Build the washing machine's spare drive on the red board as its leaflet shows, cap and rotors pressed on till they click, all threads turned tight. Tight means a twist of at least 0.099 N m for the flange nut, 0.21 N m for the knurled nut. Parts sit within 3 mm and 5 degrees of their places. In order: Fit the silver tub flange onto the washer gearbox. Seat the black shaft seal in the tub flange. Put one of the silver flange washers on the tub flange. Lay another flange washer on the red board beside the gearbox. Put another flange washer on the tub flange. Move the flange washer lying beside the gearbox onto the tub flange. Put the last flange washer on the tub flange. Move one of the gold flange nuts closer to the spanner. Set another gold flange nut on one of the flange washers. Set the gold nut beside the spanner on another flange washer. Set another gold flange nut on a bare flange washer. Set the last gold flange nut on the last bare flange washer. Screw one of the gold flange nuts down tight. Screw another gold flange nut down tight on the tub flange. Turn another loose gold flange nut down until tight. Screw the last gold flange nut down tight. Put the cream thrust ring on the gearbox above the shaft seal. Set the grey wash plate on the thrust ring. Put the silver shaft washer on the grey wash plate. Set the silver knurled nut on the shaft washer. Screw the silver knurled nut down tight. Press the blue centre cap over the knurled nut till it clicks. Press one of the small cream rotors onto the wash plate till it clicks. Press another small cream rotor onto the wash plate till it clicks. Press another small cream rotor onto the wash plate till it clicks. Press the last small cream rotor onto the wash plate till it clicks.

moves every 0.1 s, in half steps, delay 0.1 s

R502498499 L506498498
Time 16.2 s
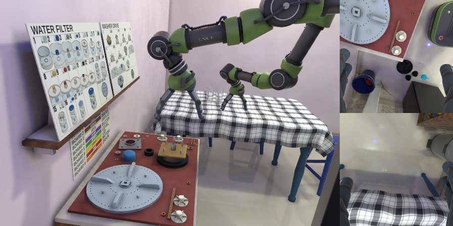C521 R608625618500600500400500492126t500425646i512574647m488574647e641561547 L513577448500600500600500508126t500575645i512426647m488426647e575490431

R495494496498496501500 L502500493502502503500
R482486493498490504500 L495506486506508505500
R460474488498480507500 L482512473513516510500
R439462479496468511500 L471522462521524517500
R417450468494454512500 L463524452527536522500e517568457
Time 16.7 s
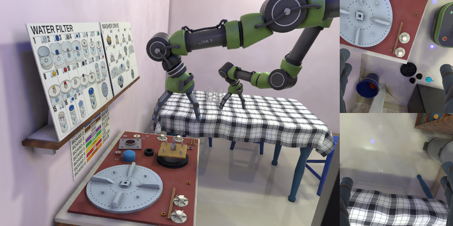C521 R603623617498600498401498485126t500425646i512574647m488574647e641561547 L510578445497600505600503502126t500575645i512426647m488426647e576493429

R400436459493444513500 L461524447530546530500e517576454
R394428448491436515500 L466518446530556532500e526586452
R394424441491434515500 L474508447528560534500
R402424434493432513500 L487500450524564534500
R406422431494432512500 L499492453521566534500
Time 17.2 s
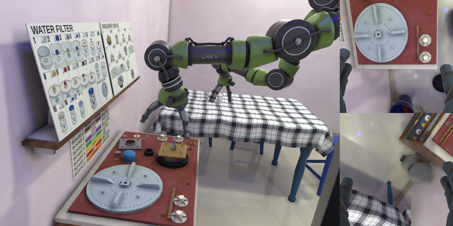C521 R579607605490599489421486441126t500425646i512574647m488574647e635561544 L501582434482592533588530464126t500575645i512426647m488426647e582513418

R414422425496430511500 L513484457516568533500
R420422423497430510500 L524478459513570533500
R428422419499430508500 L537472459507572532500
R434424417499432508500 L545468457502574532500
R441424414502432509500 L554464456498574530500
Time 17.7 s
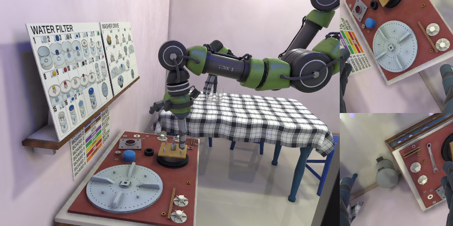C521 R561590588492598482463480409126t500425646i512574647m488574647e630560541 L506578426483584551549552430126t500575645i512426647m488426647e593531412

R448424413503432508500 L563462454494574528500
R454424411505430506500 L572460449488574527500
R460426412506430505500 L580458446482572526500
R466426413509432505500 L586456441478572524500
R470426415510432507500 L591454435473570524500
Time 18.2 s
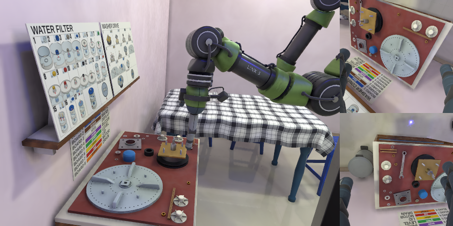C521 R551574570497599484514484402126t500425646i512574647m488574647e626559536 L521569415494587549494549413126t500575645i512426647m488426647e606544409

R474426414512432506500 L595452430467568520500
R480426415515432506500 L599450422462566519500
R485428415518434507500 L601446415456564519500
R489428417518434507500 L603442408452560517500
R493434425518438507500 L599442409450552513500
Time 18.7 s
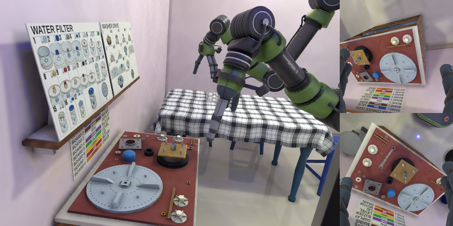C521 R546560553498600493557496418126t500425646i512574647m488574647e623559531 L540559399498596527449523417126t500575645i512426647m488426647e618552408

R496440435516446508500 L591444415452542509500
R498452448513458507500 L573454431459532506500
R499464463509470505500 L554464448470522503500
R500480477507482502500 L533478467480514500500
R500490490503490500500 L518488484490506500500
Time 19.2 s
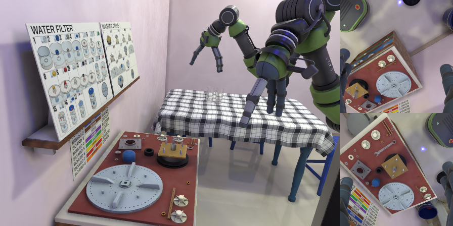C521 R545549541494600504582507443126t500425646i512574647m488574647e621558526 L557549382495600497427494432126t500575645i512426647m488426647e629558407

hold
R503498500
hold
hold
hold
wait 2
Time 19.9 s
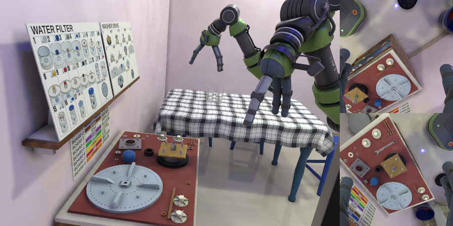C521 R545548540494600504583507445126t500425646i512574647m488574647e621558526 L557549381495600495426493433126t500575645i512426647m488426647e630558407

R504498499 L503498500
hold
hold
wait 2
B503500499
B509499495
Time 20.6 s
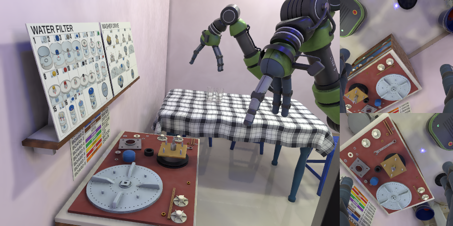C521 R545548540494600504583507445126t500425646i512574647m488574647e620558526 L557548381495600495426493433126t500575645i512426647m488426647e629558407

B519499489
B528498484
R492504503 B536497481
B542496478
B547496474
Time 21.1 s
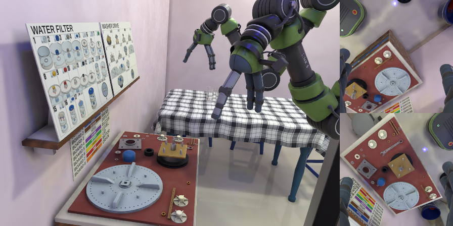C521 R533548549494600504579507440126t500425646i512574647m488574647e607558530 L535548389495600496422493437126t500575645i512426647m488426647e609558411

B550496472
B550496472
B549496473
B547496474
B543496476
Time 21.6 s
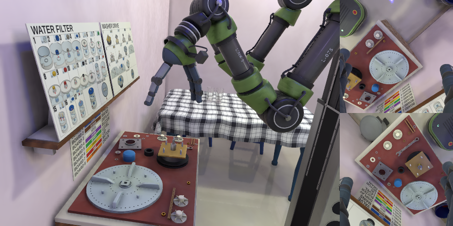C521 R515548565495600505573507432126t500425646i512574647m488574647e587558538 L500549406495600496416493446126t500575645i512426647m488426647e576558419

B538497480
B530498484
B522498488
B512499493
hold
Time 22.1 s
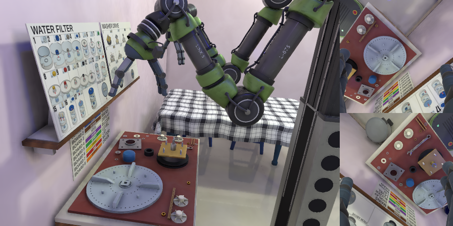C521 R505549575496600505569507428126t500425646i512574647m488574647e577558543 L482549417495600496413494451126t500575645i512426647m488426647e560558425

hold
hold
hold
hold
hold
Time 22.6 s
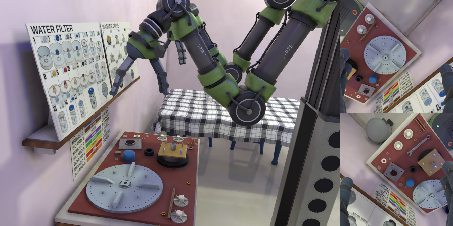C521 R506548575495600505569507428126t500425646i512574647m488574647e576558544 L483548417494600497413493451126t500575645i512426647m488426647e558558426

L500500500
hold
hold
hold
hold
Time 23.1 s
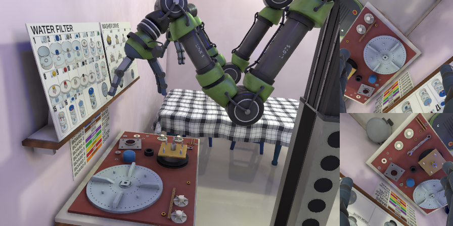C521 R506548575495600505569507428126t500425646i512574647m488574647e576558544 L482548417494600497413493451126t500575645i512426647m488426647e559558426

hold
R484514492500496500500t500502500i500498500m500498500 L495484486502500503500
R468530484499492498500t500511500i500489500m500489500 L490464470508500507500
R448548475499486498500t500512500i500488500m500488500 L484438449515498513500
R437556470499484498500t500511500i500489500m500489500 L479420433521498517500
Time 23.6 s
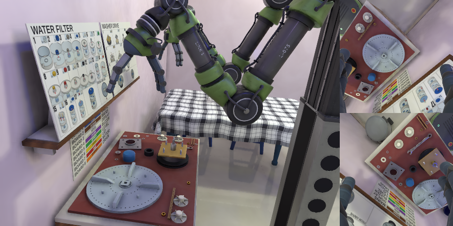C521 R501553573496600504572506431113t500434646i512564647m488564647e576558543 L480543413491600501414492450126t500575645i512426647m488426647e555556423

R441552470499486498500t500510499i500490499m500490499 L473408422522498519500
R452542474497488500500t500511500i500489500m500489500 L469402418521498521500
R472526484498492501500t500511500i500489500m500489500 L471404419521498521500
Rt500512500i500488500m500488500 L474408424520498520500
R500502500t500503500i500498500m500498500 L481424439518500517500
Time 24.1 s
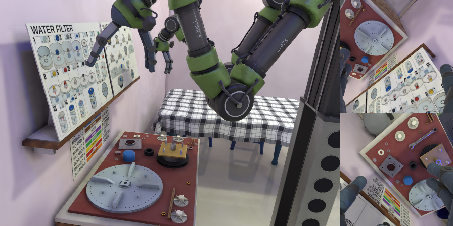C521 R491561568497600503577504437082t500450646i512549647m488549647e575558541 L473523396476596517416488447126t500575645i512426647m488426647e542547408

Rt500514499i500490500m500490500 L489444456513500513500
Rt500504500i500496500m500496500 L494466476
Rt500512499i500490499m500490499
Rt500498500i500500499m500500499
Ri500501500m500501500 L501498502
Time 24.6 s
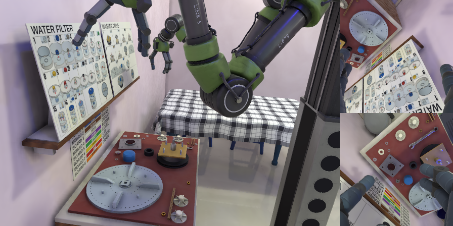C521 R491561568496600503577505437062t500461645i512540646m488540646e575558541 L471516390471593522417487446126t500575645i512426647m488426647e539543402

L503498500
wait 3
L504498502
hold
hold
R503502500 L504500502
R503508500e497508500 L504508502e498510501
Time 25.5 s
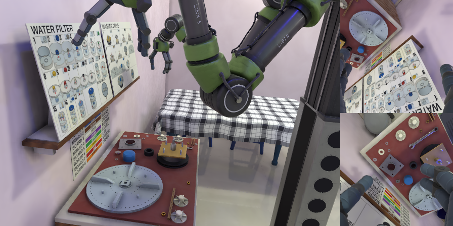C521 R491561568496600503577505437069t500456645i512543647m488543647e575558541 L471516390471593522417486446126t500575645i512426647m488426647e539543402

R503520500e497520500 L503518500e498520501
R503532500e496534501 L503532500e498534501
R501544502e497544500 L503542500e498544501
R501554502e500550500 L503554500e502554503
R504560502e504554499 L503560500e506558505
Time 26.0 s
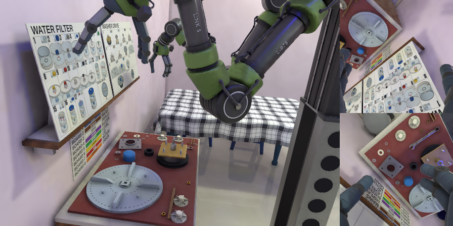C521 R491568568496600503577505437069t500456645i512543647m488543647e575565541 L471522390471593522417486446126t500575645i512426647m488426647e539550402

R504560502e504554499 L503560500e506558505
R504556502e502552499 L504556502e502554503
R503552500e498550501 L504552502e500552503
R503548500e496550501 L502548503e498550501
R503550500e497550500 L501548502e498550501
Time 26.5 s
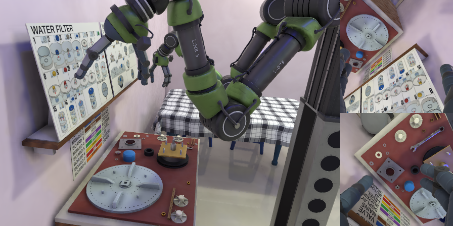C521 R491581568496600503577505437069t500456645i512543647m488543647e576577541 L471535390471593522417486446126t500575645i512426647m488426647e540563402

R501548502e496550501 L503546500e497548500
R501550502e497550500 L503548500e498550501
R503548500e496550501 L503548500e497550500
R503550500e497550500 L503550500e498552501
R503550500e497550500 L503550500e498552501
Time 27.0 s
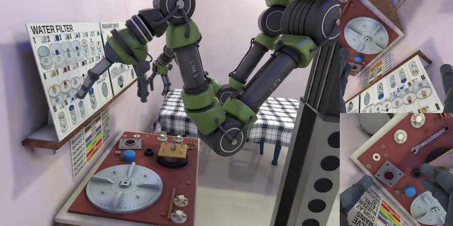C521 R491592568496600503577505437069t500456645i512543647m488543647e576588541 L471546390471593522417486446126t500575645i512426647m488426647e540574402

R503550500e497550500 L503550500e498552501
R503550500e497550500 L503550500e498552501
R503550500e497550500 L504548502e498550501
R501550502e497550500 L504548502e498550501
R501548502e497550500 L503548500e498550501
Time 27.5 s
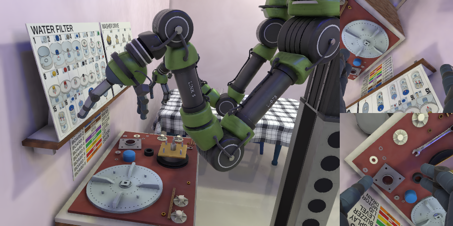C521 R491603568496600503577505437069t500456645i512543647m488543647e576599541 L471558390471593522417486446126t500575645i512426647m488426647e540585402

R501548502e496550501 L501548502e498550501
R503550500e497550500 L501548502e498550501
R503546500e496550501 L501546502e496548501
R503538500e491548502 L503538500e490544497
R503526500e491536502 L503526500e490532497
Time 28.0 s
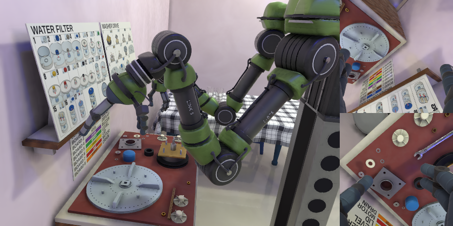C521 R491614568496600503577505437069t500456645i512543647m488543647e575610541 L471568390471593522417486446126t500575645i512426647m488426647e539596402

hold
hold
hold
R485516494500496500500
R465534484499492498500
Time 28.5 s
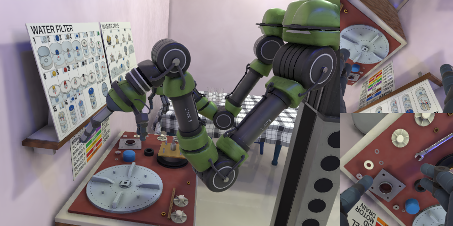C521 R491616568496600503577505437069t500456645i512543647m488543647e575613541 L471571390471593522417486446126t500575645i512426647m488426647e538598402

R438558472499486498500
R419574464498480497500
R407584458496476498500
R401588457496476498500
R402586454497476500500
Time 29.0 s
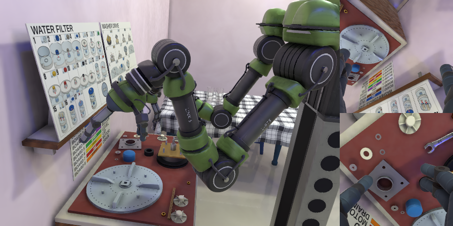C521 R476630561499600501585502447069t500456645i512543647m488543647e568610540 L471571390471593522417486446126t500575645i512426647m488426647e538598402

R409582457499478498500
R425568465498480501500
R445550474498486501500
R469528486
R487512493498496501500
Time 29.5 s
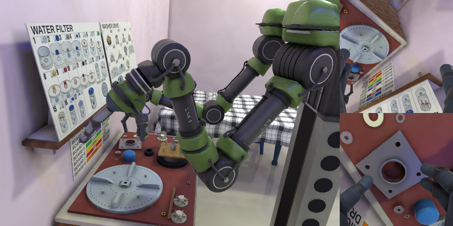C521 R458646553501600500591499460069t500456645i512543647m488543647e559604539 L471571390471593522417486446126t500575645i512426647m488426647e538598402

hold
hold
hold
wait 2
R501500502
R501500504
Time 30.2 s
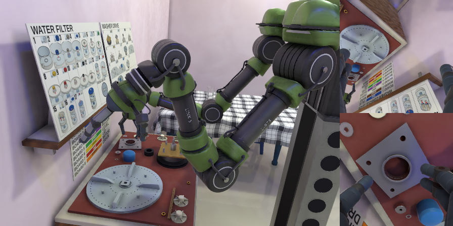C521 R457646553500600500592500461069t500456645i512543647m488543647e559604539 L471571390471593522417486446126t500575645i512426647m488426647e538598402

hold
R501498502
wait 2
R500514497501500502500
R501530494
R502542493
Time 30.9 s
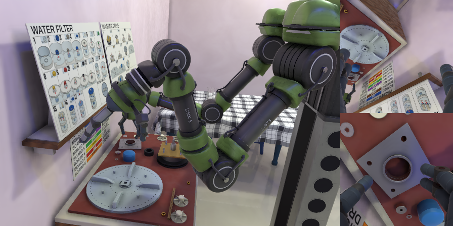C521 R457647553500600500592500461069t500456645i512543647m488543647e559604539 L471571390471593522417486446126t500575645i512426647m488426647e538598402

R502544496
R503538500
R503528500
R503516500
hold
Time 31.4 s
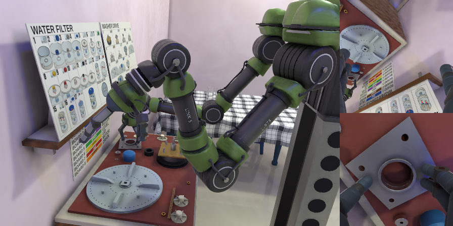C521 R457656552500600500592500461069t500456645i512543647m488543647e560605538 L471571390471593522417486446126t500575645i512426647m488426647e538598402

hold
R501502502
hold
hold
Rt500505500i500495500m500495500
hold
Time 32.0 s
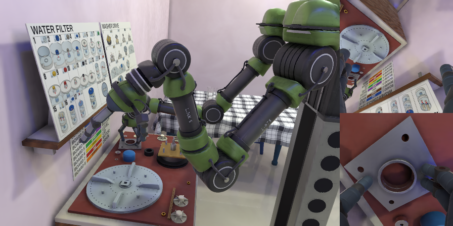C521 R457656552500600500592500461070t500456645i512543646m488543646e559604538 L471571390471593522417486446126t500575645i512426647m488426647e539598402

Rt500505500
Rt500505500i500495500m500495500
Rt500505500i500495500m500495500
Rt500505500i500495500m500495500
Rt500505500i500495500m500495500
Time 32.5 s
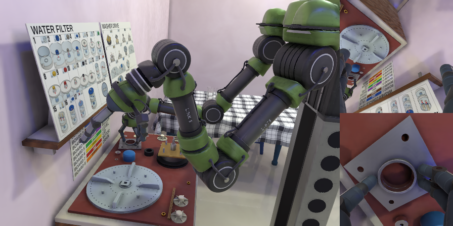C521 R457656552500600500592500461057t500464645i512538646m488538646e559604538 L471571390471593522417486446126t500575645i512426647m488426647e538598402

Rt500505500i500500501m500495500
Rt500499500i500501500m500495500
Rt500502500i500498500m500499500
Rt500507498i500494499m500495499
Rt500513497i500491499m500492499
Rt500515497i500490499m500490499
Rt500514497i500490499m500490499
Rm500489499
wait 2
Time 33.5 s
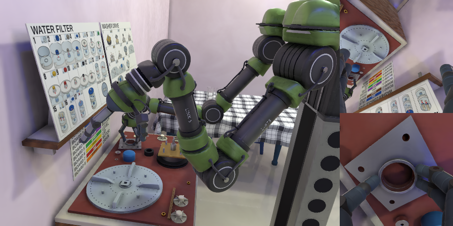C521 R457656552500600500592500461050t500467645i512534646m488535646e559604538 L471571390471593522417486446126t500575645i512426647m488426647e538598402

hold
R504498502
R504492502
R504486502
R503478500 L504498502
R503470500
R503468500
R501470502
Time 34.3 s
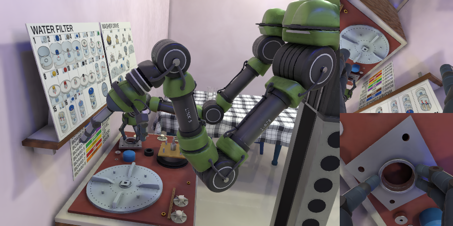C521 R457653552500600500592500461050t500467645i512535647m488535647e560605538 L471571390471593522417486446126t500575645i512426647m488426647e539598402

hold
hold
hold
R503496500
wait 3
R518480491500502500500
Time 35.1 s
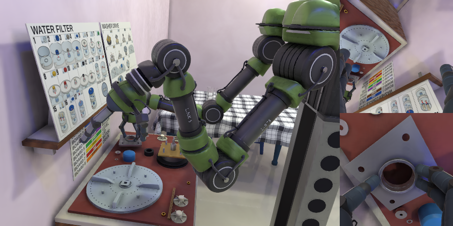C521 R457650552500600500592500461050t500467645i512535647m488535647e559604538 L471571390471593522417486446126t500575645i512426647m488426647e539598402

R539462478500504500500
R565438463500508500500
R585420452500510500500
R597408446500512500500
R603406443500512497500
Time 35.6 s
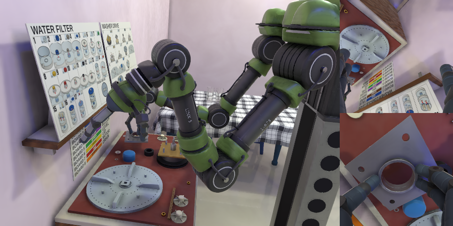C521 R470638544499600501590501456050t500467645i512535647m488535647e569610535 L471571390471593522417486446126t500575645i512426647m488426647e539598402

R605408439500512497500
R609414439499514498500
R616428434499514498500
R623444430499516498500
R625466429500516497500
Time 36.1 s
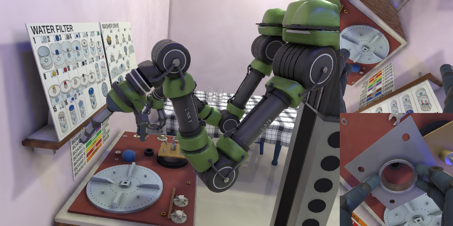C521 R494621530499600501585501447050t500468645i512535647m488535647e580615530 L471571390471593522417487446126t500575645i512426647m488426647e539598402

R620488433500514497500
R595508447499512496500
R569522465498508497500
R538520481
hold
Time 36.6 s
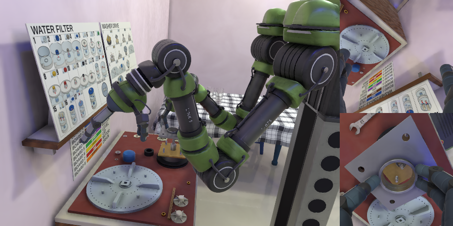C521 R512622520500600500580500440050t500468645i512535647m488535647e591618528 L471571390471593522417487446126t500575645i512426647m488426647e539598402

hold
hold
hold
R503510500
R502524499497502500500
R502538499
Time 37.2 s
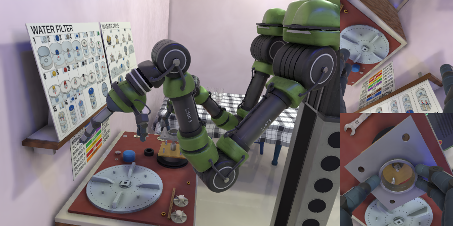C521 R513624519500600500580500440050t500467645i512535647m488535647e594619529 L471571390471593522417486446126t500575645i512426647m488426647e539598402

R501542502
R501542502
R501540502
R503534500
R503526500
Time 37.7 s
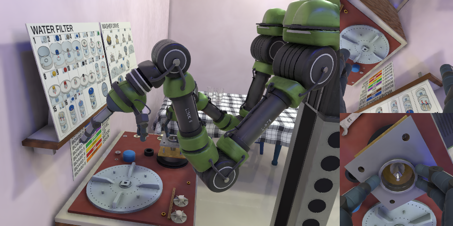C521 R513633519501600499580499439050t500467645i512535647m488535647e599620530 L471571390471593522417486446126t500575645i512426647m488426647e539598402

R503522500
R502520503
R504522502
R504524502
R503520500500500503500
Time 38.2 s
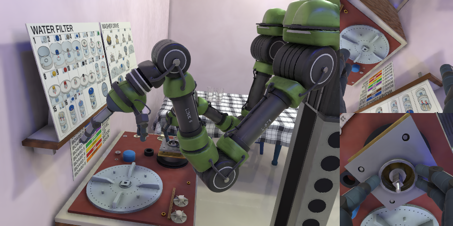C521 R513638519501600499580499439050t500467645i512535647m488535647e601620531 L471571390471593522417486446126t500575645i512426647m488426647e539598402

R501516502
hold
R501502502500500500500
hold
hold
R503500500t500506499i500494499m500494499
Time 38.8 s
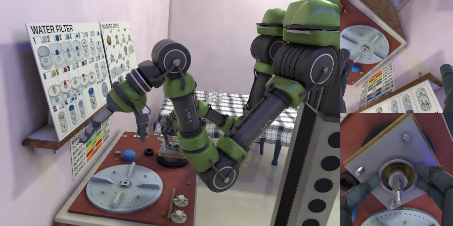C521 R513642519500600499580499439051t500466645i512535647m488535647e603620531 L471571390471593522417486446126t500575645i512426647m488426647e539598402

R503498500t500499500i500499500m500499500
Rt500498500i500502500m500502500
R501494502t500498500i500503500m500503500
R501482502t500497500i500504500m500504500
R501464502t500491500i500508500m500508500
R503434500i500506500m500506500
R500406503
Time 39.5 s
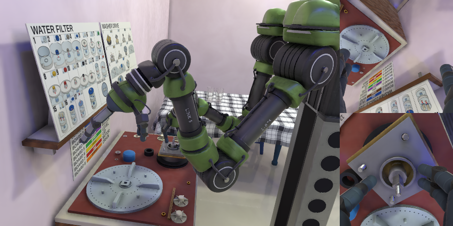C521 R513636519500600499580499439066t500459645i512542647m488542647e601620530 L471571390471593522417486446126t500575645i512426647m488426647e539598402

R489382506500508500500
R473380514500518500500
R442428527502538499500
R415490538502554499500
R406554542502560499500
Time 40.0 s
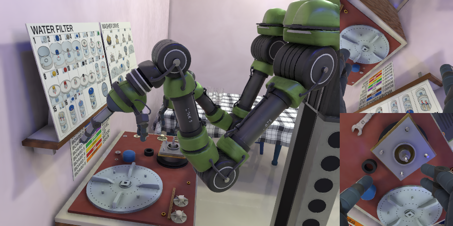C521 R506618521500600499570500429070t500456645i512543647m488543647e586617527 L471571390471593522417486446126t500575645i512426647m488426647e539598402

R411592538502556499500
R423612534501550502500
R433614531501544502500
R447598526501534502500
R462576519501526502500
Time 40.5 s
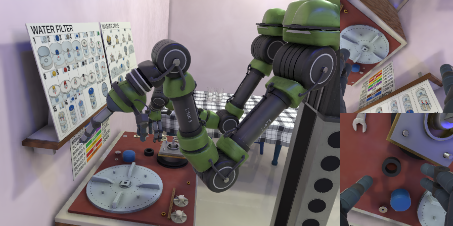C521 R487640529501600500535500406070t500456645i512543647m488543647e573612527 L471571390471593522417486446126t500575645i512426647m488426647e539598402

R479544511
hold
hold
hold
hold
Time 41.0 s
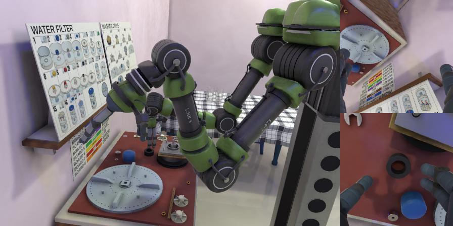C521 R484645531500600500529500404070t500456645i512543647m488543647e571611527 L471571390471593522417486446126t500575645i512426647m488426647e539598402

hold
R502518499t500502500i500499500m500499500
R503536498t500506500i500495500m500496500
R505550496t500502500i500499500m500499500
R504550499498502501500t500507500i500495500m500495500
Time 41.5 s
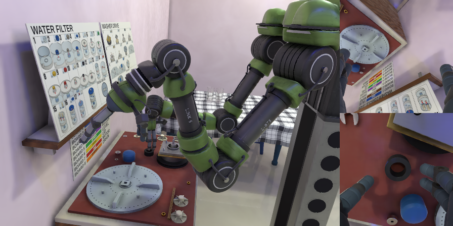C521 R484650530500600500529500404064t500460645i512540647m488541647e573612527 L471571390471593522417487446126t500575645i512426647m488426647e539598402

R503542500t500500501i500499500m500498500
R503532500
Rt500498500
R503508500
hold
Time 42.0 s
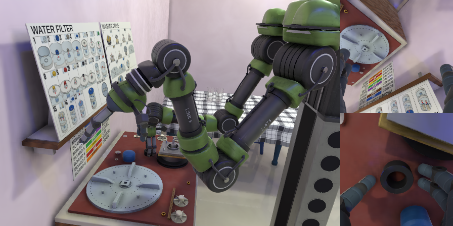C521 R484657530500600500529500404062t500460646i512539647m488539647e574612527 L471571390471593522417486446126t500575645i512426647m488426647e539598402

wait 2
Rt500504500i500496500m500496500
Rt500505500i500495500m500495500
R501498502t500505500i500495500m500495500
Rt500505500i500495500m500495500
Rt500505500i500495500m500495500
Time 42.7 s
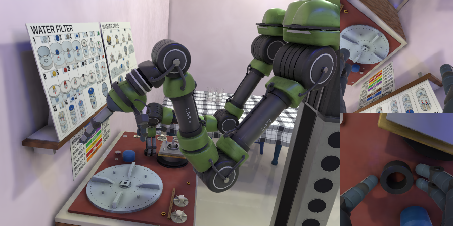C521 R484657530500600500529500404054t500464645i512535647m488535647e574612527 L471571390471593522417486446126t500575645i512426647m488426647e539598402

Rt500505500i500495500m500495500
Rt500505500i500495500m500495500
Rt500505500i500495500m500494500
Rt500501500i500495500m500499500
Rt500503499i500498499m500497499
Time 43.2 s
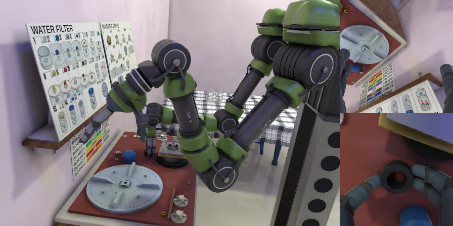C521 R484657530500600500529500404042t500470646i512529647m488530647e574612527 L471571390471593522417486446126t500575645i512426647m488426647e539598402

Rt500508498i500495499m500494498
Rt500513496i500492497m500490497
Rt500514496i500490497m500489497
hold
Ri500490498
hold
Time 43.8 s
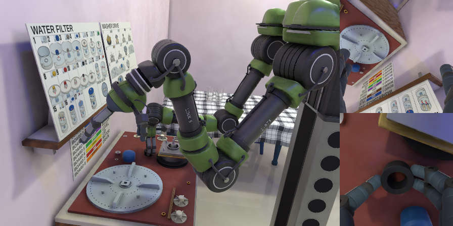C521 R484657530500600500529500404040t500472645i512528646m488529646e574612527 L471571390471593522417486446126t500575645i512426647m488426647e539598402

hold
R501492502
R501486502
R501480502
R504476502
R503472500
R501472502
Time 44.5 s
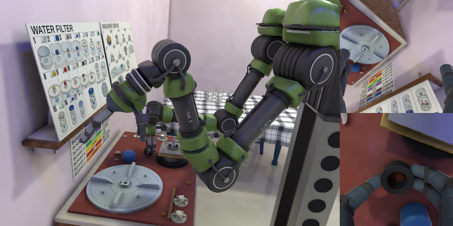C521 R484654530500600500529500404040t500472645i512528646m488529646e573612527 L471571390471593522417486446126t500575645i512426647m488426647e539598402

R501480502
hold
hold
hold
R506478498500496500500
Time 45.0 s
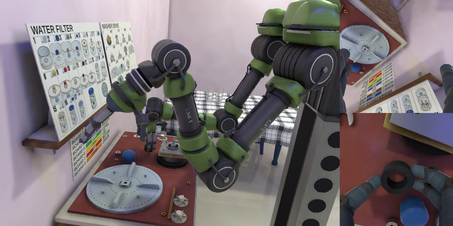C521 R484651530500600500529500404040t500472645i512528646m488529646e573612527 L471571390471593522417486446126t500575645i512426647m488426647e539598402

R514456495500490500500
R520426490500484500500
R527404486500480500500
R534388482500476500500
R541384478500470500500
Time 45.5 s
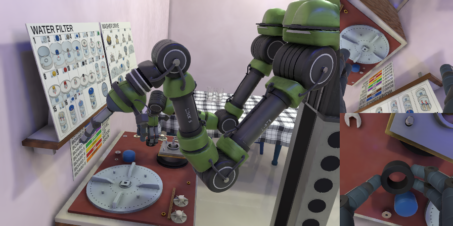C521 R486640528500600500536500407040t500472645i512528646m488529646e574612527 L471571390471593522417486446126t500575645i512426647m488426647e539598402

R557398469500458500500
R572420459499446498500
R585458452500438497500
R586490451502436499500
R574512458500444500500
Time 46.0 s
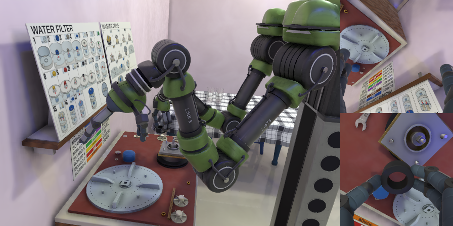C521 R499620521500600500565500424040t500472645i512528646m488529646e579614525 L471571390471593522417487446126t500575645i512426647m488426647e539598402

R557516469500458500500
R534512482499476498500
R517506492499488498500
hold
hold
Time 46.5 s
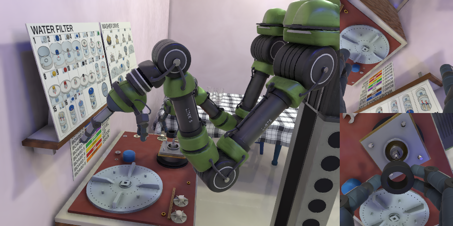C521 R510623514500600500584500446040t500472645i512528646m488529646e591618527 L471571390471593522417487446126t500575645i512426647m488426647e539598402

hold
hold
R511504514
R519510528497500500500
R522522531
R517532525
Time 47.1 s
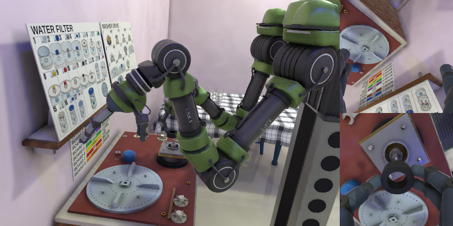C521 R511624516500600500584500446040t500472645i512528646m488529646e592618528 L471571390471593522417487446126t500575645i512426647m488426647e539598402

R511540514
R505546506
R502544503
R502542503
R501534502
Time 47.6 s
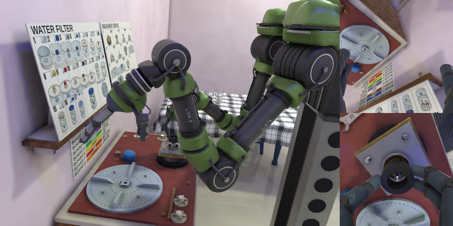C521 R513633519501600499584499446040t500472645i512528646m488529646e600620530 L471571390471593522417487446126t500575645i512426647m488426647e539598402

R504528502
R503524500
R503520500
R501514502
hold
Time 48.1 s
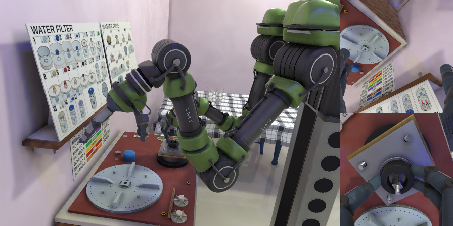C521 R513639519501600499584499446040t500472645i512528646m488529646e603620531 L471571390471593522417486446126t500575645i512426647m488426647e539598402

hold
hold
Rt500506499i500495499m500494499
Rt500499500i500499500m500499500
Rt500498500i500502500m500502500
Rt500498500i500503500m500503500
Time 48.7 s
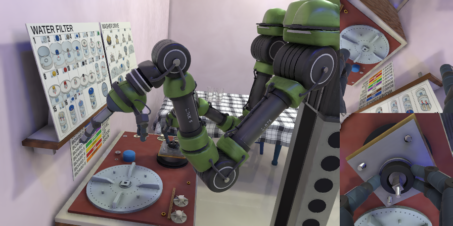C521 R513639519501600499584499446042t500470645i512528646m488529646e603620531 L471571390471593522417486446126t500575645i512426647m488426647e539598402

Rt500497500i500504500m500504500
R503498500t500496500i500505500m500505500
Rt500496500m500503500
Rm500502500
hold
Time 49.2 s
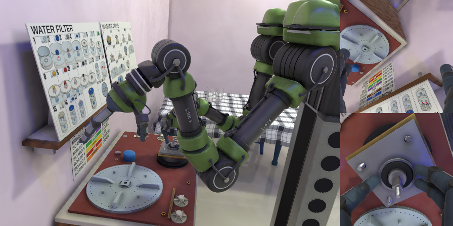C521 R513640519501600499584499446052t500465645i512534646m488534646e603620531 L471571390471593522417486446126t500575645i512426647m488426647e539598402

hold
R501498502
hold
R501492502t500499500
R504482502
R504474502501500502500
R504468499
R504472499
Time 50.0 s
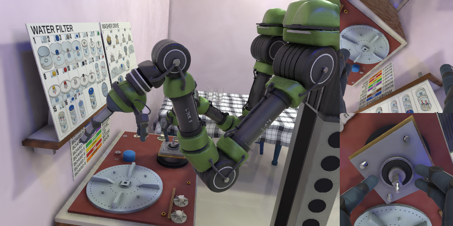C521 R513636519500600500584500446053t500464645i512534646m488534646e602620531 L471571390471593522417486446126t500575645i512426647m488426647e539598402

hold
hold
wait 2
Rt500508500i500492500m500492500
R501500502t500511500i500488500m500488500
Rt500512500m500488500
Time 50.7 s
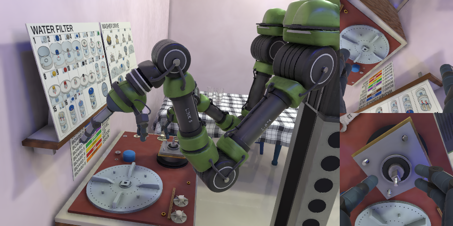C521 R513634519500600500584500446051t500465645i512533646m488533646e601620531 L471571390471593522417486446126t500575645i512426647m488426647e539598402

Rt500502500i500499500m500499500
Rt500506499i500496499m500496499
Rt500501500i500499500m500499500
Rt500506499i500495499m500494499
Rt500501501i500499501m500498501
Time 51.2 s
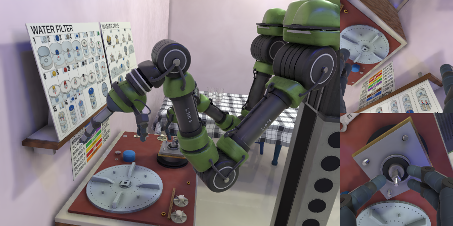C521 R513634519500600500584500446028t500477645i512523646m488522646e601620531 L471571390471593522417486446126t500575645i512426647m488426647e539598402

Rt500502500i500499500m500498500
Rt500507498i500495499m500495499
Rt500499500i500499500m500501500
R501500502t500498501
Ri500502501m500503501
R503502500
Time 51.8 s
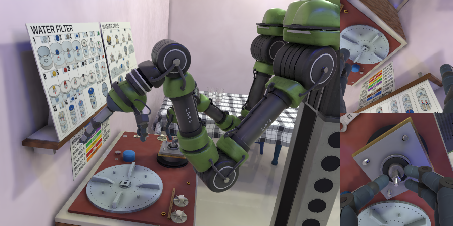C521 R513634519500600500584500446025t500479645i512520646m488521646e601620531 L471571390471593522417486446126t500575645i512426647m488426647e539598402

R503502500
R503504500
R501510502
R501522502
R501528502
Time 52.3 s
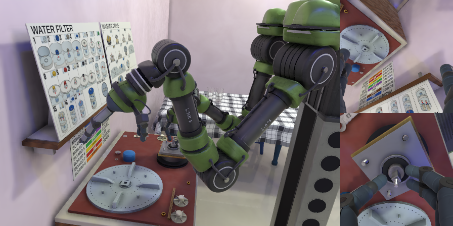C521 R513635519500600500584500446026t500478646i512521646m488522647e602620531 L471571390471593522417486446126t500575645i512426647m488426647e539598402

R503526500
R503516500
R504508502
hold
hold
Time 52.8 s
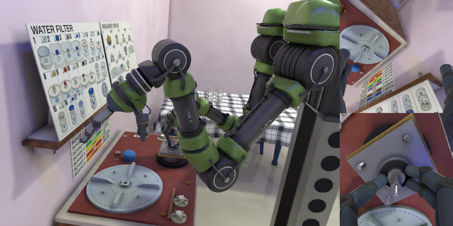C521 R513639519500600499584500446026t500477646i512521646m488521646e603620531 L471571390471593522417486446126t500575645i512426647m488426647e539598402

R502484503t500498500i500503501m500502501
R501460502
R501424502m500502500
R492402499501502502500i500501500
R458408495501506502500
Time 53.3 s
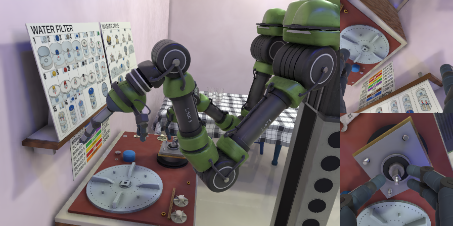C521 R513629519500600500584500446031t500475646i512523647m488523647e598619530 L471571390471593522417486446126t500575645i512426647m488426647e539598402

R419436489502512503500
R386480487502518503500
R375520485502520503500t500501500
R375552485504518505500
R382572485504516505500
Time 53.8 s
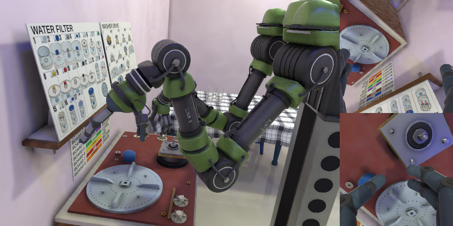C521 R490625516498600502577502436030t500476646i512524647m488524647e577613524 L471571390471593522417486446126t500575645i512426647m488426647e539598402

R392582487502516506500
R402582487502514506500i500499500
R420570491502512506500
R442554494501510504500
R468532497
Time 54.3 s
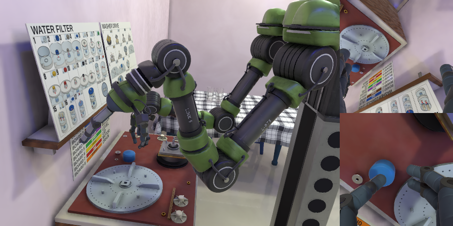C521 R471640513497600504571505429030t500476646i512523647m488524647e567608521 L471571390471593522417486446126t500575645i512426647m488426647e539598402

hold
hold
hold
hold
hold
Rt500497501i500503501m500502501
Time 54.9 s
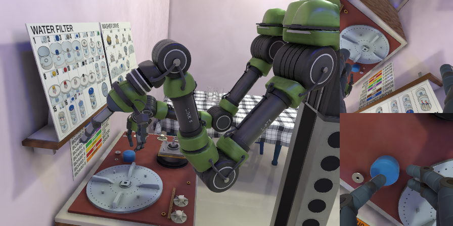C521 R468643513496600504569506428030t500476646i512523647m488524647e564606520 L471571390471593522417486446126t500575645i512426647m488426647e539598402

Rt500485504i500515504m500514504
Rt500468504i500532504m500532504
Rt500458500i500544499m500539500
Rt500463496m500537496
Rt500476495i500524495m500524495
Rt500489497i500511497m500513497
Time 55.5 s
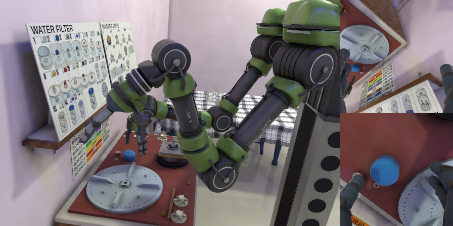C521 R468643513496600504569506428109t500436649i512563650m488561650e564606520 L471571390471593522417486446126t500575645i512426647m488426647e539598402

hold
hold
R498498501t500509500i500492500m500491500
R494500502t500512500i500488500m500488500
R491500502t500511500i500489500m500489500
R491500502t500510499i500490499m500489499
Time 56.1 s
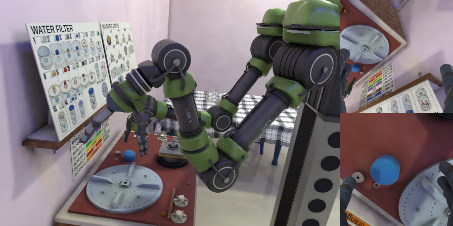C521 R467643513496600504569506428113t500434646i512564647m488564647e563606520 L471571390471593522417486446126t500575645i512426647m488426647e539598402

R494500502501500502500t500511500i500489500m500489500
R494500502t500511500i500489500m500489500
R494500502t500512500i500488500m500488500
R491500502t500511498i500489497m500488497
R491500502t500511494i500489493m500488493
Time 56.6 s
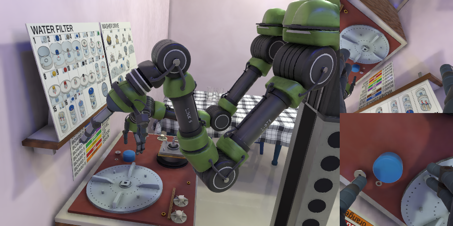C521 R465643513495600505569507428085t500448646i512550647m488550647e562605520 L471571390471593522417486446126t500575645i512426647m488426647e539598402

R491498502t500512488i500488487m500487487
R494498502500502500500t500513486i500488487m500488487
R494500502t500511489i500489490m500490490
R494500502t500511494i500489495m500490495
R491500502t500510498i500490499m500491499
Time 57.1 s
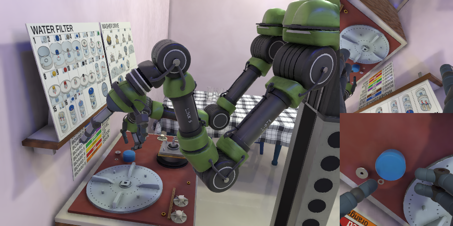C521 R463644513495600505569507428043t500469631i512530631m488529631e560603520 L471571390471593522417486446126t500575645i512426647m488426647e539598402

R491500502t500506500i500495500m500495500
R491500502t500502500i500499500m500499500
R491500502t500503499i500498499m500498499
R490502503t500501500i500499500m500499500
R487504503t500504498i500497499m500497499
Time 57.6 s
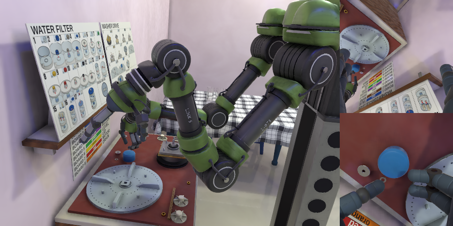C521 R460644513495600505569507428030t500476630i512523631m488523631e558602519 L471571390471593522417486446126t500575645i512426647m488426647e539598402

R487504503t500506497i500495498m500495498
R486504501t500500501i500499500m500499500
R487504503501502502500
R487506503t500497502
R487506503
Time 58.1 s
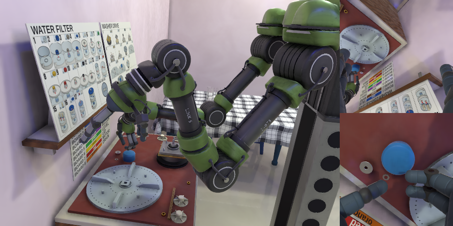C521 R457645513495600505568507427024t500479630i512520630m488520630e555600519 L471571390471593522417486446126t500575645i512426647m488426647e539598402

R487504503
R487502503
R487504503
R487504503
R487504503
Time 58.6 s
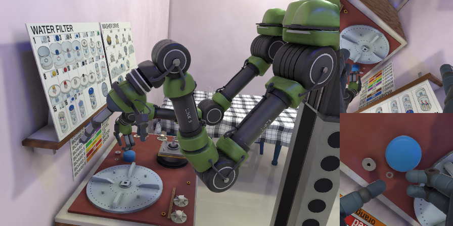C521 R453647513495600506568507427025t500478630i512520630m488520630e552597519 L471571390471593522417486446126t500575645i512426647m488426647e539598402

R487504503498502501500
R487506503
R487504503
R488502501
R491502502
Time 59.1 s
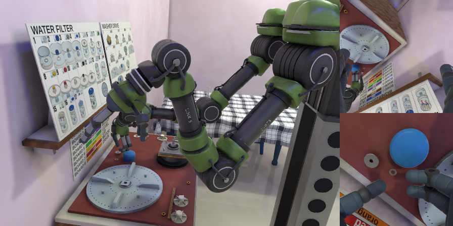C521 R450648513495600505567507426025t500478630i512520630m488520630e549595518 L471571390471593522417486446126t500575645i512426647m488426647e539598402

R494504502
R497502502
R497502502
R496502501
R494502502
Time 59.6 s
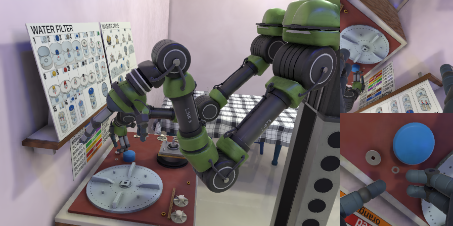C521 R448649514495600505567507426025t500478630i512520630m488520630e547593518 L471571390471593522417486446126t500575645i512426647m488426647e539598402

R494502502501500502500
R495502504
R497502502
R496502501500502500500
R496502501
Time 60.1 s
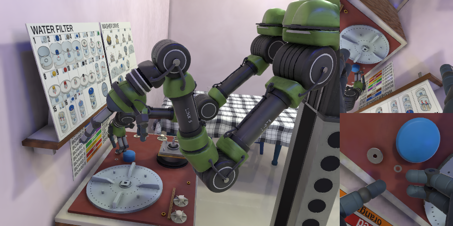C521 R447650514494600506567508426025t500478630i512520630m488520630e546592518 L471571390471593522417486446126t500575645i512426647m488426647e539598402

R496502501
R496502501
R497502502
R495502504
R497500502
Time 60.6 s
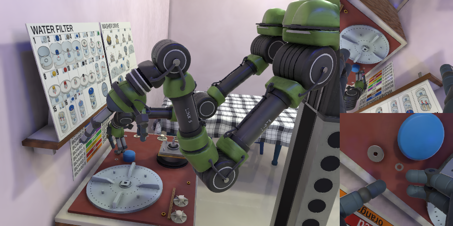C521 R445651514495600506567508426025t500478630i512520630m488520630e544590517 L471571390471593522417486446126t500575645i512426647m488426647e539598402

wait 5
R504498502
hold
hold
hold
R506516498
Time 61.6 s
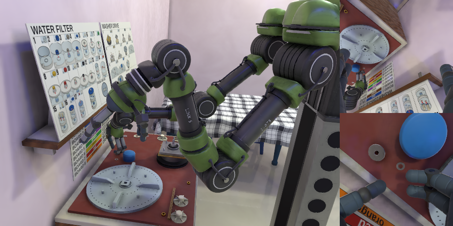C521 R445651514495600506567508426025t500478630i512520630m488520630e544589517 L471571390471593522417486446126t500575645i512426647m488426647e539598402

R508534494
R508550494
R506554495
R506548498
R506536501
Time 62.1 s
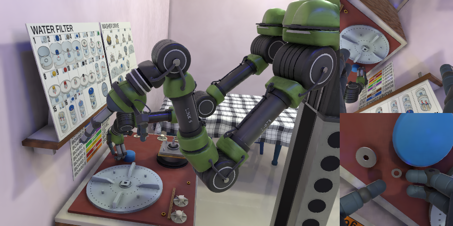C521 R445661512495600506567508426025t500478630i512520630m488520630e542587517 L471571390471593522417486446126t500575645i512426647m488426647e539598402

R504518502
hold
hold
Ri500501501m500501501
hold
hold
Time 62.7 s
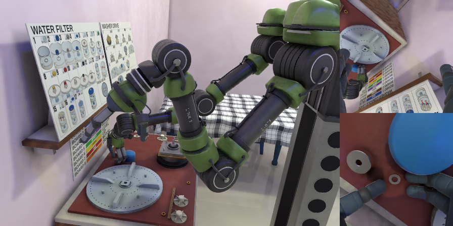C521 R445663512495600506567508426025t500478630i512520630m488520630e542587516 L471571390471593522417486446126t500575645i512426647m488426647e539598402

Rt500505500i500496501m500496501
hold
Rt500505500
Rt500505500i500495500m500495500
Rt500505500i500495500m500495500
Rt500505500m500495500
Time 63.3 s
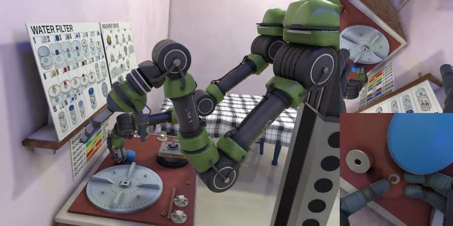C521 R446663512495600506567508426014t500484630i512516630m488516630e542587516 L471571390471593522417486446126t500575645i512426647m488426647e539598402

Rt500505500i500496501m500495501
Rt500505500i500496501m500495501
Rt500505500i500495500m500495500
Rt500505500i500495500m500495500
R505504504499500498500t500500499i500500499m500495500
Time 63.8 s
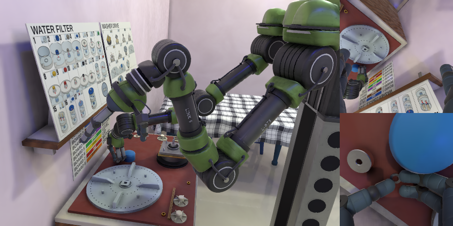C521 R445663512494600506567508426004t500490630i512512631m488510631e542587516 L471571390471593522417486446126t500575645i512426647m488426647e539598402

Rt500503498i500498498m500499499
Rt500504497i500496498m500499499
hold
Rm500500499
hold
hold
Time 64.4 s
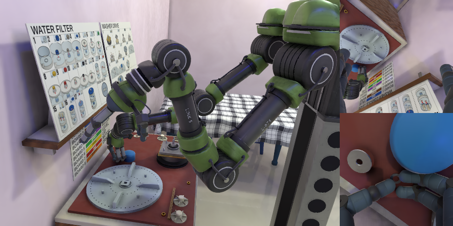C521 R445663512495600505567507426002t500490630i512512631m488506629e541586516 L471571390471593522417486446126t500575645i512426647m488426647e539598402

hold
R506500501
R504494502
R504488502
R504480502
R504472502
R504470502
R504474502
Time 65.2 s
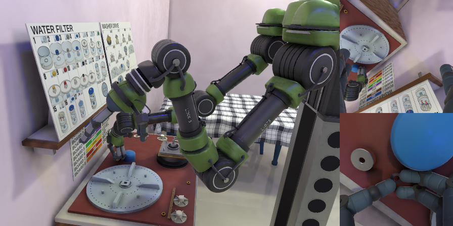C521 R445660512495600505567507426002t500491629i512513632m488506629e543588517 L471571390471593522417486446126t500575645i512426647m488426647e539598402

hold
hold
Ri500494496
hold
hold
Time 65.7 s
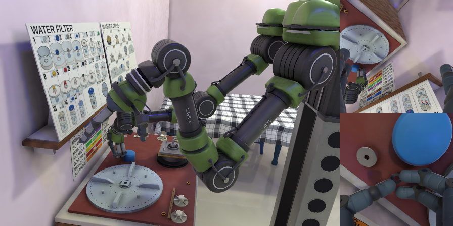C521 R446657512495600505567507426002t500490630i512513632m488506629e543589517 L471571390471593522417486446126t500575645i512426647m488426647e539598402

R504476502
R508454501
R530430500
R556420497499500498500
R589428497
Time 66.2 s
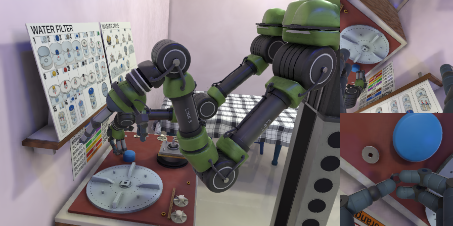C521 R448649512495600505567507426002t500490630i512513631m488506629e548594518 L471571390471593522417487446126t500575645i512426647m488426647e539598402

R610444496498500497500
R626464494496500495500
R632478494496500495500
R635484495496500495500
R635488495496500495500
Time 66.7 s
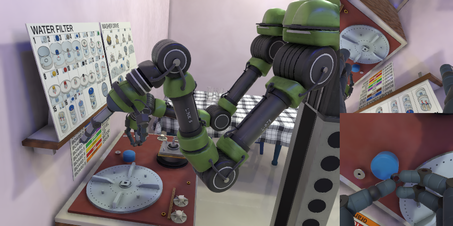C521 R472639511496600503567505426002t500490630i512513631m488506629e568609520 L471571390471593522417487446126t500575645i512426647m488426647e539598402

R629488494496500495500
R619490494496500495500
R598490496498500494500
R572494498
R543496500499500496500
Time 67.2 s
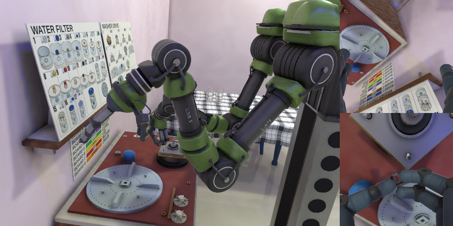C521 R495637510498600501567502426002t500490630i512513631m488506629e583615523 L471571390471593522417487446126t500575645i512426647m488426647e539598402

hold
R508498501499500498500
hold
hold
hold
R503510500
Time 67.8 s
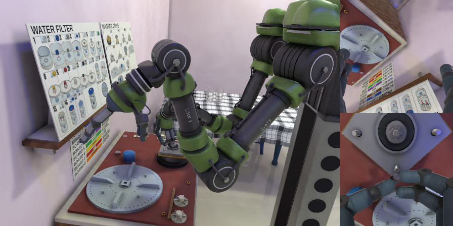C521 R501637509500600500567500426002t500490630i512513631m488506629e586616524 L471571390471593522417486446126t500575645i512426647m488426647e539598402

R503520500
R504528502
R504526502
R504522502
R501516502
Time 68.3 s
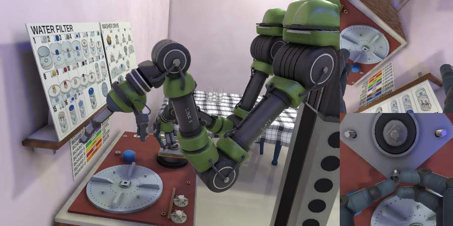C521 R501642509500600500567500426002t500490630i512513631m488506629e588617525 L471571390471593522417486446126t500575645i512426647m488426647e539598402

R501516502
R501516502
hold
hold
R504502502
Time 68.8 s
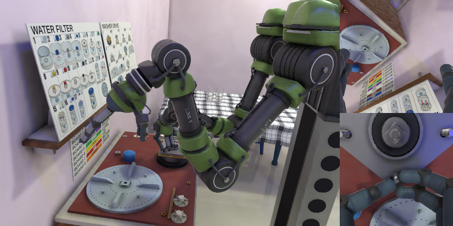C521 R501645509500600500567500426002t500490630i512512631m488506629e589617525 L471571390471593522417486446126t500575645i512426647m488426647e539598402

hold
hold
hold
R503498500t500502499i500497499
Rt500501500i500500501
R503496500t500498500i500502500m500502500
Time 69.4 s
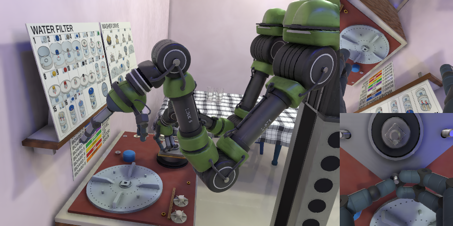C521 R501645509500600500567500426002t500490630i512512631m488506629e589617525 L471571390471593522417486446126t500575645i512426647m488426647e539598402

R501494502t500497500i500503500m500503500
R502484503t500495500i500505500m500505500
R499474508t500491500i500508500m500510501
R487466533501498502500t500490500i500507500m500512501
R473460564501496502500i500504499
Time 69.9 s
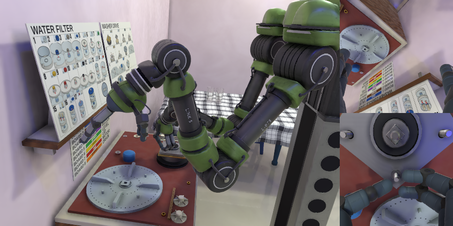C521 R501642510500600500567500426015t500483630i512518631m488513630e588617525 L471571390471593522417486446126t500575645i512426647m488426647e539598402

R459458595502492503500
R451460613502490503500
R447470624502490503500
R445480628502490503500t500500499
R443496630504490505500
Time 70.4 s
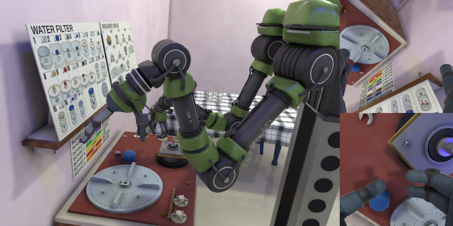C521 R491634531498600501571502430026t500477630i512521630m488520630e581615530 L471571390471593522417486446126t500575645i512426647m488426647e539598402

R445510628504490505500
R447530624504490505500
R449548620504490505500
R453564609504492505500
R459570597504494505500
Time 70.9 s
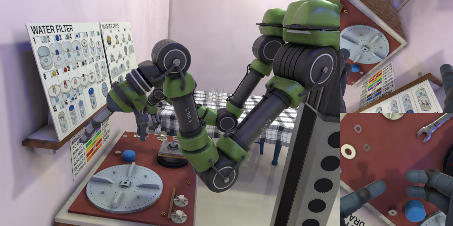C521 R480638556497600503576505435026t500477629i512521630m488521630e576613537 L471571390471593522417486446126t500575645i512426647m488426647e539598402

R469562577502494503500
R478550557
R487528533
R495514514
hold
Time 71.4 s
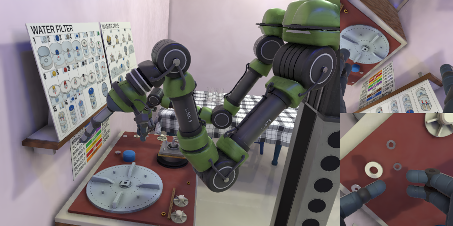C521 R472650572495600504578506438026t500477629i512521630m488521630e572611542 L471571390471593522417486446126t500575645i512426647m488426647e539598402

R503500500501500502500
hold
hold
R502518496
R503538490501498502500
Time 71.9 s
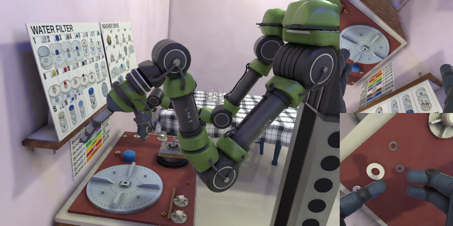C521 R472651573494600505578507438026t500477629i512521630m488521630e573612542 L471571390471593522417486446126t500575645i512426647m488426647e539598402

R503554490
R502556493
R502548496
R503536498498500501500
R502520499
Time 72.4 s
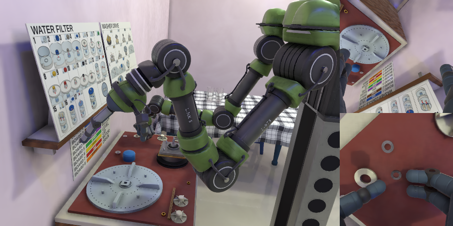C521 R472662571494600505579508439026t500477629i512521630m488521630e574612541 L471571390471593522417486446126t500575645i512426647m488426647e539598402

hold
R503504500i500500501m500501501
hold
hold
Rt500504500i500496501m500496501
hold
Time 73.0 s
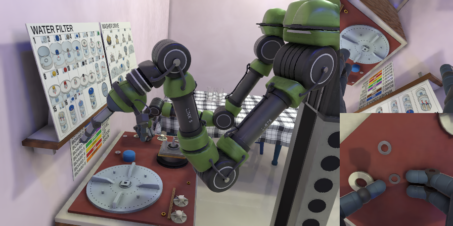C521 R472663571494600504579508439026t500478629i512520630m488520630e575612541 L471571390471593522417486446126t500575645i512426647m488426647e539598402

Rt500504501i500496501m500496501
Rt500504500i500496500m500495500
Rt500505500i500496500m500495500
Rt500505500i500496501
Rt500505500i500496501m500496501
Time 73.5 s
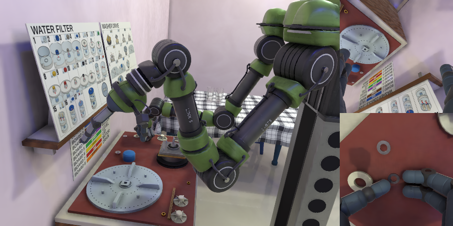C521 R472663571494600504579508439012t500485629i512515630m488514630e575613541 L471571390471593522417486446126t500575645i512426647m488426647e539598402

Rt500505500i500496501m500496501
Rt500505500i500496500m500496500
Rt500505500i500495500m500495500
Rt500505500i500495500m500495500
Rt500499500i500500501m500495500
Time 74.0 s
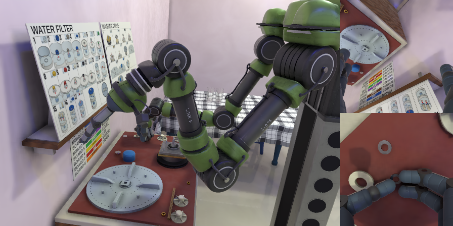C521 R472663571493600505579508439003t500490630i512513631m488508630e575612541 L471571390471593522417486446126t500575645i512426647m488426647e539598402

Rt500501499i500499499m500500499
Rt500503497i500497498m500500499
Rt500504498m500500499
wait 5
R504500502
R504494502
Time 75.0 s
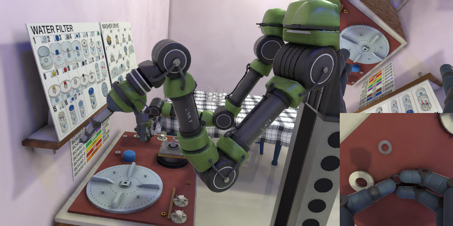C521 R472663571493600505579508439002t500490629i512513630m488506629e575613541 L471571390471593522417486446126t500575645i512426647m488426647e539598402

R504488502
R503480500
R501474502
R503470500
R501474502
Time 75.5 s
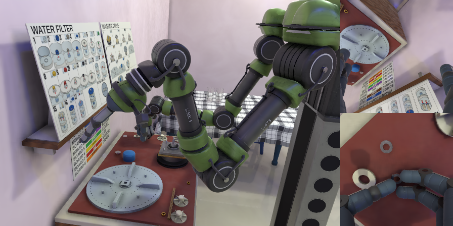C521 R472660571494600504579508439002t500491629i512513631m488506629e575613541 L471571390471593522417486446126t500575645i512426647m488426647e539598402

hold
hold
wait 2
R502498499
hold
R500498497
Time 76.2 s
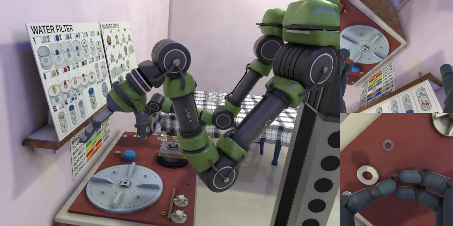C521 R472657571494600504579508439002t500491629i512513631m488506629e574612541 L471571390471593522417486446126t500575645i512426647m488426647e539598402

hold
hold
hold
R516488488
R533476474499500498500
R556462454
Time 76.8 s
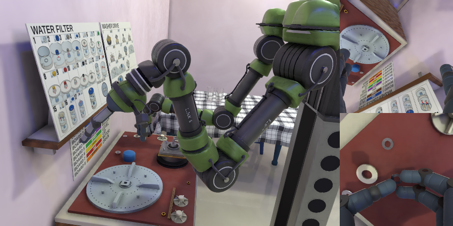C521 R473656569494600504579508439002t500491629i512513631m488506629e576613540 L471571390471593522417486446126t500575645i512426647m488426647e539598402

R573450441498500497500i500495498
R586444431
R592440426498500497500
R595444424496500495500
R599450422
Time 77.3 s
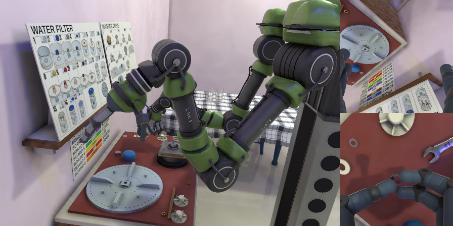C521 R490645556495600503579506439002t500491629i512513631m488506629e590618535 L471571390471593522417486446126t500575645i512426647m488426647e539598402

R599458419497502492500
R602468416
R599478419495500494500
R595486424
R578492440496500495500
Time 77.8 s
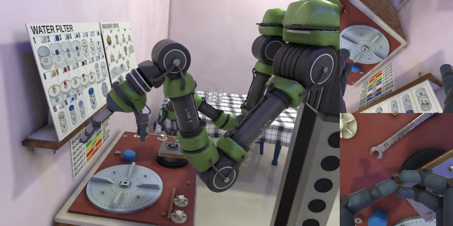C521 R511638538498600501579503438002t500491629i512513631m488506629e605620533 L471571390471593522417487446126t500575645i512426647m488426647e539598402

R559496455
R533500474
hold
R506500498
hold
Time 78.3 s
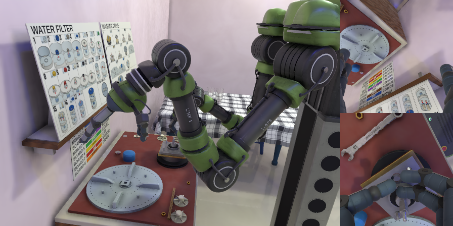C521 R520637530500600500579501438002t500491629i512513631m488506629e610621533 L471571390471593522417486446126t500575645i512426647m488426647e538598402

hold
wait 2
Rt500502500i500494497
R501500502
hold
Rt500504498
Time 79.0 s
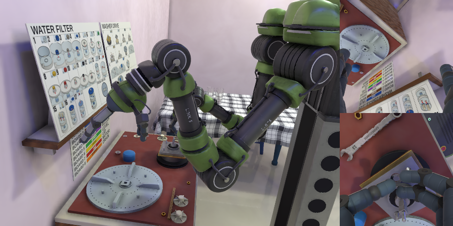C521 R520637530500600500579500438002t500490631i512512631m488506629e610621533 L471571390471593522417486446126t500575645i512426647m488426647e539598402

hold
hold
R512500486
R521500469
R534498449
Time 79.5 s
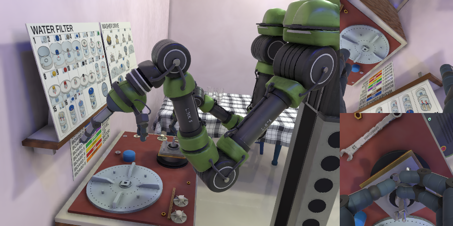C521 R521637529500600500579500438002t500490631i512512630m488506629e611621534 L471571390471593522417486446126t500575645i512426647m488426647e539598402

R539498439
R539500442
R530500454
R519500473
hold
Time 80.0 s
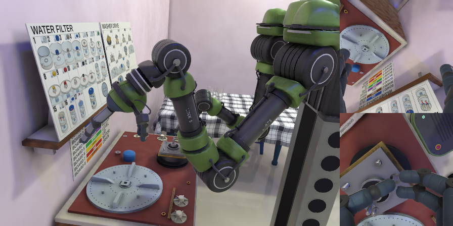C521 R528637518499600501579501438002t500490631i512512630m488506629e614621535 L471571390471593522417486446126t500575645i512426647m488426647e539598402

hold
hold
R495488491499486498500
R486478478499470498500t500505497i500496499m500499500
R476480463500454500500
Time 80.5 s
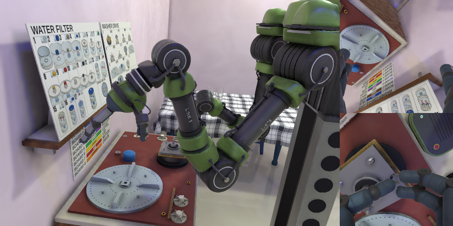C521 R528637516500600500580500440002t500490631i512512630m488506629e614621534 L471571390471593522417486446126t500575645i512426647m488426647e539598402

R469490453498444501500
R471508456498446501500
R478516464497456500500
R489516479498472501500
hold
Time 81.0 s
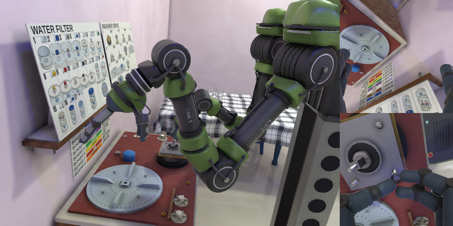C521 R523636507501600500596499472001t500491630i512513632m488505629e609620533 L471571390471593522417486446126t500575645i512426647m488426647e539598402

hold
hold
hold
R501476504500502500500t500502499i500497499
R500450510t500500501i500499500
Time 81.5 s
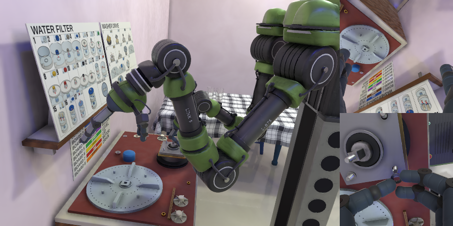C521 R522637506500600500597500478001t500491630i512513632m488505629e609620533 L471571390471593522417486446126t500575645i512426647m488426647e539598402

R494422532500508500500t500498500i500502500m500502500
R490410559501514502500t500497500i500503500m500503500
R482414587501522502500t500494499i500506499m500507500
R479428610502526503500t500487499i500512499m500515501
R475444625502530503500t500483499i500515499m500519501
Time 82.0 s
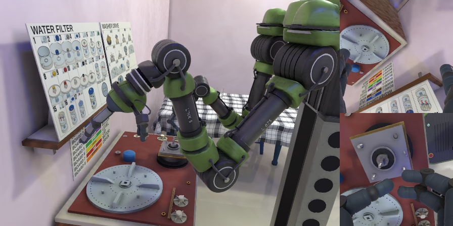C521 R519621517499600500595501469009t500487630i512516631m488510629e602620530 L471571390471593522417486446126t500575645i512426647m488426647e539598402

R475456631502532503500i500510500m500516501
R474460634502534503500i500505500
R473462635502534503500
R471462636505534504500
R473462635505534504500
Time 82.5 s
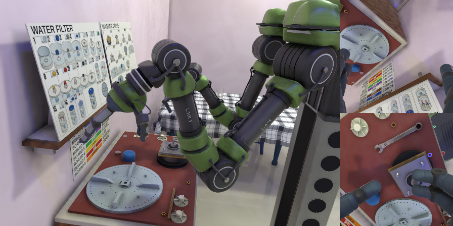C521 R513611545497600501585503447039t500471629i512528631m488527631e591618534 L471571390471593522417486446126t500575645i512426647m488426647e539598402

R475464631505532504500
R476466622505530504500
R480472601504524502500
R485478575502518503500
R493486543501512502500
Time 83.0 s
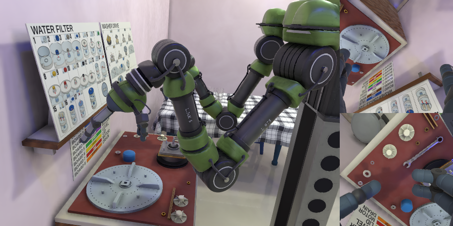C521 R507604571496600504571506430040t500471629i512528631m488528631e579614542 L471571390471593522417486446126t500575645i512426647m488426647e539598402

R497494520
hold
hold
hold
R491518505501506502500t500505500i500495500m500495500
R478540507501512502500
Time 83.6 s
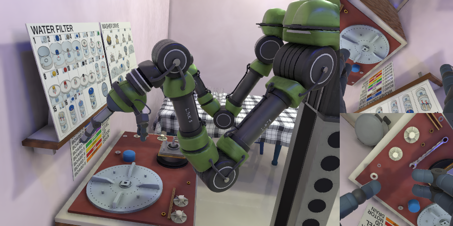C521 R506603575496600505568506427040t500471629i512528631m488528631e576613544 L471571390471593522417486446126t500575645i512426647m488426647e539598402

R459568512500522500500t500505500i500495500m500495500
R445588514500528500500t500501500i500499500m500499500
R436604519500534500500t500503499i500497499m500498499
R432612520501536502500t500501500i500499500m500499500
R431614518501538502500t500503499i500497499m500498499
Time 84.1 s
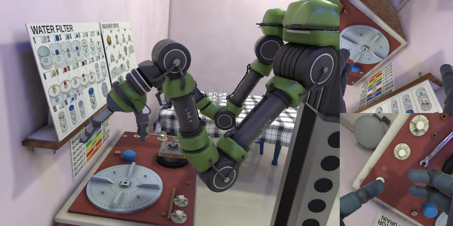C521 R497618577497600505555506417030t500476629i512523631m488523630e577613543 L471571390471593522417486446126t500575645i512426647m488426647e539598402

R431614518504538502500t500501500i500499500m500499500
R433610518504536502500t500502500i500498500m500499500
R436602519502534503500t500500501i500500501
R448584515501528502500
R463562511501522502500
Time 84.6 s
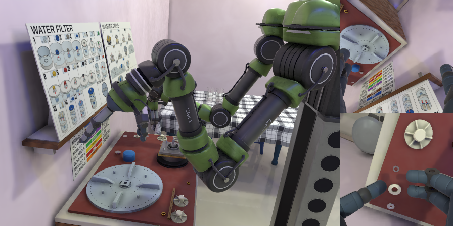C521 R480644582499600507528507404025t500478629i512521631m488521630e568609543 L471571390471593522417486446126t500575645i512426647m488426647e539598402

R479534506
R492514503
hold
hold
hold
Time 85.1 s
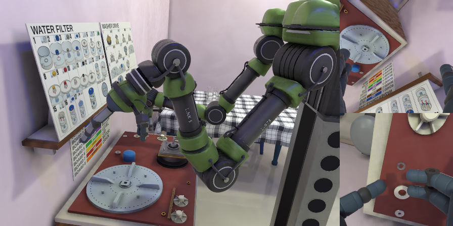C521 R476651583499600508521508403026t500478630i512521631m488521630e565607544 L471571390471593522417486446126t500575645i512426647m488426647e539598402

hold
R502518496498502501500
R503538490
R504554489
R504558492
R502548496
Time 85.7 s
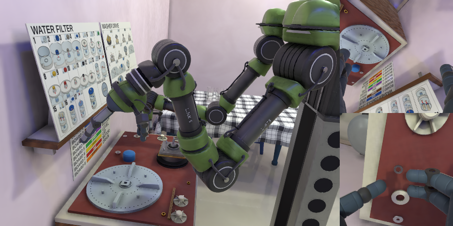C521 R477657581499600507520507402026t500478630i512521631m488521630e566608543 L471571390471593522417486446126t500575645i512426647m488426647e539598402

R502536499
R503520500
hold
hold
Ri500500501m500500501
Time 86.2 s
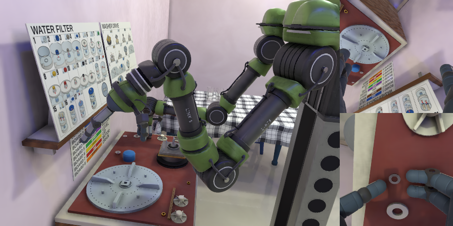C521 R477663581498600507520507402025t500478630i512520630m488521630e566608543 L471571390471593522417486446126t500575645i512426647m488426647e539598402

Ri500501501
hold
Rt500505500i500496501m500496501
hold
Rt500505500m500496501
Rt500505500i500495500m500495500
Rt500505500i500495500m500495500
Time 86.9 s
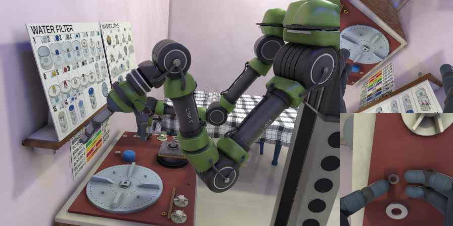C521 R477663580498600507520507402018t500483630i512518630m488518630e566608543 L471571390471593522417486446126t500575645i512426647m488426647e539598402

Rt500505500m500495500
R502504503t500505500i500496501m500496501
Rt500505500i500496500m500496500
Rt500505500i500495500m500495500
Rt500505500i500495500m500495500
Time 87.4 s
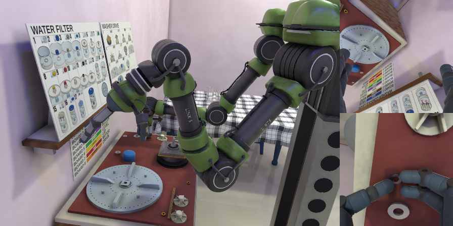C521 R477663581498600507520508402005t500489629i512512630m488511630e566608543 L471571390471593522417486446126t500575645i512426647m488426647e539598402

Rt500500499i500500501m500495500
Rt500500499i500500499m500495500
Rt500503498i500498498m500500499
Rt500505498i500497499m500500499
hold
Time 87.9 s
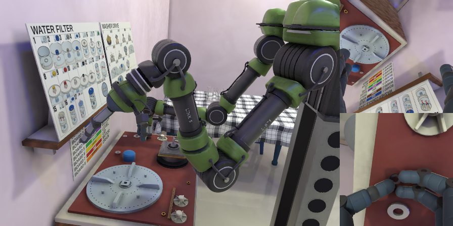C521 R477663581498600508520508402002t500489629i512512630m488506630e566608543 L471571390471593522417486446126t500575645i512426647m488426647e539598402

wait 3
R503502498
R503496498
R503488498
R503480500
R503474500
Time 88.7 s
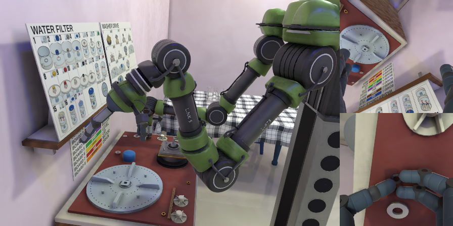C521 R477662581498600507520507402002t500491629i512513632m488506630e566608543 L471571390471593522417486446126t500575645i512426647m488426647e539598402

R503472500
R503474500i500495497
hold
hold
hold
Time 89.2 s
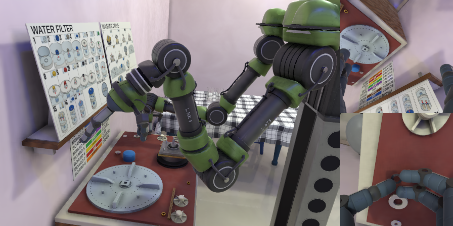C521 R477658581498600507520507402002t500491629i512513632m488506630e566608543 L471571390471593522417486446126t500575645i512426647m488426647e539598402

hold
R501496502 L503496500
R501488502e496488501 L503488500e498490501
R501476502e496476501 L503476500e498478501
R503464500e498462501 L503464500e501464502
R503452500e498452501 L503452500e498454501
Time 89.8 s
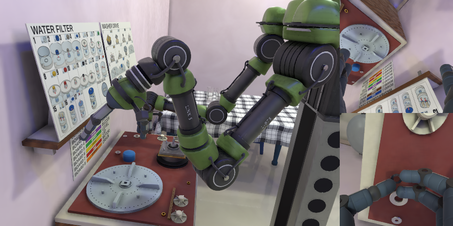C521 R477654581498600507520507402002t500491629i512513631m488506630e566605543 L471568390471593522417486446126t500575645i512426647m488426647e538595402

R503442500e496448501 L503440500e494444499
R503436500e496446501 L503436500e492442499
R503440500e496446501 L503440500e494444499
R503446500e496446501 L502444503e498446501
R501448502t500502499i500494497e496446501 L502446503e500448503
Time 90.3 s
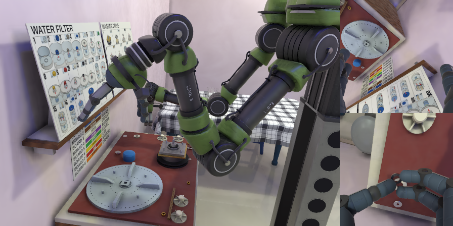C521 R477641581498600507520507402002t500491629i512513631m488506630e566594543 L471555390471593522417486446126t500575645i512426647m488426647e537583401

R501448502e496446501 L504446502e498448501
R501448502e496448501 L503448500e501450502
R503448500e496448501 L503448500e498450501
R503450500e497448500 L503450500e501450502
R503448500e497446500 L503448500e500450503
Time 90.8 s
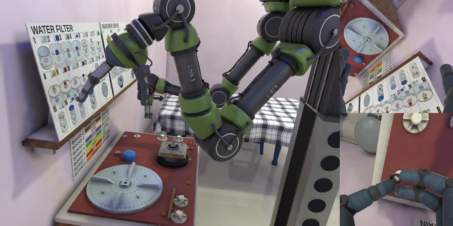C521 R477630581498600507520507402002t500490630i512512631m488506630e566583543 L471544390471593522417486446126t500575645i512426647m488426647e537571401

R503448500e496446501 L503448500e501448502
R503448500e496446501 L503448500e500448503
R503446500e496446501 L503446500e498448501
R503446500e496446501 L503446500e498448501
R503448500e496446501 L503446500e498448501
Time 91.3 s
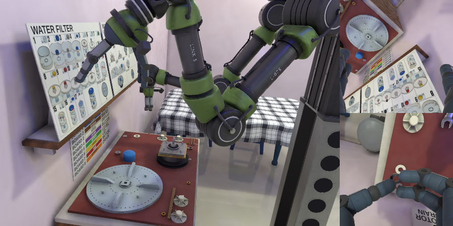C521 R477619581499600507520507402002t500490630i512512631m488506630e566572543 L471533390471593522417486446126t500575645i512426647m488426647e537560401

R501450502e496446501 L504448502e500450503
R501450502e496446501 L504448502e500450503
R501452502e496446501 L502452503e502452503
R503462500e498448501 L501462502e506458505
R503474500e498464501 L503474500e506472505
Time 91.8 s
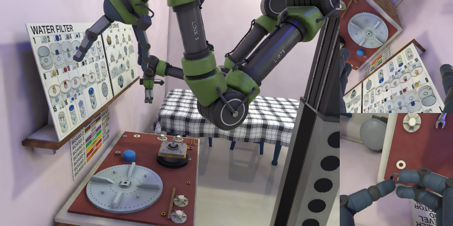C521 R477609581498600507520507402002t500490630i512512631m488506630e566560543 L471522390471593522417486446126t500575645i512426647m488426647e538550402

hold
hold
hold
R513510480498506501500
R525524458497514500500
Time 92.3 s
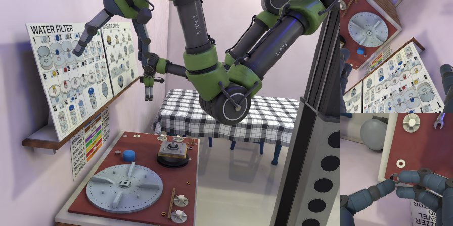C521 R477608581498600507520507402002t500490630i512512631m488506630e566558543 L471521390471593522417486446126t500575645i512426647m488426647e539548402

R544542426497522500500
R555554404494528499500
R561562390494532499500 L503498500
R563566386494534499500
R564568383494536499500
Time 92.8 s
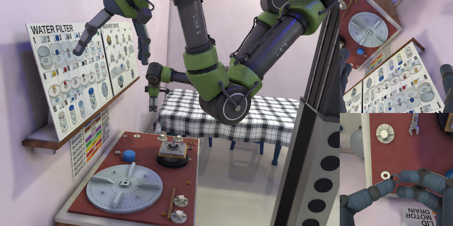C521 R487618562499600504502504400002t500490630i512512631m488506630e573562537 L471521390471593522417486446126t500575645i512426647m488426647e539548402

R566568383494536499500
R563566386494534499500
R564564393494532499500
R551552413496528501500
R540538434496520501500
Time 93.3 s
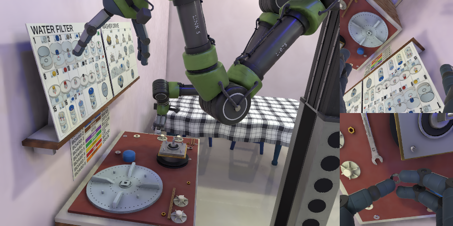C521 R501634536500600501474501403002t500490630i512512631m488506630e582566530 L471521390471593522417486446126t500575645i512426647m488426647e539548402

R524522462497512500500
R512510483497506500500
hold
hold
hold
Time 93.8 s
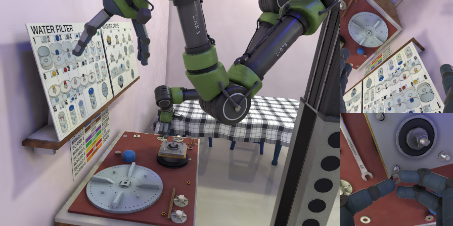C521 R504637530500600500469500405002t500490630i512512631m488506630e582566529 L471521390471593522417486446126t500575645i512426647m488426647e539548402

R501508502
R503518500
R502524499
R500524500
R501520502
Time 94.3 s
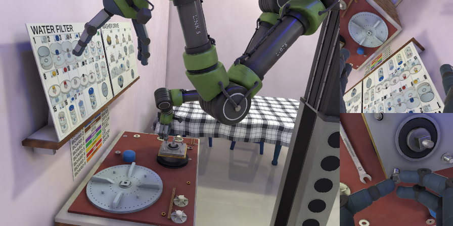C521 R504641530500600500469500405002t500490630i512512631m488506630e581565528 L471521390471593522417486446126t500575645i512426647m488426647e539548402

R501516502
R502514503
R501514502
hold
hold
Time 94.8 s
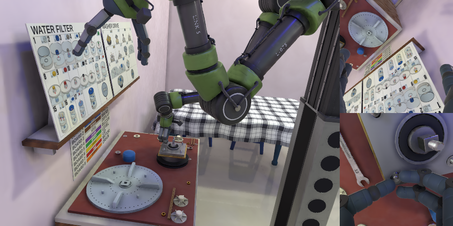C521 R503644530500600500469500405002t500490630i512512631m488506630e580565528 L471521390471593522417486446126t500575645i512426647m488426647e539548402

hold
Rt500502499i500496498
Rt500501500i500499499
Rt500499500i500501500m500501500
Rt500498500i500502500m500503500
Rt500496500i500504500m500504500
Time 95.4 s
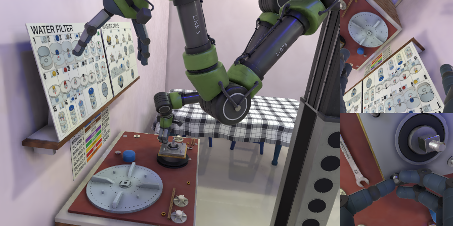C521 R503644530500600500469500405003t500490630i512512631m488507630e580565528 L471521390471593522417486446126t500575645i512426647m488426647e538548402

Rt500495500i500505500m500505500
Rt500489500i500510500m500512501
Ri500506500
hold
Rt500498499m500504500
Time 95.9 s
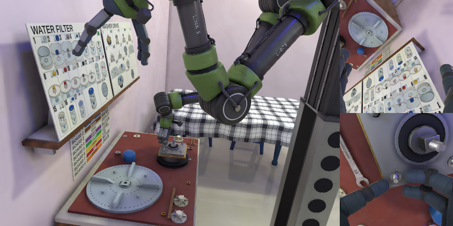C521 R503644530500600500469500405022t500480630i512521631m488517630e580565528 L471521390471593522417486446126t500575645i512426647m488426647e538548402

Rm500502500
R503496500
R503494500
R503486500
R504476502
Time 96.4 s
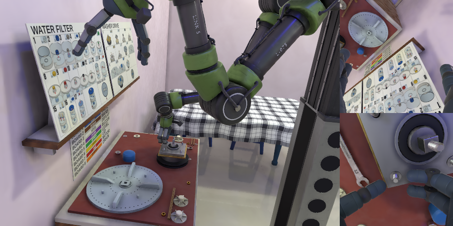C521 R503644530500600500469500405026t500478629i512521631m488521630e581565528 L471521390471593522417486446126t500575645i512426647m488426647e538548402

R508450501500496500500
R514424499500492500500
R534406492502484499500
R559406485504472499500
R589438477506458498500
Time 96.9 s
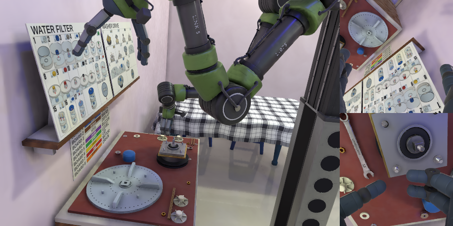C521 R508628529500600501477501403026t500478629i512521631m488521630e589568529 L471521390471593522417487446126t500575645i512426647m488426647e539548402

R609484471506448498500
R606542471506448498500
R593582476507454500500
R572606482506466501500
R553610487503474500500
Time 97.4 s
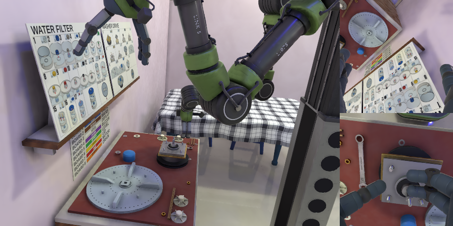C521 R528636523499600506512506401026t500478629i512521631m488521630e611571533 L471521390471593522417486446126t500575645i512426647m488426647e538548402

R538594491500482500500
R528570494500486500500
R518540497
hold
hold
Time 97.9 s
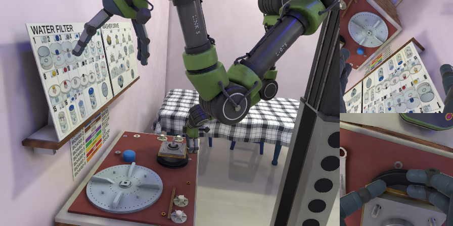C521 R534650522499600507521507402026t500478629i512521631m488521630e614571535 L471521390471593522417486446126t500575645i512426647m488426647e538548402

hold
hold
R500518500
R502538499
R502556499
R499560498t500499501
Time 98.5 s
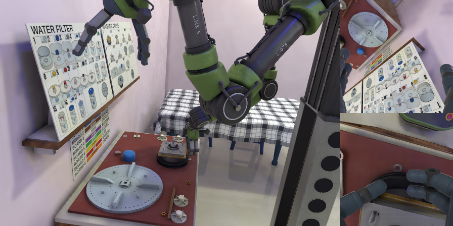C521 R534654522499600507521508402024t500480627i512521631m488521630e613571534 L471521390471593522417486446126t500575645i512426647m488426647e538548402

R494560499497500500500t500497503
R490542500t500497503
R491534502m500503505
R491528505i500499499m500506508
Rt500503499i500498499m500505509
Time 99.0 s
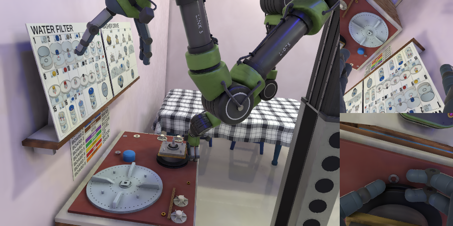C521 R535660521497600506520507402025t500477630i512521631m488517621e611570533 L472521390471593522417486446126t500575645i512426647m488426647e539548402

Rt500505498i500497499
R490522507504500495500
hold
R491522505t500502499m500503510
hold
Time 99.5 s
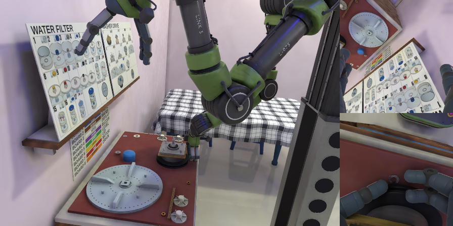C521 R535661521496600506520506402020t500480628i512518630m488518620e611571534 L472521390470593522417486446126t500575645i512426647m488426647e538548402

R491514505t500501500m500503510
R489498506i500501500
R489480506m500504510
R491464505
R491454502t500498500m500502505
R492446499i500501500
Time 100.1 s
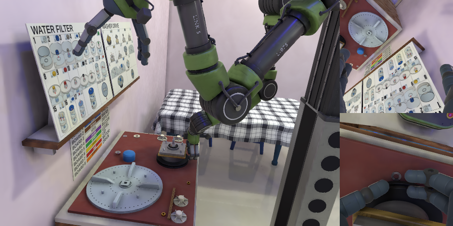C521 R535658522498600506519506402021t500482628i512519630m488521629e612571534 L471521390471593522417486446126t500575645i512426647m488426647e538548402

R493454498t500495502i500502501m500500501
Rt500495502m500500501
Rt500497501
Rt500499500
Rt500501500
hold
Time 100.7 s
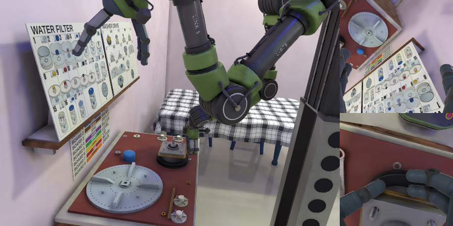C521 R534651521498600507520507402027t500477630i512521631m488521631e613571534 L471521390471593522417486446126t500575645i512426647m488426647e538548402

R501502502
R501518502
R501538502500498500500
R503552500
R500558500
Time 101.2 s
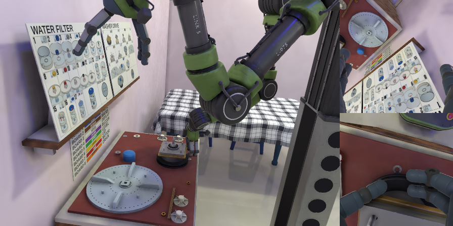C521 R534655522498600508520509402024t500480628i512521631m488521631e612571534 L471521390471593522417486446126t500575645i512426647m488426647e538548402

R497560500t500497503
R490544500t500497502
hold
Rm500504508
R492526506m500505511
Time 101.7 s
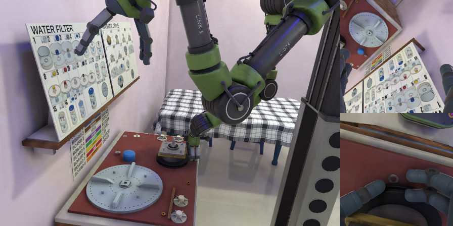C521 R535660521496600507520507402025t500476630i512521631m488517621e611571533 L472521390470593522417486446126t500575645i512426647m488426647e539548402

R492524506m500505512
Rt500501500m500506514
Rm500507514
R492516506m500507515
R490500507t500502500m500508516
R490484507m500509516
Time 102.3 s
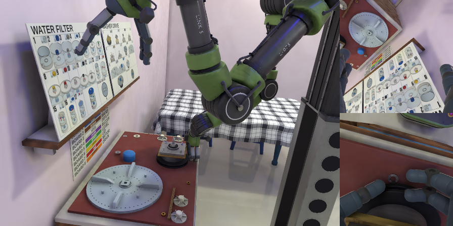C521 R535660521496600506521506402025t500477630i512521631m488517624e612571534 L472521390470593522417486446126t500575645i512426647m488426647e538548402

R492470506m500510514
R492462503m500510510
R492454499m500510507
R493462498t500498500m500501499
Rm500495494 L506498501
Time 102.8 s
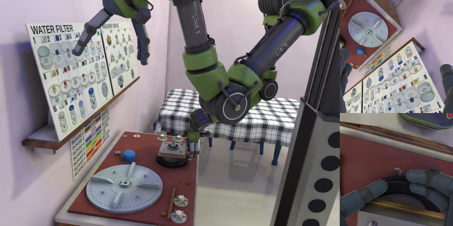C521 R534653521497600507520507402027t500480630i512521631m488528639e613571534 L470521390471593522417487446126t500575645i512426647m488426647e538548402

R501492502m500494492
Rm500496494
hold
R503508500
R503526500
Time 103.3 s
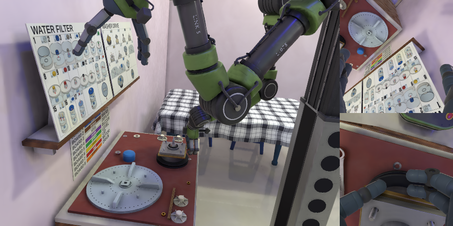C521 R534651521498600507521507403026t500478630i512521631m488521631e613571534 L471521390471593522417486446126t500575645i512426647m488426647e538548402

R503544500
R501554502
R498560501497500500500
R494550502t500498502
R494538502
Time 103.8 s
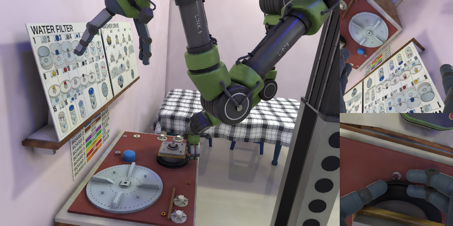C521 R535659521497600508520508402024t500478629i512521631m488519626e611571533 L472521390471593522417486446126t500575645i512426647m488426647e539548402

R494532505t500499501m500503507
Rm500504510
Rm500505512
Rm500506513 L494500505
Rm500507514
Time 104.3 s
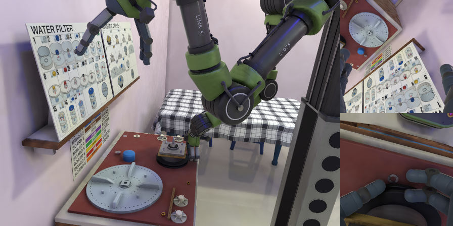C521 R535660521496600506520506402025t500477630i512521631m488517621e611571533 L472521390471593522417486446126t500575645i512426647m488426647e539548402

R493522508t500501500m500507515
R492510506m500508516
R492494506m500509516
R492478506m500510515
R492466506m500511512
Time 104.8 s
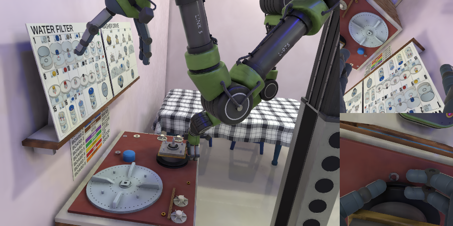C521 R535658521497600505520506402024t500478630i512521631m488518631e613571534 L471521390471593522417486446126t500575645i512426647m488426647e538548402

R492458503
R493454500t500499499m500508504
R494466499m500498496
R500482500m500495493
Rt500499500m500494493
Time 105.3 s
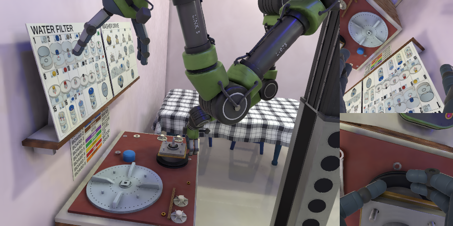C521 R533651521498600507520507402027t500478629i512521631m488524635e613571534 L471521390471593522417486446126t500575645i512426647m488426647e538548402

hold
hold
R504518502
R504538502
R503556500501500502500
R500558500t500500501
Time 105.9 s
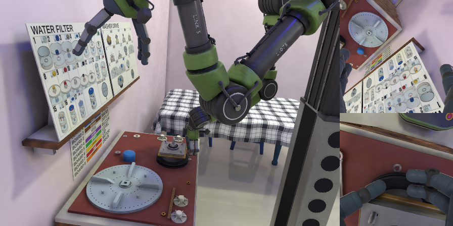C521 R534654522499600507520508402025t500479628i512521631m488521631e612571534 L471521390471593522417486446126t500575645i512426647m488426647e538548402

R497556500
R493542500 L498500504
R495534504t500500501m500503505
hold
Rm500506511
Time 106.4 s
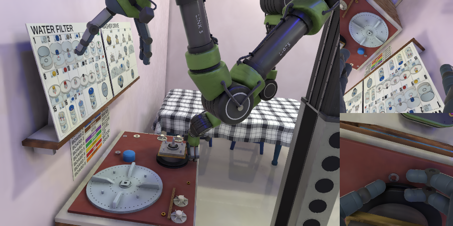C521 R535660521496600507519508402024t500477630i512521631m488516622e611570533 L472521390471593522417486446126t500575645i512426647m488426647e539548402

Rm500507512
Rm500508513
Rt500501500m500509514
R495516506m500509515
R495502506t500501500m500510515
R495486506t500501500m500511515
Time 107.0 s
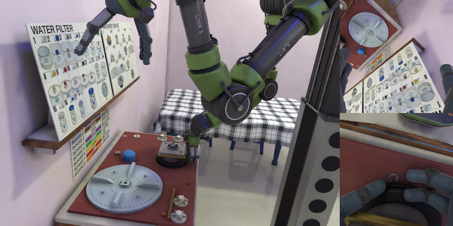C521 R535660521495600506520507402024t500478630i512521631m488516624e612571534 L472521390471593522417486446126t500575645i512426647m488426647e538548402

R495470506m500512514
R495460504m500512511
R494454499t500499500m500511507
R496460498m500502500
R499474498t500498500m500495494
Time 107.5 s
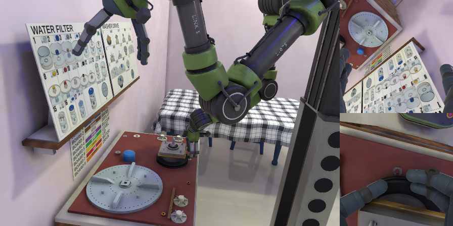C521 R534654522497600507520507402028t500479630i512521631m488528639e613571535 L471521390471593522417487446126t500575645i512426647m488426647e538548402

Rm500493492
Rm500495494
hold
Rm500499499
R503504500
R501520502
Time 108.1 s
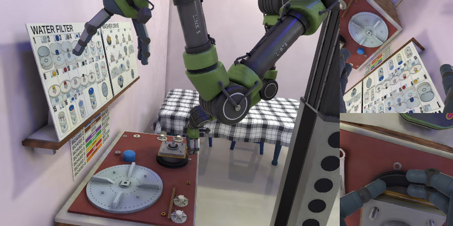C521 R534651521498600507521508402026t500478630i512521631m488521631e614571535 L471521390471593522417486446126t500575645i512426647m488426647e538548402

R501538502499500498500
R501552502
R501558502
R496556501
R493542500
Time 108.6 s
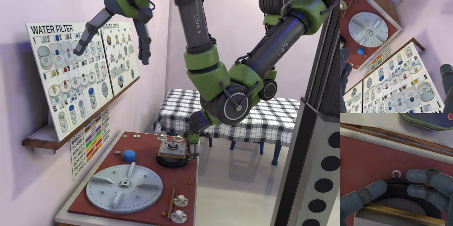C521 R535658522498600508520508402025t500479628i512521631m488521630e611571533 L472521390471593522417486446126t500575645i512426647m488426647e538548402

R495534504t500500501m500501503
Rm500502506
R493526508m500503509
Rm500504511
Rm500504513
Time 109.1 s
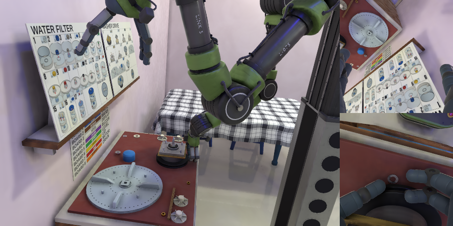C521 R535661521496600506520506402025t500477630i512521631m488517620e611571533 L472521390471593522417486446126t500575645i512426647m488426647e538548402

R493522508t500501500m500505514
R493514508m500505515
R493500508m500506515
R493484508t500501500m500507515
R493468508m500507514
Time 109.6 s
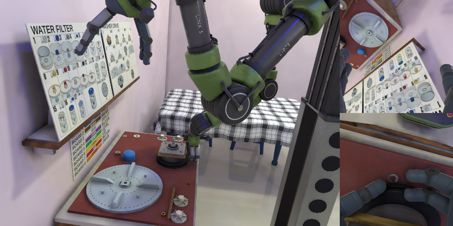C521 R535660521496600505520506402024t500478630i512521631m488517624e612571534 L472521390471593522417486446126t500575645i512426647m488426647e538548402

R494460505m500509512
R493454500m500509508
R494458499m500503500
Rt500498500m500497494
Rm500495492
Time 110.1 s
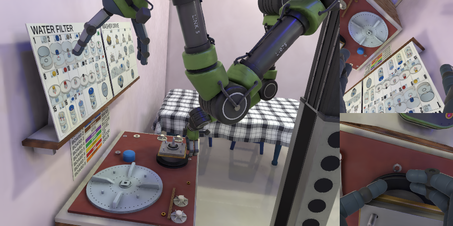C521 R534652522498600507520507402027t500479630i512521631m488526638e613571534 L471521390471593522417486446126t500575645i512426647m488426647e538548402

Rm500496494
R503498500
hold
R503502500
R501520502
R501538502
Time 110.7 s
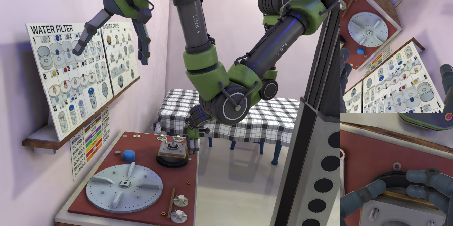C521 R534651521499600507521507402026t500478630i512521631m488521631e613571534 L471521390471593522417486446126t500575645i512426647m488426647e538548402

R500552500
R500556500
R497554500
R493542500
R494534502m500503505
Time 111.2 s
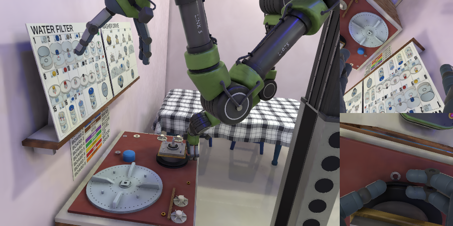C521 R535660521497600507520508402025t500477629i512521631m488518625e611570533 L472521390471593522417486446126t500575645i512426647m488426647e538548402

Rm500504509
Rm500506511
Rm500506513
Rm500507514
Rm500508514
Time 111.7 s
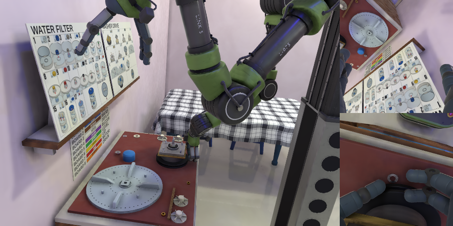C521 R535660521496600506520506402024t500477630i512521631m488517622e611571533 L472521390471593522417486446126t500575645i512426647m488426647e538548402

R493516508t500501501m500509515
R493502508m500510516
R493484508t500501500
R494470505m500511514
R494460502m500511510
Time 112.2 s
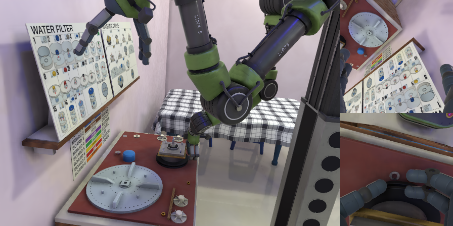C521 R535657521497600505520506402024t500479630i512521631m488519633e613571534 L471521390471593522417486446126t500575645i512426647m488426647e538548402

R494454499m500510507
R494460499503498498500m500504501
R500474500m500497496
R503490500t500499500m500495495
Rm500496496
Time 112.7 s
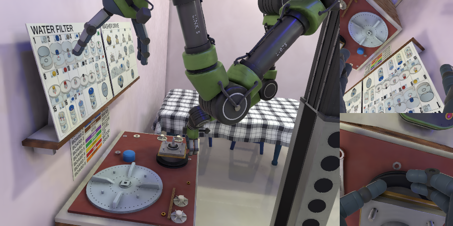C521 R534651521499600507520507402028t500478630i512521631m488526637e613571534 L471521390471593522417486446126t500575645i512426647m488426647e538548402

Rm500496496
Rm500497496
R501502502
R501518502
R501538502
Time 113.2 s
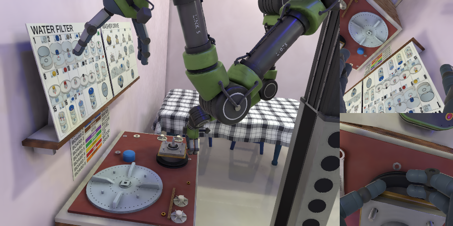C521 R534651521499600507521507402026t500478630i512521631m488521631e613571534 L471521390471593522417486446126t500575645i512426647m488426647e538548402

R501552502
R501558502
R497556502498498501500
R493542500
R495534504m500501503
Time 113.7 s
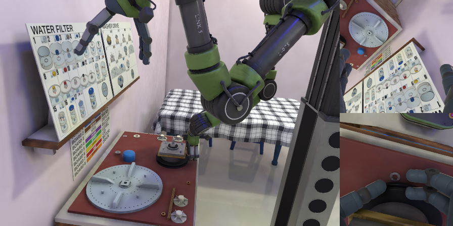C521 R535660521497600508520508402025t500478629i512521631m488518624e611571533 L472521390471593522417486446126t500575645i512426647m488426647e538548402

hold
Rm500503509
Rm500504511
Rm500504513
Rm500505514
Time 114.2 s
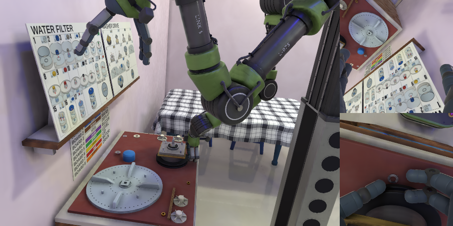C521 R535661521496600506521507402024t500477629i512521631m488517620e611571533 L472521390471593522417486446126t500575645i512426647m488426647e538548402

R493514508m500505515
R493498508m500506515
R493482508m500507515
R492468506m500508513
R494460505m500510511
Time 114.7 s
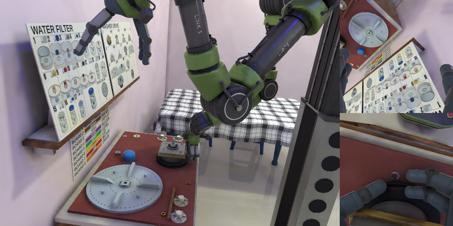C521 R535658521497600506520506402024t500478630i512521631m488518630e612571534 L471521390471593522417486446126t500575645i512426647m488426647e538548402

R493454500
R494458499m500501499
R499474498m500496494
Rm500495493
Rm500497495
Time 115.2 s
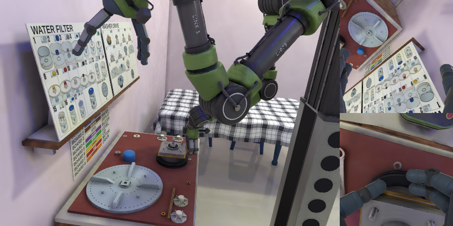C521 R533651521498600507521508402027t500478630i512521631m488522633e613571534 L471521390471593522417486446126t500575645i512426647m488426647e538548402

hold
hold
R501520502
R501538502
R503554500
R503558500
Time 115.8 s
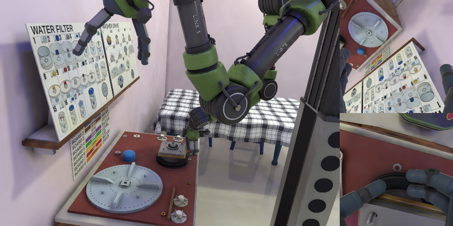C521 R534654522499600508521508402025t500479628i512521631m488521631e612571534 L471521390471593522417486446126t500575645i512426647m488426647e538548402

R498556501497500500500
R494542502
R495534504
R495528506m500504509
Rm500505511
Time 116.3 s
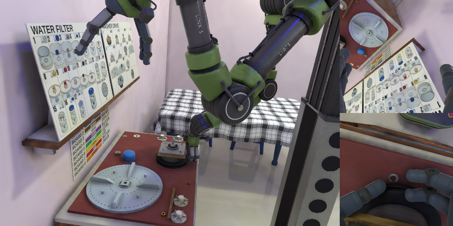C521 R535660521497600506520507402024t500478629i512521631m488517622e611570533 L472521390471593522417486446126t500575645i512426647m488426647e539548402

Rm500506513
Rm500506514
Rm500507515
R493514508m500508516
R493500508
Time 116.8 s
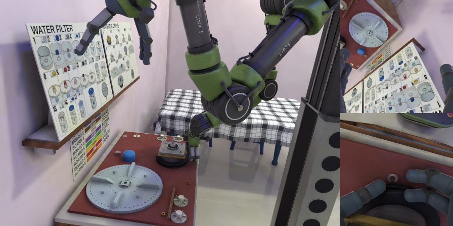C521 R535660520496600505521506402024t500477630i512521631m488517622e611571533 L472521390471593522417486446126t500575645i512426647m488426647e538548402

R493484508m500510516
R493470508m500510514
R494460505m500510510
R496456501m500510507
R497460500m500501499
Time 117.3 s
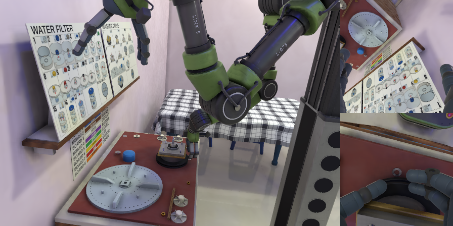C521 R534654522498600506520507402028t500479629i512521631m488527639e613571534 L470521390471593522417487446126t500575645i512426647m488426647e538548402

Rm500495494
Rm500494492
Rm500496494
R501498502
hold
hold
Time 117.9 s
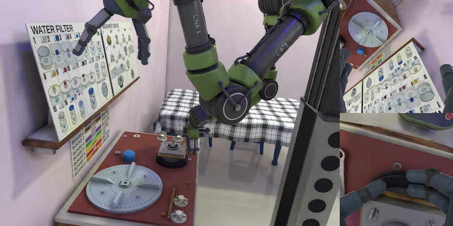C521 R534651521498600507520507402026t500478630i512521631m488521631e614571535 L471521390471593522417486446126t500575645i512426647m488426647e538548402

hold
R505506496491498505500
R508514494482496509500
R511518491475496514500
R511520489472496516500
R511520489472496516500
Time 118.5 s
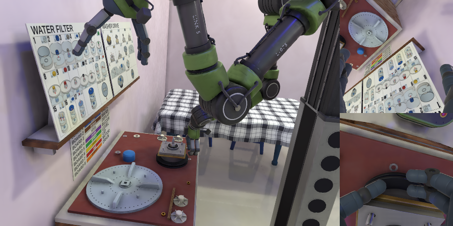C521 R534653520494600499522500402026t500478630i512521631m488521631e617570536 L471521390471593522417487446126t500575645i512426647m488426647e538548402

R510520490472496516500
R510522490471496515500
R510522490471496515500
R507522492479498511500
R506522495488498507500
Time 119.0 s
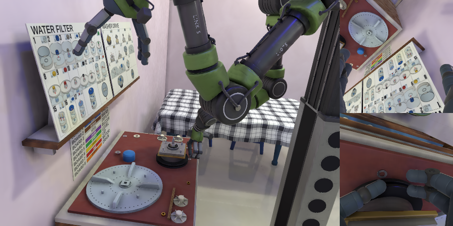C521 R536657517484596477526482405026t500478630i512521631m488521631e626569538 L471521390471593522417486446126t500575645i512426647m488426647e538548402

R503522498
R503520500
R501514502
hold
hold
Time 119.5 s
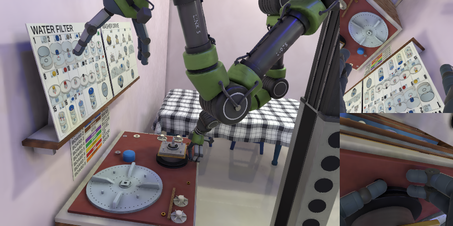C521 R536661516481594472527478406024t500479628i512521631m488521631e627569538 L471521390471593522417486446126t500575645i512426647m488426647e538548402

hold
Rt500497502
Rt500496503
R505504506
R509504511t500495503
R511504514
R512504516t500494504
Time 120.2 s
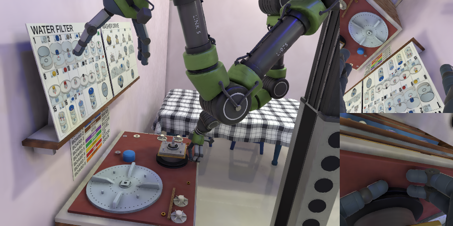C521 R537662517481594472527478406023t500480628i512521631m488521631e628569538 L471521390471593522417487446126t500575645i512426647m488426647e538548402

R513504517t500494504
R512504519t500493504
R512504519
R515504519500500500500t500493503
R515504519
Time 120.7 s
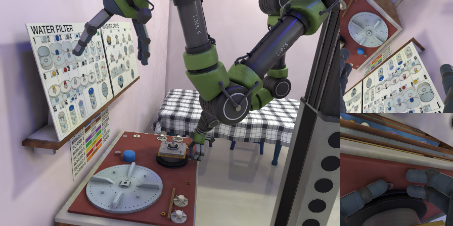C521 R538661520481594472528478406024t500479629i512521631m488521631e630569538 L471521390471593522417486446126t500575645i512426647m488426647e538548402

R515504519t500493503
R513502517
R514498515
R510488513505500496500t500494502
R504478512511500494500
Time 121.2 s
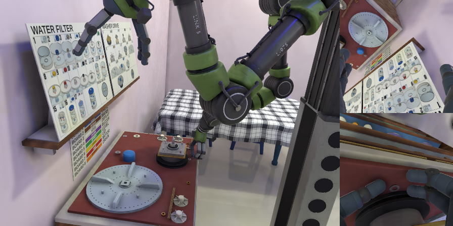C521 R540661523481594473527478406029t500475631i512521631m488521631e633568538 L471521390471593522417486446126t500575645i512426647m488426647e538548402

R496470511520498490500t500498500
R493468513527496486500t500503499
R490466513535496483500t500505498
R491468515537496482500
R490470513535496483500
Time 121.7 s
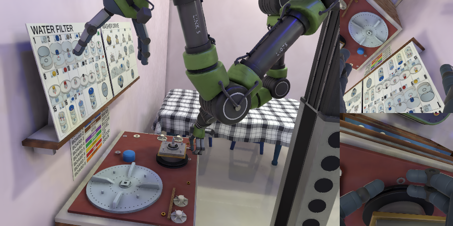C521 R539654527491599492528495404027t500477630i512521631m488521631e627569538 L471521390471593522417486446126t500575645i512426647m488426647e538548402

R493474513532496486500
R497482510521498491500
hold
R502498503503500498500
hold
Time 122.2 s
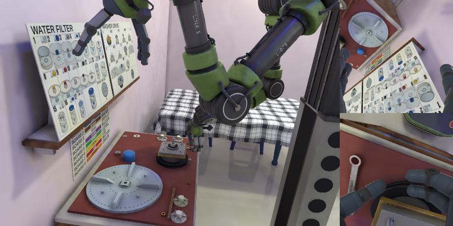C521 R538651529498600507530507405026t500477630i512521631m488521631e622570538 L471521390471593522417486446126t500575645i512426647m488426647e538548402

hold
hold
hold
R501508494502512503500
R503516488505524506500
R502526483506532508500
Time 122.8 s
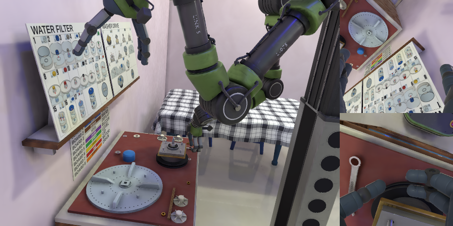C521 R538652528497600508526508404026t500477630i512521631m488521631e621570537 L471521390471593522417486446126t500575645i512426647m488426647e538548402

R502534483505532506500
R501538489504524505500
R502538493
R502526499
R503514500
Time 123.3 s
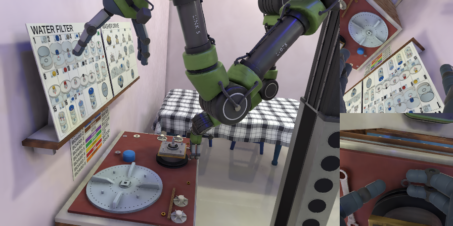C521 R538660525495599512508512401026t500477630i512521631m488521631e614571534 L471521390471593522417486446126t500575645i512426647m488426647e538548402

hold
hold
hold
R500504497500502500500
R501510494500504500500
R501514494
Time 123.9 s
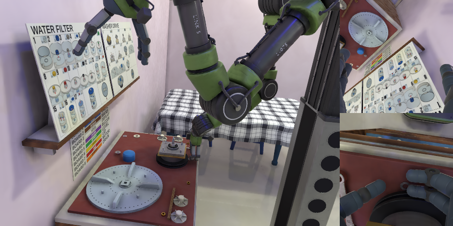C521 R538661525495599512508512401026t500477630i512521631m488521631e612571534 L471521390471593522417486446126t500575645i512426647m488426647e538548402

R502516499
R502510506500506500500
R504506512500510500500
R505504516500514500500
R506504518500516500500
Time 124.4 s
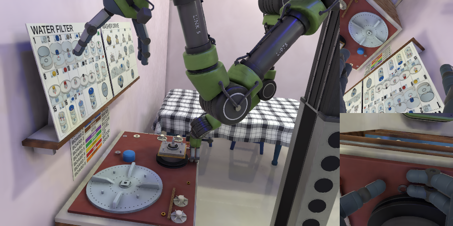C521 R538663525496599512504512401027t500477630i512522630m488521631e611571533 L471521390471593522417486446126t500575645i512426647m488426647e538548402

R506504518500518500500
R507504520500518500500i500498501
R507504520500516500500
R509504518502516499500
R509504518502516499500
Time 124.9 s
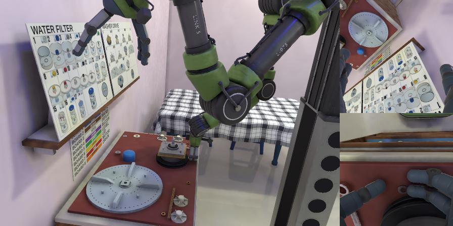C521 R538663528497599512492511401027t500477630i512522630m488521631e610571533 L471521390471593522417487446126t500575645i512426647m488426647e538548402

R509504518503516500500i500498501
R509504518501516502500
R509504518501516502500
R509504518500512500500
R509504518i500498502
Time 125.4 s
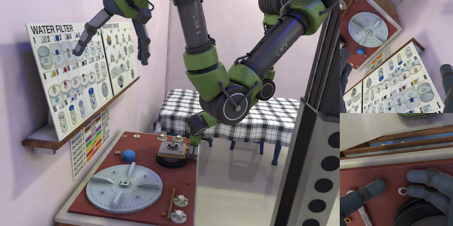C521 R539663531498599512480512403027t500477630i512522630m488521631e610571533 L471521390471593522417486446126t500575645i512426647m488426647e538548402

R507504520502502499500
R507504520i500498502
R509504521
R509504518
R508504517
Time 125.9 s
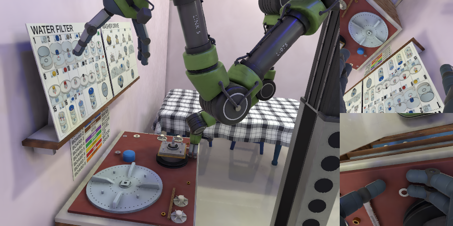C521 R540663534499599512477512403026t500477630i512521631m488521631e611571533 L471521390471593522417486446126t500575645i512426647m488426647e538548402

R507502510
R505494504500494500500
R502484499500488500500
R498478497500476500500i500499500
R496478495499468498500i500501499
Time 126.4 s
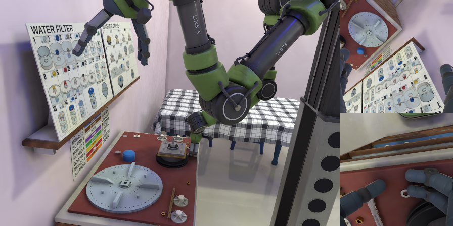C521 R541661535499599512482512402026t500477630i512520632m488521631e613571534 L471521390471593522417487446126t500575645i512426647m488426647e538548402

R495480496497462500500
R495480496497458500500
R495480496497458500500
R495480496499458498500
R493480498499458498500
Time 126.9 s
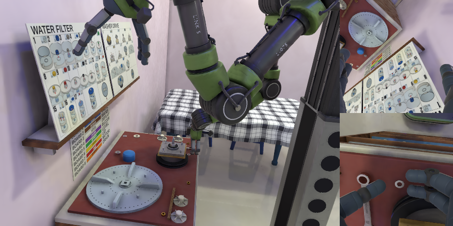C521 R539657534497599510508510401026t500477630i512521631m488521631e618570536 L471521390471593522417486446126t500575645i512426647m488426647e538548402

R493480498499458498500
R495480496498458497500
R495480496498460497500
R495482496499462498500
R496484498499466498500
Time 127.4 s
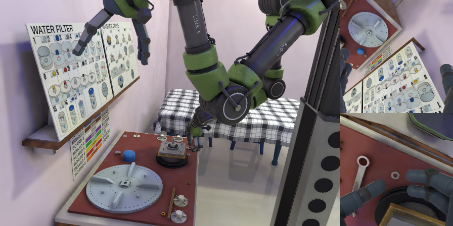C521 R537652533497600507541508409026t500477630i512521631m488521631e625570538 L471521390471593522417486446126t500575645i512426647m488426647e538548402

R497488500498476501500
R500494500498488501500
hold
hold
hold
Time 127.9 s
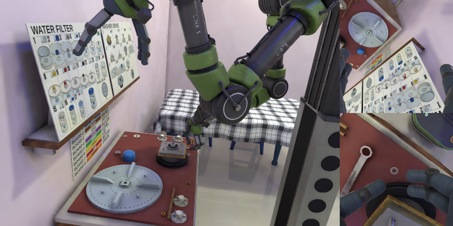C521 R537651532496600506553507416026t500477630i512521631m488521631e627569538 L471521390471593522417486446126t500575645i512426647m488426647e538548402

R493518500500494500500
R486536501500486500500
R484552502500486500500
R488558501500490500500
R496550501500494500500
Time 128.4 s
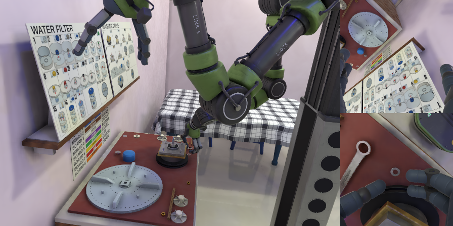C521 R534659533496600506559507419026t500477630i512521631m488521631e623570537 L471521390471593522417486446126t500575645i512426647m488426647e538548402

R500538500
R503522500
hold
R501504502
Ri500501501
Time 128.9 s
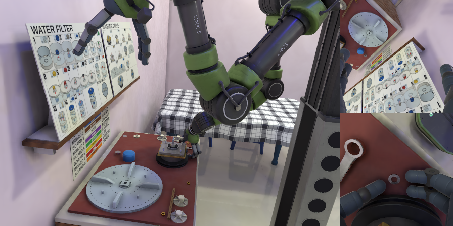C521 R534663532496600506560507420026t500477630i512520630m488520630e621570536 L471521390471593522417486446126t500575645i512426647m488426647e538548402

hold
Ri500502501
Rt500505500i500496501m500496501
hold
Rt500505500
Rt500505500i500495501m500496501
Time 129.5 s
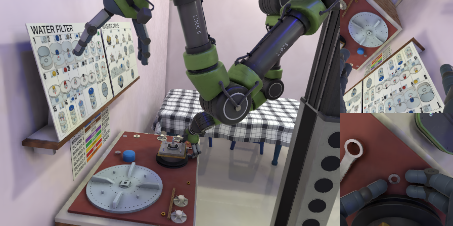C521 R534663532496600506560507420020t500481630i512518630m488519630e621570536 L471521390471593522417486446126t500575645i512426647m488426647e538548402

Rt500505500m500495501
Rt500505500i500495500
Rt500505500i500495500m500495500
Rt500505500i500495500m500495500
Rt500505500i500495500m500495500
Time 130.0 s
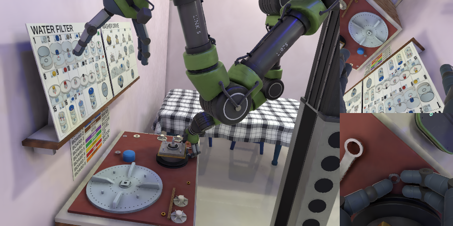C521 R534663532496600506560507420009t500487630i512513630m488514630e621570536 L471521390471593522417486446126t500575645i512426647m488426647e538548402

Rt500505500i500495500m500495500
Rt500500499i500499500m500495500
Rt500500499i500500499m500495500
Rt500502499i500498499m500500499
Rt500505498i500498499m500500499
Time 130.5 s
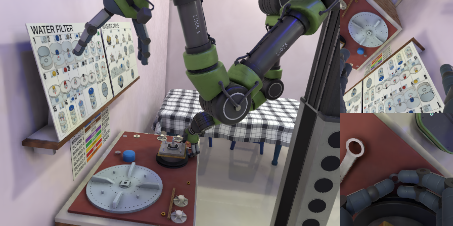C521 R533663532496600506560507420003t500488629i512511630m488506630e621570536 L471521390471593522417486446126t500575645i512426647m488426647e538548402

Ri500497499m500500499
hold
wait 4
R506502501
R506496501
R506488501
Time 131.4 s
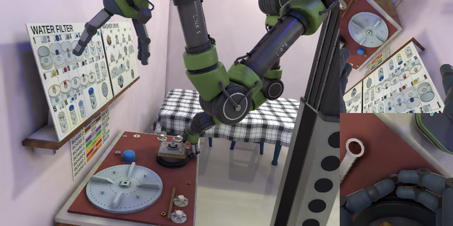C521 R534663533496600506560507420003t500489629i512512631m488506629e621570536 L471521390471593522417486446126t500575645i512426647m488426647e538548402

R503480500
R500474500
R501472502
R503476500
hold
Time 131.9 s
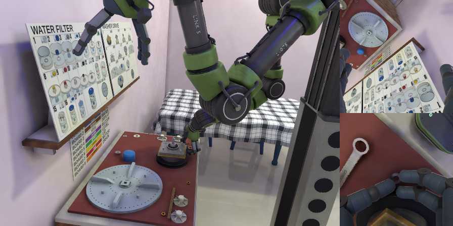C521 R534658532496600506560507420002t500490629i512512631m488506629e623570537 L471521390471593522417486446126t500575645i512426647m488426647e538548402

hold
R501498502
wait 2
Rt500503499i500495498
R501496502
R503478500
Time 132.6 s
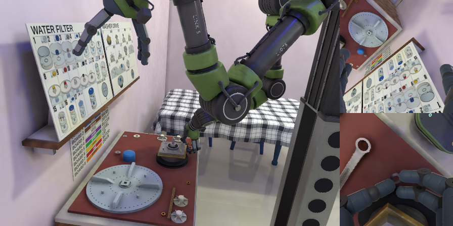C521 R534657532496600506560507420002t500490630i512512631m488506629e623570537 L471521390471593522417486446126t500575645i512426647m488426647e538548402

R503452500
R503420500
R501394502
R503376500
R500368497500498500500
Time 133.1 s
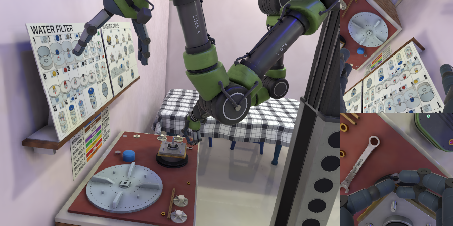C521 R534643532496600506560507420002t500490630i512512631m488506629e627569538 L471521390471593522417486446126t500575645i512426647m488426647e538548402

R495368486499490498500
R486376473499476498500
R473406445496456495500i500494497
R462446421496438495500
R458502409495430494500
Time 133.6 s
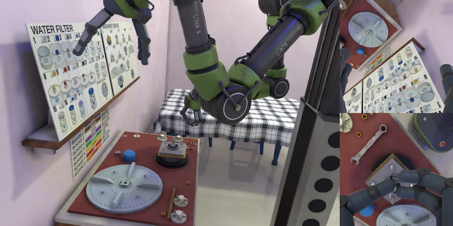C521 R529617524496600503576505436002t500490630i512512631m488506629e626569539 L471521390471593522417486446126t500575645i512426647m488426647e538548402

R459550411495430494500
R465584426496440495500
R472596441495454496500
R481586459496468498500
R489568473497478500500
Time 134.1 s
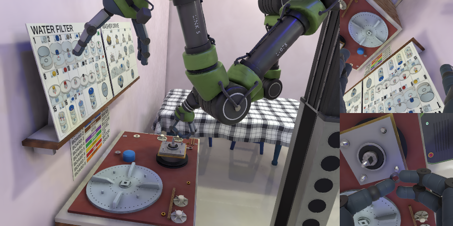C521 R522630509500600501595500470002t500490630i512512631m488506629e619570537 L471521390471593522417486446126t500575645i512426647m488426647e538548402

R496540485
R501520494
R503506500
hold
hold
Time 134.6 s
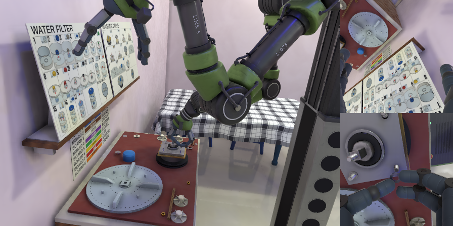C521 R521637506500600500597500477002t500490630i512512631m488506629e617570536 L471521390471593522417486446126t500575645i512426647m488426647e538548402

hold
R504508502
R504518502
R504526502
R503524500
R503520500
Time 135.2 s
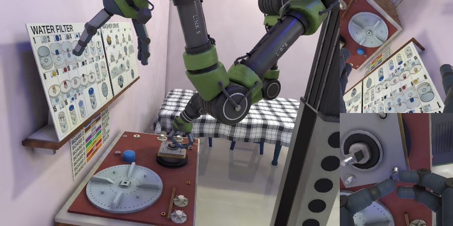C521 R521640506500600500597500477002t500490630i512512631m488506629e617570536 L471521390471593522417486446126t500575645i512426647m488426647e538548402

R501516502
R501516502
R502516503
hold
hold
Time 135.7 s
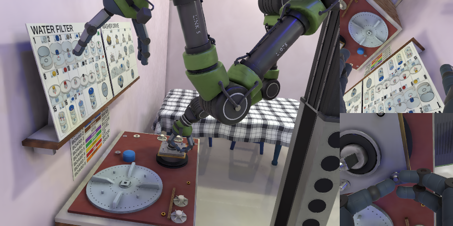C521 R521644506500600500597500477002t500490630i512512631m488506629e616571536 L471521390471593522417486446126t500575645i512426647m488426647e538548402

hold
R503500500
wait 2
Rt500502499i500497498
Rt500501500i500499500
R503496500t500498500i500502500m500502500
R503494500t500497500i500503500m500503500
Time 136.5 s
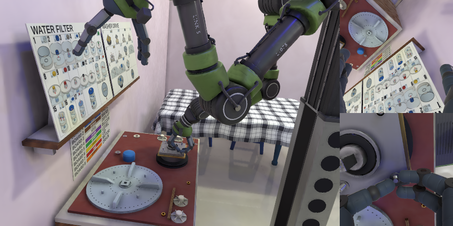C521 R521644506500600500597500477002t500489630i512512631m488506629e616571536 L471521390471593522417486446126t500575645i512426647m488426647e538548402

R502482503t500495500i500505500m500505500
R502466503t500492500i500508500m500510501
R503438508500504500500t500491500i500508500m500512501
R510416520500512500500t500493499i500505499
R527422555500534503500
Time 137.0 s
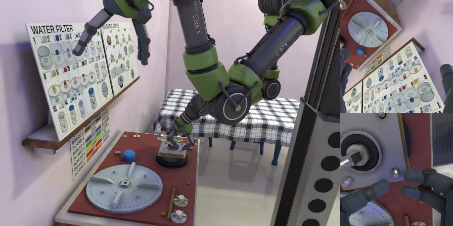C521 R521637507500600500597500476021t500480630i512520631m488517630e618570536 L471521390471593522417486446126t500575645i512426647m488426647e538548402

R545446591500558503500
R560484618502576503500
R563510628502584503500
R563536628505584504500
R561552625505582504500
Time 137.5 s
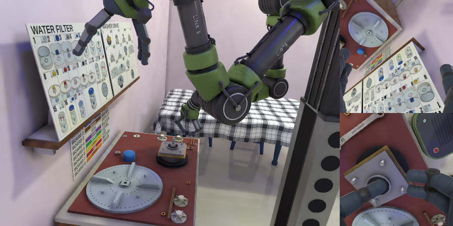C521 R531630528498600500576502435026t500478629i512521630m488521630e630569538 L471521390471593522417486446126t500575645i512426647m488426647e538548402

R560566620506578501500
R558574617506576501500
R555576611506574501500
R552572604506568501500
R544560587506556501500
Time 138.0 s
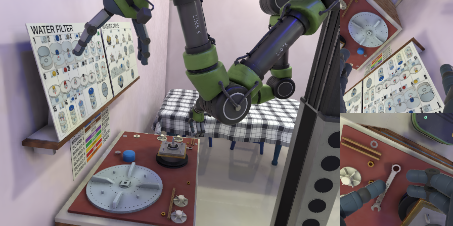C521 R542643551498600504533504406026t500478629i512521630m488521630e633568534 L471521390471593522417486446126t500575645i512426647m488426647e538548402

R533546566506542501500
R521528540503526500500
R510512520503512500500
R505504506
hold
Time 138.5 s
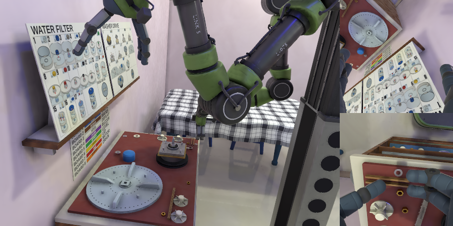C521 R549652564499600507504507400026t500478629i512521630m488521630e631569531 L471521390471593522417486446126t500575645i512426647m488426647e538548402

hold
hold
R499494498t500501500i500499500m500499500
R496488495t500503498i500498499m500498499
R498488494t500501500i500499500m500499500
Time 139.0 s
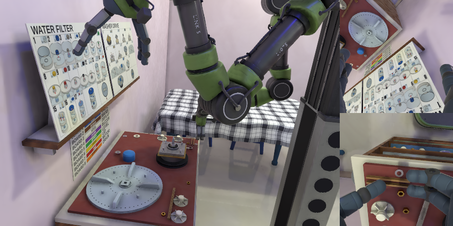C521 R549651564499600507504507400025t500478629i512520630m488520630e631569531 L471521390471593522417486446126t500575645i512426647m488426647e538548402

Rt500503499i500498499m500498499
R502498499499500498500t500499501i500501501m500500501
Rt500501500i500499500m500499500
Rt500499501i500500501m500500501
hold
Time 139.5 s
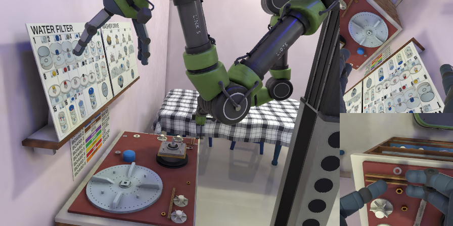C521 R548651563500600507504507400023t500480629i512520630m488519630e630569531 L471521390471593522417486446126t500575645i512426647m488426647e538548402

R501504502500494500500
R502512503500484500500
R504522502501472502500
R504532502501466502500
R504540502501468502500
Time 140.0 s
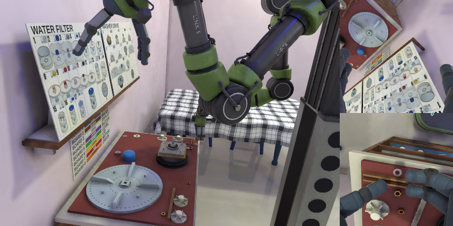C521 R548654563499600507517507402023t500479630i512520631m488519631e632568531 L471521390471593522417486446126t500575645i512426647m488426647e538548402

R504548502500478500500
R502546503500488500500
R501538502
R501526502
hold
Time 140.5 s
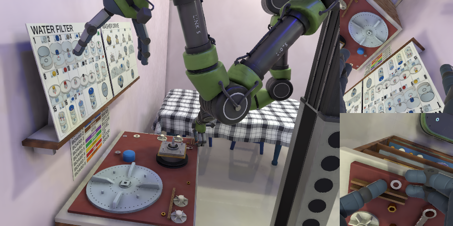C521 R548663564498600507527508404023t500479630i512520631m488519630e630569531 L471521390471593522417486446126t500575645i512426647m488426647e538548402

hold
Rm500501501
hold
hold
Rt500505500i500495500m500496501
hold
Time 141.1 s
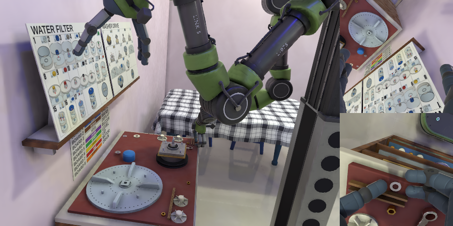C521 R548663564498600507527508404022t500480629i512519631m488519629e630569531 L471521390471593522417486446126t500575645i512426647m488426647e538548402

Rt500505500i500495500
Rt500505500i500495500m500496501
Rt500505500i500495500m500496501
Rt500505500i500495500m500496501
Rt500505500i500495500m500496501
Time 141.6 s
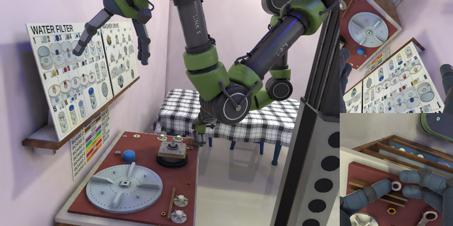C521 R548663564498600507527508404008t500487629i512511631m488514630e630569531 L471521390471593522417486446126t500575645i512426647m488426647e538548402

Rt500505500i500495499m500496500
Rt500505500i500495499m500495500
Rt500502500m500498500
Rt500501498i500500499
Rt500503497i500500499m500497498
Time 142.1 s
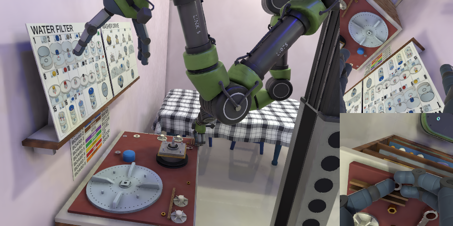C521 R548663564498600508527508404002t500490630i512505630m488512631e630569531 L471521390471593522417486446126t500575645i512426647m488426647e538548402

Rt500503498
Ri500499499m500497499
Ri500499500
hold
R503500500
R503496500
R503488500
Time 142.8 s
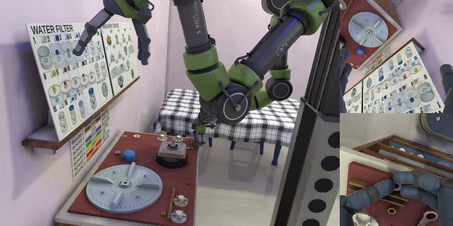C521 R548663564498600507527508404002t500489629i512505629m488512630e630569531 L471521390471593522417486446126t500575645i512426647m488426647e538548402

R503480500
R503474500
R503472500
R503476500
hold
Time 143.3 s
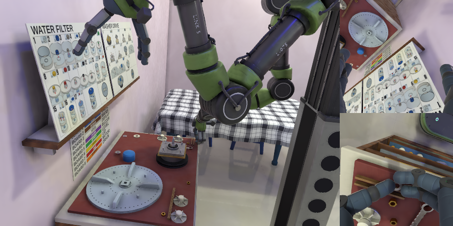C521 R549658564498600507527508404002t500490629i512505629m488512631e632568531 L471521390471593522417486446126t500575645i512426647m488426647e538548402

hold
hold
hold
R491488489
R479474473497498500500
R465454454
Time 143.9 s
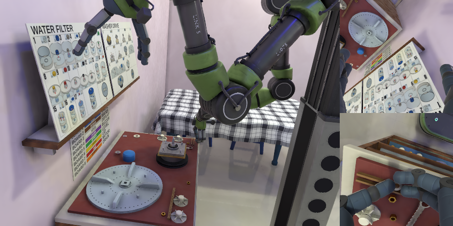C521 R547656562498600507527507404002t500490629i512505629m488512631e632568531 L471521390471593522417486446126t500575645i512426647m488426647e538548402

R454442437496498498500
R445436426494500499500
R439434418494500499500
R434440412494498499500
R431448407493498498500
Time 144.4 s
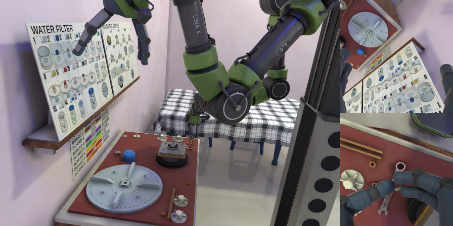C521 R535643546498600505528505404002t500490629i512505629m488512631e625570535 L471521390471593522417486446126t500575645i512426647m488426647e538548402

R432462408493498498500
R437474415493498498500
R449484431
R463492448494500499500
R478496471
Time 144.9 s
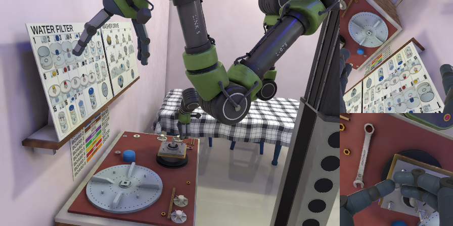C521 R523637529500600501529501404002t500490629i512505629m488512631e612571534 L471521390471593522417486446126t500575645i512426647m488426647e538548402

hold
hold
hold
Rt500502499m500495497
hold
R507502502
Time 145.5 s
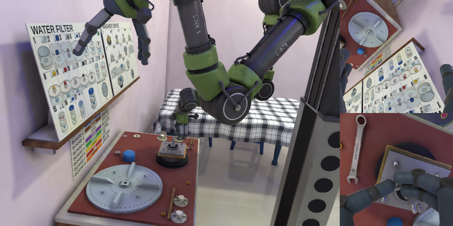C521 R521637527500600500529500404002t500490629i512505629m488512631e609571533 L471521390471593522417486446126t500575645i512426647m488426647e538548402

R516506505
R525510506
R529512508
R525516506
R516518505
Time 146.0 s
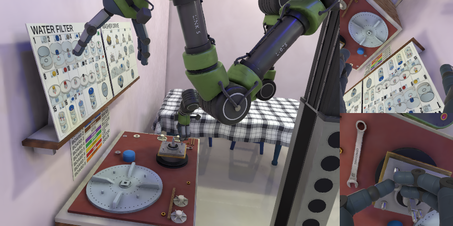C521 R524639528500600500529500404002t500489629i512505629m488512630e613571534 L471521390471593522417486446126t500575645i512426647m488426647e538548402

R508520504
R504518502
R501516502
R501516502
R501514502
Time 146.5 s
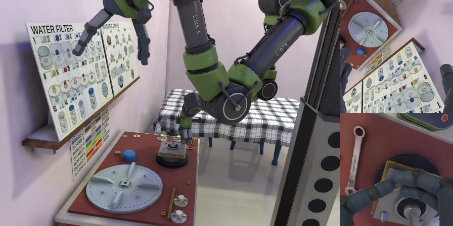C521 R526643528500600500529500404002t500490629i512505629m488512630e613571534 L471521390471593522417487446126t500575645i512426647m488426647e538548402

Rt500503499m500497499
R504506502
hold
hold
Rt500501499m500498500
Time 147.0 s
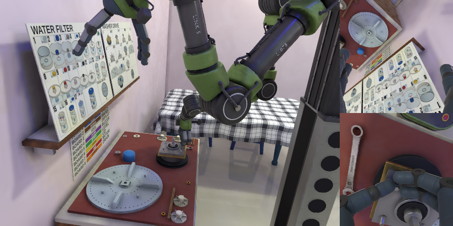C521 R525645528500600500529500404001t500490629i512505629m488511629e612571534 L471521390471593522417486446126t500575645i512426647m488426647e538548402

R504498502t500500499m500499500
Rt500498500i500502500m500501500
R502494503t500497500i500503500m500503499
R501486504t500496500i500505500m500505499
R500474510t500492500i500511500m500508500
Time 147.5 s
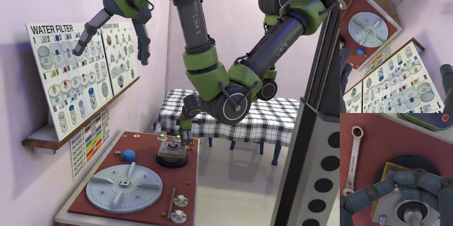C521 R526644528500600500529500404006t500487629i512507629m488514629e613571534 L471521390471593522417486446126t500575645i512426647m488426647e538548402

R497466535500496500500i500510501m500506501
R493464569500494500500m500502501
R488476603500492500500i500504501
R488494623500492500500m500499501
R488526623503490500500
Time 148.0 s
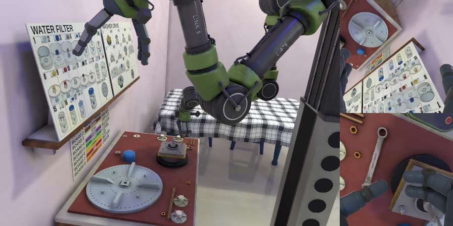C521 R524638541500600499532499405020t500481629i512517630m488518630e615571534 L471521390471593522417486446126t500575645i512426647m488426647e538548402

R490554609503492500500
R492564582503494500500
R496556556501496502500
R499534531
hold
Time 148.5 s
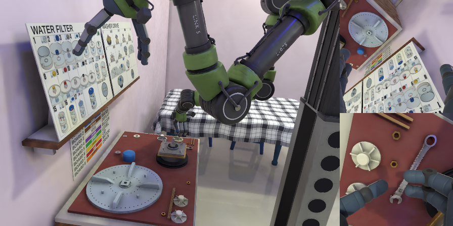C521 R521648560500600499537499407020t500481629i512518630m488518631e611571534 L471521390471593522417486446126t500575645i512426647m488426647e538548402

hold
hold
hold
hold
R500508500500510500500t500501500m500499500
R500516500500522500500t500503499i500498500m500497499
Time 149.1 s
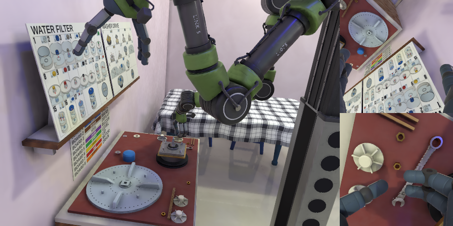C521 R522650561500600500537500407020t500481629i512518630m488518631e611571534 L471521390471593522417486446126t500575645i512426647m488426647e538548402

R500524500500534500500t500501500i500499500m500499500
R497528500500538500500t500503499i500498500m500498499
R500540500500530500500t500501500i500499500
R500548500500520500500t500503499i500498499m500498499
R503546500t500501500i500499500m500499500
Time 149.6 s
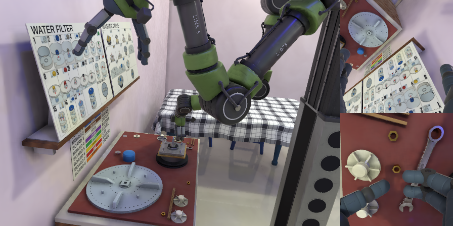C521 R521656560500600500515500401015t500483629i512516630m488516630e604570535 L471521390471593522417486446126t500575645i512426647m488426647e538548402

R503534500t500500501m500500501
R503518500i500500501
hold
hold
hold
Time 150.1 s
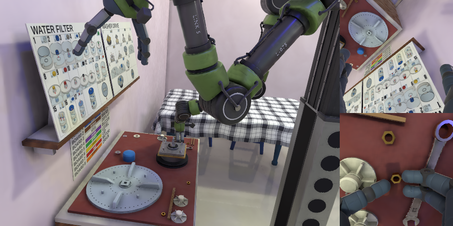C521 R521662560500600500513500401015t500484630i512516631m488516631e602570535 L471521390471593522417486446126t500575645i512426647m488426647e538548402

Rt500504500i500496500m500496500
Rt500505500i500495500m500495500
Rt500505500i500495500m500495500
Rt500505500i500495500m500495500
Rt500505500i500495500m500495500
Rt500500499i500500499m500495500
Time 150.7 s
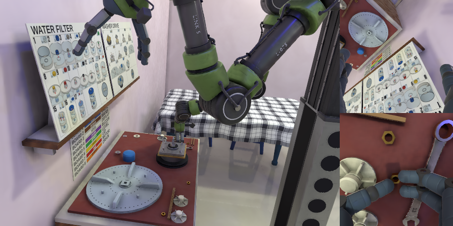C521 R521662560500600500513500401005t500489630i512511631m488510631e602570535 L471521390471593522417486446126t500575645i512426647m488426647e538548402

Rt500501499i500498499m500499500
Rt500503498i500497498m500500499
Rt500504498i500496498m500499498
hold
Rm500499499
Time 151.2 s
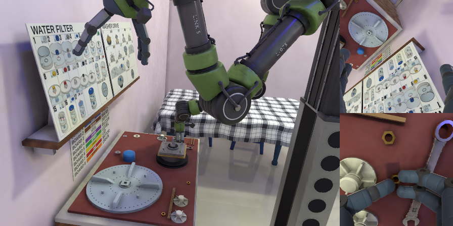C521 R521662560500600500513500401002t500490629i512511631m488507630e602570535 L471521390471593522417486446126t500575645i512426647m488426647e538548402

hold
hold
R501494502
R501488502
R501482502
R503476500
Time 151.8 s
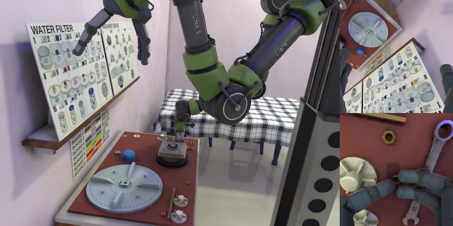C521 R521661560500600500513500401001t500490629i512511631m488506629e602570535 L471521390471593522417486446126t500575645i512426647m488426647e538548402

R503474500
R503472500
hold
R500488500
hold
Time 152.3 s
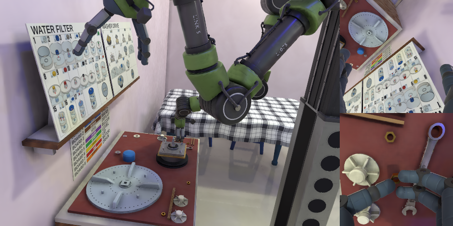C521 R521656560500600500513500401001t500490629i512511631m488506629e604570535 L471521390471593522417486446126t500575645i512426647m488426647e538548402

hold
hold
R493486488500506500500
R485470474500510500500
R472448454500516500500
R462434438500522500500
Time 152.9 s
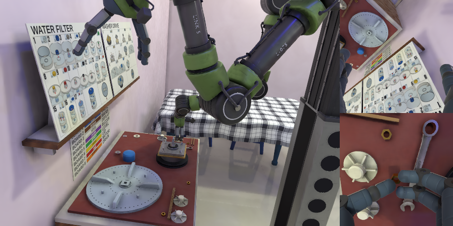C521 R519653558500600500509500400001t500490629i512511631m488506629e603570534 L471521390471593522417486446126t500575645i512426647m488426647e538548402

R455428421500528500500
R448430413500530500500t500502499
R446442407500530500500t500501500i500499500
R447454412499530498500t500501500i500499500
R457472425499526498500i500499500m500499500
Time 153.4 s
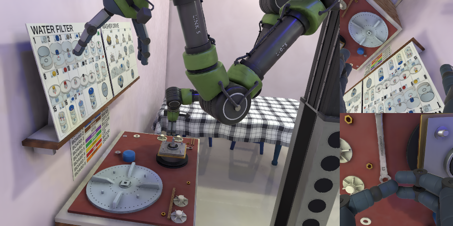C521 R509639540499600501488501401000t500494627i512507629m488506629e590568531 L471521390471593522417486446126t500575645i512426647m488426647e538548402

R467484444499520498500t500501500i500499500
R483494468
Ri500499500m500499500
Rt500501500
Ri500499500m500499500
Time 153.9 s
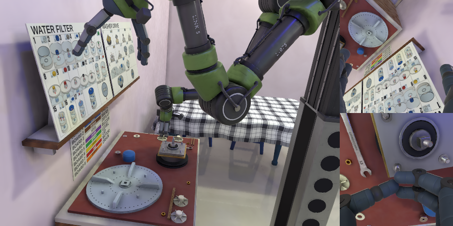C521 R503636530500600501477501403000t500494628i512506629m488506629e583566528 L471521390471593522417486446126t500575645i512426647m488426647e538548402

hold
Ri500499500m500499500
R506500505500502500500
R521500521500506500500t500498500i500502500m500502500
R540502542500512500500t500492502i500507501m500507501
R564508570500520500500t500489502i500510501m500510501
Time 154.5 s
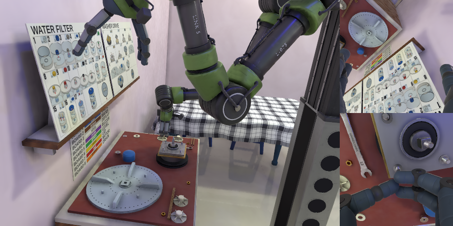C521 R505636532501600501475501403000t500494628i512506630m488506630e586567530 L471521390471593522417487446126t500575645i512426647m488426647e538548402

R583516588498524501500
R595528601500528500500t500495500
R597538602500530500500
R594546599501530502500
R585550591501526502500
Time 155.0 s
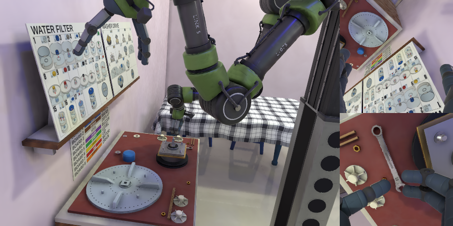C521 R521641549500600500459500409014t500484629i512515631m488515631e598570534 L471521390471593522417486446126t500575645i512426647m488426647e538548402

R571544572501522502500
R552534554502516499500
R530518530
R515508513
hold
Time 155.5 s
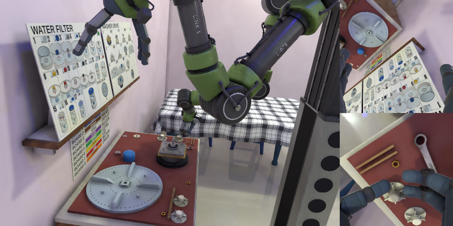C521 R534649564500600500446500416015t500484629i512516631m488515631e607571535 L471521390471593522417486446126t500575645i512426647m488426647e538548402

hold
hold
R500518497
R501536494
R500552493
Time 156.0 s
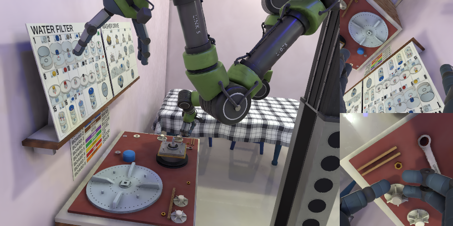C521 R535652564500600500446500416015t500484629i512516631m488515631e606570535 L471521390471593522417486446126t500575645i512426647m488426647e538548402

R499556496
R502548499
R503534500
R503518500500500503500
hold
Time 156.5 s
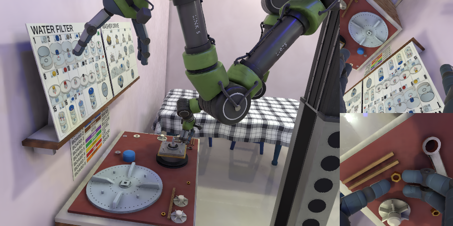C521 R534662564500600500446500416015t500484629i512516631m488515631e603570535 L471521390471593522417486446126t500575645i512426647m488426647e538548402

hold
hold
hold
Rt500504500i500496500m500496500
Rt500505500i500495500m500495500
Ri500495500m500495500
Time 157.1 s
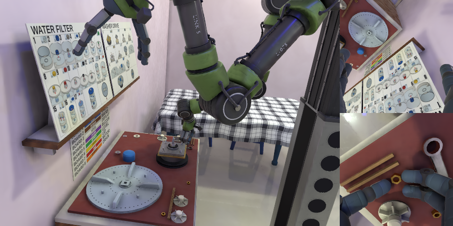C521 R534662563500600500446500416012t500485629i512514631m488514631e603570535 L471521390471593522417486446126t500575645i512426647m488426647e538548402

Rt500505500i500495500m500495500
Rt500505500i500495500m500495500
Rt500505500i500495500m500495500
Rt500501500i500498499m500500499
Rt500502498i500496497m500499499
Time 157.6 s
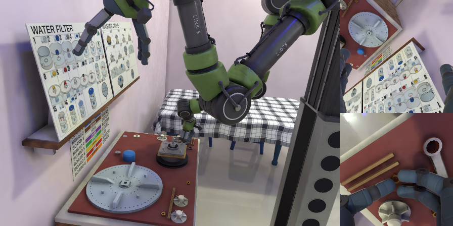C521 R534662564499600500446500416001t500490630i512511633m488507631e603570535 L471521390471593522417486446126t500575645i512426647m488426647e538548402

Rt500503497
Rt500504497i500495497m500498499
Rt500504498
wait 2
R501494502
R501488502
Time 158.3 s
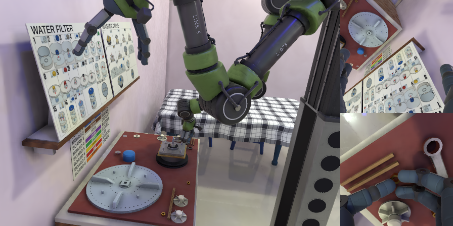C521 R535662563500600500446500416001t500490629i512511632m488506629e603570535 L471521390471593522417486446126t500575645i512426647m488426647e538548402

R501482502
R503478500
R503474500
R502472499
R500480500
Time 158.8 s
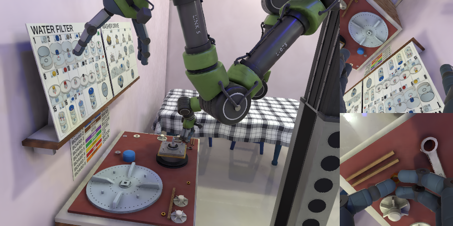C521 R535658564499600500446500416001t500490630i512511632m488505629e605570535 L471521390471593522417486446126t500575645i512426647m488426647e538548402

hold
hold
hold
R498486484500492500500
R494470462500482500500
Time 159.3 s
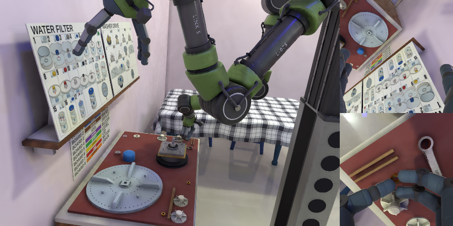C521 R534656563500600500446500416001t500490630i512511632m488505629e605570535 L471521390471593522417486446126t500575645i512426647m488426647e538548402

R487450434500468500500
R484436414500458500500
R480426399500450500500
R480424392499448498500
R476426387497444500500
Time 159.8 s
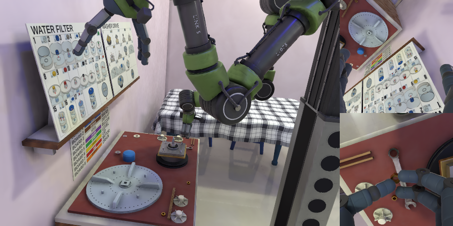C521 R530642544500600501475501403001t500490630i512511632m488505629e611571534 L471521390471593522417486446126t500575645i512426647m488426647e538548402

R475432383497442500500
R474444378499440498500
R474454374499438498500
R474468374497438500500
R476480380497440500500
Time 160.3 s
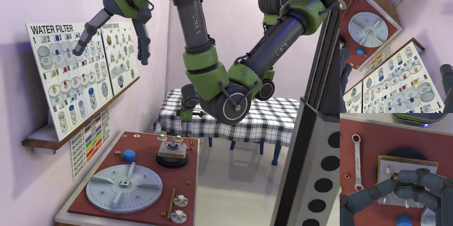C521 R524630518500600501519501402001t500490630i512511632m488505629e608571532 L471521390471593522417486446126t500575645i512426647m488426647e538548402

R481490401498450501500
R485496425498464501500
R493498458498478501500
hold
hold
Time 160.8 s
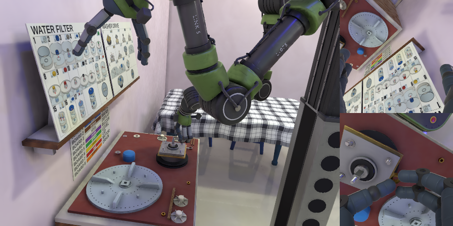C521 R521629503500600501544501410001t500490630i512511632m488505629e604570529 L471521390471593522417486446126t500575645i512426647m488426647e538548402

hold
hold
hold
B500496500
B500485500
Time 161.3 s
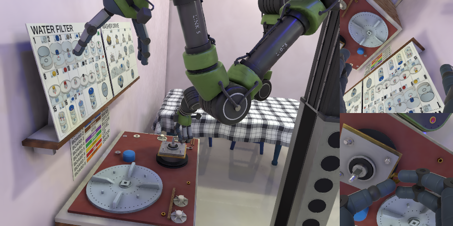C521 R521629503500600500544500410001t500490630i512511632m488505629e604570530 L471521390471593522417487446126t500575645i512426647m488426647e539548402

B501469500
B501456499
B501449499
B502448499
B502453499
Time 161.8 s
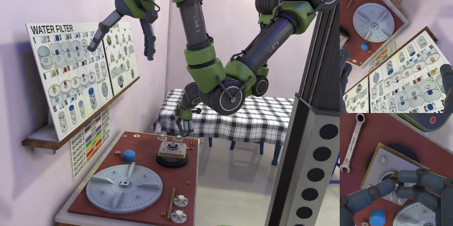C521 R524629528500600500544500410001t500490630i512511632m488505629e608570553 L474520416471593522416486447126t500575645i512426647m488426647e541548426

B501464499
B500480500
hold
Ri500494496
hold
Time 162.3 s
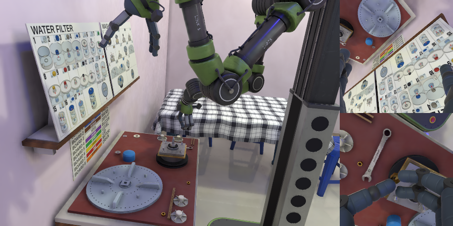C521 R525629537500600500544500410001t500490630i512511632m488505629e608570563 L475521425471593522417486447126t500575645i512426647m488426647e543548436

hold
hold
hold
hold
hold
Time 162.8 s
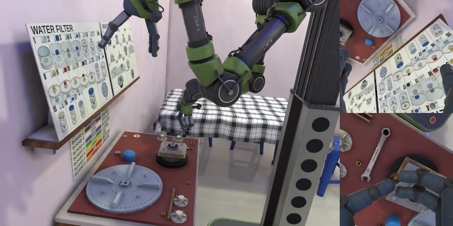C521 R525629537500600500544500410001t500490630i512511631m488505629e609570563 L475521425471593522416486447126t500575645i512426647m488426647e542548436

hold
hold
hold
hold
R498514484500488500500
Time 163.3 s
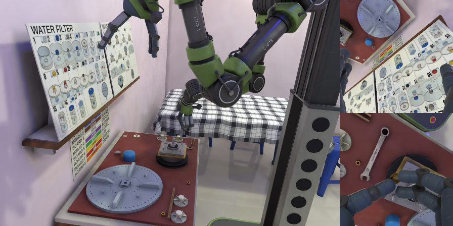C521 R525629536500600500544500410001t500490630i512511631m488505629e609570563 L475521424471593522416487447126t500575645i512426647m488426647e542548436

R492528463500478500500
R491538449500472500500
R489536450498472501500
R493524465498480501500
hold
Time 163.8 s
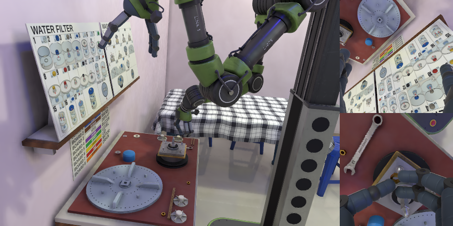C521 R523635528500600500558500418001t500490630i512511631m488505629e606570561 L475521424471593522416486447126t500575645i512426647m488426647e542548436

hold
hold
hold
hold
R501508502
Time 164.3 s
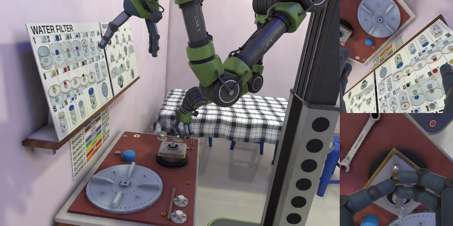C521 R523636527500600500560500420001t500490630i512511631m488505629e606570560 L475521424471593522416486447126t500575645i512426647m488426647e542548436

R501518502
R502524503
R504522502
R504520502
R503516500
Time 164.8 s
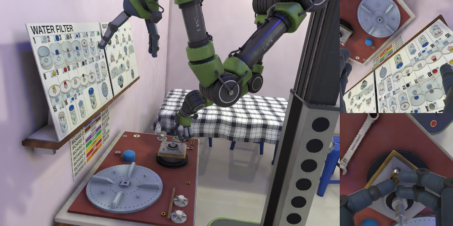C521 R523640527500600500560500420001t500490630i512511631m488505629e605570560 L475521424471593522416487447126t500575645i512426647m488426647e542548436

R501514502
R501512502
R501508502
hold
Ri500495498
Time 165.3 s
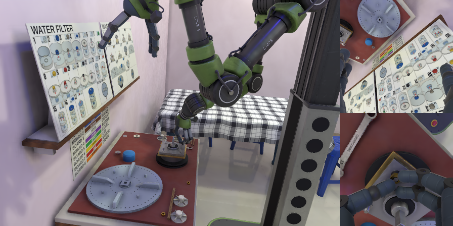C521 R523643527500600500560500420001t500490630i512511631m488505629e605570559 L475521424471593522416486447126t500575645i512426647m488426647e542548436

hold
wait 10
Rt500502499i500497499 L507514520499504498500t500492500i500509500m500509500
Rt500499500i500499500 L513534540499508498500t500488500i500512500m500512500
R501498502t500498500i500502500m500502500 L520560568498514497500t500488500i500511500m500511500
R501494502t500497500i500503500m500503500 L526576589495518496500t500489499i500511499m500511499
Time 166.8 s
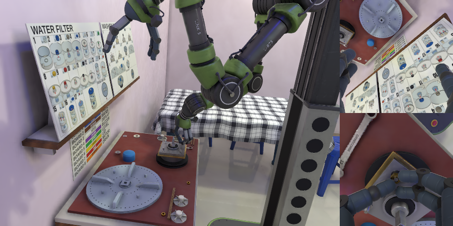C521 R523643527500600500560500420001t500490629i512511632m488506629e605570560 L476526430473594523414487450110t500564646i512437647m488437647e546552440

R502486503t500496500i500505500m500506500 L530588601494522495500t500489500i500511500m500511500
R503474508t500492500i500507500m500511501 L532594607494522495500t500489500i500511500m500511500
R500452526500500503500i500505499 L532598607495524494500t500488500i500512500m500512500
R495432546498498504500 L530598608495524494500t500488498i500512497m500512497
R492414572498498507500 L531598610495524494500t500489493i500512493m500512493
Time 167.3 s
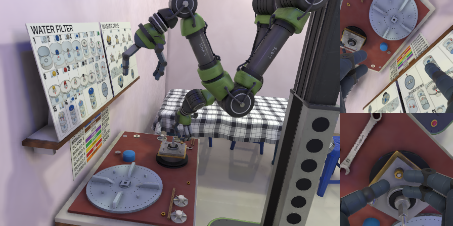C521 R522636530499600499560500420018t500481630i512518631m488517630e607570562 L482547452481596522407489466076t500548645i512454646m488454646e563563453

R492404587498498507500 L531598610494522495500t500488487i500513486m500513486
R490398596499498508500 L533596608494522495500t500488486i500512487m500512487
R490396599499498508500 L532596607494522495500t500489490i500510491m500510491
R490396599500498510500 L532598607495524496500t500489495i500510496m500510496
R489396597499498508500 L530598608493524498500t500490498i500509498m500509498
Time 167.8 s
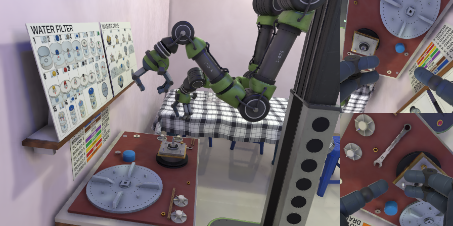C521 R520614550493600497561502421020t500481630i512518631m488518630e615571567 L489568476488597520402492483041t500530630i512472631m488472631e580569460

R490396596497498510500 L532598607493524498500t500487499i500512499m500512499
R489396597497498510500 L530598608493522498500t500497499i500502499m500502499
R489396597500498510500 L531598605493522498500t500491496i500507498m500507498
R489396597500500510500 L532598607493524498500t500498500i500502500m500502500
R490396596499500508500 L532598607493524498500t500492497i500506498m500506498
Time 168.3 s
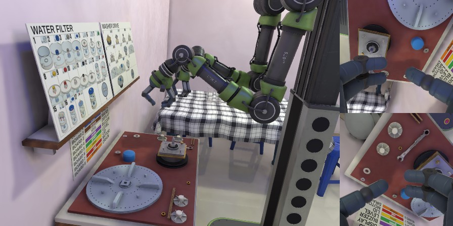C521 R517591571485599495562505422020t500481630i512518631m488518630e615571567 L495590499494599515400493501018t500517627i512482629m488482629e590570462

R490396596499498508500 L532598607493524498500t500500502i500501501m500501501
R489394597499498508500 L532598607493522498500t500496499i500503499m500503499
R489394597499498508500 L529598606493522498500t500491495i500508497m500508497
R489396597497498510500 L529598606494522499500t500499500i500501500m500501500
R490396596497498510500 L530596608494524499500t500504503i500499502m500499502
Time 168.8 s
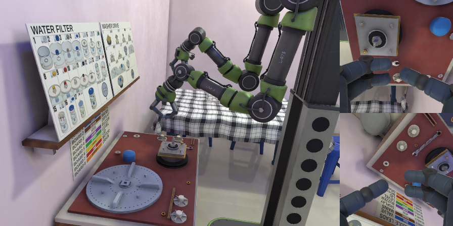C521 R514571590480598493563507422020t500481630i512518631m488518630e606570569 L501610520498599510402496517006t500511625i512488628m488488628e591570464

R490396596497498510500 L532596607494524499500i500496503m500496503
R490394596499498508500 L532596607494524499500
R490394596499498508500 L531596605493522500500
R490394596499498508500 L531596605493522500500
R490394596497498510500 L529594604493522500500
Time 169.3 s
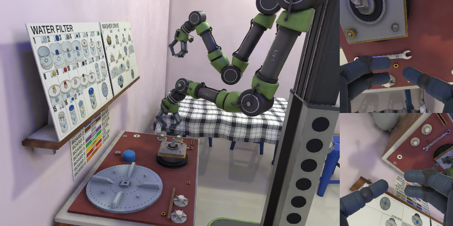C521 R511546614473596490563510423020t500481630i512518631m488518630e584563583 L508634546500600503407499536015t500517630i512485631m488485631e584568475

R489396594497498510500 L527588598496522501500
R490398591497500510500 L524570580496518501500
R492404585499500508500 L520552558498512501500
R494420568500500507500 L511528534
R497440548499498506500
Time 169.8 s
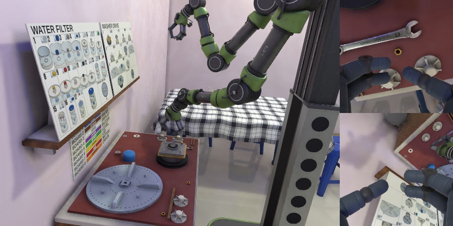C521 R508525634467594488563513424020t500481630i512518631m488518630e570551602 L512649562500600499412500547015t500517630i512485631m488485631e577563489

R500462526
L502498496500502500500
hold
hold
hold
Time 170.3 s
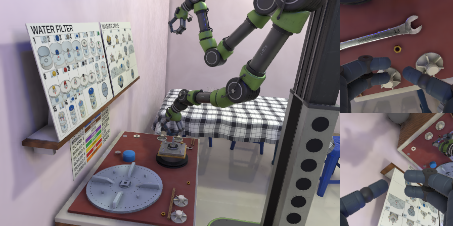C521 R508521637466593487564513424020t500481630i512518631m488518630e569548606 L512649562500600500412500548015t500517630i512485631m488485631e577562489

hold
hold
L500500497
R502498493 L499500496
hold
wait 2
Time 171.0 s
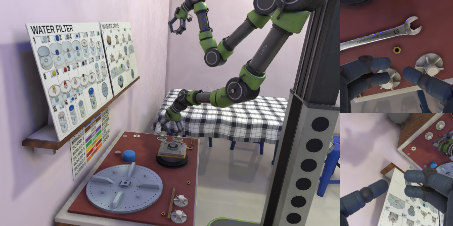C521 R508521637466593487564513424020t500481630i512518631m488518630e569548606 L512650562500600500412500547015t500517630i512485631m488485631e576562489

hold
L499516496
L498534494502498499500
L496550495
L498554497
L500548497
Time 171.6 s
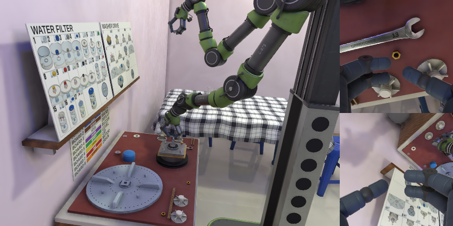C521 R508521637466593487564513424020t500481630i512518631m488518630e569548606 L511656562500600500412500547015t500517630i512485631m488485631e574561491

L502534496
hold
L502506496
hold
hold
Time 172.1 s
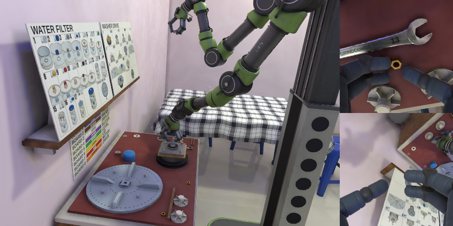C521 R508521637466593487564513424020t500481630i512518631m488518630e569548606 L511662562500600500412500547015t500517630i512485631m488485631e571558496

L502498499
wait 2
Lt500495500i500505500m500505500
hold
Lt500495500i500505500m500505500
Lt500495500i500505500m500505500
Lt500495500i500505500m500505500
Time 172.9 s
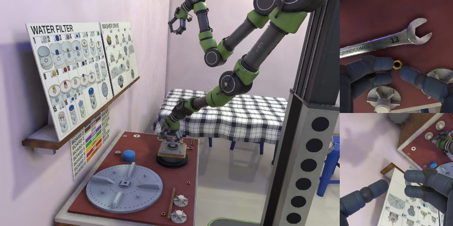C521 R508521637466593487564513424020t500481630i512518631m488518630e569548606 L511662562500600500412500547005t500512630i512489631m488489631e571558496

Lt500495500i500505500m500505500
Lt500499499i500502499m500500499
Lt500497497i500504497m500500499
Li500505496m500500499
Lt500496497m500502499
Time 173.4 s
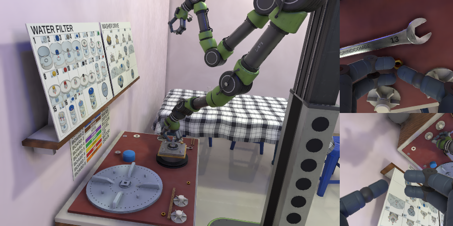C521 R508521637466593487564513424020t500481630i512518631m488518630e569548606 L511662562500600500412500547002t500510630i512490632m488493630e571558496

L500494497t500496498
L502488499
L502482499
L503478498
L502474496
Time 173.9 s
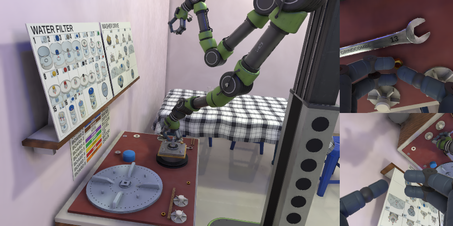C521 R508521637466593487564513424020t500481630i512518631m488518630e569548606 L511660562500600500412500547001t500510630i512489632m488495629e572559494

L502472496
L502474499
hold
L502492499
hold
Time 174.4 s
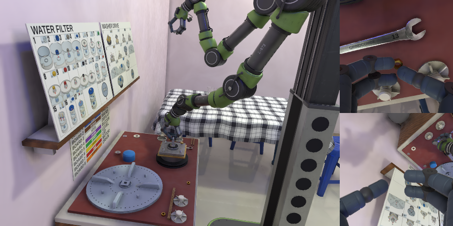C521 R508521637466593487564513424020t500481630i512518631m488518630e569548606 L511656562500600500412500547001t500510630i512489632m488495629e574561492

hold
L497478480500490500500
L491456459500478500500
L486432430500462500500
L482418408500448500500
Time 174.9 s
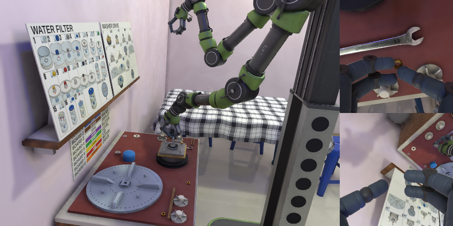C521 R507521637466593487564513424020t500481630i512518631m488518630e569548606 L510650556500600500407500537001t500510630i512489632m488495629e577564486

L477418391498438501500
L475428386498434501500
L478450396498442501500
L484472417498452501500
L490488447497470500500
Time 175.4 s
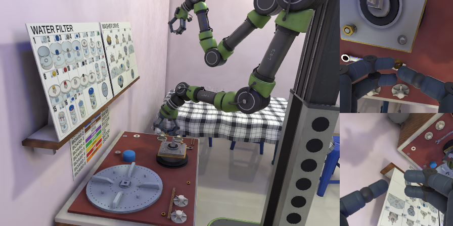C521 R508521637466593487564513424020t500481630i512518631m488518630e569548606 L505636534500600501400500494001t500510630i512489632m488495629e583568474

hold
hold
hold
hold
L502510499
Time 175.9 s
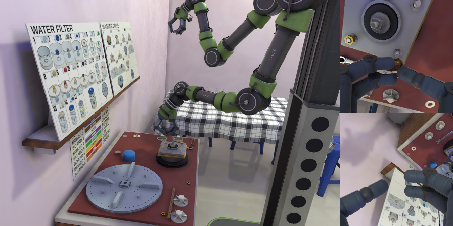C521 R508521637466593487564513424020t500481630i512518631m488518630e569548606 L504636531500600499401500488001t500510630i512489632m488495629e583568474

L500520497t500497499i500506496
L500526497
L500524497
L500520497
L502516499
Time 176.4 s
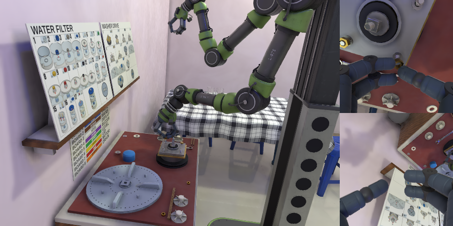C521 R508521637466593487564513424020t500481630i512518631m488518630e569548606 L504640531500600499401500488001t500511630i512490630m488495629e583568475

L503514498
L503514498
hold
hold
Lt500495497i500504499
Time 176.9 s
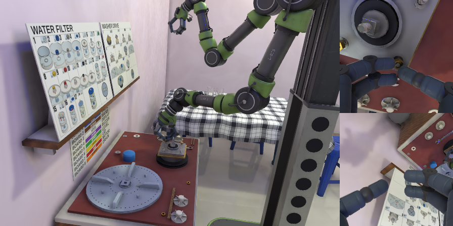C521 R508521637466593487564513424020t500481630i512518631m488518630e569548606 L504643531500600499401500488001t500510630i512490631m488495629e582567475

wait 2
Lt500498499i500503499
L502498499t500501500i500501499
Lt500502500i500499499m500498500
L502494499t500504500i500497499m500497500
L500482497t500505500i500495500m500495500
L500464497t500508500i500492500m500490501
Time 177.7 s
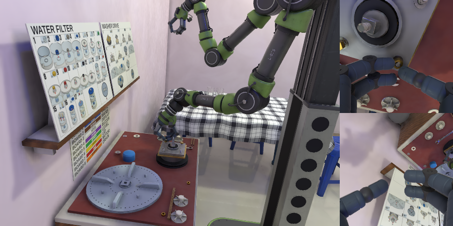C521 R508521637466593487564513424020t500481630i512518631m488518630e569548606 L504643531500600499401500488005t500512630i512488630m488493629e582568475

L502436493501498502500i500495500m500490501
L501414482500492500500
L500426442500472500500i500499500
L500454399502452499500t500500499
L500492366500436500500
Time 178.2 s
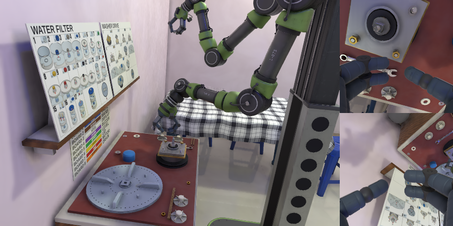C521 R508521637466593487564513424020t500481630i512518631m488518630e569548606 L504630528499600500402499482020t500519630i512482631m488483630e585568472

L500514356500430500500
L499528352499428498500
L499532352499428498500
L500534353497428500500
L499534354498428501500
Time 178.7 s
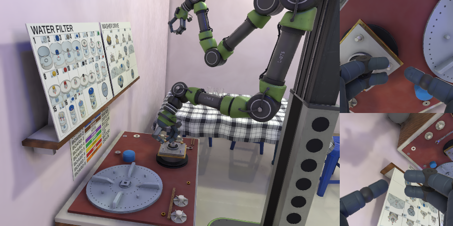C521 R508521637466593487564513424020t500481630i512518631m488518630e569548606 L504632498500600501423501437020t500519629i512482631m488482630e591570464

L500536353498428501500
L499536352498428501500
L499536352497428500500
L499536352497428500500
L500534353497428500500
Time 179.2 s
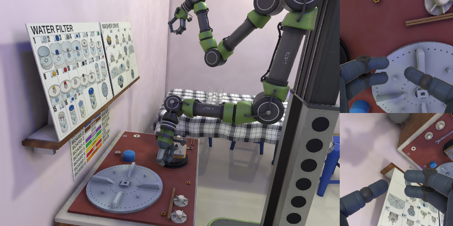C521 R508521637466593487564513424020t500481630i512518631m488518630e569548606 L503640467500600501466501406020t500519629i512482631m488482630e592570460

L500534353498428501500
L500534356498430501500
L499532364497434500500
L500526389499444498500
L501518416499458498500
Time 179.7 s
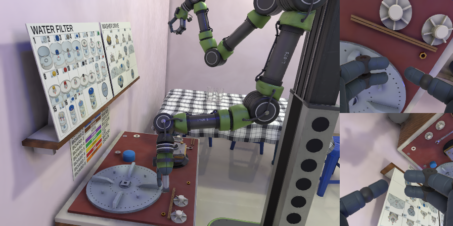C521 R508521637466593487564513424020t500481630i512518631m488518630e569548606 L503648434500600500523500403020t500519629i512482631m488482630e581569456

L502510450498476501500
L502504476
L502500493498496501500
hold
hold
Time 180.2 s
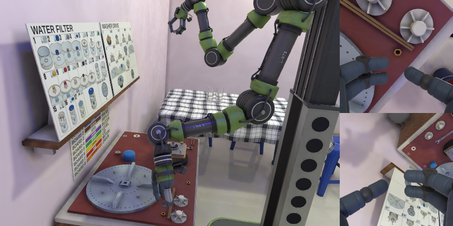C521 R508521637466593487564513424020t500481630i512518631m488518630e569548606 L503650425499600500537500407020t500519629i512482631m488482630e578568455

hold
hold
L502518496500508500500t500498500i500502500m500502500
L504536495502516499500t500498499i500502499m500501500
L504552495502516499500t500498500i500502500m500502500
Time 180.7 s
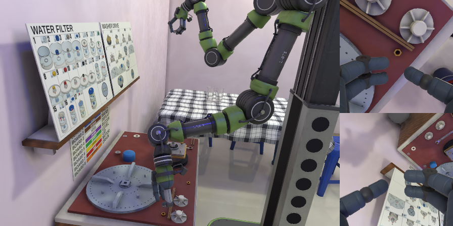C521 R507521637466593487564513424020t500481630i512518631m488518630e569548606 L503652425500600500534500406017t500518629i512483631m488483630e578568455

L502554496500510500500m500501500
L502546499t500501500i500500501m500499500
L502534499t500498500i500502500m500501500
L502520499500502500500t500500501i500501500
L502508499
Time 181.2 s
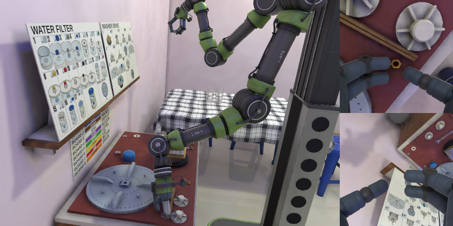C521 R507521637466593487564513424020t500481630i512518631m488518630e569548606 L503661425500600500529500404015t500517629i512485631m488484630e574567454

hold
hold
Lt500495500i500504500m500504501
Li500505500
Lt500494499i500505500m500505500
Lt500494500i500505500m500505500
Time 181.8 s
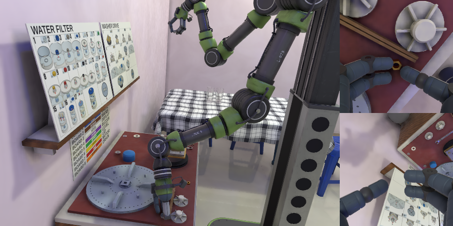C521 R508521637466593487564513424020t500481630i512518631m488518630e569548606 L503662424501600500529500404007t500512630i512489631m488488631e574567454

Lt500495500i500505500m500505500
Lt500497500i500501500m500505500
Lt500499499i500502499m500501500
Lt500497497i500504497m500501498
Lt500496497i500505497
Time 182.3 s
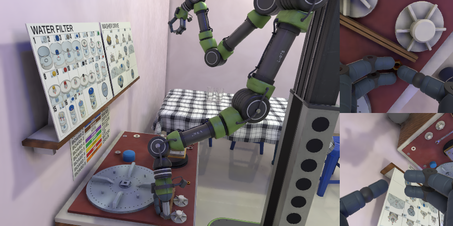C521 R508521637466593487564513424020t500481630i512518631m488518630e569548606 L503662424501600500529500404002t500510630i512489632m488493631e574567454

hold
Lm500501500
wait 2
L502494499
L502488499
L502480499
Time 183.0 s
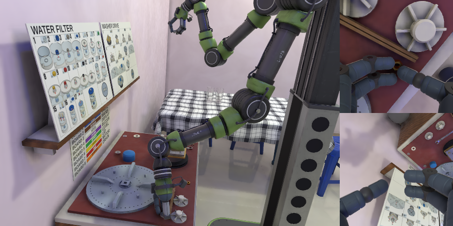C521 R508521637466593487564513424020t500481630i512518631m488518630e569548606 L503662424501600500529500404001t500510630i512489632m488494629e574567454

L502476499
L503472500
L503472500
hold
L502490499
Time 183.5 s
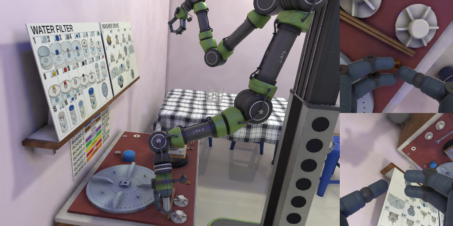C521 R508521637466593487564513424020t500481630i512518631m488518630e569548606 L503656425501600500529500404001t500510630i512489632m488494629e577568454

hold
hold
hold
L500494523500504500500
L499486551500508500500
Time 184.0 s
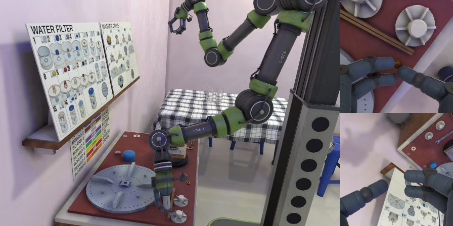C521 R507521637466593487564513424020t500481630i512518631m488518630e569548606 L503656425501600500529500404001t500510630i512489632m488494629e577568454

L498478590500512500500
L499472617500516500500
L500470634500518500500
L497466641501520502500
L499466642501520502500
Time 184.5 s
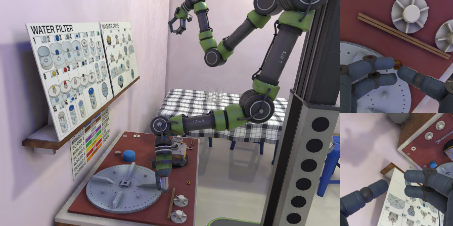C521 R508521637466593487564513424020t500481630i512518631m488518630e569548606 L502651447500600499518499402001t500510630i512489632m488494629e581569459

L497466644503522500500
L497466644502522499500
L497466644502522499500
L498466645502520499500
L498466645503520500500
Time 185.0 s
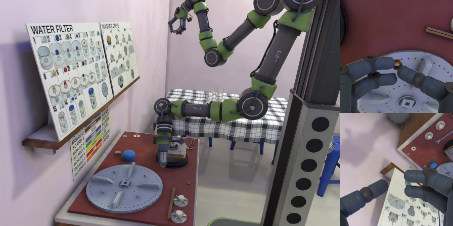C521 R508521637466593487564513424020t500481630i512518631m488518630e569548606 L501643481500600499501499400001t500510630i512489632m488494629e579568467

L497466641503520500500
L497468631503520500500
L497472608502516499500
L499480581502512499500
L500488546
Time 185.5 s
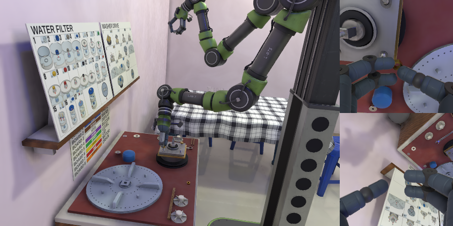C521 R508521637466593487564513424020t500481630i512518631m488518630e569548606 L500637508500600499487499401001t500510630i512489632m488494629e573565477

L502494519
hold
hold
hold
hold
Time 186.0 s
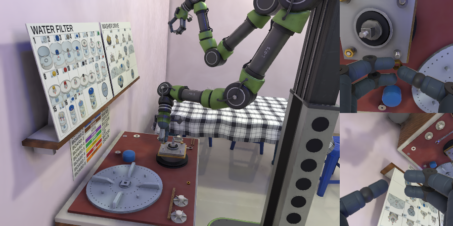C521 R508521637466593487564513424020t500481630i512518631m488518630e569548606 L500636510500600500486500401001t500510630i512489632m488494629e572564478

L500508497
L502518496
L502524496
L504524495
R502496496 L503518498
L503516498t500497499i500506497
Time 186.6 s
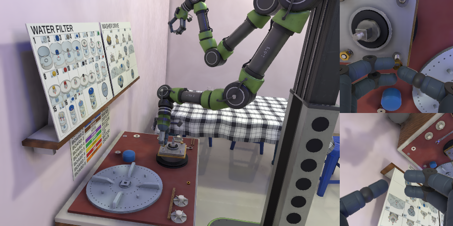C521 R508521637466593487564513424020t500481630i512518631m488518630e569548606 L500640510500600500486500401001t500510630i512489632m488494629e571564479

L502514499
L502514499
hold
hold
L502500496
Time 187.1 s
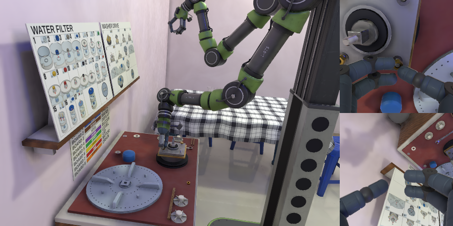C521 R507521637466593487564513424020t500481630i512518631m488518630e569548606 L500643510500600500486500401001t500510630i512490631m488494629e571564479

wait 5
L502500496
hold
hold
L502498496t500498499i500503498
Lt500501500i500501500
Lt500502500i500499500m500498500
L502494496t500504500i500497500m500497500
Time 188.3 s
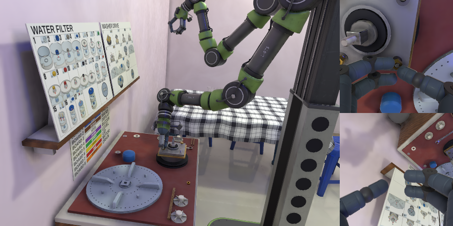C521 R507521637466593487564513424020t500481630i512518631m488518630e569548606 L500643510500600500486500401001t500510630i512489632m488494629e571564479

L503484498t500505500i500496500m500495500
L503470498t500508500i500492500m500491501
L503444498i500494499m500491501
L508422491500504500500i500497499m500493501
L529422462500512500500t500502499
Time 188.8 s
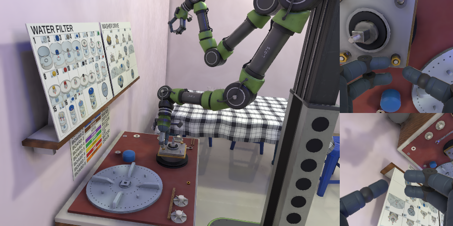C521 R507521637466593487564513424020t500481630i512518631m488518630e569548606 L501637510500600500486500401018t500518630i512482631m488485630e573565477

L553444428500520500500m500498500
L572484404500526500500
L581522395500528500500
L579554396500528500500
L574572403500526500500
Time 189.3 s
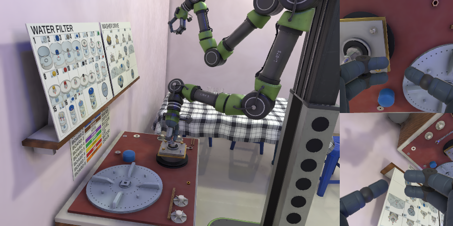C521 R508521637466593487564513424020t500481630i512518631m488518630e569548606 L513631494500600500470500404020t500520629i512482631m488482630e593570462

L569580409500524500500
L563580418500522500500
L553568434500518500500
L539550449498514501500
L524528469500508503500
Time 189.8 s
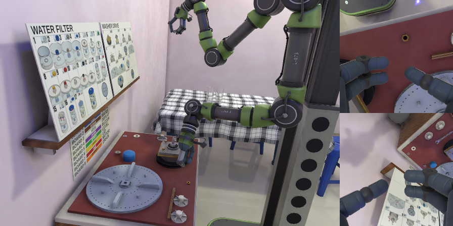C521 R507521637466593487564513424020t500481630i512518631m488518630e569548606 L526647476501600500455501411020t500520629i512482631m488482630e609570453

hold
hold
hold
hold
L502500499
hold
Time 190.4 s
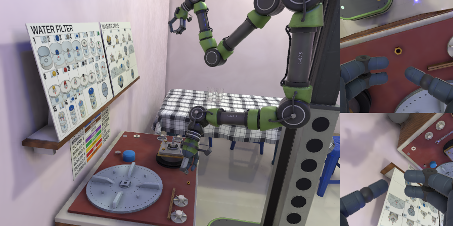C521 R507521637466593487564513424020t500481630i512518631m488518630e569548606 L528649474500600500453500412020t500520629i512482631m488482630e611570452

L501502502
hold
hold
L502498499
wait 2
L502518493t500497500i500503499m500502500
L503536490t500498500i500502499
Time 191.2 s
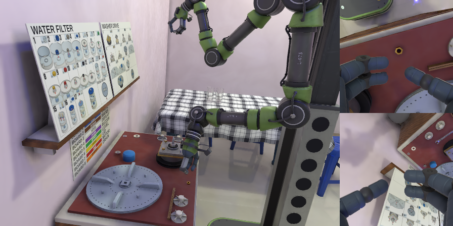C521 R507521637466593487564513424020t500481630i512518631m488518630e569548606 L528650474500600500453500412020t500520629i512482631m488482630e611570452

L503552490499500498500t500497500
L502554493t500499499i500502499
L502546496t500501500i500500501
L502536496t500500501i500501500
hold
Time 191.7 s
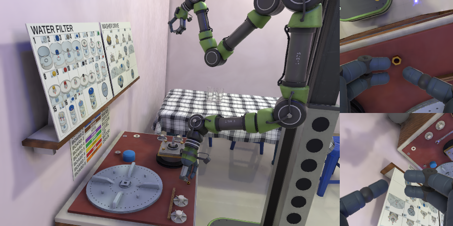C521 R507521637466593487564513424020t500481630i512518631m488518630e569548606 L529660472501600500453500412016t500517629i512484630m488484630e608570454

L502508499t500499500
hold
hold
hold
Lt500495500i500505500m500505500
hold
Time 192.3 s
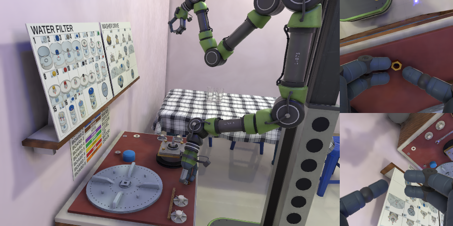C521 R507521637466593487564513424020t500481630i512518631m488518630e569548606 L528662472500600500453500412014t500516629i512485630m488485630e608570454

Lm500505500
Lt500495500i500505500m500505500
Lt500495500i500505500m500505500
Lt500495500i500505500m500505500
Lt500501500i500500499m500505500
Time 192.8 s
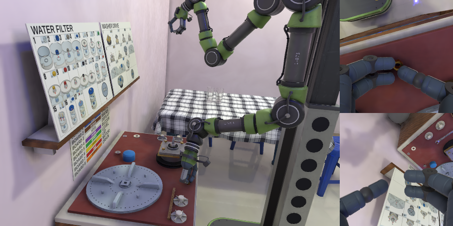C521 R508521637466593487564513424020t500481630i512518631m488518630e569548606 L528662472500600500453500412002t500510630i512490632m488492631e608570454

Lt500498498i500503497m500500499
Lt500497497i500504497m500500499
hold
Lt500496498
R503498498 Li500505498
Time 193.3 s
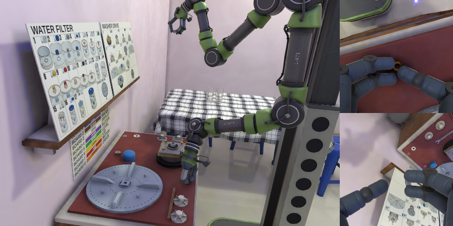C521 R507521637466593487564513424020t500481630i512518631m488518630e569548606 L528662472500600500453500412001t500510629i512489631m488494630e608570454

hold
hold
L502496499
L500492497
L500484497
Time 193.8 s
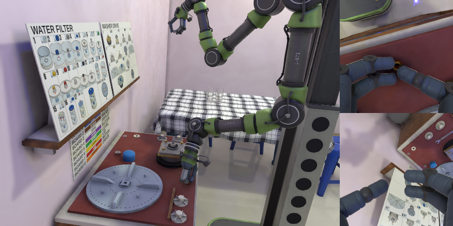C521 R508521637466593487564513424020t500481630i512518631m488518630e569548606 L528661472500600500453500412001t500510629i512489632m488494630e608570454

L502480499
L502476499
L502472499
L502476499
hold
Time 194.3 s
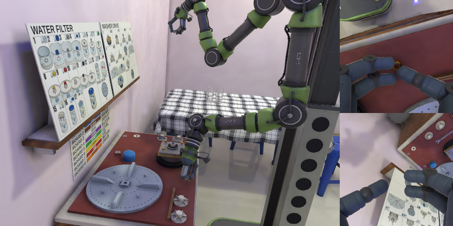C521 R508521637466593487564513424020t500481630i512518631m488518630e569548606 L528656472500600500453500412001t500510629i512489632m488494630e610570453

L502494499
hold
hold
hold
L498484514500504500500
L496468534500508500500
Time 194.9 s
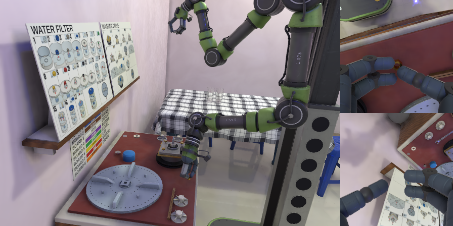C521 R507521637466593487564513424020t500481630i512518631m488518630e569548606 L528656472500600500453500412001t500510629i512489632m488494630e610570453

L490448559501512502500
L486434577503516500500
L481428593502520499500
L479428604502522499500t500497499i500506496
L479440607500522500500
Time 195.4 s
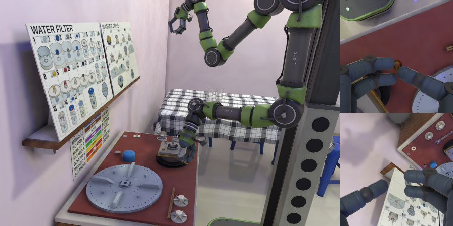C521 R508521637466593487564513424020t500481630i512518631m488518630e569548606 L525642490500600500442500419001t500510629i512489632m488494630e604570455

L481456606500522500500
L483474589502518499500
L488486567502514499500
L494494538
hold
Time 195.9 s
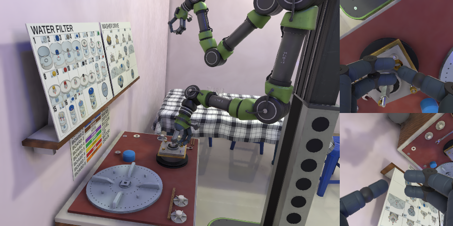C521 R507521637466593487564513424020t500481630i512518631m488518630e569548606 L521636508500600500432500427001t500510630i512490630m488494630e596570462

L500498503503502500500
L502498499
hold
hold
L502510499i500504498
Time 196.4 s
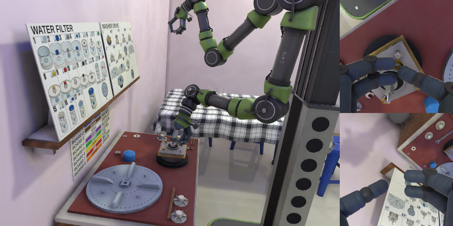C521 R508521637466593487564513424020t500481630i512518631m488518630e569548606 L521636509500600501432501427001t500510630i512490630m488494630e596570462

L503518498
L503524498
L502524496
L502520496
L500516497
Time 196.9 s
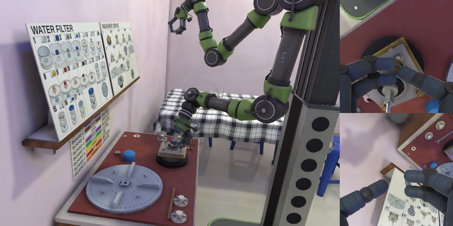C521 R508521637466593487564513424020t500481630i512518631m488518630e569548606 L521640508500600501432501427001t500510630i512490630m488494630e595570462

L502514499
L502514499
hold
hold
hold
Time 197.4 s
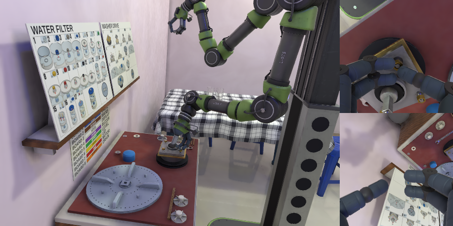C521 R507521637466593487564513424020t500481630i512518631m488518630e569548606 L521643508500600501432501427001t500510630i512490631m488494630e595570463

hold
Lt500498499i500502500
Lt500499500i500501500
L503496498t500502500i500498500m500498500
L502494499t500503500i500495500m500497500
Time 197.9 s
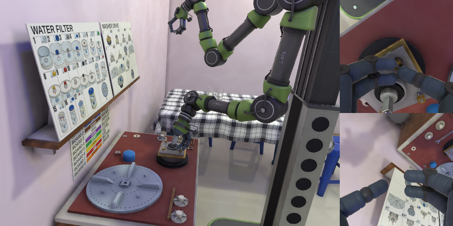C521 R507521637466593487564513424020t500481630i512518631m488518630e569548606 L521643508500600501432501427001t500510630i512491631m488494630e595570463

L504484502t500505500i500494500m500495500
L509474508500502500500t500510500i500490500m500488501
L526466530498506501500t500517499i500483500m500481501
L543466553498512501500t500523506i500477509m500475507
L548470562498512501500t500522514i500477515m500476515
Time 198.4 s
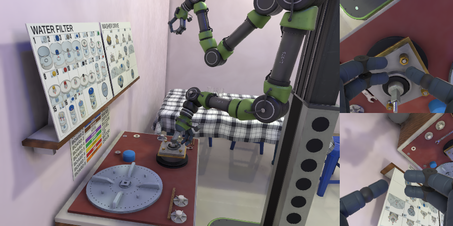C521 R507521637466593487564513424020t500481630i512518631m488518630e569548606 L525638513500600500429500429036t500528631i512473633m488476632e596570463

L543478555500512500500t500521514i500479514m500481513
L528486534
Lm500492504
Lt500503501
hold
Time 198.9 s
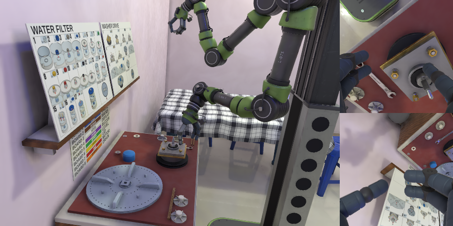C521 R508521637466593487564513424020t500481630i512518631m488518630e569548606 L530635521500600500426500433078t500548645i512452646m488454646e595570464

L502500499
hold
L502506499
L500518500
L500528500
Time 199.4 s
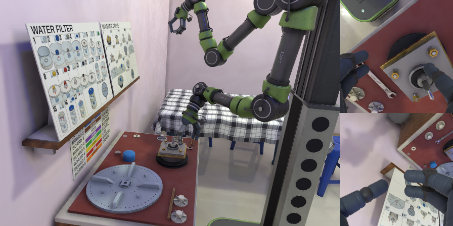C521 R508521637466593487564513424020t500481630i512518631m488518630e569548606 L530636521500600500426500433080t500549645i512452646m488452647e595570464

L502532499
L502524499
L502514499
hold
hold
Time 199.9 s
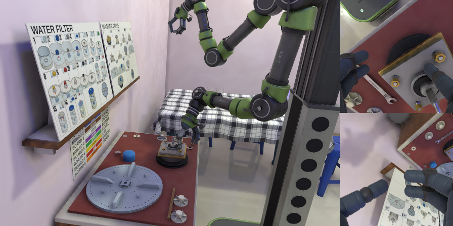C521 R507521637466593487564513424020t500481630i512518631m488518630e569548606 L530641521500600500426500433080t500549645i512452646m488452647e595570465

hold
L509498488
L517498479
L524498472
L524498469
L516502462
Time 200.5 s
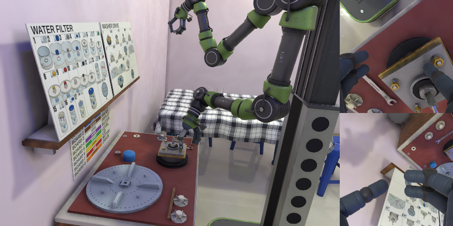C521 R507521637466593487564513424020t500481630i512518631m488518630e569548606 L532641519500600500425500433078t500548645i512452646m488452647e597571462

L504502462
L488502471t500504500
L478502481t500507500
L473500498
L475498510t500506500
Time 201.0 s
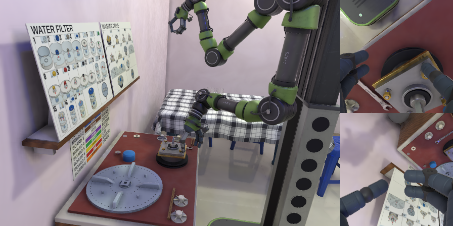C521 R508521637466593487564513424020t500481630i512518631m488518630e569548606 L533641513500600500426500433077t500546645i512452646m488452647e599571459

L476498518t500504500
L483498523
L488500527t500498500
L497500525t500497500
L507498522t500496500
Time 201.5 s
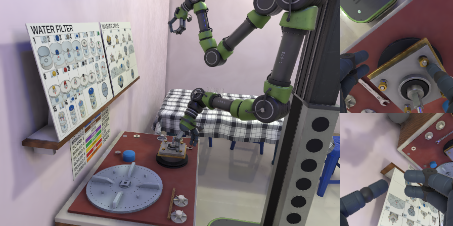C521 R507521637466593487564513424020t500481630i512518631m488518630e569548606 L528641517500600500426500433084t500553645i512452646m488452647e595570464

L518498517
L525500503
L528500491
L529500478
L527500469
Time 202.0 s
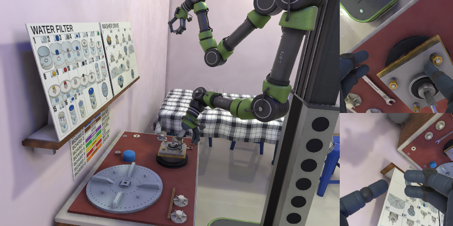C521 R508521637466593487564513424020t500481630i512518631m488518630e569548606 L531641520499600500426500433080t500549645i512452646m488452647e596570463

L518502461
L504500462
L488502471t500505500
L478502484t500506500
L474500500
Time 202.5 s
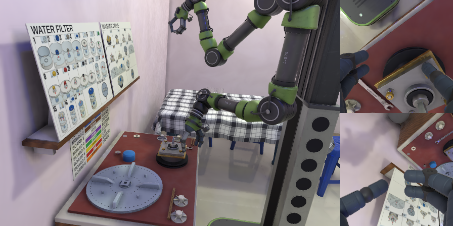C521 R508521637466593487564513424020t500481630i512518631m488518630e569548606 L533641513500600500426500433079t500549645i512452646m488452647e599571459

L477498510
L481498517
L483498523
L488498527t500497501
L495500526t500496501
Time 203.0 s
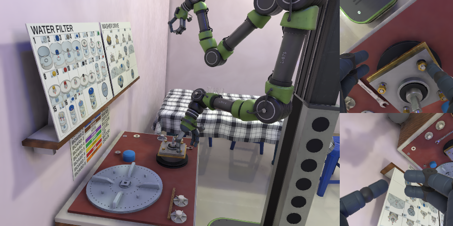C521 R507521637466593487564513424020t500481630i512518631m488518630e569548606 L528641515500600500426500433084t500554645i512452646m488452647e597571462

L508500524t500495501
L518500517t500497500
L525498503t500499500
L528498491
L529500478
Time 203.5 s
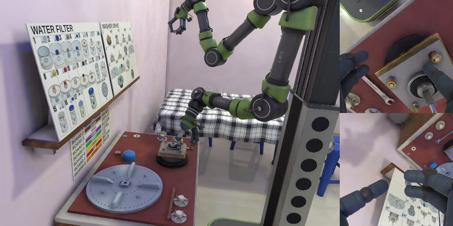C521 R508521637466593487564513424020t500481630i512518631m488518630e569548606 L530641520500600500426500433079t500549646i512452646m488452647e596570463

L525500470
L516502462t500502499
L502502463t500504499
L488502471
L479502483t500508500
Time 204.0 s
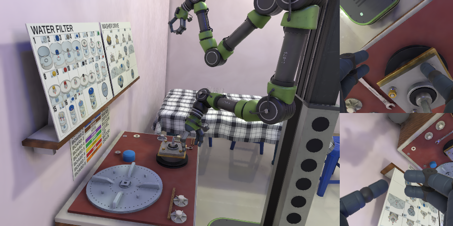C521 R508521637465593487564513424020t500481630i512518631m488518630e569548606 L534641515500600500425500433075t500544645i512452646m488452647e599571459

L476500498
L475498510t500506500
L476498518t500504500
L480498523
L487498525t500498500
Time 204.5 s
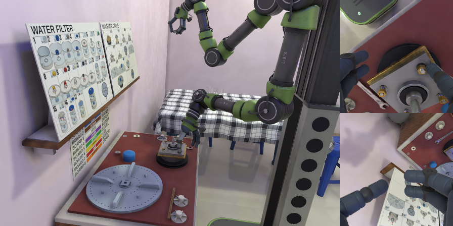C521 R507521637466593487564513424020t500481630i512518631m488518630e569548606 L529641514500600500426500433085t500554645i512452646m488452647e597571461

L497500525t500497500
L510498525t500496500
L521500521
L520500513
hold
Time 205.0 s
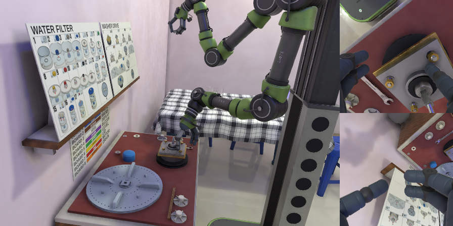C521 R508521637466593487564513424020t500481630i512518631m488518630e569548606 L530641520500600500426500433081t500550645i512452646m488452647e595570464

Lt500499500
L502498499
hold
L502498499
hold
L503500498
L510500490
L517500482
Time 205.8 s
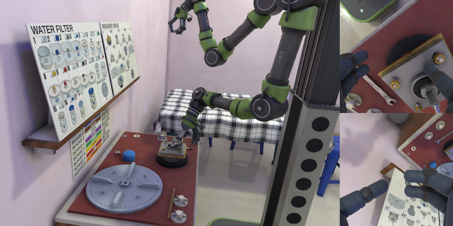C521 R508521637466593487564513424020t500481630i512518631m488518630e569548606 L530641521500600500426500433080t500549645i512452646m488452647e595570464

L523498474
L524500469
L516500462
L502500463t500503500
L486500473
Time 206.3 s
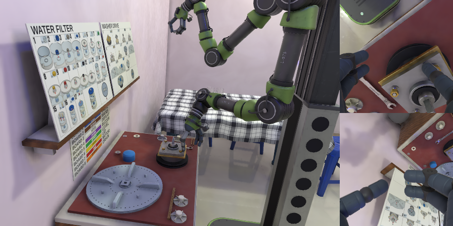C521 R508521637466593487564513424020t500481630i512518631m488518630e569548606 L534641516500600500425500433077t500546645i512452646m488452647e599571460

L478502484
L476500498t500503500
L477500510
L479498519
L483498523
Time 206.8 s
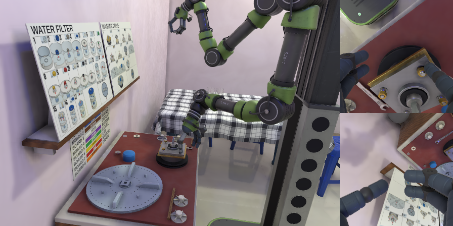C521 R507521637466593487564513424020t500481630i512518631m488518630e569548606 L530642513500600500426500433082t500552645i512452646m488452647e598571460

L488498527t500497501
L495500526t500495501
L507500525t500495501
L519500518t500497500
L526498505
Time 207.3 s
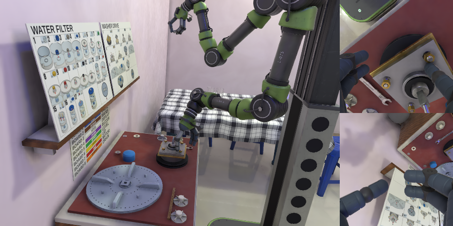C521 R507521637466593487564513424020t500481630i512518631m488518630e569548606 L528642519500600500426500433080t500549646i512452646m488452647e595570464

L530498490
L529500478
L525500470t500501500
L515502463
L502500463t500504500
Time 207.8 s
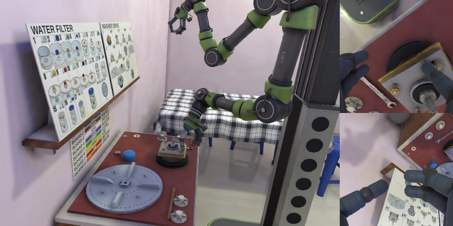C521 R508521637466593487564513424020t500481630i512518631m488518630e569548606 L534642517500600500425500433077t500546646i512452646m488452647e598571460

L488502471
L478500484t500506499
L474500500
L477498510
L479498519t500503500
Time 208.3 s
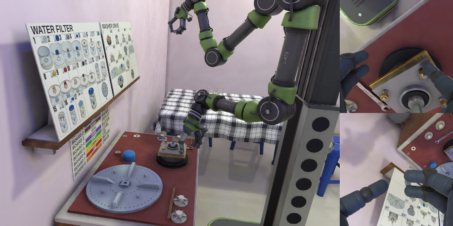C521 R508521637466593487564513424020t500481630i512518631m488518630e569548606 L532642513500600500426500433080t500549645i512452646m488452647e599571459

L481498525
L485498527t500498500
L495500526t500495500
L507498525
L519500518t500497501
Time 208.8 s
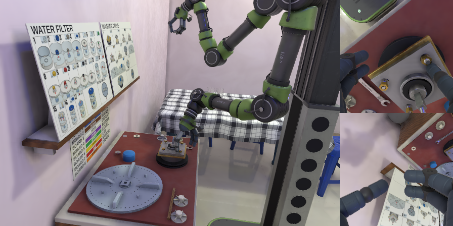C521 R507521637466593487564513424020t500481630i512518631m488518630e569548606 L528642518500600500426500433082t500551645i512452646m488452647e595570464

L526498505
L530498490
L529500478
L527502469
L516502462
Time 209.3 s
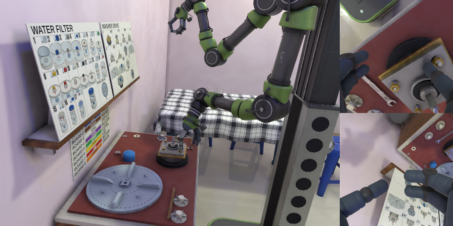C521 R508521637466593487564513424020t500481630i512518631m488518630e569548606 L532642519499600500425500434078t500547646i512452646m488452647e597571462

L502500463t500503499
L486500473t500504499
L478500484
L474500500
L477500510t500502500
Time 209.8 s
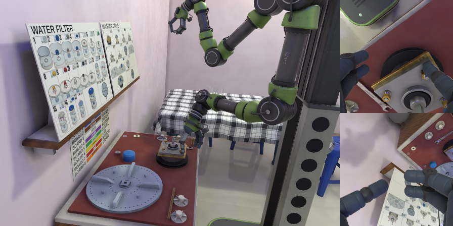C521 R508521637466593487564513424020t500481630i512518631m488518630e569548606 L532642513500600500426500433080t500549645i512452646m488452647e599571459

L481498517
L483498523
L488498527t500497501
L496500528t500495501
L511500527
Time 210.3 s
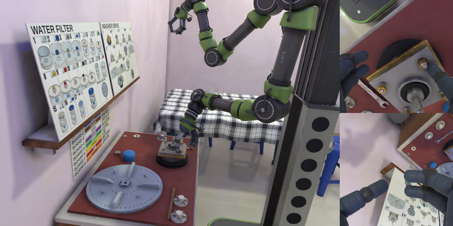C521 R507521637466593487564513424020t500481630i512518631m488518630e569548606 L528642517500600500426500433084t500553645i512452646m488452647e595570464

L521500521
L521498514
L512498506
hold
hold
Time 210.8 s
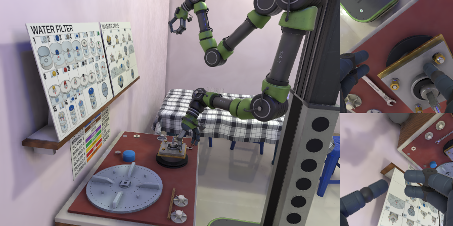C521 R508521637466593487564513424020t500481630i512518631m488518630e569548606 L530642521500600500426500433080t500549646i512452646m488452647e595570464

hold
L507500490
L515498481
L522498473
L524500469
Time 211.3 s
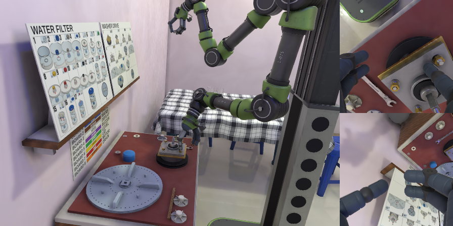C521 R507521637466593487564513424020t500481630i512518631m488518630e569548606 L531642520500600500426500433079t500549646i512452646m488452647e596570463

L516500462t500503499
L502500463
L486500473t500506499
L478500484t500507500
L476500498500500500500t500507500
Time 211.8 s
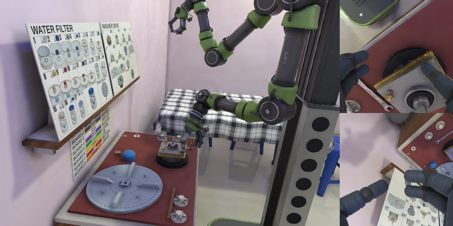C521 R508521637466593487564513424020t500481630i512518631m488518630e569548606 L533642513500600500426500433077t500546645i512452646m488452647e599571459

L477500510
L479498519
L483498523
L487498525t500497500
L495500526
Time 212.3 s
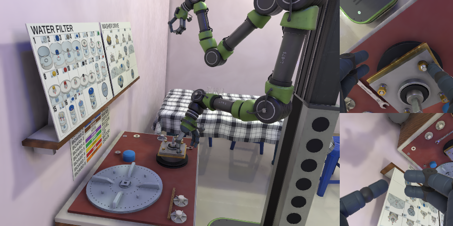C521 R507521637466593487564513424020t500481630i512518631m488518630e569548606 L529642515500600500426500433085t500555645i512452646m488452647e596571462

L506498524t500495501
L518500517
L525498503
L528498491t500499500
L529498478
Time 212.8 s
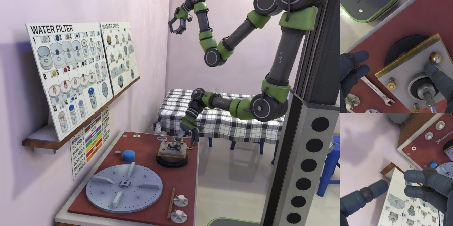C521 R508521637466593487564513424020t500481630i512518631m488518630e569548606 L530642520500600500426500433080t500549646i512452646m488452647e596570463

L527502469
L516502462
L502502463t500503500
L488500471t500505500
L478500484t500506500
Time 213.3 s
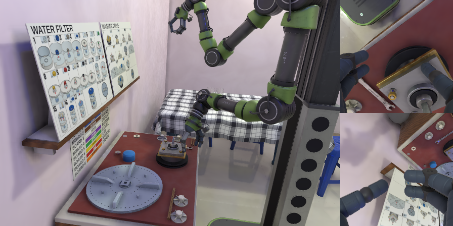C521 R508521637465593487564513424020t500481630i512518631m488518630e569548606 L534642515500600500425500433076t500546646i512452646m488452647e599571459

L476500498
L477500510t500504499
L481500517
L483498523
L487498525t500497500
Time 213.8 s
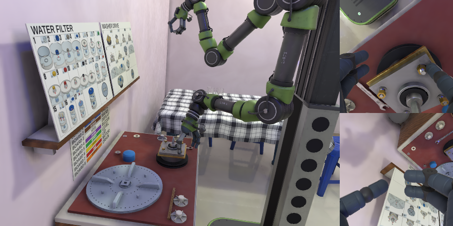C521 R507521637466593487564513424020t500481630i512518631m488518630e569548606 L529642514500600500426500433085t500554645i512452646m488452647e596571462

L495498526t500495501
L510498525t500495501
L521500521t500496501
L518498514t500498500
hold
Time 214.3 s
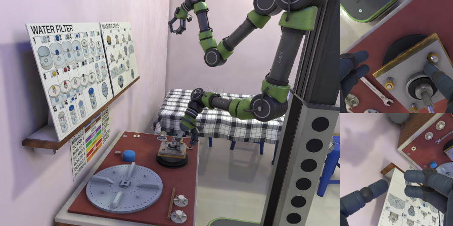C521 R508521637466593487564513424020t500481630i512518631m488518630e569548606 L530642520500600500426500433079t500549646i512452646m488452647e595570464

Lt500501500
L502500499t500501500
hold
hold
L502488496500496500500t500492495i500509494m500508495
L500478493502492499500t500488489i500512489m500511489
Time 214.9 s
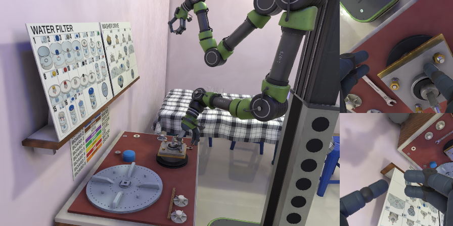C521 R507521637466593487564513424020t500481630i512518631m488518630e569548606 L530642521500600500426500433076t500548645i512454646m488454646e595570465

L498470491502490499500t500487486i500514485m500513486
L497472487502488499500t500488488i500512489m500511488
L494474482502478499500t500489493i500511494m500511493
L490480475503468498500t500489497i500510498m500511497
L486482473503460498500t500490499i500512499m500511499
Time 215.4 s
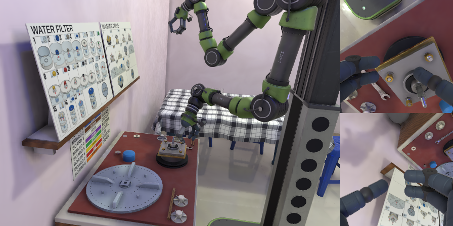C521 R508521637466593487564513424020t500481630i512518631m488518630e569548606 L529636518501600502436502424037t500528630i512474631m488473631e595570464

L486486468503458498500t500488500i500512500m500512500
L486494468503458498500t500495498i500504499m500504499
L486504468503460498500t500498500i500502500m500502500
L487510470503460498500t500497499i500502499m500502499
L488512471503460498500t500490495i500508497m500508497
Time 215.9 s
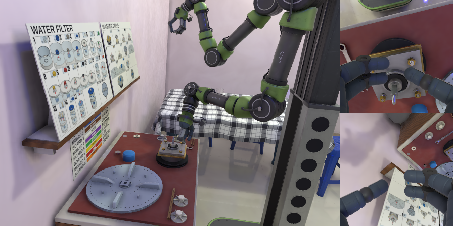C521 R508521637466593487564513424020t500481630i512518631m488518630e569548606 L525636512502600505462505408019t500519629i512483630m488482630e593570465

L490512475503466498500t500499500i500501500m500501500
L491512479503474500500t500493497i500506498m500506498
L494514482503480500500t500503503i500498502m500498502
L496512485503482500500t500497499i500503499m500503499
L497508490502488499500t500503503i500498502m500499502
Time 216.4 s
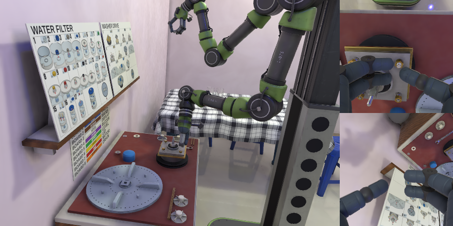C521 R508521637466593487564513424020t500481630i512518631m488518630e569548606 L523639507501600508482508402010t500514628i512487630m488486630e591570465

Li500498501m500499501
L500500497500498500500
hold
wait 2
L502502499500490500500
L502506499500482500500
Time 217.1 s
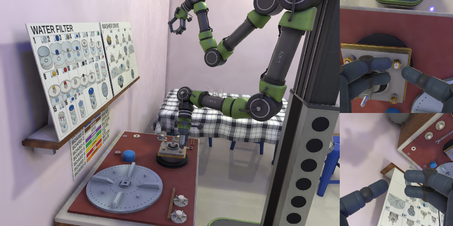C521 R508521637466593487564513424020t500481630i512518631m488518630e569548606 L523639507501600508485508401013t500515630i512486630m488486630e591570465

L502508499500474500500
L502508499500472500500
L502510499500472500500
L502510499500472500500
L502510499501472502500
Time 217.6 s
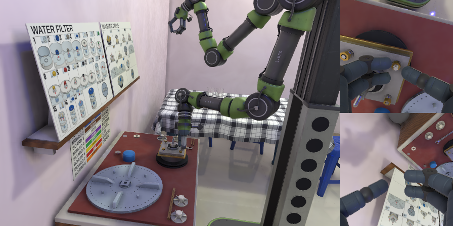C521 R507521637466593487564513424020t500481630i512518631m488518630e569548606 L523641507500600508502508400013t500515630i512486630m488486630e589570467

L503510500501474502500
L503516500500482500500
L502522499500490500500
L502518496
L502510496
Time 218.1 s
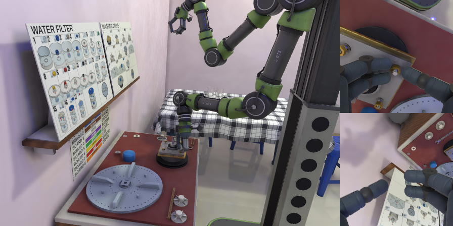C521 R508521637466593487564513424020t500481630i512518631m488518630e569548606 L523645508498600508519508402013t500515630i512486630m488486630e587569468

hold
hold
hold
L502500499t500495500i500505500m500505500
L503500500499502498500
Lt500495500i500505500m500499500
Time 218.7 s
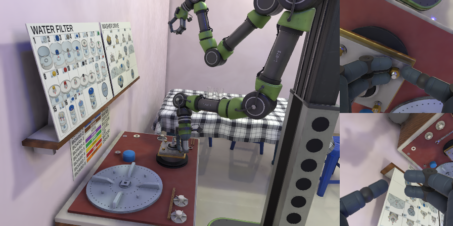C521 R508521637466593487564513424020t500481630i512518631m488518630e569548606 L523645507498600508519508402012t500515630i512486631m488486631e587569468

Lt500495500i500505500m500499500
L503500498500502500500t500500499i500505500
Li500505500m500499500
L502500499500504500500t500496497i500502498m500504498
Lt500492496i500503497m500506497
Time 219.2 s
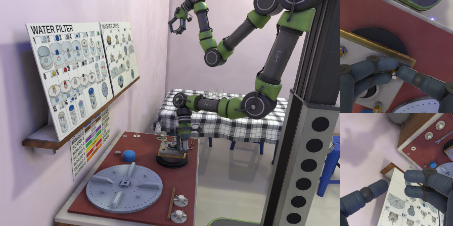C521 R508521637466593487564513424020t500481630i512518631m488518630e569548606 L523645508499600508518508402003t500511629i512494631m488486631e587569468

L500500497500504500500t500494497i500500498m500504498
L500500497500508500500m500505498
L500500497500520500500t500496498i500501500
L500500497500532500500t500495498i500501500m500506497
L500500497500542500500m500507497
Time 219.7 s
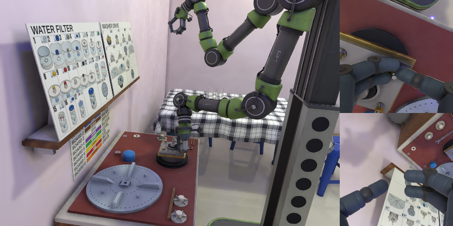C521 R508521637466593487564513424020t500481630i512518631m488518630e569548606 L523645507500600507509507401000t500508628i512496628m488486631e588569468

L500500497500546500500t500494497i500501499
L500500497501548502500i500502499m500508496
L500500497501548502500t500493496
L500500497500546500500i500502499m500509496
L500500497500546500500
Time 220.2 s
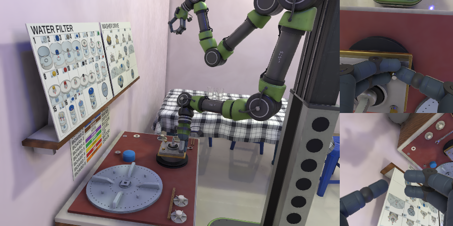C521 R508521637466593487564513424020t500481630i512518631m488518630e569548606 L523645507502600508479508403000t500508628i512497628m488486631e591570465

L499500498500548500500t500492495i500502499m500510495
L499500498501548502500
L499500498501548502500t500490494i500503498m500511494
L499500498500548500500
L500500500500548500500
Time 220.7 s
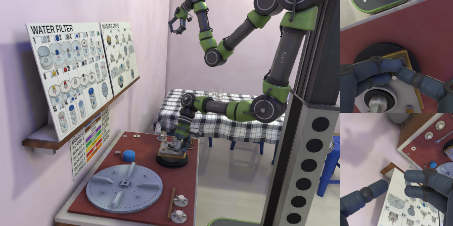C521 R508521637466593487564513424020t500481630i512518631m488518630e569548606 L523645506505600506443508418000t500508628i512498627m488486631e595570462

L500500500500546500500t500489493i500503498m500512493
L500500500501546502500
L500500500501546502500
L500500500501548502500t500488492i500504498m500513493
L500500500500548500500
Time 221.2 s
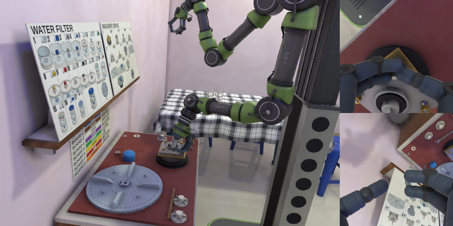C521 R507521637466593487564513424020t500481630i512518631m488518630e569548606 L523645506506600504419508442000t500507628i512499627m488486631e599571459

L498500501500548500500t500487491i500505497m500514492
L500500503500548500500
L498500504501548502500t500486490m500514493
L498500504501546502500
L499500506503546500500t500485489i500506496
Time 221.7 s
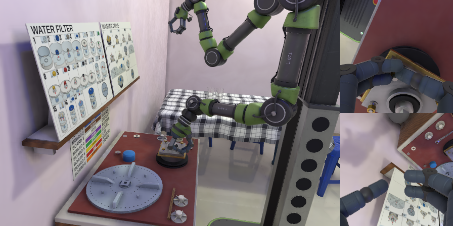C521 R508521636466593487564513424020t500481630i512518631m488518630e569548606 L522645505508600501404508472000t500507628i512499627m488487629e601571457

L499500506502546499500
L498500507502548499500t500484488m500514494
L499498508501548502500i500507495m500515493
L499498508501548502500
L497498510501544502500t500486489
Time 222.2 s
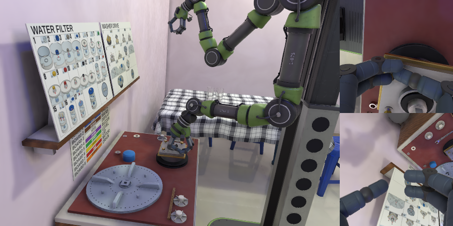C521 R507521636466593488564513424020t500481630i512518631m488518630e569548606 L522646505508600499401508506000t500504627i512500627m488488629e604571455

L497498510501530502500i500508496
Lm500513493
L497498510t500489491i500509496
L496498508500502500500t500491494i500509496
hold
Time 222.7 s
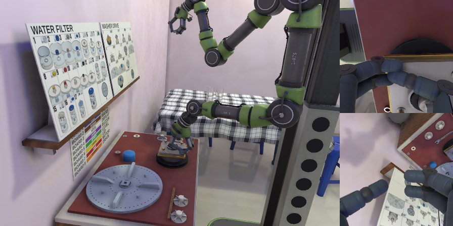C521 R508521636466593487564513424020t500481630i512518631m488518630e569548606 L522646505507600497404508527000t500498623i512499627m488492629e605570455

Lm500513493
Lt500491493i500510495
Lm500514493
L500500500500500500500
Lt500491493
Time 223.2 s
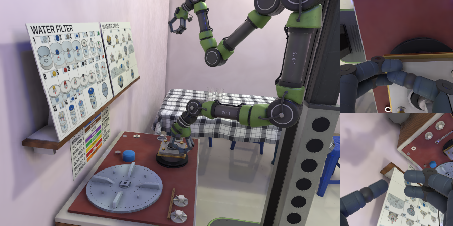C521 R508521636466593487564513424020t500481630i512518631m488518630e569548606 L522645505508600497404508528000t500498624i512499627m488492629e605570455

L500500500t500491492
hold
Li500509495
Lt500492492
Lt500495494i500506497m500509495
L495500504500496500500t500498496i500503498m500508496
L492498509503490500500t500507500i500495502m500501499
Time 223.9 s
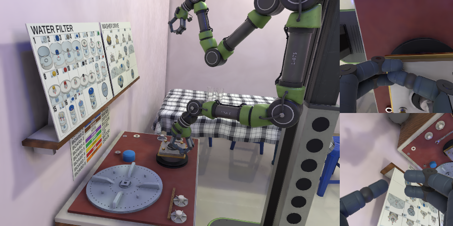C521 R508521637466593487564513424020t500481630i512518631m488518630e569548606 L522646505508600497404508528000t500498624i512499627m488493629e605570455

L490498510503468500500t500518503i500485504m500493501
L495500509503432500500t500520505i500482505m500491502
L499500506500402500500t500520506m500491501
L504502502499386498500t500513505
L504498502498382501500t500504501i500498500m500498500
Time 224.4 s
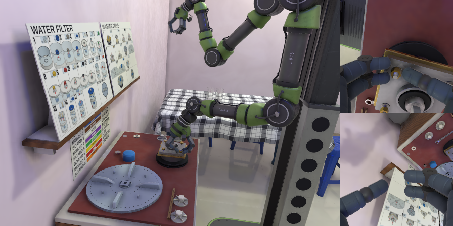C521 R507521637466593487564513424020t500481630i512518631m488518630e569548606 L522646506508600502403509478020t500520628i512482632m488483631e601571457

L506498501498382501500t500499501m500501500
L507498500498382501500t500497500
L506498501500382500500i500501500
L503498500500404500500
L501498502499442498500
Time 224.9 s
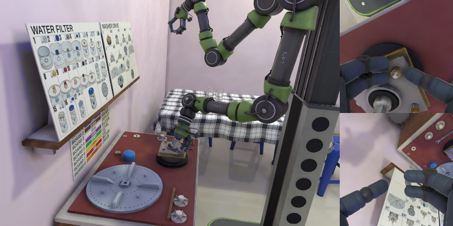C521 R508521637465593487564513424020t500481630i512518631m488518630e569548606 L523645507504600507447508415019t500519629i512482631m488484631e595570462

hold
Lt500499501i500502499
L503500498500498500500
Li500501499
hold
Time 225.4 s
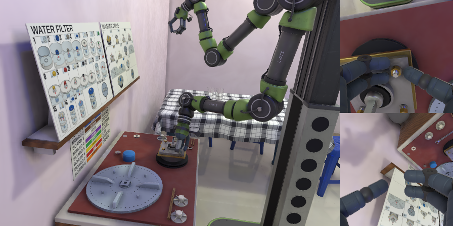C521 R508521637466593487564513424020t500481630i512518631m488518630e569548606 L523645507503600507463508407017t500518630i512484631m488484631e592570465

L502500496500502500500t500496500i500504500m500504500
L502500496500504500500t500495500i500505500m500505500
L504500495500506500500t500495500m500505500
L505498496500506500500t500495500i500505500m500505500
Lt500495500i500505500m500500499
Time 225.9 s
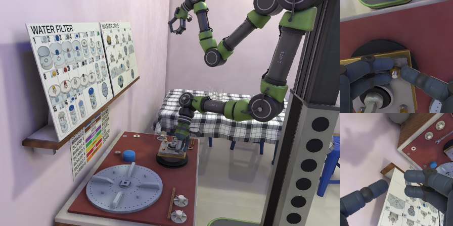C521 R507521637466593487564513424020t500481630i512518631m488518630e569548606 L523645507503600507461508408007t500512630i512489631m488488631e593570464

L505500496500504500500t500495500i500505500m500500499
Lt500500499i500505500
Lt500496497i500502498m500504498
L502500499500502500500
L502500499500504500500i500500499m500505498
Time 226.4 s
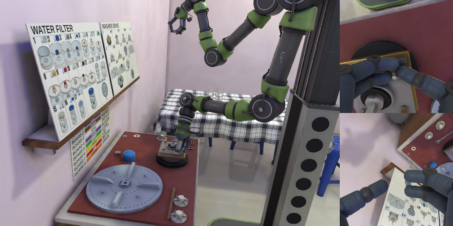C521 R507521637466593487564513424020t500481630i512518631m488518630e569548606 L523646507503600507459508409001t500509629i512494629m488487631e593570464

L500500497500508500500m500505498
L500500497500520500500
L500500497500532500500
L500500497500540500500t500497499i500501500m500506498
L499500496501544502500
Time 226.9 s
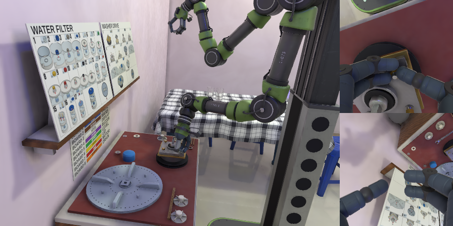C521 R508521637466593487564513424020t500481630i512518631m488518630e569548606 L523645507505600506444508417001t500509628i512494629m488487631e594570463

L499500496501546502500
L499500496500546500500t500495498i500502499m500507497
L500500497500546500500t500495497m500508496
L500500497500546500500
L500500497500546500500t500494497i500502499m500509495
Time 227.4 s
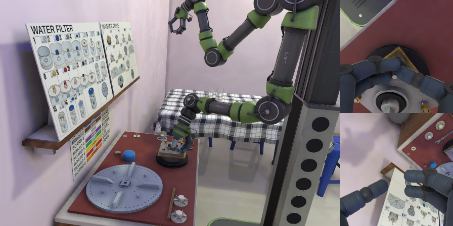C521 R507521637466593487564513424020t500481630i512518631m488518630e569548606 L522645506507600504420508441000t500508629i512496629m488487631e598571460

L500500497500542500500
L500500497501530502500t500493496i500502499m500510495
hold
Lt500492495i500502498m500512494
hold
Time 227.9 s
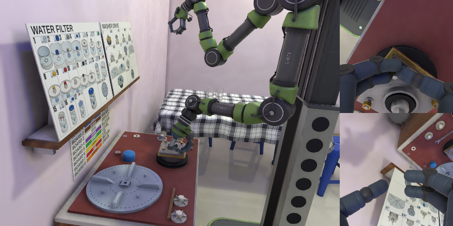C521 R508521637466593487564513424020t500481630i512518631m488518630e569548606 L522645506507600503409508458000t500508629i512498627m488487631e600571458

Lt500491494i500503498m500512493
Lt500490494m500513493
Lt500495498i500501500m500507497
Lt500501500i500499500m500501500
Lt500502500i500498500m500499500
Lt500503500i500496500m500497500
Lt500504500i500495500m500495500
L502500499t500507500i500490501m500494499
Lt500507500i500490502m500498499
Lt500505501i500492503m500501500
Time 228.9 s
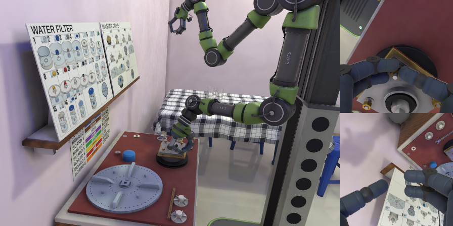C521 R507521637466593487564513424020t500481630i512518631m488518630e569548606 L522646506507600503409508458010t500514629i512491628m488482631e600571458

Lt500502501m500502500
hold
Li500499501
hold
Li500499500
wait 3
L502498499500488500500
L502500499500474500500
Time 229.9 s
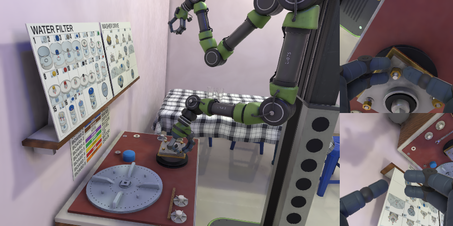C521 R508521637466593487564513424020t500481630i512518631m488518630e569548606 L522646506507600503409508458016t500517630i512484630m488483631e600571458

L503500500500464500500
L503500500500462500500
L504498499500460500500
L503498498500460500500
L502498499500460500500
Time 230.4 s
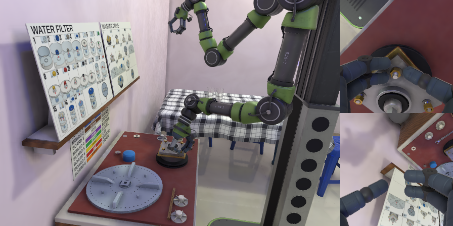C521 R507521637466593487564513424020t500481630i512518631m488518630e569548606 L523646506506600505424508435016t500517630i512484630m488483631e597571460

L503500500502460499500
L503500500502460499500
L503500500500460500500
L503498500499460498500
L503500500499458498500
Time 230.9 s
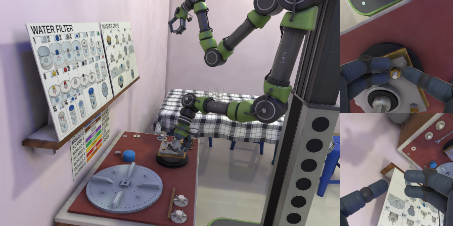C521 R508521637466593487564513424020t500481630i512518631m488518630e569548606 L523646507504600507444508417016t500517630i512484630m488483631e595570462

L503500498500458500500
L502498499500460500500
L504498499500460500500
L503498500500460500500
L503500500500460500500
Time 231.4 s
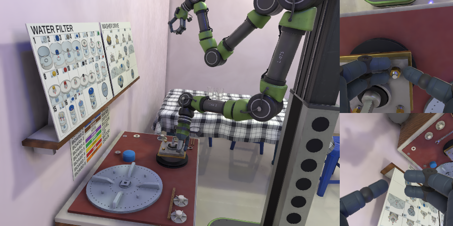C521 R508521637466593487564513424020t500481630i512518631m488518630e569548606 L523645507502600508475508403016t500517630i512484630m488483631e591570466

L502500499502460499500
L503500498502462499500
L503498498500466500500
L503498500500476500500
hold
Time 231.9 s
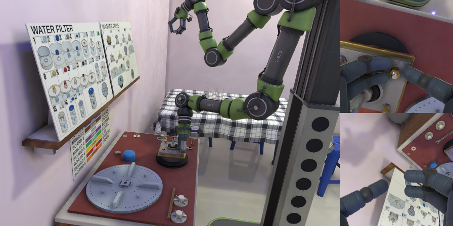C521 R507521637466593487564513424020t500481630i512518631m488518630e569548606 L523646507500600508501508400016t500517630i512484630m488483631e589570467

hold
hold
hold
Lt500495500i500505500m500505500
L500500497500502500500
Lt500495500i500505500m500505500
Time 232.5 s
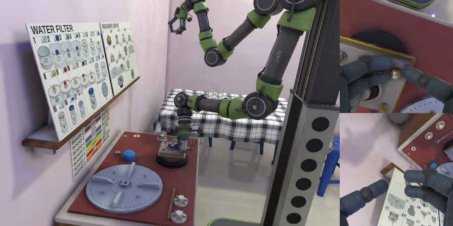C521 R508521637466593487564513424020t500481630i512518631m488518630e569548606 L523645508499600508507508401010t500514630i512487631m488486631e588569467

L502500499500502500500t500495500i500505500m500505500
L503500498500502500500t500495500i500505500m500500499
Lt500499500i500505500m500500499
L503500498500502500500i500505500
L502500499500504500500t500493495i500504497m500508496
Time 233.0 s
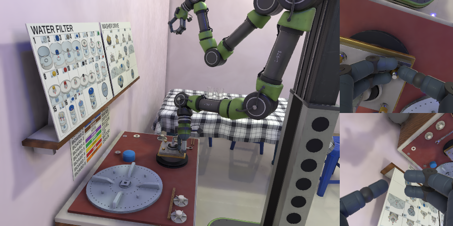C521 R507521637466593487564513424020t500481630i512518631m488518630e569548606 L523646507500600508505508400003t500511630i512494631m488487631e588570467

Lt500486490i500508494m500513494
L502498499500508500500t500482486i500510492m500517491
L502498496500520500500t500484488m500517490
L500500497500534500500i500506496m500518490
L500500497500542500500m500519489
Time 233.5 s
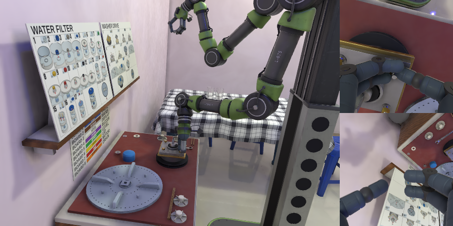C521 R507521637466593487564513424020t500481630i512518631m488518630e569548606 L523646507500600508497508400000t500508628i512500626m488486631e589570467

L500500497500546500500
L500500497501546502500
L500500497501548502500
L500498497500548500500
L500500497500548500500
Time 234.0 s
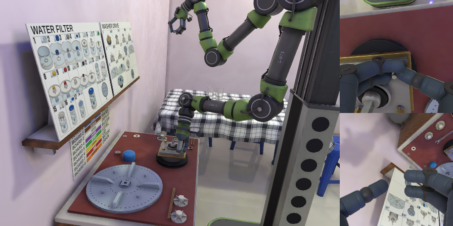C521 R508521637466593487564513424020t500481630i512518631m488518630e569548606 L523646507503600508465509407000t500508628i512500626m488486631e592570465

L500500497500548500500
L502500499501548502500
L502500499501548502500
L500498500500548503500
L498498501498548501500
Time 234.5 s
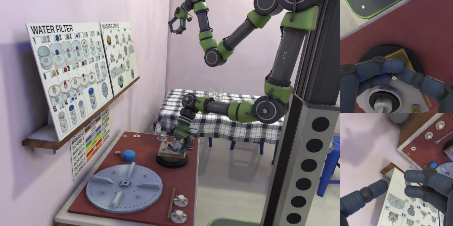C521 R508521637466593487564513424020t500481630i512518631m488518630e569548606 L523646506506600506432509427000t500508628i512500626m488487631e596571461

L498498501500548500500
L498498501500548500500
L497498502501548502500
L495500504501548502500
L495500504501548502500t500485490
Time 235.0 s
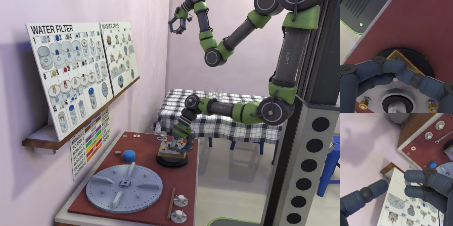C521 R508521636466593487564513424020t500481630i512518631m488518630e569548606 L523646505508600503411508456000t500507627i512500626m488488630e600571458

L494498505501546502500t500484488m500516491
L495498506501546502500
L493498508503546500500
L493498508503548500500
L493498508501548502500
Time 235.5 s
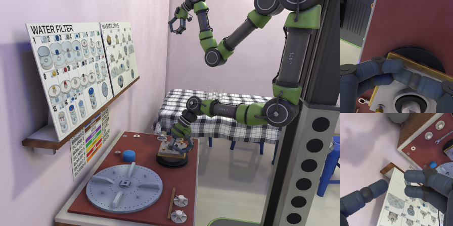C521 R508521636466593487564513424020t500481630i512518631m488518630e569548606 L523646505509600500401509490000t500503626i512500626m488490629e602571456

L492498509501548502500t500488491i500507497m500515493
L492498509501546502500m500515493
L493498510501544502500
L493498510501530502500i500509496
Lt500491494m500515493
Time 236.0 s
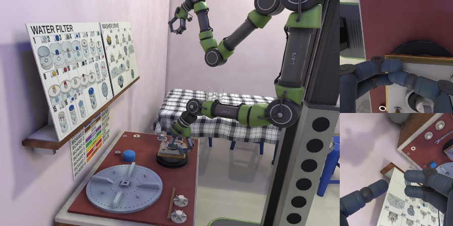C521 R508521636466593487564513424020t500481630i512518631m488518630e569548606 L522646505508600497403509523000t500499623i512499626m488492629e604570455

Li500509496m500515492
hold
Lt500491493i500510495
Lm500516491
L500500500500500500500
Lt500492493i500509495
hold
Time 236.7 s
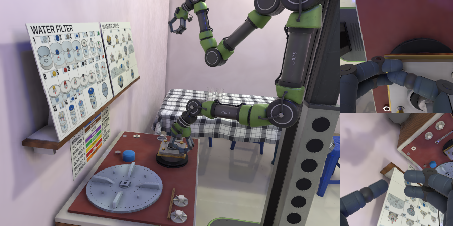C521 R508521637466593487564513424020t500481630i512518631m488518630e569548606 L522645505508600498404509525000t500498624i512500627m488493630e604570455

Lt500492492
hold
Lt500496495i500505498m500512494
L494498505t500498496i500503499m500510495
L489498509501498502500t500507500i500494502m500502498
L486498511t500517504i500484505m500493501
Lt500521505i500482505m500490501
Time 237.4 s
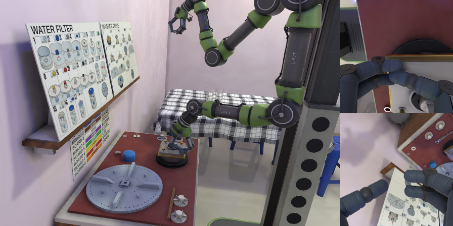C521 R508521637465593487564513424020t500481630i512518631m488518630e569548606 L523645505508600497404509525000t500500623i512499627m488494629e605570455

Lt500520506i500484504m500491500
L500502503500500500500t500512504i500492501m500494500
Lt500503501i500498500m500497500
Lt500499501m500500501
Lt500497500m500502500
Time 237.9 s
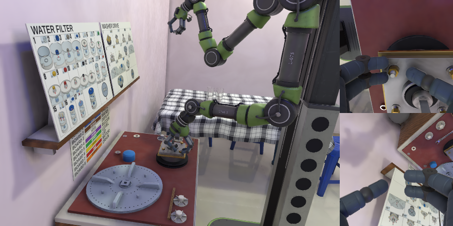C521 R507521637466593487564513424020t500481630i512518631m488518630e569548606 L520645507508600498403508525022t500521629i512482631m488482631e603571456

Li500501500
hold
hold
L500476500t500505501i500495500m500495500
L501448502500496500500t500508501i500493499m500491500
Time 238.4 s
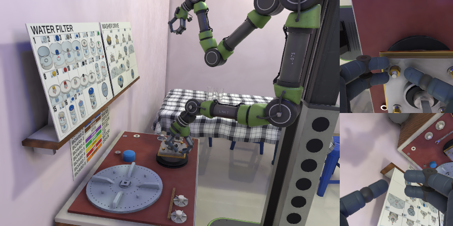C521 R508521637466593487564513424020t500481630i512518631m488518630e569548606 L521645507508600498403508525018t500519629i512482631m488484631e603571456

L500414510501490502500i500493499
L498394524501480502500t500504500
L492398555501460504500
L485420585501440504500
L479460607499424506500
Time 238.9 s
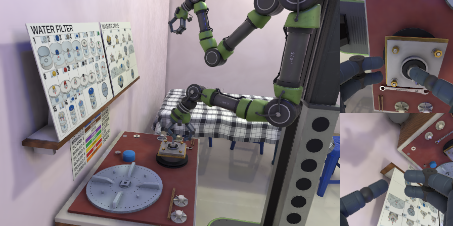C521 R508521637465593487564513424020t500481630i512518631m488518630e569548606 L520627513506600500401506509034t500526630i512475631m488475631e599571458

L478496615499416506500
L479530614498418507500
L481550603498424507500
L487554581498440507500
L492546555498458504500
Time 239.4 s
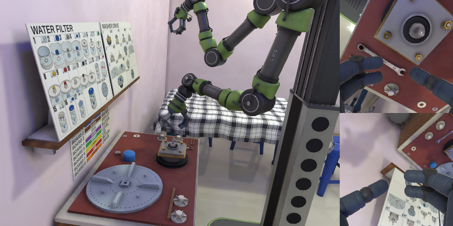C521 R507521637466593487564513424020t500481630i512518631m488518630e569548606 L515629535502600500410502457034t500526630i512475631m488475631e585568475

L496528528500476503500
L499512511
hold
hold
hold
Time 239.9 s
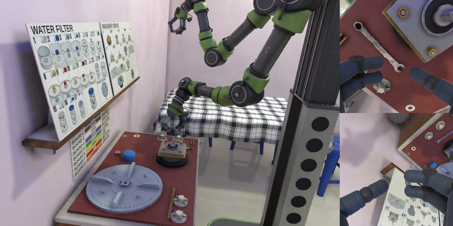C521 R508521637466593487564513424020t500481630i512518631m488518630e569548606 L514635542500600500420500440034t500526630i512475631m488475631e579564485

hold
Lt500508502i500492502m500492502
Lt500517513i500483513m500483513
Lt500521515i500483514m500483514
hold
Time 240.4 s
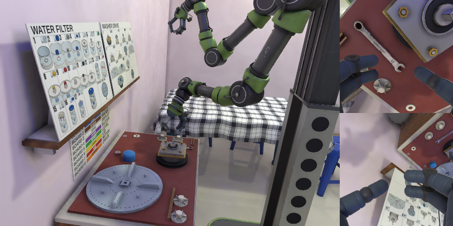C521 R508521637466593487564513424020t500481630i512518631m488518630e569548606 L514635542500600500420500440063t500541640i512461641m488460642e579564485

Lt500508505i500491505m500492505
Lt500503502
Li500496502
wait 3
L502506499
L502518499
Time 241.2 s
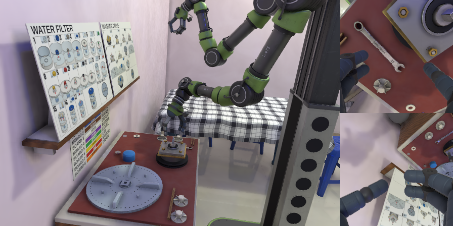C521 R508521637466593487564513424020t500481630i512518631m488518630e569548606 L514635542500600500420500440080t500549645i512452647m488452646e579564485

L502528499502500499500
L502532499
L502526499
hold
hold
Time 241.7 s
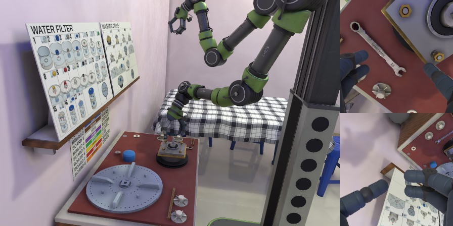C521 R508521637466593487564513424020t500481630i512518631m488518630e569548606 L514640542501600500420501440080t500549645i512452647m488452646e579564486

hold
hold
hold
L509498488
L516498478498500501500
L520498470
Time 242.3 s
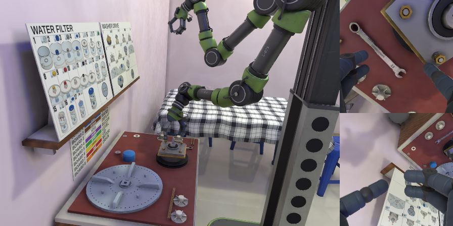C521 R507521637466593487564513424020t500481630i512518631m488518630e569548606 L515641541500600500420500440080t500549646i512452647m488452646e580565485

L520498464
L512500460
L499500463t500504500
L485500474500500500500
L476502486t500505500
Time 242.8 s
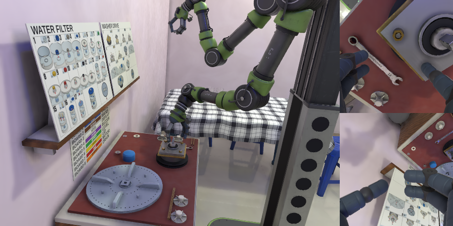C521 R508521637465593487564513424020t500481630i512518631m488518630e569548606 L516641535500600500420500440079t500548646i512452647m488452646e583567479

L476500501t500503500
L479498511
L480498520
L484498525
L491498527
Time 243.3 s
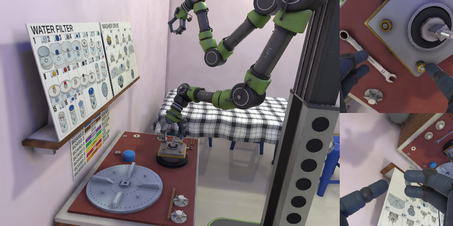C521 R507521637466593487564513424020t500481630i512518631m488518630e569548606 L511641537500600499420500440084t500553645i512452647m488452646e579565483

L498498527t500496500
L510498523
L519498518
L527498502
L530500487
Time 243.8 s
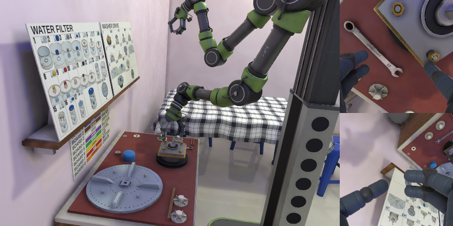C521 R508521637466593487564513424020t500481630i512518631m488518630e569548606 L513641542500600500420500440081t500550645i512452647m488452646e579564486

L528500474
L523500467
L515502461
L499500463
L484500472t500505500
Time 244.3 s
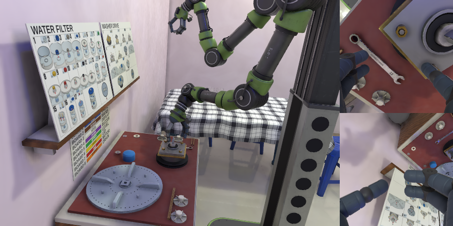C521 R508521637465593487564513424020t500481630i512518631m488518630e569548606 L517641536500600500420500440076t500545646i512452647m488452646e583567480

L475502484t500506500
L476500501
L479498511
L480498520
L484498525
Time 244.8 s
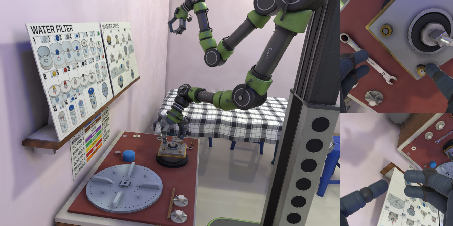C521 R507521637466593487564513424020t500481630i512518631m488518630e569548606 L512641535500600499420500440084t500553645i512452647m488452646e580566482

L491498527t500497500
L498498527t500496500
L510498523t500496500
L518498517t500497500
L527498502t500499500
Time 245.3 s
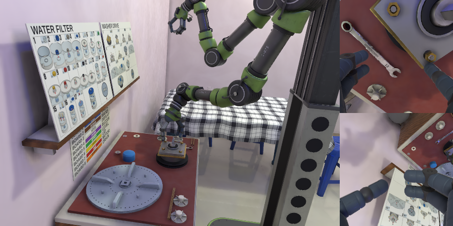C521 R508521637466593487564513424020t500481630i512518631m488518630e569548606 L511641541500600500420500440081t500550645i512452647m488452646e578564486

L530500487
L529500475
L523500467
L512502460
L498500464t500503500
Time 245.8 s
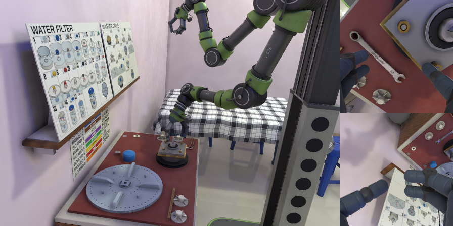C521 R508521637466593487564513424020t500481630i512518631m488518630e569548606 L517641538500600500420500440076t500545645i512452647m488452646e582566481

L484500472t500505500
L476500486t500507500
L474500500t500507500
L476500511
L477498520t500504500
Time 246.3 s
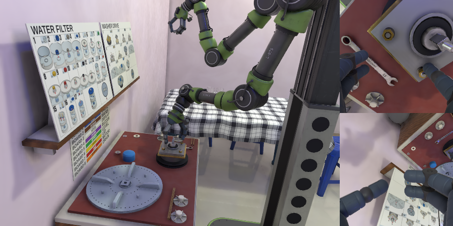C521 R508521636466593487564513424020t500481630i512518631m488518630e569548606 L514642534500600499420500440081t500550645i512452647m488452646e582566480

L484498525
L491498527t500498500
L498498527t500497500
L511498521t500496500
L522498519
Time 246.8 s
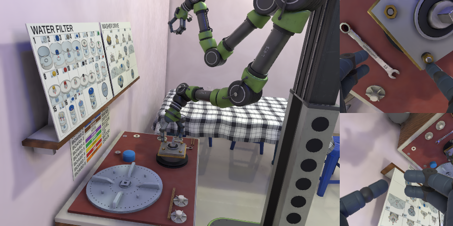C521 R508521637466593487564513424020t500481630i512518631m488518630e569548606 L511642540500600500420500440083t500552645i512452647m488452646e578564485

L521498511
hold
Lt500499500
hold
hold
L509500488
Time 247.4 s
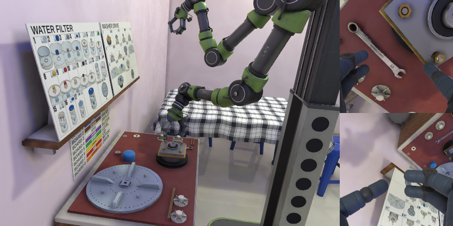C521 R507521637466593487564513424020t500481630i512518631m488518630e569548606 L514641542500600500420500440080t500549645i512452647m488452646e579564486

L517498479
L521500471
L520498467
L512500460
L499500463t500504500
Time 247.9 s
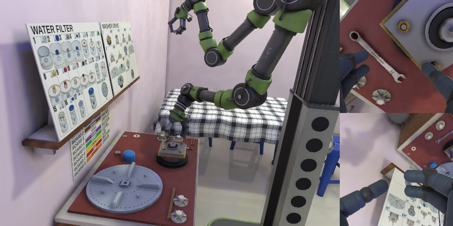C521 R508521637465593487564513424020t500481630i512518631m488518630e569548606 L517641538500600500420500440077t500546645i512452647m488452646e582566481

L485502474
L475502487t500506500
L476500501
L479498511
L482496519
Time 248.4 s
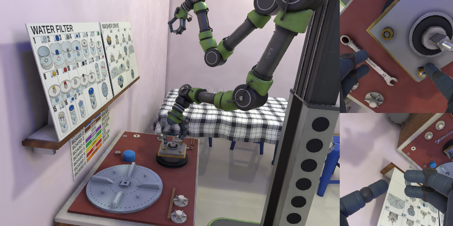C521 R507521637466593487564513424020t500481630i512518631m488518630e569548606 L513642535500600499420500440083t500552645i512452647m488452646e581566481

L484496525
L491498527t500497501
L496498528t500496501
L510500523t500496501
L519498515t500497500
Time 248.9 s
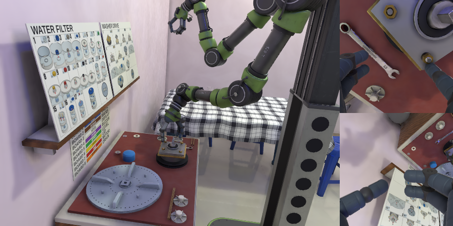C521 R508521637466593487564513424020t500481630i512518631m488518630e569548606 L511642541500600500420500440081t500550646i512452647m488452646e578564486

L527500502
L529498488
L527500476
L524500469t500501500
L514500462
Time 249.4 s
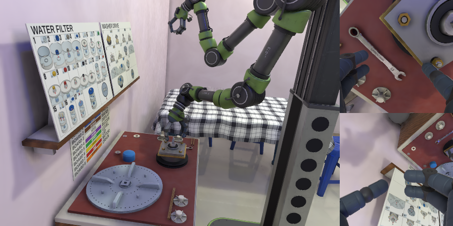C521 R508521637466593487564513424020t500481630i512518631m488518630e569548606 L516642539500600500420500440077t500546646i512452647m488452646e582566482

L499498463t500504500
L484500472t500505499
L475500484t500507499
L474500500
L476498511t500506500
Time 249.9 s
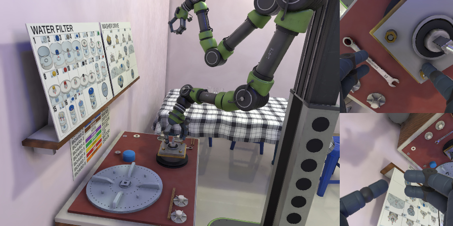C521 R508521636466593487564513424020t500481630i512518631m488518630e569548606 L514642534500600500420500440080t500549645i512452647m488452646e582566480

L479496521t500504500
L482496526
L490498526t500498500
L498498527t500496500
L509498521t500496500
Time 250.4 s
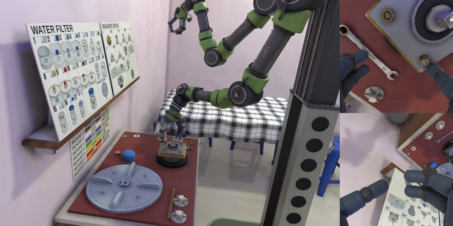C521 R507521637466593487564513424020t500481630i512518631m488518630e569548606 L511642539500600500420500440084t500553645i512452647m488452646e578564485

L518498517
L527498502
L529500488
L527500476
L523500467t500500501
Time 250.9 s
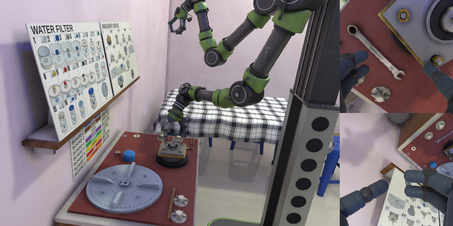C521 R507521637466593487564513424020t500481630i512518631m488518630e569548606 L515642541499600500419500441079t500548645i512452647m488452646e580565484

L514502459
L499500460
L485500471t500505500
L476500486t500507500
L474500502t500506499
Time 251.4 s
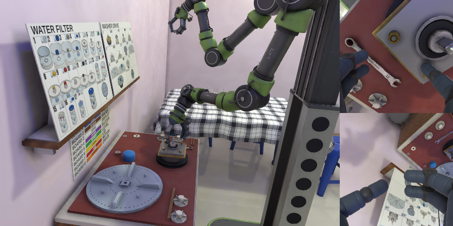C521 R508521636466593487564513424020t500481630i512518631m488518630e569548606 L515642534500600500420500440077t500546646i512452647m488452646e582567479

L477498513t500506499
L479498521
L481496525
L490498526t500498500
L498498527t500496501
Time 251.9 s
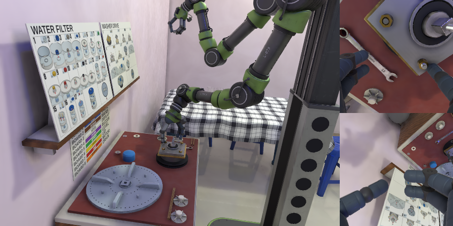C521 R507521637466593487564513424020t500481630i512518631m488518630e569548606 L511642537500600500420500440085t500554645i512452647m488452646e579565483

L513500523t500496501
L522498519
L521498511t500498500
hold
hold
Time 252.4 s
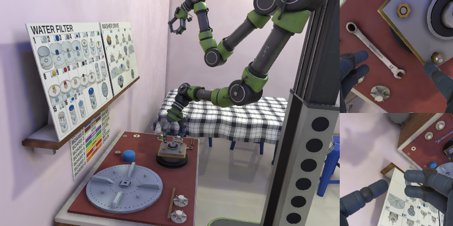C521 R508521637466593487564513424020t500481630i512518631m488518630e569548606 L514642542500600500420500440080t500549646i512452647m488452646e578564486

hold
hold
L509500488
L517498479
L521500471
L520498467
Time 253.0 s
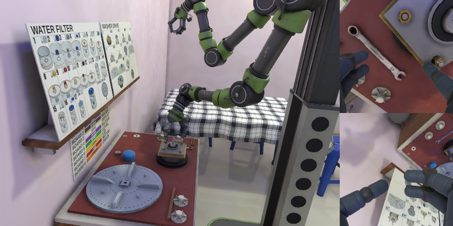C521 R507521637466593487564513424020t500481630i512518631m488518630e569548606 L515642541500600500420500441078t500547646i512452647m488452646e580565484

L512500460
L499500463t500503500
L485500474t500505500
L476500486t500506500
L474498500t500506500
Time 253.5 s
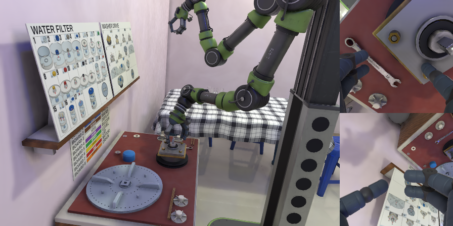C521 R508521637466593487564513424020t500481630i512518631m488518630e569548606 L515642534500600500420500440077t500546646i512452647m488452646e582567480

L476498511
L479498521t500505499
L482498526
L491498527t500498500
L498498527t500496500
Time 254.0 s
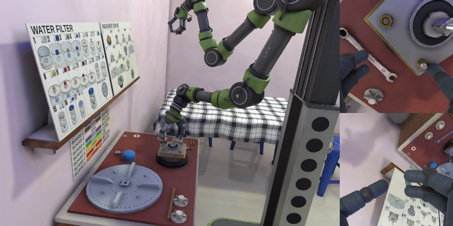C521 R507521637466593487564513424020t500481630i512518631m488518630e569548606 L511642538500600500420500440084t500554645i512452647m488452646e578564484

L511498524t500496501
L522498519
L521498511
Lt500499500
hold
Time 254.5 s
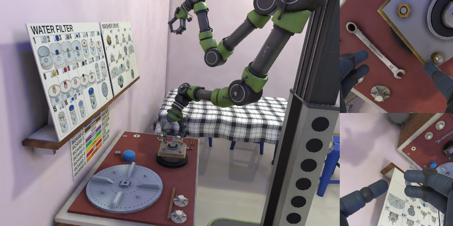C521 R508521637466593487564513424020t500481630i512518631m488518630e569548606 L513642542500600500420500440081t500550646i512452647m488452646e578564486

hold
hold
L500492497500496500500t500492495i500508495m500509493
L501486494500492500500t500488489i500512490m500512488
L500480493502488499500t500487486i500513487m500514485
L498480491502488499500t500488488i500512488m500512490
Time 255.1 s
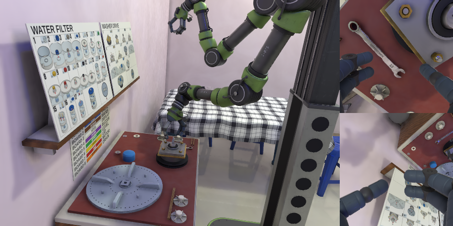C521 R508521637466593487564513424020t500481630i512518631m488518630e569548606 L513640542500600500422500437056t500538636i512464638m488465636e578564486

L496484488502480499500t500488493i500511493m500511495
L492490486502474499500t500489497i500510496m500510498
L489496483502466499500t500490499i500509499m500513499
L491498482502464499500t500490500i500510500m500508500
L491498482502460499500t500495497i500505498m500504498
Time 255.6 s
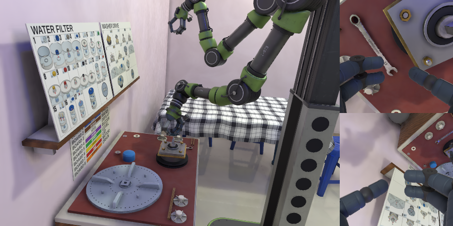C521 R507521637466593487564513424020t500481630i512518631m488518630e569548606 L512639539501600501436502423025t500522630i512478631m488481631e576563487

L490500480503460498500t500497500i500503500m500503500
L490500480503460498500t500498499i500502499m500502499
L490500477503460498500t500491497i500507498m500507498
L489500479502458499500t500498501i500503501m500502501
L490500480503460500500t500497499i500503499m500503499
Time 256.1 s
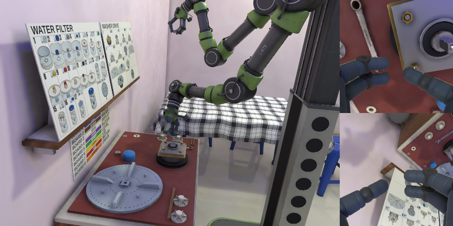C521 R508521637466593487564513424020t500481630i512518631m488518630e569548606 L509639536502600504460504409013t500515627i512484629m488486629e573562488

L491500482503460500500t500492495i500507497m500508497
L493500480503462498500t500498500i500502500m500502500
L491500482503464498500t500495498i500504499m500504499
L491498482503466500500t500506505i500497503m500495503
L493498485503472500500t500505503i500497502
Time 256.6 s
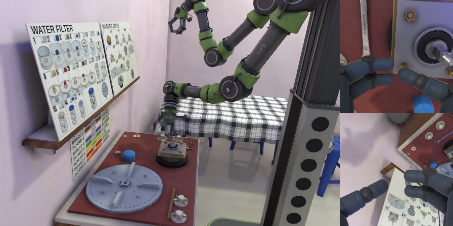C521 R508521637466593487564513424020t500481630i512518631m488518630e569548606 L507639532501600506491506401004t500511626i512489629m488490629e569560488

L496500488503478500500
L496500488502480499500
L497500490500482500500
hold
hold
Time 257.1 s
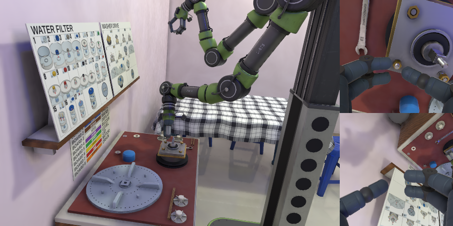C521 R508521637466593487564513424020t500481630i512518631m488518630e569548606 L506639530500600507505507400013t500515629i512486631m488486631e567560487

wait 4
L502496496
hold
hold
hold
L502506499502492499500
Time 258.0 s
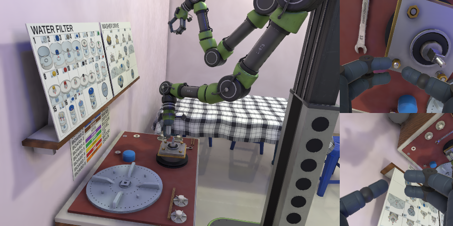C521 R508521637466593487564513424020t500481630i512518631m488518630e569548606 L506639530499600507506507400013t500515629i512486631m488486631e567560487

L502514499503484500500
L503520500503480500500
L503522498500480500500
L502522499500486500500
L502522499
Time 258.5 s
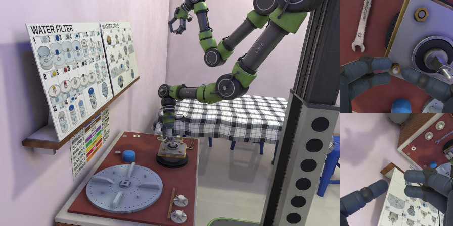C521 R508521637466593487564513424020t500481630i512518631m488518630e569548606 L506643530499600508517508402013t500515629i512486631m488486631e566559488

L503516498
L503508498
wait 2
Lt500501501
hold
Lt500496501i500505500m500505500
L503502498
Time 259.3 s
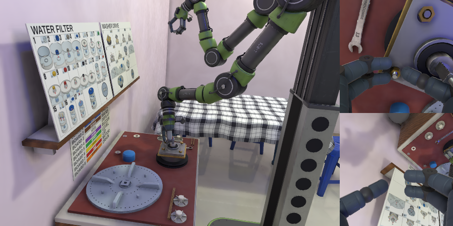C521 R508521637466593487564513424020t500481630i512518631m488518630e569548606 L506645530499600508519508402011t500514629i512486631m488486631e564558489

L503502498503502500500t500496501i500505500m500505500
Lt500495500i500505500m500500499
Lt500499500i500505500
L502500496500502500500i500503500m500502499
Lt500494495i500504497m500508496
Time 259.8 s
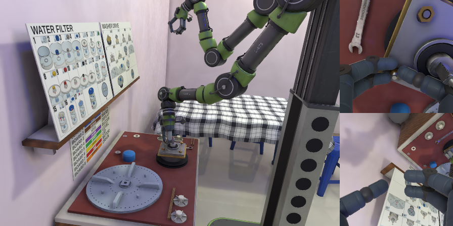C521 R508521637466593487564513424020t500481630i512518631m488518630e569548606 L506646530499600509518509402003t500510630i512494631m488486631e565558489

L503500498500502500500t500487490i500508493m500514493
L502500496500504500500t500484488i500510492m500516491
Lm500517490
L502500496500512500500m500518490
L502500496500526500500t500485489i500505497
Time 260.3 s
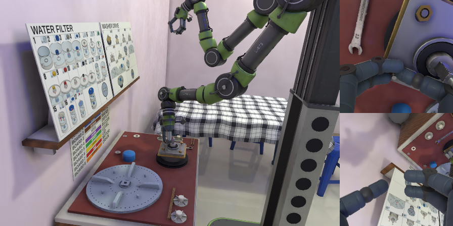C521 R508521637466593487564513424020t500481630i512518631m488518630e569548606 L506646530499600509514509401000t500508627i512500626m488486631e565559489

L502500496500536500500m500519489
L502500496500542500500
L502500496500544500500
L502500496498546501500
L502500496498546501500
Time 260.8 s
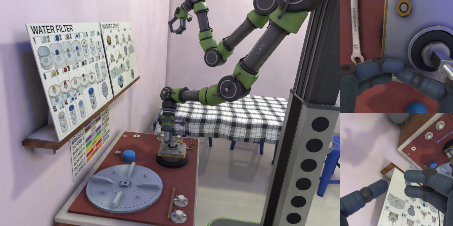C521 R508521637466593487564513424020t500481630i512518631m488518630e569548606 L506646529502600509485509402000t500508627i512500626m488486631e568561487

L502500496500544500500
L500500497500544500500
L500500497500544500500
L500500497500546500500
L500500497501546502500
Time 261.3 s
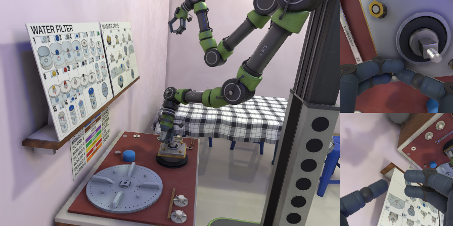C521 R508521637466593487564513424020t500481630i512518631m488518630e569548606 L505646529505600507453509412000t500508627i512500626m488486631e572563484

L500500497501546502500t500485490m500520488
L502500499500544500500
L502500499498544501500
L502500499498544501500
L502500499501546502500
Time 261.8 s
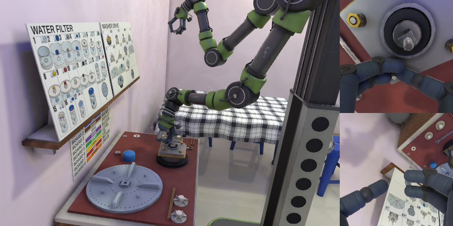C521 R507521637466593487564513424020t500481630i512518631m488518630e569548606 L505646528506600505427508432000t500508628i512500626m488487631e575565481

L502500499501546502500
L502500499500546500500
L502500499500546500500
L502500499500546500500
L500500500501546502500
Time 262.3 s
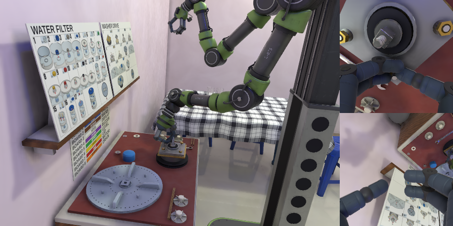C521 R507521637466593487564513424020t500481630i512518631m488518630e569548606 L505646528508600503410508457000t500508628i512500626m488487631e578566478

L501500502501538502500t500486491m500520487
hold
hold
hold
hold
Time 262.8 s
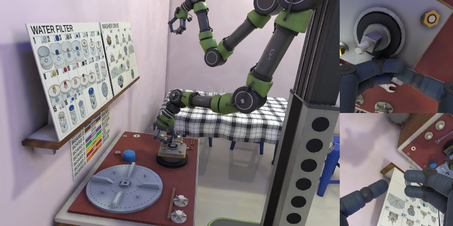C521 R508521637466593487564513424020t500481630i512518631m488518630e569548606 L504646528508600502403508476000t500508628i512500626m488487631e580567476

L502500503502494499500t500489494m500515491
L502500503502482499500t500496498i500501499m500506497
L505500504502446499500t500501500i500499500m500499500
L506500505500406500500t500502500i500498500m500498500
L506500505500378500500t500504500i500496500m500496500
L506500505500368500500t500504500i500495500m500495500
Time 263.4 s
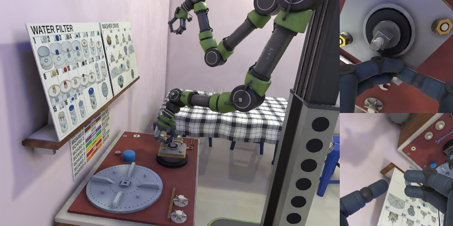C521 R508521637466593487564513424020t500481630i512518631m488518630e569548606 L505646528507600505419509443000t500510628i512499627m488486631e576565480

L505500504500364500500t500507501i500489502
L504498502497370500500t500507501i500489503m500500499
L503496500497408500500t500507501i500491503
Lt500506502
L503498498499484498500t500503501i500497501m500501500
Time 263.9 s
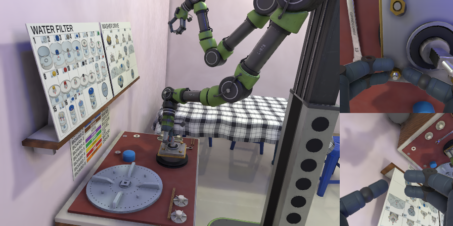C521 R507521637466593487564513424020t500481630i512518631m488518630e569548606 L506646530500600509491509401016t500518629i512487629m488483630e567560487

Li500498501
Lt500501501
Lt500501502
Lt500497501i500504500m500505500
L505500496500498500500t500496500
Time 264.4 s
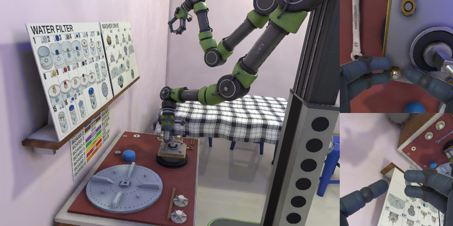C521 R508521637466593487564513424020t500481630i512518631m488518630e569548606 L505645530501600508495508400016t500518629i512485630m488485631e567560488

L506500495t500495500i500505500m500505500
Lt500495500i500505500m500501500
L504498495500502500500t500495500i500505500m500500499
Lt500495500i500505500
Lt500495500i500505500m500501499
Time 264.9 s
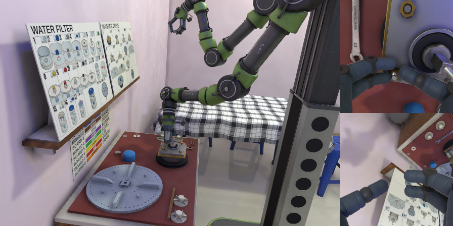C521 R508521637466593487564513424020t500481630i512518631m488518630e569548606 L506645529501600508495508400004t500510629i512492630m488485631e567560488

L502500499500502500500t500495500
L502500499500504500500t500498498i500501499m500503498
L502500499500506500500t500492493i500506496m500509495
L500498497500512500500t500487489i500509493m500514493
L502498496500526500500t500490493i500507496m500511495
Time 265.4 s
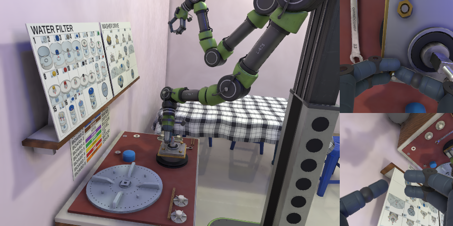C521 R508521637466593487564513424020t500481630i512518631m488518630e569548606 L506646529501600508492508401000t500507628i512498628m488485631e567560487

L502498496501538502500t500494496i500502499m500509496
L500498497501544502500t500495497
L500498497500544500500
L499498496500544500500t500493496i500502499m500510496
L498498497500546500500m500509496
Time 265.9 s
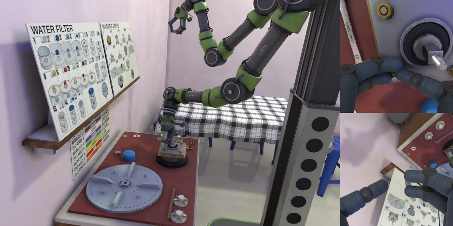C521 R508521637466593487564513424020t500481630i512518631m488518630e569548606 L506645529504600507462508408000t500507628i512499628m488487630e571562485

L498500497501546502500
L498500497501546502500t500491494i500504498m500510496
L496500498501544502500t500490493i500505497m500511495
L496500498500536500500t500488492i500506496m500511495
L497500500500522500500t500486489i500507495m500513494
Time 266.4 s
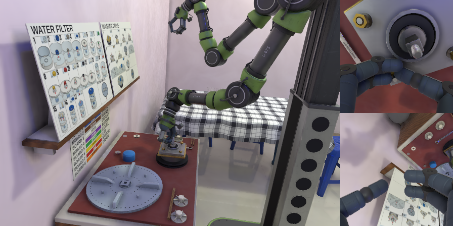C521 R508521637466593487564513424020t500481630i512518631m488518630e569548606 L506645528506600506434508425000t500506628i512499628m488488630e575564481

Lt500485488i500509494m500514493
hold
Lt500485488i500510494m500515493
hold
Lm500514493
Lt500490492i500504497m500510495
L496500501t500502498i500494500m500502498
Lt500510501i500487502m500497500
Lt500512502i500485503m500496501
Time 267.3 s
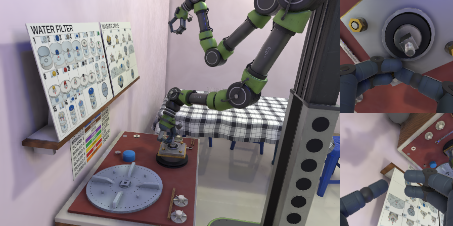C521 R508521637466593487564513424020t500481630i512518631m488518630e569548606 L506646528506600505431508428000t500506627i512498628m488488629e575565481

Lt500512503i500489503m500495502
Lt500506501i500495501m500497501
Lt500501501
hold
L503498498
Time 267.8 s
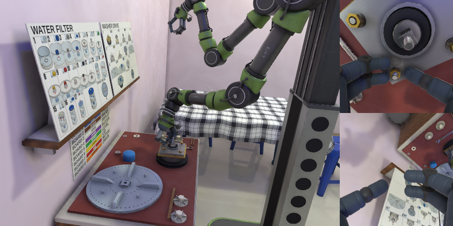C521 R507521637466593487564513424020t500481630i512518631m488518630e569548606 L505646529506600505431508428017t500518629i512484631m488484630e575564481

hold
hold
hold
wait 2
L502498499500486500500
L502498499500472500500t500500499
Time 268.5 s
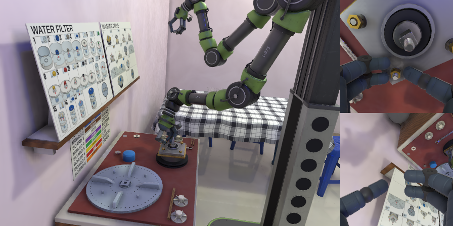C521 R508521637466593487564513424020t500481630i512518631m488518630e569548606 L505646529506600506431508428016t500517630i512484631m488484630e575564481

L503498500500462500500
L503500500500458500500
L503500500500456500500
L502498499500456500500
L502496499500456500500t500500501
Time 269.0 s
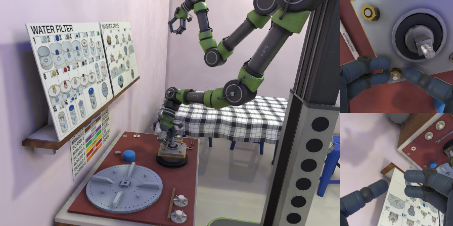C521 R507521637466593487564513424020t500481630i512518631m488518630e569548606 L505646529504600507455508411016t500517629i512484631m488484630e571562485

L502498499500456500500
L501498502500456500500
L503498500500456500500
L503498500500458500500
L502498499500462500500
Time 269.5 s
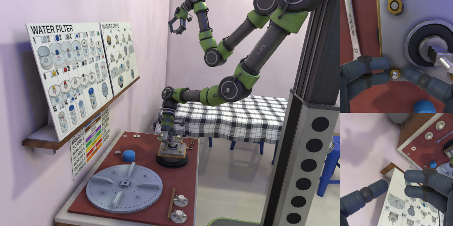C521 R508521637466593487564513424020t500481630i512518631m488518630e569548606 L505646529501600508487508401016t500517630i512484631m488484630e568560487

L502498499500474500500
hold
hold
hold
hold
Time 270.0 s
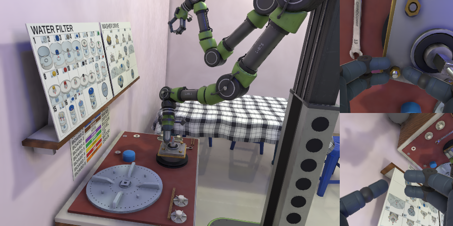C521 R508521637466593487564513424020t500481630i512518631m488518630e569548606 L505645530500600508501508400016t500517630i512484631m488484630e566559488

Lt500495500i500505500m500505500
hold
Lt500495500i500505500m500505500
L502498499501502502500t500495500i500505500m500502500
Lt500495500i500505500m500500499
L502500499500502500500t500499500i500505500
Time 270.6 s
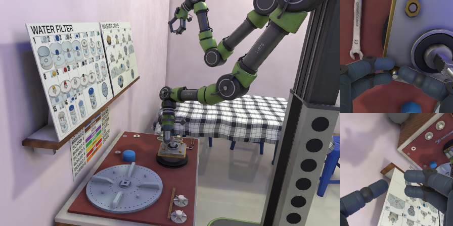C521 R508521637466593487564513424020t500481630i512518631m488518630e569548606 L505645530500600508500508400004t500510630i512491631m488487631e566559488

L502500499500502500500i500505500
L502498499500504500500t500493495i500504497m500506497
Lt500486490i500508494m500511495
L502498499500508500500t500482485i500511491m500516491
L502498499500520500500t500484487i500509494
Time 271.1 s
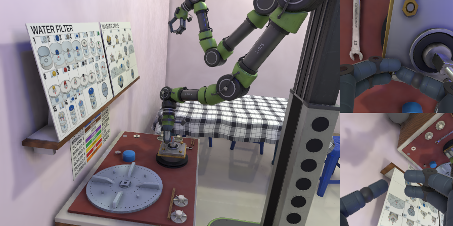C521 R507521637466593487564513424020t500481630i512518631m488518630e569548606 L505645530500600508498508400000t500508628i512498627m488486631e567559488

L502498499500532500500t500484488m500517491
L500498497500542500500i500505497
L500498497500546500500m500518490
L500498497501548502500
L500498497501548502500
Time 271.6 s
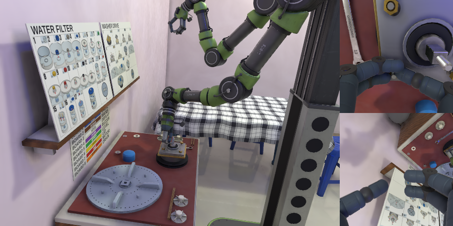C521 R508521637466593487564513424020t500481630i512518631m488518630e569548606 L505645529502600507474508404000t500508628i512500626m488486631e569561486

L499498498501548502500
L499498498500546500500
L497498500500546500500
L498498501500544500500
L498498501501532502500
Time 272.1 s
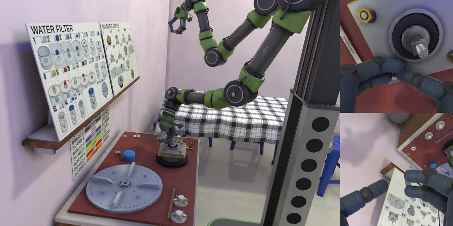C521 R508521637466593487564513424020t500481630i512518631m488518630e569548606 L506645528506600506440508421000t500507628i512500626m488487630e574564482

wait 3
Lt500485490i500506496m500517490
hold
Lt500492495i500503498m500509495
Lt500501500i500501500m500501500
Lt500502500i500499500m500499500
L495500504t500503500i500497500m500497500
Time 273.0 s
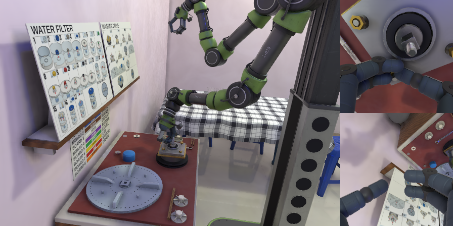C521 R508521637466593487564513424020t500481630i512518631m488518630e569548606 L506645528505600506434508425000t500506628i512500627m488488630e575564481

Lt500504499i500496499m500495500
Lt500507500i500489501m500493500
Lt500509501i500488502m500496500
Lt500509502i500490503m500500501
L503498498t500503502i500494503m500502501
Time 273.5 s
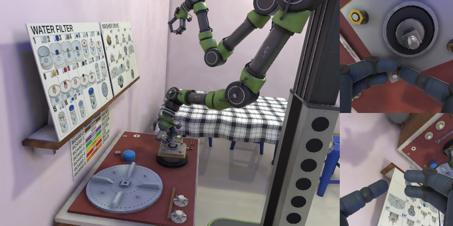C521 R507521637466593487564513424020t500481630i512518631m488518630e569548606 L505646529505600506434508425011t500514628i512491627m488482630e574564482

Lt500500501
Li500498501
hold
hold
hold
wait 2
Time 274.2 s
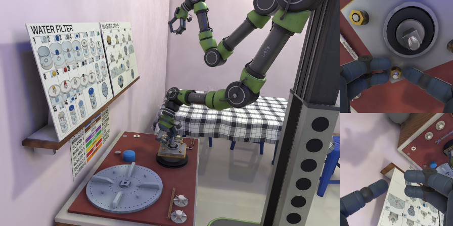C521 R507521637466593487564513424020t500481630i512518631m488518630e569548606 L505645529505600506434508425016t500517630i512484630m488484631e575564482

L504478495
L507454492500498500500
L512424483500494500500
L524406472500490500500
L536398455500484500500
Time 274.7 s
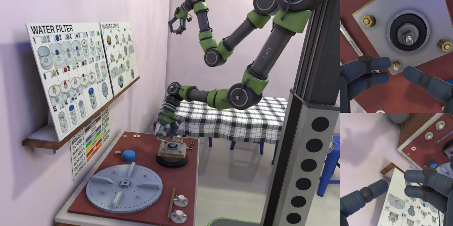C521 R507521637466593487564513424020t500481630i512518631m488518630e569548606 L507635527505600507436508423016t500517630i512484630m488484631e578566478

L548408441499480498500
L558452428499474498500
L564504423499472498500
L561552428499474498500
L548574441499478498500
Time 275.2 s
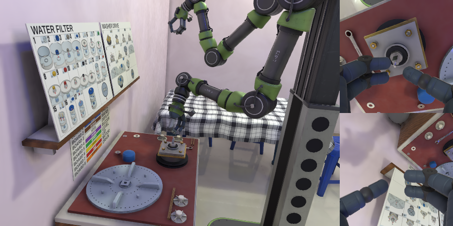C521 R508521637466593487564513424020t500481630i512518631m488518630e569548606 L518627513504600507451508413016t500517630i512484630m488484631e590570467

L534574456499484498500
L522558470498490501500
L515536483
hold
hold
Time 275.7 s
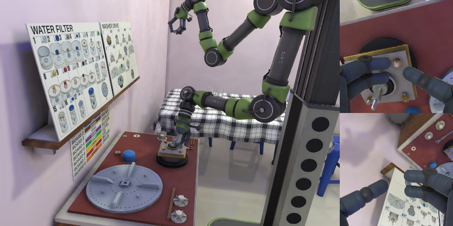C521 R507521637466593487564513424020t500481630i512518631m488518630e569548606 L523639507503600507458507410016t500517630i512484630m488484631e594570463

hold
hold
L500514497502500499500
L500528497
L500534497
L502530499
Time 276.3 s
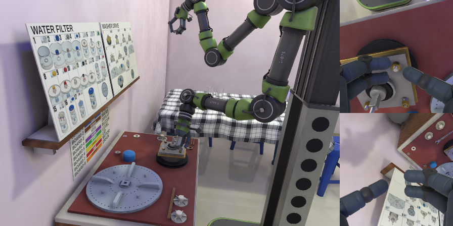C521 R508521637466593487564513424020t500481630i512518631m488518630e569548606 L523643507504600507458508410016t500517630i512484630m488484631e593570464

L502520499
hold
hold
hold
L503500498500498500500t500496500i500504501m500505500
Lt500495500
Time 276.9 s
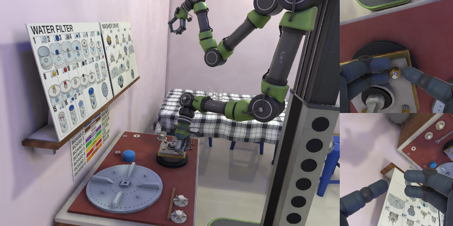C521 R508521637466593487564513424020t500481630i512518631m488518630e569548606 L523645507504600507458508410015t500517630i512485630m488484631e593570464

Lt500495500i500505500m500505500
Lt500495500i500506500m500501500
Lt500495500i500506499m500500499
L500500497501502502500t500495500i500505500
Lt500499499i500500499m500502499
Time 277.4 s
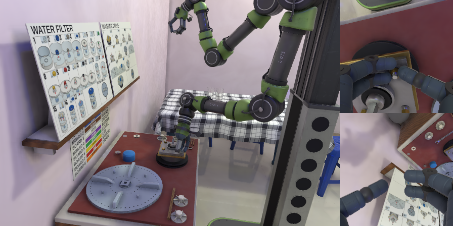C521 R508521637466593487564513424020t500481630i512518631m488518630e569548606 L523645507503600507458508409003t500509630i512493631m488486631e593570464

L502500499500502500500t500498498i500501499m500505498
L502500499500504500500t500497498i500502499m500507498
L502500499500508500500t500496498i500503499
L500500497500520500500t500496498
L499500496500532500500t500496498i500502499m500507497
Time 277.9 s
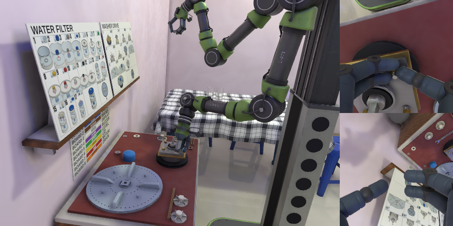C521 R508521637466593487564513424020t500481630i512518631m488518630e569548606 L523645507504600507453508412001t500509629i512495629m488487631e593570463

L499500496500540500500t500495497
L501500494500544500500m500508496
L502500496500546500500t500494497i500502499
L500500497500546500500t500494496m500509495
L499500498501546502500t500493496i500502499m500510495
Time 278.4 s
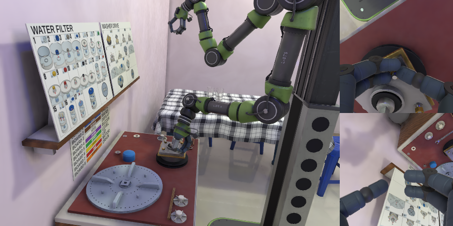C521 R508521637466593487564513424020t500481630i512518631m488518630e569548606 L523645506506600506430508429000t500509629i512497629m488487632e596571461

L499500498501546502500i500502499
L499500498501546502500
L497500500500542500500t500492495i500502499
L497500500500530500500t500491494i500502498
hold
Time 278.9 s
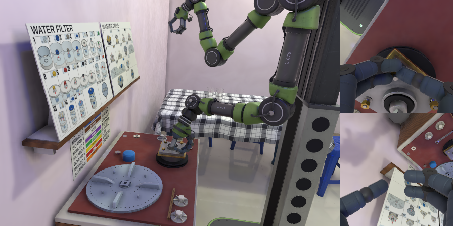C521 R508521637466593487564513424020t500481630i512518631m488518630e569548606 L523645506508600503410508457000t500508629i512498628m488488630e600571458

L498500501501506502500t500490494i500503499m500510496
hold
Lt500489493i500503498m500511495
hold
Lt500492493i500501498m500510495
L498500504t500499497i500495501m500505498
Lt500507501i500488503m500498500
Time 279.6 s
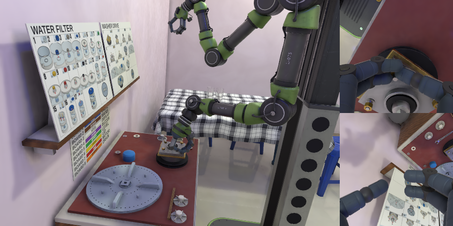C521 R508521637466593487564513424020t500481630i512518631m488518630e569548606 L523645505507600503409508460000t500507628i512498627m488488630e600571458

L498500504t500510501i500486503m500496500
Lt500511502m500495501
Lt500506501
hold
hold
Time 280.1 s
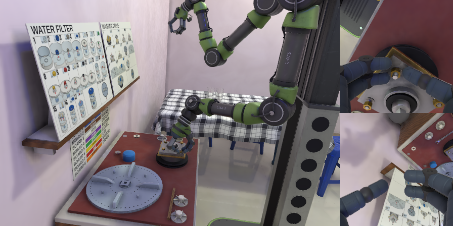C521 R507521637466593487564513424020t500481630i512518631m488518630e569548606 L522646506507600503409508460016t500518629i512485630m488484630e600571458

Lt500499500
hold
hold
hold
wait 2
R503512478502500499500t500496500i500504500m500505500 L499476496
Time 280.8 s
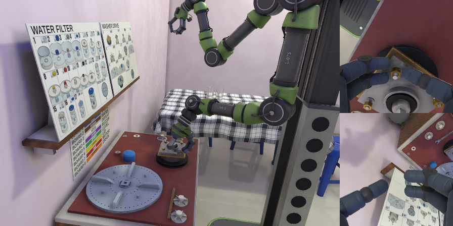C521 R507521637466593487564513424020t500481630i512518631m488518630e569548606 L522646506507600503409508460016t500517629i512484630m488484631e600571458

R503528458t500488500i500512500m500513500 L496452488
R502552430502500496500t500480509i500520509m500521509 L486424468502498503500
R502566410502500493500t500479515i500524516m500524516 L474408447505496506500
R503578396504500492500t500484513i500519514m500518514 L465396431506496508500
R503584389504500492500t500491507i500510507 L460392425505496509500
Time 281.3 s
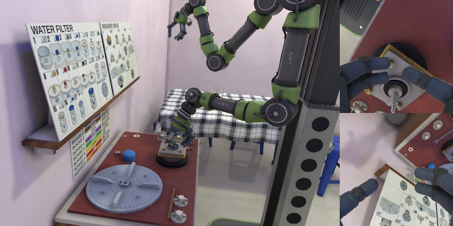C521 R507530625468594489564512424064t500460641i512541643m488541642e573556593 L519632501505600505409507458016t500517629i512484630m488484631e604571455

R505586388502500493500t500493503i500504502m500504502 L460390422505496509500
R503586389501500492500 L460390422505496509500
R503586389501498492500 L459388423505496509500
R503588389503498490500 L459388423505496509500
R503588389 L459388423505496509500
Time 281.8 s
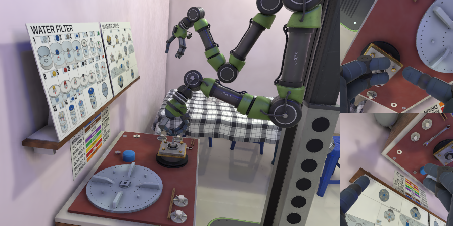C521 R508549601474596490565510425080t500451645i512548647m488547646e587565576 L509608484498599510410502456016t500517629i512484630m488484631e605570456

R503588389502500493500 L460390422505496509500
R503586389502500493500 L460390422505498509500
R503586389504500492500 L459388423505496509500
R504586391504500492500 L459388423503496510500
R503588392502500493500 L460388425503496510500
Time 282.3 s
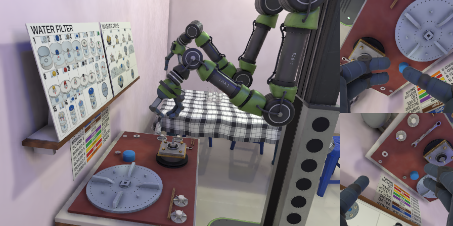C521 R508569577480598493566508425080t500450645i512548647m488548646e600569567 L500584468491599514411498454016t500517629i512484630m488484631e594570459

R503588392501500492500 L460390425505496509500
R503588389501498492500 L460388425506496511500
R503586389501498492500 L459388423505496509500
R503586389502498493500 L460388422505496509500
R503586392502500493500 L461388424505496509500
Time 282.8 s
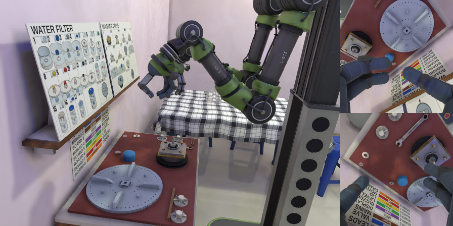C521 R508586555486599495566506425080t500450645i512548647m488548646e603570564 L491562453484597517413494451016t500517629i512484630m488484631e578568457

R503586392502500493500 L460388425505496509500
R503586392502500493500 L460388425503496510500
R504588391501500492500 L460388425503496510500
R504586391501500492500 L462392428505496509500
R504586391500500493500 L466398433505498509500
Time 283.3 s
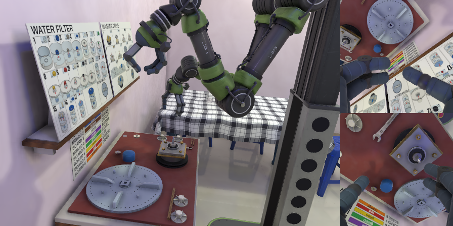C521 R508606531491600498566504425080t500450645i512548647m488548646e600569559 L481538436476595520415490448016t500517629i512484630m488484631e555559446

R503586392501500494500 L473416445503498508500
R504586394502500493500 L479436460502498506500
R503582396502498493500 L490462480501498504500
R504576404500498493500
R503562422501500494500 L503494500
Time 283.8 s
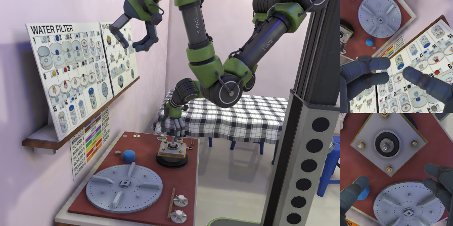C521 R509625507497600500567502425080t500450645i512548647m488548646e591565547 L475522425471593522416487447016t500517629i512484630m488484631e543548436

R504546444
R503526468499500498500
hold
hold
hold
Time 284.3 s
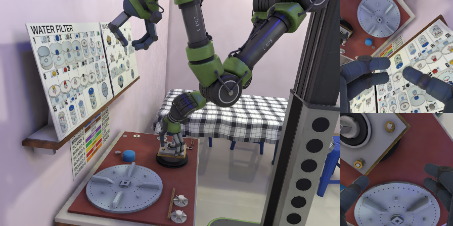C521 R509635495500600500567500426080t500450645i512548647m488548646e584560538 L475521424471593522417486446016t500517629i512484630m488484631e542548436

hold
hold
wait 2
R502498506 L504498505
hold
hold
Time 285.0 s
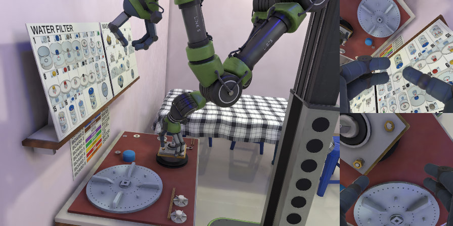C521 R509635496500600500567500426080t500450645i512548647m488548646e584560539 L475521424471593522417486446016t500517629i512484630m488484631e542548436

hold
hold
hold
R501512502
R502524503
R502532503
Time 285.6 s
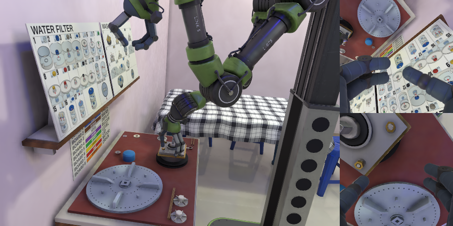C521 R509635496500600500567500426080t500450645i512548647m488548646e584560539 L475521425471593522417486446016t500517629i512484630m488484631e542548436

R502530503
hold
R502508503
hold
hold
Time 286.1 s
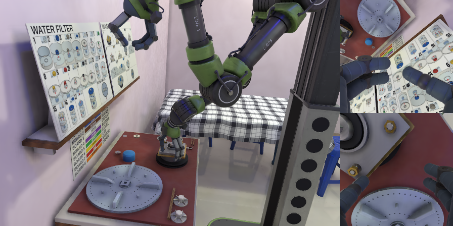C521 R509641496500600500567500426080t500450645i512548647m488548646e583559538 L475521425471593522417486446016t500517629i512484630m488484631e542548436

hold
R496498511
R490498520
R491498527
R496498528
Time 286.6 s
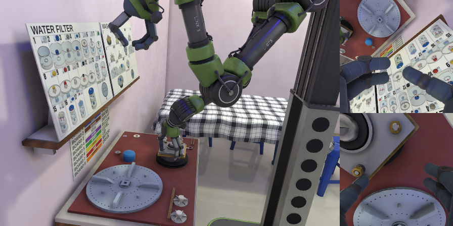C521 R507641498500600500567500426079t500452646i512548647m488548646e583560539 L475521425471593522417486446016t500517629i512484630m488484631e542548436

R506500528t500499500
R515500526 L504496505
R524502527
R530502525502502499500
R533502520
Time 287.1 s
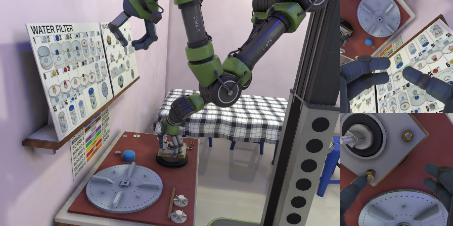C521 R508641503500600500567500426083t500447645i512548647m488548646e585562542 L475521425471593522417487446016t500517629i512484630m488484631e542548436

R532502508t500504500
R529500495t500504500
R522498483t500502500
R510500477
R495500474t500499500
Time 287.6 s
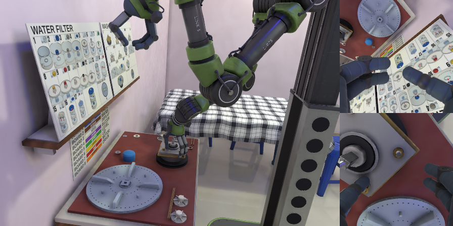C521 R514641502500600500567500426079t500451645i512548647m488548646e589564544 L475521425471593522417487446016t500517629i512484630m488484631e542548436

R483498475t500499500
R476498478
R467496487
R466498501
R475498517t500496500
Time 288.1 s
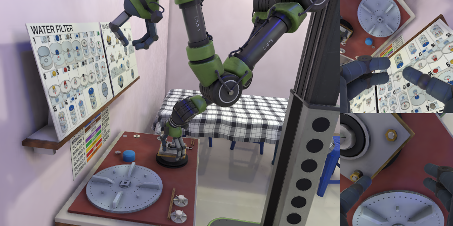C521 R510641498500600500567500425076t500455645i512548647m488548646e585561539 L475521425471593522417486446016t500517629i512484630m488484631e542548436

R488500527t500494500
R503500530t500494500
R515500526
R524500524
R527500522
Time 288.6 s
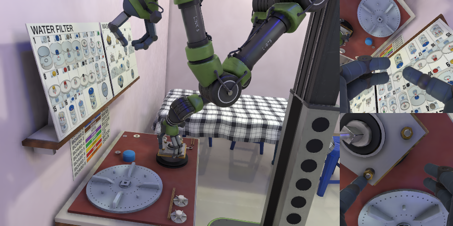C521 R507641502500600500567500426084t500447645i512548647m488548646e584561541 L475521425471593522417486446016t500517629i512484630m488484631e542548436

R531502517t500503500
R530500510t500504500
R528500496t500505500
R522498486t500503500
R510500477
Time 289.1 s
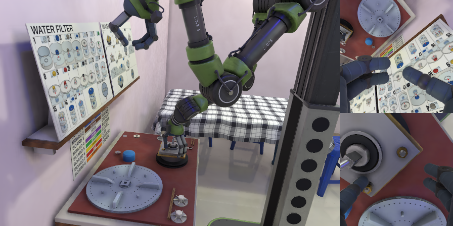C521 R513641504500600500567500426081t500450645i512548647m488548646e589564544 L475521425471593522417487446016t500517629i512484630m488484631e542548436

R495500474
R482498473
R474498477
R467496487
R468498504t500496500
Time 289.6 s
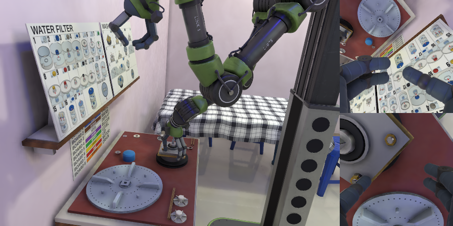C521 R510641498500600500567500425076t500455645i512548647m488548646e584560539 L475521425471593522417486446016t500517629i512484630m488484631e542548436

R475498517
R490500526t500495500
R505500529t500495500
R516500528t500495500
R522500526
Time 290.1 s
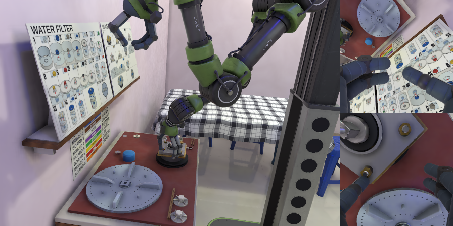C521 R507641501500600500567500426083t500448645i512548647m488548646e584561541 L475521425471593522417486446016t500517629i512484630m488484631e542548436

R528500524
R531502517t500503500
R532500508t500504500
R528500496t500504500
R522500486
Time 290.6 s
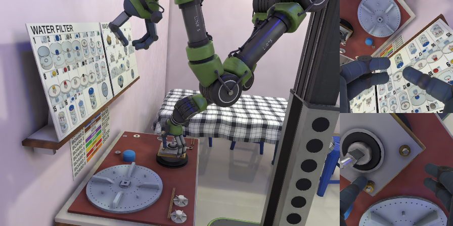C521 R513641504500600500567500426081t500449645i512548647m488548646e589564544 L475521425471593522417486446016t500517629i512484630m488484631e542548436

R509500478
R495498474
R482498473
R475498474
R472498476
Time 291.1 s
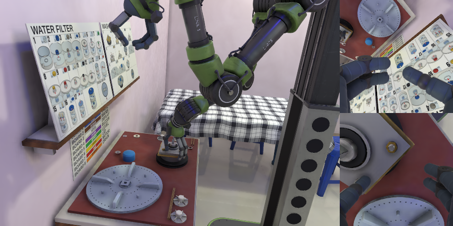C521 R513642499500600500566500425077t500453645i512548647m488548646e587562542 L475521425471593522417486446016t500517629i512484630m488484631e542548436

R478498481t500497500
R487498490t500497500
hold
hold
hold
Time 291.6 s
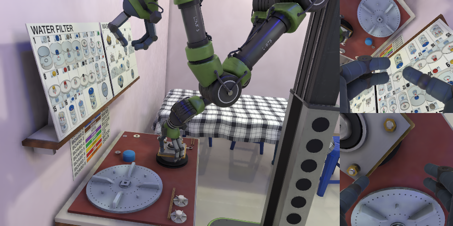C521 R508642496500600500567500426080t500451645i512548647m488548646e582559537 L475521425471593522417486446016t500517629i512484630m488484631e542548436

hold
hold
R496498511
R490498523
R490498530
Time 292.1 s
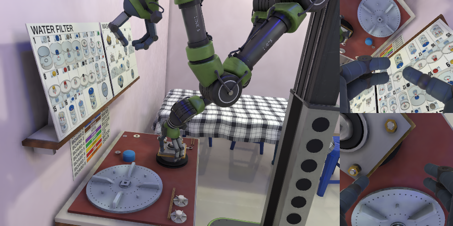C521 R508641497500600500567500426080t500450645i512548647m488548646e582559538 L475521425471593522417487446016t500517629i512484630m488484631e542548436

R496498531
R506500528t500501500
R514500525
R523502523t500501500
R530502522
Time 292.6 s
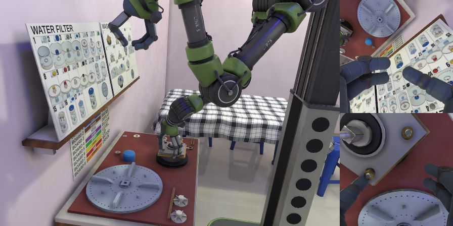C521 R507641502500600500567500426082t500448645i512548647m488548646e585561542 L475521425471593522417487446016t500517629i512484630m488484631e542548436

R533502517
R533500510t500505501
R529500495t500505501
R522500483t500502500
R509500475t500499500
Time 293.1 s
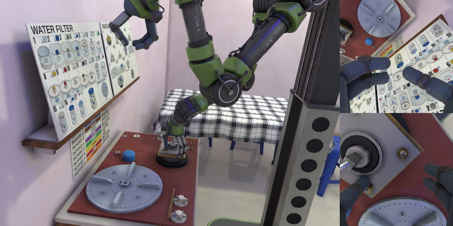C521 R513641504500600500567500426078t500452646i512548647m488548646e589564545 L475521425471593522417486446016t500517629i512484630m488484631e542548436

R493500475
R480498475
R474498477
R467496487
R468498502t500496499
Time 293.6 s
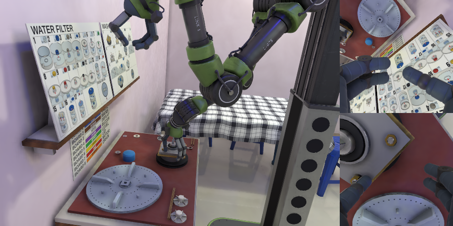C521 R511642498500600500567500425076t500454646i512548647m488548646e586561540 L475521425471593522417486446016t500517629i512484630m488484631e542548436

R475498517t500495499
R488498527t500493499
R503498530
R515500529t500494500
R522502526
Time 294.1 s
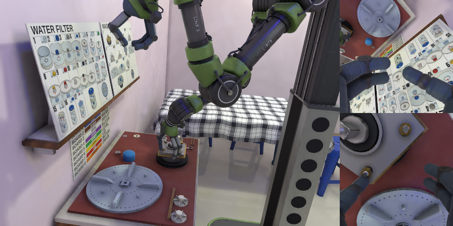C521 R507641501500600500567500426082t500448645i512548647m488548646e584561541 L475521425471593522417486446016t500517629i512484630m488484631e542548436

R527502522
R531502517t500502501
R529500508t500504501
R528500496t500504500
R522498486t500503500
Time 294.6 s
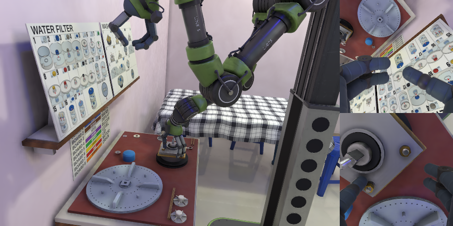C521 R512642504500600500567500426082t500448646i512548647m488548646e588563544 L475521425471593522417486446016t500517629i512484630m488484631e542548436

R509498478
R495498474t500501500
R482498473
R473498475
R465498484
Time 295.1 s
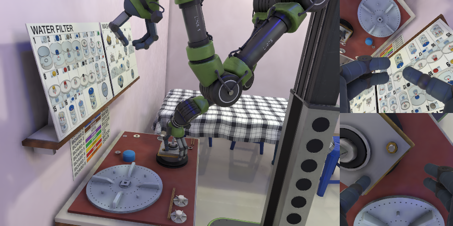C521 R512642499500600500566500425077t500454646i512548647m488548646e586561540 L475521425471593522417486446016t500517629i512484630m488484631e542548436

R466498501t500496500
R475498517
R488498527t500494500
R505498529
R515500526
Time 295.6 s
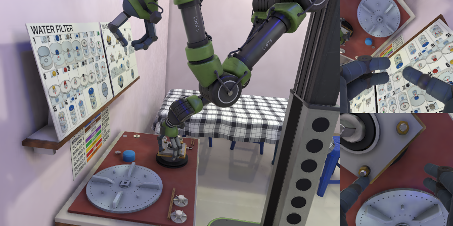C521 R506642500500600500567500426080t500451646i512548647m488548646e582560539 L474521425471593522417487446016t500517629i512484630m488484631e542548436

R524500524
R527502522
R529500515t500503500
R530500510t500505500
R528500496t500505500
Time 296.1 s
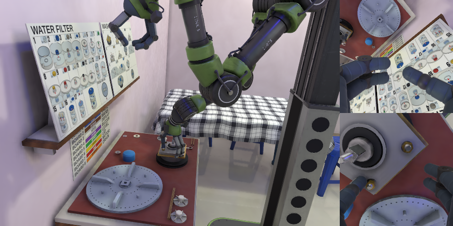C521 R511642504500600500567500426083t500448645i512548647m488548646e587563543 L475521425471593522417486446016t500517629i512484630m488484631e542548436

R522500486t500503500
R509500475t500501500
R495498474
R482498473
R476498476
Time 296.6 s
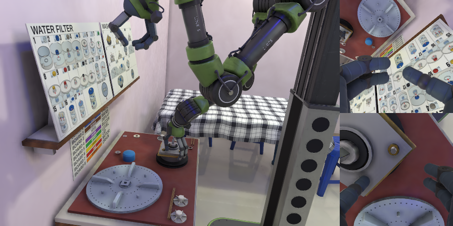C521 R513642500500600501566500425077t500453645i512548647m488548646e587562541 L475521425471593522417486446016t500517629i512484630m488484631e542548436

R472498476t500497500
R479500483
R487498490t500496500
Rt500499500
hold
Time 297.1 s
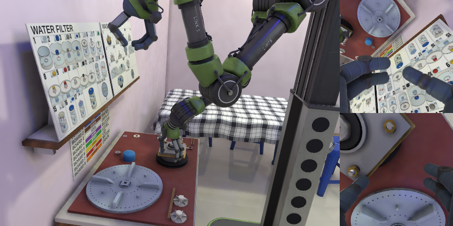C521 R508642496500600500567500426080t500450645i512548647m488548646e582559537 L474521425471593522417487446016t500517629i512484630m488484631e542548436

hold
hold
hold
R496500511
R490498520
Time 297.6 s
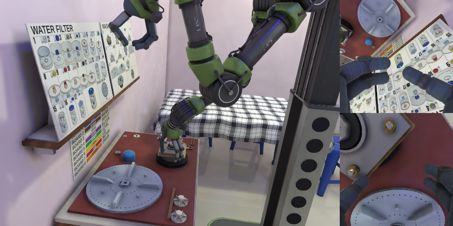C521 R508642496500600500567500426080t500450645i512548647m488548646e582559537 L475521425471593522417487446016t500517629i512484630m488484631e542548436

R492498529
R496498531
R505498529
R514500525
R524502524
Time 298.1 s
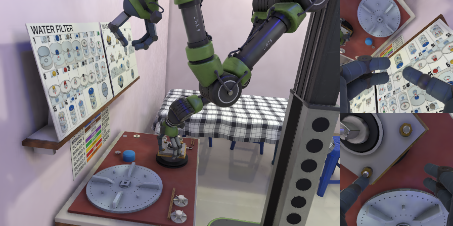C521 R507642501500600500567500426082t500449645i512548647m488548646e584561541 L475521425471593522417487446016t500517629i512484630m488484631e542548436

R529502521t500502500
R531500517t500505501
R532500508t500506501
R529500495t500506501
R522498483t500503500
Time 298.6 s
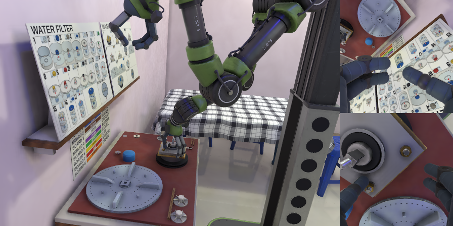C521 R512642504500600500567500426079t500451646i512548647m488548646e588563544 L475521425471593522417486446016t500517629i512484630m488484631e542548436

R509500475t500501500
R493500475
R482498476t500499500
R476498478t500498500
R469498486
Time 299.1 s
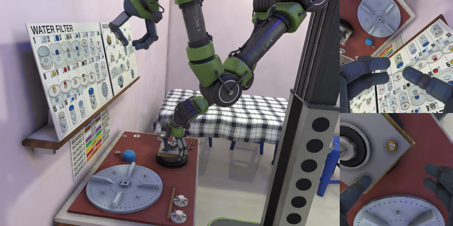C521 R512642499500600500567500425076t500454646i512548647m488548646e585561540 L475521425471593522417486446016t500517629i512484630m488484631e542548436

R468500502t500496499
R477500516t500494499
R488500527
R502498529t500493500
R512498529
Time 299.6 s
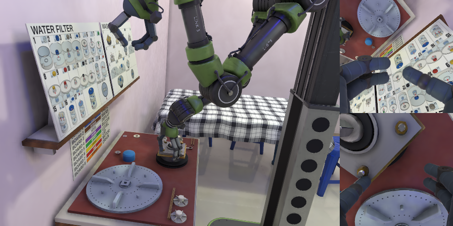C521 R506642500500600500567500426079t500451645i512548647m488548646e583560540 L475521425471593522417487446016t500517629i512484630m488484631e542548436

R524500527t500495500
R528502524t500499500
R531500517t500502500
R530500510t500504501
R528500496t500504500
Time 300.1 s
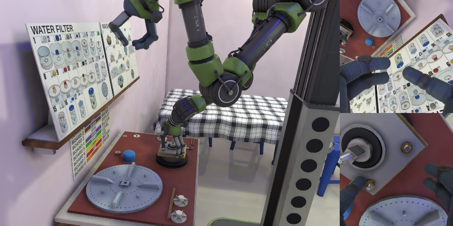C521 R512642504500600500567500426083t500447645i512548647m488548646e588563544 L475521425471593522417486446016t500517629i512484630m488484631e542548436

R522500486t500503500
R507498477t500502500
R493498475
R482498473
R475498474
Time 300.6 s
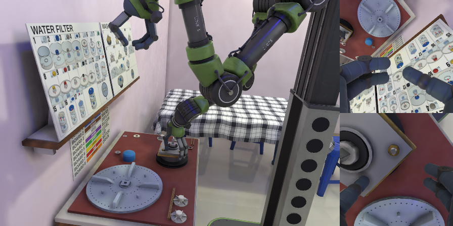C521 R513642500501600501566500425078t500452645i512548647m488548646e587562541 L475521425471593522417486446016t500517629i512484630m488484631e542548436

R472498474
R477500480
R487498490t500497500
Rt500499500
hold
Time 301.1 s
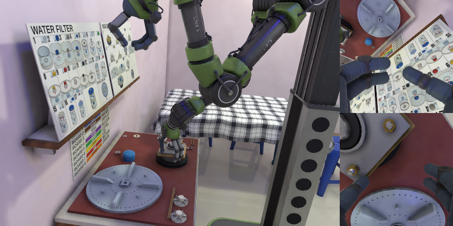C521 R508642496500600500567500425080t500451645i512548647m488548646e582559537 L474521425471593522417487446016t500517629i512484630m488484631e542548436

R504498502
hold
hold
R500486503500494500500t500508495i500491494m500491493
R498474507500486500500t500512489i500488489m500487488
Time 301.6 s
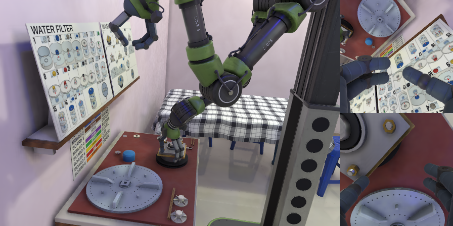C521 R508642496500600500567500426076t500452645i512546646m488546645e582559537 L475521425471593522417487446016t500517629i512484630m488484631e542548436

R497474515499472498500t500514486i500486485m500486485
R493482520499458498500t500513488i500489489m500488490
R490494526498444497500t500512493i500489494m500489495
R488498527496436498500t500511497i500490498m500490499
R486500528498432497500t500510499i500488499m500487499
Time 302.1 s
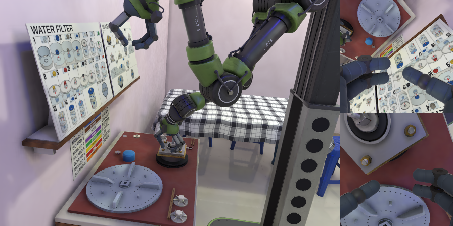C521 R506638500503600499588498452036t500473630i512526631m488525631e587563544 L475521425471593522417486446016t500517629i512484630m488484631e542548436

R488500530498432497500t500510500m500492500
R486500528498432497500t500506497i500496498m500496498
R488502530498432497500t500502500i500497500m500497500
R486500528498436497500t500503498i500498499m500497499
R490500526500442497500t500510495i500492497m500492497
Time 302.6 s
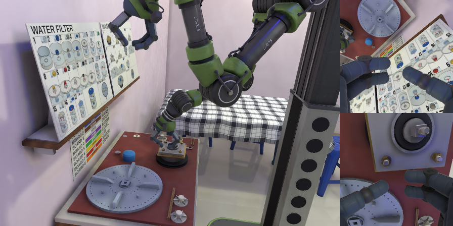C521 R503639506506600500600494501018t500481628i512518630m488517630e590565551 L475521425471593522417487446016t500517629i512484630m488484631e542548436

R490500520500454497500t500500501i500499500m500499500
R494500515500464497500t500506497i500495498m500495498
R497498510500478500500t500497503i500501502m500502502
R499498506t500503499i500498500m500498500
Rt500497503i500502502m500502502
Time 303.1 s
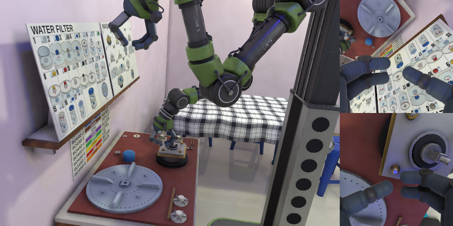C521 R502639509507600502596492525010t500486627i512514629m488513629e589565552 L475521425471593522417487446016t500517629i512484630m488484631e542548436

Rt500498502i500501501 L504498502
hold
hold
R502512503499500498500
R502526503
R502534503
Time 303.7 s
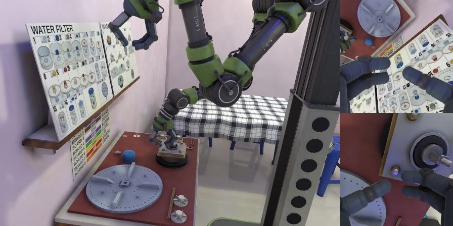C521 R502640509507600502596492526013t500484629i512515630m488514631e589565552 L475521425471593522417486446016t500517629i512484630m488484631e542548436

R501530502
R501520502
hold
hold
hold
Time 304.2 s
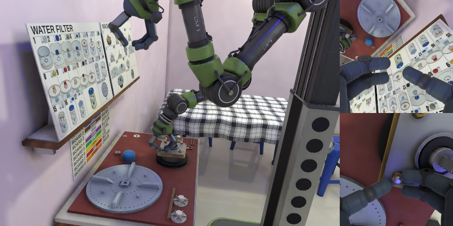C521 R501645509508600502596492526013t500484629i512515630m488514631e588565552 L475521425471593522417486446016t500517629i512484630m488484631e542548436

R504500502500502500500t500504500i500496500m500496500
R504502502500504500500m500495500
R504502502500506500500t500505500i500496500m500495500
Rt500505500i500501500m500495500
Rt500505500m500495500
R501502502498502501500t500501500i500500501m500498500
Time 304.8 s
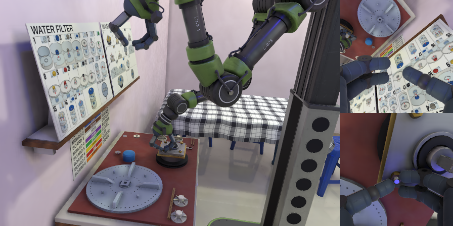C521 R501645509508600502597492523003t500490630i512513630m488507631e587565551 L475521425471593522417486446016t500517629i512484630m488484631e542548436

Rt500502498i500496499m500499499
R504500502498504501500
R504502502500504500500t500503498i500494498m500498499
R502502503500508500500t500503499m500498499
R501502502500518500500
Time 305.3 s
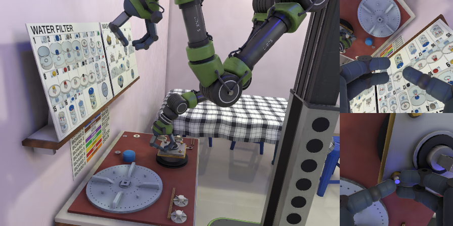C521 R501645509508600502597492521001t500491628i512513631m488506630e588565552 L475521425471593522417486446016t500517629i512484630m488484631e542548436

R501502502498530501500
R501502502498540501500i500494498
R500500503500544500500t500503498i500493497m500499499
R500502503500546500500t500504498
R500502503500546500500
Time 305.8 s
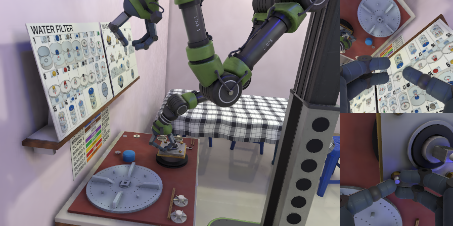C521 R501645509508600499599492493000t500491628i512513631m488504629e586564550 L475521425471593522417486446016t500517629i512484630m488484631e542548436

R500500503501546502500t500505498i500492496m500498499
R500500503501546502500
R500500503500544500500
R501502502500544500500t500506496i500490495m500498499
R502502503500546500500
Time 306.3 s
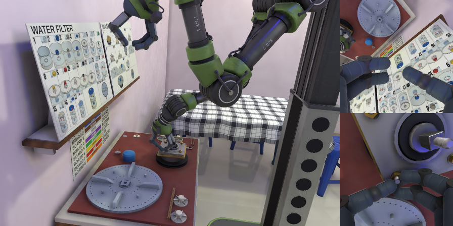C521 R500645509507600496592492461000t500492628i512513631m488503628e583562547 L475521425471593522417486446016t500517629i512484630m488484631e542548436

R502502503500546500500t500507496i500489494m500498499
R502500503500546500500
R502500503500546500500t500508496m500497499
R502500503500546500500
R502500503500544500500t500509495i500488493m500497498
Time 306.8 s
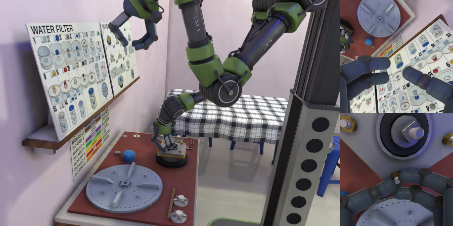C521 R500645509506600494573492432000t500492628i512513631m488501628e580560544 L475521425471593522417486446016t500517629i512484630m488484631e542548436

R502500503500544500500
R502500503500544500500t500510494i500486492m500497498
R502500503500546500500
R502500503500546500500t500511493
R502500503502546499500t500512493i500485491m500496497
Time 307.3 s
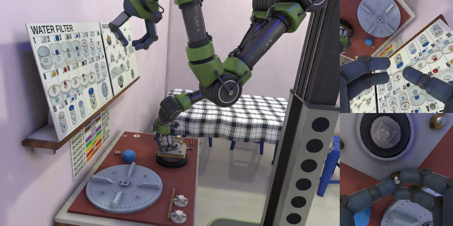C521 R500645510503600492546492412000t500492628i512513631m488500627e575557541 L475521425471593522417486446016t500517629i512484630m488484631e542548436

R502500503502544499500
R502500503500544500500
R502500503500544500500t500513492i500484490m500496497
R502500503500546500500
R502500503500546500500
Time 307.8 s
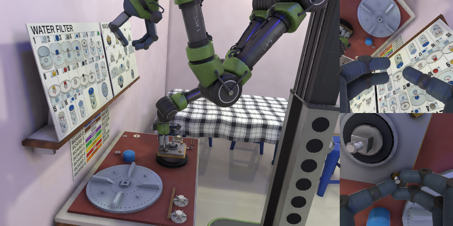C521 R500645510501600492519492402000t500492628i512513631m488500627e571554539 L475521425471593522417486446016t500517629i512484630m488484631e542548436

R502500503500546500500t500514491i500482489m500495496
R502500503500544500500
R504500502500530500500
R504500502500516500500t500515490i500481488m500494496
hold
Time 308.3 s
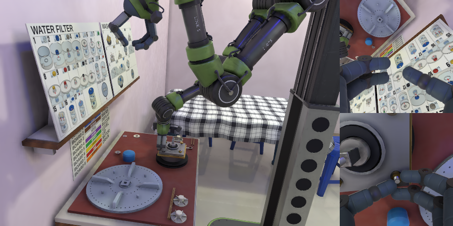C521 R500645511499600493489492401000t500492628i512514631m488500627e565550537 L475521425471593522417486446016t500517629i512484630m488484631e542548436

hold
hold
R503500500500496500500t500508495i500489494m500497498
R503500500500484500500t500500499i500499500m500501500
R503500498498444501500t500498500i500501500m500502500
R504502495498402501500t500497500i500503500m500503500
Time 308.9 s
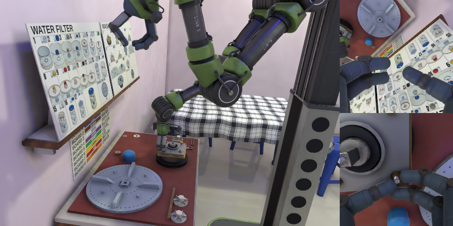C521 R500645511499600493492493401000t500491628i512513631m488499627e566550537 L475521425471593522417486446016t500517629i512484630m488484631e542548436

R504500495500374500500t500496500i500505500m500504500
R506498495500362500500t500493501i500506500m500511501
R506498495501358502500t500493501i500502500m500512502
R506498498500366503500t500494501i500499500m500511503
R503498500500404503500t500496501
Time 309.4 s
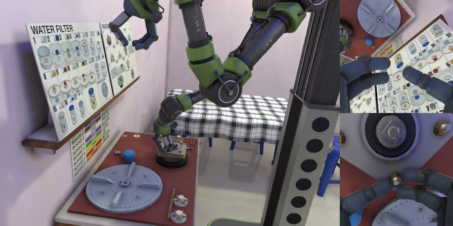C521 R501646509507600495577491437014t500484629i512518631m488511628e581561545 L475521425471593522417486446016t500517629i512484630m488484631e542548436

hold
R500498503500482503500m500502501
hold
Rt500499501
hold
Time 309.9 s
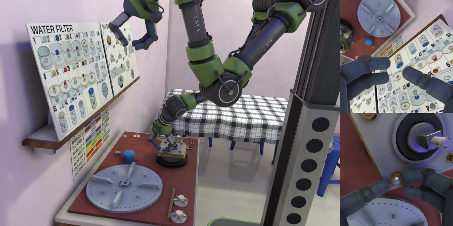C521 R501645509508600497593492464018t500481629i512516631m488516630e584562547 L475521425471593522417487446016t500517629i512484630m488484631e542548436

Rt500504500i500494499m500495500
R501500502498504501500t500505500
Rt500505500m500495500
Rt500505500i500500501m500495500
R501498502500502500500t500505500i500501500m500495500
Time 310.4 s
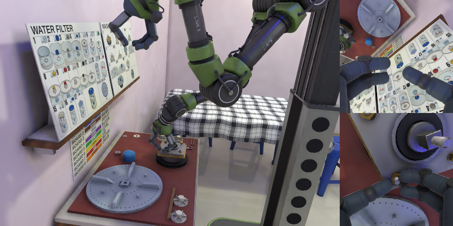C521 R501646509507600496592492462008t500486629i512513631m488510631e584563547 L475521425471593522417486446016t500517629i512484630m488484631e542548436

Rt500505500m500495500
R503498500500504500500t500505500m500495500
R503500500t500503498i500496499m500498499
R503500500500504500500t500509492i500490495m500494495
R504500502500504500500t500506494i500492496m500497496
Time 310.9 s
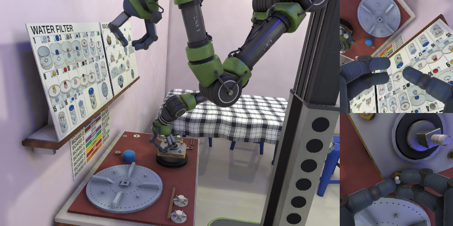C521 R500646509507600496591492460000t500491628i512513631m488504629e583562547 L475521425471593522417486446016t500517629i512484630m488484631e542548436

R501498502500512500500t500507496i500490496m500496498
R501498502500526500500
R501498502501538502500t500507497i500489495m500497499
R502500503501544502500
R501500504500546500500t500508495i500488493m500497498
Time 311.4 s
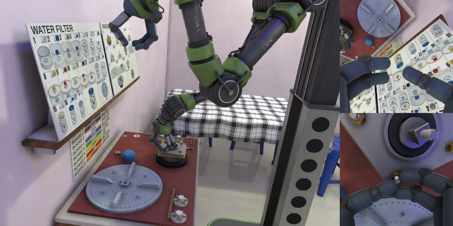C521 R500645509506600495582493443000t500492628i512513632m488501628e581561545 L475521425471593522417486446016t500517629i512484630m488484631e542548436

R501500504500546500500
R502500506500546500500
R504500505500544500500t500509495i500486493m500496498
R505500506500544500500
R505500506500546500500t500510494i500486493
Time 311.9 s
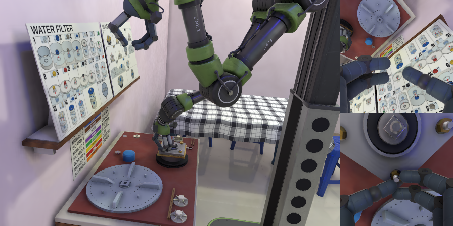C521 R499645509504600493561492421000t500492628i512513631m488500627e578559543 L475521425471593522417487446016t500517629i512484630m488484631e542548436

R505500506502538499500t500511493i500486492m500496497
hold
Rt500512492i500486492m500495497
R508500507500502500500
Rt500513491i500485491m500494496
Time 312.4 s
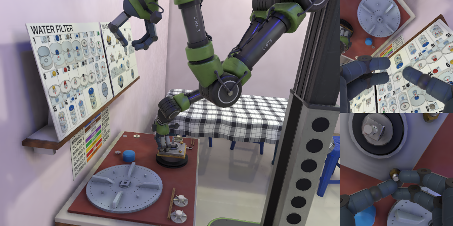C521 R499645509503600493544493410000t500492628i512512630m488500627e574556540 L475521425471593522417487446016t500517629i512484630m488484631e542548436

hold
Rt500510493i500488494m500495497
Rt500504498i500495498m500499499
Rt500499500i500501500m500501500
Rt500498500i500502500m500503500
R509502505t500496500i500504500m500503500
Rt500495500i500504500m500504500
Rt500491500i500507500m500512501
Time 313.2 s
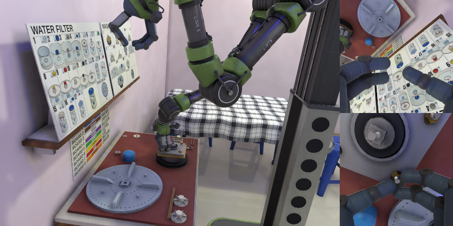C521 R500646510503600493544493410003t500489628i512515630m488503628e575557541 L475521425471593522417486446016t500517629i512484630m488484631e542548436

Rt500491501i500504500m500512502
Rt500494501i500500501m500510502
Rt500499501i500497500
R501498502
hold
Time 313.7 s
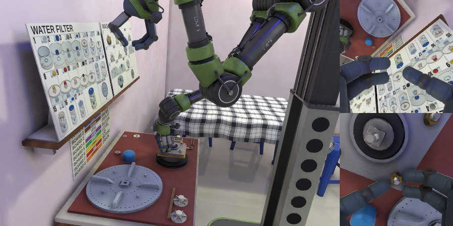C521 R500646510503600493544493410017t500482629i512517631m488515630e574556541 L475521425471593522417487446016t500517629i512484630m488484631e542548436

Rt500501501m500501501
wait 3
R503500500500488500500
R503500500500474500500
R503500500500462500500
R504500499500458500500
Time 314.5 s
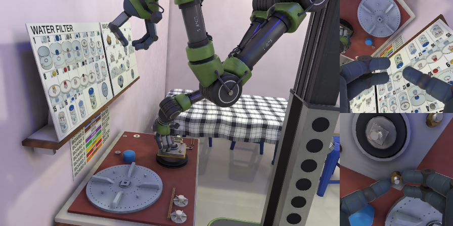C521 R500645510503600494549493413015t500483630i512516631m488516631e575557541 L475521425471593522417486446016t500517629i512484630m488484631e542548436

R506498501500458500500
R504500499499458498500
R503500500499456498500
R503500500500456500500t500499500
R503500500498458501500
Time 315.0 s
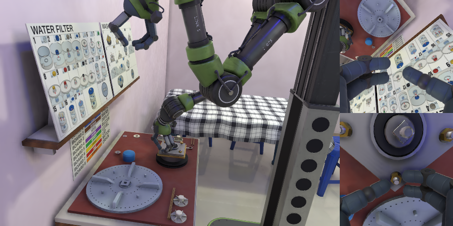C521 R500645509506600495576492436015t500483630i512516631m488516631e580560544 L475521425471593522417486446016t500517629i512484630m488484631e542548436

R506500501498464501500
R503498500498476501500
R503498500500488500500
hold
hold
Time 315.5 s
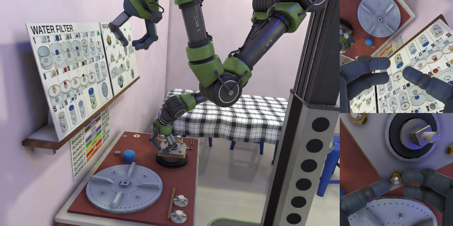C521 R501645509507600496588492453016t500483630i512516631m488516631e582562546 L475521425471593522417486446016t500517629i512484630m488484631e542548436

hold
Rt500505500i500495500m500495500
R502500503
R502500503500502500500t500505500i500495500m500495500
Rt500505500i500495500m500495500
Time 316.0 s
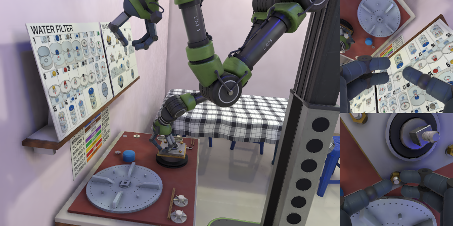C521 R501646509507600496588492453008t500487630i512512631m488512631e582562546 L475521425471593522417486446016t500517629i512484630m488484631e542548436

R501498502500502500500t500505500i500500499m500495500
R501498502500502500500t500499500m500495500
Rt500501499i500498499m500500499
R504500502500504500500t500508495i500492497m500496497
Rt500515490i500487494m500491494
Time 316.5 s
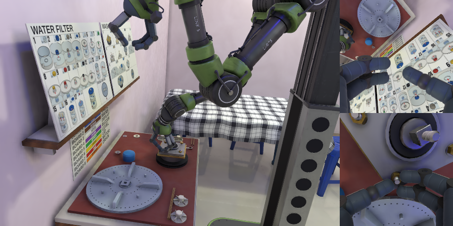C521 R500646509507600496587492451003t500489629i512512631m488507630e582561546 L475521425471593522417487446016t500517629i512484630m488484631e542548436

R504498502498508501500t500514490i500487493m500491494
R502500503498520501500i500486492
R502500503500532500500t500514489i500484491m500496497
R502500503500542500500t500516488i500483490m500495497
R502500503500544500500
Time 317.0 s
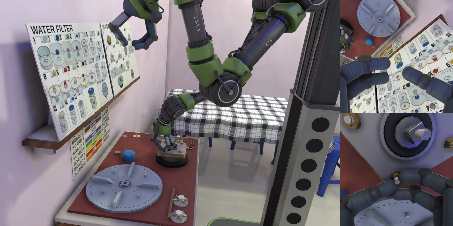C521 R500645509507600495580492440000t500491628i512513632m488500626e581561545 L475521425471593522417486446016t500517629i512484630m488484631e542548436

R502500503500546500500t500515489i500482489
R502500503500548500500
R505500504500548500500
R505500504500548500500t500516489i500480488m500495497
R506500505502546499500
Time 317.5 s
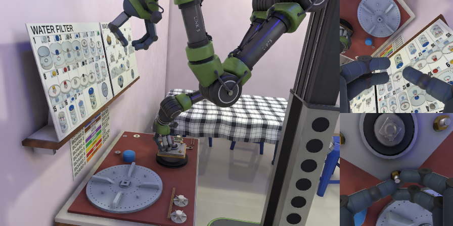C521 R500645509504600493555492417000t500492628i512513632m488500626e576558542 L475521425471593522417487446016t500517629i512484630m488484631e542548436

R506500505502544499500
R508500504502530499500
R509500505
R509500505500506500500
hold
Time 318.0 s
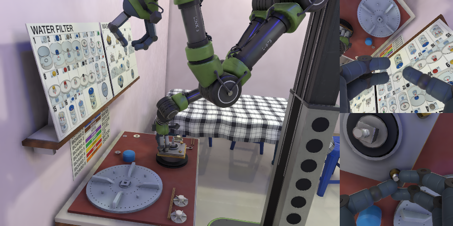C521 R499645509503600492534492406000t500493628i512512631m488499626e572555540 L475521425471593522417487446016t500517629i512484630m488484631e542548436

hold
Rt500516487i500483490m500494496
Rt500514489i500484491m500496497
R511500504t500505495i500492495m500504501
Rt500494501i500501499m500513504
Rt500490502i500504500m500514504
Rt500489502i500506500m500513503
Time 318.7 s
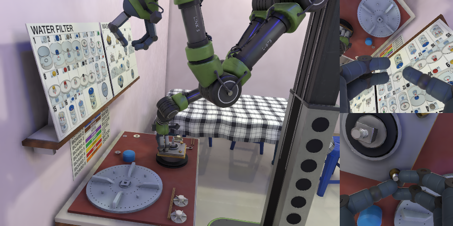C521 R499645509502600492533492406001t500491628i512511630m488506628e572555540 L475521425471593522417487446016t500517629i512484630m488484631e542548436

Rt500491502
Rt500496501
R501500502t500499500i500501500
R501500502i500499500
Rt500501500i500499500
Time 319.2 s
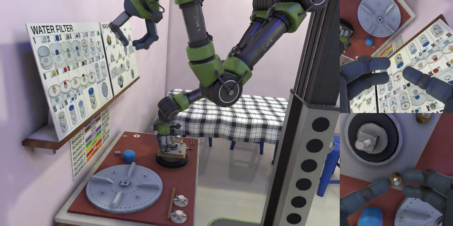C521 R500645510503600492533492406017t500482629i512517631m488516630e573555540 L475521425471593522417486446016t500517629i512484630m488484631e542548436

hold
hold
hold
hold
R506474501t500490501i500509500m500509500
R511446501500498500500t500488500
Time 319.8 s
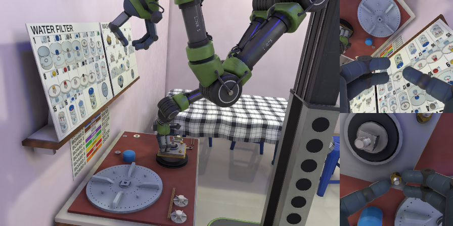C521 R500645510503600492534492406019t500481630i512517631m488517630e573556540 L475521425471593522417486446016t500517629i512484630m488484631e542548436

R528412504503492500500t500492500
R550394507504484502500
R581400511507476502500t500501500
R605426512507470502500
R614482513507468502500
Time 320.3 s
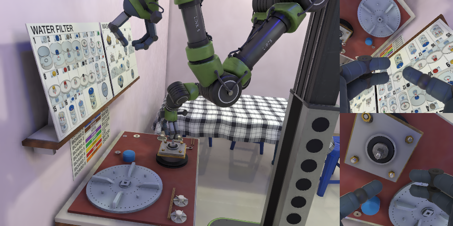C521 R512626511502600496545495411034t500473630i512525631m488525630e590565548 L475521425471593522417487446016t500517629i512484630m488484631e542548436

R608532513507468502500
R587558511507476502500
R559556508504482502500
R534536504
R515518503
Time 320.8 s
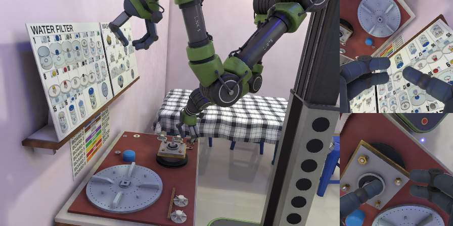C521 R529634513500600500560500420034t500474630i512525631m488525630e604569556 L475521425471593522417487446016t500517629i512484630m488484631e542548436

hold
hold
hold
Rt500496500i500504500m500505500
Rt500488508i500513508m500513508
Rt500481516i500520516m500520516
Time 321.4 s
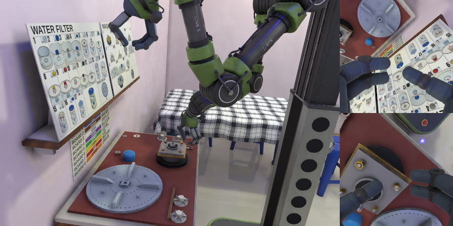C521 R529635513500600500560500420042t500470631i512529632m488529632e604569556 L475521425471593522417486446016t500517629i512484630m488484631e542548436

Rt500484514i500518514m500518514
hold
Rt500494502i500504502m500504502
Rt500496501m500502501
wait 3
R503500500
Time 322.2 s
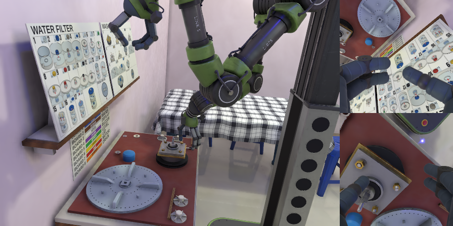C521 R529635513500600500560500420080t500450645i512548646m488548646e604569556 L475521425471593522417486446016t500517629i512484630m488484631e542548436

R504512502
R507524502
R505530504
R504530502
hold
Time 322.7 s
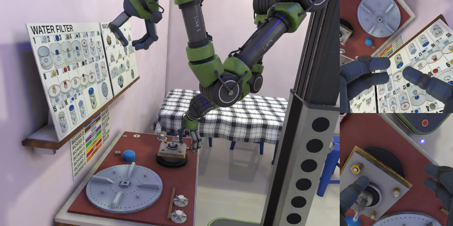C521 R530640513500600500560500420080t500450645i512548646m488548646e604569556 L475521425471593522417486446016t500517629i512484630m488484631e542548436

hold
R503502500
hold
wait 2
R495498514501500502500
R490498523
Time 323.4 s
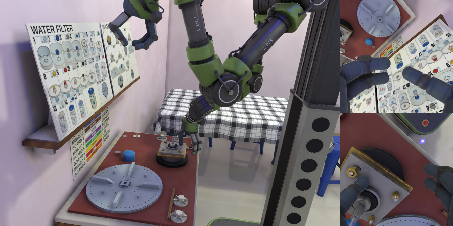C521 R530641513500600500560500420080t500450645i512548646m488548646e604569556 L475521425471593522417486446016t500517629i512484630m488484631e542548436

R490498530
R498500530
R508500530
R518502527
R526502523
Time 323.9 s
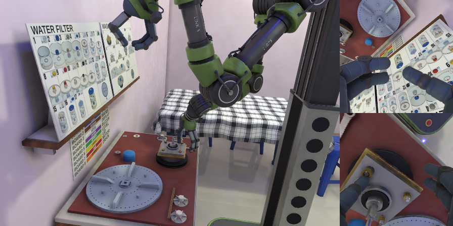C521 R528641519499600500560501420082t500449645i512548646m488548646e606570559 L475521425471593522417487446016t500517629i512484630m488484631e542548436

R530502520t500502500
R533502513t500504500
R532500506
R528500494t500504500
R521500484t500501500
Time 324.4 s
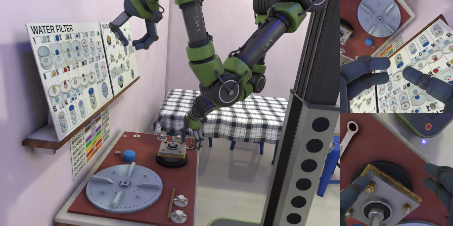C521 R534641521500600500560501420080t500451645i512548646m488548646e610570561 L475521425471593522417486446016t500517629i512484630m488484631e542548436

R504500476
R490500475t500499500
R479498476
R474498480
R466496488
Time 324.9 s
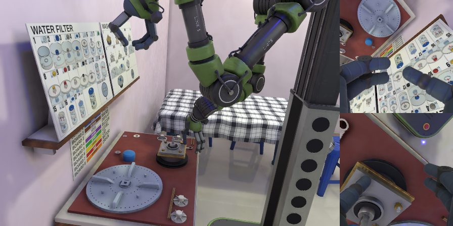C521 R534641516500600501560501420076t500454645i512548646m488548646e608570559 L475521425471593522417486446016t500517629i512484630m488484631e542548436

R468500504t500496500
R476500518t500494500
R489500529t500492500
R506500531t500492500
R518500529
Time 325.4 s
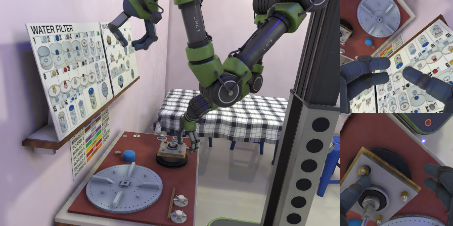C521 R528641517500600500560500420080t500450645i512548646m488548646e605569558 L474521425471593522417487446016t500517629i512484630m488484631e542548436

R527502525t500496500
R527500519
R530500512t500502500
R526498505t500504500
R526500495t500504500
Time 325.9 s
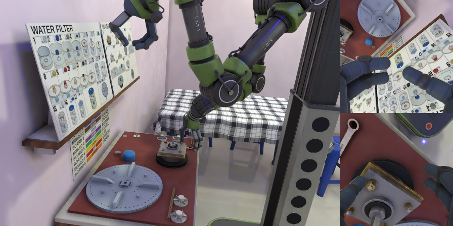C521 R533641521500600500560501420083t500447645i512548646m488548646e609570561 L475521425471593522417486446016t500517629i512484630m488484631e542548436

R521500484
R507500477t500502500
R492500473
R479498476
R473498481
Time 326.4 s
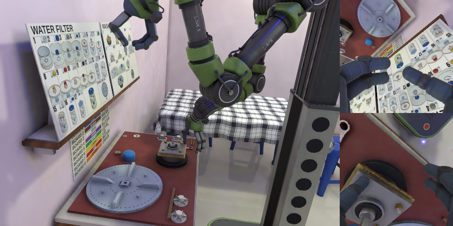C521 R535641517500600501559501420078t500452645i512548646m488548646e608570559 L475521425471593522417486446016t500517629i512484630m488484631e542548436

R463498488
R465500504t500496500
R476500518
R491500527t500492500
R506500531t500493500
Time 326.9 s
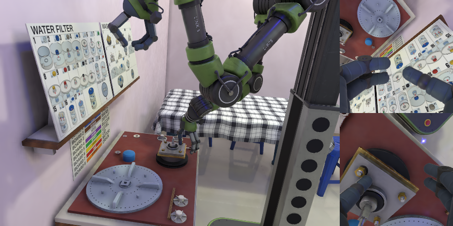C521 R528641516500600500560500420076t500454646i512548646m488548646e604569557 L474521424471593522417487446016t500517629i512484630m488484631e542548436

R518500529t500493500
R525502526
R529502521
R530500512t500502500
R529498505t500503500
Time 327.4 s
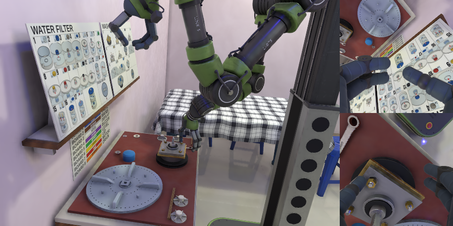C521 R532641521500600500560501420084t500447646i512548646m488548646e609570561 L475521425471593522417486446016t500517629i512484630m488484631e542548436

R525500493t500504500
R521500484
R507500477
R492498473
R480498475
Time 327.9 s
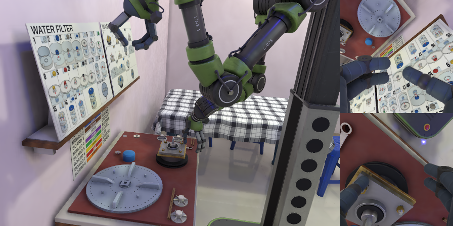C521 R535641518500600501560501420080t500451646i512548646m488548646e609570560 L475521425471593522417486446016t500517629i512484630m488484631e542548436

R473498478
R469498479
R475500484t500497500
R485500491t500496500
Rt500498500
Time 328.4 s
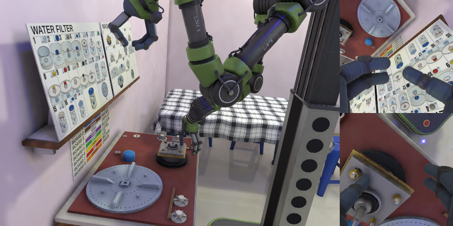C521 R530642513500600501560501420080t500451646i512548646m488548646e604569556 L474521425471593522417487446016t500517629i512484630m488484631e542548436

hold
Rt500501500
hold
hold
R496500511
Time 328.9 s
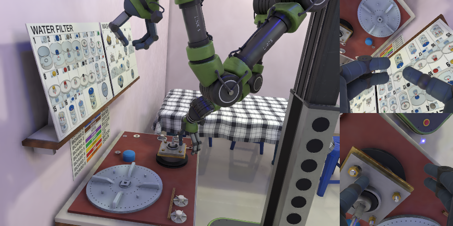C521 R530641513500600500560501420080t500451646i512548646m488548646e603569556 L475521425471593522417486446016t500517629i512484630m488484631e542548436

R493500523
R493500530
R499498531
R509500528t500499500
R518500527t500498500
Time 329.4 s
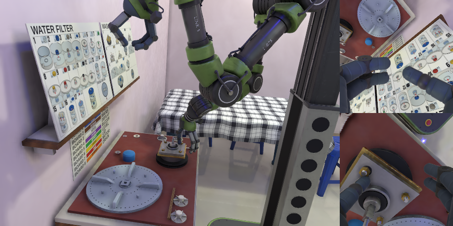C521 R528641517500600500560500420079t500452646i512548646m488548646e604569557 L475521425471593522417487446016t500517629i512484630m488484631e542548436

R526502523
R530502520
R533502513t500503500
R532500506t500504500
R527500492
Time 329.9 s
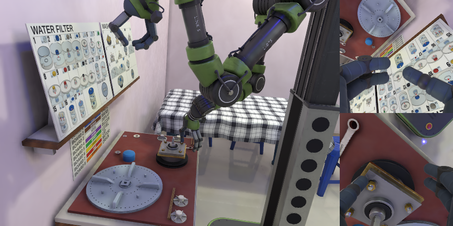C521 R533641521500600500560501420081t500450645i512548646m488548646e610570561 L475521425471593522417486446016t500517629i512484630m488484631e542548436

R521500484t500501500
R504500476
R490498475
R479498476
R474498480
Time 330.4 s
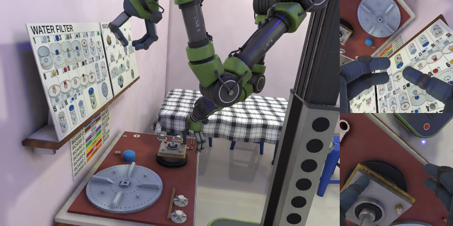C521 R535642517500600501560501420079t500452645i512548646m488548646e609570560 L475521425471593522417487446016t500517629i512484630m488484631e542548436

R466498488
R468500504t500496500
R476500518t500494500
R489500529t500492500
R505500529t500492499
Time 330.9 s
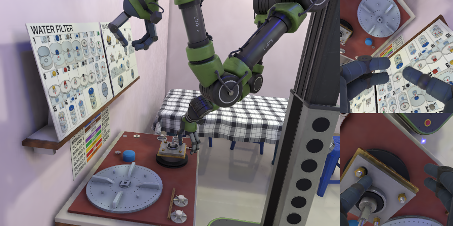C521 R528642516500600500560500420076t500454646i512548646m488548646e604569557 L475521424471593522417487446016t500517629i512484630m488484631e542548436

R518500529t500492499
R527502525
R529500521t500499500
R530500512t500502501
R529500505t500503501
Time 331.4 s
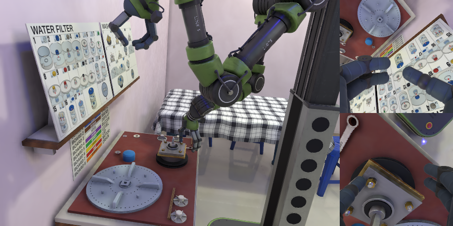C521 R532642521500600500560501420085t500446645i512548646m488548646e608570560 L475521425471593522417486446016t500517629i512484630m488484631e542548436

R525500493t500504500
R521500484t500504500
R506498478
R493498475
R479500476
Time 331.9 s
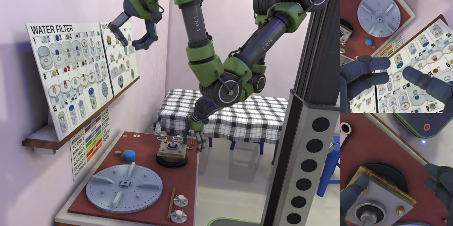C521 R535642518500600501560501420080t500451645i512548646m488548646e610570561 L475521425471593522417487446016t500517629i512484630m488484631e542548436

R473500481
R463498488
R465500504t500496500
R476500518t500494500
R491498527t500491500
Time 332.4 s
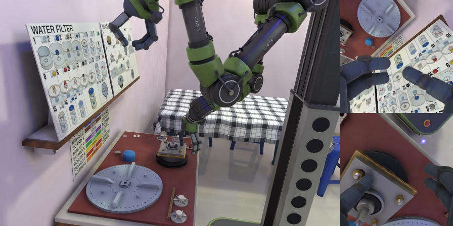C521 R529642515500600500560500420074t500456645i512548646m488548646e604569557 L475521424471593522417487446016t500517629i512484630m488484631e542548436

R506498531t500492500
R518500529t500493500
R527502525t500496500
R527502519
R530500512t500502500
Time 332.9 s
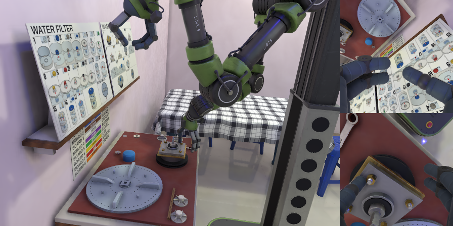C521 R531642521500600500560501420085t500446645i512548646m488548646e608570560 L475521425471593522417486446016t500517629i512484630m488484631e542548436

R529500505t500503500
R525500493t500504500
R521500484
R506498478
R492498473
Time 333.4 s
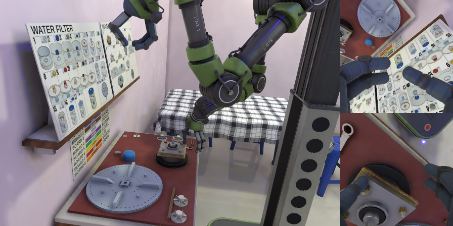C521 R535642519500600501560501420081t500450645i512548646m488548646e610570561 L475521425471593522417487446016t500517629i512484630m488484631e542548436

R480500475t500501500
R473500478
R467498477
R472498484t500497500
R485500491t500496500
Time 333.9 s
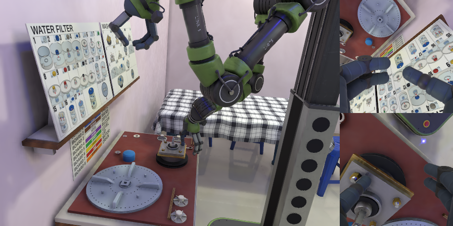C521 R530642514500600501560501420078t500452646i512548646m488548646e604569556 L475521425471593522417487446016t500517629i512484630m488484631e542548436

Rt500498500
hold
R504498502
hold
hold
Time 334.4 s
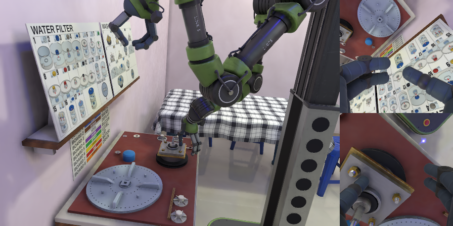C521 R530642513500600501560501420080t500450646i512548646m488548646e603569556 L475521425471593522417486446016t500517629i512484630m488484631e542548436

R496500511
R493500523
R495500529
R500498530
R510500530t500498500
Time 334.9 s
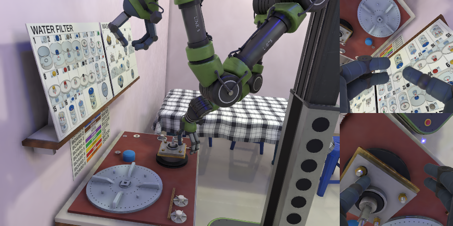C521 R528642516500600500560500420078t500453646i512548646m488548646e604569557 L475521424471593522417487446016t500517629i512484630m488484631e542548436

R516500528
R525502526t500498500
R531502521
R534502514t500503500
R532500506t500504500
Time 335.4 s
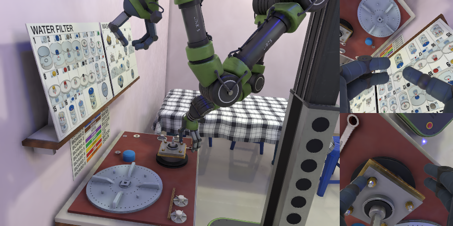C521 R532642521500600501560501420082t500449645i512548646m488548646e609570561 L475521425471593522417486446016t500517629i512484630m488484631e542548436

R527500492
R519500483t500501500
R504500476
R490498475
R482498476
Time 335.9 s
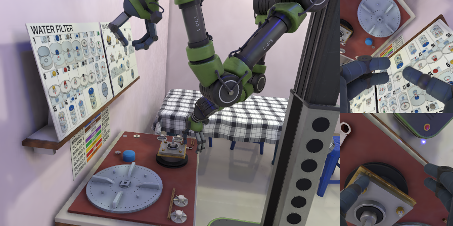C521 R535642518500600501560501420080t500451645i512548646m488548646e609570560 L475521425471593522417487446016t500517629i512484630m488484631e542548436

R476498478
R469498476
R474500482t500497500
R485500491t500496500
Rt500498500
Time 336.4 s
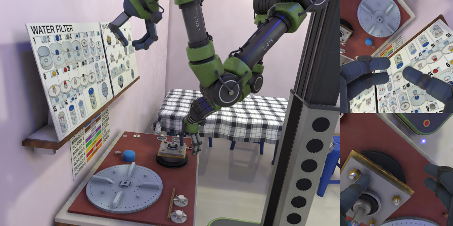C521 R530642513500600501560501420080t500451645i512548646m488548646e604569556 L474521424471593522417487446016t500517629i512484630m488484631e542548436

R501498502
hold
hold
hold
R500484503500494500500t500508495i500491493m500491494
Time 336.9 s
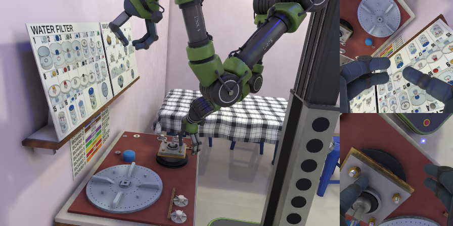C521 R530642513500600500560501420080t500450645i512548646m488548646e604569556 L475521425471593522417486446016t500517629i512484630m488484631e542548436

R499470506500488500500t500512490i500487488m500488490
R498464514497472500500t500514486i500486485m500486486
R496468521496458498500t500513488i500488490m500488489
R492476526498444497500t500512493i500489495m500489493
R489482529498438497500t500511497i500490499m500490497
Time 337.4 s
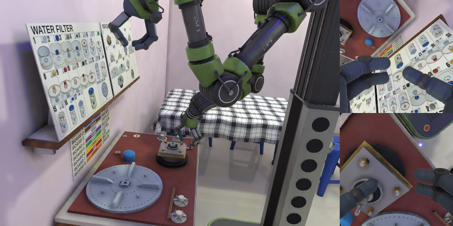C521 R529636516501600499577498436042t500469631i512528631m488529632e608570560 L475521425471593522417486446016t500517629i512484630m488484631e542548436

R489490531498434497500t500510499i500487500m500489499
R489496531498432497500t500512500i500489500m500488500
R490502530498432497500t500506497i500496498m500496498
R489508529498432497500t500503500i500497500m500498500
R491512527498438497500t500504498i500497499m500497499
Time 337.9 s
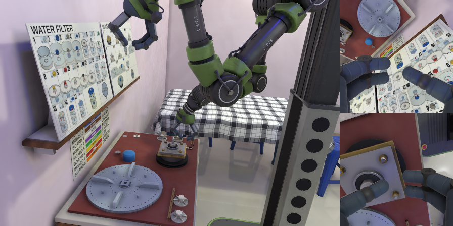C521 R526636522506600499598494481018t500482628i512517630m488518630e613571565 L475521425471593522417487446016t500517629i512484630m488484631e542548436

R491516527499442498500t500510495i500491497m500492497
R494518522499454498500t500501500i500499500m500499500
R495514516500464500500t500506498i500495498m500495499
R497508510500480500500t500496504i500503502m500501502
R499504506500490500500
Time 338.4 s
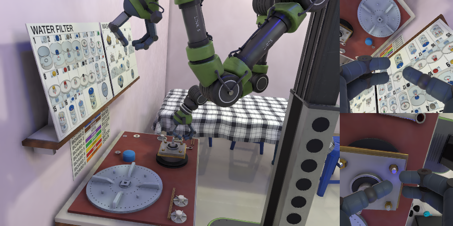C521 R524639526507600501599493514007t500488627i512511629m488513629e614571566 L475521425471593522417486446016t500517629i512484630m488484631e542548436

hold
hold
hold
R500512500
R500524500
R500532500
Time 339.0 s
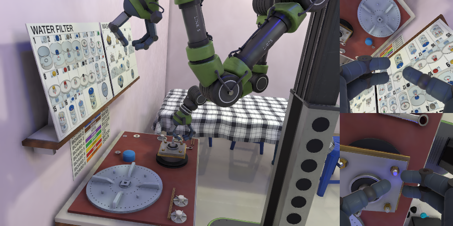C521 R524640526507600501598493516012t500484630i512514631m488514630e614571566 L475521425471593522417486446016t500517629i512484630m488484631e542548436

R501530502
R503520500
hold
R503502500500500500500
hold
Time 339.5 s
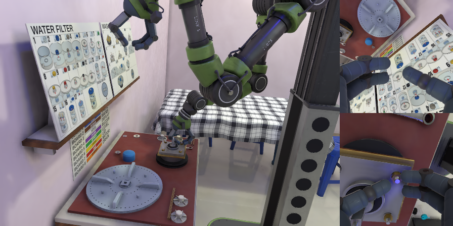C521 R524645526507600501599493516012t500485630i512514631m488514630e613571566 L475521425471593522417486446016t500517629i512484630m488484631e542548436

hold
R501502502t500504500i500496500m500496500
R500502500502502499500t500505500i500495500
Rt500505500i500495500m500495500
R500500500500502500500t500505500i500500499m500495500
Rt500499500i500500499m500495500
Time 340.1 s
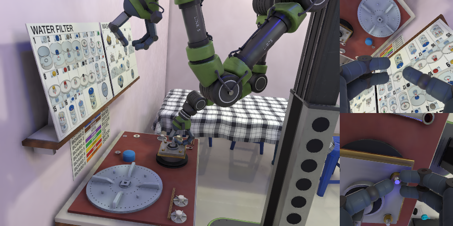C521 R524645526508600502599492515005t500489630i512513632m488510630e613571565 L475521425471593522417486446016t500517629i512484630m488484631e542548436

R501500502500502500500m500495500
R501500502500502500500t500504497i500496498m500499499
R501498502500504500500t500512493i500490496m500495496
R501498502500504500500t500515490i500488494m500493494
R501500502500508500500t500508495i500490495m500496497
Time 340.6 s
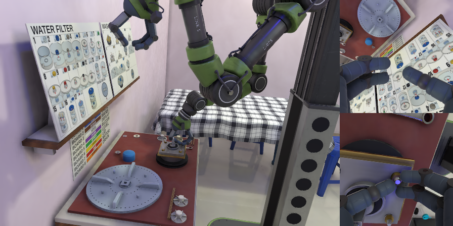C521 R523645526508600501599492513000t500492628i512514631m488504628e612571565 L475521425471593522417486446016t500517629i512484630m488484631e542548436

R501500502500520500500t500506497m500499499
R501500502500532500500i500488494m500499500
R501500502500542500500t500508495i500487493m500498499
R501500502500546500500t500510494i500486492m500496498
R501500502500546500500t500512492i500484490m500495497
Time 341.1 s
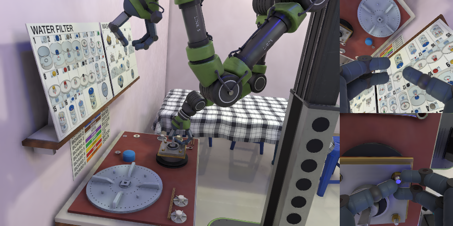C521 R523645526508600500600492496000t500493628i512514632m488502627e611570565 L475521425471593522417486446016t500517629i512484630m488484631e542548436

R501500502500546500500t500513491i500483489m500494496
R501500502500548500500t500514490i500482488m500494496
R501500502500548500500t500515490i500481488m500494496
R501500502501548502500
R501500502501548502500
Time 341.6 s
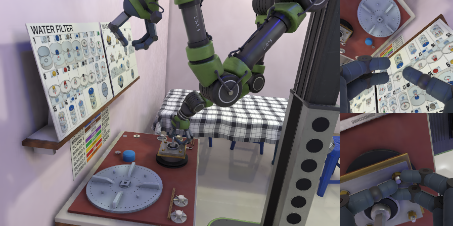C521 R523645526508600497592491462000t500493628i512514631m488500626e608570563 L475521425471593522417486446016t500517629i512484630m488484631e542548436

R501500502500548500500
R501500502500546500500
R501500502500546500500
R501500502500546500500
R501500502500548500500i500480487m500494496
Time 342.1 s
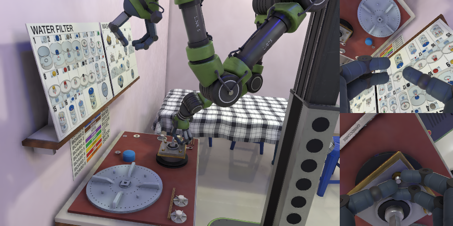C521 R522645527506600495571492430000t500493628i512514632m488500627e604570560 L475521425471593522417486446016t500517629i512484630m488484631e542548436

R503500500500548500500
R503500500500548500500
R503500500500546500500
R503500500500546500500
R503500500500544500500
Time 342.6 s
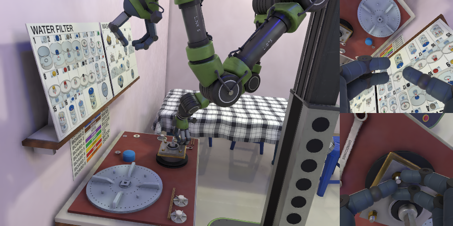C521 R522645528504600493542492410000t500493628i512514632m488500627e600569558 L475521425471593522417486446016t500517629i512484630m488484631e542548436

R502500499500532500500t500514491i500480486
hold
hold
hold
hold
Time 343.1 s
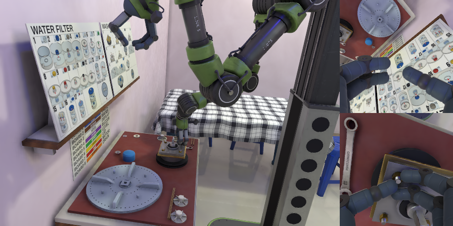C521 R522645528502600493525492404000t500493628i512514631m488500627e598568557 L475521425471593522417486446016t500517629i512484630m488484631e542548436

R500500497500494500500t500507496i500489494m500497498
R502500496500482500500t500499500i500499500m500499500
R502500496497450500500t500498500i500501500m500502500
R502500493497418500500t500497500i500503500m500503500
R505502496500394500500t500496500i500505500m500504500
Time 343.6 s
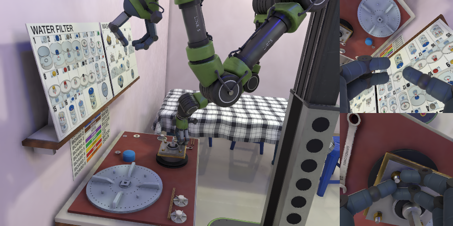C521 R522645527504600493548491413000t500491628i512514631m488501627e601569558 L475521425471593522417487446016t500517629i512484630m488484631e542548436

R506500495500384500500t500493501i500507500m500511501
R508498497498382501500t500492501i500503499m500512502
R507498500498382501500t500495501i500499499m500511502
R506498501500382503500t500498501i500497499m500506502
R506498501498390504500m500503502
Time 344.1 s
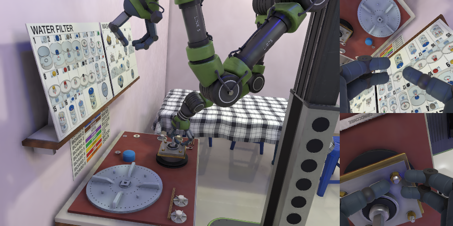C521 R523646526510600499598490481016t500483629i512518631m488514629e610570564 L475521425471593522417486446016t500517629i512484630m488484631e542548436

R503498500498422504500
Ri500499500m500501501
hold
Rt500498501
hold
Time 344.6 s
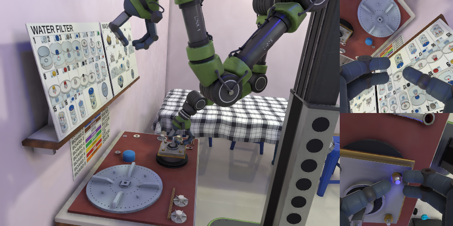C521 R523645526508600501599492515014t500485628i512516630m488515630e613571565 L475521425471593522417486446016t500517629i512484630m488484631e542548436

Rt500497502
Rt500503501i500495500m500495500
R502502499
Rt500504501i500495500m500495500
Rt500504500i500501500m500495500
R503502500500502500500t500505500i500501500m500495500
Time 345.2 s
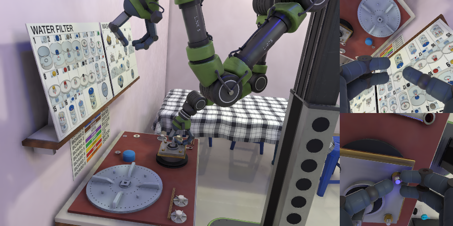C521 R524645526508600501599492515007t500488629i512514631m488511631e613571565 L475521425471593522417486446016t500517629i512484630m488484631e542548436

Rt500501500m500495500
R503500500500504500500i500499500m500500499
Rt500503498i500496499m500499499
R503500500500504500500m500499499
R503500500500504500500
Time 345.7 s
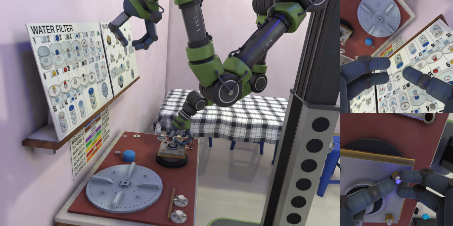C521 R523645526508600501599492514003t500490629i512514630m488507630e613571565 L475521425471593522417486446016t500517629i512484630m488484631e542548436

R501500502500514500500
R501500502500526500500i500496499
R501500502500538500500
R501500502500544500500
R500500503500548500500
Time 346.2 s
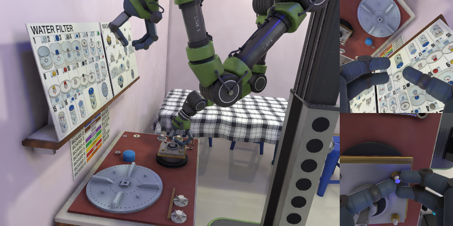C521 R523645526508600500600492497001t500491629i512513630m488506629e612571565 L475521425471593522417486446016t500517629i512484630m488484631e542548436

R500500503500548500500
R500502503500548500500
R500502503500546500500
R500500503500546500500
R501500504500546500500
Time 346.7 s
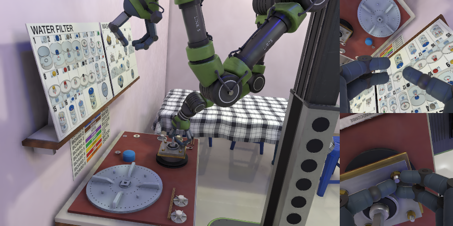C521 R523645526507600496591492459001t500491628i512513631m488505629e608570563 L475521425471593522417486446016t500517629i512484630m488484631e542548436

R501500504500548500500
R501500504500548500500
R501500504500548500500
R501500504500546500500
R502502503500546500500t500502499i500495497m500499499
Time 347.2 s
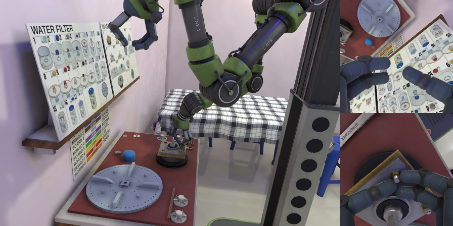C521 R522645526506600494571492430001t500492628i512513631m488505629e605570560 L475521425471593522417486446016t500517629i512484630m488484631e542548436

R502502503500546500500t500503499
R502500503502546499500m500498499
R504500505502546499500t500504498i500494497
R504500505500548500500m500498499
R505502506500548500500t500505497
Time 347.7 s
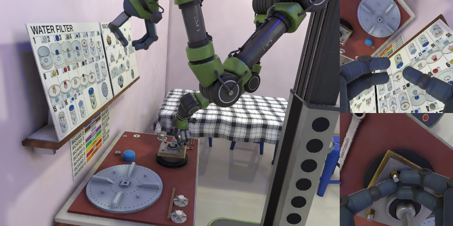C521 R522645527503600493542492410000t500492629i512512629m488504628e600569558 L475521425471593522417487446016t500517629i512484630m488484631e542548436

R505502506500538500500t500506497
hold
R508502504500510497500t500506496i500494498m500498500
R507502502
Rt500507495i500493497
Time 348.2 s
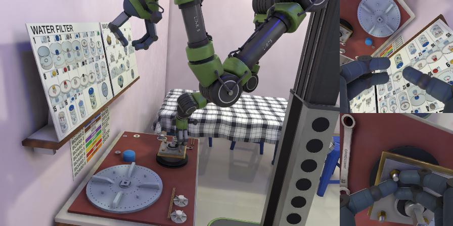C521 R521645527502600492526492404000t500492629i512512629m488503627e598568557 L475521425471593522417486446016t500517629i512484630m488484631e542548436

Rt500508495i500492497m500498500
R507502502500498500500t500507496i500494498
R508502504500494500500t500502499i500498499m500499500
R508502501500482500500t500499500i500501500m500501500
R508502501499450498500t500497500i500502500m500503500
R509502498499418498500t500496500i500504500m500504500
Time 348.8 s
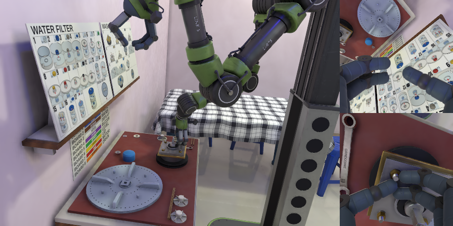C521 R521645527502600492529492405000t500492629i512512629m488502628e598568557 L475521425471593522417487446016t500517629i512484630m488484631e542548436

R509502498500394500500t500495500i500505500m500505500
R508500497501386502500t500492501i500506501m500510502
R506498498500382503500t500492501i500503501m500509502
R503498498500388503500t500493501i500499501m500508502
R503498500500422503500t500495501
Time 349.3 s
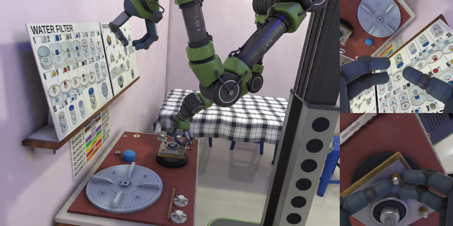C521 R523646526508600496584491447013t500484629i512518630m488511629e607570562 L475521425471593522417486446016t500517629i512484630m488484631e542548436

R500500500500460503500t500496501m500503501
hold
Rt500498501
Rt500499501
Rt500500501
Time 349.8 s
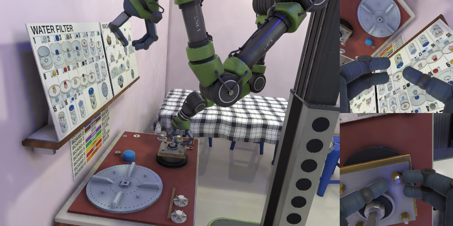C521 R523646526508600499597492479018t500480629i512516630m488516630e610570564 L475521425471593522417486446016t500517629i512484630m488484631e542548436

R504500502499492498500
R504500502499480498500t500501501
R505500504500468500500
R505500504498460501500t500501501
R506500501498458501500t500501501
R506500501498458501500
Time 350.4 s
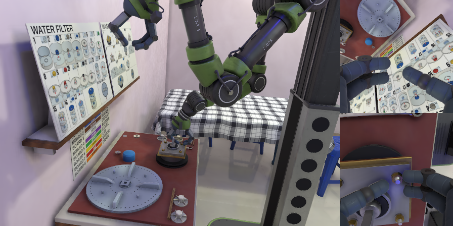C521 R523645526508600500600492495017t500482630i512516630m488516630e612570565 L475521425471593522417486446016t500517629i512484630m488484631e542548436

R503500500500468500500
R500500500500480500500
hold
R502500499
R502500499t500498501
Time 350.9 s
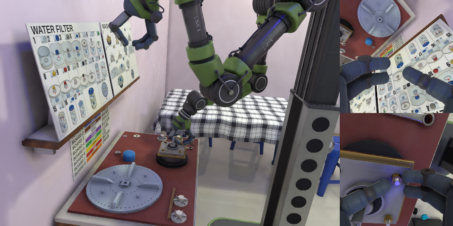C521 R524645527508600501599492515014t500484629i512516630m488516630e613571566 L475521425471593522417486446016t500517629i512484630m488484631e542548436

hold
Rt500504500i500496500m500496500
Rt500505500i500495500
Rt500505500i500495500m500496500
R503500500499502498500t500505500i500495500m500495500
Rt500499500i500500499
Ri500500499m500495500
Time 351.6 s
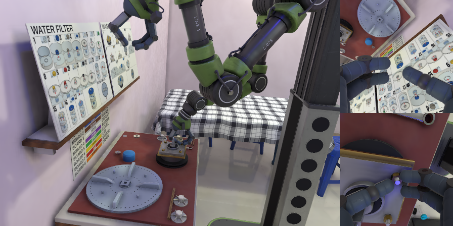C521 R524646526508600501598492516006t500489630i512513631m488512630e613571566 L475521425471593522417486446016t500517629i512484630m488484631e542548436

R501500502500502500500t500499499m500495500
hold
R501500502500504500500t500504498i500497499m500499499
R503498500500504500500t500511493i500492496m500495496
R503498500500508500500t500513491i500489494m500493494
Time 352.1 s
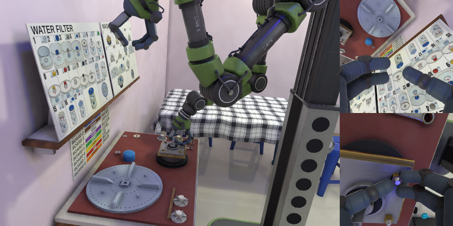C521 R524646526509600500599491513003t500489629i512513631m488506630e613571565 L475521425471593522417486446016t500517629i512484630m488484631e542548436

R501498502500520500500t500510493m500494496
R501500502500532500500t500511492i500487492m500495497
R501500502501542502500t500512492i500486492
R501500502501546502500t500513491i500485491m500496497
R501498502500546500500t500514490i500484490m500495497
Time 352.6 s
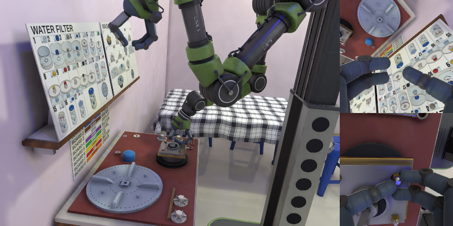C521 R523646526508600499599492494000t500491627i512514631m488500626e611570565 L475521425471593522417486446016t500517629i512484630m488484631e542548436

R501498502500546500500t500515490i500483490m500494497
R501498502500546500500
R501500502500548500500i500482489
R501500502500548500500
R503500500500548500500
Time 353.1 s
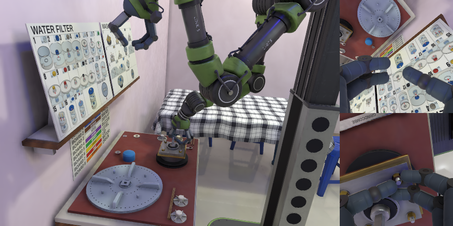C521 R523645527508600496593491463000t500492627i512514631m488499626e609570563 L475521425471593522417486446016t500517629i512484630m488484631e542548436

R502500499501546502500t500513492i500481488
R502500499500546500500
R500500497500546500500
R500502497500544500500
R499502496500532500500t500512493i500481487m500494497
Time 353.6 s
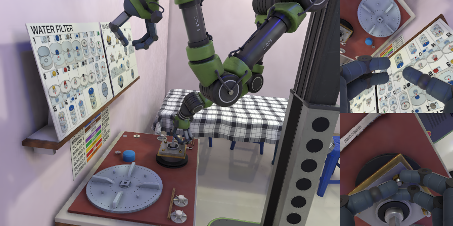C521 R523645528506600494572492431000t500493626i512513631m488499626e605570561 L475521425471593522417486446016t500517629i512484630m488484631e542548436

hold
hold
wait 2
Rt500506497i500490494m500497498
Rt500499500i500499500m500499500
Rt500498500i500502500m500501500
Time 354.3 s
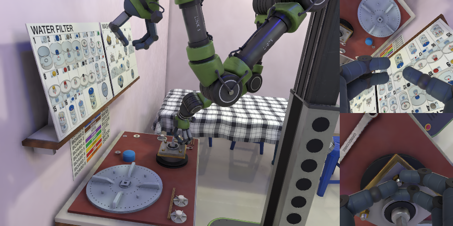C521 R523645528505600494565492424000t500493626i512513631m488499626e604570560 L475521425471593522417486446016t500517629i512484630m488484631e542548436

Rt500497500i500503500m500503500
Rt500496500i500505500m500504500
Rt500495501i500506500m500511502
Rt500495502m500513503
Rt500495502i500500499m500511503
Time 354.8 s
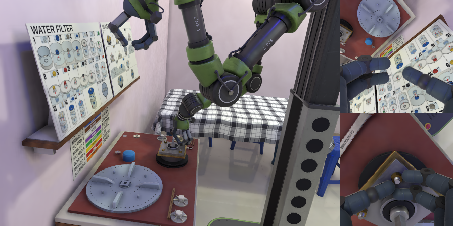C521 R522646527505600494565492424004t500489626i512517631m488503627e604570560 L475521424471593522417487446016t500517629i512484630m488484631e542548436

Rt500496502i500498499m500507502
Rm500504502
hold
Ri500499500
hold
Rt500500501
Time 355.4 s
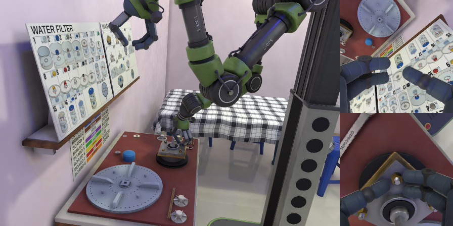C521 R522646527505600494565492424015t500483629i512516631m488515630e604570560 L475521425471593522417487446016t500517629i512484630m488484631e542548436

hold
Rt500499501
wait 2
R503500500500488500500
R503500500500476500500
R503498500498464501500
R503498500498460501500t500499501
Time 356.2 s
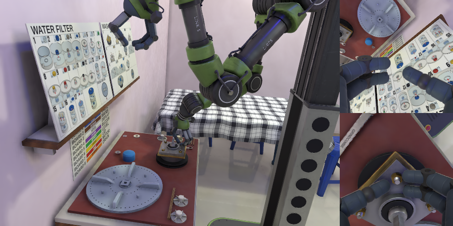C521 R523646527506600494571492430015t500483629i512516631m488515630e605570561 L475521425471593522417486446016t500517629i512484630m488484631e542548436

R503500500498460501500
R506500501500460500500
R504500499501460502500
R503500500501460502500
R503500500500460500500
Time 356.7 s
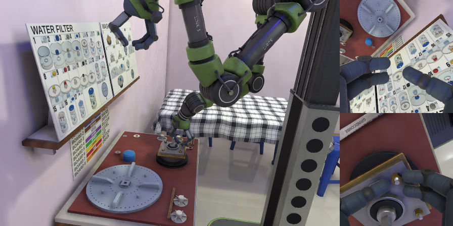C521 R523645526507600496589492454016t500483630i512516631m488515630e608570563 L475521425471593522417486446016t500517629i512484630m488484631e542548436

R503500500498460501500
R504500499498462501500
R504500499498466501500
R503500500500476500500
Rt500500499
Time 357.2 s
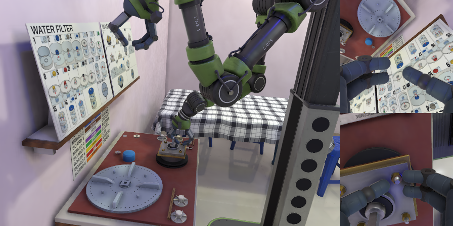C521 R523645526507600498598492481016t500483630i512516631m488515630e611570564 L475521425471593522417486446016t500517629i512484630m488484631e542548436

hold
hold
hold
hold
R504498502t500503501i500496500m500496500
R504498502500502500500t500504501i500495500m500495500
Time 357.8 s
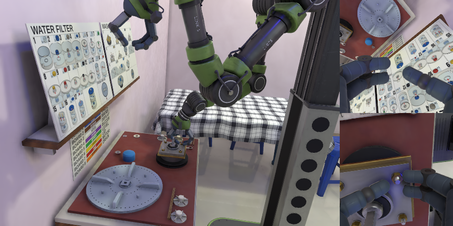C521 R523646526508600499598492484016t500483629i512516631m488515630e611570564 L475521425471593522417486446016t500517629i512484630m488484631e542548436

Rt500504500i500495500m500495500
R501498502500502500500t500505500i500495500m500495500
Rt500505500i500495500m500495500
R501498502500502500500t500505500i500500499m500495500
R501500502t500501500i500498499m500498500
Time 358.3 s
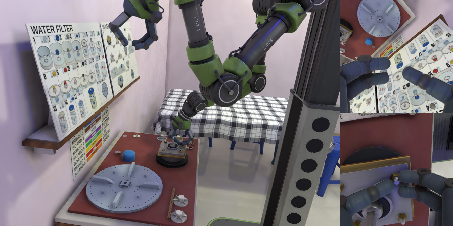C521 R523645526508600499598492483004t500489630i512512632m488508631e611570564 L475521425471593522417486446016t500517629i512484630m488484631e542548436

R501500502500504500500t500507495i500493496m500496497
R503500500498504501500t500512490i500487493m500492494
R503500500498508501500t500511492i500488494m500494495
R501500502500520500500t500507496i500489495m500497499
R501500502500532500500t500508495i500488494m500499500
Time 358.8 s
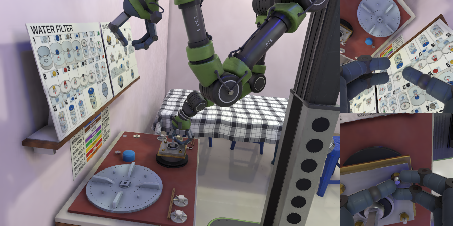C521 R523645526508600498597492478000t500491628i512513632m488501627e611570564 L475521425471593522417486446016t500517629i512484630m488484631e542548436

R501500502500542500500t500510494i500486493m500498499
R501500502500544500500t500512492i500484491m500496497
R501500502500546500500t500513491i500483490m500495497
R501500502500546500500t500515489i500482488m500494496
R501500502500548500500i500481488
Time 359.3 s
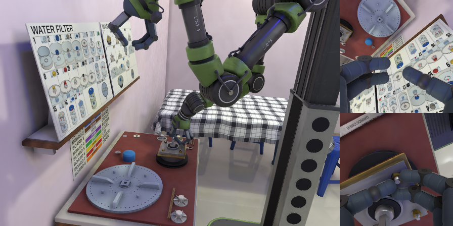C521 R523645526507600496587492451000t500491628i512513632m488500626e608570563 L475521425471593522417486446016t500517629i512484630m488484631e542548436

R501500502500548500500
R501500502500548500500
R502500503500544500500
R502500503501532502500
hold
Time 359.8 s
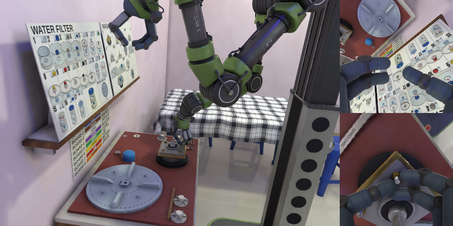C521 R522645527505600494566492426000t500491628i512513632m488499626e605570560 L475521425471593522417486446016t500517629i512484630m488484631e542548436

hold
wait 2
Rt500508495i500489494m500498498
Rt500499500i500499500m500499500
Rt500498500i500501500m500502500
Rt500497500i500503500m500503500
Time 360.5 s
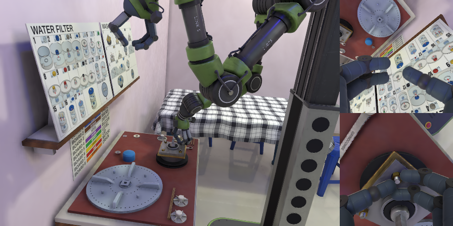C521 R522645527504600494563493423000t500491628i512513632m488500626e604570560 L475521425471593522417486446016t500517629i512484630m488484631e542548436

Rt500496500i500505500m500504500
Rt500493501i500506500m500511502
Rt500492501i500501499m500512503
Rt500496501m500511503
Ri500498499
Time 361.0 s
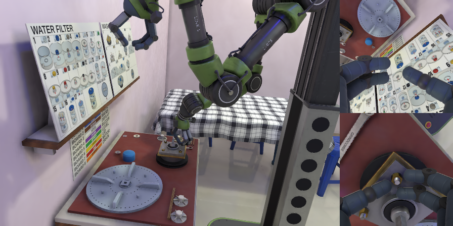C521 R523646527504600494563493422012t500484629i512518632m488509628e604570560 L475521425471593522417487446016t500517629i512484630m488484631e542548436

hold
Rm500502501
hold
Rm500501501
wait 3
R503498500499486498500
R503498500499474498500
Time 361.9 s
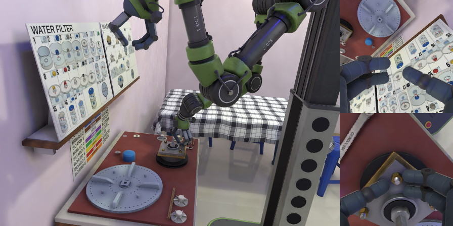C521 R522645527504600494563493423016t500483629i512517631m488516630e604570560 L475521425471593522417486446016t500517629i512484630m488484631e542548436

R503500500499464498500
R502500499500460500500
R504498499500460500500
R504498499500464500500
R503500500500476500500
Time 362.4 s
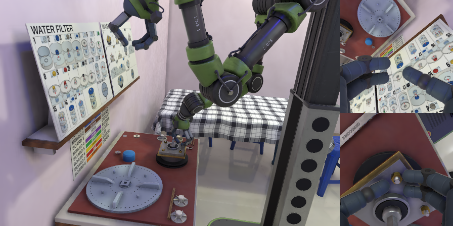C521 R523645526507600495581492442016t500483629i512517631m488516630e607570562 L475521425471593522417486446016t500517629i512484630m488484631e542548436

hold
R501498502
hold
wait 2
Rt500504500i500494499m500495500
R503500500500502500500
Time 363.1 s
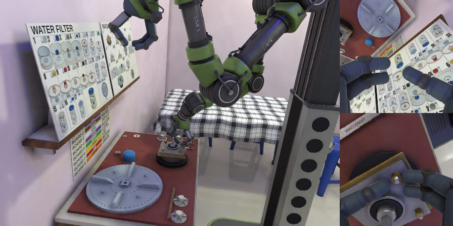C521 R523645526507600496585492449016t500483629i512517631m488516630e607570562 L475521425471593522417487446016t500517629i512484630m488484631e542548436

Rt500505500m500495500
Rt500505500i500495500m500495500
R501498502500502500500t500504500i500501500m500495500
Rt500499500i500501500m500495500
R501500502498502501500t500501500i500499500m500498500
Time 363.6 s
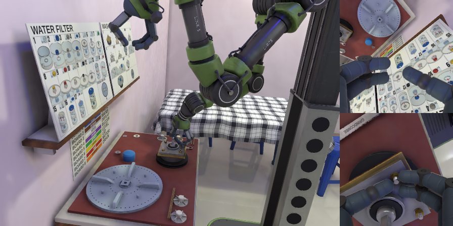C521 R523645526507600496585492448004t500488630i512512631m488508631e607570562 L475521425471593522417486446016t500517629i512484630m488484631e542548436

R503500500498504501500t500503498i500496499m500499499
Rt500504498
R502498503500508500500t500504498i500495498m500499499
R501500504500518500500t500504498m500499499
R500500503500532500500
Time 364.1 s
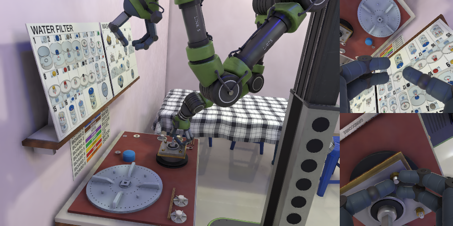C521 R523645526507600495583492445002t500490629i512512631m488506630e607570562 L475521425471593522417486446016t500517629i512484630m488484631e542548436

R500500503500540500500i500494497m500499499
R500500503500544500500m500499499
R501500504500546500500t500504498i500493496m500498499
R501500504500546500500
R501500504500546500500i500491495
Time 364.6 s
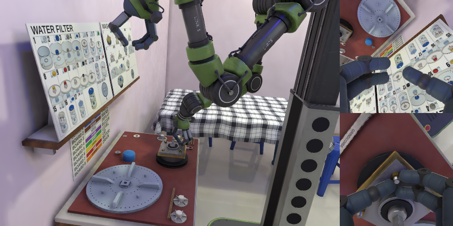C521 R522645527505600493562491422001t500490628i512513632m488504628e603569559 L475521425471593522417486446016t500517629i512484630m488484631e542548436

R504500505502546499500t500505497m500499499
R504500505502546499500t500506497i500490495m500498499
R505500506502544499500
R505500506500530500500t500507496
Ri500490495m500499499
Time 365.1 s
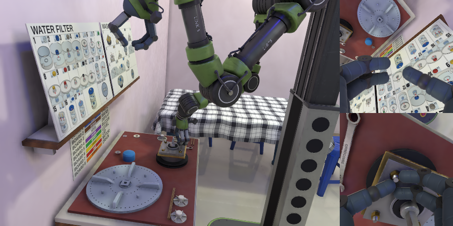C521 R522645527503600492535492407000t500490629i512512631m488503628e600569557 L475521425471593522417487446016t500517629i512484630m488484631e542548436

Rt500508495m500498499
Rt500509495i500489495
Rt500509494m500498499
R508502504i500488494m500498499
Rt500505497i500494497m500499499
Rt500499500i500499500m500501500
Rt500498500i500501500m500502500
Rt500497500i500503500m500503500
Rt500495500i500504500m500504500
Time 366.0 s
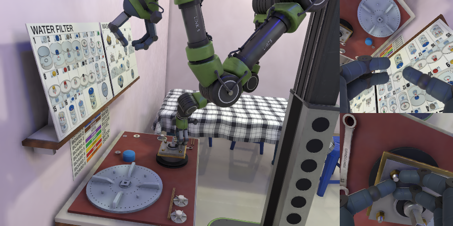C521 R522645527502600492529492405000t500490629i512512630m488502627e599568557 L475521425471593522417487446016t500517629i512484630m488484631e542548436

Rt500493500i500506500m500510501
Rt500493501i500503500m500510503
Rt500496501i500501500m500509503
Rt500499500i500499500
Rm500503501
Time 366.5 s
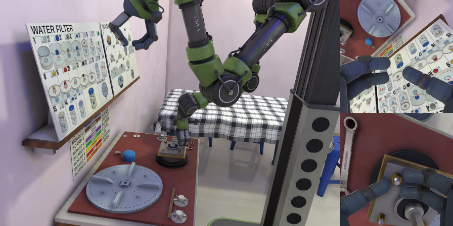C521 R522646527502600492529492405015t500482629i512517630m488513629e599568557 L475521425471593522417487446016t500517629i512484630m488484631e542548436

Rm500502501
hold
hold
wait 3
R499476508t500491500i500509500m500509500
R492452519500498500500t500486500i500514500m500514500
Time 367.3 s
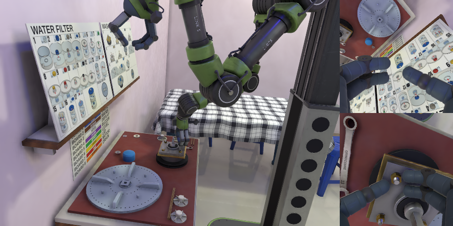C521 R522645527503600492529492405016t500483629i512516630m488516630e599569557 L475521425471593522417486446016t500517629i512484630m488484631e542548436

R477432548500494500500m500513500
R460426579503490500500t500493500
R447428602503488500500
R441432614504486502500
R436442620504484502500
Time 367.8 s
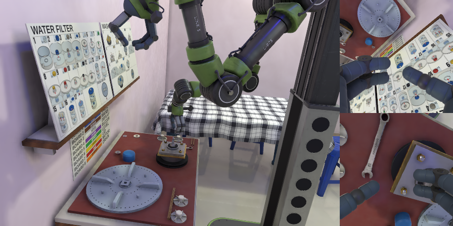C521 R515631541503600493535492407043t500469629i512530631m488530631e600569560 L475521425471593522417486446016t500517629i512484630m488484631e542548436

R435454626504484502500
R432470628504484502500
R432482631504484502500
R432490631504484502500
R430496632505484504500
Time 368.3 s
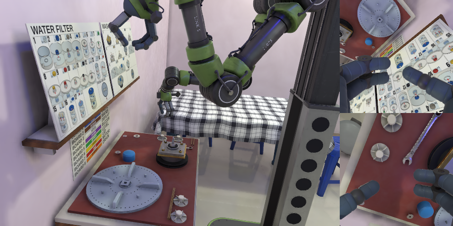C521 R500623568503600495546494411044t500469629i512530631m488530631e593568564 L475521425471593522417486446016t500517629i512484630m488484631e542548436

R430498632504484505500
R430500632504482505500
R432498628502484503500
R436498620504484502500
R447498599502488503500
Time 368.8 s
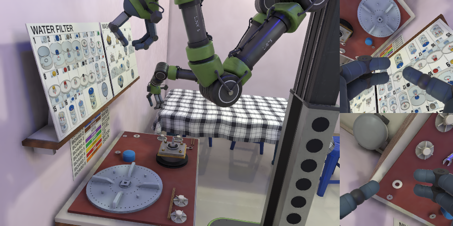C521 R483623599502600498558497419044t500469629i512530631m488530631e577562573 L475521425471593522417486446016t500517629i512484630m488484631e542548436

R462500575502490503500
R480498543
R492498519
hold
hold
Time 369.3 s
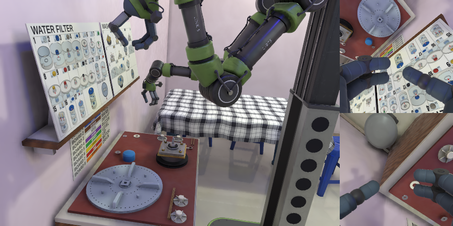C521 R477623609501600499561498421044t500469629i512530631m488530631e572559577 L475521425471593522417486446016t500517629i512484630m488484631e543548436

hold
hold
R503500500
hold
R504500499
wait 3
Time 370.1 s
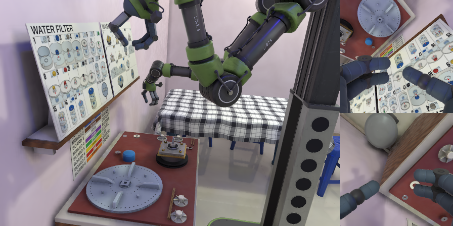C521 R477623609501600499561498421044t500469629i512530631m488530631e572559577 L475521425471593522417486446016t500517629i512484630m488484631e542548436

B500501500
B500507500
B500519500
B500532499
B499543499
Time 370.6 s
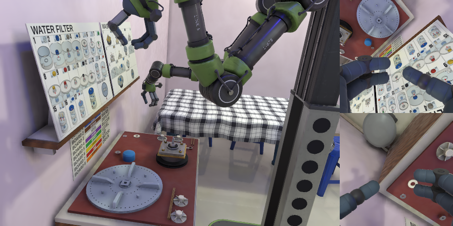C521 R477624603501600498561498421044t500469629i512530631m488530631e571559569 L474520420471593521417486447016t500517629i512484630m488484631e541548428

B499550500
B499554500
B500553500
B500548499
B500539499
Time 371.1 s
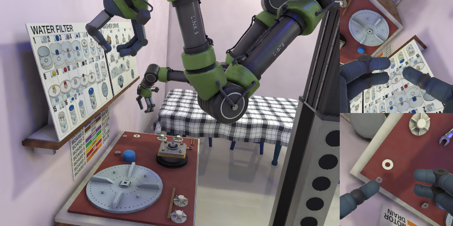C521 R472623572501600499561499421044t500469629i512530631m488530631e567559542 L469521388471593522417487447016t500517629i512484630m488484631e537548401

B500528500
B500515500
hold
hold
hold
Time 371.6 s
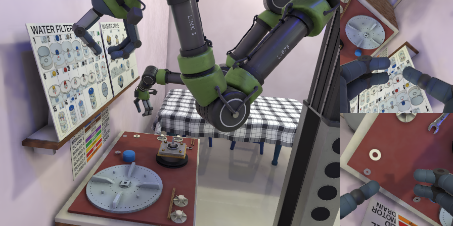C521 R471623566501600499561498421044t500469629i512530631m488530631e566559534 L468521383471593522416486447016t500517629i512484630m488484631e536548393

hold
hold
hold
hold
hold
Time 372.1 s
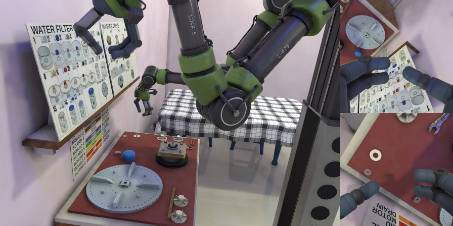C521 R471623566501600499561499421044t500469629i512530631m488530631e566559534 L468521382471593522416487447016t500517629i512484630m488484631e536548393

hold
hold
hold
hold
hold
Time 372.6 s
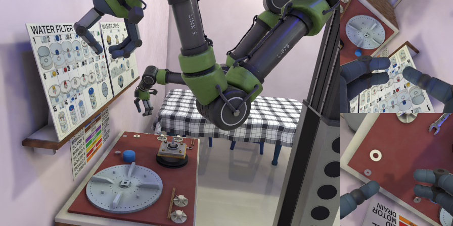C521 R471623566501600499561498421044t500469629i512530631m488530631e566559534 L468521383471593522416486447016t500517629i512484630m488484631e536548393

R503506500e496506501 L503506500e498508501
R503520500e496518501 L503520500e498520501
R503536500e496534501 L504536502e500538503
R501552502e496544501 L504552502e502550503
R501562502e494548502 L503560500e505558504
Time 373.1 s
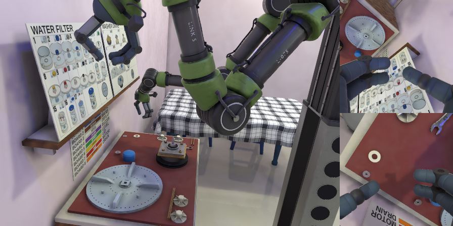C521 R471628566501600499561498421044t500469629i512530631m488530631e566562534 L468525382471593522416486447016t500517629i512484630m488484631e536551393

R503558500e496550501 L503558500e502556503
R503554500e496550501 L503554500e502554503
R503550500e496550501 L503550500e500552503
R503548500e496550501 L503548500e498550501
R503548500e496550501 L503548500e498550501
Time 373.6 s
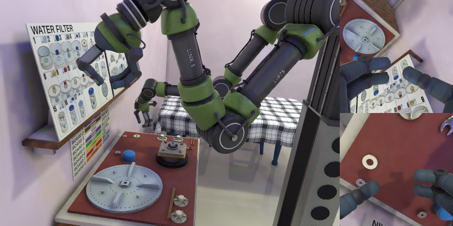C521 R471642566501600499561498421044t500469629i512530631m488530631e566575534 L468539382471593522416486447016t500517629i512484630m488484631e537566394

R503550500e496548501 L501550502e498550501
R503550500e496548501 L501548502e498550501
R501546502e496548501 L503546500e496548501
R501536502e497550500 L504536502e490542497
R501522502e497536500 L504522502e490528497
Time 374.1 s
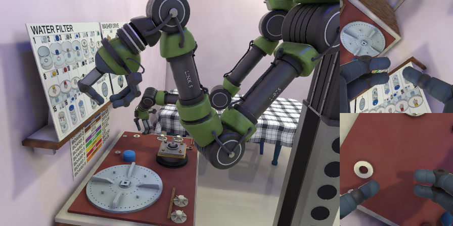C521 R471652566501600499561498421044t500469629i512530631m488530631e566587534 L468550382471593522416487447016t500517629i512484630m488484631e537576393

hold
L503500500
hold
hold
R494496515500498500500
R483492531501496502500
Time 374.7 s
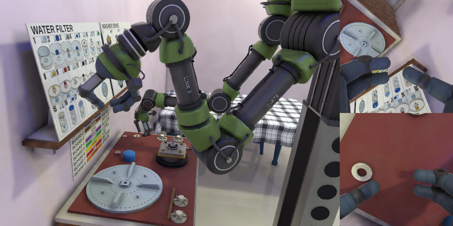C521 R471653566501600499561498421044t500469629i512530631m488530631e565589534 L468551382471593522416486447016t500517629i512484630m488484631e536578393

R471488550501492502500
R464484561501490502500
R466486561501490502500
R474488548
R485492529501496502500
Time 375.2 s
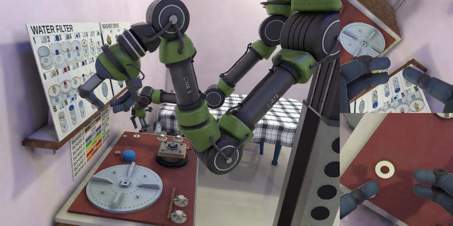C521 R464651577501600500566499425044t500469629i512530631m488530631e558583540 L468551382471593522416486447016t500517629i512484630m488484631e536578393

hold
hold
hold
R503518498
R502538493
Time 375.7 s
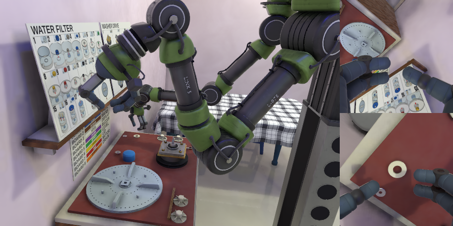C521 R463651579500600500567500426044t500469629i512530631m488530631e557582541 L468551382471593522416486447016t500517629i512484630m488484631e536578393

R504554492
R502556493
R502548496
R502534499
R503520500
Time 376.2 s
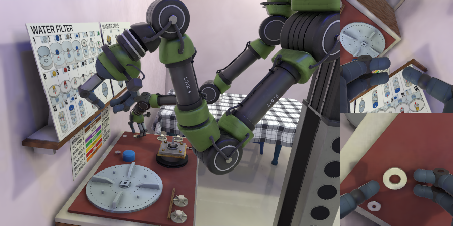C521 R463662578500600500567500426044t500469629i512530631m488530631e554580541 L468551382471593522416486447016t500517629i512484630m488484631e536578393

hold
hold
Rt500499501
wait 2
Rt500504501i500495500m500495500
hold
R504500499t500505500i500495500m500495500
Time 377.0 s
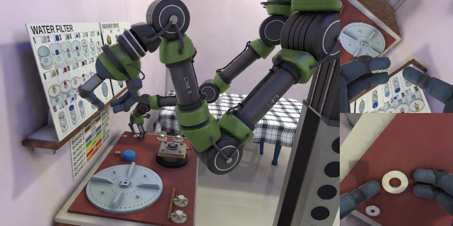C521 R463663578500600500567500426041t500470629i512528631m488528631e554580541 L468551382471593522416486447016t500517629i512484630m488484631e536578393

Rt500505500i500495500m500495500
Rt500505500i500495500m500495500
Rt500505500i500495500m500495500
Rt500505500i500495500m500495500
Rt500505500i500495500m500495500
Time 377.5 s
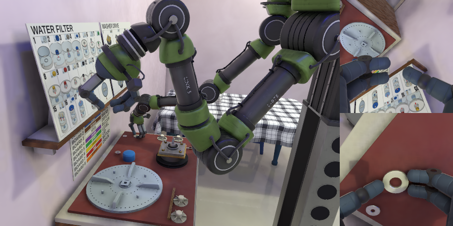C521 R463663578500600500567500425028t500476629i512522630m488521631e554580541 L468551382471593522416486447016t500517629i512484630m488484631e536578393

Rt500500501i500495500m500499500
Rt500501500i500499500
Rt500502499i500499499m500498499
Rt500505497i500498498m500497498
hold
Ri500497499m500496499
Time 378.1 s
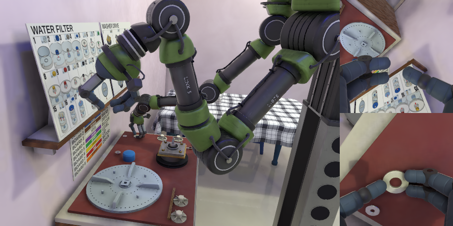C521 R463663578500600500567500426022t500479628i512519630m488519631e554580541 L468551382471593522416486447016t500517629i512484630m488484631e536578393

Rt500503499
hold
R503498500
R503492500
R503486500
R501478502
R503474500
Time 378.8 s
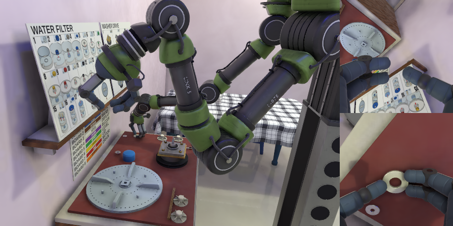C521 R463662578500600500567500426022t500479629i512518631m488519631e554581541 L468551382471593522416486447016t500517629i512484630m488484631e536578393

R503470500
R504474499
hold
hold
hold
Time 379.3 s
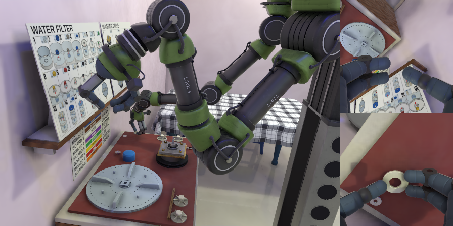C521 R463657578500600500567500425022t500479629i512518631m488519631e556582541 L468551382471593522416486447016t500517629i512484630m488484631e536578393

hold
hold
hold
R501496502
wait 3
R522492493
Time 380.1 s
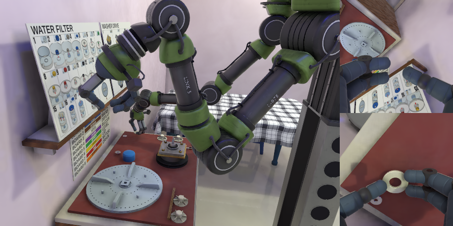C521 R463657578500600500567500426022t500479629i512518631m488519631e556582541 L468551382471593522416486447016t500517629i512484630m488484631e536578393

R547484482
R573472457
R586458434
R587446413
R581440399
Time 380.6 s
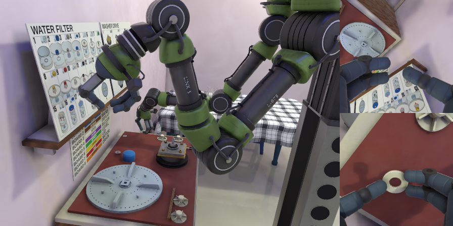C521 R477650568499600500567501426022t500479629i512518631m488519631e573592534 L468551382471593522416486447016t500517629i512484630m488484631e536578393

R574438390
R570438388
R569436386
R569436386
R569438386
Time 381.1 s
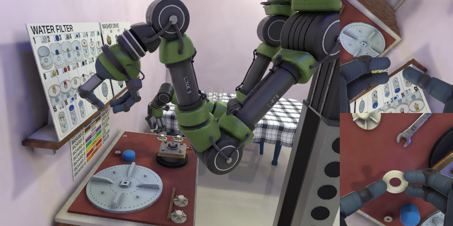C521 R490638547499600501567501426022t500479629i512518631m488519631e586598527 L468551382471593522416487447016t500517629i512484630m488484631e536578393

R569442386
R570452388
R569464393
R558484412
R546498435497500500500
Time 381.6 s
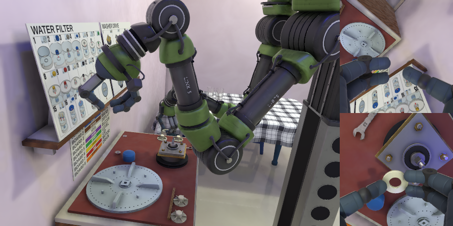C521 R505627523499600501567501426022t500479629i512518631m488519631e597600522 L468551382471593522416486447016t500517629i512484630m488484631e536578393

R528506464
R512504483
hold
R503500500
hold
hold
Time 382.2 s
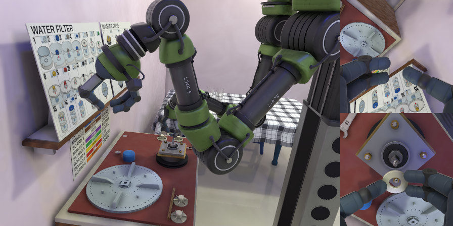C521 R509628516499600500567500426022t500479629i512518631m488519631e601600522 L468551382471593522416486447016t500517629i512484630m488484631e536578393

R515506509
R525514516501500502500
R526520518
R518524514
R512526509501500502500
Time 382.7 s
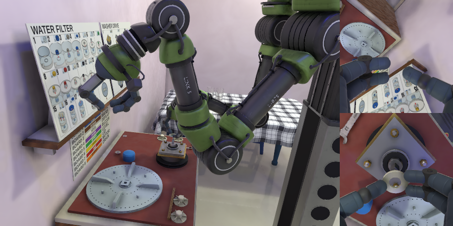C521 R512630518499600500567501426022t500479629i512518631m488519631e605601523 L468551382471593522416486447016t500517629i512484630m488484631e536578393

R505526504
R503522500
R501520502
R501520502
R501522502
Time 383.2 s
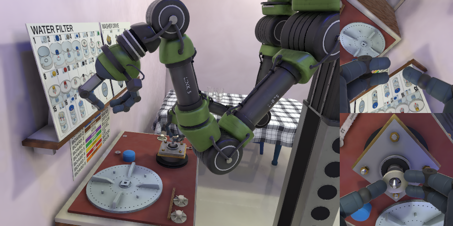C521 R513635519499600501567502426022t500479629i512518631m488519631e608601524 L468551382471593522416487447016t500517629i512484630m488484631e536578393

R503524500
R503526500
hold
hold
R501502502
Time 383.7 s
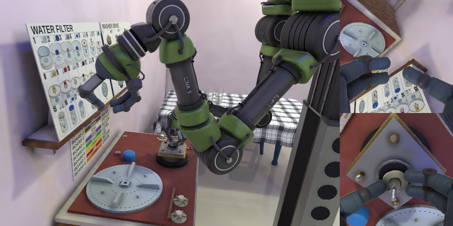C521 R513640519499600501567502426022t500479629i512518631m488519631e609601524 L468551382471593522416486447016t500517629i512484630m488484631e536578393

hold
hold
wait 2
Rt500502500i500499500m500498499 L503520513499504498500t500509500i500491500m500492500
R501496502t500501500i500499500m500499500 L501544527498506497500t500510500i500490500m500490500
Rt500498500i500502500m500502500 L500576546495512494500t500509500
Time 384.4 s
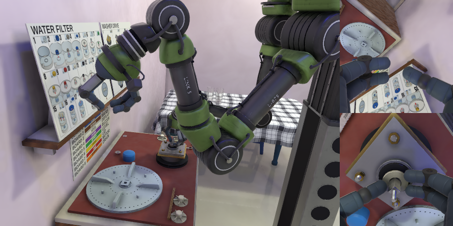C521 R513641519499600501567502426022t500479629i512518631m488519631e609601524 L468553383472593522416487448023t500521629i512480630m488480631e537580395

R501494502t500497500i500503500m500503500 L500596558491516492500
R501482502t500495500i500505500m500505500 L498614567490518490500
R498468497498496501500i500507500m500506500 L498620570490518490500
R477448487498486501500 L499624571491518492500
R452438471500474500500t500498501 L499626571491518492500
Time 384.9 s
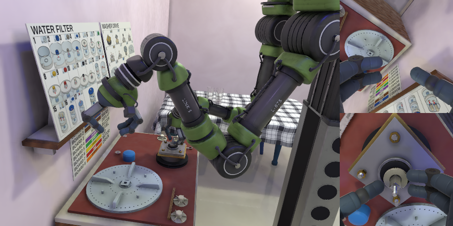C521 R513638519498600501567502426031t500475629i512522631m488523631e608601524 L467573394480596519410490457036t500527629i512474631m488474631e547588404

R419444451500458500500 L499626571491520492500
R394464438500446497500 L498626570488520491500
R379488429500438497500 L498626570488520491500
R375506427500436500500 L497626571490518493500
R378528427498438501500 L499626571490518493500
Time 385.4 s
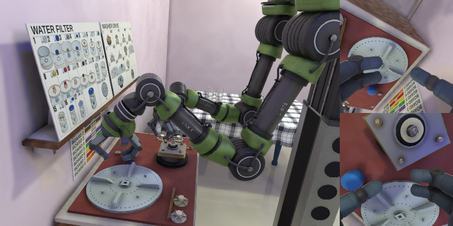C521 R492629507500600500589500455036t500473630i512526631m488526631e586597518 L467604411490599513404494473036t500527629i512474631m488474631e563596414

R385548432498440501500 L499624571490518493500
R397570438498446501500 L499624571488520494500
R410582446498452501500 L499624571488520494500
R433576458498464501500 L500620568489518496500
R452560471498474501500 L500612566489518496500
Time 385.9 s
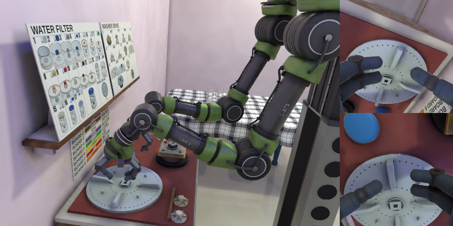C521 R469642493501600501600499495036t500473630i512526631m488526631e568590513 L466631426497600505401498488036t500527629i512474631m488474631e569597418

R475536484 L502592554492514496500
R491518495500494503500 L502568542493510498500
L503538523497506500500
hold
R503498500498500501500
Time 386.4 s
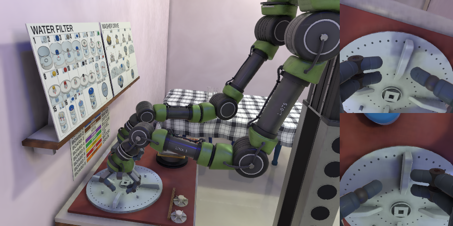C521 R464648490500600501600500503036t500473630i512526631m488526631e565588512 L466648435500600500400500496036t500527629i512474631m488474631e568597420

hold
hold
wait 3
L500498500
hold
hold
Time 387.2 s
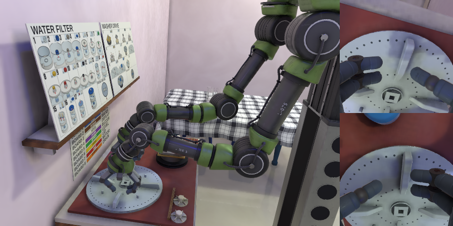C521 R464648490500600500600500503036t500473630i512526631m488526631e565588512 L466648436500600500400500497036t500527629i512474631m488474631e568597420

hold
R496516498500494500500 L507514500498494501500
R490532497500488500500 L513530500498488501500
R490542497500488500500 L513542500500488500500
R493542498500492500500 L510542500500492500500
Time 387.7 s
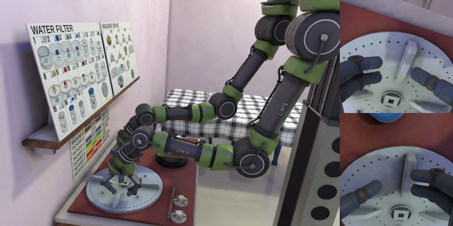C521 R462652489500600500600500508036t500473630i512526631m488526631e563587512 L467652435500600500400500492036t500527629i512474631m488474631e569598420

R497540500 L506540501
R500536500 L504536499
R503534500 L507534500
Ri500501504 Lt500502503
Ri500502505 Lt500502504
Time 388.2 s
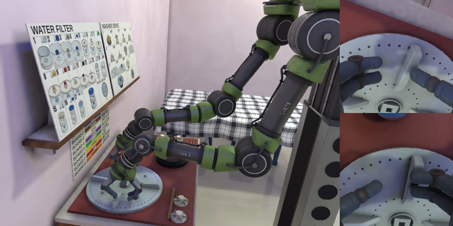C521 R462656489500600501600500510034t500473630i512525626m488525628e561585511 L467655435497600500401497490035t500526626i512474631m488474631e569597420

R501528502i500503506m500502503 Lt500502505
Ri500503507m500502504
Ri500503508 Lt500503506
Rt500506499i500499505m500497503 Lt500499504i500505500m500505500
Ri500498504m500497502 Lt500498503
R503530500498498501500m500497502 Li500505500m500505500
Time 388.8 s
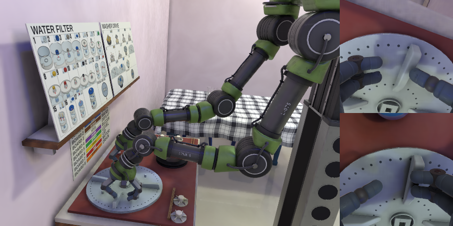C521 R462656489501600501600499510032t500475630i512525627m488525629e560585511 L466655435496600499401496490032t500525627i512476631m488476631e569598420

Rt500505500m500497502 Lt500498502i500505500m500505500
R501528502t500505500m500497502 Li500505500m500505500
Ri500503504 Lt500503503i500505500m500505500
Rt500505500m500498502 Li500505500m500505500
Rt500505501m500498503 Li500505500m500505500
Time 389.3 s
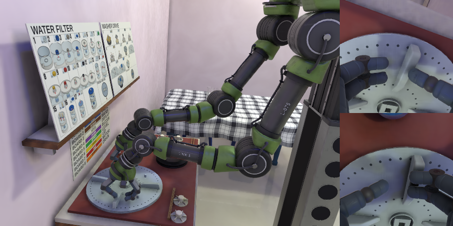C521 R462656489501600501599499510023t500482629i512524626m488521628e560585511 L466656435496600499401496490024t500524626i512482630m488482631e569598420

Rt500505500i500504505 Lt500504504i500505500m500505500
Rt500505500m500498503 Li500505500m500505500
Rt500505500m500498503 Li500505500m500505500
Rt500505500m500498503 Li500505500m500505500
Rt500505500m500498503 Lt500504504i500505500m500505500
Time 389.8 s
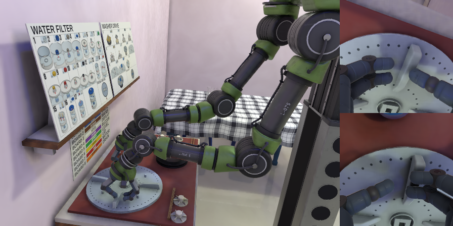C521 R462656489501600501599499511015t500489629i512525626m488519628e560585511 L466656435496600499401496490018t500525626i512489631m488489631e570598420

Rt500504500m500498503 Li500505500m500505500
Rm500498503 Lt500501503i500501499m500502499
Rm500498503 L507528500t500494500i500505496m500505496
Rt500502498i500502504m500501502 Lt500487496i500509493m500509493
Rt500508494i500497503m500497500 Lt500483493i500512492m500512492
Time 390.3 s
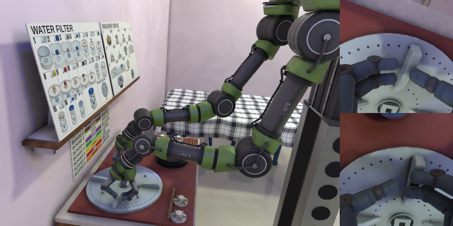C521 R462656489500600500599499511008t500495630i512525626m488516628e560585511 L466656435496600499401496490010t500523625i512496628m488496629e569598420

Rt500513490i500492501m500493498 Li500509495
Rt500515487i500488499m500489496 Lt500493500i500507498m500508498
Rt500510492i500489501m500491497 Lt500496502m500505499
Rt500504498i500493503m500493499 Lt500495502
Rt500500502i500499505m500496502 Lt500494500
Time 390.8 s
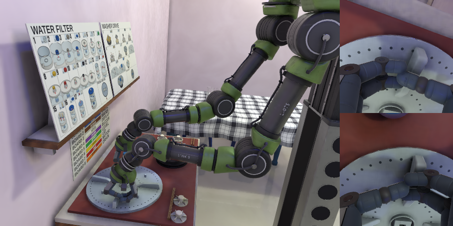C521 R462657489501600501599499511000t500507620i512516623m488510625e561586511 L467658435499600500400499490000t500509620i512504625m488504625e569598420

Rt500496504i500502506m500499503 Lt500494499i500505497m500505497
Rt500493505i500504506m500502504
Rt500491505i500507506m500504504 Lt500495498
Li500505497m500505497
Rt500498501i500504505m500501502
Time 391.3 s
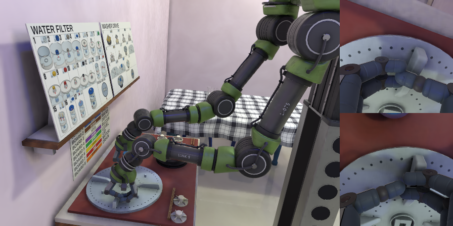C521 R461656489500600500599500511000t500499626i512517625m488511627e561585512 L467658435499600500400499490000t500507621i512504626m488504626e569598420

Rt500508494i500498502m500495499 Li500504497m500504497
Rt500514488i500493500m500490496 Lt500496498
R507518502i500493500m500490496 L500504500
R505508504t500506495i500496502m500494498 L501494502m500504497
R502494503t500501500i500499504m500498501 L500482500i500504497
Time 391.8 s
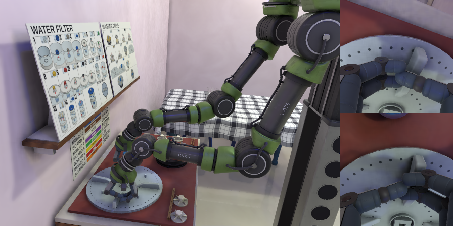C521 R462657489501600500599499510000t500505621i512514623m488508625e561586512 L467658435499600500400499490000t500507621i512503626m488503626e569598420

R502480503t500497502i500503504m500501502 L500468500t500499499i500501499m500501499
R504474502t500494504i500505505m500503503 L503466500t500503502i500498501m500498501
R506478501t500492505i500507504m500505503 L506476501t500506503i500496502m500496502
Rm500505503 Lt500509505i500494504m500494504
Rt500494504i500497502m500498502 L503496500t500510505i500494504m500494504
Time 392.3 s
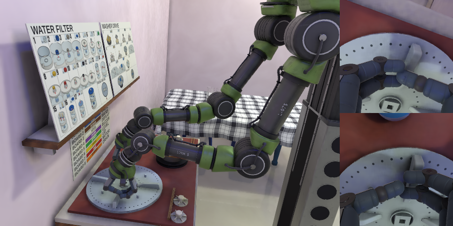C521 R462653489500600500599500511000t500498626i512519630m488512629e563587512 L467653435500600500400500490000t500511623i512501627m488501627e570598420

Rm500497501 Lt500504504i500494503m500494503
Lt500501503i500497502m500497502
Rt500500501i500495500m500495500
Ri500495500m500495500 Lt500498501
R503498500i500495500m500495500 Lt500497501
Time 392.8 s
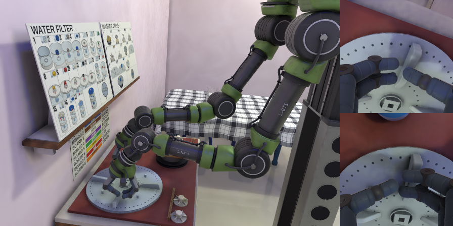C521 R462653489500600500599500511000t500494629i512514631m488508631e563587512 L467653435500600500400500490005t500517629i512495631m488495631e570598420

Ri500495500 L503500500t500496500i500501499m500501499
Ri500495500 Lt500496500
Ri500495500 Lt500495500
Ri500497500 Lt500495501
Rt500507495i500495497m500494497 Lt500495500i500501500
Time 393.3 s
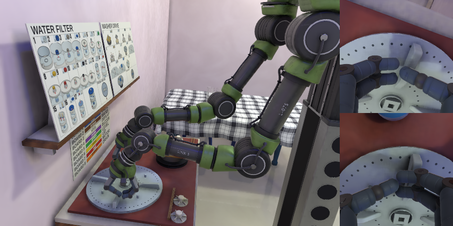C521 R462653489500600500599500511000t500494630i512507631m488505631e563587512 L467653435500600500400500490000t500511629i512495631m488495631e570598420

Rt500513491i500492494m500490494 Lt500495500
Rt500515488i500490493m500488492 Lt500495496i500505497m500505497
Rt500508495i500495497m500493496 Lt500489491i500510494m500510494
Rt500502498i500498499m500496498 Lt500484486i500514490m500514490
Rt500499501i500501501m500499500 Lt500488491i500510494m500510494
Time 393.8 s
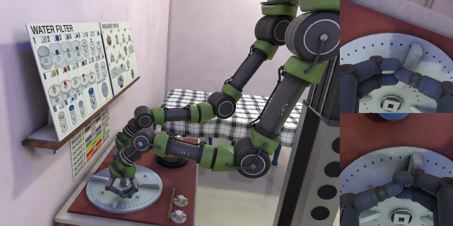C521 R462653489500600500599500511000t500499627i512504629m488503629e563587512 L467653435500600500400500490000t500504627i512499629m488499629e570598420

Rt500497501i500502501m500501500 L503500500t500494496i500505497m500505497
R503506500i500502501m500501500 L503506500t500499500i500501500m500501500
R503512500 L503514500t500503502i500498501m500498501
R503520500 L503520500t500504502i500497502m500497502
R501520502 L501522502i500498501
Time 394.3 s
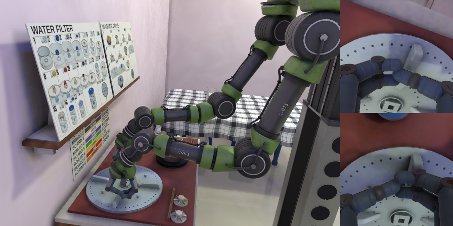C521 R462654489500600500599500511000t500496628i512506630m488504630e563587512 L467654435500600500400500490000t500505627i512498629m488498629e570598420

R501522502 L501522502
R503526500i500500501 L501522502
R504528502 Lt500496498i500503498m500504498
L500516500t500490494i500509494m500509494
Lt500487490i500512491m500513491
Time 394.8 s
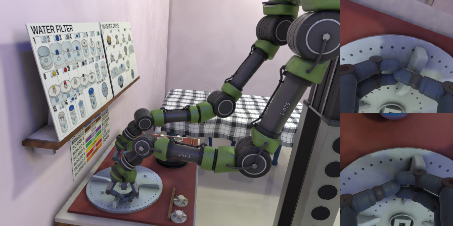C521 R462656489500600501599500511000t500496628i512506628m488504630e561585512 L468658436499600500400499490000t500504625i512497630m488497630e570597420

R504526502i500500502 Li500511492m500511492
Lt500491493i500510494
Li500509495m500509495
Rt500499501i500500502m500501501 Lt500493495i500507496m500507496
Rt500491502i500507503m500509502 L500506500t500504500i500495500m500496500
R504524502t500483501i500515503m500515501 Lt500519504i500485502m500485502
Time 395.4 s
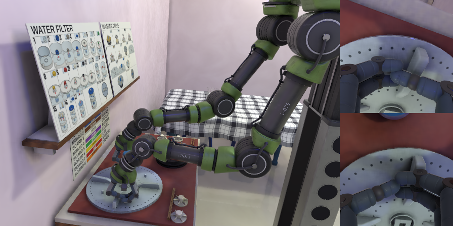C521 R462656489501600501599499511000t500496628i512507628m488504630e561585511 L468658435499600500400499490000t500502623i512499628m488499628e570598420

Rt500480501i500515503m500520502 Lt500524505i500473504m500473504
Rt500483500i500518504m500519502 Lt500526507
Rt500490500i500518504m500520502 Lt500526507
Rt500496500i500516504m500518503 Lt500521505m500494500
Ri500514504m500516503 Lt500517505i500498500
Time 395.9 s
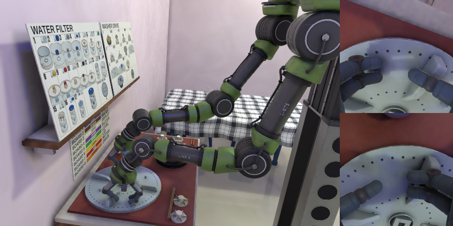C521 R461657489501600500599499511033t500473629i512524629m488522628e560585511 L468659435499600500400499490037t500527628i512474631m488474631e570598420

Lt500510502
R512518503i500507503m500510504 Lt500494498i500505498m500505498
R512514503i500504502 L498498501t500483493i500511496m500510496
R512510503i500502502m500507505 L498492501t500474488i500516493m500516493
R512500503m500506505 L501480502t500481492i500512495m500511496
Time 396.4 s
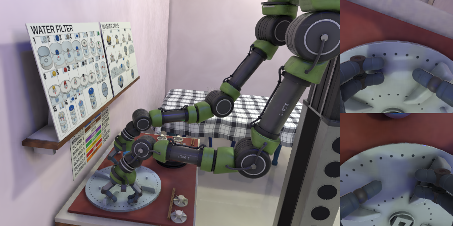C521 R461657489501600500599499511041t500472629i512532631m488530628e560585512 L467659435500600500400500490022t500521624i512482628m488482627e570598420

R512480503i500499501m500505505 L503462500t500506506i500492503m500492504
R510462503i500497500m500504505 L506450501t500513509i500488505m500488505
R506450501i500494499m500501503 L503444500
R503452500m500495499 L503454500
R503470500i500496498m500493497 L500472500
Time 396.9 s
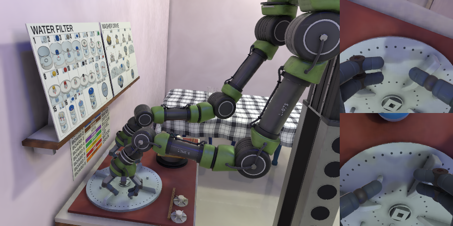C521 R462650489500600500599500511041t500473629i512528632m488533634e563587512 L467650435500600500400500490034t500526629i512475630m488475630e570598420

Ri500498499m500494497
Rm500496498 L501496502
hold
hold
R513500500500514500500 L484500505500502500500
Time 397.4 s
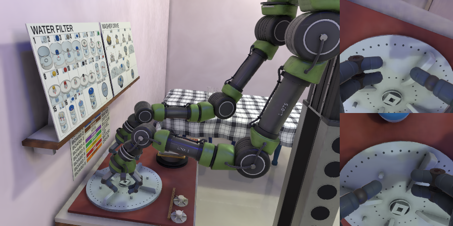C521 R462648489500600500599500511037t500473629i512526631m488526631e563587512 L467648435500600500400500490035t500527629i512474630m488475630e570598420

R526500500500530500500 L463500511500506500500
R537500499500542500500 L445500514500510500500
R541500501501546502500 L441502518500510500500
R543500500501548502500 L453512514500508500500
R543502500500548500500 L467520510500506500500
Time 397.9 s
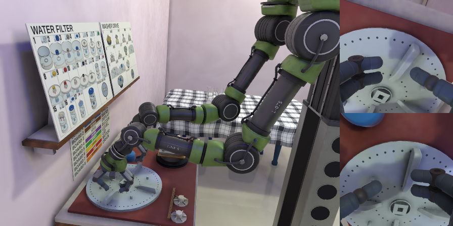C521 R469648489500600500598500482037t500473629i512526631m488526631e569590511 L457649438500600500400500496035t500527629i512474630m488475630e559594422

R536512500500540500500 L486518505
R527522499500528500500
R516520501500516500500
R508512501
hold
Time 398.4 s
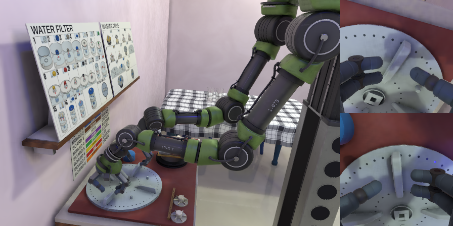C521 R474651489500600500593500463037t500473629i512526631m488526631e572592511 L455652439501600500400501497035t500527629i512474630m488475630e557593422

hold
hold
R503508500 L500510500
R503520500 L500520500
R504528502500498500500 L500526500
R503528500 L503526500
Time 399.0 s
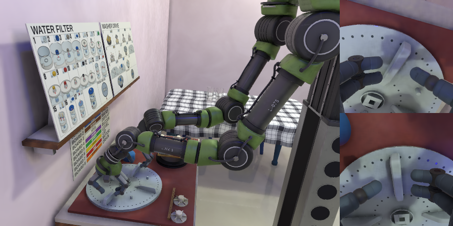C521 R474654489500600500593500463037t500473629i512526631m488526631e572592511 L455654439501600500400501497035t500527629i512474630m488475630e557593422

R503524500 L503524500500502503500
R503520500 L503520500
R503514500 L501514502
R501510502 L501508502
R497504502 L506504501
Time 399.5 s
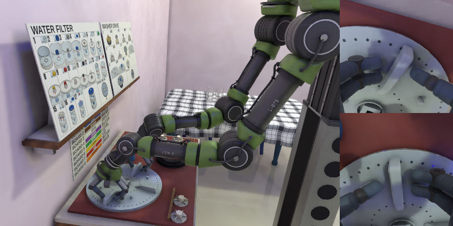C521 R474659489500600500593500463037t500473629i512526631m488526631e572591511 L455659439500600500400500498035t500527629i512474630m488475630e557593422

R494500505 L510502500
R489498506 L514500499
R488498507500498500500 L517498499
R486498505500492500500 L517498499
R486498505501488502500 L516498498
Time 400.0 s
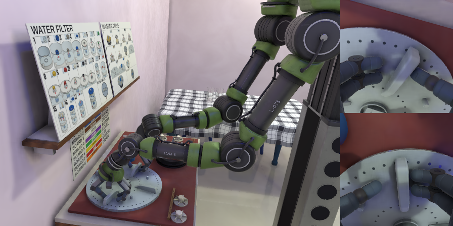C521 R472659490500600500594500465037t500473629i512526631m488526631e569590511 L457659439499600500400499498035t500527629i512474630m488475630e560594422

R486498505501484502500 L518500497
R484498505500482500500 L521500494
R482498503500478500500i500499500 L524500494
R480498503500478500500 L524498494
R480498503498476501500 L523498497
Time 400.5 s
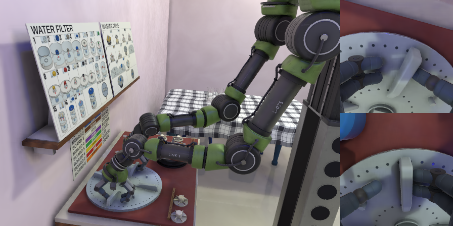C521 R468659491500600501597500477037t500473629i512527631m488526631e568589511 L461659438499600500400499498036t500528630i512474630m488475630e563595421

R480498503498476501500 L523498497
R481498502498478501500i500498499 L523500497
R480498500500478500500m500499500 L523498497
R483498501500480500500 L522500499
R484498499500482500500 L518498501t500498499
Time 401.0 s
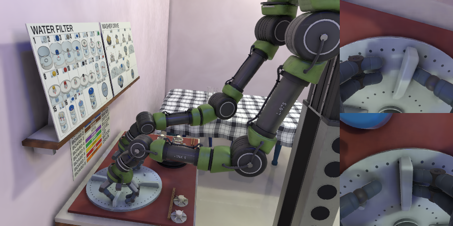C521 R463659491500600500600500496037t500473629i512527631m488526631e563587512 L465659437499600500400499498036t500528630i512474630m488475630e568597420

R490500500500486500500i500498500 L514498502
R492498499498490501500 L513498500
Ri500498500
hold
R506498501 L497498502
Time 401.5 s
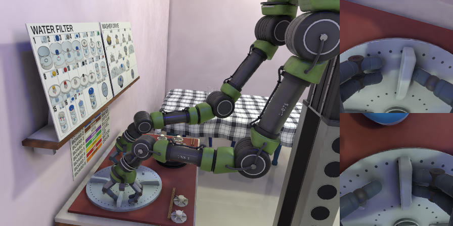C521 R461659491500600500600500503036t500473629i512526631m488526631e561586512 L467659437500600500400500498036t500527629i512474630m488475630e570598420

R511498501 L491498502
R516500501 L486498501
R516500501i500501500 L487498500t500500501
L490498500
Lt500501500
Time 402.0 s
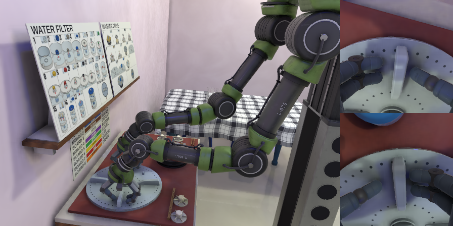C521 R463659491500600500600500503036t500473629i512525631m488526631e563587512 L465659437500600500400500498035t500526629i512474630m488475630e568597420

Lt500501500
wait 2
R505498504500502500500t500505500i500495500m500495500 L500498503500502500500t500495500i500505500m500505500
R506498505500504500500 L499498506500504500500
R506498505t500505500i500495500m500495500 L499498506t500495500i500505500
Rt500505500i500495500m500495500 Lt500495500i500505500m500505500
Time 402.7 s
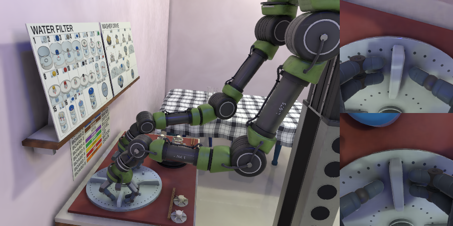C521 R464659491500600500600500501028t500477629i512522631m488522631e564588513 L464659437500600500400500499028t500523629i512478630m488478630e567597421

Rt500505500i500495500m500495500 Lt500495500i500505500m500505500
Rt500505500i500495500m500495500 Lt500495500i500505500
Rt500505500i500495500m500495500 Lt500495500i500505500m500505500
R501496502t500505500i500495500m500495500 Lt500495500i500505500m500505500
R501488502t500505500i500495500m500495500 L501490502t500495500i500505500
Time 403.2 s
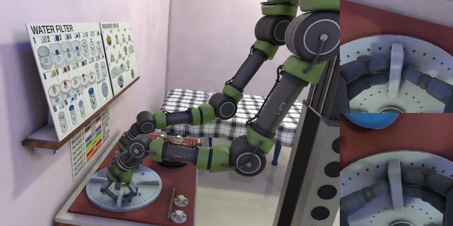C521 R464659492500600500600500501015t500484629i512515631m488515631e565588513 L464659438500600500400500500015t500516629i512485631m488484630e567597421

R503478500t500505500i500495500m500495500 L500478500t500495500i500499500m500499500
R503468500t500503498i500498498m500497498 L500466500t500497498i500502499m500502499
R503462500t500510493i500492495m500492495 L503460500t500490492i500508495m500508495
R503468500t500516487i500488492m500487491 L503468500t500485487i500515491m500515492
R503480500t500518486i500486492m500486491 Lt500485489i500515492m500514493
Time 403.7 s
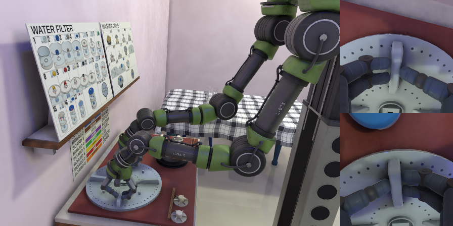C521 R464655492500600500600500501010t500486630i512513630m488513631e565589513 L464655438499600500400499500007t500511628i512487630m488487630e567597421

Rm500486491 Lt500490494m500510496
Rt500517488i500486493 Lt500493498i500507498m500507498
L503500500t500504509i500499506m500499506
Lt500507507i500496504m500496504
Lt500499501i500503500m500503500
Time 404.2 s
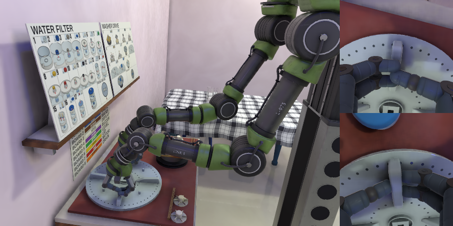C521 R464653492500600500600500501008t500487628i512513630m488512630e565589513 L464653438500600500400500500000t500503625i512496629m488495629e567597420

Lt500490493i500510494m500510494
R503502500 L503496500t500493495i500506496m500506496
R503510500 L501494502t500508501i500492500m500492500
R503516500 L501492502t500521504i500484502m500484502
R501518502 Li500479502m500479502
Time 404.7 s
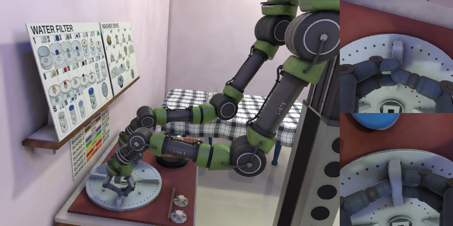C521 R464655492500600500600500501008t500487628i512513630m488512630e565589513 L464653438500600500400500500000t500505626i512494628m488494628e567597421

R501520502 Lt500518503i500483502m500483502
R501518502
R503514500
hold
hold
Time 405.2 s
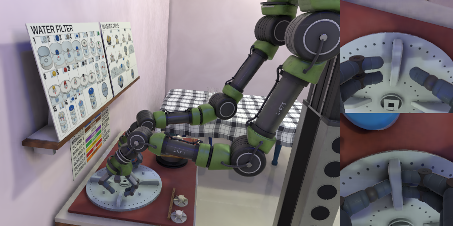C521 R464659492501600499600499501008t500487628i512512630m488512630e565588513 L464652438500600500400500500034t500526630i512475631m488475631e567597421

R503498500501500502500
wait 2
L503508500
L503522500
L504532499
L503536500
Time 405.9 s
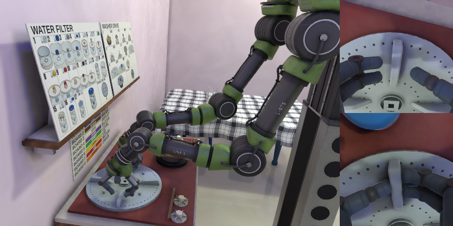C521 R464659492500600500600500501008t500487628i512512630m488512630e565588513 L464655438500600500400500500035t500527630i512474631m488474631e567597421

L503528500
hold
L503504500500500500500
Rt500516489i500486492m500485492
hold
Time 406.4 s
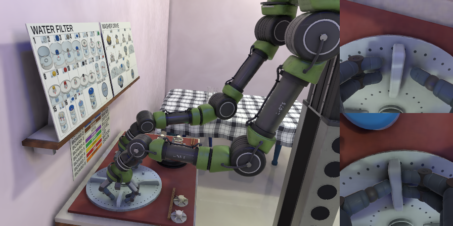C521 R464659492500600500600500501008t500487628i512512630m488512630e565588513 L464659438500600500400500500036t500527630i512474631m488474631e567597421

hold
Lt500495500i500505500m500505500
hold
Lt500495500i500505500m500505500
Lt500495500i500505500m500505500
Lt500495500i500505500m500505500
Lt500495500i500505500m500505500
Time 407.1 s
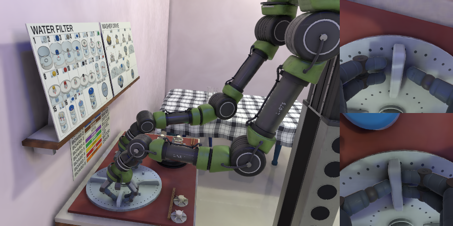C521 R464659492500600500600500501008t500487628i512512630m488512630e565588513 L464659438500600500400500500023t500520630i512480631m488480631e567597421

Lt500495500i500505500m500505500
Lt500495500i500505500m500505500
Lt500495500i500505500m500505500
Lt500500499i500505500m500505500
Lt500498499i500501499m500502499
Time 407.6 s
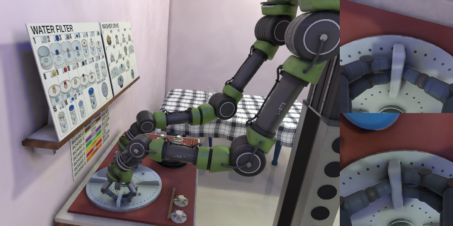C521 R464659492500600500600500501008t500487628i512512630m488512630e565588513 L464659438500600500400500500011t500515630i512487631m488487631e567597421

Lt500490494i500506496m500507496
Lt500483489i500511493m500511493
Lt500481485i500514491m500514491
Lt500482487i500513492
Rt500516490i500485491 Li500514492
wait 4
R503496500 L501494502
R503488500 L501484502
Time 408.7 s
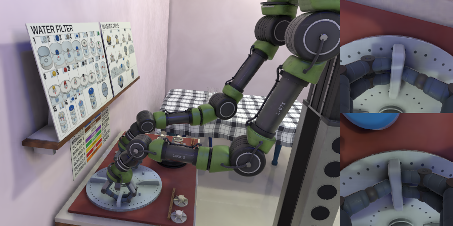C521 R464659492500600500600500501008t500487628i512512630m488512630e565588513 L464660438500600500400500500008t500513628i512488630m488488630e566597421

R502478499 L501474502
R502466499 L503464500
R502462499 L503462500
R503470500 L503472500
hold
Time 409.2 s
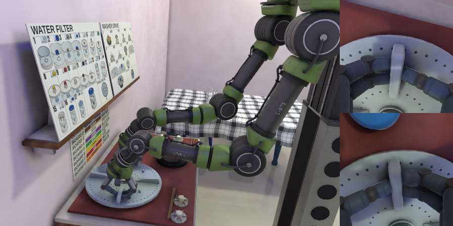C521 R464655492500600500600500501008t500487628i512512630m488512630e566589513 L464655438500600500400500500008t500512628i512488630m488488630e567597420

hold
hold
R500472500 L501470502
R503446500500502497500 L501444502500500497500
R503420500 L501418502499500496500
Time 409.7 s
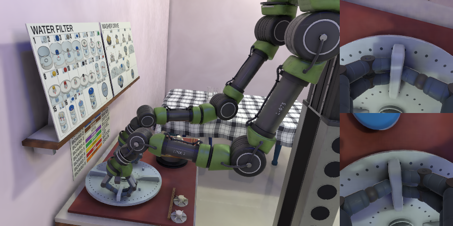C521 R464652492500600500600500501008t500487628i512512630m488512630e566589513 L464653438500600500400500500008t500512628i512488630m488488630e567597421

R503406500501500494500 L503404500501500494500
R500398500501500494500 L501396502501500494500t500484489m500515491
R500396500501500494500 L501396502501500494500
R500408500501500494500 L501408502499500496500
R502424499501500494500 L501424502499500496500
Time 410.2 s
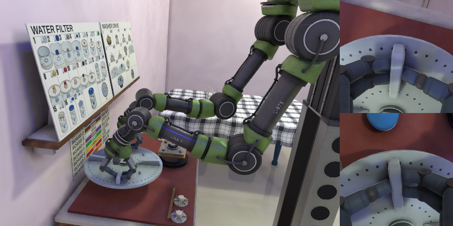C521 R464631492503600500600497500008t500487628i512512630m488512630e563587512 L464631438504600500400504500008t500512628i512488630m488488630e562595421

R503450500 L501450502
hold
L503488500
hold
hold
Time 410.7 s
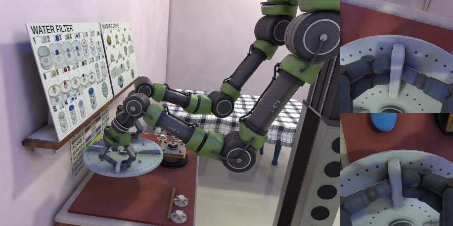C521 R464623492505600500600495500008t500487628i512512630m488512630e561586512 L464624438505600500400505500008t500512628i512488630m488488630e559594422

hold
B500496500
B500485500
R502496503 B500470500
B500456500
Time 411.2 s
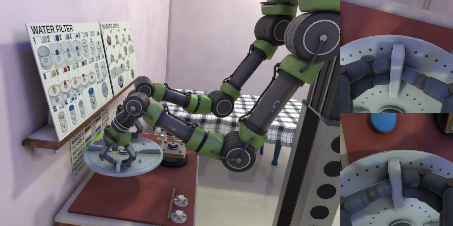C521 R464623494506600501600494500008t500487628i512512630m488512630e562586518 L464624440506600501400506500008t500512628i512488630m488488630e560594428

L504492515 B500448500
B501445499
B501448499
B500457500
Lt500484490m500515490 B500470500
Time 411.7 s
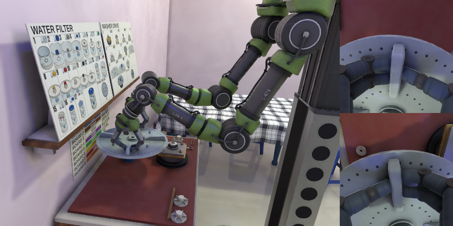C521 R469623525505600499600495500008t500487628i512512630m488512630e566586546 L469623471505600499400505500008t500512628i512488630m488488630e564594456

B500485500
hold
hold
hold
hold
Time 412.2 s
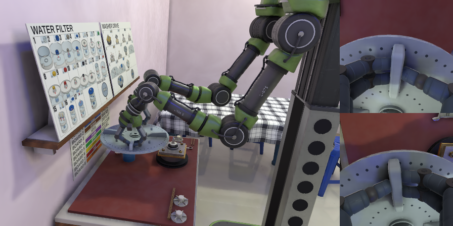C521 R470623529505600500600495500008t500487628i512512630m488512630e567586549 L470624475506600500400506500008t500512628i512488630m488488630e565594459

hold
Rt500515491i500485490
hold
hold
hold
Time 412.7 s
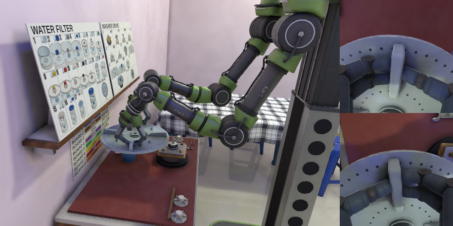C521 R470623530505600500600495500008t500487628i512512630m488512630e567586550 L470623476505600500400505500008t500512628i512488630m488488630e565594460

L503496500
hold
hold
R529496511500502500500 L526496510500502500500
R556496520500504500500 L547496519500504500500
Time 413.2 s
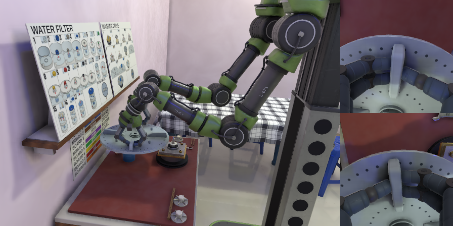C521 R470623530505600500600495500008t500487628i512512630m488512630e567586550 L470623476505600500400505500008t500512628i512488630m488488630e566594460

R583498529500506500500 L570498529500506500500
R598498536500508500500 L585496535500508500500
R605498538500508500500 L591498539500508500500t500485491i500515491m500516489
R608498538502508499500 L591498539500508500500
R608500538502508499500 L591500539500508500500
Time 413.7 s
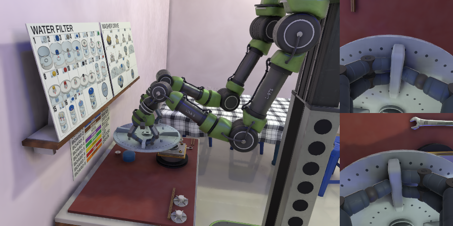C521 R488623536505600499600495495008t500487628i512512630m488512630e585595555 L486623482505600500400505505008t500513628i512488630m488488630e579598459

R606500537502508499500 L591500539500508500500
R606500537502510499500 L592500538500508500500
R604500536502508499500 L589500537502508499500
R586510530502506499500 L572508531502506499500
R561518521502504499500 L551516521
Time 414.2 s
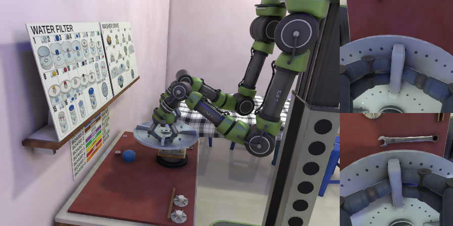C521 R511624544505600499599495489008t500487628i512512630m488512630e606600560 L505624490505600499401505511008t500513628i512488630m488488630e593600455

R533516510 L529516511499502498500
R514508505
hold
hold
L503496500
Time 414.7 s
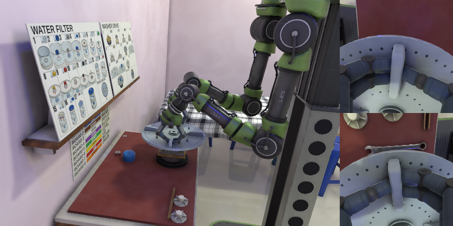C521 R516626546505600499599495488008t500487628i512512630m488512630e610600561 L509627492505600499401506512008t500513628i512488630m488488630e596601454

hold
hold
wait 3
R502500499
hold
hold
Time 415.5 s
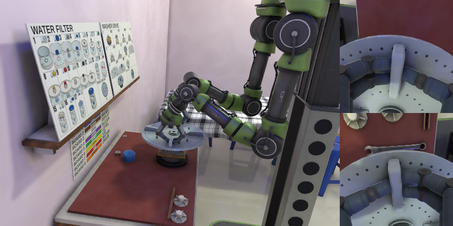C521 R516626546505600499599495487008t500487628i512512630m488512630e610600561 L509627492506600499401506512008t500513628i512488630m488488630e596601454

hold
R502504499 L502506499503500500500
R503512498 L502514499
R503518498 L503520498
R503520498 L503520500
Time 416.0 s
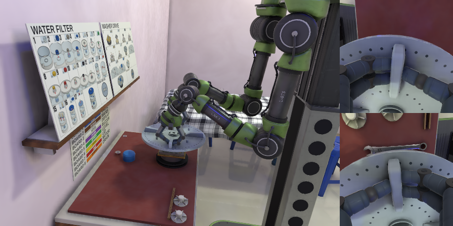C521 R516629546506600499599494488008t500487628i512512630m488512630e611601561 L509629492506600500401506512008t500513628i512488630m488488630e597601454

R502518499i500484489 L503518500
R502516499 L503516500
R502512499501500502500 L503512500
R502512499 L503512500
hold
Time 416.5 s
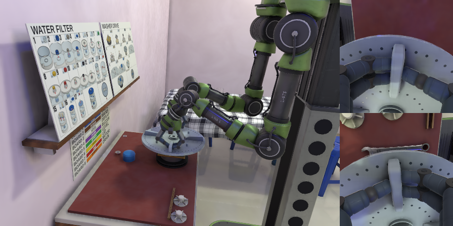C521 R516632546505600500599495487008t500487628i512512630m488512630e612601561 L510633492506600500401505512008t500513628i512488630m488488630e598601453

hold
hold
hold
hold
R500506500500498500500 L504504499500498500500
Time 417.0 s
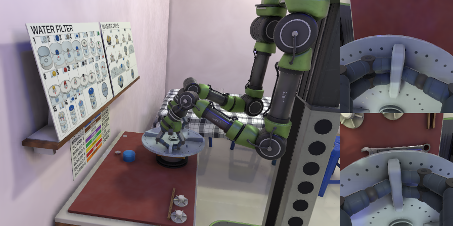C521 R516633546505600500599495487008t500487628i512512630m488512630e612601561 L510634492506600500401505512008t500513628i512488630m488488630e598601453

R497514500500494500500 L507512500500494500500
R497518500 L507518500
R497516500 L506516501
L503508500501498502500
R502504499 L503502500t500485492
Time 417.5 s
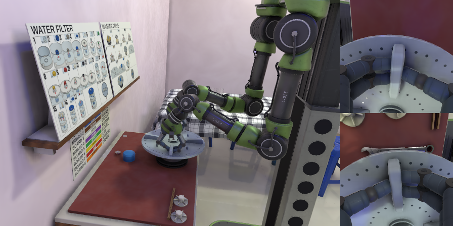C521 R515636546505600500599495490008t500487628i512512630m488512630e612601561 L510637492505600500401505510008t500513628i512488630m488488630e600601452

hold
R502504499502498499500
hold
hold
hold
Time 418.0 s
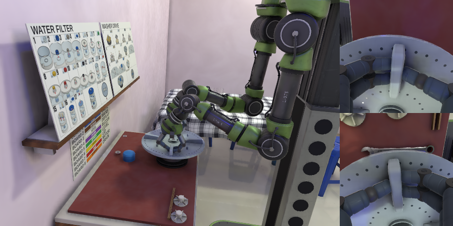C521 R515636546505600500599495491007t500487628i512512630m488512630e612601561 L510637492505600500401505509008t500513628i512488630m488488630e600601452

Rt500508496i500492495m500492496 L503504500t500492496i500508496m500509495
Rt500500501i500499500m500499500 L503502500t500499500i500501500m500501500
R503502500t500498500i500501500m500501500 Lt500502500i500499500m500499500
R504500499t500497500i500502500m500502500 L503500500t500503500i500497500m500497500
R504496499t500497500i500503500m500504500 L503498500t500504500i500497500m500497500
R503488500t500492500i500509500m500509500 L502490499t500508500i500492500m500492500
R498468501498502501500t500489500i500510500m500510500 L502472499t500508500i500492500m500492500
R491450505500506503500t500493500 L501452494
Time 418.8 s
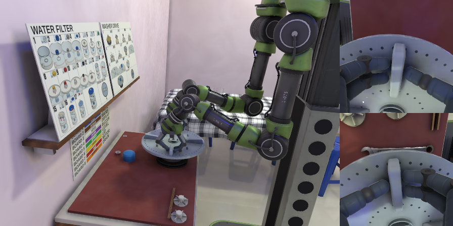C521 R515634546505600500599495491025t500478629i512520630m488520630e612601561 L510635492505600500401505509024t500521629i512480630m488481630e599601452

R461444522496524505500 L492432476503494500500
R426450542493544510500 L480418455505488504500
R397462557491560515500 L469410433508484504500
R380468564493568518500 L461404419509480505500
R376470568495572519500 L458402409512478506500
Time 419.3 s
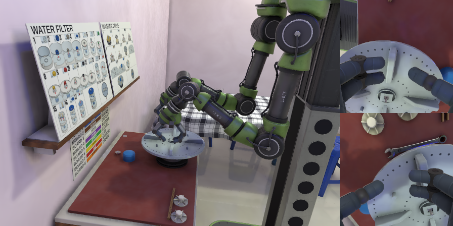C521 R499625555497600495592501460032t500475629i512524630m488524630e598599560 L505618482502600505400502501030t500524629i512477630m488477630e595601454

R376470568496572521500 L458400406510476507500
R380470567499570521500 L460400405512476509500
R388470561501566522500 L458400406512476509500
R407476549503556518500 L458400406510478510500
R430482537503542513500 L458400406509478508500
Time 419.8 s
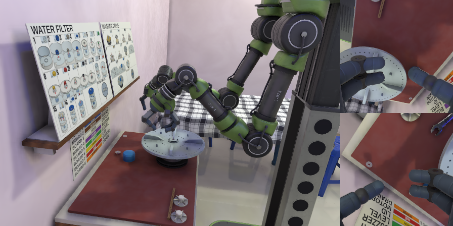C521 R475619567482598498563510423032t500475629i512524630m488524630e580594560 L496598464495599514401498485030t500524629i512477630m488477630e584600454

R459488522503524508500 L458400406509476508500
L458400406510476510500
L459400408509476511500
L459400408509476511500
L459400408509476511500
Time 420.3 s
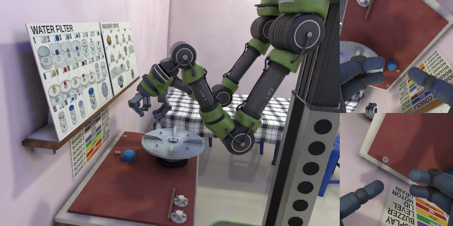C521 R468617571478597502550513415032t500475629i512524630m488524630e572590559 L485575442484597520407492465030t500524629i512477630m488477630e560592446

L458402409509478511500
L460404412507478512500
L462410418506480511500
L470424432505482509500
L479442450503486508500
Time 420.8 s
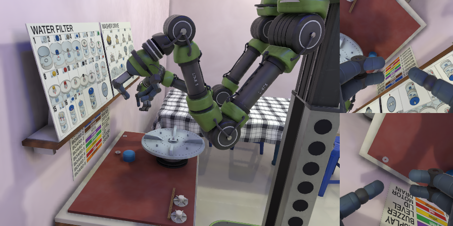C521 R467617571478597502551514415032t500475629i512524630m488524630e572590559 L476555423473594523414487450030t500524629i512477630m488477630e544581433

L489466473
hold
hold
hold
hold
hold
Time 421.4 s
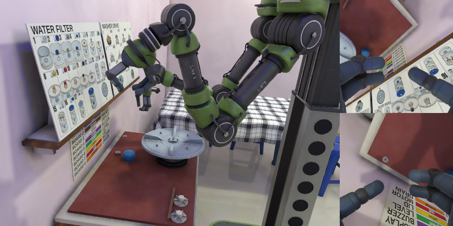C521 R468617571478597502551514415032t500475629i512524630m488524630e572590559 L474551419471593522416486447030t500524629i512477630m488477630e542578430

hold
R504498502
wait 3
R502502503 L504500502
R501512502e497512500 L504510502e498512501
R501526502e497526500 L502524503e498526501
R503542500e497540500 L502540503e500542503
R501554502e500548500 L502554503e505552504
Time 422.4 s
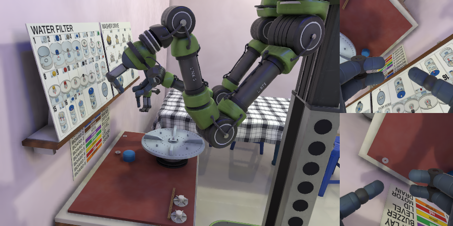C521 R468620571478597502551514415032t500475629i512524630m488524630e572592559 L474553419471593522416486447030t500524629i512477630m488477630e542580430

R501560502e500550500 L503560500e508558504
R501556502e500550500 L503556500e505556504
R504552502e498550501 L503550500e501552502
R504550502e498550501 L504548502e498550501
R503550500e497550500 L502548503e498550501
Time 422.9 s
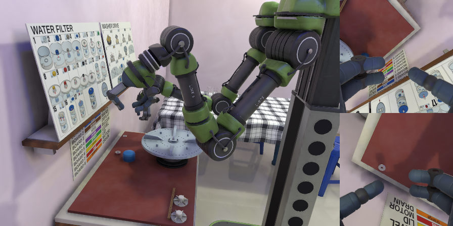C521 R468633571478597502551514415032t500475629i512524630m488524630e573605559 L474566419471593522416486447030t500524629i512477630m488477630e543594431

R501548502e497550500 L502548503e498550501
R501546502e497550500 L501546502e497550500
R501548502e497550500 L503546500e497550500
R503550500e497550500 L503548500e498550501
R503550500e497550500 L504550502e498552501
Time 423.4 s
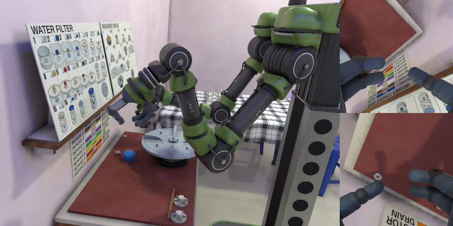C521 R468644571478597502551514415032t500475629i512524630m488524630e572616559 L474577420471593522416486447030t500524629i512477630m488477630e543605431

R503546500e497550500 L502546503e497550500
R501536502e494548499 L502536503e490544497
R501522502e494534499 L501520502e490528497
L503508500
hold
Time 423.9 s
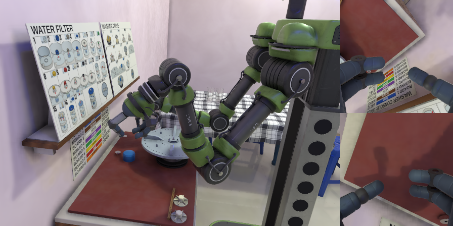C521 R468652571478597502551514415032t500475629i512524630m488524630e572624559 L474585420471593522416486447030t500524629i512477630m488477630e542613431

hold
hold
hold
R498500504500502500500
R477498510500506503500
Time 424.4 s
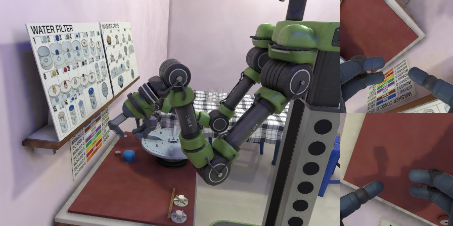C521 R468652571478597502551514415032t500475629i512524630m488524630e572625559 L474586420471593522416486447030t500524629i512477630m488477630e542613430

R451496515500512503500
R418492525501518504500
R398492531502522506500
R403490532502520506500
R424492526501516504500
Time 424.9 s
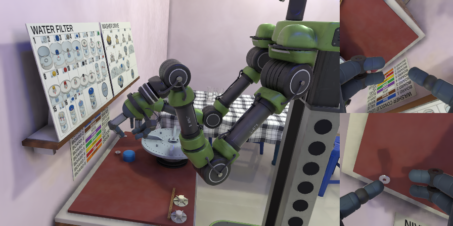C521 R453652576476597505540515410032t500475629i512524630m488524630e557615560 L474586420471593522416486447030t500524629i512477630m488477630e542613430

R457492516501510504500 L504498502
hold
R497496502
hold
hold
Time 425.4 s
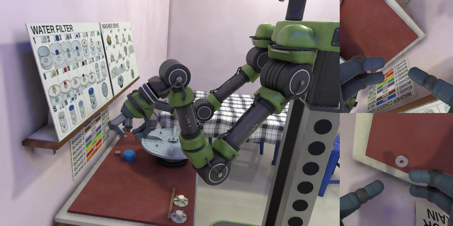C521 R445651578474596507535516408032t500475629i512524630m488524630e551610560 L474586420471593522416486447030t500524629i512477630m488477630e542613430

hold
R500520497497500487500
R498538494496500475500
R497552492496500465500
R496554495495500464500
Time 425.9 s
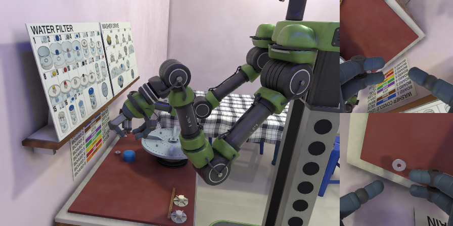C521 R444656577486599506536511407032t500475629i512524630m488524630e545604560 L474586420471593522416486447030t500524629i512477630m488477630e542613430

R500546497495500474500
R506532501496500485500
R508518501
hold
R504504502t500500501i500500501m500500501
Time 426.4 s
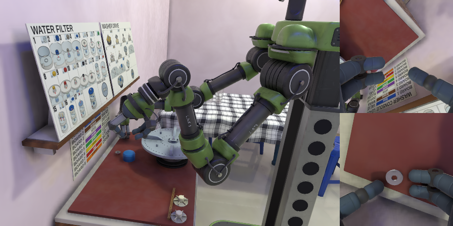C521 R444663577498600504537504407032t500475629i512524630m488524630e538594560 L474586420471593522416486447030t500524629i512477630m488477630e542613430

hold
hold
hold
Rt500505501i500495501m500495501
Rt500505500
R504504502t500505500i500495500m500495500
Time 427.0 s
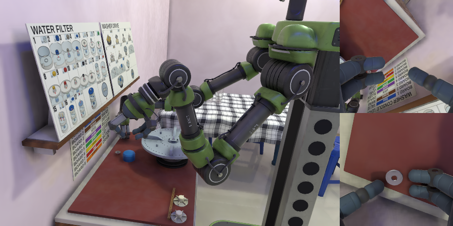C521 R444663577498600504537504407029t500477630i512522631m488523631e537593560 L475586420471593522416486447030t500524629i512477630m488477630e542613430

Rt500505500i500495500m500495500
Rt500505500i500495500m500495500
Rt500505500i500495500m500495500
Rt500505500i500495500m500495500
Rt500505500i500495500m500495500
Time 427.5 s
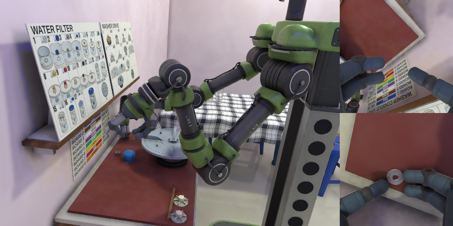C521 R444663577498600504537504407017t500482629i512516631m488516631e537593560 L474586420471593522416486447030t500524629i512477630m488477630e542613430

Rt500505500i500495500m500495500
Rt500505500i500499500m500495500
Rt500500499m500495500
Rt500500499i500500499m500495500
Rm500495500
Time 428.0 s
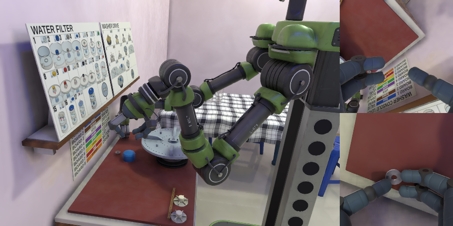C521 R444663577498600504537504407009t500485630i512514631m488509631e537593560 L474586420471593522416486447030t500524629i512477630m488477630e542613430

Rt500503499i500498499m500500499
Rt500505499i500497500m500500499
hold
Ri500497499
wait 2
Rt500504498
R506500498
R506492498
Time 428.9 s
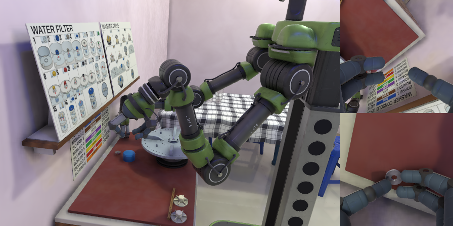C521 R444663577498600504537504407008t500485629i512514631m488506630e537593560 L474586420471593522416486447030t500524629i512477630m488477630e542613430

R504482499501500504500
R504468502503500513500
R506460501503498520500
R507456502502498526500
R506458501504500528500
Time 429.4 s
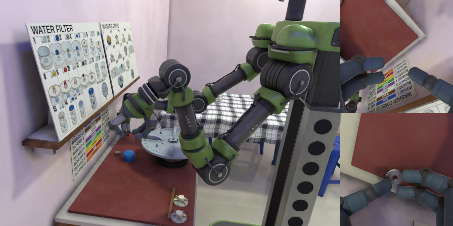C521 R444657577488599505537509408008t500485629i512515631m488506630e544603560 L474586420471593522416486447030t500524629i512477630m488477630e542613430

R506460501504500528500
R506468501504500522500
R506480501503500513500
R504490502
hold
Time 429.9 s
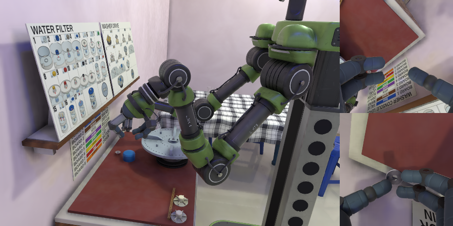C521 R445651577474596507535516408008t500485629i512515631m488506630e551610559 L474586420471593522416486447030t500524629i512477630m488477630e542613430

hold
hold
R517488487499494498500
R535476470499490496500
R558460448498482494500
R576448431498478491500
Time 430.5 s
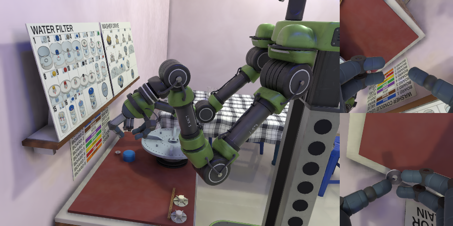C521 R448649574476597506539516409008t500485629i512515631m488506630e553612559 L474586420471593522416486447030t500524629i512477630m488477630e542613430

R587442420497474490500
R594438415499472488500t500503499i500495498
R595438414499472488500
R597438413499472488500
R598440412500470487500
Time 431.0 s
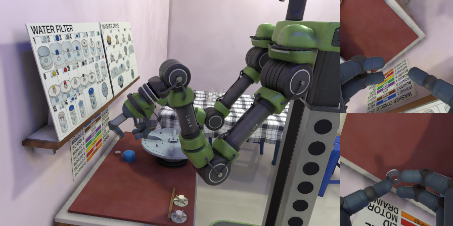C521 R469635554482598501559511420008t500485630i512514631m488506630e566621553 L474586420471593522416486447030t500524629i512477630m488477630e542613430

R599444409499470486500
R600454407501470484500
R602464406502468486500
R605476404502468486500
R605486404502468486500
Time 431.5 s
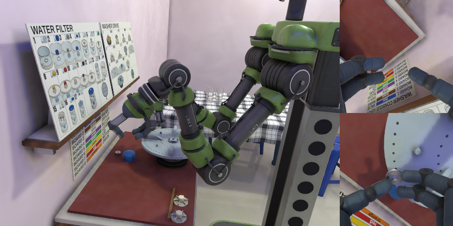C521 R491625533491600499576506435008t500485630i512514631m488506630e573624546 L474586420471593522416486447030t500524629i512477630m488477630e542613430

R602496406502470486500
R596504411503472488500
R576516431503478490500
R555522453500484493500
R530518477499490496500
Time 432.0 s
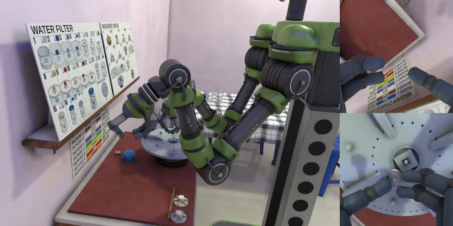C521 R509627516499600500587501451008t500485630i512514631m488506630e582627541 L474586419471593522416486447030t500524629i512477630m488477630e542613431

hold
hold
R503500500
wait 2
R508508507
R511516514
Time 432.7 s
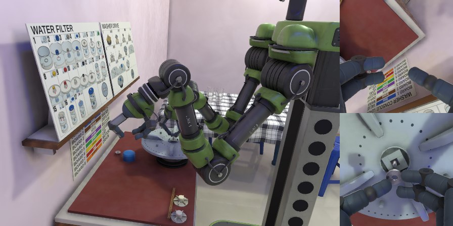C521 R511628515500600500588500453008t500485630i512514631m488506630e583627542 L474586420471593522416486447030t500524629i512477630m488477630e542613431

R512520516
R509520511
R504518505
R502516503
R501516502
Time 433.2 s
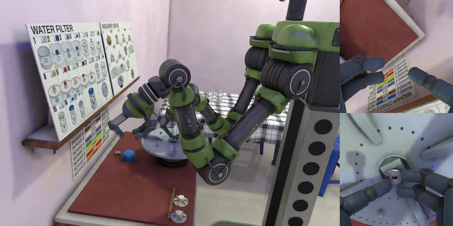C521 R512632517500600500588500453008t500485630i512514631m488506630e586629544 L474586420471593522416486447030t500524629i512477630m488477630e542613431

R501516502
hold
hold
R503502500
hold
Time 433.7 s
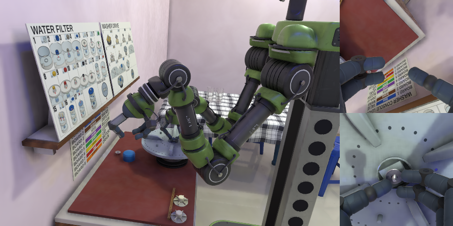C521 R512635517500600500588500453008t500485630i512514631m488506630e588630545 L474586420471593522416486447030t500524629i512477630m488477630e542613431

hold
Lt500502503i500498503m500498502
Lt500513512i500487511m500487511
Lt500532518i500469517m500469517
Lt500543514i500461514m500460514
Lt500537505i500466506m500466506
hold
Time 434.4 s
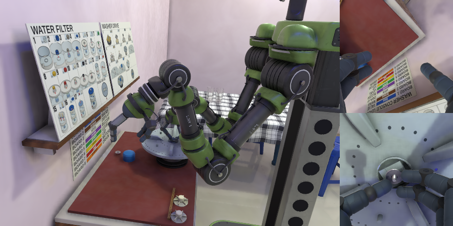C521 R512635517500600500588500453008t500486629i512514631m488506630e588630545 L474586420471593522416486447085t500552646i512450647m488450647e542613431

Lt500510498i500487498m500488498
Lt500504499i500493499m500493499
hold
Ri500497498m500501500 L502486503500504503500t500490500i500510500m500510500
Rt500497499i500502499m500508501 L502462506498510507500t500487500i500512500m500512500
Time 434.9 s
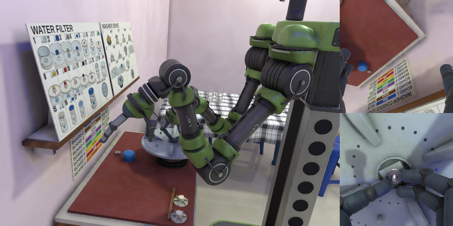C521 R512635517500600500588500453008t500486629i512514631m488506630e588630545 L474586420471593522416486447126t500575645i512426646m488426646e542613431

R503500500t500491500i500508499m500515501 L499434518494518512500t500488500i500511500m500511500
R503498500t500489501i500509500m500516501 L494410538494522515500t500489500i500511500m500510500
R502490503t500490501i500508500 L485426569493522513500t500488500i500511500m500511500
R502480503t500493501m500506500 L476470600493518510500t500488500i500511500m500511500
R502468519498502501500t500498500 L472522620494512505500t500489500i500511500m500511500
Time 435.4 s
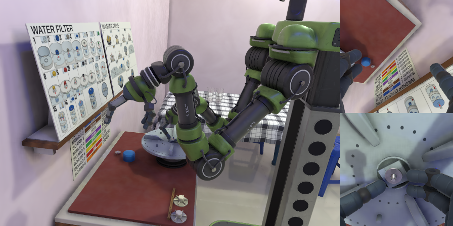C521 R512634517500600500588500453030t500475630i512523631m488523631e587629544 L472572427466591523411477460092t500555646i512446647m488446647e534607433

R500458543497504502500 L471556623494508502500t500489500i500511500m500511500
R500452576496508505500t500501500 L472574620494504499500t500488500i500511500m500511500
R499450604495510506500t500501500 L472580618495500496500t500488500i500511500m500511500
R498448622495510509500 L472582618t500488500i500512500m500512500
R499448632493512510500 L472582618496500495500t500494500i500507500m500507500
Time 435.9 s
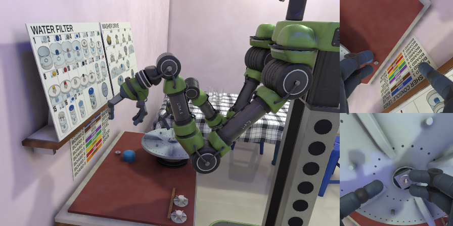C521 R511625530497600497586501449032t500474630i512524630m488524631e585630549 L465586453467592520410476465060t500538646i512461647m488461647e540615452

R500448634493512510500 L474584616495500496500t500492498i500506499m500507499
R500450634493512510500 L474584616495500496500t500497500i500503500m500503500
R499448632495512509500 L474584616495498496500t500492499i500507499m500507499
R499448632496512511500 L471582616496498495500t500482495i500515497m500515497
R499448632496512511500 L471582616496498495500t500497500i500503500m500503500
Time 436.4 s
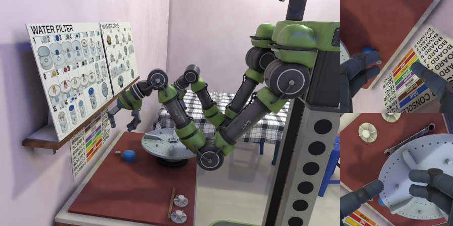C521 R511615556490599492581504442032t500475630i512524630m488524631e582629557 L459602476470594517409477465043t500530645i512469647m488469647e547620462

R500450634496512511500 L472582615496500495500t500505502i500498501m500498501
R499448632496514511500 L472584615496498495500t500511503
R499448632496514511500 L472582615495498494500t500506501
R499448632496512511500 L472584615494494492500m500498500
R499448632496512511500 L471584613493490490500i500499500
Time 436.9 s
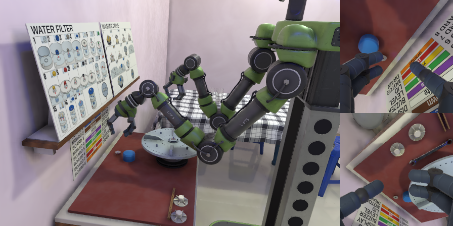C521 R509603588480597489574508434032t500475630i512524630m488524631e573625574 L452623503475596513409481464041t500530646i512472647m488472647e549618475

R500448631494512512500 L473588606493486488500
R500448631495512514500 L476592597492480483500
R500450628497512512500 L481586577492476483500
R500450624497512512500 L486574554492474483500
R499456607497512510500 L492550529496480488500
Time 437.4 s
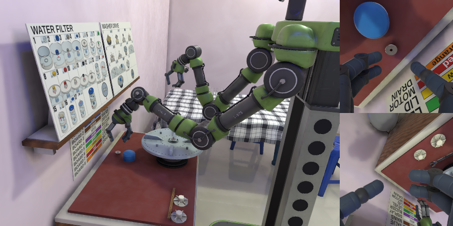C521 R508592617470595487567511427032t500475630i512524630m488524631e569617593 L446643525485599504412489453042t500530645i512471647m488471647e541607488

R501464583499510508500 L497526510497488492500
R500474553
R502484526
hold
hold
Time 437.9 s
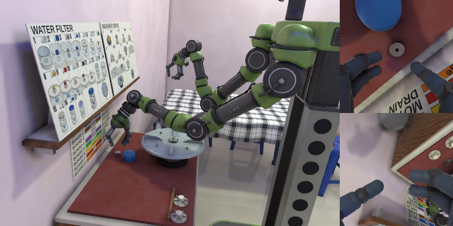C521 R508586632466593488563513424032t500475630i512524630m488524631e569613601 L446648527490599501416492447042t500530645i512471647m488471647e539604490

hold
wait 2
R501498494 L502498496
L502498493
R501498494
hold
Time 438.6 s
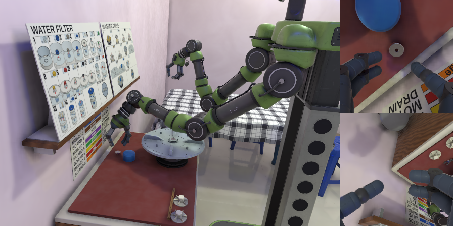C521 R508586632466593488563513424032t500475630i512524630m488524631e569613600 L446648527490599501415492447042t500530645i512471647m488471647e539604490

hold
hold
L502514493501500494500
L503530490500500487500
L503544490498500484500
L502548493499500486500
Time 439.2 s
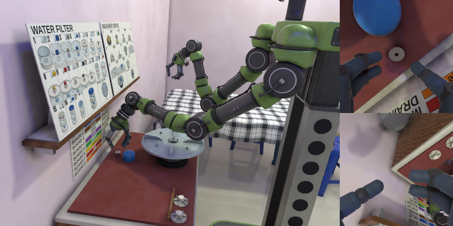C521 R508586632466593488563513424032t500475630i512524630m488524631e569613600 L446652526496600501415497447042t500530645i512471647m488471647e537603490

L502542496
L502530496
L503516498
L503506498500500500500
hold
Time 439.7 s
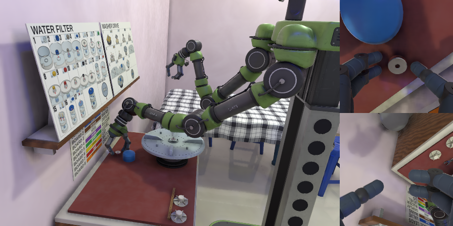C521 R508586632466593488563513424032t500475630i512524630m488524631e569613600 L446658526499600501415500447042t500530645i512471647m488471647e536601490

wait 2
Lt500495500i500505500m500505500
hold
Lt500495500i500505500m500505500
Lt500495500i500505500m500505500
Lt500495500i500505500m500505500
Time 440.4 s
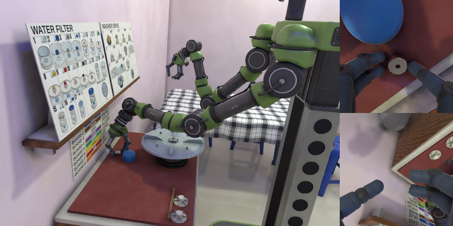C521 R508586632466593488563513424032t500475630i512524630m488524631e569613600 L446659526500600500415500447032t500525645i512476647m488476647e536601490

Lt500495500i500505500m500505500
Lt500495500i500505500m500505500
Lt500495500i500505500m500505500
Lt500501500i500502500m500505500
Lt500498499i500502499m500502499
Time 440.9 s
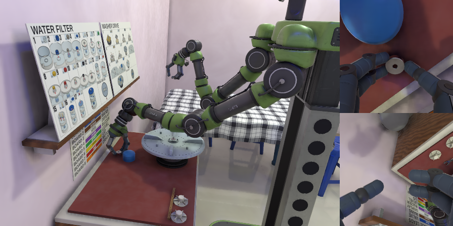C521 R508586632466593488563513424032t500475630i512524630m488524631e569613600 L446659526500600500415500447021t500520646i512481647m488482647e536601490

Lt500493497i500505498m500504498
Lt500488496i500508497m500506497
Lt500490497i500507498
hold
Lm500507498
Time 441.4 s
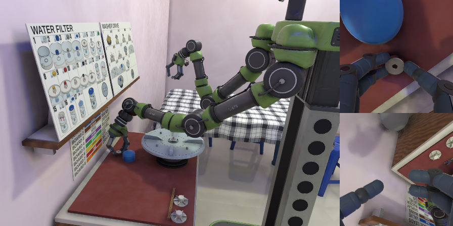C521 R508586632466593488563513424032t500475630i512524630m488524631e569613600 L446659526500600500415500447019t500518645i512482647m488482646e536601490

Lt500491497i500508497
L500494497
L500488497
L503480498
L503472498500500503500
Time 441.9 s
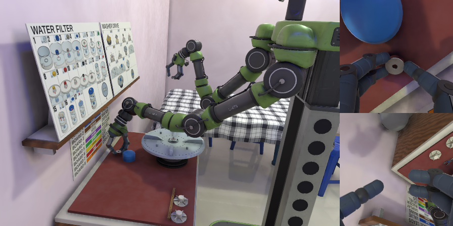C521 R508586632466593488563513424032t500475630i512524630m488524631e569613600 L446657525500600500415500447019t500518645i512482646m488482646e536601490

L503466498502500506500t500490497
L503462498500500507500m500508497
L503460498502500509500
L503460498502500509500
L503468498
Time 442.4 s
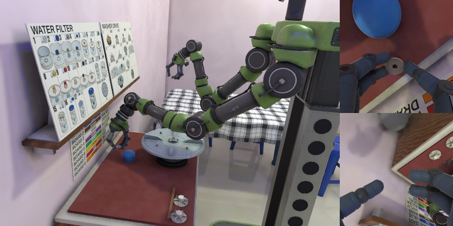C521 R508586632466593488563513424032t500475630i512524630m488524631e569613600 L446650526495600501415496447019t500518645i512482646m488482646e538603490

hold
hold
hold
hold
L516482501500498500500
L531464504500496500500
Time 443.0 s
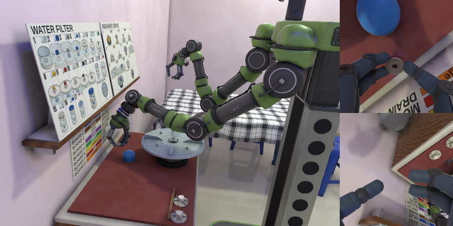C521 R508586632466593488563513424032t500475630i512524630m488524631e569613600 L446647526493600501415495447019t500518645i512482646m488482646e539604490

L553440510500494500500
L570424512500492500500
L586418517499492498500
L596418517500490497500
L603432519499488496500
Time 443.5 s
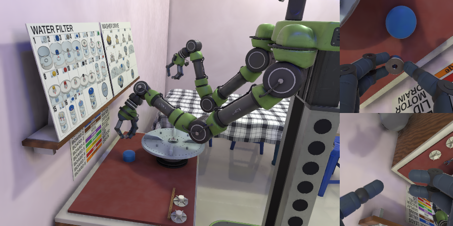C521 R508586632466593488563513424032t500475630i512524630m488524631e569613600 L457635528493600501418494443019t500518645i512482646m488483646e544608491

L603446519499488496500
L589468517499490496500
L568482513500492497500
L540494507
L520498500499498498500
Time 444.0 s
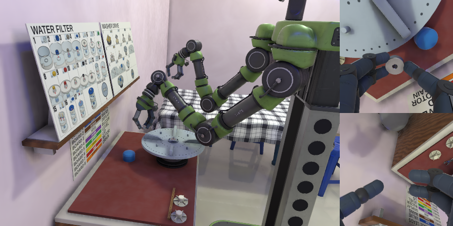C521 R508586632466593488563513424032t500475630i512524630m488524631e568613600 L478625532494600501423496437019t500518645i512482646m488483646e552612494

hold
hold
L502498499
hold
R503496498 L502496499
R502490496e500492500 L502490499e498490501
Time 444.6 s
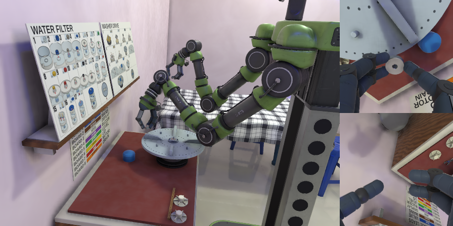C521 R508586632466593488563513424032t500475630i512524630m488524631e568613600 L479625533495600500423496437019t500518645i512482646m488483646e552612494

R502480496e500482500 L503480498e498480501
R502468496e500470500 L503468498e500468500
R503456498e500460500 L503458498e498458501
R503446498e498450501 L500448497e497450502
R503438498e495444504 L500440497e495444504
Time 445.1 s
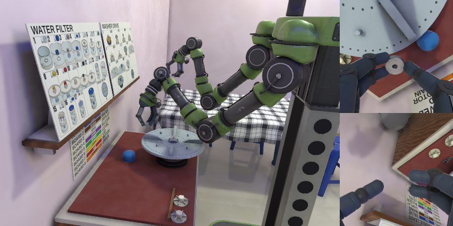C521 R508582631466593488563513424032t500475630i512524630m488524631e568609600 L479620533495600500423496437019t500518645i512482646m488483646e552608494

R502436499e494442505 L500436497e495442504
R500440497e497444502 L503440498e497444502
R500446497e500448500 L503446498e498446501
R502448496e502450499 L503448498e498446501
R503446498e500448500 L500448497e498446501
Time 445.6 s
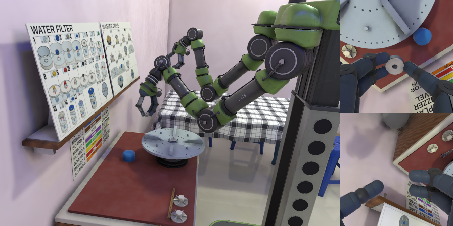C521 R508569632466593488563513424032t500475630i512524630m488524631e568596601 L479607533495600500423496437019t500518645i512482646m488483646e552596494

R503444498e498446501 L500444497e498446501
R503446498e500448500 L500446497e498446501
R502446496e500448500 L503446498e498446501
R502448496e502450499 L503448498e498448501
R500446497e498448501 L503446498e498448501
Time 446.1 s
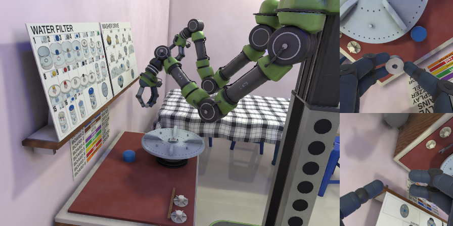C521 R508556631466593488563513424032t500475630i512524630m488524631e568583601 L479595533495600500423496437019t500518645i512482646m488483646e552582494

R502448499e500450500 L503448498e498448501
R502448499e500450500 L502450499e498448501
R503448498e500450500 L500448497e498448501
R502450496e502450499 L500450497e497448500
R502448496e502450499 L502448496e497448500
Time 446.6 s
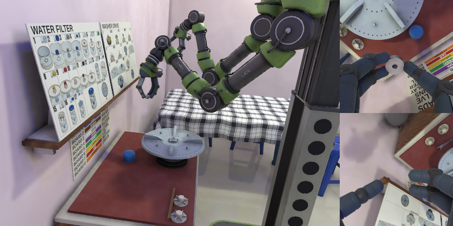C521 R508545632466593488563513424032t500475630i512524630m488524631e568572601 L479584533495600500423496437019t500518645i512482646m488483646e552571494

R502448496e500450500 L503448498e498448501
R503448498e500450500 L503448498e498448501
R503446498e498448501 L503448498e498448501
R503446498e500448500 L503448498e498446501
R502446496e500448500 L502446496e497446500
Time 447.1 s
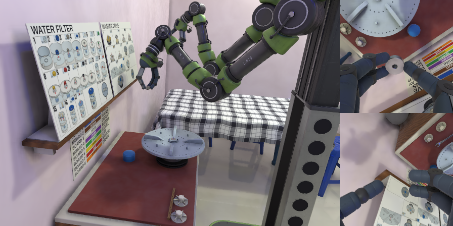C521 R508534632466593488563513424032t500475630i512524630m488524631e568561601 L479573533495600500423496437019t500518645i512482646m488483646e552560494

R502446496e500448500 L500446497e497446500
R502448496e500448500 L500448497e497446500
R503452498e503452498 L503454498e500448500
R503462498e508458494 L503462498i500509497m500507498e502452499
R503472498e506470495 L503472498e502466499
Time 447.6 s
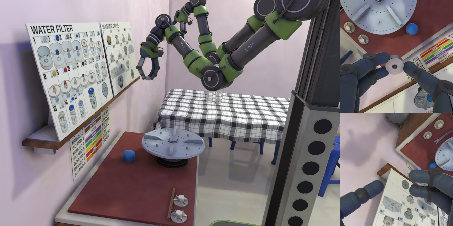C521 R508524631466593488563513424032t500475630i512524630m488524631e568552601 L479563533495600500423496437019t500518645i512482646m488483646e552551494

hold
hold
hold
hold
B500507500
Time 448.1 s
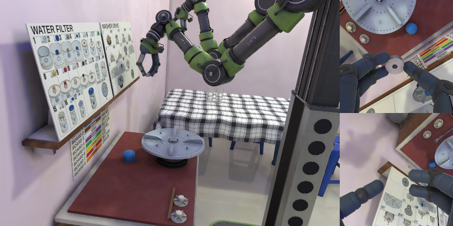C521 R508521632466593488563513424032t500475630i512524630m488524631e569548600 L479560533495600500423496437019t500518645i512482646m488482646e552547494

B500520500
B499535499
R500490480 B499547499
B499553499
B500553499
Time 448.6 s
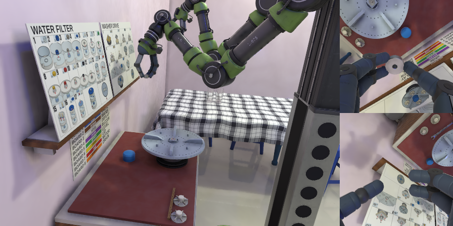C521 R506522620466593488563513423032t500475630i512524630m488524631e566548586 L477560521495600500423496437019t500518645i512482646m488482646e550548480

B500547499
B500535499
B499520499
hold
hold
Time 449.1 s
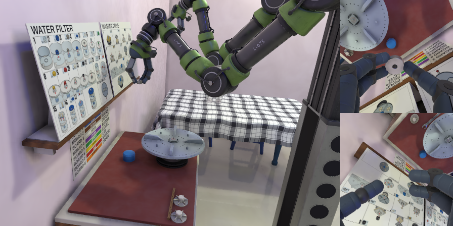C521 R503521594466593489563514423032t500475630i512524630m488524631e564548565 L473560496495600501422497437019t500518645i512482646m488482646e547547459

R505500506498500501500
L501498494
hold
hold
hold
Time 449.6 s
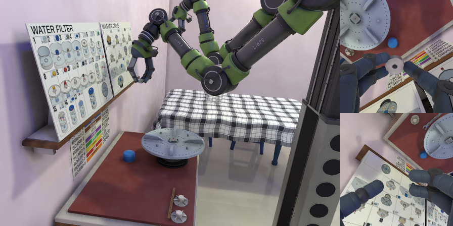C521 R503521597465593488563513423032t500475630i512524630m488524631e564548565 L474560498495600500422496437019t500518645i512482646m488482646e547547459

hold
hold
hold
hold
hold
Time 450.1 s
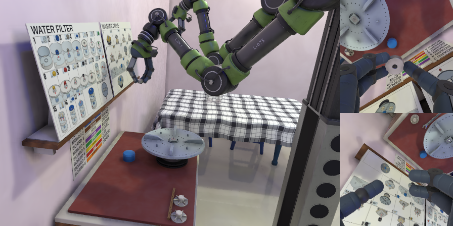C521 R504521597465593488562513423032t500475630i512524630m488524631e564548565 L474560499495600500422496437019t500518645i512482646m488482646e547547459

L513520500500496500500
L529544511500494500500
L547576525500490497500
L560598535500486497500
L568614539500484497500
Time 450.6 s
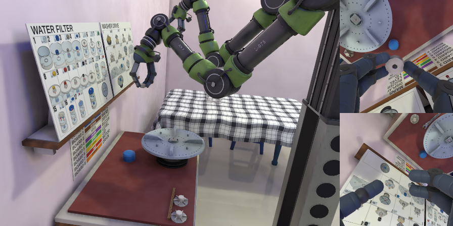C521 R503521597465593488563513423032t500475630i512524630m488524631e564548565 L478566500495600500425496435019t500518645i512482646m488482646e550550459

L571622539500482497500
L572624538500482497500
R502498496 L572624538502482496500
L572624538502482496500
L571622539503482498500
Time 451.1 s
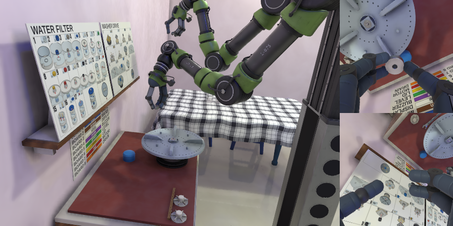C521 R503521597465593488562513423032t500475630i512524630m488524631e564548565 L492593509498600499434498425019t500518645i512482646m488482646e560555458

L569620537502484499500
L567614534502484499500
L558594529500488497500
L541568521502490499500
L524538512502494499500
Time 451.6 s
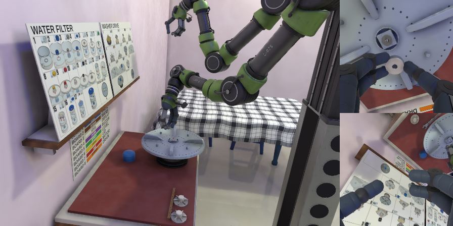C521 R504521597465593488562513423032t500475630i512524630m488524631e564548565 L508620518500600499444499417019t500518645i512482646m488482646e565555461

hold
hold
L503498498
hold
hold
L511506491502500499500
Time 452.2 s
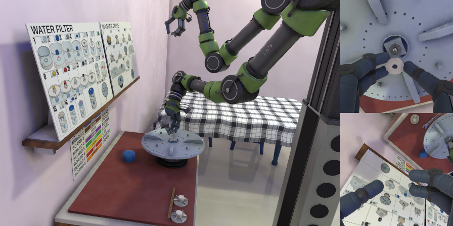C521 R503521597465593488563513423032t500475630i512524630m488524631e564548565 L510624520500600500445500416019t500518645i512482646m488482646e565555462

L519516488
L519520488
L511520491
L506518495
L503516498
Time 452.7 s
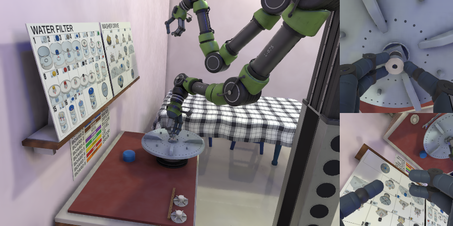C521 R504521597465593488563513423032t500475630i512524630m488524631e564548565 L512627518500600501446501416019t500518645i512482646m488482646e567556460

L502510499
hold
hold
hold
L504498499500512500500t500489496i500510496m500508497
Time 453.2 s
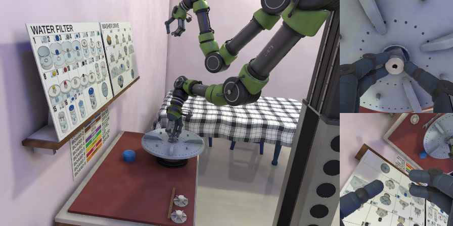C521 R503521597465593488563513423032t500475630i512524630m488524631e564548565 L512629518501600501445501416019t500518645i512482646m488482646e567556461

L507498502500528500500i500511496m500509497
L507498502500566500500
L507498500501600502500
L507498500501626502500
L508498497501634502500t500487495i500509497m500506498
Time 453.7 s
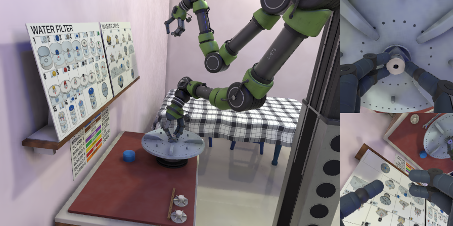C521 R503521597465593488563513423032t500475630i512524630m488524631e564548565 L513629519501600500411501454019t500519645i512483646m488484646e572561453

L508498497501638502500
L506498495501638502500
L505498496501634502500
L505498496501626502500
L504498495502592503500
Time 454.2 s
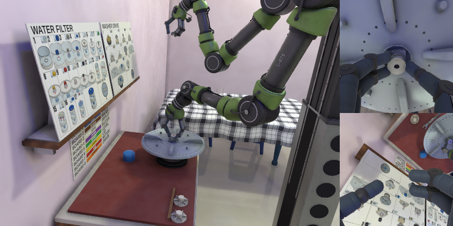C521 R503521597465593488563513423032t500475630i512524630m488524631e564548565 L513629519501600499414502550018t500520645i512484646m488485646e578567440

L502498496504552502500
hold
hold
hold
L505498496500500500500
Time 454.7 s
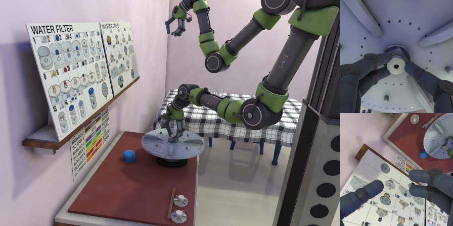C521 R503521597465593488563513423032t500475630i512524630m488524631e564548565 L513629519500600500427500568018t500520645i512484646m488485646e578567438

hold
hold
L505498496500494500500t500491497i500505498m500503499
L505498496500482500500t500499500i500501500m500501500
L505500496499448498500t500501500i500499500m500499500
L505500496499412498500t500502500i500497500m500497500
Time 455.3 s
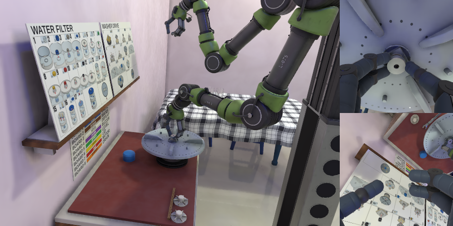C521 R503521597465593488563513423032t500475630i512524630m488524631e564548565 L513629519500600500423500563020t500521646i512483646m488484646e578567438

L505500496500384500500t500502500i500496500m500496500
L503498498500372503500t500501499
L500498500500368503500
L498498501498366501500
L498496501498366501500
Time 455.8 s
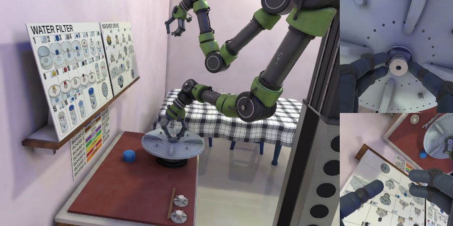C521 R503521597465593488562513423032t500475630i512524630m488524631e564548565 L513630519501600501402501482028t500525645i512480646m488480646e576565446

L500496500498368501500
L500496500498368501500t500499500i500498500m500498500
L500496497498372501500m500497500
L500496497497408500500
L501496494499450498500
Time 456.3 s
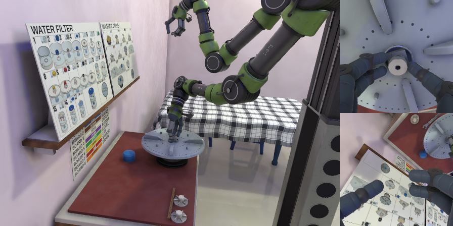C521 R503521597465593488562513423032t500475630i512524630m488524631e564548565 L513630519499600500466500406029t500524645i512478646m488478646e564553464

hold
hold
L503498498500500500500
Li500499500
Lt500496500i500504500m500504500
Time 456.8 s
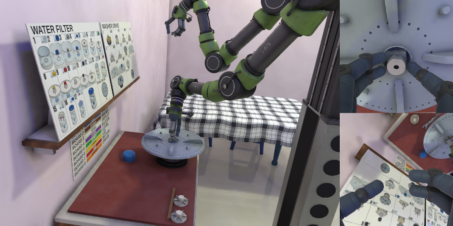C521 R504521597465593488562513423032t500475630i512524630m488524631e564548565 L513629519500600500473500404029t500524645i512478646m488477646e563552465

L502500499500502500500
hold
L502498499500502500500t500501500i500504500m500504500
L502498499500502500500i500504500m500504500
L502498499500504500500i500504500m500504500
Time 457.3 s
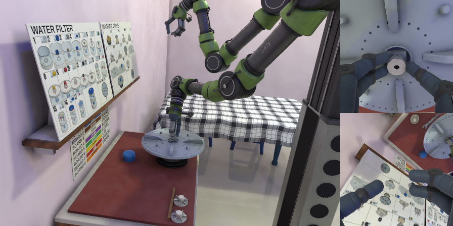C521 R503521597465593488563513423032t500475630i512524630m488524631e564548565 L513629519500600500472500404023t500522645i512483646m488482646e563552465

Li500504500m500504500
L502498499500504500500t500501500i500504500m500499500
L502500496500506500500i500504500
L502500496500510500500t500499500i500501500m500502500
L502498496500530500500t500494498i500504498m500506498
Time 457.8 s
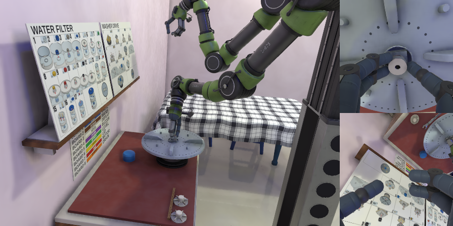C521 R503521597465593488562513423032t500475630i512524630m488524631e564548565 L513630519500600500468500405022t500524645i512486647m488483647e564553465

L503498498500568500500t500493498m500507498
L503498498500604500500m500505498
L502498496501622502500t500494498i500504498m500505498
L502498496501628502500t500492498i500505498m500506498
L502498496501630502500t500491497i500506498m500507498
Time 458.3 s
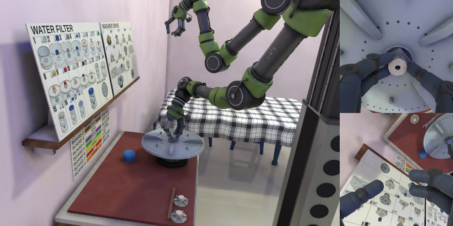C521 R503521597465593488563513423032t500475630i512524630m488524631e564548565 L513630519501600500420501441019t500522645i512487646m488485646e570559457

L502498496501632502500t500490497i500507498
L502498496501632502500t500489496i500508497m500508497
L502498496501630502500m500509497
L502498496501626502500
L502496499504608502500
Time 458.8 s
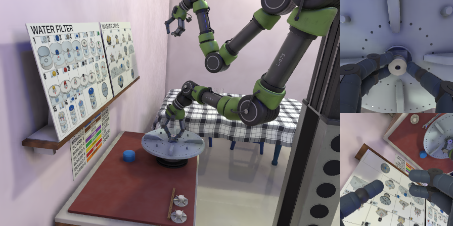C521 R503521597465593488563513423032t500475630i512524630m488524631e564548565 L513630518501600499410501543018t500522644i512488646m488486646e578567440

L502496499504570502500
hold
hold
hold
hold
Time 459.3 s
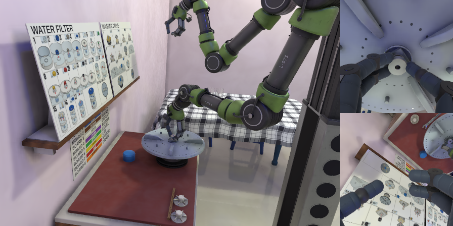C521 R503521597465593488563513423032t500475630i512524630m488524631e564548565 L513630518500600500427500568018t500522644i512487646m488486646e578567437

L501496502500494500500t500490497i500506497m500507497
L501498502500482500500t500496499i500503499m500503499
L501498502500448500500t500501500i500499500m500499500
L504498502502414499500t500503500i500499500m500499500
L504498502500386500500t500504500i500497500m500497500
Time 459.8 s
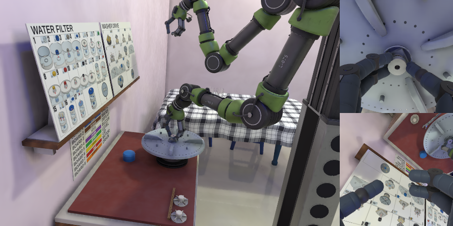C521 R504521597465593488562513423032t500475630i512524630m488524631e564548565 L513630519500600500412501548021t500523645i512486646m488484646e578567440

L501498502500374500500
L498498501498370501500
L499498498500368503500
L499496498498368501500
L499496498498368501500t500499500i500495500m500496500
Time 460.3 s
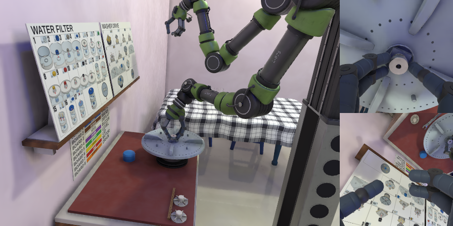C521 R503521597465593488562513423032t500475630i512524630m488524631e564548565 L513630519501600501410501456026t500526644i512484646m488482646e573562453

L499496498498370501500t500498500i500494500
L500496497497374500500t500498501
L502496496497410500500t500497501m500498500
L501496494497452500500
hold
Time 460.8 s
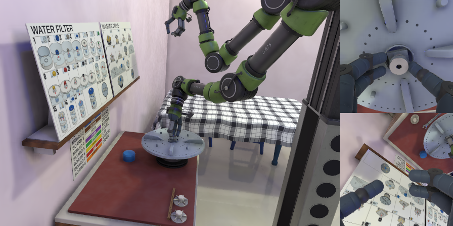C521 R503521597465593488563513423032t500475630i512524630m488524631e564548565 L513630519500600500466500406029t500524646i512478646m488478646e564553464

hold
hold
hold
L503498498i500504501m500505500
hold
L504498495499502498500i500504500
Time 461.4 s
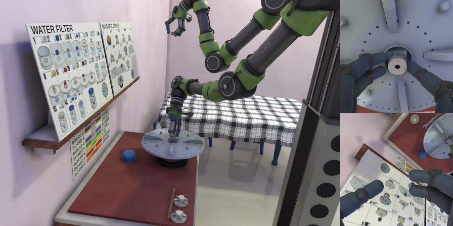C521 R503521597465593488563513423032t500475630i512524630m488524631e564548565 L513630519500600500468500405027t500523646i512479647m488479647e564553465

Li500506500m500505500
L502498496500504500500i500506500m500505500
Lm500505500
Lm500500499
L502498499500504500500t500495498i500504498m500503498
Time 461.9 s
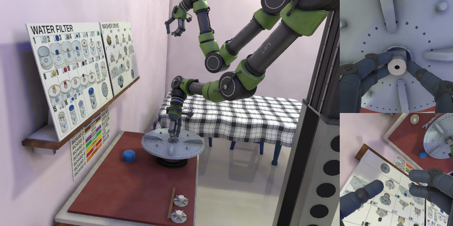C521 R504521597465593488562513423032t500475630i512524630m488524631e564548565 L513630519500600500466500406021t500523646i512485647m488484647e564553464

L500498497500508500500t500490497i500507497m500507498
L502498496500520500500t500486495i500510496m500510497
L503498498500552500500
L503498498500588500500m500510496
L503498498500614500500
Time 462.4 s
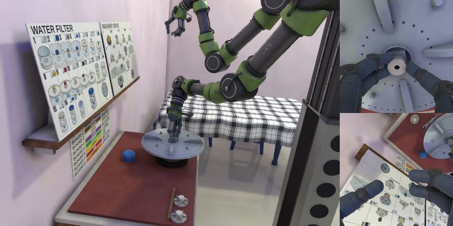C521 R503521597465593488563513423032t500475630i512524630m488524631e564548565 L513630519501600500454500411017t500520645i512487646m488486646e565554463

L503498498501624502500m500509497
L503498498501628502500
L503498498501628502500
L503498498501628502500
L503498498501628502500
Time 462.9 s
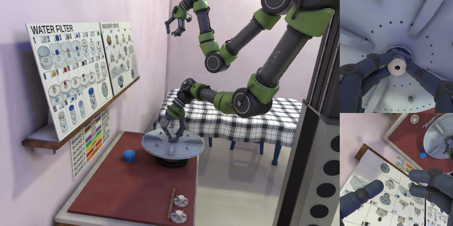C521 R503521597465593488563513423032t500475630i512524630m488524631e564548565 L513630519501600499402501480017t500521645i512487646m488486646e574563449

L503498498503626500500
L503496498504618502500
L502496499504584502500
L502496499504546502500
hold
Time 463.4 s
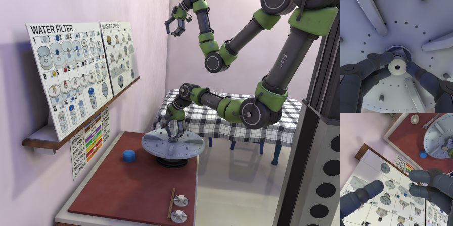C521 R503521597465593488563513423032t500475630i512524630m488524631e564548565 L513630518500600499424501565017t500521645i512487646m488486646e578567438

hold
hold
hold
L503498500500494500500t500493498i500505498m500505498
L504498499500482500500t500499500i500501500m500501500
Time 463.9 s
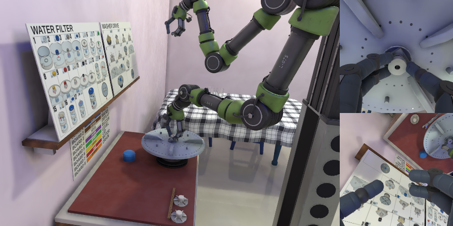C521 R503521597465593488563513423032t500475630i512524630m488524631e564548565 L513630518500600500426500568017t500521645i512487646m488486646e578567438

L504498499500448500500t500501500i500499500m500499500
L504498499500412500500t500503500i500497500m500498500
L503498500500386500500t500503500i500496500m500496500
L501498502501372502500
L500498500501368502500t500501500
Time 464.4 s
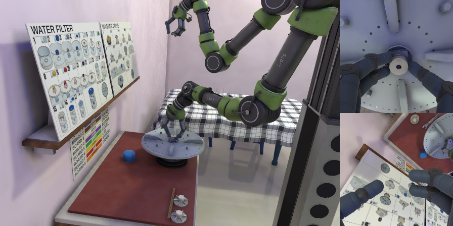C521 R504521597465593488562513423032t500475630i512524630m488524631e564548565 L513630519501600500401501512026t500526645i512483647m488483646e577566444

L500498500500368503500
L499496498498368501500t500499500i500495500m500496500
L499496498497368500500t500498500i500495500m500496500
L499496498497368500500i500495500m500496500
L500496497497374500500
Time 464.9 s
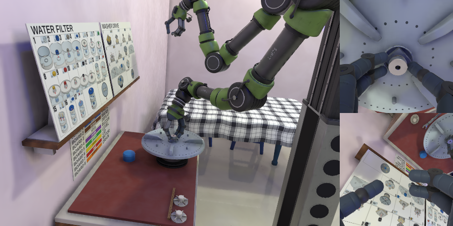C521 R503521597465593488562513423032t500475630i512524630m488524631e564548565 L513630519500600501436501423029t500525645i512478647m488478647e568557459

L500496497497408500500
hold
hold
hold
hold
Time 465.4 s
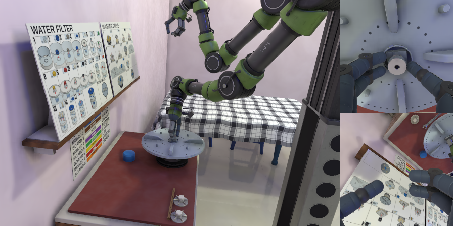C521 R503521597465593488563513423032t500475630i512524630m488524631e564548565 L513630519500600500471500404030t500524645i512477647m488477647e563552465

hold
L503498498t500495500i500505500m500505500
hold
L503498498503502500500t500498500i500505500m500505500
Lt500501500i500505500m500505500
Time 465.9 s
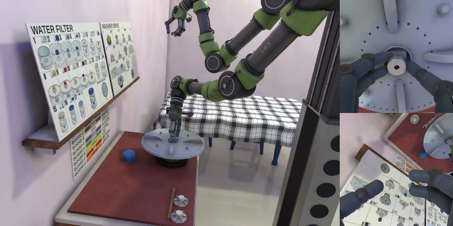C521 R503521597465593488563513423032t500475630i512524630m488524631e564548565 L513630519500600499471500404024t500522646i512481647m488481647e563552465

L503500498501502502500i500505500m500505500
L502500499500504500500i500505500m500505500
Li500505500m500500499
L502498496500504500500t500498499i500501499m500501499
L502498496500508500500t500492498i500503499m500504499
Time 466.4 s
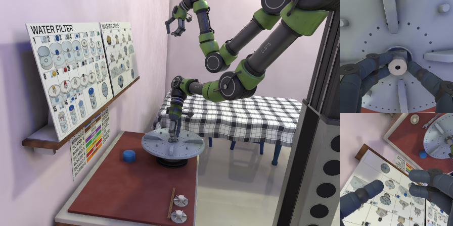C521 R504521597465593488562513423032t500475630i512524630m488524631e564548565 L513630519500600500469500405022t500524646i512486647m488485647e564553465

L502498496500520500500t500488496i500507497m500508498
L500498497500554500500t500490497
L503498498501590502500i500508497
L503498498501614502500
L503498498501624502500t500490497i500508497m500508497
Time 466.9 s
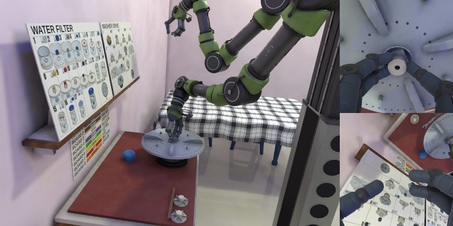C521 R503521597465593488563513423032t500475630i512524630m488524631e564548565 L513630519501600501430501429019t500522645i512486647m488486646e569558458

L503498498500628500500t500488496i500509497m500509497
L503498498501630502500i500510496
L503498498501630502500t500487496m500509497
L503498498501630502500
L503498498501626502500
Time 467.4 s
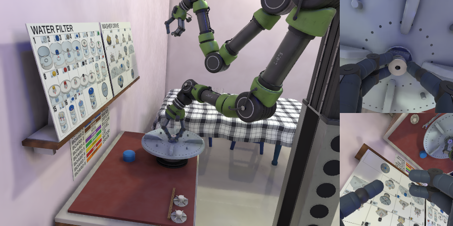C521 R503521597465593488563513423032t500475630i512524630m488524631e564548565 L513630518502600499400502508018t500522645i512487646m488486646e576565446

L503498498504620502500
L502498499504586502500
L502498499504546502500
hold
hold
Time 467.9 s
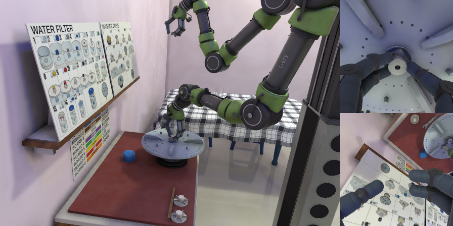C521 R503521597465593488562513423032t500475630i512524630m488524631e564548565 L513630518499600499426500568018t500522645i512487646m488486646e578567438

hold
hold
L504498499502494499500t500493498i500505498m500505498
L504498499502482499500t500499500i500501500m500501500
L504498499500448497500t500501500i500499500m500499500
L504498499500412497500t500503500i500497500m500498500
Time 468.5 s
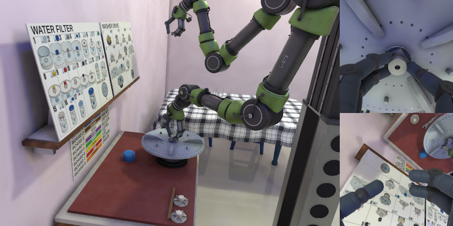C521 R503521597465593488563513423032t500475630i512524630m488524631e564548565 L513630518500600500425500566020t500523645i512486646m488486647e578567438

L504500499500386500500t500503500i500496500m500496500
L503498500498374501500i500496500
L500498500500370503500t500502500
L498496501500368503500
L499498498498368501500
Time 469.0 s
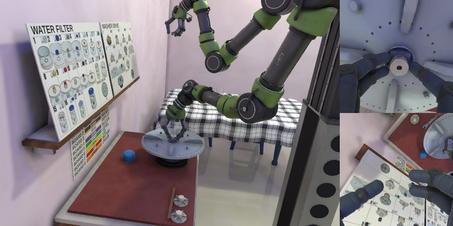C521 R504521597465593488562513423032t500475630i512524630m488524631e564548565 L514630519501600501401501483028t500527646i512482646m488482647e574563449

L500496500498370501500t500499500i500496500m500496500
L500498500499370498500t500496500
L500496497499374498500i500496500m500496500
L499496496497408500500t500498500
hold
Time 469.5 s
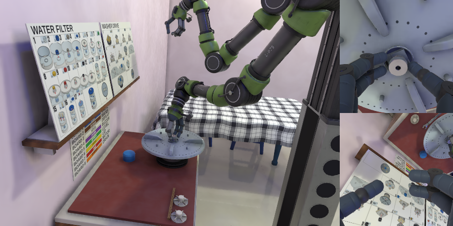C521 R503521597465593488562513423032t500475630i512524630m488524631e564548565 L513630519500600501450501413029t500525646i512478647m488478647e566556461

hold
hold
L503498498
hold
hold
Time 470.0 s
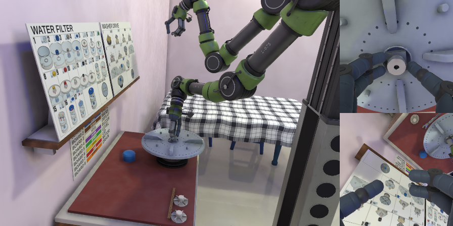C521 R504521597465593488562513423032t500475630i512524630m488524631e564548565 L513630519500600500470500405030t500524646i512477647m488477647e564553465

hold
L502500499
hold
hold
L503498498
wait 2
Lt500495500i500505500m500506500
L500498497
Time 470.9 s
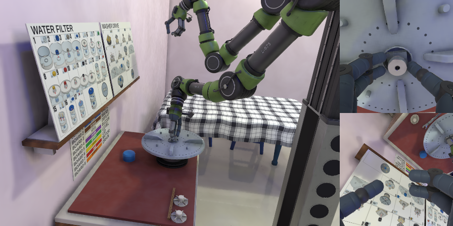C521 R503521597465593488562513423032t500475630i512524630m488524631e564548565 L513630519500600500469500405029t500524646i512478647m488478647e564553465

L500498497502502499500t500494500i500505500
Lt500500499i500505500m500506500
Li500505500m500506499
L502498499500502500500i500505500m500501499
L502498496500504500500i500505500
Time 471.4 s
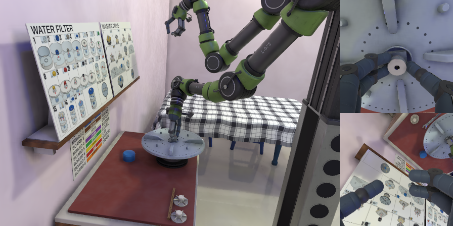C521 R503521597465593488563513423032t500475630i512524630m488524631e564548565 L513630519501600500468501405021t500523645i512485647m488484647e564553465

L502498496500506500500i500505500
L502498496500508500500t500497499i500502499m500504499
L502496496501518502500t500492498i500505497m500508498
L502498496501552502500t500488496i500509496m500512497
L503498498501590502500t500490497i500508497m500510497
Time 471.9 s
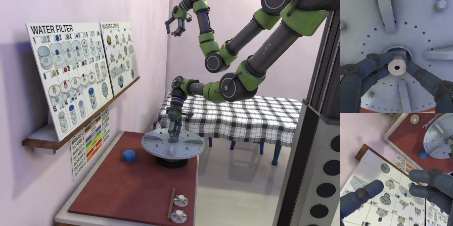C521 R503521597465593488562513423032t500475630i512524630m488524631e564548565 L513630519501600501460501408019t500521645i512487647m488484646e564553464

L503498498500614500500t500493498i500506498m500507498
L502498496500624500500
L502498496500628503500t500491497i500507497m500508497
L502498496500628503500t500490497m500509497
L502498496501628502500t500488496i500508496m500510496
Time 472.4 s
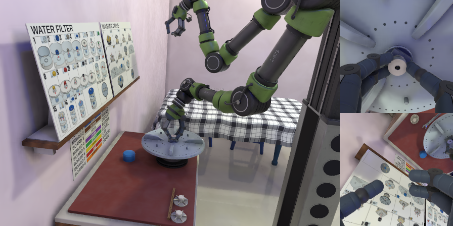C521 R503521597465593488563513423032t500475630i512524630m488524631e564548565 L513630519501600500405501470018t500521645i512487646m488485646e573562452

L502498496501628502500i500508497
L502498496503626500500
L503496498503618500500m500509497
L502496499504584502500
L502496499504546502500
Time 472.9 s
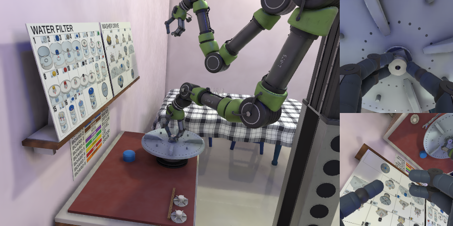C521 R503521597465593488563513423032t500475630i512524630m488524631e564548565 L513630518501600498419502558018t500521645i512488646m488486646e578567440

hold
Lt500492498i500505498m500506498
hold
Lt500491497i500506497m500507497
L503498498500496500500t500495499i500504499m500504499
L503498498500492500500t500499500i500501500m500501500
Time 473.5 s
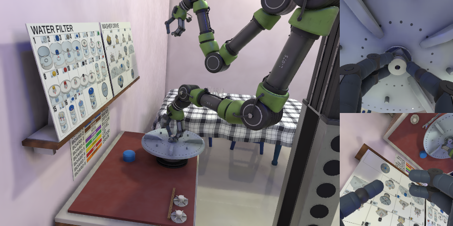C521 R503521597465593488563513423032t500475630i512524630m488524631e564548565 L513630518500600500427500568018t500521645i512487646m488485647e578567438

L504498499500470500500t500501500i500499500m500499500
L504498499499434498500t500503500i500497500m500498500
L504498499499400498500t500504500i500496500m500496500
L502498499500380500500m500496500
L500498500500372503500
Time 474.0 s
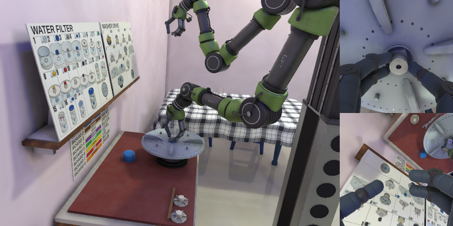C521 R504521597465593488562513423032t500475630i512524630m488524631e564548565 L513630518502600499409502541024t500525646i512485647m488483647e578567440

L498498501500370503500t500500499
L498498501500368503500t500499500i500494500m500497500
L499498498498368501500t500497500m500497500
L500496500498368501500
L502496499500370500500t500498500
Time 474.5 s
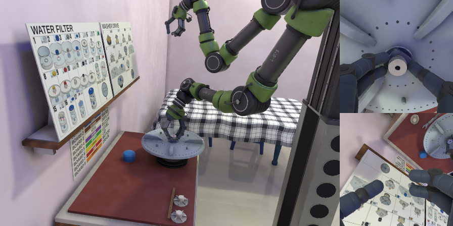C521 R503521597465593488562513423032t500475630i512524630m488524631e564548565 L513630519501600501421501439029t500525645i512479647m488478647e570559457

L500496497499386498500
L501496494499426498500
hold
hold
L502498499500498500500
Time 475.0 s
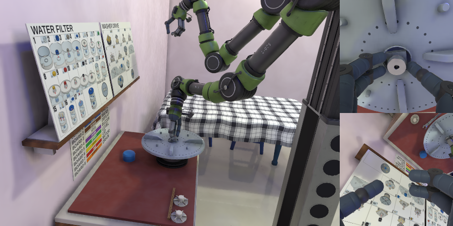C521 R503521597465593488562513423032t500475630i512524630m488524631e564548565 L513630519500600501470501405029t500524645i512477647m488477647e564553464

hold
hold
Lt500498500i500503500m500503500
L503500500499502498500t500495500i500505500m500506500
Li500505500
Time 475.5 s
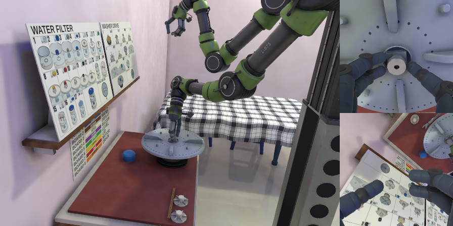C521 R503521597465593488562513423032t500475630i512524630m488524631e564548565 L513630519500600500471500404028t500523645i512478647m488479647e563552465

L502498499500502500500t500501500i500505500m500506500
L502498499500502500500t500501500i500505500m500506500
L502498499500504500500i500505500m500506500
Li500506500m500501500
L503498498501504502500t500497499i500502499m500503499
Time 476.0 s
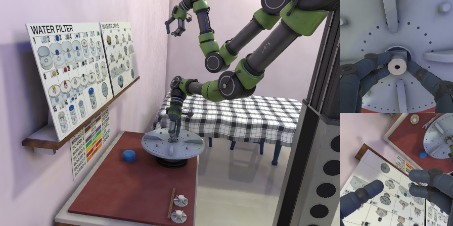C521 R504521597465593488562513423032t500475630i512524630m488524631e564548565 L513630519501600500469500405022t500524646i512485647m488485647e563552465

L502500496501508502500t500491497i500504498m500506497
L502500496500520500500t500487495i500507496m500509496
L502498496500554500500t500489496i500506497m500507497
L503498498500590500500t500491497i500507497
L503498498501616502500m500507498
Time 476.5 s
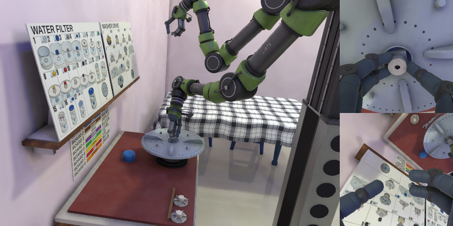C521 R503521597465593488563513423032t500475630i512524630m488524631e564548565 L513630519501600500451500413019t500522645i512485646m488487646e567556461

L503498498501626502500t500490497i500508497m500508497
L503498498500628503500t500489497i500509497
L503498498500628503500t500487496i500510497m500509497
L502498496501628502500
L502498496501630502500i500509497
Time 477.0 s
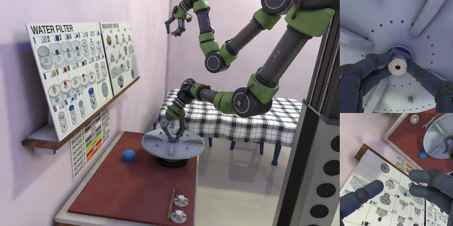C521 R503521597465593488563513423032t500475630i512524630m488524631e564548565 L513630519501600499402501479018t500522645i512486646m488487646e574563449

L502498496503628500500
L500496497503620500500
L500496497504586502500
hold
hold
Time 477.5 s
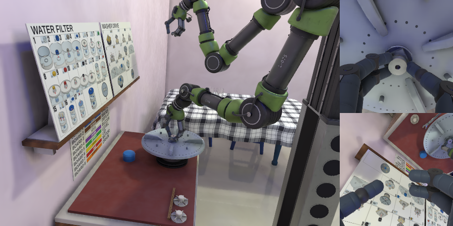C521 R503521597465593488563513423032t500475630i512524630m488524631e564548565 L513630518500600499425501566018t500522645i512486646m488487647e578567438

hold
hold
hold
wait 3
L502496499500502500500
hold
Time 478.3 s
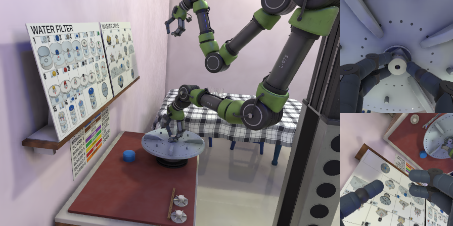C521 R503521597465593488563513423032t500475630i512524630m488524631e564548565 L513630518500600500427500568018t500522645i512486646m488487647e578567438

hold
hold
L503496498500494500500t500490497i500508497m500508497
L503496498500482500500t500496499i500503499m500503499
L503496498500448500500t500501500i500499500m500499500
L504496499500412500500t500502500i500498500m500498500
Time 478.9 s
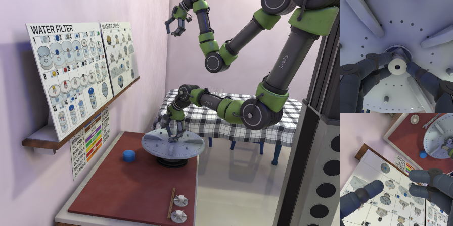C521 R503521597465593488563513423032t500475630i512524630m488524631e564548565 L513630518500600500423501564019t500522645i512485647m488486647e578567438

L503498500501386502500t500502500i500496500m500497500
L502498499500374503500t500502500i500496500m500496500
L500498500500368503500
L500498500498368501500i500497500m500497500
L498498501498368501500t500499500i500496500m500494500
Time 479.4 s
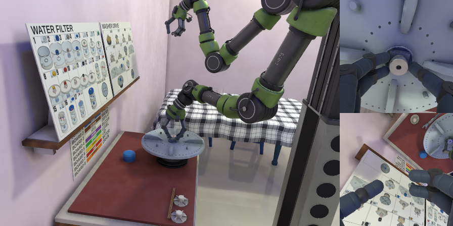C521 R504521597465593488562513423032t500475630i512524630m488524631e564548565 L513630519501600500402501482027t500526645i512481647m488482647e574563450

L500498500498368501500t500498500i500496500m500495500
L502496499498368501500
L500496497499372498500
L502496496499408498500
L501496494499450498500
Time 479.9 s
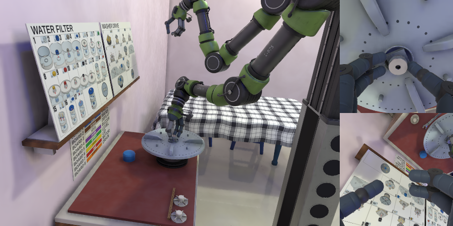C521 R503521597465593488562513423032t500475630i512524630m488524631e564548565 L513630519500600501452500412031t500525645i512477647m488477647e566555462

hold
hold
hold
hold
hold
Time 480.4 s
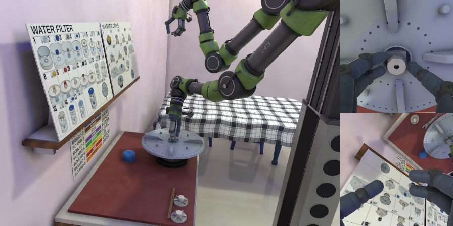C521 R504521597465593488562513423032t500475630i512524630m488524631e564548565 L513630519500600500472500404030t500524645i512477647m488477647e563552465

hold
L502500499
hold
L502500499
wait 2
Lt500497500i500504500m500504500
L503498498t500495500i500505500m500506500
L503498498501502502500t500495500i500505500
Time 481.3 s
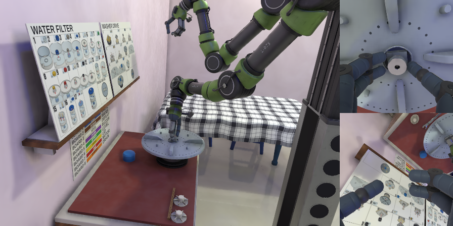C521 R503521597465593488562513423032t500475630i512524630m488524631e564548565 L513630519500600500472500404028t500523645i512478647m488478647e563552465

Lt500501500i500505500m500506500
L503498498500504500500t500501500i500505500m500506500
Li500505500m500506500
L502498496500504500500i500505500m500501499
L502498496500504500500i500505500
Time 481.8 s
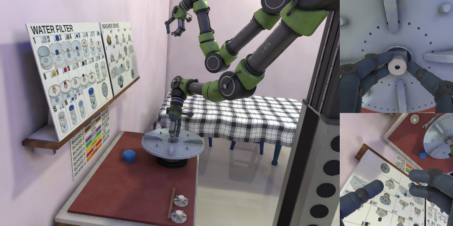C521 R503521597465593488563513423032t500475630i512524630m488524631e564548565 L513630519500600500470500405021t500523646i512486647m488485648e563552465

L502500496500508500500i500503500
L502498496500518500500t500494498i500503498m500507498
L502500496500554500500t500490497i500506497m500510497
L502498496501590502500t500491497
L502498496501616502500t500490497i500507497
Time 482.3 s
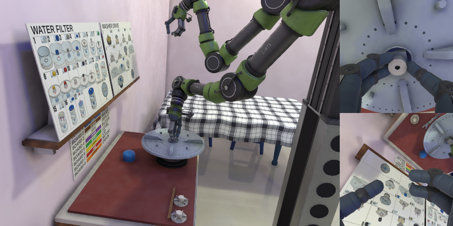C521 R503521597465593488563513423032t500475630i512524630m488524631e564548565 L513630519501600500451500413019t500522645i512487647m488485647e567556461

L502498496501626502500i500507497m500509497
L502498496500628503500t500491497
L502498496500630503500
L502498496501630502500t500490497
L500498497501630502500
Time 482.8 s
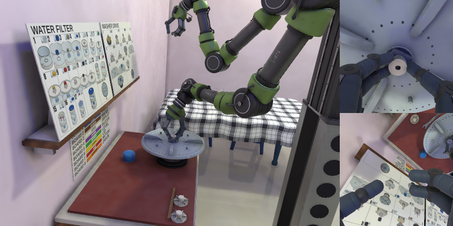C521 R503521597465593488563513423032t500475630i512524630m488524631e564548565 L513630519501600500401501488018t500522645i512488646m488486646e576565446

L500498497501626502500t500488496i500507497m500509497
L500496497502620503500t500486496i500509497m500511497
L502496499502586503500
hold
L503498500503516500500t500487495m500511496
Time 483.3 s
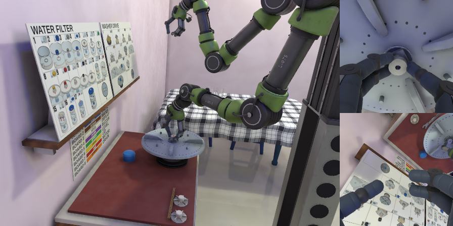C521 R503521597465593488563513423032t500475630i512524630m488524631e564548565 L513630518500600499422500563018t500522645i512488646m488486647e578567438

hold
hold
hold
L502498499500494500500t500493498i500506498m500507498
L503498500500482500500t500499500i500501500m500501500
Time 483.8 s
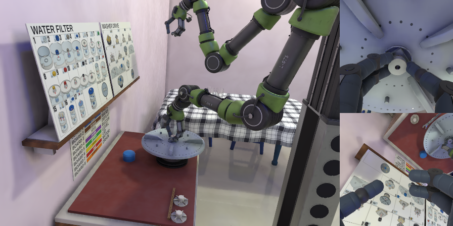C521 R503521597465593488563513423032t500475630i512524630m488524631e564548565 L513630518500600500427500568018t500521645i512487647m488486647e578568437

L504498499499448498500t500501500i500499500m500499500
L504498499499412498500t500503500i500497500m500498500
L503500500500384500500t500503500i500496500m500496500
L500498500500370503500t500504500i500492500m500492500
L499498498500364503500t500504500i500491500
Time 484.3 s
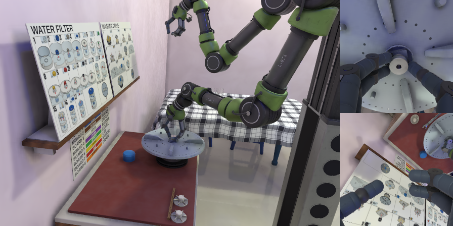C521 R504521597465593488562513423032t500475630i512524630m488524631e564548565 L514630519501600500405501532024t500525646i512485647m488483647e578566441

L499496498498364501500i500494500m500495499
L499496498498364501500t500499500m500498499
L499496498498364501500t500496500
L500496497497362500500
L500496497497366500500t500497500
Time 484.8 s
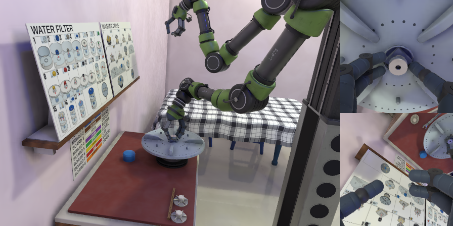C521 R503521597465593488562513423032t500475630i512524630m488524631e564548565 L513630519500600502423501436033t500527646i512477647m488477647e571560456

L499496496496400498500
L501496494497444500500
hold
hold
L502498496499500498500
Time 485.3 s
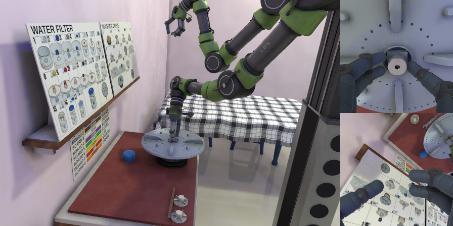C521 R503521597465593488563513423032t500475630i512524630m488524631e564548565 L513630519499600500478500402030t500524646i512477647m488477647e563552465

hold
hold
L502498499
Lt500495500i500506500m500505500
hold
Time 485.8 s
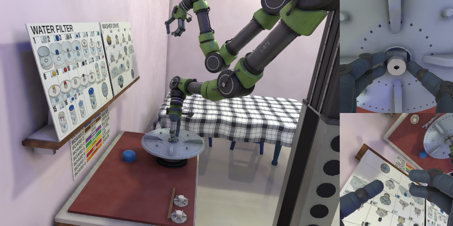C521 R503521597465593488562513423032t500475630i512524630m488524631e564548565 L513630519500600500478500402030t500524646i512477647m488477647e562551466

L503496498503502500500t500495500i500506500
Lt500501500i500506500m500505500
L502498499i500506499m500505500
L502498499500502500500i500503499m500505500
L502498499500504500500i500500499m500505500
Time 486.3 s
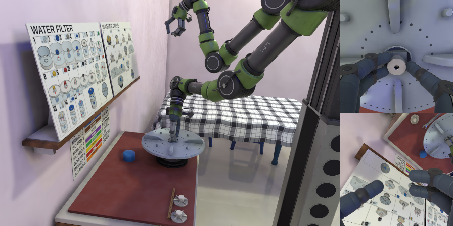C521 R503521597465593488563513423032t500475630i512524630m488524631e564548565 L513630519500600501477501403022t500523646i512485647m488484647e563552465

Lt500497499i500502499m500501499
L502498496500506500500t500491497i500506498m500503498
L502498496500510500500t500490497i500507498m500504498
L502498496500528500500t500492498
L502498499500566500500t500492498i500507498m500506498
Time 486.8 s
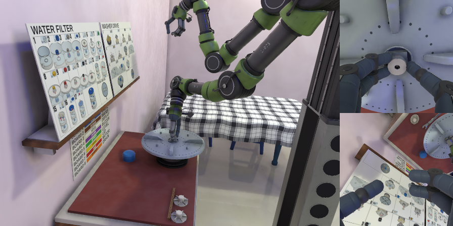C521 R503521597465593488563513423032t500475630i512524630m488524631e564548565 L513630519500600500472500404019t500521645i512485646m488485646e564553464

L503498498501602502500t500491497i500508498
L503498498501624502500m500506498
L502498496501632502500t500489496i500508497m500506498
L502498496500634503500t500488496i500509497m500507498
L503498498500634503500t500487495i500509496m500508497
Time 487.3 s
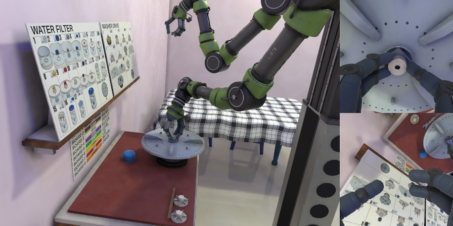C521 R504521597465593488563513423032t500475630i512524630m488524631e564548565 L513630519501600501417502444018t500521645i512487646m488486646e571560455

L503498498501634502500
L503498498501632502500
L502498496503628500500
L502496499504616502500
L502496499504578502500
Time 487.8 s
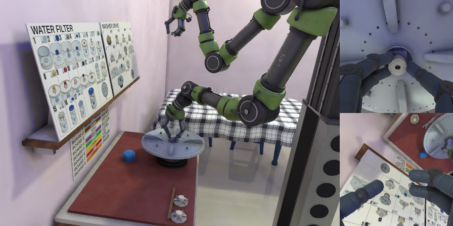C521 R503521597465593488563513423032t500475630i512524630m488524631e564548565 L513630518501600498408502540017t500522645i512487646m488487646e577566441

hold
hold
hold
hold
Lt500488496i500508497
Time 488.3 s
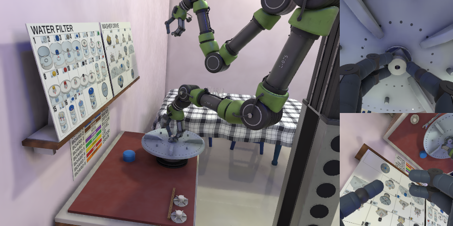C521 R503521597465593488563513423032t500475630i512524630m488524631e564548565 L513630518500600499427500568017t500521645i512487646m488486646e578567438

L503496500502494499500t500494499i500504499m500504499
L503498500502482499500t500501500i500499500m500499500
L504498499502450499500t500502500i500498500m500498500
L504498499500414500500t500503500i500497500m500497500
L503498500500386500500t500503500i500497500m500497500
L500498500500372500500
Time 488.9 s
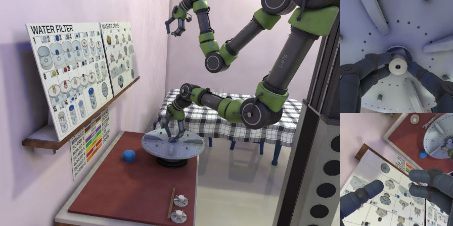C521 R504521597465593488562513423032t500475630i512524630m488524631e564548565 L513630519501600500409501540024t500525645i512484646m488484646e577566441

L500498500500366503500
L500498500500364503500t500499500i500495500m500496500
L499498498498364501500t500498500m500496500
L499496498498364501500m500496500
L499496498497364500500i500497500
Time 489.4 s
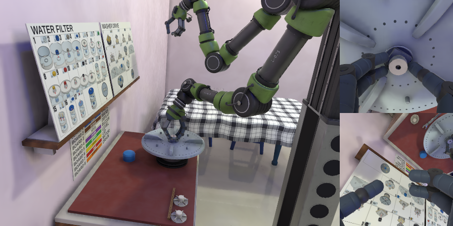C521 R503521597465593488562513423032t500475630i512524630m488524631e564548565 L513630519500600502417501445029t500525645i512479646m488479646e571560456

L500496497497366500500m500498500
L502496496499400498500i500499500
hold
L502498496499480498500
hold
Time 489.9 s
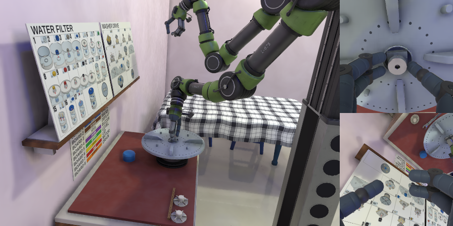C521 R503521597465593488563513423032t500475630i512524630m488524631e564548565 L513630519499600501476501403030t500524645i512477647m488477646e563552465

hold
hold
Lt500495500i500505500m500504500
L503498498499502498500
Lt500495500i500505500m500504500
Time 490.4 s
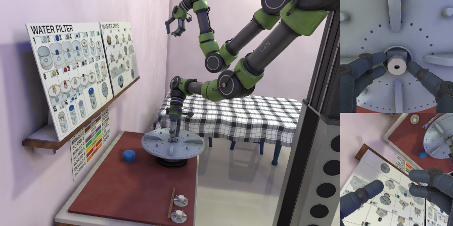C521 R504521597465593488562513423032t500475630i512524630m488524631e564548565 L513630519500600500477500403029t500524645i512478647m488477646e562552466

L503498498500504500500t500501500i500505500m500504500
Li500505500m500504500
Li500505500m500504500
L503498498500504500500i500505500m500505500
Li500505500m500499500
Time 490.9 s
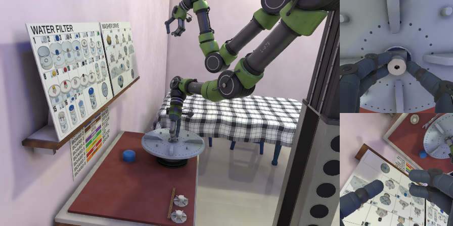C521 R504521597465593488563513423032t500475630i512524630m488524631e564548565 L513630519500600500475500403022t500523646i512485647m488483647e563552466

L502498496500508500500t500496499i500502499m500502499
L502498496500520500500t500491497i500505498m500505498
L502498496502556499500t500490497i500506497m500507498
L503498498502592499500i500507497m500507498
L503498498500618500500m500507498
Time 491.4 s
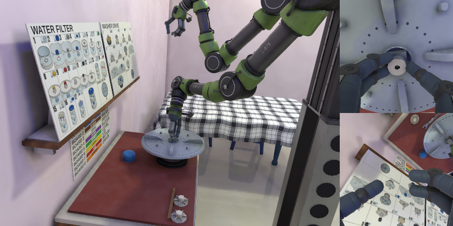C521 R503521597465593488563513423032t500475630i512524630m488524631e564548565 L513630519501600500462500408019t500521645i512487647m488484646e564553464

L503498498500630503500t500490497i500507497m500508498
L503498498501634502500t500488496i500508497m500508497
L502498496501634502500t500487496i500509497m500509497
L502498496501632502500
L503498498501632502500
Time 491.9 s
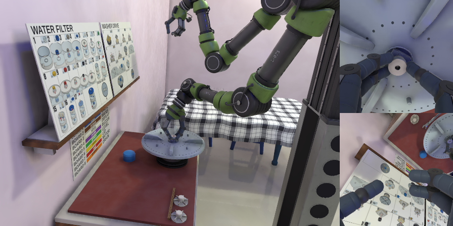C521 R503521597465593488563513423032t500475630i512524630m488524631e564548565 L513630518502600499401501486018t500521645i512488646m488485646e575564447

L503498498503630500500
L503498498504622502500
L502496499504590502500
hold
L503496500503518500500
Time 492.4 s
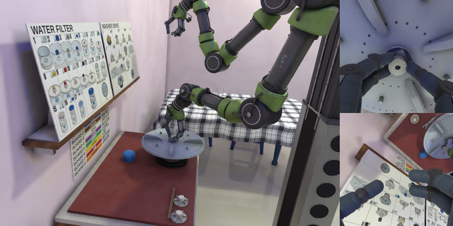C521 R503521597465593488563513423032t500475630i512524630m488524631e564548565 L513630518500600499424501565018t500521645i512488646m488485646e578567438

hold
hold
hold
L504498499502494499500t500492498i500505498m500505498
L504498499502482499500t500499500i500501500m500501500
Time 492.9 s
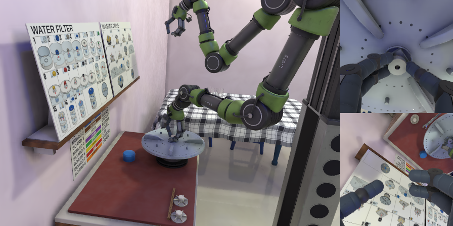C521 R503521597465593488563513423032t500475630i512524630m488524631e564548565 L513630518499600499427500569018t500521645i512488647m488485646e578567438

L504498499502448499500t500501500i500499500m500499500
L504498499502412499500t500502500i500497500m500498500
L504500502500382500500t500503500i500496500m500496500
L501498502500368500500t500503500i500496500m500496500
L500498500498362501500t500502499i500497500
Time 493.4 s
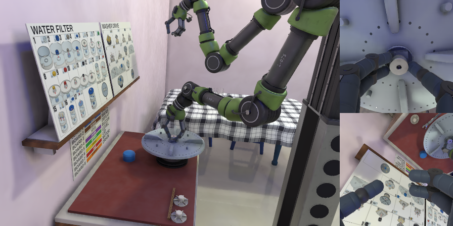C521 R504521597465593488562513423032t500475630i512524630m488524631e564548565 L514630519501600500401501511026t500526646i512484647m488481647e577566444

L500498500500362503500t500501499m500498500
L499496498498362501500t500500499i500495500m500497500
L499496498498362501500t500497500i500494500
L500496500497360500500i500495500
L500496500499364498500
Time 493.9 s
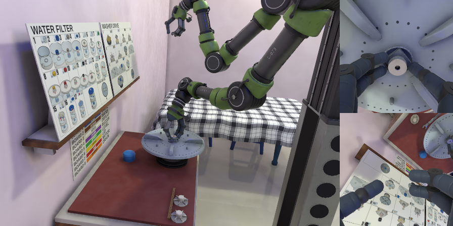C521 R503521597465593488562513423032t500475630i512524630m488524631e564548565 L513630519500600501440501420030t500525645i512478647m488478647e568557460

L500496497499398498500m500499500
L501496494499444498500
hold
hold
hold
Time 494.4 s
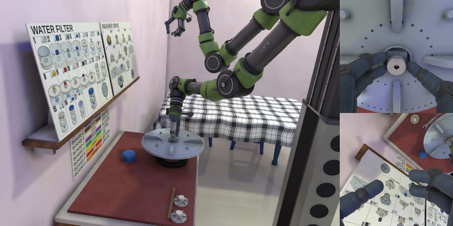C521 R503521597465593488563513423032t500475630i512524630m488524631e564548565 L513630519500600500481500402030t500524645i512477647m488477647e562551466

hold
Lt500496500i500505500m500505500
L500500500500502500500
Lt500496500i500506500m500505500
Lt500501500i500506500m500505500
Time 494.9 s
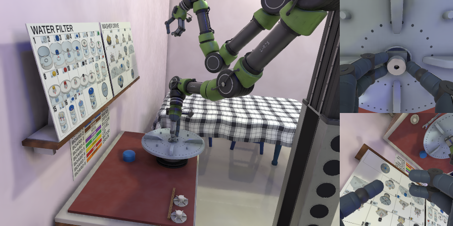C521 R503521597465593488563513423032t500475630i512524630m488524631e564548565 L513630519501600500481500402024t500522646i512481647m488481647e562551466

L502498499500502500500i500506500m500505500
L503498498500504500500i500506500m500505500
L503498498i500500499m500506500
L503500498500504500500t500498500i500502499m500501500
L502500496500508500500t500493498i500506498m500504498
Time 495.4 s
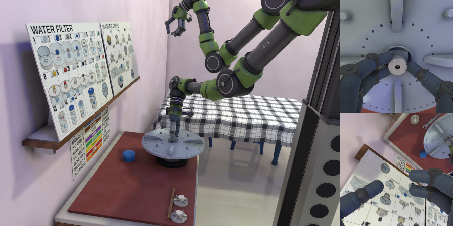C521 R504521597465593488562513423032t500475630i512524630m488524631e564548565 L513630519501600500479500402022t500524646i512485647m488486647e562551466

L502498496500520500500t500489497i500509497m500506497
L502498496501556502500t500492497i500507497m500505497
L503498498501594502500t500492497i500508497m500506497
L503498498501622502500
L502498496500632500500t500491497i500508497m500506498
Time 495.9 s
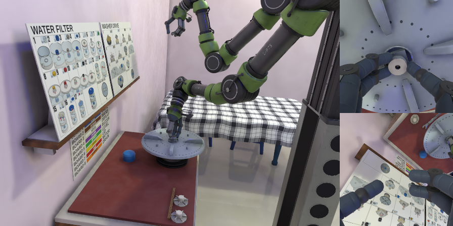C521 R503521597465593488563513423032t500475630i512524630m488524631e564548565 L513630519501600500436501423019t500522645i512486646m488487646e568557460

L502498496500636503500t500489497i500509497m500507498
L502498496500636503500t500488496i500510496m500508497
L502498496501636502500i500511496
L502496496501634502500
L502496496501632502500t500488496
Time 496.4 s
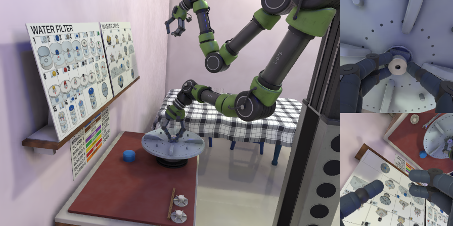C521 R503521597465593488563513423032t500475630i512524630m488524631e564548565 L513630519501600499401502515018t500522645i512486646m488487646e576565444

L500496497502624503500
L500496497504590502500
L502496499504550502500t500489497i500509497m500507498
Lt500492498i500507498m500505499
Lm500505498
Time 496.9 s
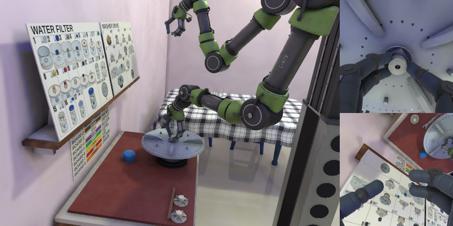C521 R503521597465593488563513423032t500475630i512524630m488524631e564548565 L513630518500600500426500568018t500522645i512486647m488487646e578567438

Lt500491497i500509497m500507497
L502498499t500489497i500511496m500508497
L502498499500498500500t500494498i500506498m500505498
L502498499500492500500t500499500i500501500m500501500
L502498499500474500500t500502500i500499500m500499500
L503498498500436500500t500503500i500497500m500497500
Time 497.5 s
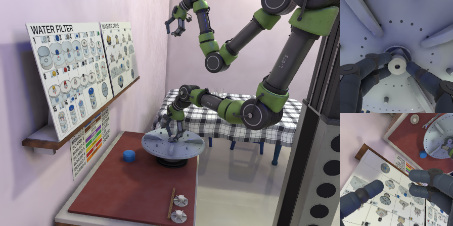C521 R503521597465593488563513423032t500475630i512524630m488524631e564548565 L513630519500600500423500564021t500523645i512484647m488485647e578567438

L503500498500402500500t500504500i500496500m500496500
L502500499500378500500
L500498500500368500500t500502500
L498496501500362503500t500499500i500495500m500495500
L500496500500360503500t500497500m500495500
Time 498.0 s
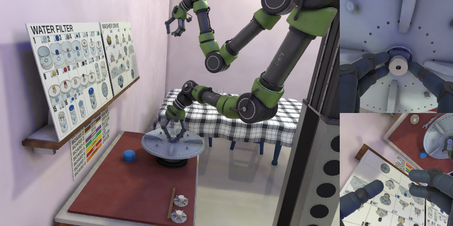C521 R504521597465593488562513423032t500475630i512524630m488524631e564548565 L513630519501600500401501484029t500527645i512480647m488481647e575564448

L500498500498360501500i500497499
L502498499497362500500
L500496497497362500500
L499496496497372500500
L501496494497412500500
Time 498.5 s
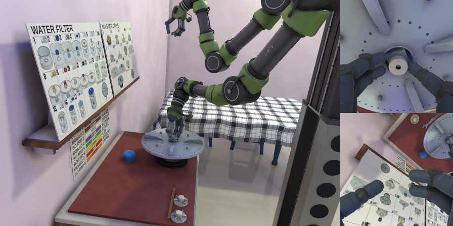C521 R503521597465593488562513423032t500475630i512524630m488524631e564548565 L513630519500600501463501407030t500524645i512477646m488477647e564553464

hold
L502496496499486498500
L503496498
hold
hold
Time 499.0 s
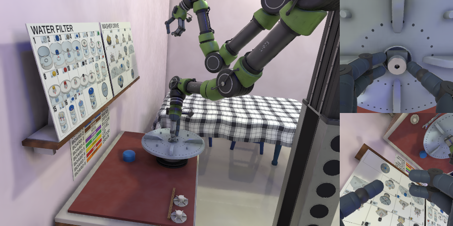C521 R504521597465593488562513423032t500475630i512524630m488524631e564548565 L513630519500600500482500402030t500524645i512477646m488477647e562551467

hold
L500500497t500495500i500504500m500506500
L500500497503502500500
Li500504500m500506500
Lt500501500i500504500m500506500
L502498499500502500500i500504500m500506500
L502498499500504500500i500504501m500501500
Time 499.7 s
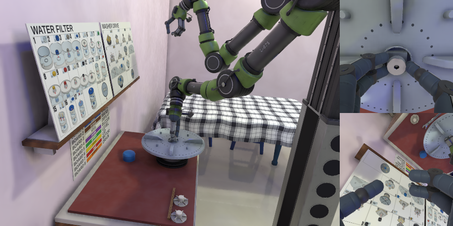C521 R503521597465593488563513423032t500475630i512524630m488524631e564548565 L513630519500600501481501402022t500522646i512482646m488483647e562551466

L502498499500504500500i500504500m500500499
L502498496500504500500i500505500
L502498496500508500500i500506500
L502498496500520500500t500495499i500503499m500505499
L503500498500556500500t500492497i500506497m500508498
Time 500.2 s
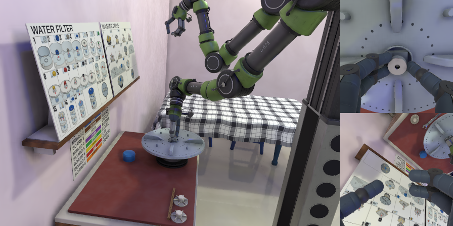C521 R503521597465593488562513423032t500475630i512524630m488524631e564548565 L513630519500600500478500403021t500523646i512485647m488484647e562551466

L503500498501594502500t500490496i500507496m500509497
L503498498501622502500t500491497m500507498
L504498495501632502500t500490497i500507497m500507498
L502498496500636503500t500489496i500508497m500508497
L502498496500636503500t500488496i500509497m500509497
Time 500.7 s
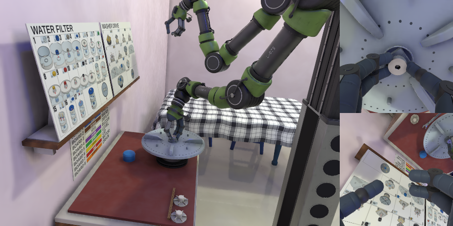C521 R503521597465593488563513423032t500475630i512524630m488524631e564548565 L513630519501600501422502437018t500521645i512487646m488486646e570559456

L502498496501636502500t500487496m500510497
L502498496501636502500
L502498496501632502500
L502498496501626502500
L500496497504592502500
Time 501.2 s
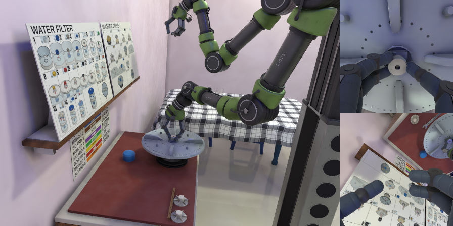C521 R503521597465593488563513423032t500475630i512524630m488524631e564548565 L513630519501600498410502543017t500521645i512487646m488487647e578567440

L499496498504550502500
hold
Lt500489497i500508497
Lt500492498i500506498m500507497
hold
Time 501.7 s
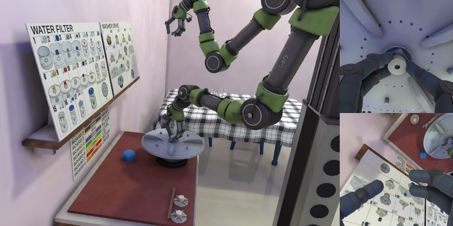C521 R504521597465593488562513423032t500475630i512524630m488524631e564548565 L513630519500600499427500568018t500521645i512486647m488486647e578567438

L502498499500498500500t500495498i500504498m500505498
L502498499500492500500t500499500i500501500m500501500
L502498499500474500500t500501500i500499500m500499500
L503498498500438500500t500503500i500498500m500498500
L503500498500402500500t500504500i500497500m500497500
L503500500500378500500t500505500i500493500m500494500
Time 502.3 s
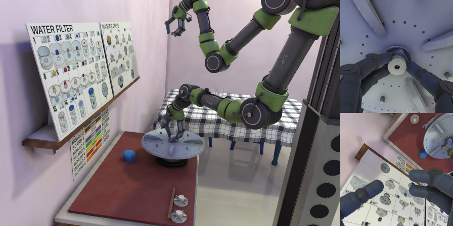C521 R503521597465593488563513423032t500475630i512524630m488524631e564548565 L513630518501600499417501556021t500523645i512485647m488484647e578567439

L501500502501366502500t500504500i500492500m500493500
L500496500500362503500
L500496500500360503500t500499500i500497500
L499496498498360501500t500496500
L502498499498360501500
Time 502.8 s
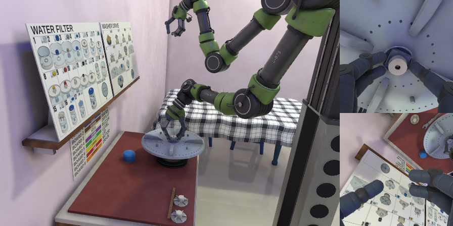C521 R504521597465593488562513423032t500475630i512524630m488524631e564548565 L513631519501600501407501463034t500528645i512477647m488477647e573562451

L502498499499362498500
L500498497499372498500
L501496494498412497500
hold
L504496495499486498500
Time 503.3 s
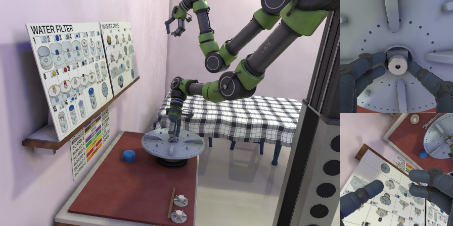C521 R503521597465593488562513423032t500475630i512524630m488524631e564548565 L513631519500600501476501403031t500524646i512477647m488477647e563552465

hold
hold
Lt500499500i500502500m500502500
Lt500495500i500506500m500506500
L502500499498502501500
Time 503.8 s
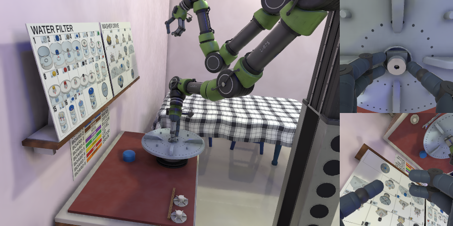C521 R504521597465593488562513423032t500475630i512524630m488524631e564548565 L513630519500600501482501402029t500524645i512478647m488477647e562551466

Lt500499500i500506500m500506500
L504498499500502500500t500501500i500506500m500506500
L504498499500502500500i500506500m500506500
L503498498500504500500i500507499m500503499
Lt500496499i500503499m500503499
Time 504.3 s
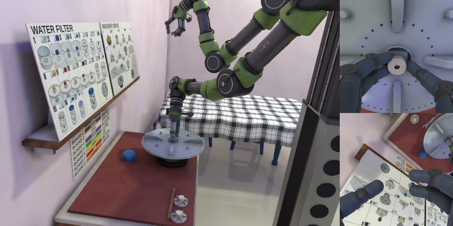C521 R503521597465593488563513423032t500475630i512524630m488524631e564548565 L513630519500600500481500402021t500523646i512485648m488485648e562551466

L502500496500504500500t500491497i500505497m500506497
L502498496500508500500t500486495i500508496m500509496
L502498496500520500500t500489497i500507497m500508497
L503498498500556500500
L503498498500594500500t500491497i500508497
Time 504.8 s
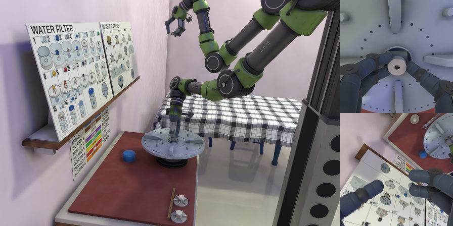C521 R503521597465593488563513423032t500475630i512524630m488524631e564548565 L513630519500600500472500404019t500521645i512486647m488485647e564553465

L503498498500622500500
L503498498501634502500t500489496m500509497
L502498496501638502500t500488496i500509497
L502498496501638502500t500486495i500510496m500510496
L502498496501638502500
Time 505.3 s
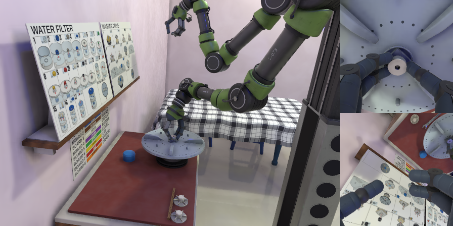C521 R503521597465593488563513423032t500475630i512524630m488524631e564548565 L513631519501600500411501454019t500522645i512486647m488486647e572561453

L502498496501636502500
L502498496502630503500
L503496498504624502500
L502496499504592502500
L502496499504552502500
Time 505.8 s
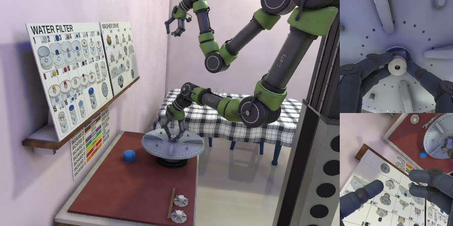C521 R503521597465593488563513423032t500475630i512524630m488524631e564548565 L513631518501600499418501557018t500522645i512486647m488486646e578567438

L502496499
hold
hold
hold
hold
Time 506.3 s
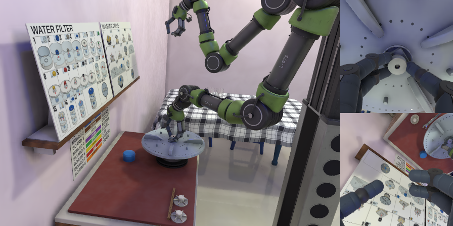C521 R503521597465593488563513423032t500475630i512524630m488524631e564548565 L513631519500600500427500568018t500521645i512485647m488487646e578567438

hold
L502496496500502500500
L502494496
hold
L502496496500500500500
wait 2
L500496497500494500500t500491497i500508497m500505498
L499496498500482500500t500498500i500502500m500501500
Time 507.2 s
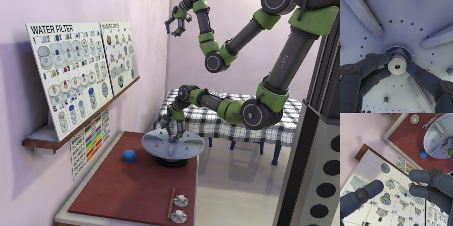C521 R503521597465593488562513423032t500475630i512524630m488524631e564548565 L513630519500600500427500568018t500521645i512485647m488487646e578567438

L500496497500450500500t500501500i500499500m500499500
L500496497500414500500t500502500i500498500m500498500
L502498499500388500500t500503499i500496499m500497499
L500498500500376503500t500503500i500496500
L500498500500372503500t500502500
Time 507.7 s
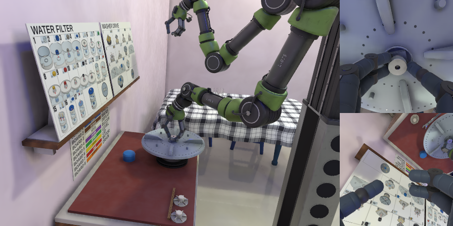C521 R503521597465593488563513423032t500475630i512524630m488524631e564548565 L513630518501600500403501522025t500524645i512483647m488483646e577566444

L500496500498370501500t500499500i500495500m500495500
L502496499498370501500t500498500
L500496497498374501500
L502498496498410501500
L502498496497452500500m500499500
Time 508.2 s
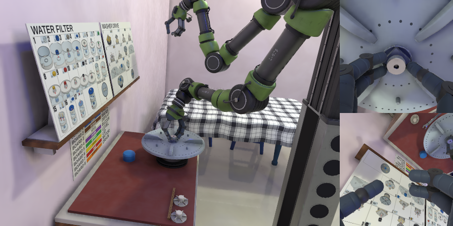C521 R503521597465593488562513423032t500475630i512524630m488524631e564548565 L513630519500600501425500433029t500524645i512477647m488478646e569558458

hold
hold
hold
hold
hold
hold
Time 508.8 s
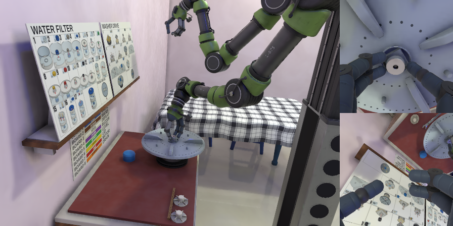C521 R503521597465593488562513423032t500475630i512524630m488524631e564548565 L513630518500600499435500424029t500524645i512477647m488478646e568557459

L502500499
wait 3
L503498498503500500500t500496500i500505500m500504500
hold
L502500496503502500500i500505500m500504500
Lt500501500i500505500m500504500
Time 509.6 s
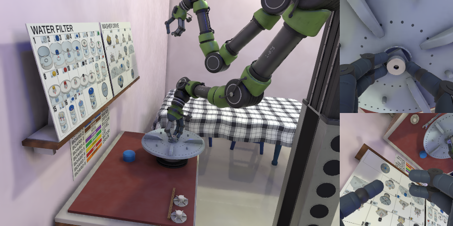C521 R503521597465593488563513423032t500475630i512524630m488524631e564548565 L513630519500600501434500425023t500521645i512481647m488481646e569558459

L503500498500502500500i500505500m500504500
L502498499500502500500i500501500m500504500
L502498499500504500500t500495499i500504499m500503499
L500498497500506500500t500483494i500512495m500511496
L502498496500508500500t500473488i500520491m500519492
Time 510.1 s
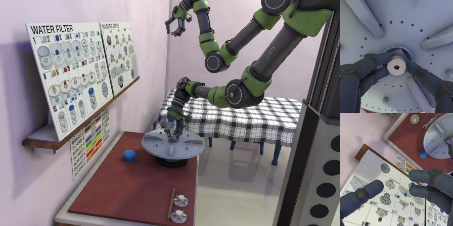C521 R504521597465593488562513423032t500475630i512524630m488524631e564548565 L513630519500600501433501426021t500522645i512484647m488484646e569558459

L500498497500514500500t500472486i500522489m500521490
L502498499500528500500i500523490m500522490
L503496498501542502500
L503496498501552502500
L503496498501556502500
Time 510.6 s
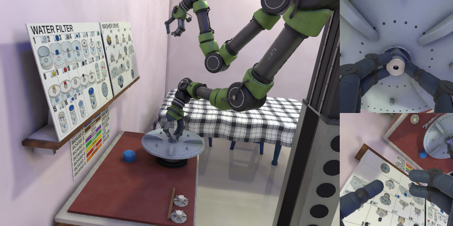C521 R503521597465593488563513423032t500475630i512524630m488524631e564548565 L513631519500600501420501440016t500518644i512486646m488485646e570559456

L503496498498556501500
L503496498498556501500
L503496498500556500500
L503496498501558502500
L503496498501558502500
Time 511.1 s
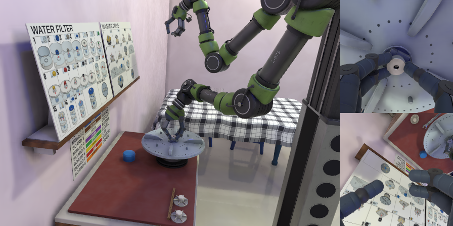C521 R503521597465593488563513423032t500475630i512524630m488524631e564548565 L513631519501600500403501477015t500518644i512486646m488486645e574563450

L503496498501558502500
L503496498500558500500
L502496496500558500500
L502496496500558500500
L502496496501558502500
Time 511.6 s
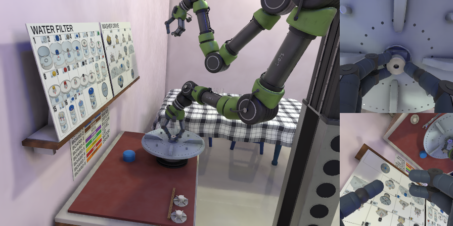C521 R503521597465593488563513423032t500475630i512524630m488524631e564548565 L513631519501600500403501524015t500518644i512485646m488487645e577566443

L502498496503558500500
L502498496502558499500i500523489m500518492
L502496496500558500500
L502496496500554500500
L502496496501540502500
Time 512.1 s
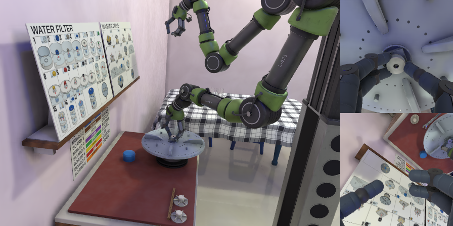C521 R503521597465593488563513423032t500475630i512524630m488524631e564548565 L513631519501600500418501558015t500518644i512485646m488487645e578567439

hold
Li500525488
hold
hold
L501498494500496500500t500480492i500519492m500513494
L501498494500486500500t500493498i500507498m500505498
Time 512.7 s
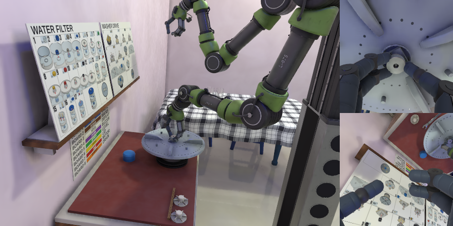C521 R503521597465593488562513423032t500475630i512524630m488524631e564548565 L513631519500600500426500567015t500519644i512484646m488488645e578567438

L501498494500452500500t500501500i500499500m500499500
L502498493499416498500t500502500i500498500m500498500
L502498496500388500500t500503500i500496500m500497500
L500498497500380500500m500497500
L499498498500410503500
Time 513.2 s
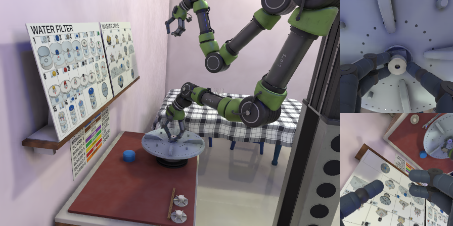C521 R503521597465593488562513423032t500475630i512524630m488524631e564548565 L513631519502600500405501531022t500523645i512482647m488485646e577566441

L499496498500450503500
hold
L502498499t500497499m500501499
hold
Lm500502499
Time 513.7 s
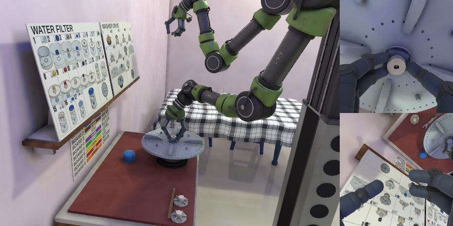C521 R503521597465593488563513423032t500475630i512524630m488524631e564548565 L513630519500600500400500491025t500523644i512480647m488482646e575564447

Lt500503502i500505500m500498501
L502498499500502500500
Li500505500
L500498497500504500500i500505500
L500498497t500496499i500503499m500503500
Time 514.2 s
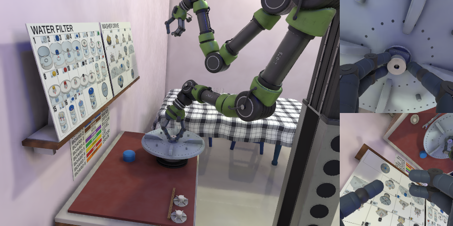C521 R504521597465593488562513423032t500475630i512524630m488524631e564548565 L513630519500600500400500492025t500525646i512484647m488481647e575564447

Lt500484494i500512495m500512496
L500498497500502500500t500474488i500520490m500520492
L500498497500504500500t500474487i500522489m500520491
L502496499500506500500t500480492i500518493m500515494
L502496499501510502500t500479491i500520492m500518493
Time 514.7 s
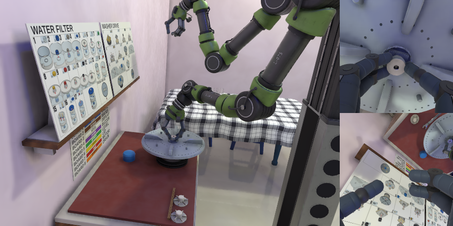C521 R503521597465593488563513423032t500475630i512524630m488524631e564548565 L513631519501600500400501494017t500519643i512486646m488484645e575564447

L502496499501520502500t500476489i500522490m500520492
L502496499501534502500t500475488i500524489m500521491
L502496499500544500500
L502496499500550500500
L502496499501550502500t500474488
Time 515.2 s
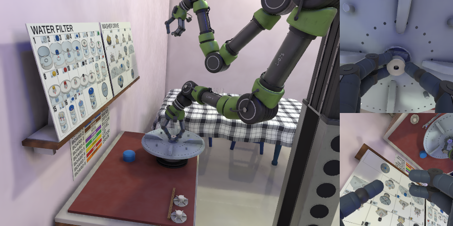C521 R503521597465593488563513423032t500475630i512524630m488524631e564548565 L513631519501600500402501518017t500519644i512485647m488485645e577566443

L502496499501552502500
L500498497501552502500i500526487m500518492
L499498496501552502500
L499498496501552502500
L501498494500552500500t500476488i500528486m500515493
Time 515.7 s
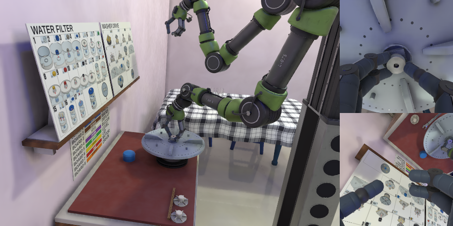C521 R504521597465593488562513423032t500475630i512524630m488524631e564548565 L513631519500600500413500550015t500518643i512484647m488488645e578567440

L501496494500544500500
hold
hold
hold
hold
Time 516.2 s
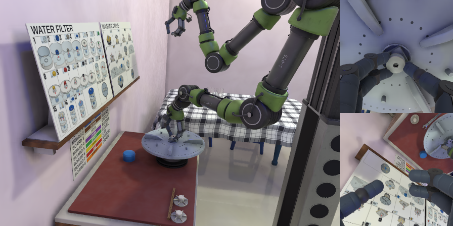C521 R504521597465593488562513423032t500475630i512524630m488524631e564548565 L513630519500600500426500568015t500518643i512483647m488489645e578567438

Lt500480492i500524490m500511495
Lt500492497i500509497m500504498
Lt500501500i500499500m500499500
Lt500502500i500498500m500498500
Lt500503500i500498500m500497500
L500498493500502500500t500503500i500497500m500496500
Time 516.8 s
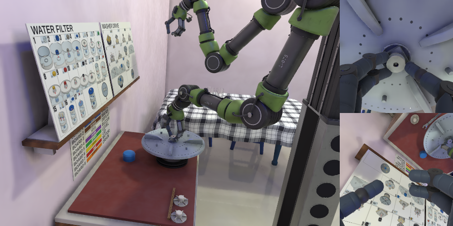C521 R504521597465593488562513423032t500475630i512524630m488524631e564548565 L513630519500600500427500568020t500521644i512481648m488487645e578567438

Lt500513501i500487499m500483501
Lt500521501i500480499m500472500
Lt500525501i500476499m500464499
Lt500516501m500479500
Lt500507500m500492500
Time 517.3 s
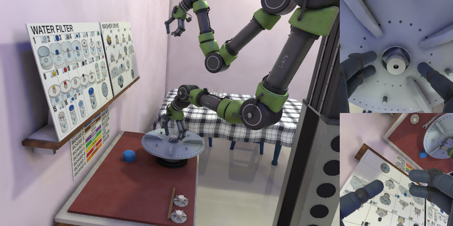C521 R503521597465593488563513423032t500475630i512524630m488524631e564548565 L513630519500600500427500569068t500544645i512460647m488456646e578567438

hold
Li500499500
hold
L500496497
L500484497
L499468496500498500500
L485450484500484500500
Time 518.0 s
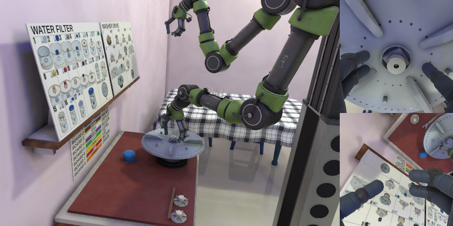C521 R503521597465593488563513423032t500475630i512524630m488524631e564548565 L513629519500600500427500569076t500547645i512454647m488453646e578567438

L466436466500468500500
L446428446500450500500
L430424433500438500500
L423422426500430500500
L419422424498426501500
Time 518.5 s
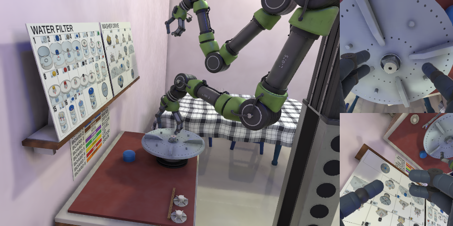C521 R504521597465593488562513423032t500475630i512524630m488524631e564548565 L503615510501600501410500543076t500547645i512454647m488453646e575567437

L420424423498426501500
L420424423498426501500
L421424424498430501500
L425428429498434501500
L439442441499444498500
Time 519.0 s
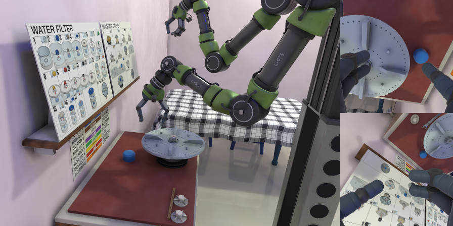C521 R503521597465593488562513423032t500475630i512524630m488524631e564548565 L487600495500600501400500495076t500547645i512454647m488453646e568564440

L456456456499458498500
L475474471498474501500
L489486486498488501500
hold
hold
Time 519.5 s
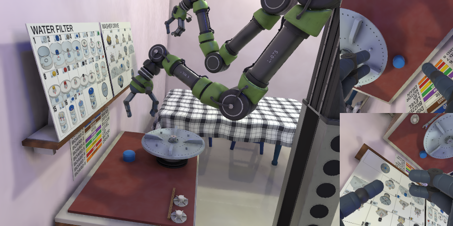C521 R503521597465593488563513423032t500475630i512524630m488524631e564548565 L477592486500600500406500467076t500547645i512454647m488453646e560561442

hold
hold
B500498500
B500490500
B501479500
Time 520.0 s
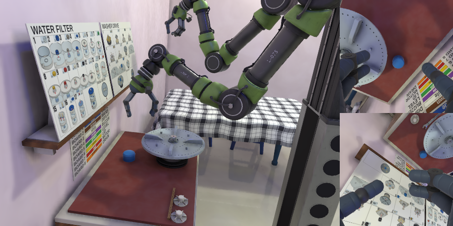C521 R504521598465593488563514423032t500475630i512524630m488524631e564548567 L477591487500600500406500466076t500547645i512454647m488453646e560561444

B501468500
B501458500
B501451500
B501447500
B501446500
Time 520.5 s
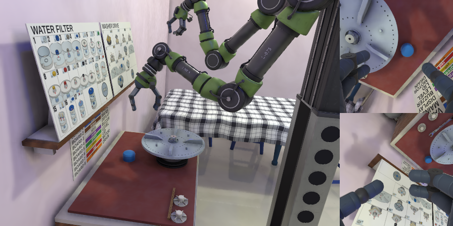C521 R507521622465593488562513423032t500475630i512524630m488524631e568548590 L480591512500600500406500466076t500547645i512454647m488453646e563561467

B501447500
B501452500
B501459500
B501467500
B501477500
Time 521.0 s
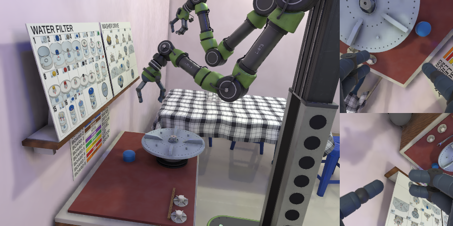C521 R510521646465593488563513423032t500475630i512524630m488524631e571548611 L484591535500600500406500466076t500547645i512454647m488453646e567561488

B501489500
hold
hold
hold
hold
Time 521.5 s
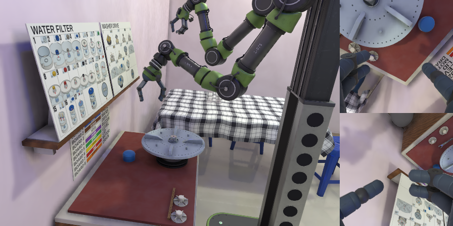C521 R510521648465593488563514423032t500475630i512524630m488524631e571548617 L484591538500600500406500466076t500547645i512454647m488453646e567561494

hold
hold
hold
L502498496
hold
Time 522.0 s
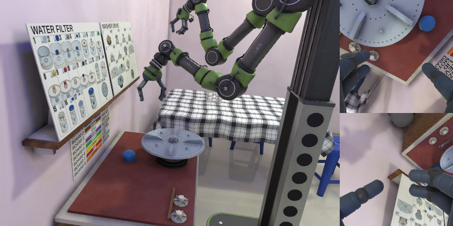C521 R511521650465593488562513423032t500475630i512524630m488524631e571548617 L484591539500600500406500466076t500547645i512454647m488453646e567561495

hold
hold
hold
R502500499 L502500499
R503508498e499510498 L502508499e498508501
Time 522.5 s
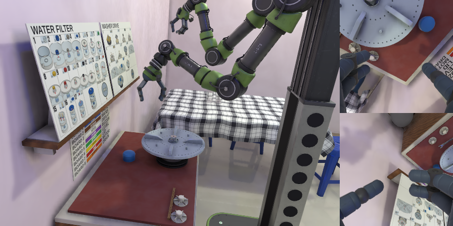C521 R511521649465593488563513423032t500475630i512524630m488524631e571548617 L484591539500600500406500466076t500547645i512454647m488453646e567561495

R502522496e499524498 L502522496e498524501
R502538496e499540498 L502540496e498540501
R502552496e502552496 L502554496e500548500
R502560496e505558494 L500560497e500550500
R503556498e504556495 L502558499e500550500
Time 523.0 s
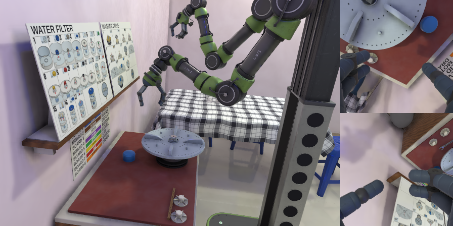C521 R511529649465593488563513423032t500475630i512524630m488524631e572554617 L484599538500600500406500466076t500547645i512454647m488453646e567567495

R503550498e500552497 L502552499e498550501
R503546498e497550500 L503548498e498550501
R502548496e497550500 L503548498e498550501
R502550496e499552498 L502550496e498550501
R500548497e497550500 L500550497e497550502
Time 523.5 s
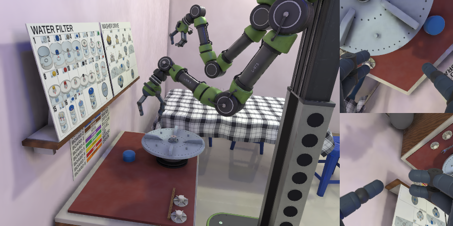C521 R511542649465593488563513423032t500475630i512524630m488524631e572568617 L484612538500600500406500466076t500547645i512454647m488453646e568580494

R502548499e498550501 L500550497e497550502
R503544498e497548502 L502544499e497550502
R503536498e492542506 L503536498e495548504
R502520496e491526505 L503520498e495532504
hold
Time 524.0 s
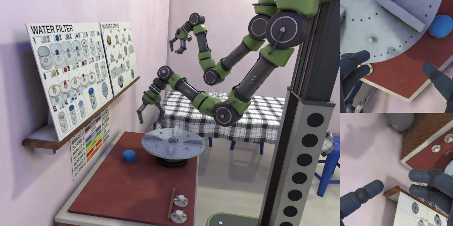C521 R511551649465593488562513423032t500475630i512524630m488524631e571578617 L484621538500600500406500466076t500547645i512454647m488453646e567591495

hold
hold
L484496482500484500500
L464492462500466500500
L435488439500442500500
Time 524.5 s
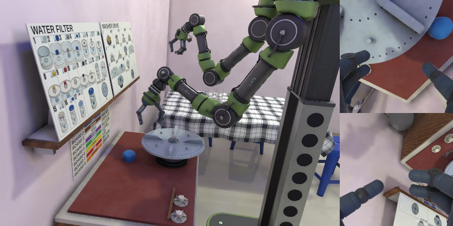C521 R511551649465593488563513423032t500475630i512524630m488524631e571578617 L482621536500600500409500459076t500547645i512454647m488453646e565590495

L417490422500426500500
L407508412500418500500
L410536413500418500500
R503498498 L432574431498436501500
L456600453498458501500
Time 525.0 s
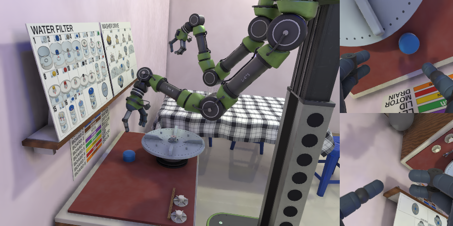C521 R510551649465593488563513423032t500475630i512524630m488524631e571578617 L463626519501600500445501416076t500547645i512454647m488453646e549582495

L482600476500480503500
L494580489
L502548496
hold
L503506498500500500500
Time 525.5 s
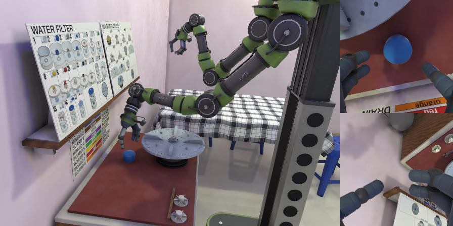C521 R511551649465593488563513423032t500475630i512524630m488524631e571578617 L461641517500600500453500412076t500547645i512454647m488453646e547580495

hold
hold
hold
L501518494
L501540492
L503558490
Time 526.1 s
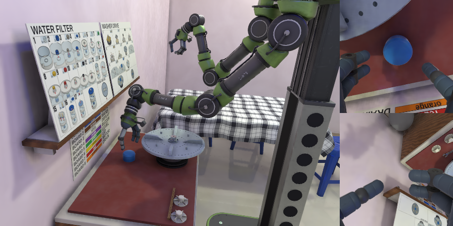C521 R511551649465593488563513423032t500475630i512524630m488524631e571578617 L461643516500600500453500412076t500547645i512454647m488453646e547580495

L502564493
L502554496
L502540496
L503522498
hold
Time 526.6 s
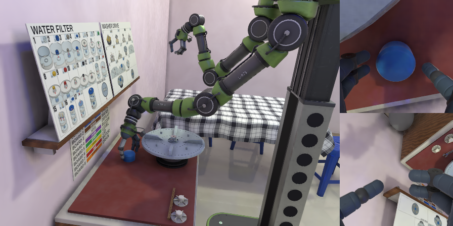C521 R511551649465593488563513423032t500475630i512524630m488524631e571578617 L461654515500600500453500412076t500547645i512454647m488453646e546579495

hold
hold
Lt500495500i500504500m500505500
Li500505500
Lt500495500i500505500m500506500
Lt500495500i500505500m500505500
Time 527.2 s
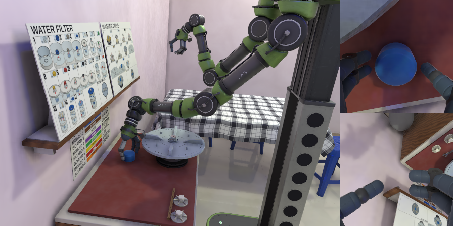C521 R511551649465593488563513423032t500475630i512524630m488524631e571578617 L461656516500600500453500412070t500544645i512456647m488456646e545579495

Lt500495500i500505500m500505500
Lt500495500i500505500m500505500
Lt500495500i500505500m500505500
Lt500495500i500505500m500505500
Lt500495500i500505500m500505500
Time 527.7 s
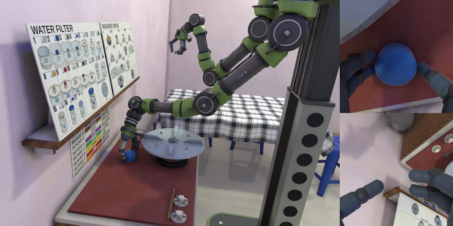C521 R511551649465593488563513423032t500475630i512524630m488524631e571578617 L461656515500600500453500412056t500537645i512464647m488464646e545579495

Lt500501500i500505500m500500501
Lt500494499i500504499m500504500
Lt500482496i500513498m500513498
Lt500470491i500521495m500522495
Lt500468489i500524493m500525493
Lt500469489i500526493m500526493
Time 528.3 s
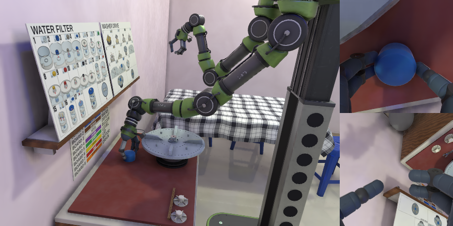C521 R511551649465593488563513423032t500475630i512524630m488524631e571578617 L461656515500600500453500412050t500533645i512466647m488465647e545579495

Lm500527493
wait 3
L500492497
L500486497
L500480497
L503476498
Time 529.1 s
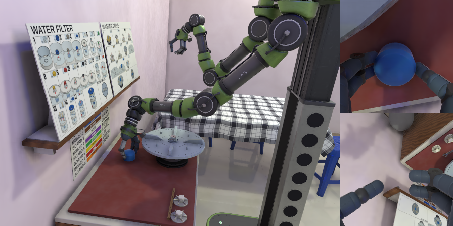C521 R511551649465593488563513423032t500475630i512524630m488524631e571578617 L461654515500600500453500412049t500532644i512466647m488465647e546579495

L503472498
L503472498
L502480499
L502488499
hold
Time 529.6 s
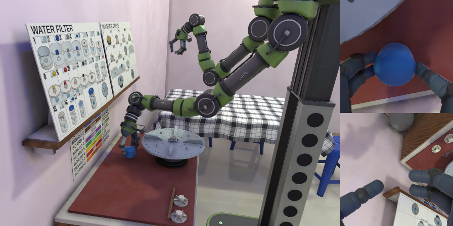C521 R511551649465593488563513423032t500475630i512524630m488524631e571578617 L461650515500600500453500412049t500532644i512466647m488465647e547580495

hold
hold
L500474497
L502444499
L506406498
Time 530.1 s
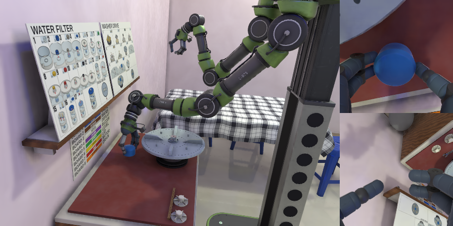C521 R511551649465593488563513423032t500475630i512524630m488524631e571578617 L461646515500600500453500412049t500532644i512466647m488466647e547580494

L514382499500502500500
L538374501500508500500
L567384502500516500500
L604416503499524498500
L629448504499530498500
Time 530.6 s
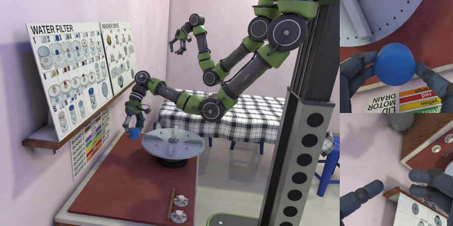C521 R511551649465593488563513423032t500475630i512524630m488524631e571578617 L470622516499600500446500416049t500532644i512466647m488466647e555586493

L645480505499534498500
L649498504500536497500
L648510505500534497500
L638516505500534497500
L615518505499528498500
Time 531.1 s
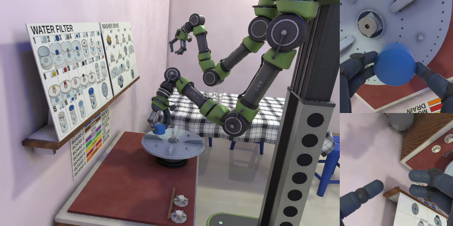C521 R511551649465593488563513423032t500475630i512524630m488524631e571578617 L498620518499600500428500430049t500532644i512466647m488466647e575596486

L585516502500520500500
L551510501502512499500
hold
hold
hold
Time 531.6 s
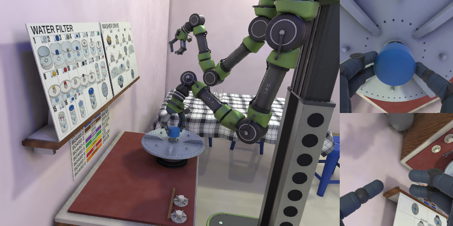C521 R511551649465593488563513423032t500475630i512524630m488524631e571578617 L512622519500600500420500440049t500532644i512466647m488466647e589600479

hold
hold
L502508496500500497500
L502516496
L500522497500500497500
L502522499
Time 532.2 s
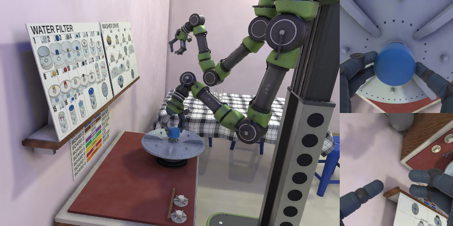C521 R511551649465593488563513423032t500475630i512524630m488524631e571578617 L512624518501600500420501440049t500532644i512466647m488466647e589600479

L502514499
hold
hold
hold
L500504497
L500510497
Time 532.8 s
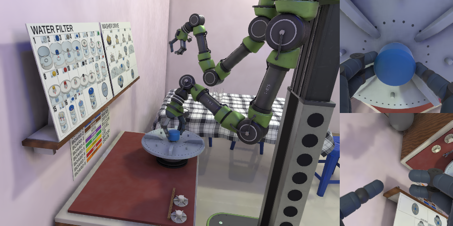C521 R511551649465593488563513423032t500475630i512524630m488524631e571578617 L512627519502600501420502440049t500532644i512466647m488466647e589600478

L500516497
L503516498
hold
hold
hold
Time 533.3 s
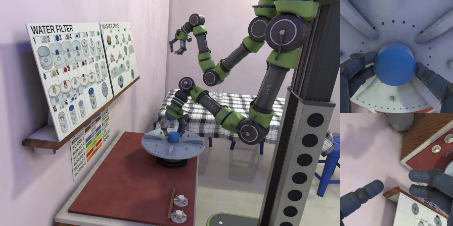C521 R511551649465593488563513423032t500475630i512524630m488524631e571578617 L512629518502600500420502440049t500532644i512466647m488466647e590600478

L500500497
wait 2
L502498499
L502500499
L502506499
L502512499t500471490i500527492m500527492
L502518499
L502522499
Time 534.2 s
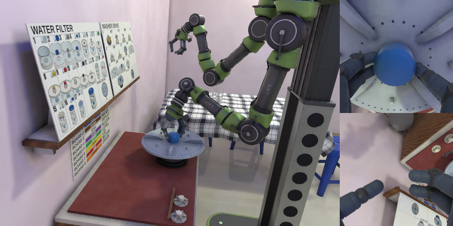C521 R511551649465593488563513423032t500475630i512524630m488524631e571578617 L512630518502600501420502440049t500532644i512466646m488466647e590600478

L502522499
L499520498500500497500t500469489i500525493m500525493
L499512498
L500506497
L502500499
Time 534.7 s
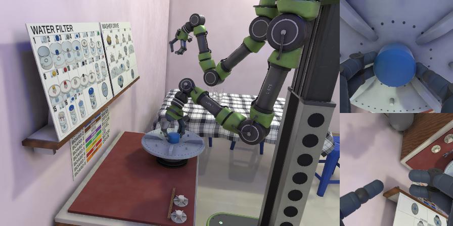C521 R511551649465593488563513423032t500475630i512524630m488524631e571578617 L512630518502600501420502440049t500532644i512466646m488465646e590600478

L502496499
L502492499
L502492499
hold
L502492499
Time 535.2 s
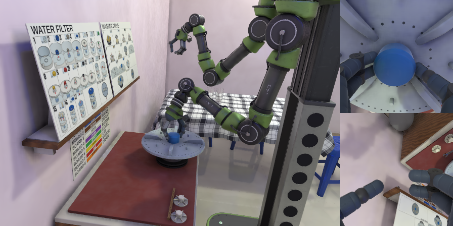C521 R510551649465593488563513423032t500475630i512524630m488524631e571578617 L512630518503600501420502440049t500532644i512466646m488465646e590600478

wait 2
Lt500484497i500514498m500513498
L500490500t500501500i500501500m500501500
Lt500501500i500499500m500499500
L502488499t500502500i500498500m500498500
L502480499t500503500i500497500m500497500
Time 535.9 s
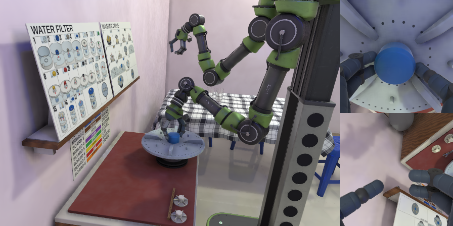C521 R511551649465593488563513423032t500475630i512524630m488524631e571578617 L512629518502600501420502440054t500535644i512463647m488463646e590600478

L502472493t500507500i500494500m500493500
L503460478500494500500t500508501i500494500m500495500
L505454451500488500500t500506501i500496500m500497500
L506462412500480500500
L510478379498472501500
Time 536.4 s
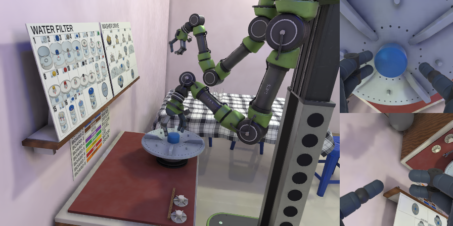C521 R511551649465593488563513423032t500475630i512524630m488524631e571578617 L512621511502600501424502435068t500543645i512458647m488458647e590600477

L511494357498468501500
L512504352498466501500
L510516353498466501500
L510524353497466500500
L510536356497466500500
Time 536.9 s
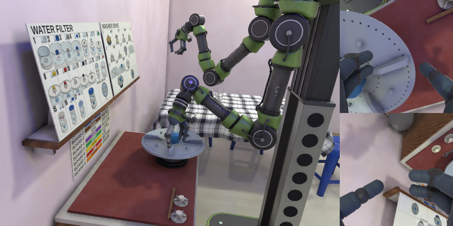C521 R511551649465593488563513423032t500475630i512524630m488524631e571578617 L514621484501600502440502420068t500543645i512458647m488458647e597601471

L509544357498466501500
L511552360498466501500
L509556361497468502500
L509558361496468501500
L509560364496468501500
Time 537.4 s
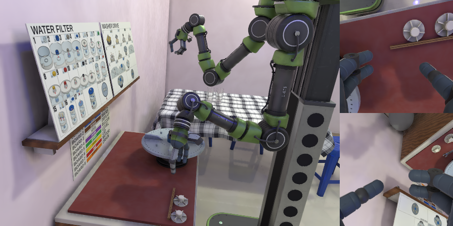C521 R511551649465593488563513423032t500475630i512524630m488524631e571578617 L516631453501600502462502407068t500543645i512458647m488458647e604601470

L509558367497468500500
L509556374498470501500
L508546395498476501500
L507534421497482502500
L505520454
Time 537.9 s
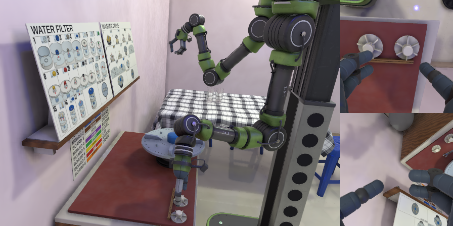C521 R511551649465593488563513423032t500475630i512524630m488524631e571578617 L518644426500600501484501401068t500543645i512458647m488458647e601601470

hold
hold
hold
hold
hold
Lt500496500i500504500m500504500
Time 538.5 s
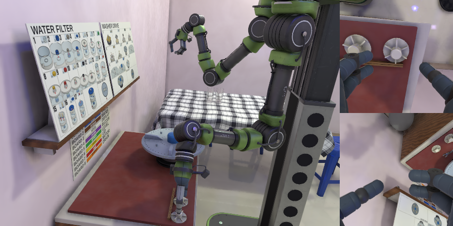C521 R511551649465593488563513423032t500475630i512524630m488524631e571578617 L518645423500600500486500401068t500543645i512458647m488458647e601601470

Lt500488500i500512500m500512500
Lt500488500i500512500m500512500
Lt500489500i500512500m500511500
Lt500492499i500506499m500506499
Lt500497500i500503500m500503500
Lt500491498i500507499m500507499
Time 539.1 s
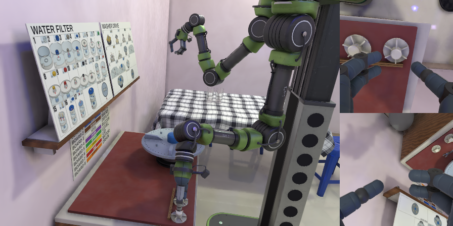C521 R511551649465593488563513423032t500475630i512524630m488524631e571578617 L518645423500600500486500401041t500529645i512471647m488471646e601601470

Lt500483495i500514497m500514497
Lt500501500i500500501m500500501
Lt500507502i500496501m500496501
hold
hold
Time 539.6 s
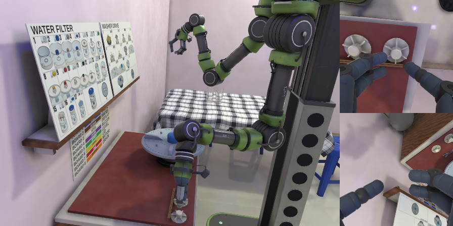C521 R511551649465593488563513423032t500475630i512524630m488524631e571578617 L518645423500600500486500401033t500525645i512475647m488475646e601601470

L502502499
L500516497
L499534496
L500546497
L500550497
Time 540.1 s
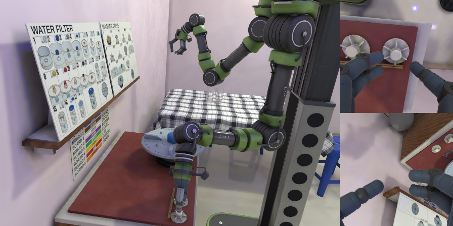C521 R511551649465593488563513423032t500475630i512524630m488524631e571578617 L517648423500600500486500401038t500528646i512473647m488473647e601601470

L502542499
L502532499499500498500
L502518499
hold
hold
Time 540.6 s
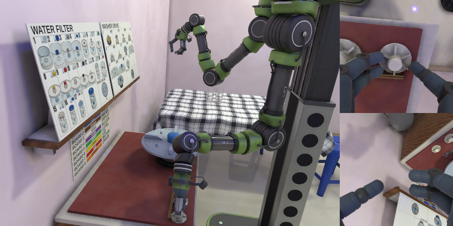C521 R511551649465593488563513423032t500475630i512524630m488524631e571578617 L517656423501600499486500401038t500528646i512473647m488473647e601601470

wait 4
Li500499500
Lt500499500i500501500m500501500
Lt500495500i500505500m500505500
hold
Lt500495500i500505500m500505500
Lt500495500i500505500m500505500
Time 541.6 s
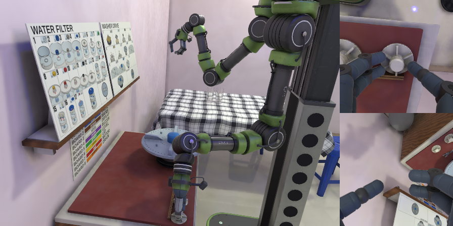C521 R511551649465593488563513423032t500475630i512524630m488524631e571578617 L517656423501600500486500401029t500524646i512478646m488477647e601601470

Lt500495500i500505500m500505500
Lt500495500i500505500m500499500
Lt500500499i500505500m500499500
Li500505500
Lt500501500i500505500
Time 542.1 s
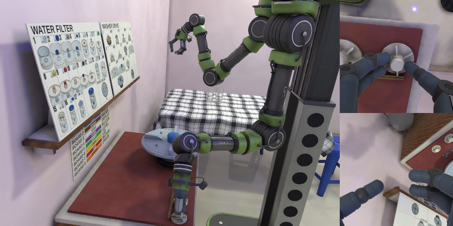C521 R511551649465593488563513423032t500475630i512524630m488524631e571578617 L517656423501600500486500401023t500520645i512484646m488478647e601601470

Li500505500
Lt500501500i500505500
Li500505500
Lt500496499i500502499m500504499
Lt500490497i500504498m500508498
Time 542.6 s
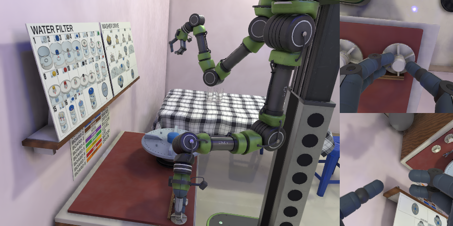C521 R511551649465593488563513423032t500475630i512524630m488524631e571578617 L517656423501600499486500401022t500522645i512489647m488478647e601601470

Lt500485495i500507496m500511497
Li500508496
Li500511496
Lt500491497i500513495
Lm500503499
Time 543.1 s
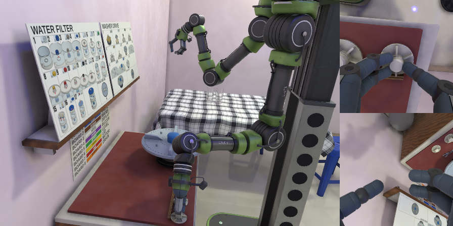C521 R511551649465593488563513423032t500475630i512524630m488524631e571578617 L517656423501600499486500401013t500517644i512487646m488487645e601601470

hold
L502496499
L502492499
L502484499
L502478499
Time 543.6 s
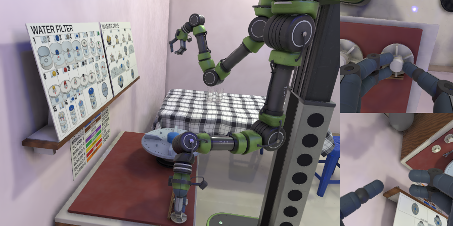C521 R511551649465593488563513423032t500475630i512524630m488524631e571578617 L517655423501600499486500401013t500517644i512487646m488487645e601601470

L502474499
L502472499
L502476499
hold
hold
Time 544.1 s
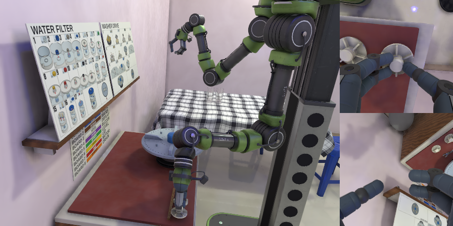C521 R511551649465593488563513423032t500475630i512524630m488524631e571578617 L517650423501600499486500401013t500517644i512487646m488487645e601601470

hold
L500496503
L496486518501504502500
L491474540501508502500
L483456569502512499500
L475442592500516500500
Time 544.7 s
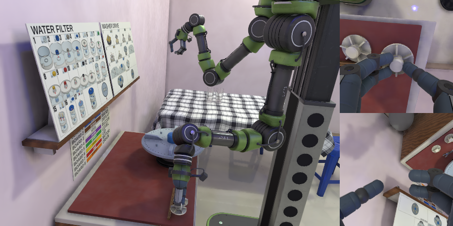C521 R511551649465593488563513423032t500475630i512524630m488524631e571578617 L516647427500600500483500401013t500517644i512487646m488487645e601601470

L469432607500520500500
L468428613503522500500
L468426616503522500500
L469426617503522500500
L467430621502522499500
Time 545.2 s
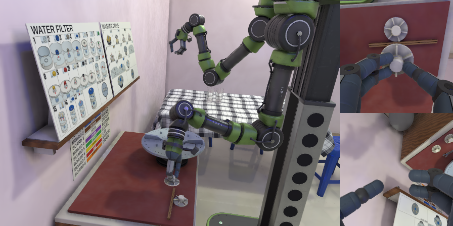C521 R511551649465593488563513423032t500475630i512524630m488524631e571578617 L510634448500600499470499405013t500517644i512487646m488487645e598601469

L466434622502522499500
L464446626502522499500
L465456631503524500500
L464472634503526500500
L464486634503526500500t500492498i500514495m500504499
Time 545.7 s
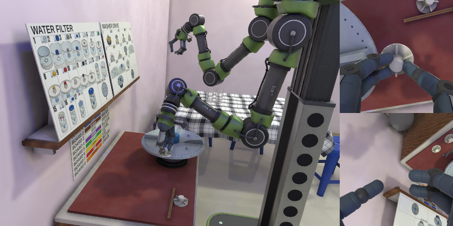C521 R511551649465593488563513423032t500475630i512524630m488524631e571578617 L501620478500600499453499412013t500517644i512487646m488487645e585599474

L465504628503524500500
L468518618503522500500
L476534587503516500500
L486540551503510500500
L496532521
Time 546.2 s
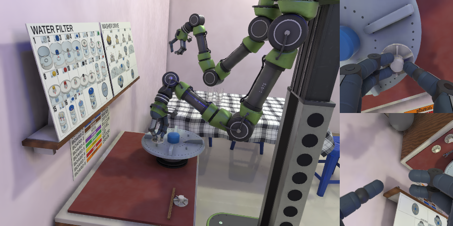C521 R511551649465593488563513423032t500475630i512524630m488524631e571578617 L494623503500600500439500420013t500518645i512488646m488488645e578597481

hold
hold
hold
hold
L500502497498500497500
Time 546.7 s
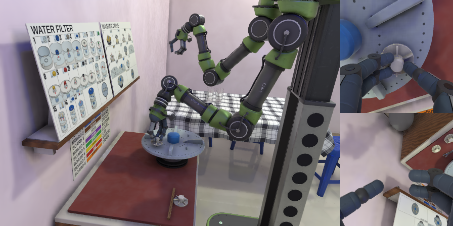C521 R511551649465593488563513423032t500475630i512524630m488524631e571578617 L494626505500600501438501421013t500518645i512488646m488488645e578597481

L500506497498500494500
L500510497498500494500
L500512497
L502510496
hold
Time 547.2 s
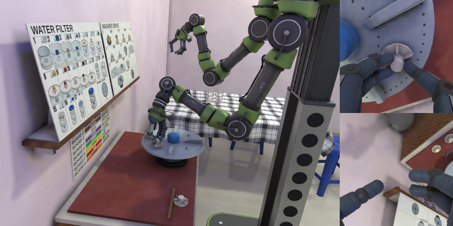C521 R511551649465593488563513423032t500475630i512524630m488524631e571578617 L494628504503600499438501421013t500518645i512488646m488488645e577597482

hold
hold
L502506499t500487495i500515493m500505497
L502512499t500478490i500522489m500512494
L502518499t500474487i500525487m500515492
L502520499t500474487i500526486
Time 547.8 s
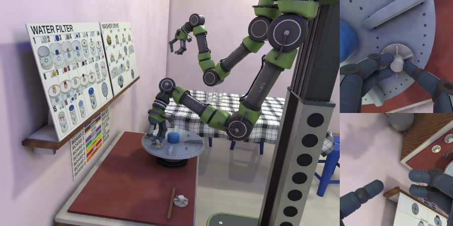C521 R511551649465593488563513423032t500475630i512524630m488524631e571578617 L494630504503600499438501421011t500517644i512488646m488489644e577597481

L502520499m500515493
L502524499t500475488
L502524499
Lt500473486i500522490m500514494
L502514499
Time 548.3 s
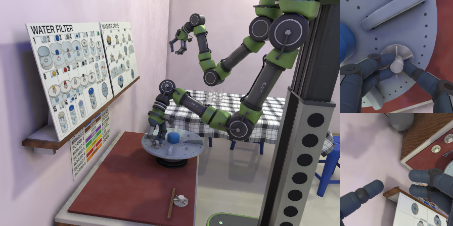C521 R511551649465593488563513423032t500475630i512524630m488524631e571578617 L494631504502600499438501421010t500517644i512489645m488489643e577597481

L502506499
L503500500
L503494500
L504492499
L504490499
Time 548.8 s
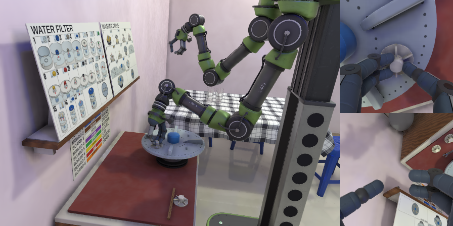C521 R510551649465593488563513423032t500475630i512524630m488524631e571578617 L493631504503600499438502421010t500516644i512488646m488489644e577597481

L503490500i500524488
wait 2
L503490500t500486494i500513495m500508497
Lt500499500i500501500m500501500
L503490500t500501500i500499500m500499500
Lt500502500i500497500m500497500
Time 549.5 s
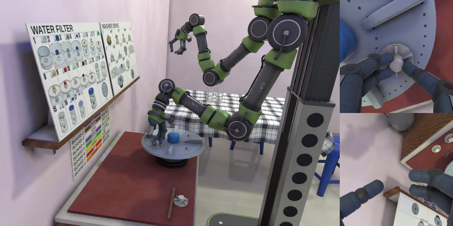C521 R510551649465593488563513423032t500475630i512524630m488524631e571578618 L494630504503600499438502421013t500518645i512487647m488488644e577597481

Lt500503499i500497499m500496500
Lt500509500i500488500m500490501
Lt500509501i500488500m500489502
Lt500506501i500490500m500490502
hold
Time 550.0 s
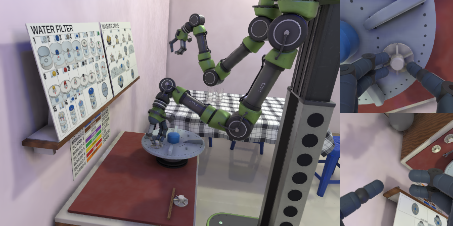C521 R511551649465593488563513423032t500475630i512524630m488524631e571578617 L494629504503600499438501421029t500525644i512478647m488480645e577597481

Lt500501501m500496501
L503498498i500499500
Li500499500
L502492499
L502482499
L501468504500502500500
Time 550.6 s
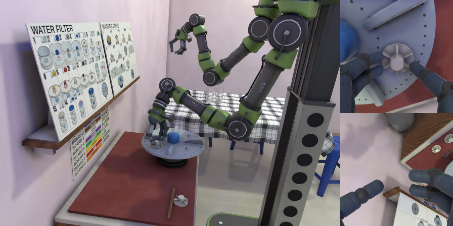C521 R511551649465593488563513423032t500475630i512524630m488524631e571578617 L494628504503600499438501421037t500528646i512473646m488473647e577597481

L502454516500504500500
L505454546500510500500
L509466587501518502500
L511480615501524502500
L513492631501528502500
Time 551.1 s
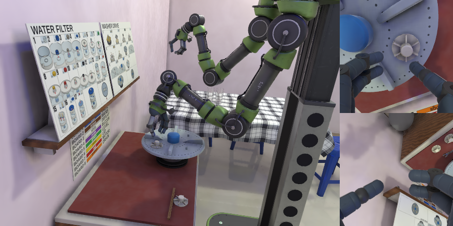C521 R511551649465593488563513423032t500475630i512524630m488524631e571578617 L494621514502600499433501426038t500528646i512473646m488473647e573595487

L512498637501530502500
L513504639501530502500
L512514637501530502500
L511528633501528502500
L511546625504528502500
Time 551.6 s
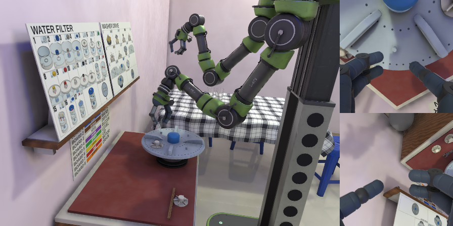C521 R511551649465593488563513423032t500475630i512524630m488524631e571578617 L496622545501600498418500443038t500528646i512473646m488473647e570590500

L510564618504526502500
L512578607504524502500
L510586595503520500500
L509582577503516500500
L507566558503512500500
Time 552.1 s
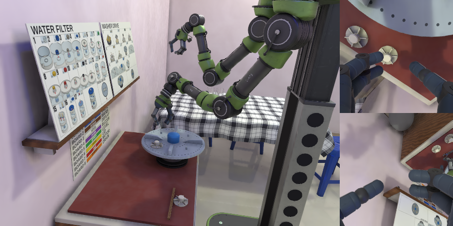C521 R511551649465593488563513423032t500475630i512524630m488524631e571578617 L498637569501600499409500458038t500528646i512473646m488473647e568585511

L504544535504508502500
L503522518
L501508504501502502500
hold
hold
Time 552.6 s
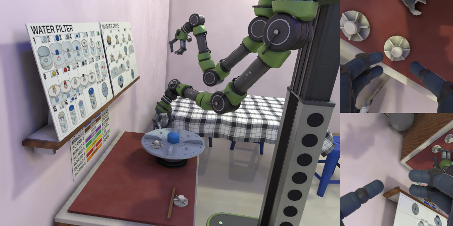C521 R511551649465593488563513423032t500475630i512524630m488524631e571578617 L499645576500600500407500463038t500528646i512473646m488473647e567583514

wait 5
L500498497
hold
hold
L502514493
L501532489
L501546489
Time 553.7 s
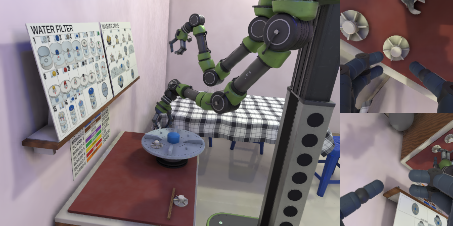C521 R511551649465593488563513423032t500475630i512524630m488524631e571578617 L499646576500600500407500463038t500528646i512473646m488473647e567583513

L501548492501500502500
L502542496
L503530498
L502516499
hold
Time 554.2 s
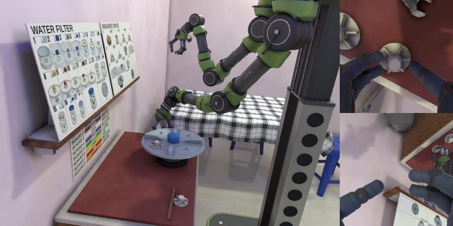C521 R511551649465593488563513423032t500475630i512524630m488524631e571578617 L499655575500600500407500463038t500528646i512473646m488473647e567583514

hold
hold
Lt500495500i500504500m500504500
Lt500494500i500505500m500505500
Lt500494500m500505500
Lt500494500i500505500m500505500
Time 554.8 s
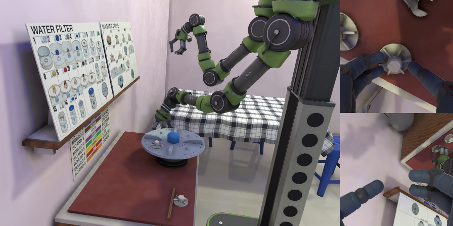C521 R511551649465593488563513423032t500475630i512524630m488524631e571578617 L499656575500600500407500463032t500525646i512475646m488476647e567583514

Lt500494500i500505500m500505500
Lt500494500i500505500m500505500
Lt500494500i500505500m500505500
Lt500494500i500505500m500505500
Lt500499500i500505500m500505500
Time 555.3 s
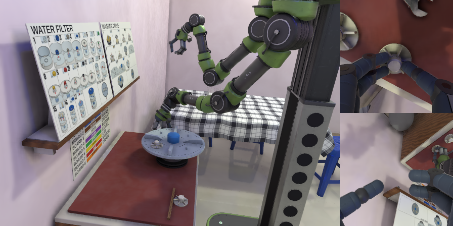C521 R511551649465593488563513423032t500475630i512524630m488524631e571578617 L499656575500600500407500463015t500515646i512483647m488483647e567583514

Lt500497498i500501499m500502499
Lt500492496i500505498m500506497
Lt500486494i500507497m500508496
Lt500486494i500509496m500510496
Lt500487495
Lt500488495
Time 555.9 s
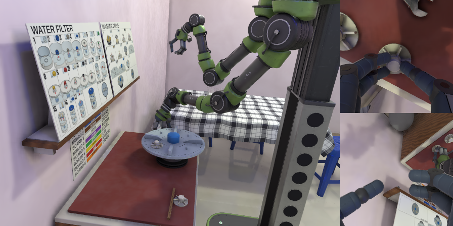C521 R511551649465593488563513423032t500475630i512524630m488524631e571578617 L499656575500600500407500463012t500513645i512484646m488484646e567583514

Li500509497
hold
L502492499
L502486499
L503480498
L502476496
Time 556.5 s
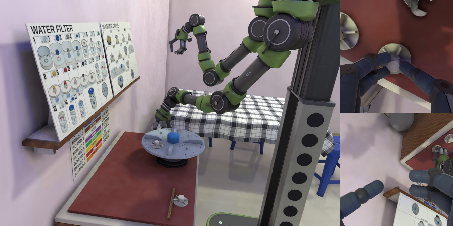C521 R511551649465593488563513423032t500475630i512524630m488524631e571578617 L499655575500600500407500463012t500513645i512484646m488484646e567583514

L500472497
L500472497
L502480499
hold
hold
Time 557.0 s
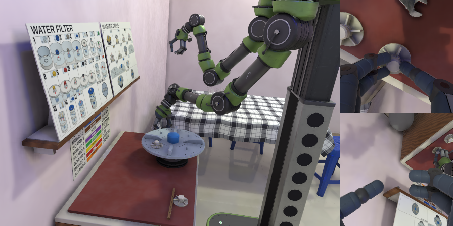C521 R511551649465593488563513423032t500475630i512524630m488524631e571578617 L499650575500600500407500463012t500513645i512484646m488484646e568584513

hold
L501476489
L501450479
L501418469
L501396459
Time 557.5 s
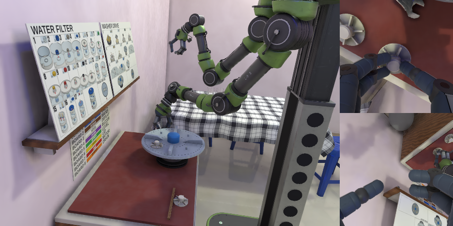C521 R511551649465593488563513423032t500475630i512524630m488524631e571578617 L498646573500600500407500463012t500513645i512484646m488484646e568585511

L500380447
L500382434
L498404413
L498436393499498498500
L497480381
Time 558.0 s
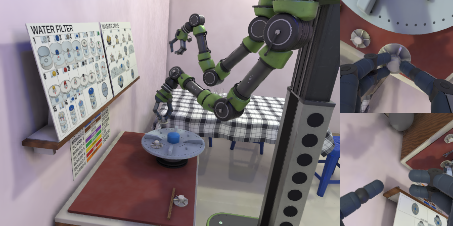C521 R511551649465593488563513423032t500475630i512524630m488524631e571578617 L498622560499600501407500463012t500513645i512484646m488484646e571590502

L498516383
L498532403
L501532429
L501522459
L501510482
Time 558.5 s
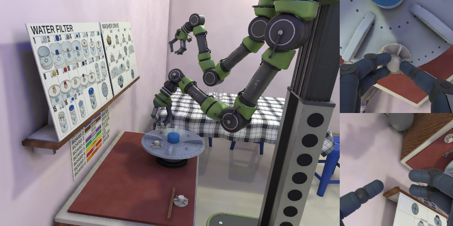C521 R511551649465593488563513423032t500475630i512524630m488524631e571578617 L497625539500600500407500462012t500513645i512484646m488484646e576595491

Lt500489496i500510497m500511496
hold
hold
L501504494502500499500
L501510494
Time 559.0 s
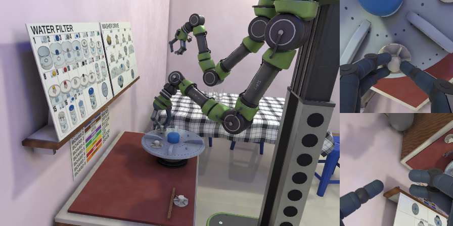C521 R511551649465593488563513423032t500475630i512524630m488524631e571578617 L497626538500600500407500462012t500513645i512484646m488484646e577595490

L501514494
L500512497
L502508499
L502504499501500502500
hold
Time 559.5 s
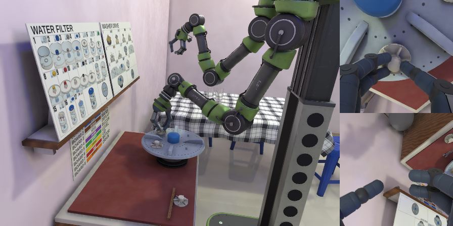C521 R511551649465593488563513423032t500475630i512524630m488524631e571578617 L497628537501600501407501462012t500514645i512485646m488484646e577596490

hold
hold
L502506496t500481492i500515494m500516494
L502512496t500473485i500522490m500523490
L502518496m500523489
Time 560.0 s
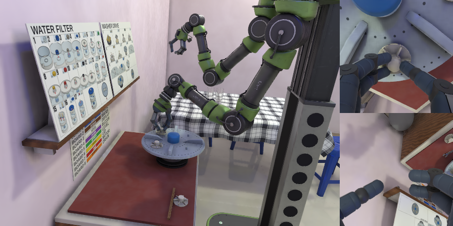C521 R511551649465593488563513423032t500475630i512524630m488524631e571578617 L497629537500600501407500462011t500513645i512485646m488485646e577596489

L502520499i500523489m500524489
L503522498
L503528498
Lt500473484i500521491m500522490
hold
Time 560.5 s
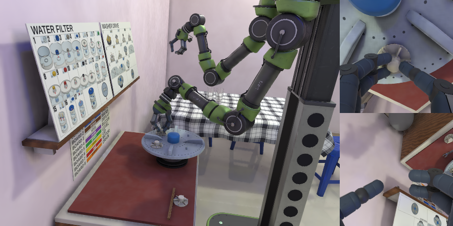C521 R511551649465593488563514423032t500475630i512524630m488524631e571578617 L497631537499600501407500462010t500512644i512485645m488485646e577596489

L502518496
L503510498
L503502498
L503496498
L503492498
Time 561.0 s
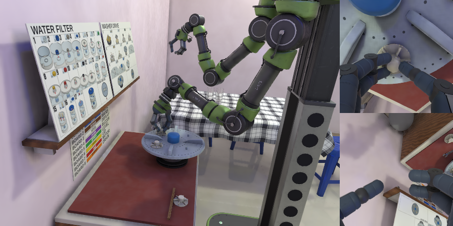C521 R510551649465593488563513423032t500475630i512524630m488524631e571578617 L497630537500600501407501462010t500512644i512485645m488485646e577596489

L503490498
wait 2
Lt500479490i500517493m500518493
L503492498t500493497i500506498m500506498
L503490498t500501500i500499500m500499500
Lt500502500i500498500m500498500
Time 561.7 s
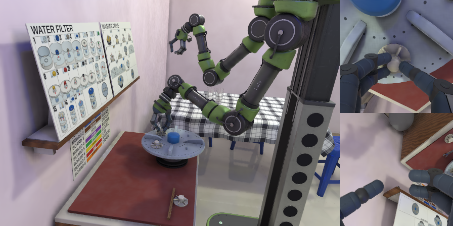C521 R511551649465593488563513423032t500475630i512524630m488524631e571578618 L497630537500600501407500462012t500513644i512484646m488484647e578596489

Lt500503500i500497500m500497500
Lt500504500i500496500m500496500
Lt500512501i500490500m500491500
Lt500511501i500492500
Lt500509501m500494500
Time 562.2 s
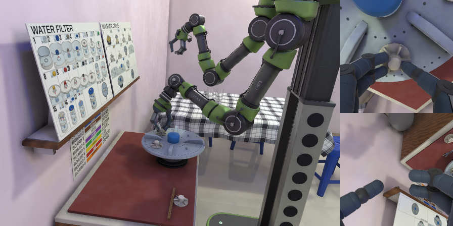C521 R511551649465593488563513423032t500475630i512524630m488524631e571578617 L497629537500600501407500462026t500521645i512478646m488478647e577596489

Lt500505500
hold
Li500499500
Lt500501500
hold
L500496497
L500488497
L503478500
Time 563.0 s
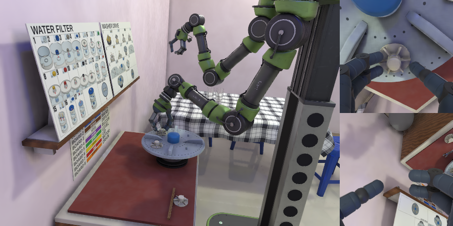C521 R511551649465593488563513423032t500475630i512524630m488524631e571578617 L497629537500600501407500462038t500528645i512473646m488473647e577596489

L515466516
L529460538
L547462567
L562470591
L573488605499502498500
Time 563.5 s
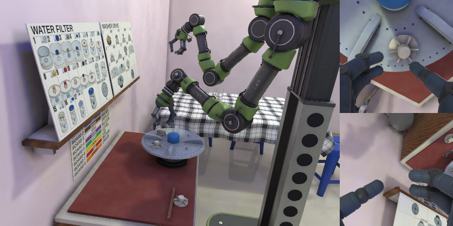C521 R511551649465593488563513423032t500475630i512524630m488524631e571578617 L502622545500600501407500462038t500528645i512473646m488473647e577594495

L575510607
L570544597
L560572585
L551594569
L543598555
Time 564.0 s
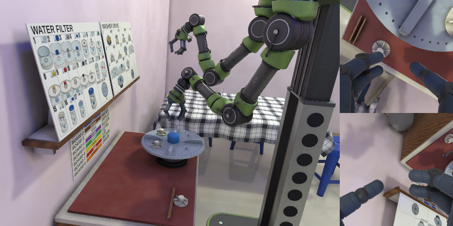C521 R511551649465593488563513423032t500475630i512524630m488524631e571578617 L517629567500600500407500463038t500528645i512473646m488473647e579592503

L532584541
L523564530
L515536516
hold
L504504499
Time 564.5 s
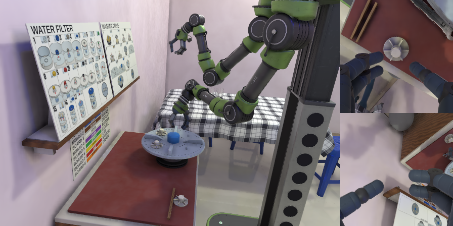C521 R511551649465593488563513423032t500475630i512524630m488524631e571578617 L522644575500600500407500463038t500528645i512473646m488473647e581591506

hold
L500500497
hold
L499508496
L498522494498500501500
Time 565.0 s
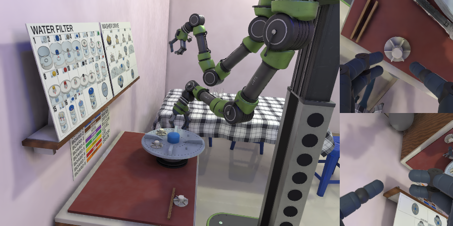C521 R511551649465593488563513423032t500475630i512524630m488524631e571578617 L522645575500600500407501463038t500528645i512473646m488473647e581591505

L497538492
L498548494
L499546496
L500536497
L500524497
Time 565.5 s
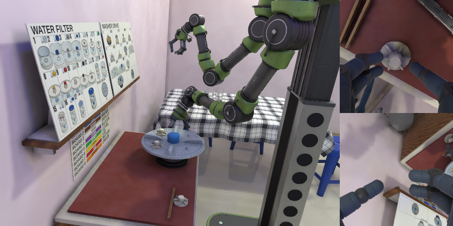C521 R511551649465593488563513423032t500475630i512524630m488524631e571578617 L522654574500600499407500463038t500528645i512473646m488473647e580591506

hold
hold
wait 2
Lt500496500i500504500m500505500
hold
Li500504500m500505500
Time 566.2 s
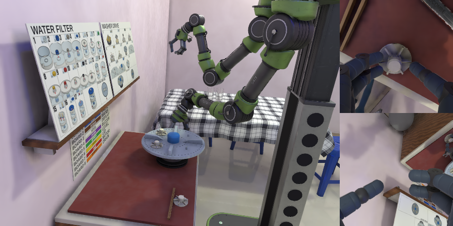C521 R511551649465593488563513423032t500475630i512524630m488524631e571578617 L522656574500600500407500463037t500528645i512474646m488474647e580591506

Lt500496500i500504500m500505500
Lt500496500i500504500m500505500
Li500504500m500505500
Lt500496500i500504500m500505500
Lt500496500i500504500m500505500
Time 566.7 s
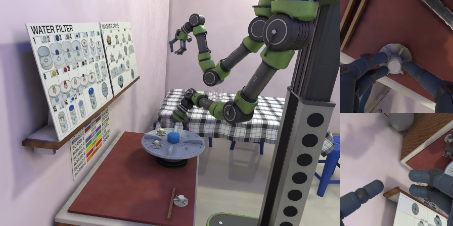C521 R511551649465593488563513423032t500475630i512524630m488524631e571578617 L522656574500600500407500463023t500521645i512480646m488482647e580591506

Li500504501m500505500
Lt500496501i500504501m500505500
Lt500501500i500505500m500503500
Lt500501500i500506499m500500499
Lt500496499i500503499m500504499
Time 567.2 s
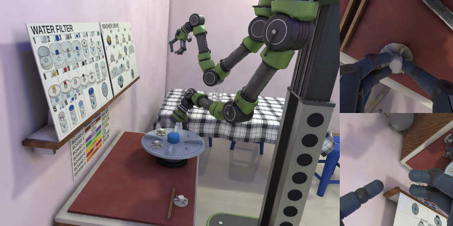C521 R511551649465593488563513423032t500475630i512524630m488524631e571578617 L522656574500600500407500463015t500519646i512485647m488487647e580591506

Lt500490497i500505498m500507498
Lt500488496m500508497
Lt500490496i500506497
Li500507497m500508497
Li500508497
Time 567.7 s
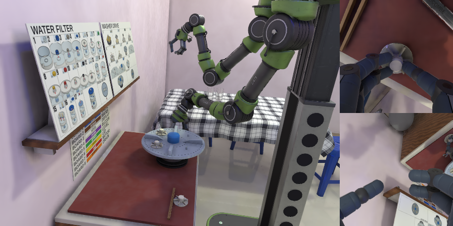C521 R511551649465593488563513423032t500475630i512524630m488524631e571578617 L522656574500600500407500463013t500516645i512485647m488488647e580591506

Lt500491497
Lm500509497
L503496498t500490497
L502490499i500508497
L502484499t500490496
L502478499i500509497m500510496
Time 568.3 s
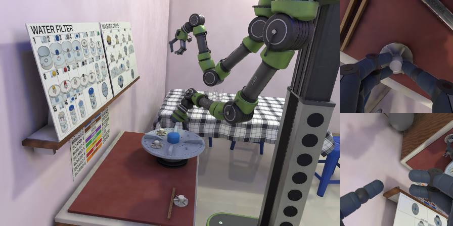C521 R511551649465593488563513423032t500475630i512524630m488524631e571578617 L522656574500600500407500463012t500516645i512486647m488488647e580591506

L503474498t500489496
L502472496
L500474497
hold
L502492499
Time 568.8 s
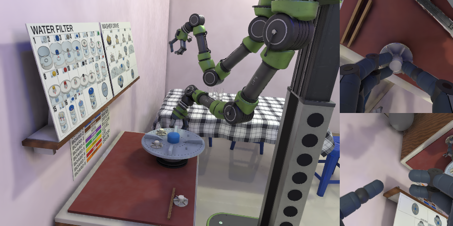C521 R511551649465593488563513423032t500475630i512524630m488524631e571578617 L522650574500600500407500463012t500516645i512486647m488488647e581592505

hold
hold
hold
L502478496
L504454492
L503422488
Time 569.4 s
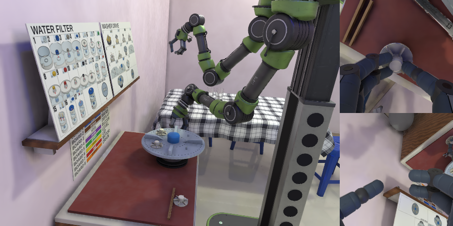C521 R511551649465593488563513423032t500475630i512524630m488524631e571578617 L522648574500600500407500463012t500516645i512486647m488488647e581592505

L505400481
L507384470t500488496i500510497m500511496
L511382456m500512495
L519400430i500510496
L525426405t500488495
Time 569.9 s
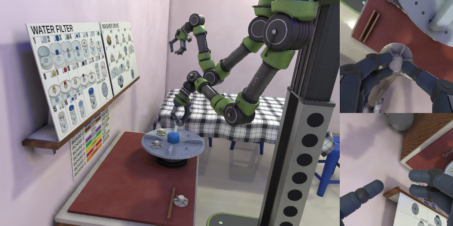C521 R511551649465593488563513423032t500475630i512524630m488524631e571578617 L523628569500600500407500463012t500516645i512486647m488488647e581593503

L529464384
L530494376
L530518378
L529530390
L521534413
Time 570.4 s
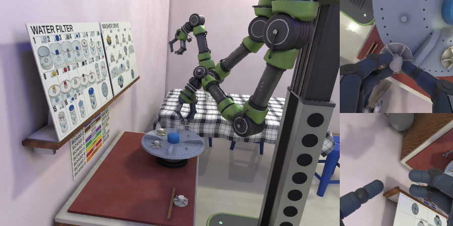C521 R511551649465593488563513423032t500475630i512524630m488524631e571578617 L529621544500600500407500463012t500516645i512486647m488488647e591600483

L517530437500500500500
L510518464
L507508482
hold
hold
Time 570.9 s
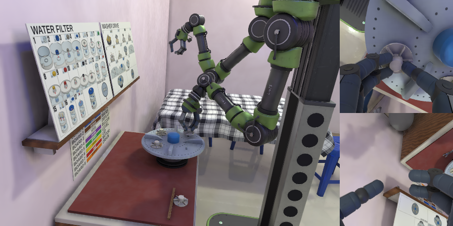C521 R511551649465593488563513423032t500475630i512524630m488524631e571578617 L531626534500600500407500463012t500516645i512486647m488488647e596601475

hold
L500504497
L500510497497500500500
L500514497
L500514497
hold
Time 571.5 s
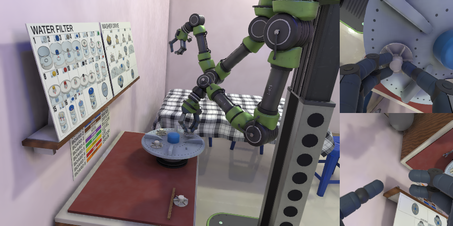C521 R511551649465593488563513423032t500475630i512524630m488524631e571578617 L531627533500600499407500463012t500516645i512486647m488488647e596601475

hold
hold
hold
L500506497t500481492i500515494m500518492
L500514497t500473486i500522490m500524488
L500518497t500472485m500525487
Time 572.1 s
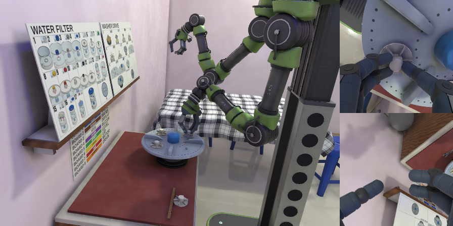C521 R511551649465593488563513423032t500475630i512524630m488524631e571578617 L531629533500600499407500463011t500515645i512486647m488488647e597601475

L502520499i500523489
L502524499
L502528499i500522490
L500528497t500473485i500523489m500523489
L500526497
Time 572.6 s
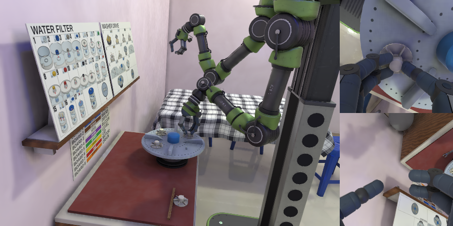C521 R511551649465593488563514423032t500475630i512524630m488524631e571578617 L531630533500600499407500463010t500515644i512487646m488489646e597600475

L500518497
L500510497
L500504497
L500498497500500500500
L500494497
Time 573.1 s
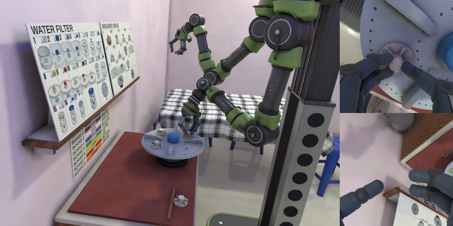C521 R511551649465593488563513423032t500475630i512524630m488524631e571578617 L531630534500600499407500463010t500515644i512487646m488489646e597601475

L500492497
hold
L502492499
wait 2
Lt500486494i500512495m500512495
L502492499t500501500i500501500m500501500
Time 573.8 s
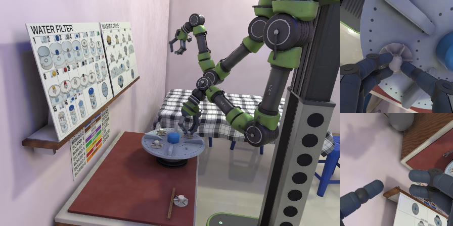C521 R511551649465593488563513423032t500475630i512524630m488524631e571578617 L531630533500600499407500463010t500515644i512486646m488489646e597601475

L500490497t500501500i500499500m500499500
L500488497t500502500i500498500m500498500
L502482496t500503500i500497499m500497499
L502472496t500509501i500491500m500489500
L500450487t500510501i500489500m500487500
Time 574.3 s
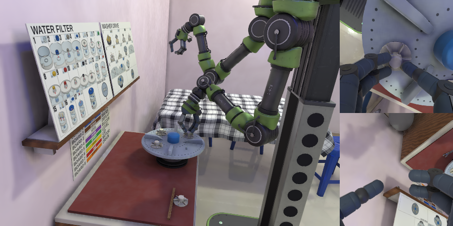C521 R511551649465593488563513423032t500475630i512524630m488524631e571578617 L531627533500600499407500463019t500519644i512482646m488484647e596601475

L498434471500498500500
L493440432500496500500
L490460392500494500500t500502500
L485484363500492500500
L483500354500492500500t500501500
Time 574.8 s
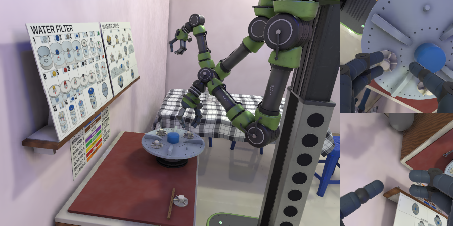C521 R511551649465593488563513423032t500475630i512524630m488524631e571578617 L529617521500600500408500461036t500527645i512473647m488474647e597601473

L483514354498492501500
L485526355498492501500
L484540358498492501500
L485550363498492501500
L485558365498492501500
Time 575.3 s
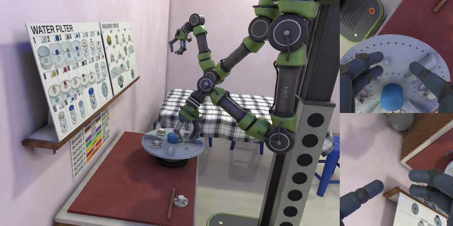C521 R511551649465593488563513423032t500475630i512524630m488524631e571578617 L525621490501600500411501455037t500528645i512473647m488473647e611600464

L486564367498492501500
L486568367498492501500
L485570370498492501500
L485568373498492501500
L486564380
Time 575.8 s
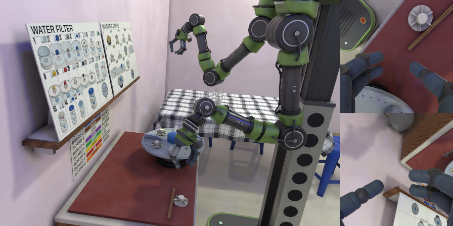C521 R511551649465593488563513423032t500475630i512524630m488524631e571578617 L522637459501600501414501449037t500528645i512473647m488473647e621599470

L489552400498494504500
L493540425
L496524455
hold
hold
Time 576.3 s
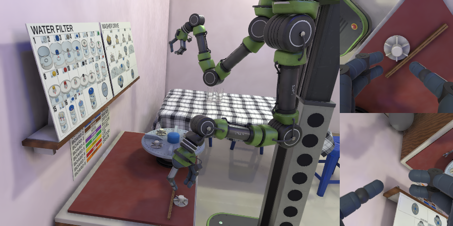C521 R511551649465593488563513423032t500475630i512524630m488524631e571578617 L520645444500600500415500447037t500528645i512473647m488473647e618599474

hold
L502500499
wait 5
L502518499502492499500
L503536498502484499500
L502548496502484499500
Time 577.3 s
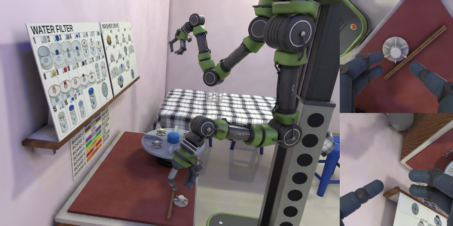C521 R511551649465593488563513423032t500475630i512524630m488524631e571578617 L520646444500600500416500445037t500528645i512473647m488473647e618599474

L502550496
L500542497500494500500
L502532499
L502518499
hold
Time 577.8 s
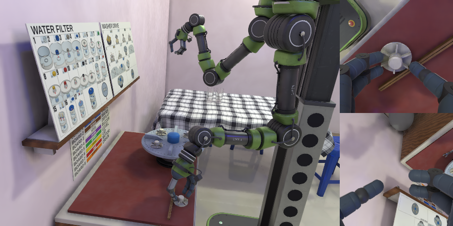C521 R511551649465593488563513423032t500475630i512524630m488524631e571578617 L520656443500600501420501440037t500528645i512473647m488473647e618599474

hold
hold
Lt500497500i500504500m500505500
Lt500496500i500505500
Lt500496500i500505500m500505500
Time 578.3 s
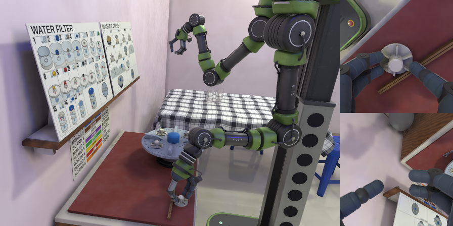C521 R511551649465593488563513423032t500475630i512524630m488524631e571578617 L520656443500600500420500439035t500527645i512474647m488475647e618599474

Lt500496500i500505500m500506500
Lt500496500i500505500m500506500
Lt500496501i500505500m500502500
Lt500499500i500501500m500502499
Lt500495498i500504498m500506498
Lt500490496i500508497m500509497
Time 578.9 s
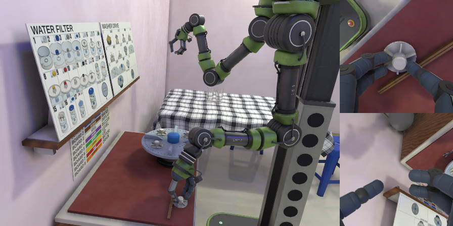C521 R511551649465593488563513423032t500475630i512524630m488524631e571578617 L520656443500600500420500439026t500522646i512479647m488479647e618599474

Lt500488495i500511496m500512496
Lt500490496i500509497m500510496
Lt500493498i500507498m500509497
Lt500496499i500501500m500508498
Li500498501
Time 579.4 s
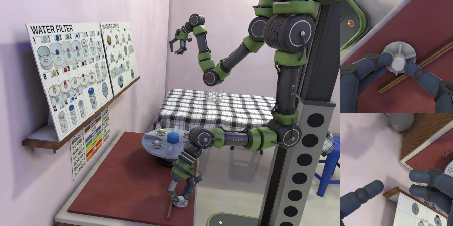C521 R511551649465593488563513423032t500475630i512524630m488524631e571578617 L520656443500600500420501439021t500520644i512486645m488478647e618599474

Lt500495499i500499500m500509497
L502496499t500497499m500508497
L502488499i500499500m500507498
L502482499
L502476499
L502474499
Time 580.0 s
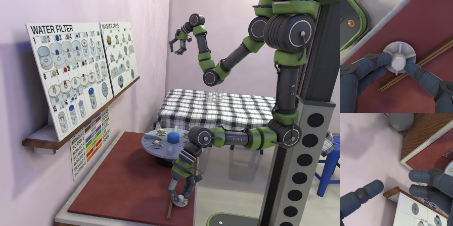C521 R511551649465593488563513423032t500475630i512524630m488524631e571578617 L520654443500600500420500440022t500520644i512484645m488478647e618599474

L502472499
L502480499
Lm500508498
hold
Lt500496499i500501500
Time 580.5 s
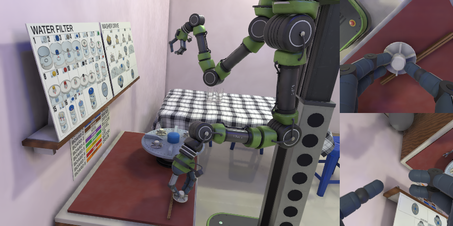C521 R511551649465593488563513423032t500475630i512524630m488524631e571578617 L520650443500600500420500439022t500520644i512484645m488478647e618599474

hold
Lm500508497
L503492508t500495499m500509497
L505480526i500501500
L508460550
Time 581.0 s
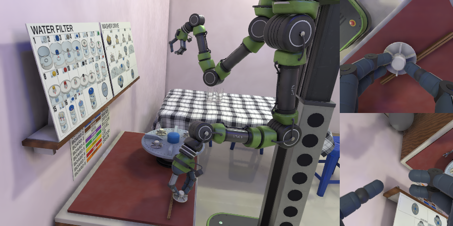C521 R511551649465593488563513423032t500475630i512524630m488524631e571578617 L520649444500600500420500439021t500520644i512485645m488478647e618599473

L511442573
L514428590t500494498
L517420601t500493498i500502499m500511497
L519420607t500492497i500503499m500512496
L519422609t500491497i500504499m500513496
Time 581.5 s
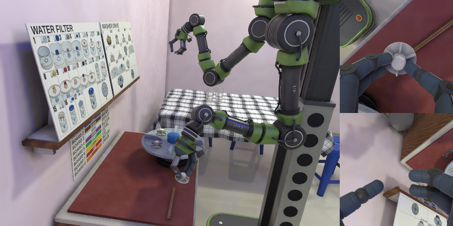C521 R511551649465593488563513423032t500475630i512524630m488524631e571578617 L522636462500600500420500440020t500519644i512485645m488478648e620599468

L518432615502502499500
L518444622t500490497i500505499m500514496
L518462625i500505498
L520482624
L517502608
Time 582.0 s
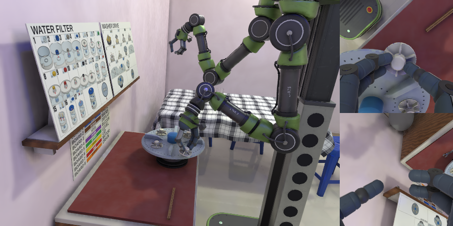C521 R511551649465593488563513423032t500475630i512524630m488524631e571578617 L525624485500600499420499440019t500518644i512486645m488478648e614600464

L513518579
L508522547
L506516521
Lt500494499i500502499m500512496
hold
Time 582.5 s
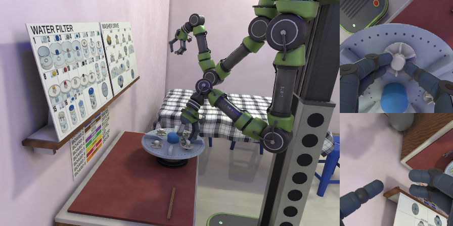C521 R511551649465593488563513423032t500475630i512524630m488524631e571578617 L528626501500600500420500440019t500518644i512486645m488478648e608600464

hold
Lt500494498
hold
hold
L499498498499500496500t500493498i500503499
L499498498497500492500m500513496
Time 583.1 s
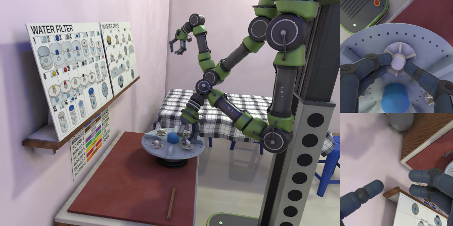C521 R511551649465593488563513423032t500475630i512524630m488524631e571578617 L528626501501600500420501440020t500519644i512486645m488478648e608600465

L497500500496500488500
L497502500496500488500t500492497
L496500498496500488500
L498500497496500488500
L499500498496500488500
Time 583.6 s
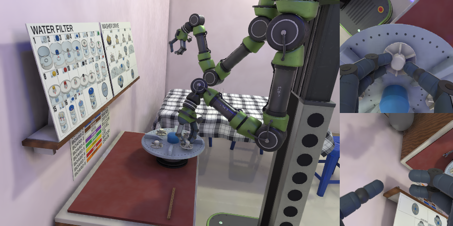C521 R511551649465593488563513423032t500475630i512524630m488524631e571578617 L527627501509600497420505440019t500518644i512486645m488478648e604601468

L497500500496500488500
L499502498497500490500
L499504498497500490500
L500508497
L500510497
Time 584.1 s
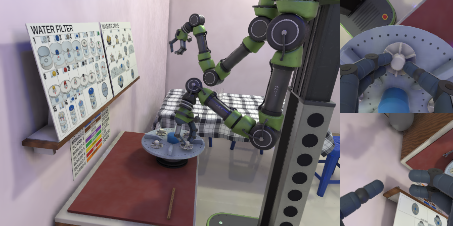C521 R511551649465593488563513423032t500475630i512524630m488524631e571578617 L527627501517598494421510440019t500518644i512486645m488478648e599601470

L502508499
L502504499
Lt500495499i500502500m500513496
hold
hold
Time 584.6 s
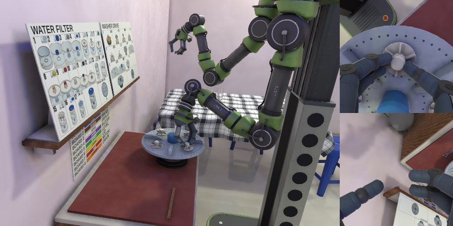C521 R511551649465593488563513423032t500475630i512524630m488524631e571578617 L527629501518598494421511440020t500518644i512486645m488478648e599601471

L502506499t500488495i500506497m500516494
L502512499t500482492i500511495m500521492
L502518499t500481492
L500520497i500511496m500523491
L500522497
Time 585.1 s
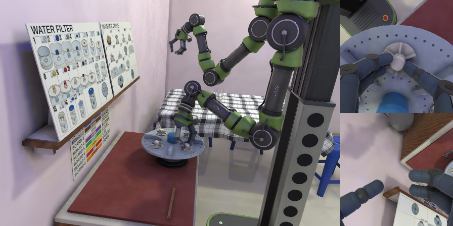C521 R511551649465593488563513423032t500475630i512524630m488524631e571578617 L527630501518598494421511440018t500518644i512487645m488478648e599601470

L502526499t500480491i500513495m500526489
Lt500477489i500516493m500527489
Lt500474487i500518492m500530488
L500516500
L500508500m500530488
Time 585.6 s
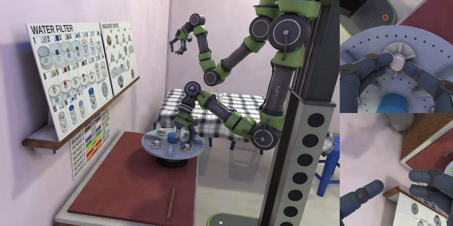C521 R511551649465593488563513423032t500475630i512524630m488524631e571578617 L527631501518598495421511440018t500517643i512487644m488477647e599601470

L500500500
L500494500
L500490500
L503488500
hold
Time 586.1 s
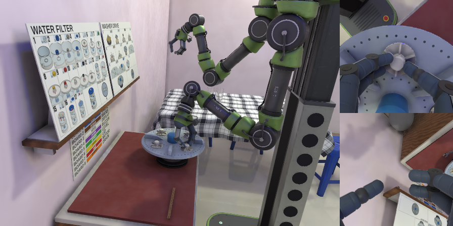C521 R510551649465593488563513423032t500475630i512524630m488524631e571578617 L527630501519598494421512440018t500517643i512487644m488478648e599601471

hold
L500490500
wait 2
Lt500486495i500508497m500515495
Lt500501500i500501500m500500499
Lt500502500i500499500m500498500
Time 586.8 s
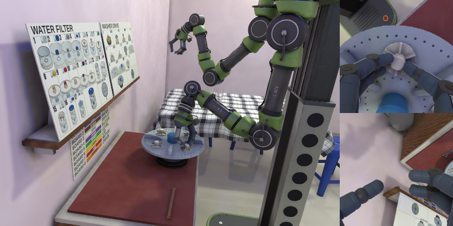C521 R511551649465593488563513423032t500475630i512524630m488524631e571578618 L527630501518598494421511440018t500518644i512488645m488478648e599601470

L503494500t500503500i500497500m500493501
Lt500504500i500495500m500492501
Lt500509501i500488501m500491500
Li500487501m500494499
Lt500507501i500489502
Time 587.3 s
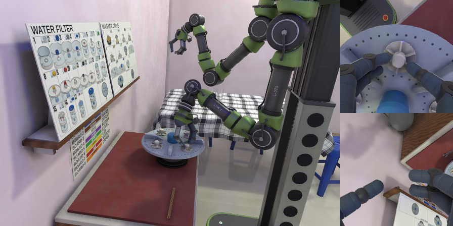C521 R511551649465593488563513423032t500475630i512524630m488524631e571578617 L526629501518598494421511440034t500526644i512478645m488471648e599601471

Lt500504501i500493501m500500499
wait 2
Lt500501500
L500496497
L500492497
L502478496
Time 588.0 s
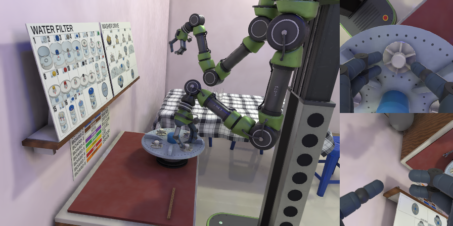C521 R511551649465593488563513423032t500475630i512524630m488524631e571578617 L526629501518598494421511440042t500530645i512471646m488471647e599601471

L502458496
L500442477502500503500
L494438446503500508500
L492442415504500512500
L490448392504500515500
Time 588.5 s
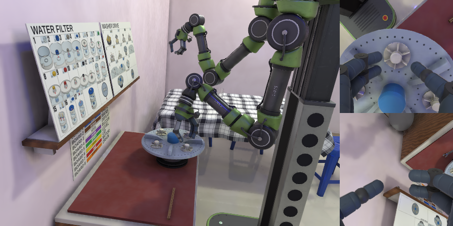C521 R511551649465593488563513423032t500475630i512524630m488524631e571578617 L526619496515599496421510440042t500530645i512471646m488471647e599601470

L488452383503500518500
L488454380503500518500
L490458392503500518500
L492466411501500514500
L494476439500500510500
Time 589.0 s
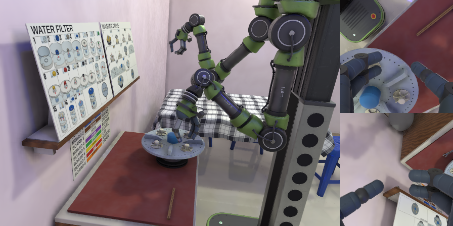C521 R511551649465593488563513423032t500475630i512524630m488524631e571578617 L523610474505600499420503440042t500530645i512471646m488471647e605601469

L497488467
L500496487500500503500
L502498496
hold
hold
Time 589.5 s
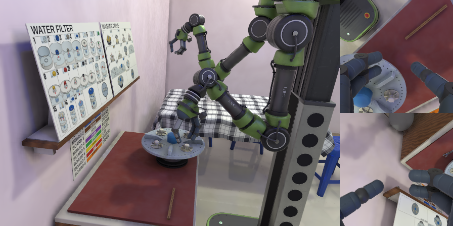C521 R511551649465593488563513423032t500475630i512524630m488524631e571578617 L522607466500600500420500440042t500530645i512471646m488471647e606601469

hold
hold
hold
hold
hold
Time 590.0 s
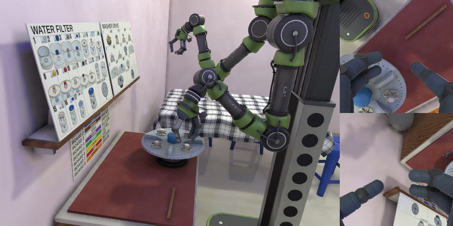C521 R511551649465593488563513423032t500475630i512524630m488524631e571578617 L522607466500600499420500440042t500530645i512471646m488471647e606601469

hold
hold
hold
hold
hold
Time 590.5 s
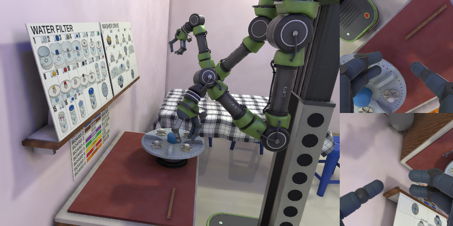C521 R511551649465593488563513423032t500475630i512524630m488524631e571578617 L522607466500600499420500440042t500530645i512471646m488471647e606601469

done
